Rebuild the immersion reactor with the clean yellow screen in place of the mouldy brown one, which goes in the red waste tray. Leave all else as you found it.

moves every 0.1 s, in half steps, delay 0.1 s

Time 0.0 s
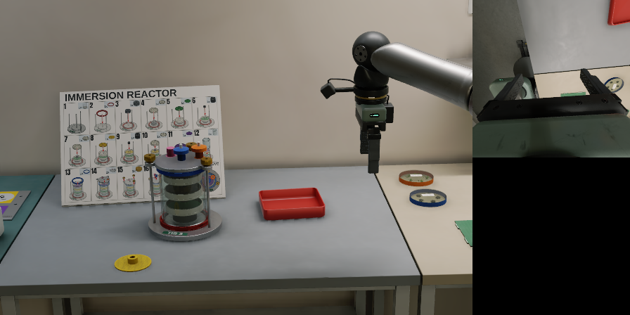C518 R567632639500600500501500600110e628600577

hold
R500498500
R500492500e500492500
R500484500e500482500
R500476500e500474500
R500468500e500466500
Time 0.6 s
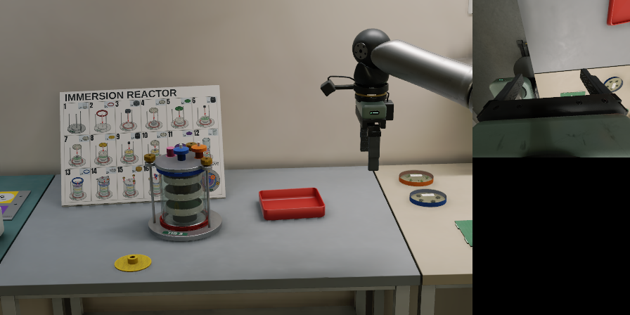C518 R567630639500600500501500600110e628598577

R500460500e500460500
R500454500e499458501
R500450500e497460503
R500452500e497460503
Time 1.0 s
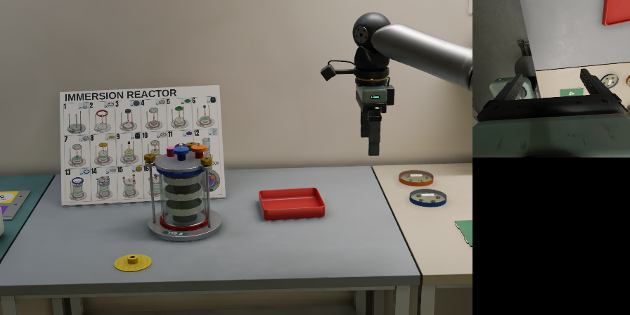C518 R567622639500600500501500600110e628590578

R500458500e500460500
R500460500e500460500
R500460500e500460500
R500462500e500460500
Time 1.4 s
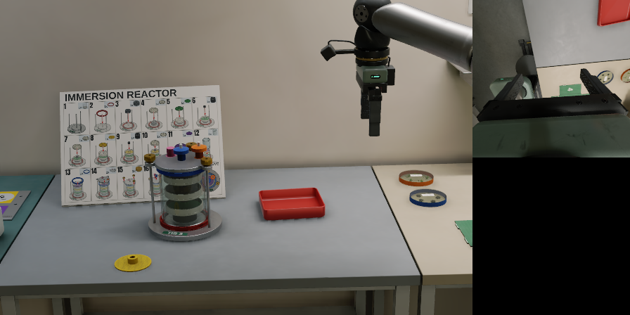C518 R567612639500600500501500600110e627581578

R500460500e500460500
R500460500e500460500
R500460500e500460500
R500460500e500460500
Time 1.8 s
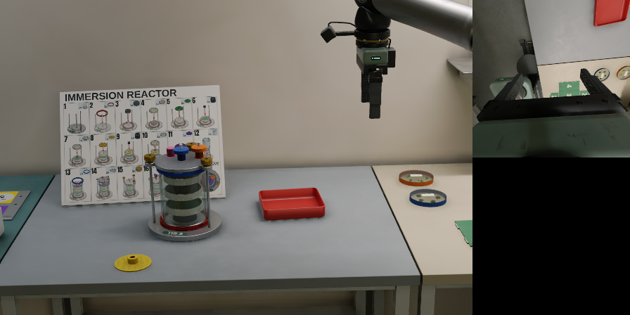C518 R567603639500600500501500600110e627573578

R500460500e500460500
R500462500e501460499
R500460500e500460500
R500460500e500460500
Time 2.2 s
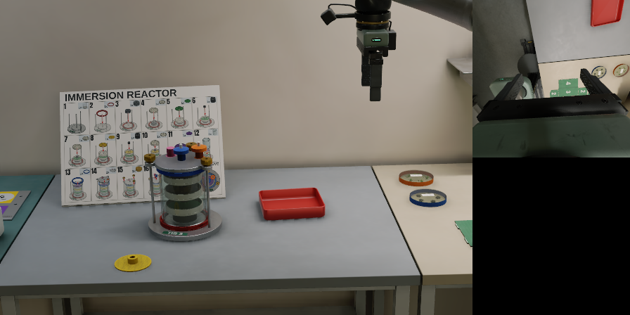C518 R567594639500600500501500600110e627564578

R500462500e500460500
R500460500e500460500
R500460500e500458500
R500460500e501458499
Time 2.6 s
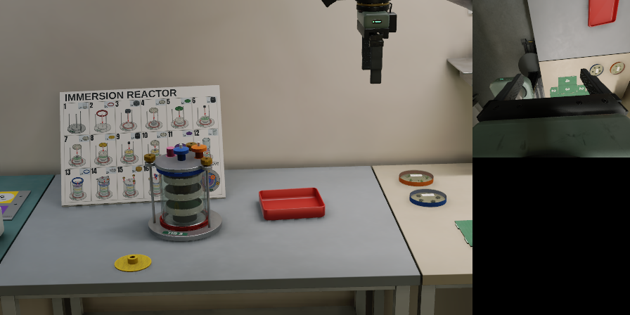C518 R567585639500600500501500600110e627555578

R500460500e500458500
R500460500e500458500
R500458500e500458500
R500456500e500458500
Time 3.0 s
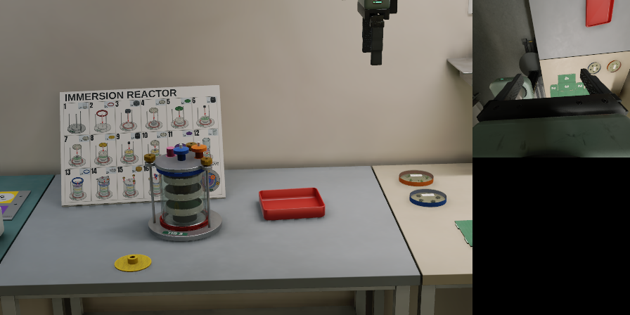C518 R567576639500600500501500600110e627546578

R500458500e500458500
R500460500e500458500
R500458500e500458500
R500458500e500458500
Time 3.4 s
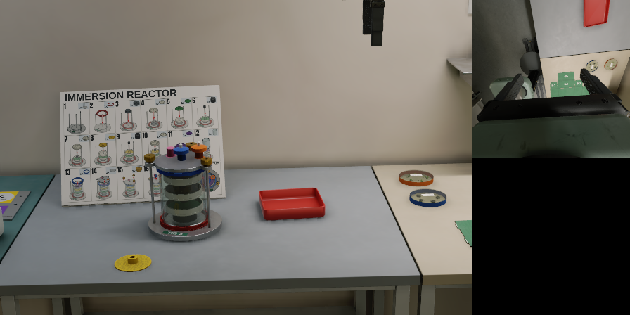C518 R567567639500600500501500600110e627536578

R500464500e501458499
R500470500e503458497
R500478500e503468497
R500486500e501482499
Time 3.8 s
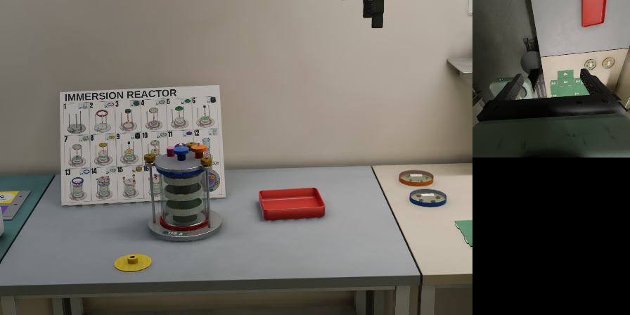C518 R567559639500600500501500600110e628527578

hold
hold
hold
hold
B501500500
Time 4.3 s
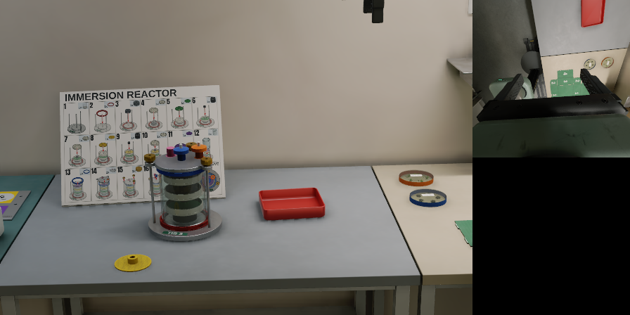C518 R567557639500600500501500600110e628525577

B508500500
B522500500
B538501500
B549501500
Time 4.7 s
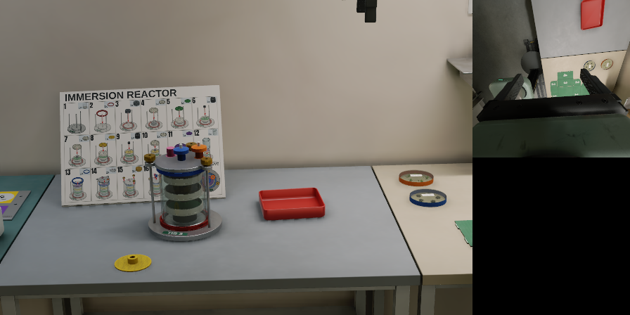C518 R561557639500600500501500600110e624525577

B555500500
B556501500
B552501500
B543500500
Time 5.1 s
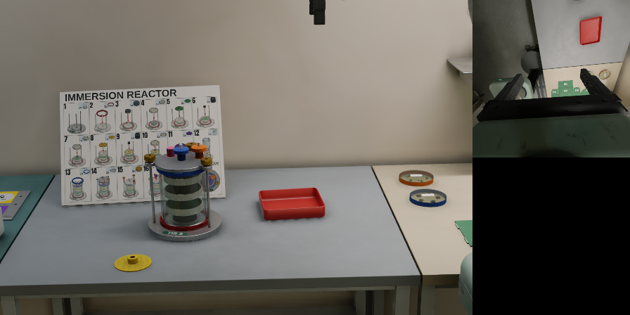C518 R537557639500600500501500600110e601525577

B530501500
B514501500
hold
hold
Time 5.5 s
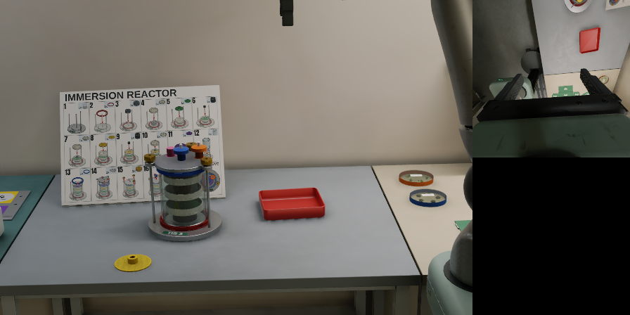C518 R525557638500600500501500600110e586525577

hold
hold
hold
hold
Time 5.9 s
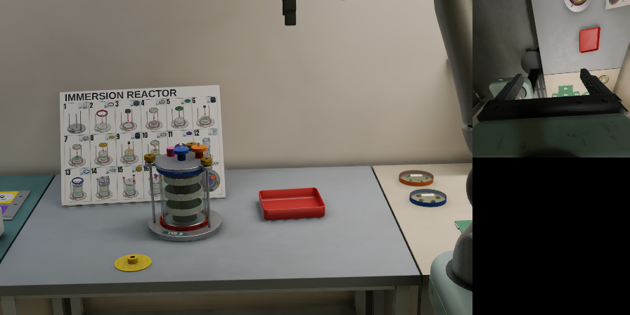C518 R526557639500600500501500600110e587525577

hold
R489532509501504504460
R478566517506510508460
R471584522509514511460
R469590523509516514460
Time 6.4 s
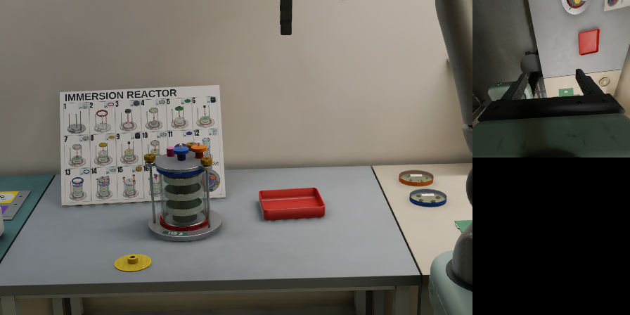C518 R524564641497600502505498600077e588525577

R469592523507516515460
R468594525506516514488
R468592525507516513500
R468594525509514514500
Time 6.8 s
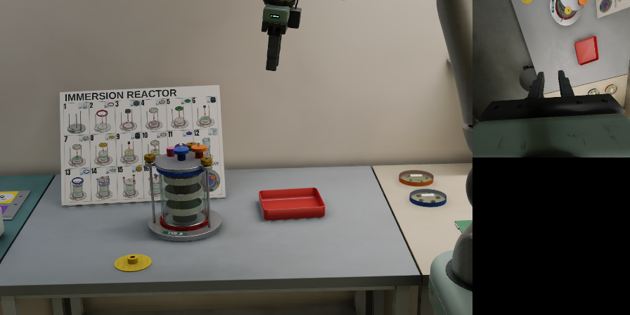C518 R517585646488599508517494598026e588525576

R468594525507514515500
R469592526506516517500
R469592526506516517500
R468592525506514517500
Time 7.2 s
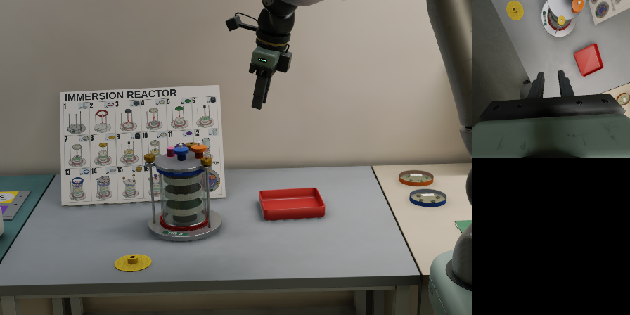C518 R510606651478596515529492595026e583526579

R466592523506514517500
R468594525506514517500
R468592525505514518500
R468592525505514518500
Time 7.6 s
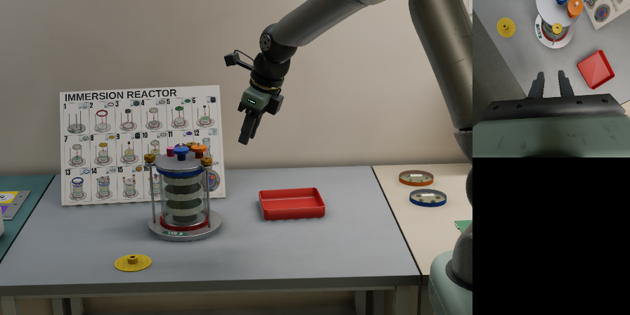C518 R503626657469592522541492591026e576530585

R468592525505514518500
R466592523505512518500
R468592525506510520500
R468592525506510520500
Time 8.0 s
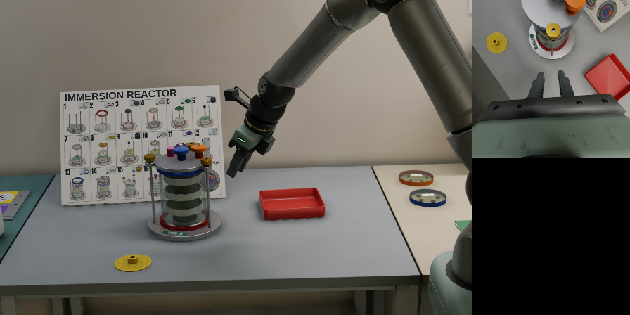C518 R496646662459587529551496586026e568538595

R472582523505510518500
R475566517503508517500
R485536510
hold
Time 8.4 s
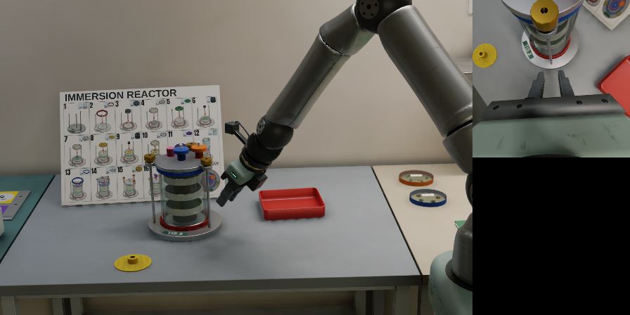C518 R490665667451580535557500582026e568549613

hold
R500500500
hold
hold
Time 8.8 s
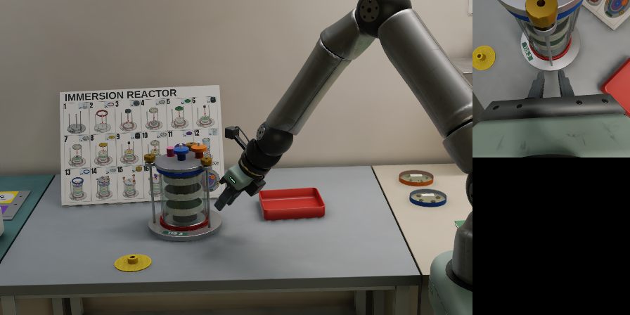C518 R489666667450579535557500582026e568550615

R483524512
R469548523
R464554526
R471544522
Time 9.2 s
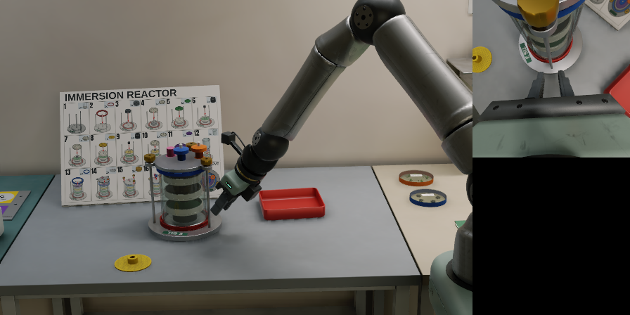C518 R486671670450579535557500582026e565555618

R479534516
R485524510
R492512503
hold
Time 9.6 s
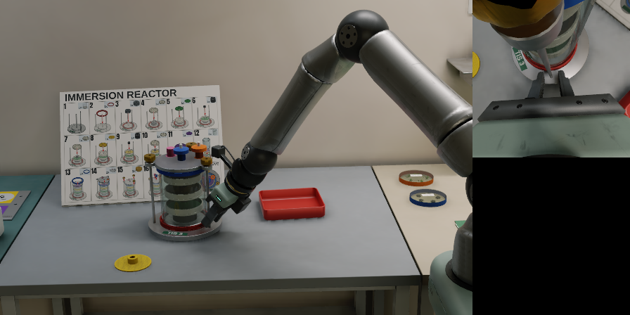C518 R481679673450579535557500582026e560563621

hold
hold
hold
R500500500500500500474
hold
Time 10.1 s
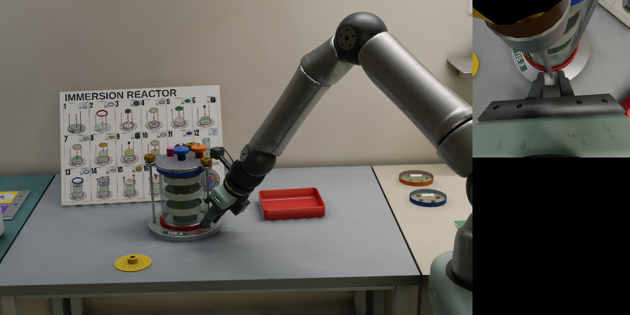C518 R480679673450579535557500582026e559564621

hold
R500500500500500500500
R501500499
R511500491
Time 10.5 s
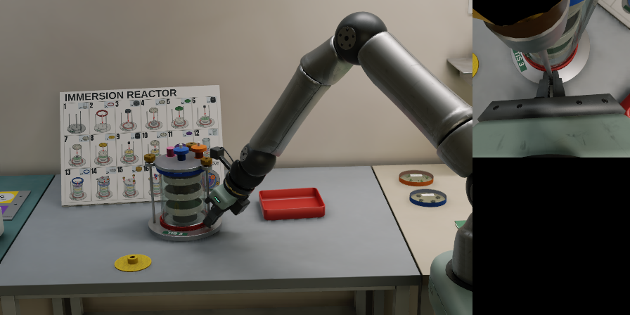C518 R480679673450579535557500582006e559564621

R524500484
R535500475
R542500471
R539500474
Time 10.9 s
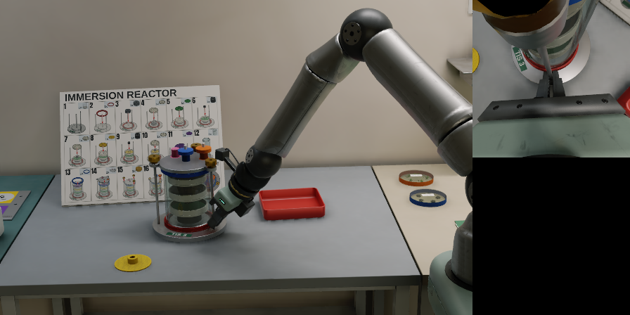C518 R484679671449578536558500582006e562562622

R538500475
R538500472
R539500474
R538500472
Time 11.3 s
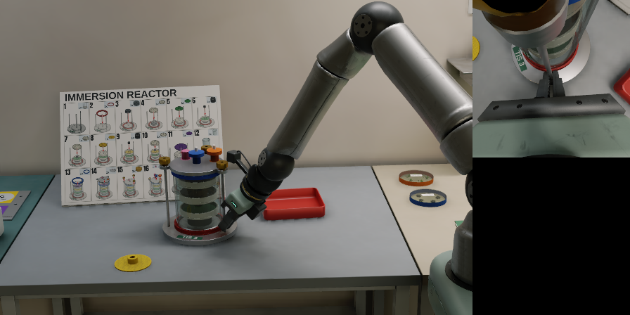C518 R490679667449578536558500582006e567560623

R539500474
R538500472
R539500474
R539500474
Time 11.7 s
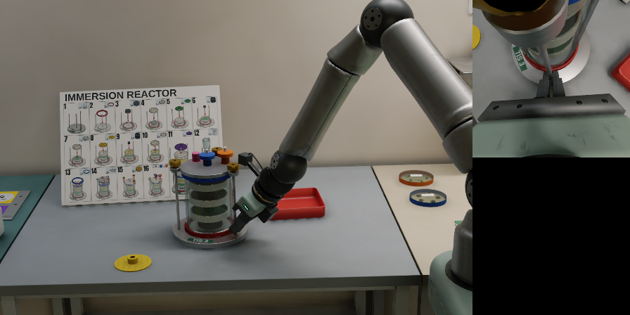C518 R496679662449578536557500582006e572557624

R539500474
R538500472
R535500475
R527500481
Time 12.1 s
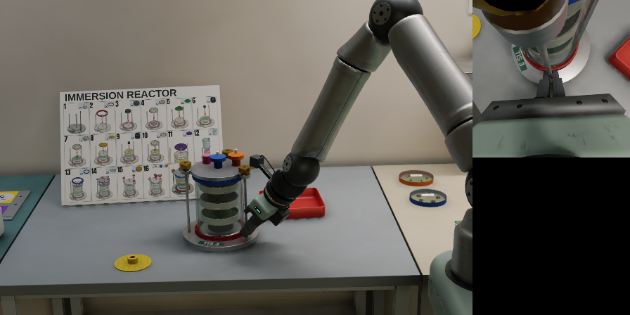C518 R502679658449578536558500582006e576555625

hold
hold
hold
R508500494499500499540
R508500494499500499540
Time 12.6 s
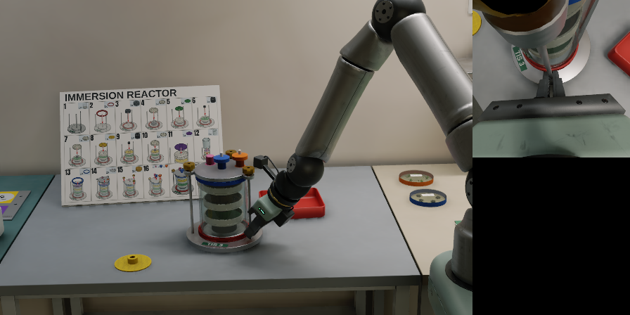C518 R504679657449578536557500582006e577554625

R504496499501500499524
R500500500
R508488494
R522466485
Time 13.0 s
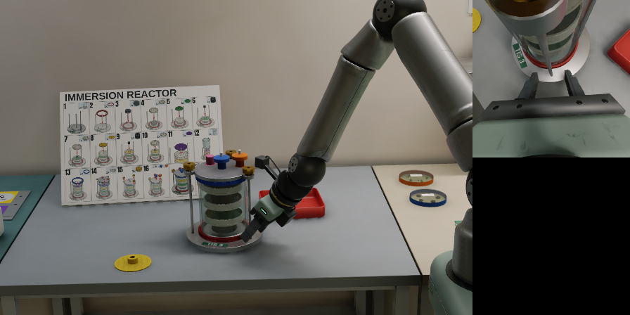C518 R505679656450579536557500582050e577554624

R531442480497498497500
R525428483494496489500
R517424488493494482500
R507418490491492478500
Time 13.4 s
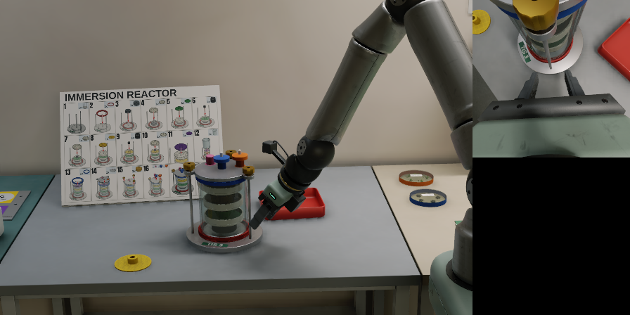C518 R511668653452581533556499583050e582543614

R503412494488490475500
R500404497488488475500
R500402500490488473500
R496404507488488472500
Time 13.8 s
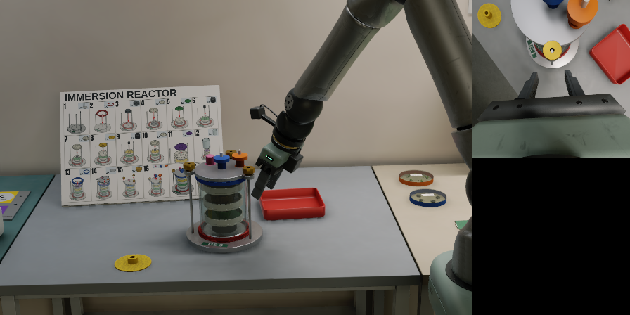C518 R512649651465591523549497587050e577532591

R479414516488486472500
R460430530488486475500e468522525
R443452542487486476500
R432476551487486476500
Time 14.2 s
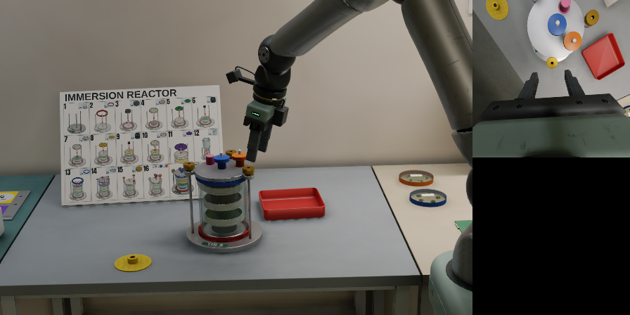C518 R507630654482598513539495592050e573532588

R427496549487486479500
R436508544488488483500
R453512535493490487500
R476510516496494493500
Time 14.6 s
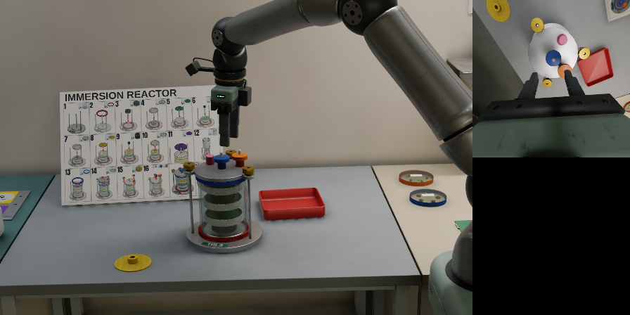C518 R493627665497600502530499596050e557548601

R493504504
hold
hold
hold
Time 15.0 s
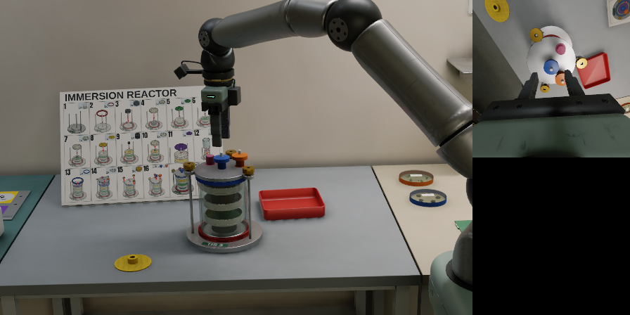C518 R490628667500600500527500596050e553554605

R500528500
R499554501
R497556500
R499538499
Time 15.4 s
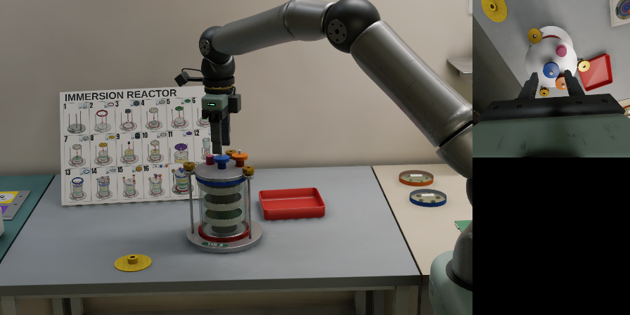C518 R490634667500600500527500596050e552555605

R501520499
hold
hold
hold
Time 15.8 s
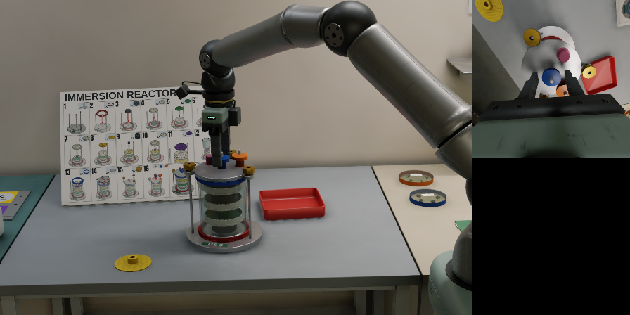C518 R490640667500600500527500596050e552556606

hold
R500500500500500500460
R500500500500500500460
R500500500500500500460
R500500500500500500490
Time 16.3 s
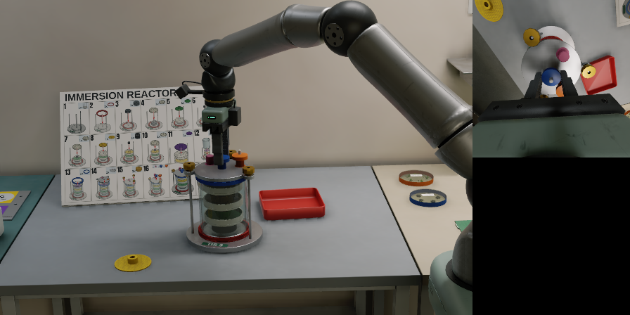C518 R490640667500600500527500596034e552556606

R500498500500500500490
R500488500500500500490
R500476500
R500466500
R500472500
R500486500
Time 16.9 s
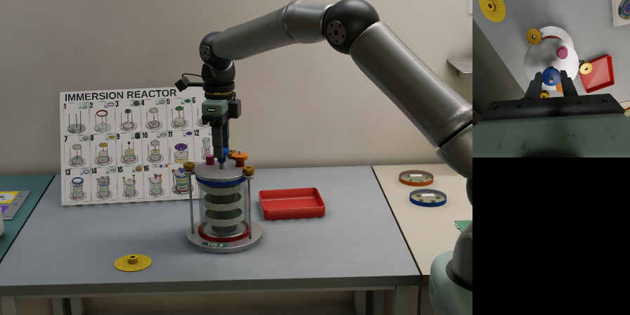C518 R490635667500600500527500596034e552555606

hold
hold
hold
R500480500
R503460500500502500500
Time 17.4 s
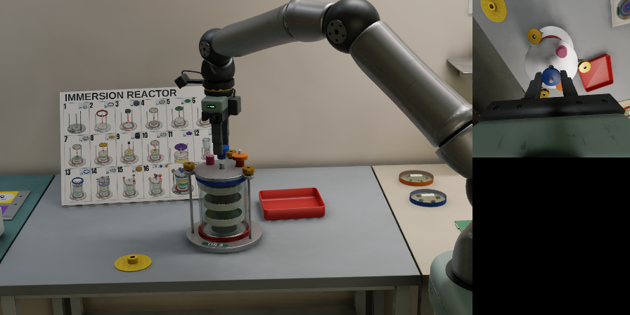C518 R490634667500600500527500596034e553555605

R517448503500510500500
R538450506500516500500
R568474513500522500500
R594504515500526500500
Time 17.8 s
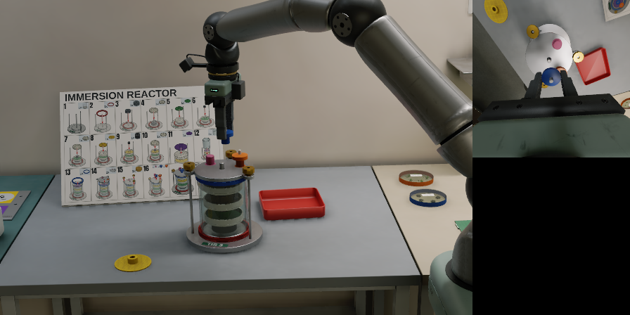C518 R494624668500600500533500594034e556551604

R602528518500526500500
R601538519500526500500
R597546518500526500500
R597552518500528500500
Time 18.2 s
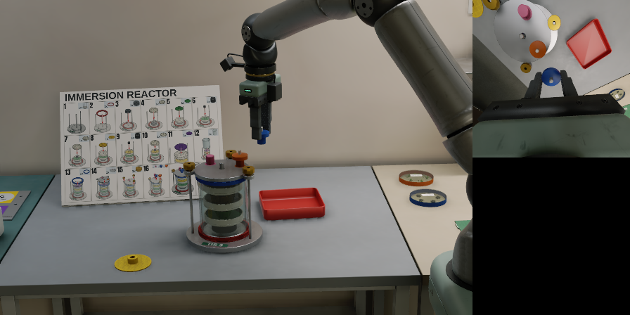C518 R515628672500600500551500586034e566542602

R595556517499528499500
R592556517499526499500
R589558517500526500500
R589560517501528499500
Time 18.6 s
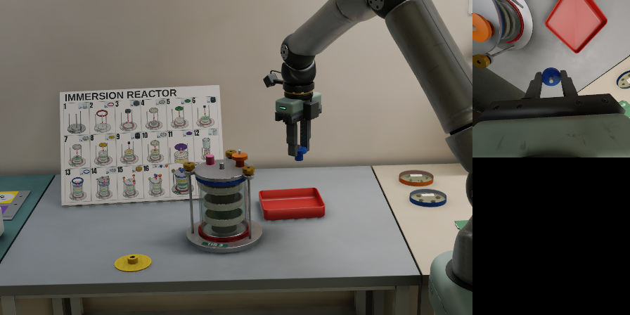C518 R536640675500600499568500573034e572540603

R588564515500528500500
R587566514500526500500
R588566515500526500500
R584568514500526500500
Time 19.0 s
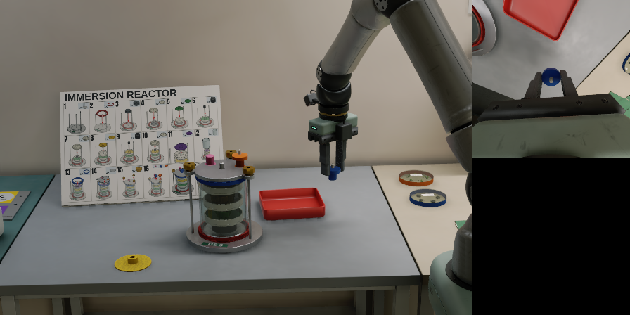C518 R555654679500600500582500558034e575542609

R581572514500528500500
R578574514501528499500
R565574513501524499500
R550568509500520500500
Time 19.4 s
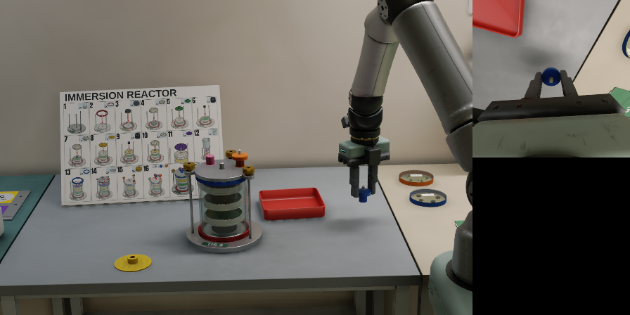C518 R573670682500600500592500539034e578547618

R527552504500512500500
R507532501
R499514499
hold
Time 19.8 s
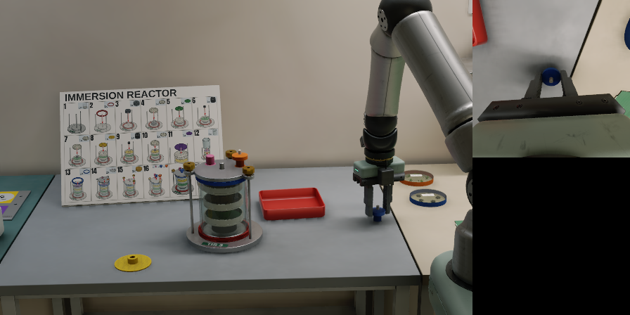C518 R580681683500600500595500530034e580553625

R500502500
hold
R500502500500500500516
hold
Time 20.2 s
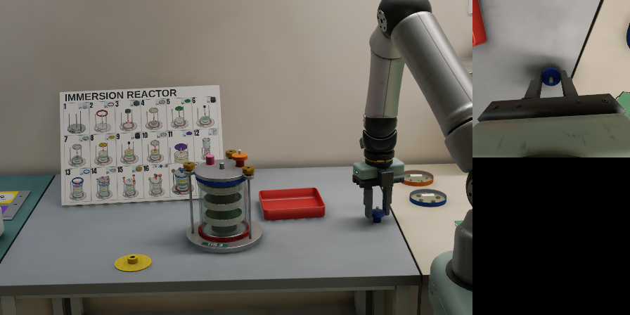C518 R580682683500600500595500530034e579554625

hold
hold
R500494500
R499466501500502500500
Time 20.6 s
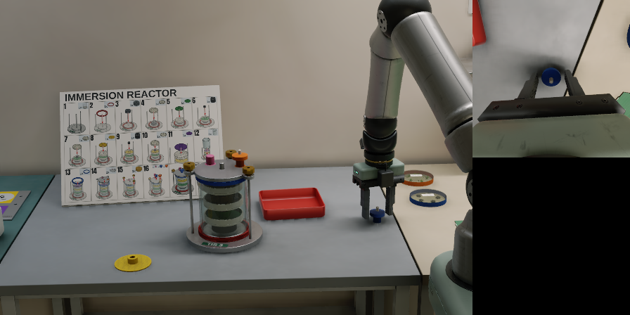C518 R580682683500600500595500530050e580554625

R493438499500506500500
R473426491500516500500
R452428481500528500500
R434434476500536500500
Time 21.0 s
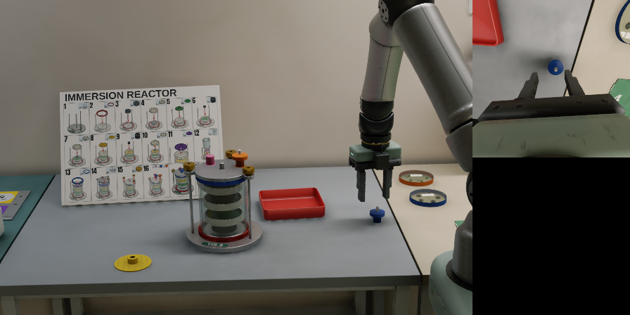C518 R576669682500600500598500522050e579548619

R427440474500538500500
R423446476500538500500
R420448473500536500500
R420450470500536500500
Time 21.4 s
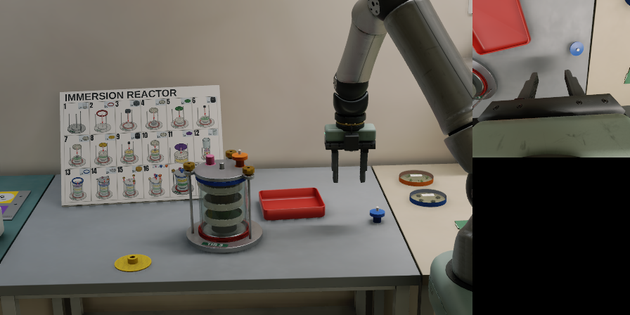C518 R560656676500600500600500493050e572542606

R420450470500538500500
R419452472497538500500
R419454472499538501500
R419456472500536500500
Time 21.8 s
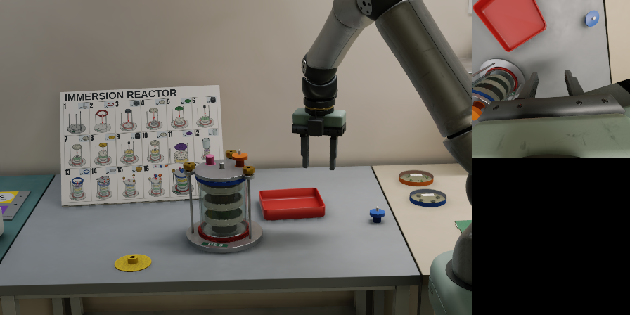C518 R542645670500600500594500465050e566540597

R417458470500536500500
R415462470500538500500
R413462469500538500500
R413466469500536500500
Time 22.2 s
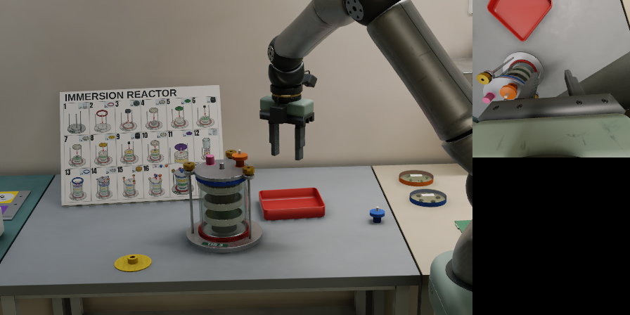C518 R524636663500600500580500440050e560540589

R415474470499536501500
R427492474499532501500
R446506481500524500500
R470508491500514500500
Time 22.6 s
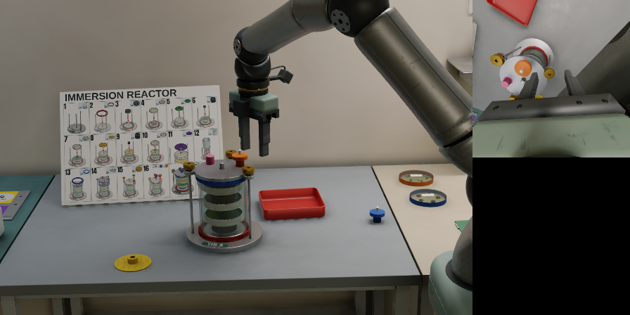C518 R507632657500600500563500422050e552544584

hold
hold
hold
hold
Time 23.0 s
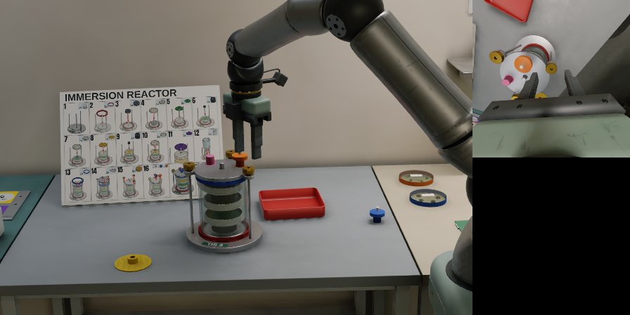C518 R504632657500600500560500420050e550545584

R500526500500500500486
R500548500
R501548501
R501534501
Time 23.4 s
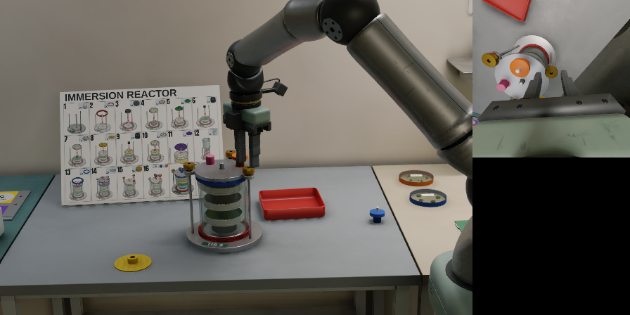C518 R504639656500600500560500420036e549547585

R501518501
hold
hold
hold
R499500499500496500464
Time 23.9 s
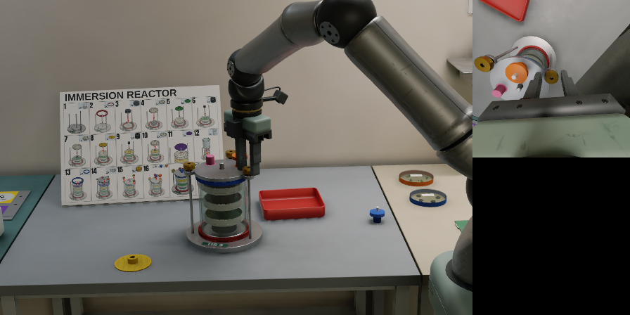C518 R504642657500600500560500420036e547548585

R499500499500486500500
R500500500500452500500
R500500500500416500500
R500500500500400500500
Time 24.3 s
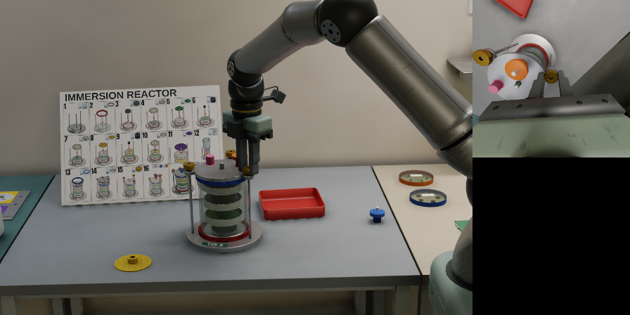C518 R504642656500600500572500431025e549548586

R500500500500398500500
R500500500500400500500
R500500500500400500500
R500500500500400500500
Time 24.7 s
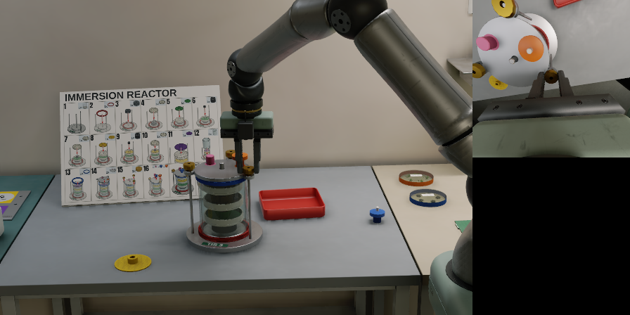C518 R504642656500600500600500500025e553545590

R500500500500398500500
R500500500500398500500
R500500500500400500500
R500500500500400500500
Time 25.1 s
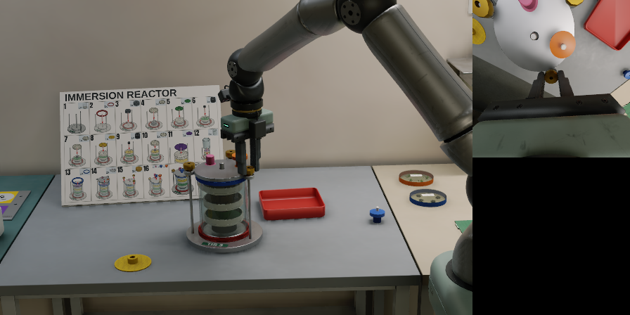C518 R504642656500600500572500569025e558544595

R500500500500398500500
R501500499500398500500
R501500499500400500500
R501500499500400500500
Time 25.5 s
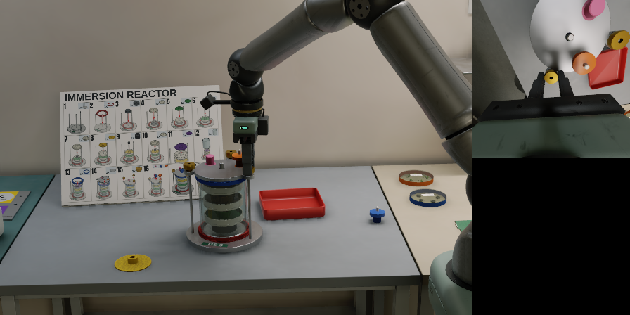C518 R505642657500600500504500600025e562543599

R501500499500398500500
R501500499500398500500
R501500499500400500500
R501500499500400500500
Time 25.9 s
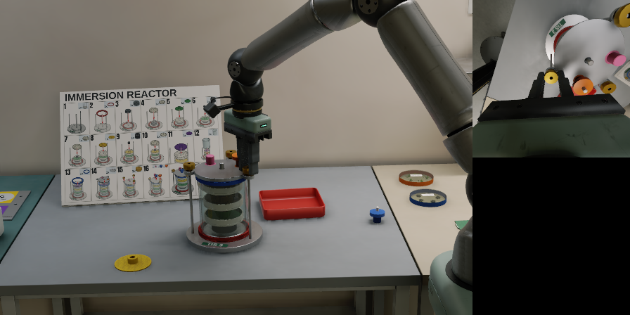C518 R504642657500600500433500574025e566543603

R501500499500398500500
R501500499500398500500
R501500499500406500500
R501500499500442500500
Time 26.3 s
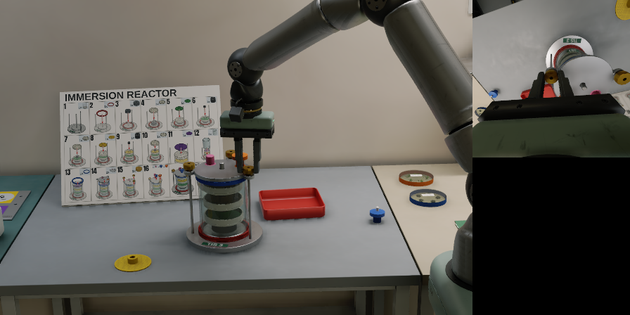C518 R504642657500600500400500507025e570544608

R501500499500480500500
hold
R501500499500500500500
hold
R501500499500502500511
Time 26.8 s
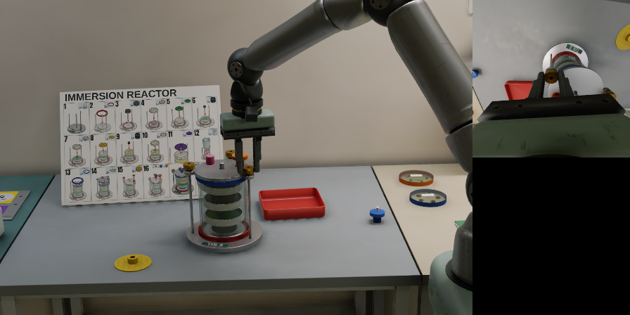C518 R504642657500600500402500480025e571544609

R501500499500506500500
R500500500500516500500
R499500501500550500500
R500500500500586500500
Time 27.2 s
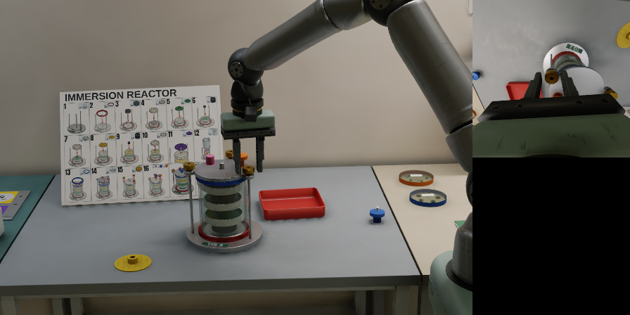C518 R505642656500600500401500486036e571544609

R500500500500604500500
R500500500500608500500
R500500500500606500500
R500500500500606500500
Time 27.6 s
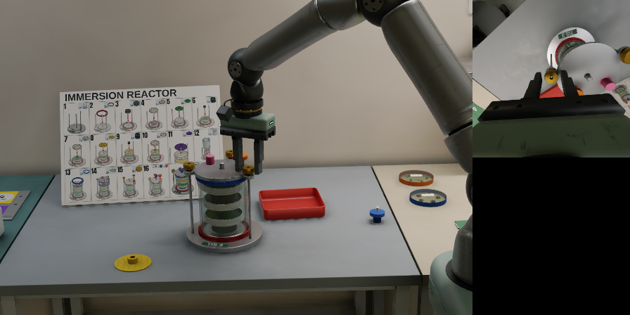C518 R505642657500600500416500555036e567543605

R500500500500606500500
R500500500500606500500
R500500500500606500500
R500500500500606500500
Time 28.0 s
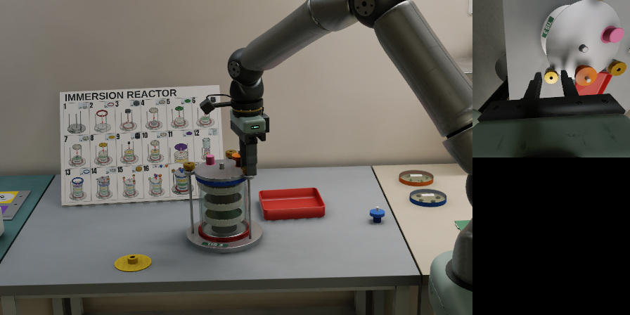C518 R505642657500600500482500598036e563543600

R500500500500606500500
R500500500500606500500
R500502500499606501500
R500500500499606501500
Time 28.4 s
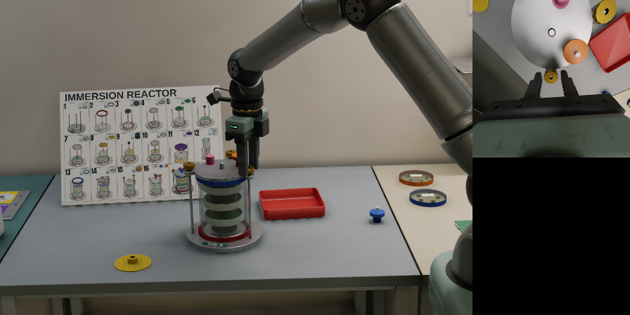C518 R505642657500600500558500581036e559544596

R500500500500606500500e474508475
R500500500500606500500
R500500500500606500500
R501500501500606500500
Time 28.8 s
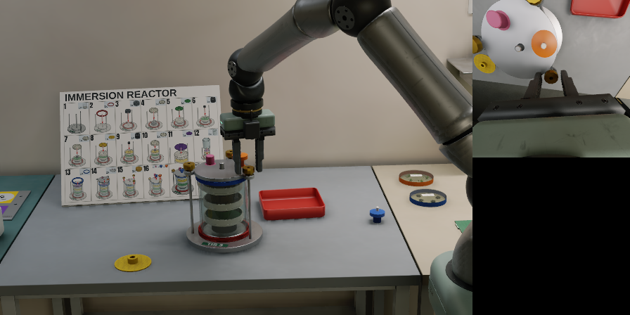C518 R504642656500600500599500514036e554545591

R499500499500606500500
R499500499500606500500
R500500500500608500500
R501500501500608500500
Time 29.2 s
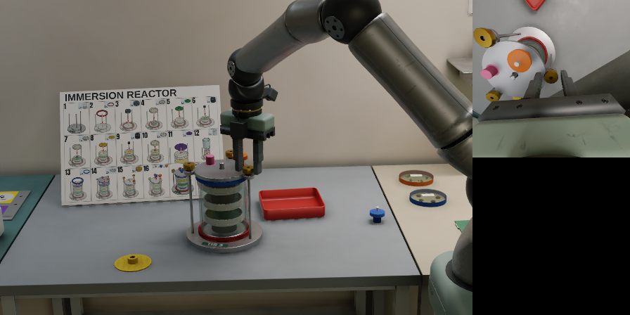C518 R504642656500600500579500438036e549547586

R500500500500606500500
R500502500500604500500
R500500500500606500500
R500500500500606500500
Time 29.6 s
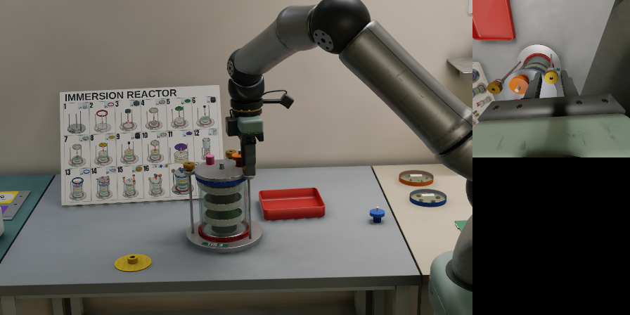C518 R504642657500600500510500400036e544551582

R500500500500606500500
R500502500500598500500
R500500500500562500500
R500500500500522500500
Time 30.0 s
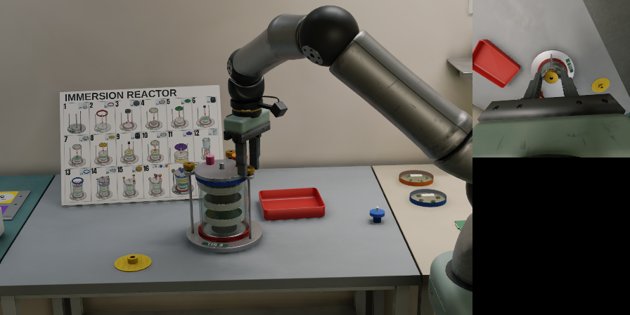C518 R504642657500600500436500423036e539555578

hold
hold
R500500500500496500464
R500500500500484500500
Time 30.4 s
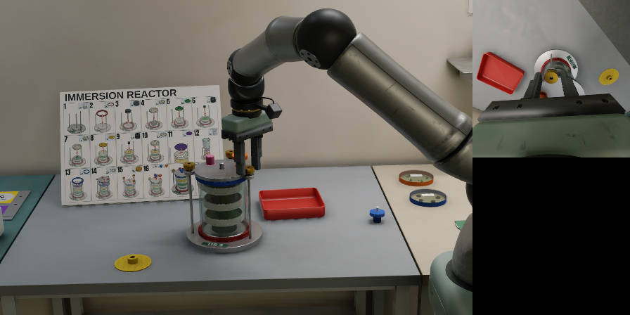C518 R504642657500600500429500430036e538555577

R500500500500448500500
R500500500500414500500
R500500500500398500500
R500500500500394500500
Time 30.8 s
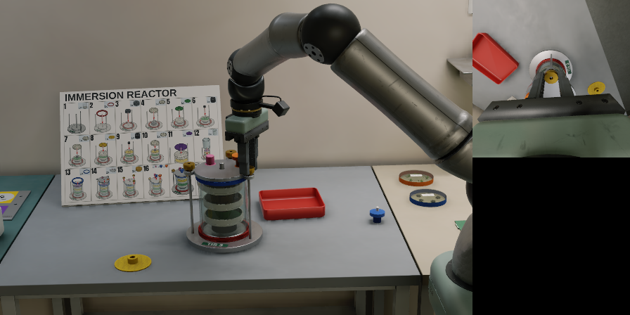C518 R504642657500600500459500409025e541553579

R500500500500392500500
R500500500500394500500
R500500500500394500500
R500500500500394500500e519488515
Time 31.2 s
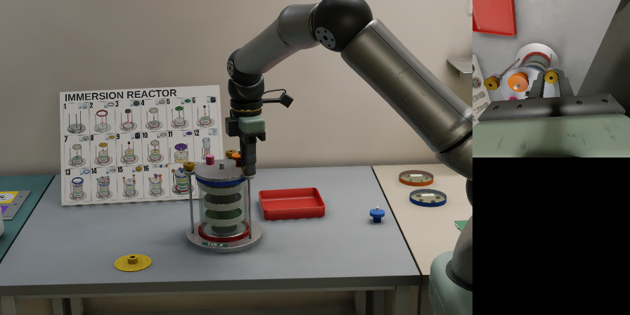C518 R504642657500600500538500407025e546549584

R501500499500394500500
R501500499500394500500
R501500499500394500500
R501500499500394500500
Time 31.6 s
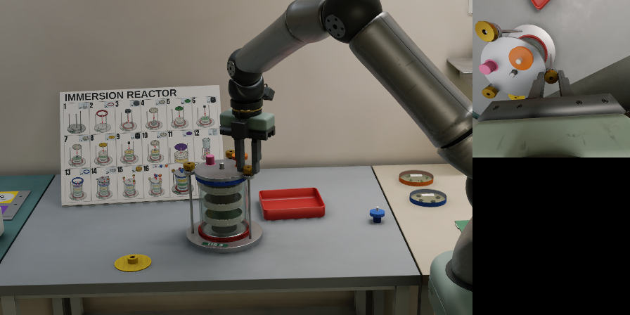C518 R504642657500600500593500463025e551546588

R501500499500392500500
R501500499500394500500
R501500499500394500500
R501500499499394499500
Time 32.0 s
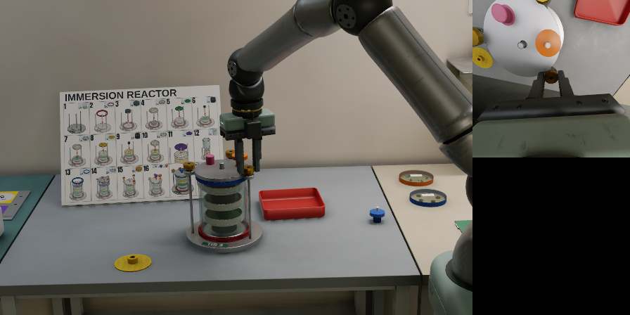C518 R504642657500600500591500542025e556544592

R501500499499394499500
R501500499500394500500
R501500499500394500500
R501500499500394500500
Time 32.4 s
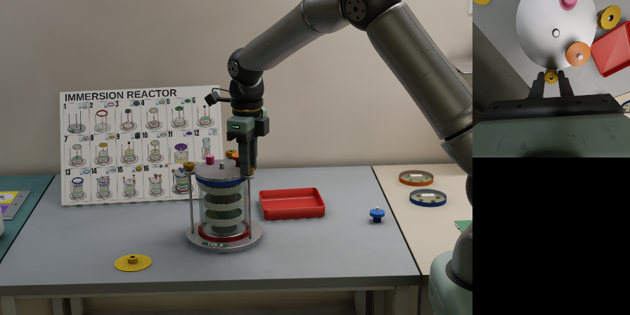C518 R504642657500600500533500595025e560543597

R501500499500394500500
R501500499500392500500
R501500499500392500500
R501500499500394500500
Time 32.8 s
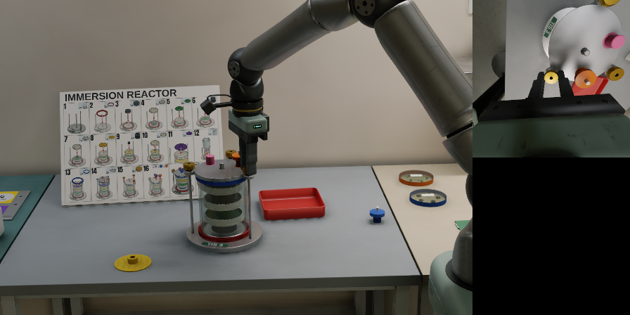C518 R504642657500600500454500589025e564543601

R501500499500394500500
R501500499500394500500
R501500499500394500500
R500500500500402500500
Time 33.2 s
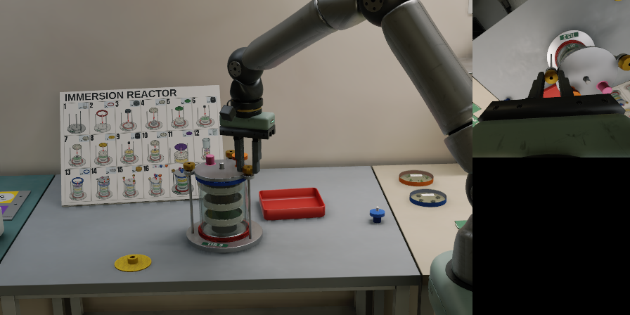C518 R504642657500600500404500528025e568544606

R500500500500438500500
R500500500500478500500
hold
hold
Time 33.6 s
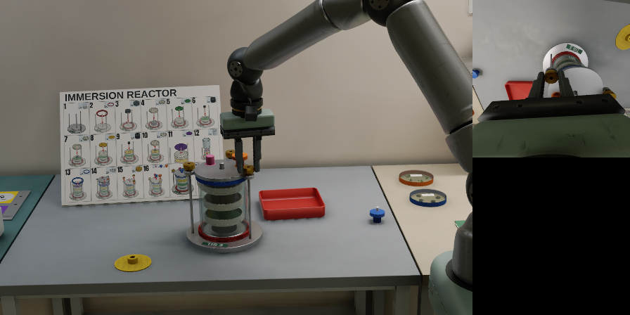C518 R504642657500600500402500481025e571544609

R500500500500504500511
R500500500500516500500
R500500500500550500500
R501500499500586500500
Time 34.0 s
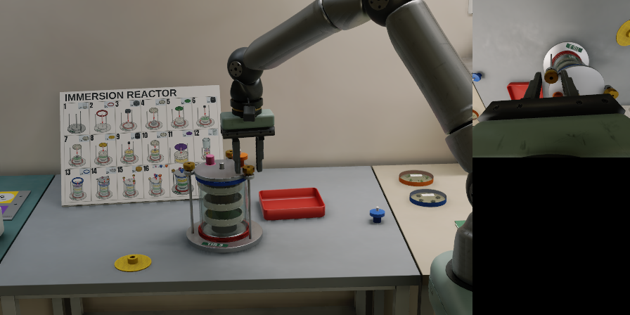C518 R504642657500600500400500491036e571544609

R501500499500604500500
R500500500500606500500
R499500501500606500500
R499500501500606500500
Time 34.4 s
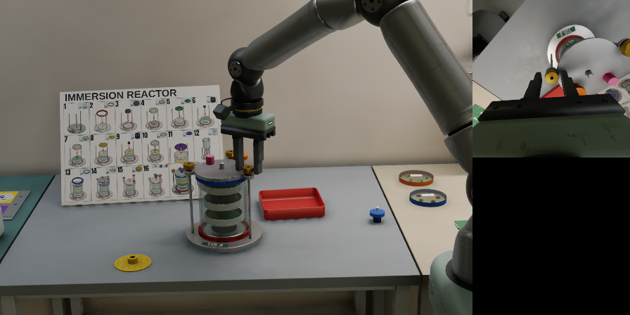C518 R505642656500600500422500563036e567543604

R500500500500606500500
R500500500500606500500
R500500500500606500500
R500500500500606500500
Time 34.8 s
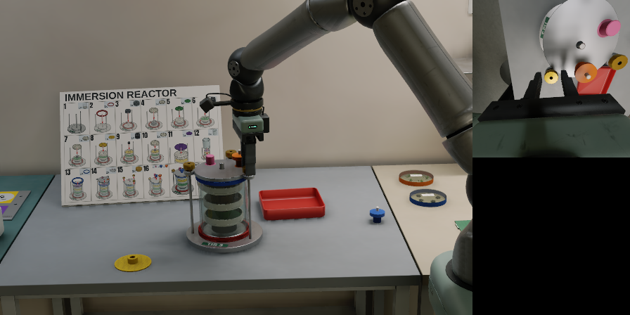C518 R504642657500600500491500600036e563543600

R501502499500608500500
R501502499500608500500
R500500500500606500500
R499500501500606500500
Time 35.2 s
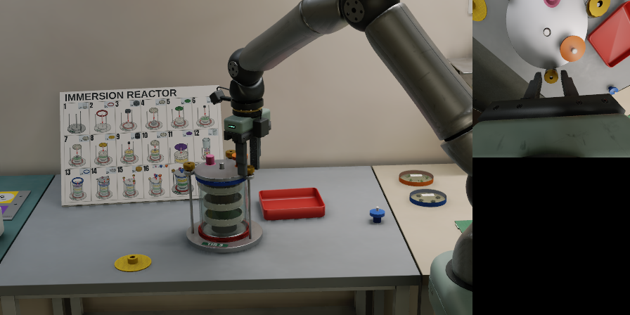C518 R505642656500600500566500575036e559544595

R500500500499606501500
R500500500499606501500
R500500500500606500500
R499500499500606500500
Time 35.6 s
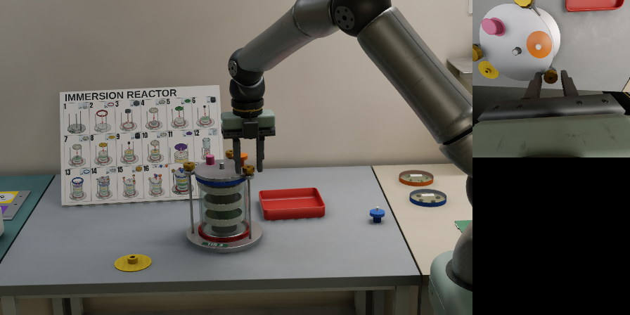C518 R505642657500600500600500504036e554545591

R500500500500606500500
R501500501500606500500
R500500500500606500500
R499500499500606500500
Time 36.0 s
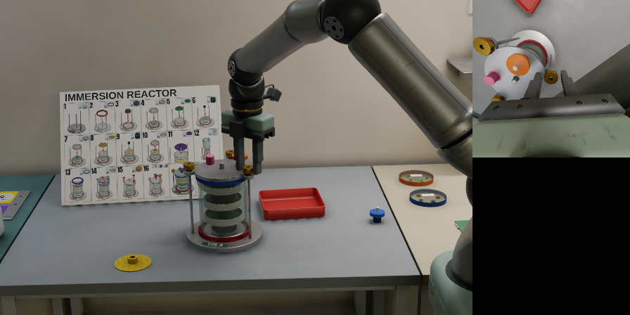C518 R505642657500600500572500430036e549547587

R500500500500606500500
R500500500500606500500e473518476
R500500500500606500500
R500502500500606500500
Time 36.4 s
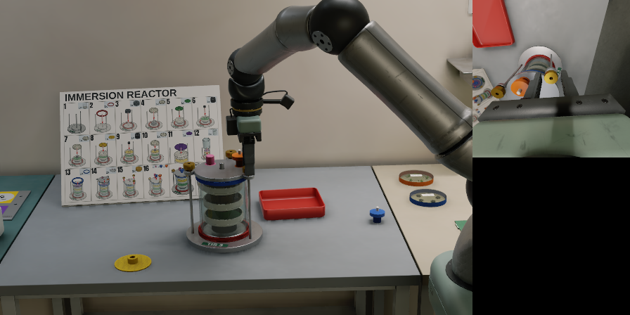C518 R505642656500600500499500400036e544550582

R500500500500606500500
R500500500500600500500
R500500500500562500500
hold
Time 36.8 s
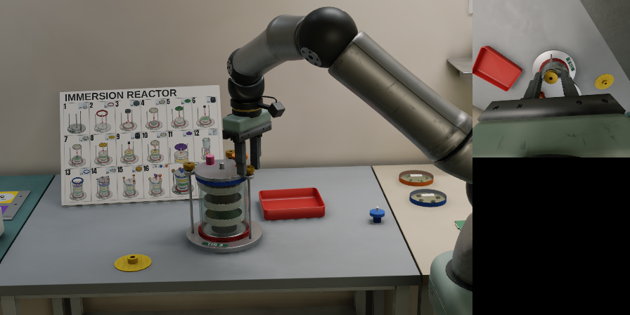C518 R504642656500600500432500427036e539555578

R500500500500502500500
hold
R500500500500498500464
R500500500500496500500
R500500500500486500500
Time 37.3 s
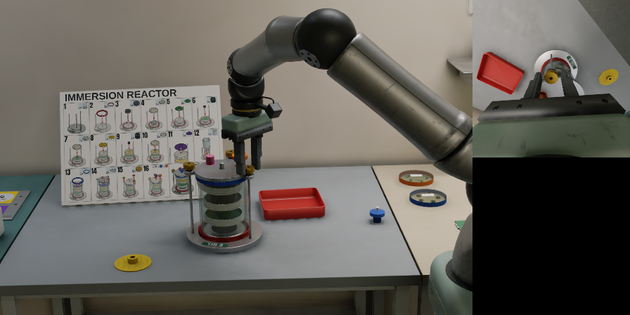C518 R505642656500600500429500429034e538555577

R500500500500450500500
R500500500500414500500
R500500500500396500500
R500500500500392500500
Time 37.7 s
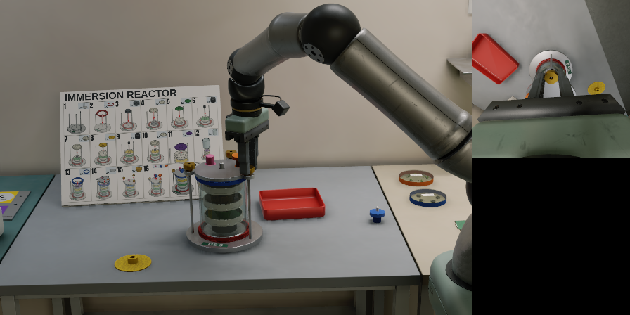C518 R505642657500600500459500409025e541553579

R500500500500394500500
R500500500500394500500
R500500500500394500500
R500500500500394500500
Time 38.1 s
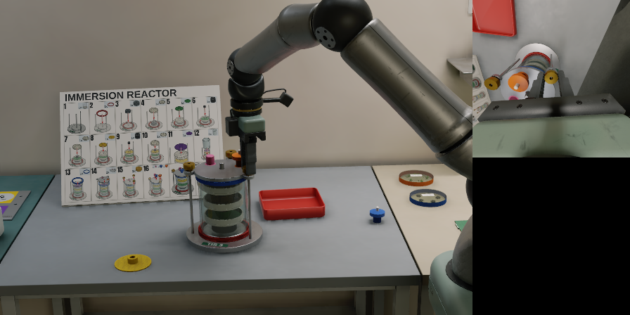C518 R505642657500600500538500408025e546549584

R500500500500394500500
R501500499500394500500
R501500499500394500500
R501500499500394500500
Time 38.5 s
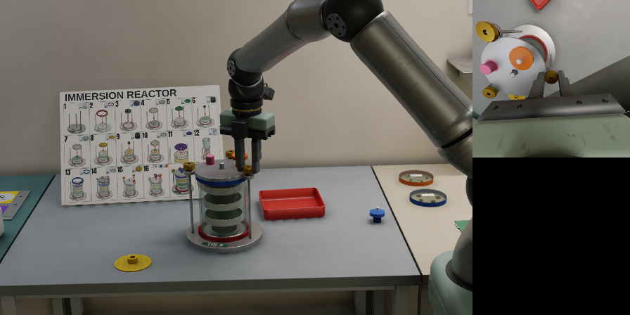C518 R504642657500600500593500463025e551546588

R501500499500394500500
R501500499499394499500
R501500499499394499500
R501500499500394500500
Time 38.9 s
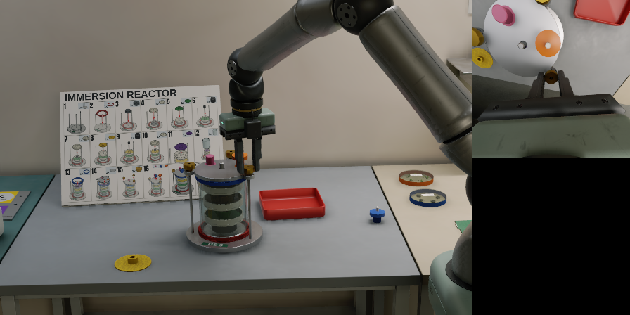C518 R504642657500600500591500542025e556544593

R501500499500394500500
R501500499499394499500
R501500499499394499500
R501500499500394500500
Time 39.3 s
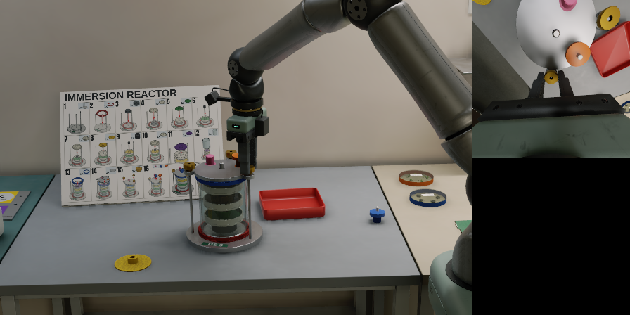C518 R504642657500600500533500595025e561543597

R501500499500394500500
R501500499500394500500
R501500499500394500500
R501500499501394499500
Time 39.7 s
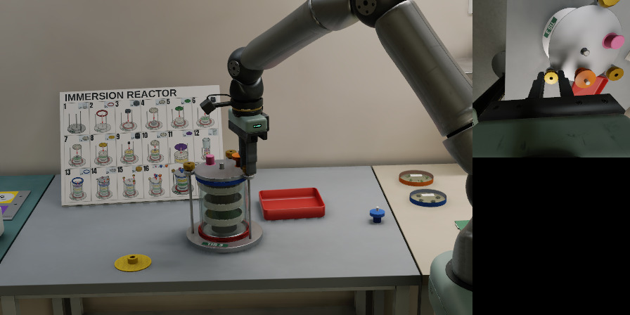C518 R504642656500600500454500589025e565543602

R501500499500394500500
R500500500500392500500
R500500500500392500500
R500500500500402500500
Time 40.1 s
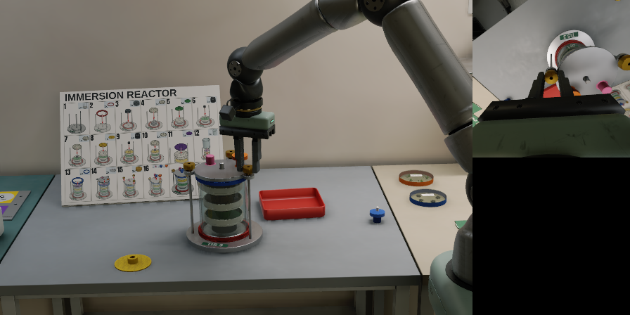C518 R504642656500600500404500528025e569544606

R500500500500438500500
hold
hold
hold
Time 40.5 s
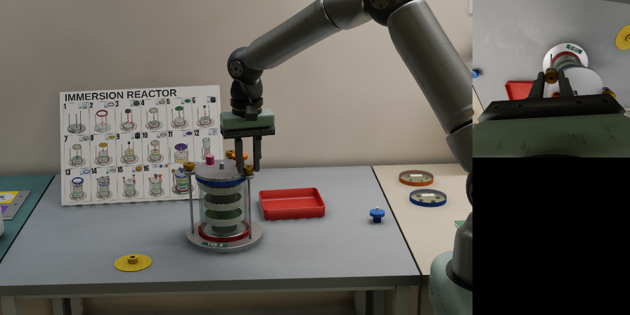C518 R504642656500600500402500481025e571544609

R500500500500504500511
R500500500500514500500
R500500500500550500500
R500500500500588500500
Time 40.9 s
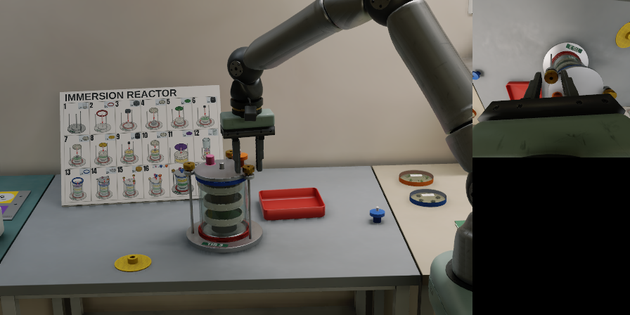C518 R504642656500600500401500485036e571544609

R500500500500604500500
R500500500500606500500
R500500500500606500500
R500500500500606500500
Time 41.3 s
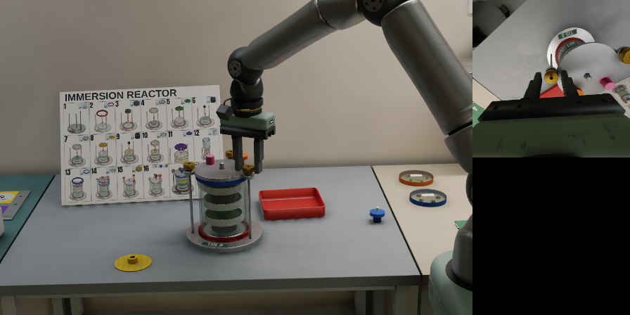C518 R505642656500600500416500555036e567543605

R500500500500606500500
R500500500500606500500
R500500500500606500500e477502475
R500500500500606500500
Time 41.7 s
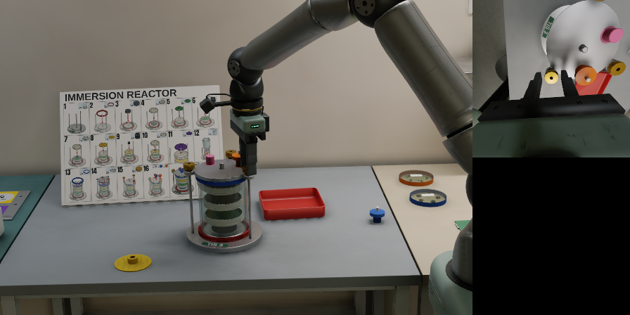C518 R504642656500600500482500598036e563543600

R500500500500606500500
R500502500500606500500
R500502500500606500500
R500500500500606500500
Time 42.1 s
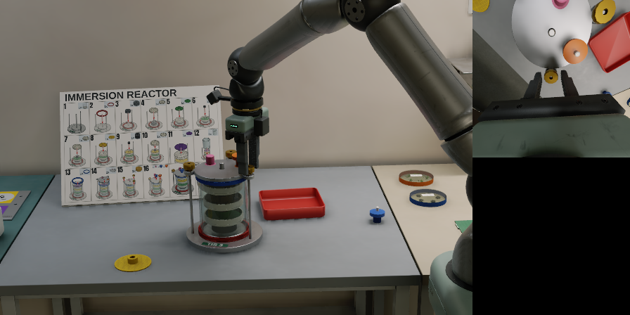C518 R505642657500600500558500581036e558544595

R500498500499606501500
R500500500499606501500
R500502500500606500500
R500500500500608500500
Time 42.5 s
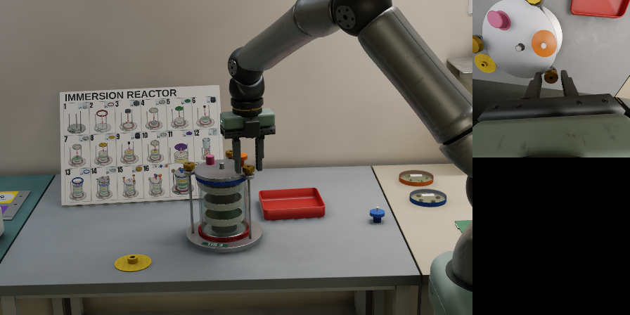C518 R505642657500600500599500514036e554545591

R500500500500606500500
R500500500500606500500
R500500500500606500500
R501500499500606500500
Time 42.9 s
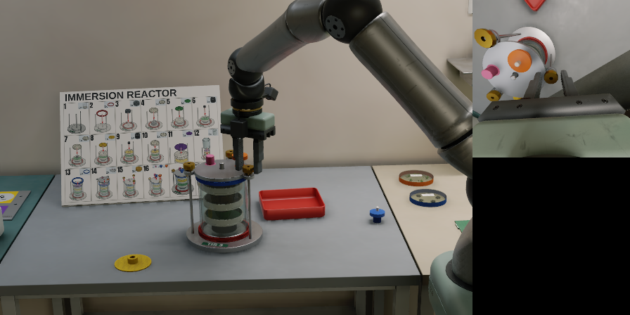C518 R504642657500600500579500438036e549547586

R500500500500606500500
R500502500500606500500
R500500500500606500500
R500500500500606500500
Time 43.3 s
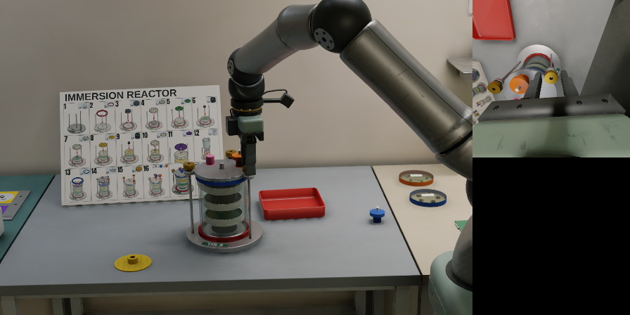C518 R505642656500600500510500400036e544550582

R500500500500606500500
R500500500500600500500
R500500500500562500500e480516486
hold
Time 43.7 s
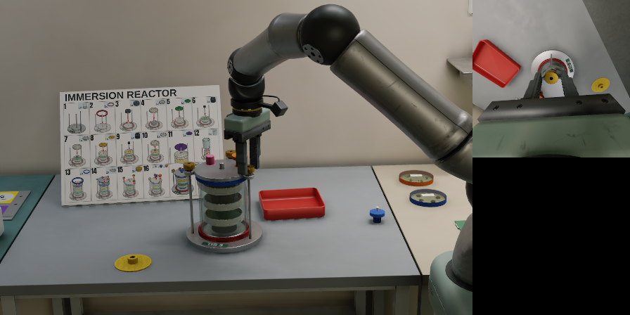C518 R505642656500600500436500423036e539554578

R500500500500502500500
hold
R500500500
hold
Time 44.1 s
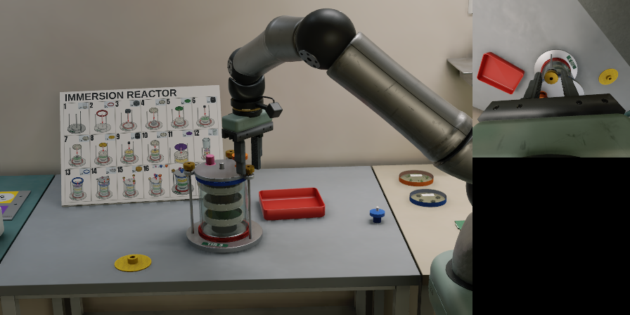C518 R505642656500600500429500429036e538555577

R500500500500498500464
R500500500500494500500
R500500500500468500500
R500500500500430500500
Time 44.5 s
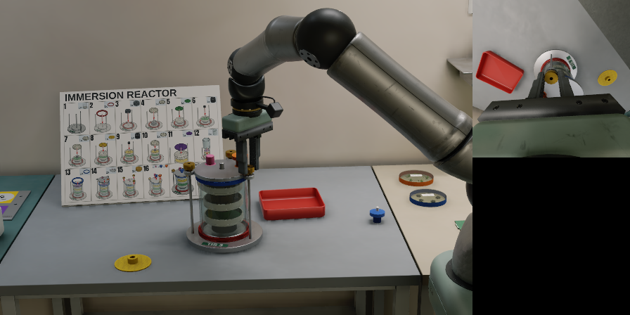C518 R505642656500600500433500426025e538555577

R500500500500404500500
R500500500500394500500
R500500500500392500500
R500500500500394500500
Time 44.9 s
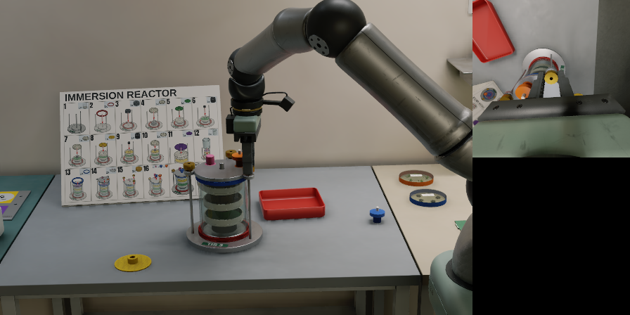C518 R505642657500600500498500400025e542551581

R499500499500394500500
R499500499500394500500
R499500499500392500500
R499500499500392500500
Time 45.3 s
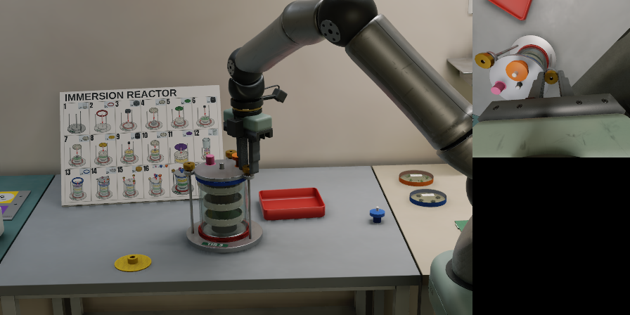C518 R505642657500600500571500430025e548548585

R500500497500394500500
R500500497500394500500
R500500497500394500500
R500500497500394500500
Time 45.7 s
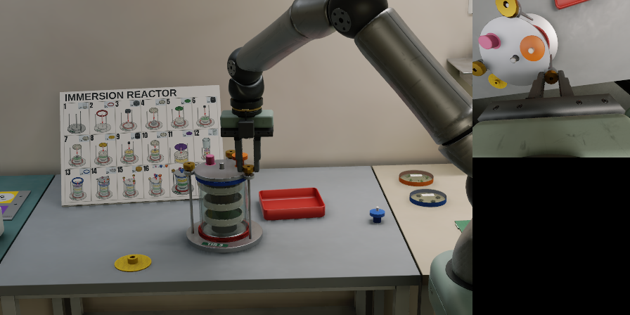C518 R504642657500600501600500503025e553545590

R500500497499394499500
R501500499499394499500
R501500499500394500500
R501500499500394500500
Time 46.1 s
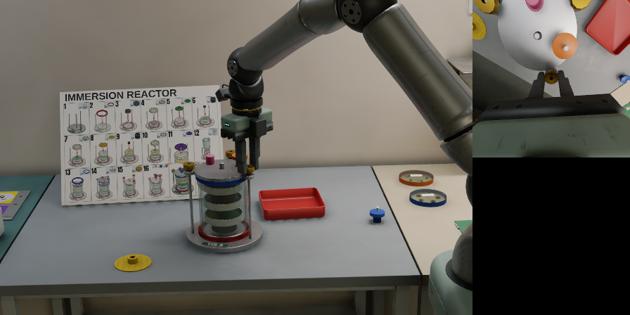C518 R504642657500600500567500574025e557544594

R501500499499394499500
R501500499499394499500
R501500499500394500500
R503500500500394500500
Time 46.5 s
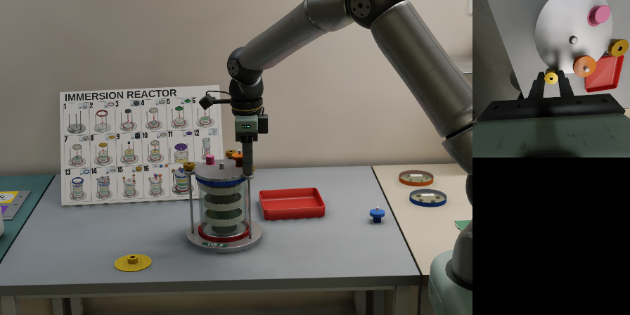C518 R504642657500600500493500600025e562543599

R503500500501394499500
R503500500501394499500
R503500500500394500500
R501500501500394500500
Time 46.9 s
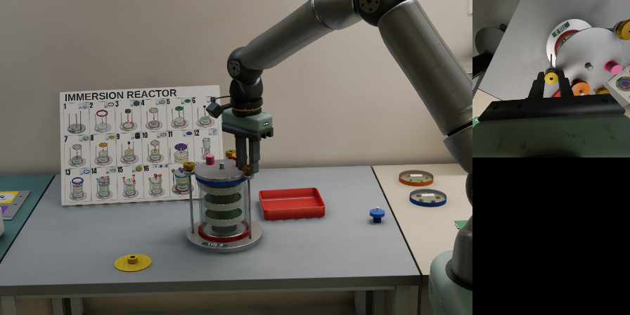C518 R504642656500600500423500564025e566543603

R501500501500392500500
R501500501500394500500
R501500501500418500500
R501500501500460500500
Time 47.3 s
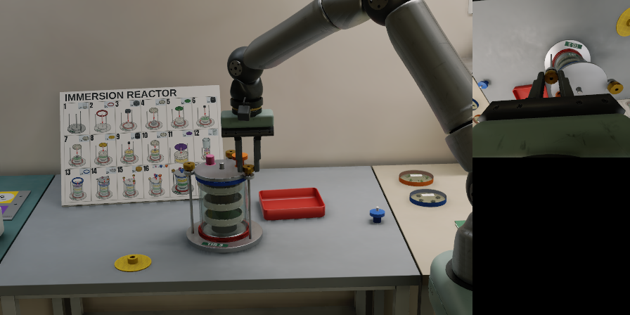C518 R504642656500600500400500490025e570544608

hold
hold
R500500500500506500511
R500500500500516500500
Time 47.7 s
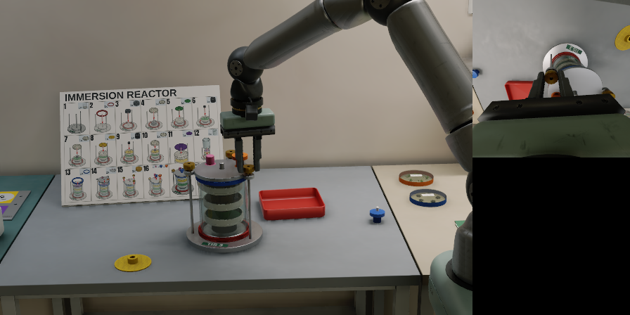C518 R505642656500600500402500481028e571544609

R500500500500550500500
R500500500500586500500
R500500500500604500500
R499500499500606500500
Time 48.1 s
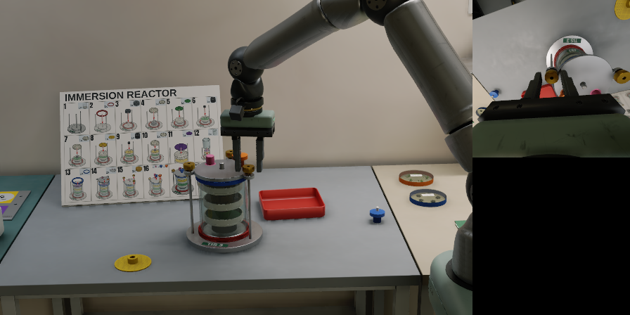C518 R505642657500600500404500527036e569543607

R499500499500606500500
R500500500500606500500
R500500500500606500500
R500500500500606500500
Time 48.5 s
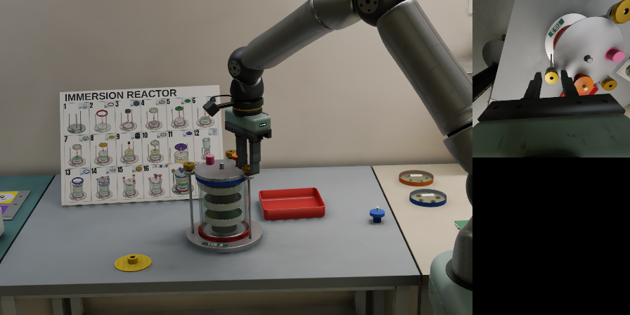C518 R505642656500600500453500588036e565543602

R500500500500606500500
R500500500500606500500
R500500500499606499500
R500500500499606499500
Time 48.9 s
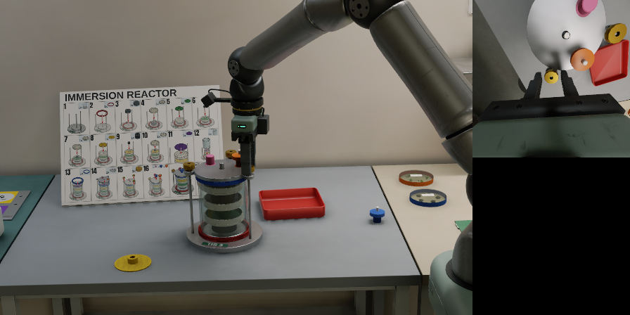C518 R505641656500600500531500595036e561543598

R500500500500608500500
R500500500500608500500
R500500500500606500500
R500502500500606500500
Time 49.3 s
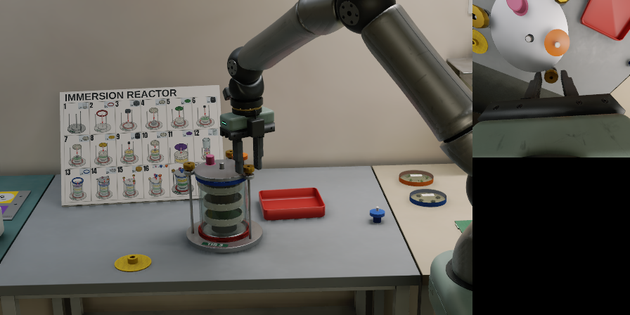C518 R505641656500600500591500542036e557544593

R501502499500606500500
R500500500500606500500e474512475
R499500501500606500500
R500500500500606500500
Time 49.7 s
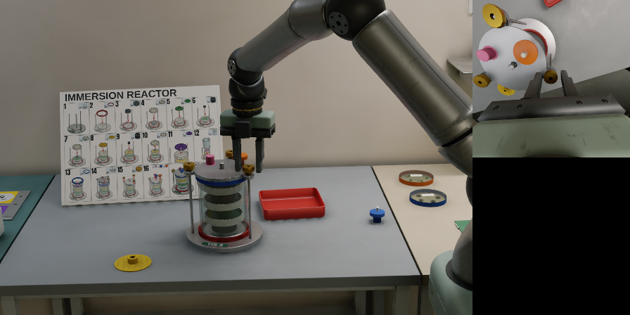C518 R505642656500600500593500464036e552546589

R501500501500606500500
R500500500500606500500
R499500499500606500500
R500500500500606500500
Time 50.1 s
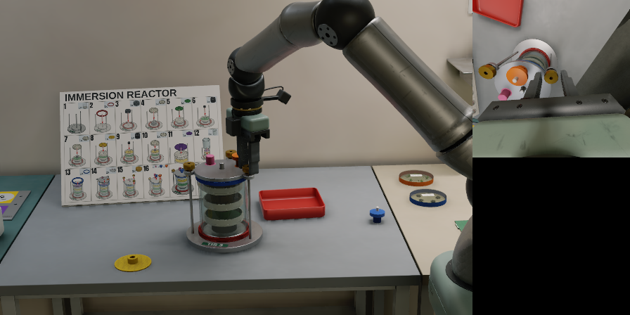C518 R504642656500600500539500408036e547549584

R500500500500606500500
R500502500500606500500
R500500500500606500500
R500500500500598500500
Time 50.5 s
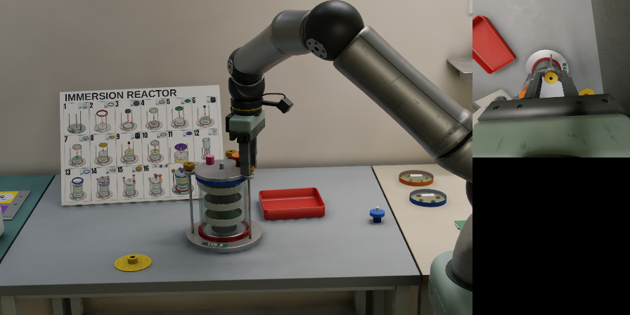C518 R504642656500600500460500408036e542552580

R500500500500562500500
hold
hold
hold
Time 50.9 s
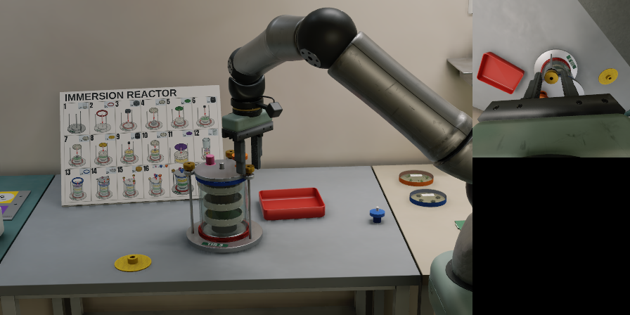C518 R505642657500600500429500430036e538555577

R500500500500496500464
R500500500500486500500
R500500500500450500500
R500500500500414500500
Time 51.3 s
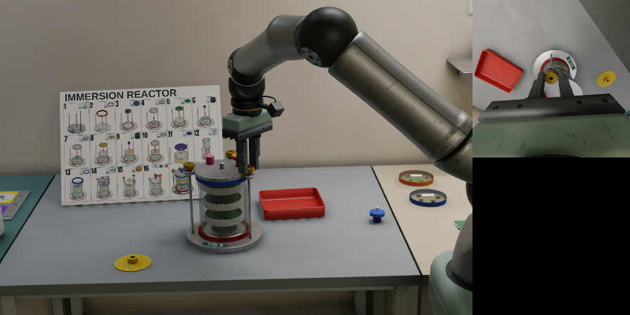C518 R505642656500600500436500423025e539555578

R500500500500398500500
R500500500500396500500
R500500500500394500500
R500500500500396500500
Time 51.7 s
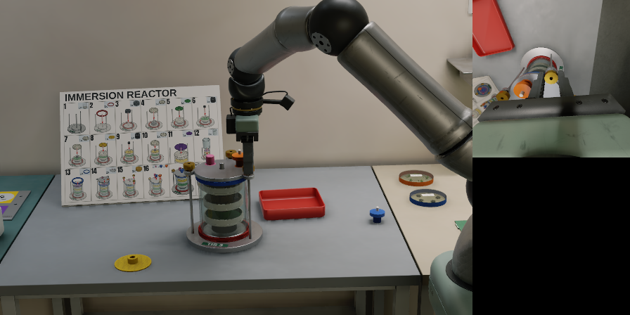C518 R505642657500600500507500400025e544551582

R500500500500396500500
R500500500500396500500
R500500500500394500500
R501500499500396500500
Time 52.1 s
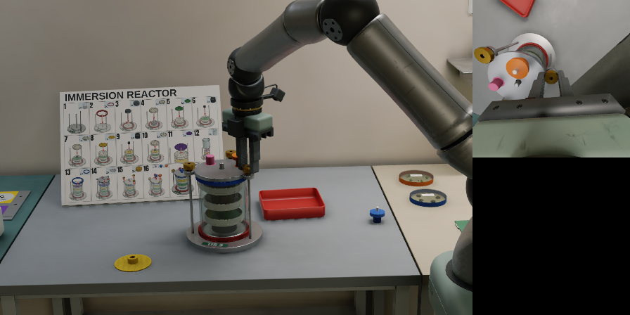C518 R505642657500600500576500435025e549547586

R501500499500396500500
R501500499500396500500
R501500499500396500500
R501500499500396500500
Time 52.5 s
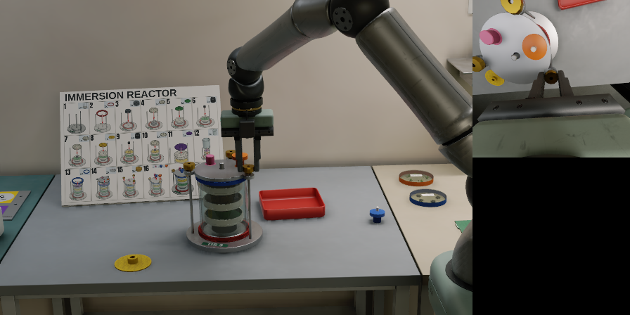C518 R504642657500600500600500509025e554545590

R501500499500394500500
R501500499500394500500
R501500499500396500500
R501500499499396499500
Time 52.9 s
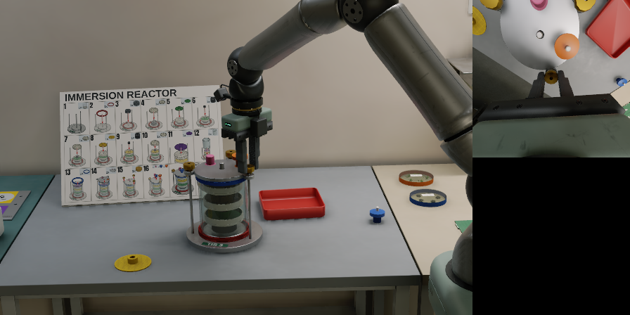C518 R504641657500600501563500578025e558544595

R501500499499396499500
R501500499500396500500
R501500499500396500500
R501498499500402500500
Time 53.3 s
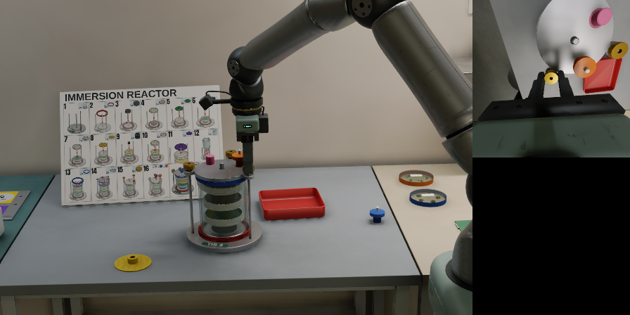C518 R504641656500600500489500599025e562543599

R500496500500438500500
R500494500
hold
hold
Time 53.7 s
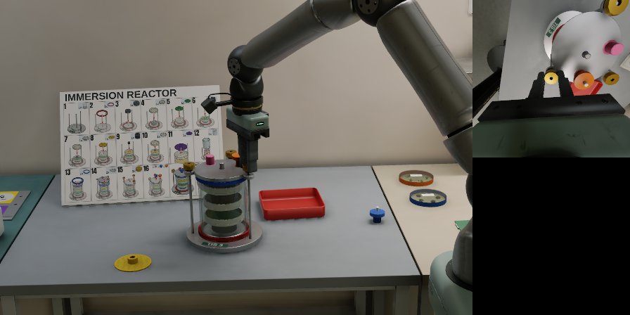C518 R504641656500600500453500588025e565543601

hold
R500480500
R503462500500502500500
R516458498500512500500
R531470497500526500500
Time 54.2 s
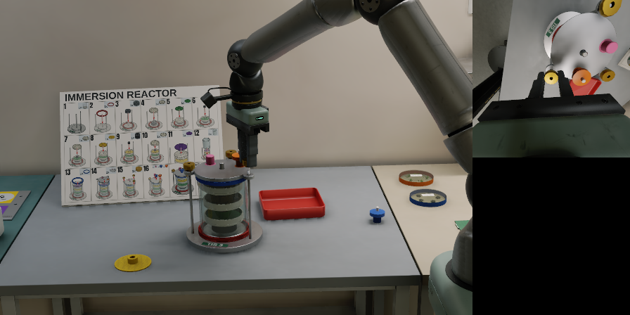C518 R505636656500600500454500589025e566542600

R545492496499534499500
R551516496499534499500
R549532498500534500500
R547538495500536500500
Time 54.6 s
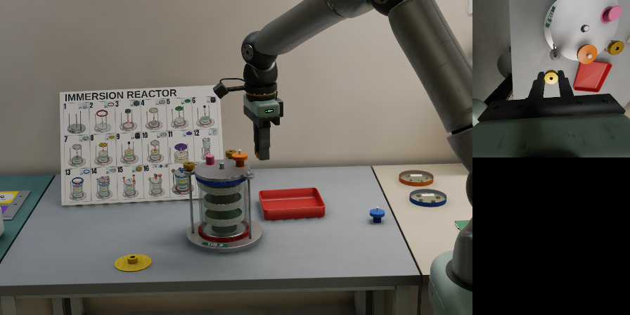C518 R513635656500600500475500597025e571537597

R544542495500536500500
R540546496500534500500
R535550498500534500500
R532552498500536500500
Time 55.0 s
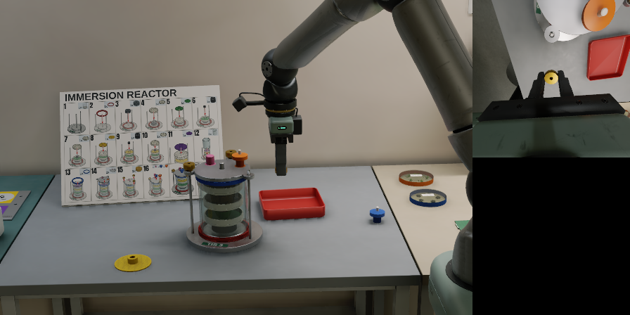C518 R523644655500600500502500600025e572536596

R527552498500536500500
R524554498500534500500
R524556498500534500500e476516508
R521556498500534500500e475518509
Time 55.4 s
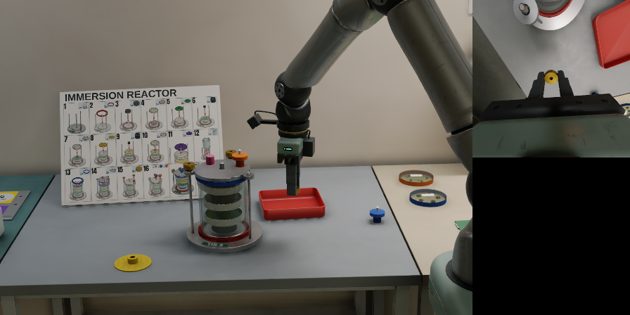C518 R529656654500600500529500596025e570538598

R516558498500536500500
R514560500500536500500
R510560498500534500500
R507558498500534500500
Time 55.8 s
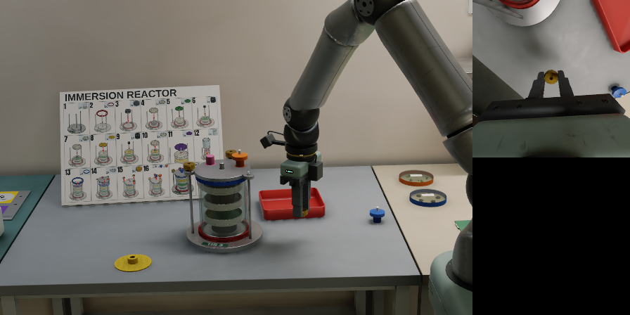C518 R533669654500600500553500585025e564543601

R506554500500532500500
R503550500500528500500
R500540500500516500500
R500528500
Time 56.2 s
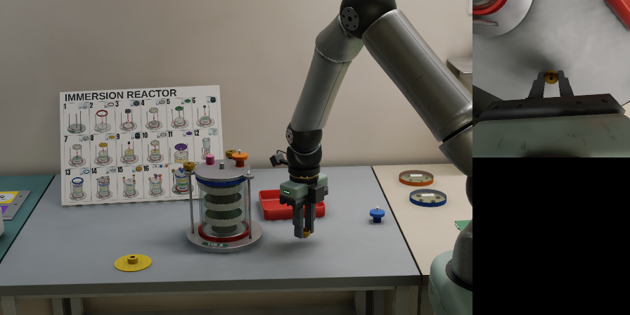C518 R535681654500600500572500569025e559550605

R500514500
R499504499500500500500
hold
hold
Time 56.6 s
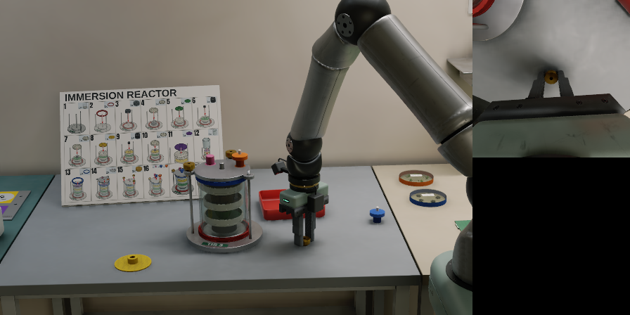C518 R534684654500600500574500568025e557552607

R500502500500500500511
hold
hold
hold
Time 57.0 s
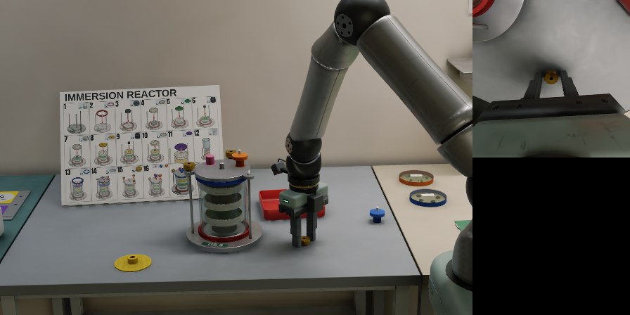C518 R534685654500600500574500568036e557552607

R500494500
R500470500500506500500
R500444500500514500500
R501432499500524500500
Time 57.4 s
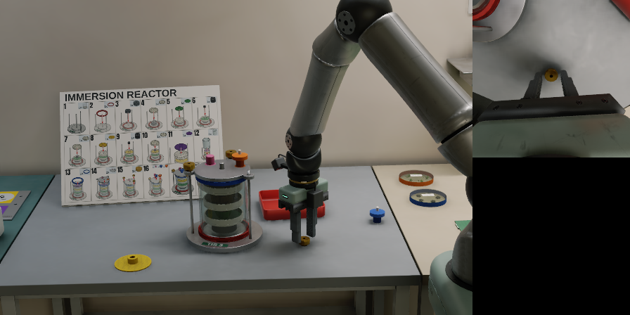C518 R534680654500600500576500565036e558550605

R501432499500532500500
R500434500500536500500
R499434501500536500500
R496434504500536500500
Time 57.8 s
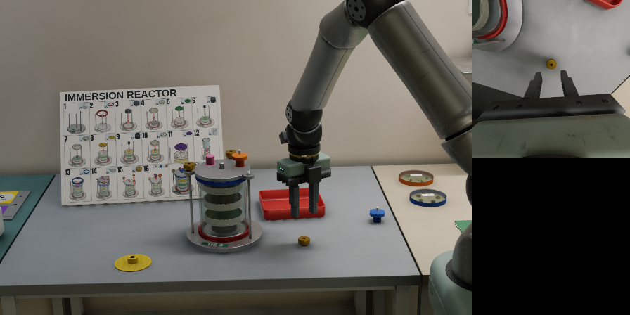C518 R534665654500600500589500545036e561543597

R492436506499538499500
R487438510499538499500
R483440514500536500500
R478442517500536500500
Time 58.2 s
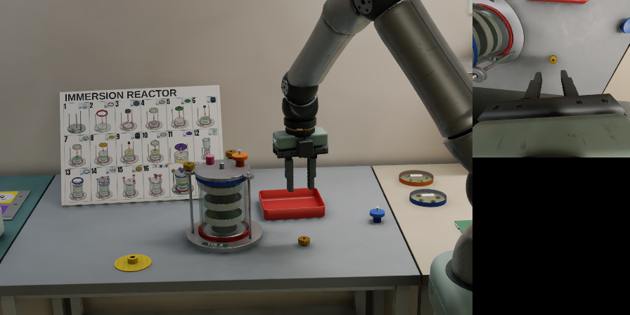C518 R532651656500600500598500518036e563539591

R475444520500536500500
R469448523500536500500
R465452528500538500500
R460458530500538500500
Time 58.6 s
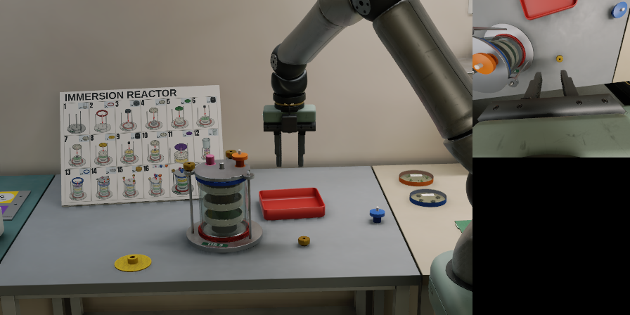C518 R526639660500600500599500490036e562538588

R457462533500536500500
R455468535500536500500
R454474536500536500500
R453478538500536500500
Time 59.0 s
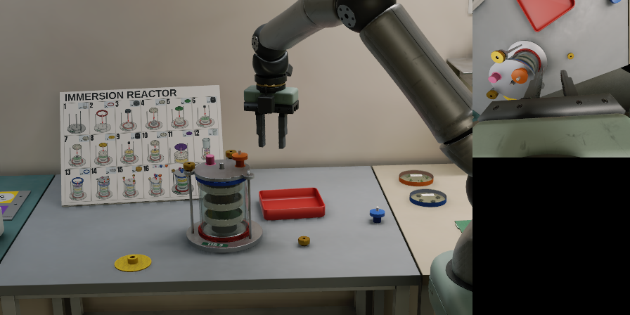C518 R516631668500600500593500462036e556543590

R451482539501538501500
R448488539501538501500
R448494539500536500500
R450502541500536500500
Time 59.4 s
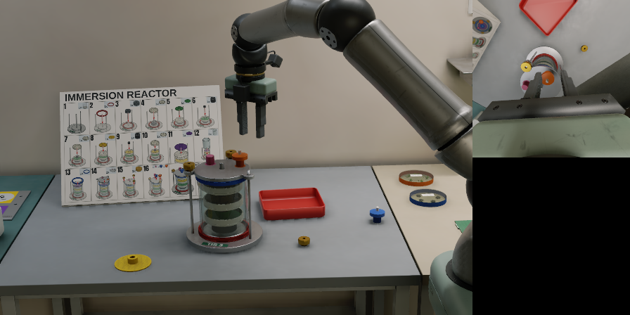C518 R505627676500600500578500438036e549552597

R450510541500536503500
R458522532500534503500
R471532522500530500500
R483522512500518500500
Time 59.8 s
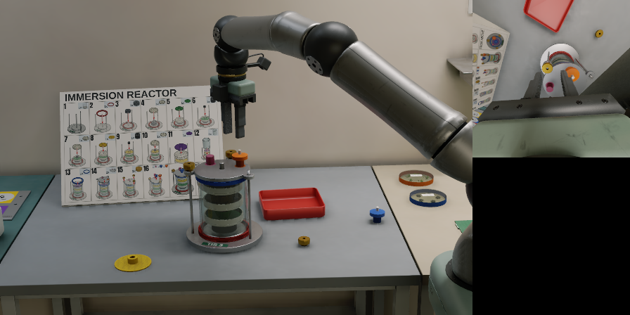C518 R496631684500600500559500419036e544565606

hold
hold
hold
R500526500
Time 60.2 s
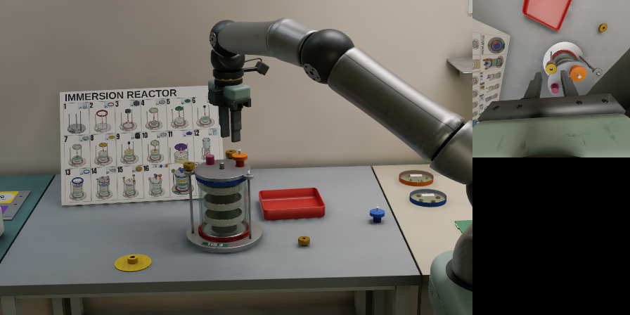C518 R495632685500600500555500416036e542569608

R500548500
R500550500
R500534500
R500518500
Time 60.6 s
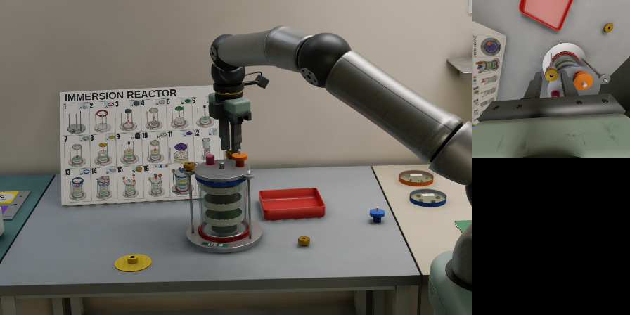C518 R495641685500600500555500416036e541571608

hold
hold
hold
hold
R500500500500496500464
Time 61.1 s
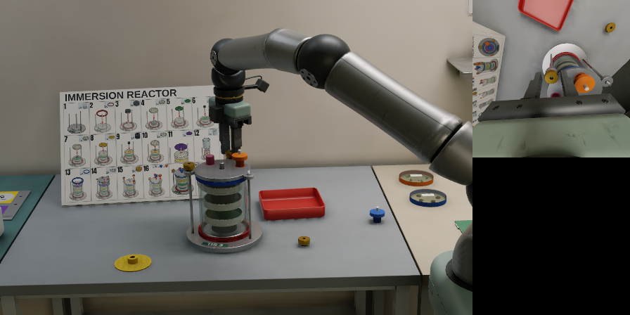C518 R495642685500600500555500417036e541572608

R501500499500486500500
R501500499500452500500
R500500500500416500500
R500500500500400500500
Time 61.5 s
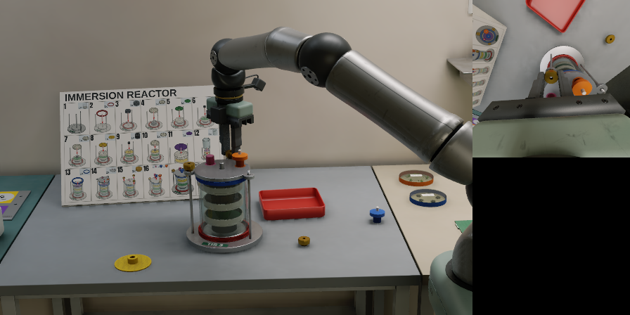C518 R495642685500600500574500433025e541571608

R500500500500396500500
R500500500500396500500
R500500500500398500500
R500500500500398500500
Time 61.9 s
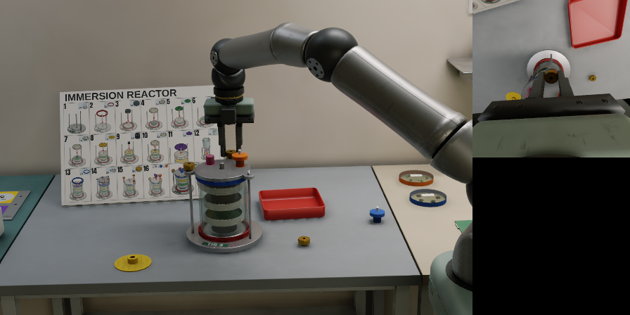C518 R495642685500600500600500505025e544569611

R500500500500398500500
R500500500500398500500e509496505
R500500500500396500500
R501500499500396500500
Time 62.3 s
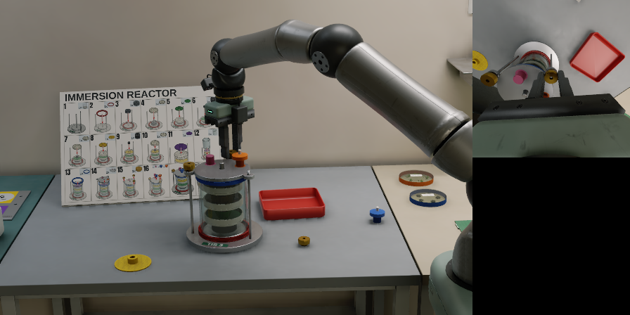C518 R495642685500600500568500573025e547568613

R501500499500398500500
R503500500500398500500
R503500500500398500500
R503500500500396500500
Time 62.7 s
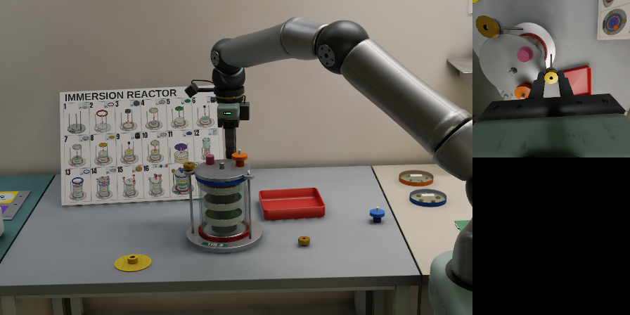C518 R495642685500600500497500600025e550567615

R501500499500398500500
R503500500500398500500
R503500500500398500500
R501500501500398500500
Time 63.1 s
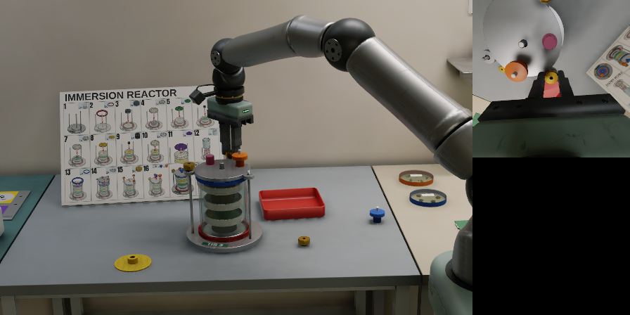C518 R495642685500600500428500569025e553566618

R501500501500398500500
R501500501500398500500
R501500501500404500500
R501500501500440500500
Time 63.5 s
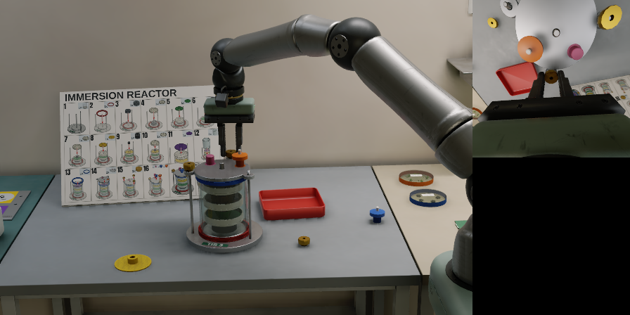C518 R495642685500600500400500499025e556566621

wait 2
R501500501500500500500
hold
R501500501500502500511
R501500501500506500500
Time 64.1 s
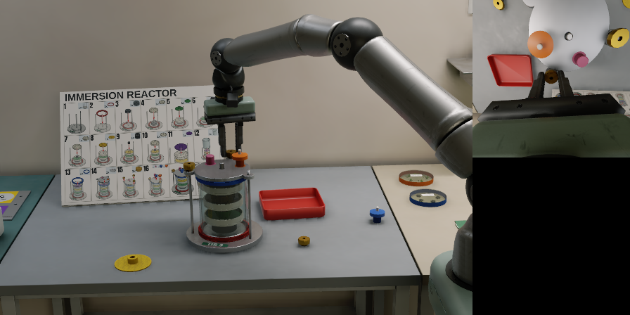C518 R495642685500600500402500481025e557567622

R500500500500516500500
R499500499500550500500
R499500499500586500500
R500500500500604500500
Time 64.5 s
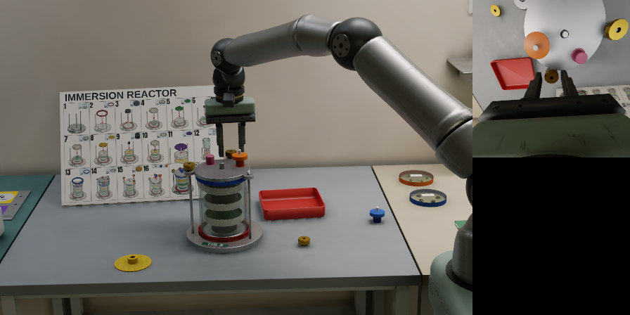C518 R495642685500600500400500499036e557566621

R500500500500606500500
R500500500500606500500
R500500500500606500500
R500500500500608500500
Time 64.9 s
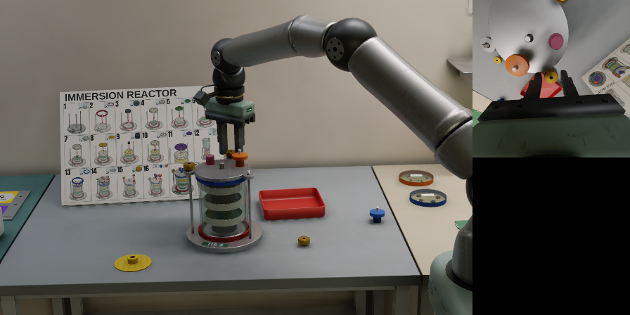C518 R495642685500600500429500571036e554566619

R500500497500606500500
R501500499500606500500e481502482
R500500500500606500500
R500500500500606500500
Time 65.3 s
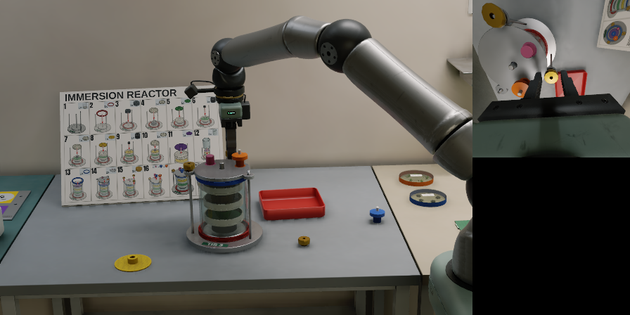C518 R495642685500600500502500600036e550566615

R500500500500606500500
R500500500500606500500
R500500500500606500500
R500500500500606500500
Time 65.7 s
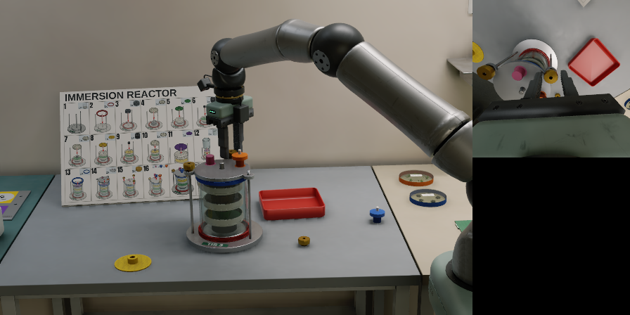C518 R495642685500600500574500567036e547568613

R500500500500608500500
R500500500499606501500
R500500500500606500500
R500500500500606500500
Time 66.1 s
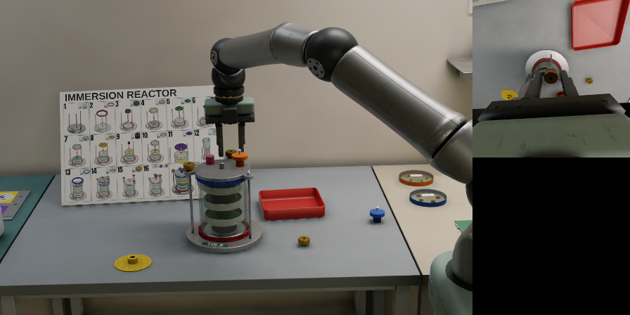C518 R495642685500600500600500493036e544569610

R499500499500606500500
R500500500500608500500
R500502500500606500500
R500500500500606500500e483512486
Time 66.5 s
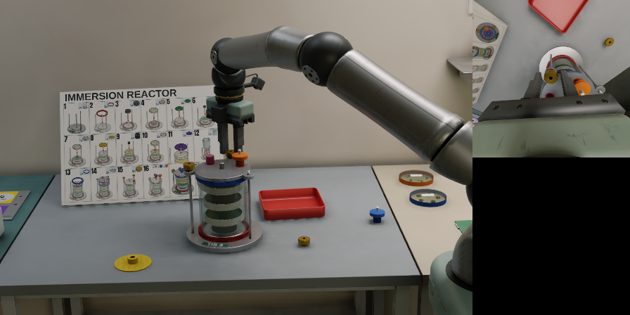C518 R495642685500600500564500423036e541571608

R500498500500606500500
R500500500500606500500
R501502501500606500500
R500500500500606500500
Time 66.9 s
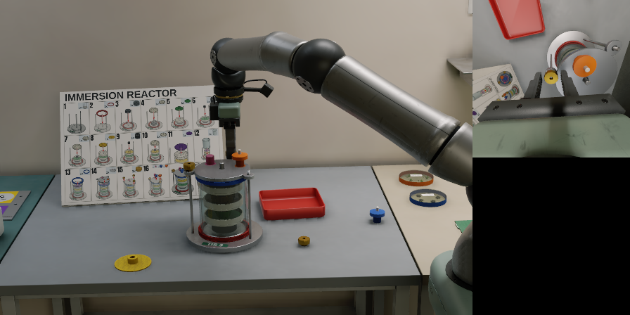C518 R495642685500600500489500401036e538573606

R500500500500598500500
R500500500500562500500
R500500500500522500500
hold
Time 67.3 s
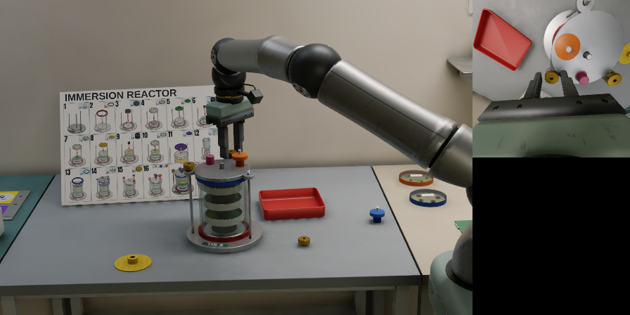C518 R495642685500600500430500429036e536575605

hold
R500500500500496500464
R500500500500486500500
R501500501500450500500
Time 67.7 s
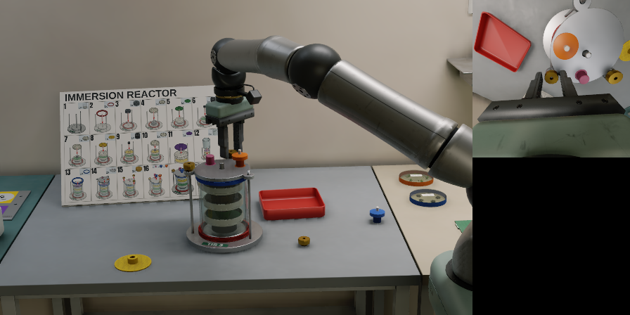C518 R495642685500600500430500429025e536575605

R500500500500412500500
R500500500500396500500
R500500500501394501500
R500500500501394501500e507492504
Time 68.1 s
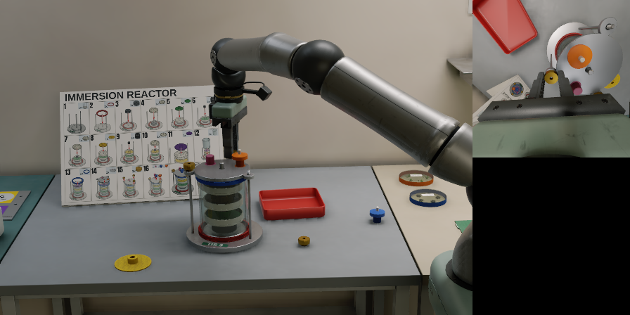C518 R495642685500600500478500403025e538573606

R500500500500394500500
R500500500501394499500
R500500500500392500500
R500500500500392500500
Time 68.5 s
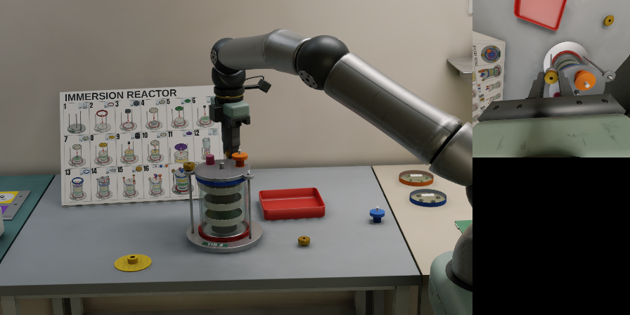C518 R495642685500600500555500416025e541572608

R500500500500394500500
R500500500500394500500
R500500500500394500500
R500500500500394500500
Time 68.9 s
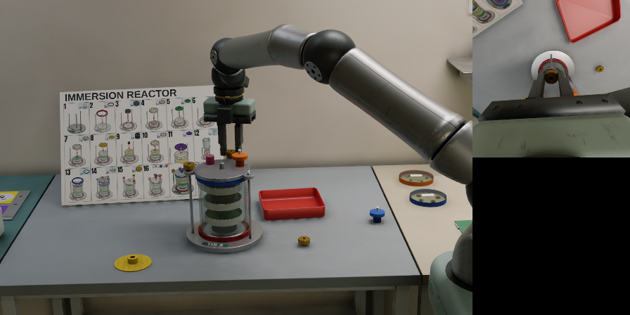C518 R495642685500600500598500482025e544570610

R501500499500394500500
R501500499500392500500
R501500499500392500500
R501500499500394500500
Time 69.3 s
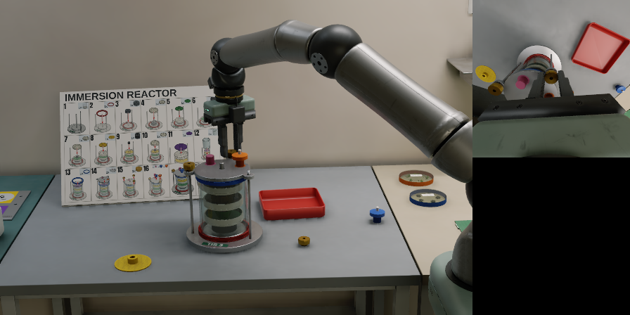C518 R495642685500600500581500559025e547568612

R501500499500394500500
R501500499500394500500
R501500499500394500500e509496508
R503500500500394500500
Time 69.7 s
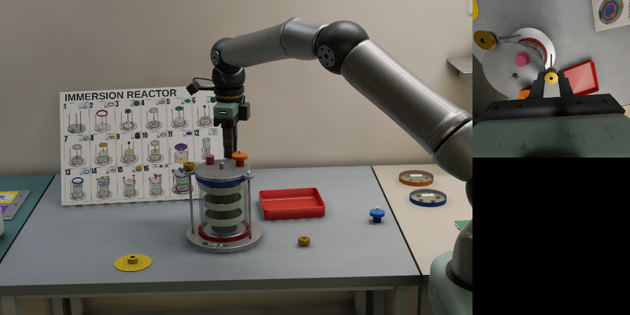C518 R494642685500600500514500599025e550567615

R503500500501394499500
R503500500501392499500
R503500500500392500500
R501500501500394500500
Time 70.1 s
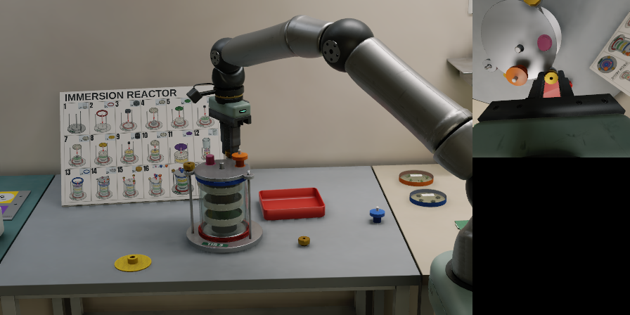C518 R495642685500600500437500578025e553566617

R501500501500394500500
R501500501500394500500
R501500501500400500500
R501500501500438500500
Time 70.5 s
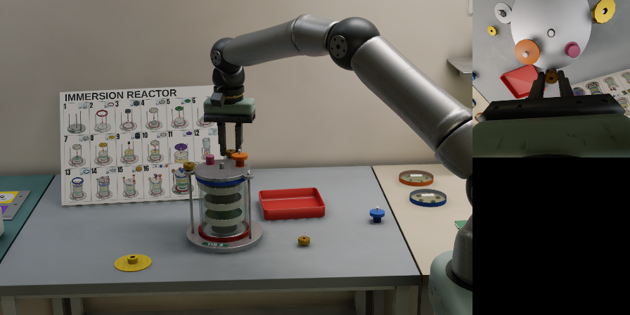C518 R495642685500600500400500509025e556566621

hold
hold
R501500501500500500500
hold
R501500501500502500511
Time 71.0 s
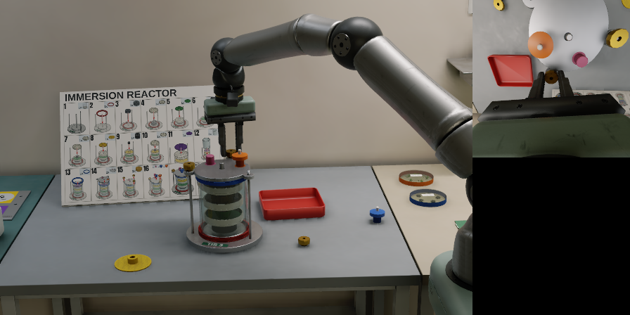C518 R495642685500600500402500481025e557566622

R501500501500506500500
R500500500500514500500
R499500499500550500500
R499500499500588500500
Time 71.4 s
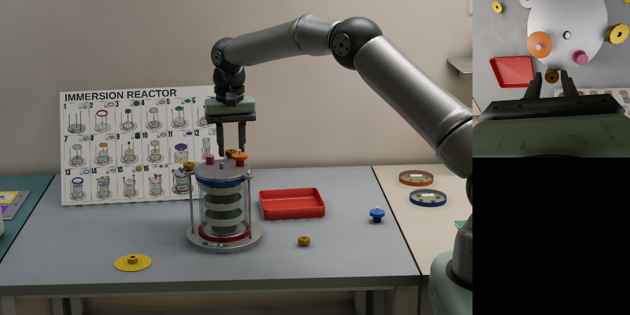C518 R495642685500600500400500491036e557566621

R500500500500604500500
R500500500500606500500
R500500500500606500500
R499500499500606500500
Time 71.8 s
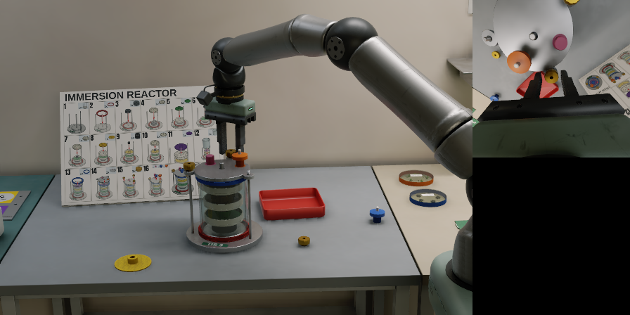C518 R495642685500600500423500563036e555566619

R500500500500606500500
R500500500500606500500
R500500500500606500500
R500502500500608500500
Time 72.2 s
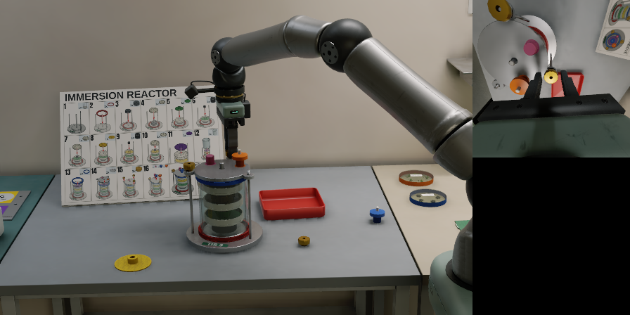C518 R495642685500600500492500600036e551566616

R500502500500608500500
R500500500499606501500
R500498500499606501500e481508485
R500500500500606500500
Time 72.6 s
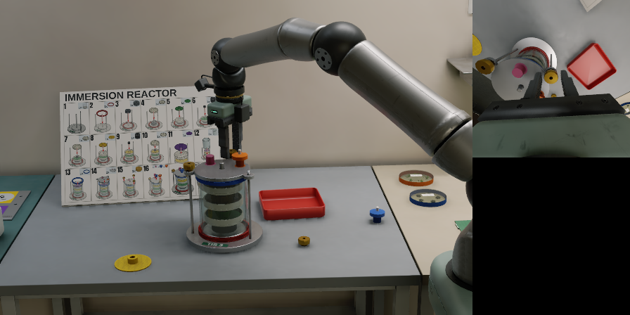C518 R495642685500600500567500574036e548567614

R499500499500606500500
R500500500500606500500
R501500501500606500500
R500500500500606500500
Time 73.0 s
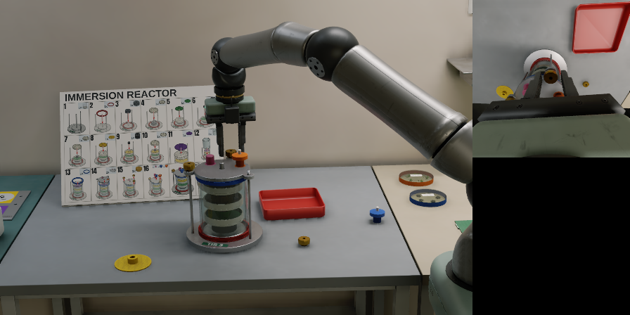C518 R495642685500600500600500503036e545569610

R500500500499606501500
R500500500499606501500
R500500500500606500500
R500500500500606500500
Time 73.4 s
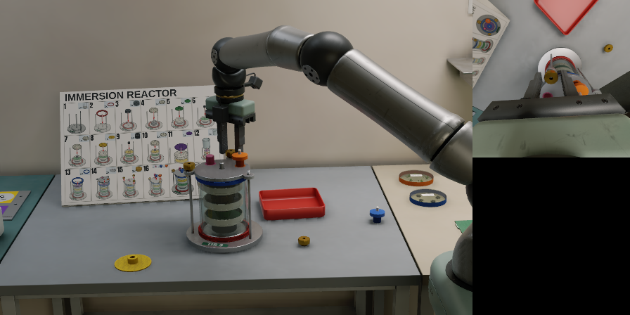C518 R495642685500600500572500430036e542570609

R500502500500606500500
R500500500500606500500
R500500500500608500500
R500500500500606500500
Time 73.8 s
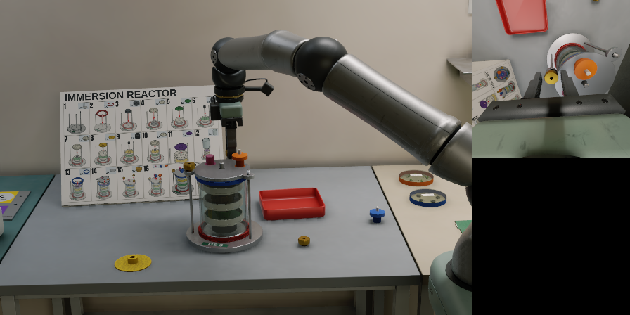C518 R495642685500600500499500400036e539572607

R499500499500606500500
R500500500500600500500e484514490
R500500500500562500500
hold
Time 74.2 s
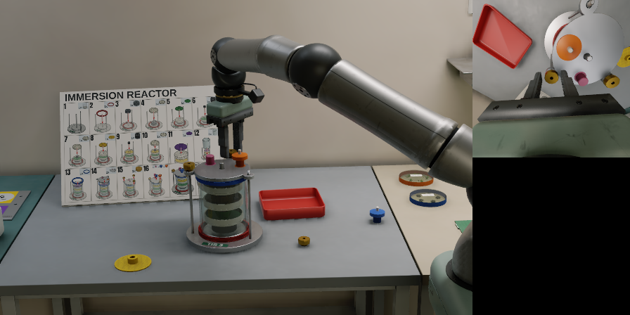C518 R495642685500600500431500427036e537575605

R501500501500502500500
hold
R500500500500500500464
R500500500500496500500
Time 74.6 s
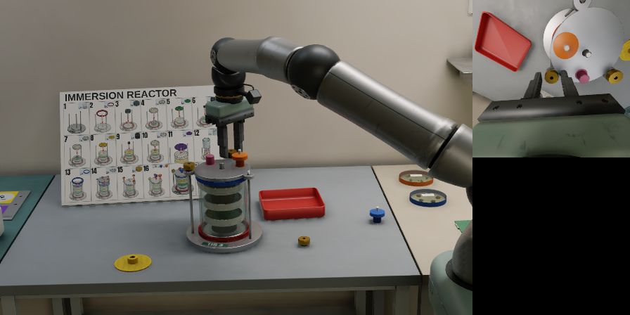C518 R495642685500600500429500430035e536575605

R500500500500486500500
R500500500500450500500
R500500500500412500500
R500500500500396500500
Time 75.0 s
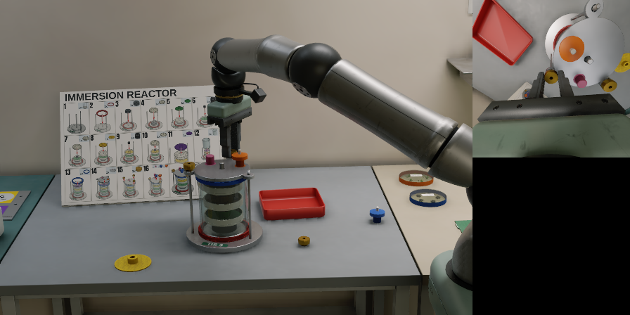C518 R495642685500600500450500413025e537575605

R500500500500394500500
R500500500500394500500
R500500500500394500500
R500500500500394500500
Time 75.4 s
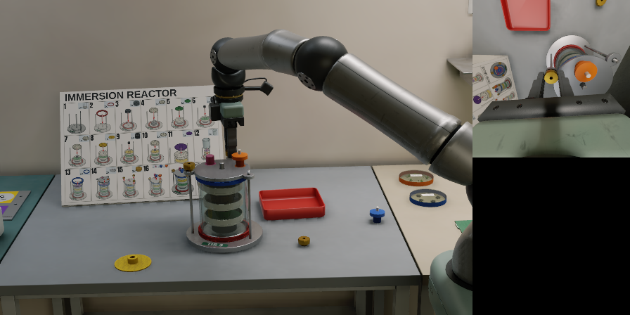C518 R495642685500600500528500404025e539572607

R500500500500394500500
R500500500500394500500
R500500500500394500500e509494505
R500500500500394500500
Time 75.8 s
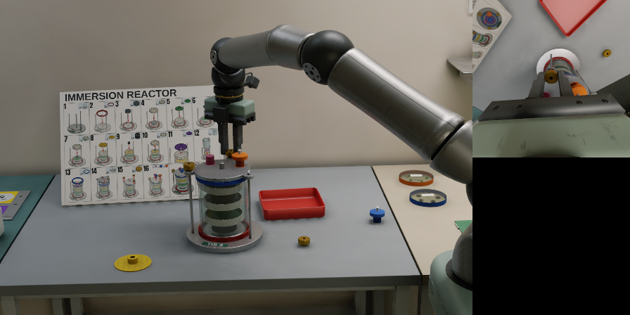C518 R495642685500600500588500453025e542570609

R500500500500394500500
R500500500500392500500
R500500500500392500500
R500500500500394500500
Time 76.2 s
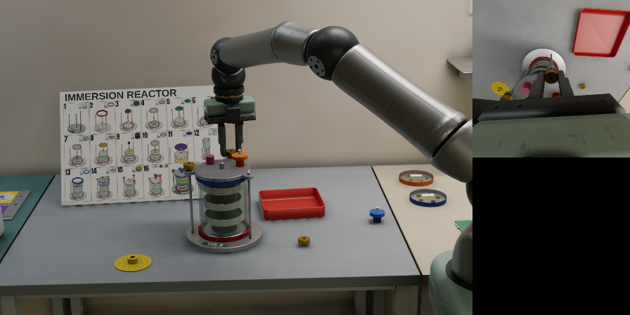C518 R495642685500600500595500532025e545568611

R500500500500394500500
R500500500500394500500
R500500500500394500500
R500500500500394500500
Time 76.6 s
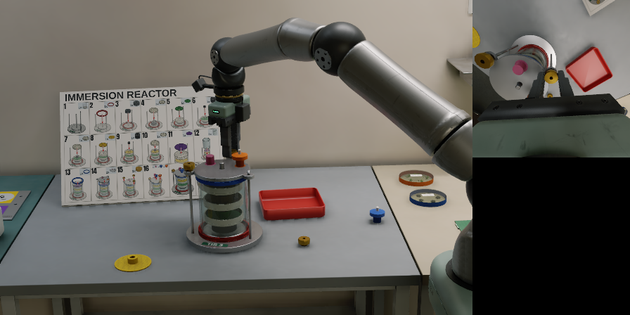C518 R495642685500600500543500590025e548567614

R500500500500392500500
R500500500500394500500
R500500500500394500500
R500500500500394500500
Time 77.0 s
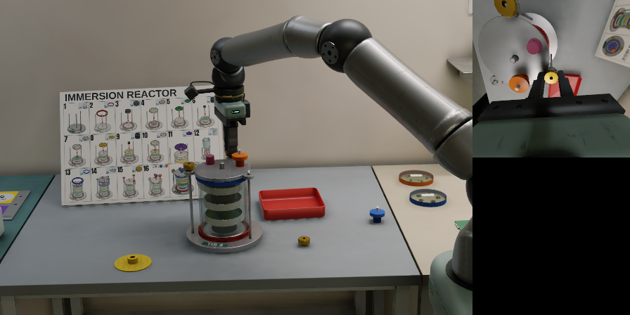C518 R495642685500600500464500593025e552566616

R500500500500394500500
R500500500500394500500
R500500500500394500500
R500500500500394500500
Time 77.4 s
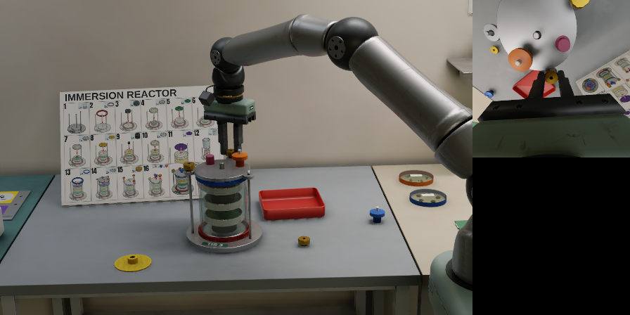C518 R495642685500600500408500539025e555566619

R500500500500400500500
R500500500500438500500
R500500500500478500500
hold
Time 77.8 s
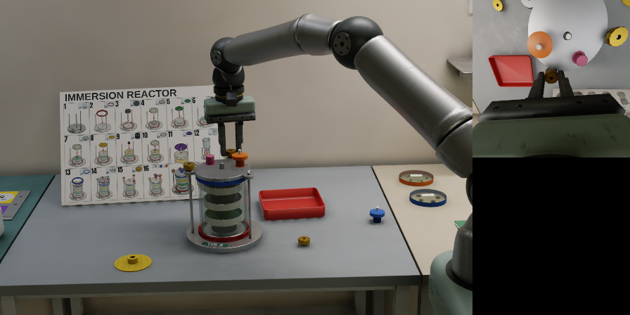C518 R495642685500600500402500482025e557566622

hold
R500500500500504500511e494500494
R500500500500514500500
R500500500500550500500
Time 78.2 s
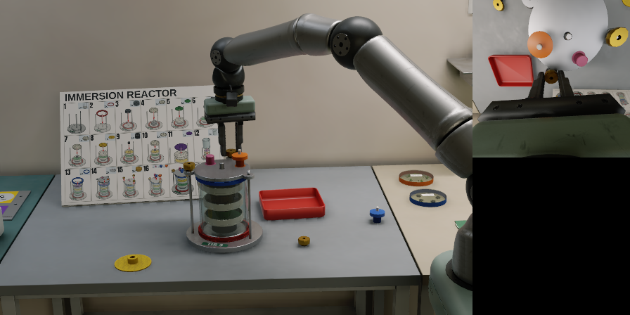C518 R495642685500600500401500484036e557566621

R501500501500588500500
R500500500500604500500
R500500500500606500500
R500500500500606500500
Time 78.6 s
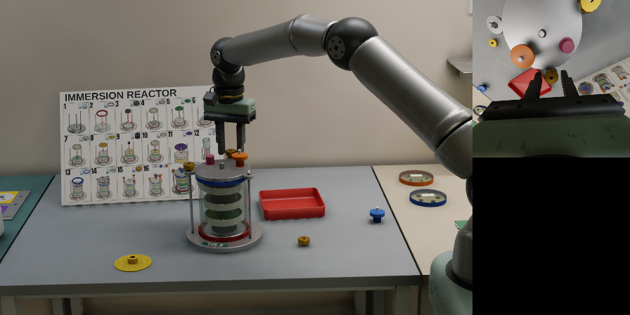C518 R495642685500600500412500547036e555566619

R500500500500606500500
R500500500500606500500
R500500500500606500500
R500500500500606500500
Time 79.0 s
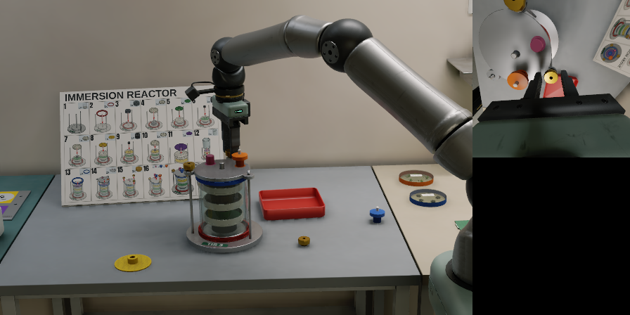C518 R495642685500600500472500596036e552566617

R501500499500608500500
R501500499500606500500
R500500500500606500500
R500502500500606500500
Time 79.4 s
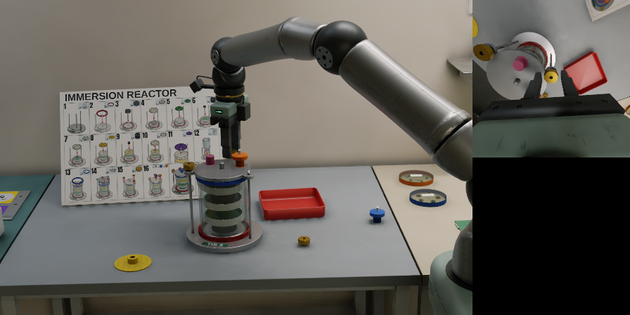C518 R495642685500600500550500586036e549567614

R500500500500606500500
R500500500499606501500
R499500501500606500500e483510486
R500500500500606500500
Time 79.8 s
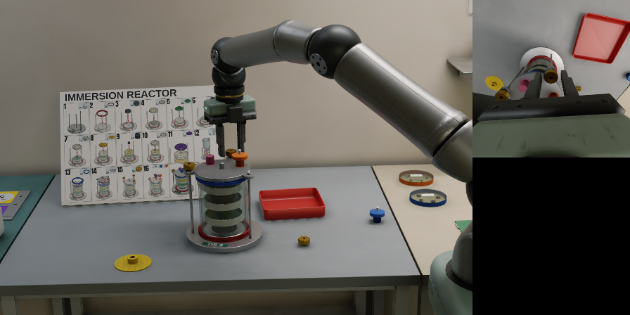C518 R495642685500600500597500523036e546568612

R499500499500606500500
R501500501500606500500
R501500501500606500500
R499500499500606500500
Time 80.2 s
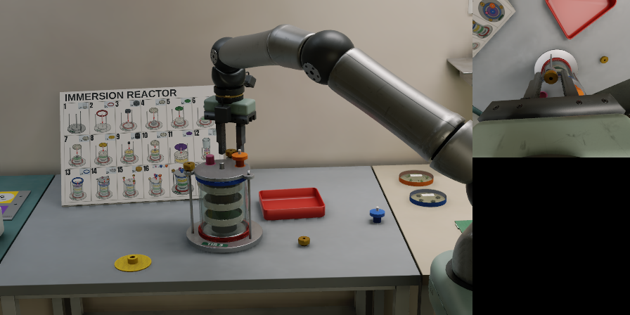C518 R495642685500600500584500446036e543570609

R500500500500606500500
R500500500500606500500
R500500500500606500500
R500500500500608500500
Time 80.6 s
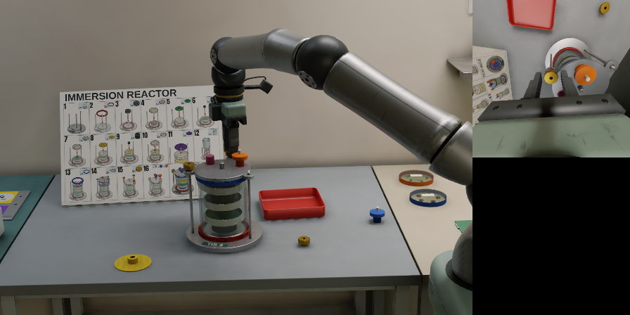C518 R495642685500600500519500402036e540572607

R500500500500608500500e484514488
R500500500500606500500
R500502500500598500500
R500500500500562500500
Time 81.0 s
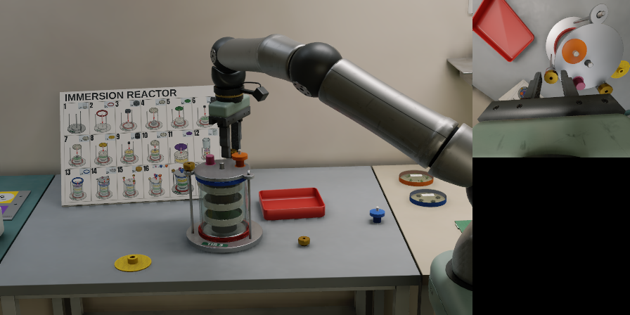C518 R495642685500600500442500418036e537575605

hold
hold
hold
R500500500500496500464
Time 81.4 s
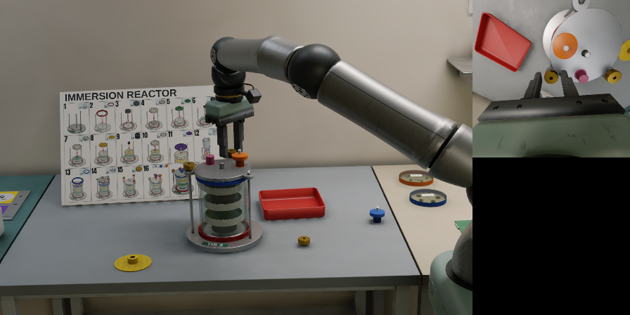C518 R495642685500600500429500430036e536575605

R500500500500486500500
R500500500500450500500
R500500500500412500500
R500500500500396500500
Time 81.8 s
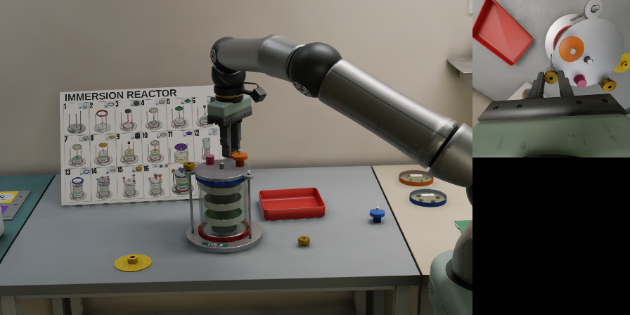C518 R495642685500600500450500413025e537575605

R500500500500394500500
R500500500500394500500
R500500500500394500500
R500500500500394500500e509494505
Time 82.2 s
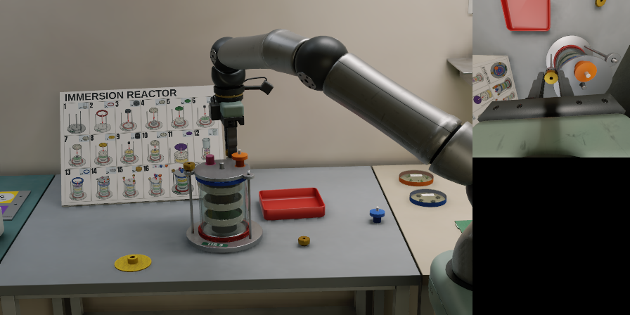C518 R495642685500600500528500404025e540572607

R500500500500394500500
R500500500500394500500
R500500500500394500500
R500500500500394500500
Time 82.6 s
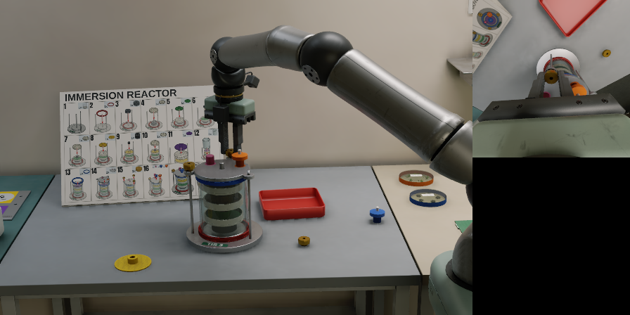C518 R495642685500600500588500453025e542570609

R501500499500392500500
R501500499500392500500
R501500499500394500500
R501500499500394500500
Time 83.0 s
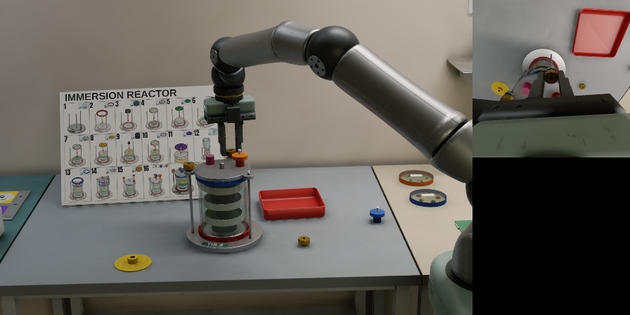C518 R495642685500600500595500532025e545568611

R501500499500394500500
R501500499500394500500
R501500499500394500500
R501500499500392500500
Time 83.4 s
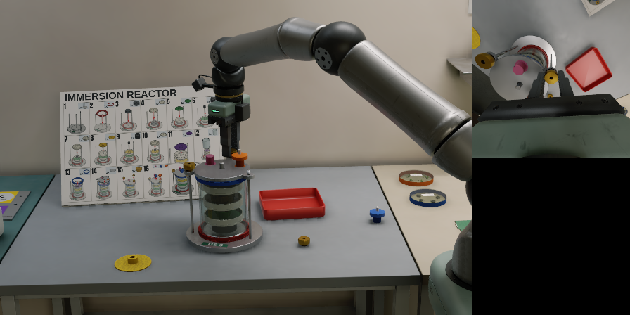C518 R494642685500600500543500590025e548567614

R501500499500394500500
R503500500500394500500e509498508
R503500500500394500500
R503500500500394500500
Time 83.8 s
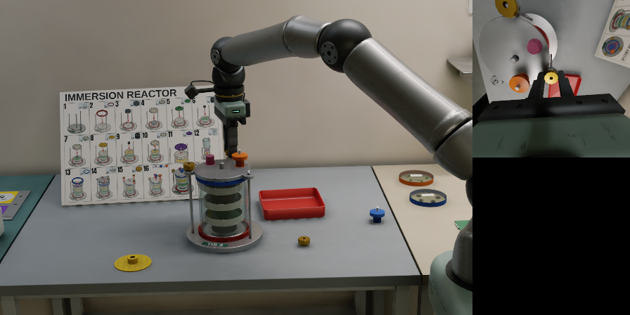C518 R494642685500600500464500593025e551566616

R503500500500394500500
R501500501501394499500
R501500501501392499500
R501500501500394500500
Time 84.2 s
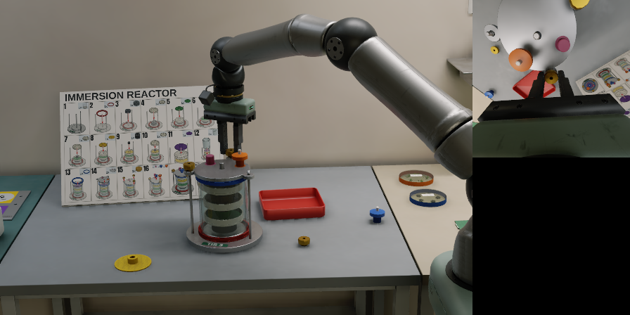C518 R495641685500600500408500538025e554566619

R501500501500402500500
R501500501500438500500
R501500501500478500500
hold
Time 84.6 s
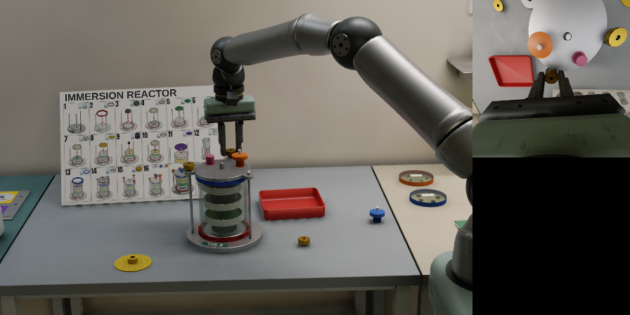C518 R495641685500600500402500482025e557566621

hold
R500500500500504500511
R500500500500516500500
R500500500500552500500
R500500500500586500500
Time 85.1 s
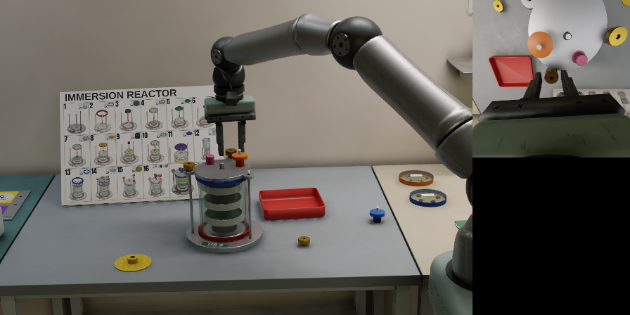C518 R495641685500600500401500486036e557566621

R500500500500602500500
R500500500500606500500
R500500500500608500500
R499500499500608500500
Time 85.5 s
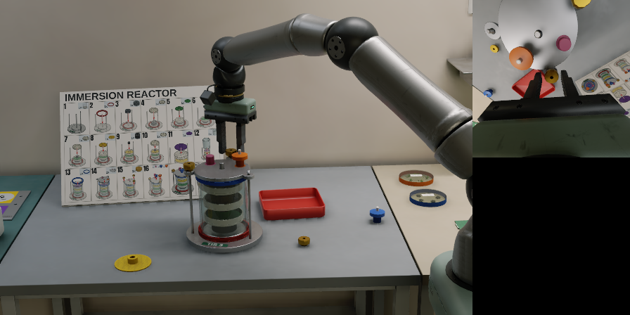C518 R495641685500600500416500555036e554566619

R500500500500606500500
R500502500500606500500
R500502500500606500500
R500500500500606500500
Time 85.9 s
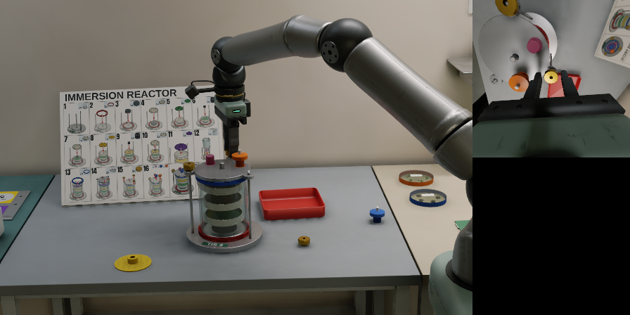C518 R495641685500600500482500598036e551566616

R500500500500606500500
R500500500500606500500
R500500500499606501500
R500500500499606501500
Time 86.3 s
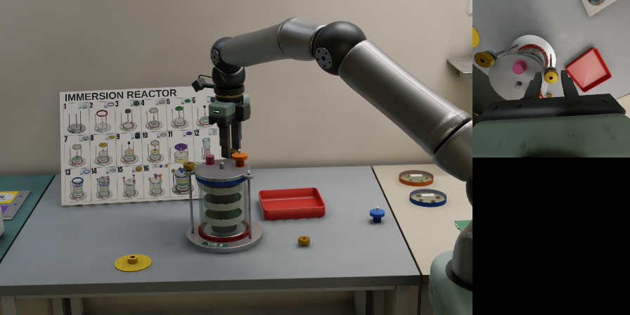C518 R495642685500600501559500581036e548567613

R500500500500606500500e480510486
R500500500500606500500
R499500499500606500500
R501500501500608500500
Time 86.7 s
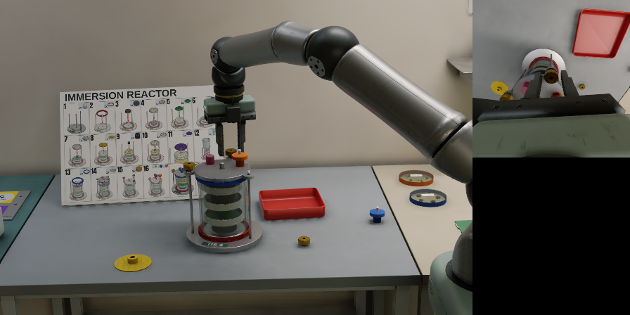C518 R495642685500600500599500514036e545568610

R500500500500606500500
R500500500499606501500
R500500500499606501500
R500500500500606500500
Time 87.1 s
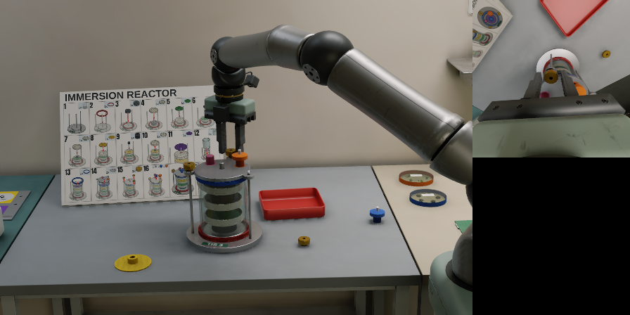C518 R495641685500600500578500437036e542570608

R500500500500606500500
R500500500500606500500
R500500500500606500500
R499500499500606500500
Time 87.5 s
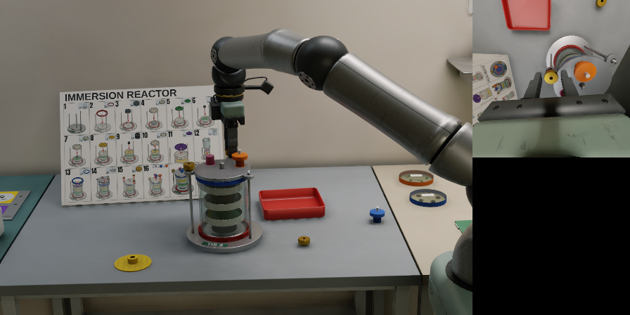C518 R495641685500600500509500400036e539572607

R500500500500606500500e483516489
R501500501500600500500
R499502499500562500500
R500500500500522500500
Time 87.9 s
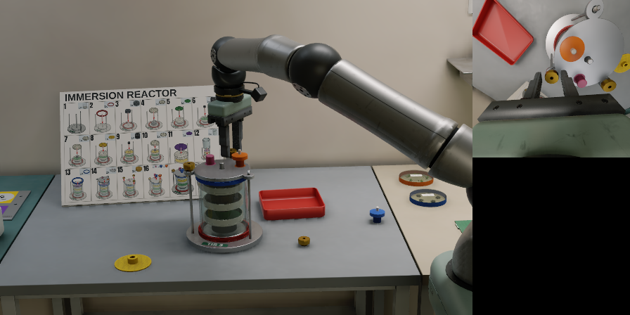C518 R495641685500600500436500423036e536575605

hold
hold
R500500500500496500464
R500500500500486500500
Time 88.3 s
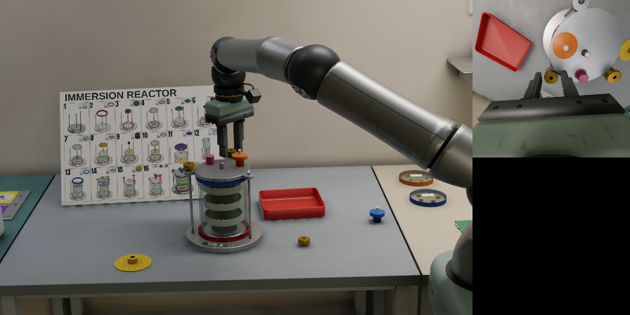C518 R495641685500600500429500430036e536575605

R500500500500450500500
R500500500500414500500
R500500500500400500500
R500500500500396500500
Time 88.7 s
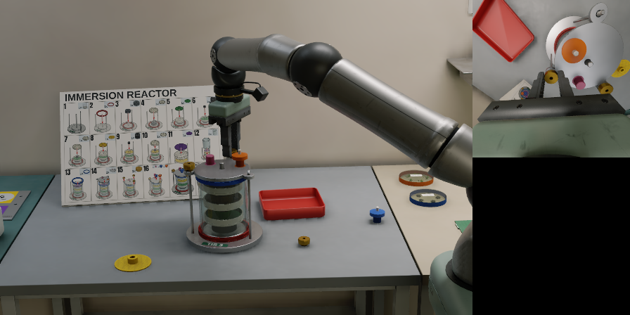C518 R495642685500600500458500409025e537574605

R500500500500396500500
R500500500500396500500
R500500500500396500500
R500500500500396500500
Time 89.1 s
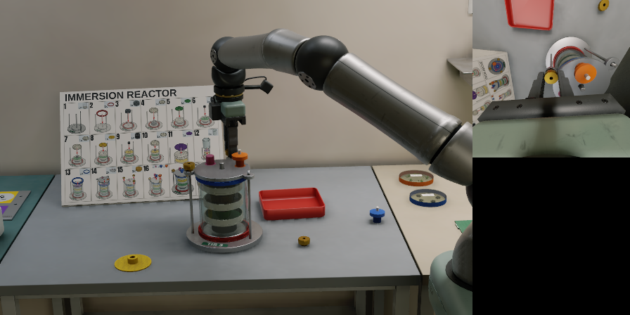C518 R495641685500600500535500406025e540572607

R500500500500398500500
R500500500500396500500
R500500500500396500500e507496504
R500500500500398500500
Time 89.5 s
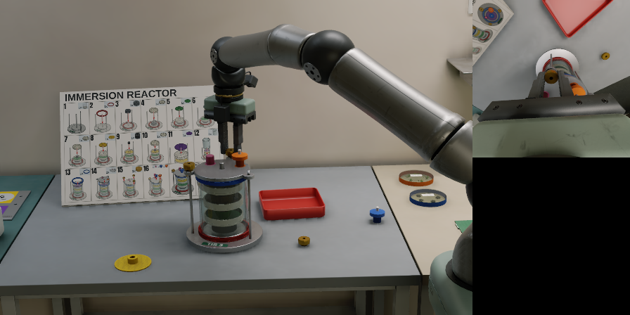C518 R495641685500600500591500458025e543570610

R500500500500398500500
R500500500500396500500
R501500499500396500500
R501500499500396500500
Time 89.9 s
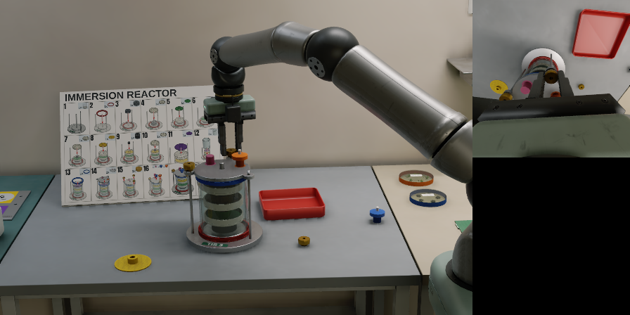C518 R495641685500600500594500534025e545569611

R501500499500396500500
R501500499500396500500
R501500499500396500500
R501500499500396500500
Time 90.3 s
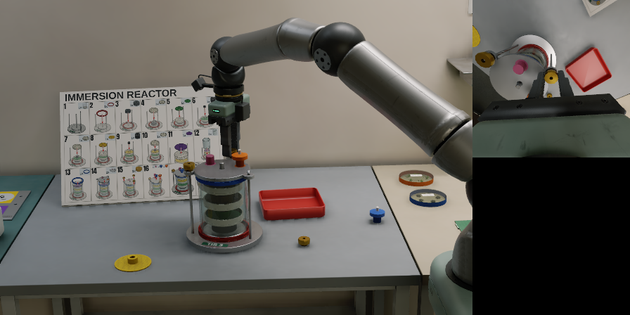C518 R495641685500600500542500591025e548567614

R501500499500398500500
R500500500500404500500
R500496500500440500500
R501494501500480500500
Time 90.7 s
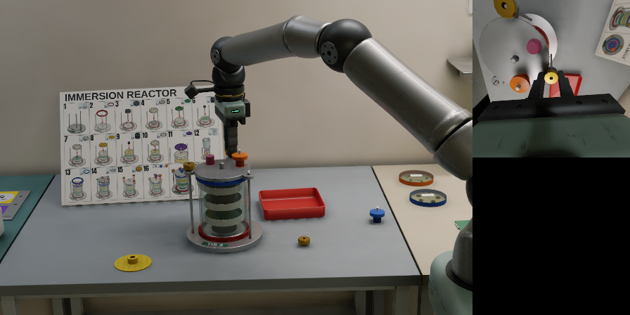C518 R495641685500600500467500594025e552566616

hold
R500498500500500500500
hold
hold
R500480500
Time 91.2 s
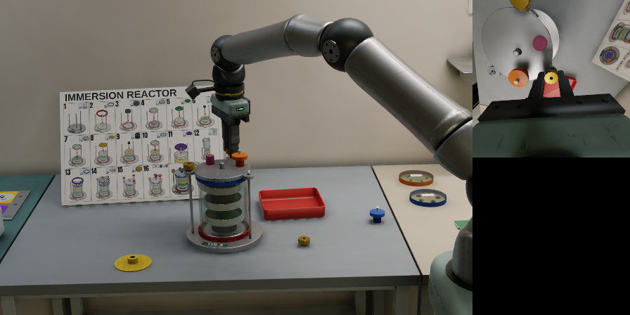C518 R495641685500600500459500591025e552566617

R503462500500502500500
R518456501500510500500
R537464502500518500500
R561486503500526500500
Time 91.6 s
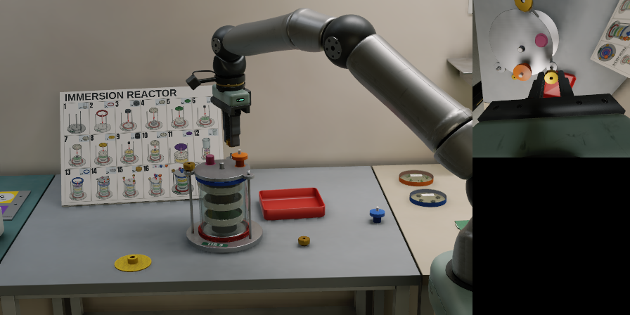C518 R496634685500600500461500592025e554563616

R582510504500532500500
R592530505500536500500
R589540505500536500500
R585548504499534499500
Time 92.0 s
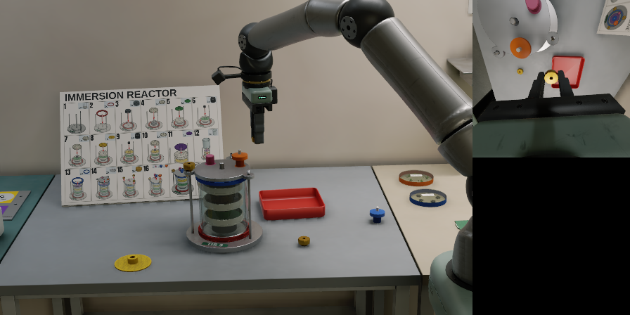C518 R513635686500600500484500599025e561553613

R585550504499534499500e517486497
R582554504500536500500
R579556504500536500500
R578560506500534500500
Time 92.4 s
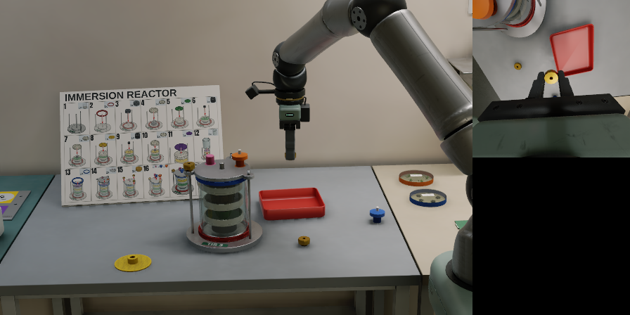C518 R531646687500600500510500599025e566550612

R576562504500534500500
R572564503500534500500
R571568504500536500500
R565572504500536500500
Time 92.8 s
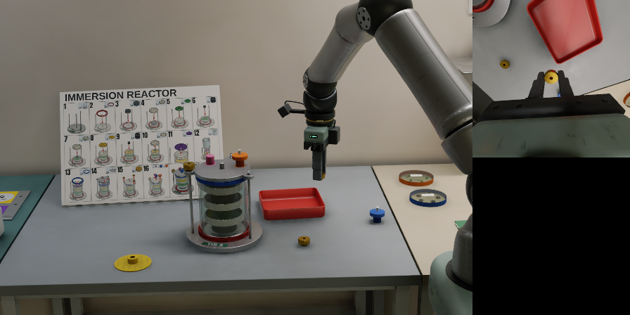C518 R548660688500600500536500593025e569551616

R561574503499534499500
R545574502500530500500
R530570501500526500500
R514552500501516499500
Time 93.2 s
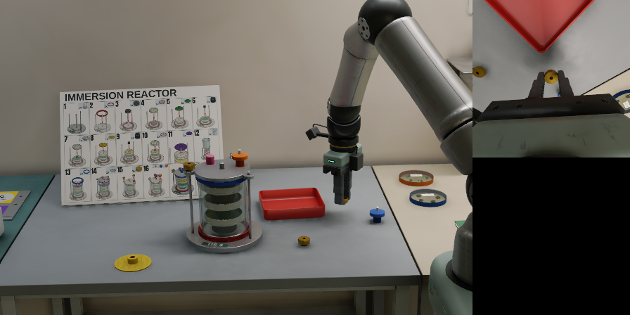C518 R561676689500600500559500581025e570557622

R504532501
R500514500500500500500
hold
hold
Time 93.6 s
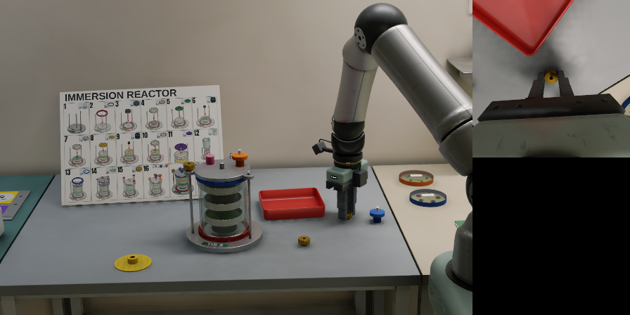C518 R563684689500600500564500576025e569561626

R500502500500500500511
hold
hold
hold
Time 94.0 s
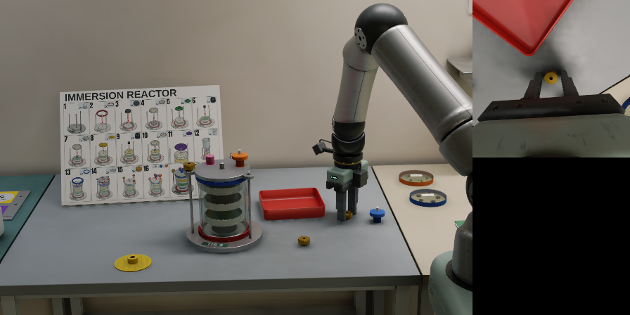C518 R563685689500600500565500576036e569561626

R499482499500502500500
R497450500500508500500
R491424497500518500500
R482414496500528500500
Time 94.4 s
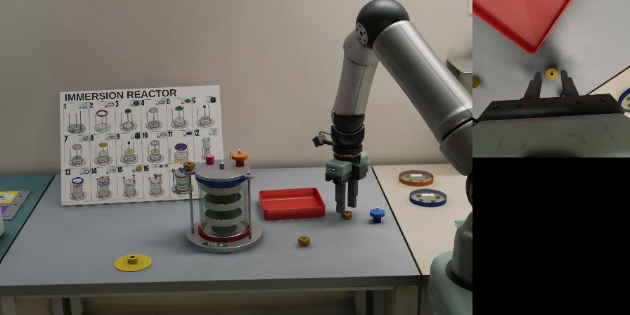C518 R562677689500600500568500573036e569558624

R469414492500534500500
R457418489500538500500
R449424487500538500500
R442430486500536500500
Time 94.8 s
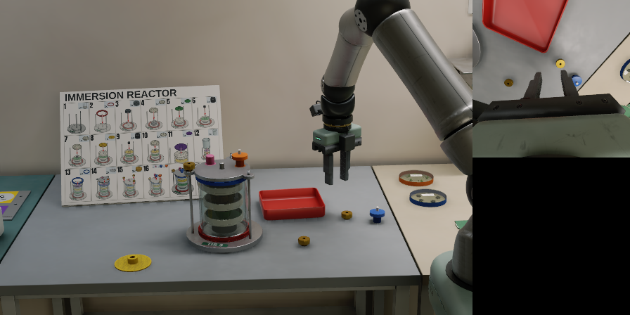C518 R555659687500600500585500553036e567550614

R437434484500536500500
R432438484500538500500e468494464
R428444483497538500500
R425448480497536500500
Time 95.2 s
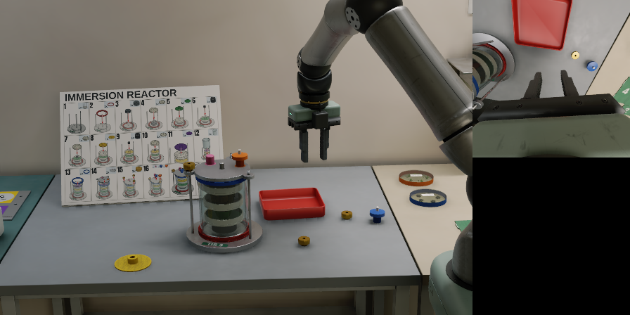C518 R540645683500600500596500527036e562547605

R426450482500536500500
R423454482500536500500
R419458480500536500500
R418462479500538500500
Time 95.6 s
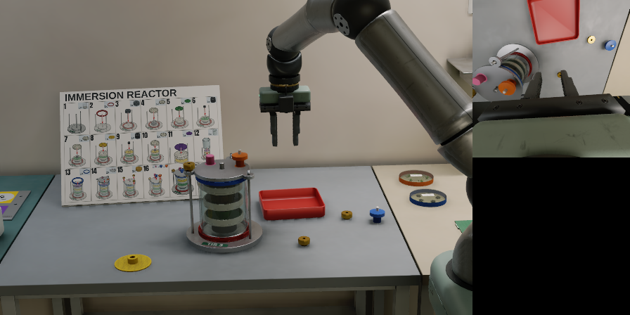C518 R524634679500600500600500500036e556548599

R416464478500538500500
R416468480500536500500
R413474480500536500500
R412476479501538501500
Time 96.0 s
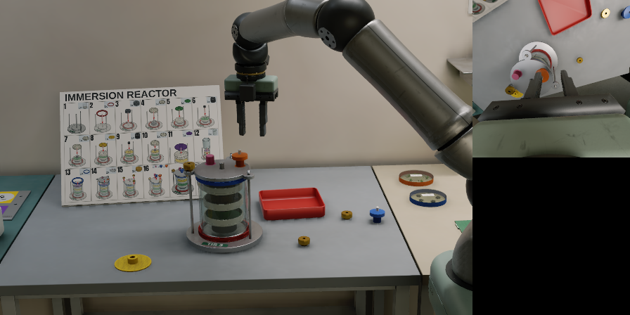C518 R505626674500600500596500472036e549552596

R412482479501538501500
R410490478499536501500
R412502479499536501500
R413516478500538500500
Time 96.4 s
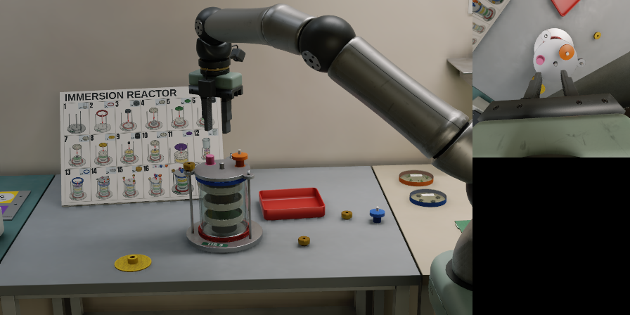C518 R485623669500600500584500446036e541561597

R429534482500534500500
R452552490499530501500
R476544496500522503500
R490520499501510501500
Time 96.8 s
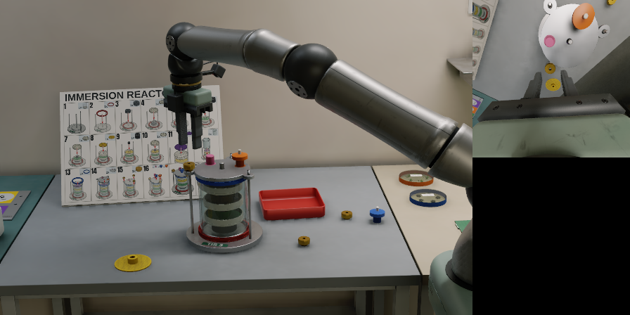C518 R472631666500600500569499427036e534574600

R499504499
hold
hold
hold
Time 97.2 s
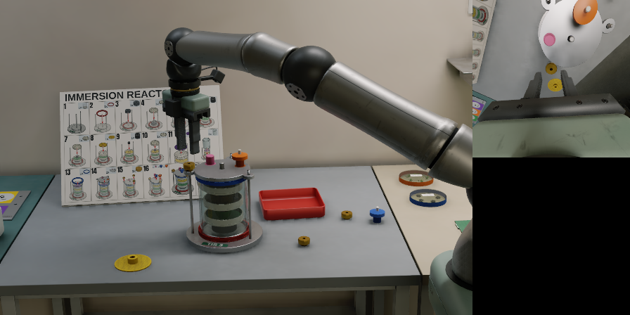C518 R471632666500600500567500426036e534575600

R500526500
R500548500
R499548501
R500534503
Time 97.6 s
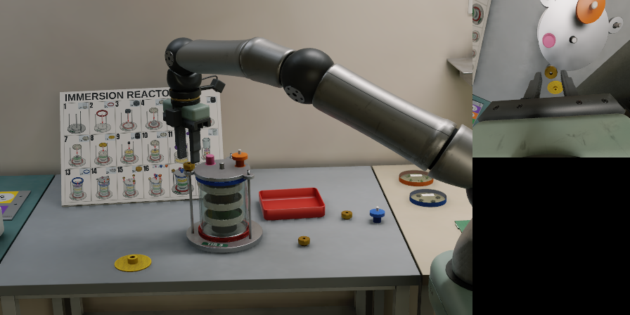C518 R471639666500600500567500426036e533576599

R501518501
hold
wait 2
R500500500
R500500500500498500464
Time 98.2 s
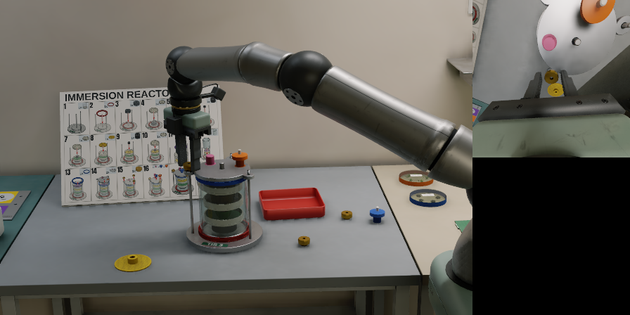C518 R471642666500600500567500426036e532577599

R500500500500496500500
R500500500500472500500e499504499
R500500500500432500500
R500500500500404500500
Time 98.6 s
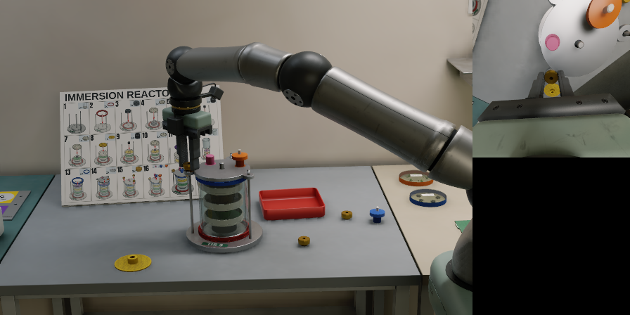C518 R471642666500600500578500438025e532577599

R500500500500396500500
R500500500500396500500
R500500500500396500500
R500500500500396500500
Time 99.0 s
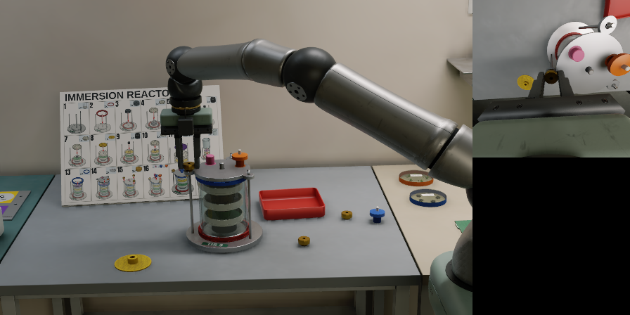C518 R471642666500600500599500510025e534576601

R500500500500396500500
R500500500500398500500
R500500500500396500500
R501500499500396500500
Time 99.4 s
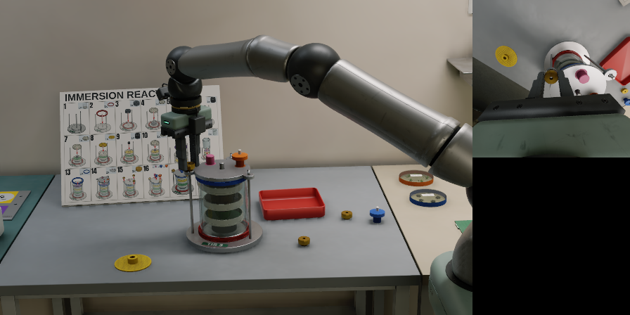C518 R471642666500600500563500577025e536574603

R501500499500396500500e504494504
R501500499500398500500
R501500499500396500500
R500500500500396500500
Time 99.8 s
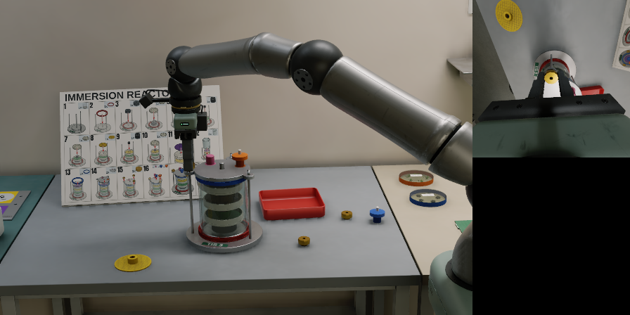C518 R471642666500600500490500599025e537573605

R501500501500396500500
R501500501500396500500
R501500501501396501500
R501500501501396501500
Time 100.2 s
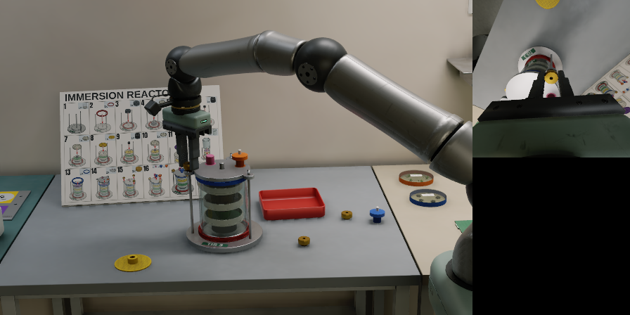C518 R471642666500600500422500563025e539573607

R501500501500396500500
R501500501500396500500
R501500501501398501500
R501500501501422501500
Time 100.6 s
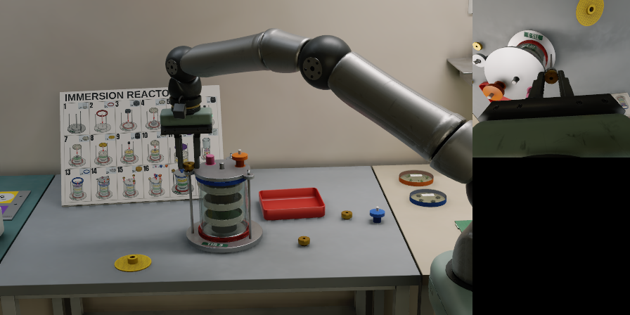C518 R471642666500600500401500489025e542572610

R501500501500462500500
R501500501500490500500
hold
hold
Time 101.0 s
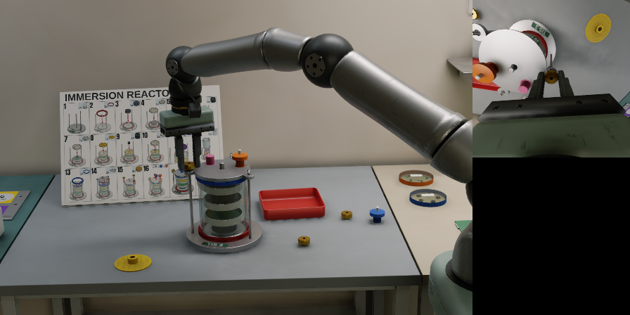C518 R471642666500600500407500463025e543572611

R501500501500504500511
R501500501500516500500
R500500500500552500500
R499500499500588500500
R499500499500604500500e486504483
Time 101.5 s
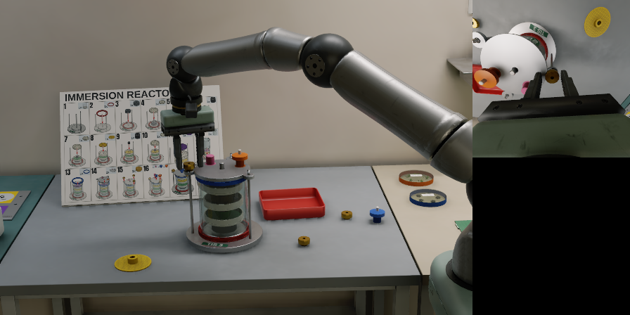C518 R472642666500600500402500481036e542572611

R500500500500606500500
R500500500500606500500
R500500500500606500500
R499500499500606500500
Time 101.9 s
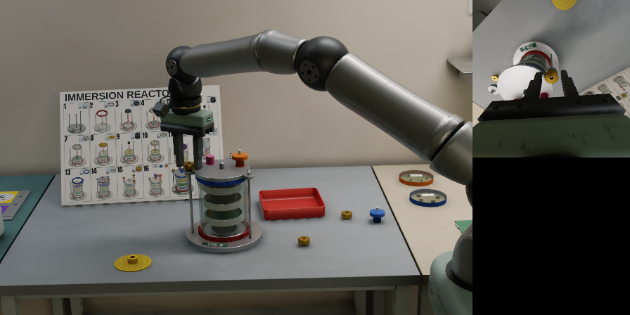C518 R472642666500600500417500556036e540572607

R499500499500606500500
R501500501500606500500
R500500500500606500500
R499500499500606500500
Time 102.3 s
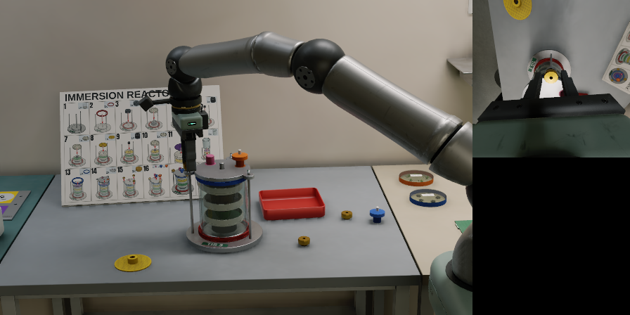C518 R472642666500600500483500599036e538573605

R500500500499608501500
R500500500499606501500
R500500500500606500500
R500502500500606500500e486508486
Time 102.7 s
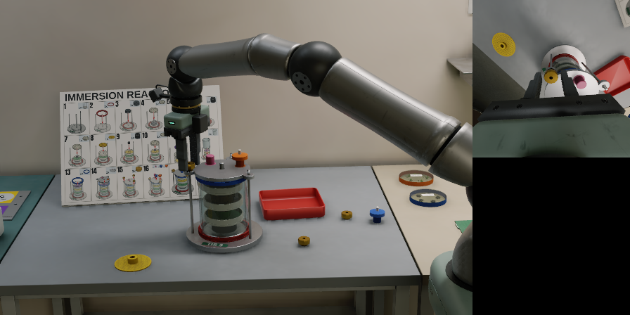C518 R472642666500600500560500580036e536574603

R500500500500606500500
R500500500500606500500
R500500500500606500500
R500500500500606500500
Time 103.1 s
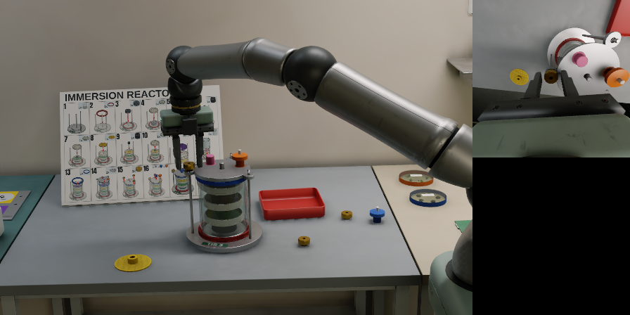C518 R472642666500600500599500512036e534575601

R500500500500608500500
R500500500500608500500
R500500500500606500500
R500500500500606500500
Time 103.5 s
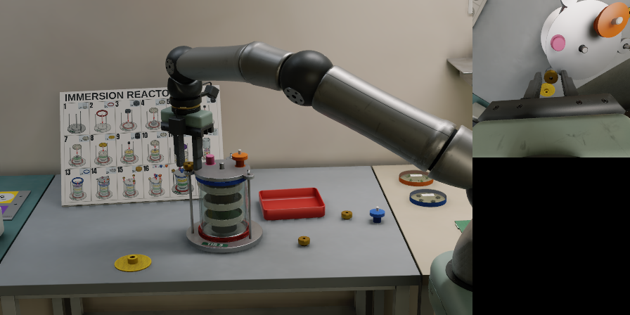C518 R472642666500600500577500436036e532577599

R500500500500606500500
R500500500500606500500
R500500500500606500500e490512490
R500500500500606500500
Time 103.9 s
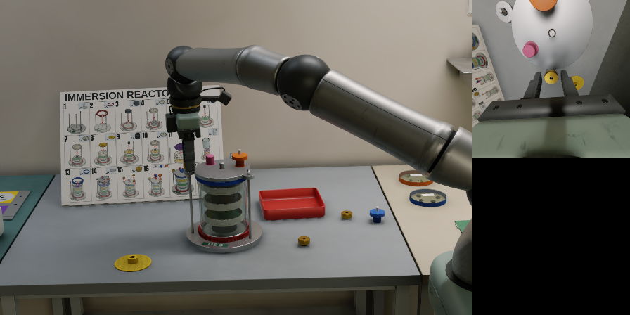C518 R472642666500600500508500400036e531579598

R500502500501600501500
R500500500501562501500
R500498500500522500500
hold
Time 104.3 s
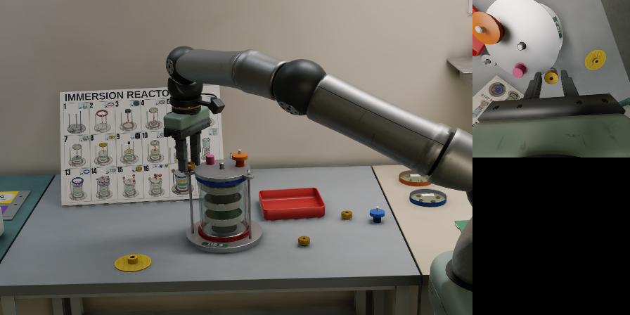C518 R472642666500600500444500417036e529580596

hold
R500500500500494500464
R500500500500484500500
R499500501500450500500
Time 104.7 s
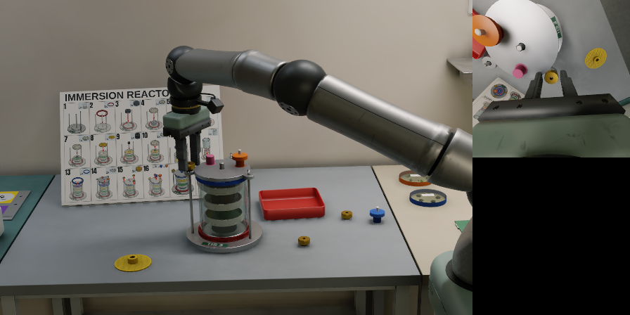C518 R472642666500600500444500417026e529580596

R500500500500414500500
R499500501500398500500
R500500500500394500500
R500500500500392500500e504494504
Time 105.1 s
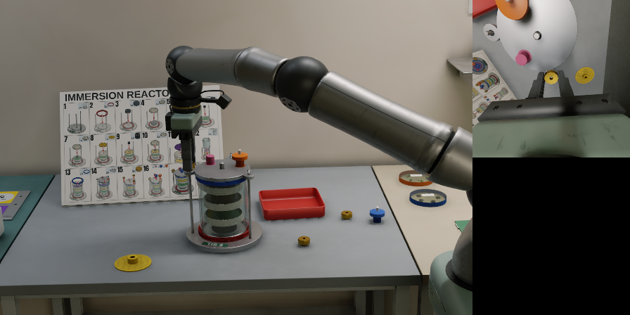C518 R472642666500600500496500400025e530579597

R500500500500394500500
R500500500500394500500
R500500500500394500500
R500500500500394500500
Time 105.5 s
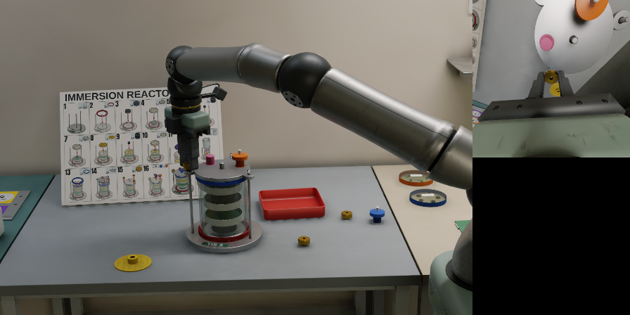C518 R472642666500600500570500428025e532577599

R500500500500392500500
R500500500500392500500
R500500500500394500500
R500500500500394500500
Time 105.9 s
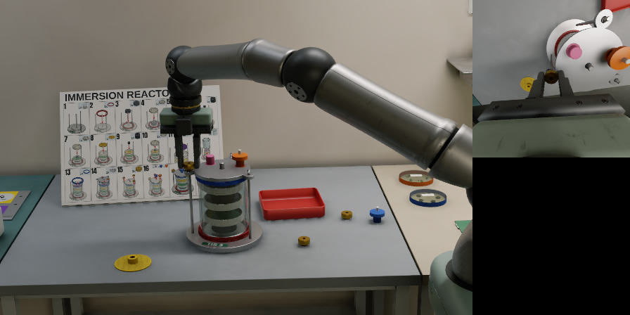C518 R471642666500600500600500501025e534576601

R500500500500394500500e504496504
R500500500500394500500
R500500500500394500500
R500500500500394500500
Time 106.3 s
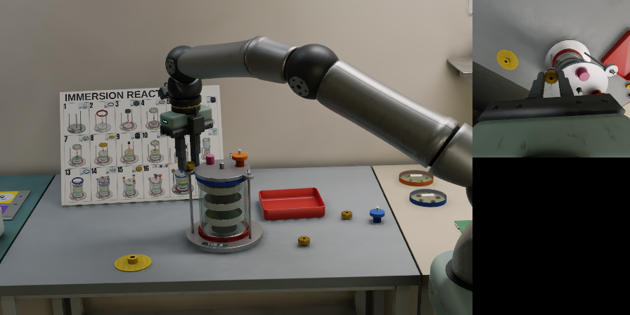C518 R471642666500600500569500573025e535574602

R500500500500392500500
R501500501500392500500
R501500501500394500500
R501500501500394500500
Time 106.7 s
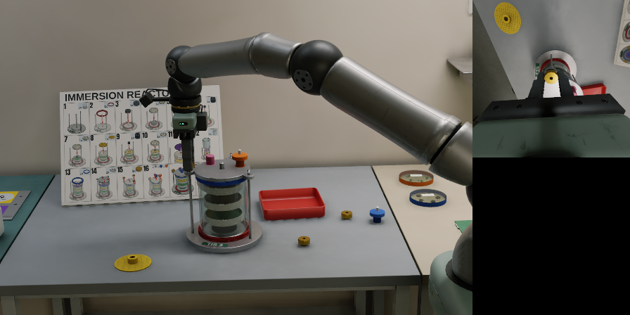C518 R471642666500600500494500600025e538573605

R501500501500394500500
R501500501500392500500
R501500501500394500500
R501500501500394500500
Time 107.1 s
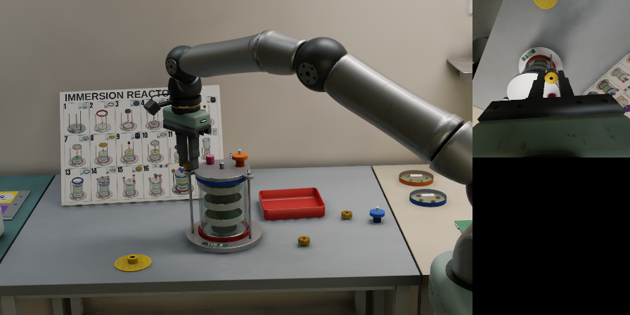C518 R471642666500600500424500565025e540573608

R501500501500394500500
R501500501501394501500e504496507
R501500501501400501500
R499500501500438500500
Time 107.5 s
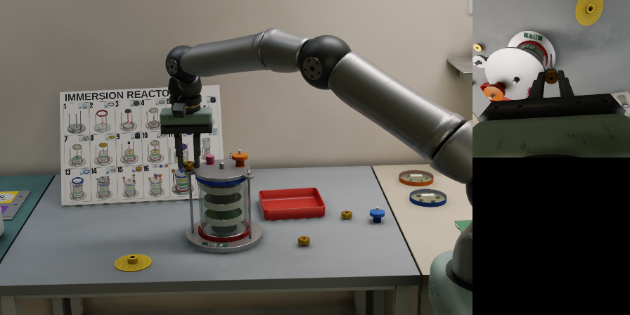C518 R471642666500600500400500490025e542572610

R499500501500478500500
hold
hold
R499500501501506501511
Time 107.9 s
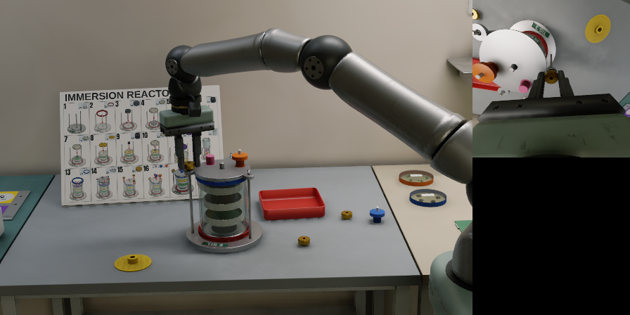C518 R471642666500600500407500463025e542572611

R499500501501516501500
R500500500500550500500
R499500499500588500500
R500500500500604500500
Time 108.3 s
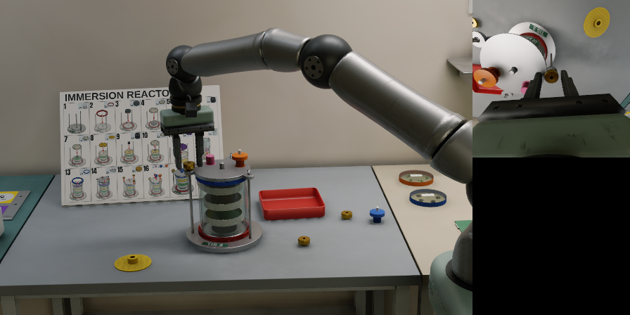C518 R472642666500600500402500480036e542572610

R500500500500606500500
R500500500500606500500
R499500499500608500500
R500500500500608500500
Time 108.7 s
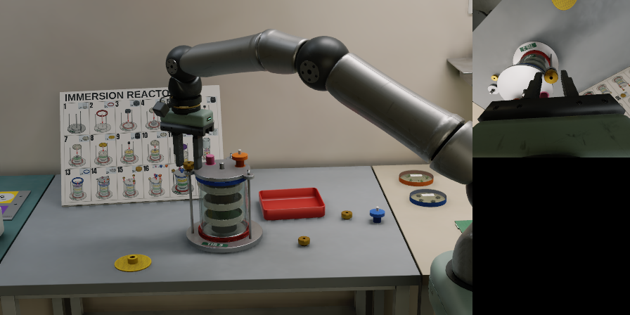C518 R471642666500600500417500556036e540572608

R500500500500606500500
R500500500500606500500
R500500500500606500500
R500500500500606500500
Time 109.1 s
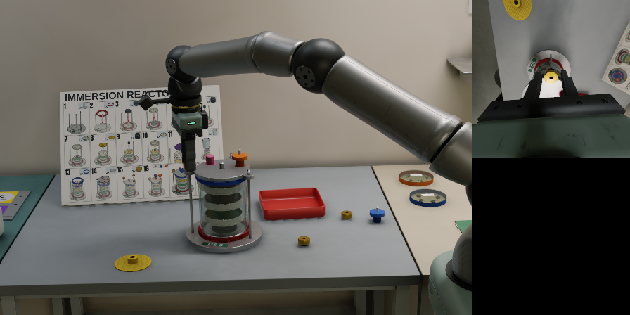C518 R471642666500600500484500599036e538573605

R500500500499606501500e488506486
R500502500499606501500
R500502500500606500500
R500500500500606500500
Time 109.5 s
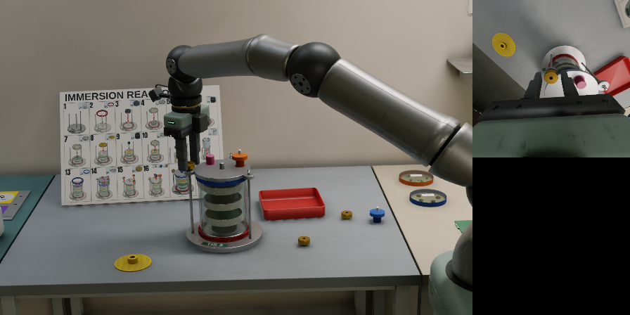C518 R471642666500600500560500580036e536574603

R500498500500606500500
R500500500500606500500
R500500500500608500500
R500500500500606500500
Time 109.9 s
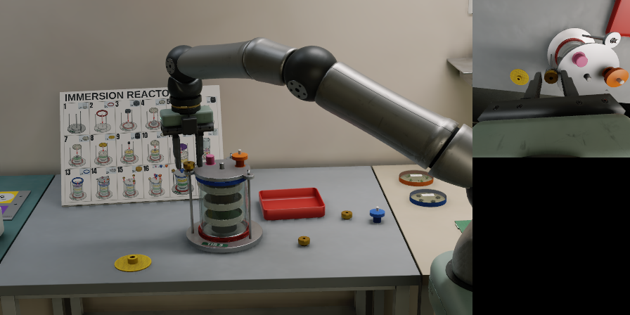C518 R471642666500600500599500512036e534575601

R500500500499606501500
R500500500499606501500
R500500500500606500500
R500500500500608500500e488510489
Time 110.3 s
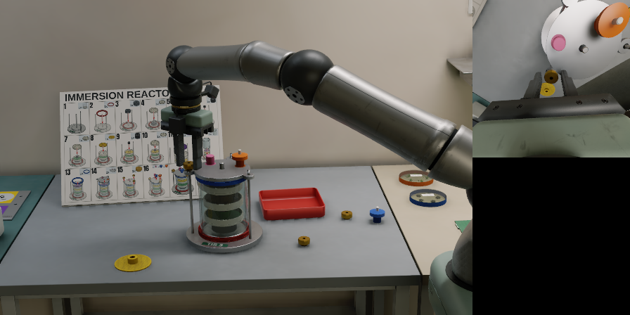C518 R471642666500600500578500437036e532577599

R500500500500606500500
R500502500500606500500
R500500500500606500500
R500500500500606500500
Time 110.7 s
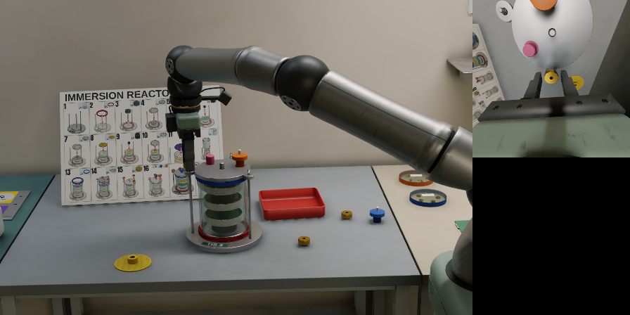C518 R471642666500600500508500400036e530579597

R500500500500598500500
R500500500500562500500
R500500500500522500500
hold
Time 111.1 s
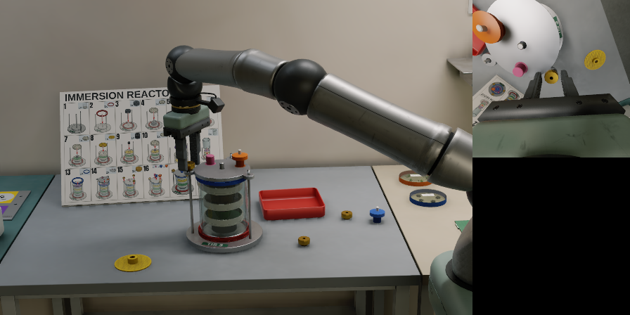C518 R472642666500600500444500417036e529580596

hold
R500500500500496500464
R500500500500486500500
R500500500500450500500
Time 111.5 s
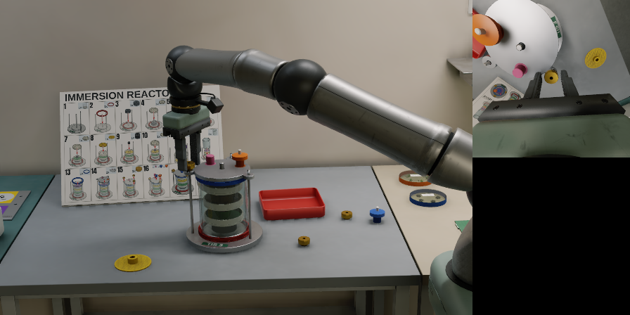C518 R471642666500600500444500417026e529580596

R500500500500412500500e501498501
R500500500500396500500
R500500500500394500500
R500500500500394500500
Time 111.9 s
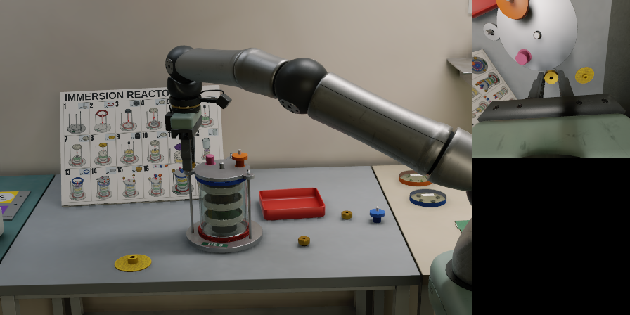C518 R471642666500600500496500400025e530579597

R500500500500394500500
R500500500500394500500
R500500500500392500500
R500500500500394500500
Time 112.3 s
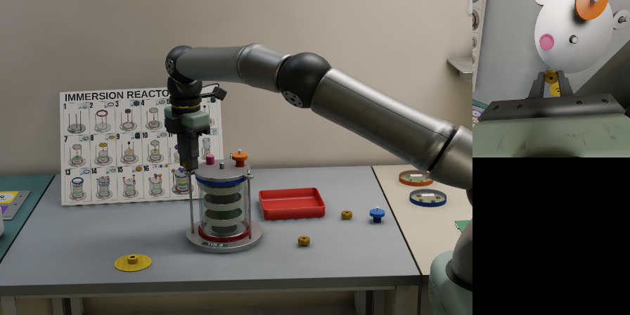C518 R471642666500600500570500428025e532577599

R500500500500394500500
R500500500500392500500
R500500500500394500500
R500500500500394500500e506496506
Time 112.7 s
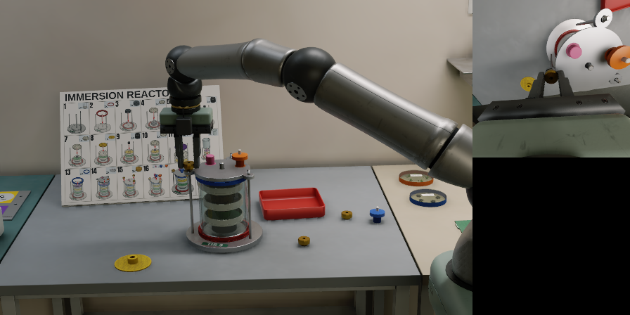C518 R471642666500600500600500501025e534576601

R500500500500394500500
R500500500500394500500
R500500500500394500500
R500500500500394500500
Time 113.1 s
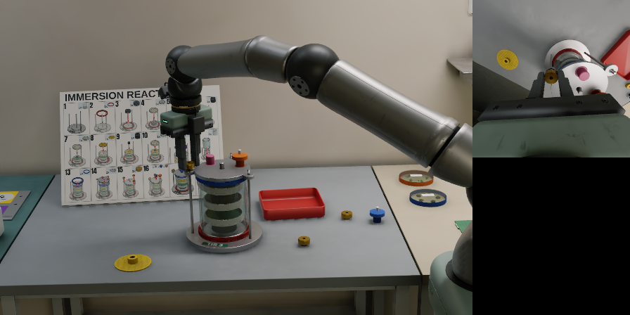C518 R471642666500600500569500573025e535574602

R500500500500394500500
R500500500500392500500
R500500500500392500500
R500500500500394500500
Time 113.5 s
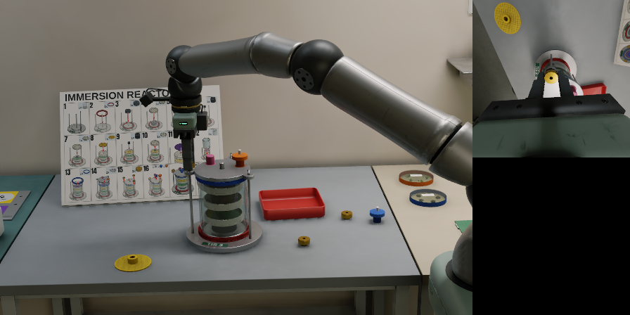C518 R471642666500600500495500600025e538573605

R500500500500394500500
R500500500500394500500e506498506
R500500500500394500500
R500500500500394500500
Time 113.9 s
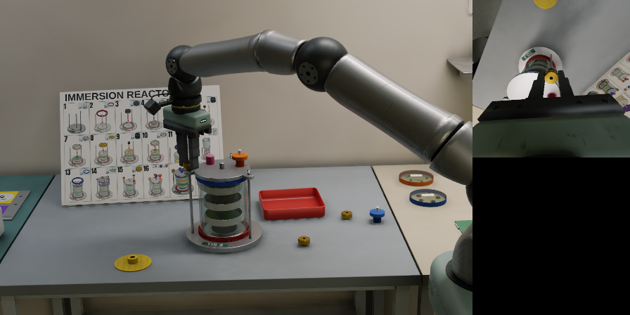C518 R471642666500600500424500565025e540573607

R500500500500394500500
R500500500500394500500
R500500500500400500500
R500500500500438500500
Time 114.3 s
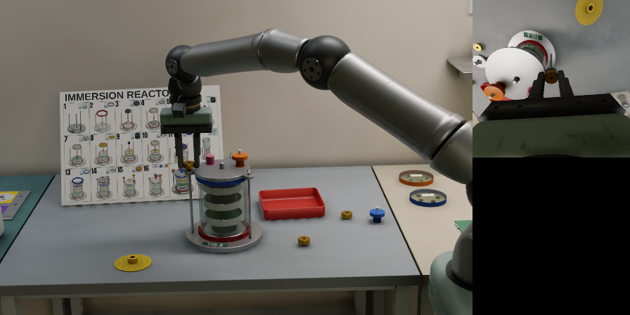C518 R471642666500600500400500490025e542572610

R500500500500478500500
hold
hold
R500500500500504500511
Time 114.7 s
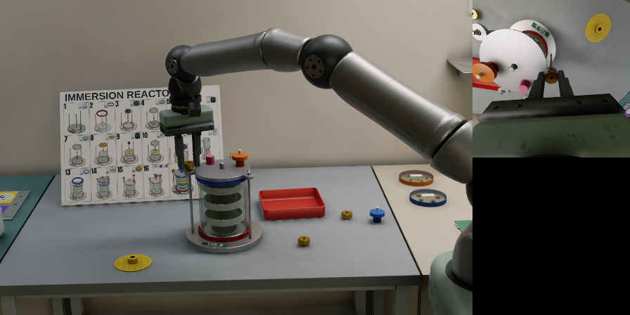C518 R471642666500600500407500463025e542572611

R500500500500514500500
R500500500500550500500
R500500500500588500500
R500500500500604500500
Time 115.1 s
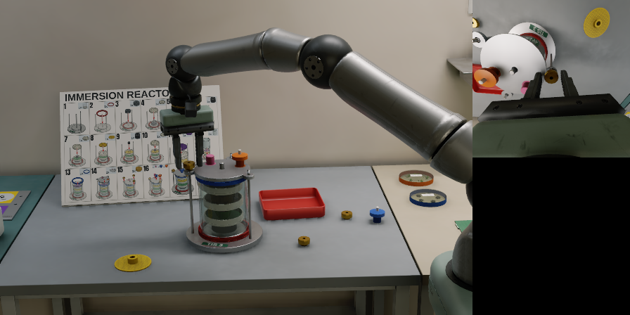C518 R472642666500600500402500480036e542572610

R500500500500606500500
R500500500500606500500
R500500500500606500500
R500500500500608500500e487504485
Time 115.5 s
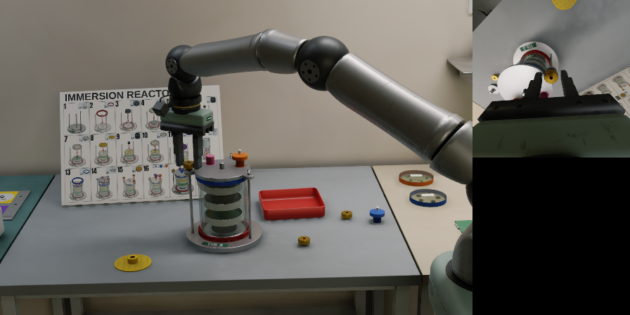C518 R471642666500600500417500556036e540572608

R500500500500608500500
R500500500500606500500
R500500500500606500500
R500500500500606500500
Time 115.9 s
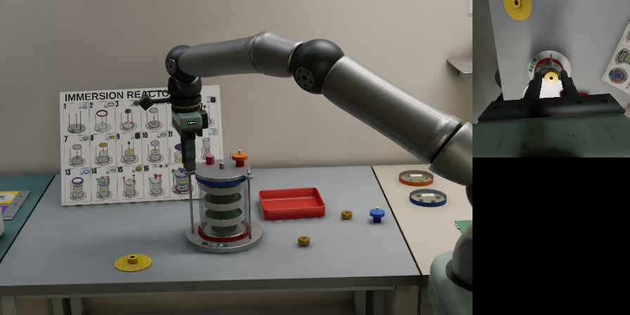C518 R471642666500600500484500599036e538573605

R500500500500606500500
R501500501500606500500
R500500500500606500500
R499500499500606500500
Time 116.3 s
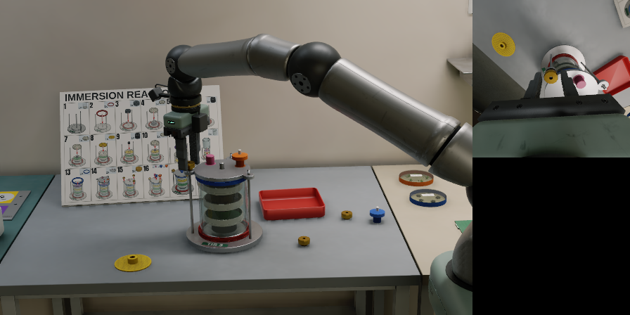C518 R472642666500600500560500580036e536574603

R500500500499606501500
R501500501499606501500e488508486
R500500500500606500500
R499502499500608500500
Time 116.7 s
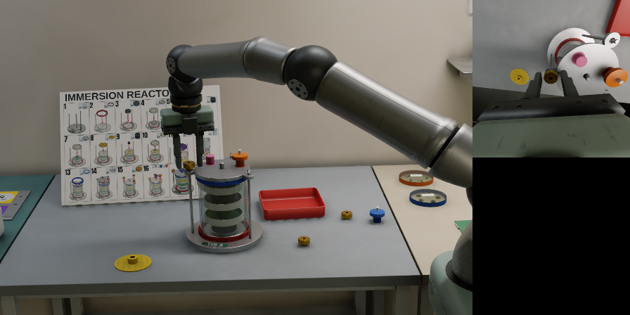C518 R472642666500600500599500512036e534576601

R500500500500608500500
R501500501500606500500
R500500500500606500500
R500500500500606500500
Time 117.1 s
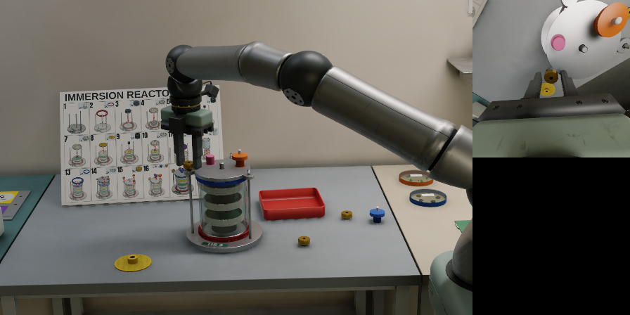C518 R471642666500600500577500437036e532577599

R500500500500606500500
R500500500500606500500
R500500500500606500500
R500500500500606500500
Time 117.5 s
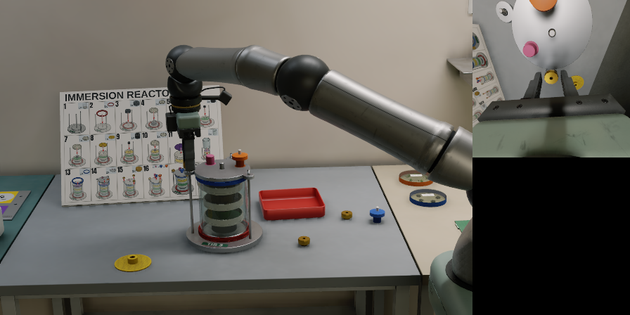C518 R472642666500600500508500400036e531579597

R500500500500600500500
R500500500500562500500
R500500500500522500500
R500500500
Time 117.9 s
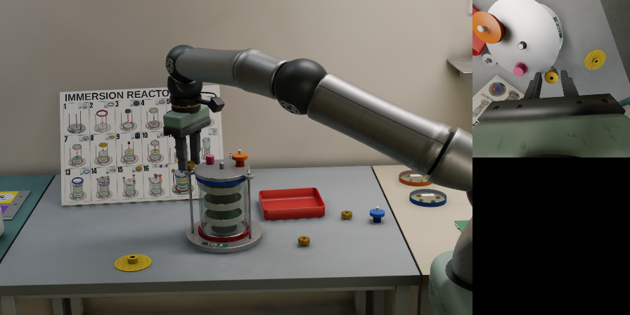C518 R472642666500600500444500417036e529580597

hold
R500500500500498500464
R500500500500496500500
R500500500500486500500
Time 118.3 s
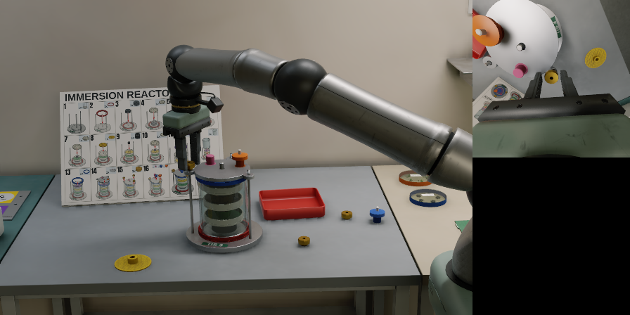C518 R471642666500600500443500418025e529580596

R500500500500450500500e499502499
R500500500500412500500
R500500500500396500500
R500500500500394500500
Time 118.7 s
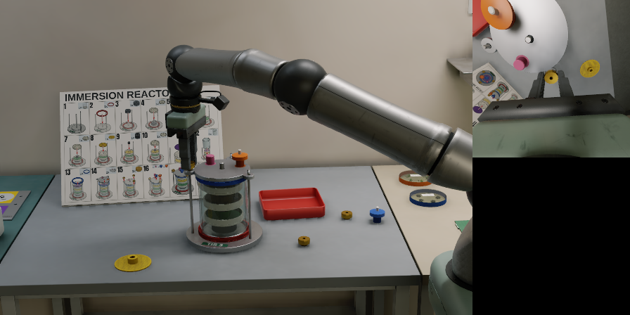C518 R471642666500600500476500403025e530580597

R500500500500394500500
R500500500500394500500
R500500500500394500500
R500500500500394500500
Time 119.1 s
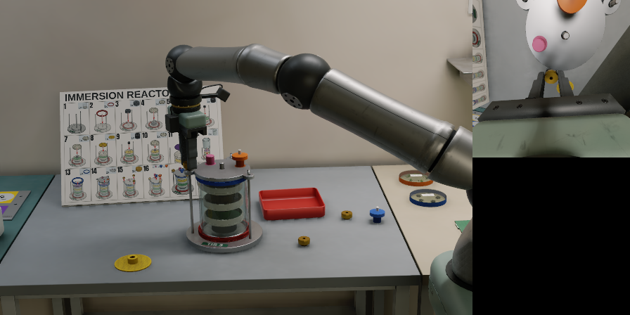C518 R471642666500600500554500416025e531578598

R500500500500394500500
R500500500500392500500
R500500500500394500500
R500500500500394500500e504496504
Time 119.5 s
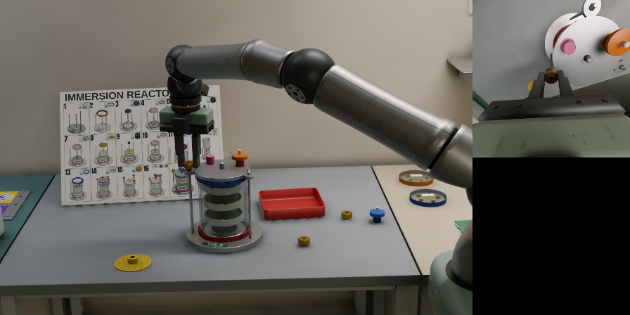C518 R471642666500600500598500481025e533576601

R500500500500394500500
R500500500500394500500
R500500500500394500500
R500500500500392500500
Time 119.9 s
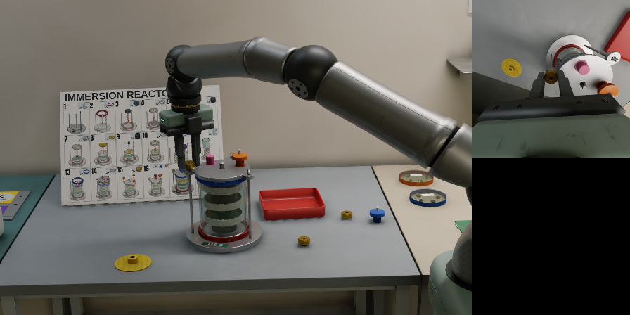C518 R471642666500600500582500557025e535575602

R500500500500392500500
R500500500500394500500
R500500500500394500500
R500500500500394500500
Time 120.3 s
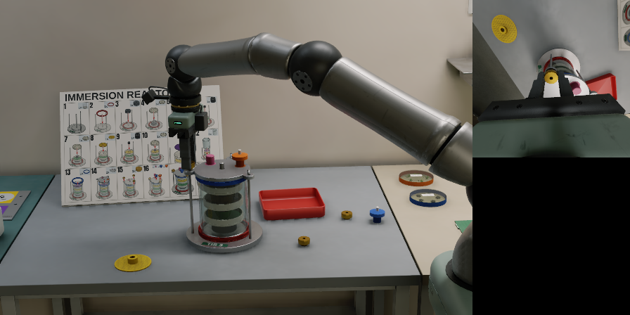C518 R471642666500600500515500599025e537573604

R500500500500392500500
R500500500500392500500
R500500500500394500500e506498506
R501500501500394500500
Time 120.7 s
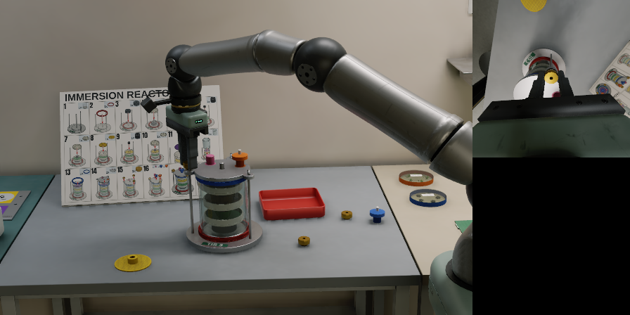C518 R471642666500600500438500579025e539573607

R500500500500394500500
R500500500500394500500
R500500500500394500500
R500500500500400500500
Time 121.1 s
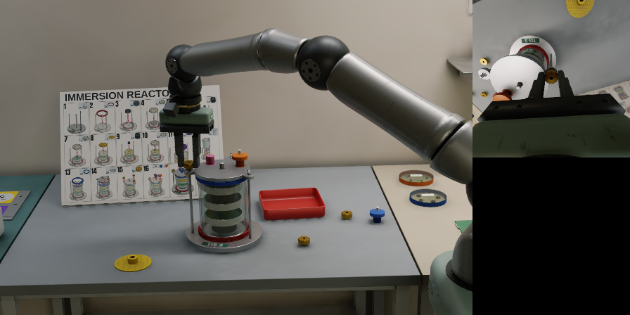C518 R471642666500600500401500510025e541572609

R500500500500438500500
R500500500500478500500
hold
hold
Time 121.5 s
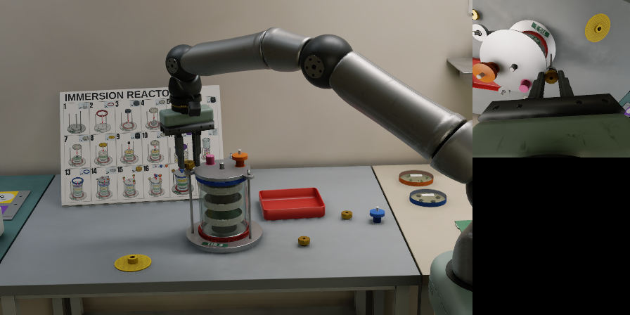C518 R471642666500600500407500463025e542572611

R500500500500506500511
R500500500500516500500
R500500500500550500500
R500500500500586500500
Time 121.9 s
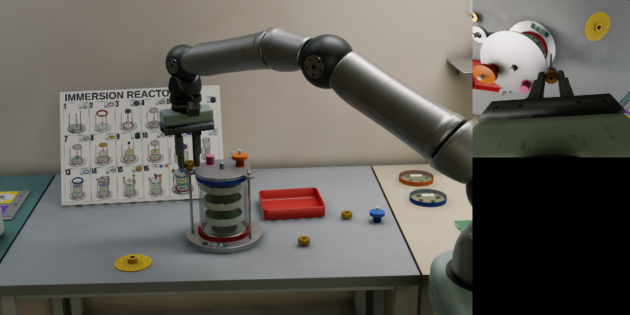C518 R471642666500600500405500468025e542572610

R500500500500604500500
R500500500500606500500
R500500500500606500500
R500500500500606500500
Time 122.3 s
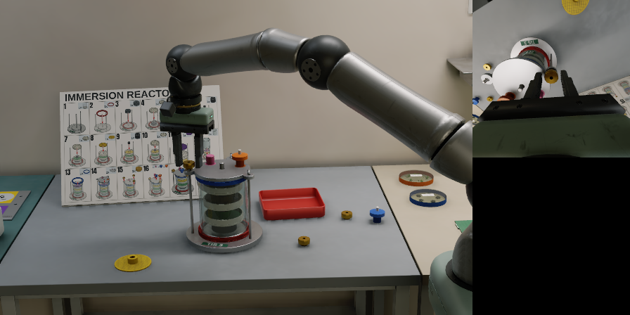C518 R471641666500600500408500538036e541572608

R501500501500608500500
R500500500500608500500e486506483
R500500500500606500500
R499500499500606500500
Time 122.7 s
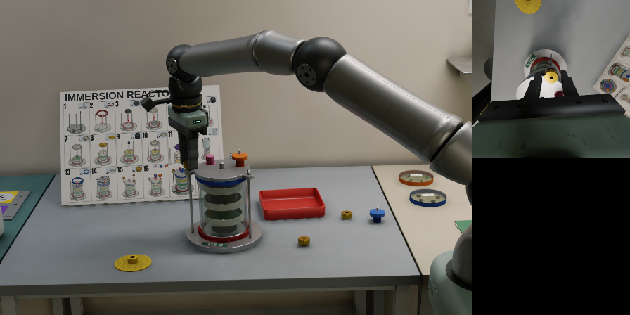C518 R472642666500600500464500593036e538573605

R501500501500606500500
R500500500500606500500
R500500500499606501500
R500502500499606501500
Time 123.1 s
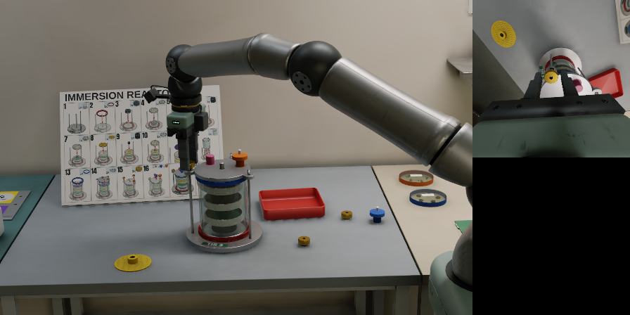C518 R472641666500600501543500590036e536574603

R500502500500606500500
R500500500500606500500
R500498500500606500500
R500500500500606500500
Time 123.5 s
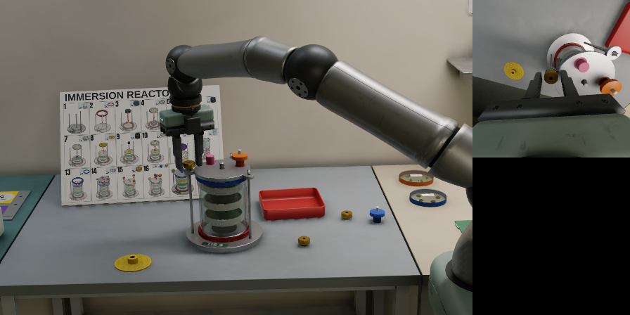C518 R472642666500600500595500532036e535575601

R499500501500606500500
R500500500499606501500
R500500500499608501500e488510489
R500500500500608500500
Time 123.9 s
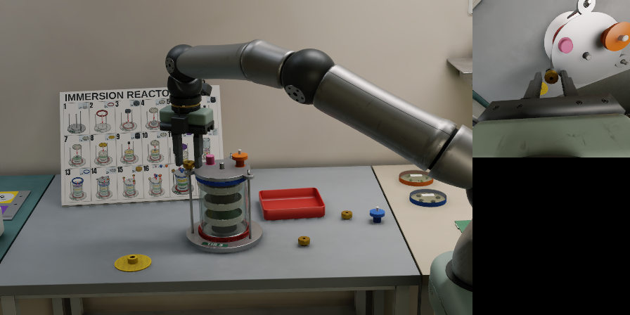C518 R471641666500600500589500454036e533576600

R500500500500606500500
R500502500500606500500
R500500500500606500500
R500500500500606500500
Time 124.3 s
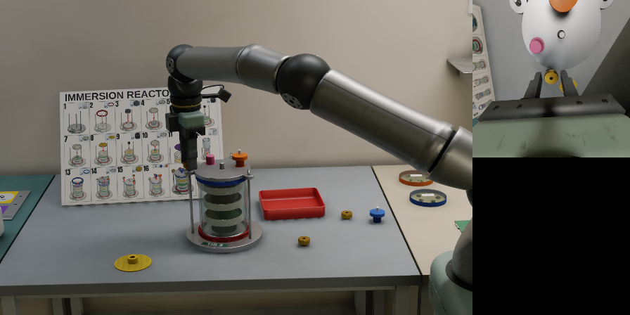C518 R472642666500600500527500404036e531578598

R500500500500606500500
R500500500500598500500
R500500500500562500500
hold
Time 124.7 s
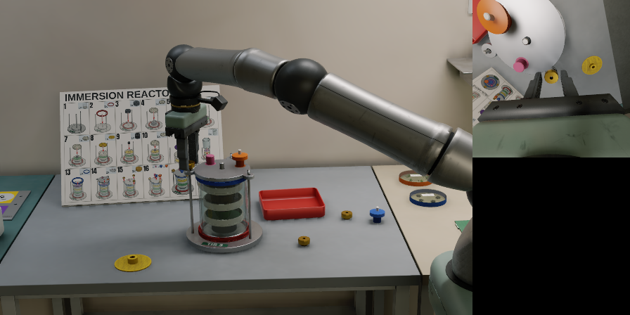C518 R471642666500600500452500412036e530580597

hold
hold
R500500500500496500464
R500500500500486500500
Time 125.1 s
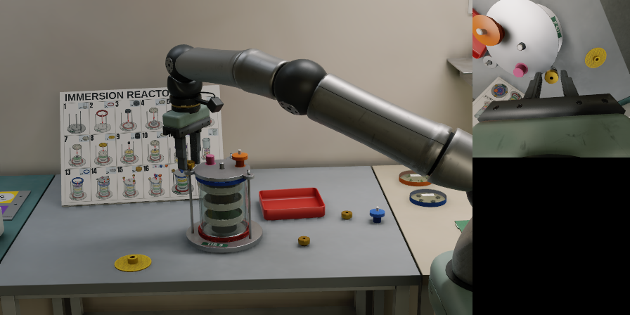C518 R472641666500600500443500418036e529580596

R500500500500452500500
R500500500500416500500e501496501
R500500500500400500500
R500500500500398500500
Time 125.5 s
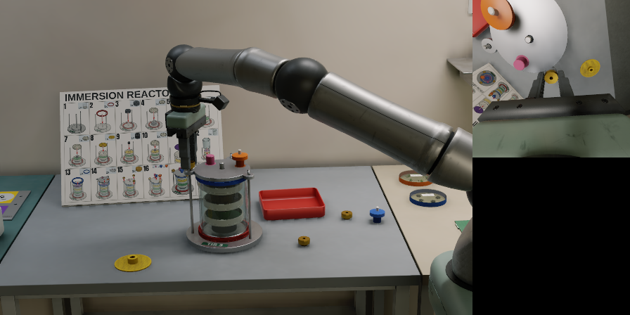C518 R471641666500600500475500403025e530580597

R500500500500398500500
R500500500500396500500
R500500500500396500500
R500500500500398500500
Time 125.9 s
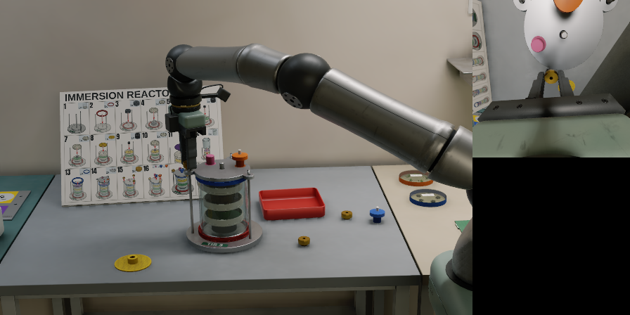C518 R471641666500600500550500414025e531578598

R500500500500398500500
R500500500500398500500e504496504
R500500500500398500500
R500500500500396500500
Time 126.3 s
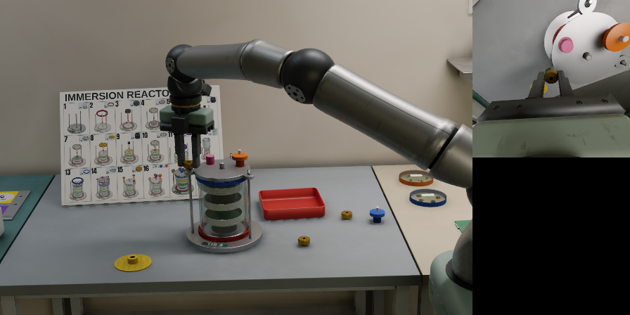C518 R471641666500600500596500474025e533576600

R500500500500396500500
R500500500500398500500
R500500500500398500500
R500500500500398500500
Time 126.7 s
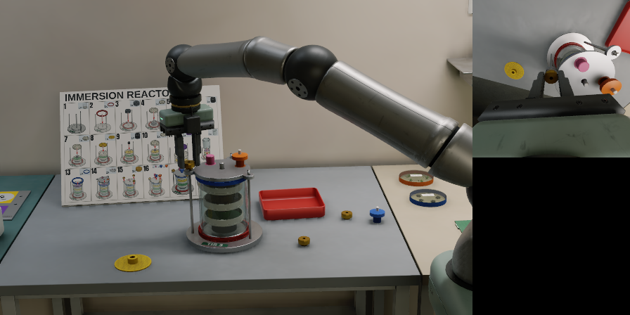C518 R471641666500600500587500549025e535575602

R500500500500398500500
R500500500500398500500
R500500500500396500500
R500500500500396500500
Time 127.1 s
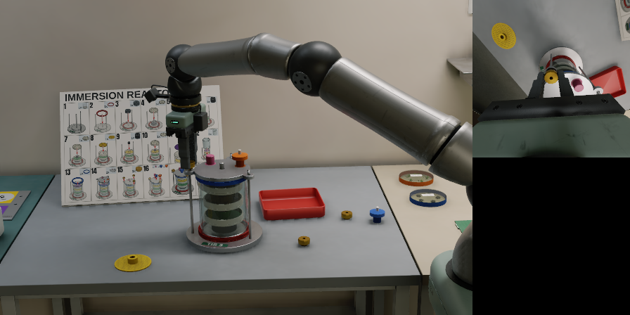C518 R471641666500600500528500596025e537574604

R500500500500398500500e506498503
R500500500500404500500
R500496500500440500500
R501494501
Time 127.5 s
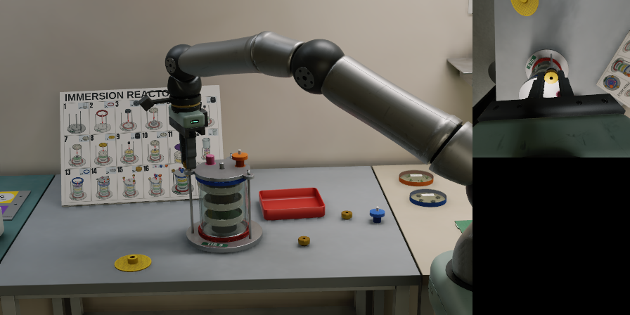C518 R471641666500600500454500589025e538573606

R500494500
hold
R500500500500500500500
hold
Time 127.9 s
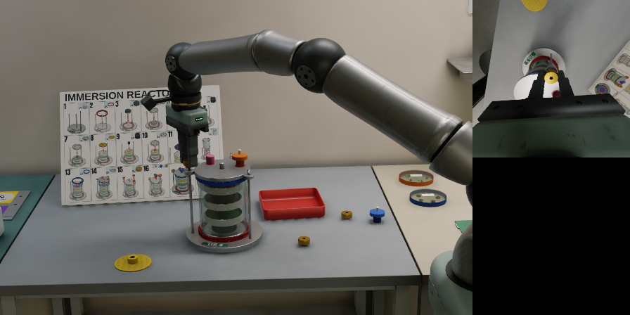C518 R471640666500600500446500584025e539573606

R500496500
R500480500
R503460500
R523438502
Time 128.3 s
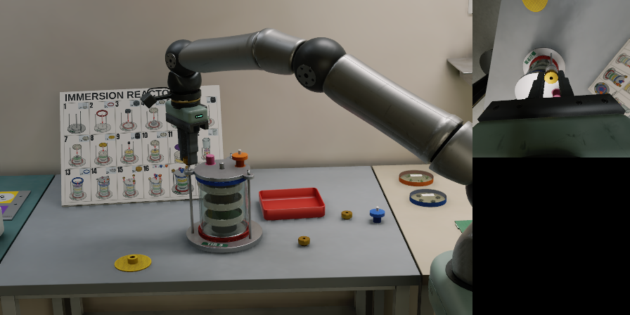C518 R472638666500600500446500584025e539572606

R548426505500498500500
R577434507
R595456508500498500500
R606482508
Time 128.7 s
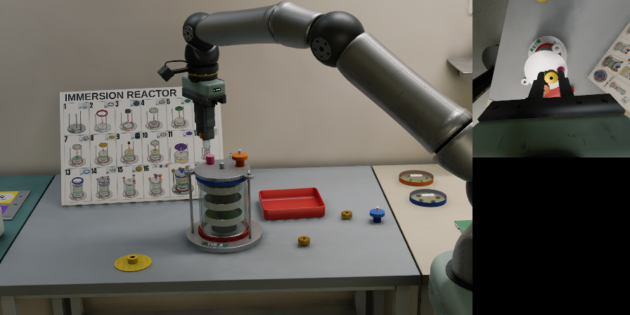C518 R484624667500600500445500584025e546561604

R611502509500498500500
R606524511
R599542509499498499500
R589560508
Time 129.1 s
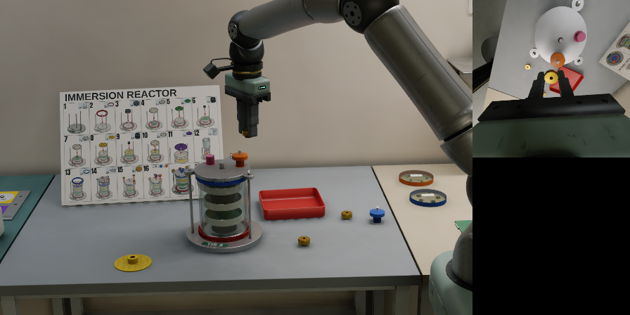C518 R507626669499600500444499583025e559545599

R579574507501498499500
R568586507501498499500
R557594505500498500500e497512517
R544600503500498500500
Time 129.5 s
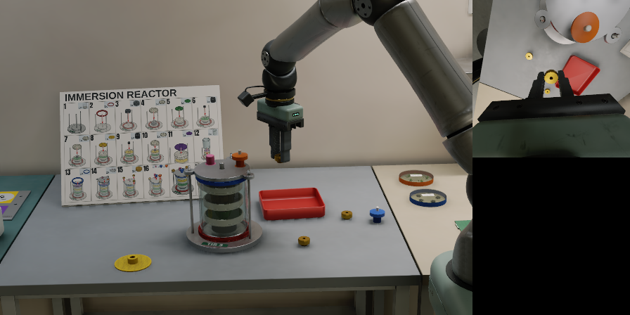C518 R524643671500600500443500582025e565543601

R533604504
R524608504500498500500
R518608501
R511600500500498500500
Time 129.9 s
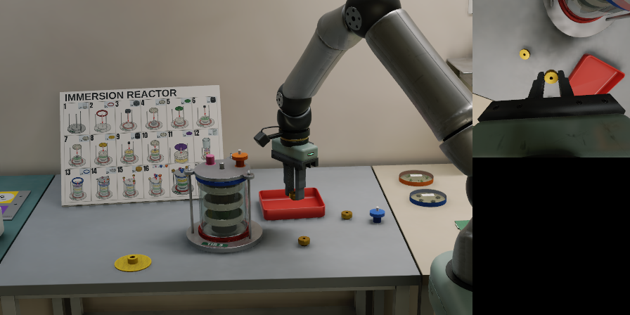C518 R531667672500600500441500581025e562549608

R504588501
R501562501
R500534500
R500514500
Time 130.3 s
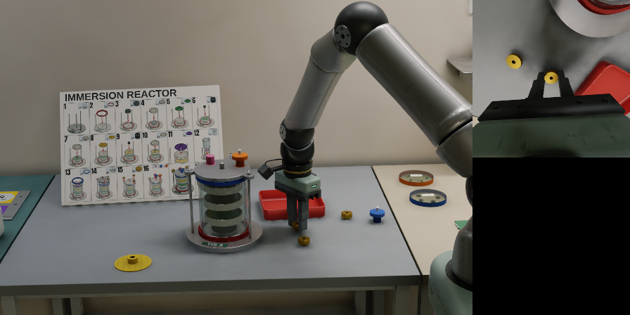C518 R532683672500600500441500581025e558558615

hold
hold
R500502500500500500511
hold
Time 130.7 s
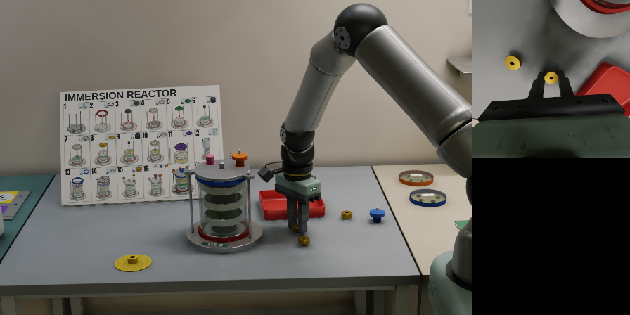C518 R532684672500600500441500581028e558559616

hold
hold
R500480500
R500448500
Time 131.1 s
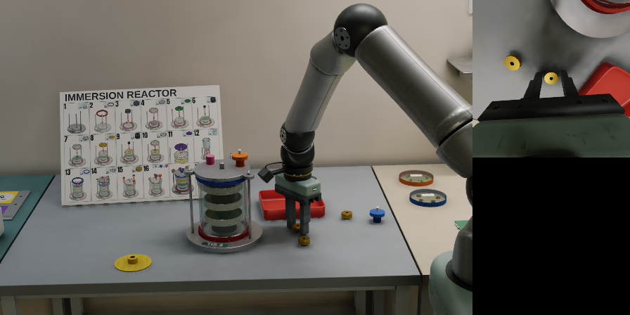C518 R532684672500600500441500581036e558559616

R500418500
R500402500500498500500e519450460
R494398500
R489398500500498500500
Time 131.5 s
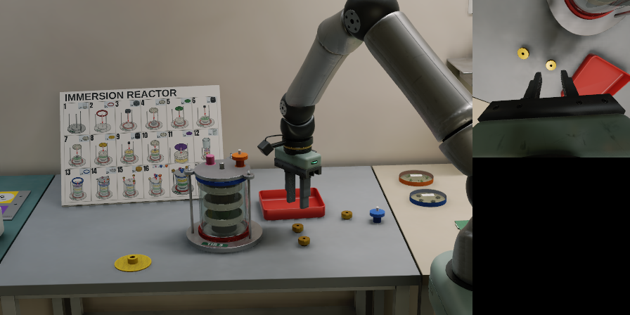C518 R532666672500600500440500580036e562551610

R479398502
R466402503
R451410505500498500500
R439418505
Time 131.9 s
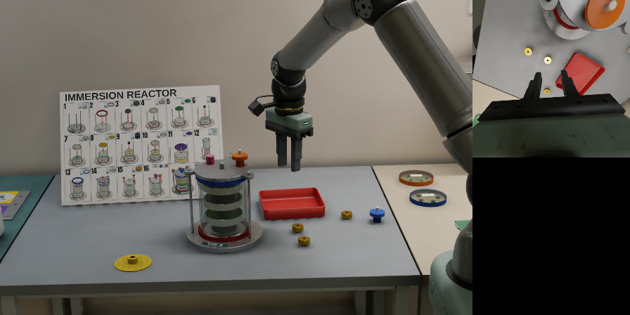C518 R526644672500600500439500580036e565543603

R428428506
R418438507499498499500
R410450507
R404464507
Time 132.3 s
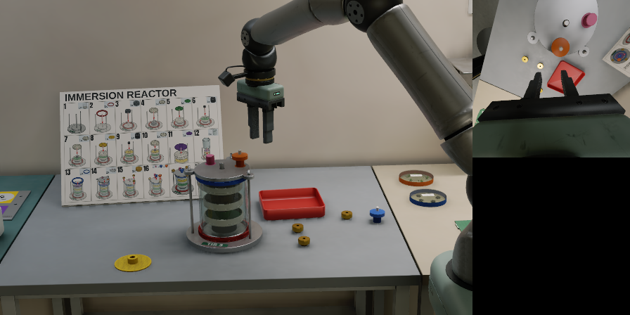C518 R510628674500600500438500579036e561545602

R401482508501498501500
R401504508
R418526507
R445548505
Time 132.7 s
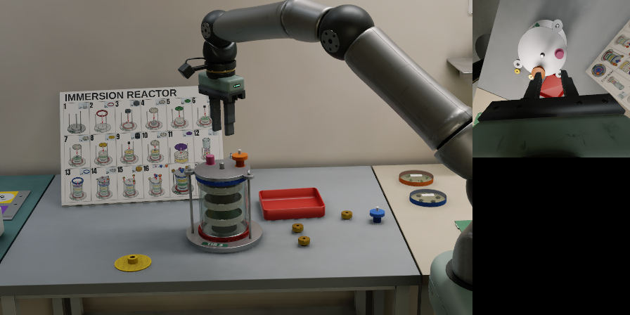C518 R488626675500600500437500578036e551558607

R472544503
R489522500
R497504500
R500500500500498500500
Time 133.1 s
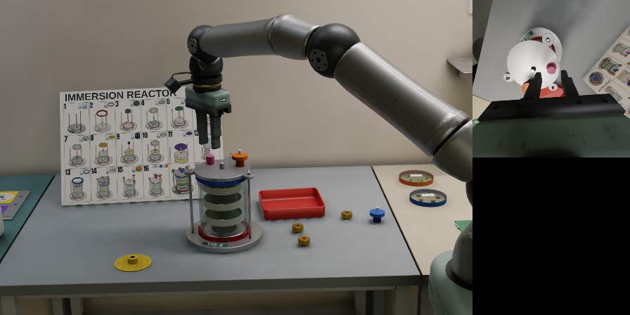C518 R483633675500600500438500578036e545567610

hold
hold
R500524500500500500497
R499548501
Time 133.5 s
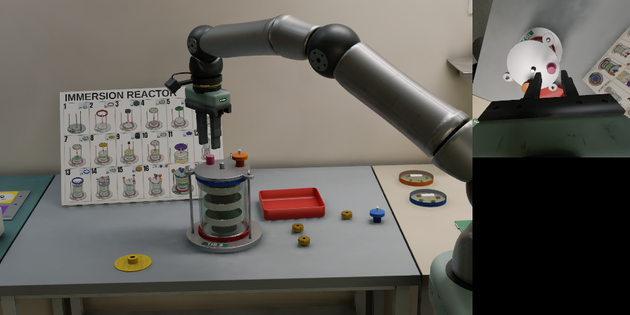C518 R483633676500600500437500578036e545567610

R499550501
R500534500
R500516500
R500506500
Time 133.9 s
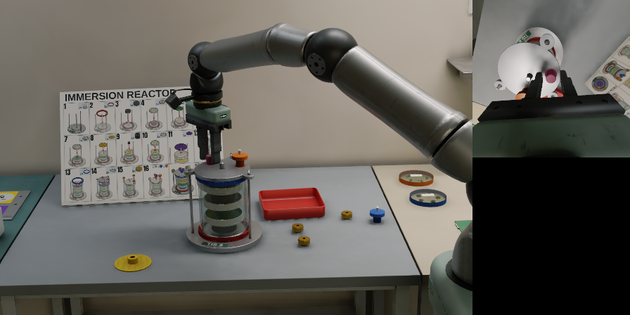C518 R483643676500600500437500578033e544569611

hold
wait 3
R500500500500500500467
hold
hold
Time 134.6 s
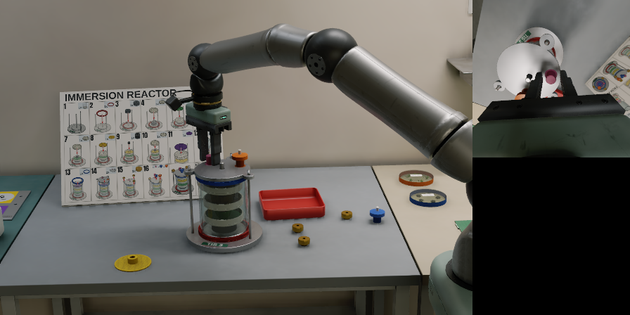C518 R483643676500600500437500578022e544569611

hold
R500482500
R500448500
R514424497499502501500
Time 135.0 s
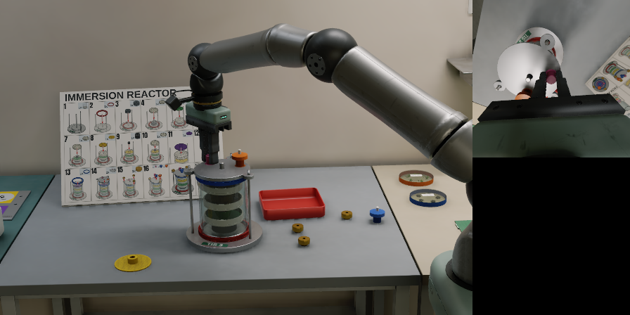C518 R483642676500600500437500578018e544569611

R537424494499506501500e524450478
R563442489500510500500
R586464483501510499500
R601484481499510499500
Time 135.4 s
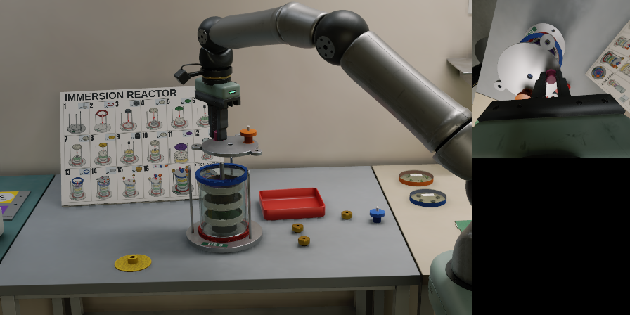C518 R490627674499600500440499580018e550558606

R606498482499510499500
R604512481499510499500
R603520480499512499500
R601528481499512499500
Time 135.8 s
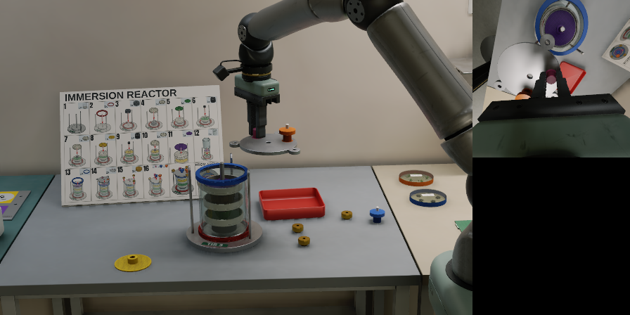C518 R513627670499600501447499584018e563543599

R597536483499510499500
R593546481499510499500
R589552483499512499500
R585560484499512499500
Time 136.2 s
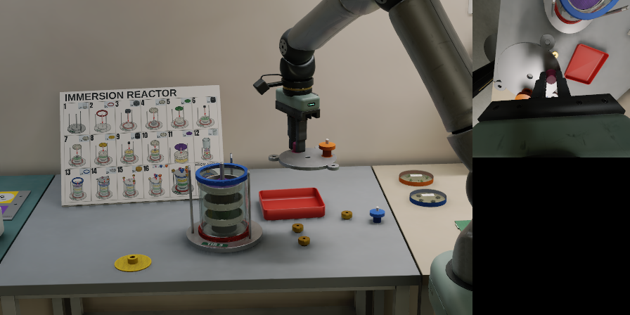C518 R534635666499600501454499589018e572536595

R578568486499510499500
R570576487499510499500
R561584489499510499500
R549590492500512500500
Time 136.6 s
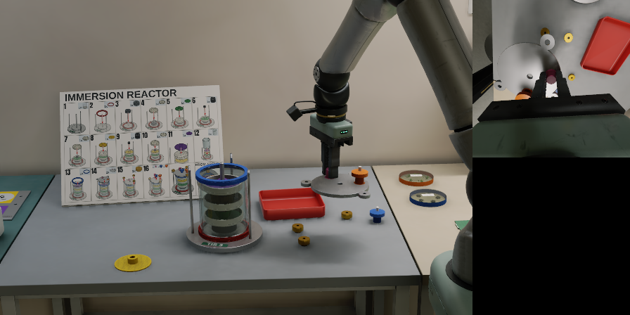C518 R551651663499600500462500592018e576535597

R539596494500512500500e480534544
R528594494499510499500
R515588495499508499500
R507568498500506500500
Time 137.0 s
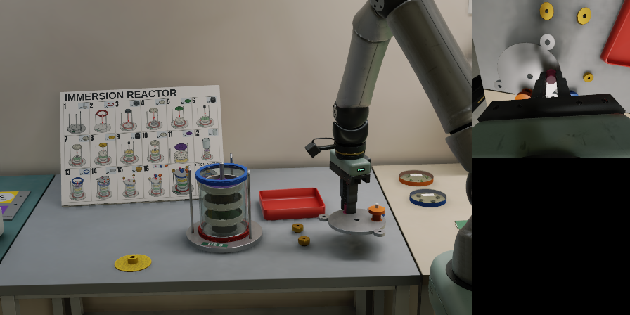C518 R560672662500600500469500595018e572542607

R501544499
R500522497
hold
hold
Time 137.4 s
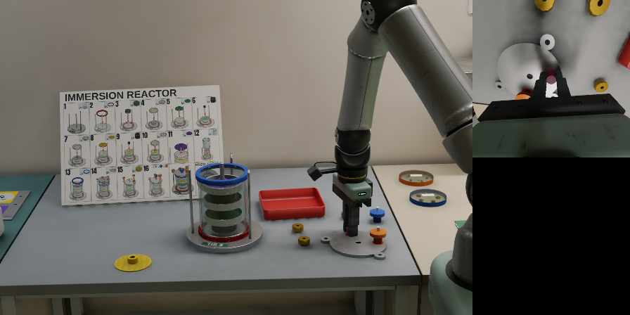C518 R561683662500600500472500596018e570548613

R500502500500500500516
hold
hold
hold
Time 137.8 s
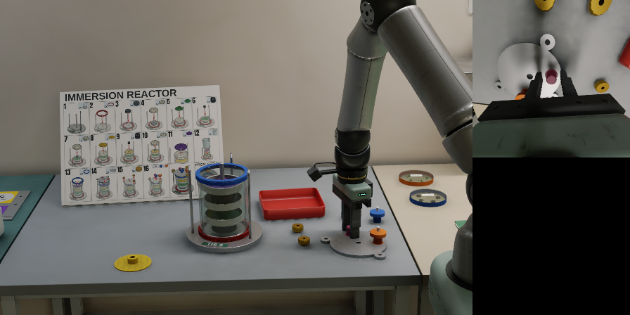C518 R561683661500600500472500596034e570548613

R500484500
R497454500500502500500
R483432497500506500500
R460424495500510500500
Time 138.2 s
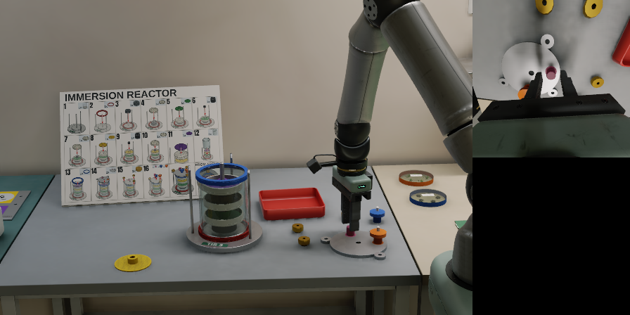C518 R561677661500600500473500596034e571545610

R442424494499510499500
R432426493499512499500
R426430493500512500500
R423434493500512500500
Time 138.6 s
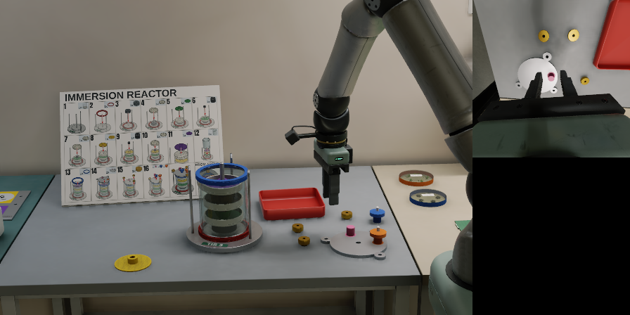C518 R548660660500600500482500598034e569539599

R422438492500512500500
R422440492500512500500
R418442490499512501500
R416444492499512501500e474508478
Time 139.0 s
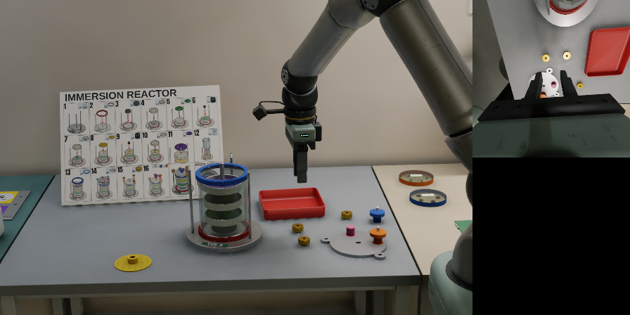C518 R530646658500600500491500600034e566537592

R416448492500512500500
R414450489500512500500
R412454490500512500500
R408462492500512500500
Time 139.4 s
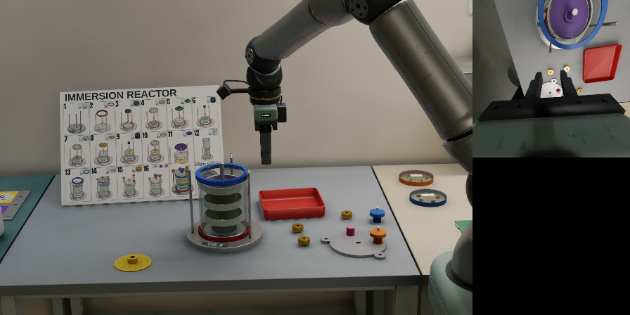C518 R512635656500600500500500600034e560540588

R409474490500510500500
R416492492500510500500
R433514494500510500500
R455538495500508503500
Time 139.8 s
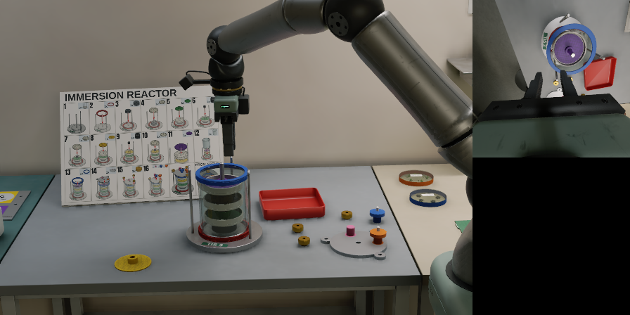C518 R493630654501600500508500600034e551546588

R476540496500506503500
R493522499
hold
hold
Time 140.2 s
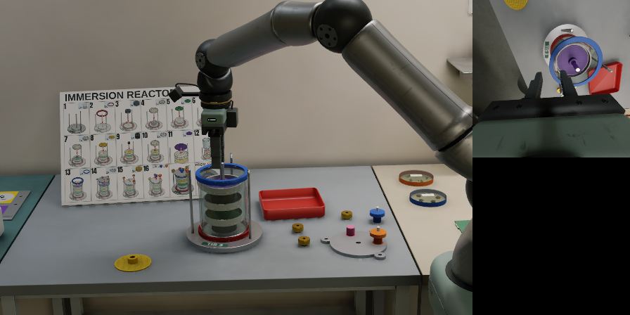C518 R488637654500600500512500599034e546551589

hold
R499526501500500500490
R499550501
R499552501
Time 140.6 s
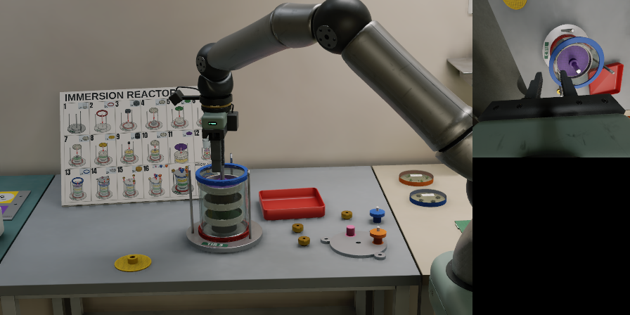C518 R488640654500600500512500599024e546552590

R500536500
R500520500
hold
hold
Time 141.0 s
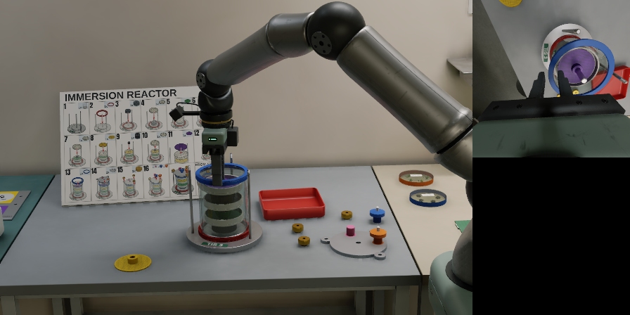C518 R488647654500600500512500599024e544555591

hold
hold
R500500500500500500476
hold
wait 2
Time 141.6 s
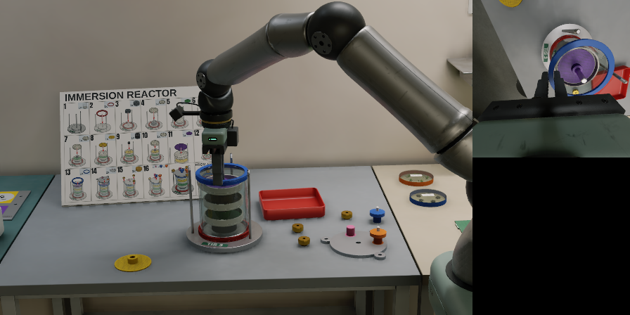C518 R488647654500600500512500599009e544555591

R500496500
R500478500
R500458500
R500448500
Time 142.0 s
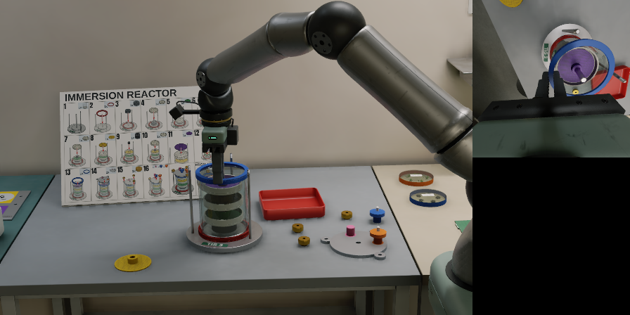C518 R488645654500600500512500599009e544554591

R503446497
R518442481500504500500
R536442463500508500500e533452457
R554458441500510500500
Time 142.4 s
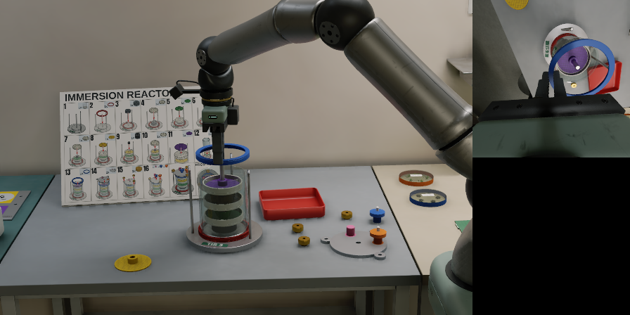C518 R490633652500600500513500599009e549549588

R568478427499512499500
R576498421500512497500
R574514424501512499500
R558536437500512500500
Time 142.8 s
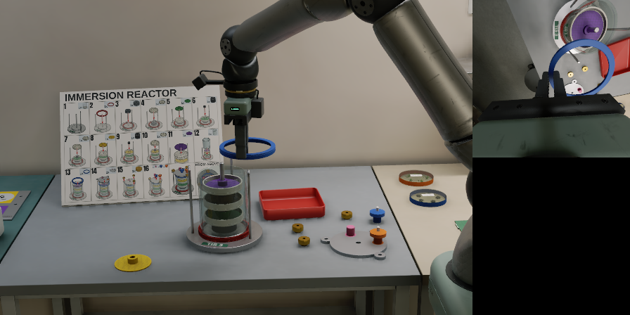C518 R504628638500600500522500598009e561536576

R543554455499510499500
R521580476499510499500
R505600491500510500500
R499608501500512500500
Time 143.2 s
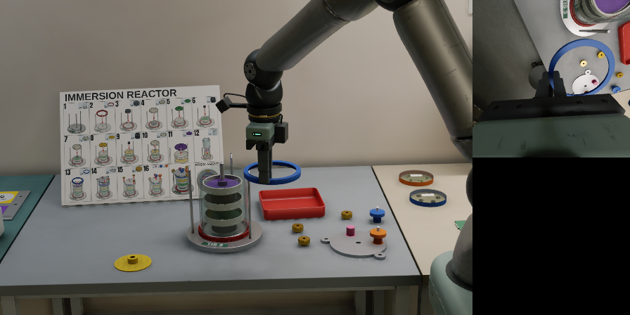C518 R513640627500600500530500596009e565532572

R499610501500512500500
R500608500500512500500
R500606500500512500500
R501600501501512501500
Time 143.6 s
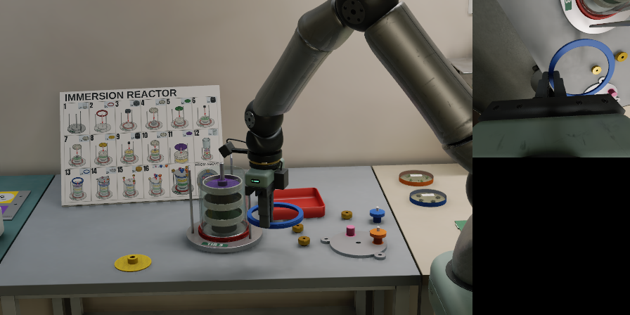C518 R513664627500600500538500592009e553541577

R501588501501510501500
R500560500
R500534500
R500514500
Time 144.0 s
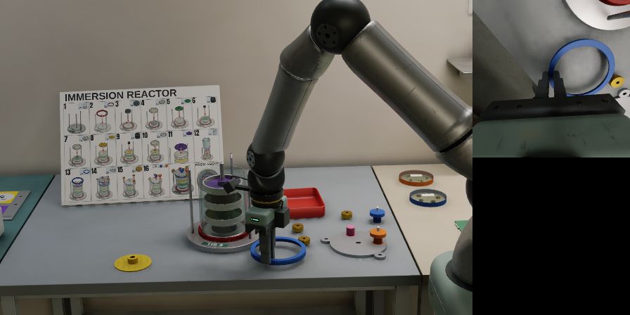C518 R513683627500600500544500590009e544551584

hold
hold
R500502500500500500516
hold
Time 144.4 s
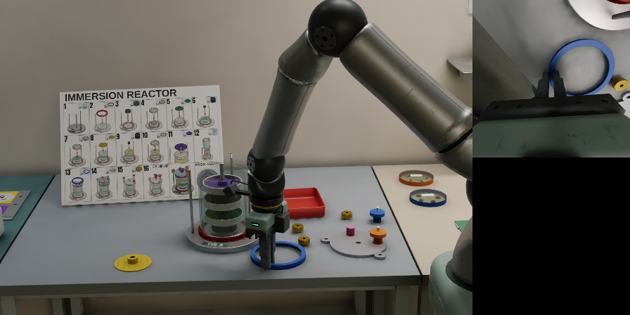C518 R513684627500600500544500590009e544552584

hold
hold
R499478501500502500500e503490483
R499444501500504500500
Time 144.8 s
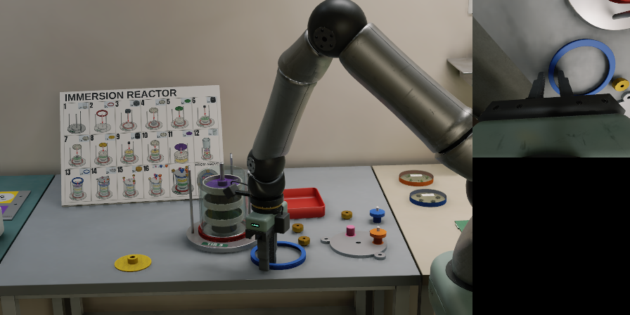C518 R513684627500600500545500589025e543552584

R497414503500506500500
R497400511500510500500
R493396521500512500500
R492398531499514499500
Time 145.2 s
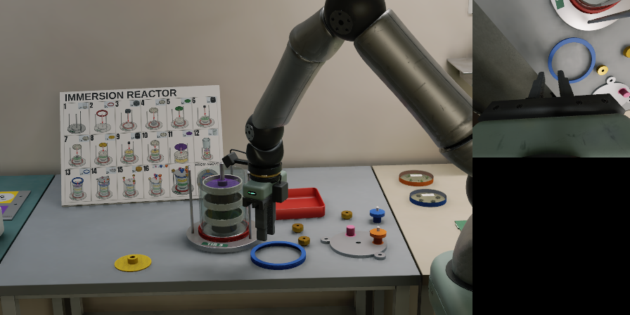C518 R512665629499600500550500587025e550544578

R489402543499514499500
R485410553501512499500
R481418565501512499500
R479430577500512500500
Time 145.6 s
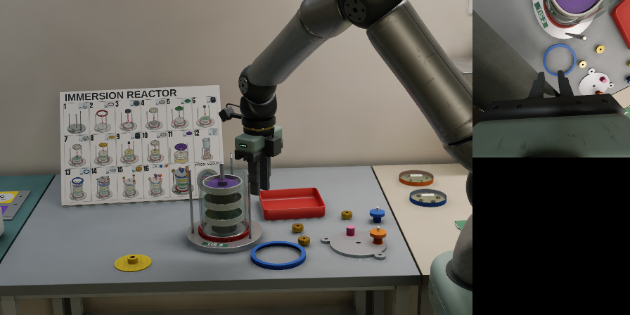C518 R510644639500600500558500581025e556539576

R478442587500512500500
R475454592500512500500
R472474598500512500500
R471492602500512500500
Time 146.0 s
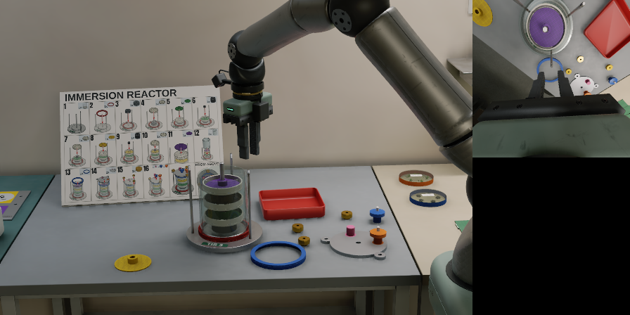C518 R504632658500600500566500575025e552544585

R475512590500512500500
R480530567501510501500
R488532541501506501500
R493516516
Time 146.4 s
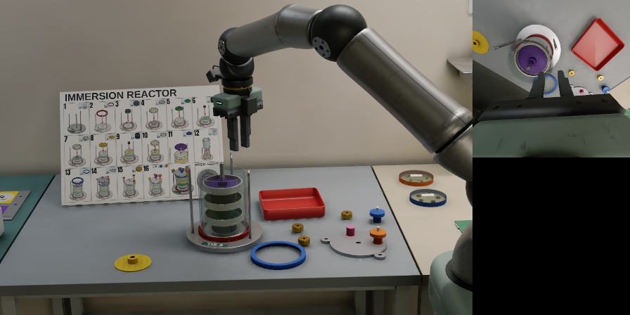C518 R500636676501600500571500570025e546557599

hold
hold
R500502500
hold
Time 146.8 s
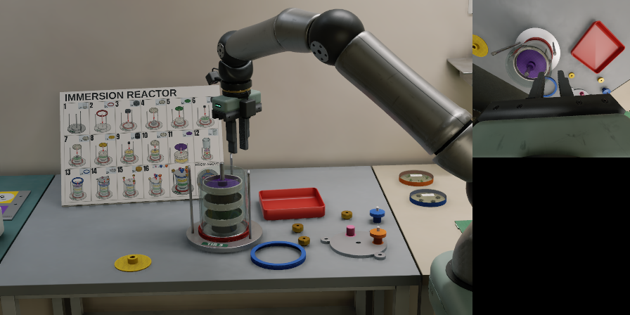C518 R499637677500600500572500570025e545559601

hold
hold
R501500501
Re496502496
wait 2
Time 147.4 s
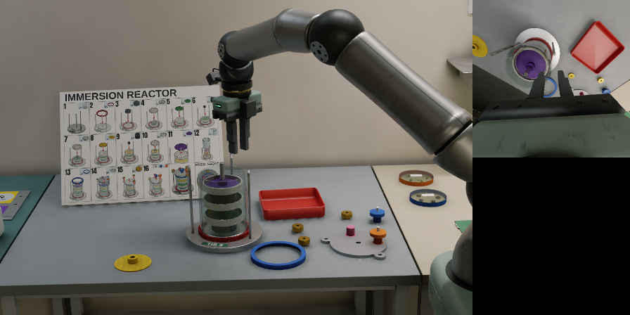C518 R499637677500600500572500570025e545559601

R501534499500500500497
R503566500
R500570500
R501550501
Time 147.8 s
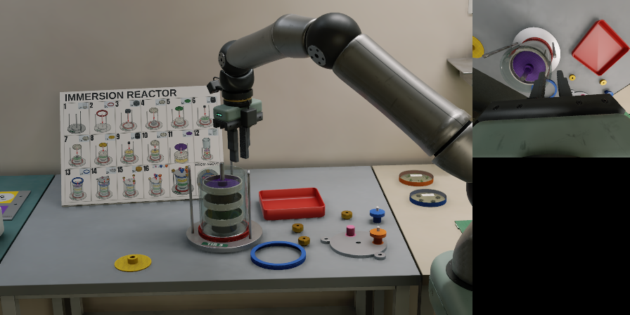C518 R499644677500600500572500570022e544561601

R500526500
hold
hold
hold
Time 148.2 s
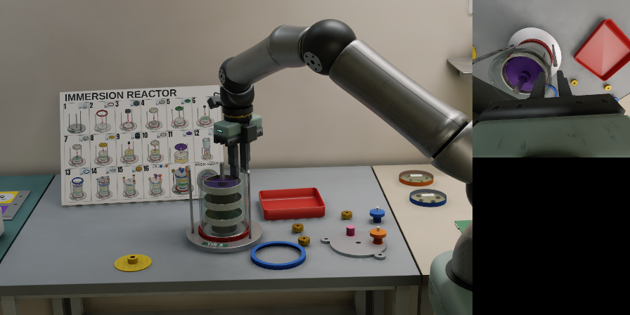C518 R499651677500600500572500570022e542564602

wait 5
R500500500500500500479
hold
hold
hold
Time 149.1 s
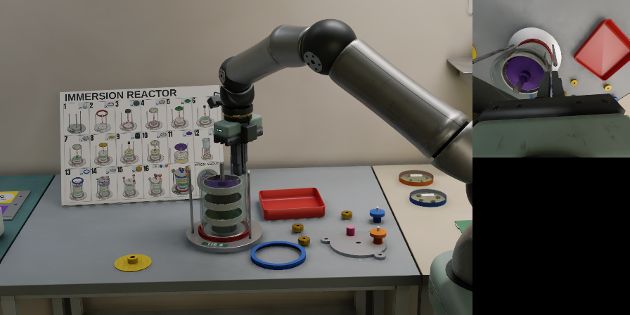C518 R499651677500600500572500570004e542564602

R500492500
R501482499
R501478499
R499488499
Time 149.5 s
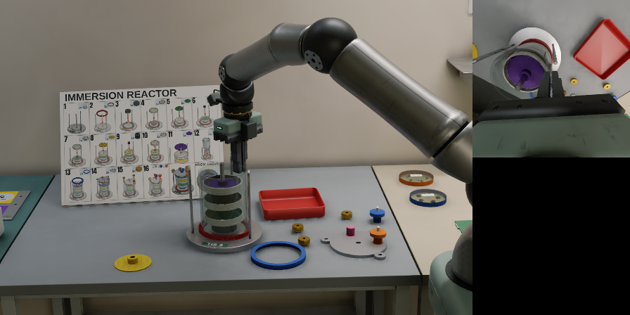C518 R500649677501600500572499570004e543563602

R497496500
R499498499499500501500
hold
R500502500
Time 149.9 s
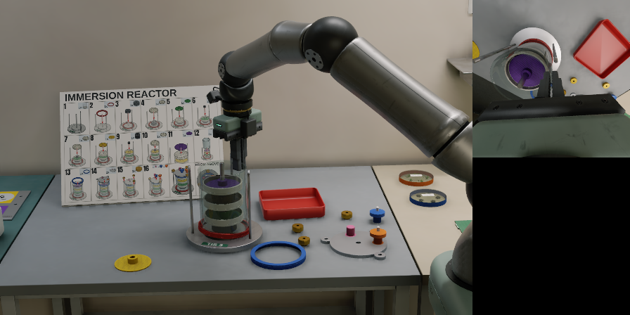C518 R499648676500600500572500570004e543562602

R500508500
R500512500
R500512500
R500508500
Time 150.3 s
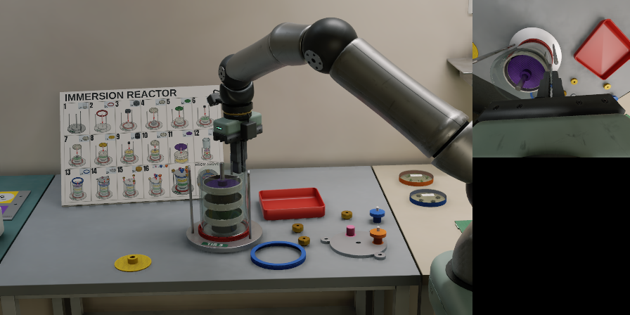C518 R499650676500600500572500570004e543563602

hold
hold
hold
R500500500500500500518
hold
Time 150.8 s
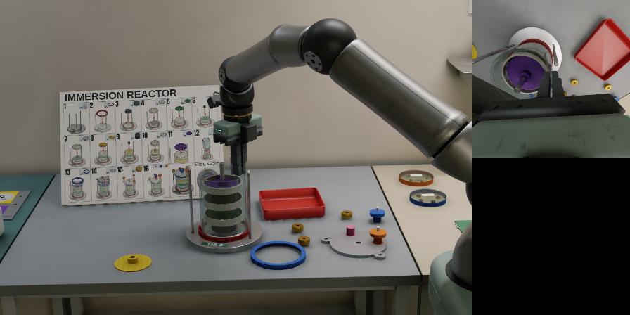C518 R499651676500600500572500570009e542563602

hold
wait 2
R497500497
R496500496
hold
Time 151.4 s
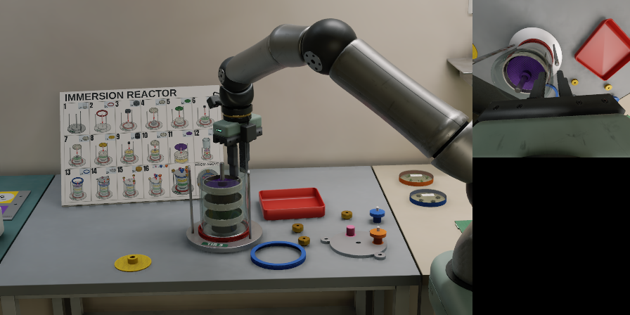C518 R499651676500600500572500570022e542563602

hold
hold
R500500500500500500478
hold
hold
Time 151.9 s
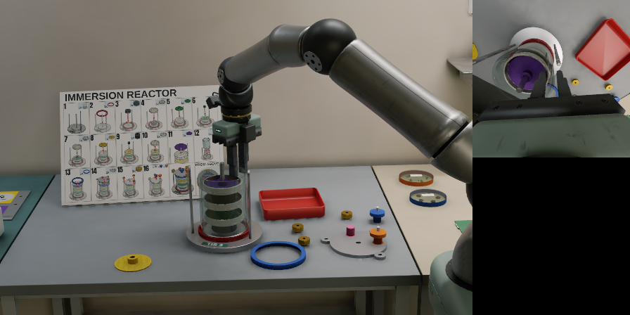C518 R499651676500600500572500570006e542563602

hold
R501494501
R503482503
R504478504
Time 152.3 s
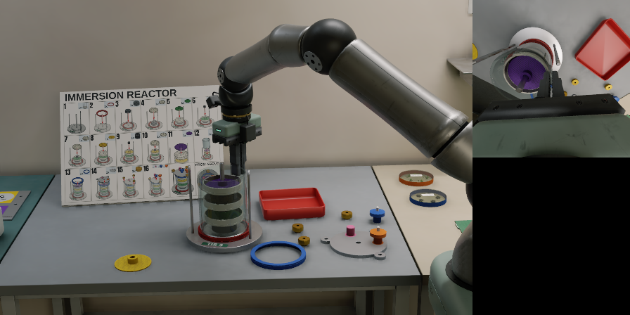C518 R499650676500600500572500570004e542563602

hold
R500496500
hold
hold
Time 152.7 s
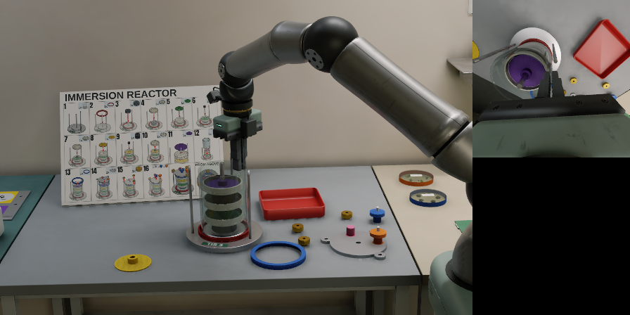C518 R499648677500600500572499570004e543562602

R500462500499500501500
R500424500
R501404499
R500404500
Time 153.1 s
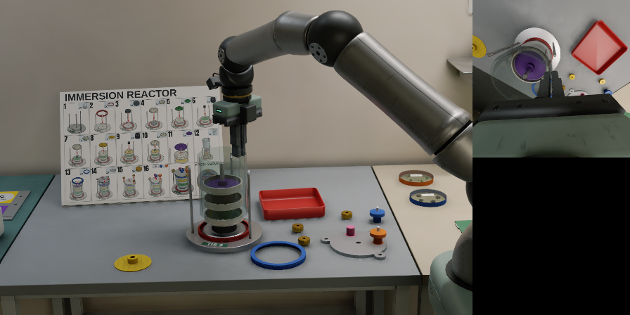C518 R499637676500600500572500570004e545560601

R499402501e511484494
R500402500
R499404499
R506406503
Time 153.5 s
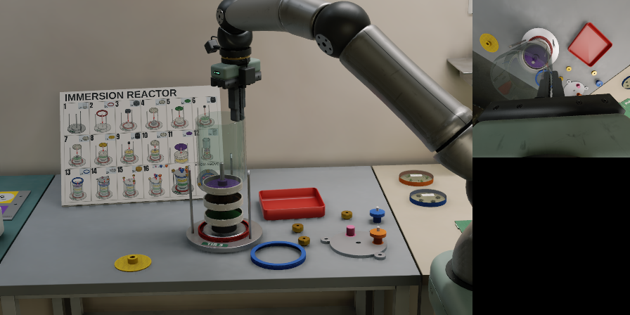C518 R499616676500600500572500570004e548556600

R521424512
R541444523
R564468537
R581486545
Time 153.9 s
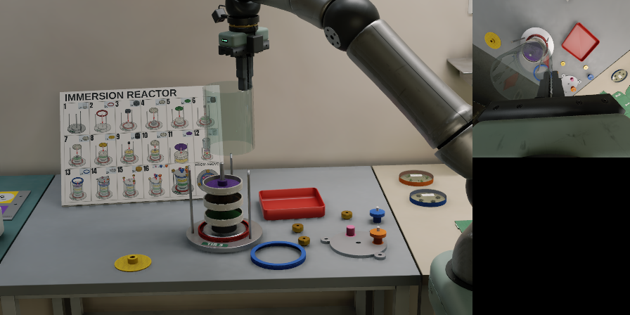C518 R506601680500600500572500570004e552554603

R589502549
R590512551
R590518548
R589524546
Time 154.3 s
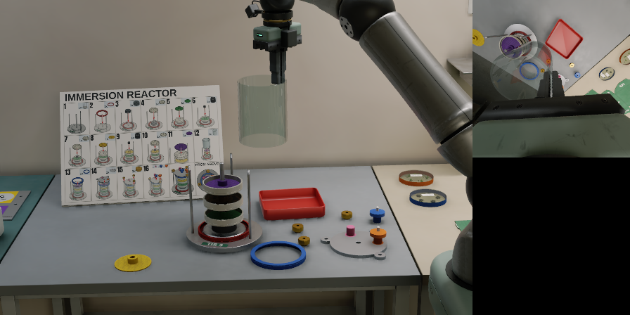C518 R525602691500600500572500570004e559550607

R587528548
R586532549
R583536547
R581540545e519516529
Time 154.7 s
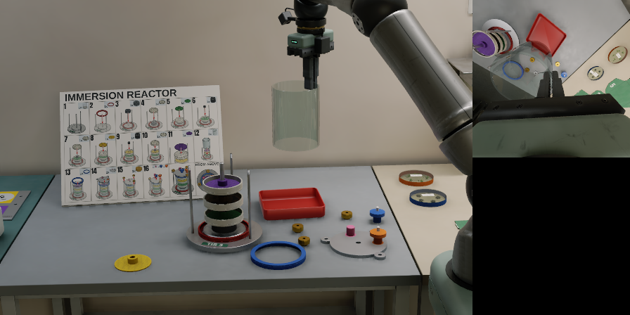C518 R544609702500600500572500570004e566550613

R580546544
R580550544
R577554541
R574558541
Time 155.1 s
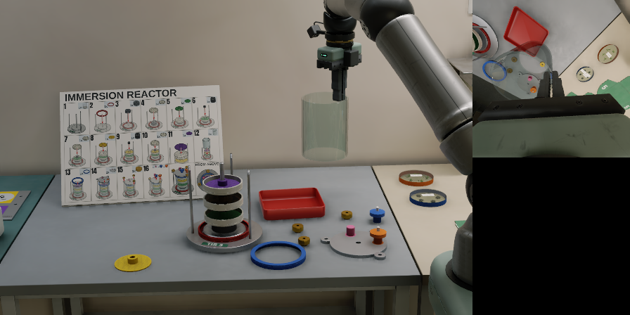C518 R562619711500600500572500570004e571554621

R567566537
R563570536
R554578530
R546584525
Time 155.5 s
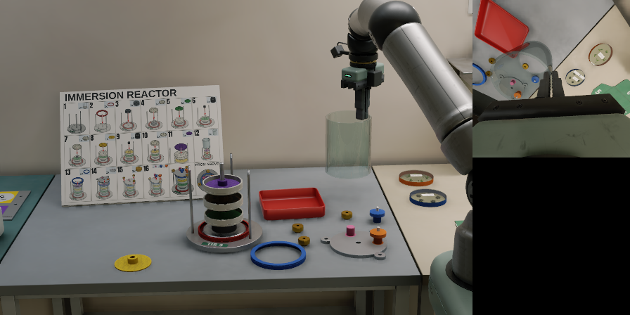C518 R577635720500600500572500570004e576560629

R530584515
R517576508
R507554504
R500532500
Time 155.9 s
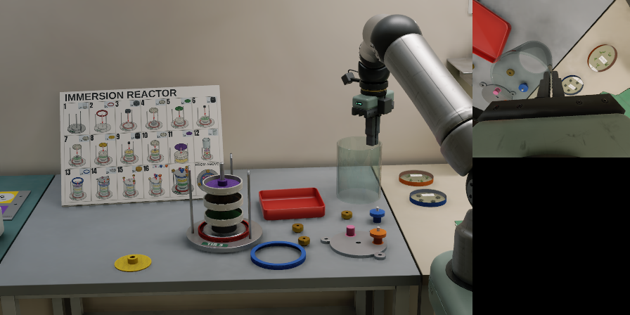C518 R582652723500600500572500570004e578568635

R499514499
hold
hold
R500502500500500500540
R500502500500500500540
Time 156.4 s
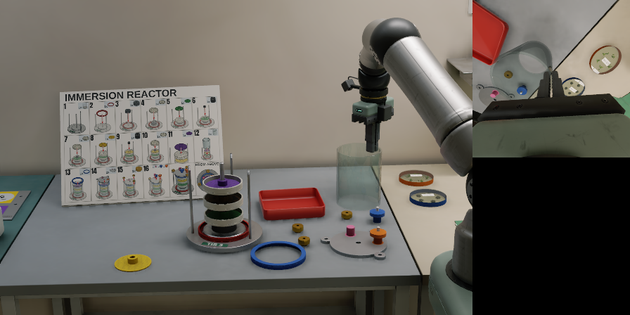C518 R582655723500600500572500570004e578570636

R500502500500500500540
R500500500500500500540
R500498500500500500540
R500500500500500500525
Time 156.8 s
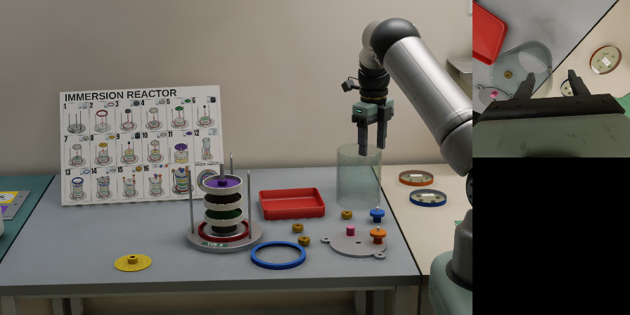C518 R582655723500600500572500570079e578570636

hold
R500500500
R500484500
R499454499
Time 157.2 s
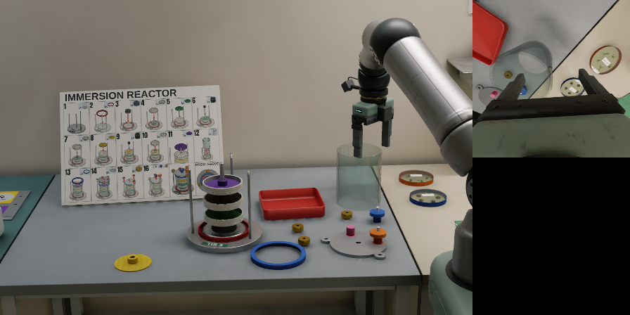C518 R582655723500600500572500570104e578570636

R481440488
R453444471e472466465
R429458459
R416466452
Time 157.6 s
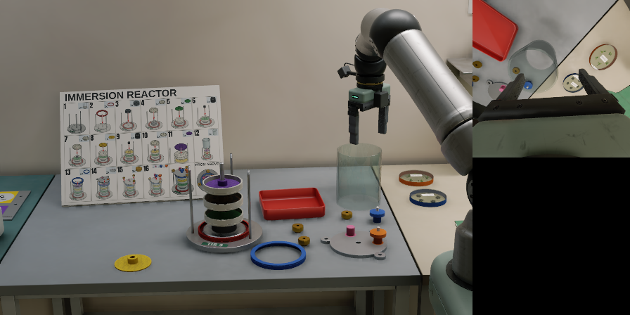C518 R578645720500600500572500570104e576564632

R413472446
R410478447
R410480447
R410482447
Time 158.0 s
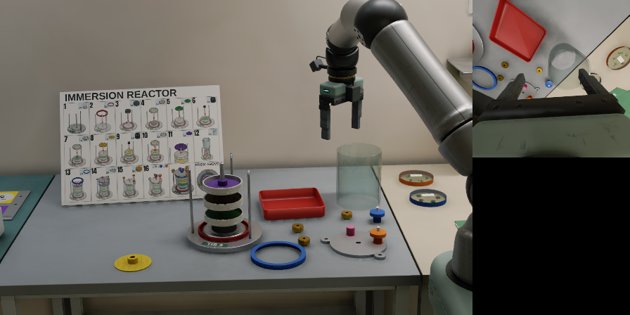C518 R559638709500600500572500570104e567557621

R408484445
R408488445
R408488445e462494458
R408488445
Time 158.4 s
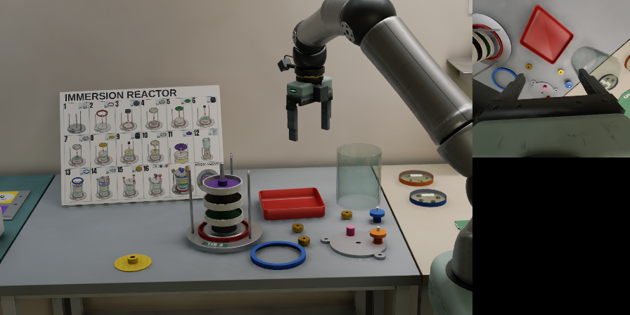C518 R539635697500600500572500570104e560553612

R408492445
R408492448
R408494445
R408498445
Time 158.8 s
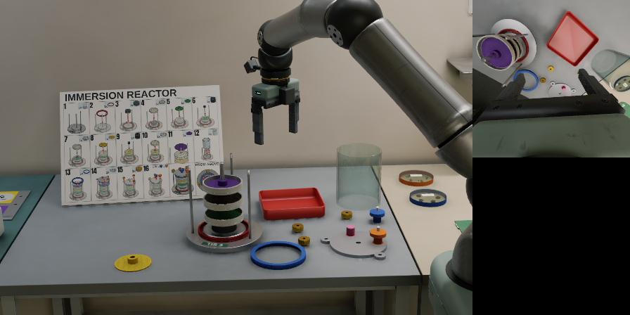C518 R518632685500600500572500570104e553553603

R408502445
R410508447
R420514453
R440522464
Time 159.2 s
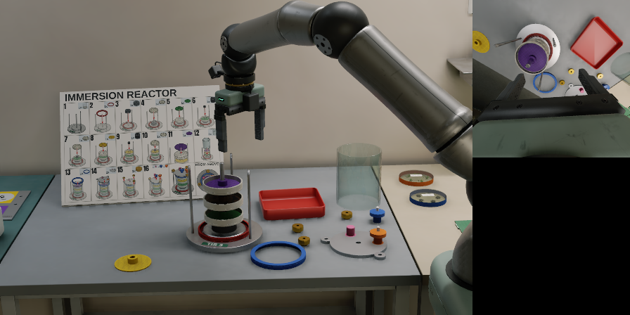C518 R498633673500600500572500570104e546556598

R466522478
R487512493
R497502500
hold
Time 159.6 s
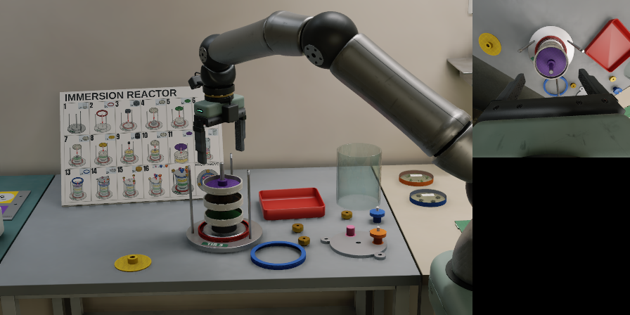C518 R490637667500600500572500570104e542559596

hold
R500528500
R500556500e484520499
R500568500
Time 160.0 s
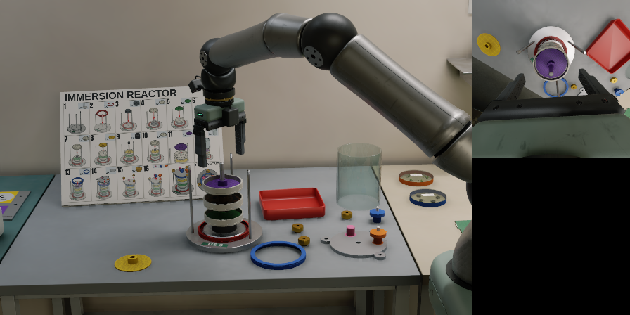C518 R490641667500600500572500570104e541560596

R500564500
R501552501
R500536500
R500518497
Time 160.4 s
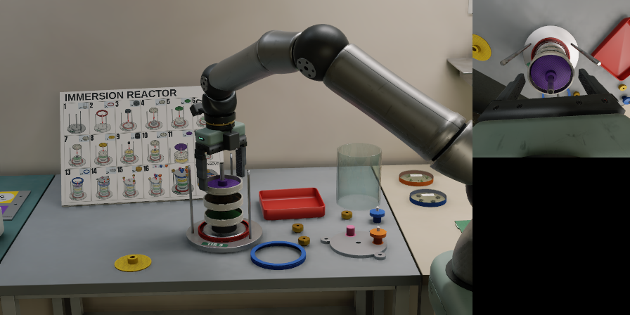C518 R490653668500600500572500570104e538565597

hold
hold
R499498501500500500460
R499500501500500500460
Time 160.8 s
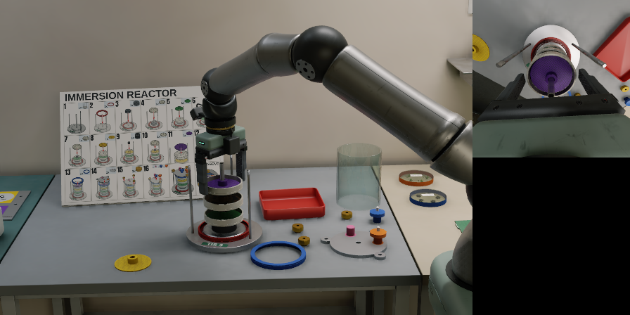C518 R490655667500600500572500570103e538566597

R500500500500500500460
R500502500500500500490
R500498500500500500490
R500478500500500500490
R500456500
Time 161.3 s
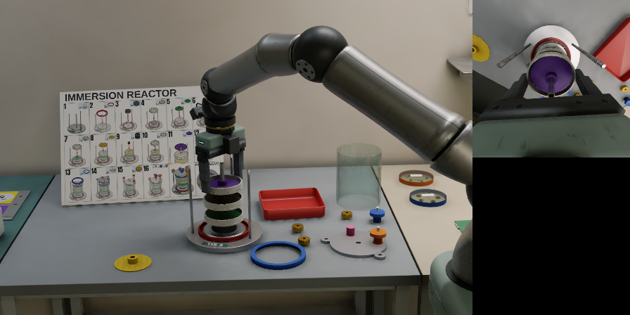C518 R490654667500600500572500570088e538566597

R501444499
R500442500
R500440500
R500442497500502500500
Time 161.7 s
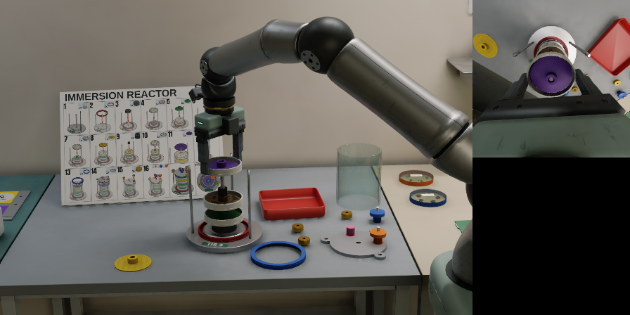C518 R490642667500600500572500570088e540562596

R491438478500512500500
R481438454500522500500
R470450427500526500500
R463472412500528500500
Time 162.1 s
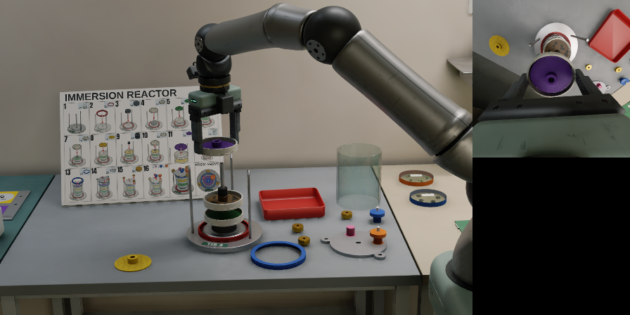C518 R487629660500600500579500561088e542556592

R460498403500530500500e487486432
R460522406499530499500
R466550417499530499500
R473570433500530500500
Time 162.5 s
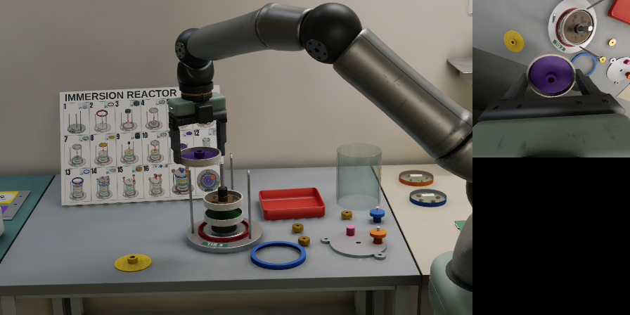C518 R478630640500600500591500542088e540553578

R479588449500530500500
R485598466500528500500
R493606485499528501500
R497606494499530501500
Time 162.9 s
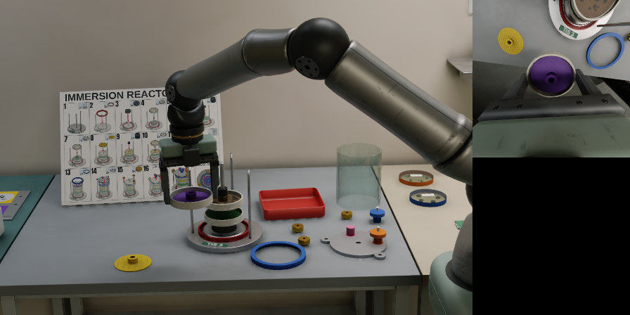C518 R474650630500600500598500521088e535558571

R500608500500530500500e463554498
R500606500500528500500
R499598499501526501500
R500584503501524501500
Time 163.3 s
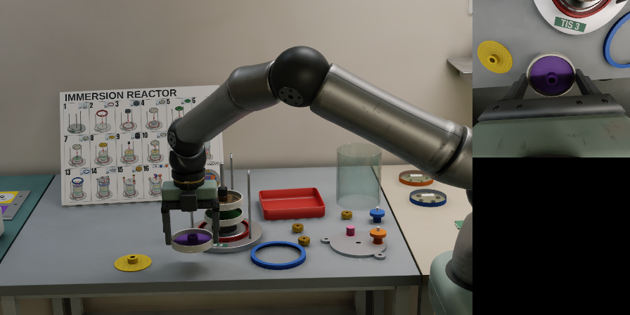C518 R474674630500600499600500498088e527569571

R500560500500514500500
R500534500
R500514500
hold
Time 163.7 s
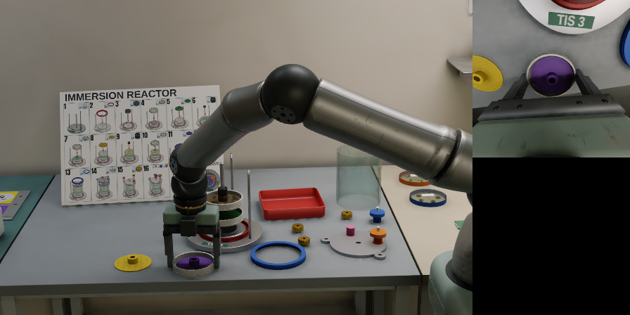C518 R474685630500600500599500489088e523577572

hold
R500502500500500500516
hold
hold
hold
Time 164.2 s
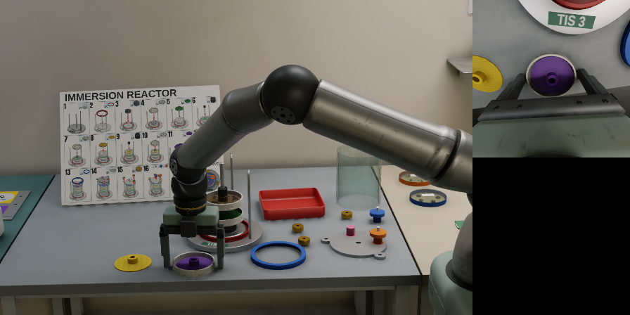C518 R474685630500600500599500489104e523577572

R500482500501498501500
R500450500500496500500
R500420500500488500500
R500404500500476500500
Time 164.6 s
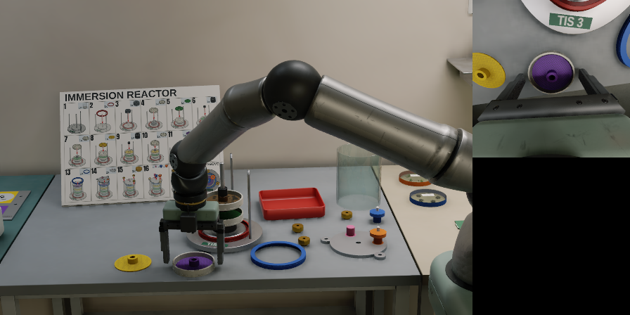C518 R474680630500600500600500491104e525574572

R501398501500470500500
R503396503500468500500
R506398511500468500500e528458499
R509400520500468500500
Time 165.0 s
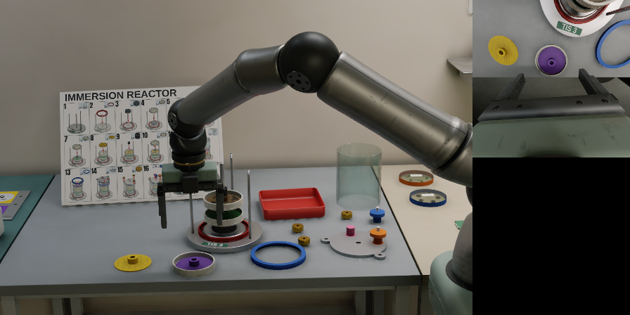C518 R474658630499600500599501512104e532562571

R512406531501466499500
R519412546500466497500
R527430565499468499500
R533454581500468500500
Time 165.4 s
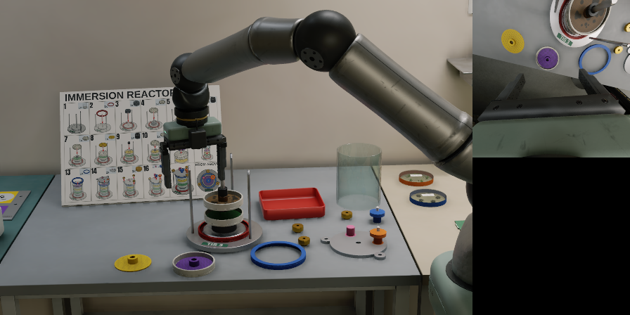C518 R477637637500600500593500536104e538555574

R537480591500468500500
R539504593500468500500
R537522588500470500500
R531530574500472500500
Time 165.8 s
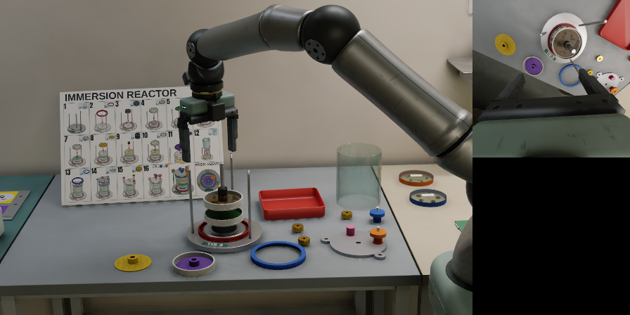C518 R485632656500600500581500558104e541556587

R521526551500480500500
R509514522
R501502504
hold
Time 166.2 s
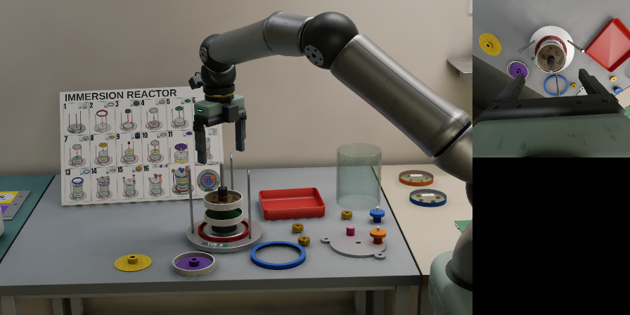C518 R490637667500600499572500569104e542560596

hold
R500532500500500500460
R500566500500500500460
R499582501500500500460
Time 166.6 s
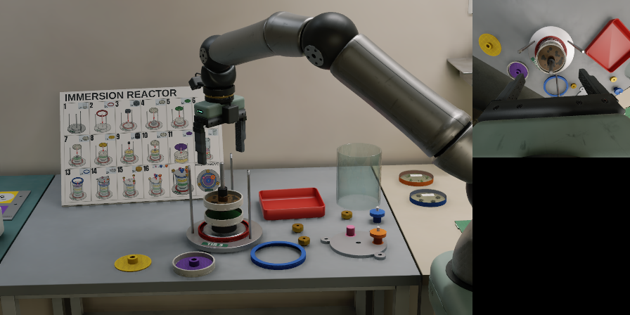C518 R490639667500600500572500569103e541560596

R499578501501500501465e479528502
R500564500
R499546499
R500522500
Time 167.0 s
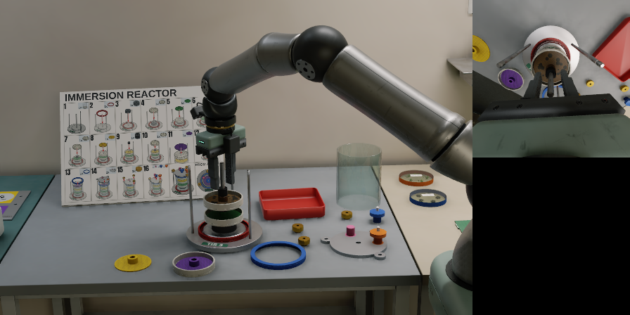C518 R490656667500600500572500569036e538566597

R500506500
hold
hold
R500500500500500500464
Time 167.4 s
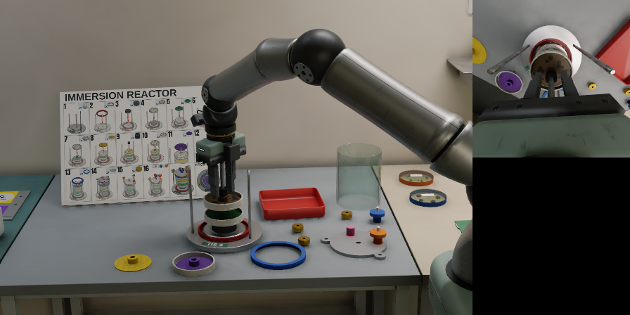C518 R490659667500600500572500569036e537567597

hold
hold
hold
R500494500
R500470500
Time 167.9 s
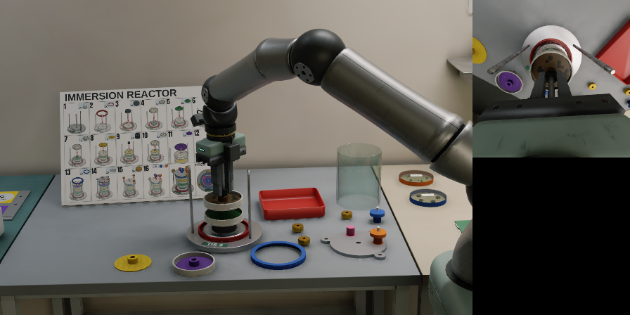C518 R490659667500600500572500569020e537567597

R500444500
R500432500
R500430500
R500430500
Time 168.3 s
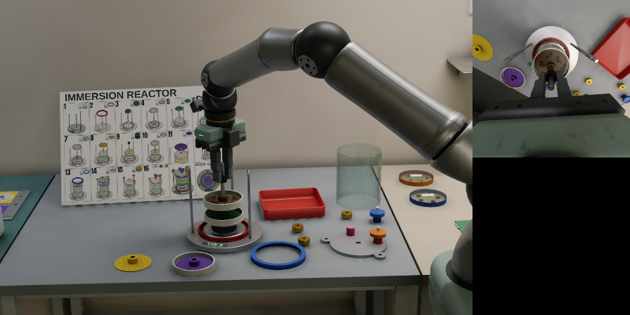C518 R490649667500600500572500569020e539563596

R504430501
R521436504
R544446506
R575472511
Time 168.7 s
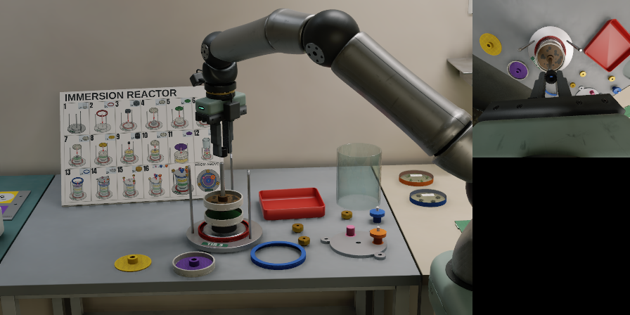C518 R491634668500600500572500569020e543557595

R598502514
R605526515e534466494
R602540515
R596552515
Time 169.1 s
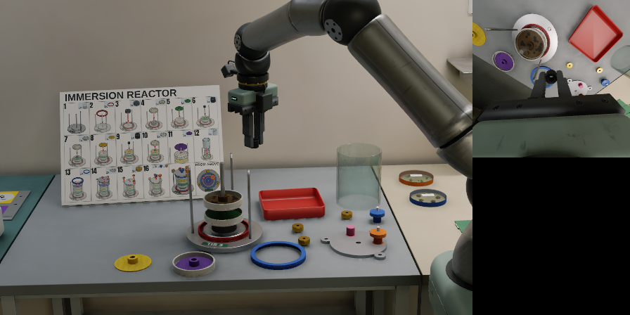C518 R511632671499600500572500569020e551548593

R592558514
R587568514
R581574511
R574582513
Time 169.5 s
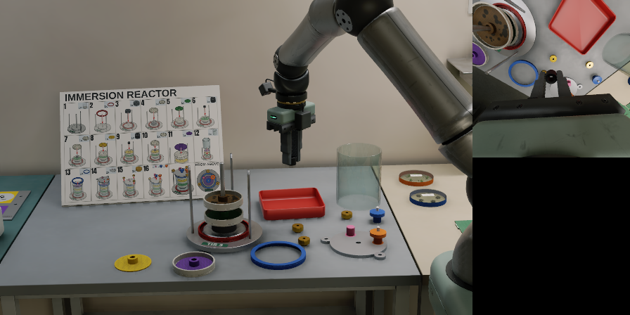C518 R531645674499600500572500569020e557546597

R565588510500498500500
R554594507
R543598505
R528596505
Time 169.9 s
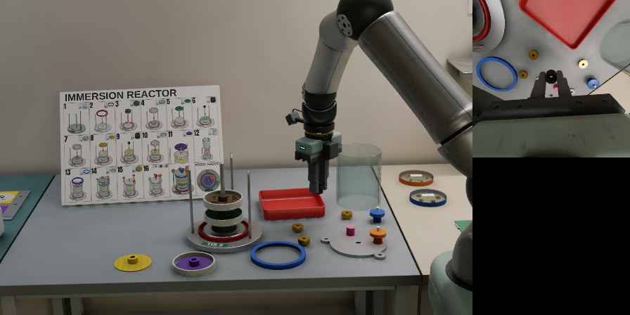C518 R546665676499600500571501570020e558550605

R514586503e482546536
R506560500e483534523
R503534500e493520513
R501516501e499508507
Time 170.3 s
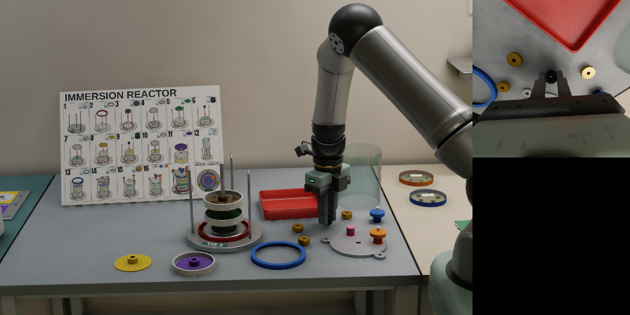C518 R550683676500600500571500570020e555559613

Re500502503
hold
hold
R499502499500500500516
hold
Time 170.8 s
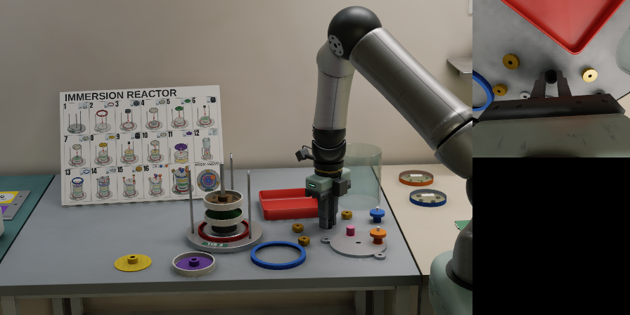C518 R550685677500600500571500570020e555560614

hold
hold
R500480500
R499448501
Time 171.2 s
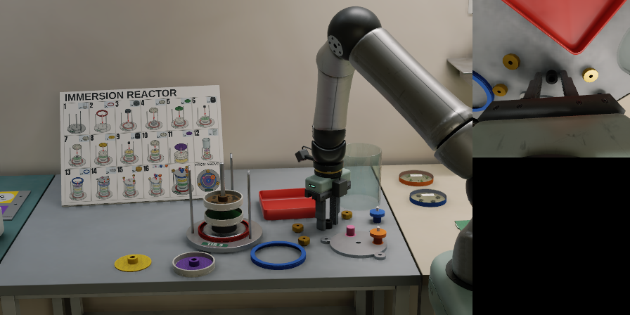C518 R550685676500600500571500570036e555560614

R493420499
R486404497
R472402495
R459406494
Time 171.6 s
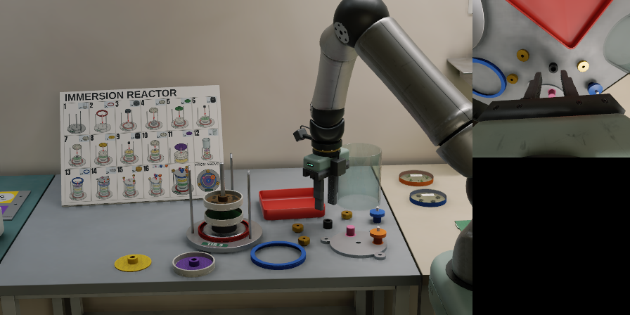C518 R548669676499600500571500570036e557552607

R446412493
R438418490
R429424490
R422432489
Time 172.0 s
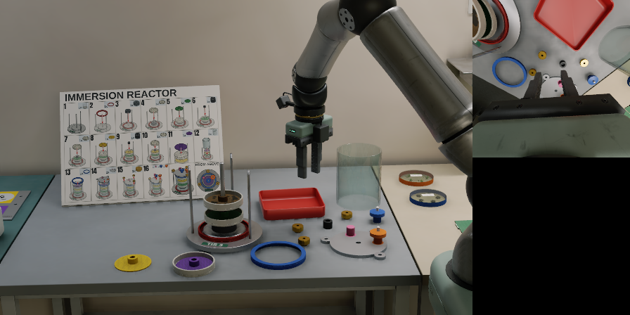C518 R537650674499600500571500570036e558546598

R416440489
R412446488500502500500
R408454486e467522488
R404464485
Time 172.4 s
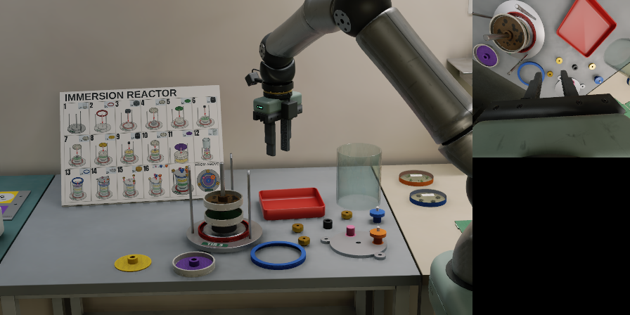C518 R519636672500600500572500570036e554546594

R401478485
R402494486
R418516487
R443538493
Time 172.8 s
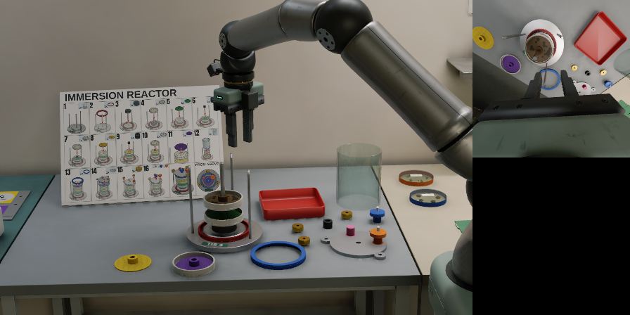C518 R498630669500600500572500569036e546554594

R470538496
R490520499
R499502499
R500498500500500500500
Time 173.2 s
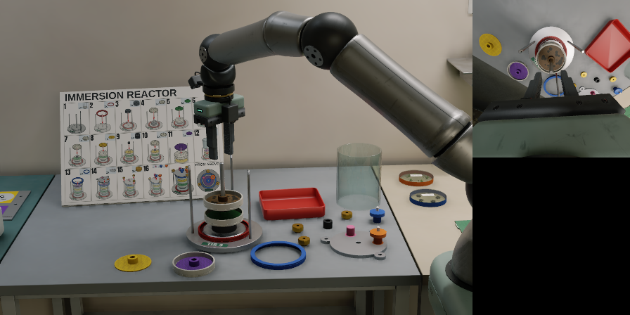C518 R489637667500600500572500569036e542560595

hold
hold
R501536501
R501574501
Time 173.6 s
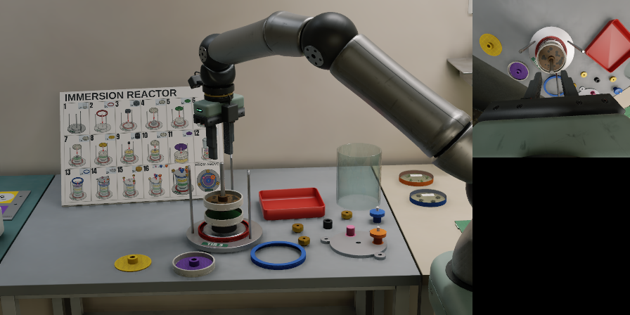C518 R489636667500600500572500569036e542560595

R500592500
R499586499
R500572500
R501552501e486522503
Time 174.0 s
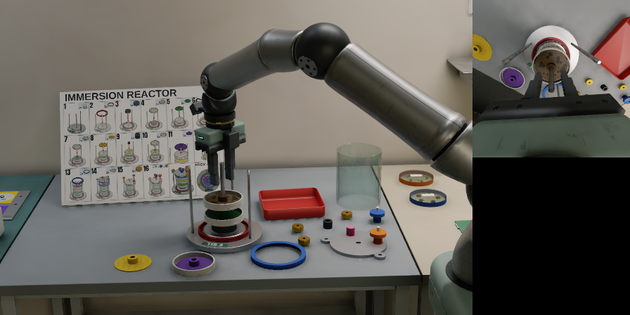C518 R489654667500600500572500569036e538565597

R500526500
hold
hold
hold
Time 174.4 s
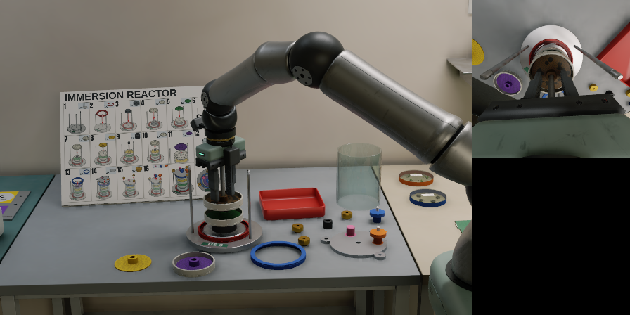C518 R489661667500600500572500569036e536568598

R500500500500500500464
hold
hold
hold
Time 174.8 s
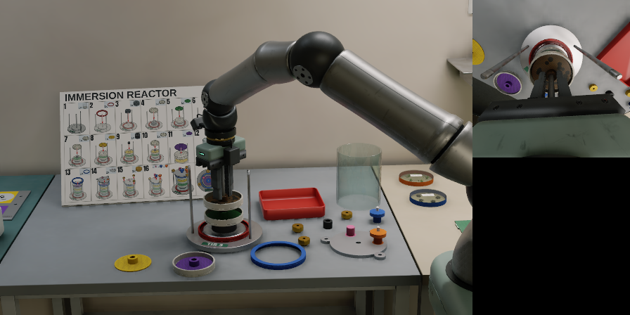C518 R489661667500600500572500569020e537568598

R500486500
R500462500
R500444500
R500438500
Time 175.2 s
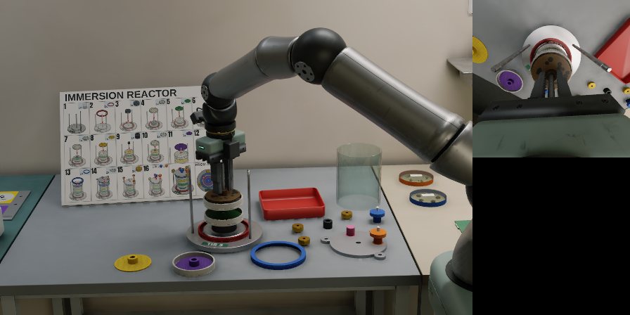C518 R490656667500600500572500569020e537567597

R500438500
R500438500
R500438500
R500438500
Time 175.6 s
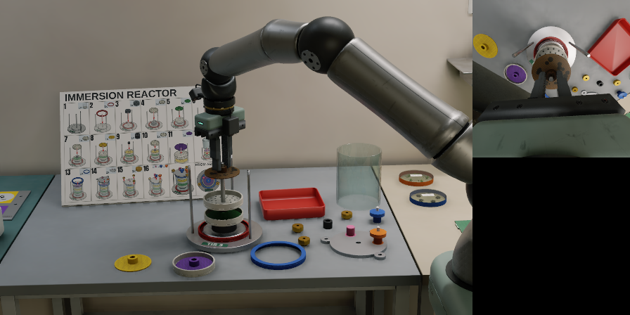C518 R489642667500600500572500570020e540562596

R510442510
R532450528
R553462549500502500500
R569482564
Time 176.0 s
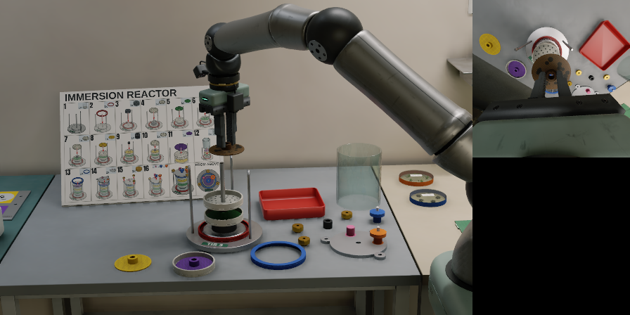C518 R494630671500600500572500569020e544558597

R578504572
R579518573500502500500e519512543
R576532571e516518544
R572544567e516522546
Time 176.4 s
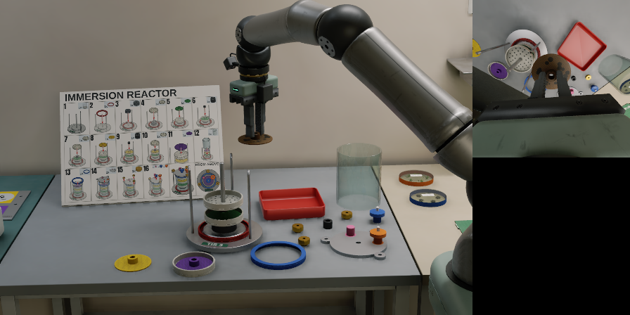C518 R511631687500600500573500568020e549558605

R568558562500502500500
R562570557
R550582546
R539592535501502499500
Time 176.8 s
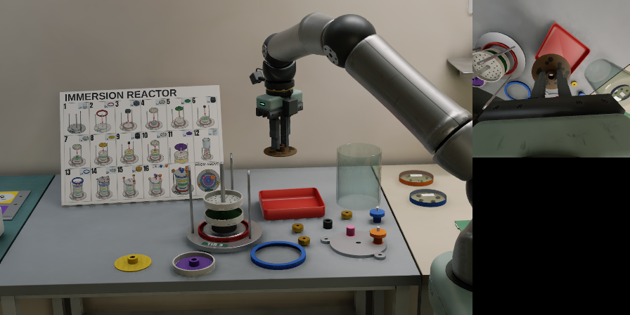C518 R525645700500600500574500568020e553564616

R526602525
R514608514
R506604506501502501500
R501594501
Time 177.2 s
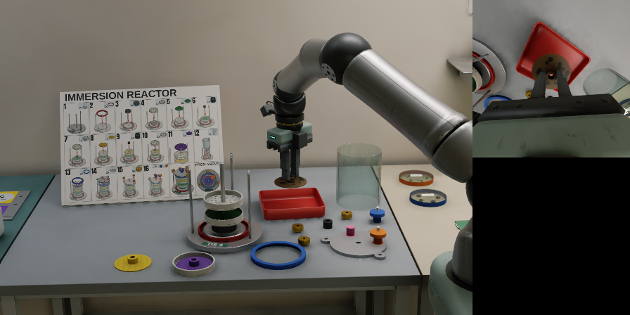C518 R530668705501600500574500567020e553574623

R500574500
R500548500500500500500
R500524500e492518503
hold
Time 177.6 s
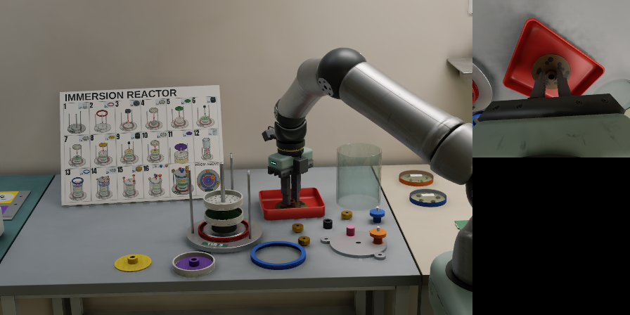C518 R530682705500600500575500566020e551582626

hold
hold
R500502500500500500516
hold
hold
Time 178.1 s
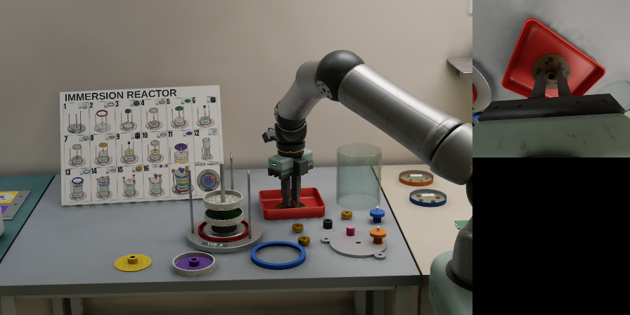C518 R530682705500600500575500566025e551583626

R500498500
R500492500
R499462499
R497430497500498500500
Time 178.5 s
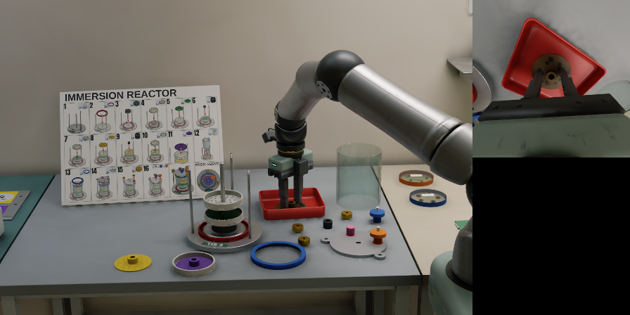C518 R530682705500600500575500566036e551583626

R493406493
R486400489501496501500
R477398483
R470402477501496501500
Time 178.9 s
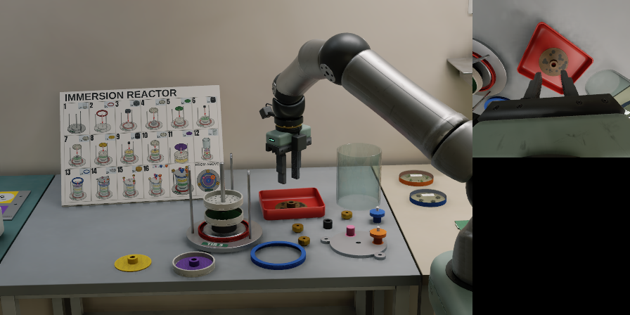C518 R528663703499600501574500568036e552572622

R460410470501496501500
R451416464501496501500
R441424457500496500500
R435434452500496500500
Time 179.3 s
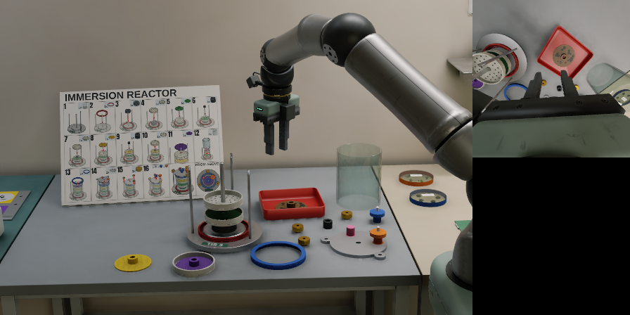C518 R520643697498600502572500570036e552562614

R430444446501496501500e481482457
R425452442501496501500e478486457
R421464438500496503500e478492462
R418474438500496503500
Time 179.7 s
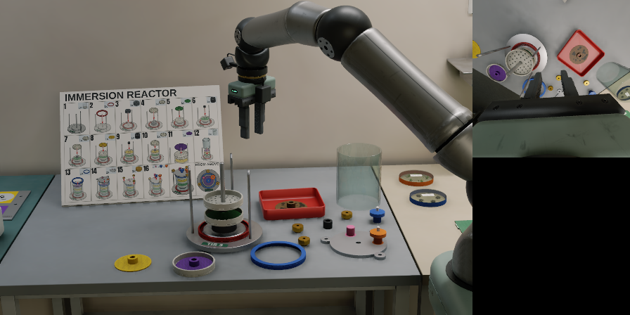C518 R505630685497600503570499572036e549558605

R417482436501496501500
R415492435501496501500
R417502436501496501500
R417508436501496501500
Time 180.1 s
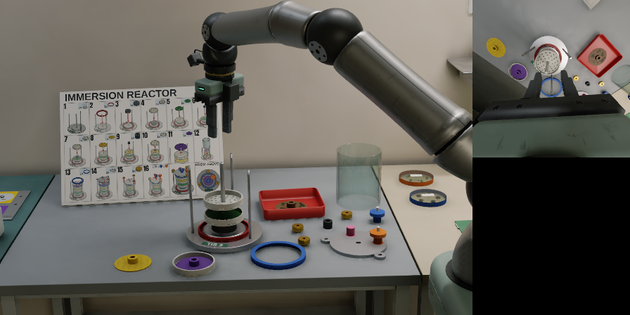C518 R487626671496600504567500574036e543559597

R417516436501496501500
R418526438500496503500
R421536441500496503500
R423542442501496501500
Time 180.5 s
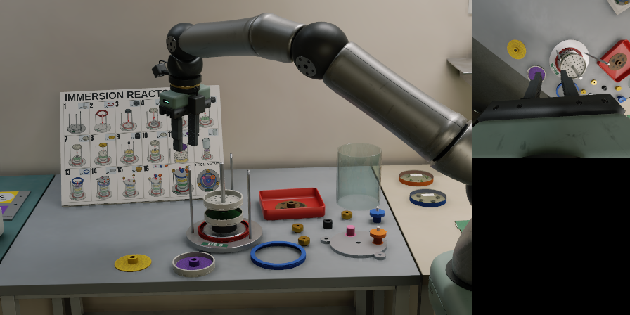C518 R468629657495600505565500576036e536564592

R427552443501496501500
R431560448500496503500
R437570453500496503500
R444580457501496501500
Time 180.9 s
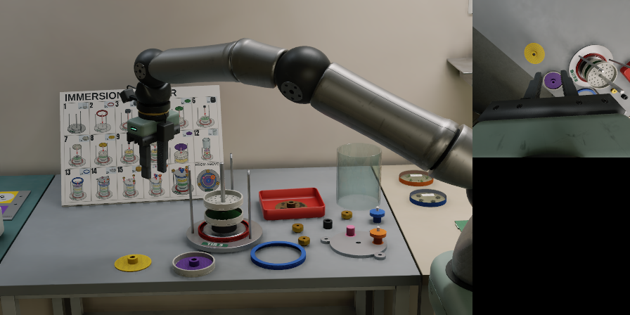C518 R452640645494600505563500578036e529574589

R456590465501496501500
R466592475500496503500
R478588485500496503500
R489576492
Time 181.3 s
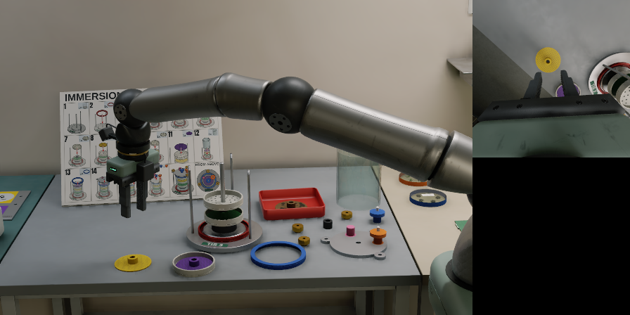C518 R442659637493600505561500580036e523587587

R496544496501498501500
hold
R500498500
hold
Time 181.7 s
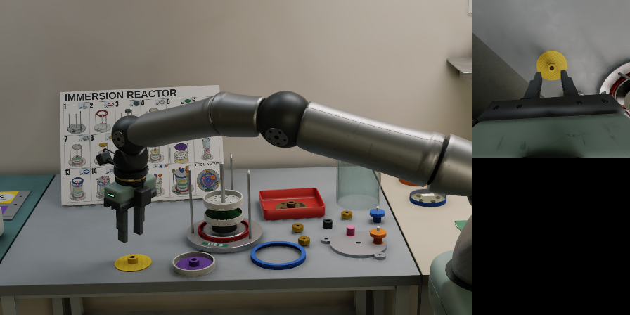C518 R441670636492599506559500581036e521592587

R501506501
R501534501e493520496
R500564503
R499566501
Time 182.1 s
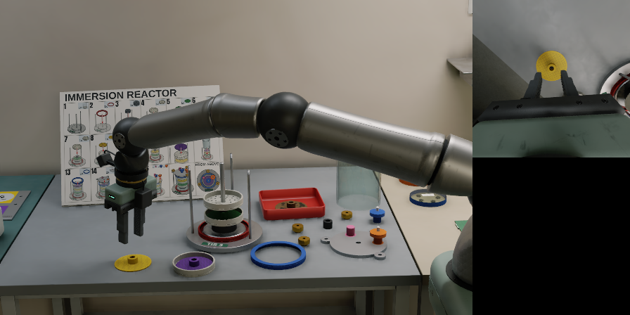C518 R441673636491599506559500581036e521594587

R499548501
R500524500
hold
hold
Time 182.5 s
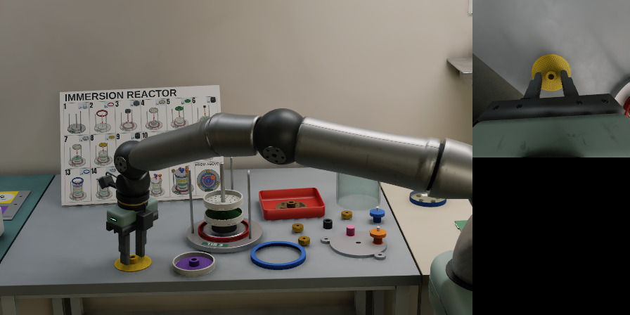C518 R441684636492599506559500581036e520600587

hold
R500500500500500500464
R500500500
hold
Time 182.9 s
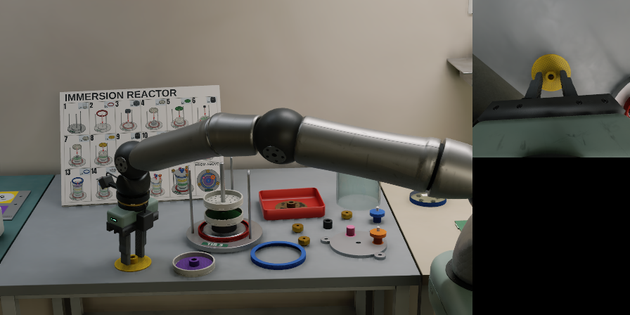C518 R441683636492599506559500581020e520600587

hold
R500494500
R500466500
R501432501
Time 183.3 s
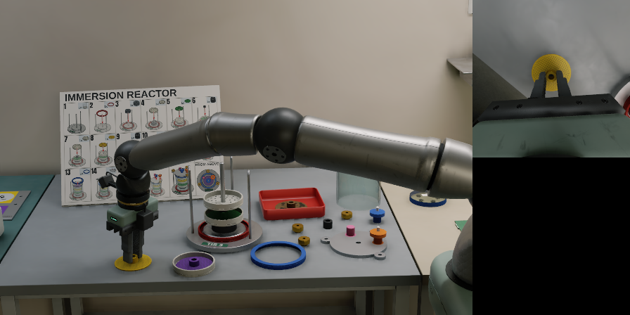C518 R441682636492599506559500581020e520600587

R506410503
R509402505
R514398508
R520400514500502500500
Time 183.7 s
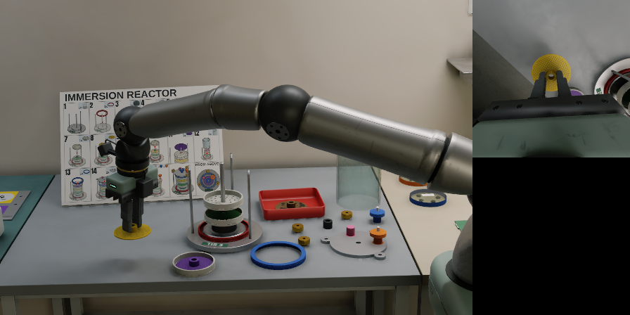C518 R442662637491599506559500581020e522589586

R529404519
R539410523
R549418530
R559428537
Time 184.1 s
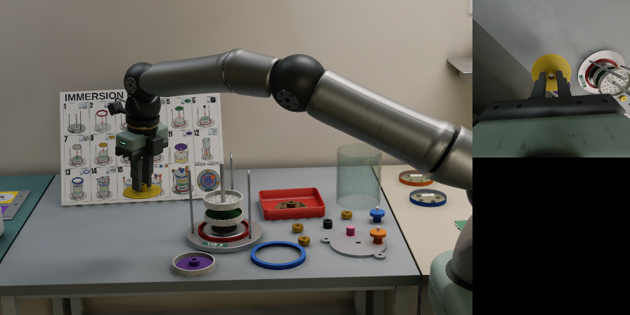C518 R449642642491599506560500580020e527576586

R570444545e534444499
R580460549
R582478551
R584492554
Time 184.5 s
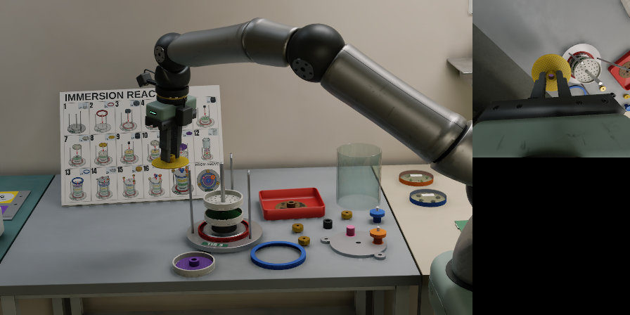C518 R465631652491599506560500580020e535563587

R586508555
R584518554
R574524547
R559524537
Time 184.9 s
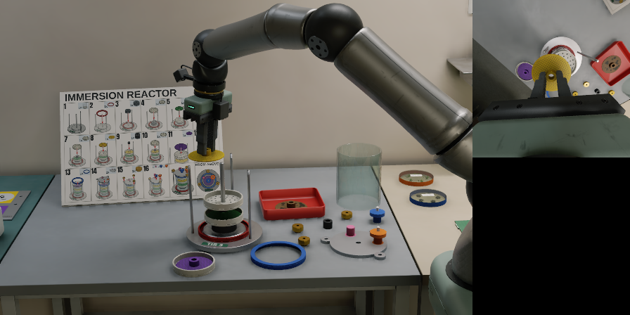C518 R483633664491599506560500580020e543555590

R533516521
R510504507
R501500501
hold
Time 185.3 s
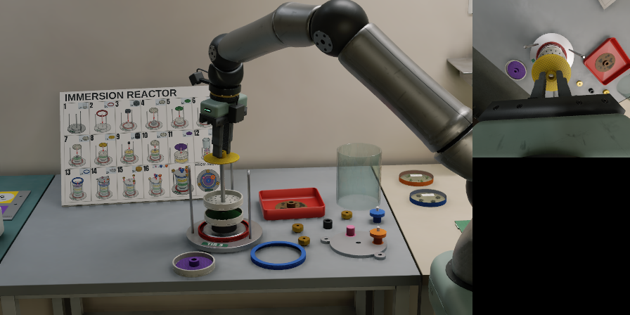C518 R490635667491599506560500580020e545554593

R500500500
hold
R499502499
R500510500
R500516500
R500518500
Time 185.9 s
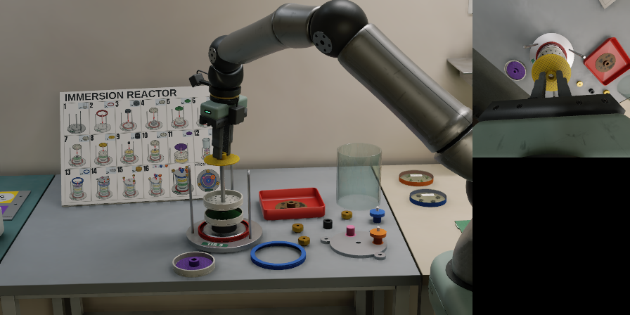C518 R490637667491599506560500580020e545554593

R500530500
R500554500
R500574500
R499582499e477532506
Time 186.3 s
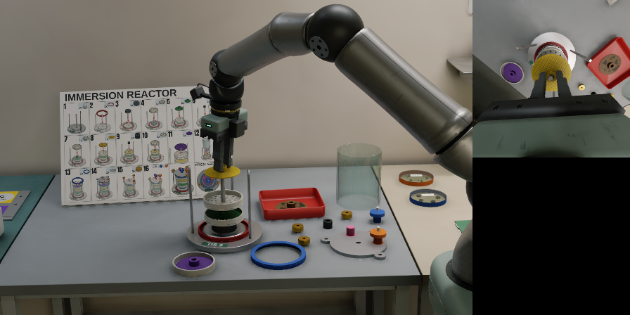C518 R490646667492599506560500580020e544556594

R500572500
R500556500
R501534501
hold
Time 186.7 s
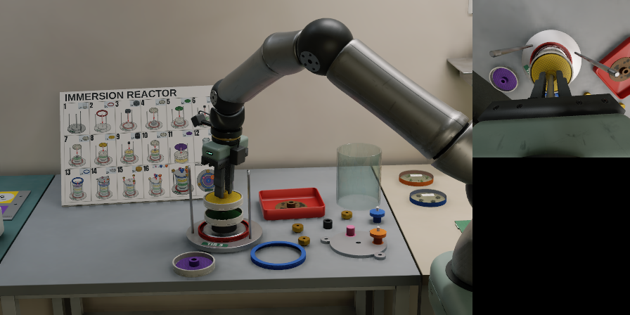C518 R490660667492599506560500580020e540562596

hold
hold
R499500499500502500517
hold
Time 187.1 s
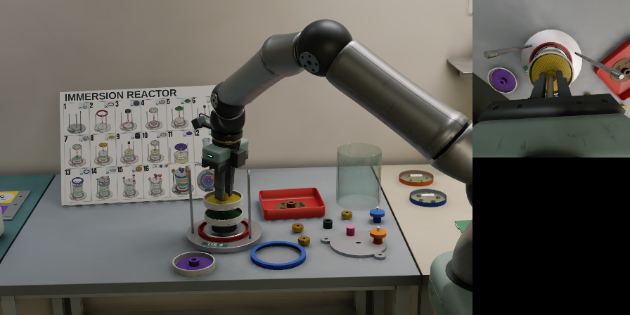C518 R490661667491599506560500580020e539563596

hold
hold
R500482500
R500450500
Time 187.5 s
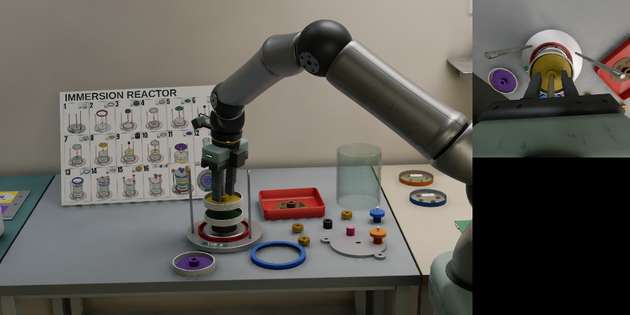C518 R490661667492599506561500580037e539563596

R500424500
R501414501
R504416501
R508424500
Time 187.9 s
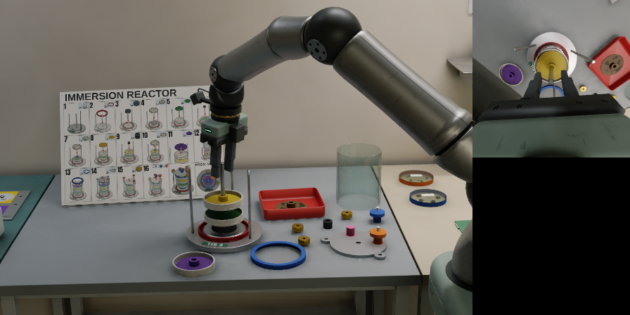C518 R490644667491599506561500580037e543557594

R530440504500498497500
R565460510499498496500
R595480517497498497500
R605498518497498497500e540464499
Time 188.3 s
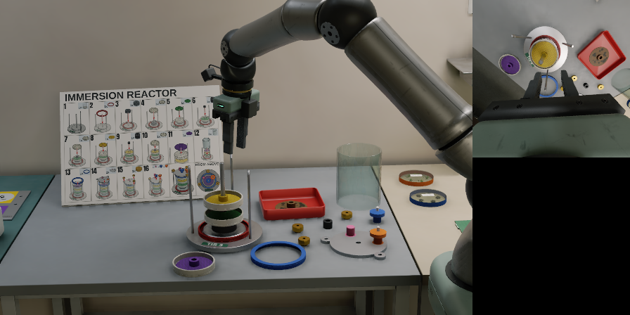C518 R500633669493600506560500580037e549550592

R605514515497498497500e534472502
R605526515497498497500
R602534515497498497500
R596544515497498494500
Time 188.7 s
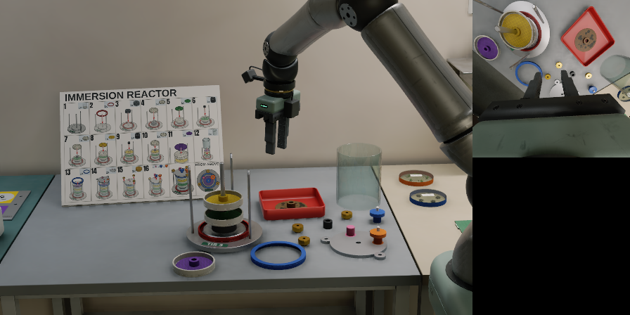C518 R523637672494600504558500581037e557543593

R589556514
R582568513499498496500
R572580511499498496500
R558590509499498496500
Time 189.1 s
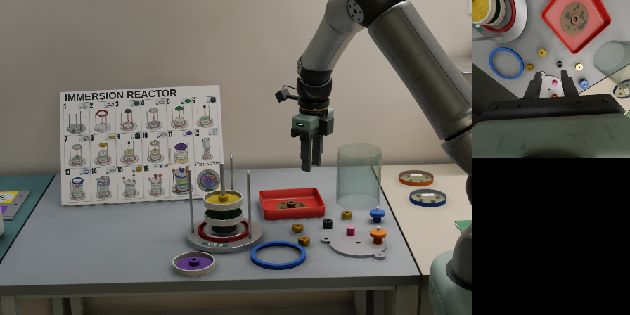C518 R542650675497600502557500582037e562543598

R540592505497498497500
R523586502497500497500
R510564501
R503530500
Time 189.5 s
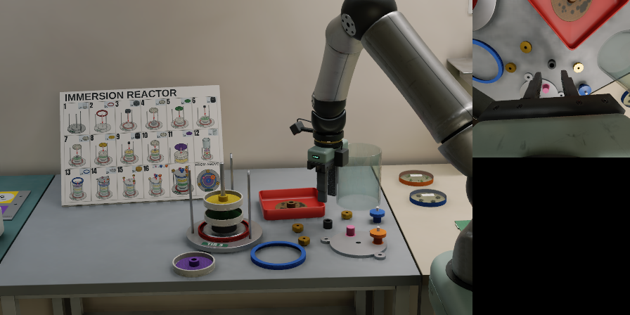C518 R550669676500600500557500582037e560550608

hold
hold
hold
R499532501e486520512
R500564503
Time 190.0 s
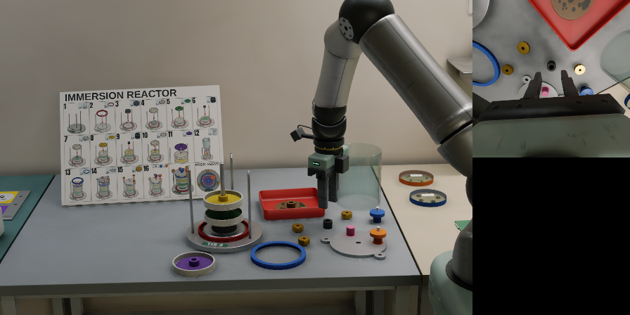C518 R550671676500600500557500582037e560552609

R500568503
R500548500
R499524499500498500500
R500508500
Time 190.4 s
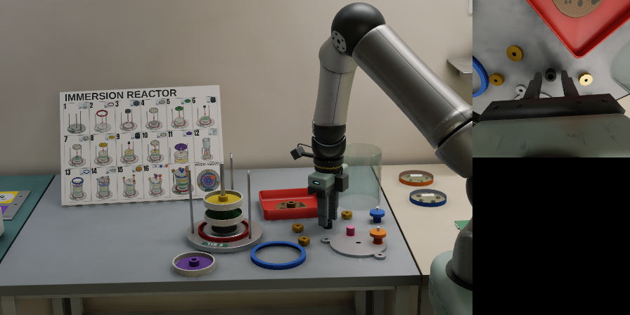C518 R550684677500600500557500582037e556559615

hold
hold
R500500500500500500464
hold
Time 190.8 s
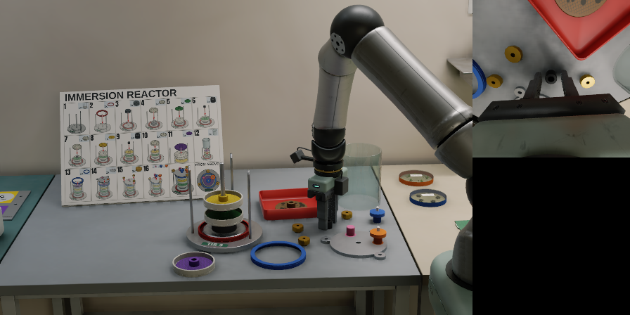C518 R550685677500600500556500583037e556560615

hold
hold
R500494500
R497464500
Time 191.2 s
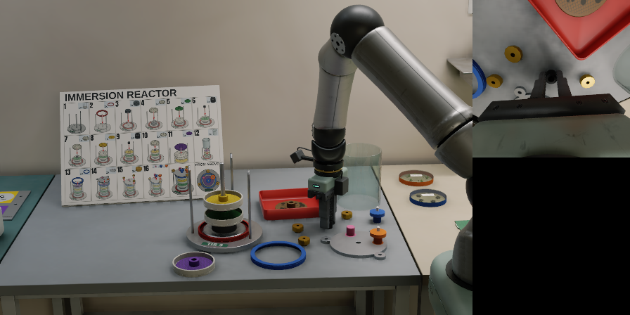C518 R550684677500600500556500583020e556560615

R493432499500502500500
R484410496
R472404495
R460404495
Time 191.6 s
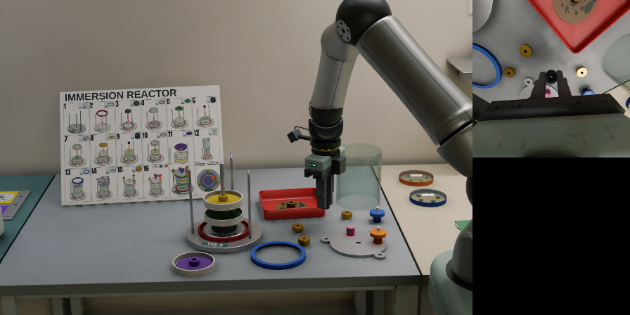C518 R547669676500600500557500582020e558553609

R450408494500502500500
R442414491e491482458
R433420489500502500500e487490462
R425428489e488494472
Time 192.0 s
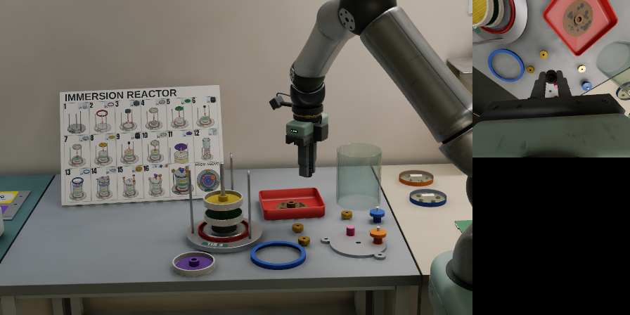C518 R536649674500600500558500582020e558546600

R422432489
R418438487500502500500
R413444486
R408454486500502500500
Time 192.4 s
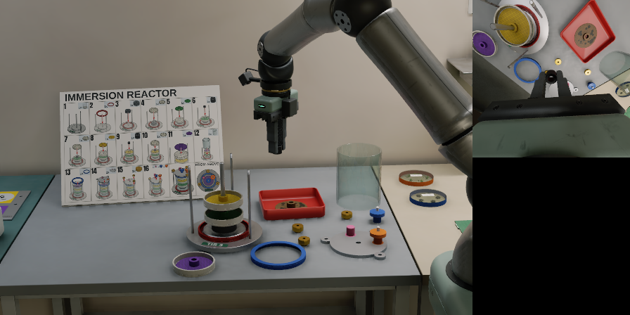C518 R518634672500600500559500581020e555546594

R405464486
R405478486
R411494486499502501500
R432520490
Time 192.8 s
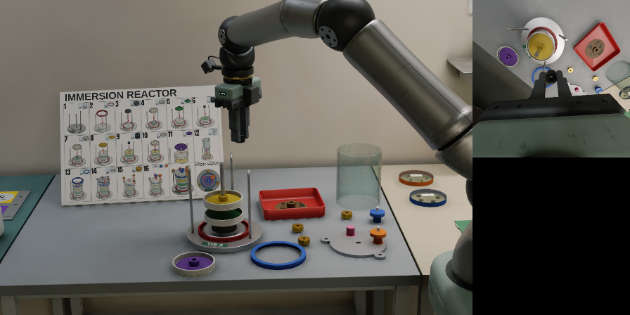C518 R498628668500600500559500580020e548552594

R457536495
R480528498
hold
hold
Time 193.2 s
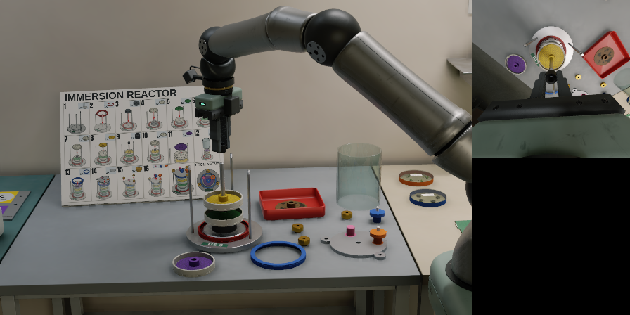C518 R489633667500600500560500580020e543558596

hold
R501520501
R503540500
R500538500
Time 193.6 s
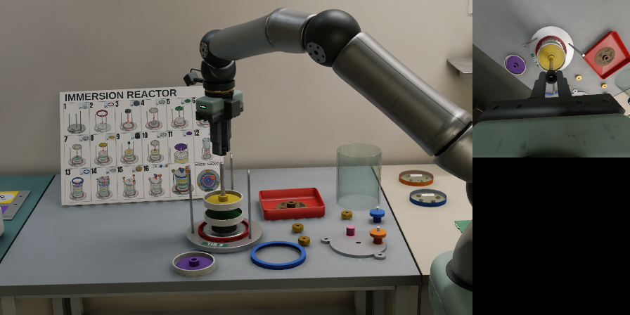C518 R490636667500600500560500580020e543559596

R500528500
R500538500
R500556500e483520497
R500568500e480526500
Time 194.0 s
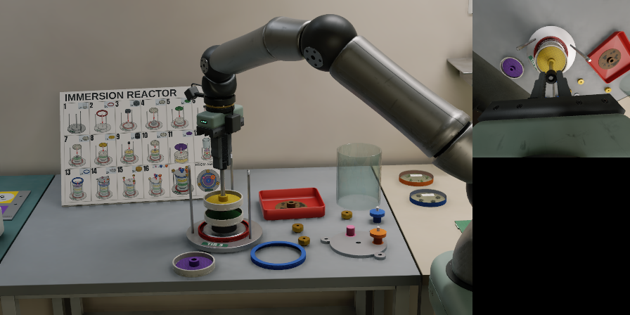C518 R490644667500600500560500580020e541561597

R500568500
R500554500
R500536500
R500518500
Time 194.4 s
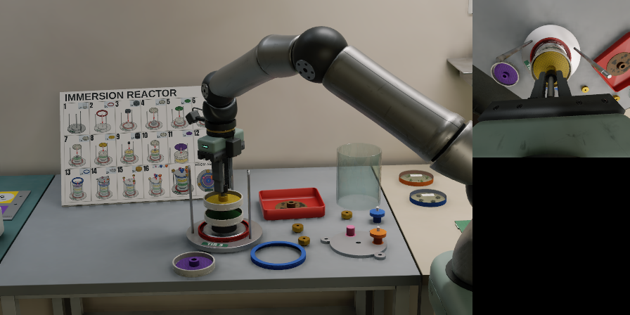C518 R490657667500600500560500580020e538566598

hold
hold
R500500500500500500540
R500500500500500500540
R500500500500500500540
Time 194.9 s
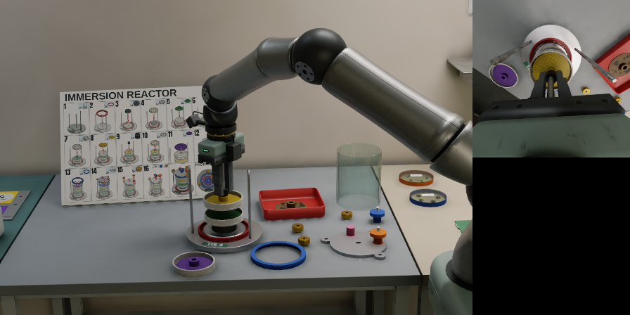C518 R490659667500600500560500580028e538567598

R500500500500500500540
R500500500500500500536
hold
R500494500
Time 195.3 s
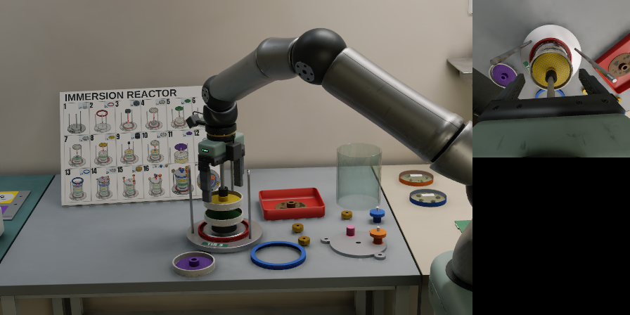C518 R490659667500600500560500580104e537567598

R500468500
R500438500
R501420499
R500416500500502500500
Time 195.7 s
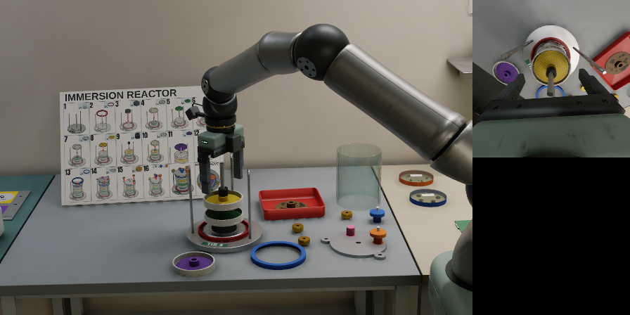C518 R490652667500600500560500580104e539564597

R499412499500508500500
R499406496500512500500
R496402490500518500500
R494402483500522500500
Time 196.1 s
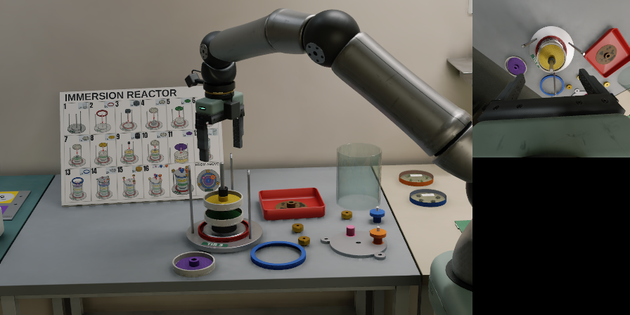C518 R490632667500600500564500577104e543558595

R487412468499524499500
R479428452499522499500
R472464434500522500500
R467502421500524500500e490484441
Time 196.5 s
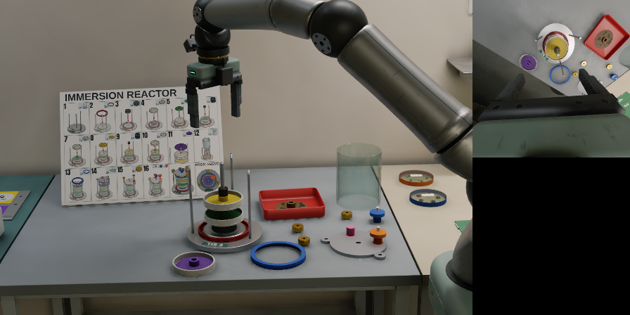C518 R487613660500600500576500565104e545553591

R466536420500524500500e483494439
R468560427500524500500e482500447
R473574435500524500500
R476584444500524500500
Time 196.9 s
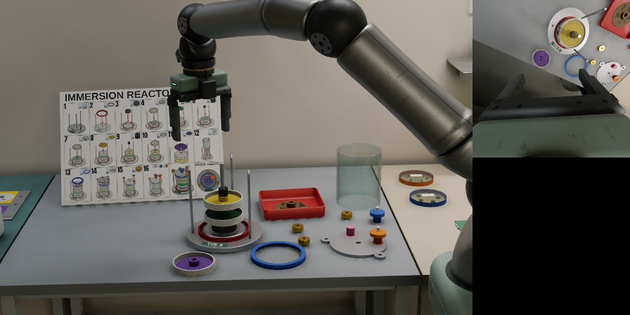C518 R480619643500600500587500550104e542551578

R479590452500524500500
R482594461500524500500
R487598471500524500500
R493602482500524500500
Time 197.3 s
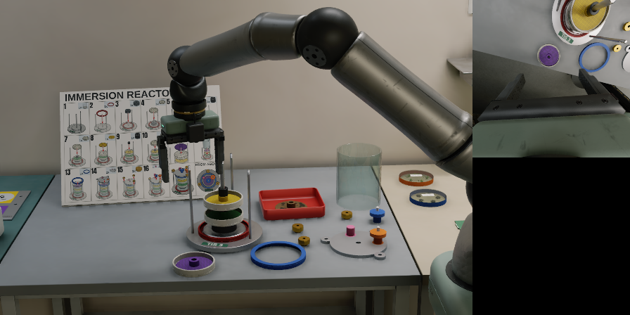C518 R475638633500600500595500533104e537555571

R497602492500524500500
R500600497500524500500
R500592500500520500500e470544502
R500578500499516501500e475540500
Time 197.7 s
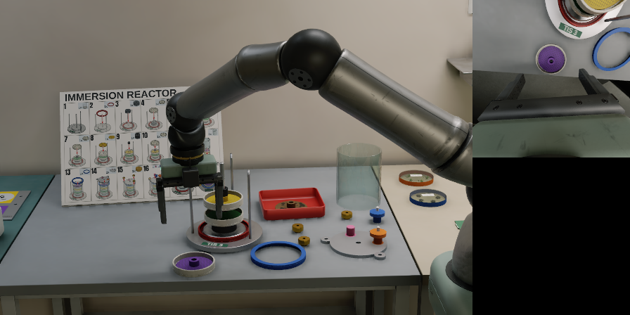C518 R474661630500600500599499515104e531563571

R500544500499510501500e487524502
R501514501500504500500e496508501
hold
hold
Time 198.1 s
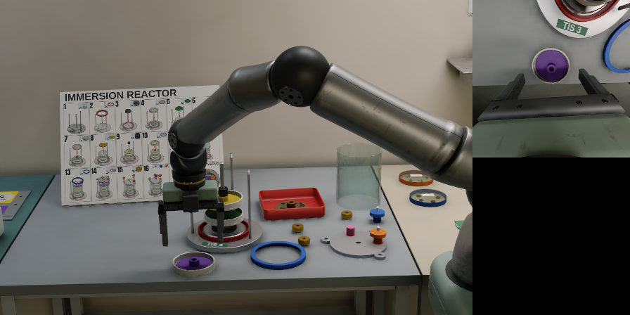C518 R474672630500600500600500506104e527569571

R499534499
R499566499
R499568499
R500546500
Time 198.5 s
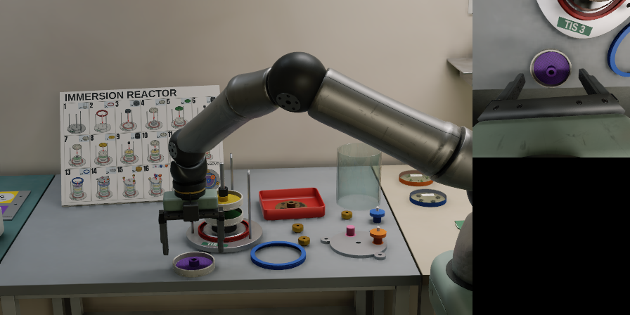C518 R474679630500600500600500507104e525573572

R500524500
hold
hold
hold
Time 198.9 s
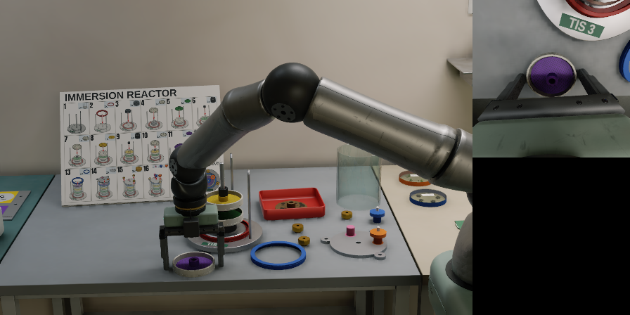C518 R474685630500600500600500507104e524577573

R500500500500500500460
R500500500500500500460
R500500500500500500460
R500500500500500500490
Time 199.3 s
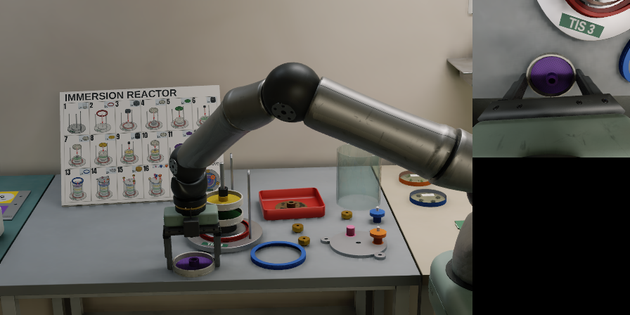C518 R474685630500600500600500507089e524576573

R500494500500500500490
R500464500500496500490
R500430500500492500500
R500406500500490500500
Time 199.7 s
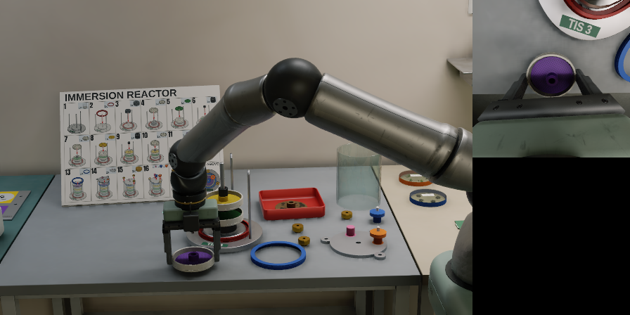C518 R474680630500600500600500509089e525574573

R500398500500488500500
R500394500500486500500
R503394503500486500500e528456491
R507398515500486500500
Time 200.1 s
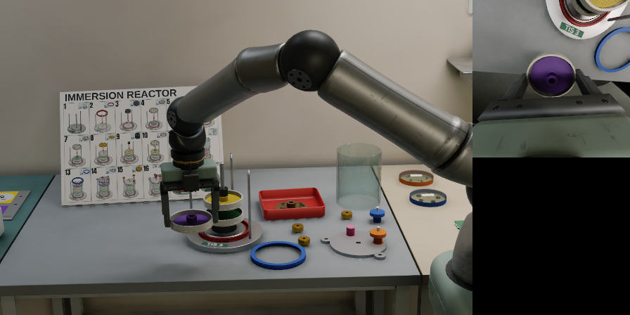C518 R474657630500600500598500518089e531563571

R512404531499486499500
R522416552499486499500
R530432567500486500500
R534448583500486500500
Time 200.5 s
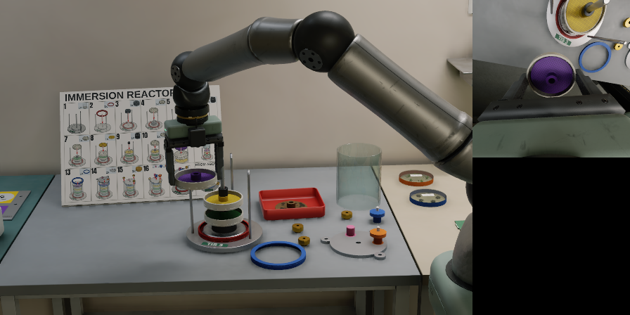C518 R478637638500600500596500529089e537556574

R537466591500486500500
R540488594500486500500
R538504590500488500500
R530524573500488500500
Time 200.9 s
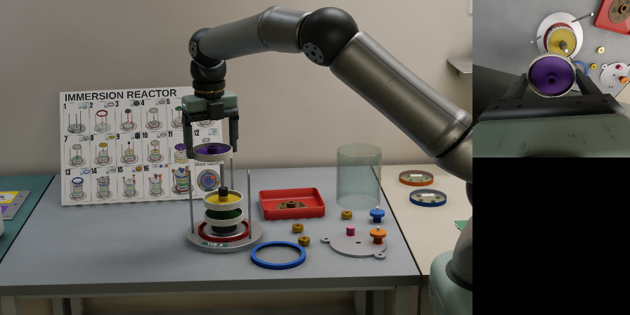C518 R486631658500600500592500539089e540556586

R519538549500490500500
R509528522
hold
R500500500
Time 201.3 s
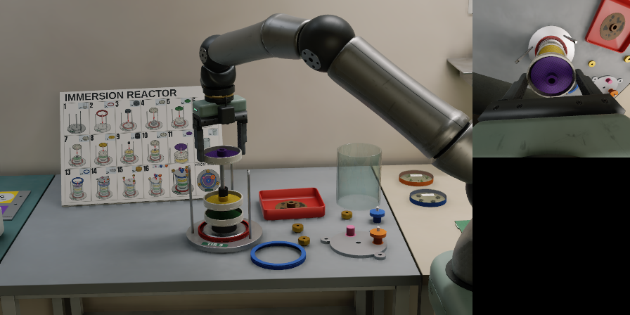C518 R490637667500600499590500544089e540561595

hold
hold
R500506500
R500514500
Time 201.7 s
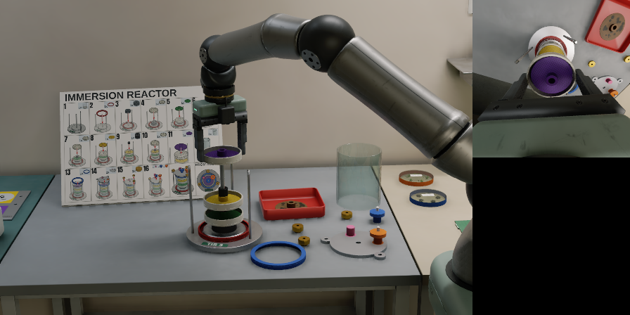C518 R490637667500600500590500544089e540561595

R499522501501500499500
R499530501e489512495
R500548500e486518497
R501564499e487520502
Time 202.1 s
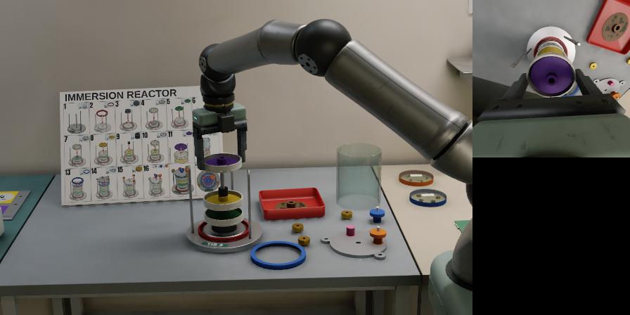C518 R490643668501600500590499544089e539562595

R500560500e489520503
R500544500
R500524500
hold
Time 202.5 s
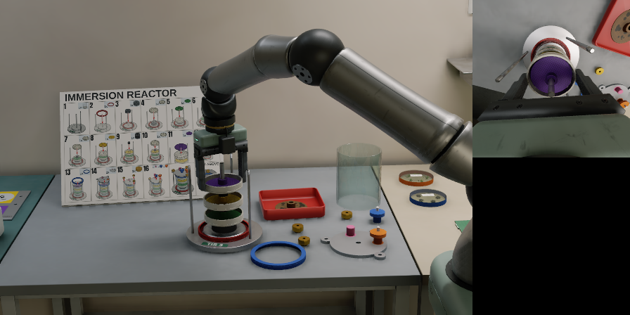C518 R490655667501600500590499544089e536567595

hold
R500502500500500500515
hold
hold
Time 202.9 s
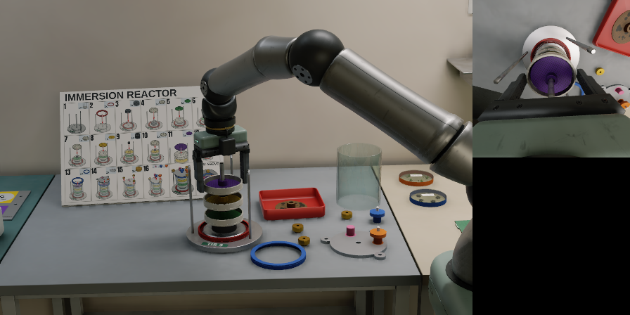C518 R490655668500600500590499544104e536567596

hold
R500482500
R500452500
R501428499
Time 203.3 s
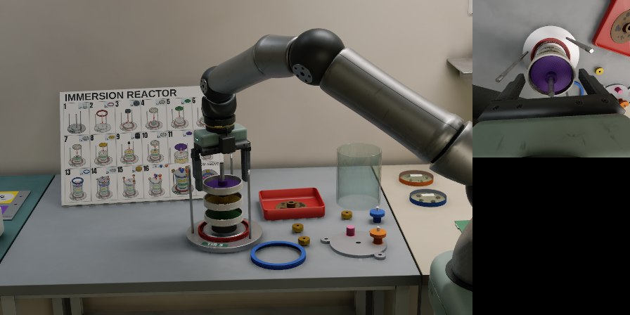C518 R490652668501600500590499544104e536567595

R501418499
R510424507
R531436519
R556454531
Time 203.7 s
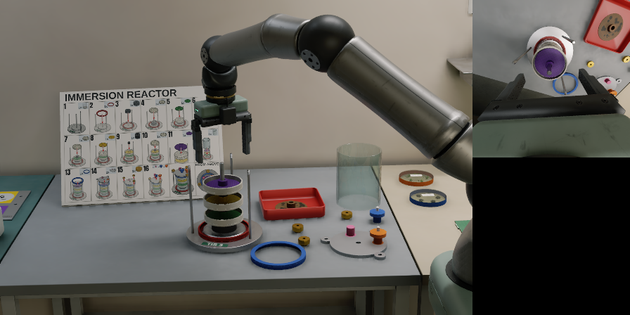C518 R491636668500600500590499544104e540561594

R576474542
R586490549
R589500552e527486521
R590506551e524492524
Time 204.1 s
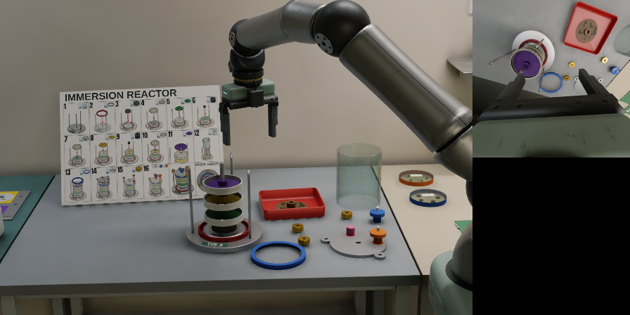C518 R508631678500600500590500544104e547555598

R589510549
R590512551
R590516551
R587518551500502500500
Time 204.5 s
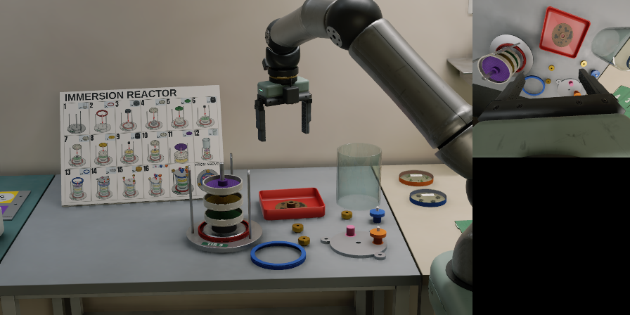C518 R528633689500600500590500544104e553553604

R587520551
R589522549
R589522549
R583522547
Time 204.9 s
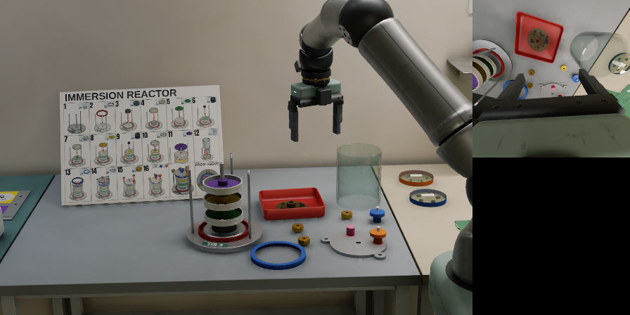C518 R547638700500600500590500543104e560555613

R573520542
R551514530
R523506514
hold
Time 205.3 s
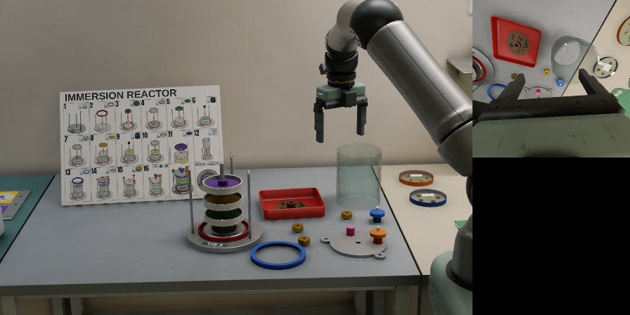C518 R561641708500600500590500543104e566558621

hold
hold
R500536500500500500460e489514506
R500568500500500500460e485526513
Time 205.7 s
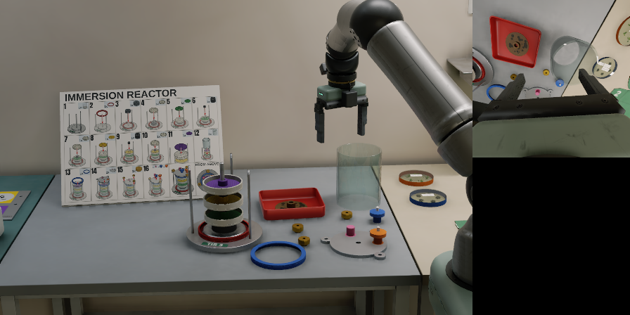C518 R561642708500600500590500543104e566558621

R500568500500500500460e488524513
R501546499500500500460
R500524500500500500467
hold
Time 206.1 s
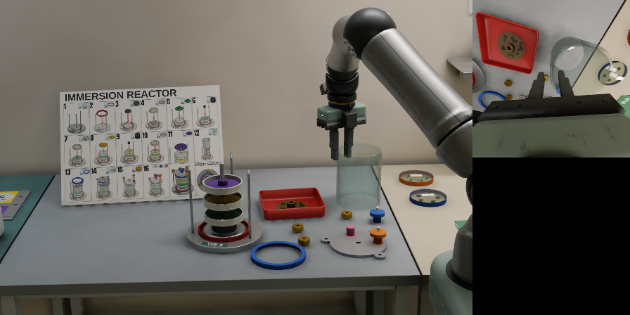C518 R561655708500600500590500543023e563562623

hold
hold
R500500500500500500478
hold
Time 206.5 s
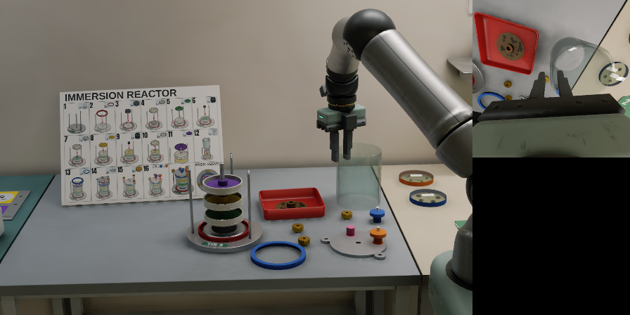C518 R561655708500600500590500543008e563563624

hold
hold
R499494499
R496464499500498500500
R491428495
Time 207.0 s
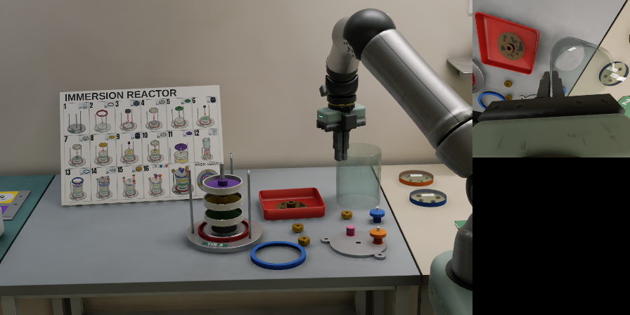C518 R561654708500600499590500543004e563563624

R480406486501496499500
R463404478501492499500
R449410470500492500500
R441418463500492500500
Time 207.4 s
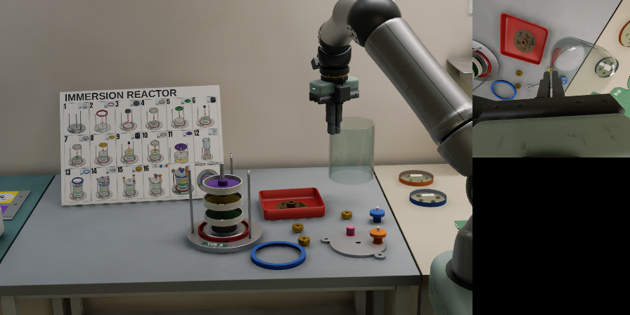C518 R555635704500600500588500547004e564555618

R434426459500494500500
R428434456500494500500
R424440455500492500500
R421446452500492500500e478490462
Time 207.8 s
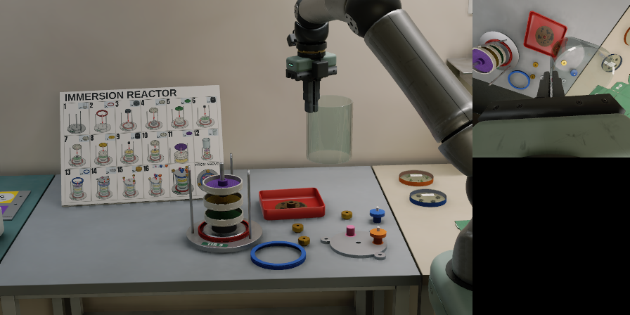C518 R540619695500600500586500551004e562549609

R417450451500492500500
R416456449500492500500
R416460449500494500500
R413462446500494500500
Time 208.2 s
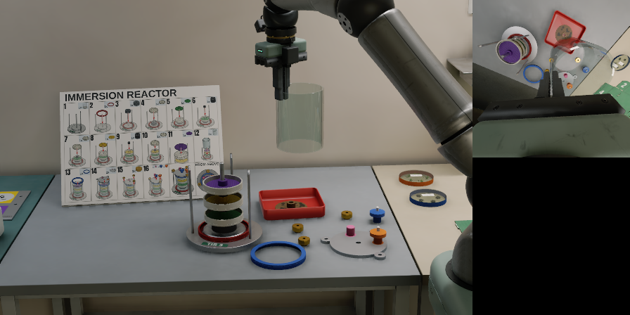C518 R522608684500600500583500556004e558548601

R410468447500492500500
R413474446501492499500
R413480446501494499500
R408484445500494500500
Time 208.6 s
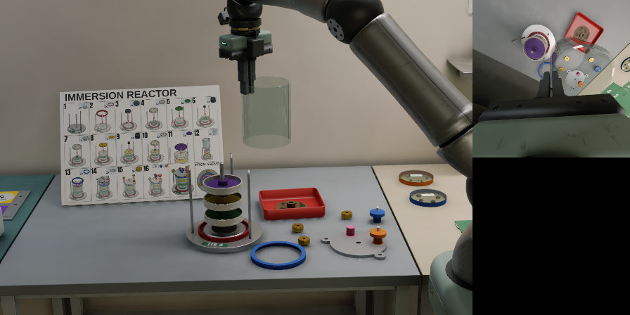C518 R502602672501600500580500560004e553549597

R410496447500492500500
R416508449501492501500
R434526459501494501500
R458536474500496500500
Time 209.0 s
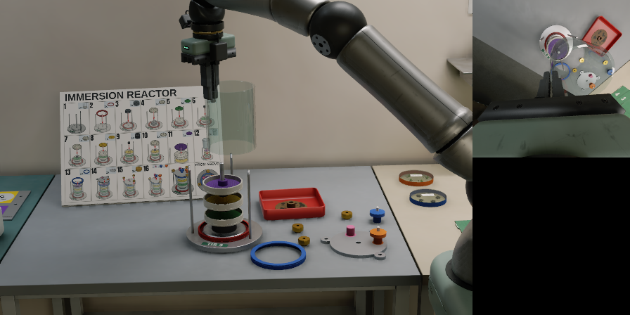C518 R483602660500600500577500564004e545555595

R481526488
hold
hold
hold
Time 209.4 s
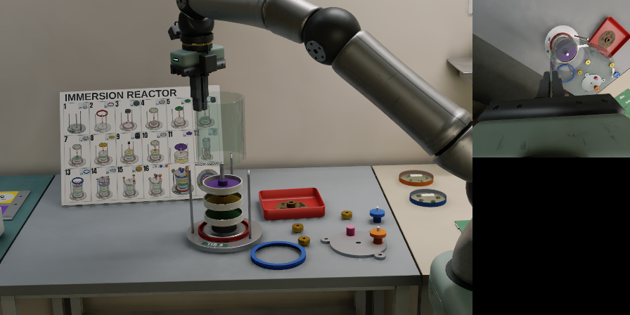C518 R480607658500600500576500565004e543557594

R500524503
R500550503
R500566500e488508486
R500570500e486510486
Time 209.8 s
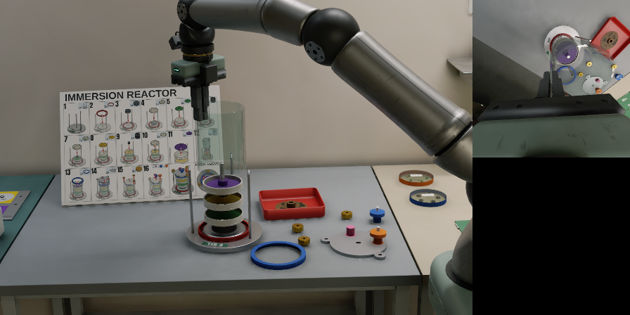C518 R480614659500600500576500565004e542557593

R500578500
R501584501
R501588499
R500586500
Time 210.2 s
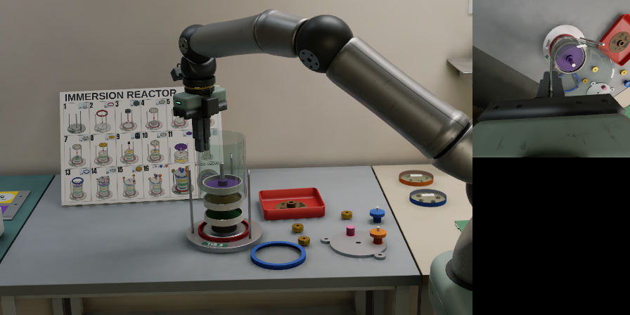C518 R480632658500600500576500565004e539560591

R500576500
R501562501
R503542500
R501526499
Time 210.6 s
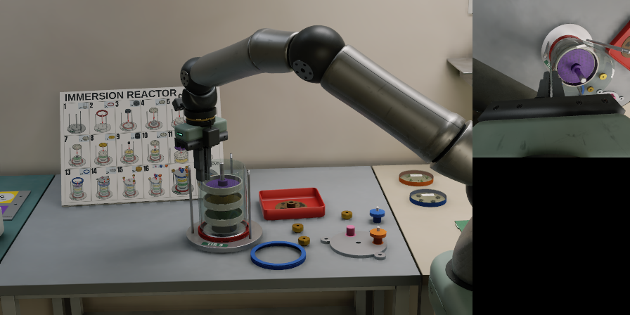C518 R480648659500600500576500565004e536565592

R499512499
R500504500
hold
R500500500
R500500500
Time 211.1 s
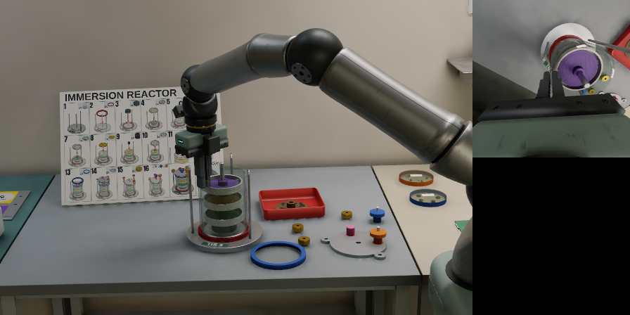C518 R480651658500600500576500565004e535566592

hold
R500500500500500500520
hold
hold
hold
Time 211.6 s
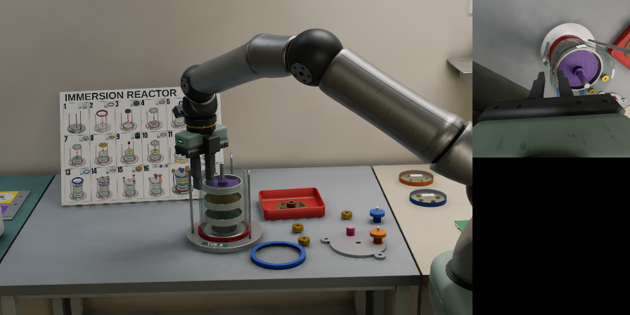C518 R480651658500600500576500565024e535566592

R500496500
R500468500
R500436500
R504420496
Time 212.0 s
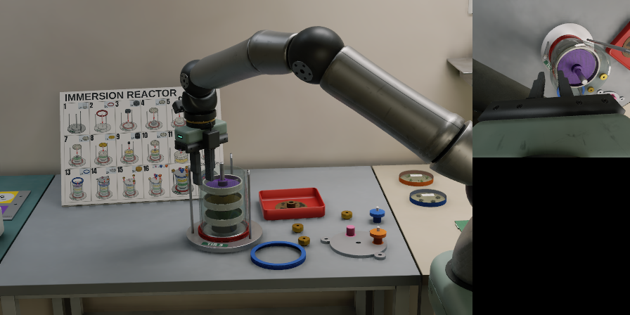C518 R480646658500600500576500565024e536565592

R511420491e518468481
R531436471
R550460451500502500500
R564494439
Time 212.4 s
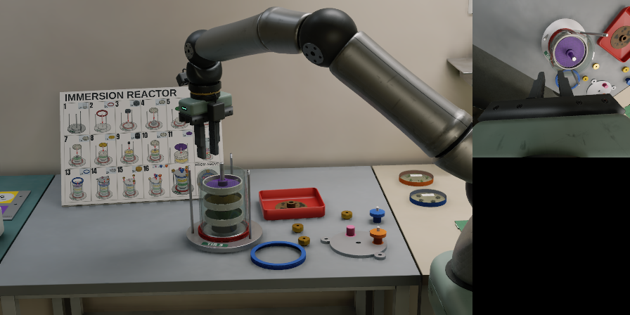C518 R484631654500600500576500565024e540557587

R569524434500502500500
R565548438
R560564444
R551580452499502499500
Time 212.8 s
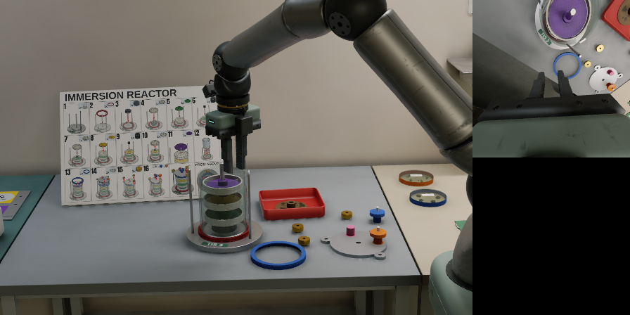C518 R499637640499600500577500564024e550543576

R542588460
R529594470500502500500
R522598477
R515592487
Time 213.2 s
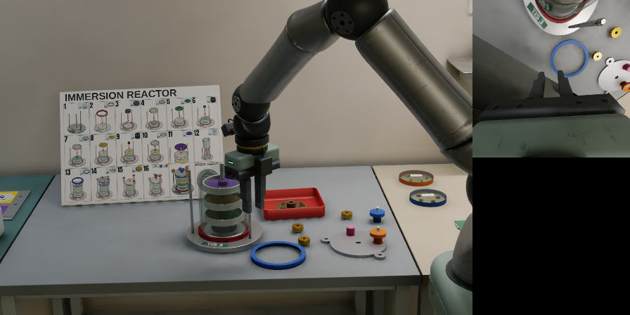C518 R507657632500600500578500563024e550543573

R508576494500502500500e466534512
R503544497e477522506
hold
R500500500
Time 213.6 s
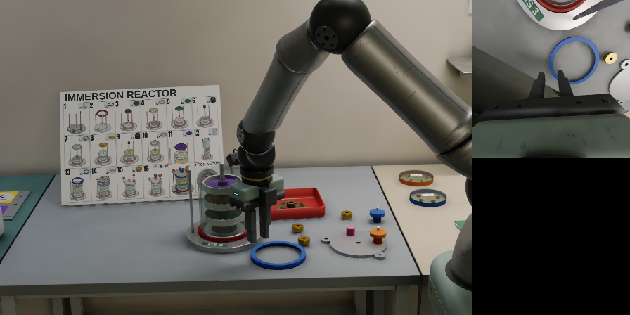C518 R509671631500600500578500562024e544549576

hold
hold
hold
R500534500
R500566500
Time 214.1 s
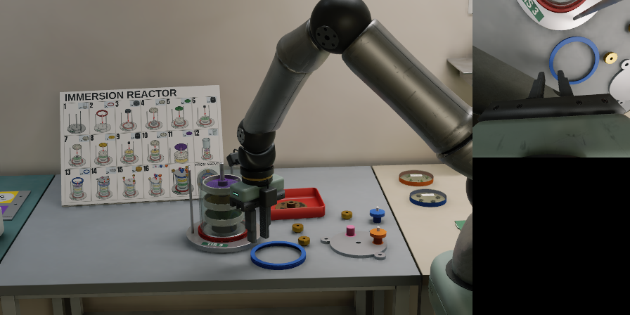C518 R509671631500600500578500562024e544549576

R500568503
R501548501
R500524500500500500500
hold
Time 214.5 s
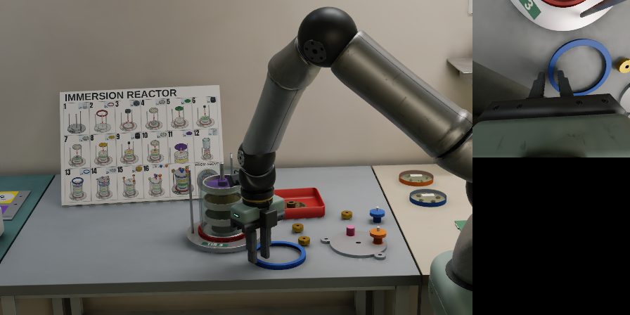C518 R509683631500600500578500562024e539556581

hold
R500500500
R500500500500500500476
hold
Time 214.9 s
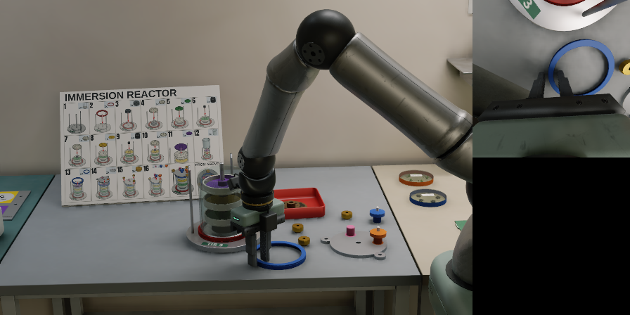C518 R509684631500600500578500562019e538556581

hold
hold
R500496500
R500478500
R500456500
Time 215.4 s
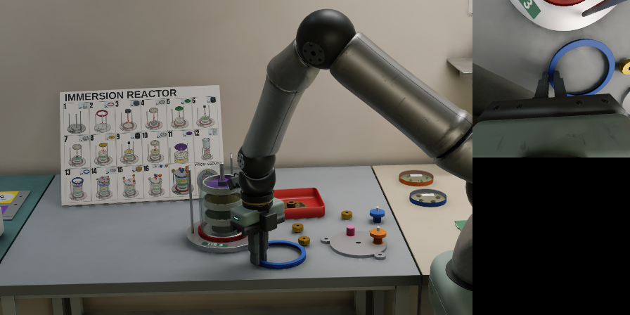C518 R509684631500600500578500562009e538556581

R501428499
R501408501
R500398500
R500396500
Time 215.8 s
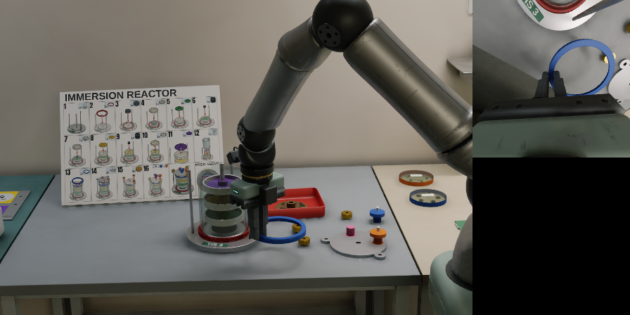C518 R509667631500600500578500562009e545548576

R499398501
R494398506e535470475
R486400514
R474406522500502500500
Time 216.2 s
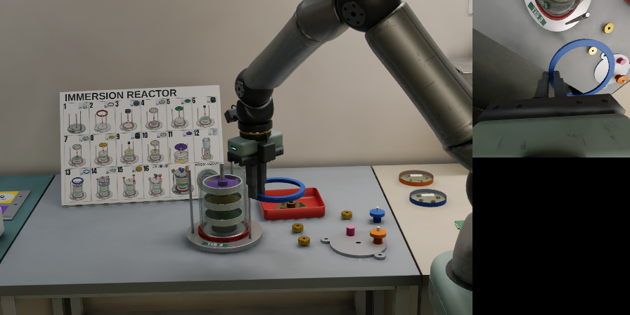C518 R508644632500600500578500562009e554539570

R460418539
R446434551
R436458561
R429482565
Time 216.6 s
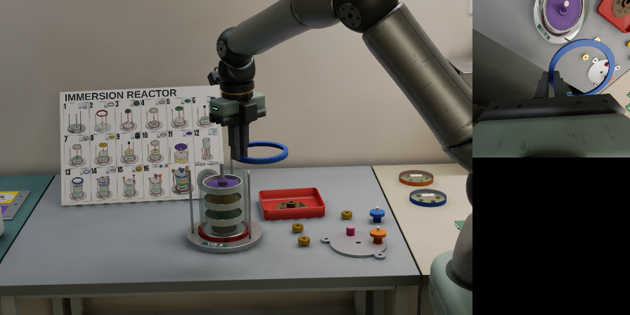C518 R498627641500600500579500562009e554540573

R426506568
R429526568
R442546555
R458560538
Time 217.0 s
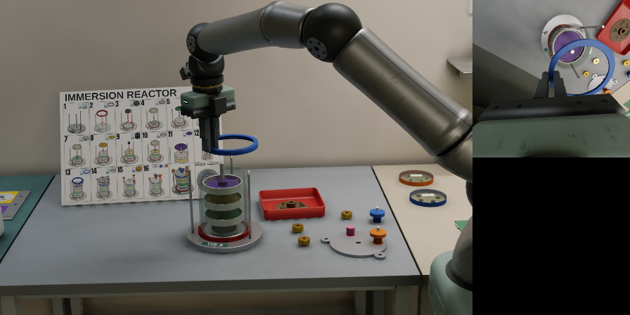C518 R483629655501600500579500562009e542554586

R478564517
R494558506
R500536500
hold
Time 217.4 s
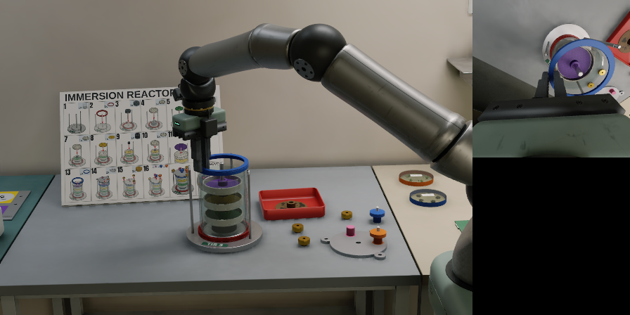C518 R479642659500600500579500562009e536564591

R500500500
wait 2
R501506499
R501512499499500501500
R500512500
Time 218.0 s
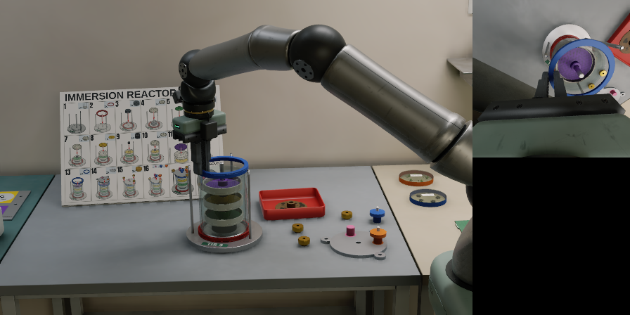C518 R479643659500600500579500562009e536564591

R501510501
R500508500
R500506500
R501506501
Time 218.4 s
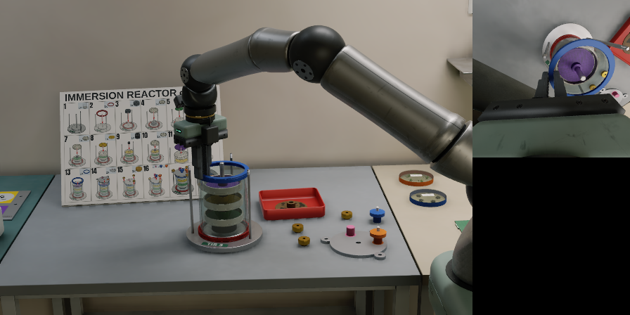C518 R479646659499600499579501562009e536565592

R500508500
hold
hold
hold
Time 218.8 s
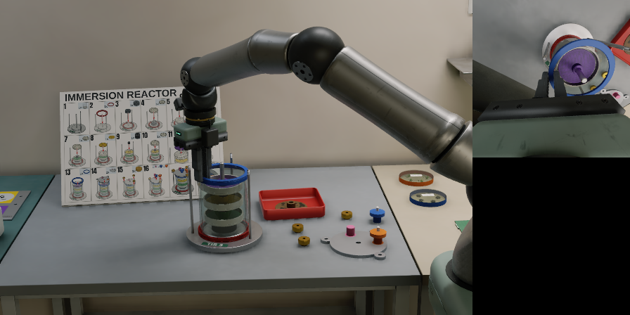C518 R479647659499600499579501562009e536565592

R501500501500500500525
hold
R500500500
hold
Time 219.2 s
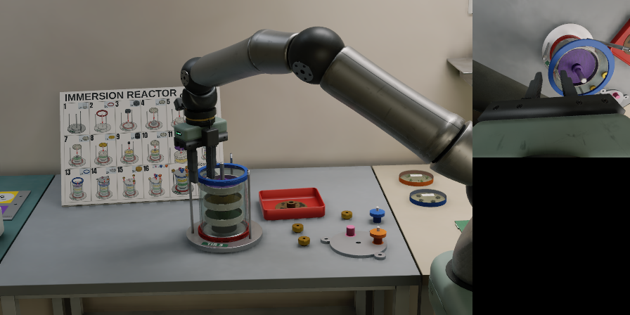C518 R479647659499600499579501562034e536565592

R500494500
R500466500
R503438500500504500500
R516434501500516500500
R530446501500528500500e514472483
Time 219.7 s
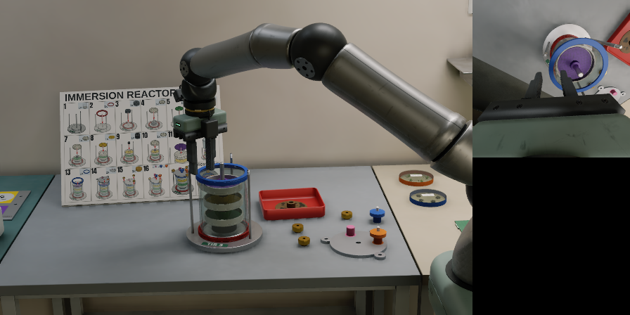C518 R479640659499600499579501561034e537563592

R547464501500534500500
R559480502500538500500
R567492503499538499500
R567500503499536499500
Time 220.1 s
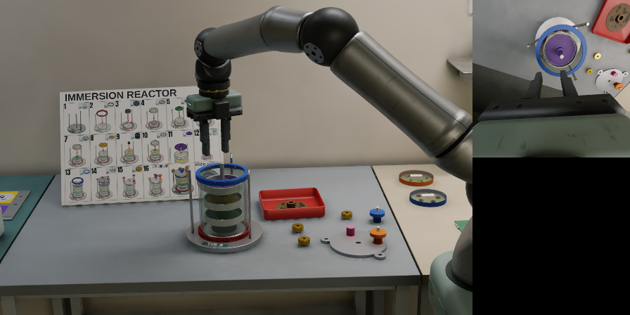C518 R489632659499600500592501540034e542555587

R565504502500536500500
R565506502500538500500
R565510502500538500500
R564514503501536499500
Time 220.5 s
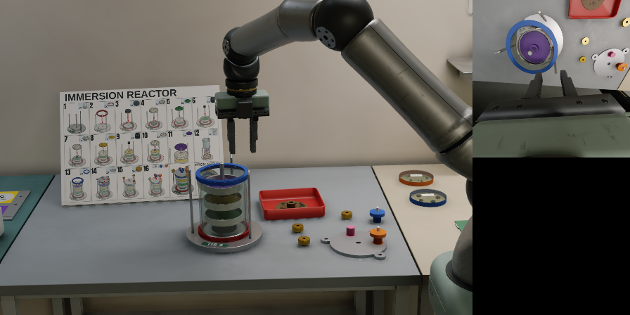C518 R503632660499600500599501512034e547549584

R564516503500536497500
R562518502499536499500e507490490
R564520503500536500500e505492491
R564520500500536500500
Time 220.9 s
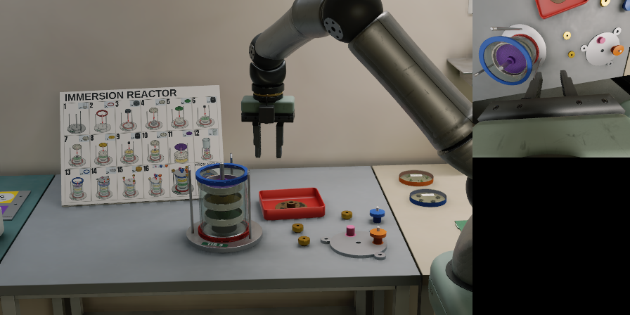C518 R517636660499600500599501484034e549545581

R562522502500536500500
R561524503500538500500
R559526502499538499500
R559528502500536497500
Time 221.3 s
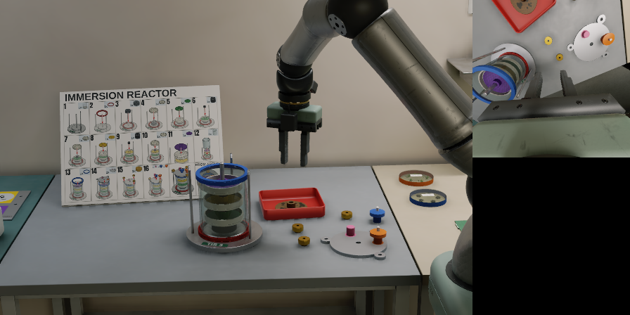C518 R531641661499600500590501457034e551543581

R558532503501536499500
R557534502500536500500
R557536502500536500500
R554538502500536500500
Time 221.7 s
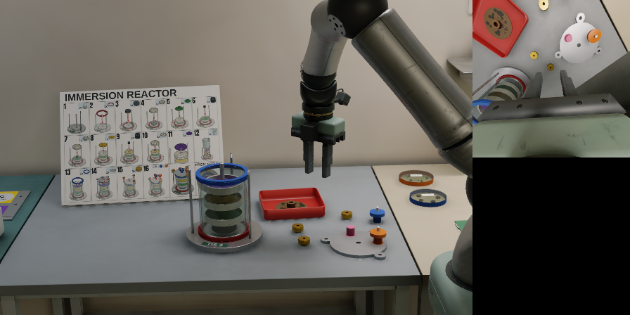C518 R544647661500600500575501434034e551544582

R551542502500538500500
R548546502499538499500
R541550501499536499500e481526523
R535554501500536500500e479530524
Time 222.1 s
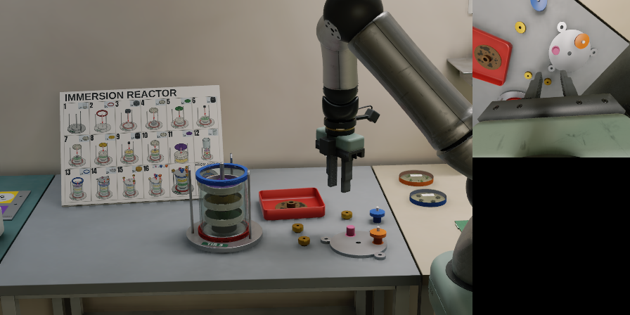C518 R555657661500600500553500415034e550547587

R526552502500534500500
R516548501500528500500
R506530500500516500500
hold
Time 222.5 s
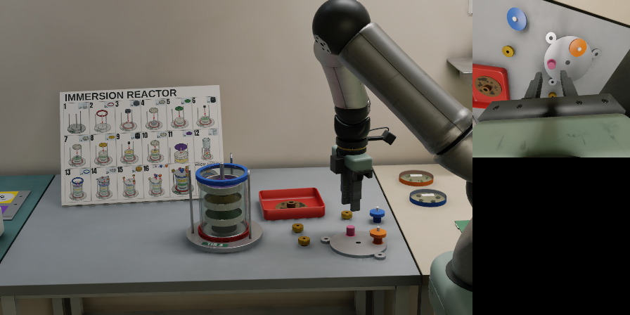C518 R561668662500600500530500405034e546553592

hold
hold
hold
R500534500
R500566500501502499500
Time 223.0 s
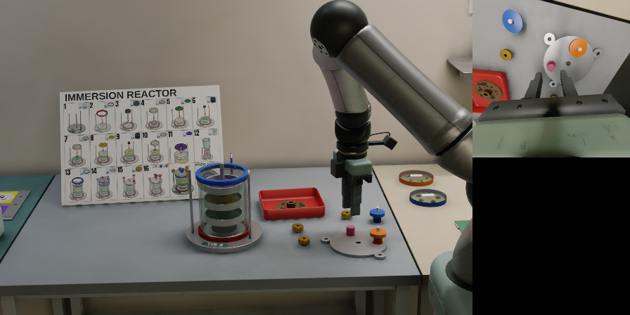C518 R561669662500600500528500404034e545554593

R499566501
R500548500
R500526500
R500508500
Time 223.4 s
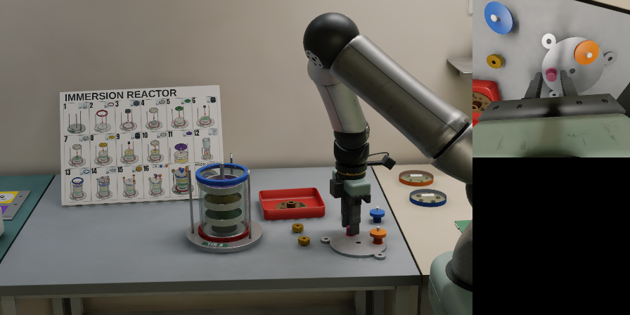C518 R561682662501600500527500404034e543561599

hold
hold
R500500500500500500466
hold
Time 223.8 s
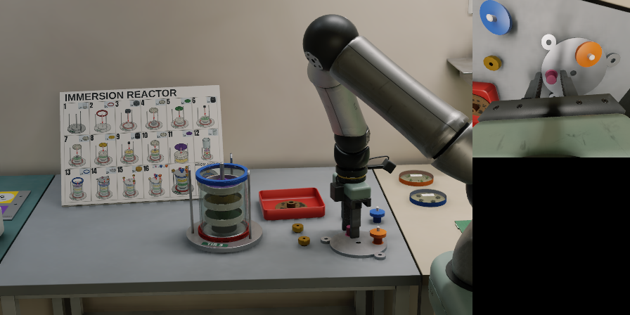C518 R561683662500600500527500404034e543561599

hold
hold
R500494500
R497462500500496500500
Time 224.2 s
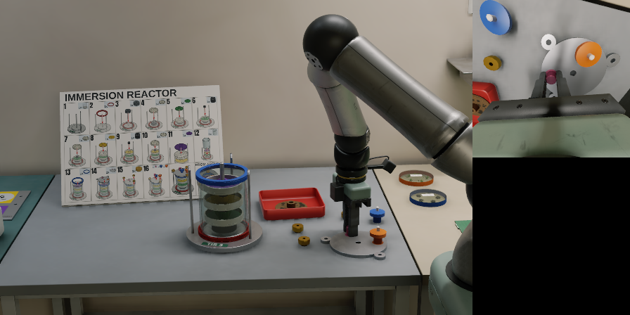C518 R561683662500600500527500404018e543561599

R496426501499494501500
R492400500499492501500e516452454
R484392502500490500500
R473394505500488500500
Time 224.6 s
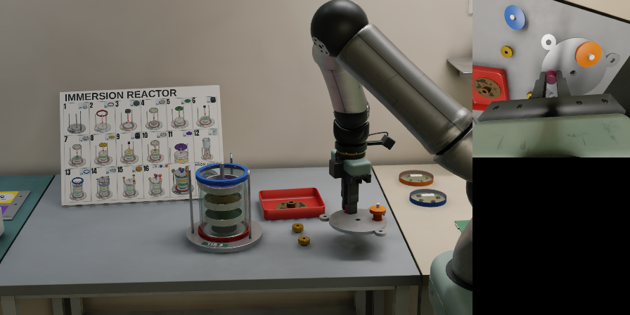C518 R560666662500600500532501405018e545554593

R465398508499488499500
R452402509499490499500
R438410510500490500500
R425424514500488500500
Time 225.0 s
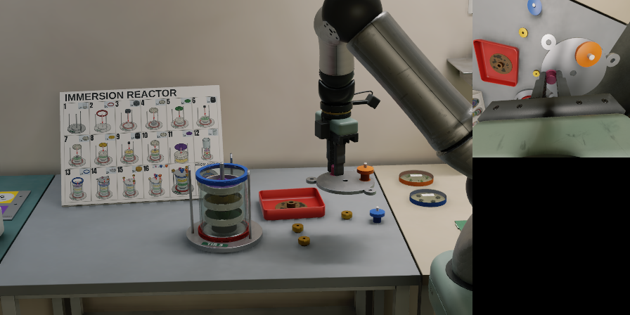C518 R551644663500600500540500408018e549546583

R415436516500488500500
R404452516500488500500e476522502
R400464517499488501500
R394478520499490501500
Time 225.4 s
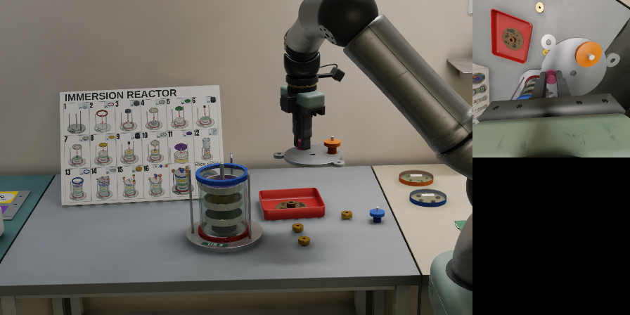C518 R532632667500600501548500412018e547547581

R394488520500490500500
R393498519500488500500
R393504519500488500500
R396512519500490500500
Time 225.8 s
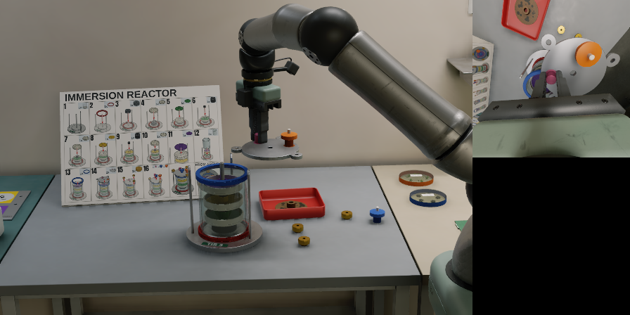C518 R508630671500600500555500417018e540556586

R396518519499490501500
R407522519499490501500
R424522516500490500500
R456512508
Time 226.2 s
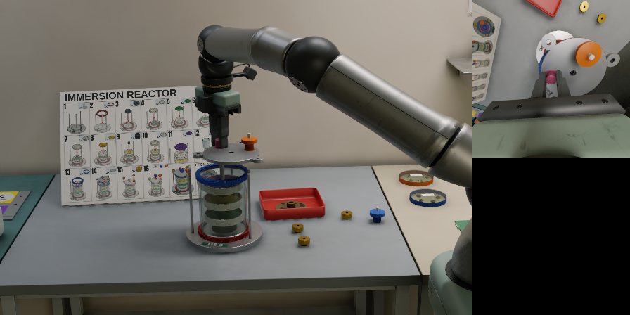C518 R487634675501600500562500421018e535570597

R486502503
hold
hold
hold
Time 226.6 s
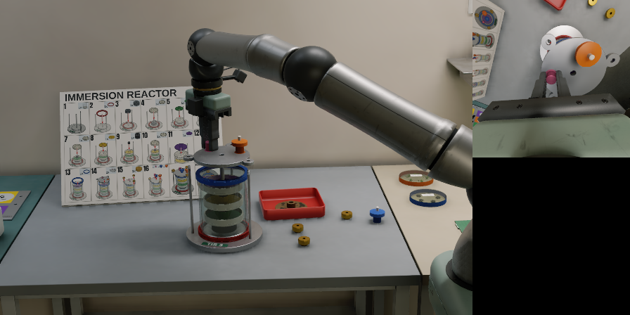C518 R483635676500600500563500422018e534575601

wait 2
R500504500
R500512500499498499500
R500516500
R501518499e493512496
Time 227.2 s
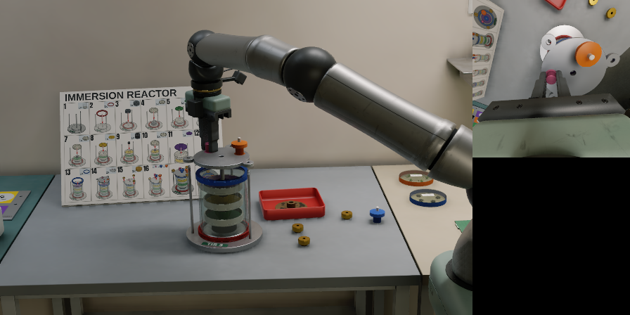C518 R483636676500600500563500423018e534576601

R501526499
R500534500
R500520500
R501504499
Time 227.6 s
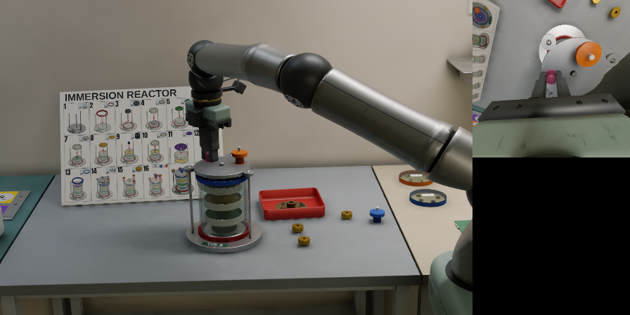C518 R483642676501600500563500423018e532578600

hold
hold
R500500500500500500518
hold
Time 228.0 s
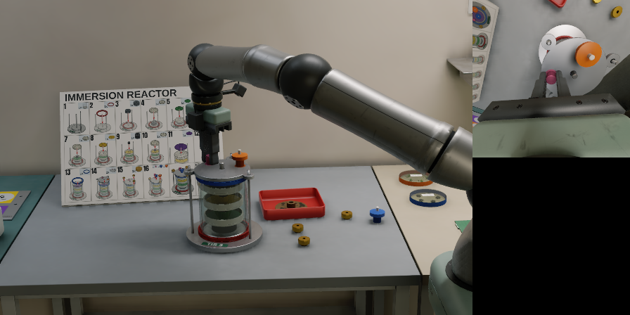C518 R483643676501600500564500423018e532579600

hold
hold
R500496500
R501470499500496500500
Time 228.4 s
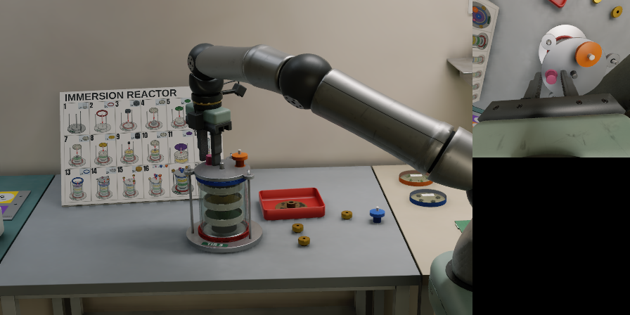C518 R483643676501600500564500423036e532579600

R507444498500492500500
R525440491500482500500
R546456481500470500500
R559470473500464500500
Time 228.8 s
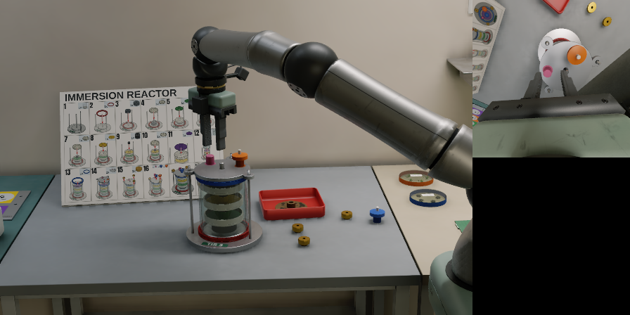C518 R487633674500600500571500430036e534573599

R566480472500464500500
R566490472499464499500
R567494470499462499500e525448457
R569500472500462500500
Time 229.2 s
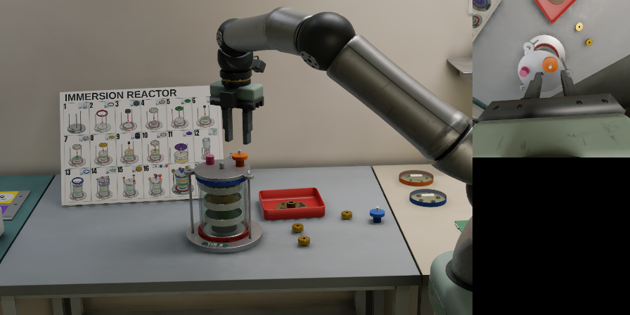C518 R501629668500600500588500452036e539558589

R569506472500464500500
R567510470501464499500
R566516472501464499500
R565522470499462499500
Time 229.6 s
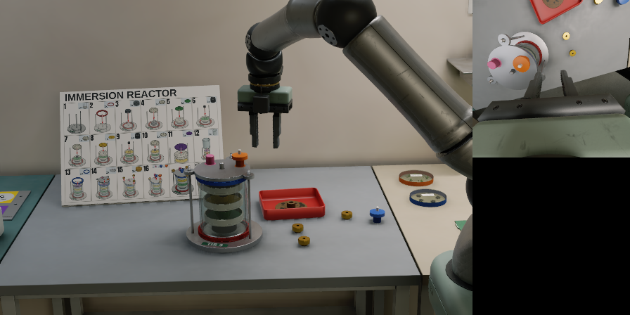C518 R516630662500600501598500479036e547547581

R563530475499464499500
R558538478500464500500
R549546478500464500500
R538556484500464500500
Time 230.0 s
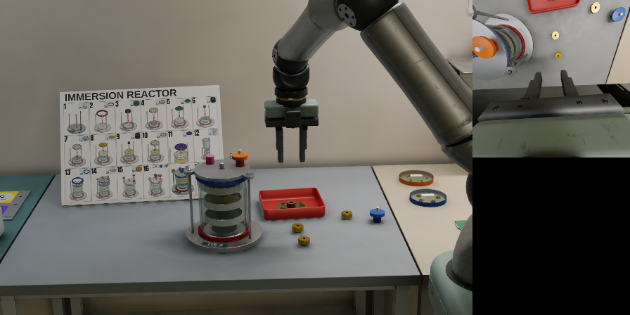C518 R529638656500600500600500507036e555540579

R527566490500464500500
R515572495499464499500
R507574498501464499500
R501574499500464500500
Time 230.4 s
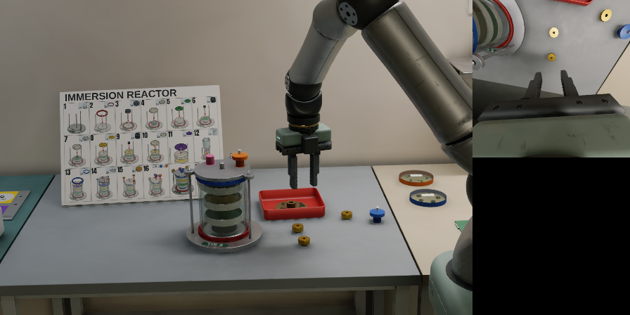C518 R534653654500600500594500534036e556541583

R499570499500464500500
R499566501500466500500e481528529
R500556500500472500500
R500532500500484500500
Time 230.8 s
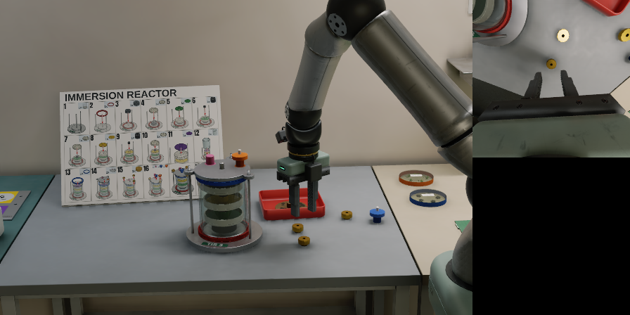C518 R534668654500600500582500558036e552546590

R500510500
hold
hold
R501534501
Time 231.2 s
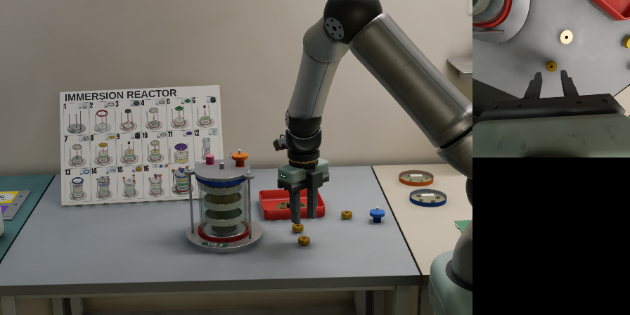C518 R534671654500600500579500561036e551548592

R501566501
R500568500
R500548497
R501524499
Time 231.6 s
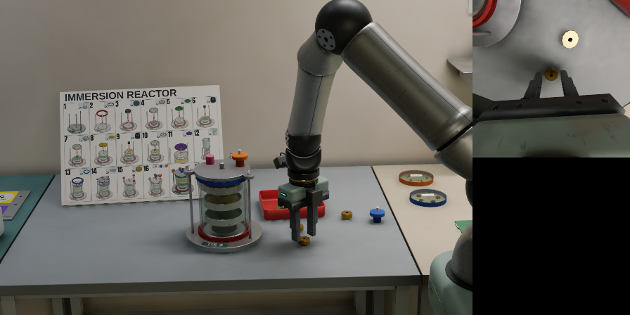C518 R534682654500600500579500561036e548554597

hold
hold
hold
R500500500500500500464
hold
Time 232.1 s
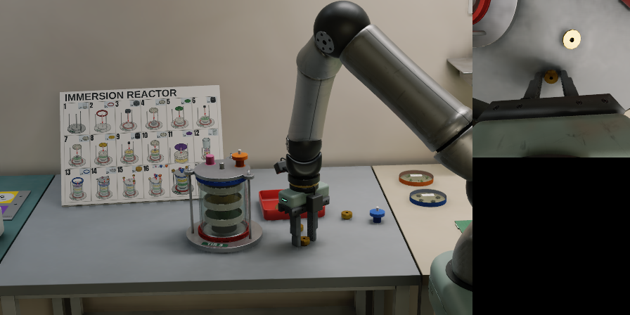C518 R534684654500600500579500561036e547555598

hold
hold
R500496500500498500500
R499470501500490500500
R496442501500480500500
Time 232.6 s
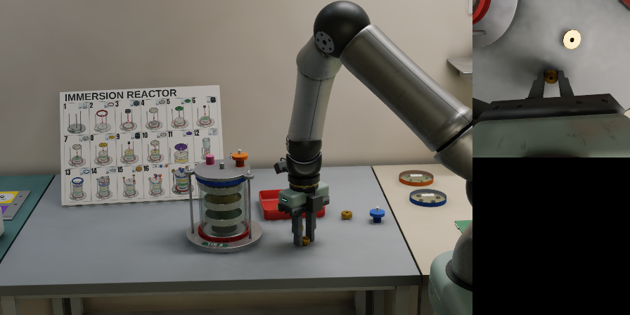C518 R534684654500600500579500562025e547555598

R492426500500472500500
R486422500500466500500
R479422502500462500500
R475424503500462500500
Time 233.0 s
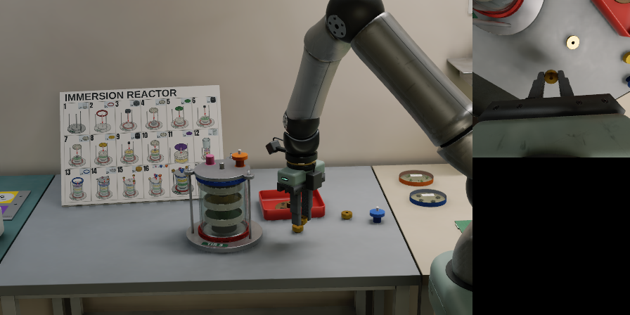C518 R533669654500600500565500576025e553547593

R469428503500462500500
R465430505500462500500
R460432504500462500500e510486484
R459432502500462500500
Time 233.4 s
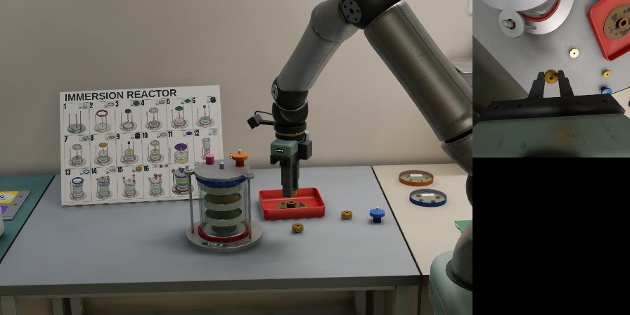C518 R526653655500600500540500592025e558541589

R456436502500462500500
R453438505500462500500
R446442507500462500500
R445450505500464500500
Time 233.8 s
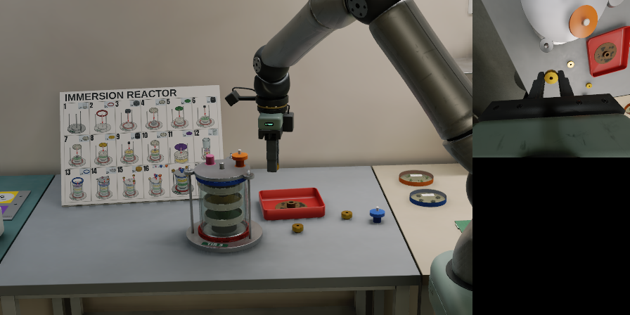C518 R516639656500600500512500599025e560539587

R451474505500468500500
R459498505500474500500
R476506502500484500500
hold
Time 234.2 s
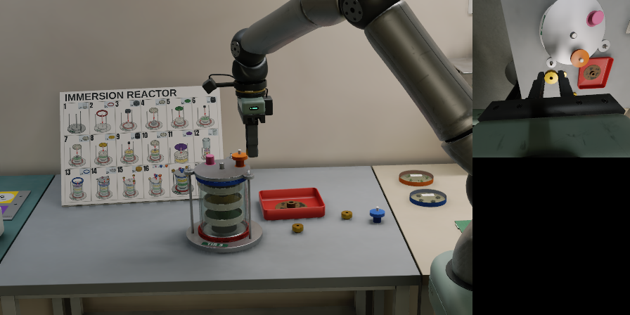C518 R506632657500600500487500599025e557542589

hold
hold
R499506499
R499512499
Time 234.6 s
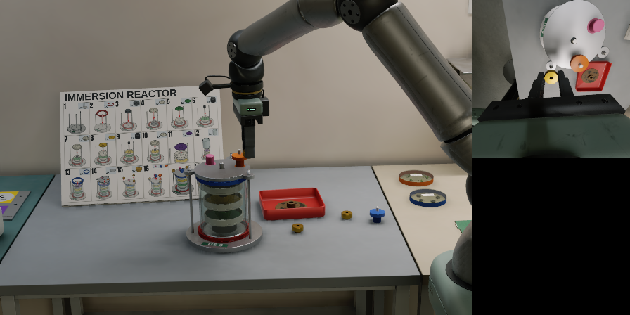C518 R505633657500600500485500599025e557542590

R499524499
R500536500
R500534500
R499522501
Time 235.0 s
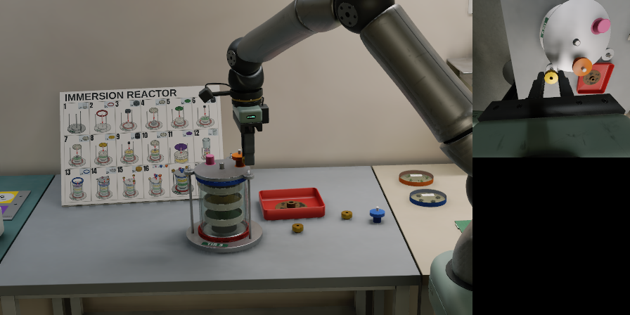C518 R505638657500600500485500599025e555544590

R500512500
R500510500
hold
hold
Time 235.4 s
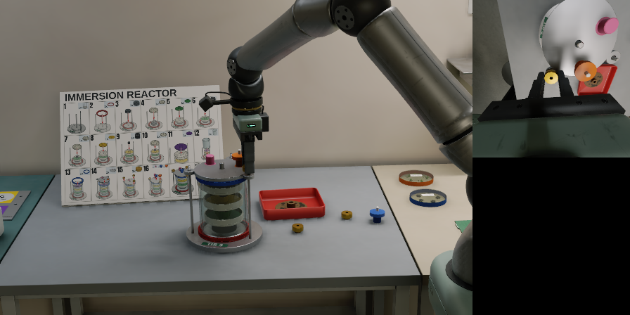C518 R504641657500600500485500599025e554545591

R500502500500504500500
R500502500500514500500
R500502500500548500500
R500502500500584500500
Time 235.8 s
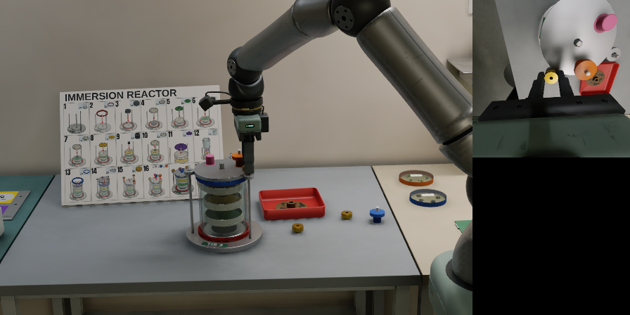C518 R504641657500600500494500600025e554545591

R500504500500602500500e476512476
R500504500500604500500
R500504500500604500500
R500504500500604500500
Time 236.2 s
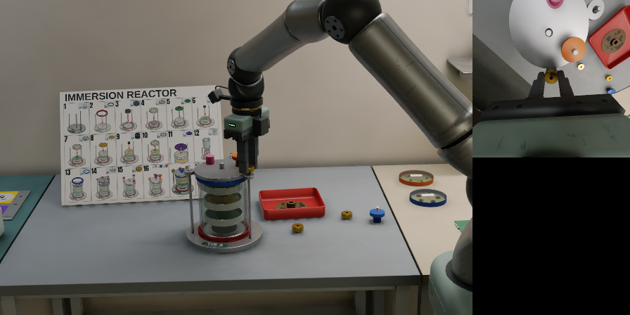C518 R504641657500600500563500577025e550547587

R500504500500604500500
R500504500500604500500
R500504500500606500500e471520475
R500504500500604500500
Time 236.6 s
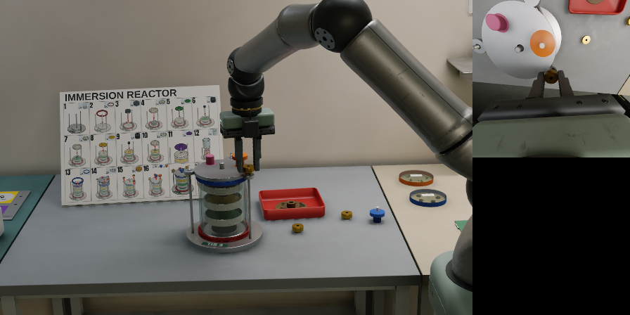C518 R504641657500600500599500510025e545550583

R499504499500604500500
R499504499500604500500
R499504499500604500500
R500504500500604500500
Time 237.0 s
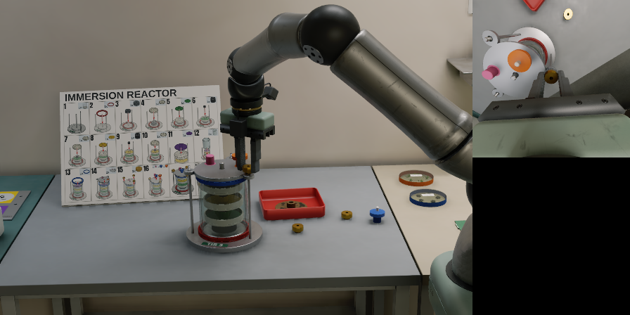C518 R504641657500600500578500437025e540554578

R500504500500606500500e471528481
R500504500500606500500
R500504500500604500500
R499504501500604500500
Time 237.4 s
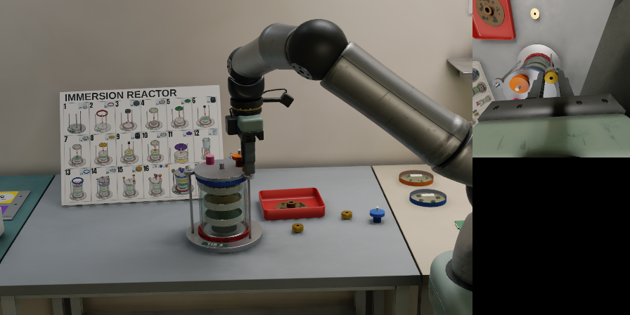C518 R504641657500600500510500401025e534559575

R499504501500604500500e476532485
R499504501500596500500
R499504501500560500500
R499504501500522500500
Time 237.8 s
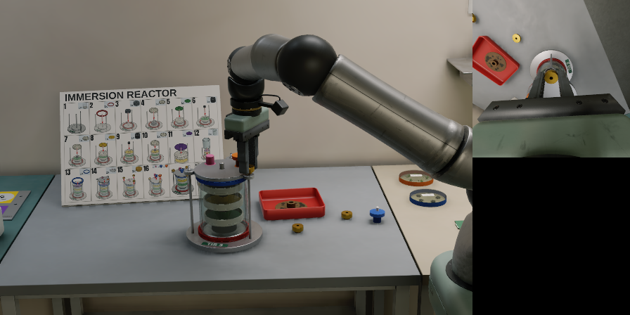C518 R504641657500600500443500418025e530565572

hold
hold
R499504501500500500511
hold
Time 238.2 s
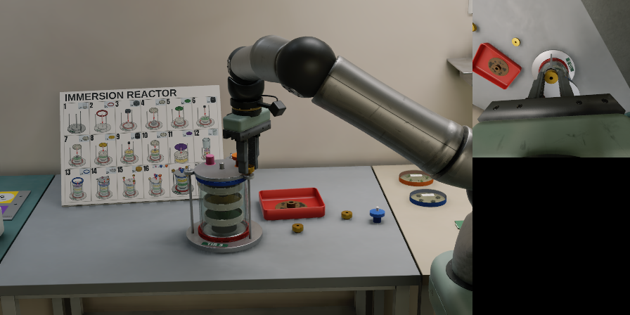C518 R504642657500600500439500421028e529565571

hold
hold
R500498500500494500500
R500500500500456500500
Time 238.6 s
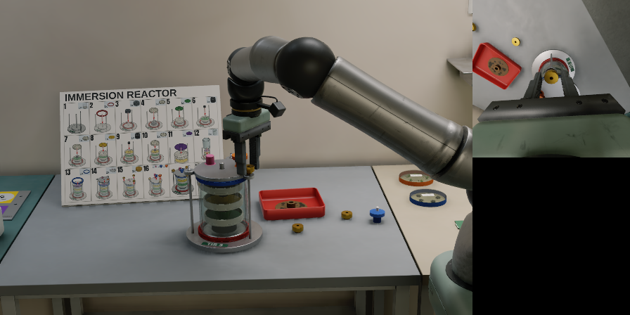C518 R504642657500600500440500420036e529566572

R501500499500414500500
R500500500500396500500e520474511
R500500500500394500500
R500500500500392500500
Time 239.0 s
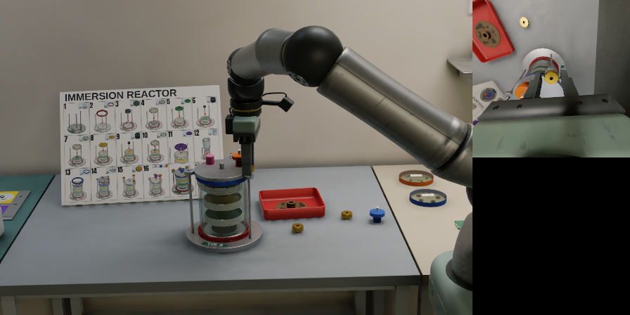C518 R504642657500600500498500400036e532562573

R500498500500394500500
R500498500500394500500e522478515
R500500500500392500500
R501500499500392500500
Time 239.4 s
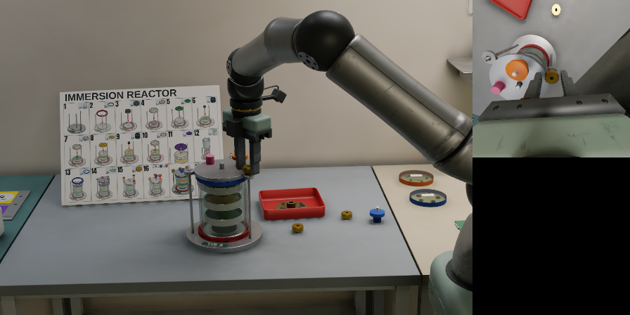C518 R504642657500600500571500430036e537556577

R501500501500394500500
R500500500500394500500
R500500500500392500500e520484517
R500500500500392500500
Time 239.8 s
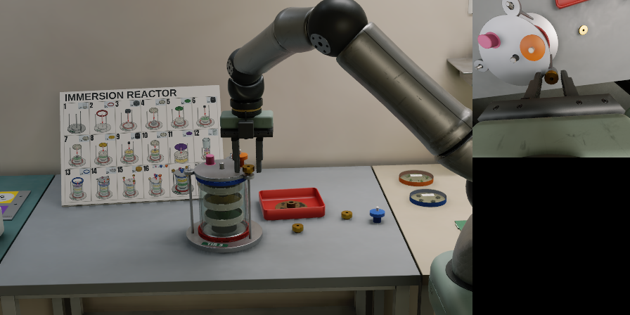C518 R504642657500600500600500504036e543551581

R499500499500394500500
R500500500500394500500
R500500500500394500500
R500500500500394500500
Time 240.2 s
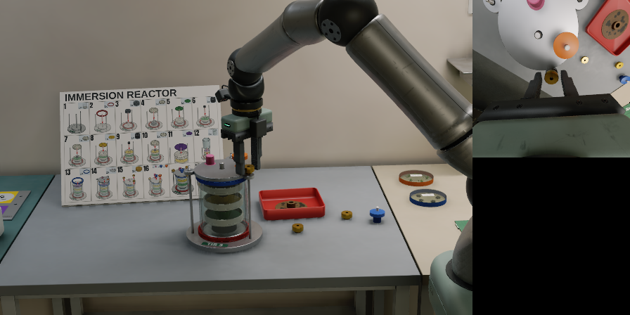C518 R504642657500600500566500575036e548548586

R501498501500392500500
R501500501500392500500e517494517
R500500500500394500500
R499500499500394500500
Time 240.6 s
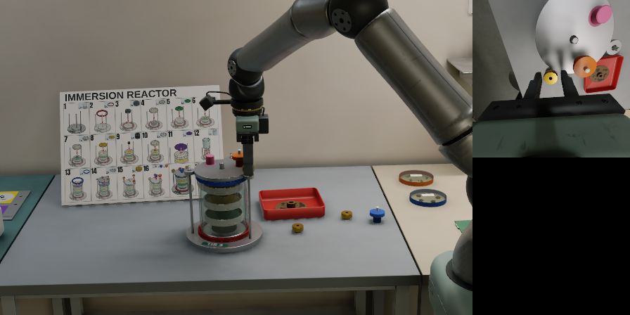C518 R504642657500600500491500600036e553546590

R500500500500394500500
R500500500500394500500
R500500500500392500500
R501500501500392500500
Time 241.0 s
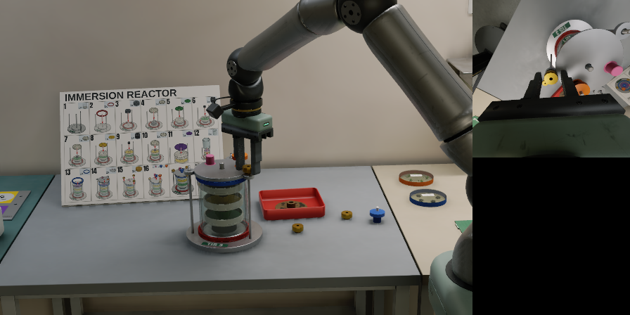C518 R504642657500600500421500562036e558544595

R500500500500394500500
R499500499500394500500
R500500500500400500500
R500500500500438500500
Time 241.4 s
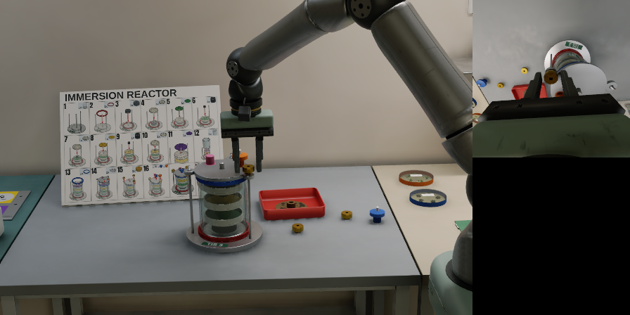C518 R504642657501600500401501486036e562544599

hold
R499500499500498500500
hold
R500500500500500500464
hold
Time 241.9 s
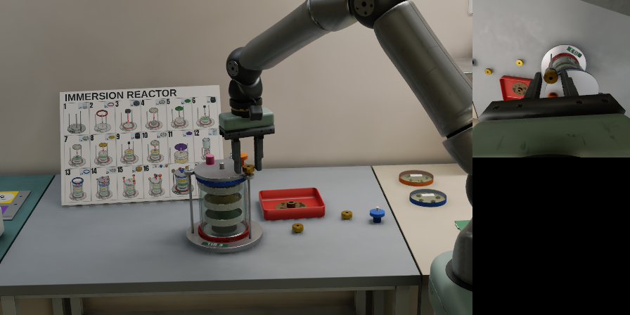C518 R504642657501600500405501468036e564544601

hold
hold
R500500500499508501500
R500500500499546501500e488500486
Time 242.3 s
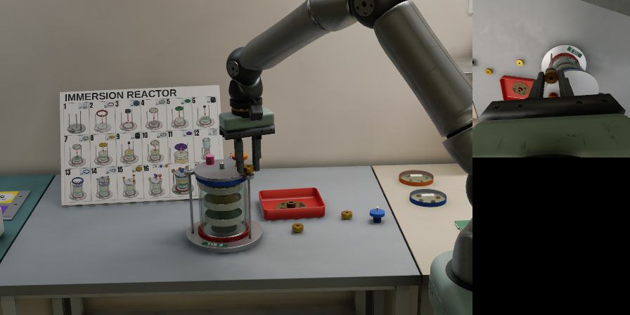C518 R504642657501600500405501468025e564543601

R500502500500586500500
R500502500501602501500
R500502500500606500500
R500502500500606500500
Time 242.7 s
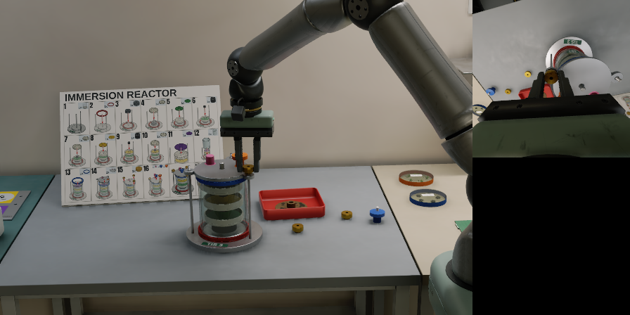C518 R504642657500600500402500521025e560544597

R500502500500608500500
R500502500500608500500
R500502500500608500500
R500502500500606500500
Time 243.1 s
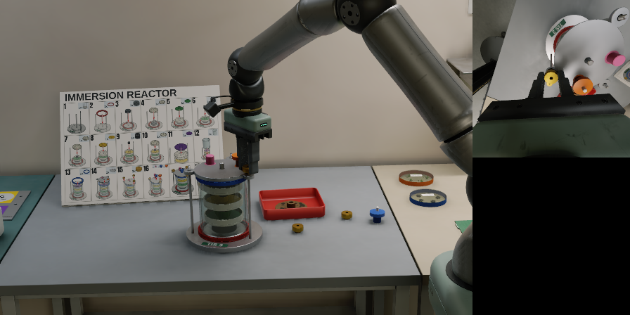C518 R504642657500600500448500586025e556544593

R500502500500606500500e474510475
R500502500500608500500
R500502500500608500500
R500502500500606500500
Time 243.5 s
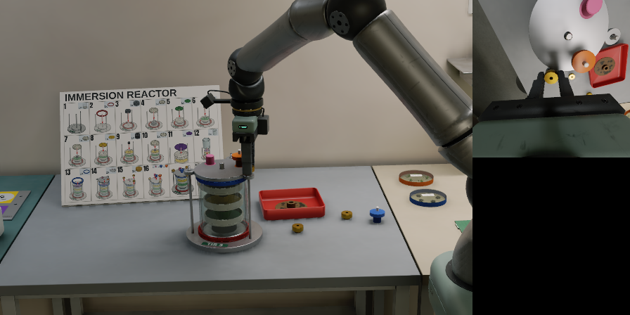C518 R504642657500600500527500596025e551546588

R500502500500606500500
R500502500500608500500
R500502500500608500500
R500502500500606500500e471518478
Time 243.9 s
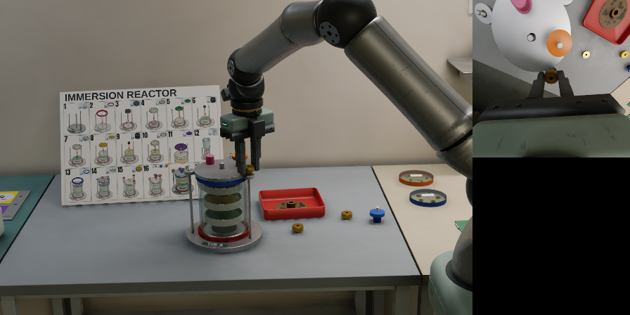C518 R504642656500600500588500547025e547549584

R500502500500606500500
R500502500500606500500
R500502500500608500500
R500502500500608500500
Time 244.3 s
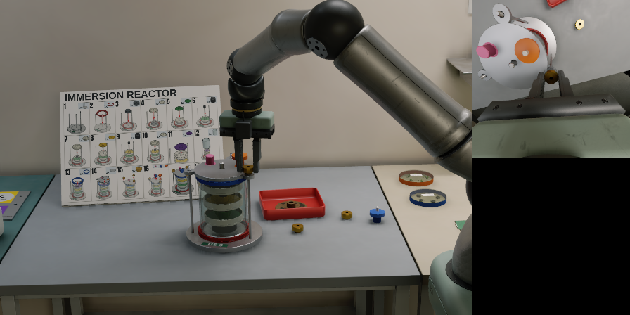C518 R504642656500600500595500468025e541552580

R500502500500606500500e473526479
R500502500500606500500
R500502500500608500500
R500502500500608500500
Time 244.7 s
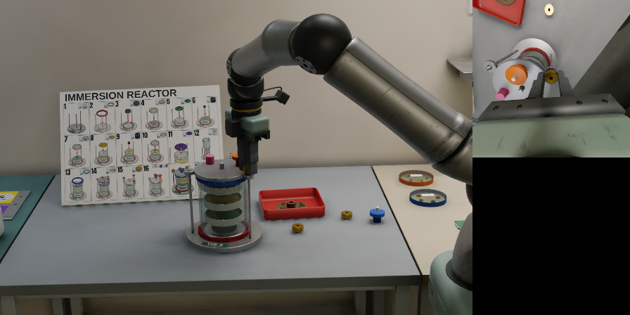C518 R504642657500600500542500409025e536558576

R500502500500606500500e477530483
R500502500500606500500
R500502500500600500500
R500502500500562500500
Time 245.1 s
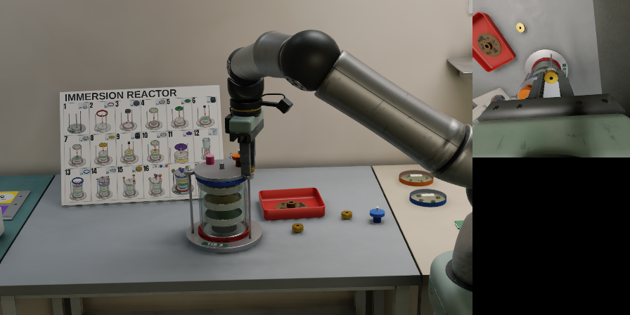C518 R504642657500600500463500407025e531564572

R500502500500522500500
hold
hold
R500502500500500500511
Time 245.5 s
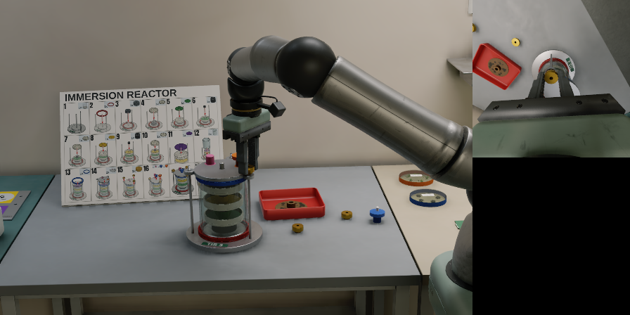C518 R504642657500600500439500421025e529566572

hold
R500500500500492500500
R500500500500454500500e506490503
R500500500500414500500
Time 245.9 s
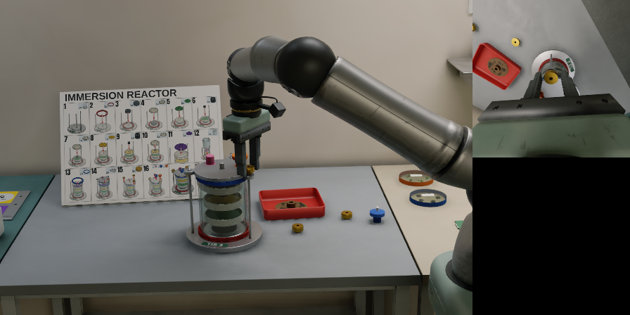C518 R504642657500600500441500420036e530565572

R500500500500396500500
R501498501500394500500e521474512
R501498501500394500500
R500500500500392500500
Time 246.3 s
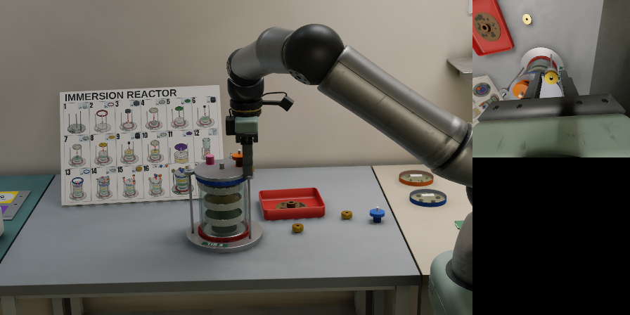C518 R504642657500600500508500400036e533560574

R500500500500394500500
R500500500500394500500e523478517
R500500500500392500500
R500500500500392500500
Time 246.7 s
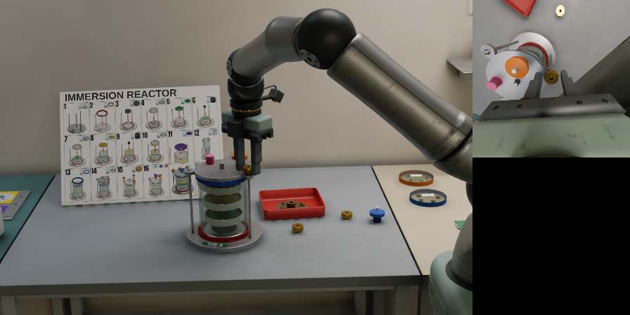C518 R504642657500600500578500437036e539555578

R501498499500394500500
R500500500500394500500e522484518
R500500500500392500500
R500500500500394500500
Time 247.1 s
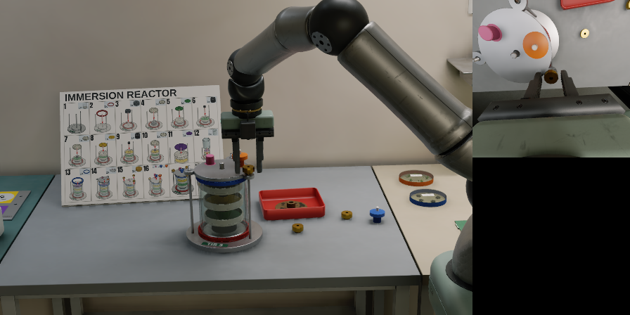C518 R504642656500600500599500514036e544550582

R501500501500394500500
R500500500500394500500
R500500500500392500500
R500498500500392500500e517492517
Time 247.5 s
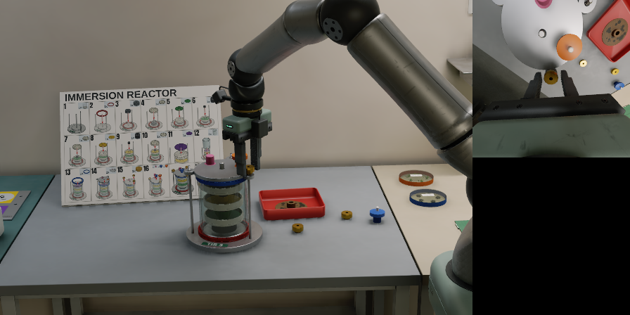C518 R504642657500600500558500581036e550547587

R500500500500394500500
R500500500500394500500
R501500501500394500500
R500500500500392500500
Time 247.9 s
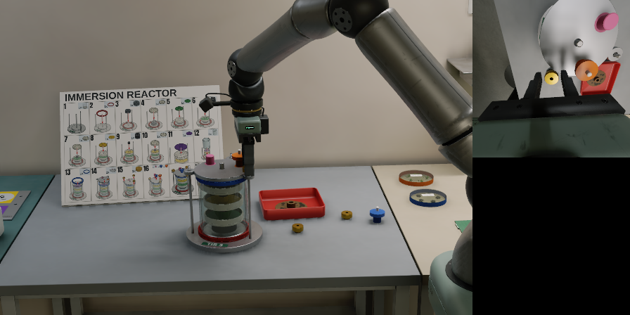C518 R504642656500600500481500598036e554545591

R499500499501392499500
R500500500500394500500
R500500500500394500500
R501500501500394500500
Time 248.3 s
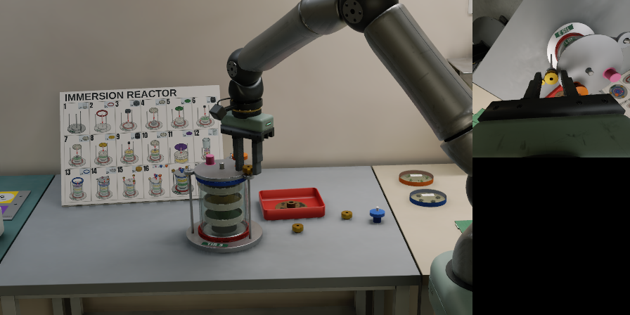C518 R504642656500600500415500553036e559544596

R500500500500394500500
R500500500500400500500e514498514
R500500500500438500500
R499500499500478500500
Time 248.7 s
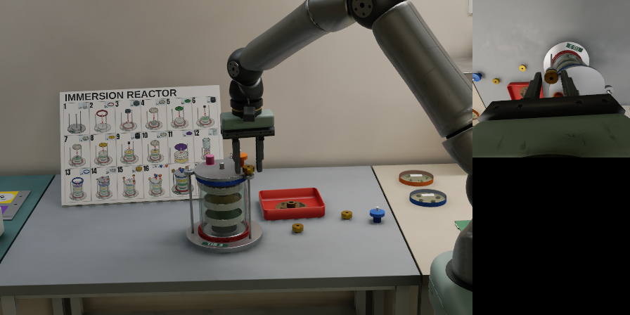C518 R505642657500600500403500477036e563543600

hold
hold
R500500500500502500464
hold
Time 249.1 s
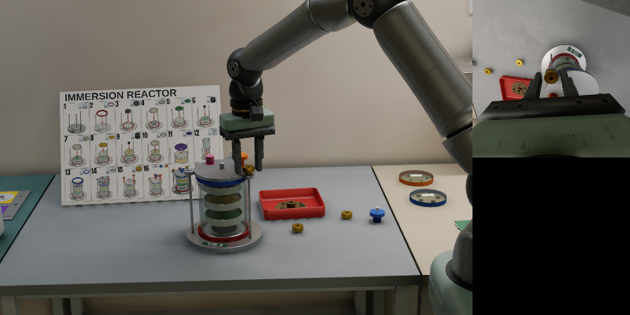C518 R504642657500600500405500468036e563543600

hold
hold
R500500500500508500500
R500500500500546500500
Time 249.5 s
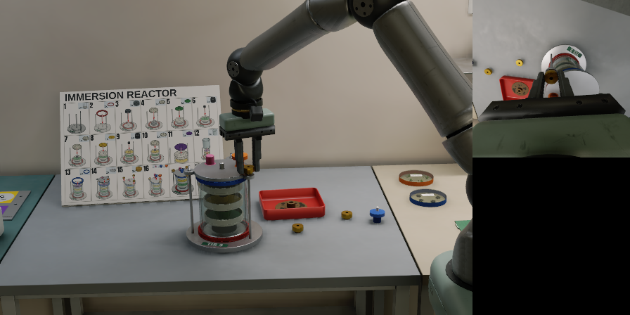C518 R504642657500600500405500468025e563543600

R500500500500586500500
R500500500500602500500
R500500500500606500500
R500500500500608500500
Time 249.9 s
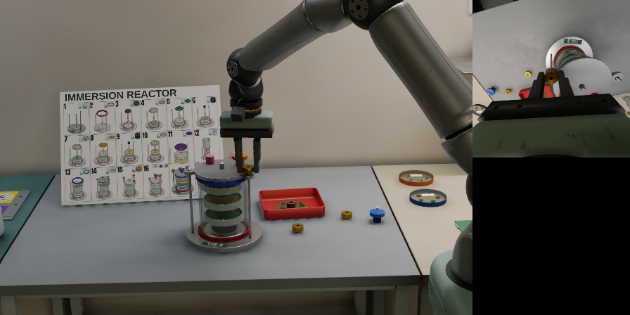C518 R504642657500600500402500521025e560544598

R500500500500608500500
R500500500500606500500e477504475
R500500500501606501500
R500500500500606500500
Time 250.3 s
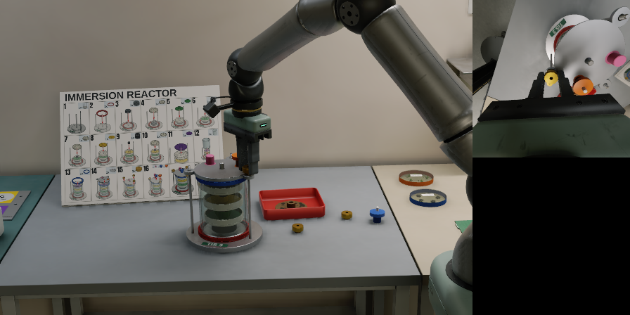C518 R504642657500600500448500586025e556545593

R500500500500608500500
R500500500500608500500
R500500500500608500500
R500500500500606500500e474514475
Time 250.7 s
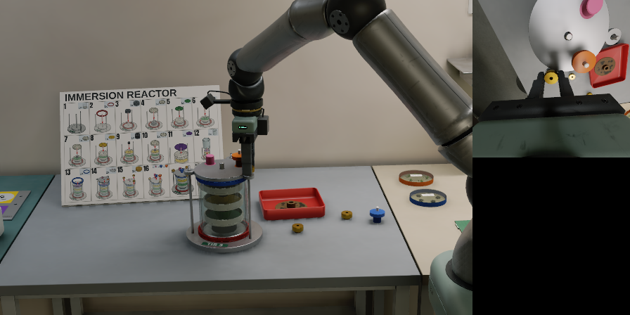C518 R504642657500600500527500596025e551546589

R500500500500606500500
R500500500500606500500
R500500500500608500500
R500500500500608500500
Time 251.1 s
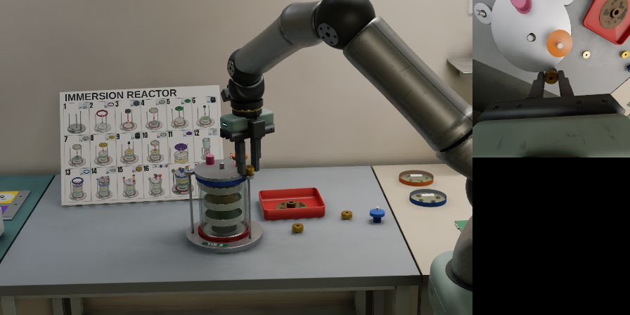C518 R504642657500600500588500547025e546549584

R500500500500608500500
R500500500500606500500
R500500500500606500500e471524478
R500500500500608500500
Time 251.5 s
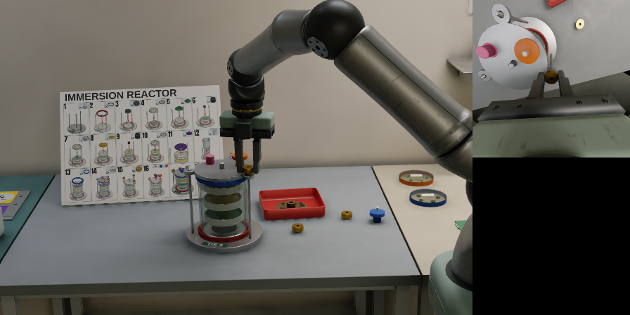C518 R504642657500600500595500468025e541552580

R500500500500608500500
R500500500500606500500
R500500500500606500500
R500500500500608500500e474530484
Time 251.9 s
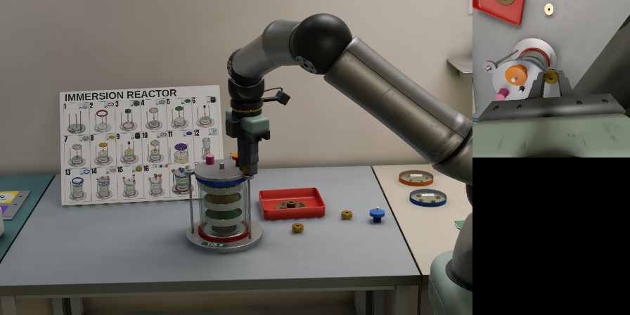C518 R504642657500600500542500409025e536558576

R500500500500608500500
R500502500500606500500
R500502500500598500500
R500500500500562500500
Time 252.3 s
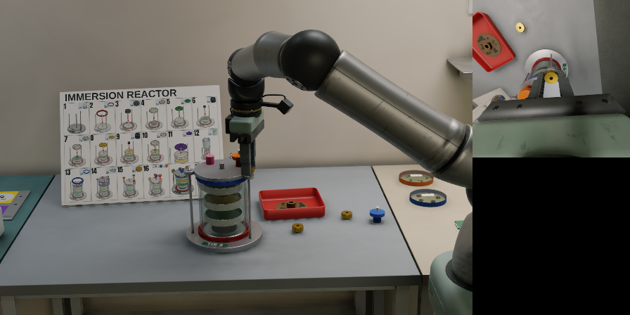C518 R504642657500600500463500407025e531564572

R500500500500522500500
hold
hold
R500500500500500500511
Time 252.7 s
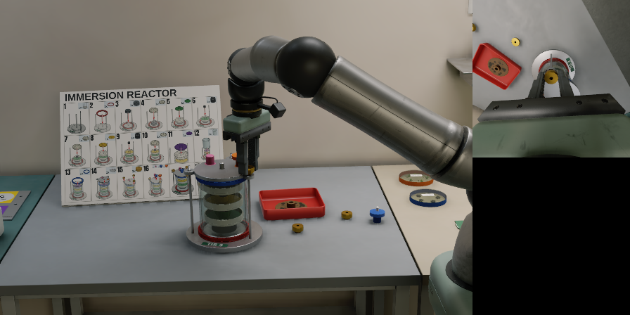C518 R504642657500600500439500421025e529565571

hold
hold
hold
R501500499500476500500e500500500
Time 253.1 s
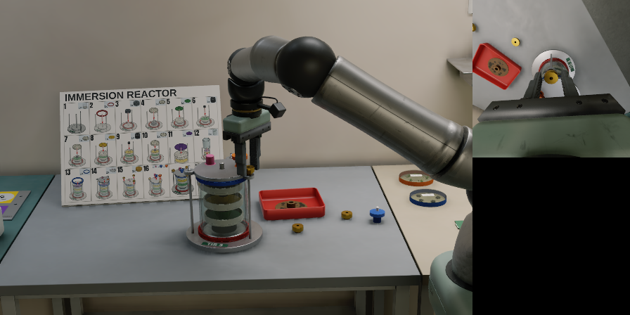C518 R504642657500600500439500421036e529565571

R501500499500432500500
R500500500500402500500
R501500501500394500500
R500500500500394500500
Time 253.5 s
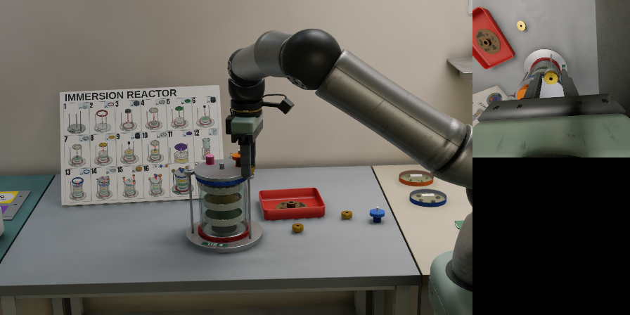C518 R504642656500600500488500401036e532563573

R500500500500392500500e519478515
R500500500500392500500
R500500500500394500500
R500500500500394500500
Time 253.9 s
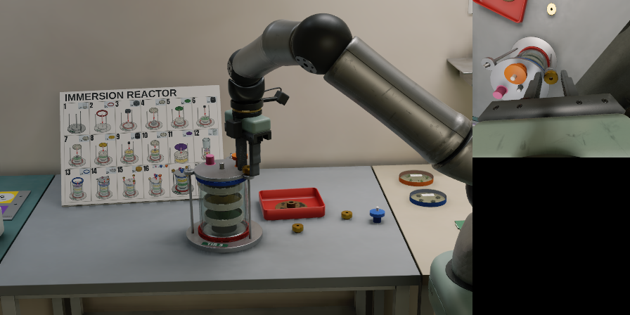C518 R504643656500600500564500423036e536557576

R500500500500394500500
R500498500500392500500
R500498500500392500500
R500500500500394500500e520486517
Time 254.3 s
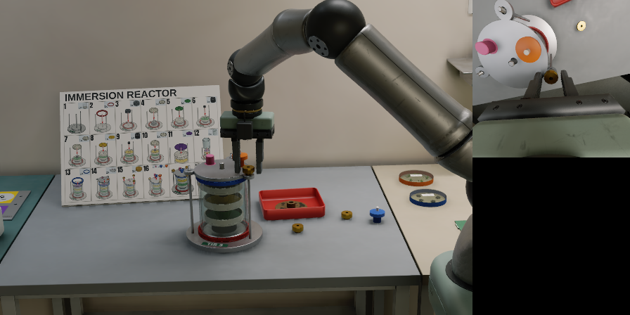C518 R505642656500600500600500494036e542552581

R500500500500394500500
R500500500500392500500
R501500501500392500500
R500500500500394500500
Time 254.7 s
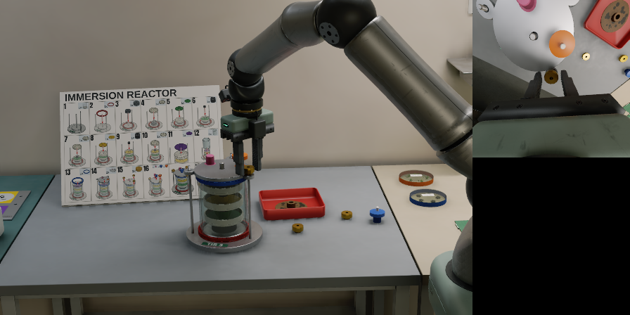C518 R504642657500600500573500568036e547548585

R500500500500394500500
R500500500500394500500
R500500500500394500500e516492515
R500500500500394500500
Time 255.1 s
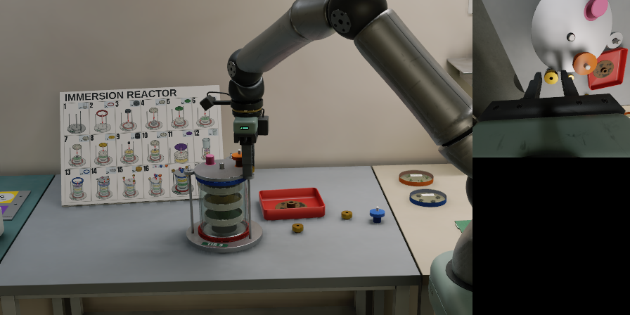C518 R505642657500600500501500600036e553546590

R500500500500394500500
R500500500500392500500
R500500500500392500500
R500500500500394500500
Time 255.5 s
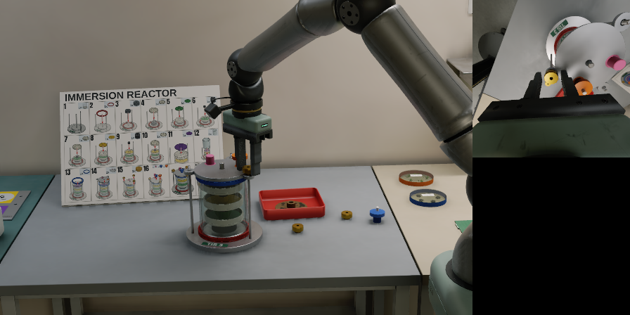C518 R504642656500600500428500569036e557544594

R500500500500394500500
R500500500500392500500
R500500500500394500500
R500500500499418501500e513498510
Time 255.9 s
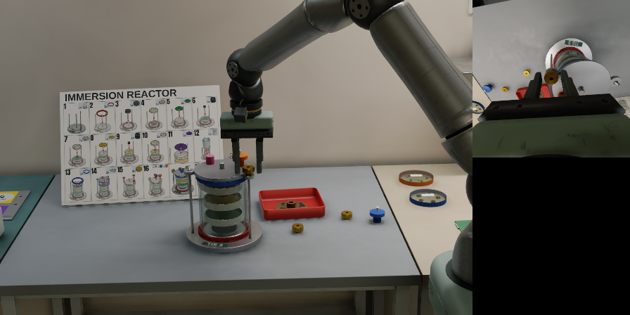C518 R504642657501600500400501495036e561544599

R500500500499460501500
hold
hold
hold
R500500500500500500464
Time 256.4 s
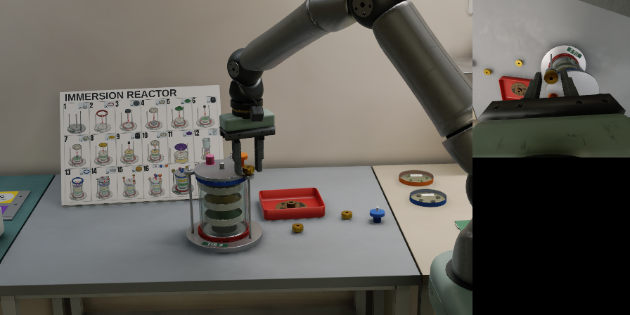C518 R504642657500600500405500468036e563543600

hold
hold
hold
R500500500500526500500
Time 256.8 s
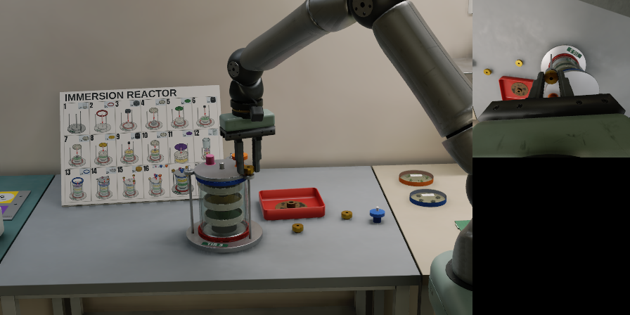C518 R504642657500600500405500468025e563543600

R500500500500568500500
R500500500500596500500
R500500500500606500500
R500500500500608500500
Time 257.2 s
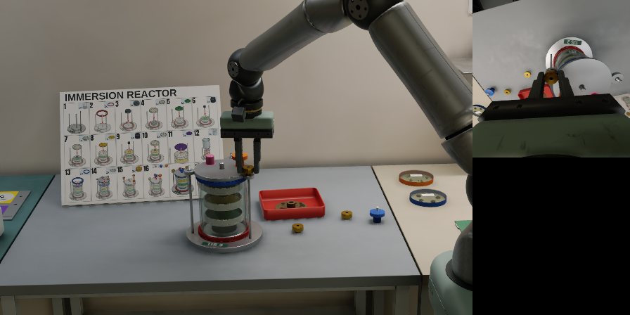C518 R504642657500600500402500521025e561544598

R500500500500608500500
R500500500500606500500
R500500500500606500500
R500500500500608500500e474508475
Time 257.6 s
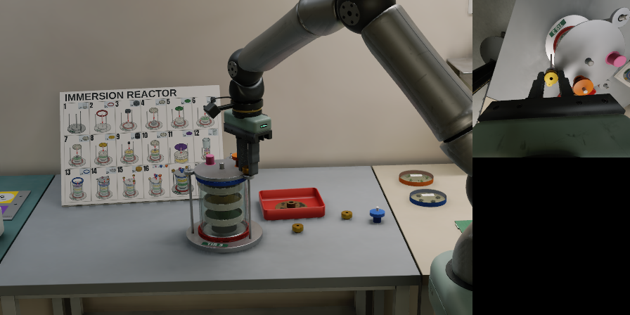C518 R504642657500600500448500585025e557544594

R500500500500608500500
R500500500500606500500
R500500500499606499500
R500500500499606499500
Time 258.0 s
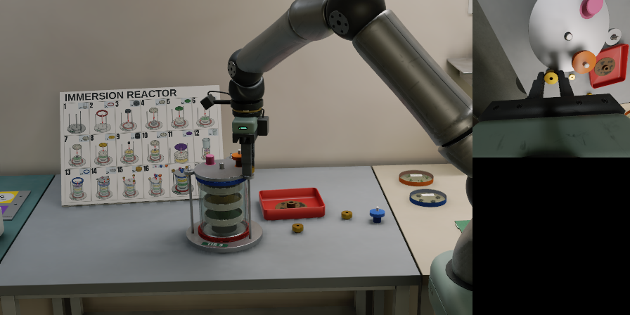C518 R504642657500600500526500596025e552546589

R500500500500608500500
R500500500500608500500
R500500500500606500500e473516476
R500500500500606500500
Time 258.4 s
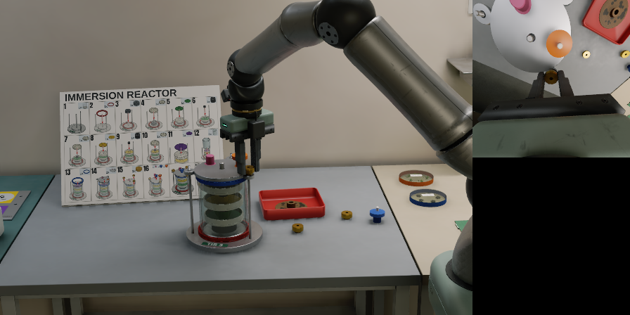C518 R504642657500600500588500547025e547548585

R500500500500608500500
R500500500500606500500
R500500500500606500500
R500500500500606500500e474524478
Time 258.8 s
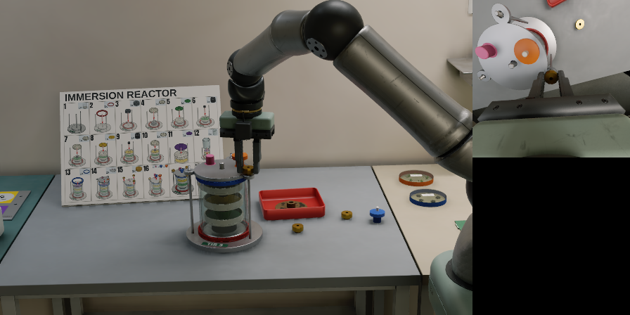C518 R504642657500600500595500468025e541552580

R500500500500608500500
R500500500500608500500
R500500500500606500500
R500500500500606500500e474528481
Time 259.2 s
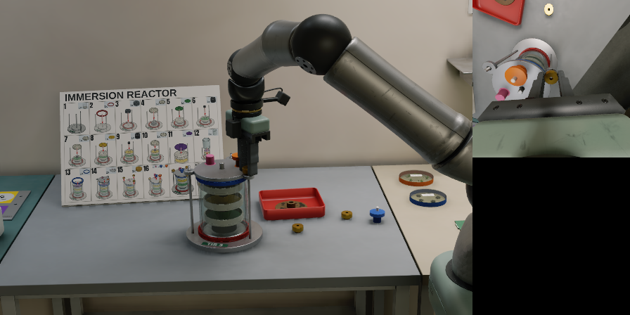C518 R504642657500600500542500409025e536557576

R500500500500608500500
R500500500500608500500
R500500500500606500500
R500500500500582500500
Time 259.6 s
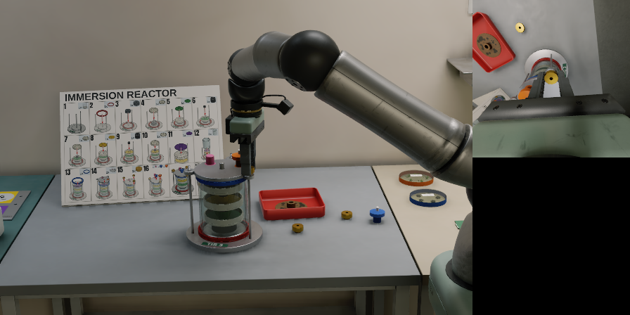C518 R504643657500600500463500407025e531563572

R500500500500540500500
hold
hold
R500500500500500500511
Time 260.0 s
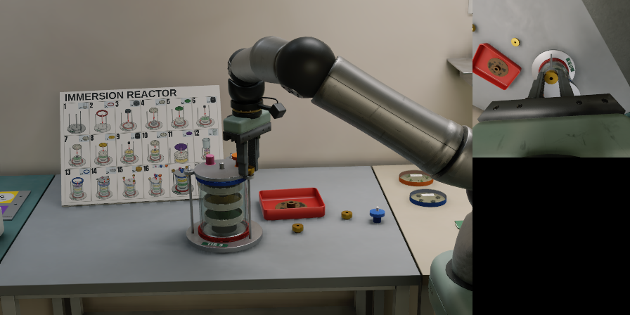C518 R504643657500600500439500421025e529566571

hold
R500500500500492500500
R500500500500454500500e504494504
R500500500500414500500
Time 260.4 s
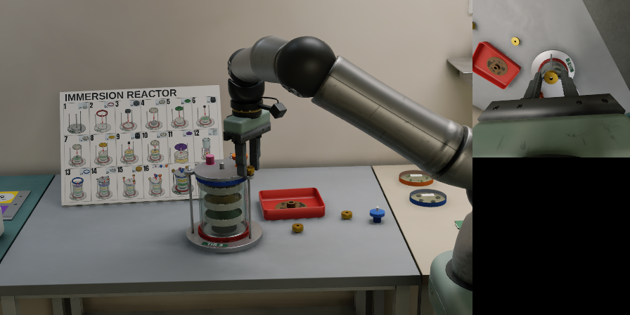C518 R504643657500600500444500417036e529565571

R500500500500396500500
R503500500500394500500
R501500501500394500500
R500500500500392500500e520478514
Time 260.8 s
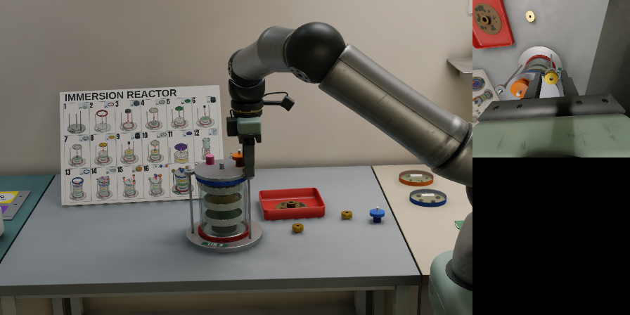C518 R505643657500600500518500402036e533560574

R500500500500392500500
R499500499500394500500
R500498500500394500500
R500500500500392500500
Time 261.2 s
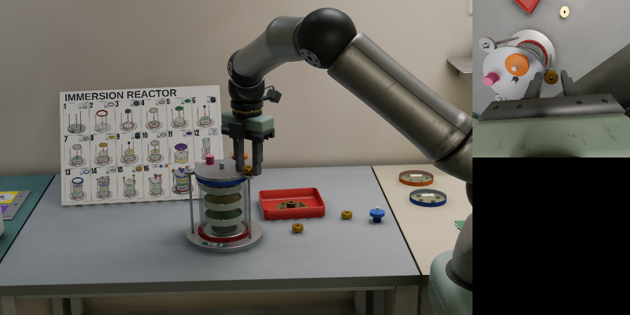C518 R504643657500600500584500446036e538555578

R500500500500392500500
R500500500500394500500e520484517
R500500500500394500500
R500500500500394500500
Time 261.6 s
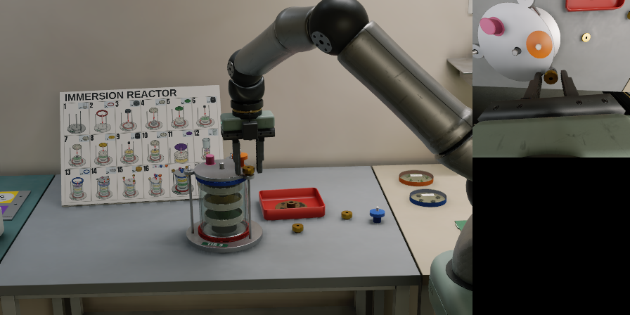C518 R504643656500600500597500524036e544551582

R501498501500394500500
R500498500500392500500
R500500500500392500500
R500500500500394500500e520492517
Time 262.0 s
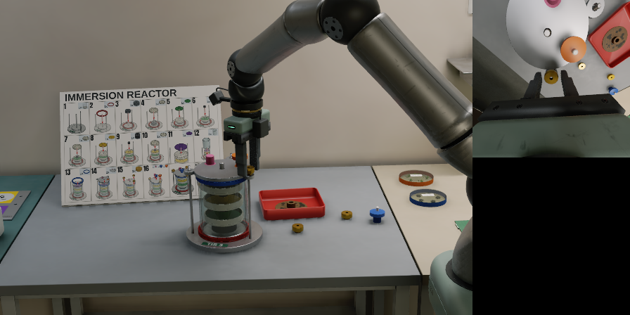C518 R504643657500600500549500587036e549547587

R500500500500394500500
R499500499500392500500
R501500501500392500500
R500500500500394500500
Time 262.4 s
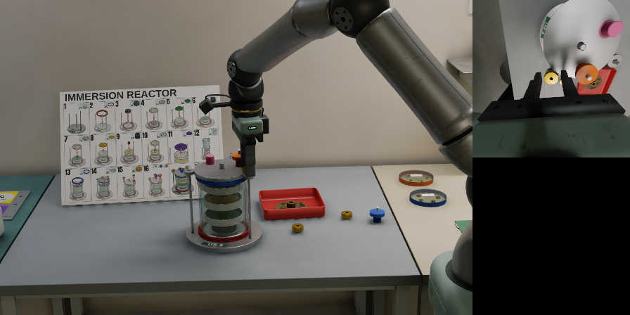C518 R504642657500600500471500596036e554545591

R500500500500394500500
R500500500500392500500
R500500500500394500500e516496515
R500500500500394500500
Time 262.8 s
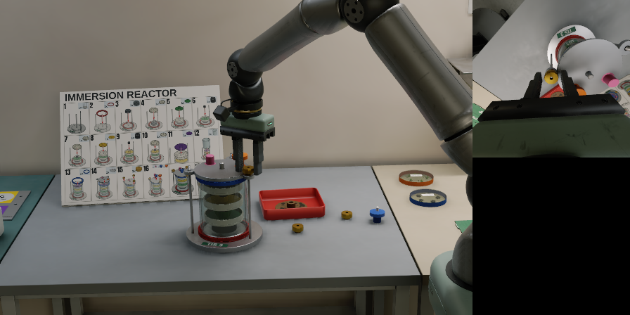C518 R505643657500600500410500544036e559544596

R500500500500394500500
R501500501500400500500
R500500500500438500500
R499500499500478500500
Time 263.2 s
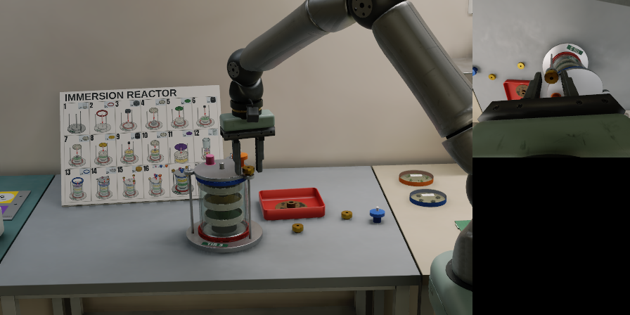C518 R505643657500600500404501472036e563544600

hold
hold
R501500501499502501464
hold
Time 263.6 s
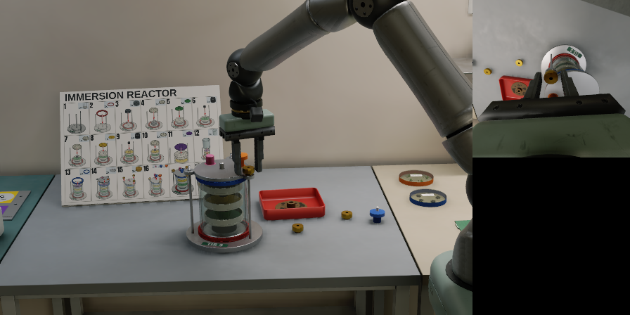C518 R504642656500600500405500468031e563544600

hold
hold
R500500500500508500500
R500500500500544500500
R500500500500584500500
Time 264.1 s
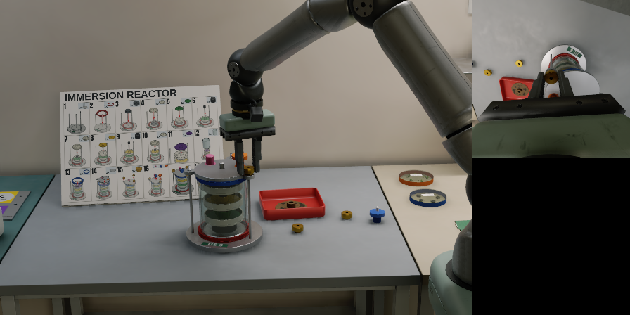C518 R504643657500600500404500470025e563543601

R500500500500602500500
R500500500500604500500
R500500500500604500500e476504476
R500500500500604500500
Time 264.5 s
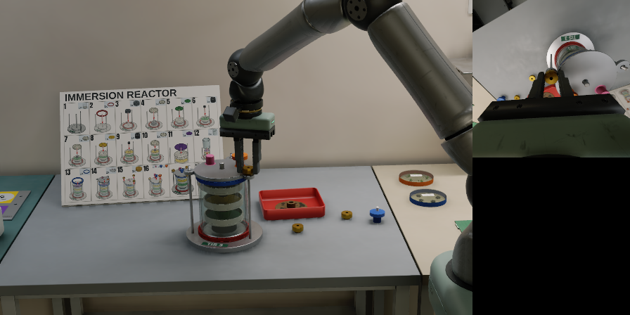C518 R504643657500600500408500539025e560544597

R500500500500604500500
R500500500500604500500
R500500500500604500500
R500502500500606500500
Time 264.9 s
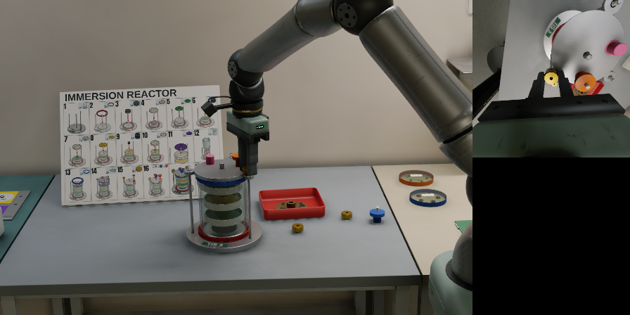C518 R504643657500600500463500593025e555545592

R500502500500606500500
R500502500499606499500e473514476
R500502500499604499500
R500502500500604500500
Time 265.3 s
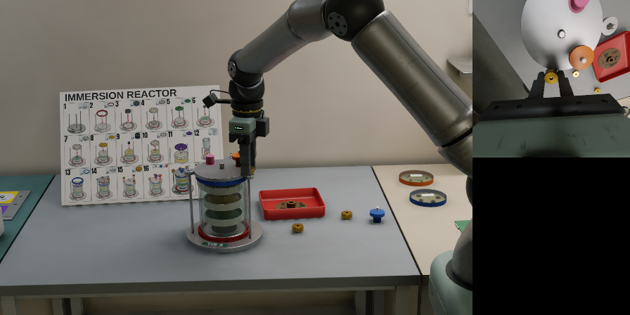C518 R504643657500600500541500591025e550547588

R500502500500606500500
R500502500500606500500
R500502500500604500500
R500502500500604500500e473520476
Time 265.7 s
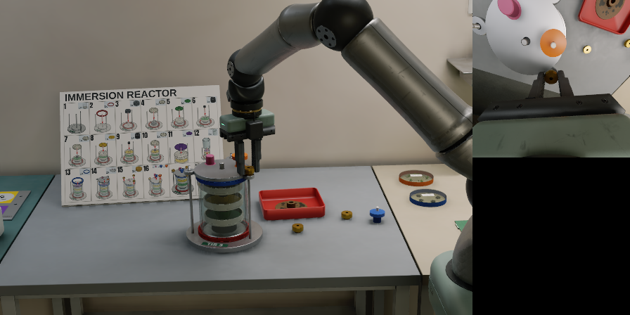C518 R504643657500600500594500534025e545550583

R500502500500604500500
R500502500500606500500
R500502500500606500500
R500502500500598500500
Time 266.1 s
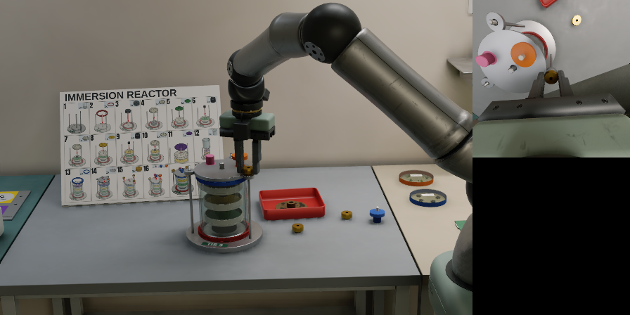C518 R504643657500600500590500457025e540554579

R500502500500560500500
R500502500500522500500
hold
hold
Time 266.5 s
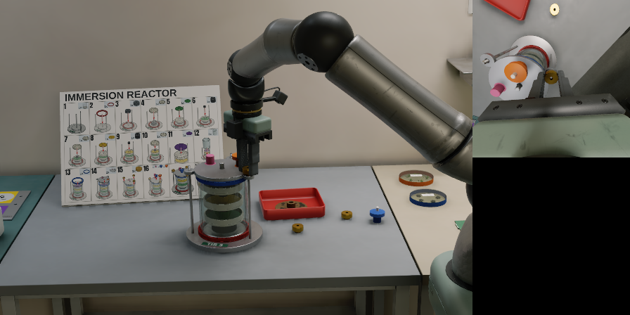C518 R504643657500600500561500421025e537556577

R500500500500498500511
hold
R500500500500500500500
hold
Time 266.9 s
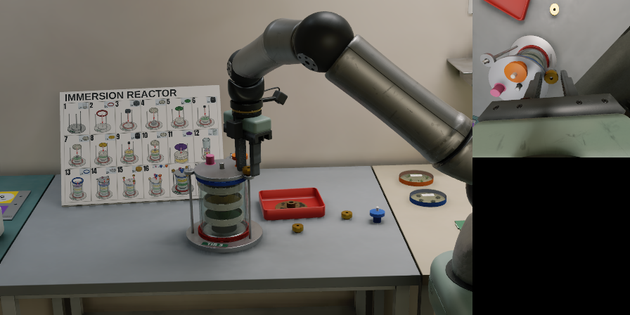C518 R504643657500600500561500421036e537556577

R500496500
R503472500500496500500e504492496
R509448503500488500500e513482496
R527454515500478500500
R546472527500470500500
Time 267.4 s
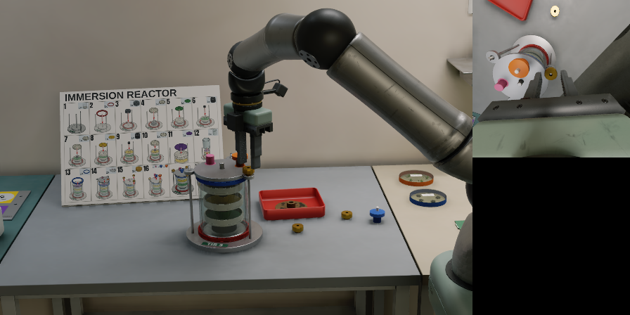C518 R505637657500600500564500423036e538554576

R557494533500466500500
R561510534500464500500
R561522534500464500500
R561526534500464500500
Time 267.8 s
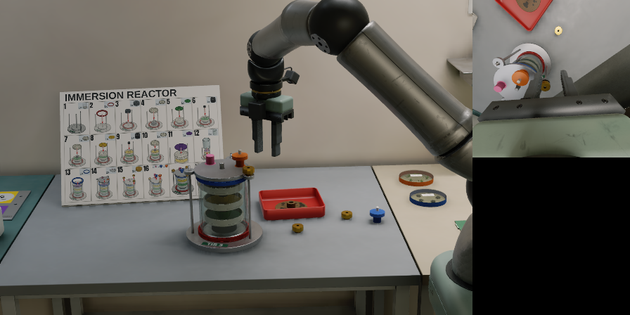C518 R517634663500600500581500442036e544550581

R560528533500464500500
R559532531500464500500
R556534531500464500500
R556534531501464499500
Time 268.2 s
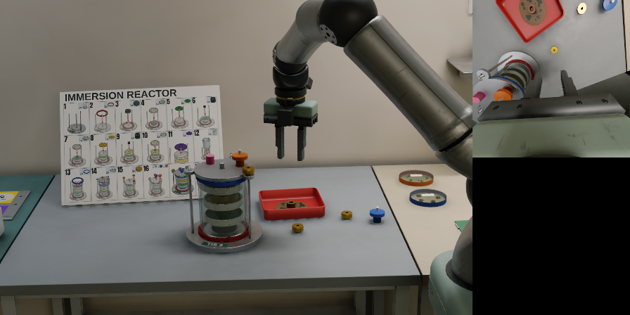C518 R530641671500600500594500466036e549548589

R557536533501466499500
R556540531500466500500
R554540530500464500500e513512541
R553542529500464500500
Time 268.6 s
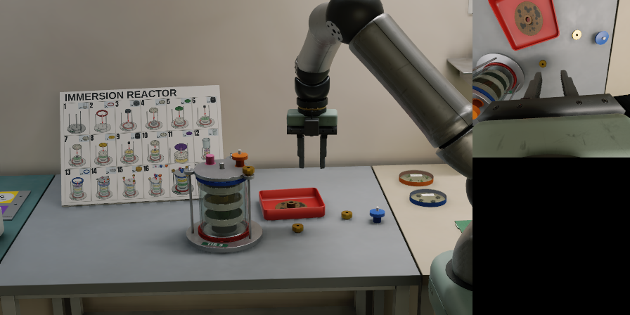C518 R542649678500600500600500492036e553549598

R551544527500464500500
R553544529500464500500
R549548527500464500500
R544550526500464500500
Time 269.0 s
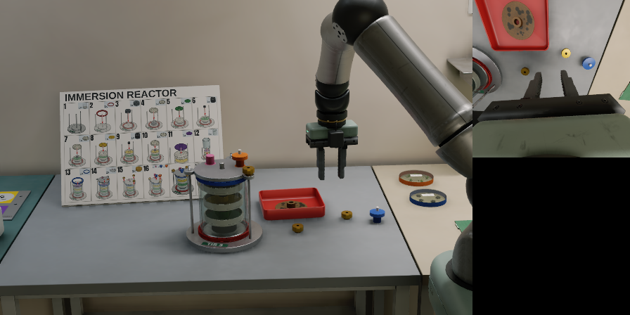C518 R554659684500600500598500520036e557552607

R537550522501468499500
R527546515501474499500
R513528507500484500500
R504508501
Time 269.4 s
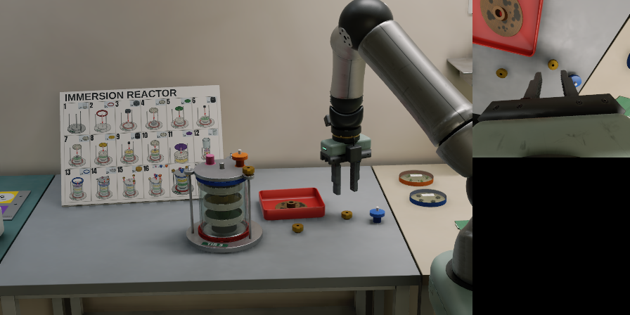C518 R562670689501600500590500543036e560557616

hold
hold
R500534500
R500566500
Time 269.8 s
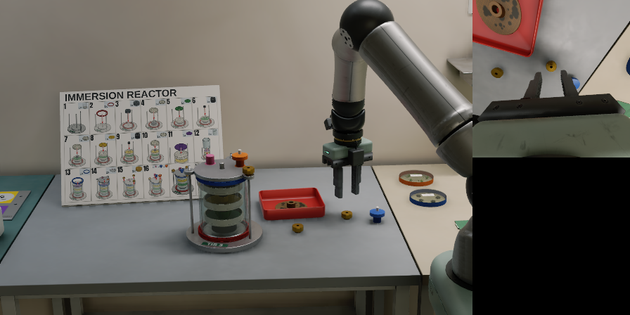C518 R563671689500600500589500545036e561557617

R500568500
R500548500
R500524500
hold
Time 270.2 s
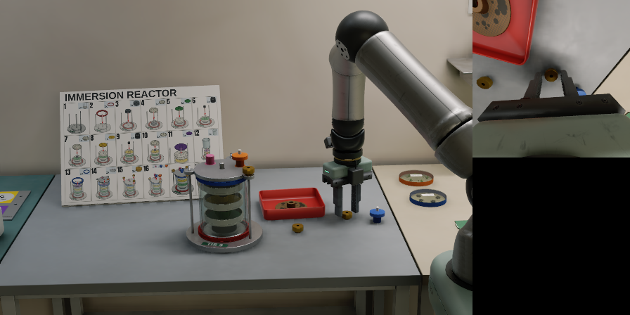C518 R563683689500600500589500545036e560564622

R499500499
hold
R500500500500500500464
hold
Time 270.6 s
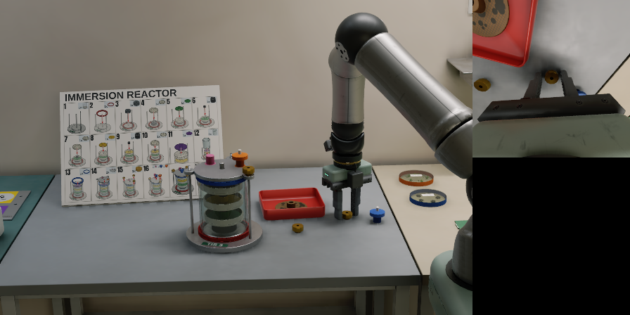C518 R562684689500600500589500545036e559564622

hold
hold
R500494500500498500500
R494468500500490500500
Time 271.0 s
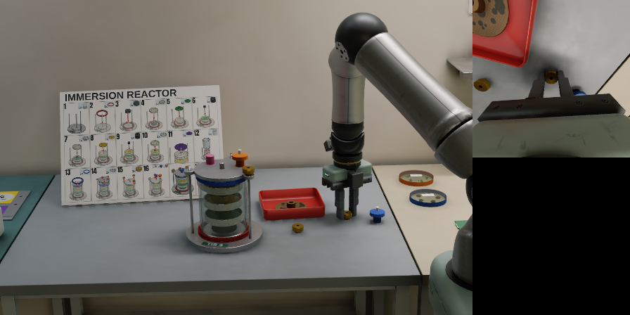C518 R562684689500600500589500545025e559564622

R484440499500482500500e501468473
R469424498500474500500e499464466
R455424498500468500500e499466466
R446426498500464500500e498470468
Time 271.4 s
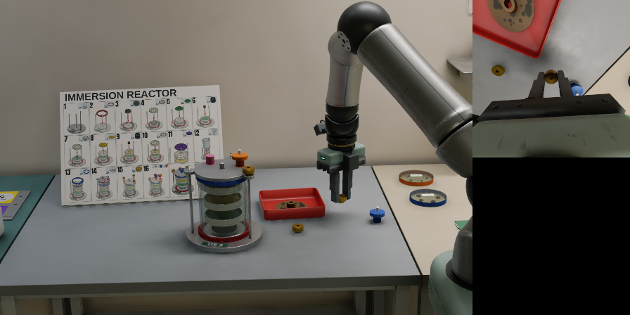C518 R558671688500600500581500559025e560559617

R441430495500464500500
R435434496500464500500
R432436496500464500500
R431438497500464500500
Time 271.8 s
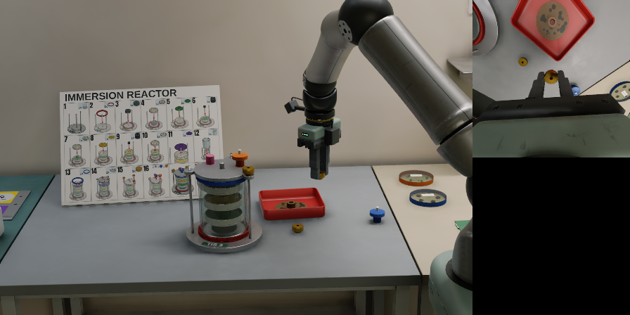C518 R544656688500600500562500579025e559553611

R429442496500464500500
R426444496500466500500
R425446497500466500500
R425450497500464500500
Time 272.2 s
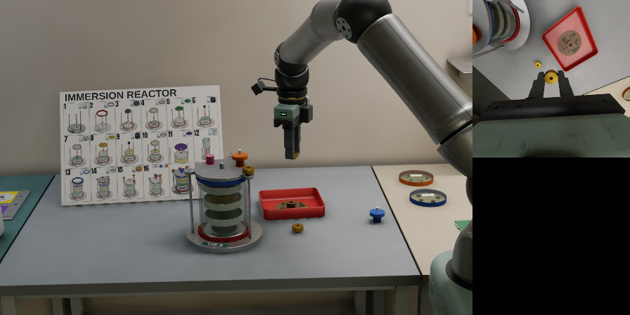C518 R528643687500600501539499592025e558551607

R424452496499464501500
R419454494499464501500
R418458496500464500500
R418470496500466500500
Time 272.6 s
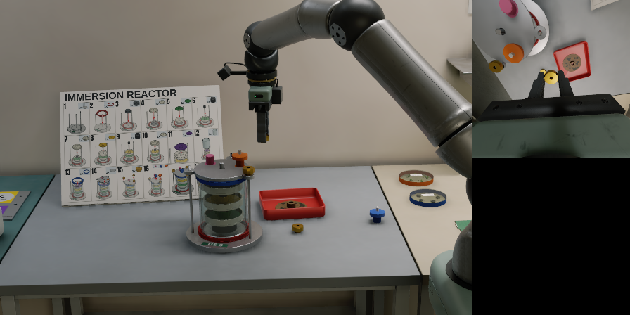C518 R511632686500600500512500599025e555555608

R422484494500468500500
R439506497500474500500
R460524498501478501500
R480522500
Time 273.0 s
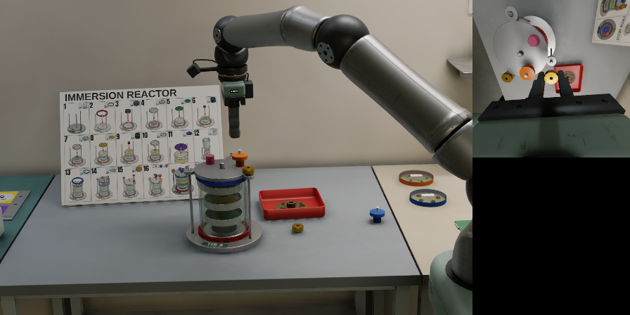C518 R496631685501600500489500599025e550563612

R494508500500496500500
hold
hold
R500522500
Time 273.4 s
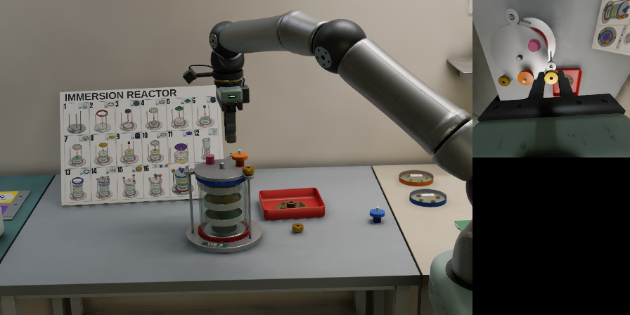C518 R495633685500600500486500599025e548566613

R500542500
R500540500
R501524499
R501514499
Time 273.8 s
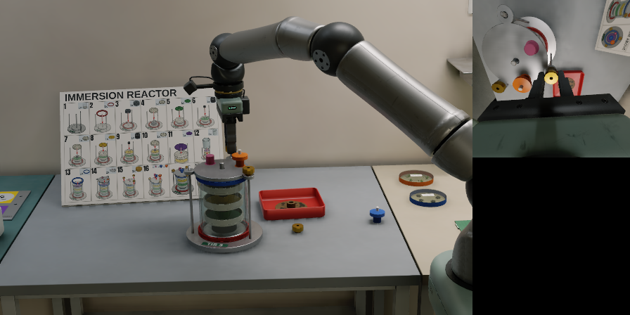C518 R495640685500600500486500599025e548567613

R500508500
hold
R501502501
hold
hold
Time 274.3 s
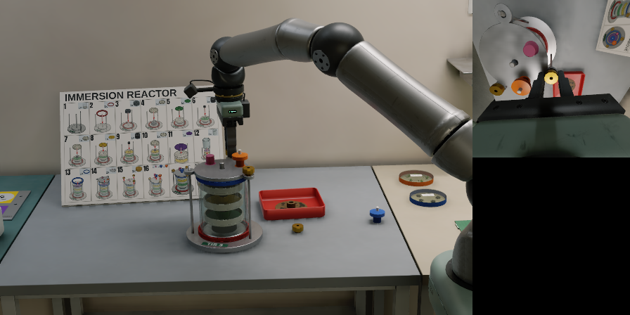C518 R495641685500600500486500599025e547567613

R500502500500504500500
R500502500500514500500e494504494
R500502500500550500500
R500502500500586500500
R500502500500600500500
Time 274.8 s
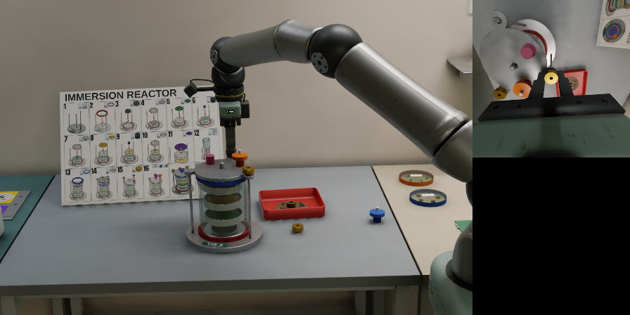C518 R495641685500600500503500600025e546568612

R500502500500602500500
R500502500499604501500
R500502500500604500500
R500502500500604500500e484510485
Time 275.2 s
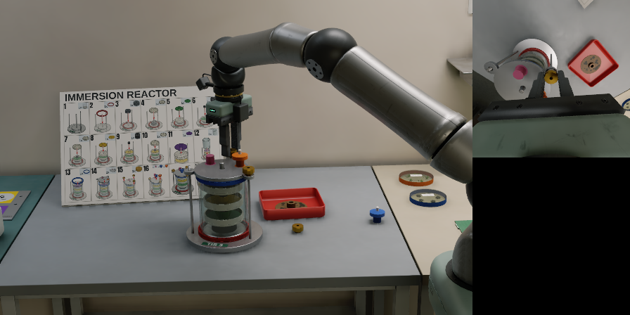C518 R495641685500600500572500569025e544569610

R500502500500602503500
R500502500500602500500
R500502500500604500500
R499502499500604500500
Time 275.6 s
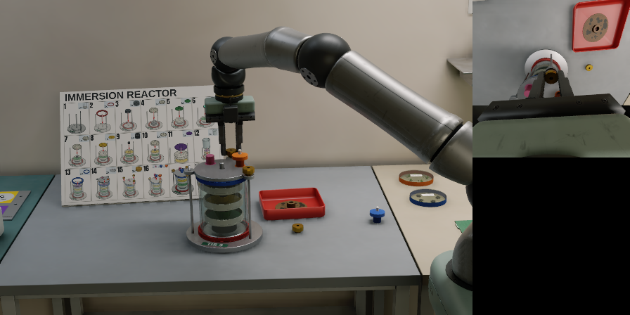C518 R495642685500600500600500499025e541571608

R499502499500602500500
R499502499500604500500
R499502499500604500500e486514489
R499502499500604500500
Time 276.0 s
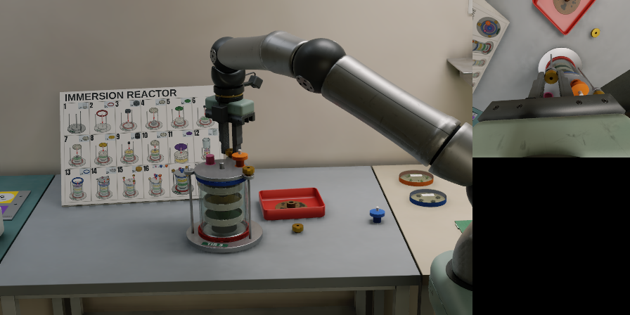C518 R495642685500600500570500428025e538573606

R499502499500602500500
R497502500500604500500
R499502501500604500500
R499502501501604501500
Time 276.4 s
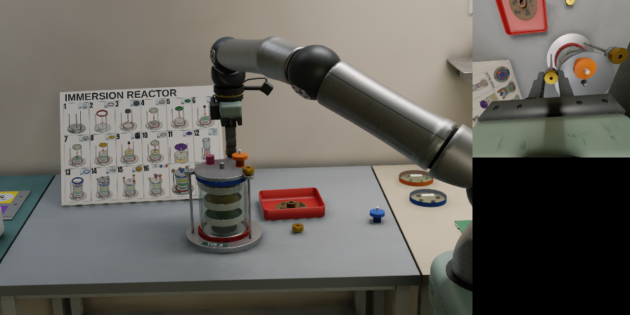C518 R495642685500600500499500400025e536576605

R499502501501596501500e487514490
R499502501500560500500
hold
hold
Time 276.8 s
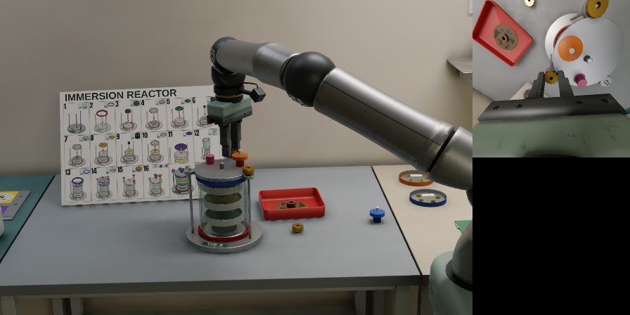C518 R495642685500600500439500421025e534579604

hold
R499502501501500501512
hold
hold
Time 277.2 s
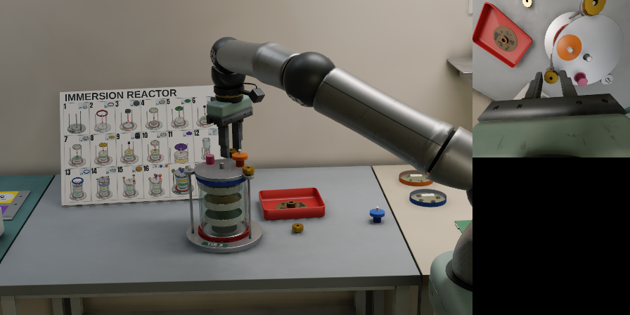C518 R495642685500600500437500422037e534578603

hold
R500500500500474500500
R500500500500432500500
R500500500500404500500
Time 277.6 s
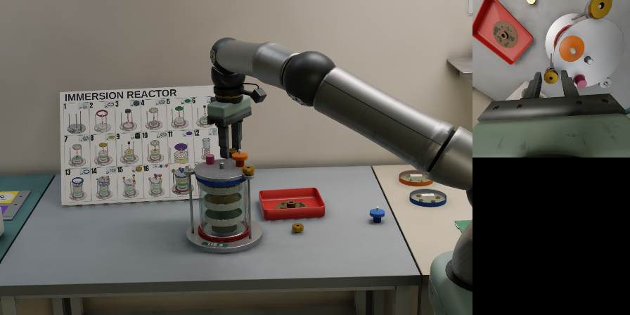C518 R494642685500600500450500414037e534578603

R500498500500394500500
R500498500500392500500
R500500500500392500500
R500500500501394499500e507492504
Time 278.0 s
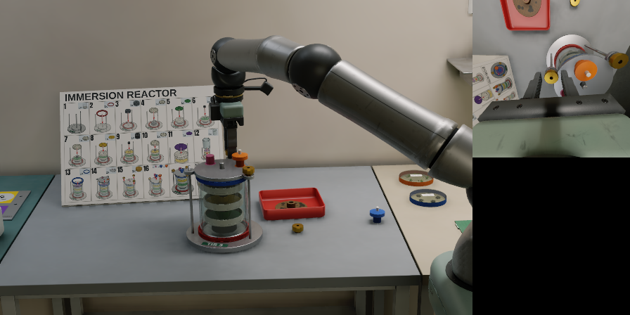C518 R495642685500600500527500404037e537575605

R500500500501394499500
R499500499500392500500
R501500501500392500500
R503500500500394500500
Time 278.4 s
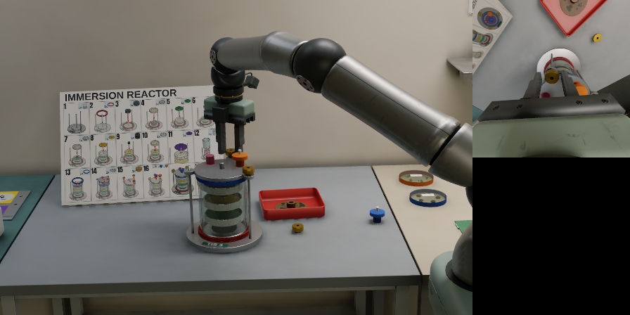C518 R494642685500600500588500453037e539573606

R499500499500394500500e507494507
R500500500500392500500
R500500500500392500500
R500498500500394500500
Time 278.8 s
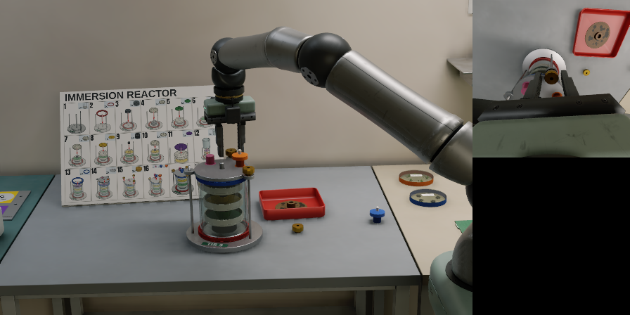C518 R494642685500600500595500532037e541571608

R500500500501394499500
R500500500501392499500
R500500500500392500500
R500500500500394500500
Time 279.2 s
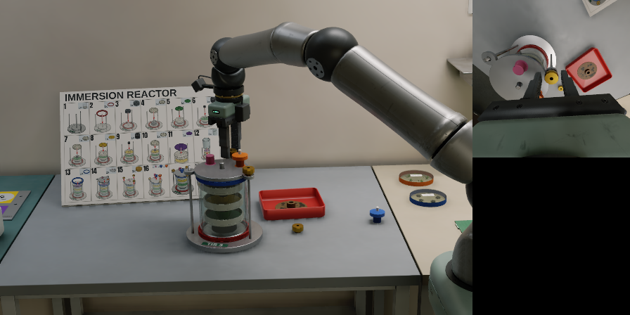C518 R495642685500600500542500591037e544569610

R500500500500394500500
R500500500500394500500
R501500501500394500500e509496508
R500500500500394500500
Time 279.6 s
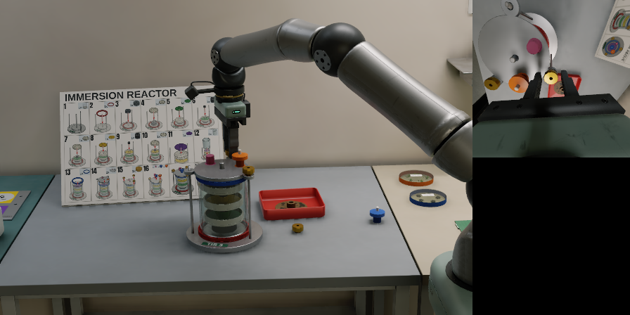C518 R495642685500600500463500593037e548567613

R500500500501392499500
R500500500500392500500
R499500499500392500500
R500500500500394500500
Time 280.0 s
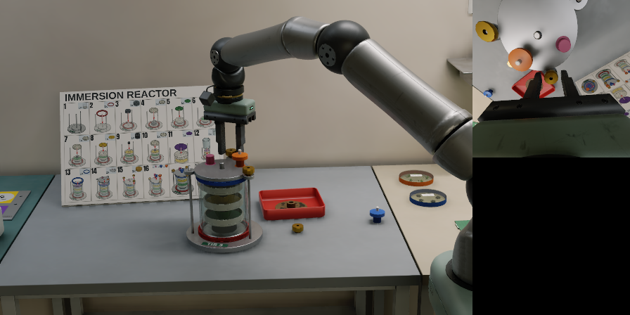C518 R495642685500600500407500537037e550567616

R501500501500394500500
R500500500500416500500
R500500500500460500500
hold
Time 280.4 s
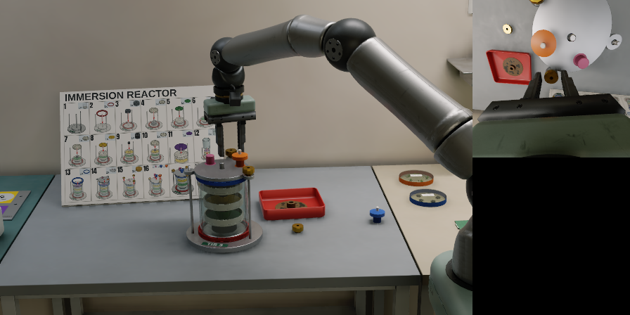C518 R495642685500600500404500471037e554566618

hold
R500500500500500500463
hold
hold
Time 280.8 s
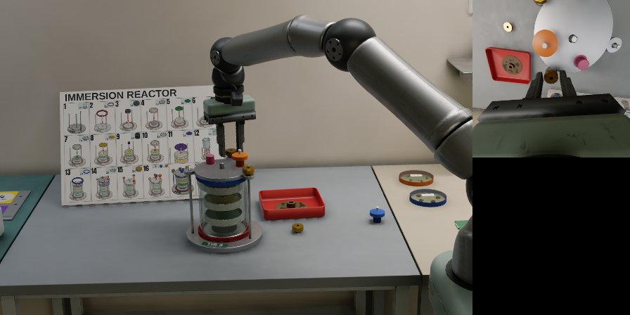C518 R495642685500600500405500470025e554566618

hold
R500500500500508500500
R500500500500546500500
R500500500500586500500
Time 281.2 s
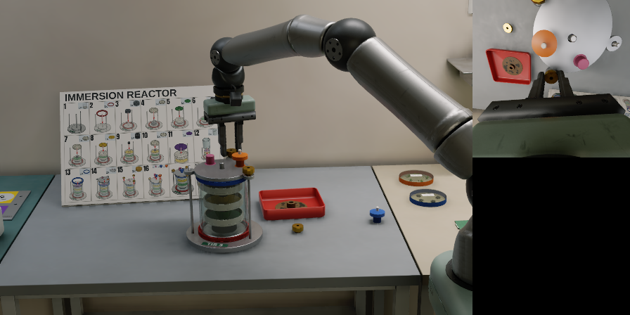C518 R495642685500600500403500477025e554566618

R500500500500604500500
R500500500500606500500e483502483
R500500500500606500500
R500500500500606500500
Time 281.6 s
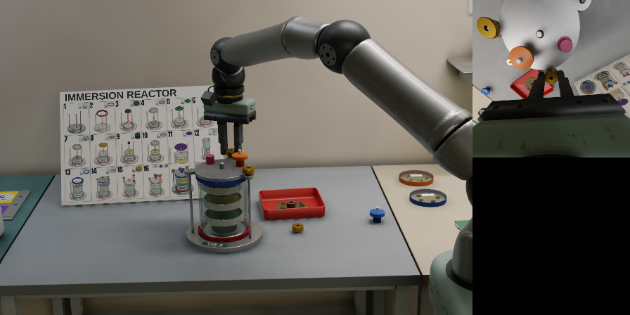C518 R495642685500600500414500551025e551567616

R500500500501608501500
R500500500500608500500
R500500500500608500500
R500500500500608500500
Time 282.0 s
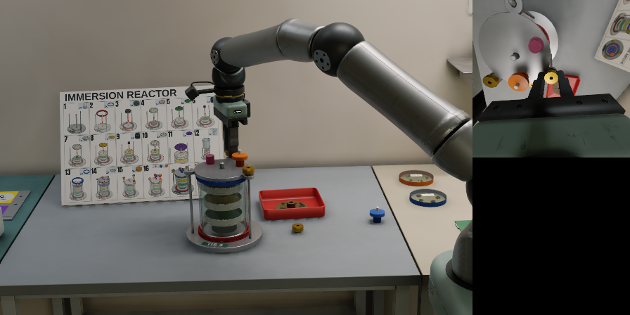C518 R495642685500600500478500598025e548567613

R500500500500606500500
R500500500500606500500e483508483
R500500500500608500500
R500500500500608500500
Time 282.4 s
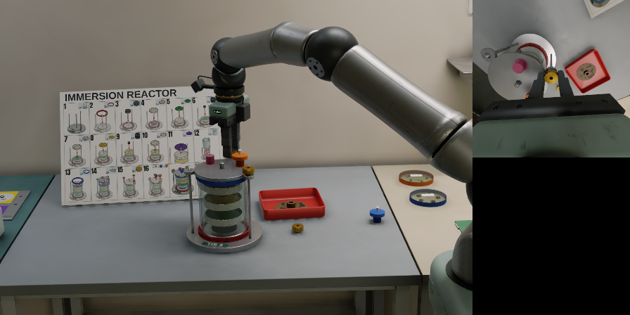C518 R495642685500600500556500583025e544569610

R500500500500606500500
R501500499500606500500
R501500499500608500500
R500500500500608500500
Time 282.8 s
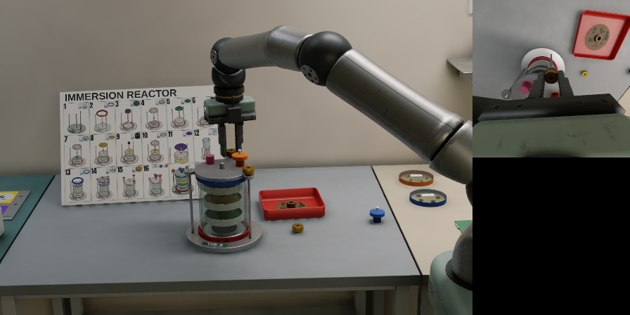C518 R495642685500600500599500517025e542570608

R500500500500608500500
R500500500500608500500e484514488
R500500500500608500500
R500500500500606500500
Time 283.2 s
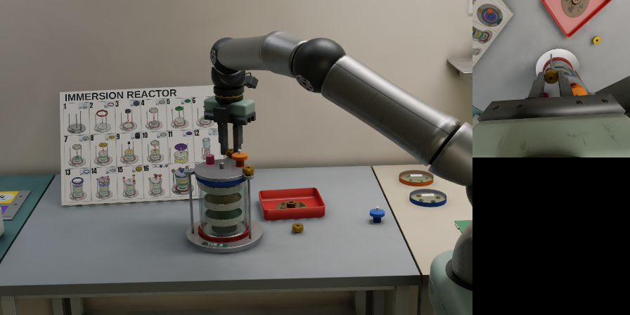C518 R495642685500600500580500440025e539573606

R500500500500606500500
R500500500500608500500
R500500500500608500500
R500500500500606500500e490514490
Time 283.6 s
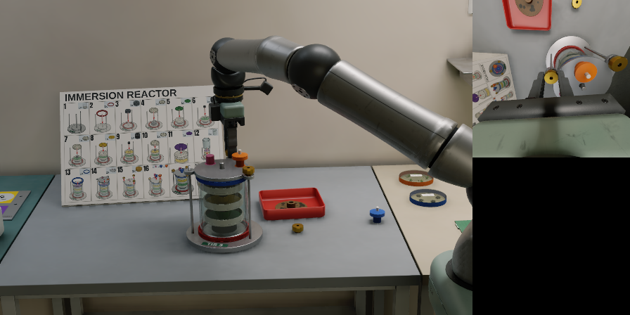C518 R495642685500600500511500401025e536575605

R500500500500606500500
R500500500500600500500
R500500500500564500500
hold
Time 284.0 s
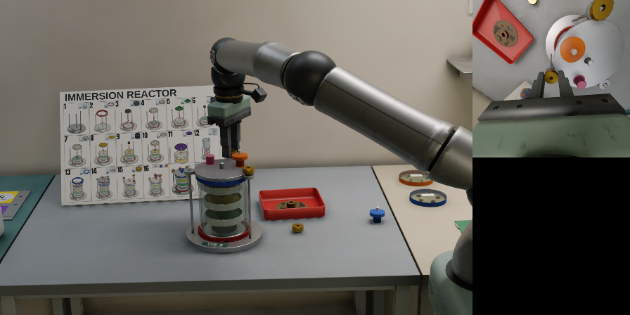C518 R495642685500600500441500420025e534578604

hold
hold
R500500500500500500511
hold
hold
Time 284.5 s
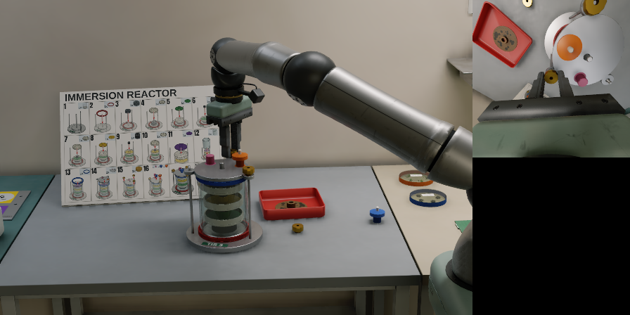C518 R495642685500600500438500422033e534578604

hold
R500500500500476500500
R500500500500432500500
R500500500500402500500e504494501
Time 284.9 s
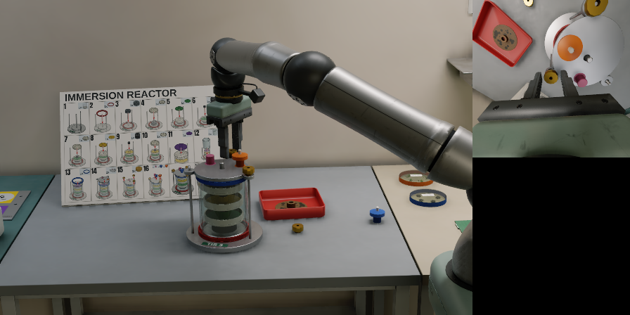C518 R494642685500600500443500418036e534578604

R500500500500394500500
R500500497500392500500
R500498500500394500500
R500500500500394500500
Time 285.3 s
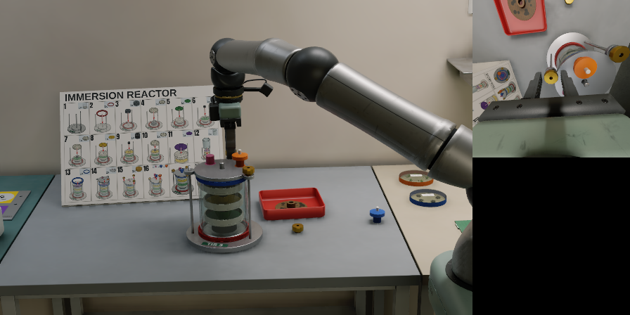C518 R495642685500600500517500401036e536576604

R501500501500392500500
R501500501500392500500
R500500500500394500500
R500500500500394500500e509492505
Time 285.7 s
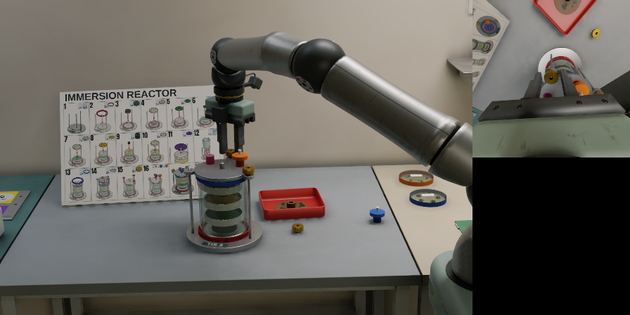C518 R495642685500600500583500445036e539573606

R499500499500392500500
R500500500500392500500
R501500501500394500500
R501500499500394500500
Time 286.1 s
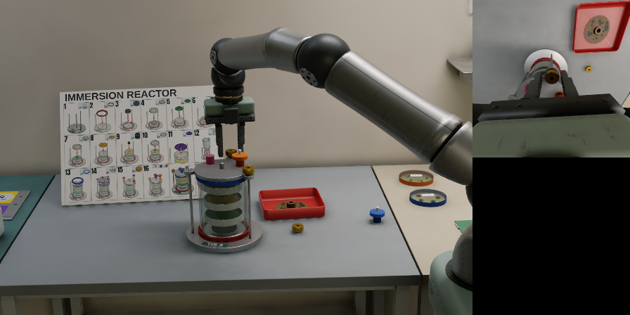C518 R495642685500600500597500522036e541571608

R499500499500394500500
R500500500500392500500
R501500501501392499500
R500500500501394499500e509496505
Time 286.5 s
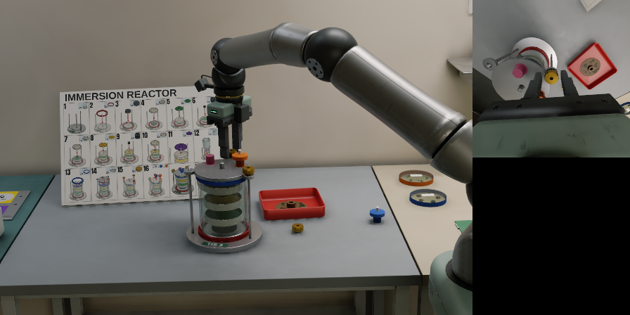C518 R495642685500600500551500586036e545569611

R500500500500394500500
R500500500500394500500
R500500500500392500500
R500500500500392500500
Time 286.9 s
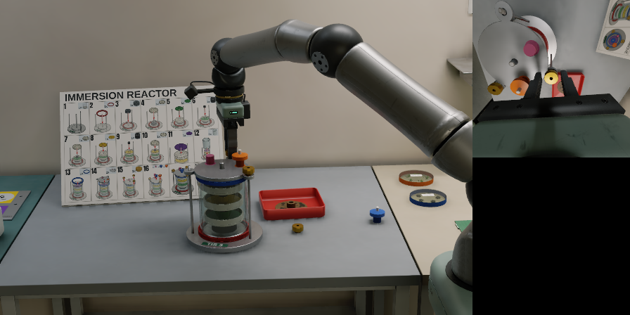C518 R495642685500600500473500596036e547567613

R500498500500394500500
R500498500500394500500
R500500500500392500500
R500502500500392500500e510496507
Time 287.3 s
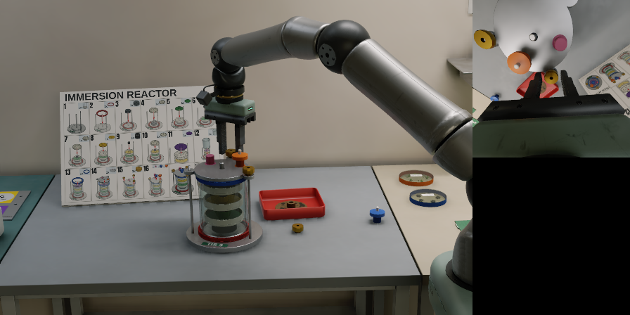C518 R495642685500600500412500547036e551566616

R500500500500394500500
R499500499500418500500
R501502501500460500500
hold
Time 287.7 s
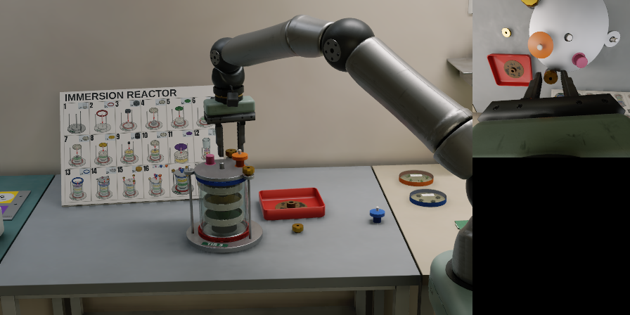C518 R495642685500600500403500474036e553566618

hold
R500500500500502500464
hold
hold
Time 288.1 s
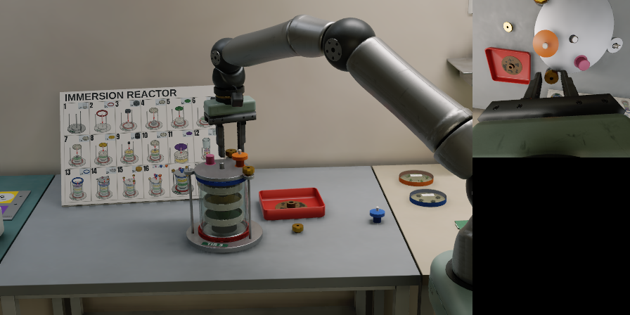C518 R495642685500600500405500470031e553566618

hold
R500500500500506500500
R500500500500544500500
R501500499500586500500
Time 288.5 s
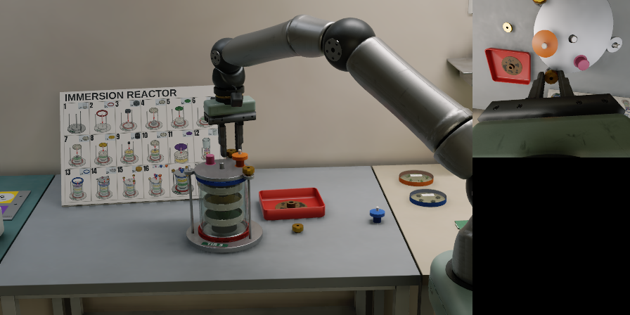C518 R495642685500600500404500472025e553566618

R501500499500604500500
R501500499500608500500
R501500499500608500500
R500500497500606500500
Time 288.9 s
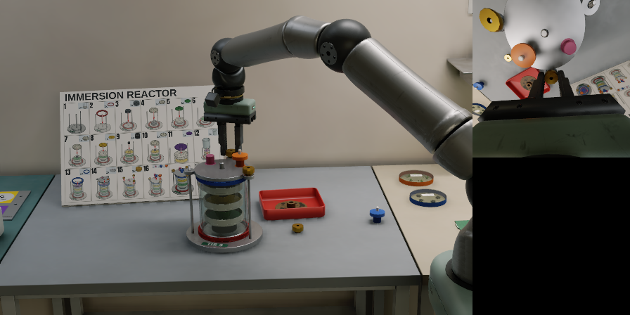C518 R495642685500600500409500542025e551566616

R500500497500606500500
R500500497500608500500
R500500497500608500500e481508482
R500500497500608500500
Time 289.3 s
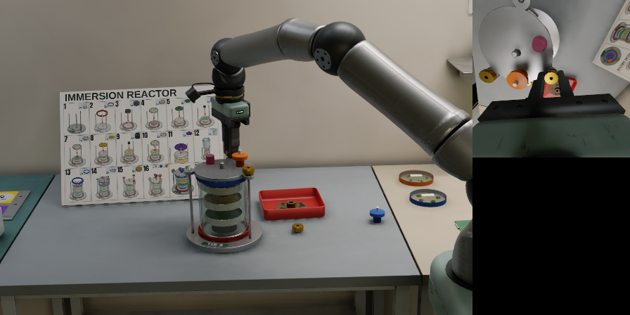C518 R495642685500600500468500595025e548567613

R499500499500608500500
R499500499500606500500
R499500499500606500500
R499500499500608500500
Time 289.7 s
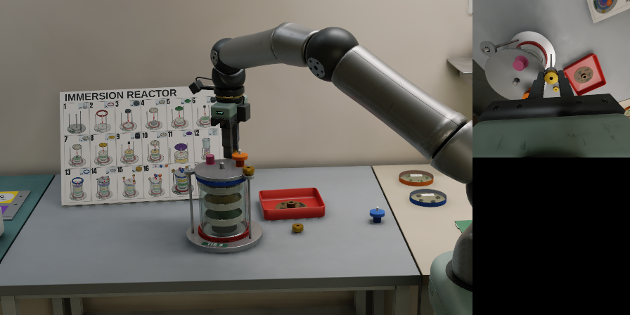C518 R495642685500600500547500588025e544569610

R499500499500608500500
R499500499500606500500
R499500499500606500500
R499500499500608500500e483512486
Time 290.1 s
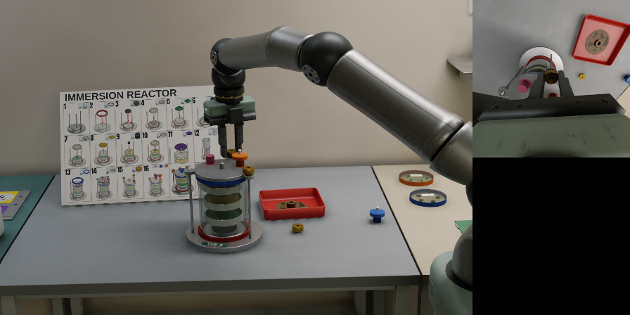C518 R495642685500600500596500527025e542571608

R499500499500608500500
R500500500500606500500
R500500500500606500500
R500500500500608500500
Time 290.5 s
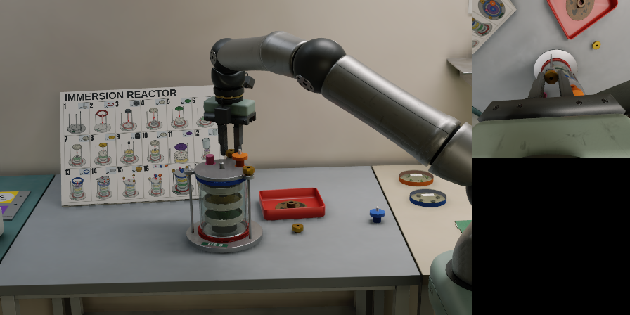C518 R495642685500600500586500448025e538573606

R500500500500608500500
R500500500500608500500e486516489
R500500500500606500500
R500500500500606500500
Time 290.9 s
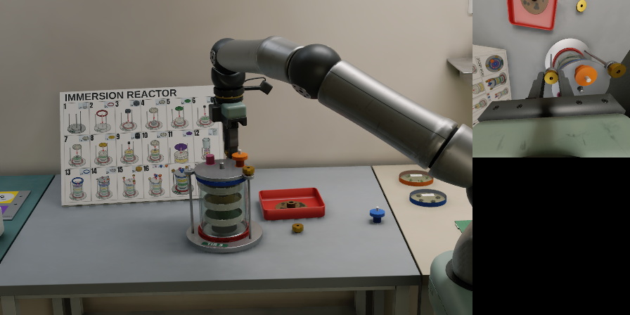C518 R495642685500600500521500402025e536576605

R500500500500606500500
R500500500500600500500
R500500500500562500500
R500500500500522500500
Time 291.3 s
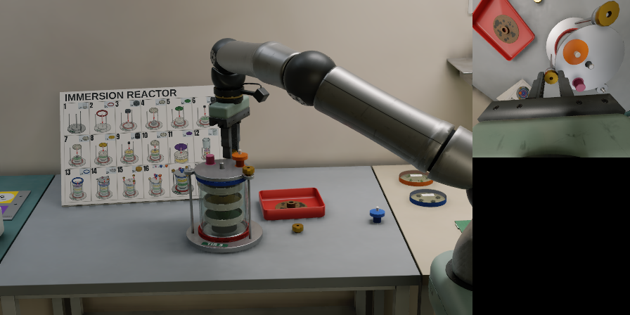C518 R495642685500600500446500416025e534578604

hold
hold
R500500500500500500511
hold
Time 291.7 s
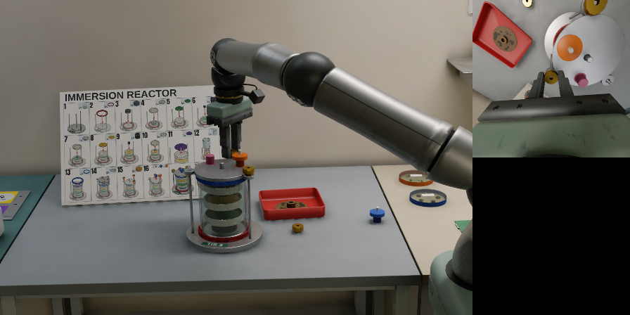C518 R495642685500600500438500422025e534578603

hold
hold
R500500500500492500500
R500500500500454500500
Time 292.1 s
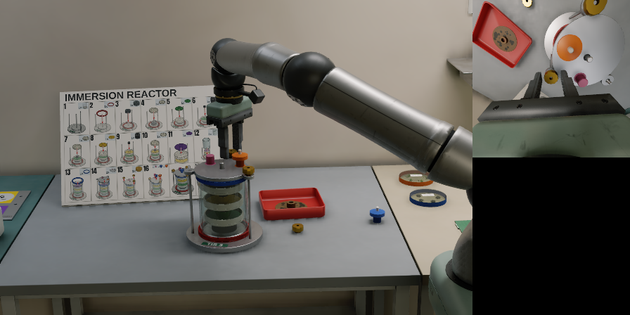C518 R495642685500600500438500421036e534578603

R500500500500416500500
R500500500500398500500e507492501
R500498500500394500500
R500498500500392500500
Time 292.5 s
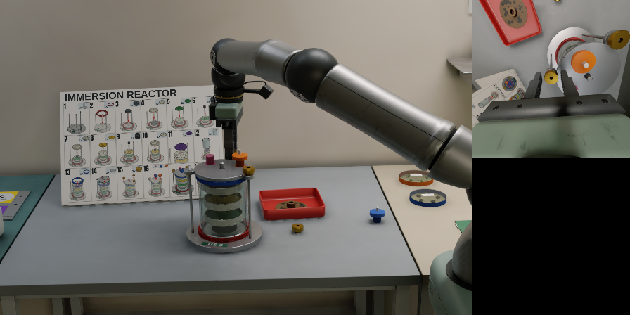C518 R495642685500600500496500400036e535577604

R501500501500392500500
R501500499500392500500
R499500499500392500500
R500500500500394500500e509492505
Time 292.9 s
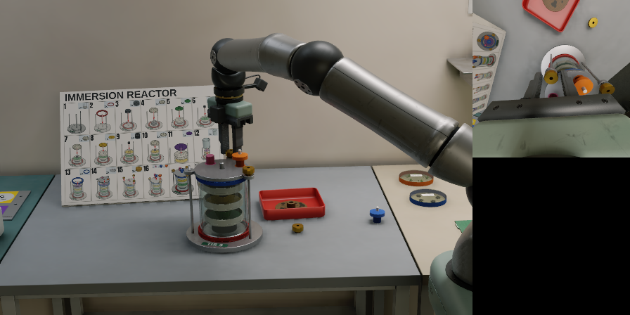C518 R495642685500600500570500429036e538574606

R501500501500394500500
R500500500500392500500
R500500500500392500500
R500500500500394500500
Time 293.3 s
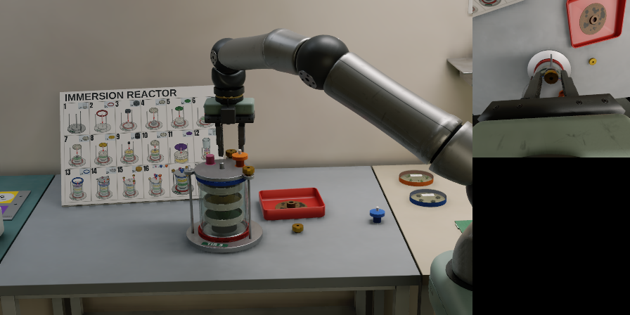C518 R495642685500600500600500502036e540572607

R500498500500394500500
R500500500500394500500
R500502500500392500500e509494505
R500500500500392500500
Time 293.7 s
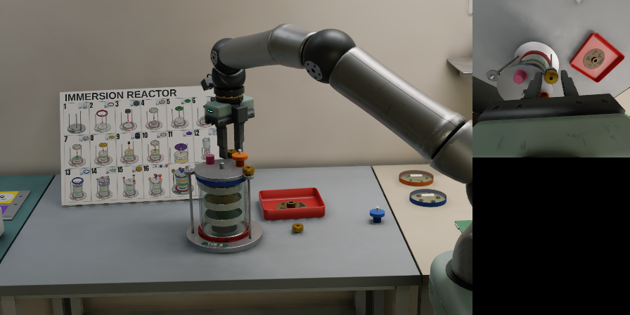C518 R495642685500600500567500574036e543569610

R501498499500394500500
R500500500500394500500
R500500500500392500500
R500500500500392500500
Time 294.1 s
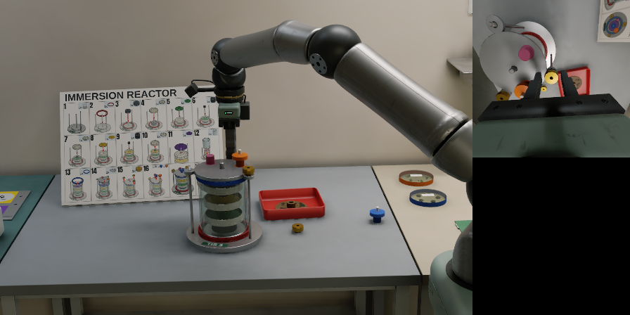C518 R495642685500600500493500600036e546568612

R500500500501394501500
R499500499501394501500
R500500500501394499500
R500500500501394499500
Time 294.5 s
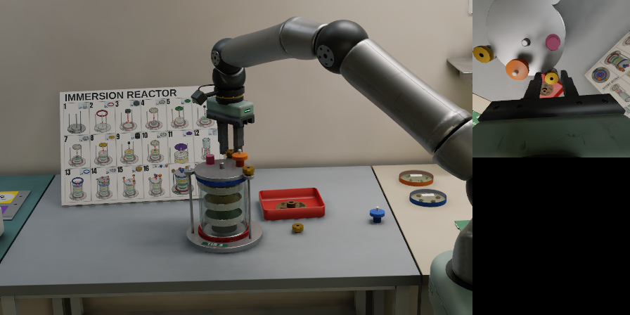C518 R495642685500600500423500563036e550566614

R500500500500392500500e510500510
R500500500500392500500
R500500500500402500500
R500500500500438500500
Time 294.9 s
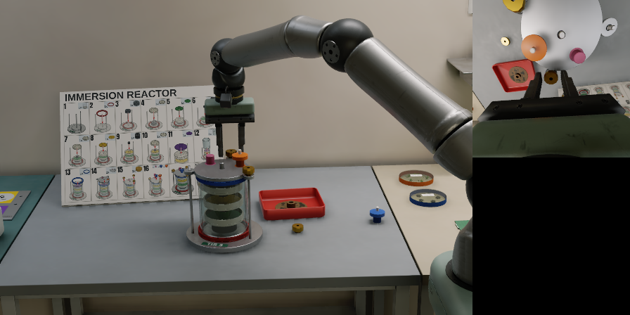C518 R495642685500600500401500488036e552566617

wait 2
R500500500500500500500
hold
R500500500500500500464
hold
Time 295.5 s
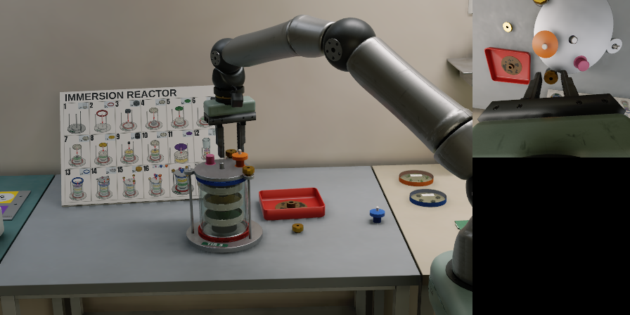C518 R495642685500600500405500470036e553566618

hold
hold
R500500500500508500500
R500500500500546500500
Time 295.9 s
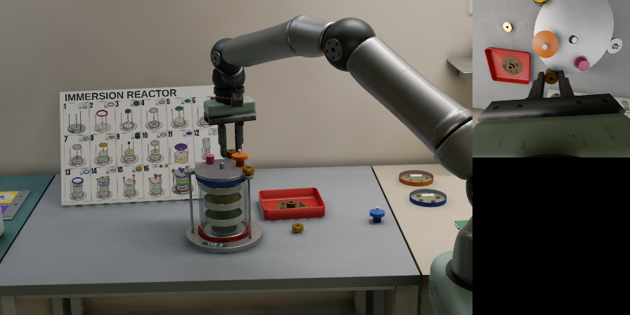C518 R495642685500600500405500470025e553566618

R500500500500586500500
R500500500500604500500
R500500500500606500500
R500500500500608500500
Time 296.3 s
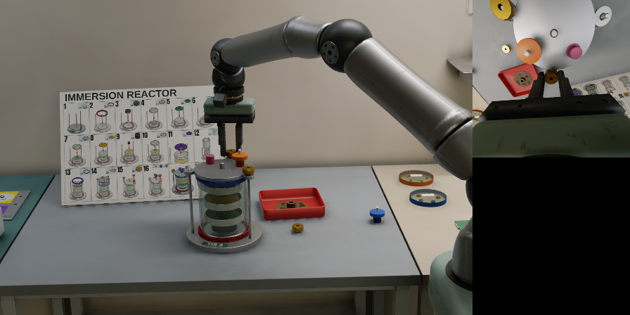C518 R495642685500600500403500523025e551566616

R500500500500608500500
R500500500500606500500
R501500499500606500500e483504483
R501500499500608500500
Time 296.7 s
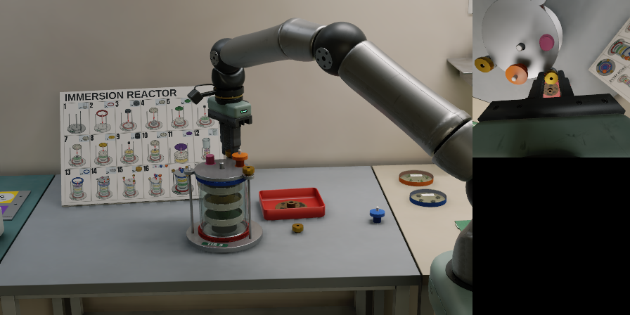C518 R495642685500600500450500586025e548567614

R501500499500608500500
R501500499500606500500
R501500499500608500500
R501500499500608500500
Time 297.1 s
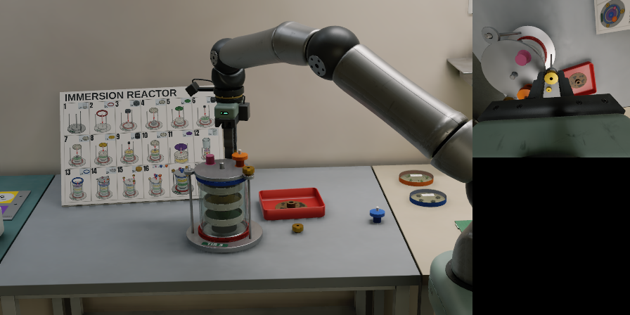C518 R495642685500600500528500596025e545569611

R501500499500606500500
R501500499500608500500e483510486
R500500497500608500500
R500500497500606500500
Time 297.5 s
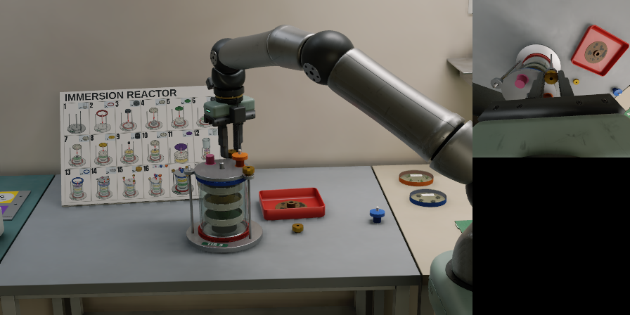C518 R495642685500600500589500545025e542570609

R500500497500606500500
R500500497500608500500
R500500497500608500500
R500500497500608500500
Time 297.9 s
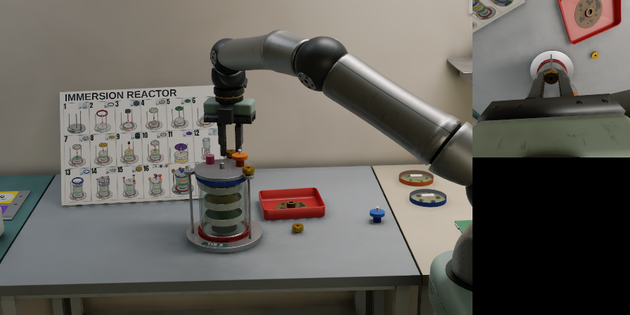C518 R495642685500600500594500467025e539573607

R500500497500606500500e484514488
R500500497500606500500
R499500499500606500500
R499500499500608500500
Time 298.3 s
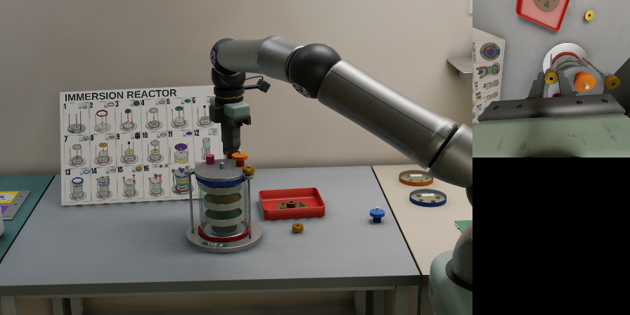C518 R495642685500600500541500409025e536575605

R499500499500608500500
R499500499500608500500
R499500499500600500500
R499500499501562501500e489510492
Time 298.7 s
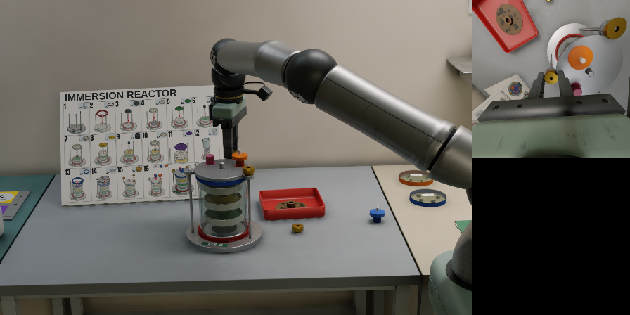C518 R495642685500600500461500408025e535578604

hold
R499500499500502500500
hold
hold
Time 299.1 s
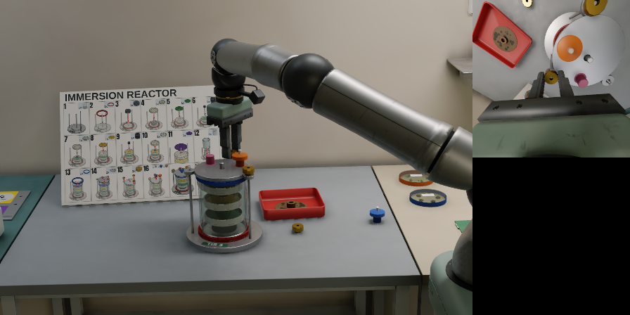C518 R495642685500600500437500422025e533579603

R500500500500500500511
hold
R500500500
hold
R500500500500492500500
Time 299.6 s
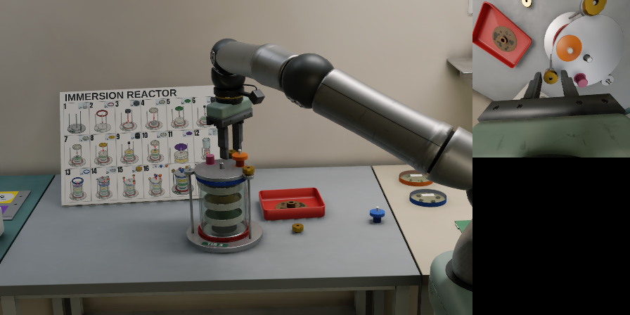C518 R495642685500600500437500422036e533579603

R500500500500454500500
R501500501500414500500
R501500501500396500500
R500500500500394500500
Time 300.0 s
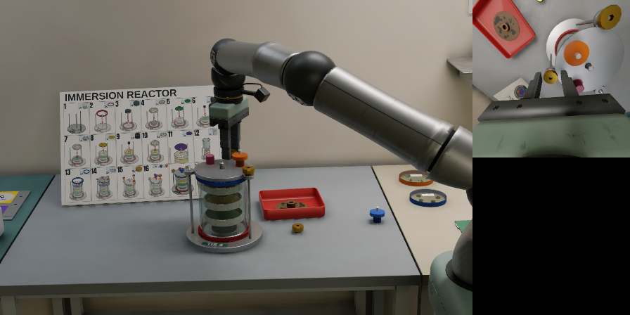C518 R495642685500600500467500406036e534578603

R500500500500392500500
R501500499500392500500
R500500500500394500500e510490504
R500500500500394500500
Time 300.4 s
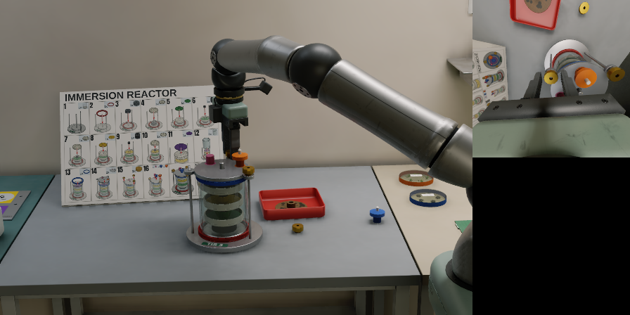C518 R495643685500600500546500411036e537574605

R500502500500392500500
R500500500500392500500
R500498500500394500500
R500500500500394500500e507494504
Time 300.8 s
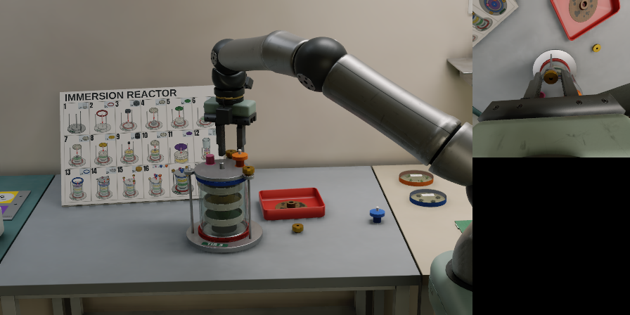C518 R495643685500600500596500472036e540572607

R500500500500392500500
R499500499500392500500
R500498500500392500500
R501500501500394500500
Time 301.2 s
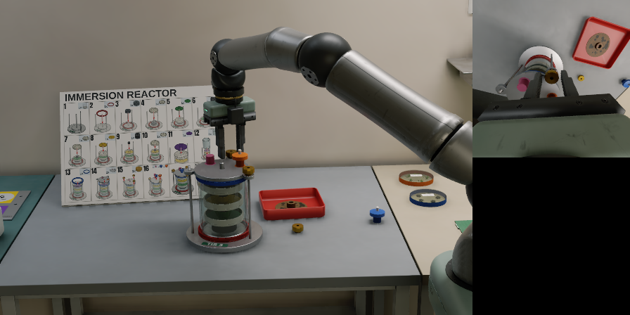C518 R495643685500600500586500550036e542570609

R500500500500394500500
R500500500501394501500
R500500500501394501500
R500500500501392499500
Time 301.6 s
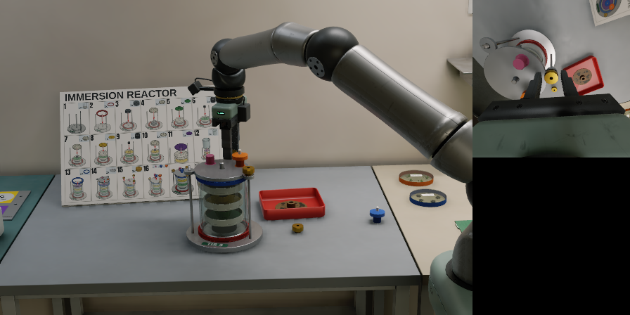C518 R495642685500600500523500597036e545568611

R500500500501392499500
R500500500500394500500
R500500500500394500500e510498510
R500500500500394500500
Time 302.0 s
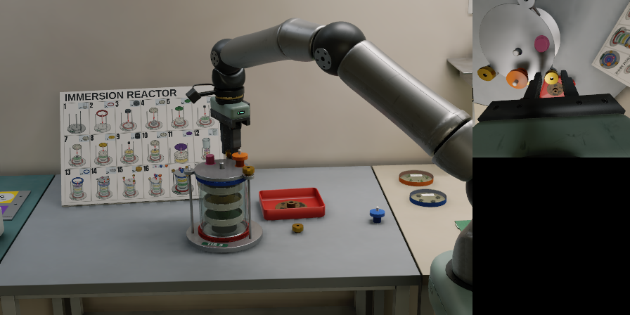C518 R495643685500600500445500584036e549567614

R500500497500392500500
R501500501500392500500
R500500500500394500500
R500500500500402500500
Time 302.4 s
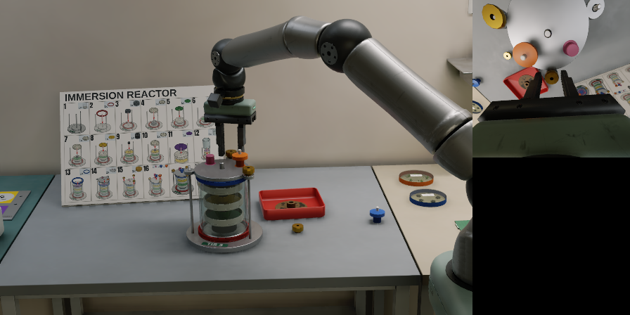C518 R495642685500600500401500517036e552566616

R500500500500438500500
R500500500500478500500
hold
R500500500
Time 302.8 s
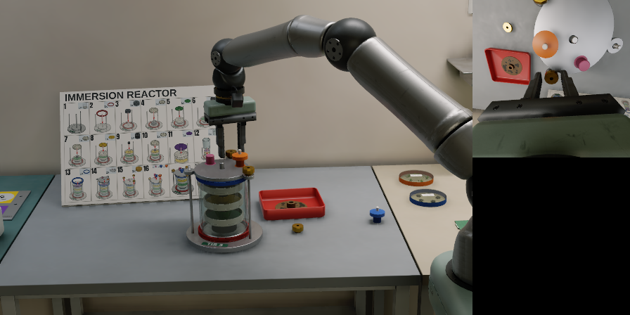C518 R495642685500600500405500470036e554566618

R500500500500500500464
hold
R500500500
hold
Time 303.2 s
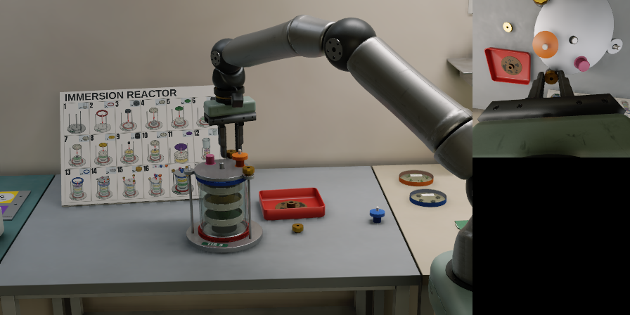C518 R495642685500600500405500470025e554566618

R500500500500508500500
R500500500500546500500
R500500500500588500500
R500500500500606500500e480502483
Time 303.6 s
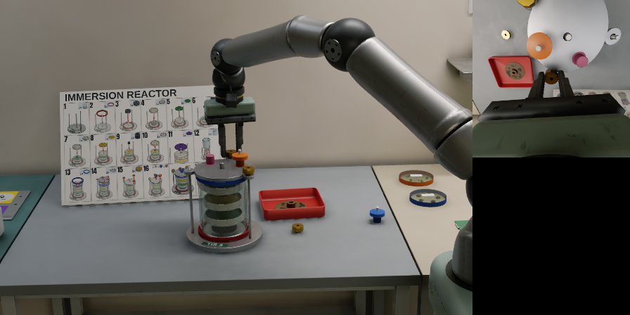C518 R495642685500600500400500493025e553566618

R500500500500608500500
R500500500500610500500
R500500500500610500500
R500500500500610500500
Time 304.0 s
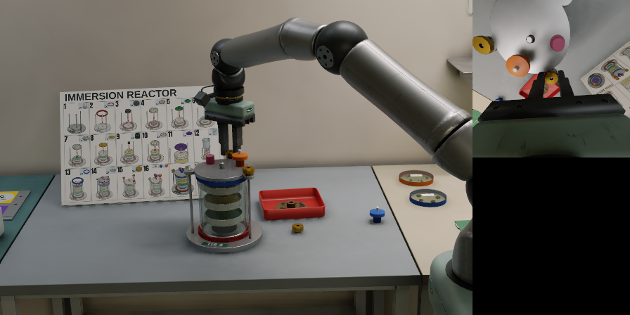C518 R495642685500600500427500569025e549567615

R501500499500608500500
R501500499500608500500
R501500499500610500500
R501500499500610500500
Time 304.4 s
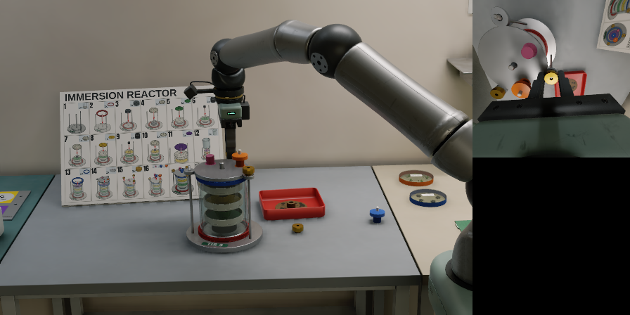C518 R494642685500600500501500600025e546568612

R501500499500608500500e481510485
R501500499500608500500
R501500499500610500500
R501500499500610500500
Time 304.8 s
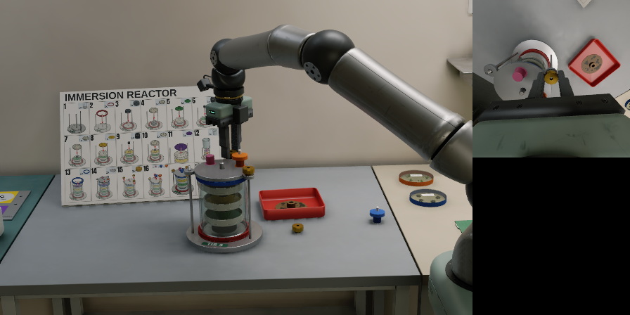C518 R495643685500600500574500567025e543570609

R500500497500608500500
R500500497499608501500
R500500497499610501500
R500500497499610501500
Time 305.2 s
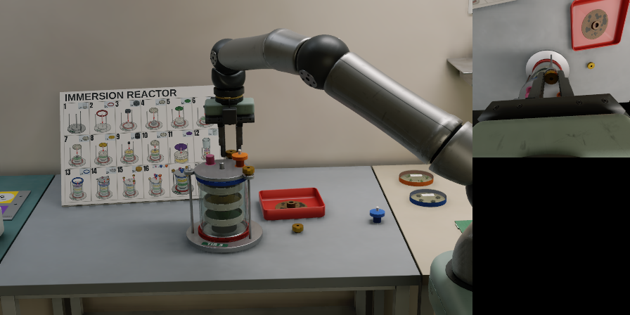C518 R495643685500600500600500491025e540572608

R500500497500608500500e484514488
R500500497500608500500
R500500497500602500500
R499500499500564500500
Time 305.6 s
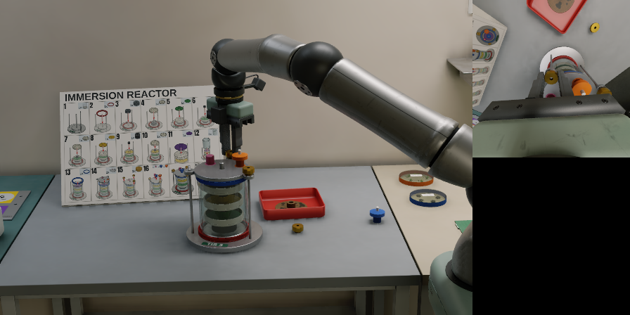C518 R495643685500600500562500422026e537574606

R500500500500524500500
hold
hold
R501500499500502500511
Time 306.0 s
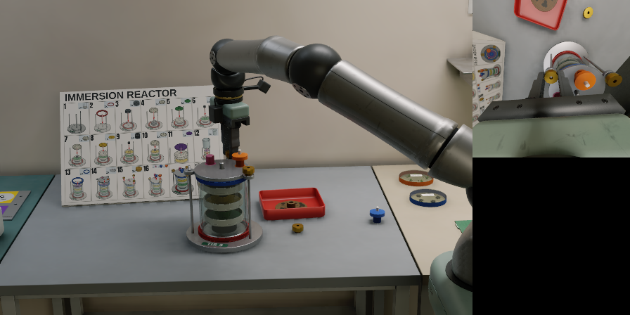C518 R494643685500600500546500411025e537575605

hold
hold
hold
R500496500500498500500
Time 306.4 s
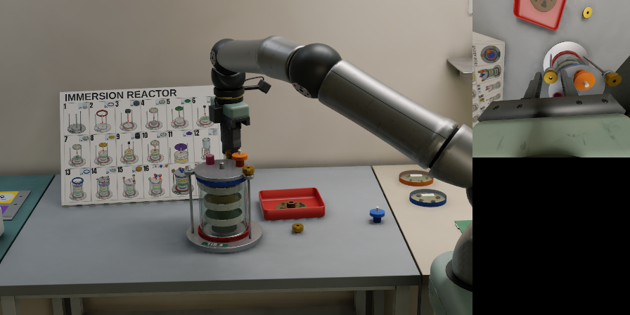C518 R495643685500600500545500411036e537575605

R501472501500494500500
R506446500500488500500
R521440493500478500500
R536448485500468500500
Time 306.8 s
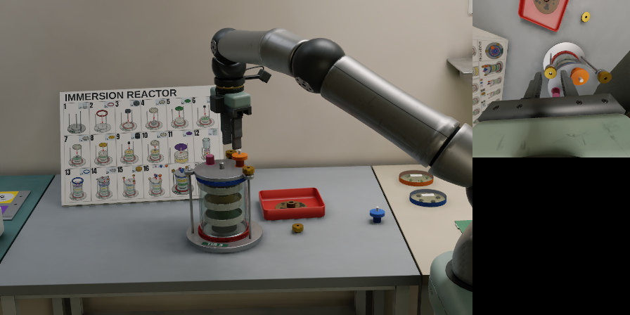C518 R496635685500600500552500414036e538573605

R552470481500464500500
R562492479500464500500e516448463
R563510478500464500500e515454464
R560522478499464499500
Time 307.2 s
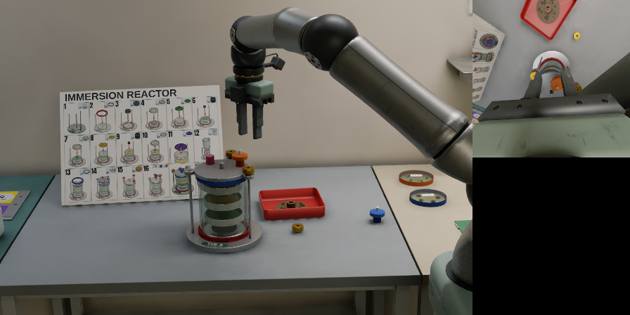C518 R508630680500600500573501431036e542561598

R559534479499464499500
R553540482500464500500
R548546482500464500500
R545552485500464500500
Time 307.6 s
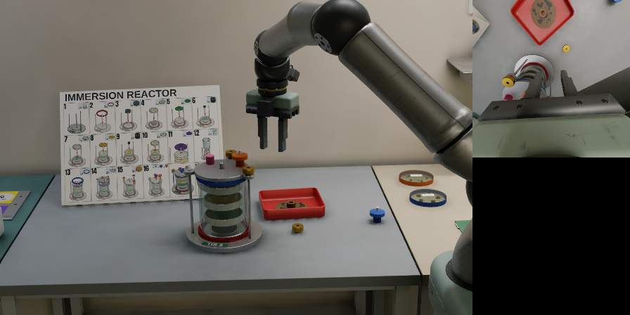C518 R520638676499600500589501454036e546553594

R539556488501464499500
R534558488501464499500
R527562490500464500500
R524566492499464499500
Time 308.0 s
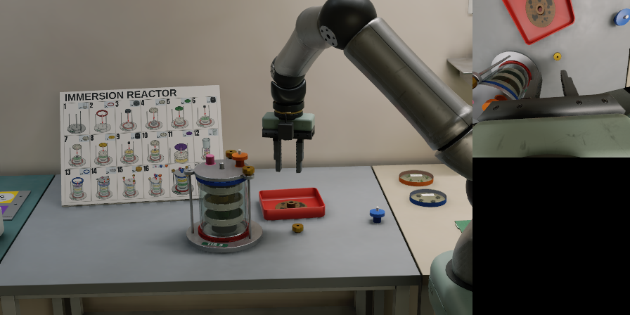C518 R528650673500600500598500480036e549551594

R520568494499464499500
R513568496500464500500
R508562497500466500500
R504552499500472500500
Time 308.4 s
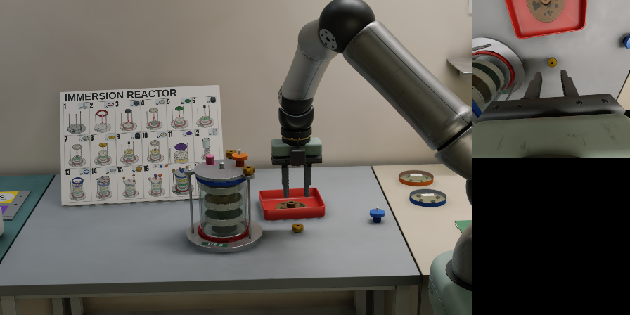C518 R532665672500600500600500507036e549554599

R501530499500484500500
hold
R500500500
hold
R499506501
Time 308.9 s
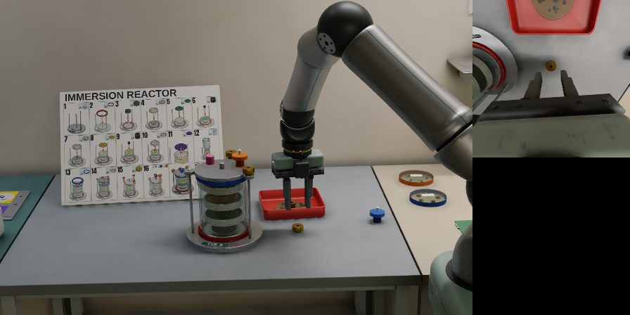C518 R532671672500600500598500517036e549556602

R499534501e487520507
R499562501e481534517
R499564501
R500548500501500501500
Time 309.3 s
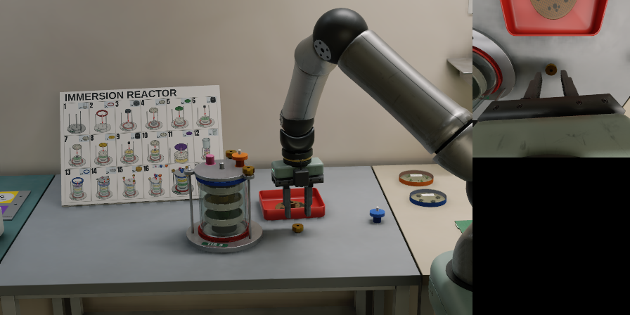C518 R532678672500600500598500517036e547560605

R501526499
hold
hold
R499498501500500500464
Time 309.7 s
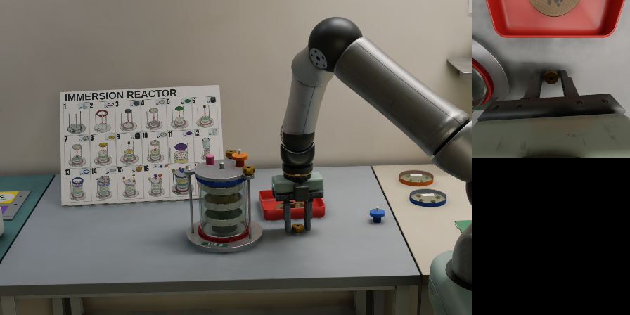C518 R532684672500600500598500517036e546564607

hold
R500500500
hold
R500494500
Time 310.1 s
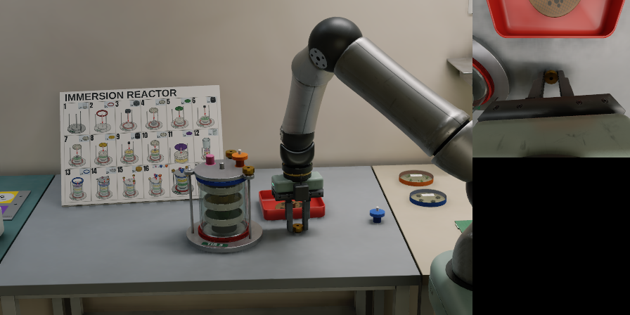C518 R532684672500600500598500517025e546564607

R500464500
R500430500
R501410499500496500500
R500408500500488500500
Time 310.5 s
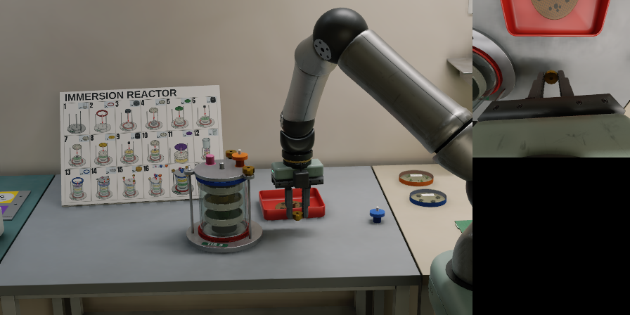C518 R532674672500600500598500518025e547559604

R496418499499478499500
R494428500499468499500
R492434500500464500500
R487434499500464500500
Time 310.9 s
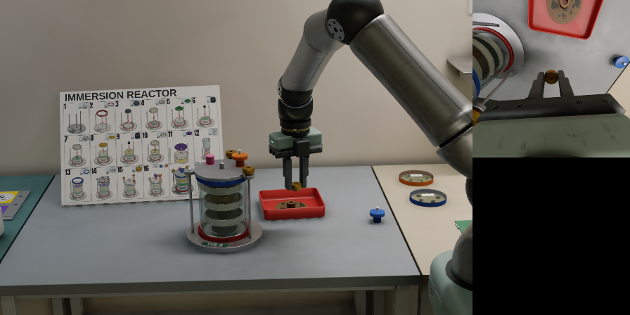C518 R531656672500600500593500536025e553550599

R480436498500464500500
R474438498500462500500
R469442498500462500500
R462444496500464500500
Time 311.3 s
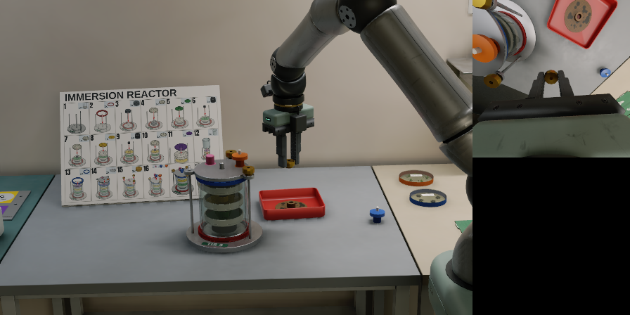C518 R526642671500600500579500561025e558545596

R457450495500464500500e497500492
R452452495500464500500
R446458495500464500500
R443466495500464500500
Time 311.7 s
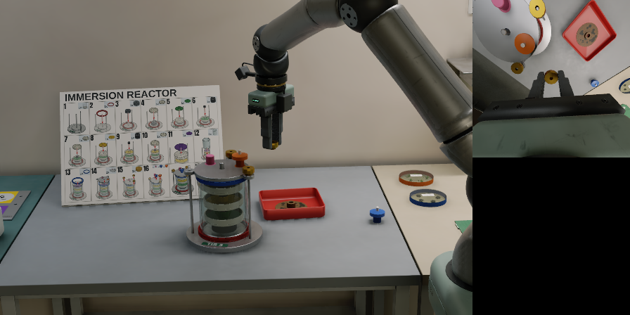C518 R516631670500600500560500580025e558544595

R439472494500464500500
R438478493500464500500
R435484493500462500500
R435488496500464500500
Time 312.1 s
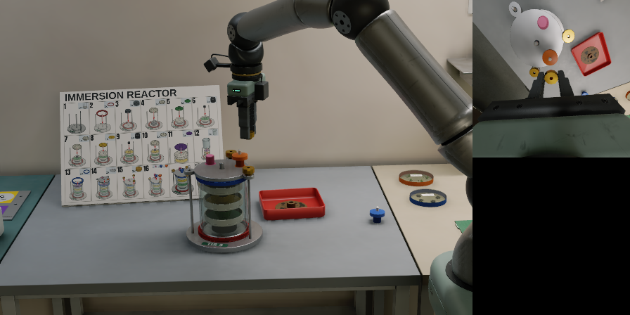C518 R503625669500600500535500594025e555547596

R432494496500464500500
R433500494500464500500
R433506494500464500500
R433510494500464500500
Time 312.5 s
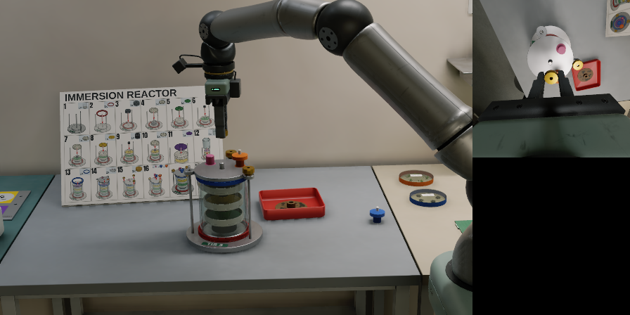C518 R488625668501600500508500600025e549555600

R436518494499464501500
R439524494500464503500
R450532494501466501500
R466536495500472500500
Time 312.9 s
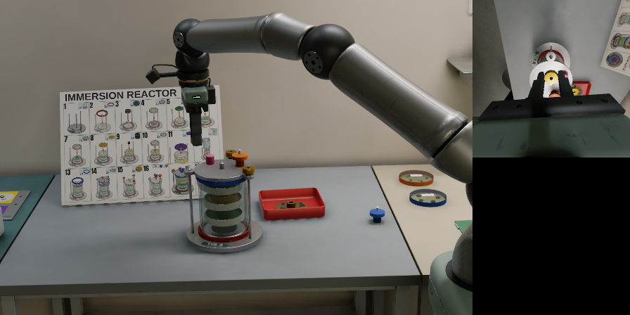C518 R475629666500600500480500598025e542566605

R482524499500484500500
hold
hold
hold
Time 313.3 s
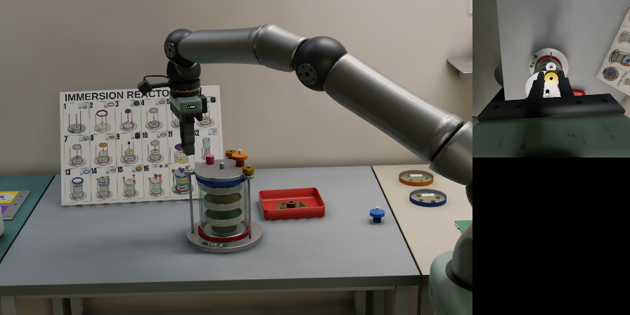C518 R471633666500600500470500595025e539572606

R500522500
R499542499
R499540499
R500524500
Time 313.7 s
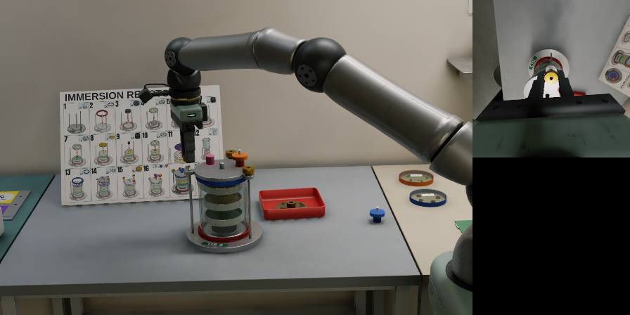C518 R471639666500600500471500596025e539573606

R500514500
R500510500
hold
hold
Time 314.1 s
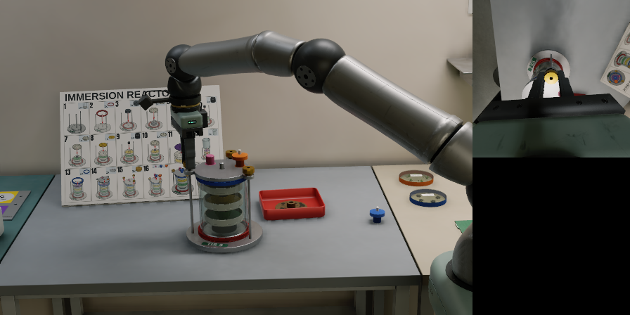C518 R471641666500600500471500596025e539573606

R500502500500502500500
R500502500500514500500
R500504500500548500500
R500504500500582500500
R500504500500600500500
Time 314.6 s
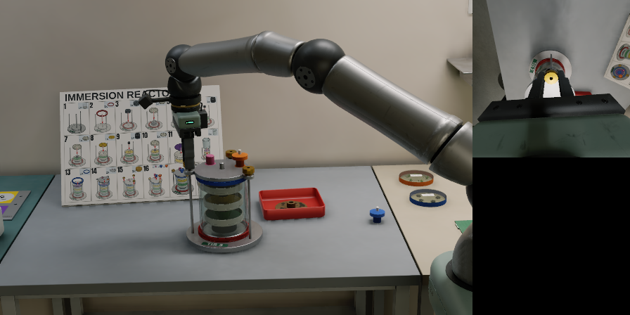C518 R471641666500600500487500599025e538573606

R500504500500604500500
R500504500500604500500
R500504500500602500500
R500504500500602500500e487506485
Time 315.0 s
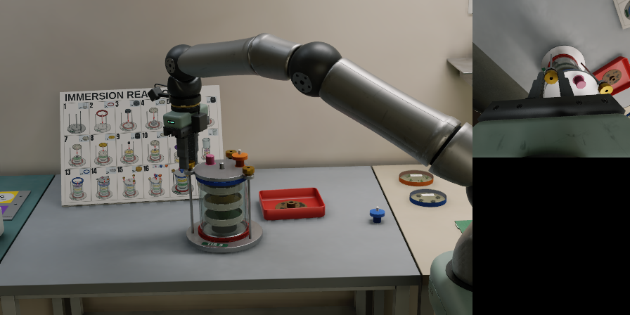C518 R471641666500600500558500581025e536574604

R500504500499602501500
R500504500500604500500
R500504500500604500500
R500504500500602500500
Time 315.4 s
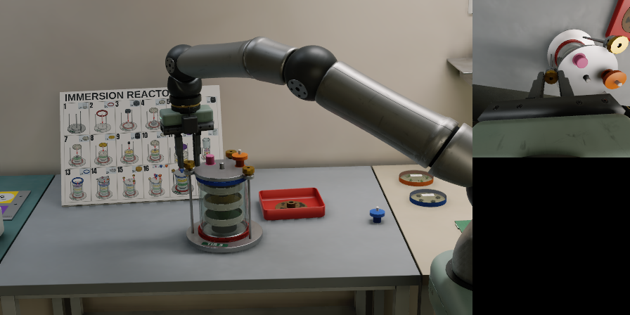C518 R471642666500600500598500517025e534575601

R500504500500602500500
R500504500500604500500
R500504500500604500500
R500504500500604500500
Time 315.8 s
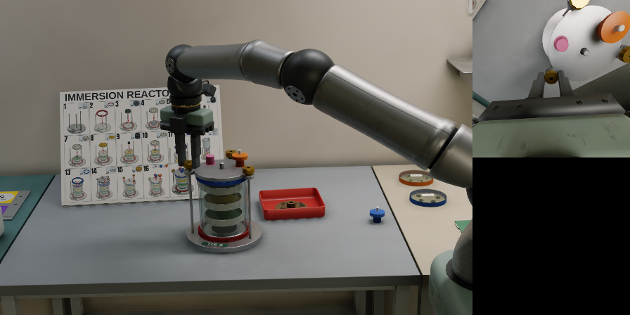C518 R472642666500600500583500444025e533577600

R500504500500602500500
R500504500500602500500e490512487
R500504500500604500500
R500504500500604500500
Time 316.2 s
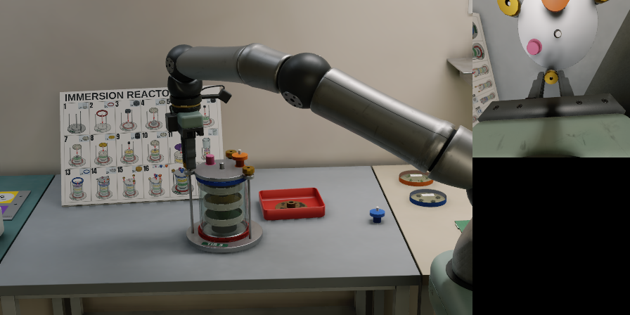C518 R472642666500600500520500402025e531578598

R500504500500596500500
R500504500500560500500
R500504500500522500500
hold
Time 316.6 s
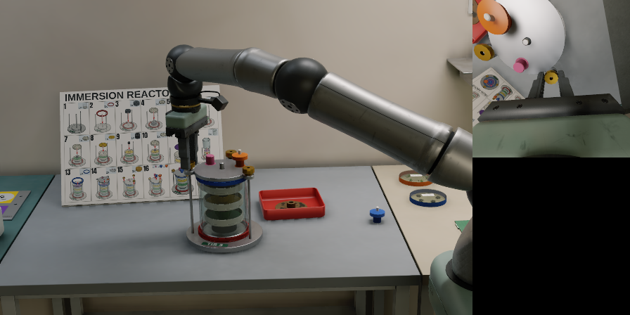C518 R472642666500600500458500409025e530580597

hold
R500504500500500500511
hold
hold
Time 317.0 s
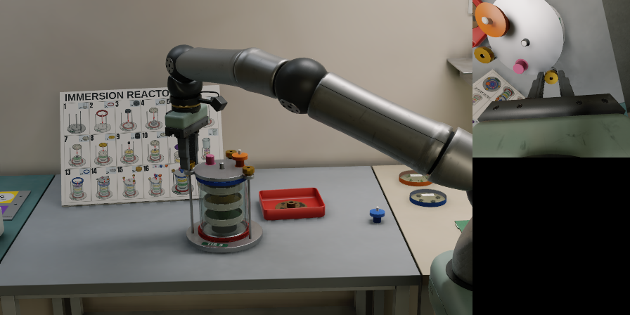C518 R472642666500600500456500410037e530580597

hold
R499498501500492500500
R499498501500454500500
R500500500500416500500
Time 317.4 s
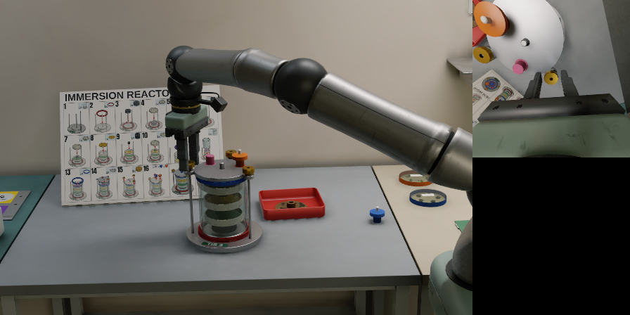C518 R471642666500600500458500409036e530580597

R500500500500398500500
R500500500500394500500
R500500500500392500500
R501500499500392500500e504494501
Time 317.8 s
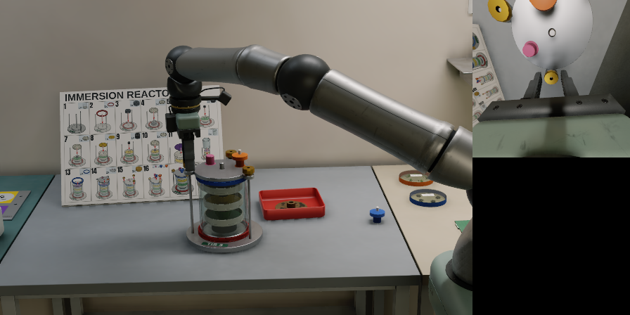C518 R471642666500600500528500404036e531578598

R500500500500392500500
R500500500500392500500
R501500501500394500500
R500500500500394500500
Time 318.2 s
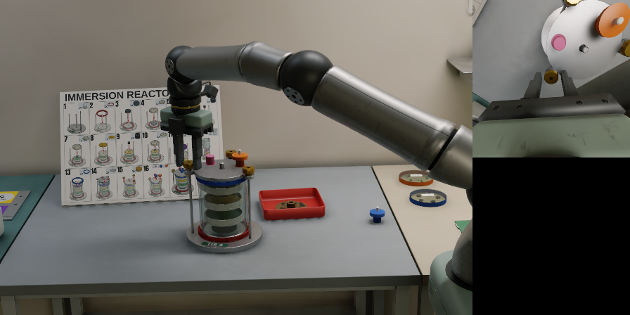C518 R471642666500600500589500455036e533577600

R499500499500392500500
R500500500500392500500
R501500501500394500500
R500500500500394500500
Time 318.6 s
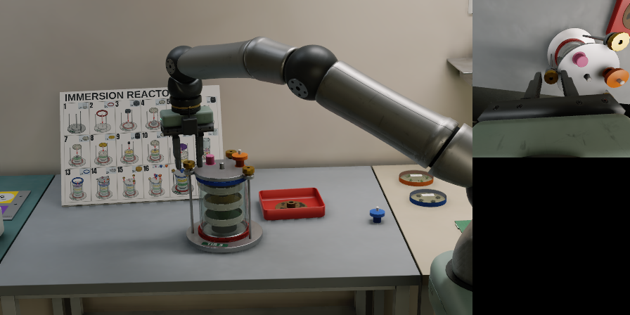C518 R472642666500600500594500533036e535575602

R500498500500392500500
R500500500500392500500
R500500500500394500500e504498504
R500500500500394500500
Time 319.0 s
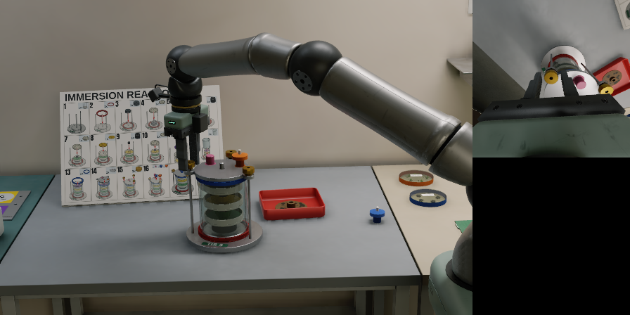C518 R472642666500600500540500591036e537573604

R499500499500394500500
R500500500500392500500
R500500500501392501500
R500500500501392501500
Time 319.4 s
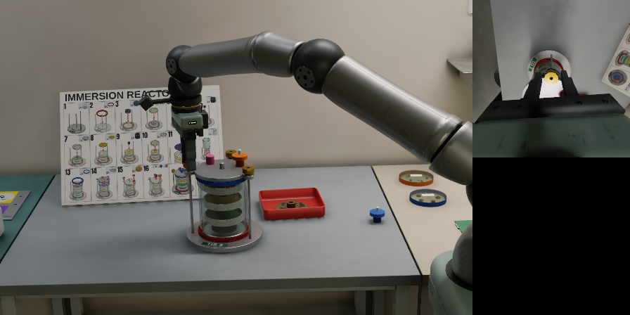C518 R472642666500600500462500592036e538573606

R500500500501394499500
R500500500501394499500
R500500500500392500500
R501500501500394500500
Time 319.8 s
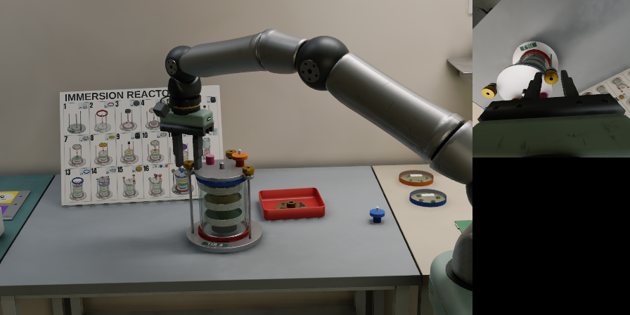C518 R471642666500600500407500536036e541572608

R499500501500394500500
R499500499500400500500
R500500500500438500500
R500500500500478500500
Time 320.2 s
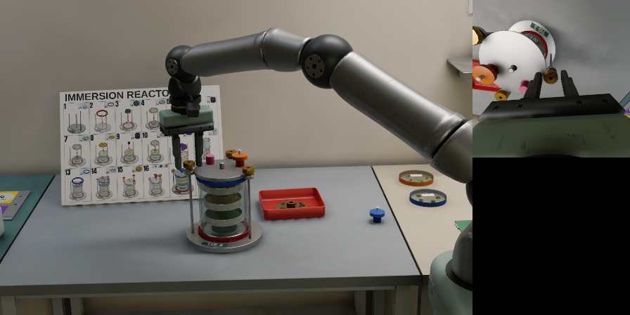C518 R471642666500600500409500458036e543572611

hold
hold
R500500500500502500464
hold
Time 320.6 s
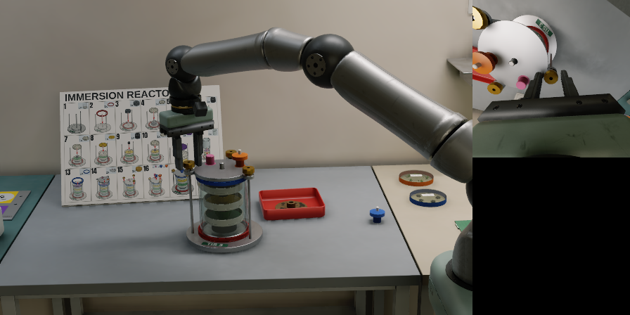C518 R471642666500600500414500450036e543572612

hold
hold
R500500500500508500500
R500500500500544500500
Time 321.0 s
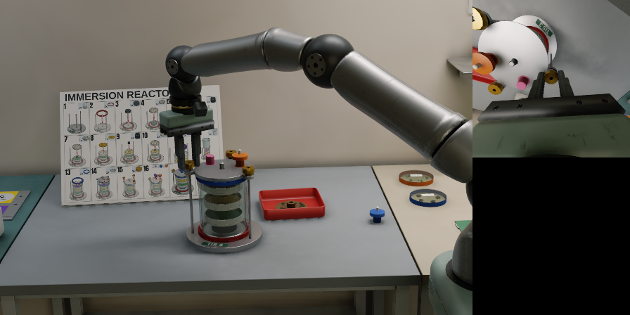C518 R471642666500600500413500451025e543572612

R500500500500584500500
R500500500500604500500
R500500500500608500500
R500500500500606500500
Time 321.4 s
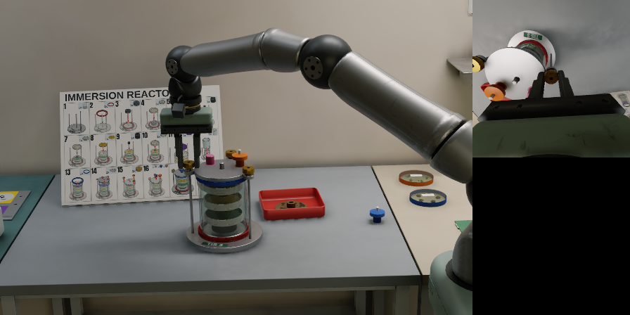C518 R471642666500600500401500512025e542572610

R500500500500606500500e490502485
R501500499500608500500
R501500499500608500500
R501500499500608500500
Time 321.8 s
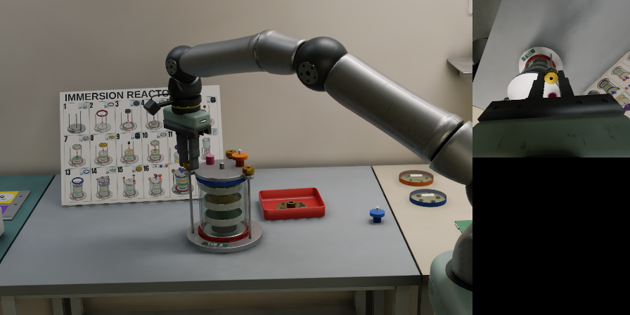C518 R471642666500600500440500580025e540572607

R501500499500608500500
R501500499500606500500
R501500499500606500500
R501500499500608500500e487506485
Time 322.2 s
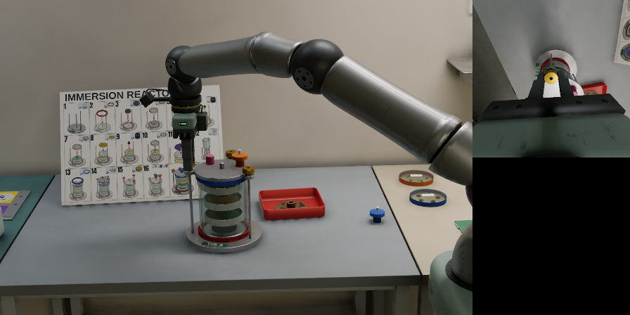C518 R472642666500600500517500599025e538573605

R501500499500608500500
R501500499500608500500
R501500499500606500500
R500500500500606500500
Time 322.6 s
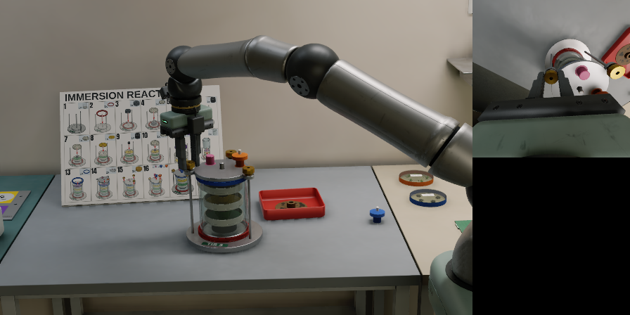C518 R471642666500600500583500555025e535574602

R500500500500608500500
R500500500500608500500
R500500500500608500500
R500500500500606500500
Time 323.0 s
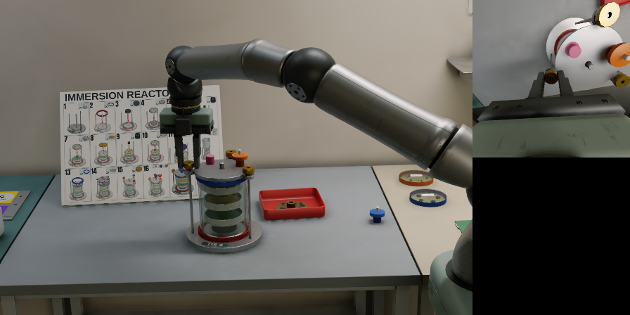C518 R471642666500600500598500478025e534576601

R500500500500606500500
R500500500500608500500e490510487
R500500500500608500500
R500500500500606500500
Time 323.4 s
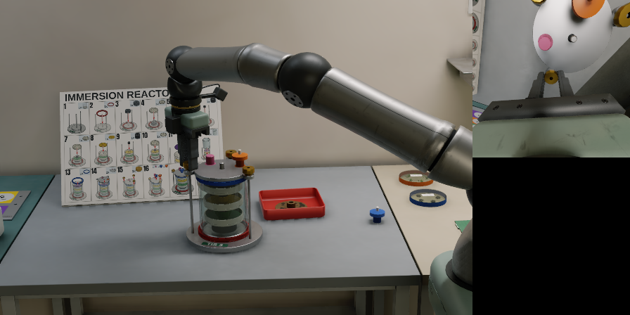C518 R471642666500600500551500414025e532578599

R500500500500608500500
R500500500500608500500
R500500500500600500500
R500500500500562500500
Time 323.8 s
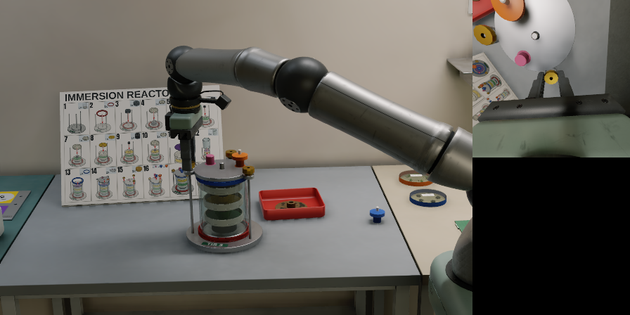C518 R471642666500600500473500404025e530579597

hold
hold
R500500500500500500500
R500500500500500500511
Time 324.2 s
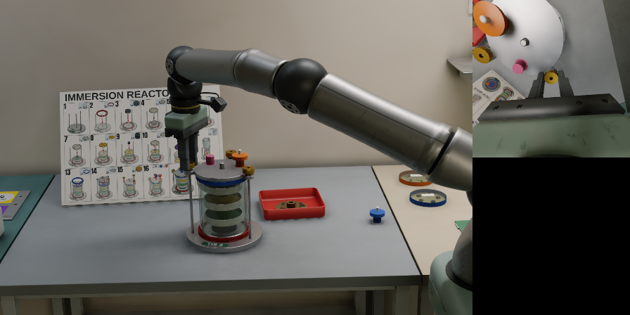C518 R471642666500600500456500410025e530580597

hold
hold
hold
R500500500500492500500
R500500500500454500500
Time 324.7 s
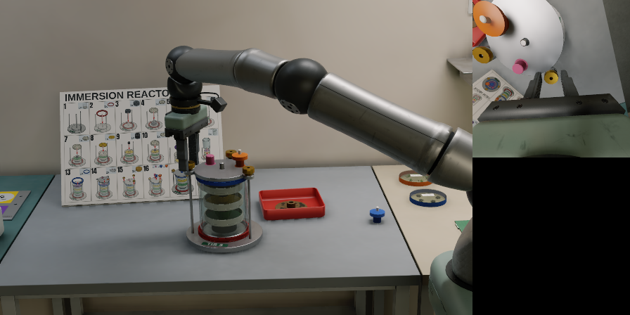C518 R471642666500600500456500410036e530580597

R500500500500416500500
R500500500500398500500e504494501
R500500500500394500500
R500500500500392500500
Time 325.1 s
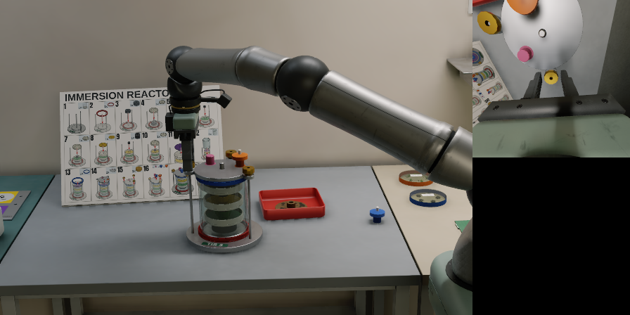C518 R471642666500600500508500400036e531579598

R501500501500392500500
R500500500500394500500
R500500500500392500500
R501500501500392500500
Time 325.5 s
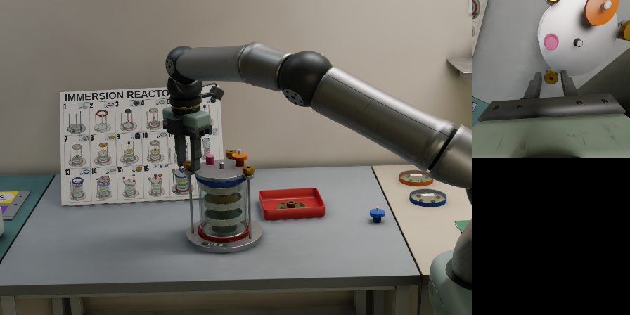C518 R471642666500600500578500437036e532577599

R501498499500394500500
R499498499500394500500
R500500500500392500500e504498504
R501502501500392500500
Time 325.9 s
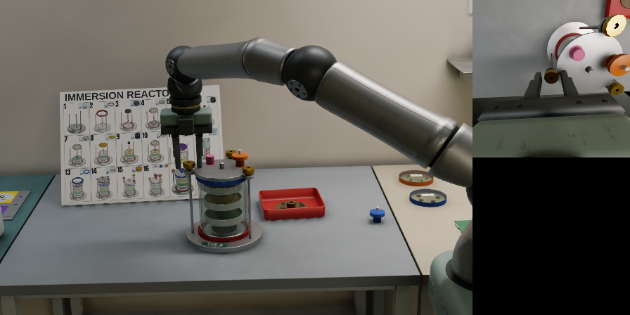C518 R471642666500600500599500513036e534575601

R499500499500392500500
R500500500500394500500
R501500501500394500500
R500500500500392500500
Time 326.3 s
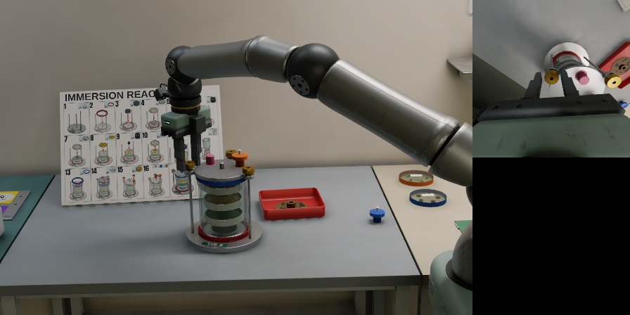C518 R471642666500600500558500581036e536574603

R500500500501392501500
R500500500501394501500
R500498500500394500500
R500500500501392499500
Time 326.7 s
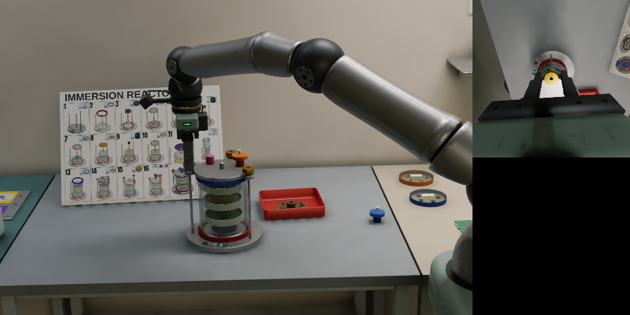C518 R471642666499600500481500598036e538573605

R500500500501392499500
R500498500500394500500
R500500500500394500500
R500500500500394500500
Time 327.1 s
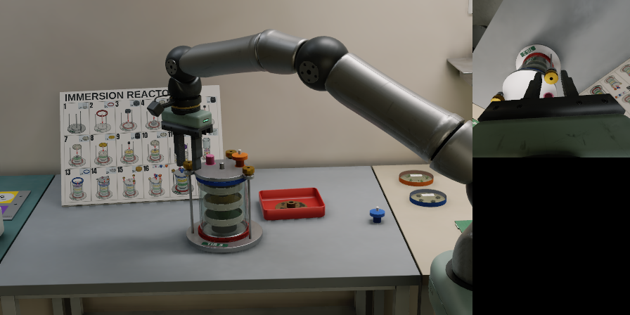C518 R471642666500600500416500554036e540572608

R500500500500394500500
R501502501500392500500e507500507
R500500500500400500500
R499500499500438500500
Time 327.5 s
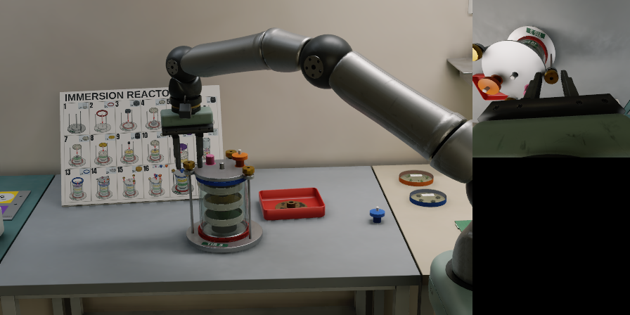C518 R472642666500600500403500476036e542572611

R500500500500478500500
hold
hold
R500500500500502500464
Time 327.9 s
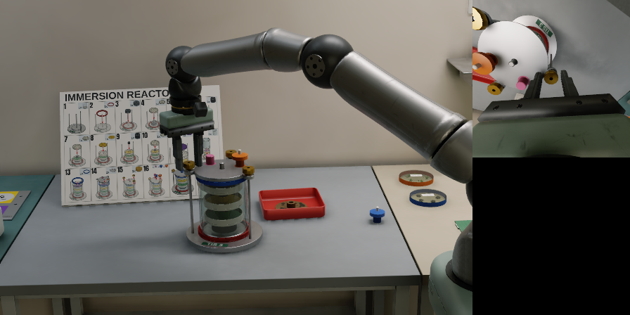C518 R471642666500600500414500450036e543572611

hold
R500500500
hold
R500500500500506500500
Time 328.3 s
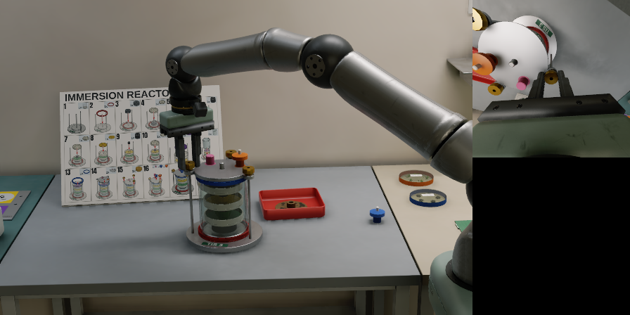C518 R471642666500600500413500450025e543572611

R500500500500544500500
R500500500500586500500
R500500500500604500500
R500500500500606500500
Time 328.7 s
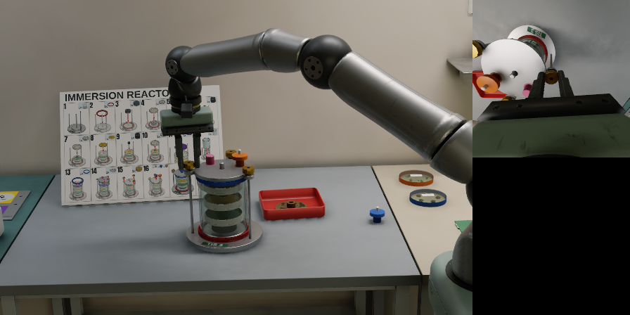C518 R471642666500600500400500491025e542572610

R500500500500608500500
R500500500500608500500
R500500500500606500500
R500500500500606500500
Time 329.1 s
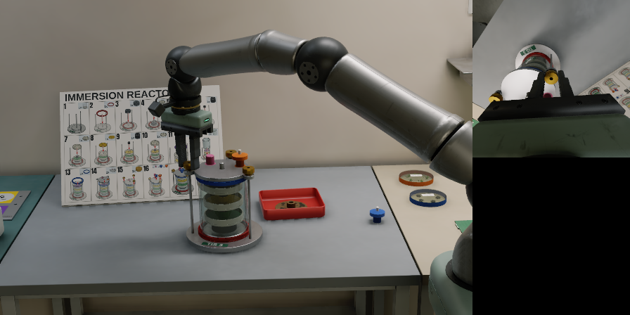C518 R471642666500600500425500566025e540573608

R501500499500608500500
R501500499500608500500
R501500499500608500500e487502482
R501500499500606500500
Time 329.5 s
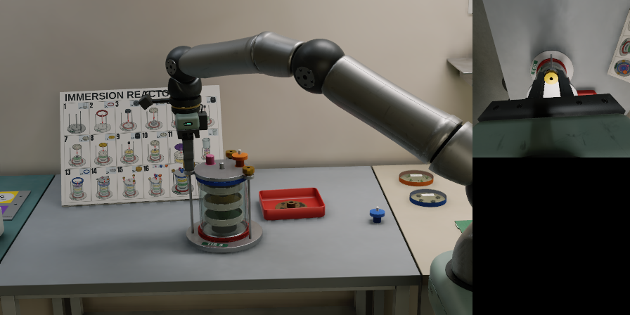C518 R471642666500600500497500600025e538573606

R501500499500606500500
R501500499500608500500
R501500499500608500500
R501500499500606500500
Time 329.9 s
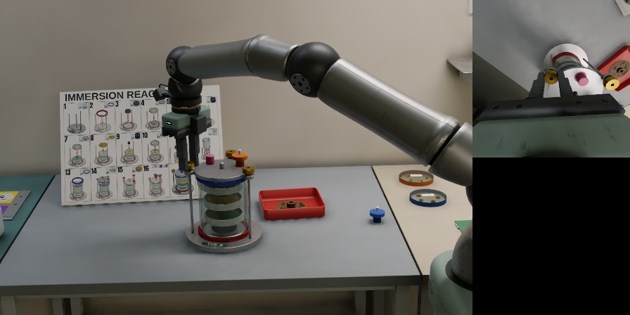C518 R471642666500600500570500571025e536574603

R501500499500606500500
R501500499500608500500
R500500497499608501500
R500500497499608501500
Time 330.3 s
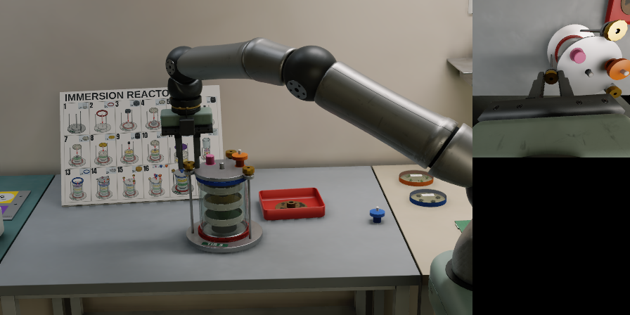C518 R471642666500600501600500498025e534575601

R500500497499608501500
R500500497499606501500
R500500497499606501500e487512488
R499500499500608500500
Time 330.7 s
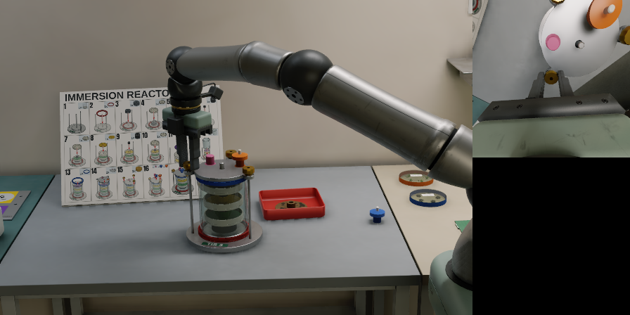C518 R471642666500600500567500426025e532577599

R499500499500608500500
R499500499500606500500
R500500500500606500500
R500500500500600500500
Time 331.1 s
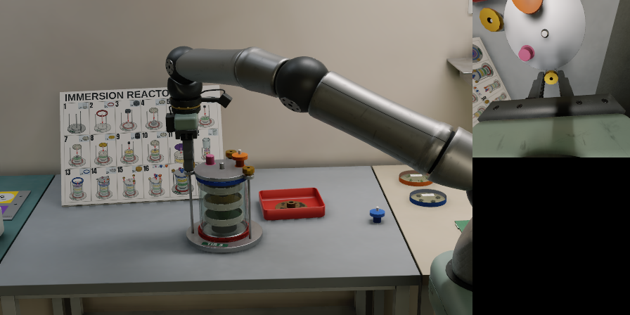C518 R471642666500600500492500400025e530579597

R500500500500562500500
R499500499500522500500
hold
hold
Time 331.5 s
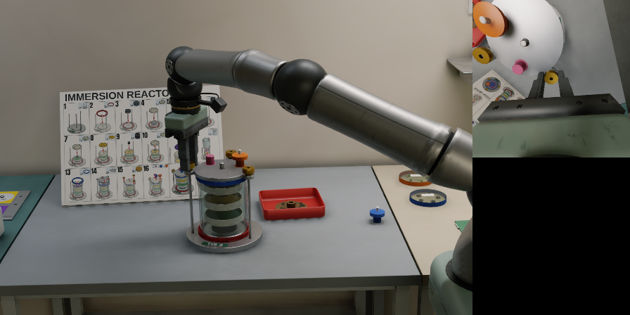C518 R471642666500600500456500410025e529580596

R500500500500500500511
hold
hold
hold
R500500500500492500500
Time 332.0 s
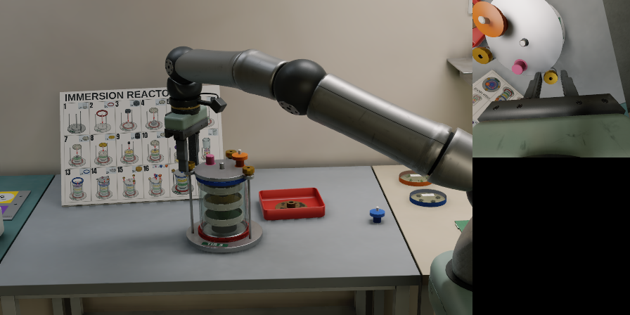C518 R471642666500600500456500410036e529580596

R500500500500454500500
R500500500500414500500
R500500500500396500500
R500500500500394500500
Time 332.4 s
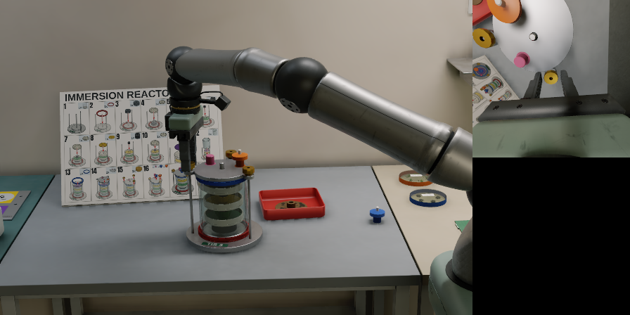C518 R471642666500600500488500401036e530579597

R500500500500392500500
R501500501500392500500e504496504
R500500500500392500500
R499500499500394500500
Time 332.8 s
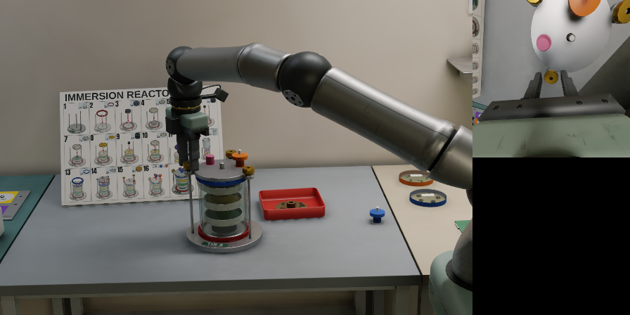C518 R471642666500600500564500423036e532577598

R500500500500394500500
R501500501500394500500
R500500500500392500500
R500500500500392500500
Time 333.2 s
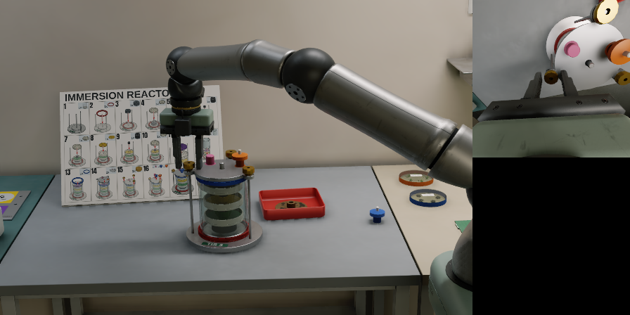C518 R471642666500600500600500493036e534576600

R500500500501394499500
R500500500501394499500
R500500500500392500500
R500500500500392500500
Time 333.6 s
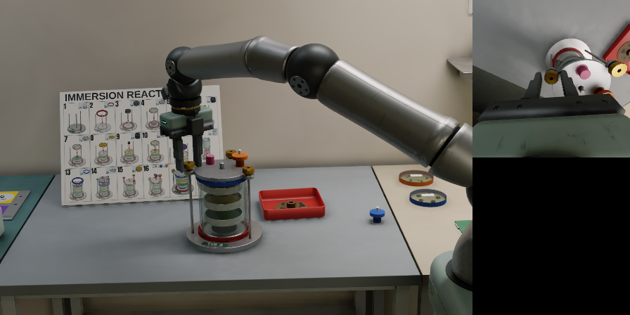C518 R471643666500600500574500568036e536574603

R500500500500394500500
R500500500500394500500e506496506
R500500500500392500500
R500500497500392500500
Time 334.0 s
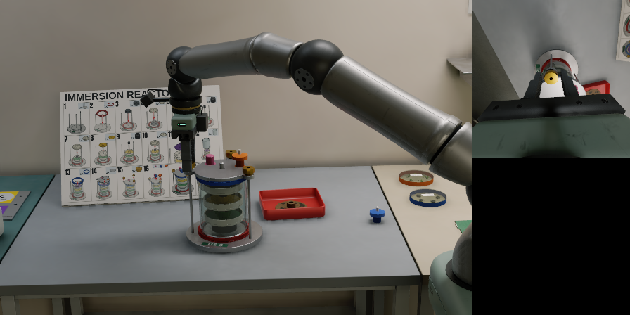C518 R471642666500600500501500600036e538573605

R500500500500394500500
R500500500500394500500
R500500500500392500500
R500498500500392500500
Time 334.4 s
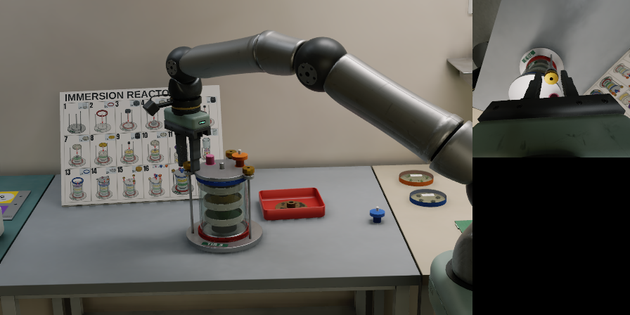C518 R471643666500600500428500570036e540572607

R500498500501394501500
R500500500501394501500
R500500500500392500500
R500502500501400499500
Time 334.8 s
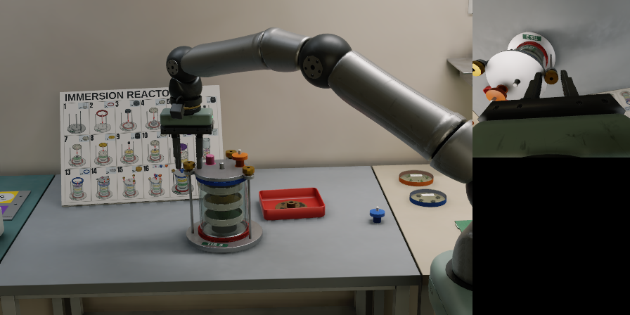C518 R471642666499600500400499496036e542572610

R500502500500438500500
hold
R500500500500498500500
hold
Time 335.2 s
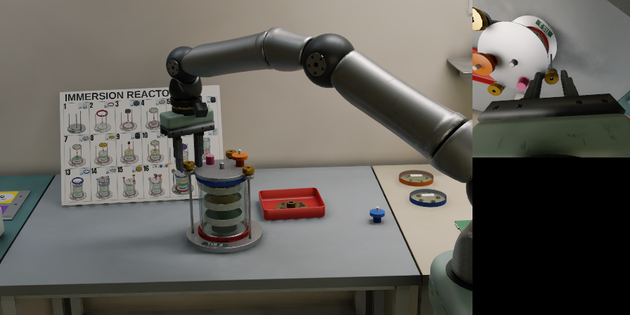C518 R472643666500600500413500450036e543572612

R499500499500500500464
hold
R500500500
hold
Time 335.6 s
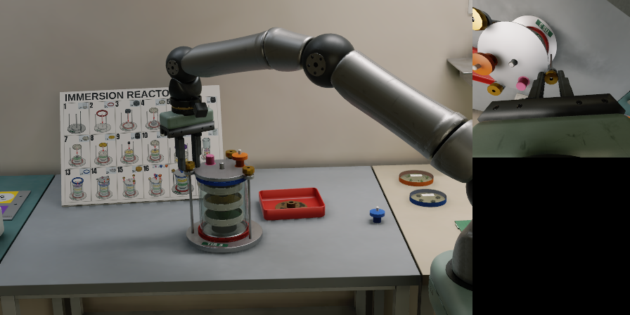C518 R472642666500600500414500450025e543572612

R500500500500508500500
R500500500500546500500
R500500500500586500500
R500500500500604500500e487502482
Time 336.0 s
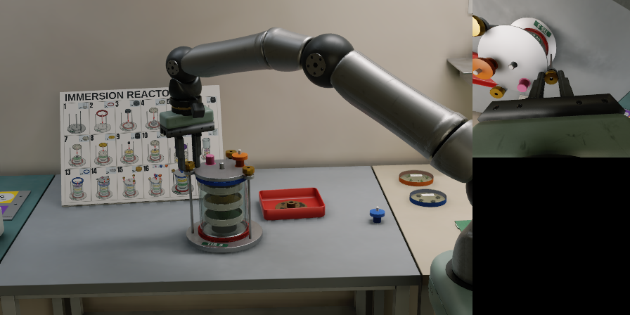C518 R471642666500600500407500463025e543572611

R500500500500606500500
R500500500500606500500
R500500500500606500500
R500500500500608500500
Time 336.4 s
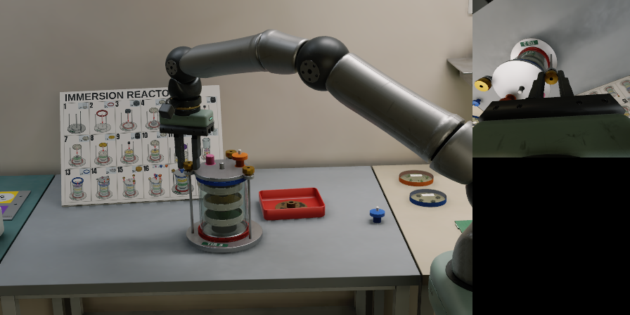C518 R471642666500600500409500541025e540572608

R500500500500608500500
R501500499500606500500
R501500499500608500500
R501500499500608500500
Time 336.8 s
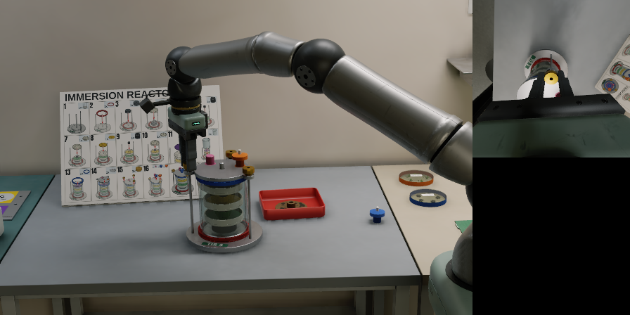C518 R471643666500600500467500594025e538573606

R501500499500608500500
R501500499500606500500
R501500499500606500500
R501500499500608500500
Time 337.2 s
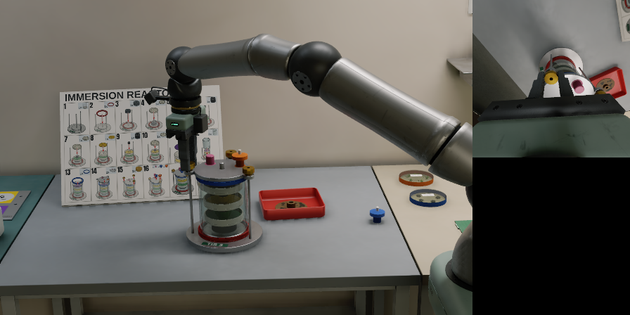C518 R471643666500600500546500589025e536574604

R501500499500608500500e487506485
R501500499500606500500
R501500499500606500500
R500500497500608500500
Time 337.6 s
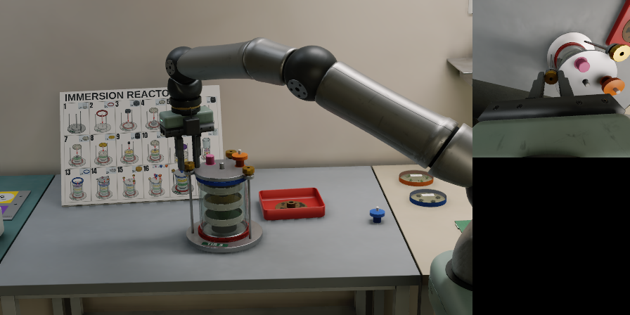C518 R471643666500600500596500528025e534575601

R500500497500608500500
R500500497500606500500
R500500497499606501500
R500500497499608501500
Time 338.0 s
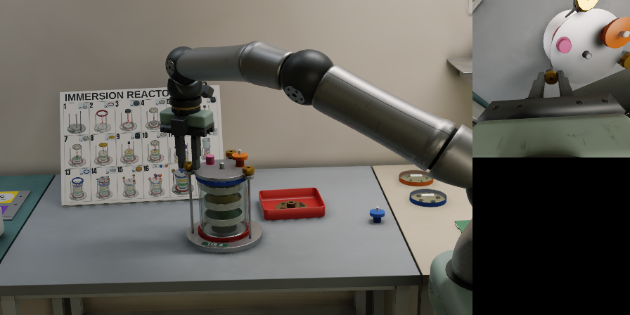C518 R472643666500600500586500450025e532577599

R500500497500608500500
R499500499500606500500
R499500499500606500500e488514489
R499500499500608500500
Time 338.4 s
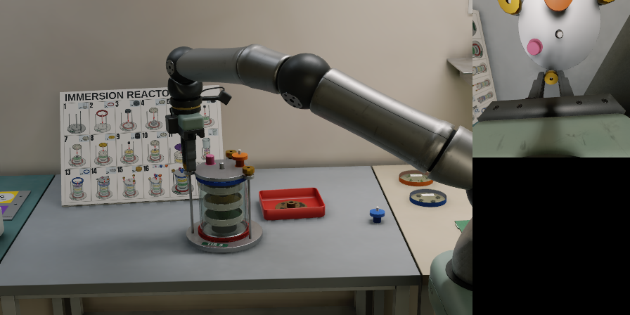C518 R472643666500600500523500403025e531578598

R499500499500600500500
R499500499500562500500
R499500499500522500500
hold
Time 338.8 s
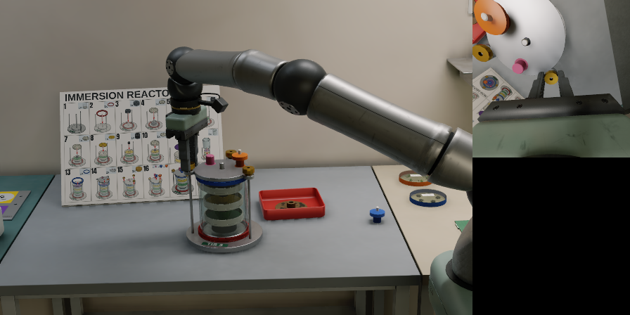C518 R472643666500600500457500410025e529580596

hold
R500500500500498500511
hold
hold
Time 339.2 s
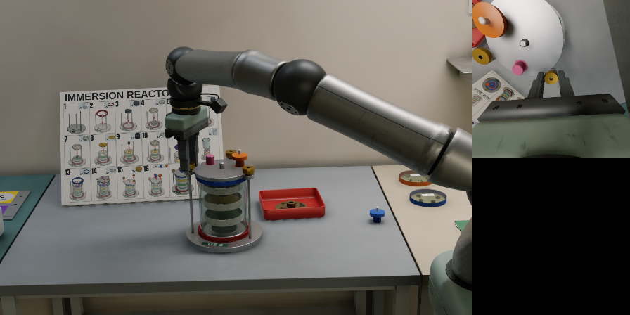C518 R471643666500600500456500410036e529580596

hold
R500500500500476500500
R500500500500432500500
R501500501500402500500
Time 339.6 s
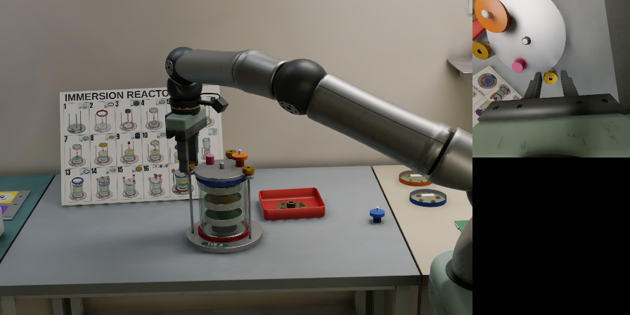C518 R471643666500600500469500405036e529580596

R500500500500394500500
R499500499500394500500
R500500500500394500500
R501500501500392500500e506496506
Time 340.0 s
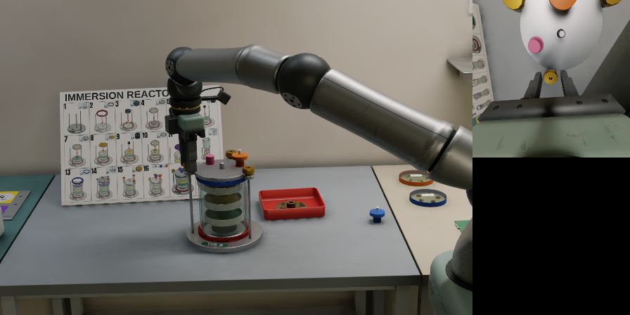C518 R471643666500600500547500412036e531578598

R500500500500392500500
R499500499500394500500
R501500501500392500500
R501500501500392500500
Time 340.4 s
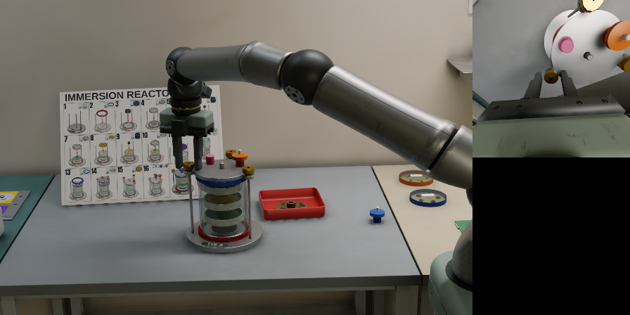C518 R471643666500600500596500473036e533577599

R500500500500394500500
R500500500501394499500
R500500500501392499500
R499500499500392500500
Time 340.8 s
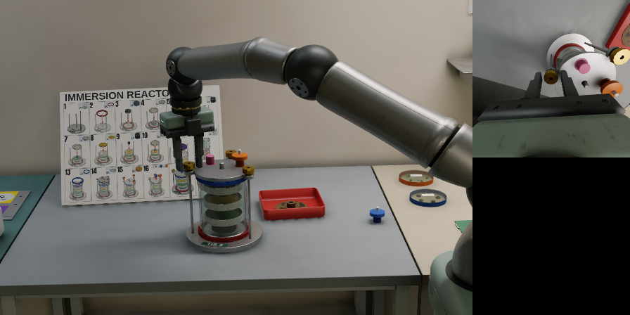C518 R471643666500600500586500551036e535575602

R500500500500394500500
R500500500500394500500e506496506
R500500500500392500500
R500500500500394500500
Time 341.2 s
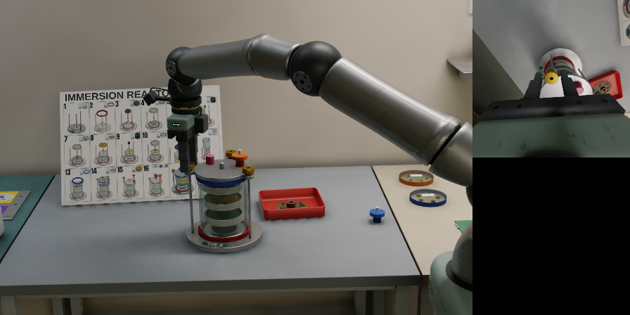C518 R471643666500600500521500598036e537574604

R501500501500394500500
R500500500500392500500
R500500500500392500500
R500498500500394500500
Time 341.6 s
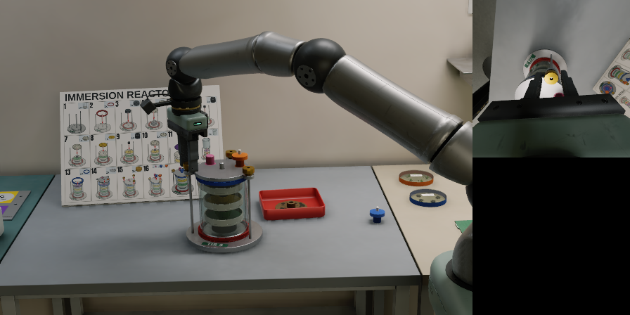C518 R471643666500600500444500583036e539573606

R500498500501394501500
R500500500501394501500
R500500500500392500500
R500502500501392499500
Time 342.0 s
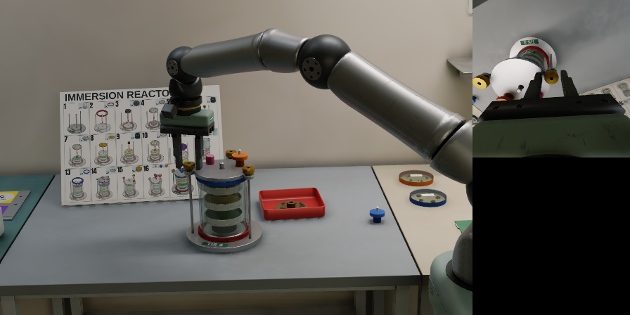C518 R471642666500600500401500516036e541572609

R500502500500392500500
R500498500500418500500
R501500501500460500500
hold
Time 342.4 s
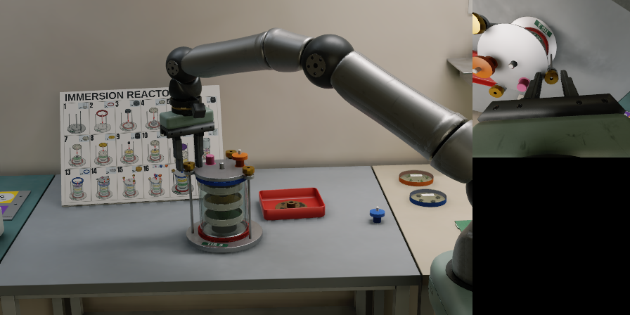C518 R472643666500600500413500451036e543572612

R499500499
hold
hold
R500500500500500500464
hold
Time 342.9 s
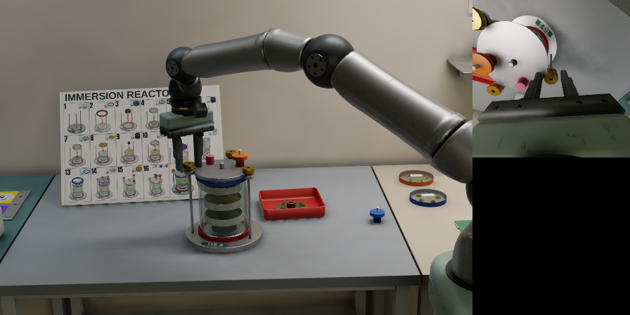C518 R471643666500600500413500450036e543572612

hold
hold
R500500500500526500500e493498490
R500500500500570500500
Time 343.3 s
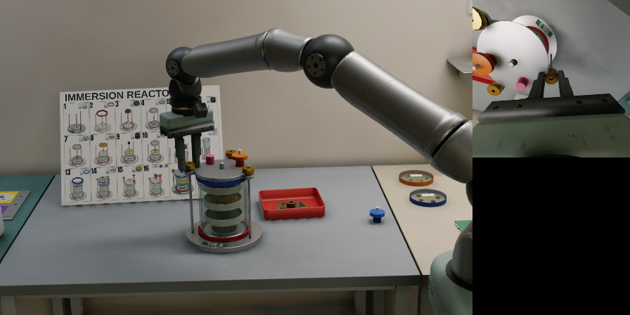C518 R471643666500600500414500450025e543572612

R500500500500598500500
R500500500500606500500
R500500500500608500500
R500500500500610500500
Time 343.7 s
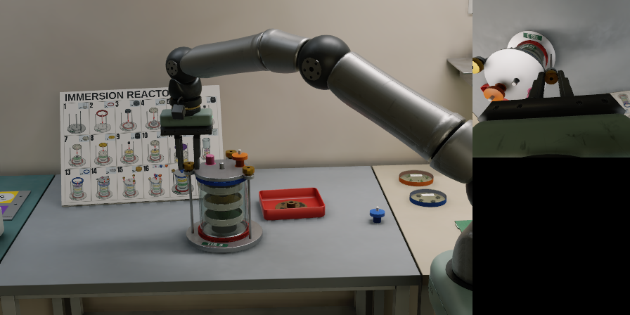C518 R471643666500600500401500512025e541572609

R500500500500610500500
R500500500500608500500
R501500499500608500500
R501500499500610500500
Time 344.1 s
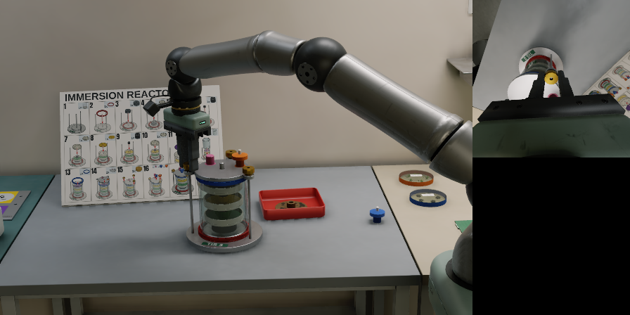C518 R471643666500600500442500581025e539573607

R501500499500610500500
R501500499500608500500
R501500499500608500500
R501500499500610500500e487508485
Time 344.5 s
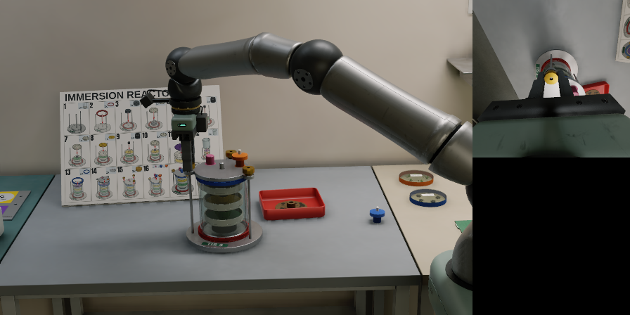C518 R471643666500600500520500598025e537573604

R501500499500610500500
R501500499500608500500
R501500499500608500500
R501500499500610500500
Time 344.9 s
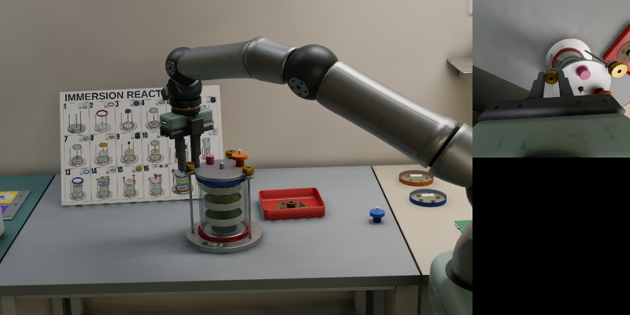C518 R471643666500600500586500552025e535575602

R501500499499610501500
R501500499499608501500
R501500499500608500500
R500500497500608500500
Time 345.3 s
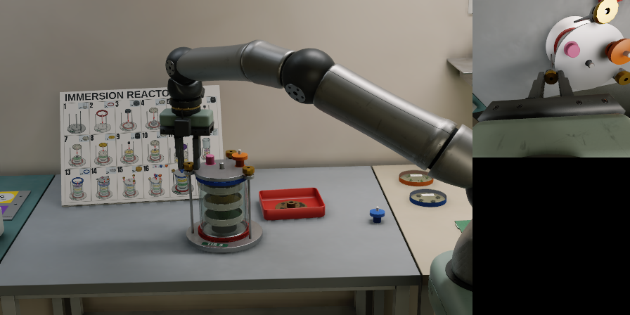C518 R471643666500600500596500472025e533576600

R500500497500610500500
R501500499500612500500e488510486
R500500500500588500500
R500500500500544500500
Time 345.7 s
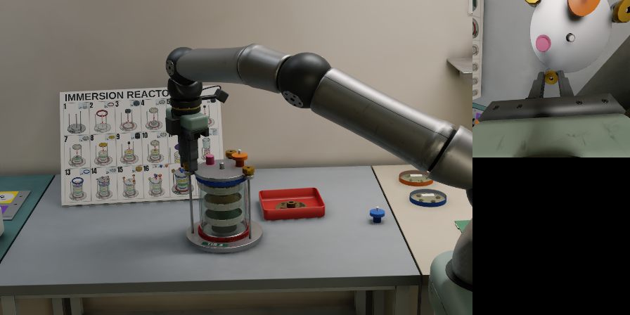C518 R471643666500600500546500411025e531578598

hold
R501500499
hold
hold
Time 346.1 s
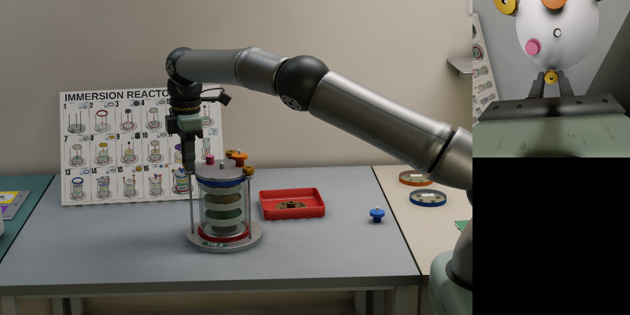C518 R471643666500600500529500404025e531579598

R501500499500500500517
hold
hold
hold
R501482501
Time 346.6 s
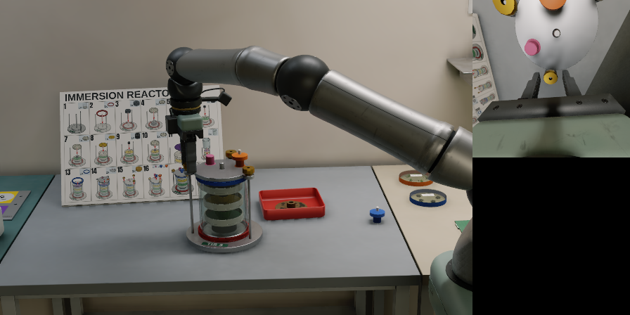C518 R471643666500600500529500404042e531578597

R504452501500502500500
R524434504
R554436507500502500500
R579452513500502500500
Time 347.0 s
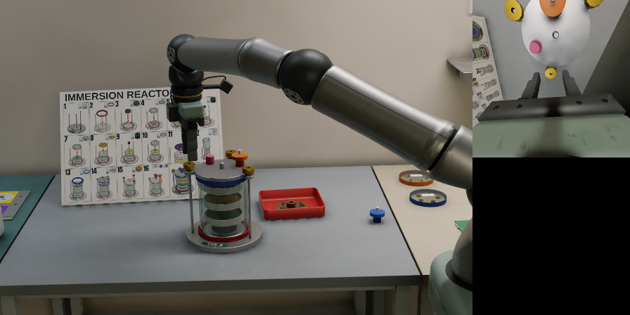C518 R474634666500600500528500404042e533574597

R596472515
R604490516500502500500
R604500516e528452480
R604508516499504499500
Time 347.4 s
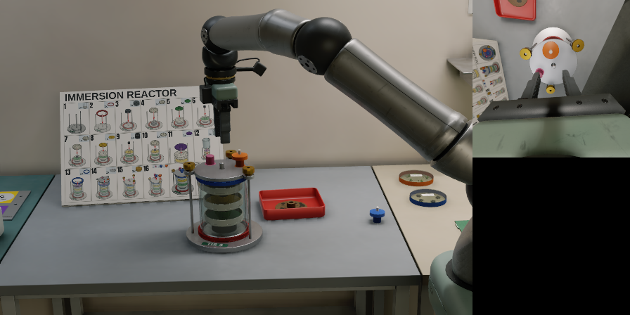C518 R493627669499600500526500404042e540560592

R604516516
R605520518501502499500
R604522516501504499500
R601526516
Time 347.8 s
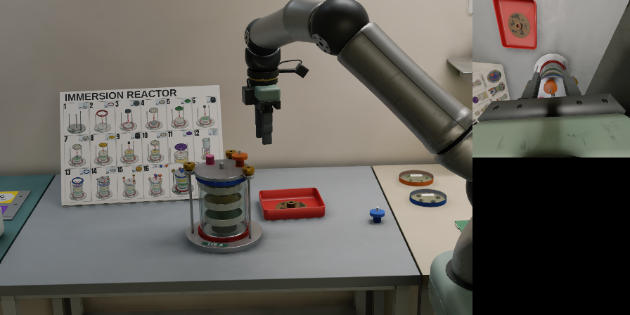C518 R516630673499600500524500403042e546551590

R601528516500502500500
R599532515500502500500
R598536517
R597540518499504499500
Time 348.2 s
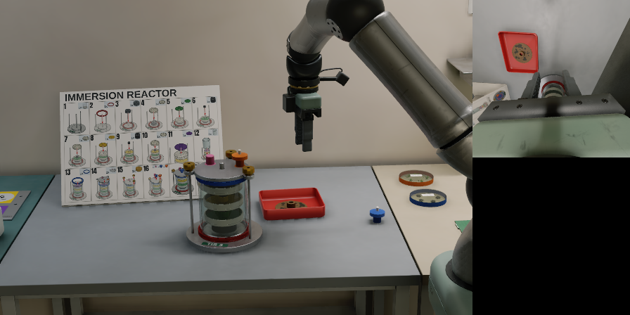C518 R539637676499600500522500403042e553547592

R595544517
R592548514501502499500
R591552512501502499500
R587558514500504500500
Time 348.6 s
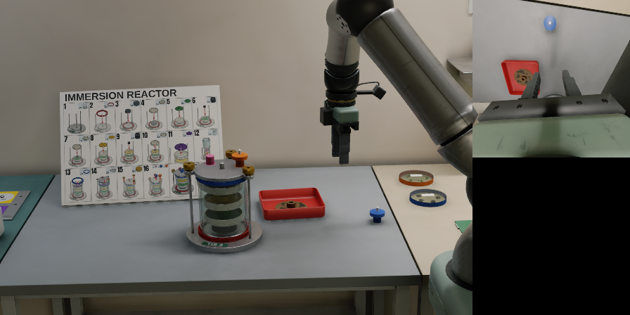C518 R560646680500600500520500402042e557547599

R581568514e511526549
R564572512500502500500
R543574508
R524556504500502500500
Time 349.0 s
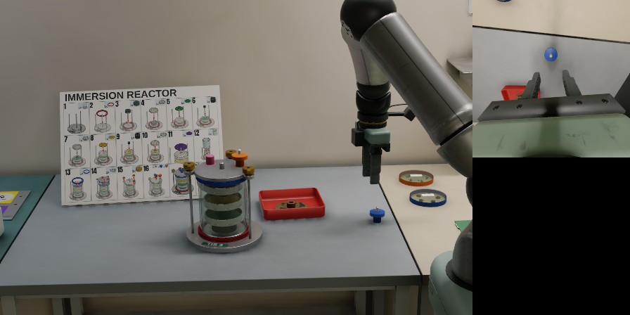C518 R577661683500600500518500402042e560552610

R508526500
hold
hold
hold
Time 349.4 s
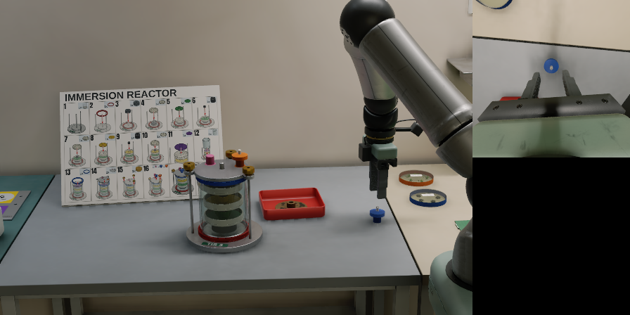C518 R580668683500600500518500402042e561555614

R500534500501500499508
R501566501
R501566501
R500548500
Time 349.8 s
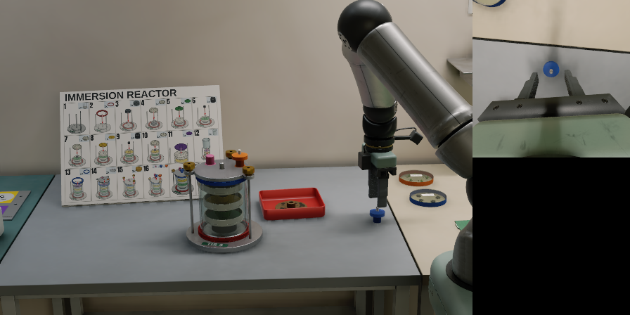C518 R580675683500600500518500402050e560559617

R499524499
R501508501
hold
hold
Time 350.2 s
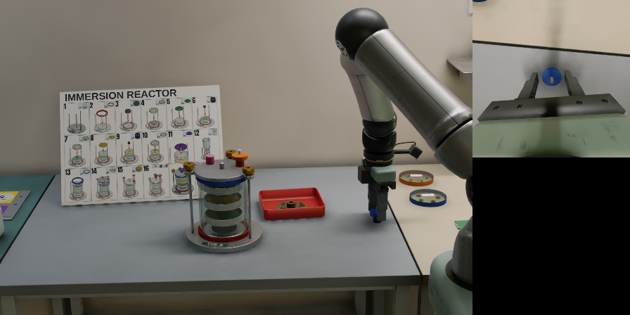C518 R580682683500600500518500402050e559562620

R499500499500500500460
R499498499500500500460
R500498500500500500460
R500500500500500500490
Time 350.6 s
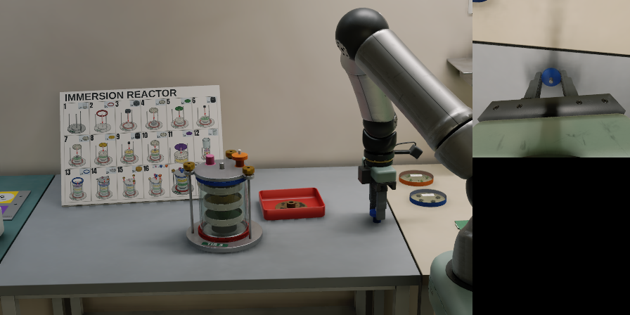C518 R580682683500600500518500402035e559562619

R500496500500500500490
R491466497500502500490
R480434498
R460420492500504500500
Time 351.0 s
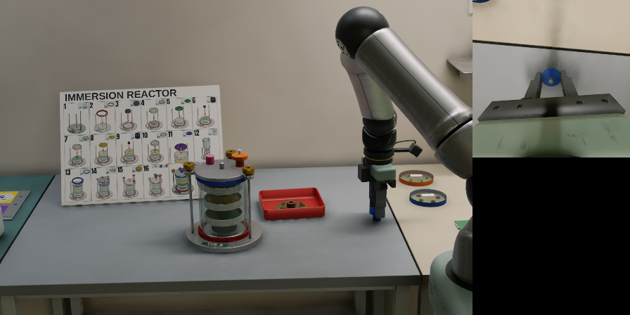C518 R579679683500600500517500401034e559560618

R440420490
R429424487500504500500
R426428487500506500500
R422434489499506501500
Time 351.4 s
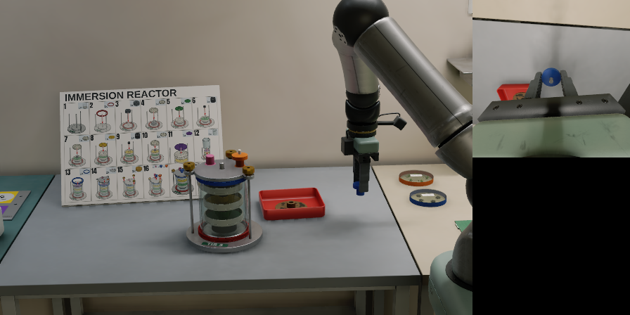C518 R568661681500600501514501401034e556552606

R419436486499506501500
R416438486500504500500
R415440485500504500500
R412444485500504500500
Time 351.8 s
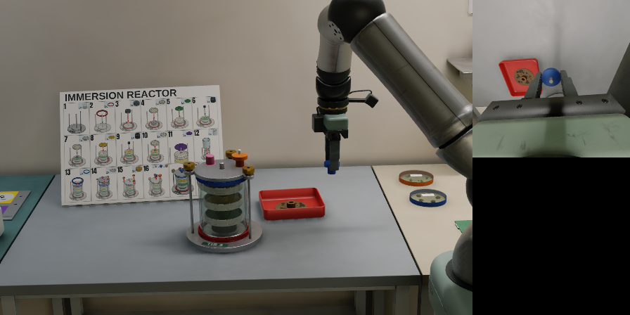C518 R550647678500600500510500401034e553549596

R412444485500504500500
R411448483500506500500
R409450485e476514479
R409454485500504500500
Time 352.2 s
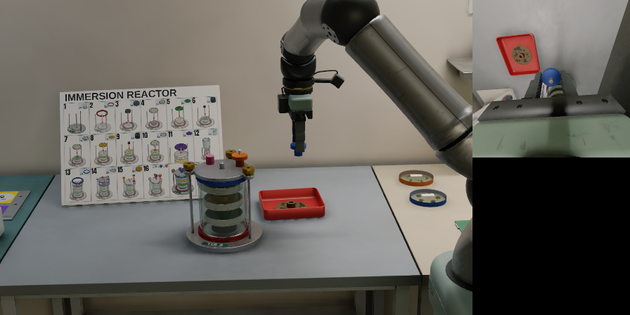C518 R531635674500600500506500400034e549549590

R408458483499506501500
R405464483499506501500
R402472483500504500500
R405486483500504500500
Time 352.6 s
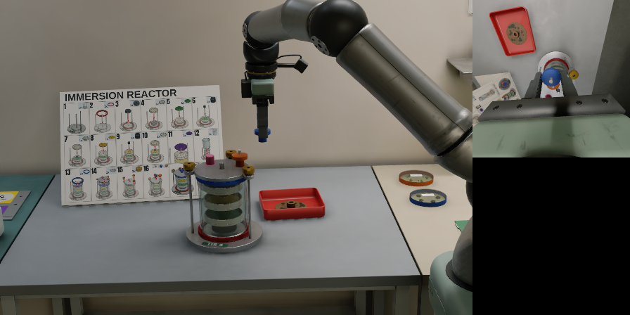C518 R510625671500600500502500400034e544553588

R413502486500504500500
R438526490
R460544492500502503500
R483532497
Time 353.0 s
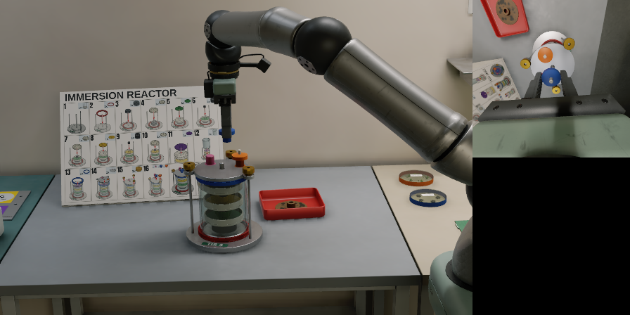C518 R492626668501600500500500400034e538561590

R494510500500502500500
R500500500
hold
R501504501
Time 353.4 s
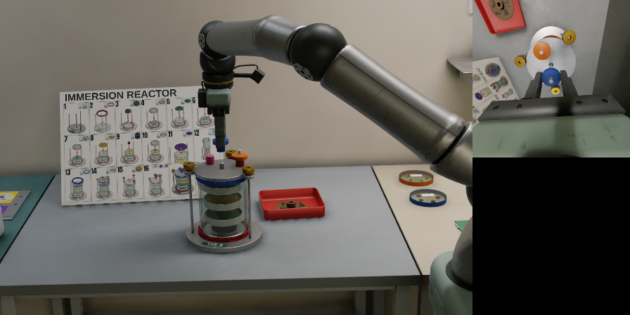C518 R490630667500600500498500400034e536563590

R500522500
R500542500
R500540500
R500524500
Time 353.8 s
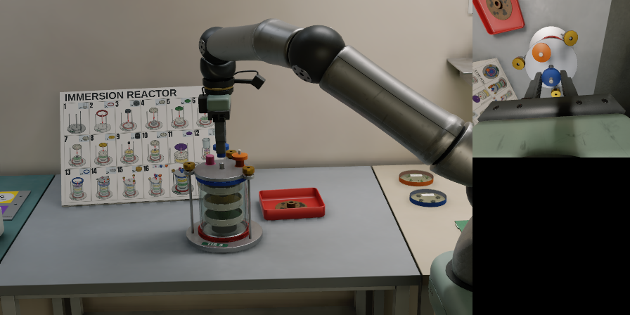C518 R490634667500600500498500400034e535565590

R500514500
R500512500
hold
R500502500
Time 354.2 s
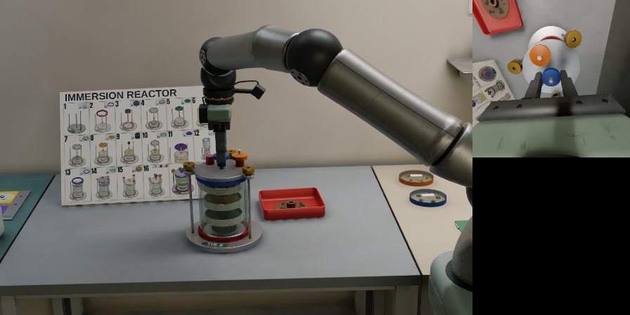C518 R490639667500600500498500400034e535566590

hold
hold
R500512500
R500522500
R500530500
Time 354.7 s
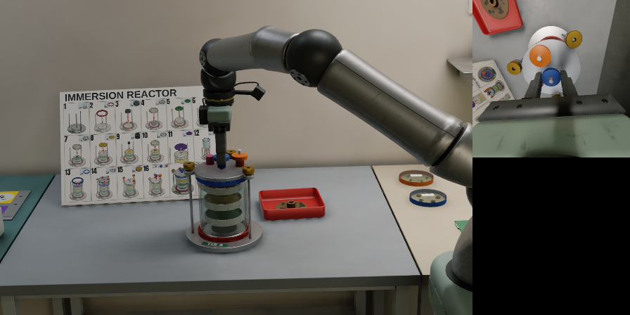C518 R490639667500600500498500400034e534566590

R500538500
R500540500
hold
hold
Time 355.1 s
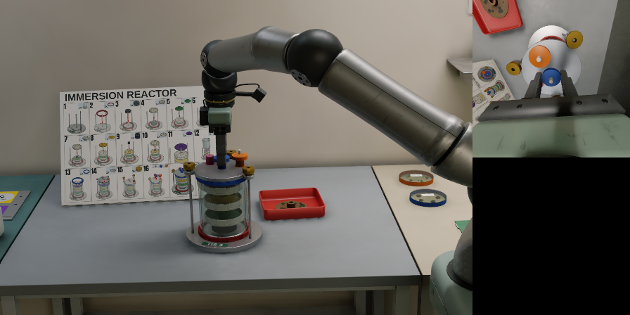C518 R490640667499600501499501400034e534566590

R500518500
R500500500
R500496500
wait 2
R500496500500500500516
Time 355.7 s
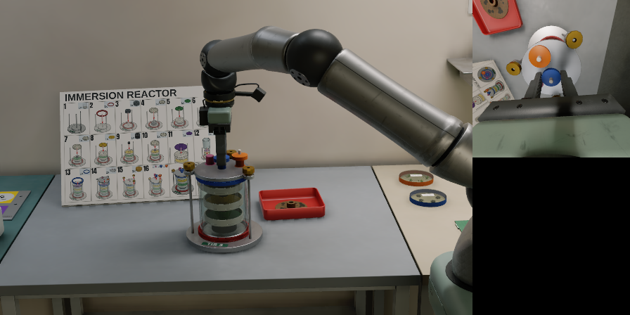C518 R490640667500600500498500400034e535566590

hold
hold
hold
R500484500500498500500
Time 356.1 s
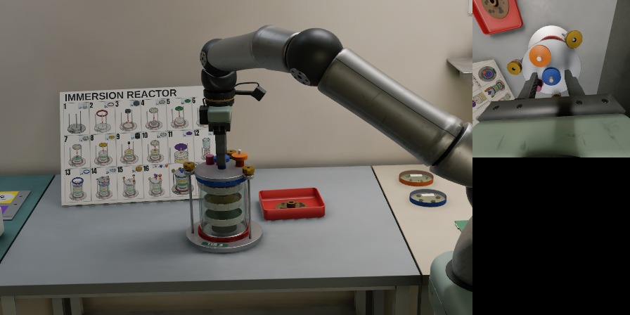C518 R490639667500600501498501400050e535565590

R501456499500494500500e504488496
R506442497501486501500
R511454491504474504500
R517466488506466506500
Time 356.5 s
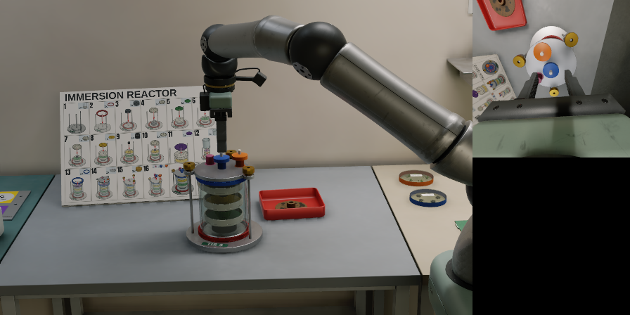C518 R490630667499600501506502400050e536562589

R521472484506464506500
R522478483506464506500
R527480481507464507500
R528484480509464505500
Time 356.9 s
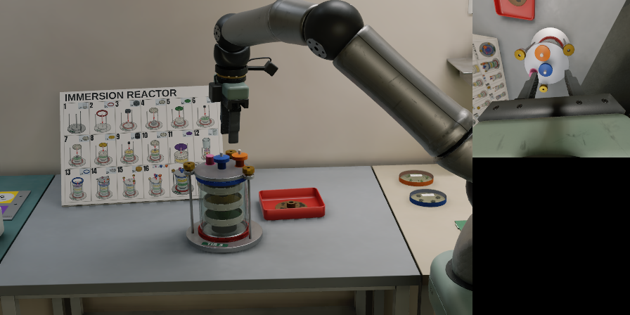C518 R495624663493600505533507406050e542553583

R529488478510464504500
R529494478510464504500
R529496478509464503500
R531500480509464503500
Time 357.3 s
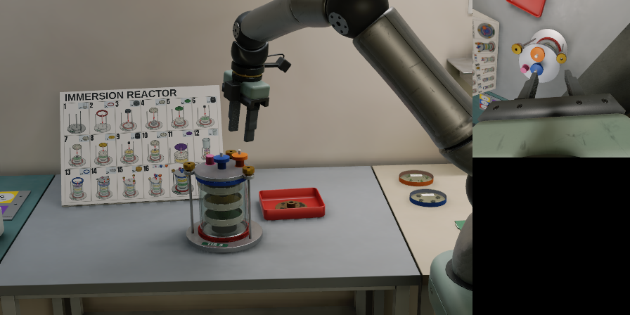C518 R502622659487599510557515420050e551543577

R529504478511464503500
R529506478511464503500
R528510480511464503500
R527514481513466501500
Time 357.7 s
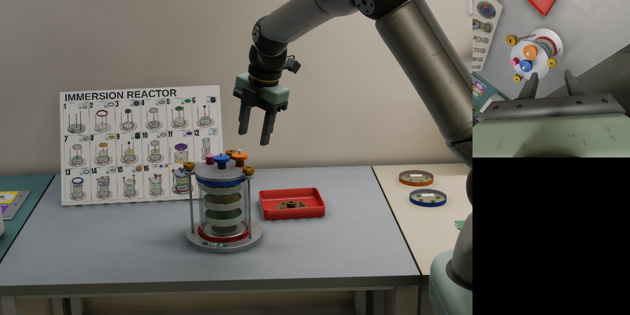C518 R508623654482597513577523440050e560535573

R527516481513466501500
R524520481513464501500
R522524485513464501500
R520526485514466500500
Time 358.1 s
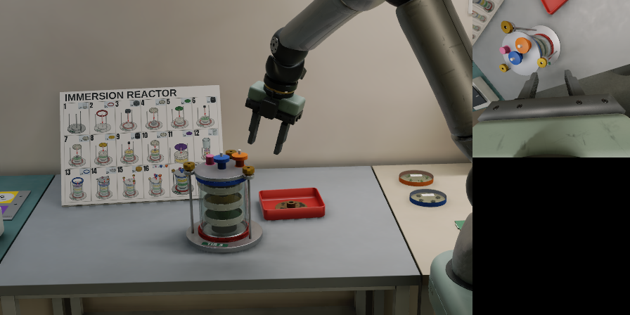C518 R514627650476596517589529465050e569530571

R518526487514466500500
R514528488514466500500
R511532491516466498500
R508534494517466500500
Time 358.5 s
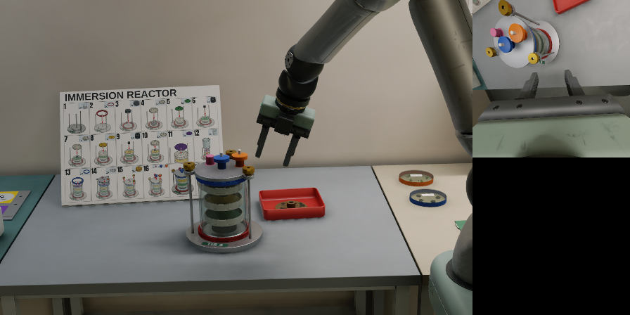C518 R517633647471593521595531493050e575528572

R507534496517466500500
R506534497516466498500
R501536499517468497500
R500536500518468498500
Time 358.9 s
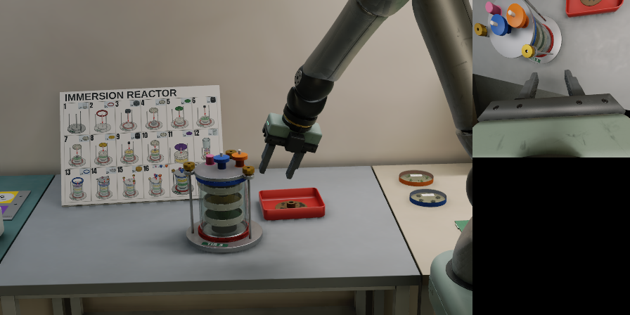C518 R518641646466591525593529522050e577527576

R499536501518466498500
R497534503518468498500
R496532504518472498500
R496530504516476498500
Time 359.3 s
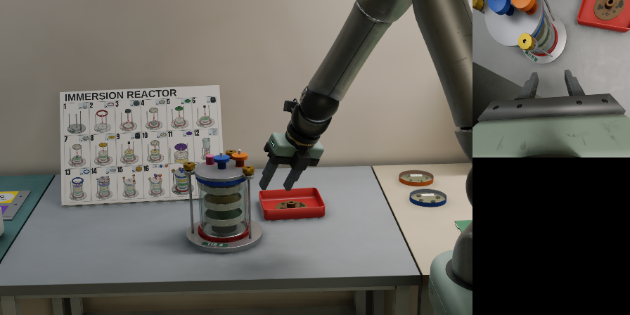C518 R518649647461588529585523547050e579529584

R496528504514478497500
R493526504516478498500
R492526503514480500500
R490528507516478498500e540532577
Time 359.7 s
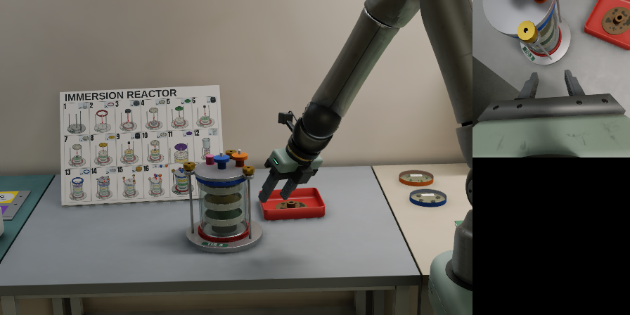C518 R517655648458585532577515562050e585532597

R486534506521472498500e534540580
R486536512523472500500e523544575
R485534510520474500500e514542563
R489524506514484500500
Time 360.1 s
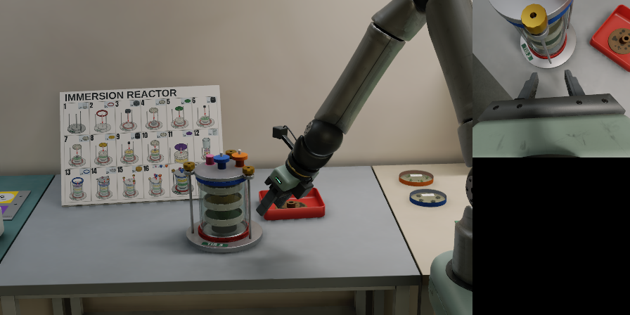C518 R514662650452580536563503578050e592540614

R496508501506494500500
R499500499
hold
hold
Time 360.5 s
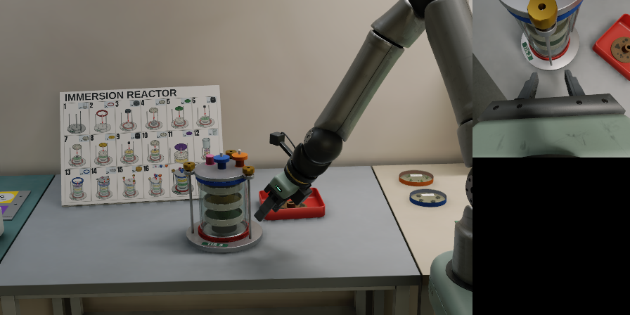C518 R513664650450579536559500581050e592543619

hold
R483526512500500500476
R468550525
R462558528
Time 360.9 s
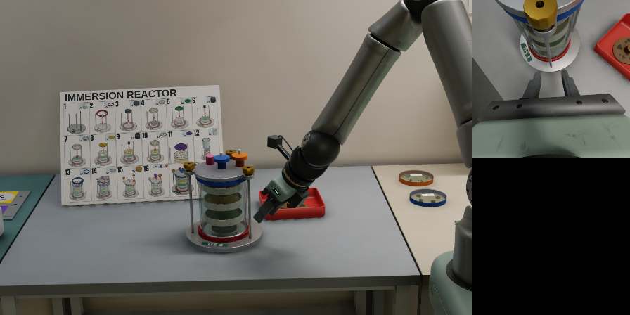C518 R511668652451579536559500581027e591545621

R468550522
R476538516
R483526512
R492514506
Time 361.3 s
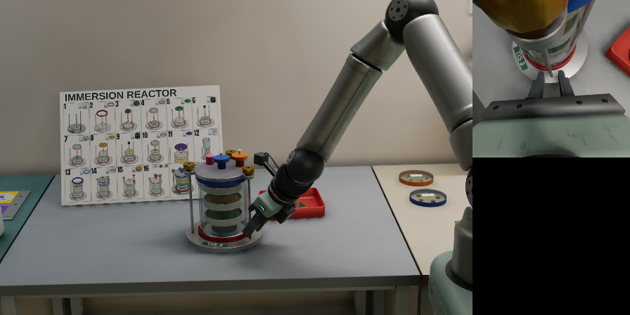C518 R504678657451579536559500581026e584556629

hold
hold
hold
R500500500500500500474
hold
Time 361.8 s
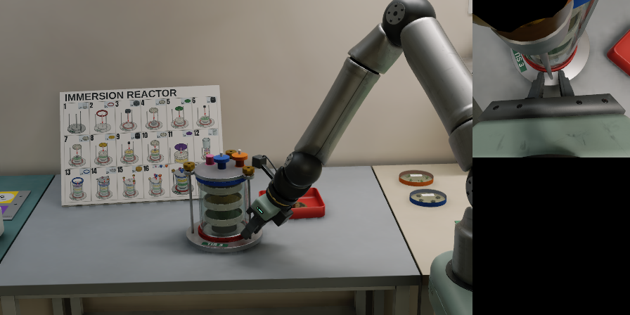C518 R504679657451579536559500581026e583558630

hold
hold
R496500504
R483500512
R471500522
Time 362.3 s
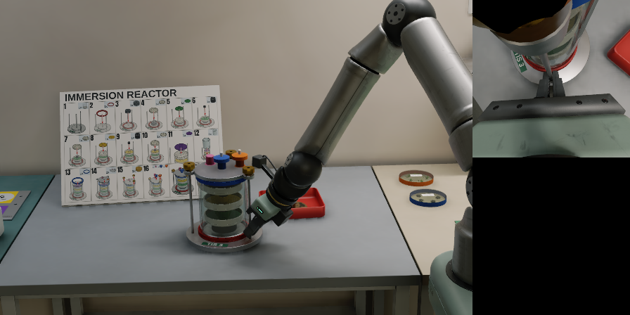C518 R504679657450579536559500581006e583558630

R460498530
R455498535
R461498529503500503500
R462498528e483516506
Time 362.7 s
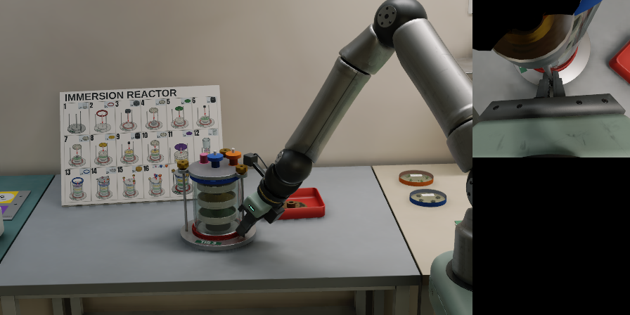C518 R499679661451580536559500581006e578558628

R460498530e480516503
R460498530e474512498
R461498529e472512495
R461498529e472512492
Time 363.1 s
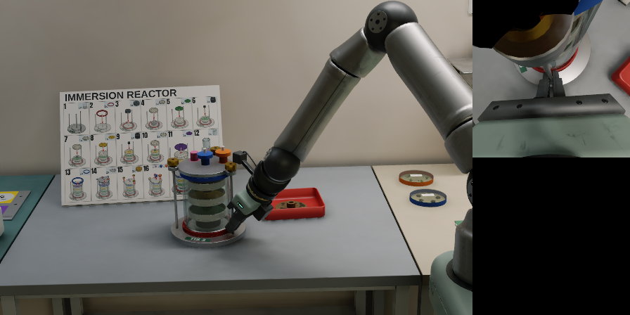C518 R493679665451579536559500581006e573561628

R461498529e470512491
R461498529e470512491
R461498529e467512491
R461498529e469514489
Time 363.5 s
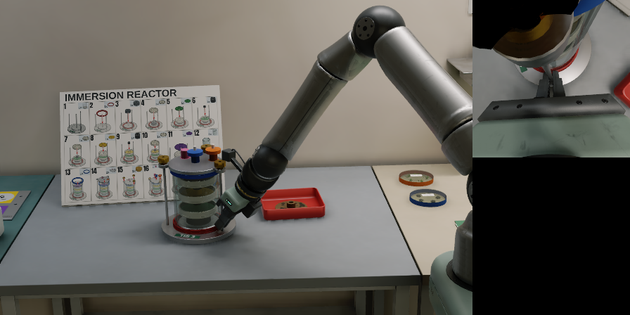C518 R486679669451580536559500581006e567562626

R461498529e467514488
R471498522e479512493
R485498510e497506503
R496498504e506502506
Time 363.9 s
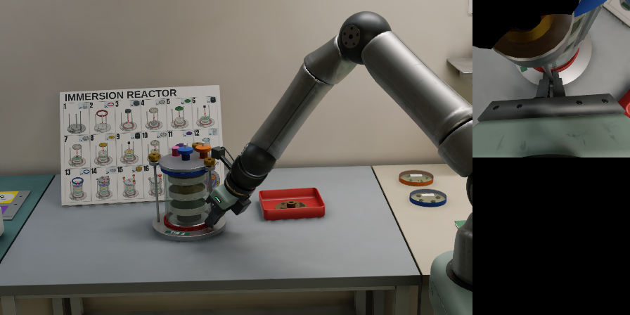C518 R481679673451579536559500581006e561564623

Re504502504
hold
hold
hold
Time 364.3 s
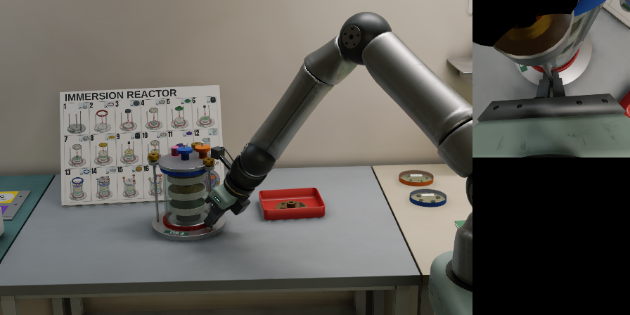C518 R481679673451579536559500581006e561564623

R497498503501500501540
R497498503501500501540
R497498503501500501540
R499498501500500500511
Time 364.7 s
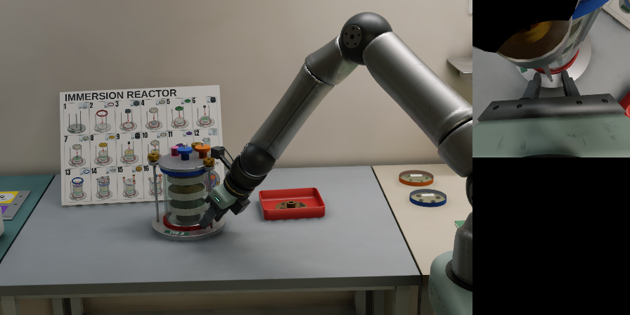C518 R480679674450579536559500581046e562565624

hold
hold
R507490493
R521468484
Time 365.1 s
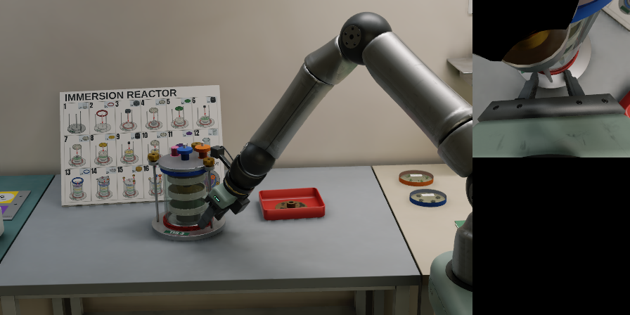C518 R481679674450579536559500581050e562564624

R532450478
R536444474
R535438472
R536428474
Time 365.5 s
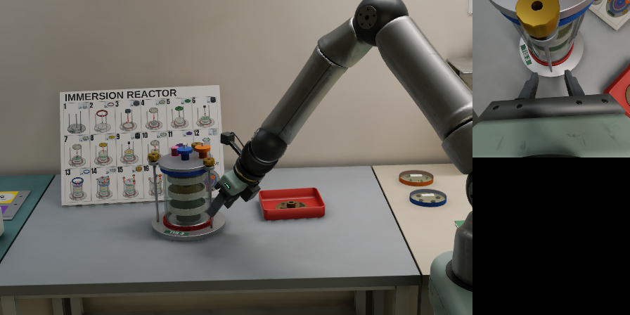C518 R487668669450579536559500581050e568555619

R538422472
R538422472
R533428474
R529438478
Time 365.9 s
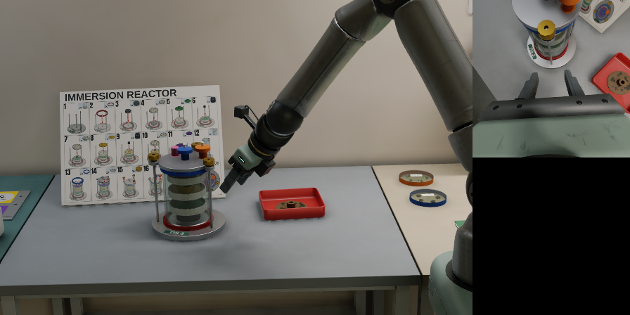C518 R495651663450579536559500581050e574541606

R521456484
R510482493
hold
hold
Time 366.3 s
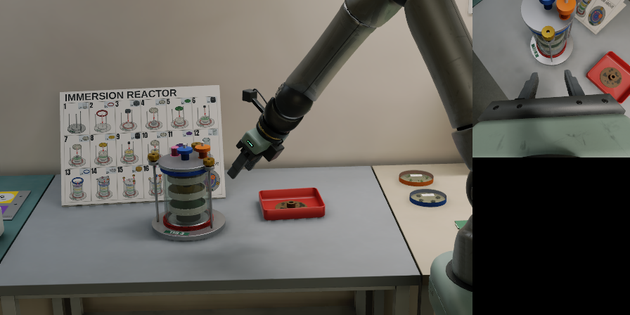C518 R499643660450579536559500581050e577534596

hold
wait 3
R500498500
hold
hold
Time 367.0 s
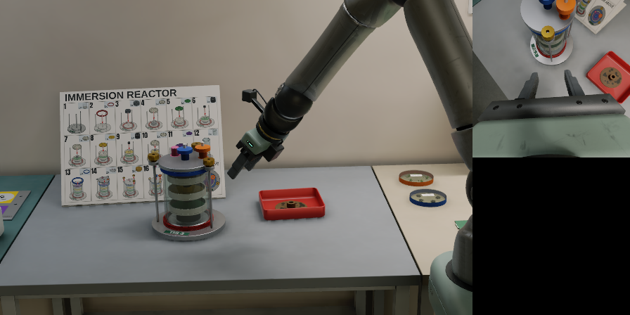C518 R499643660450579536559500581050e577534596

hold
hold
hold
hold
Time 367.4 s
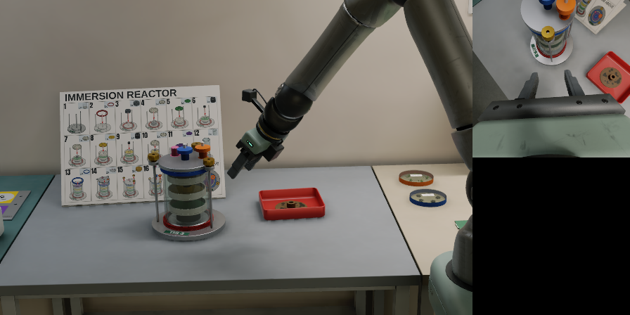C518 R499643660450579536559500581050e577534596

hold
hold
hold
hold
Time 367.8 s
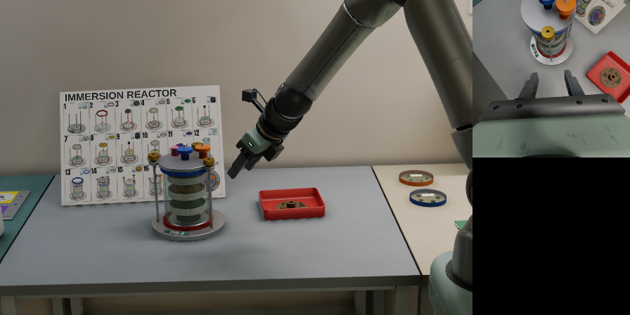C518 R499643660450579536559500581050e577534596

done
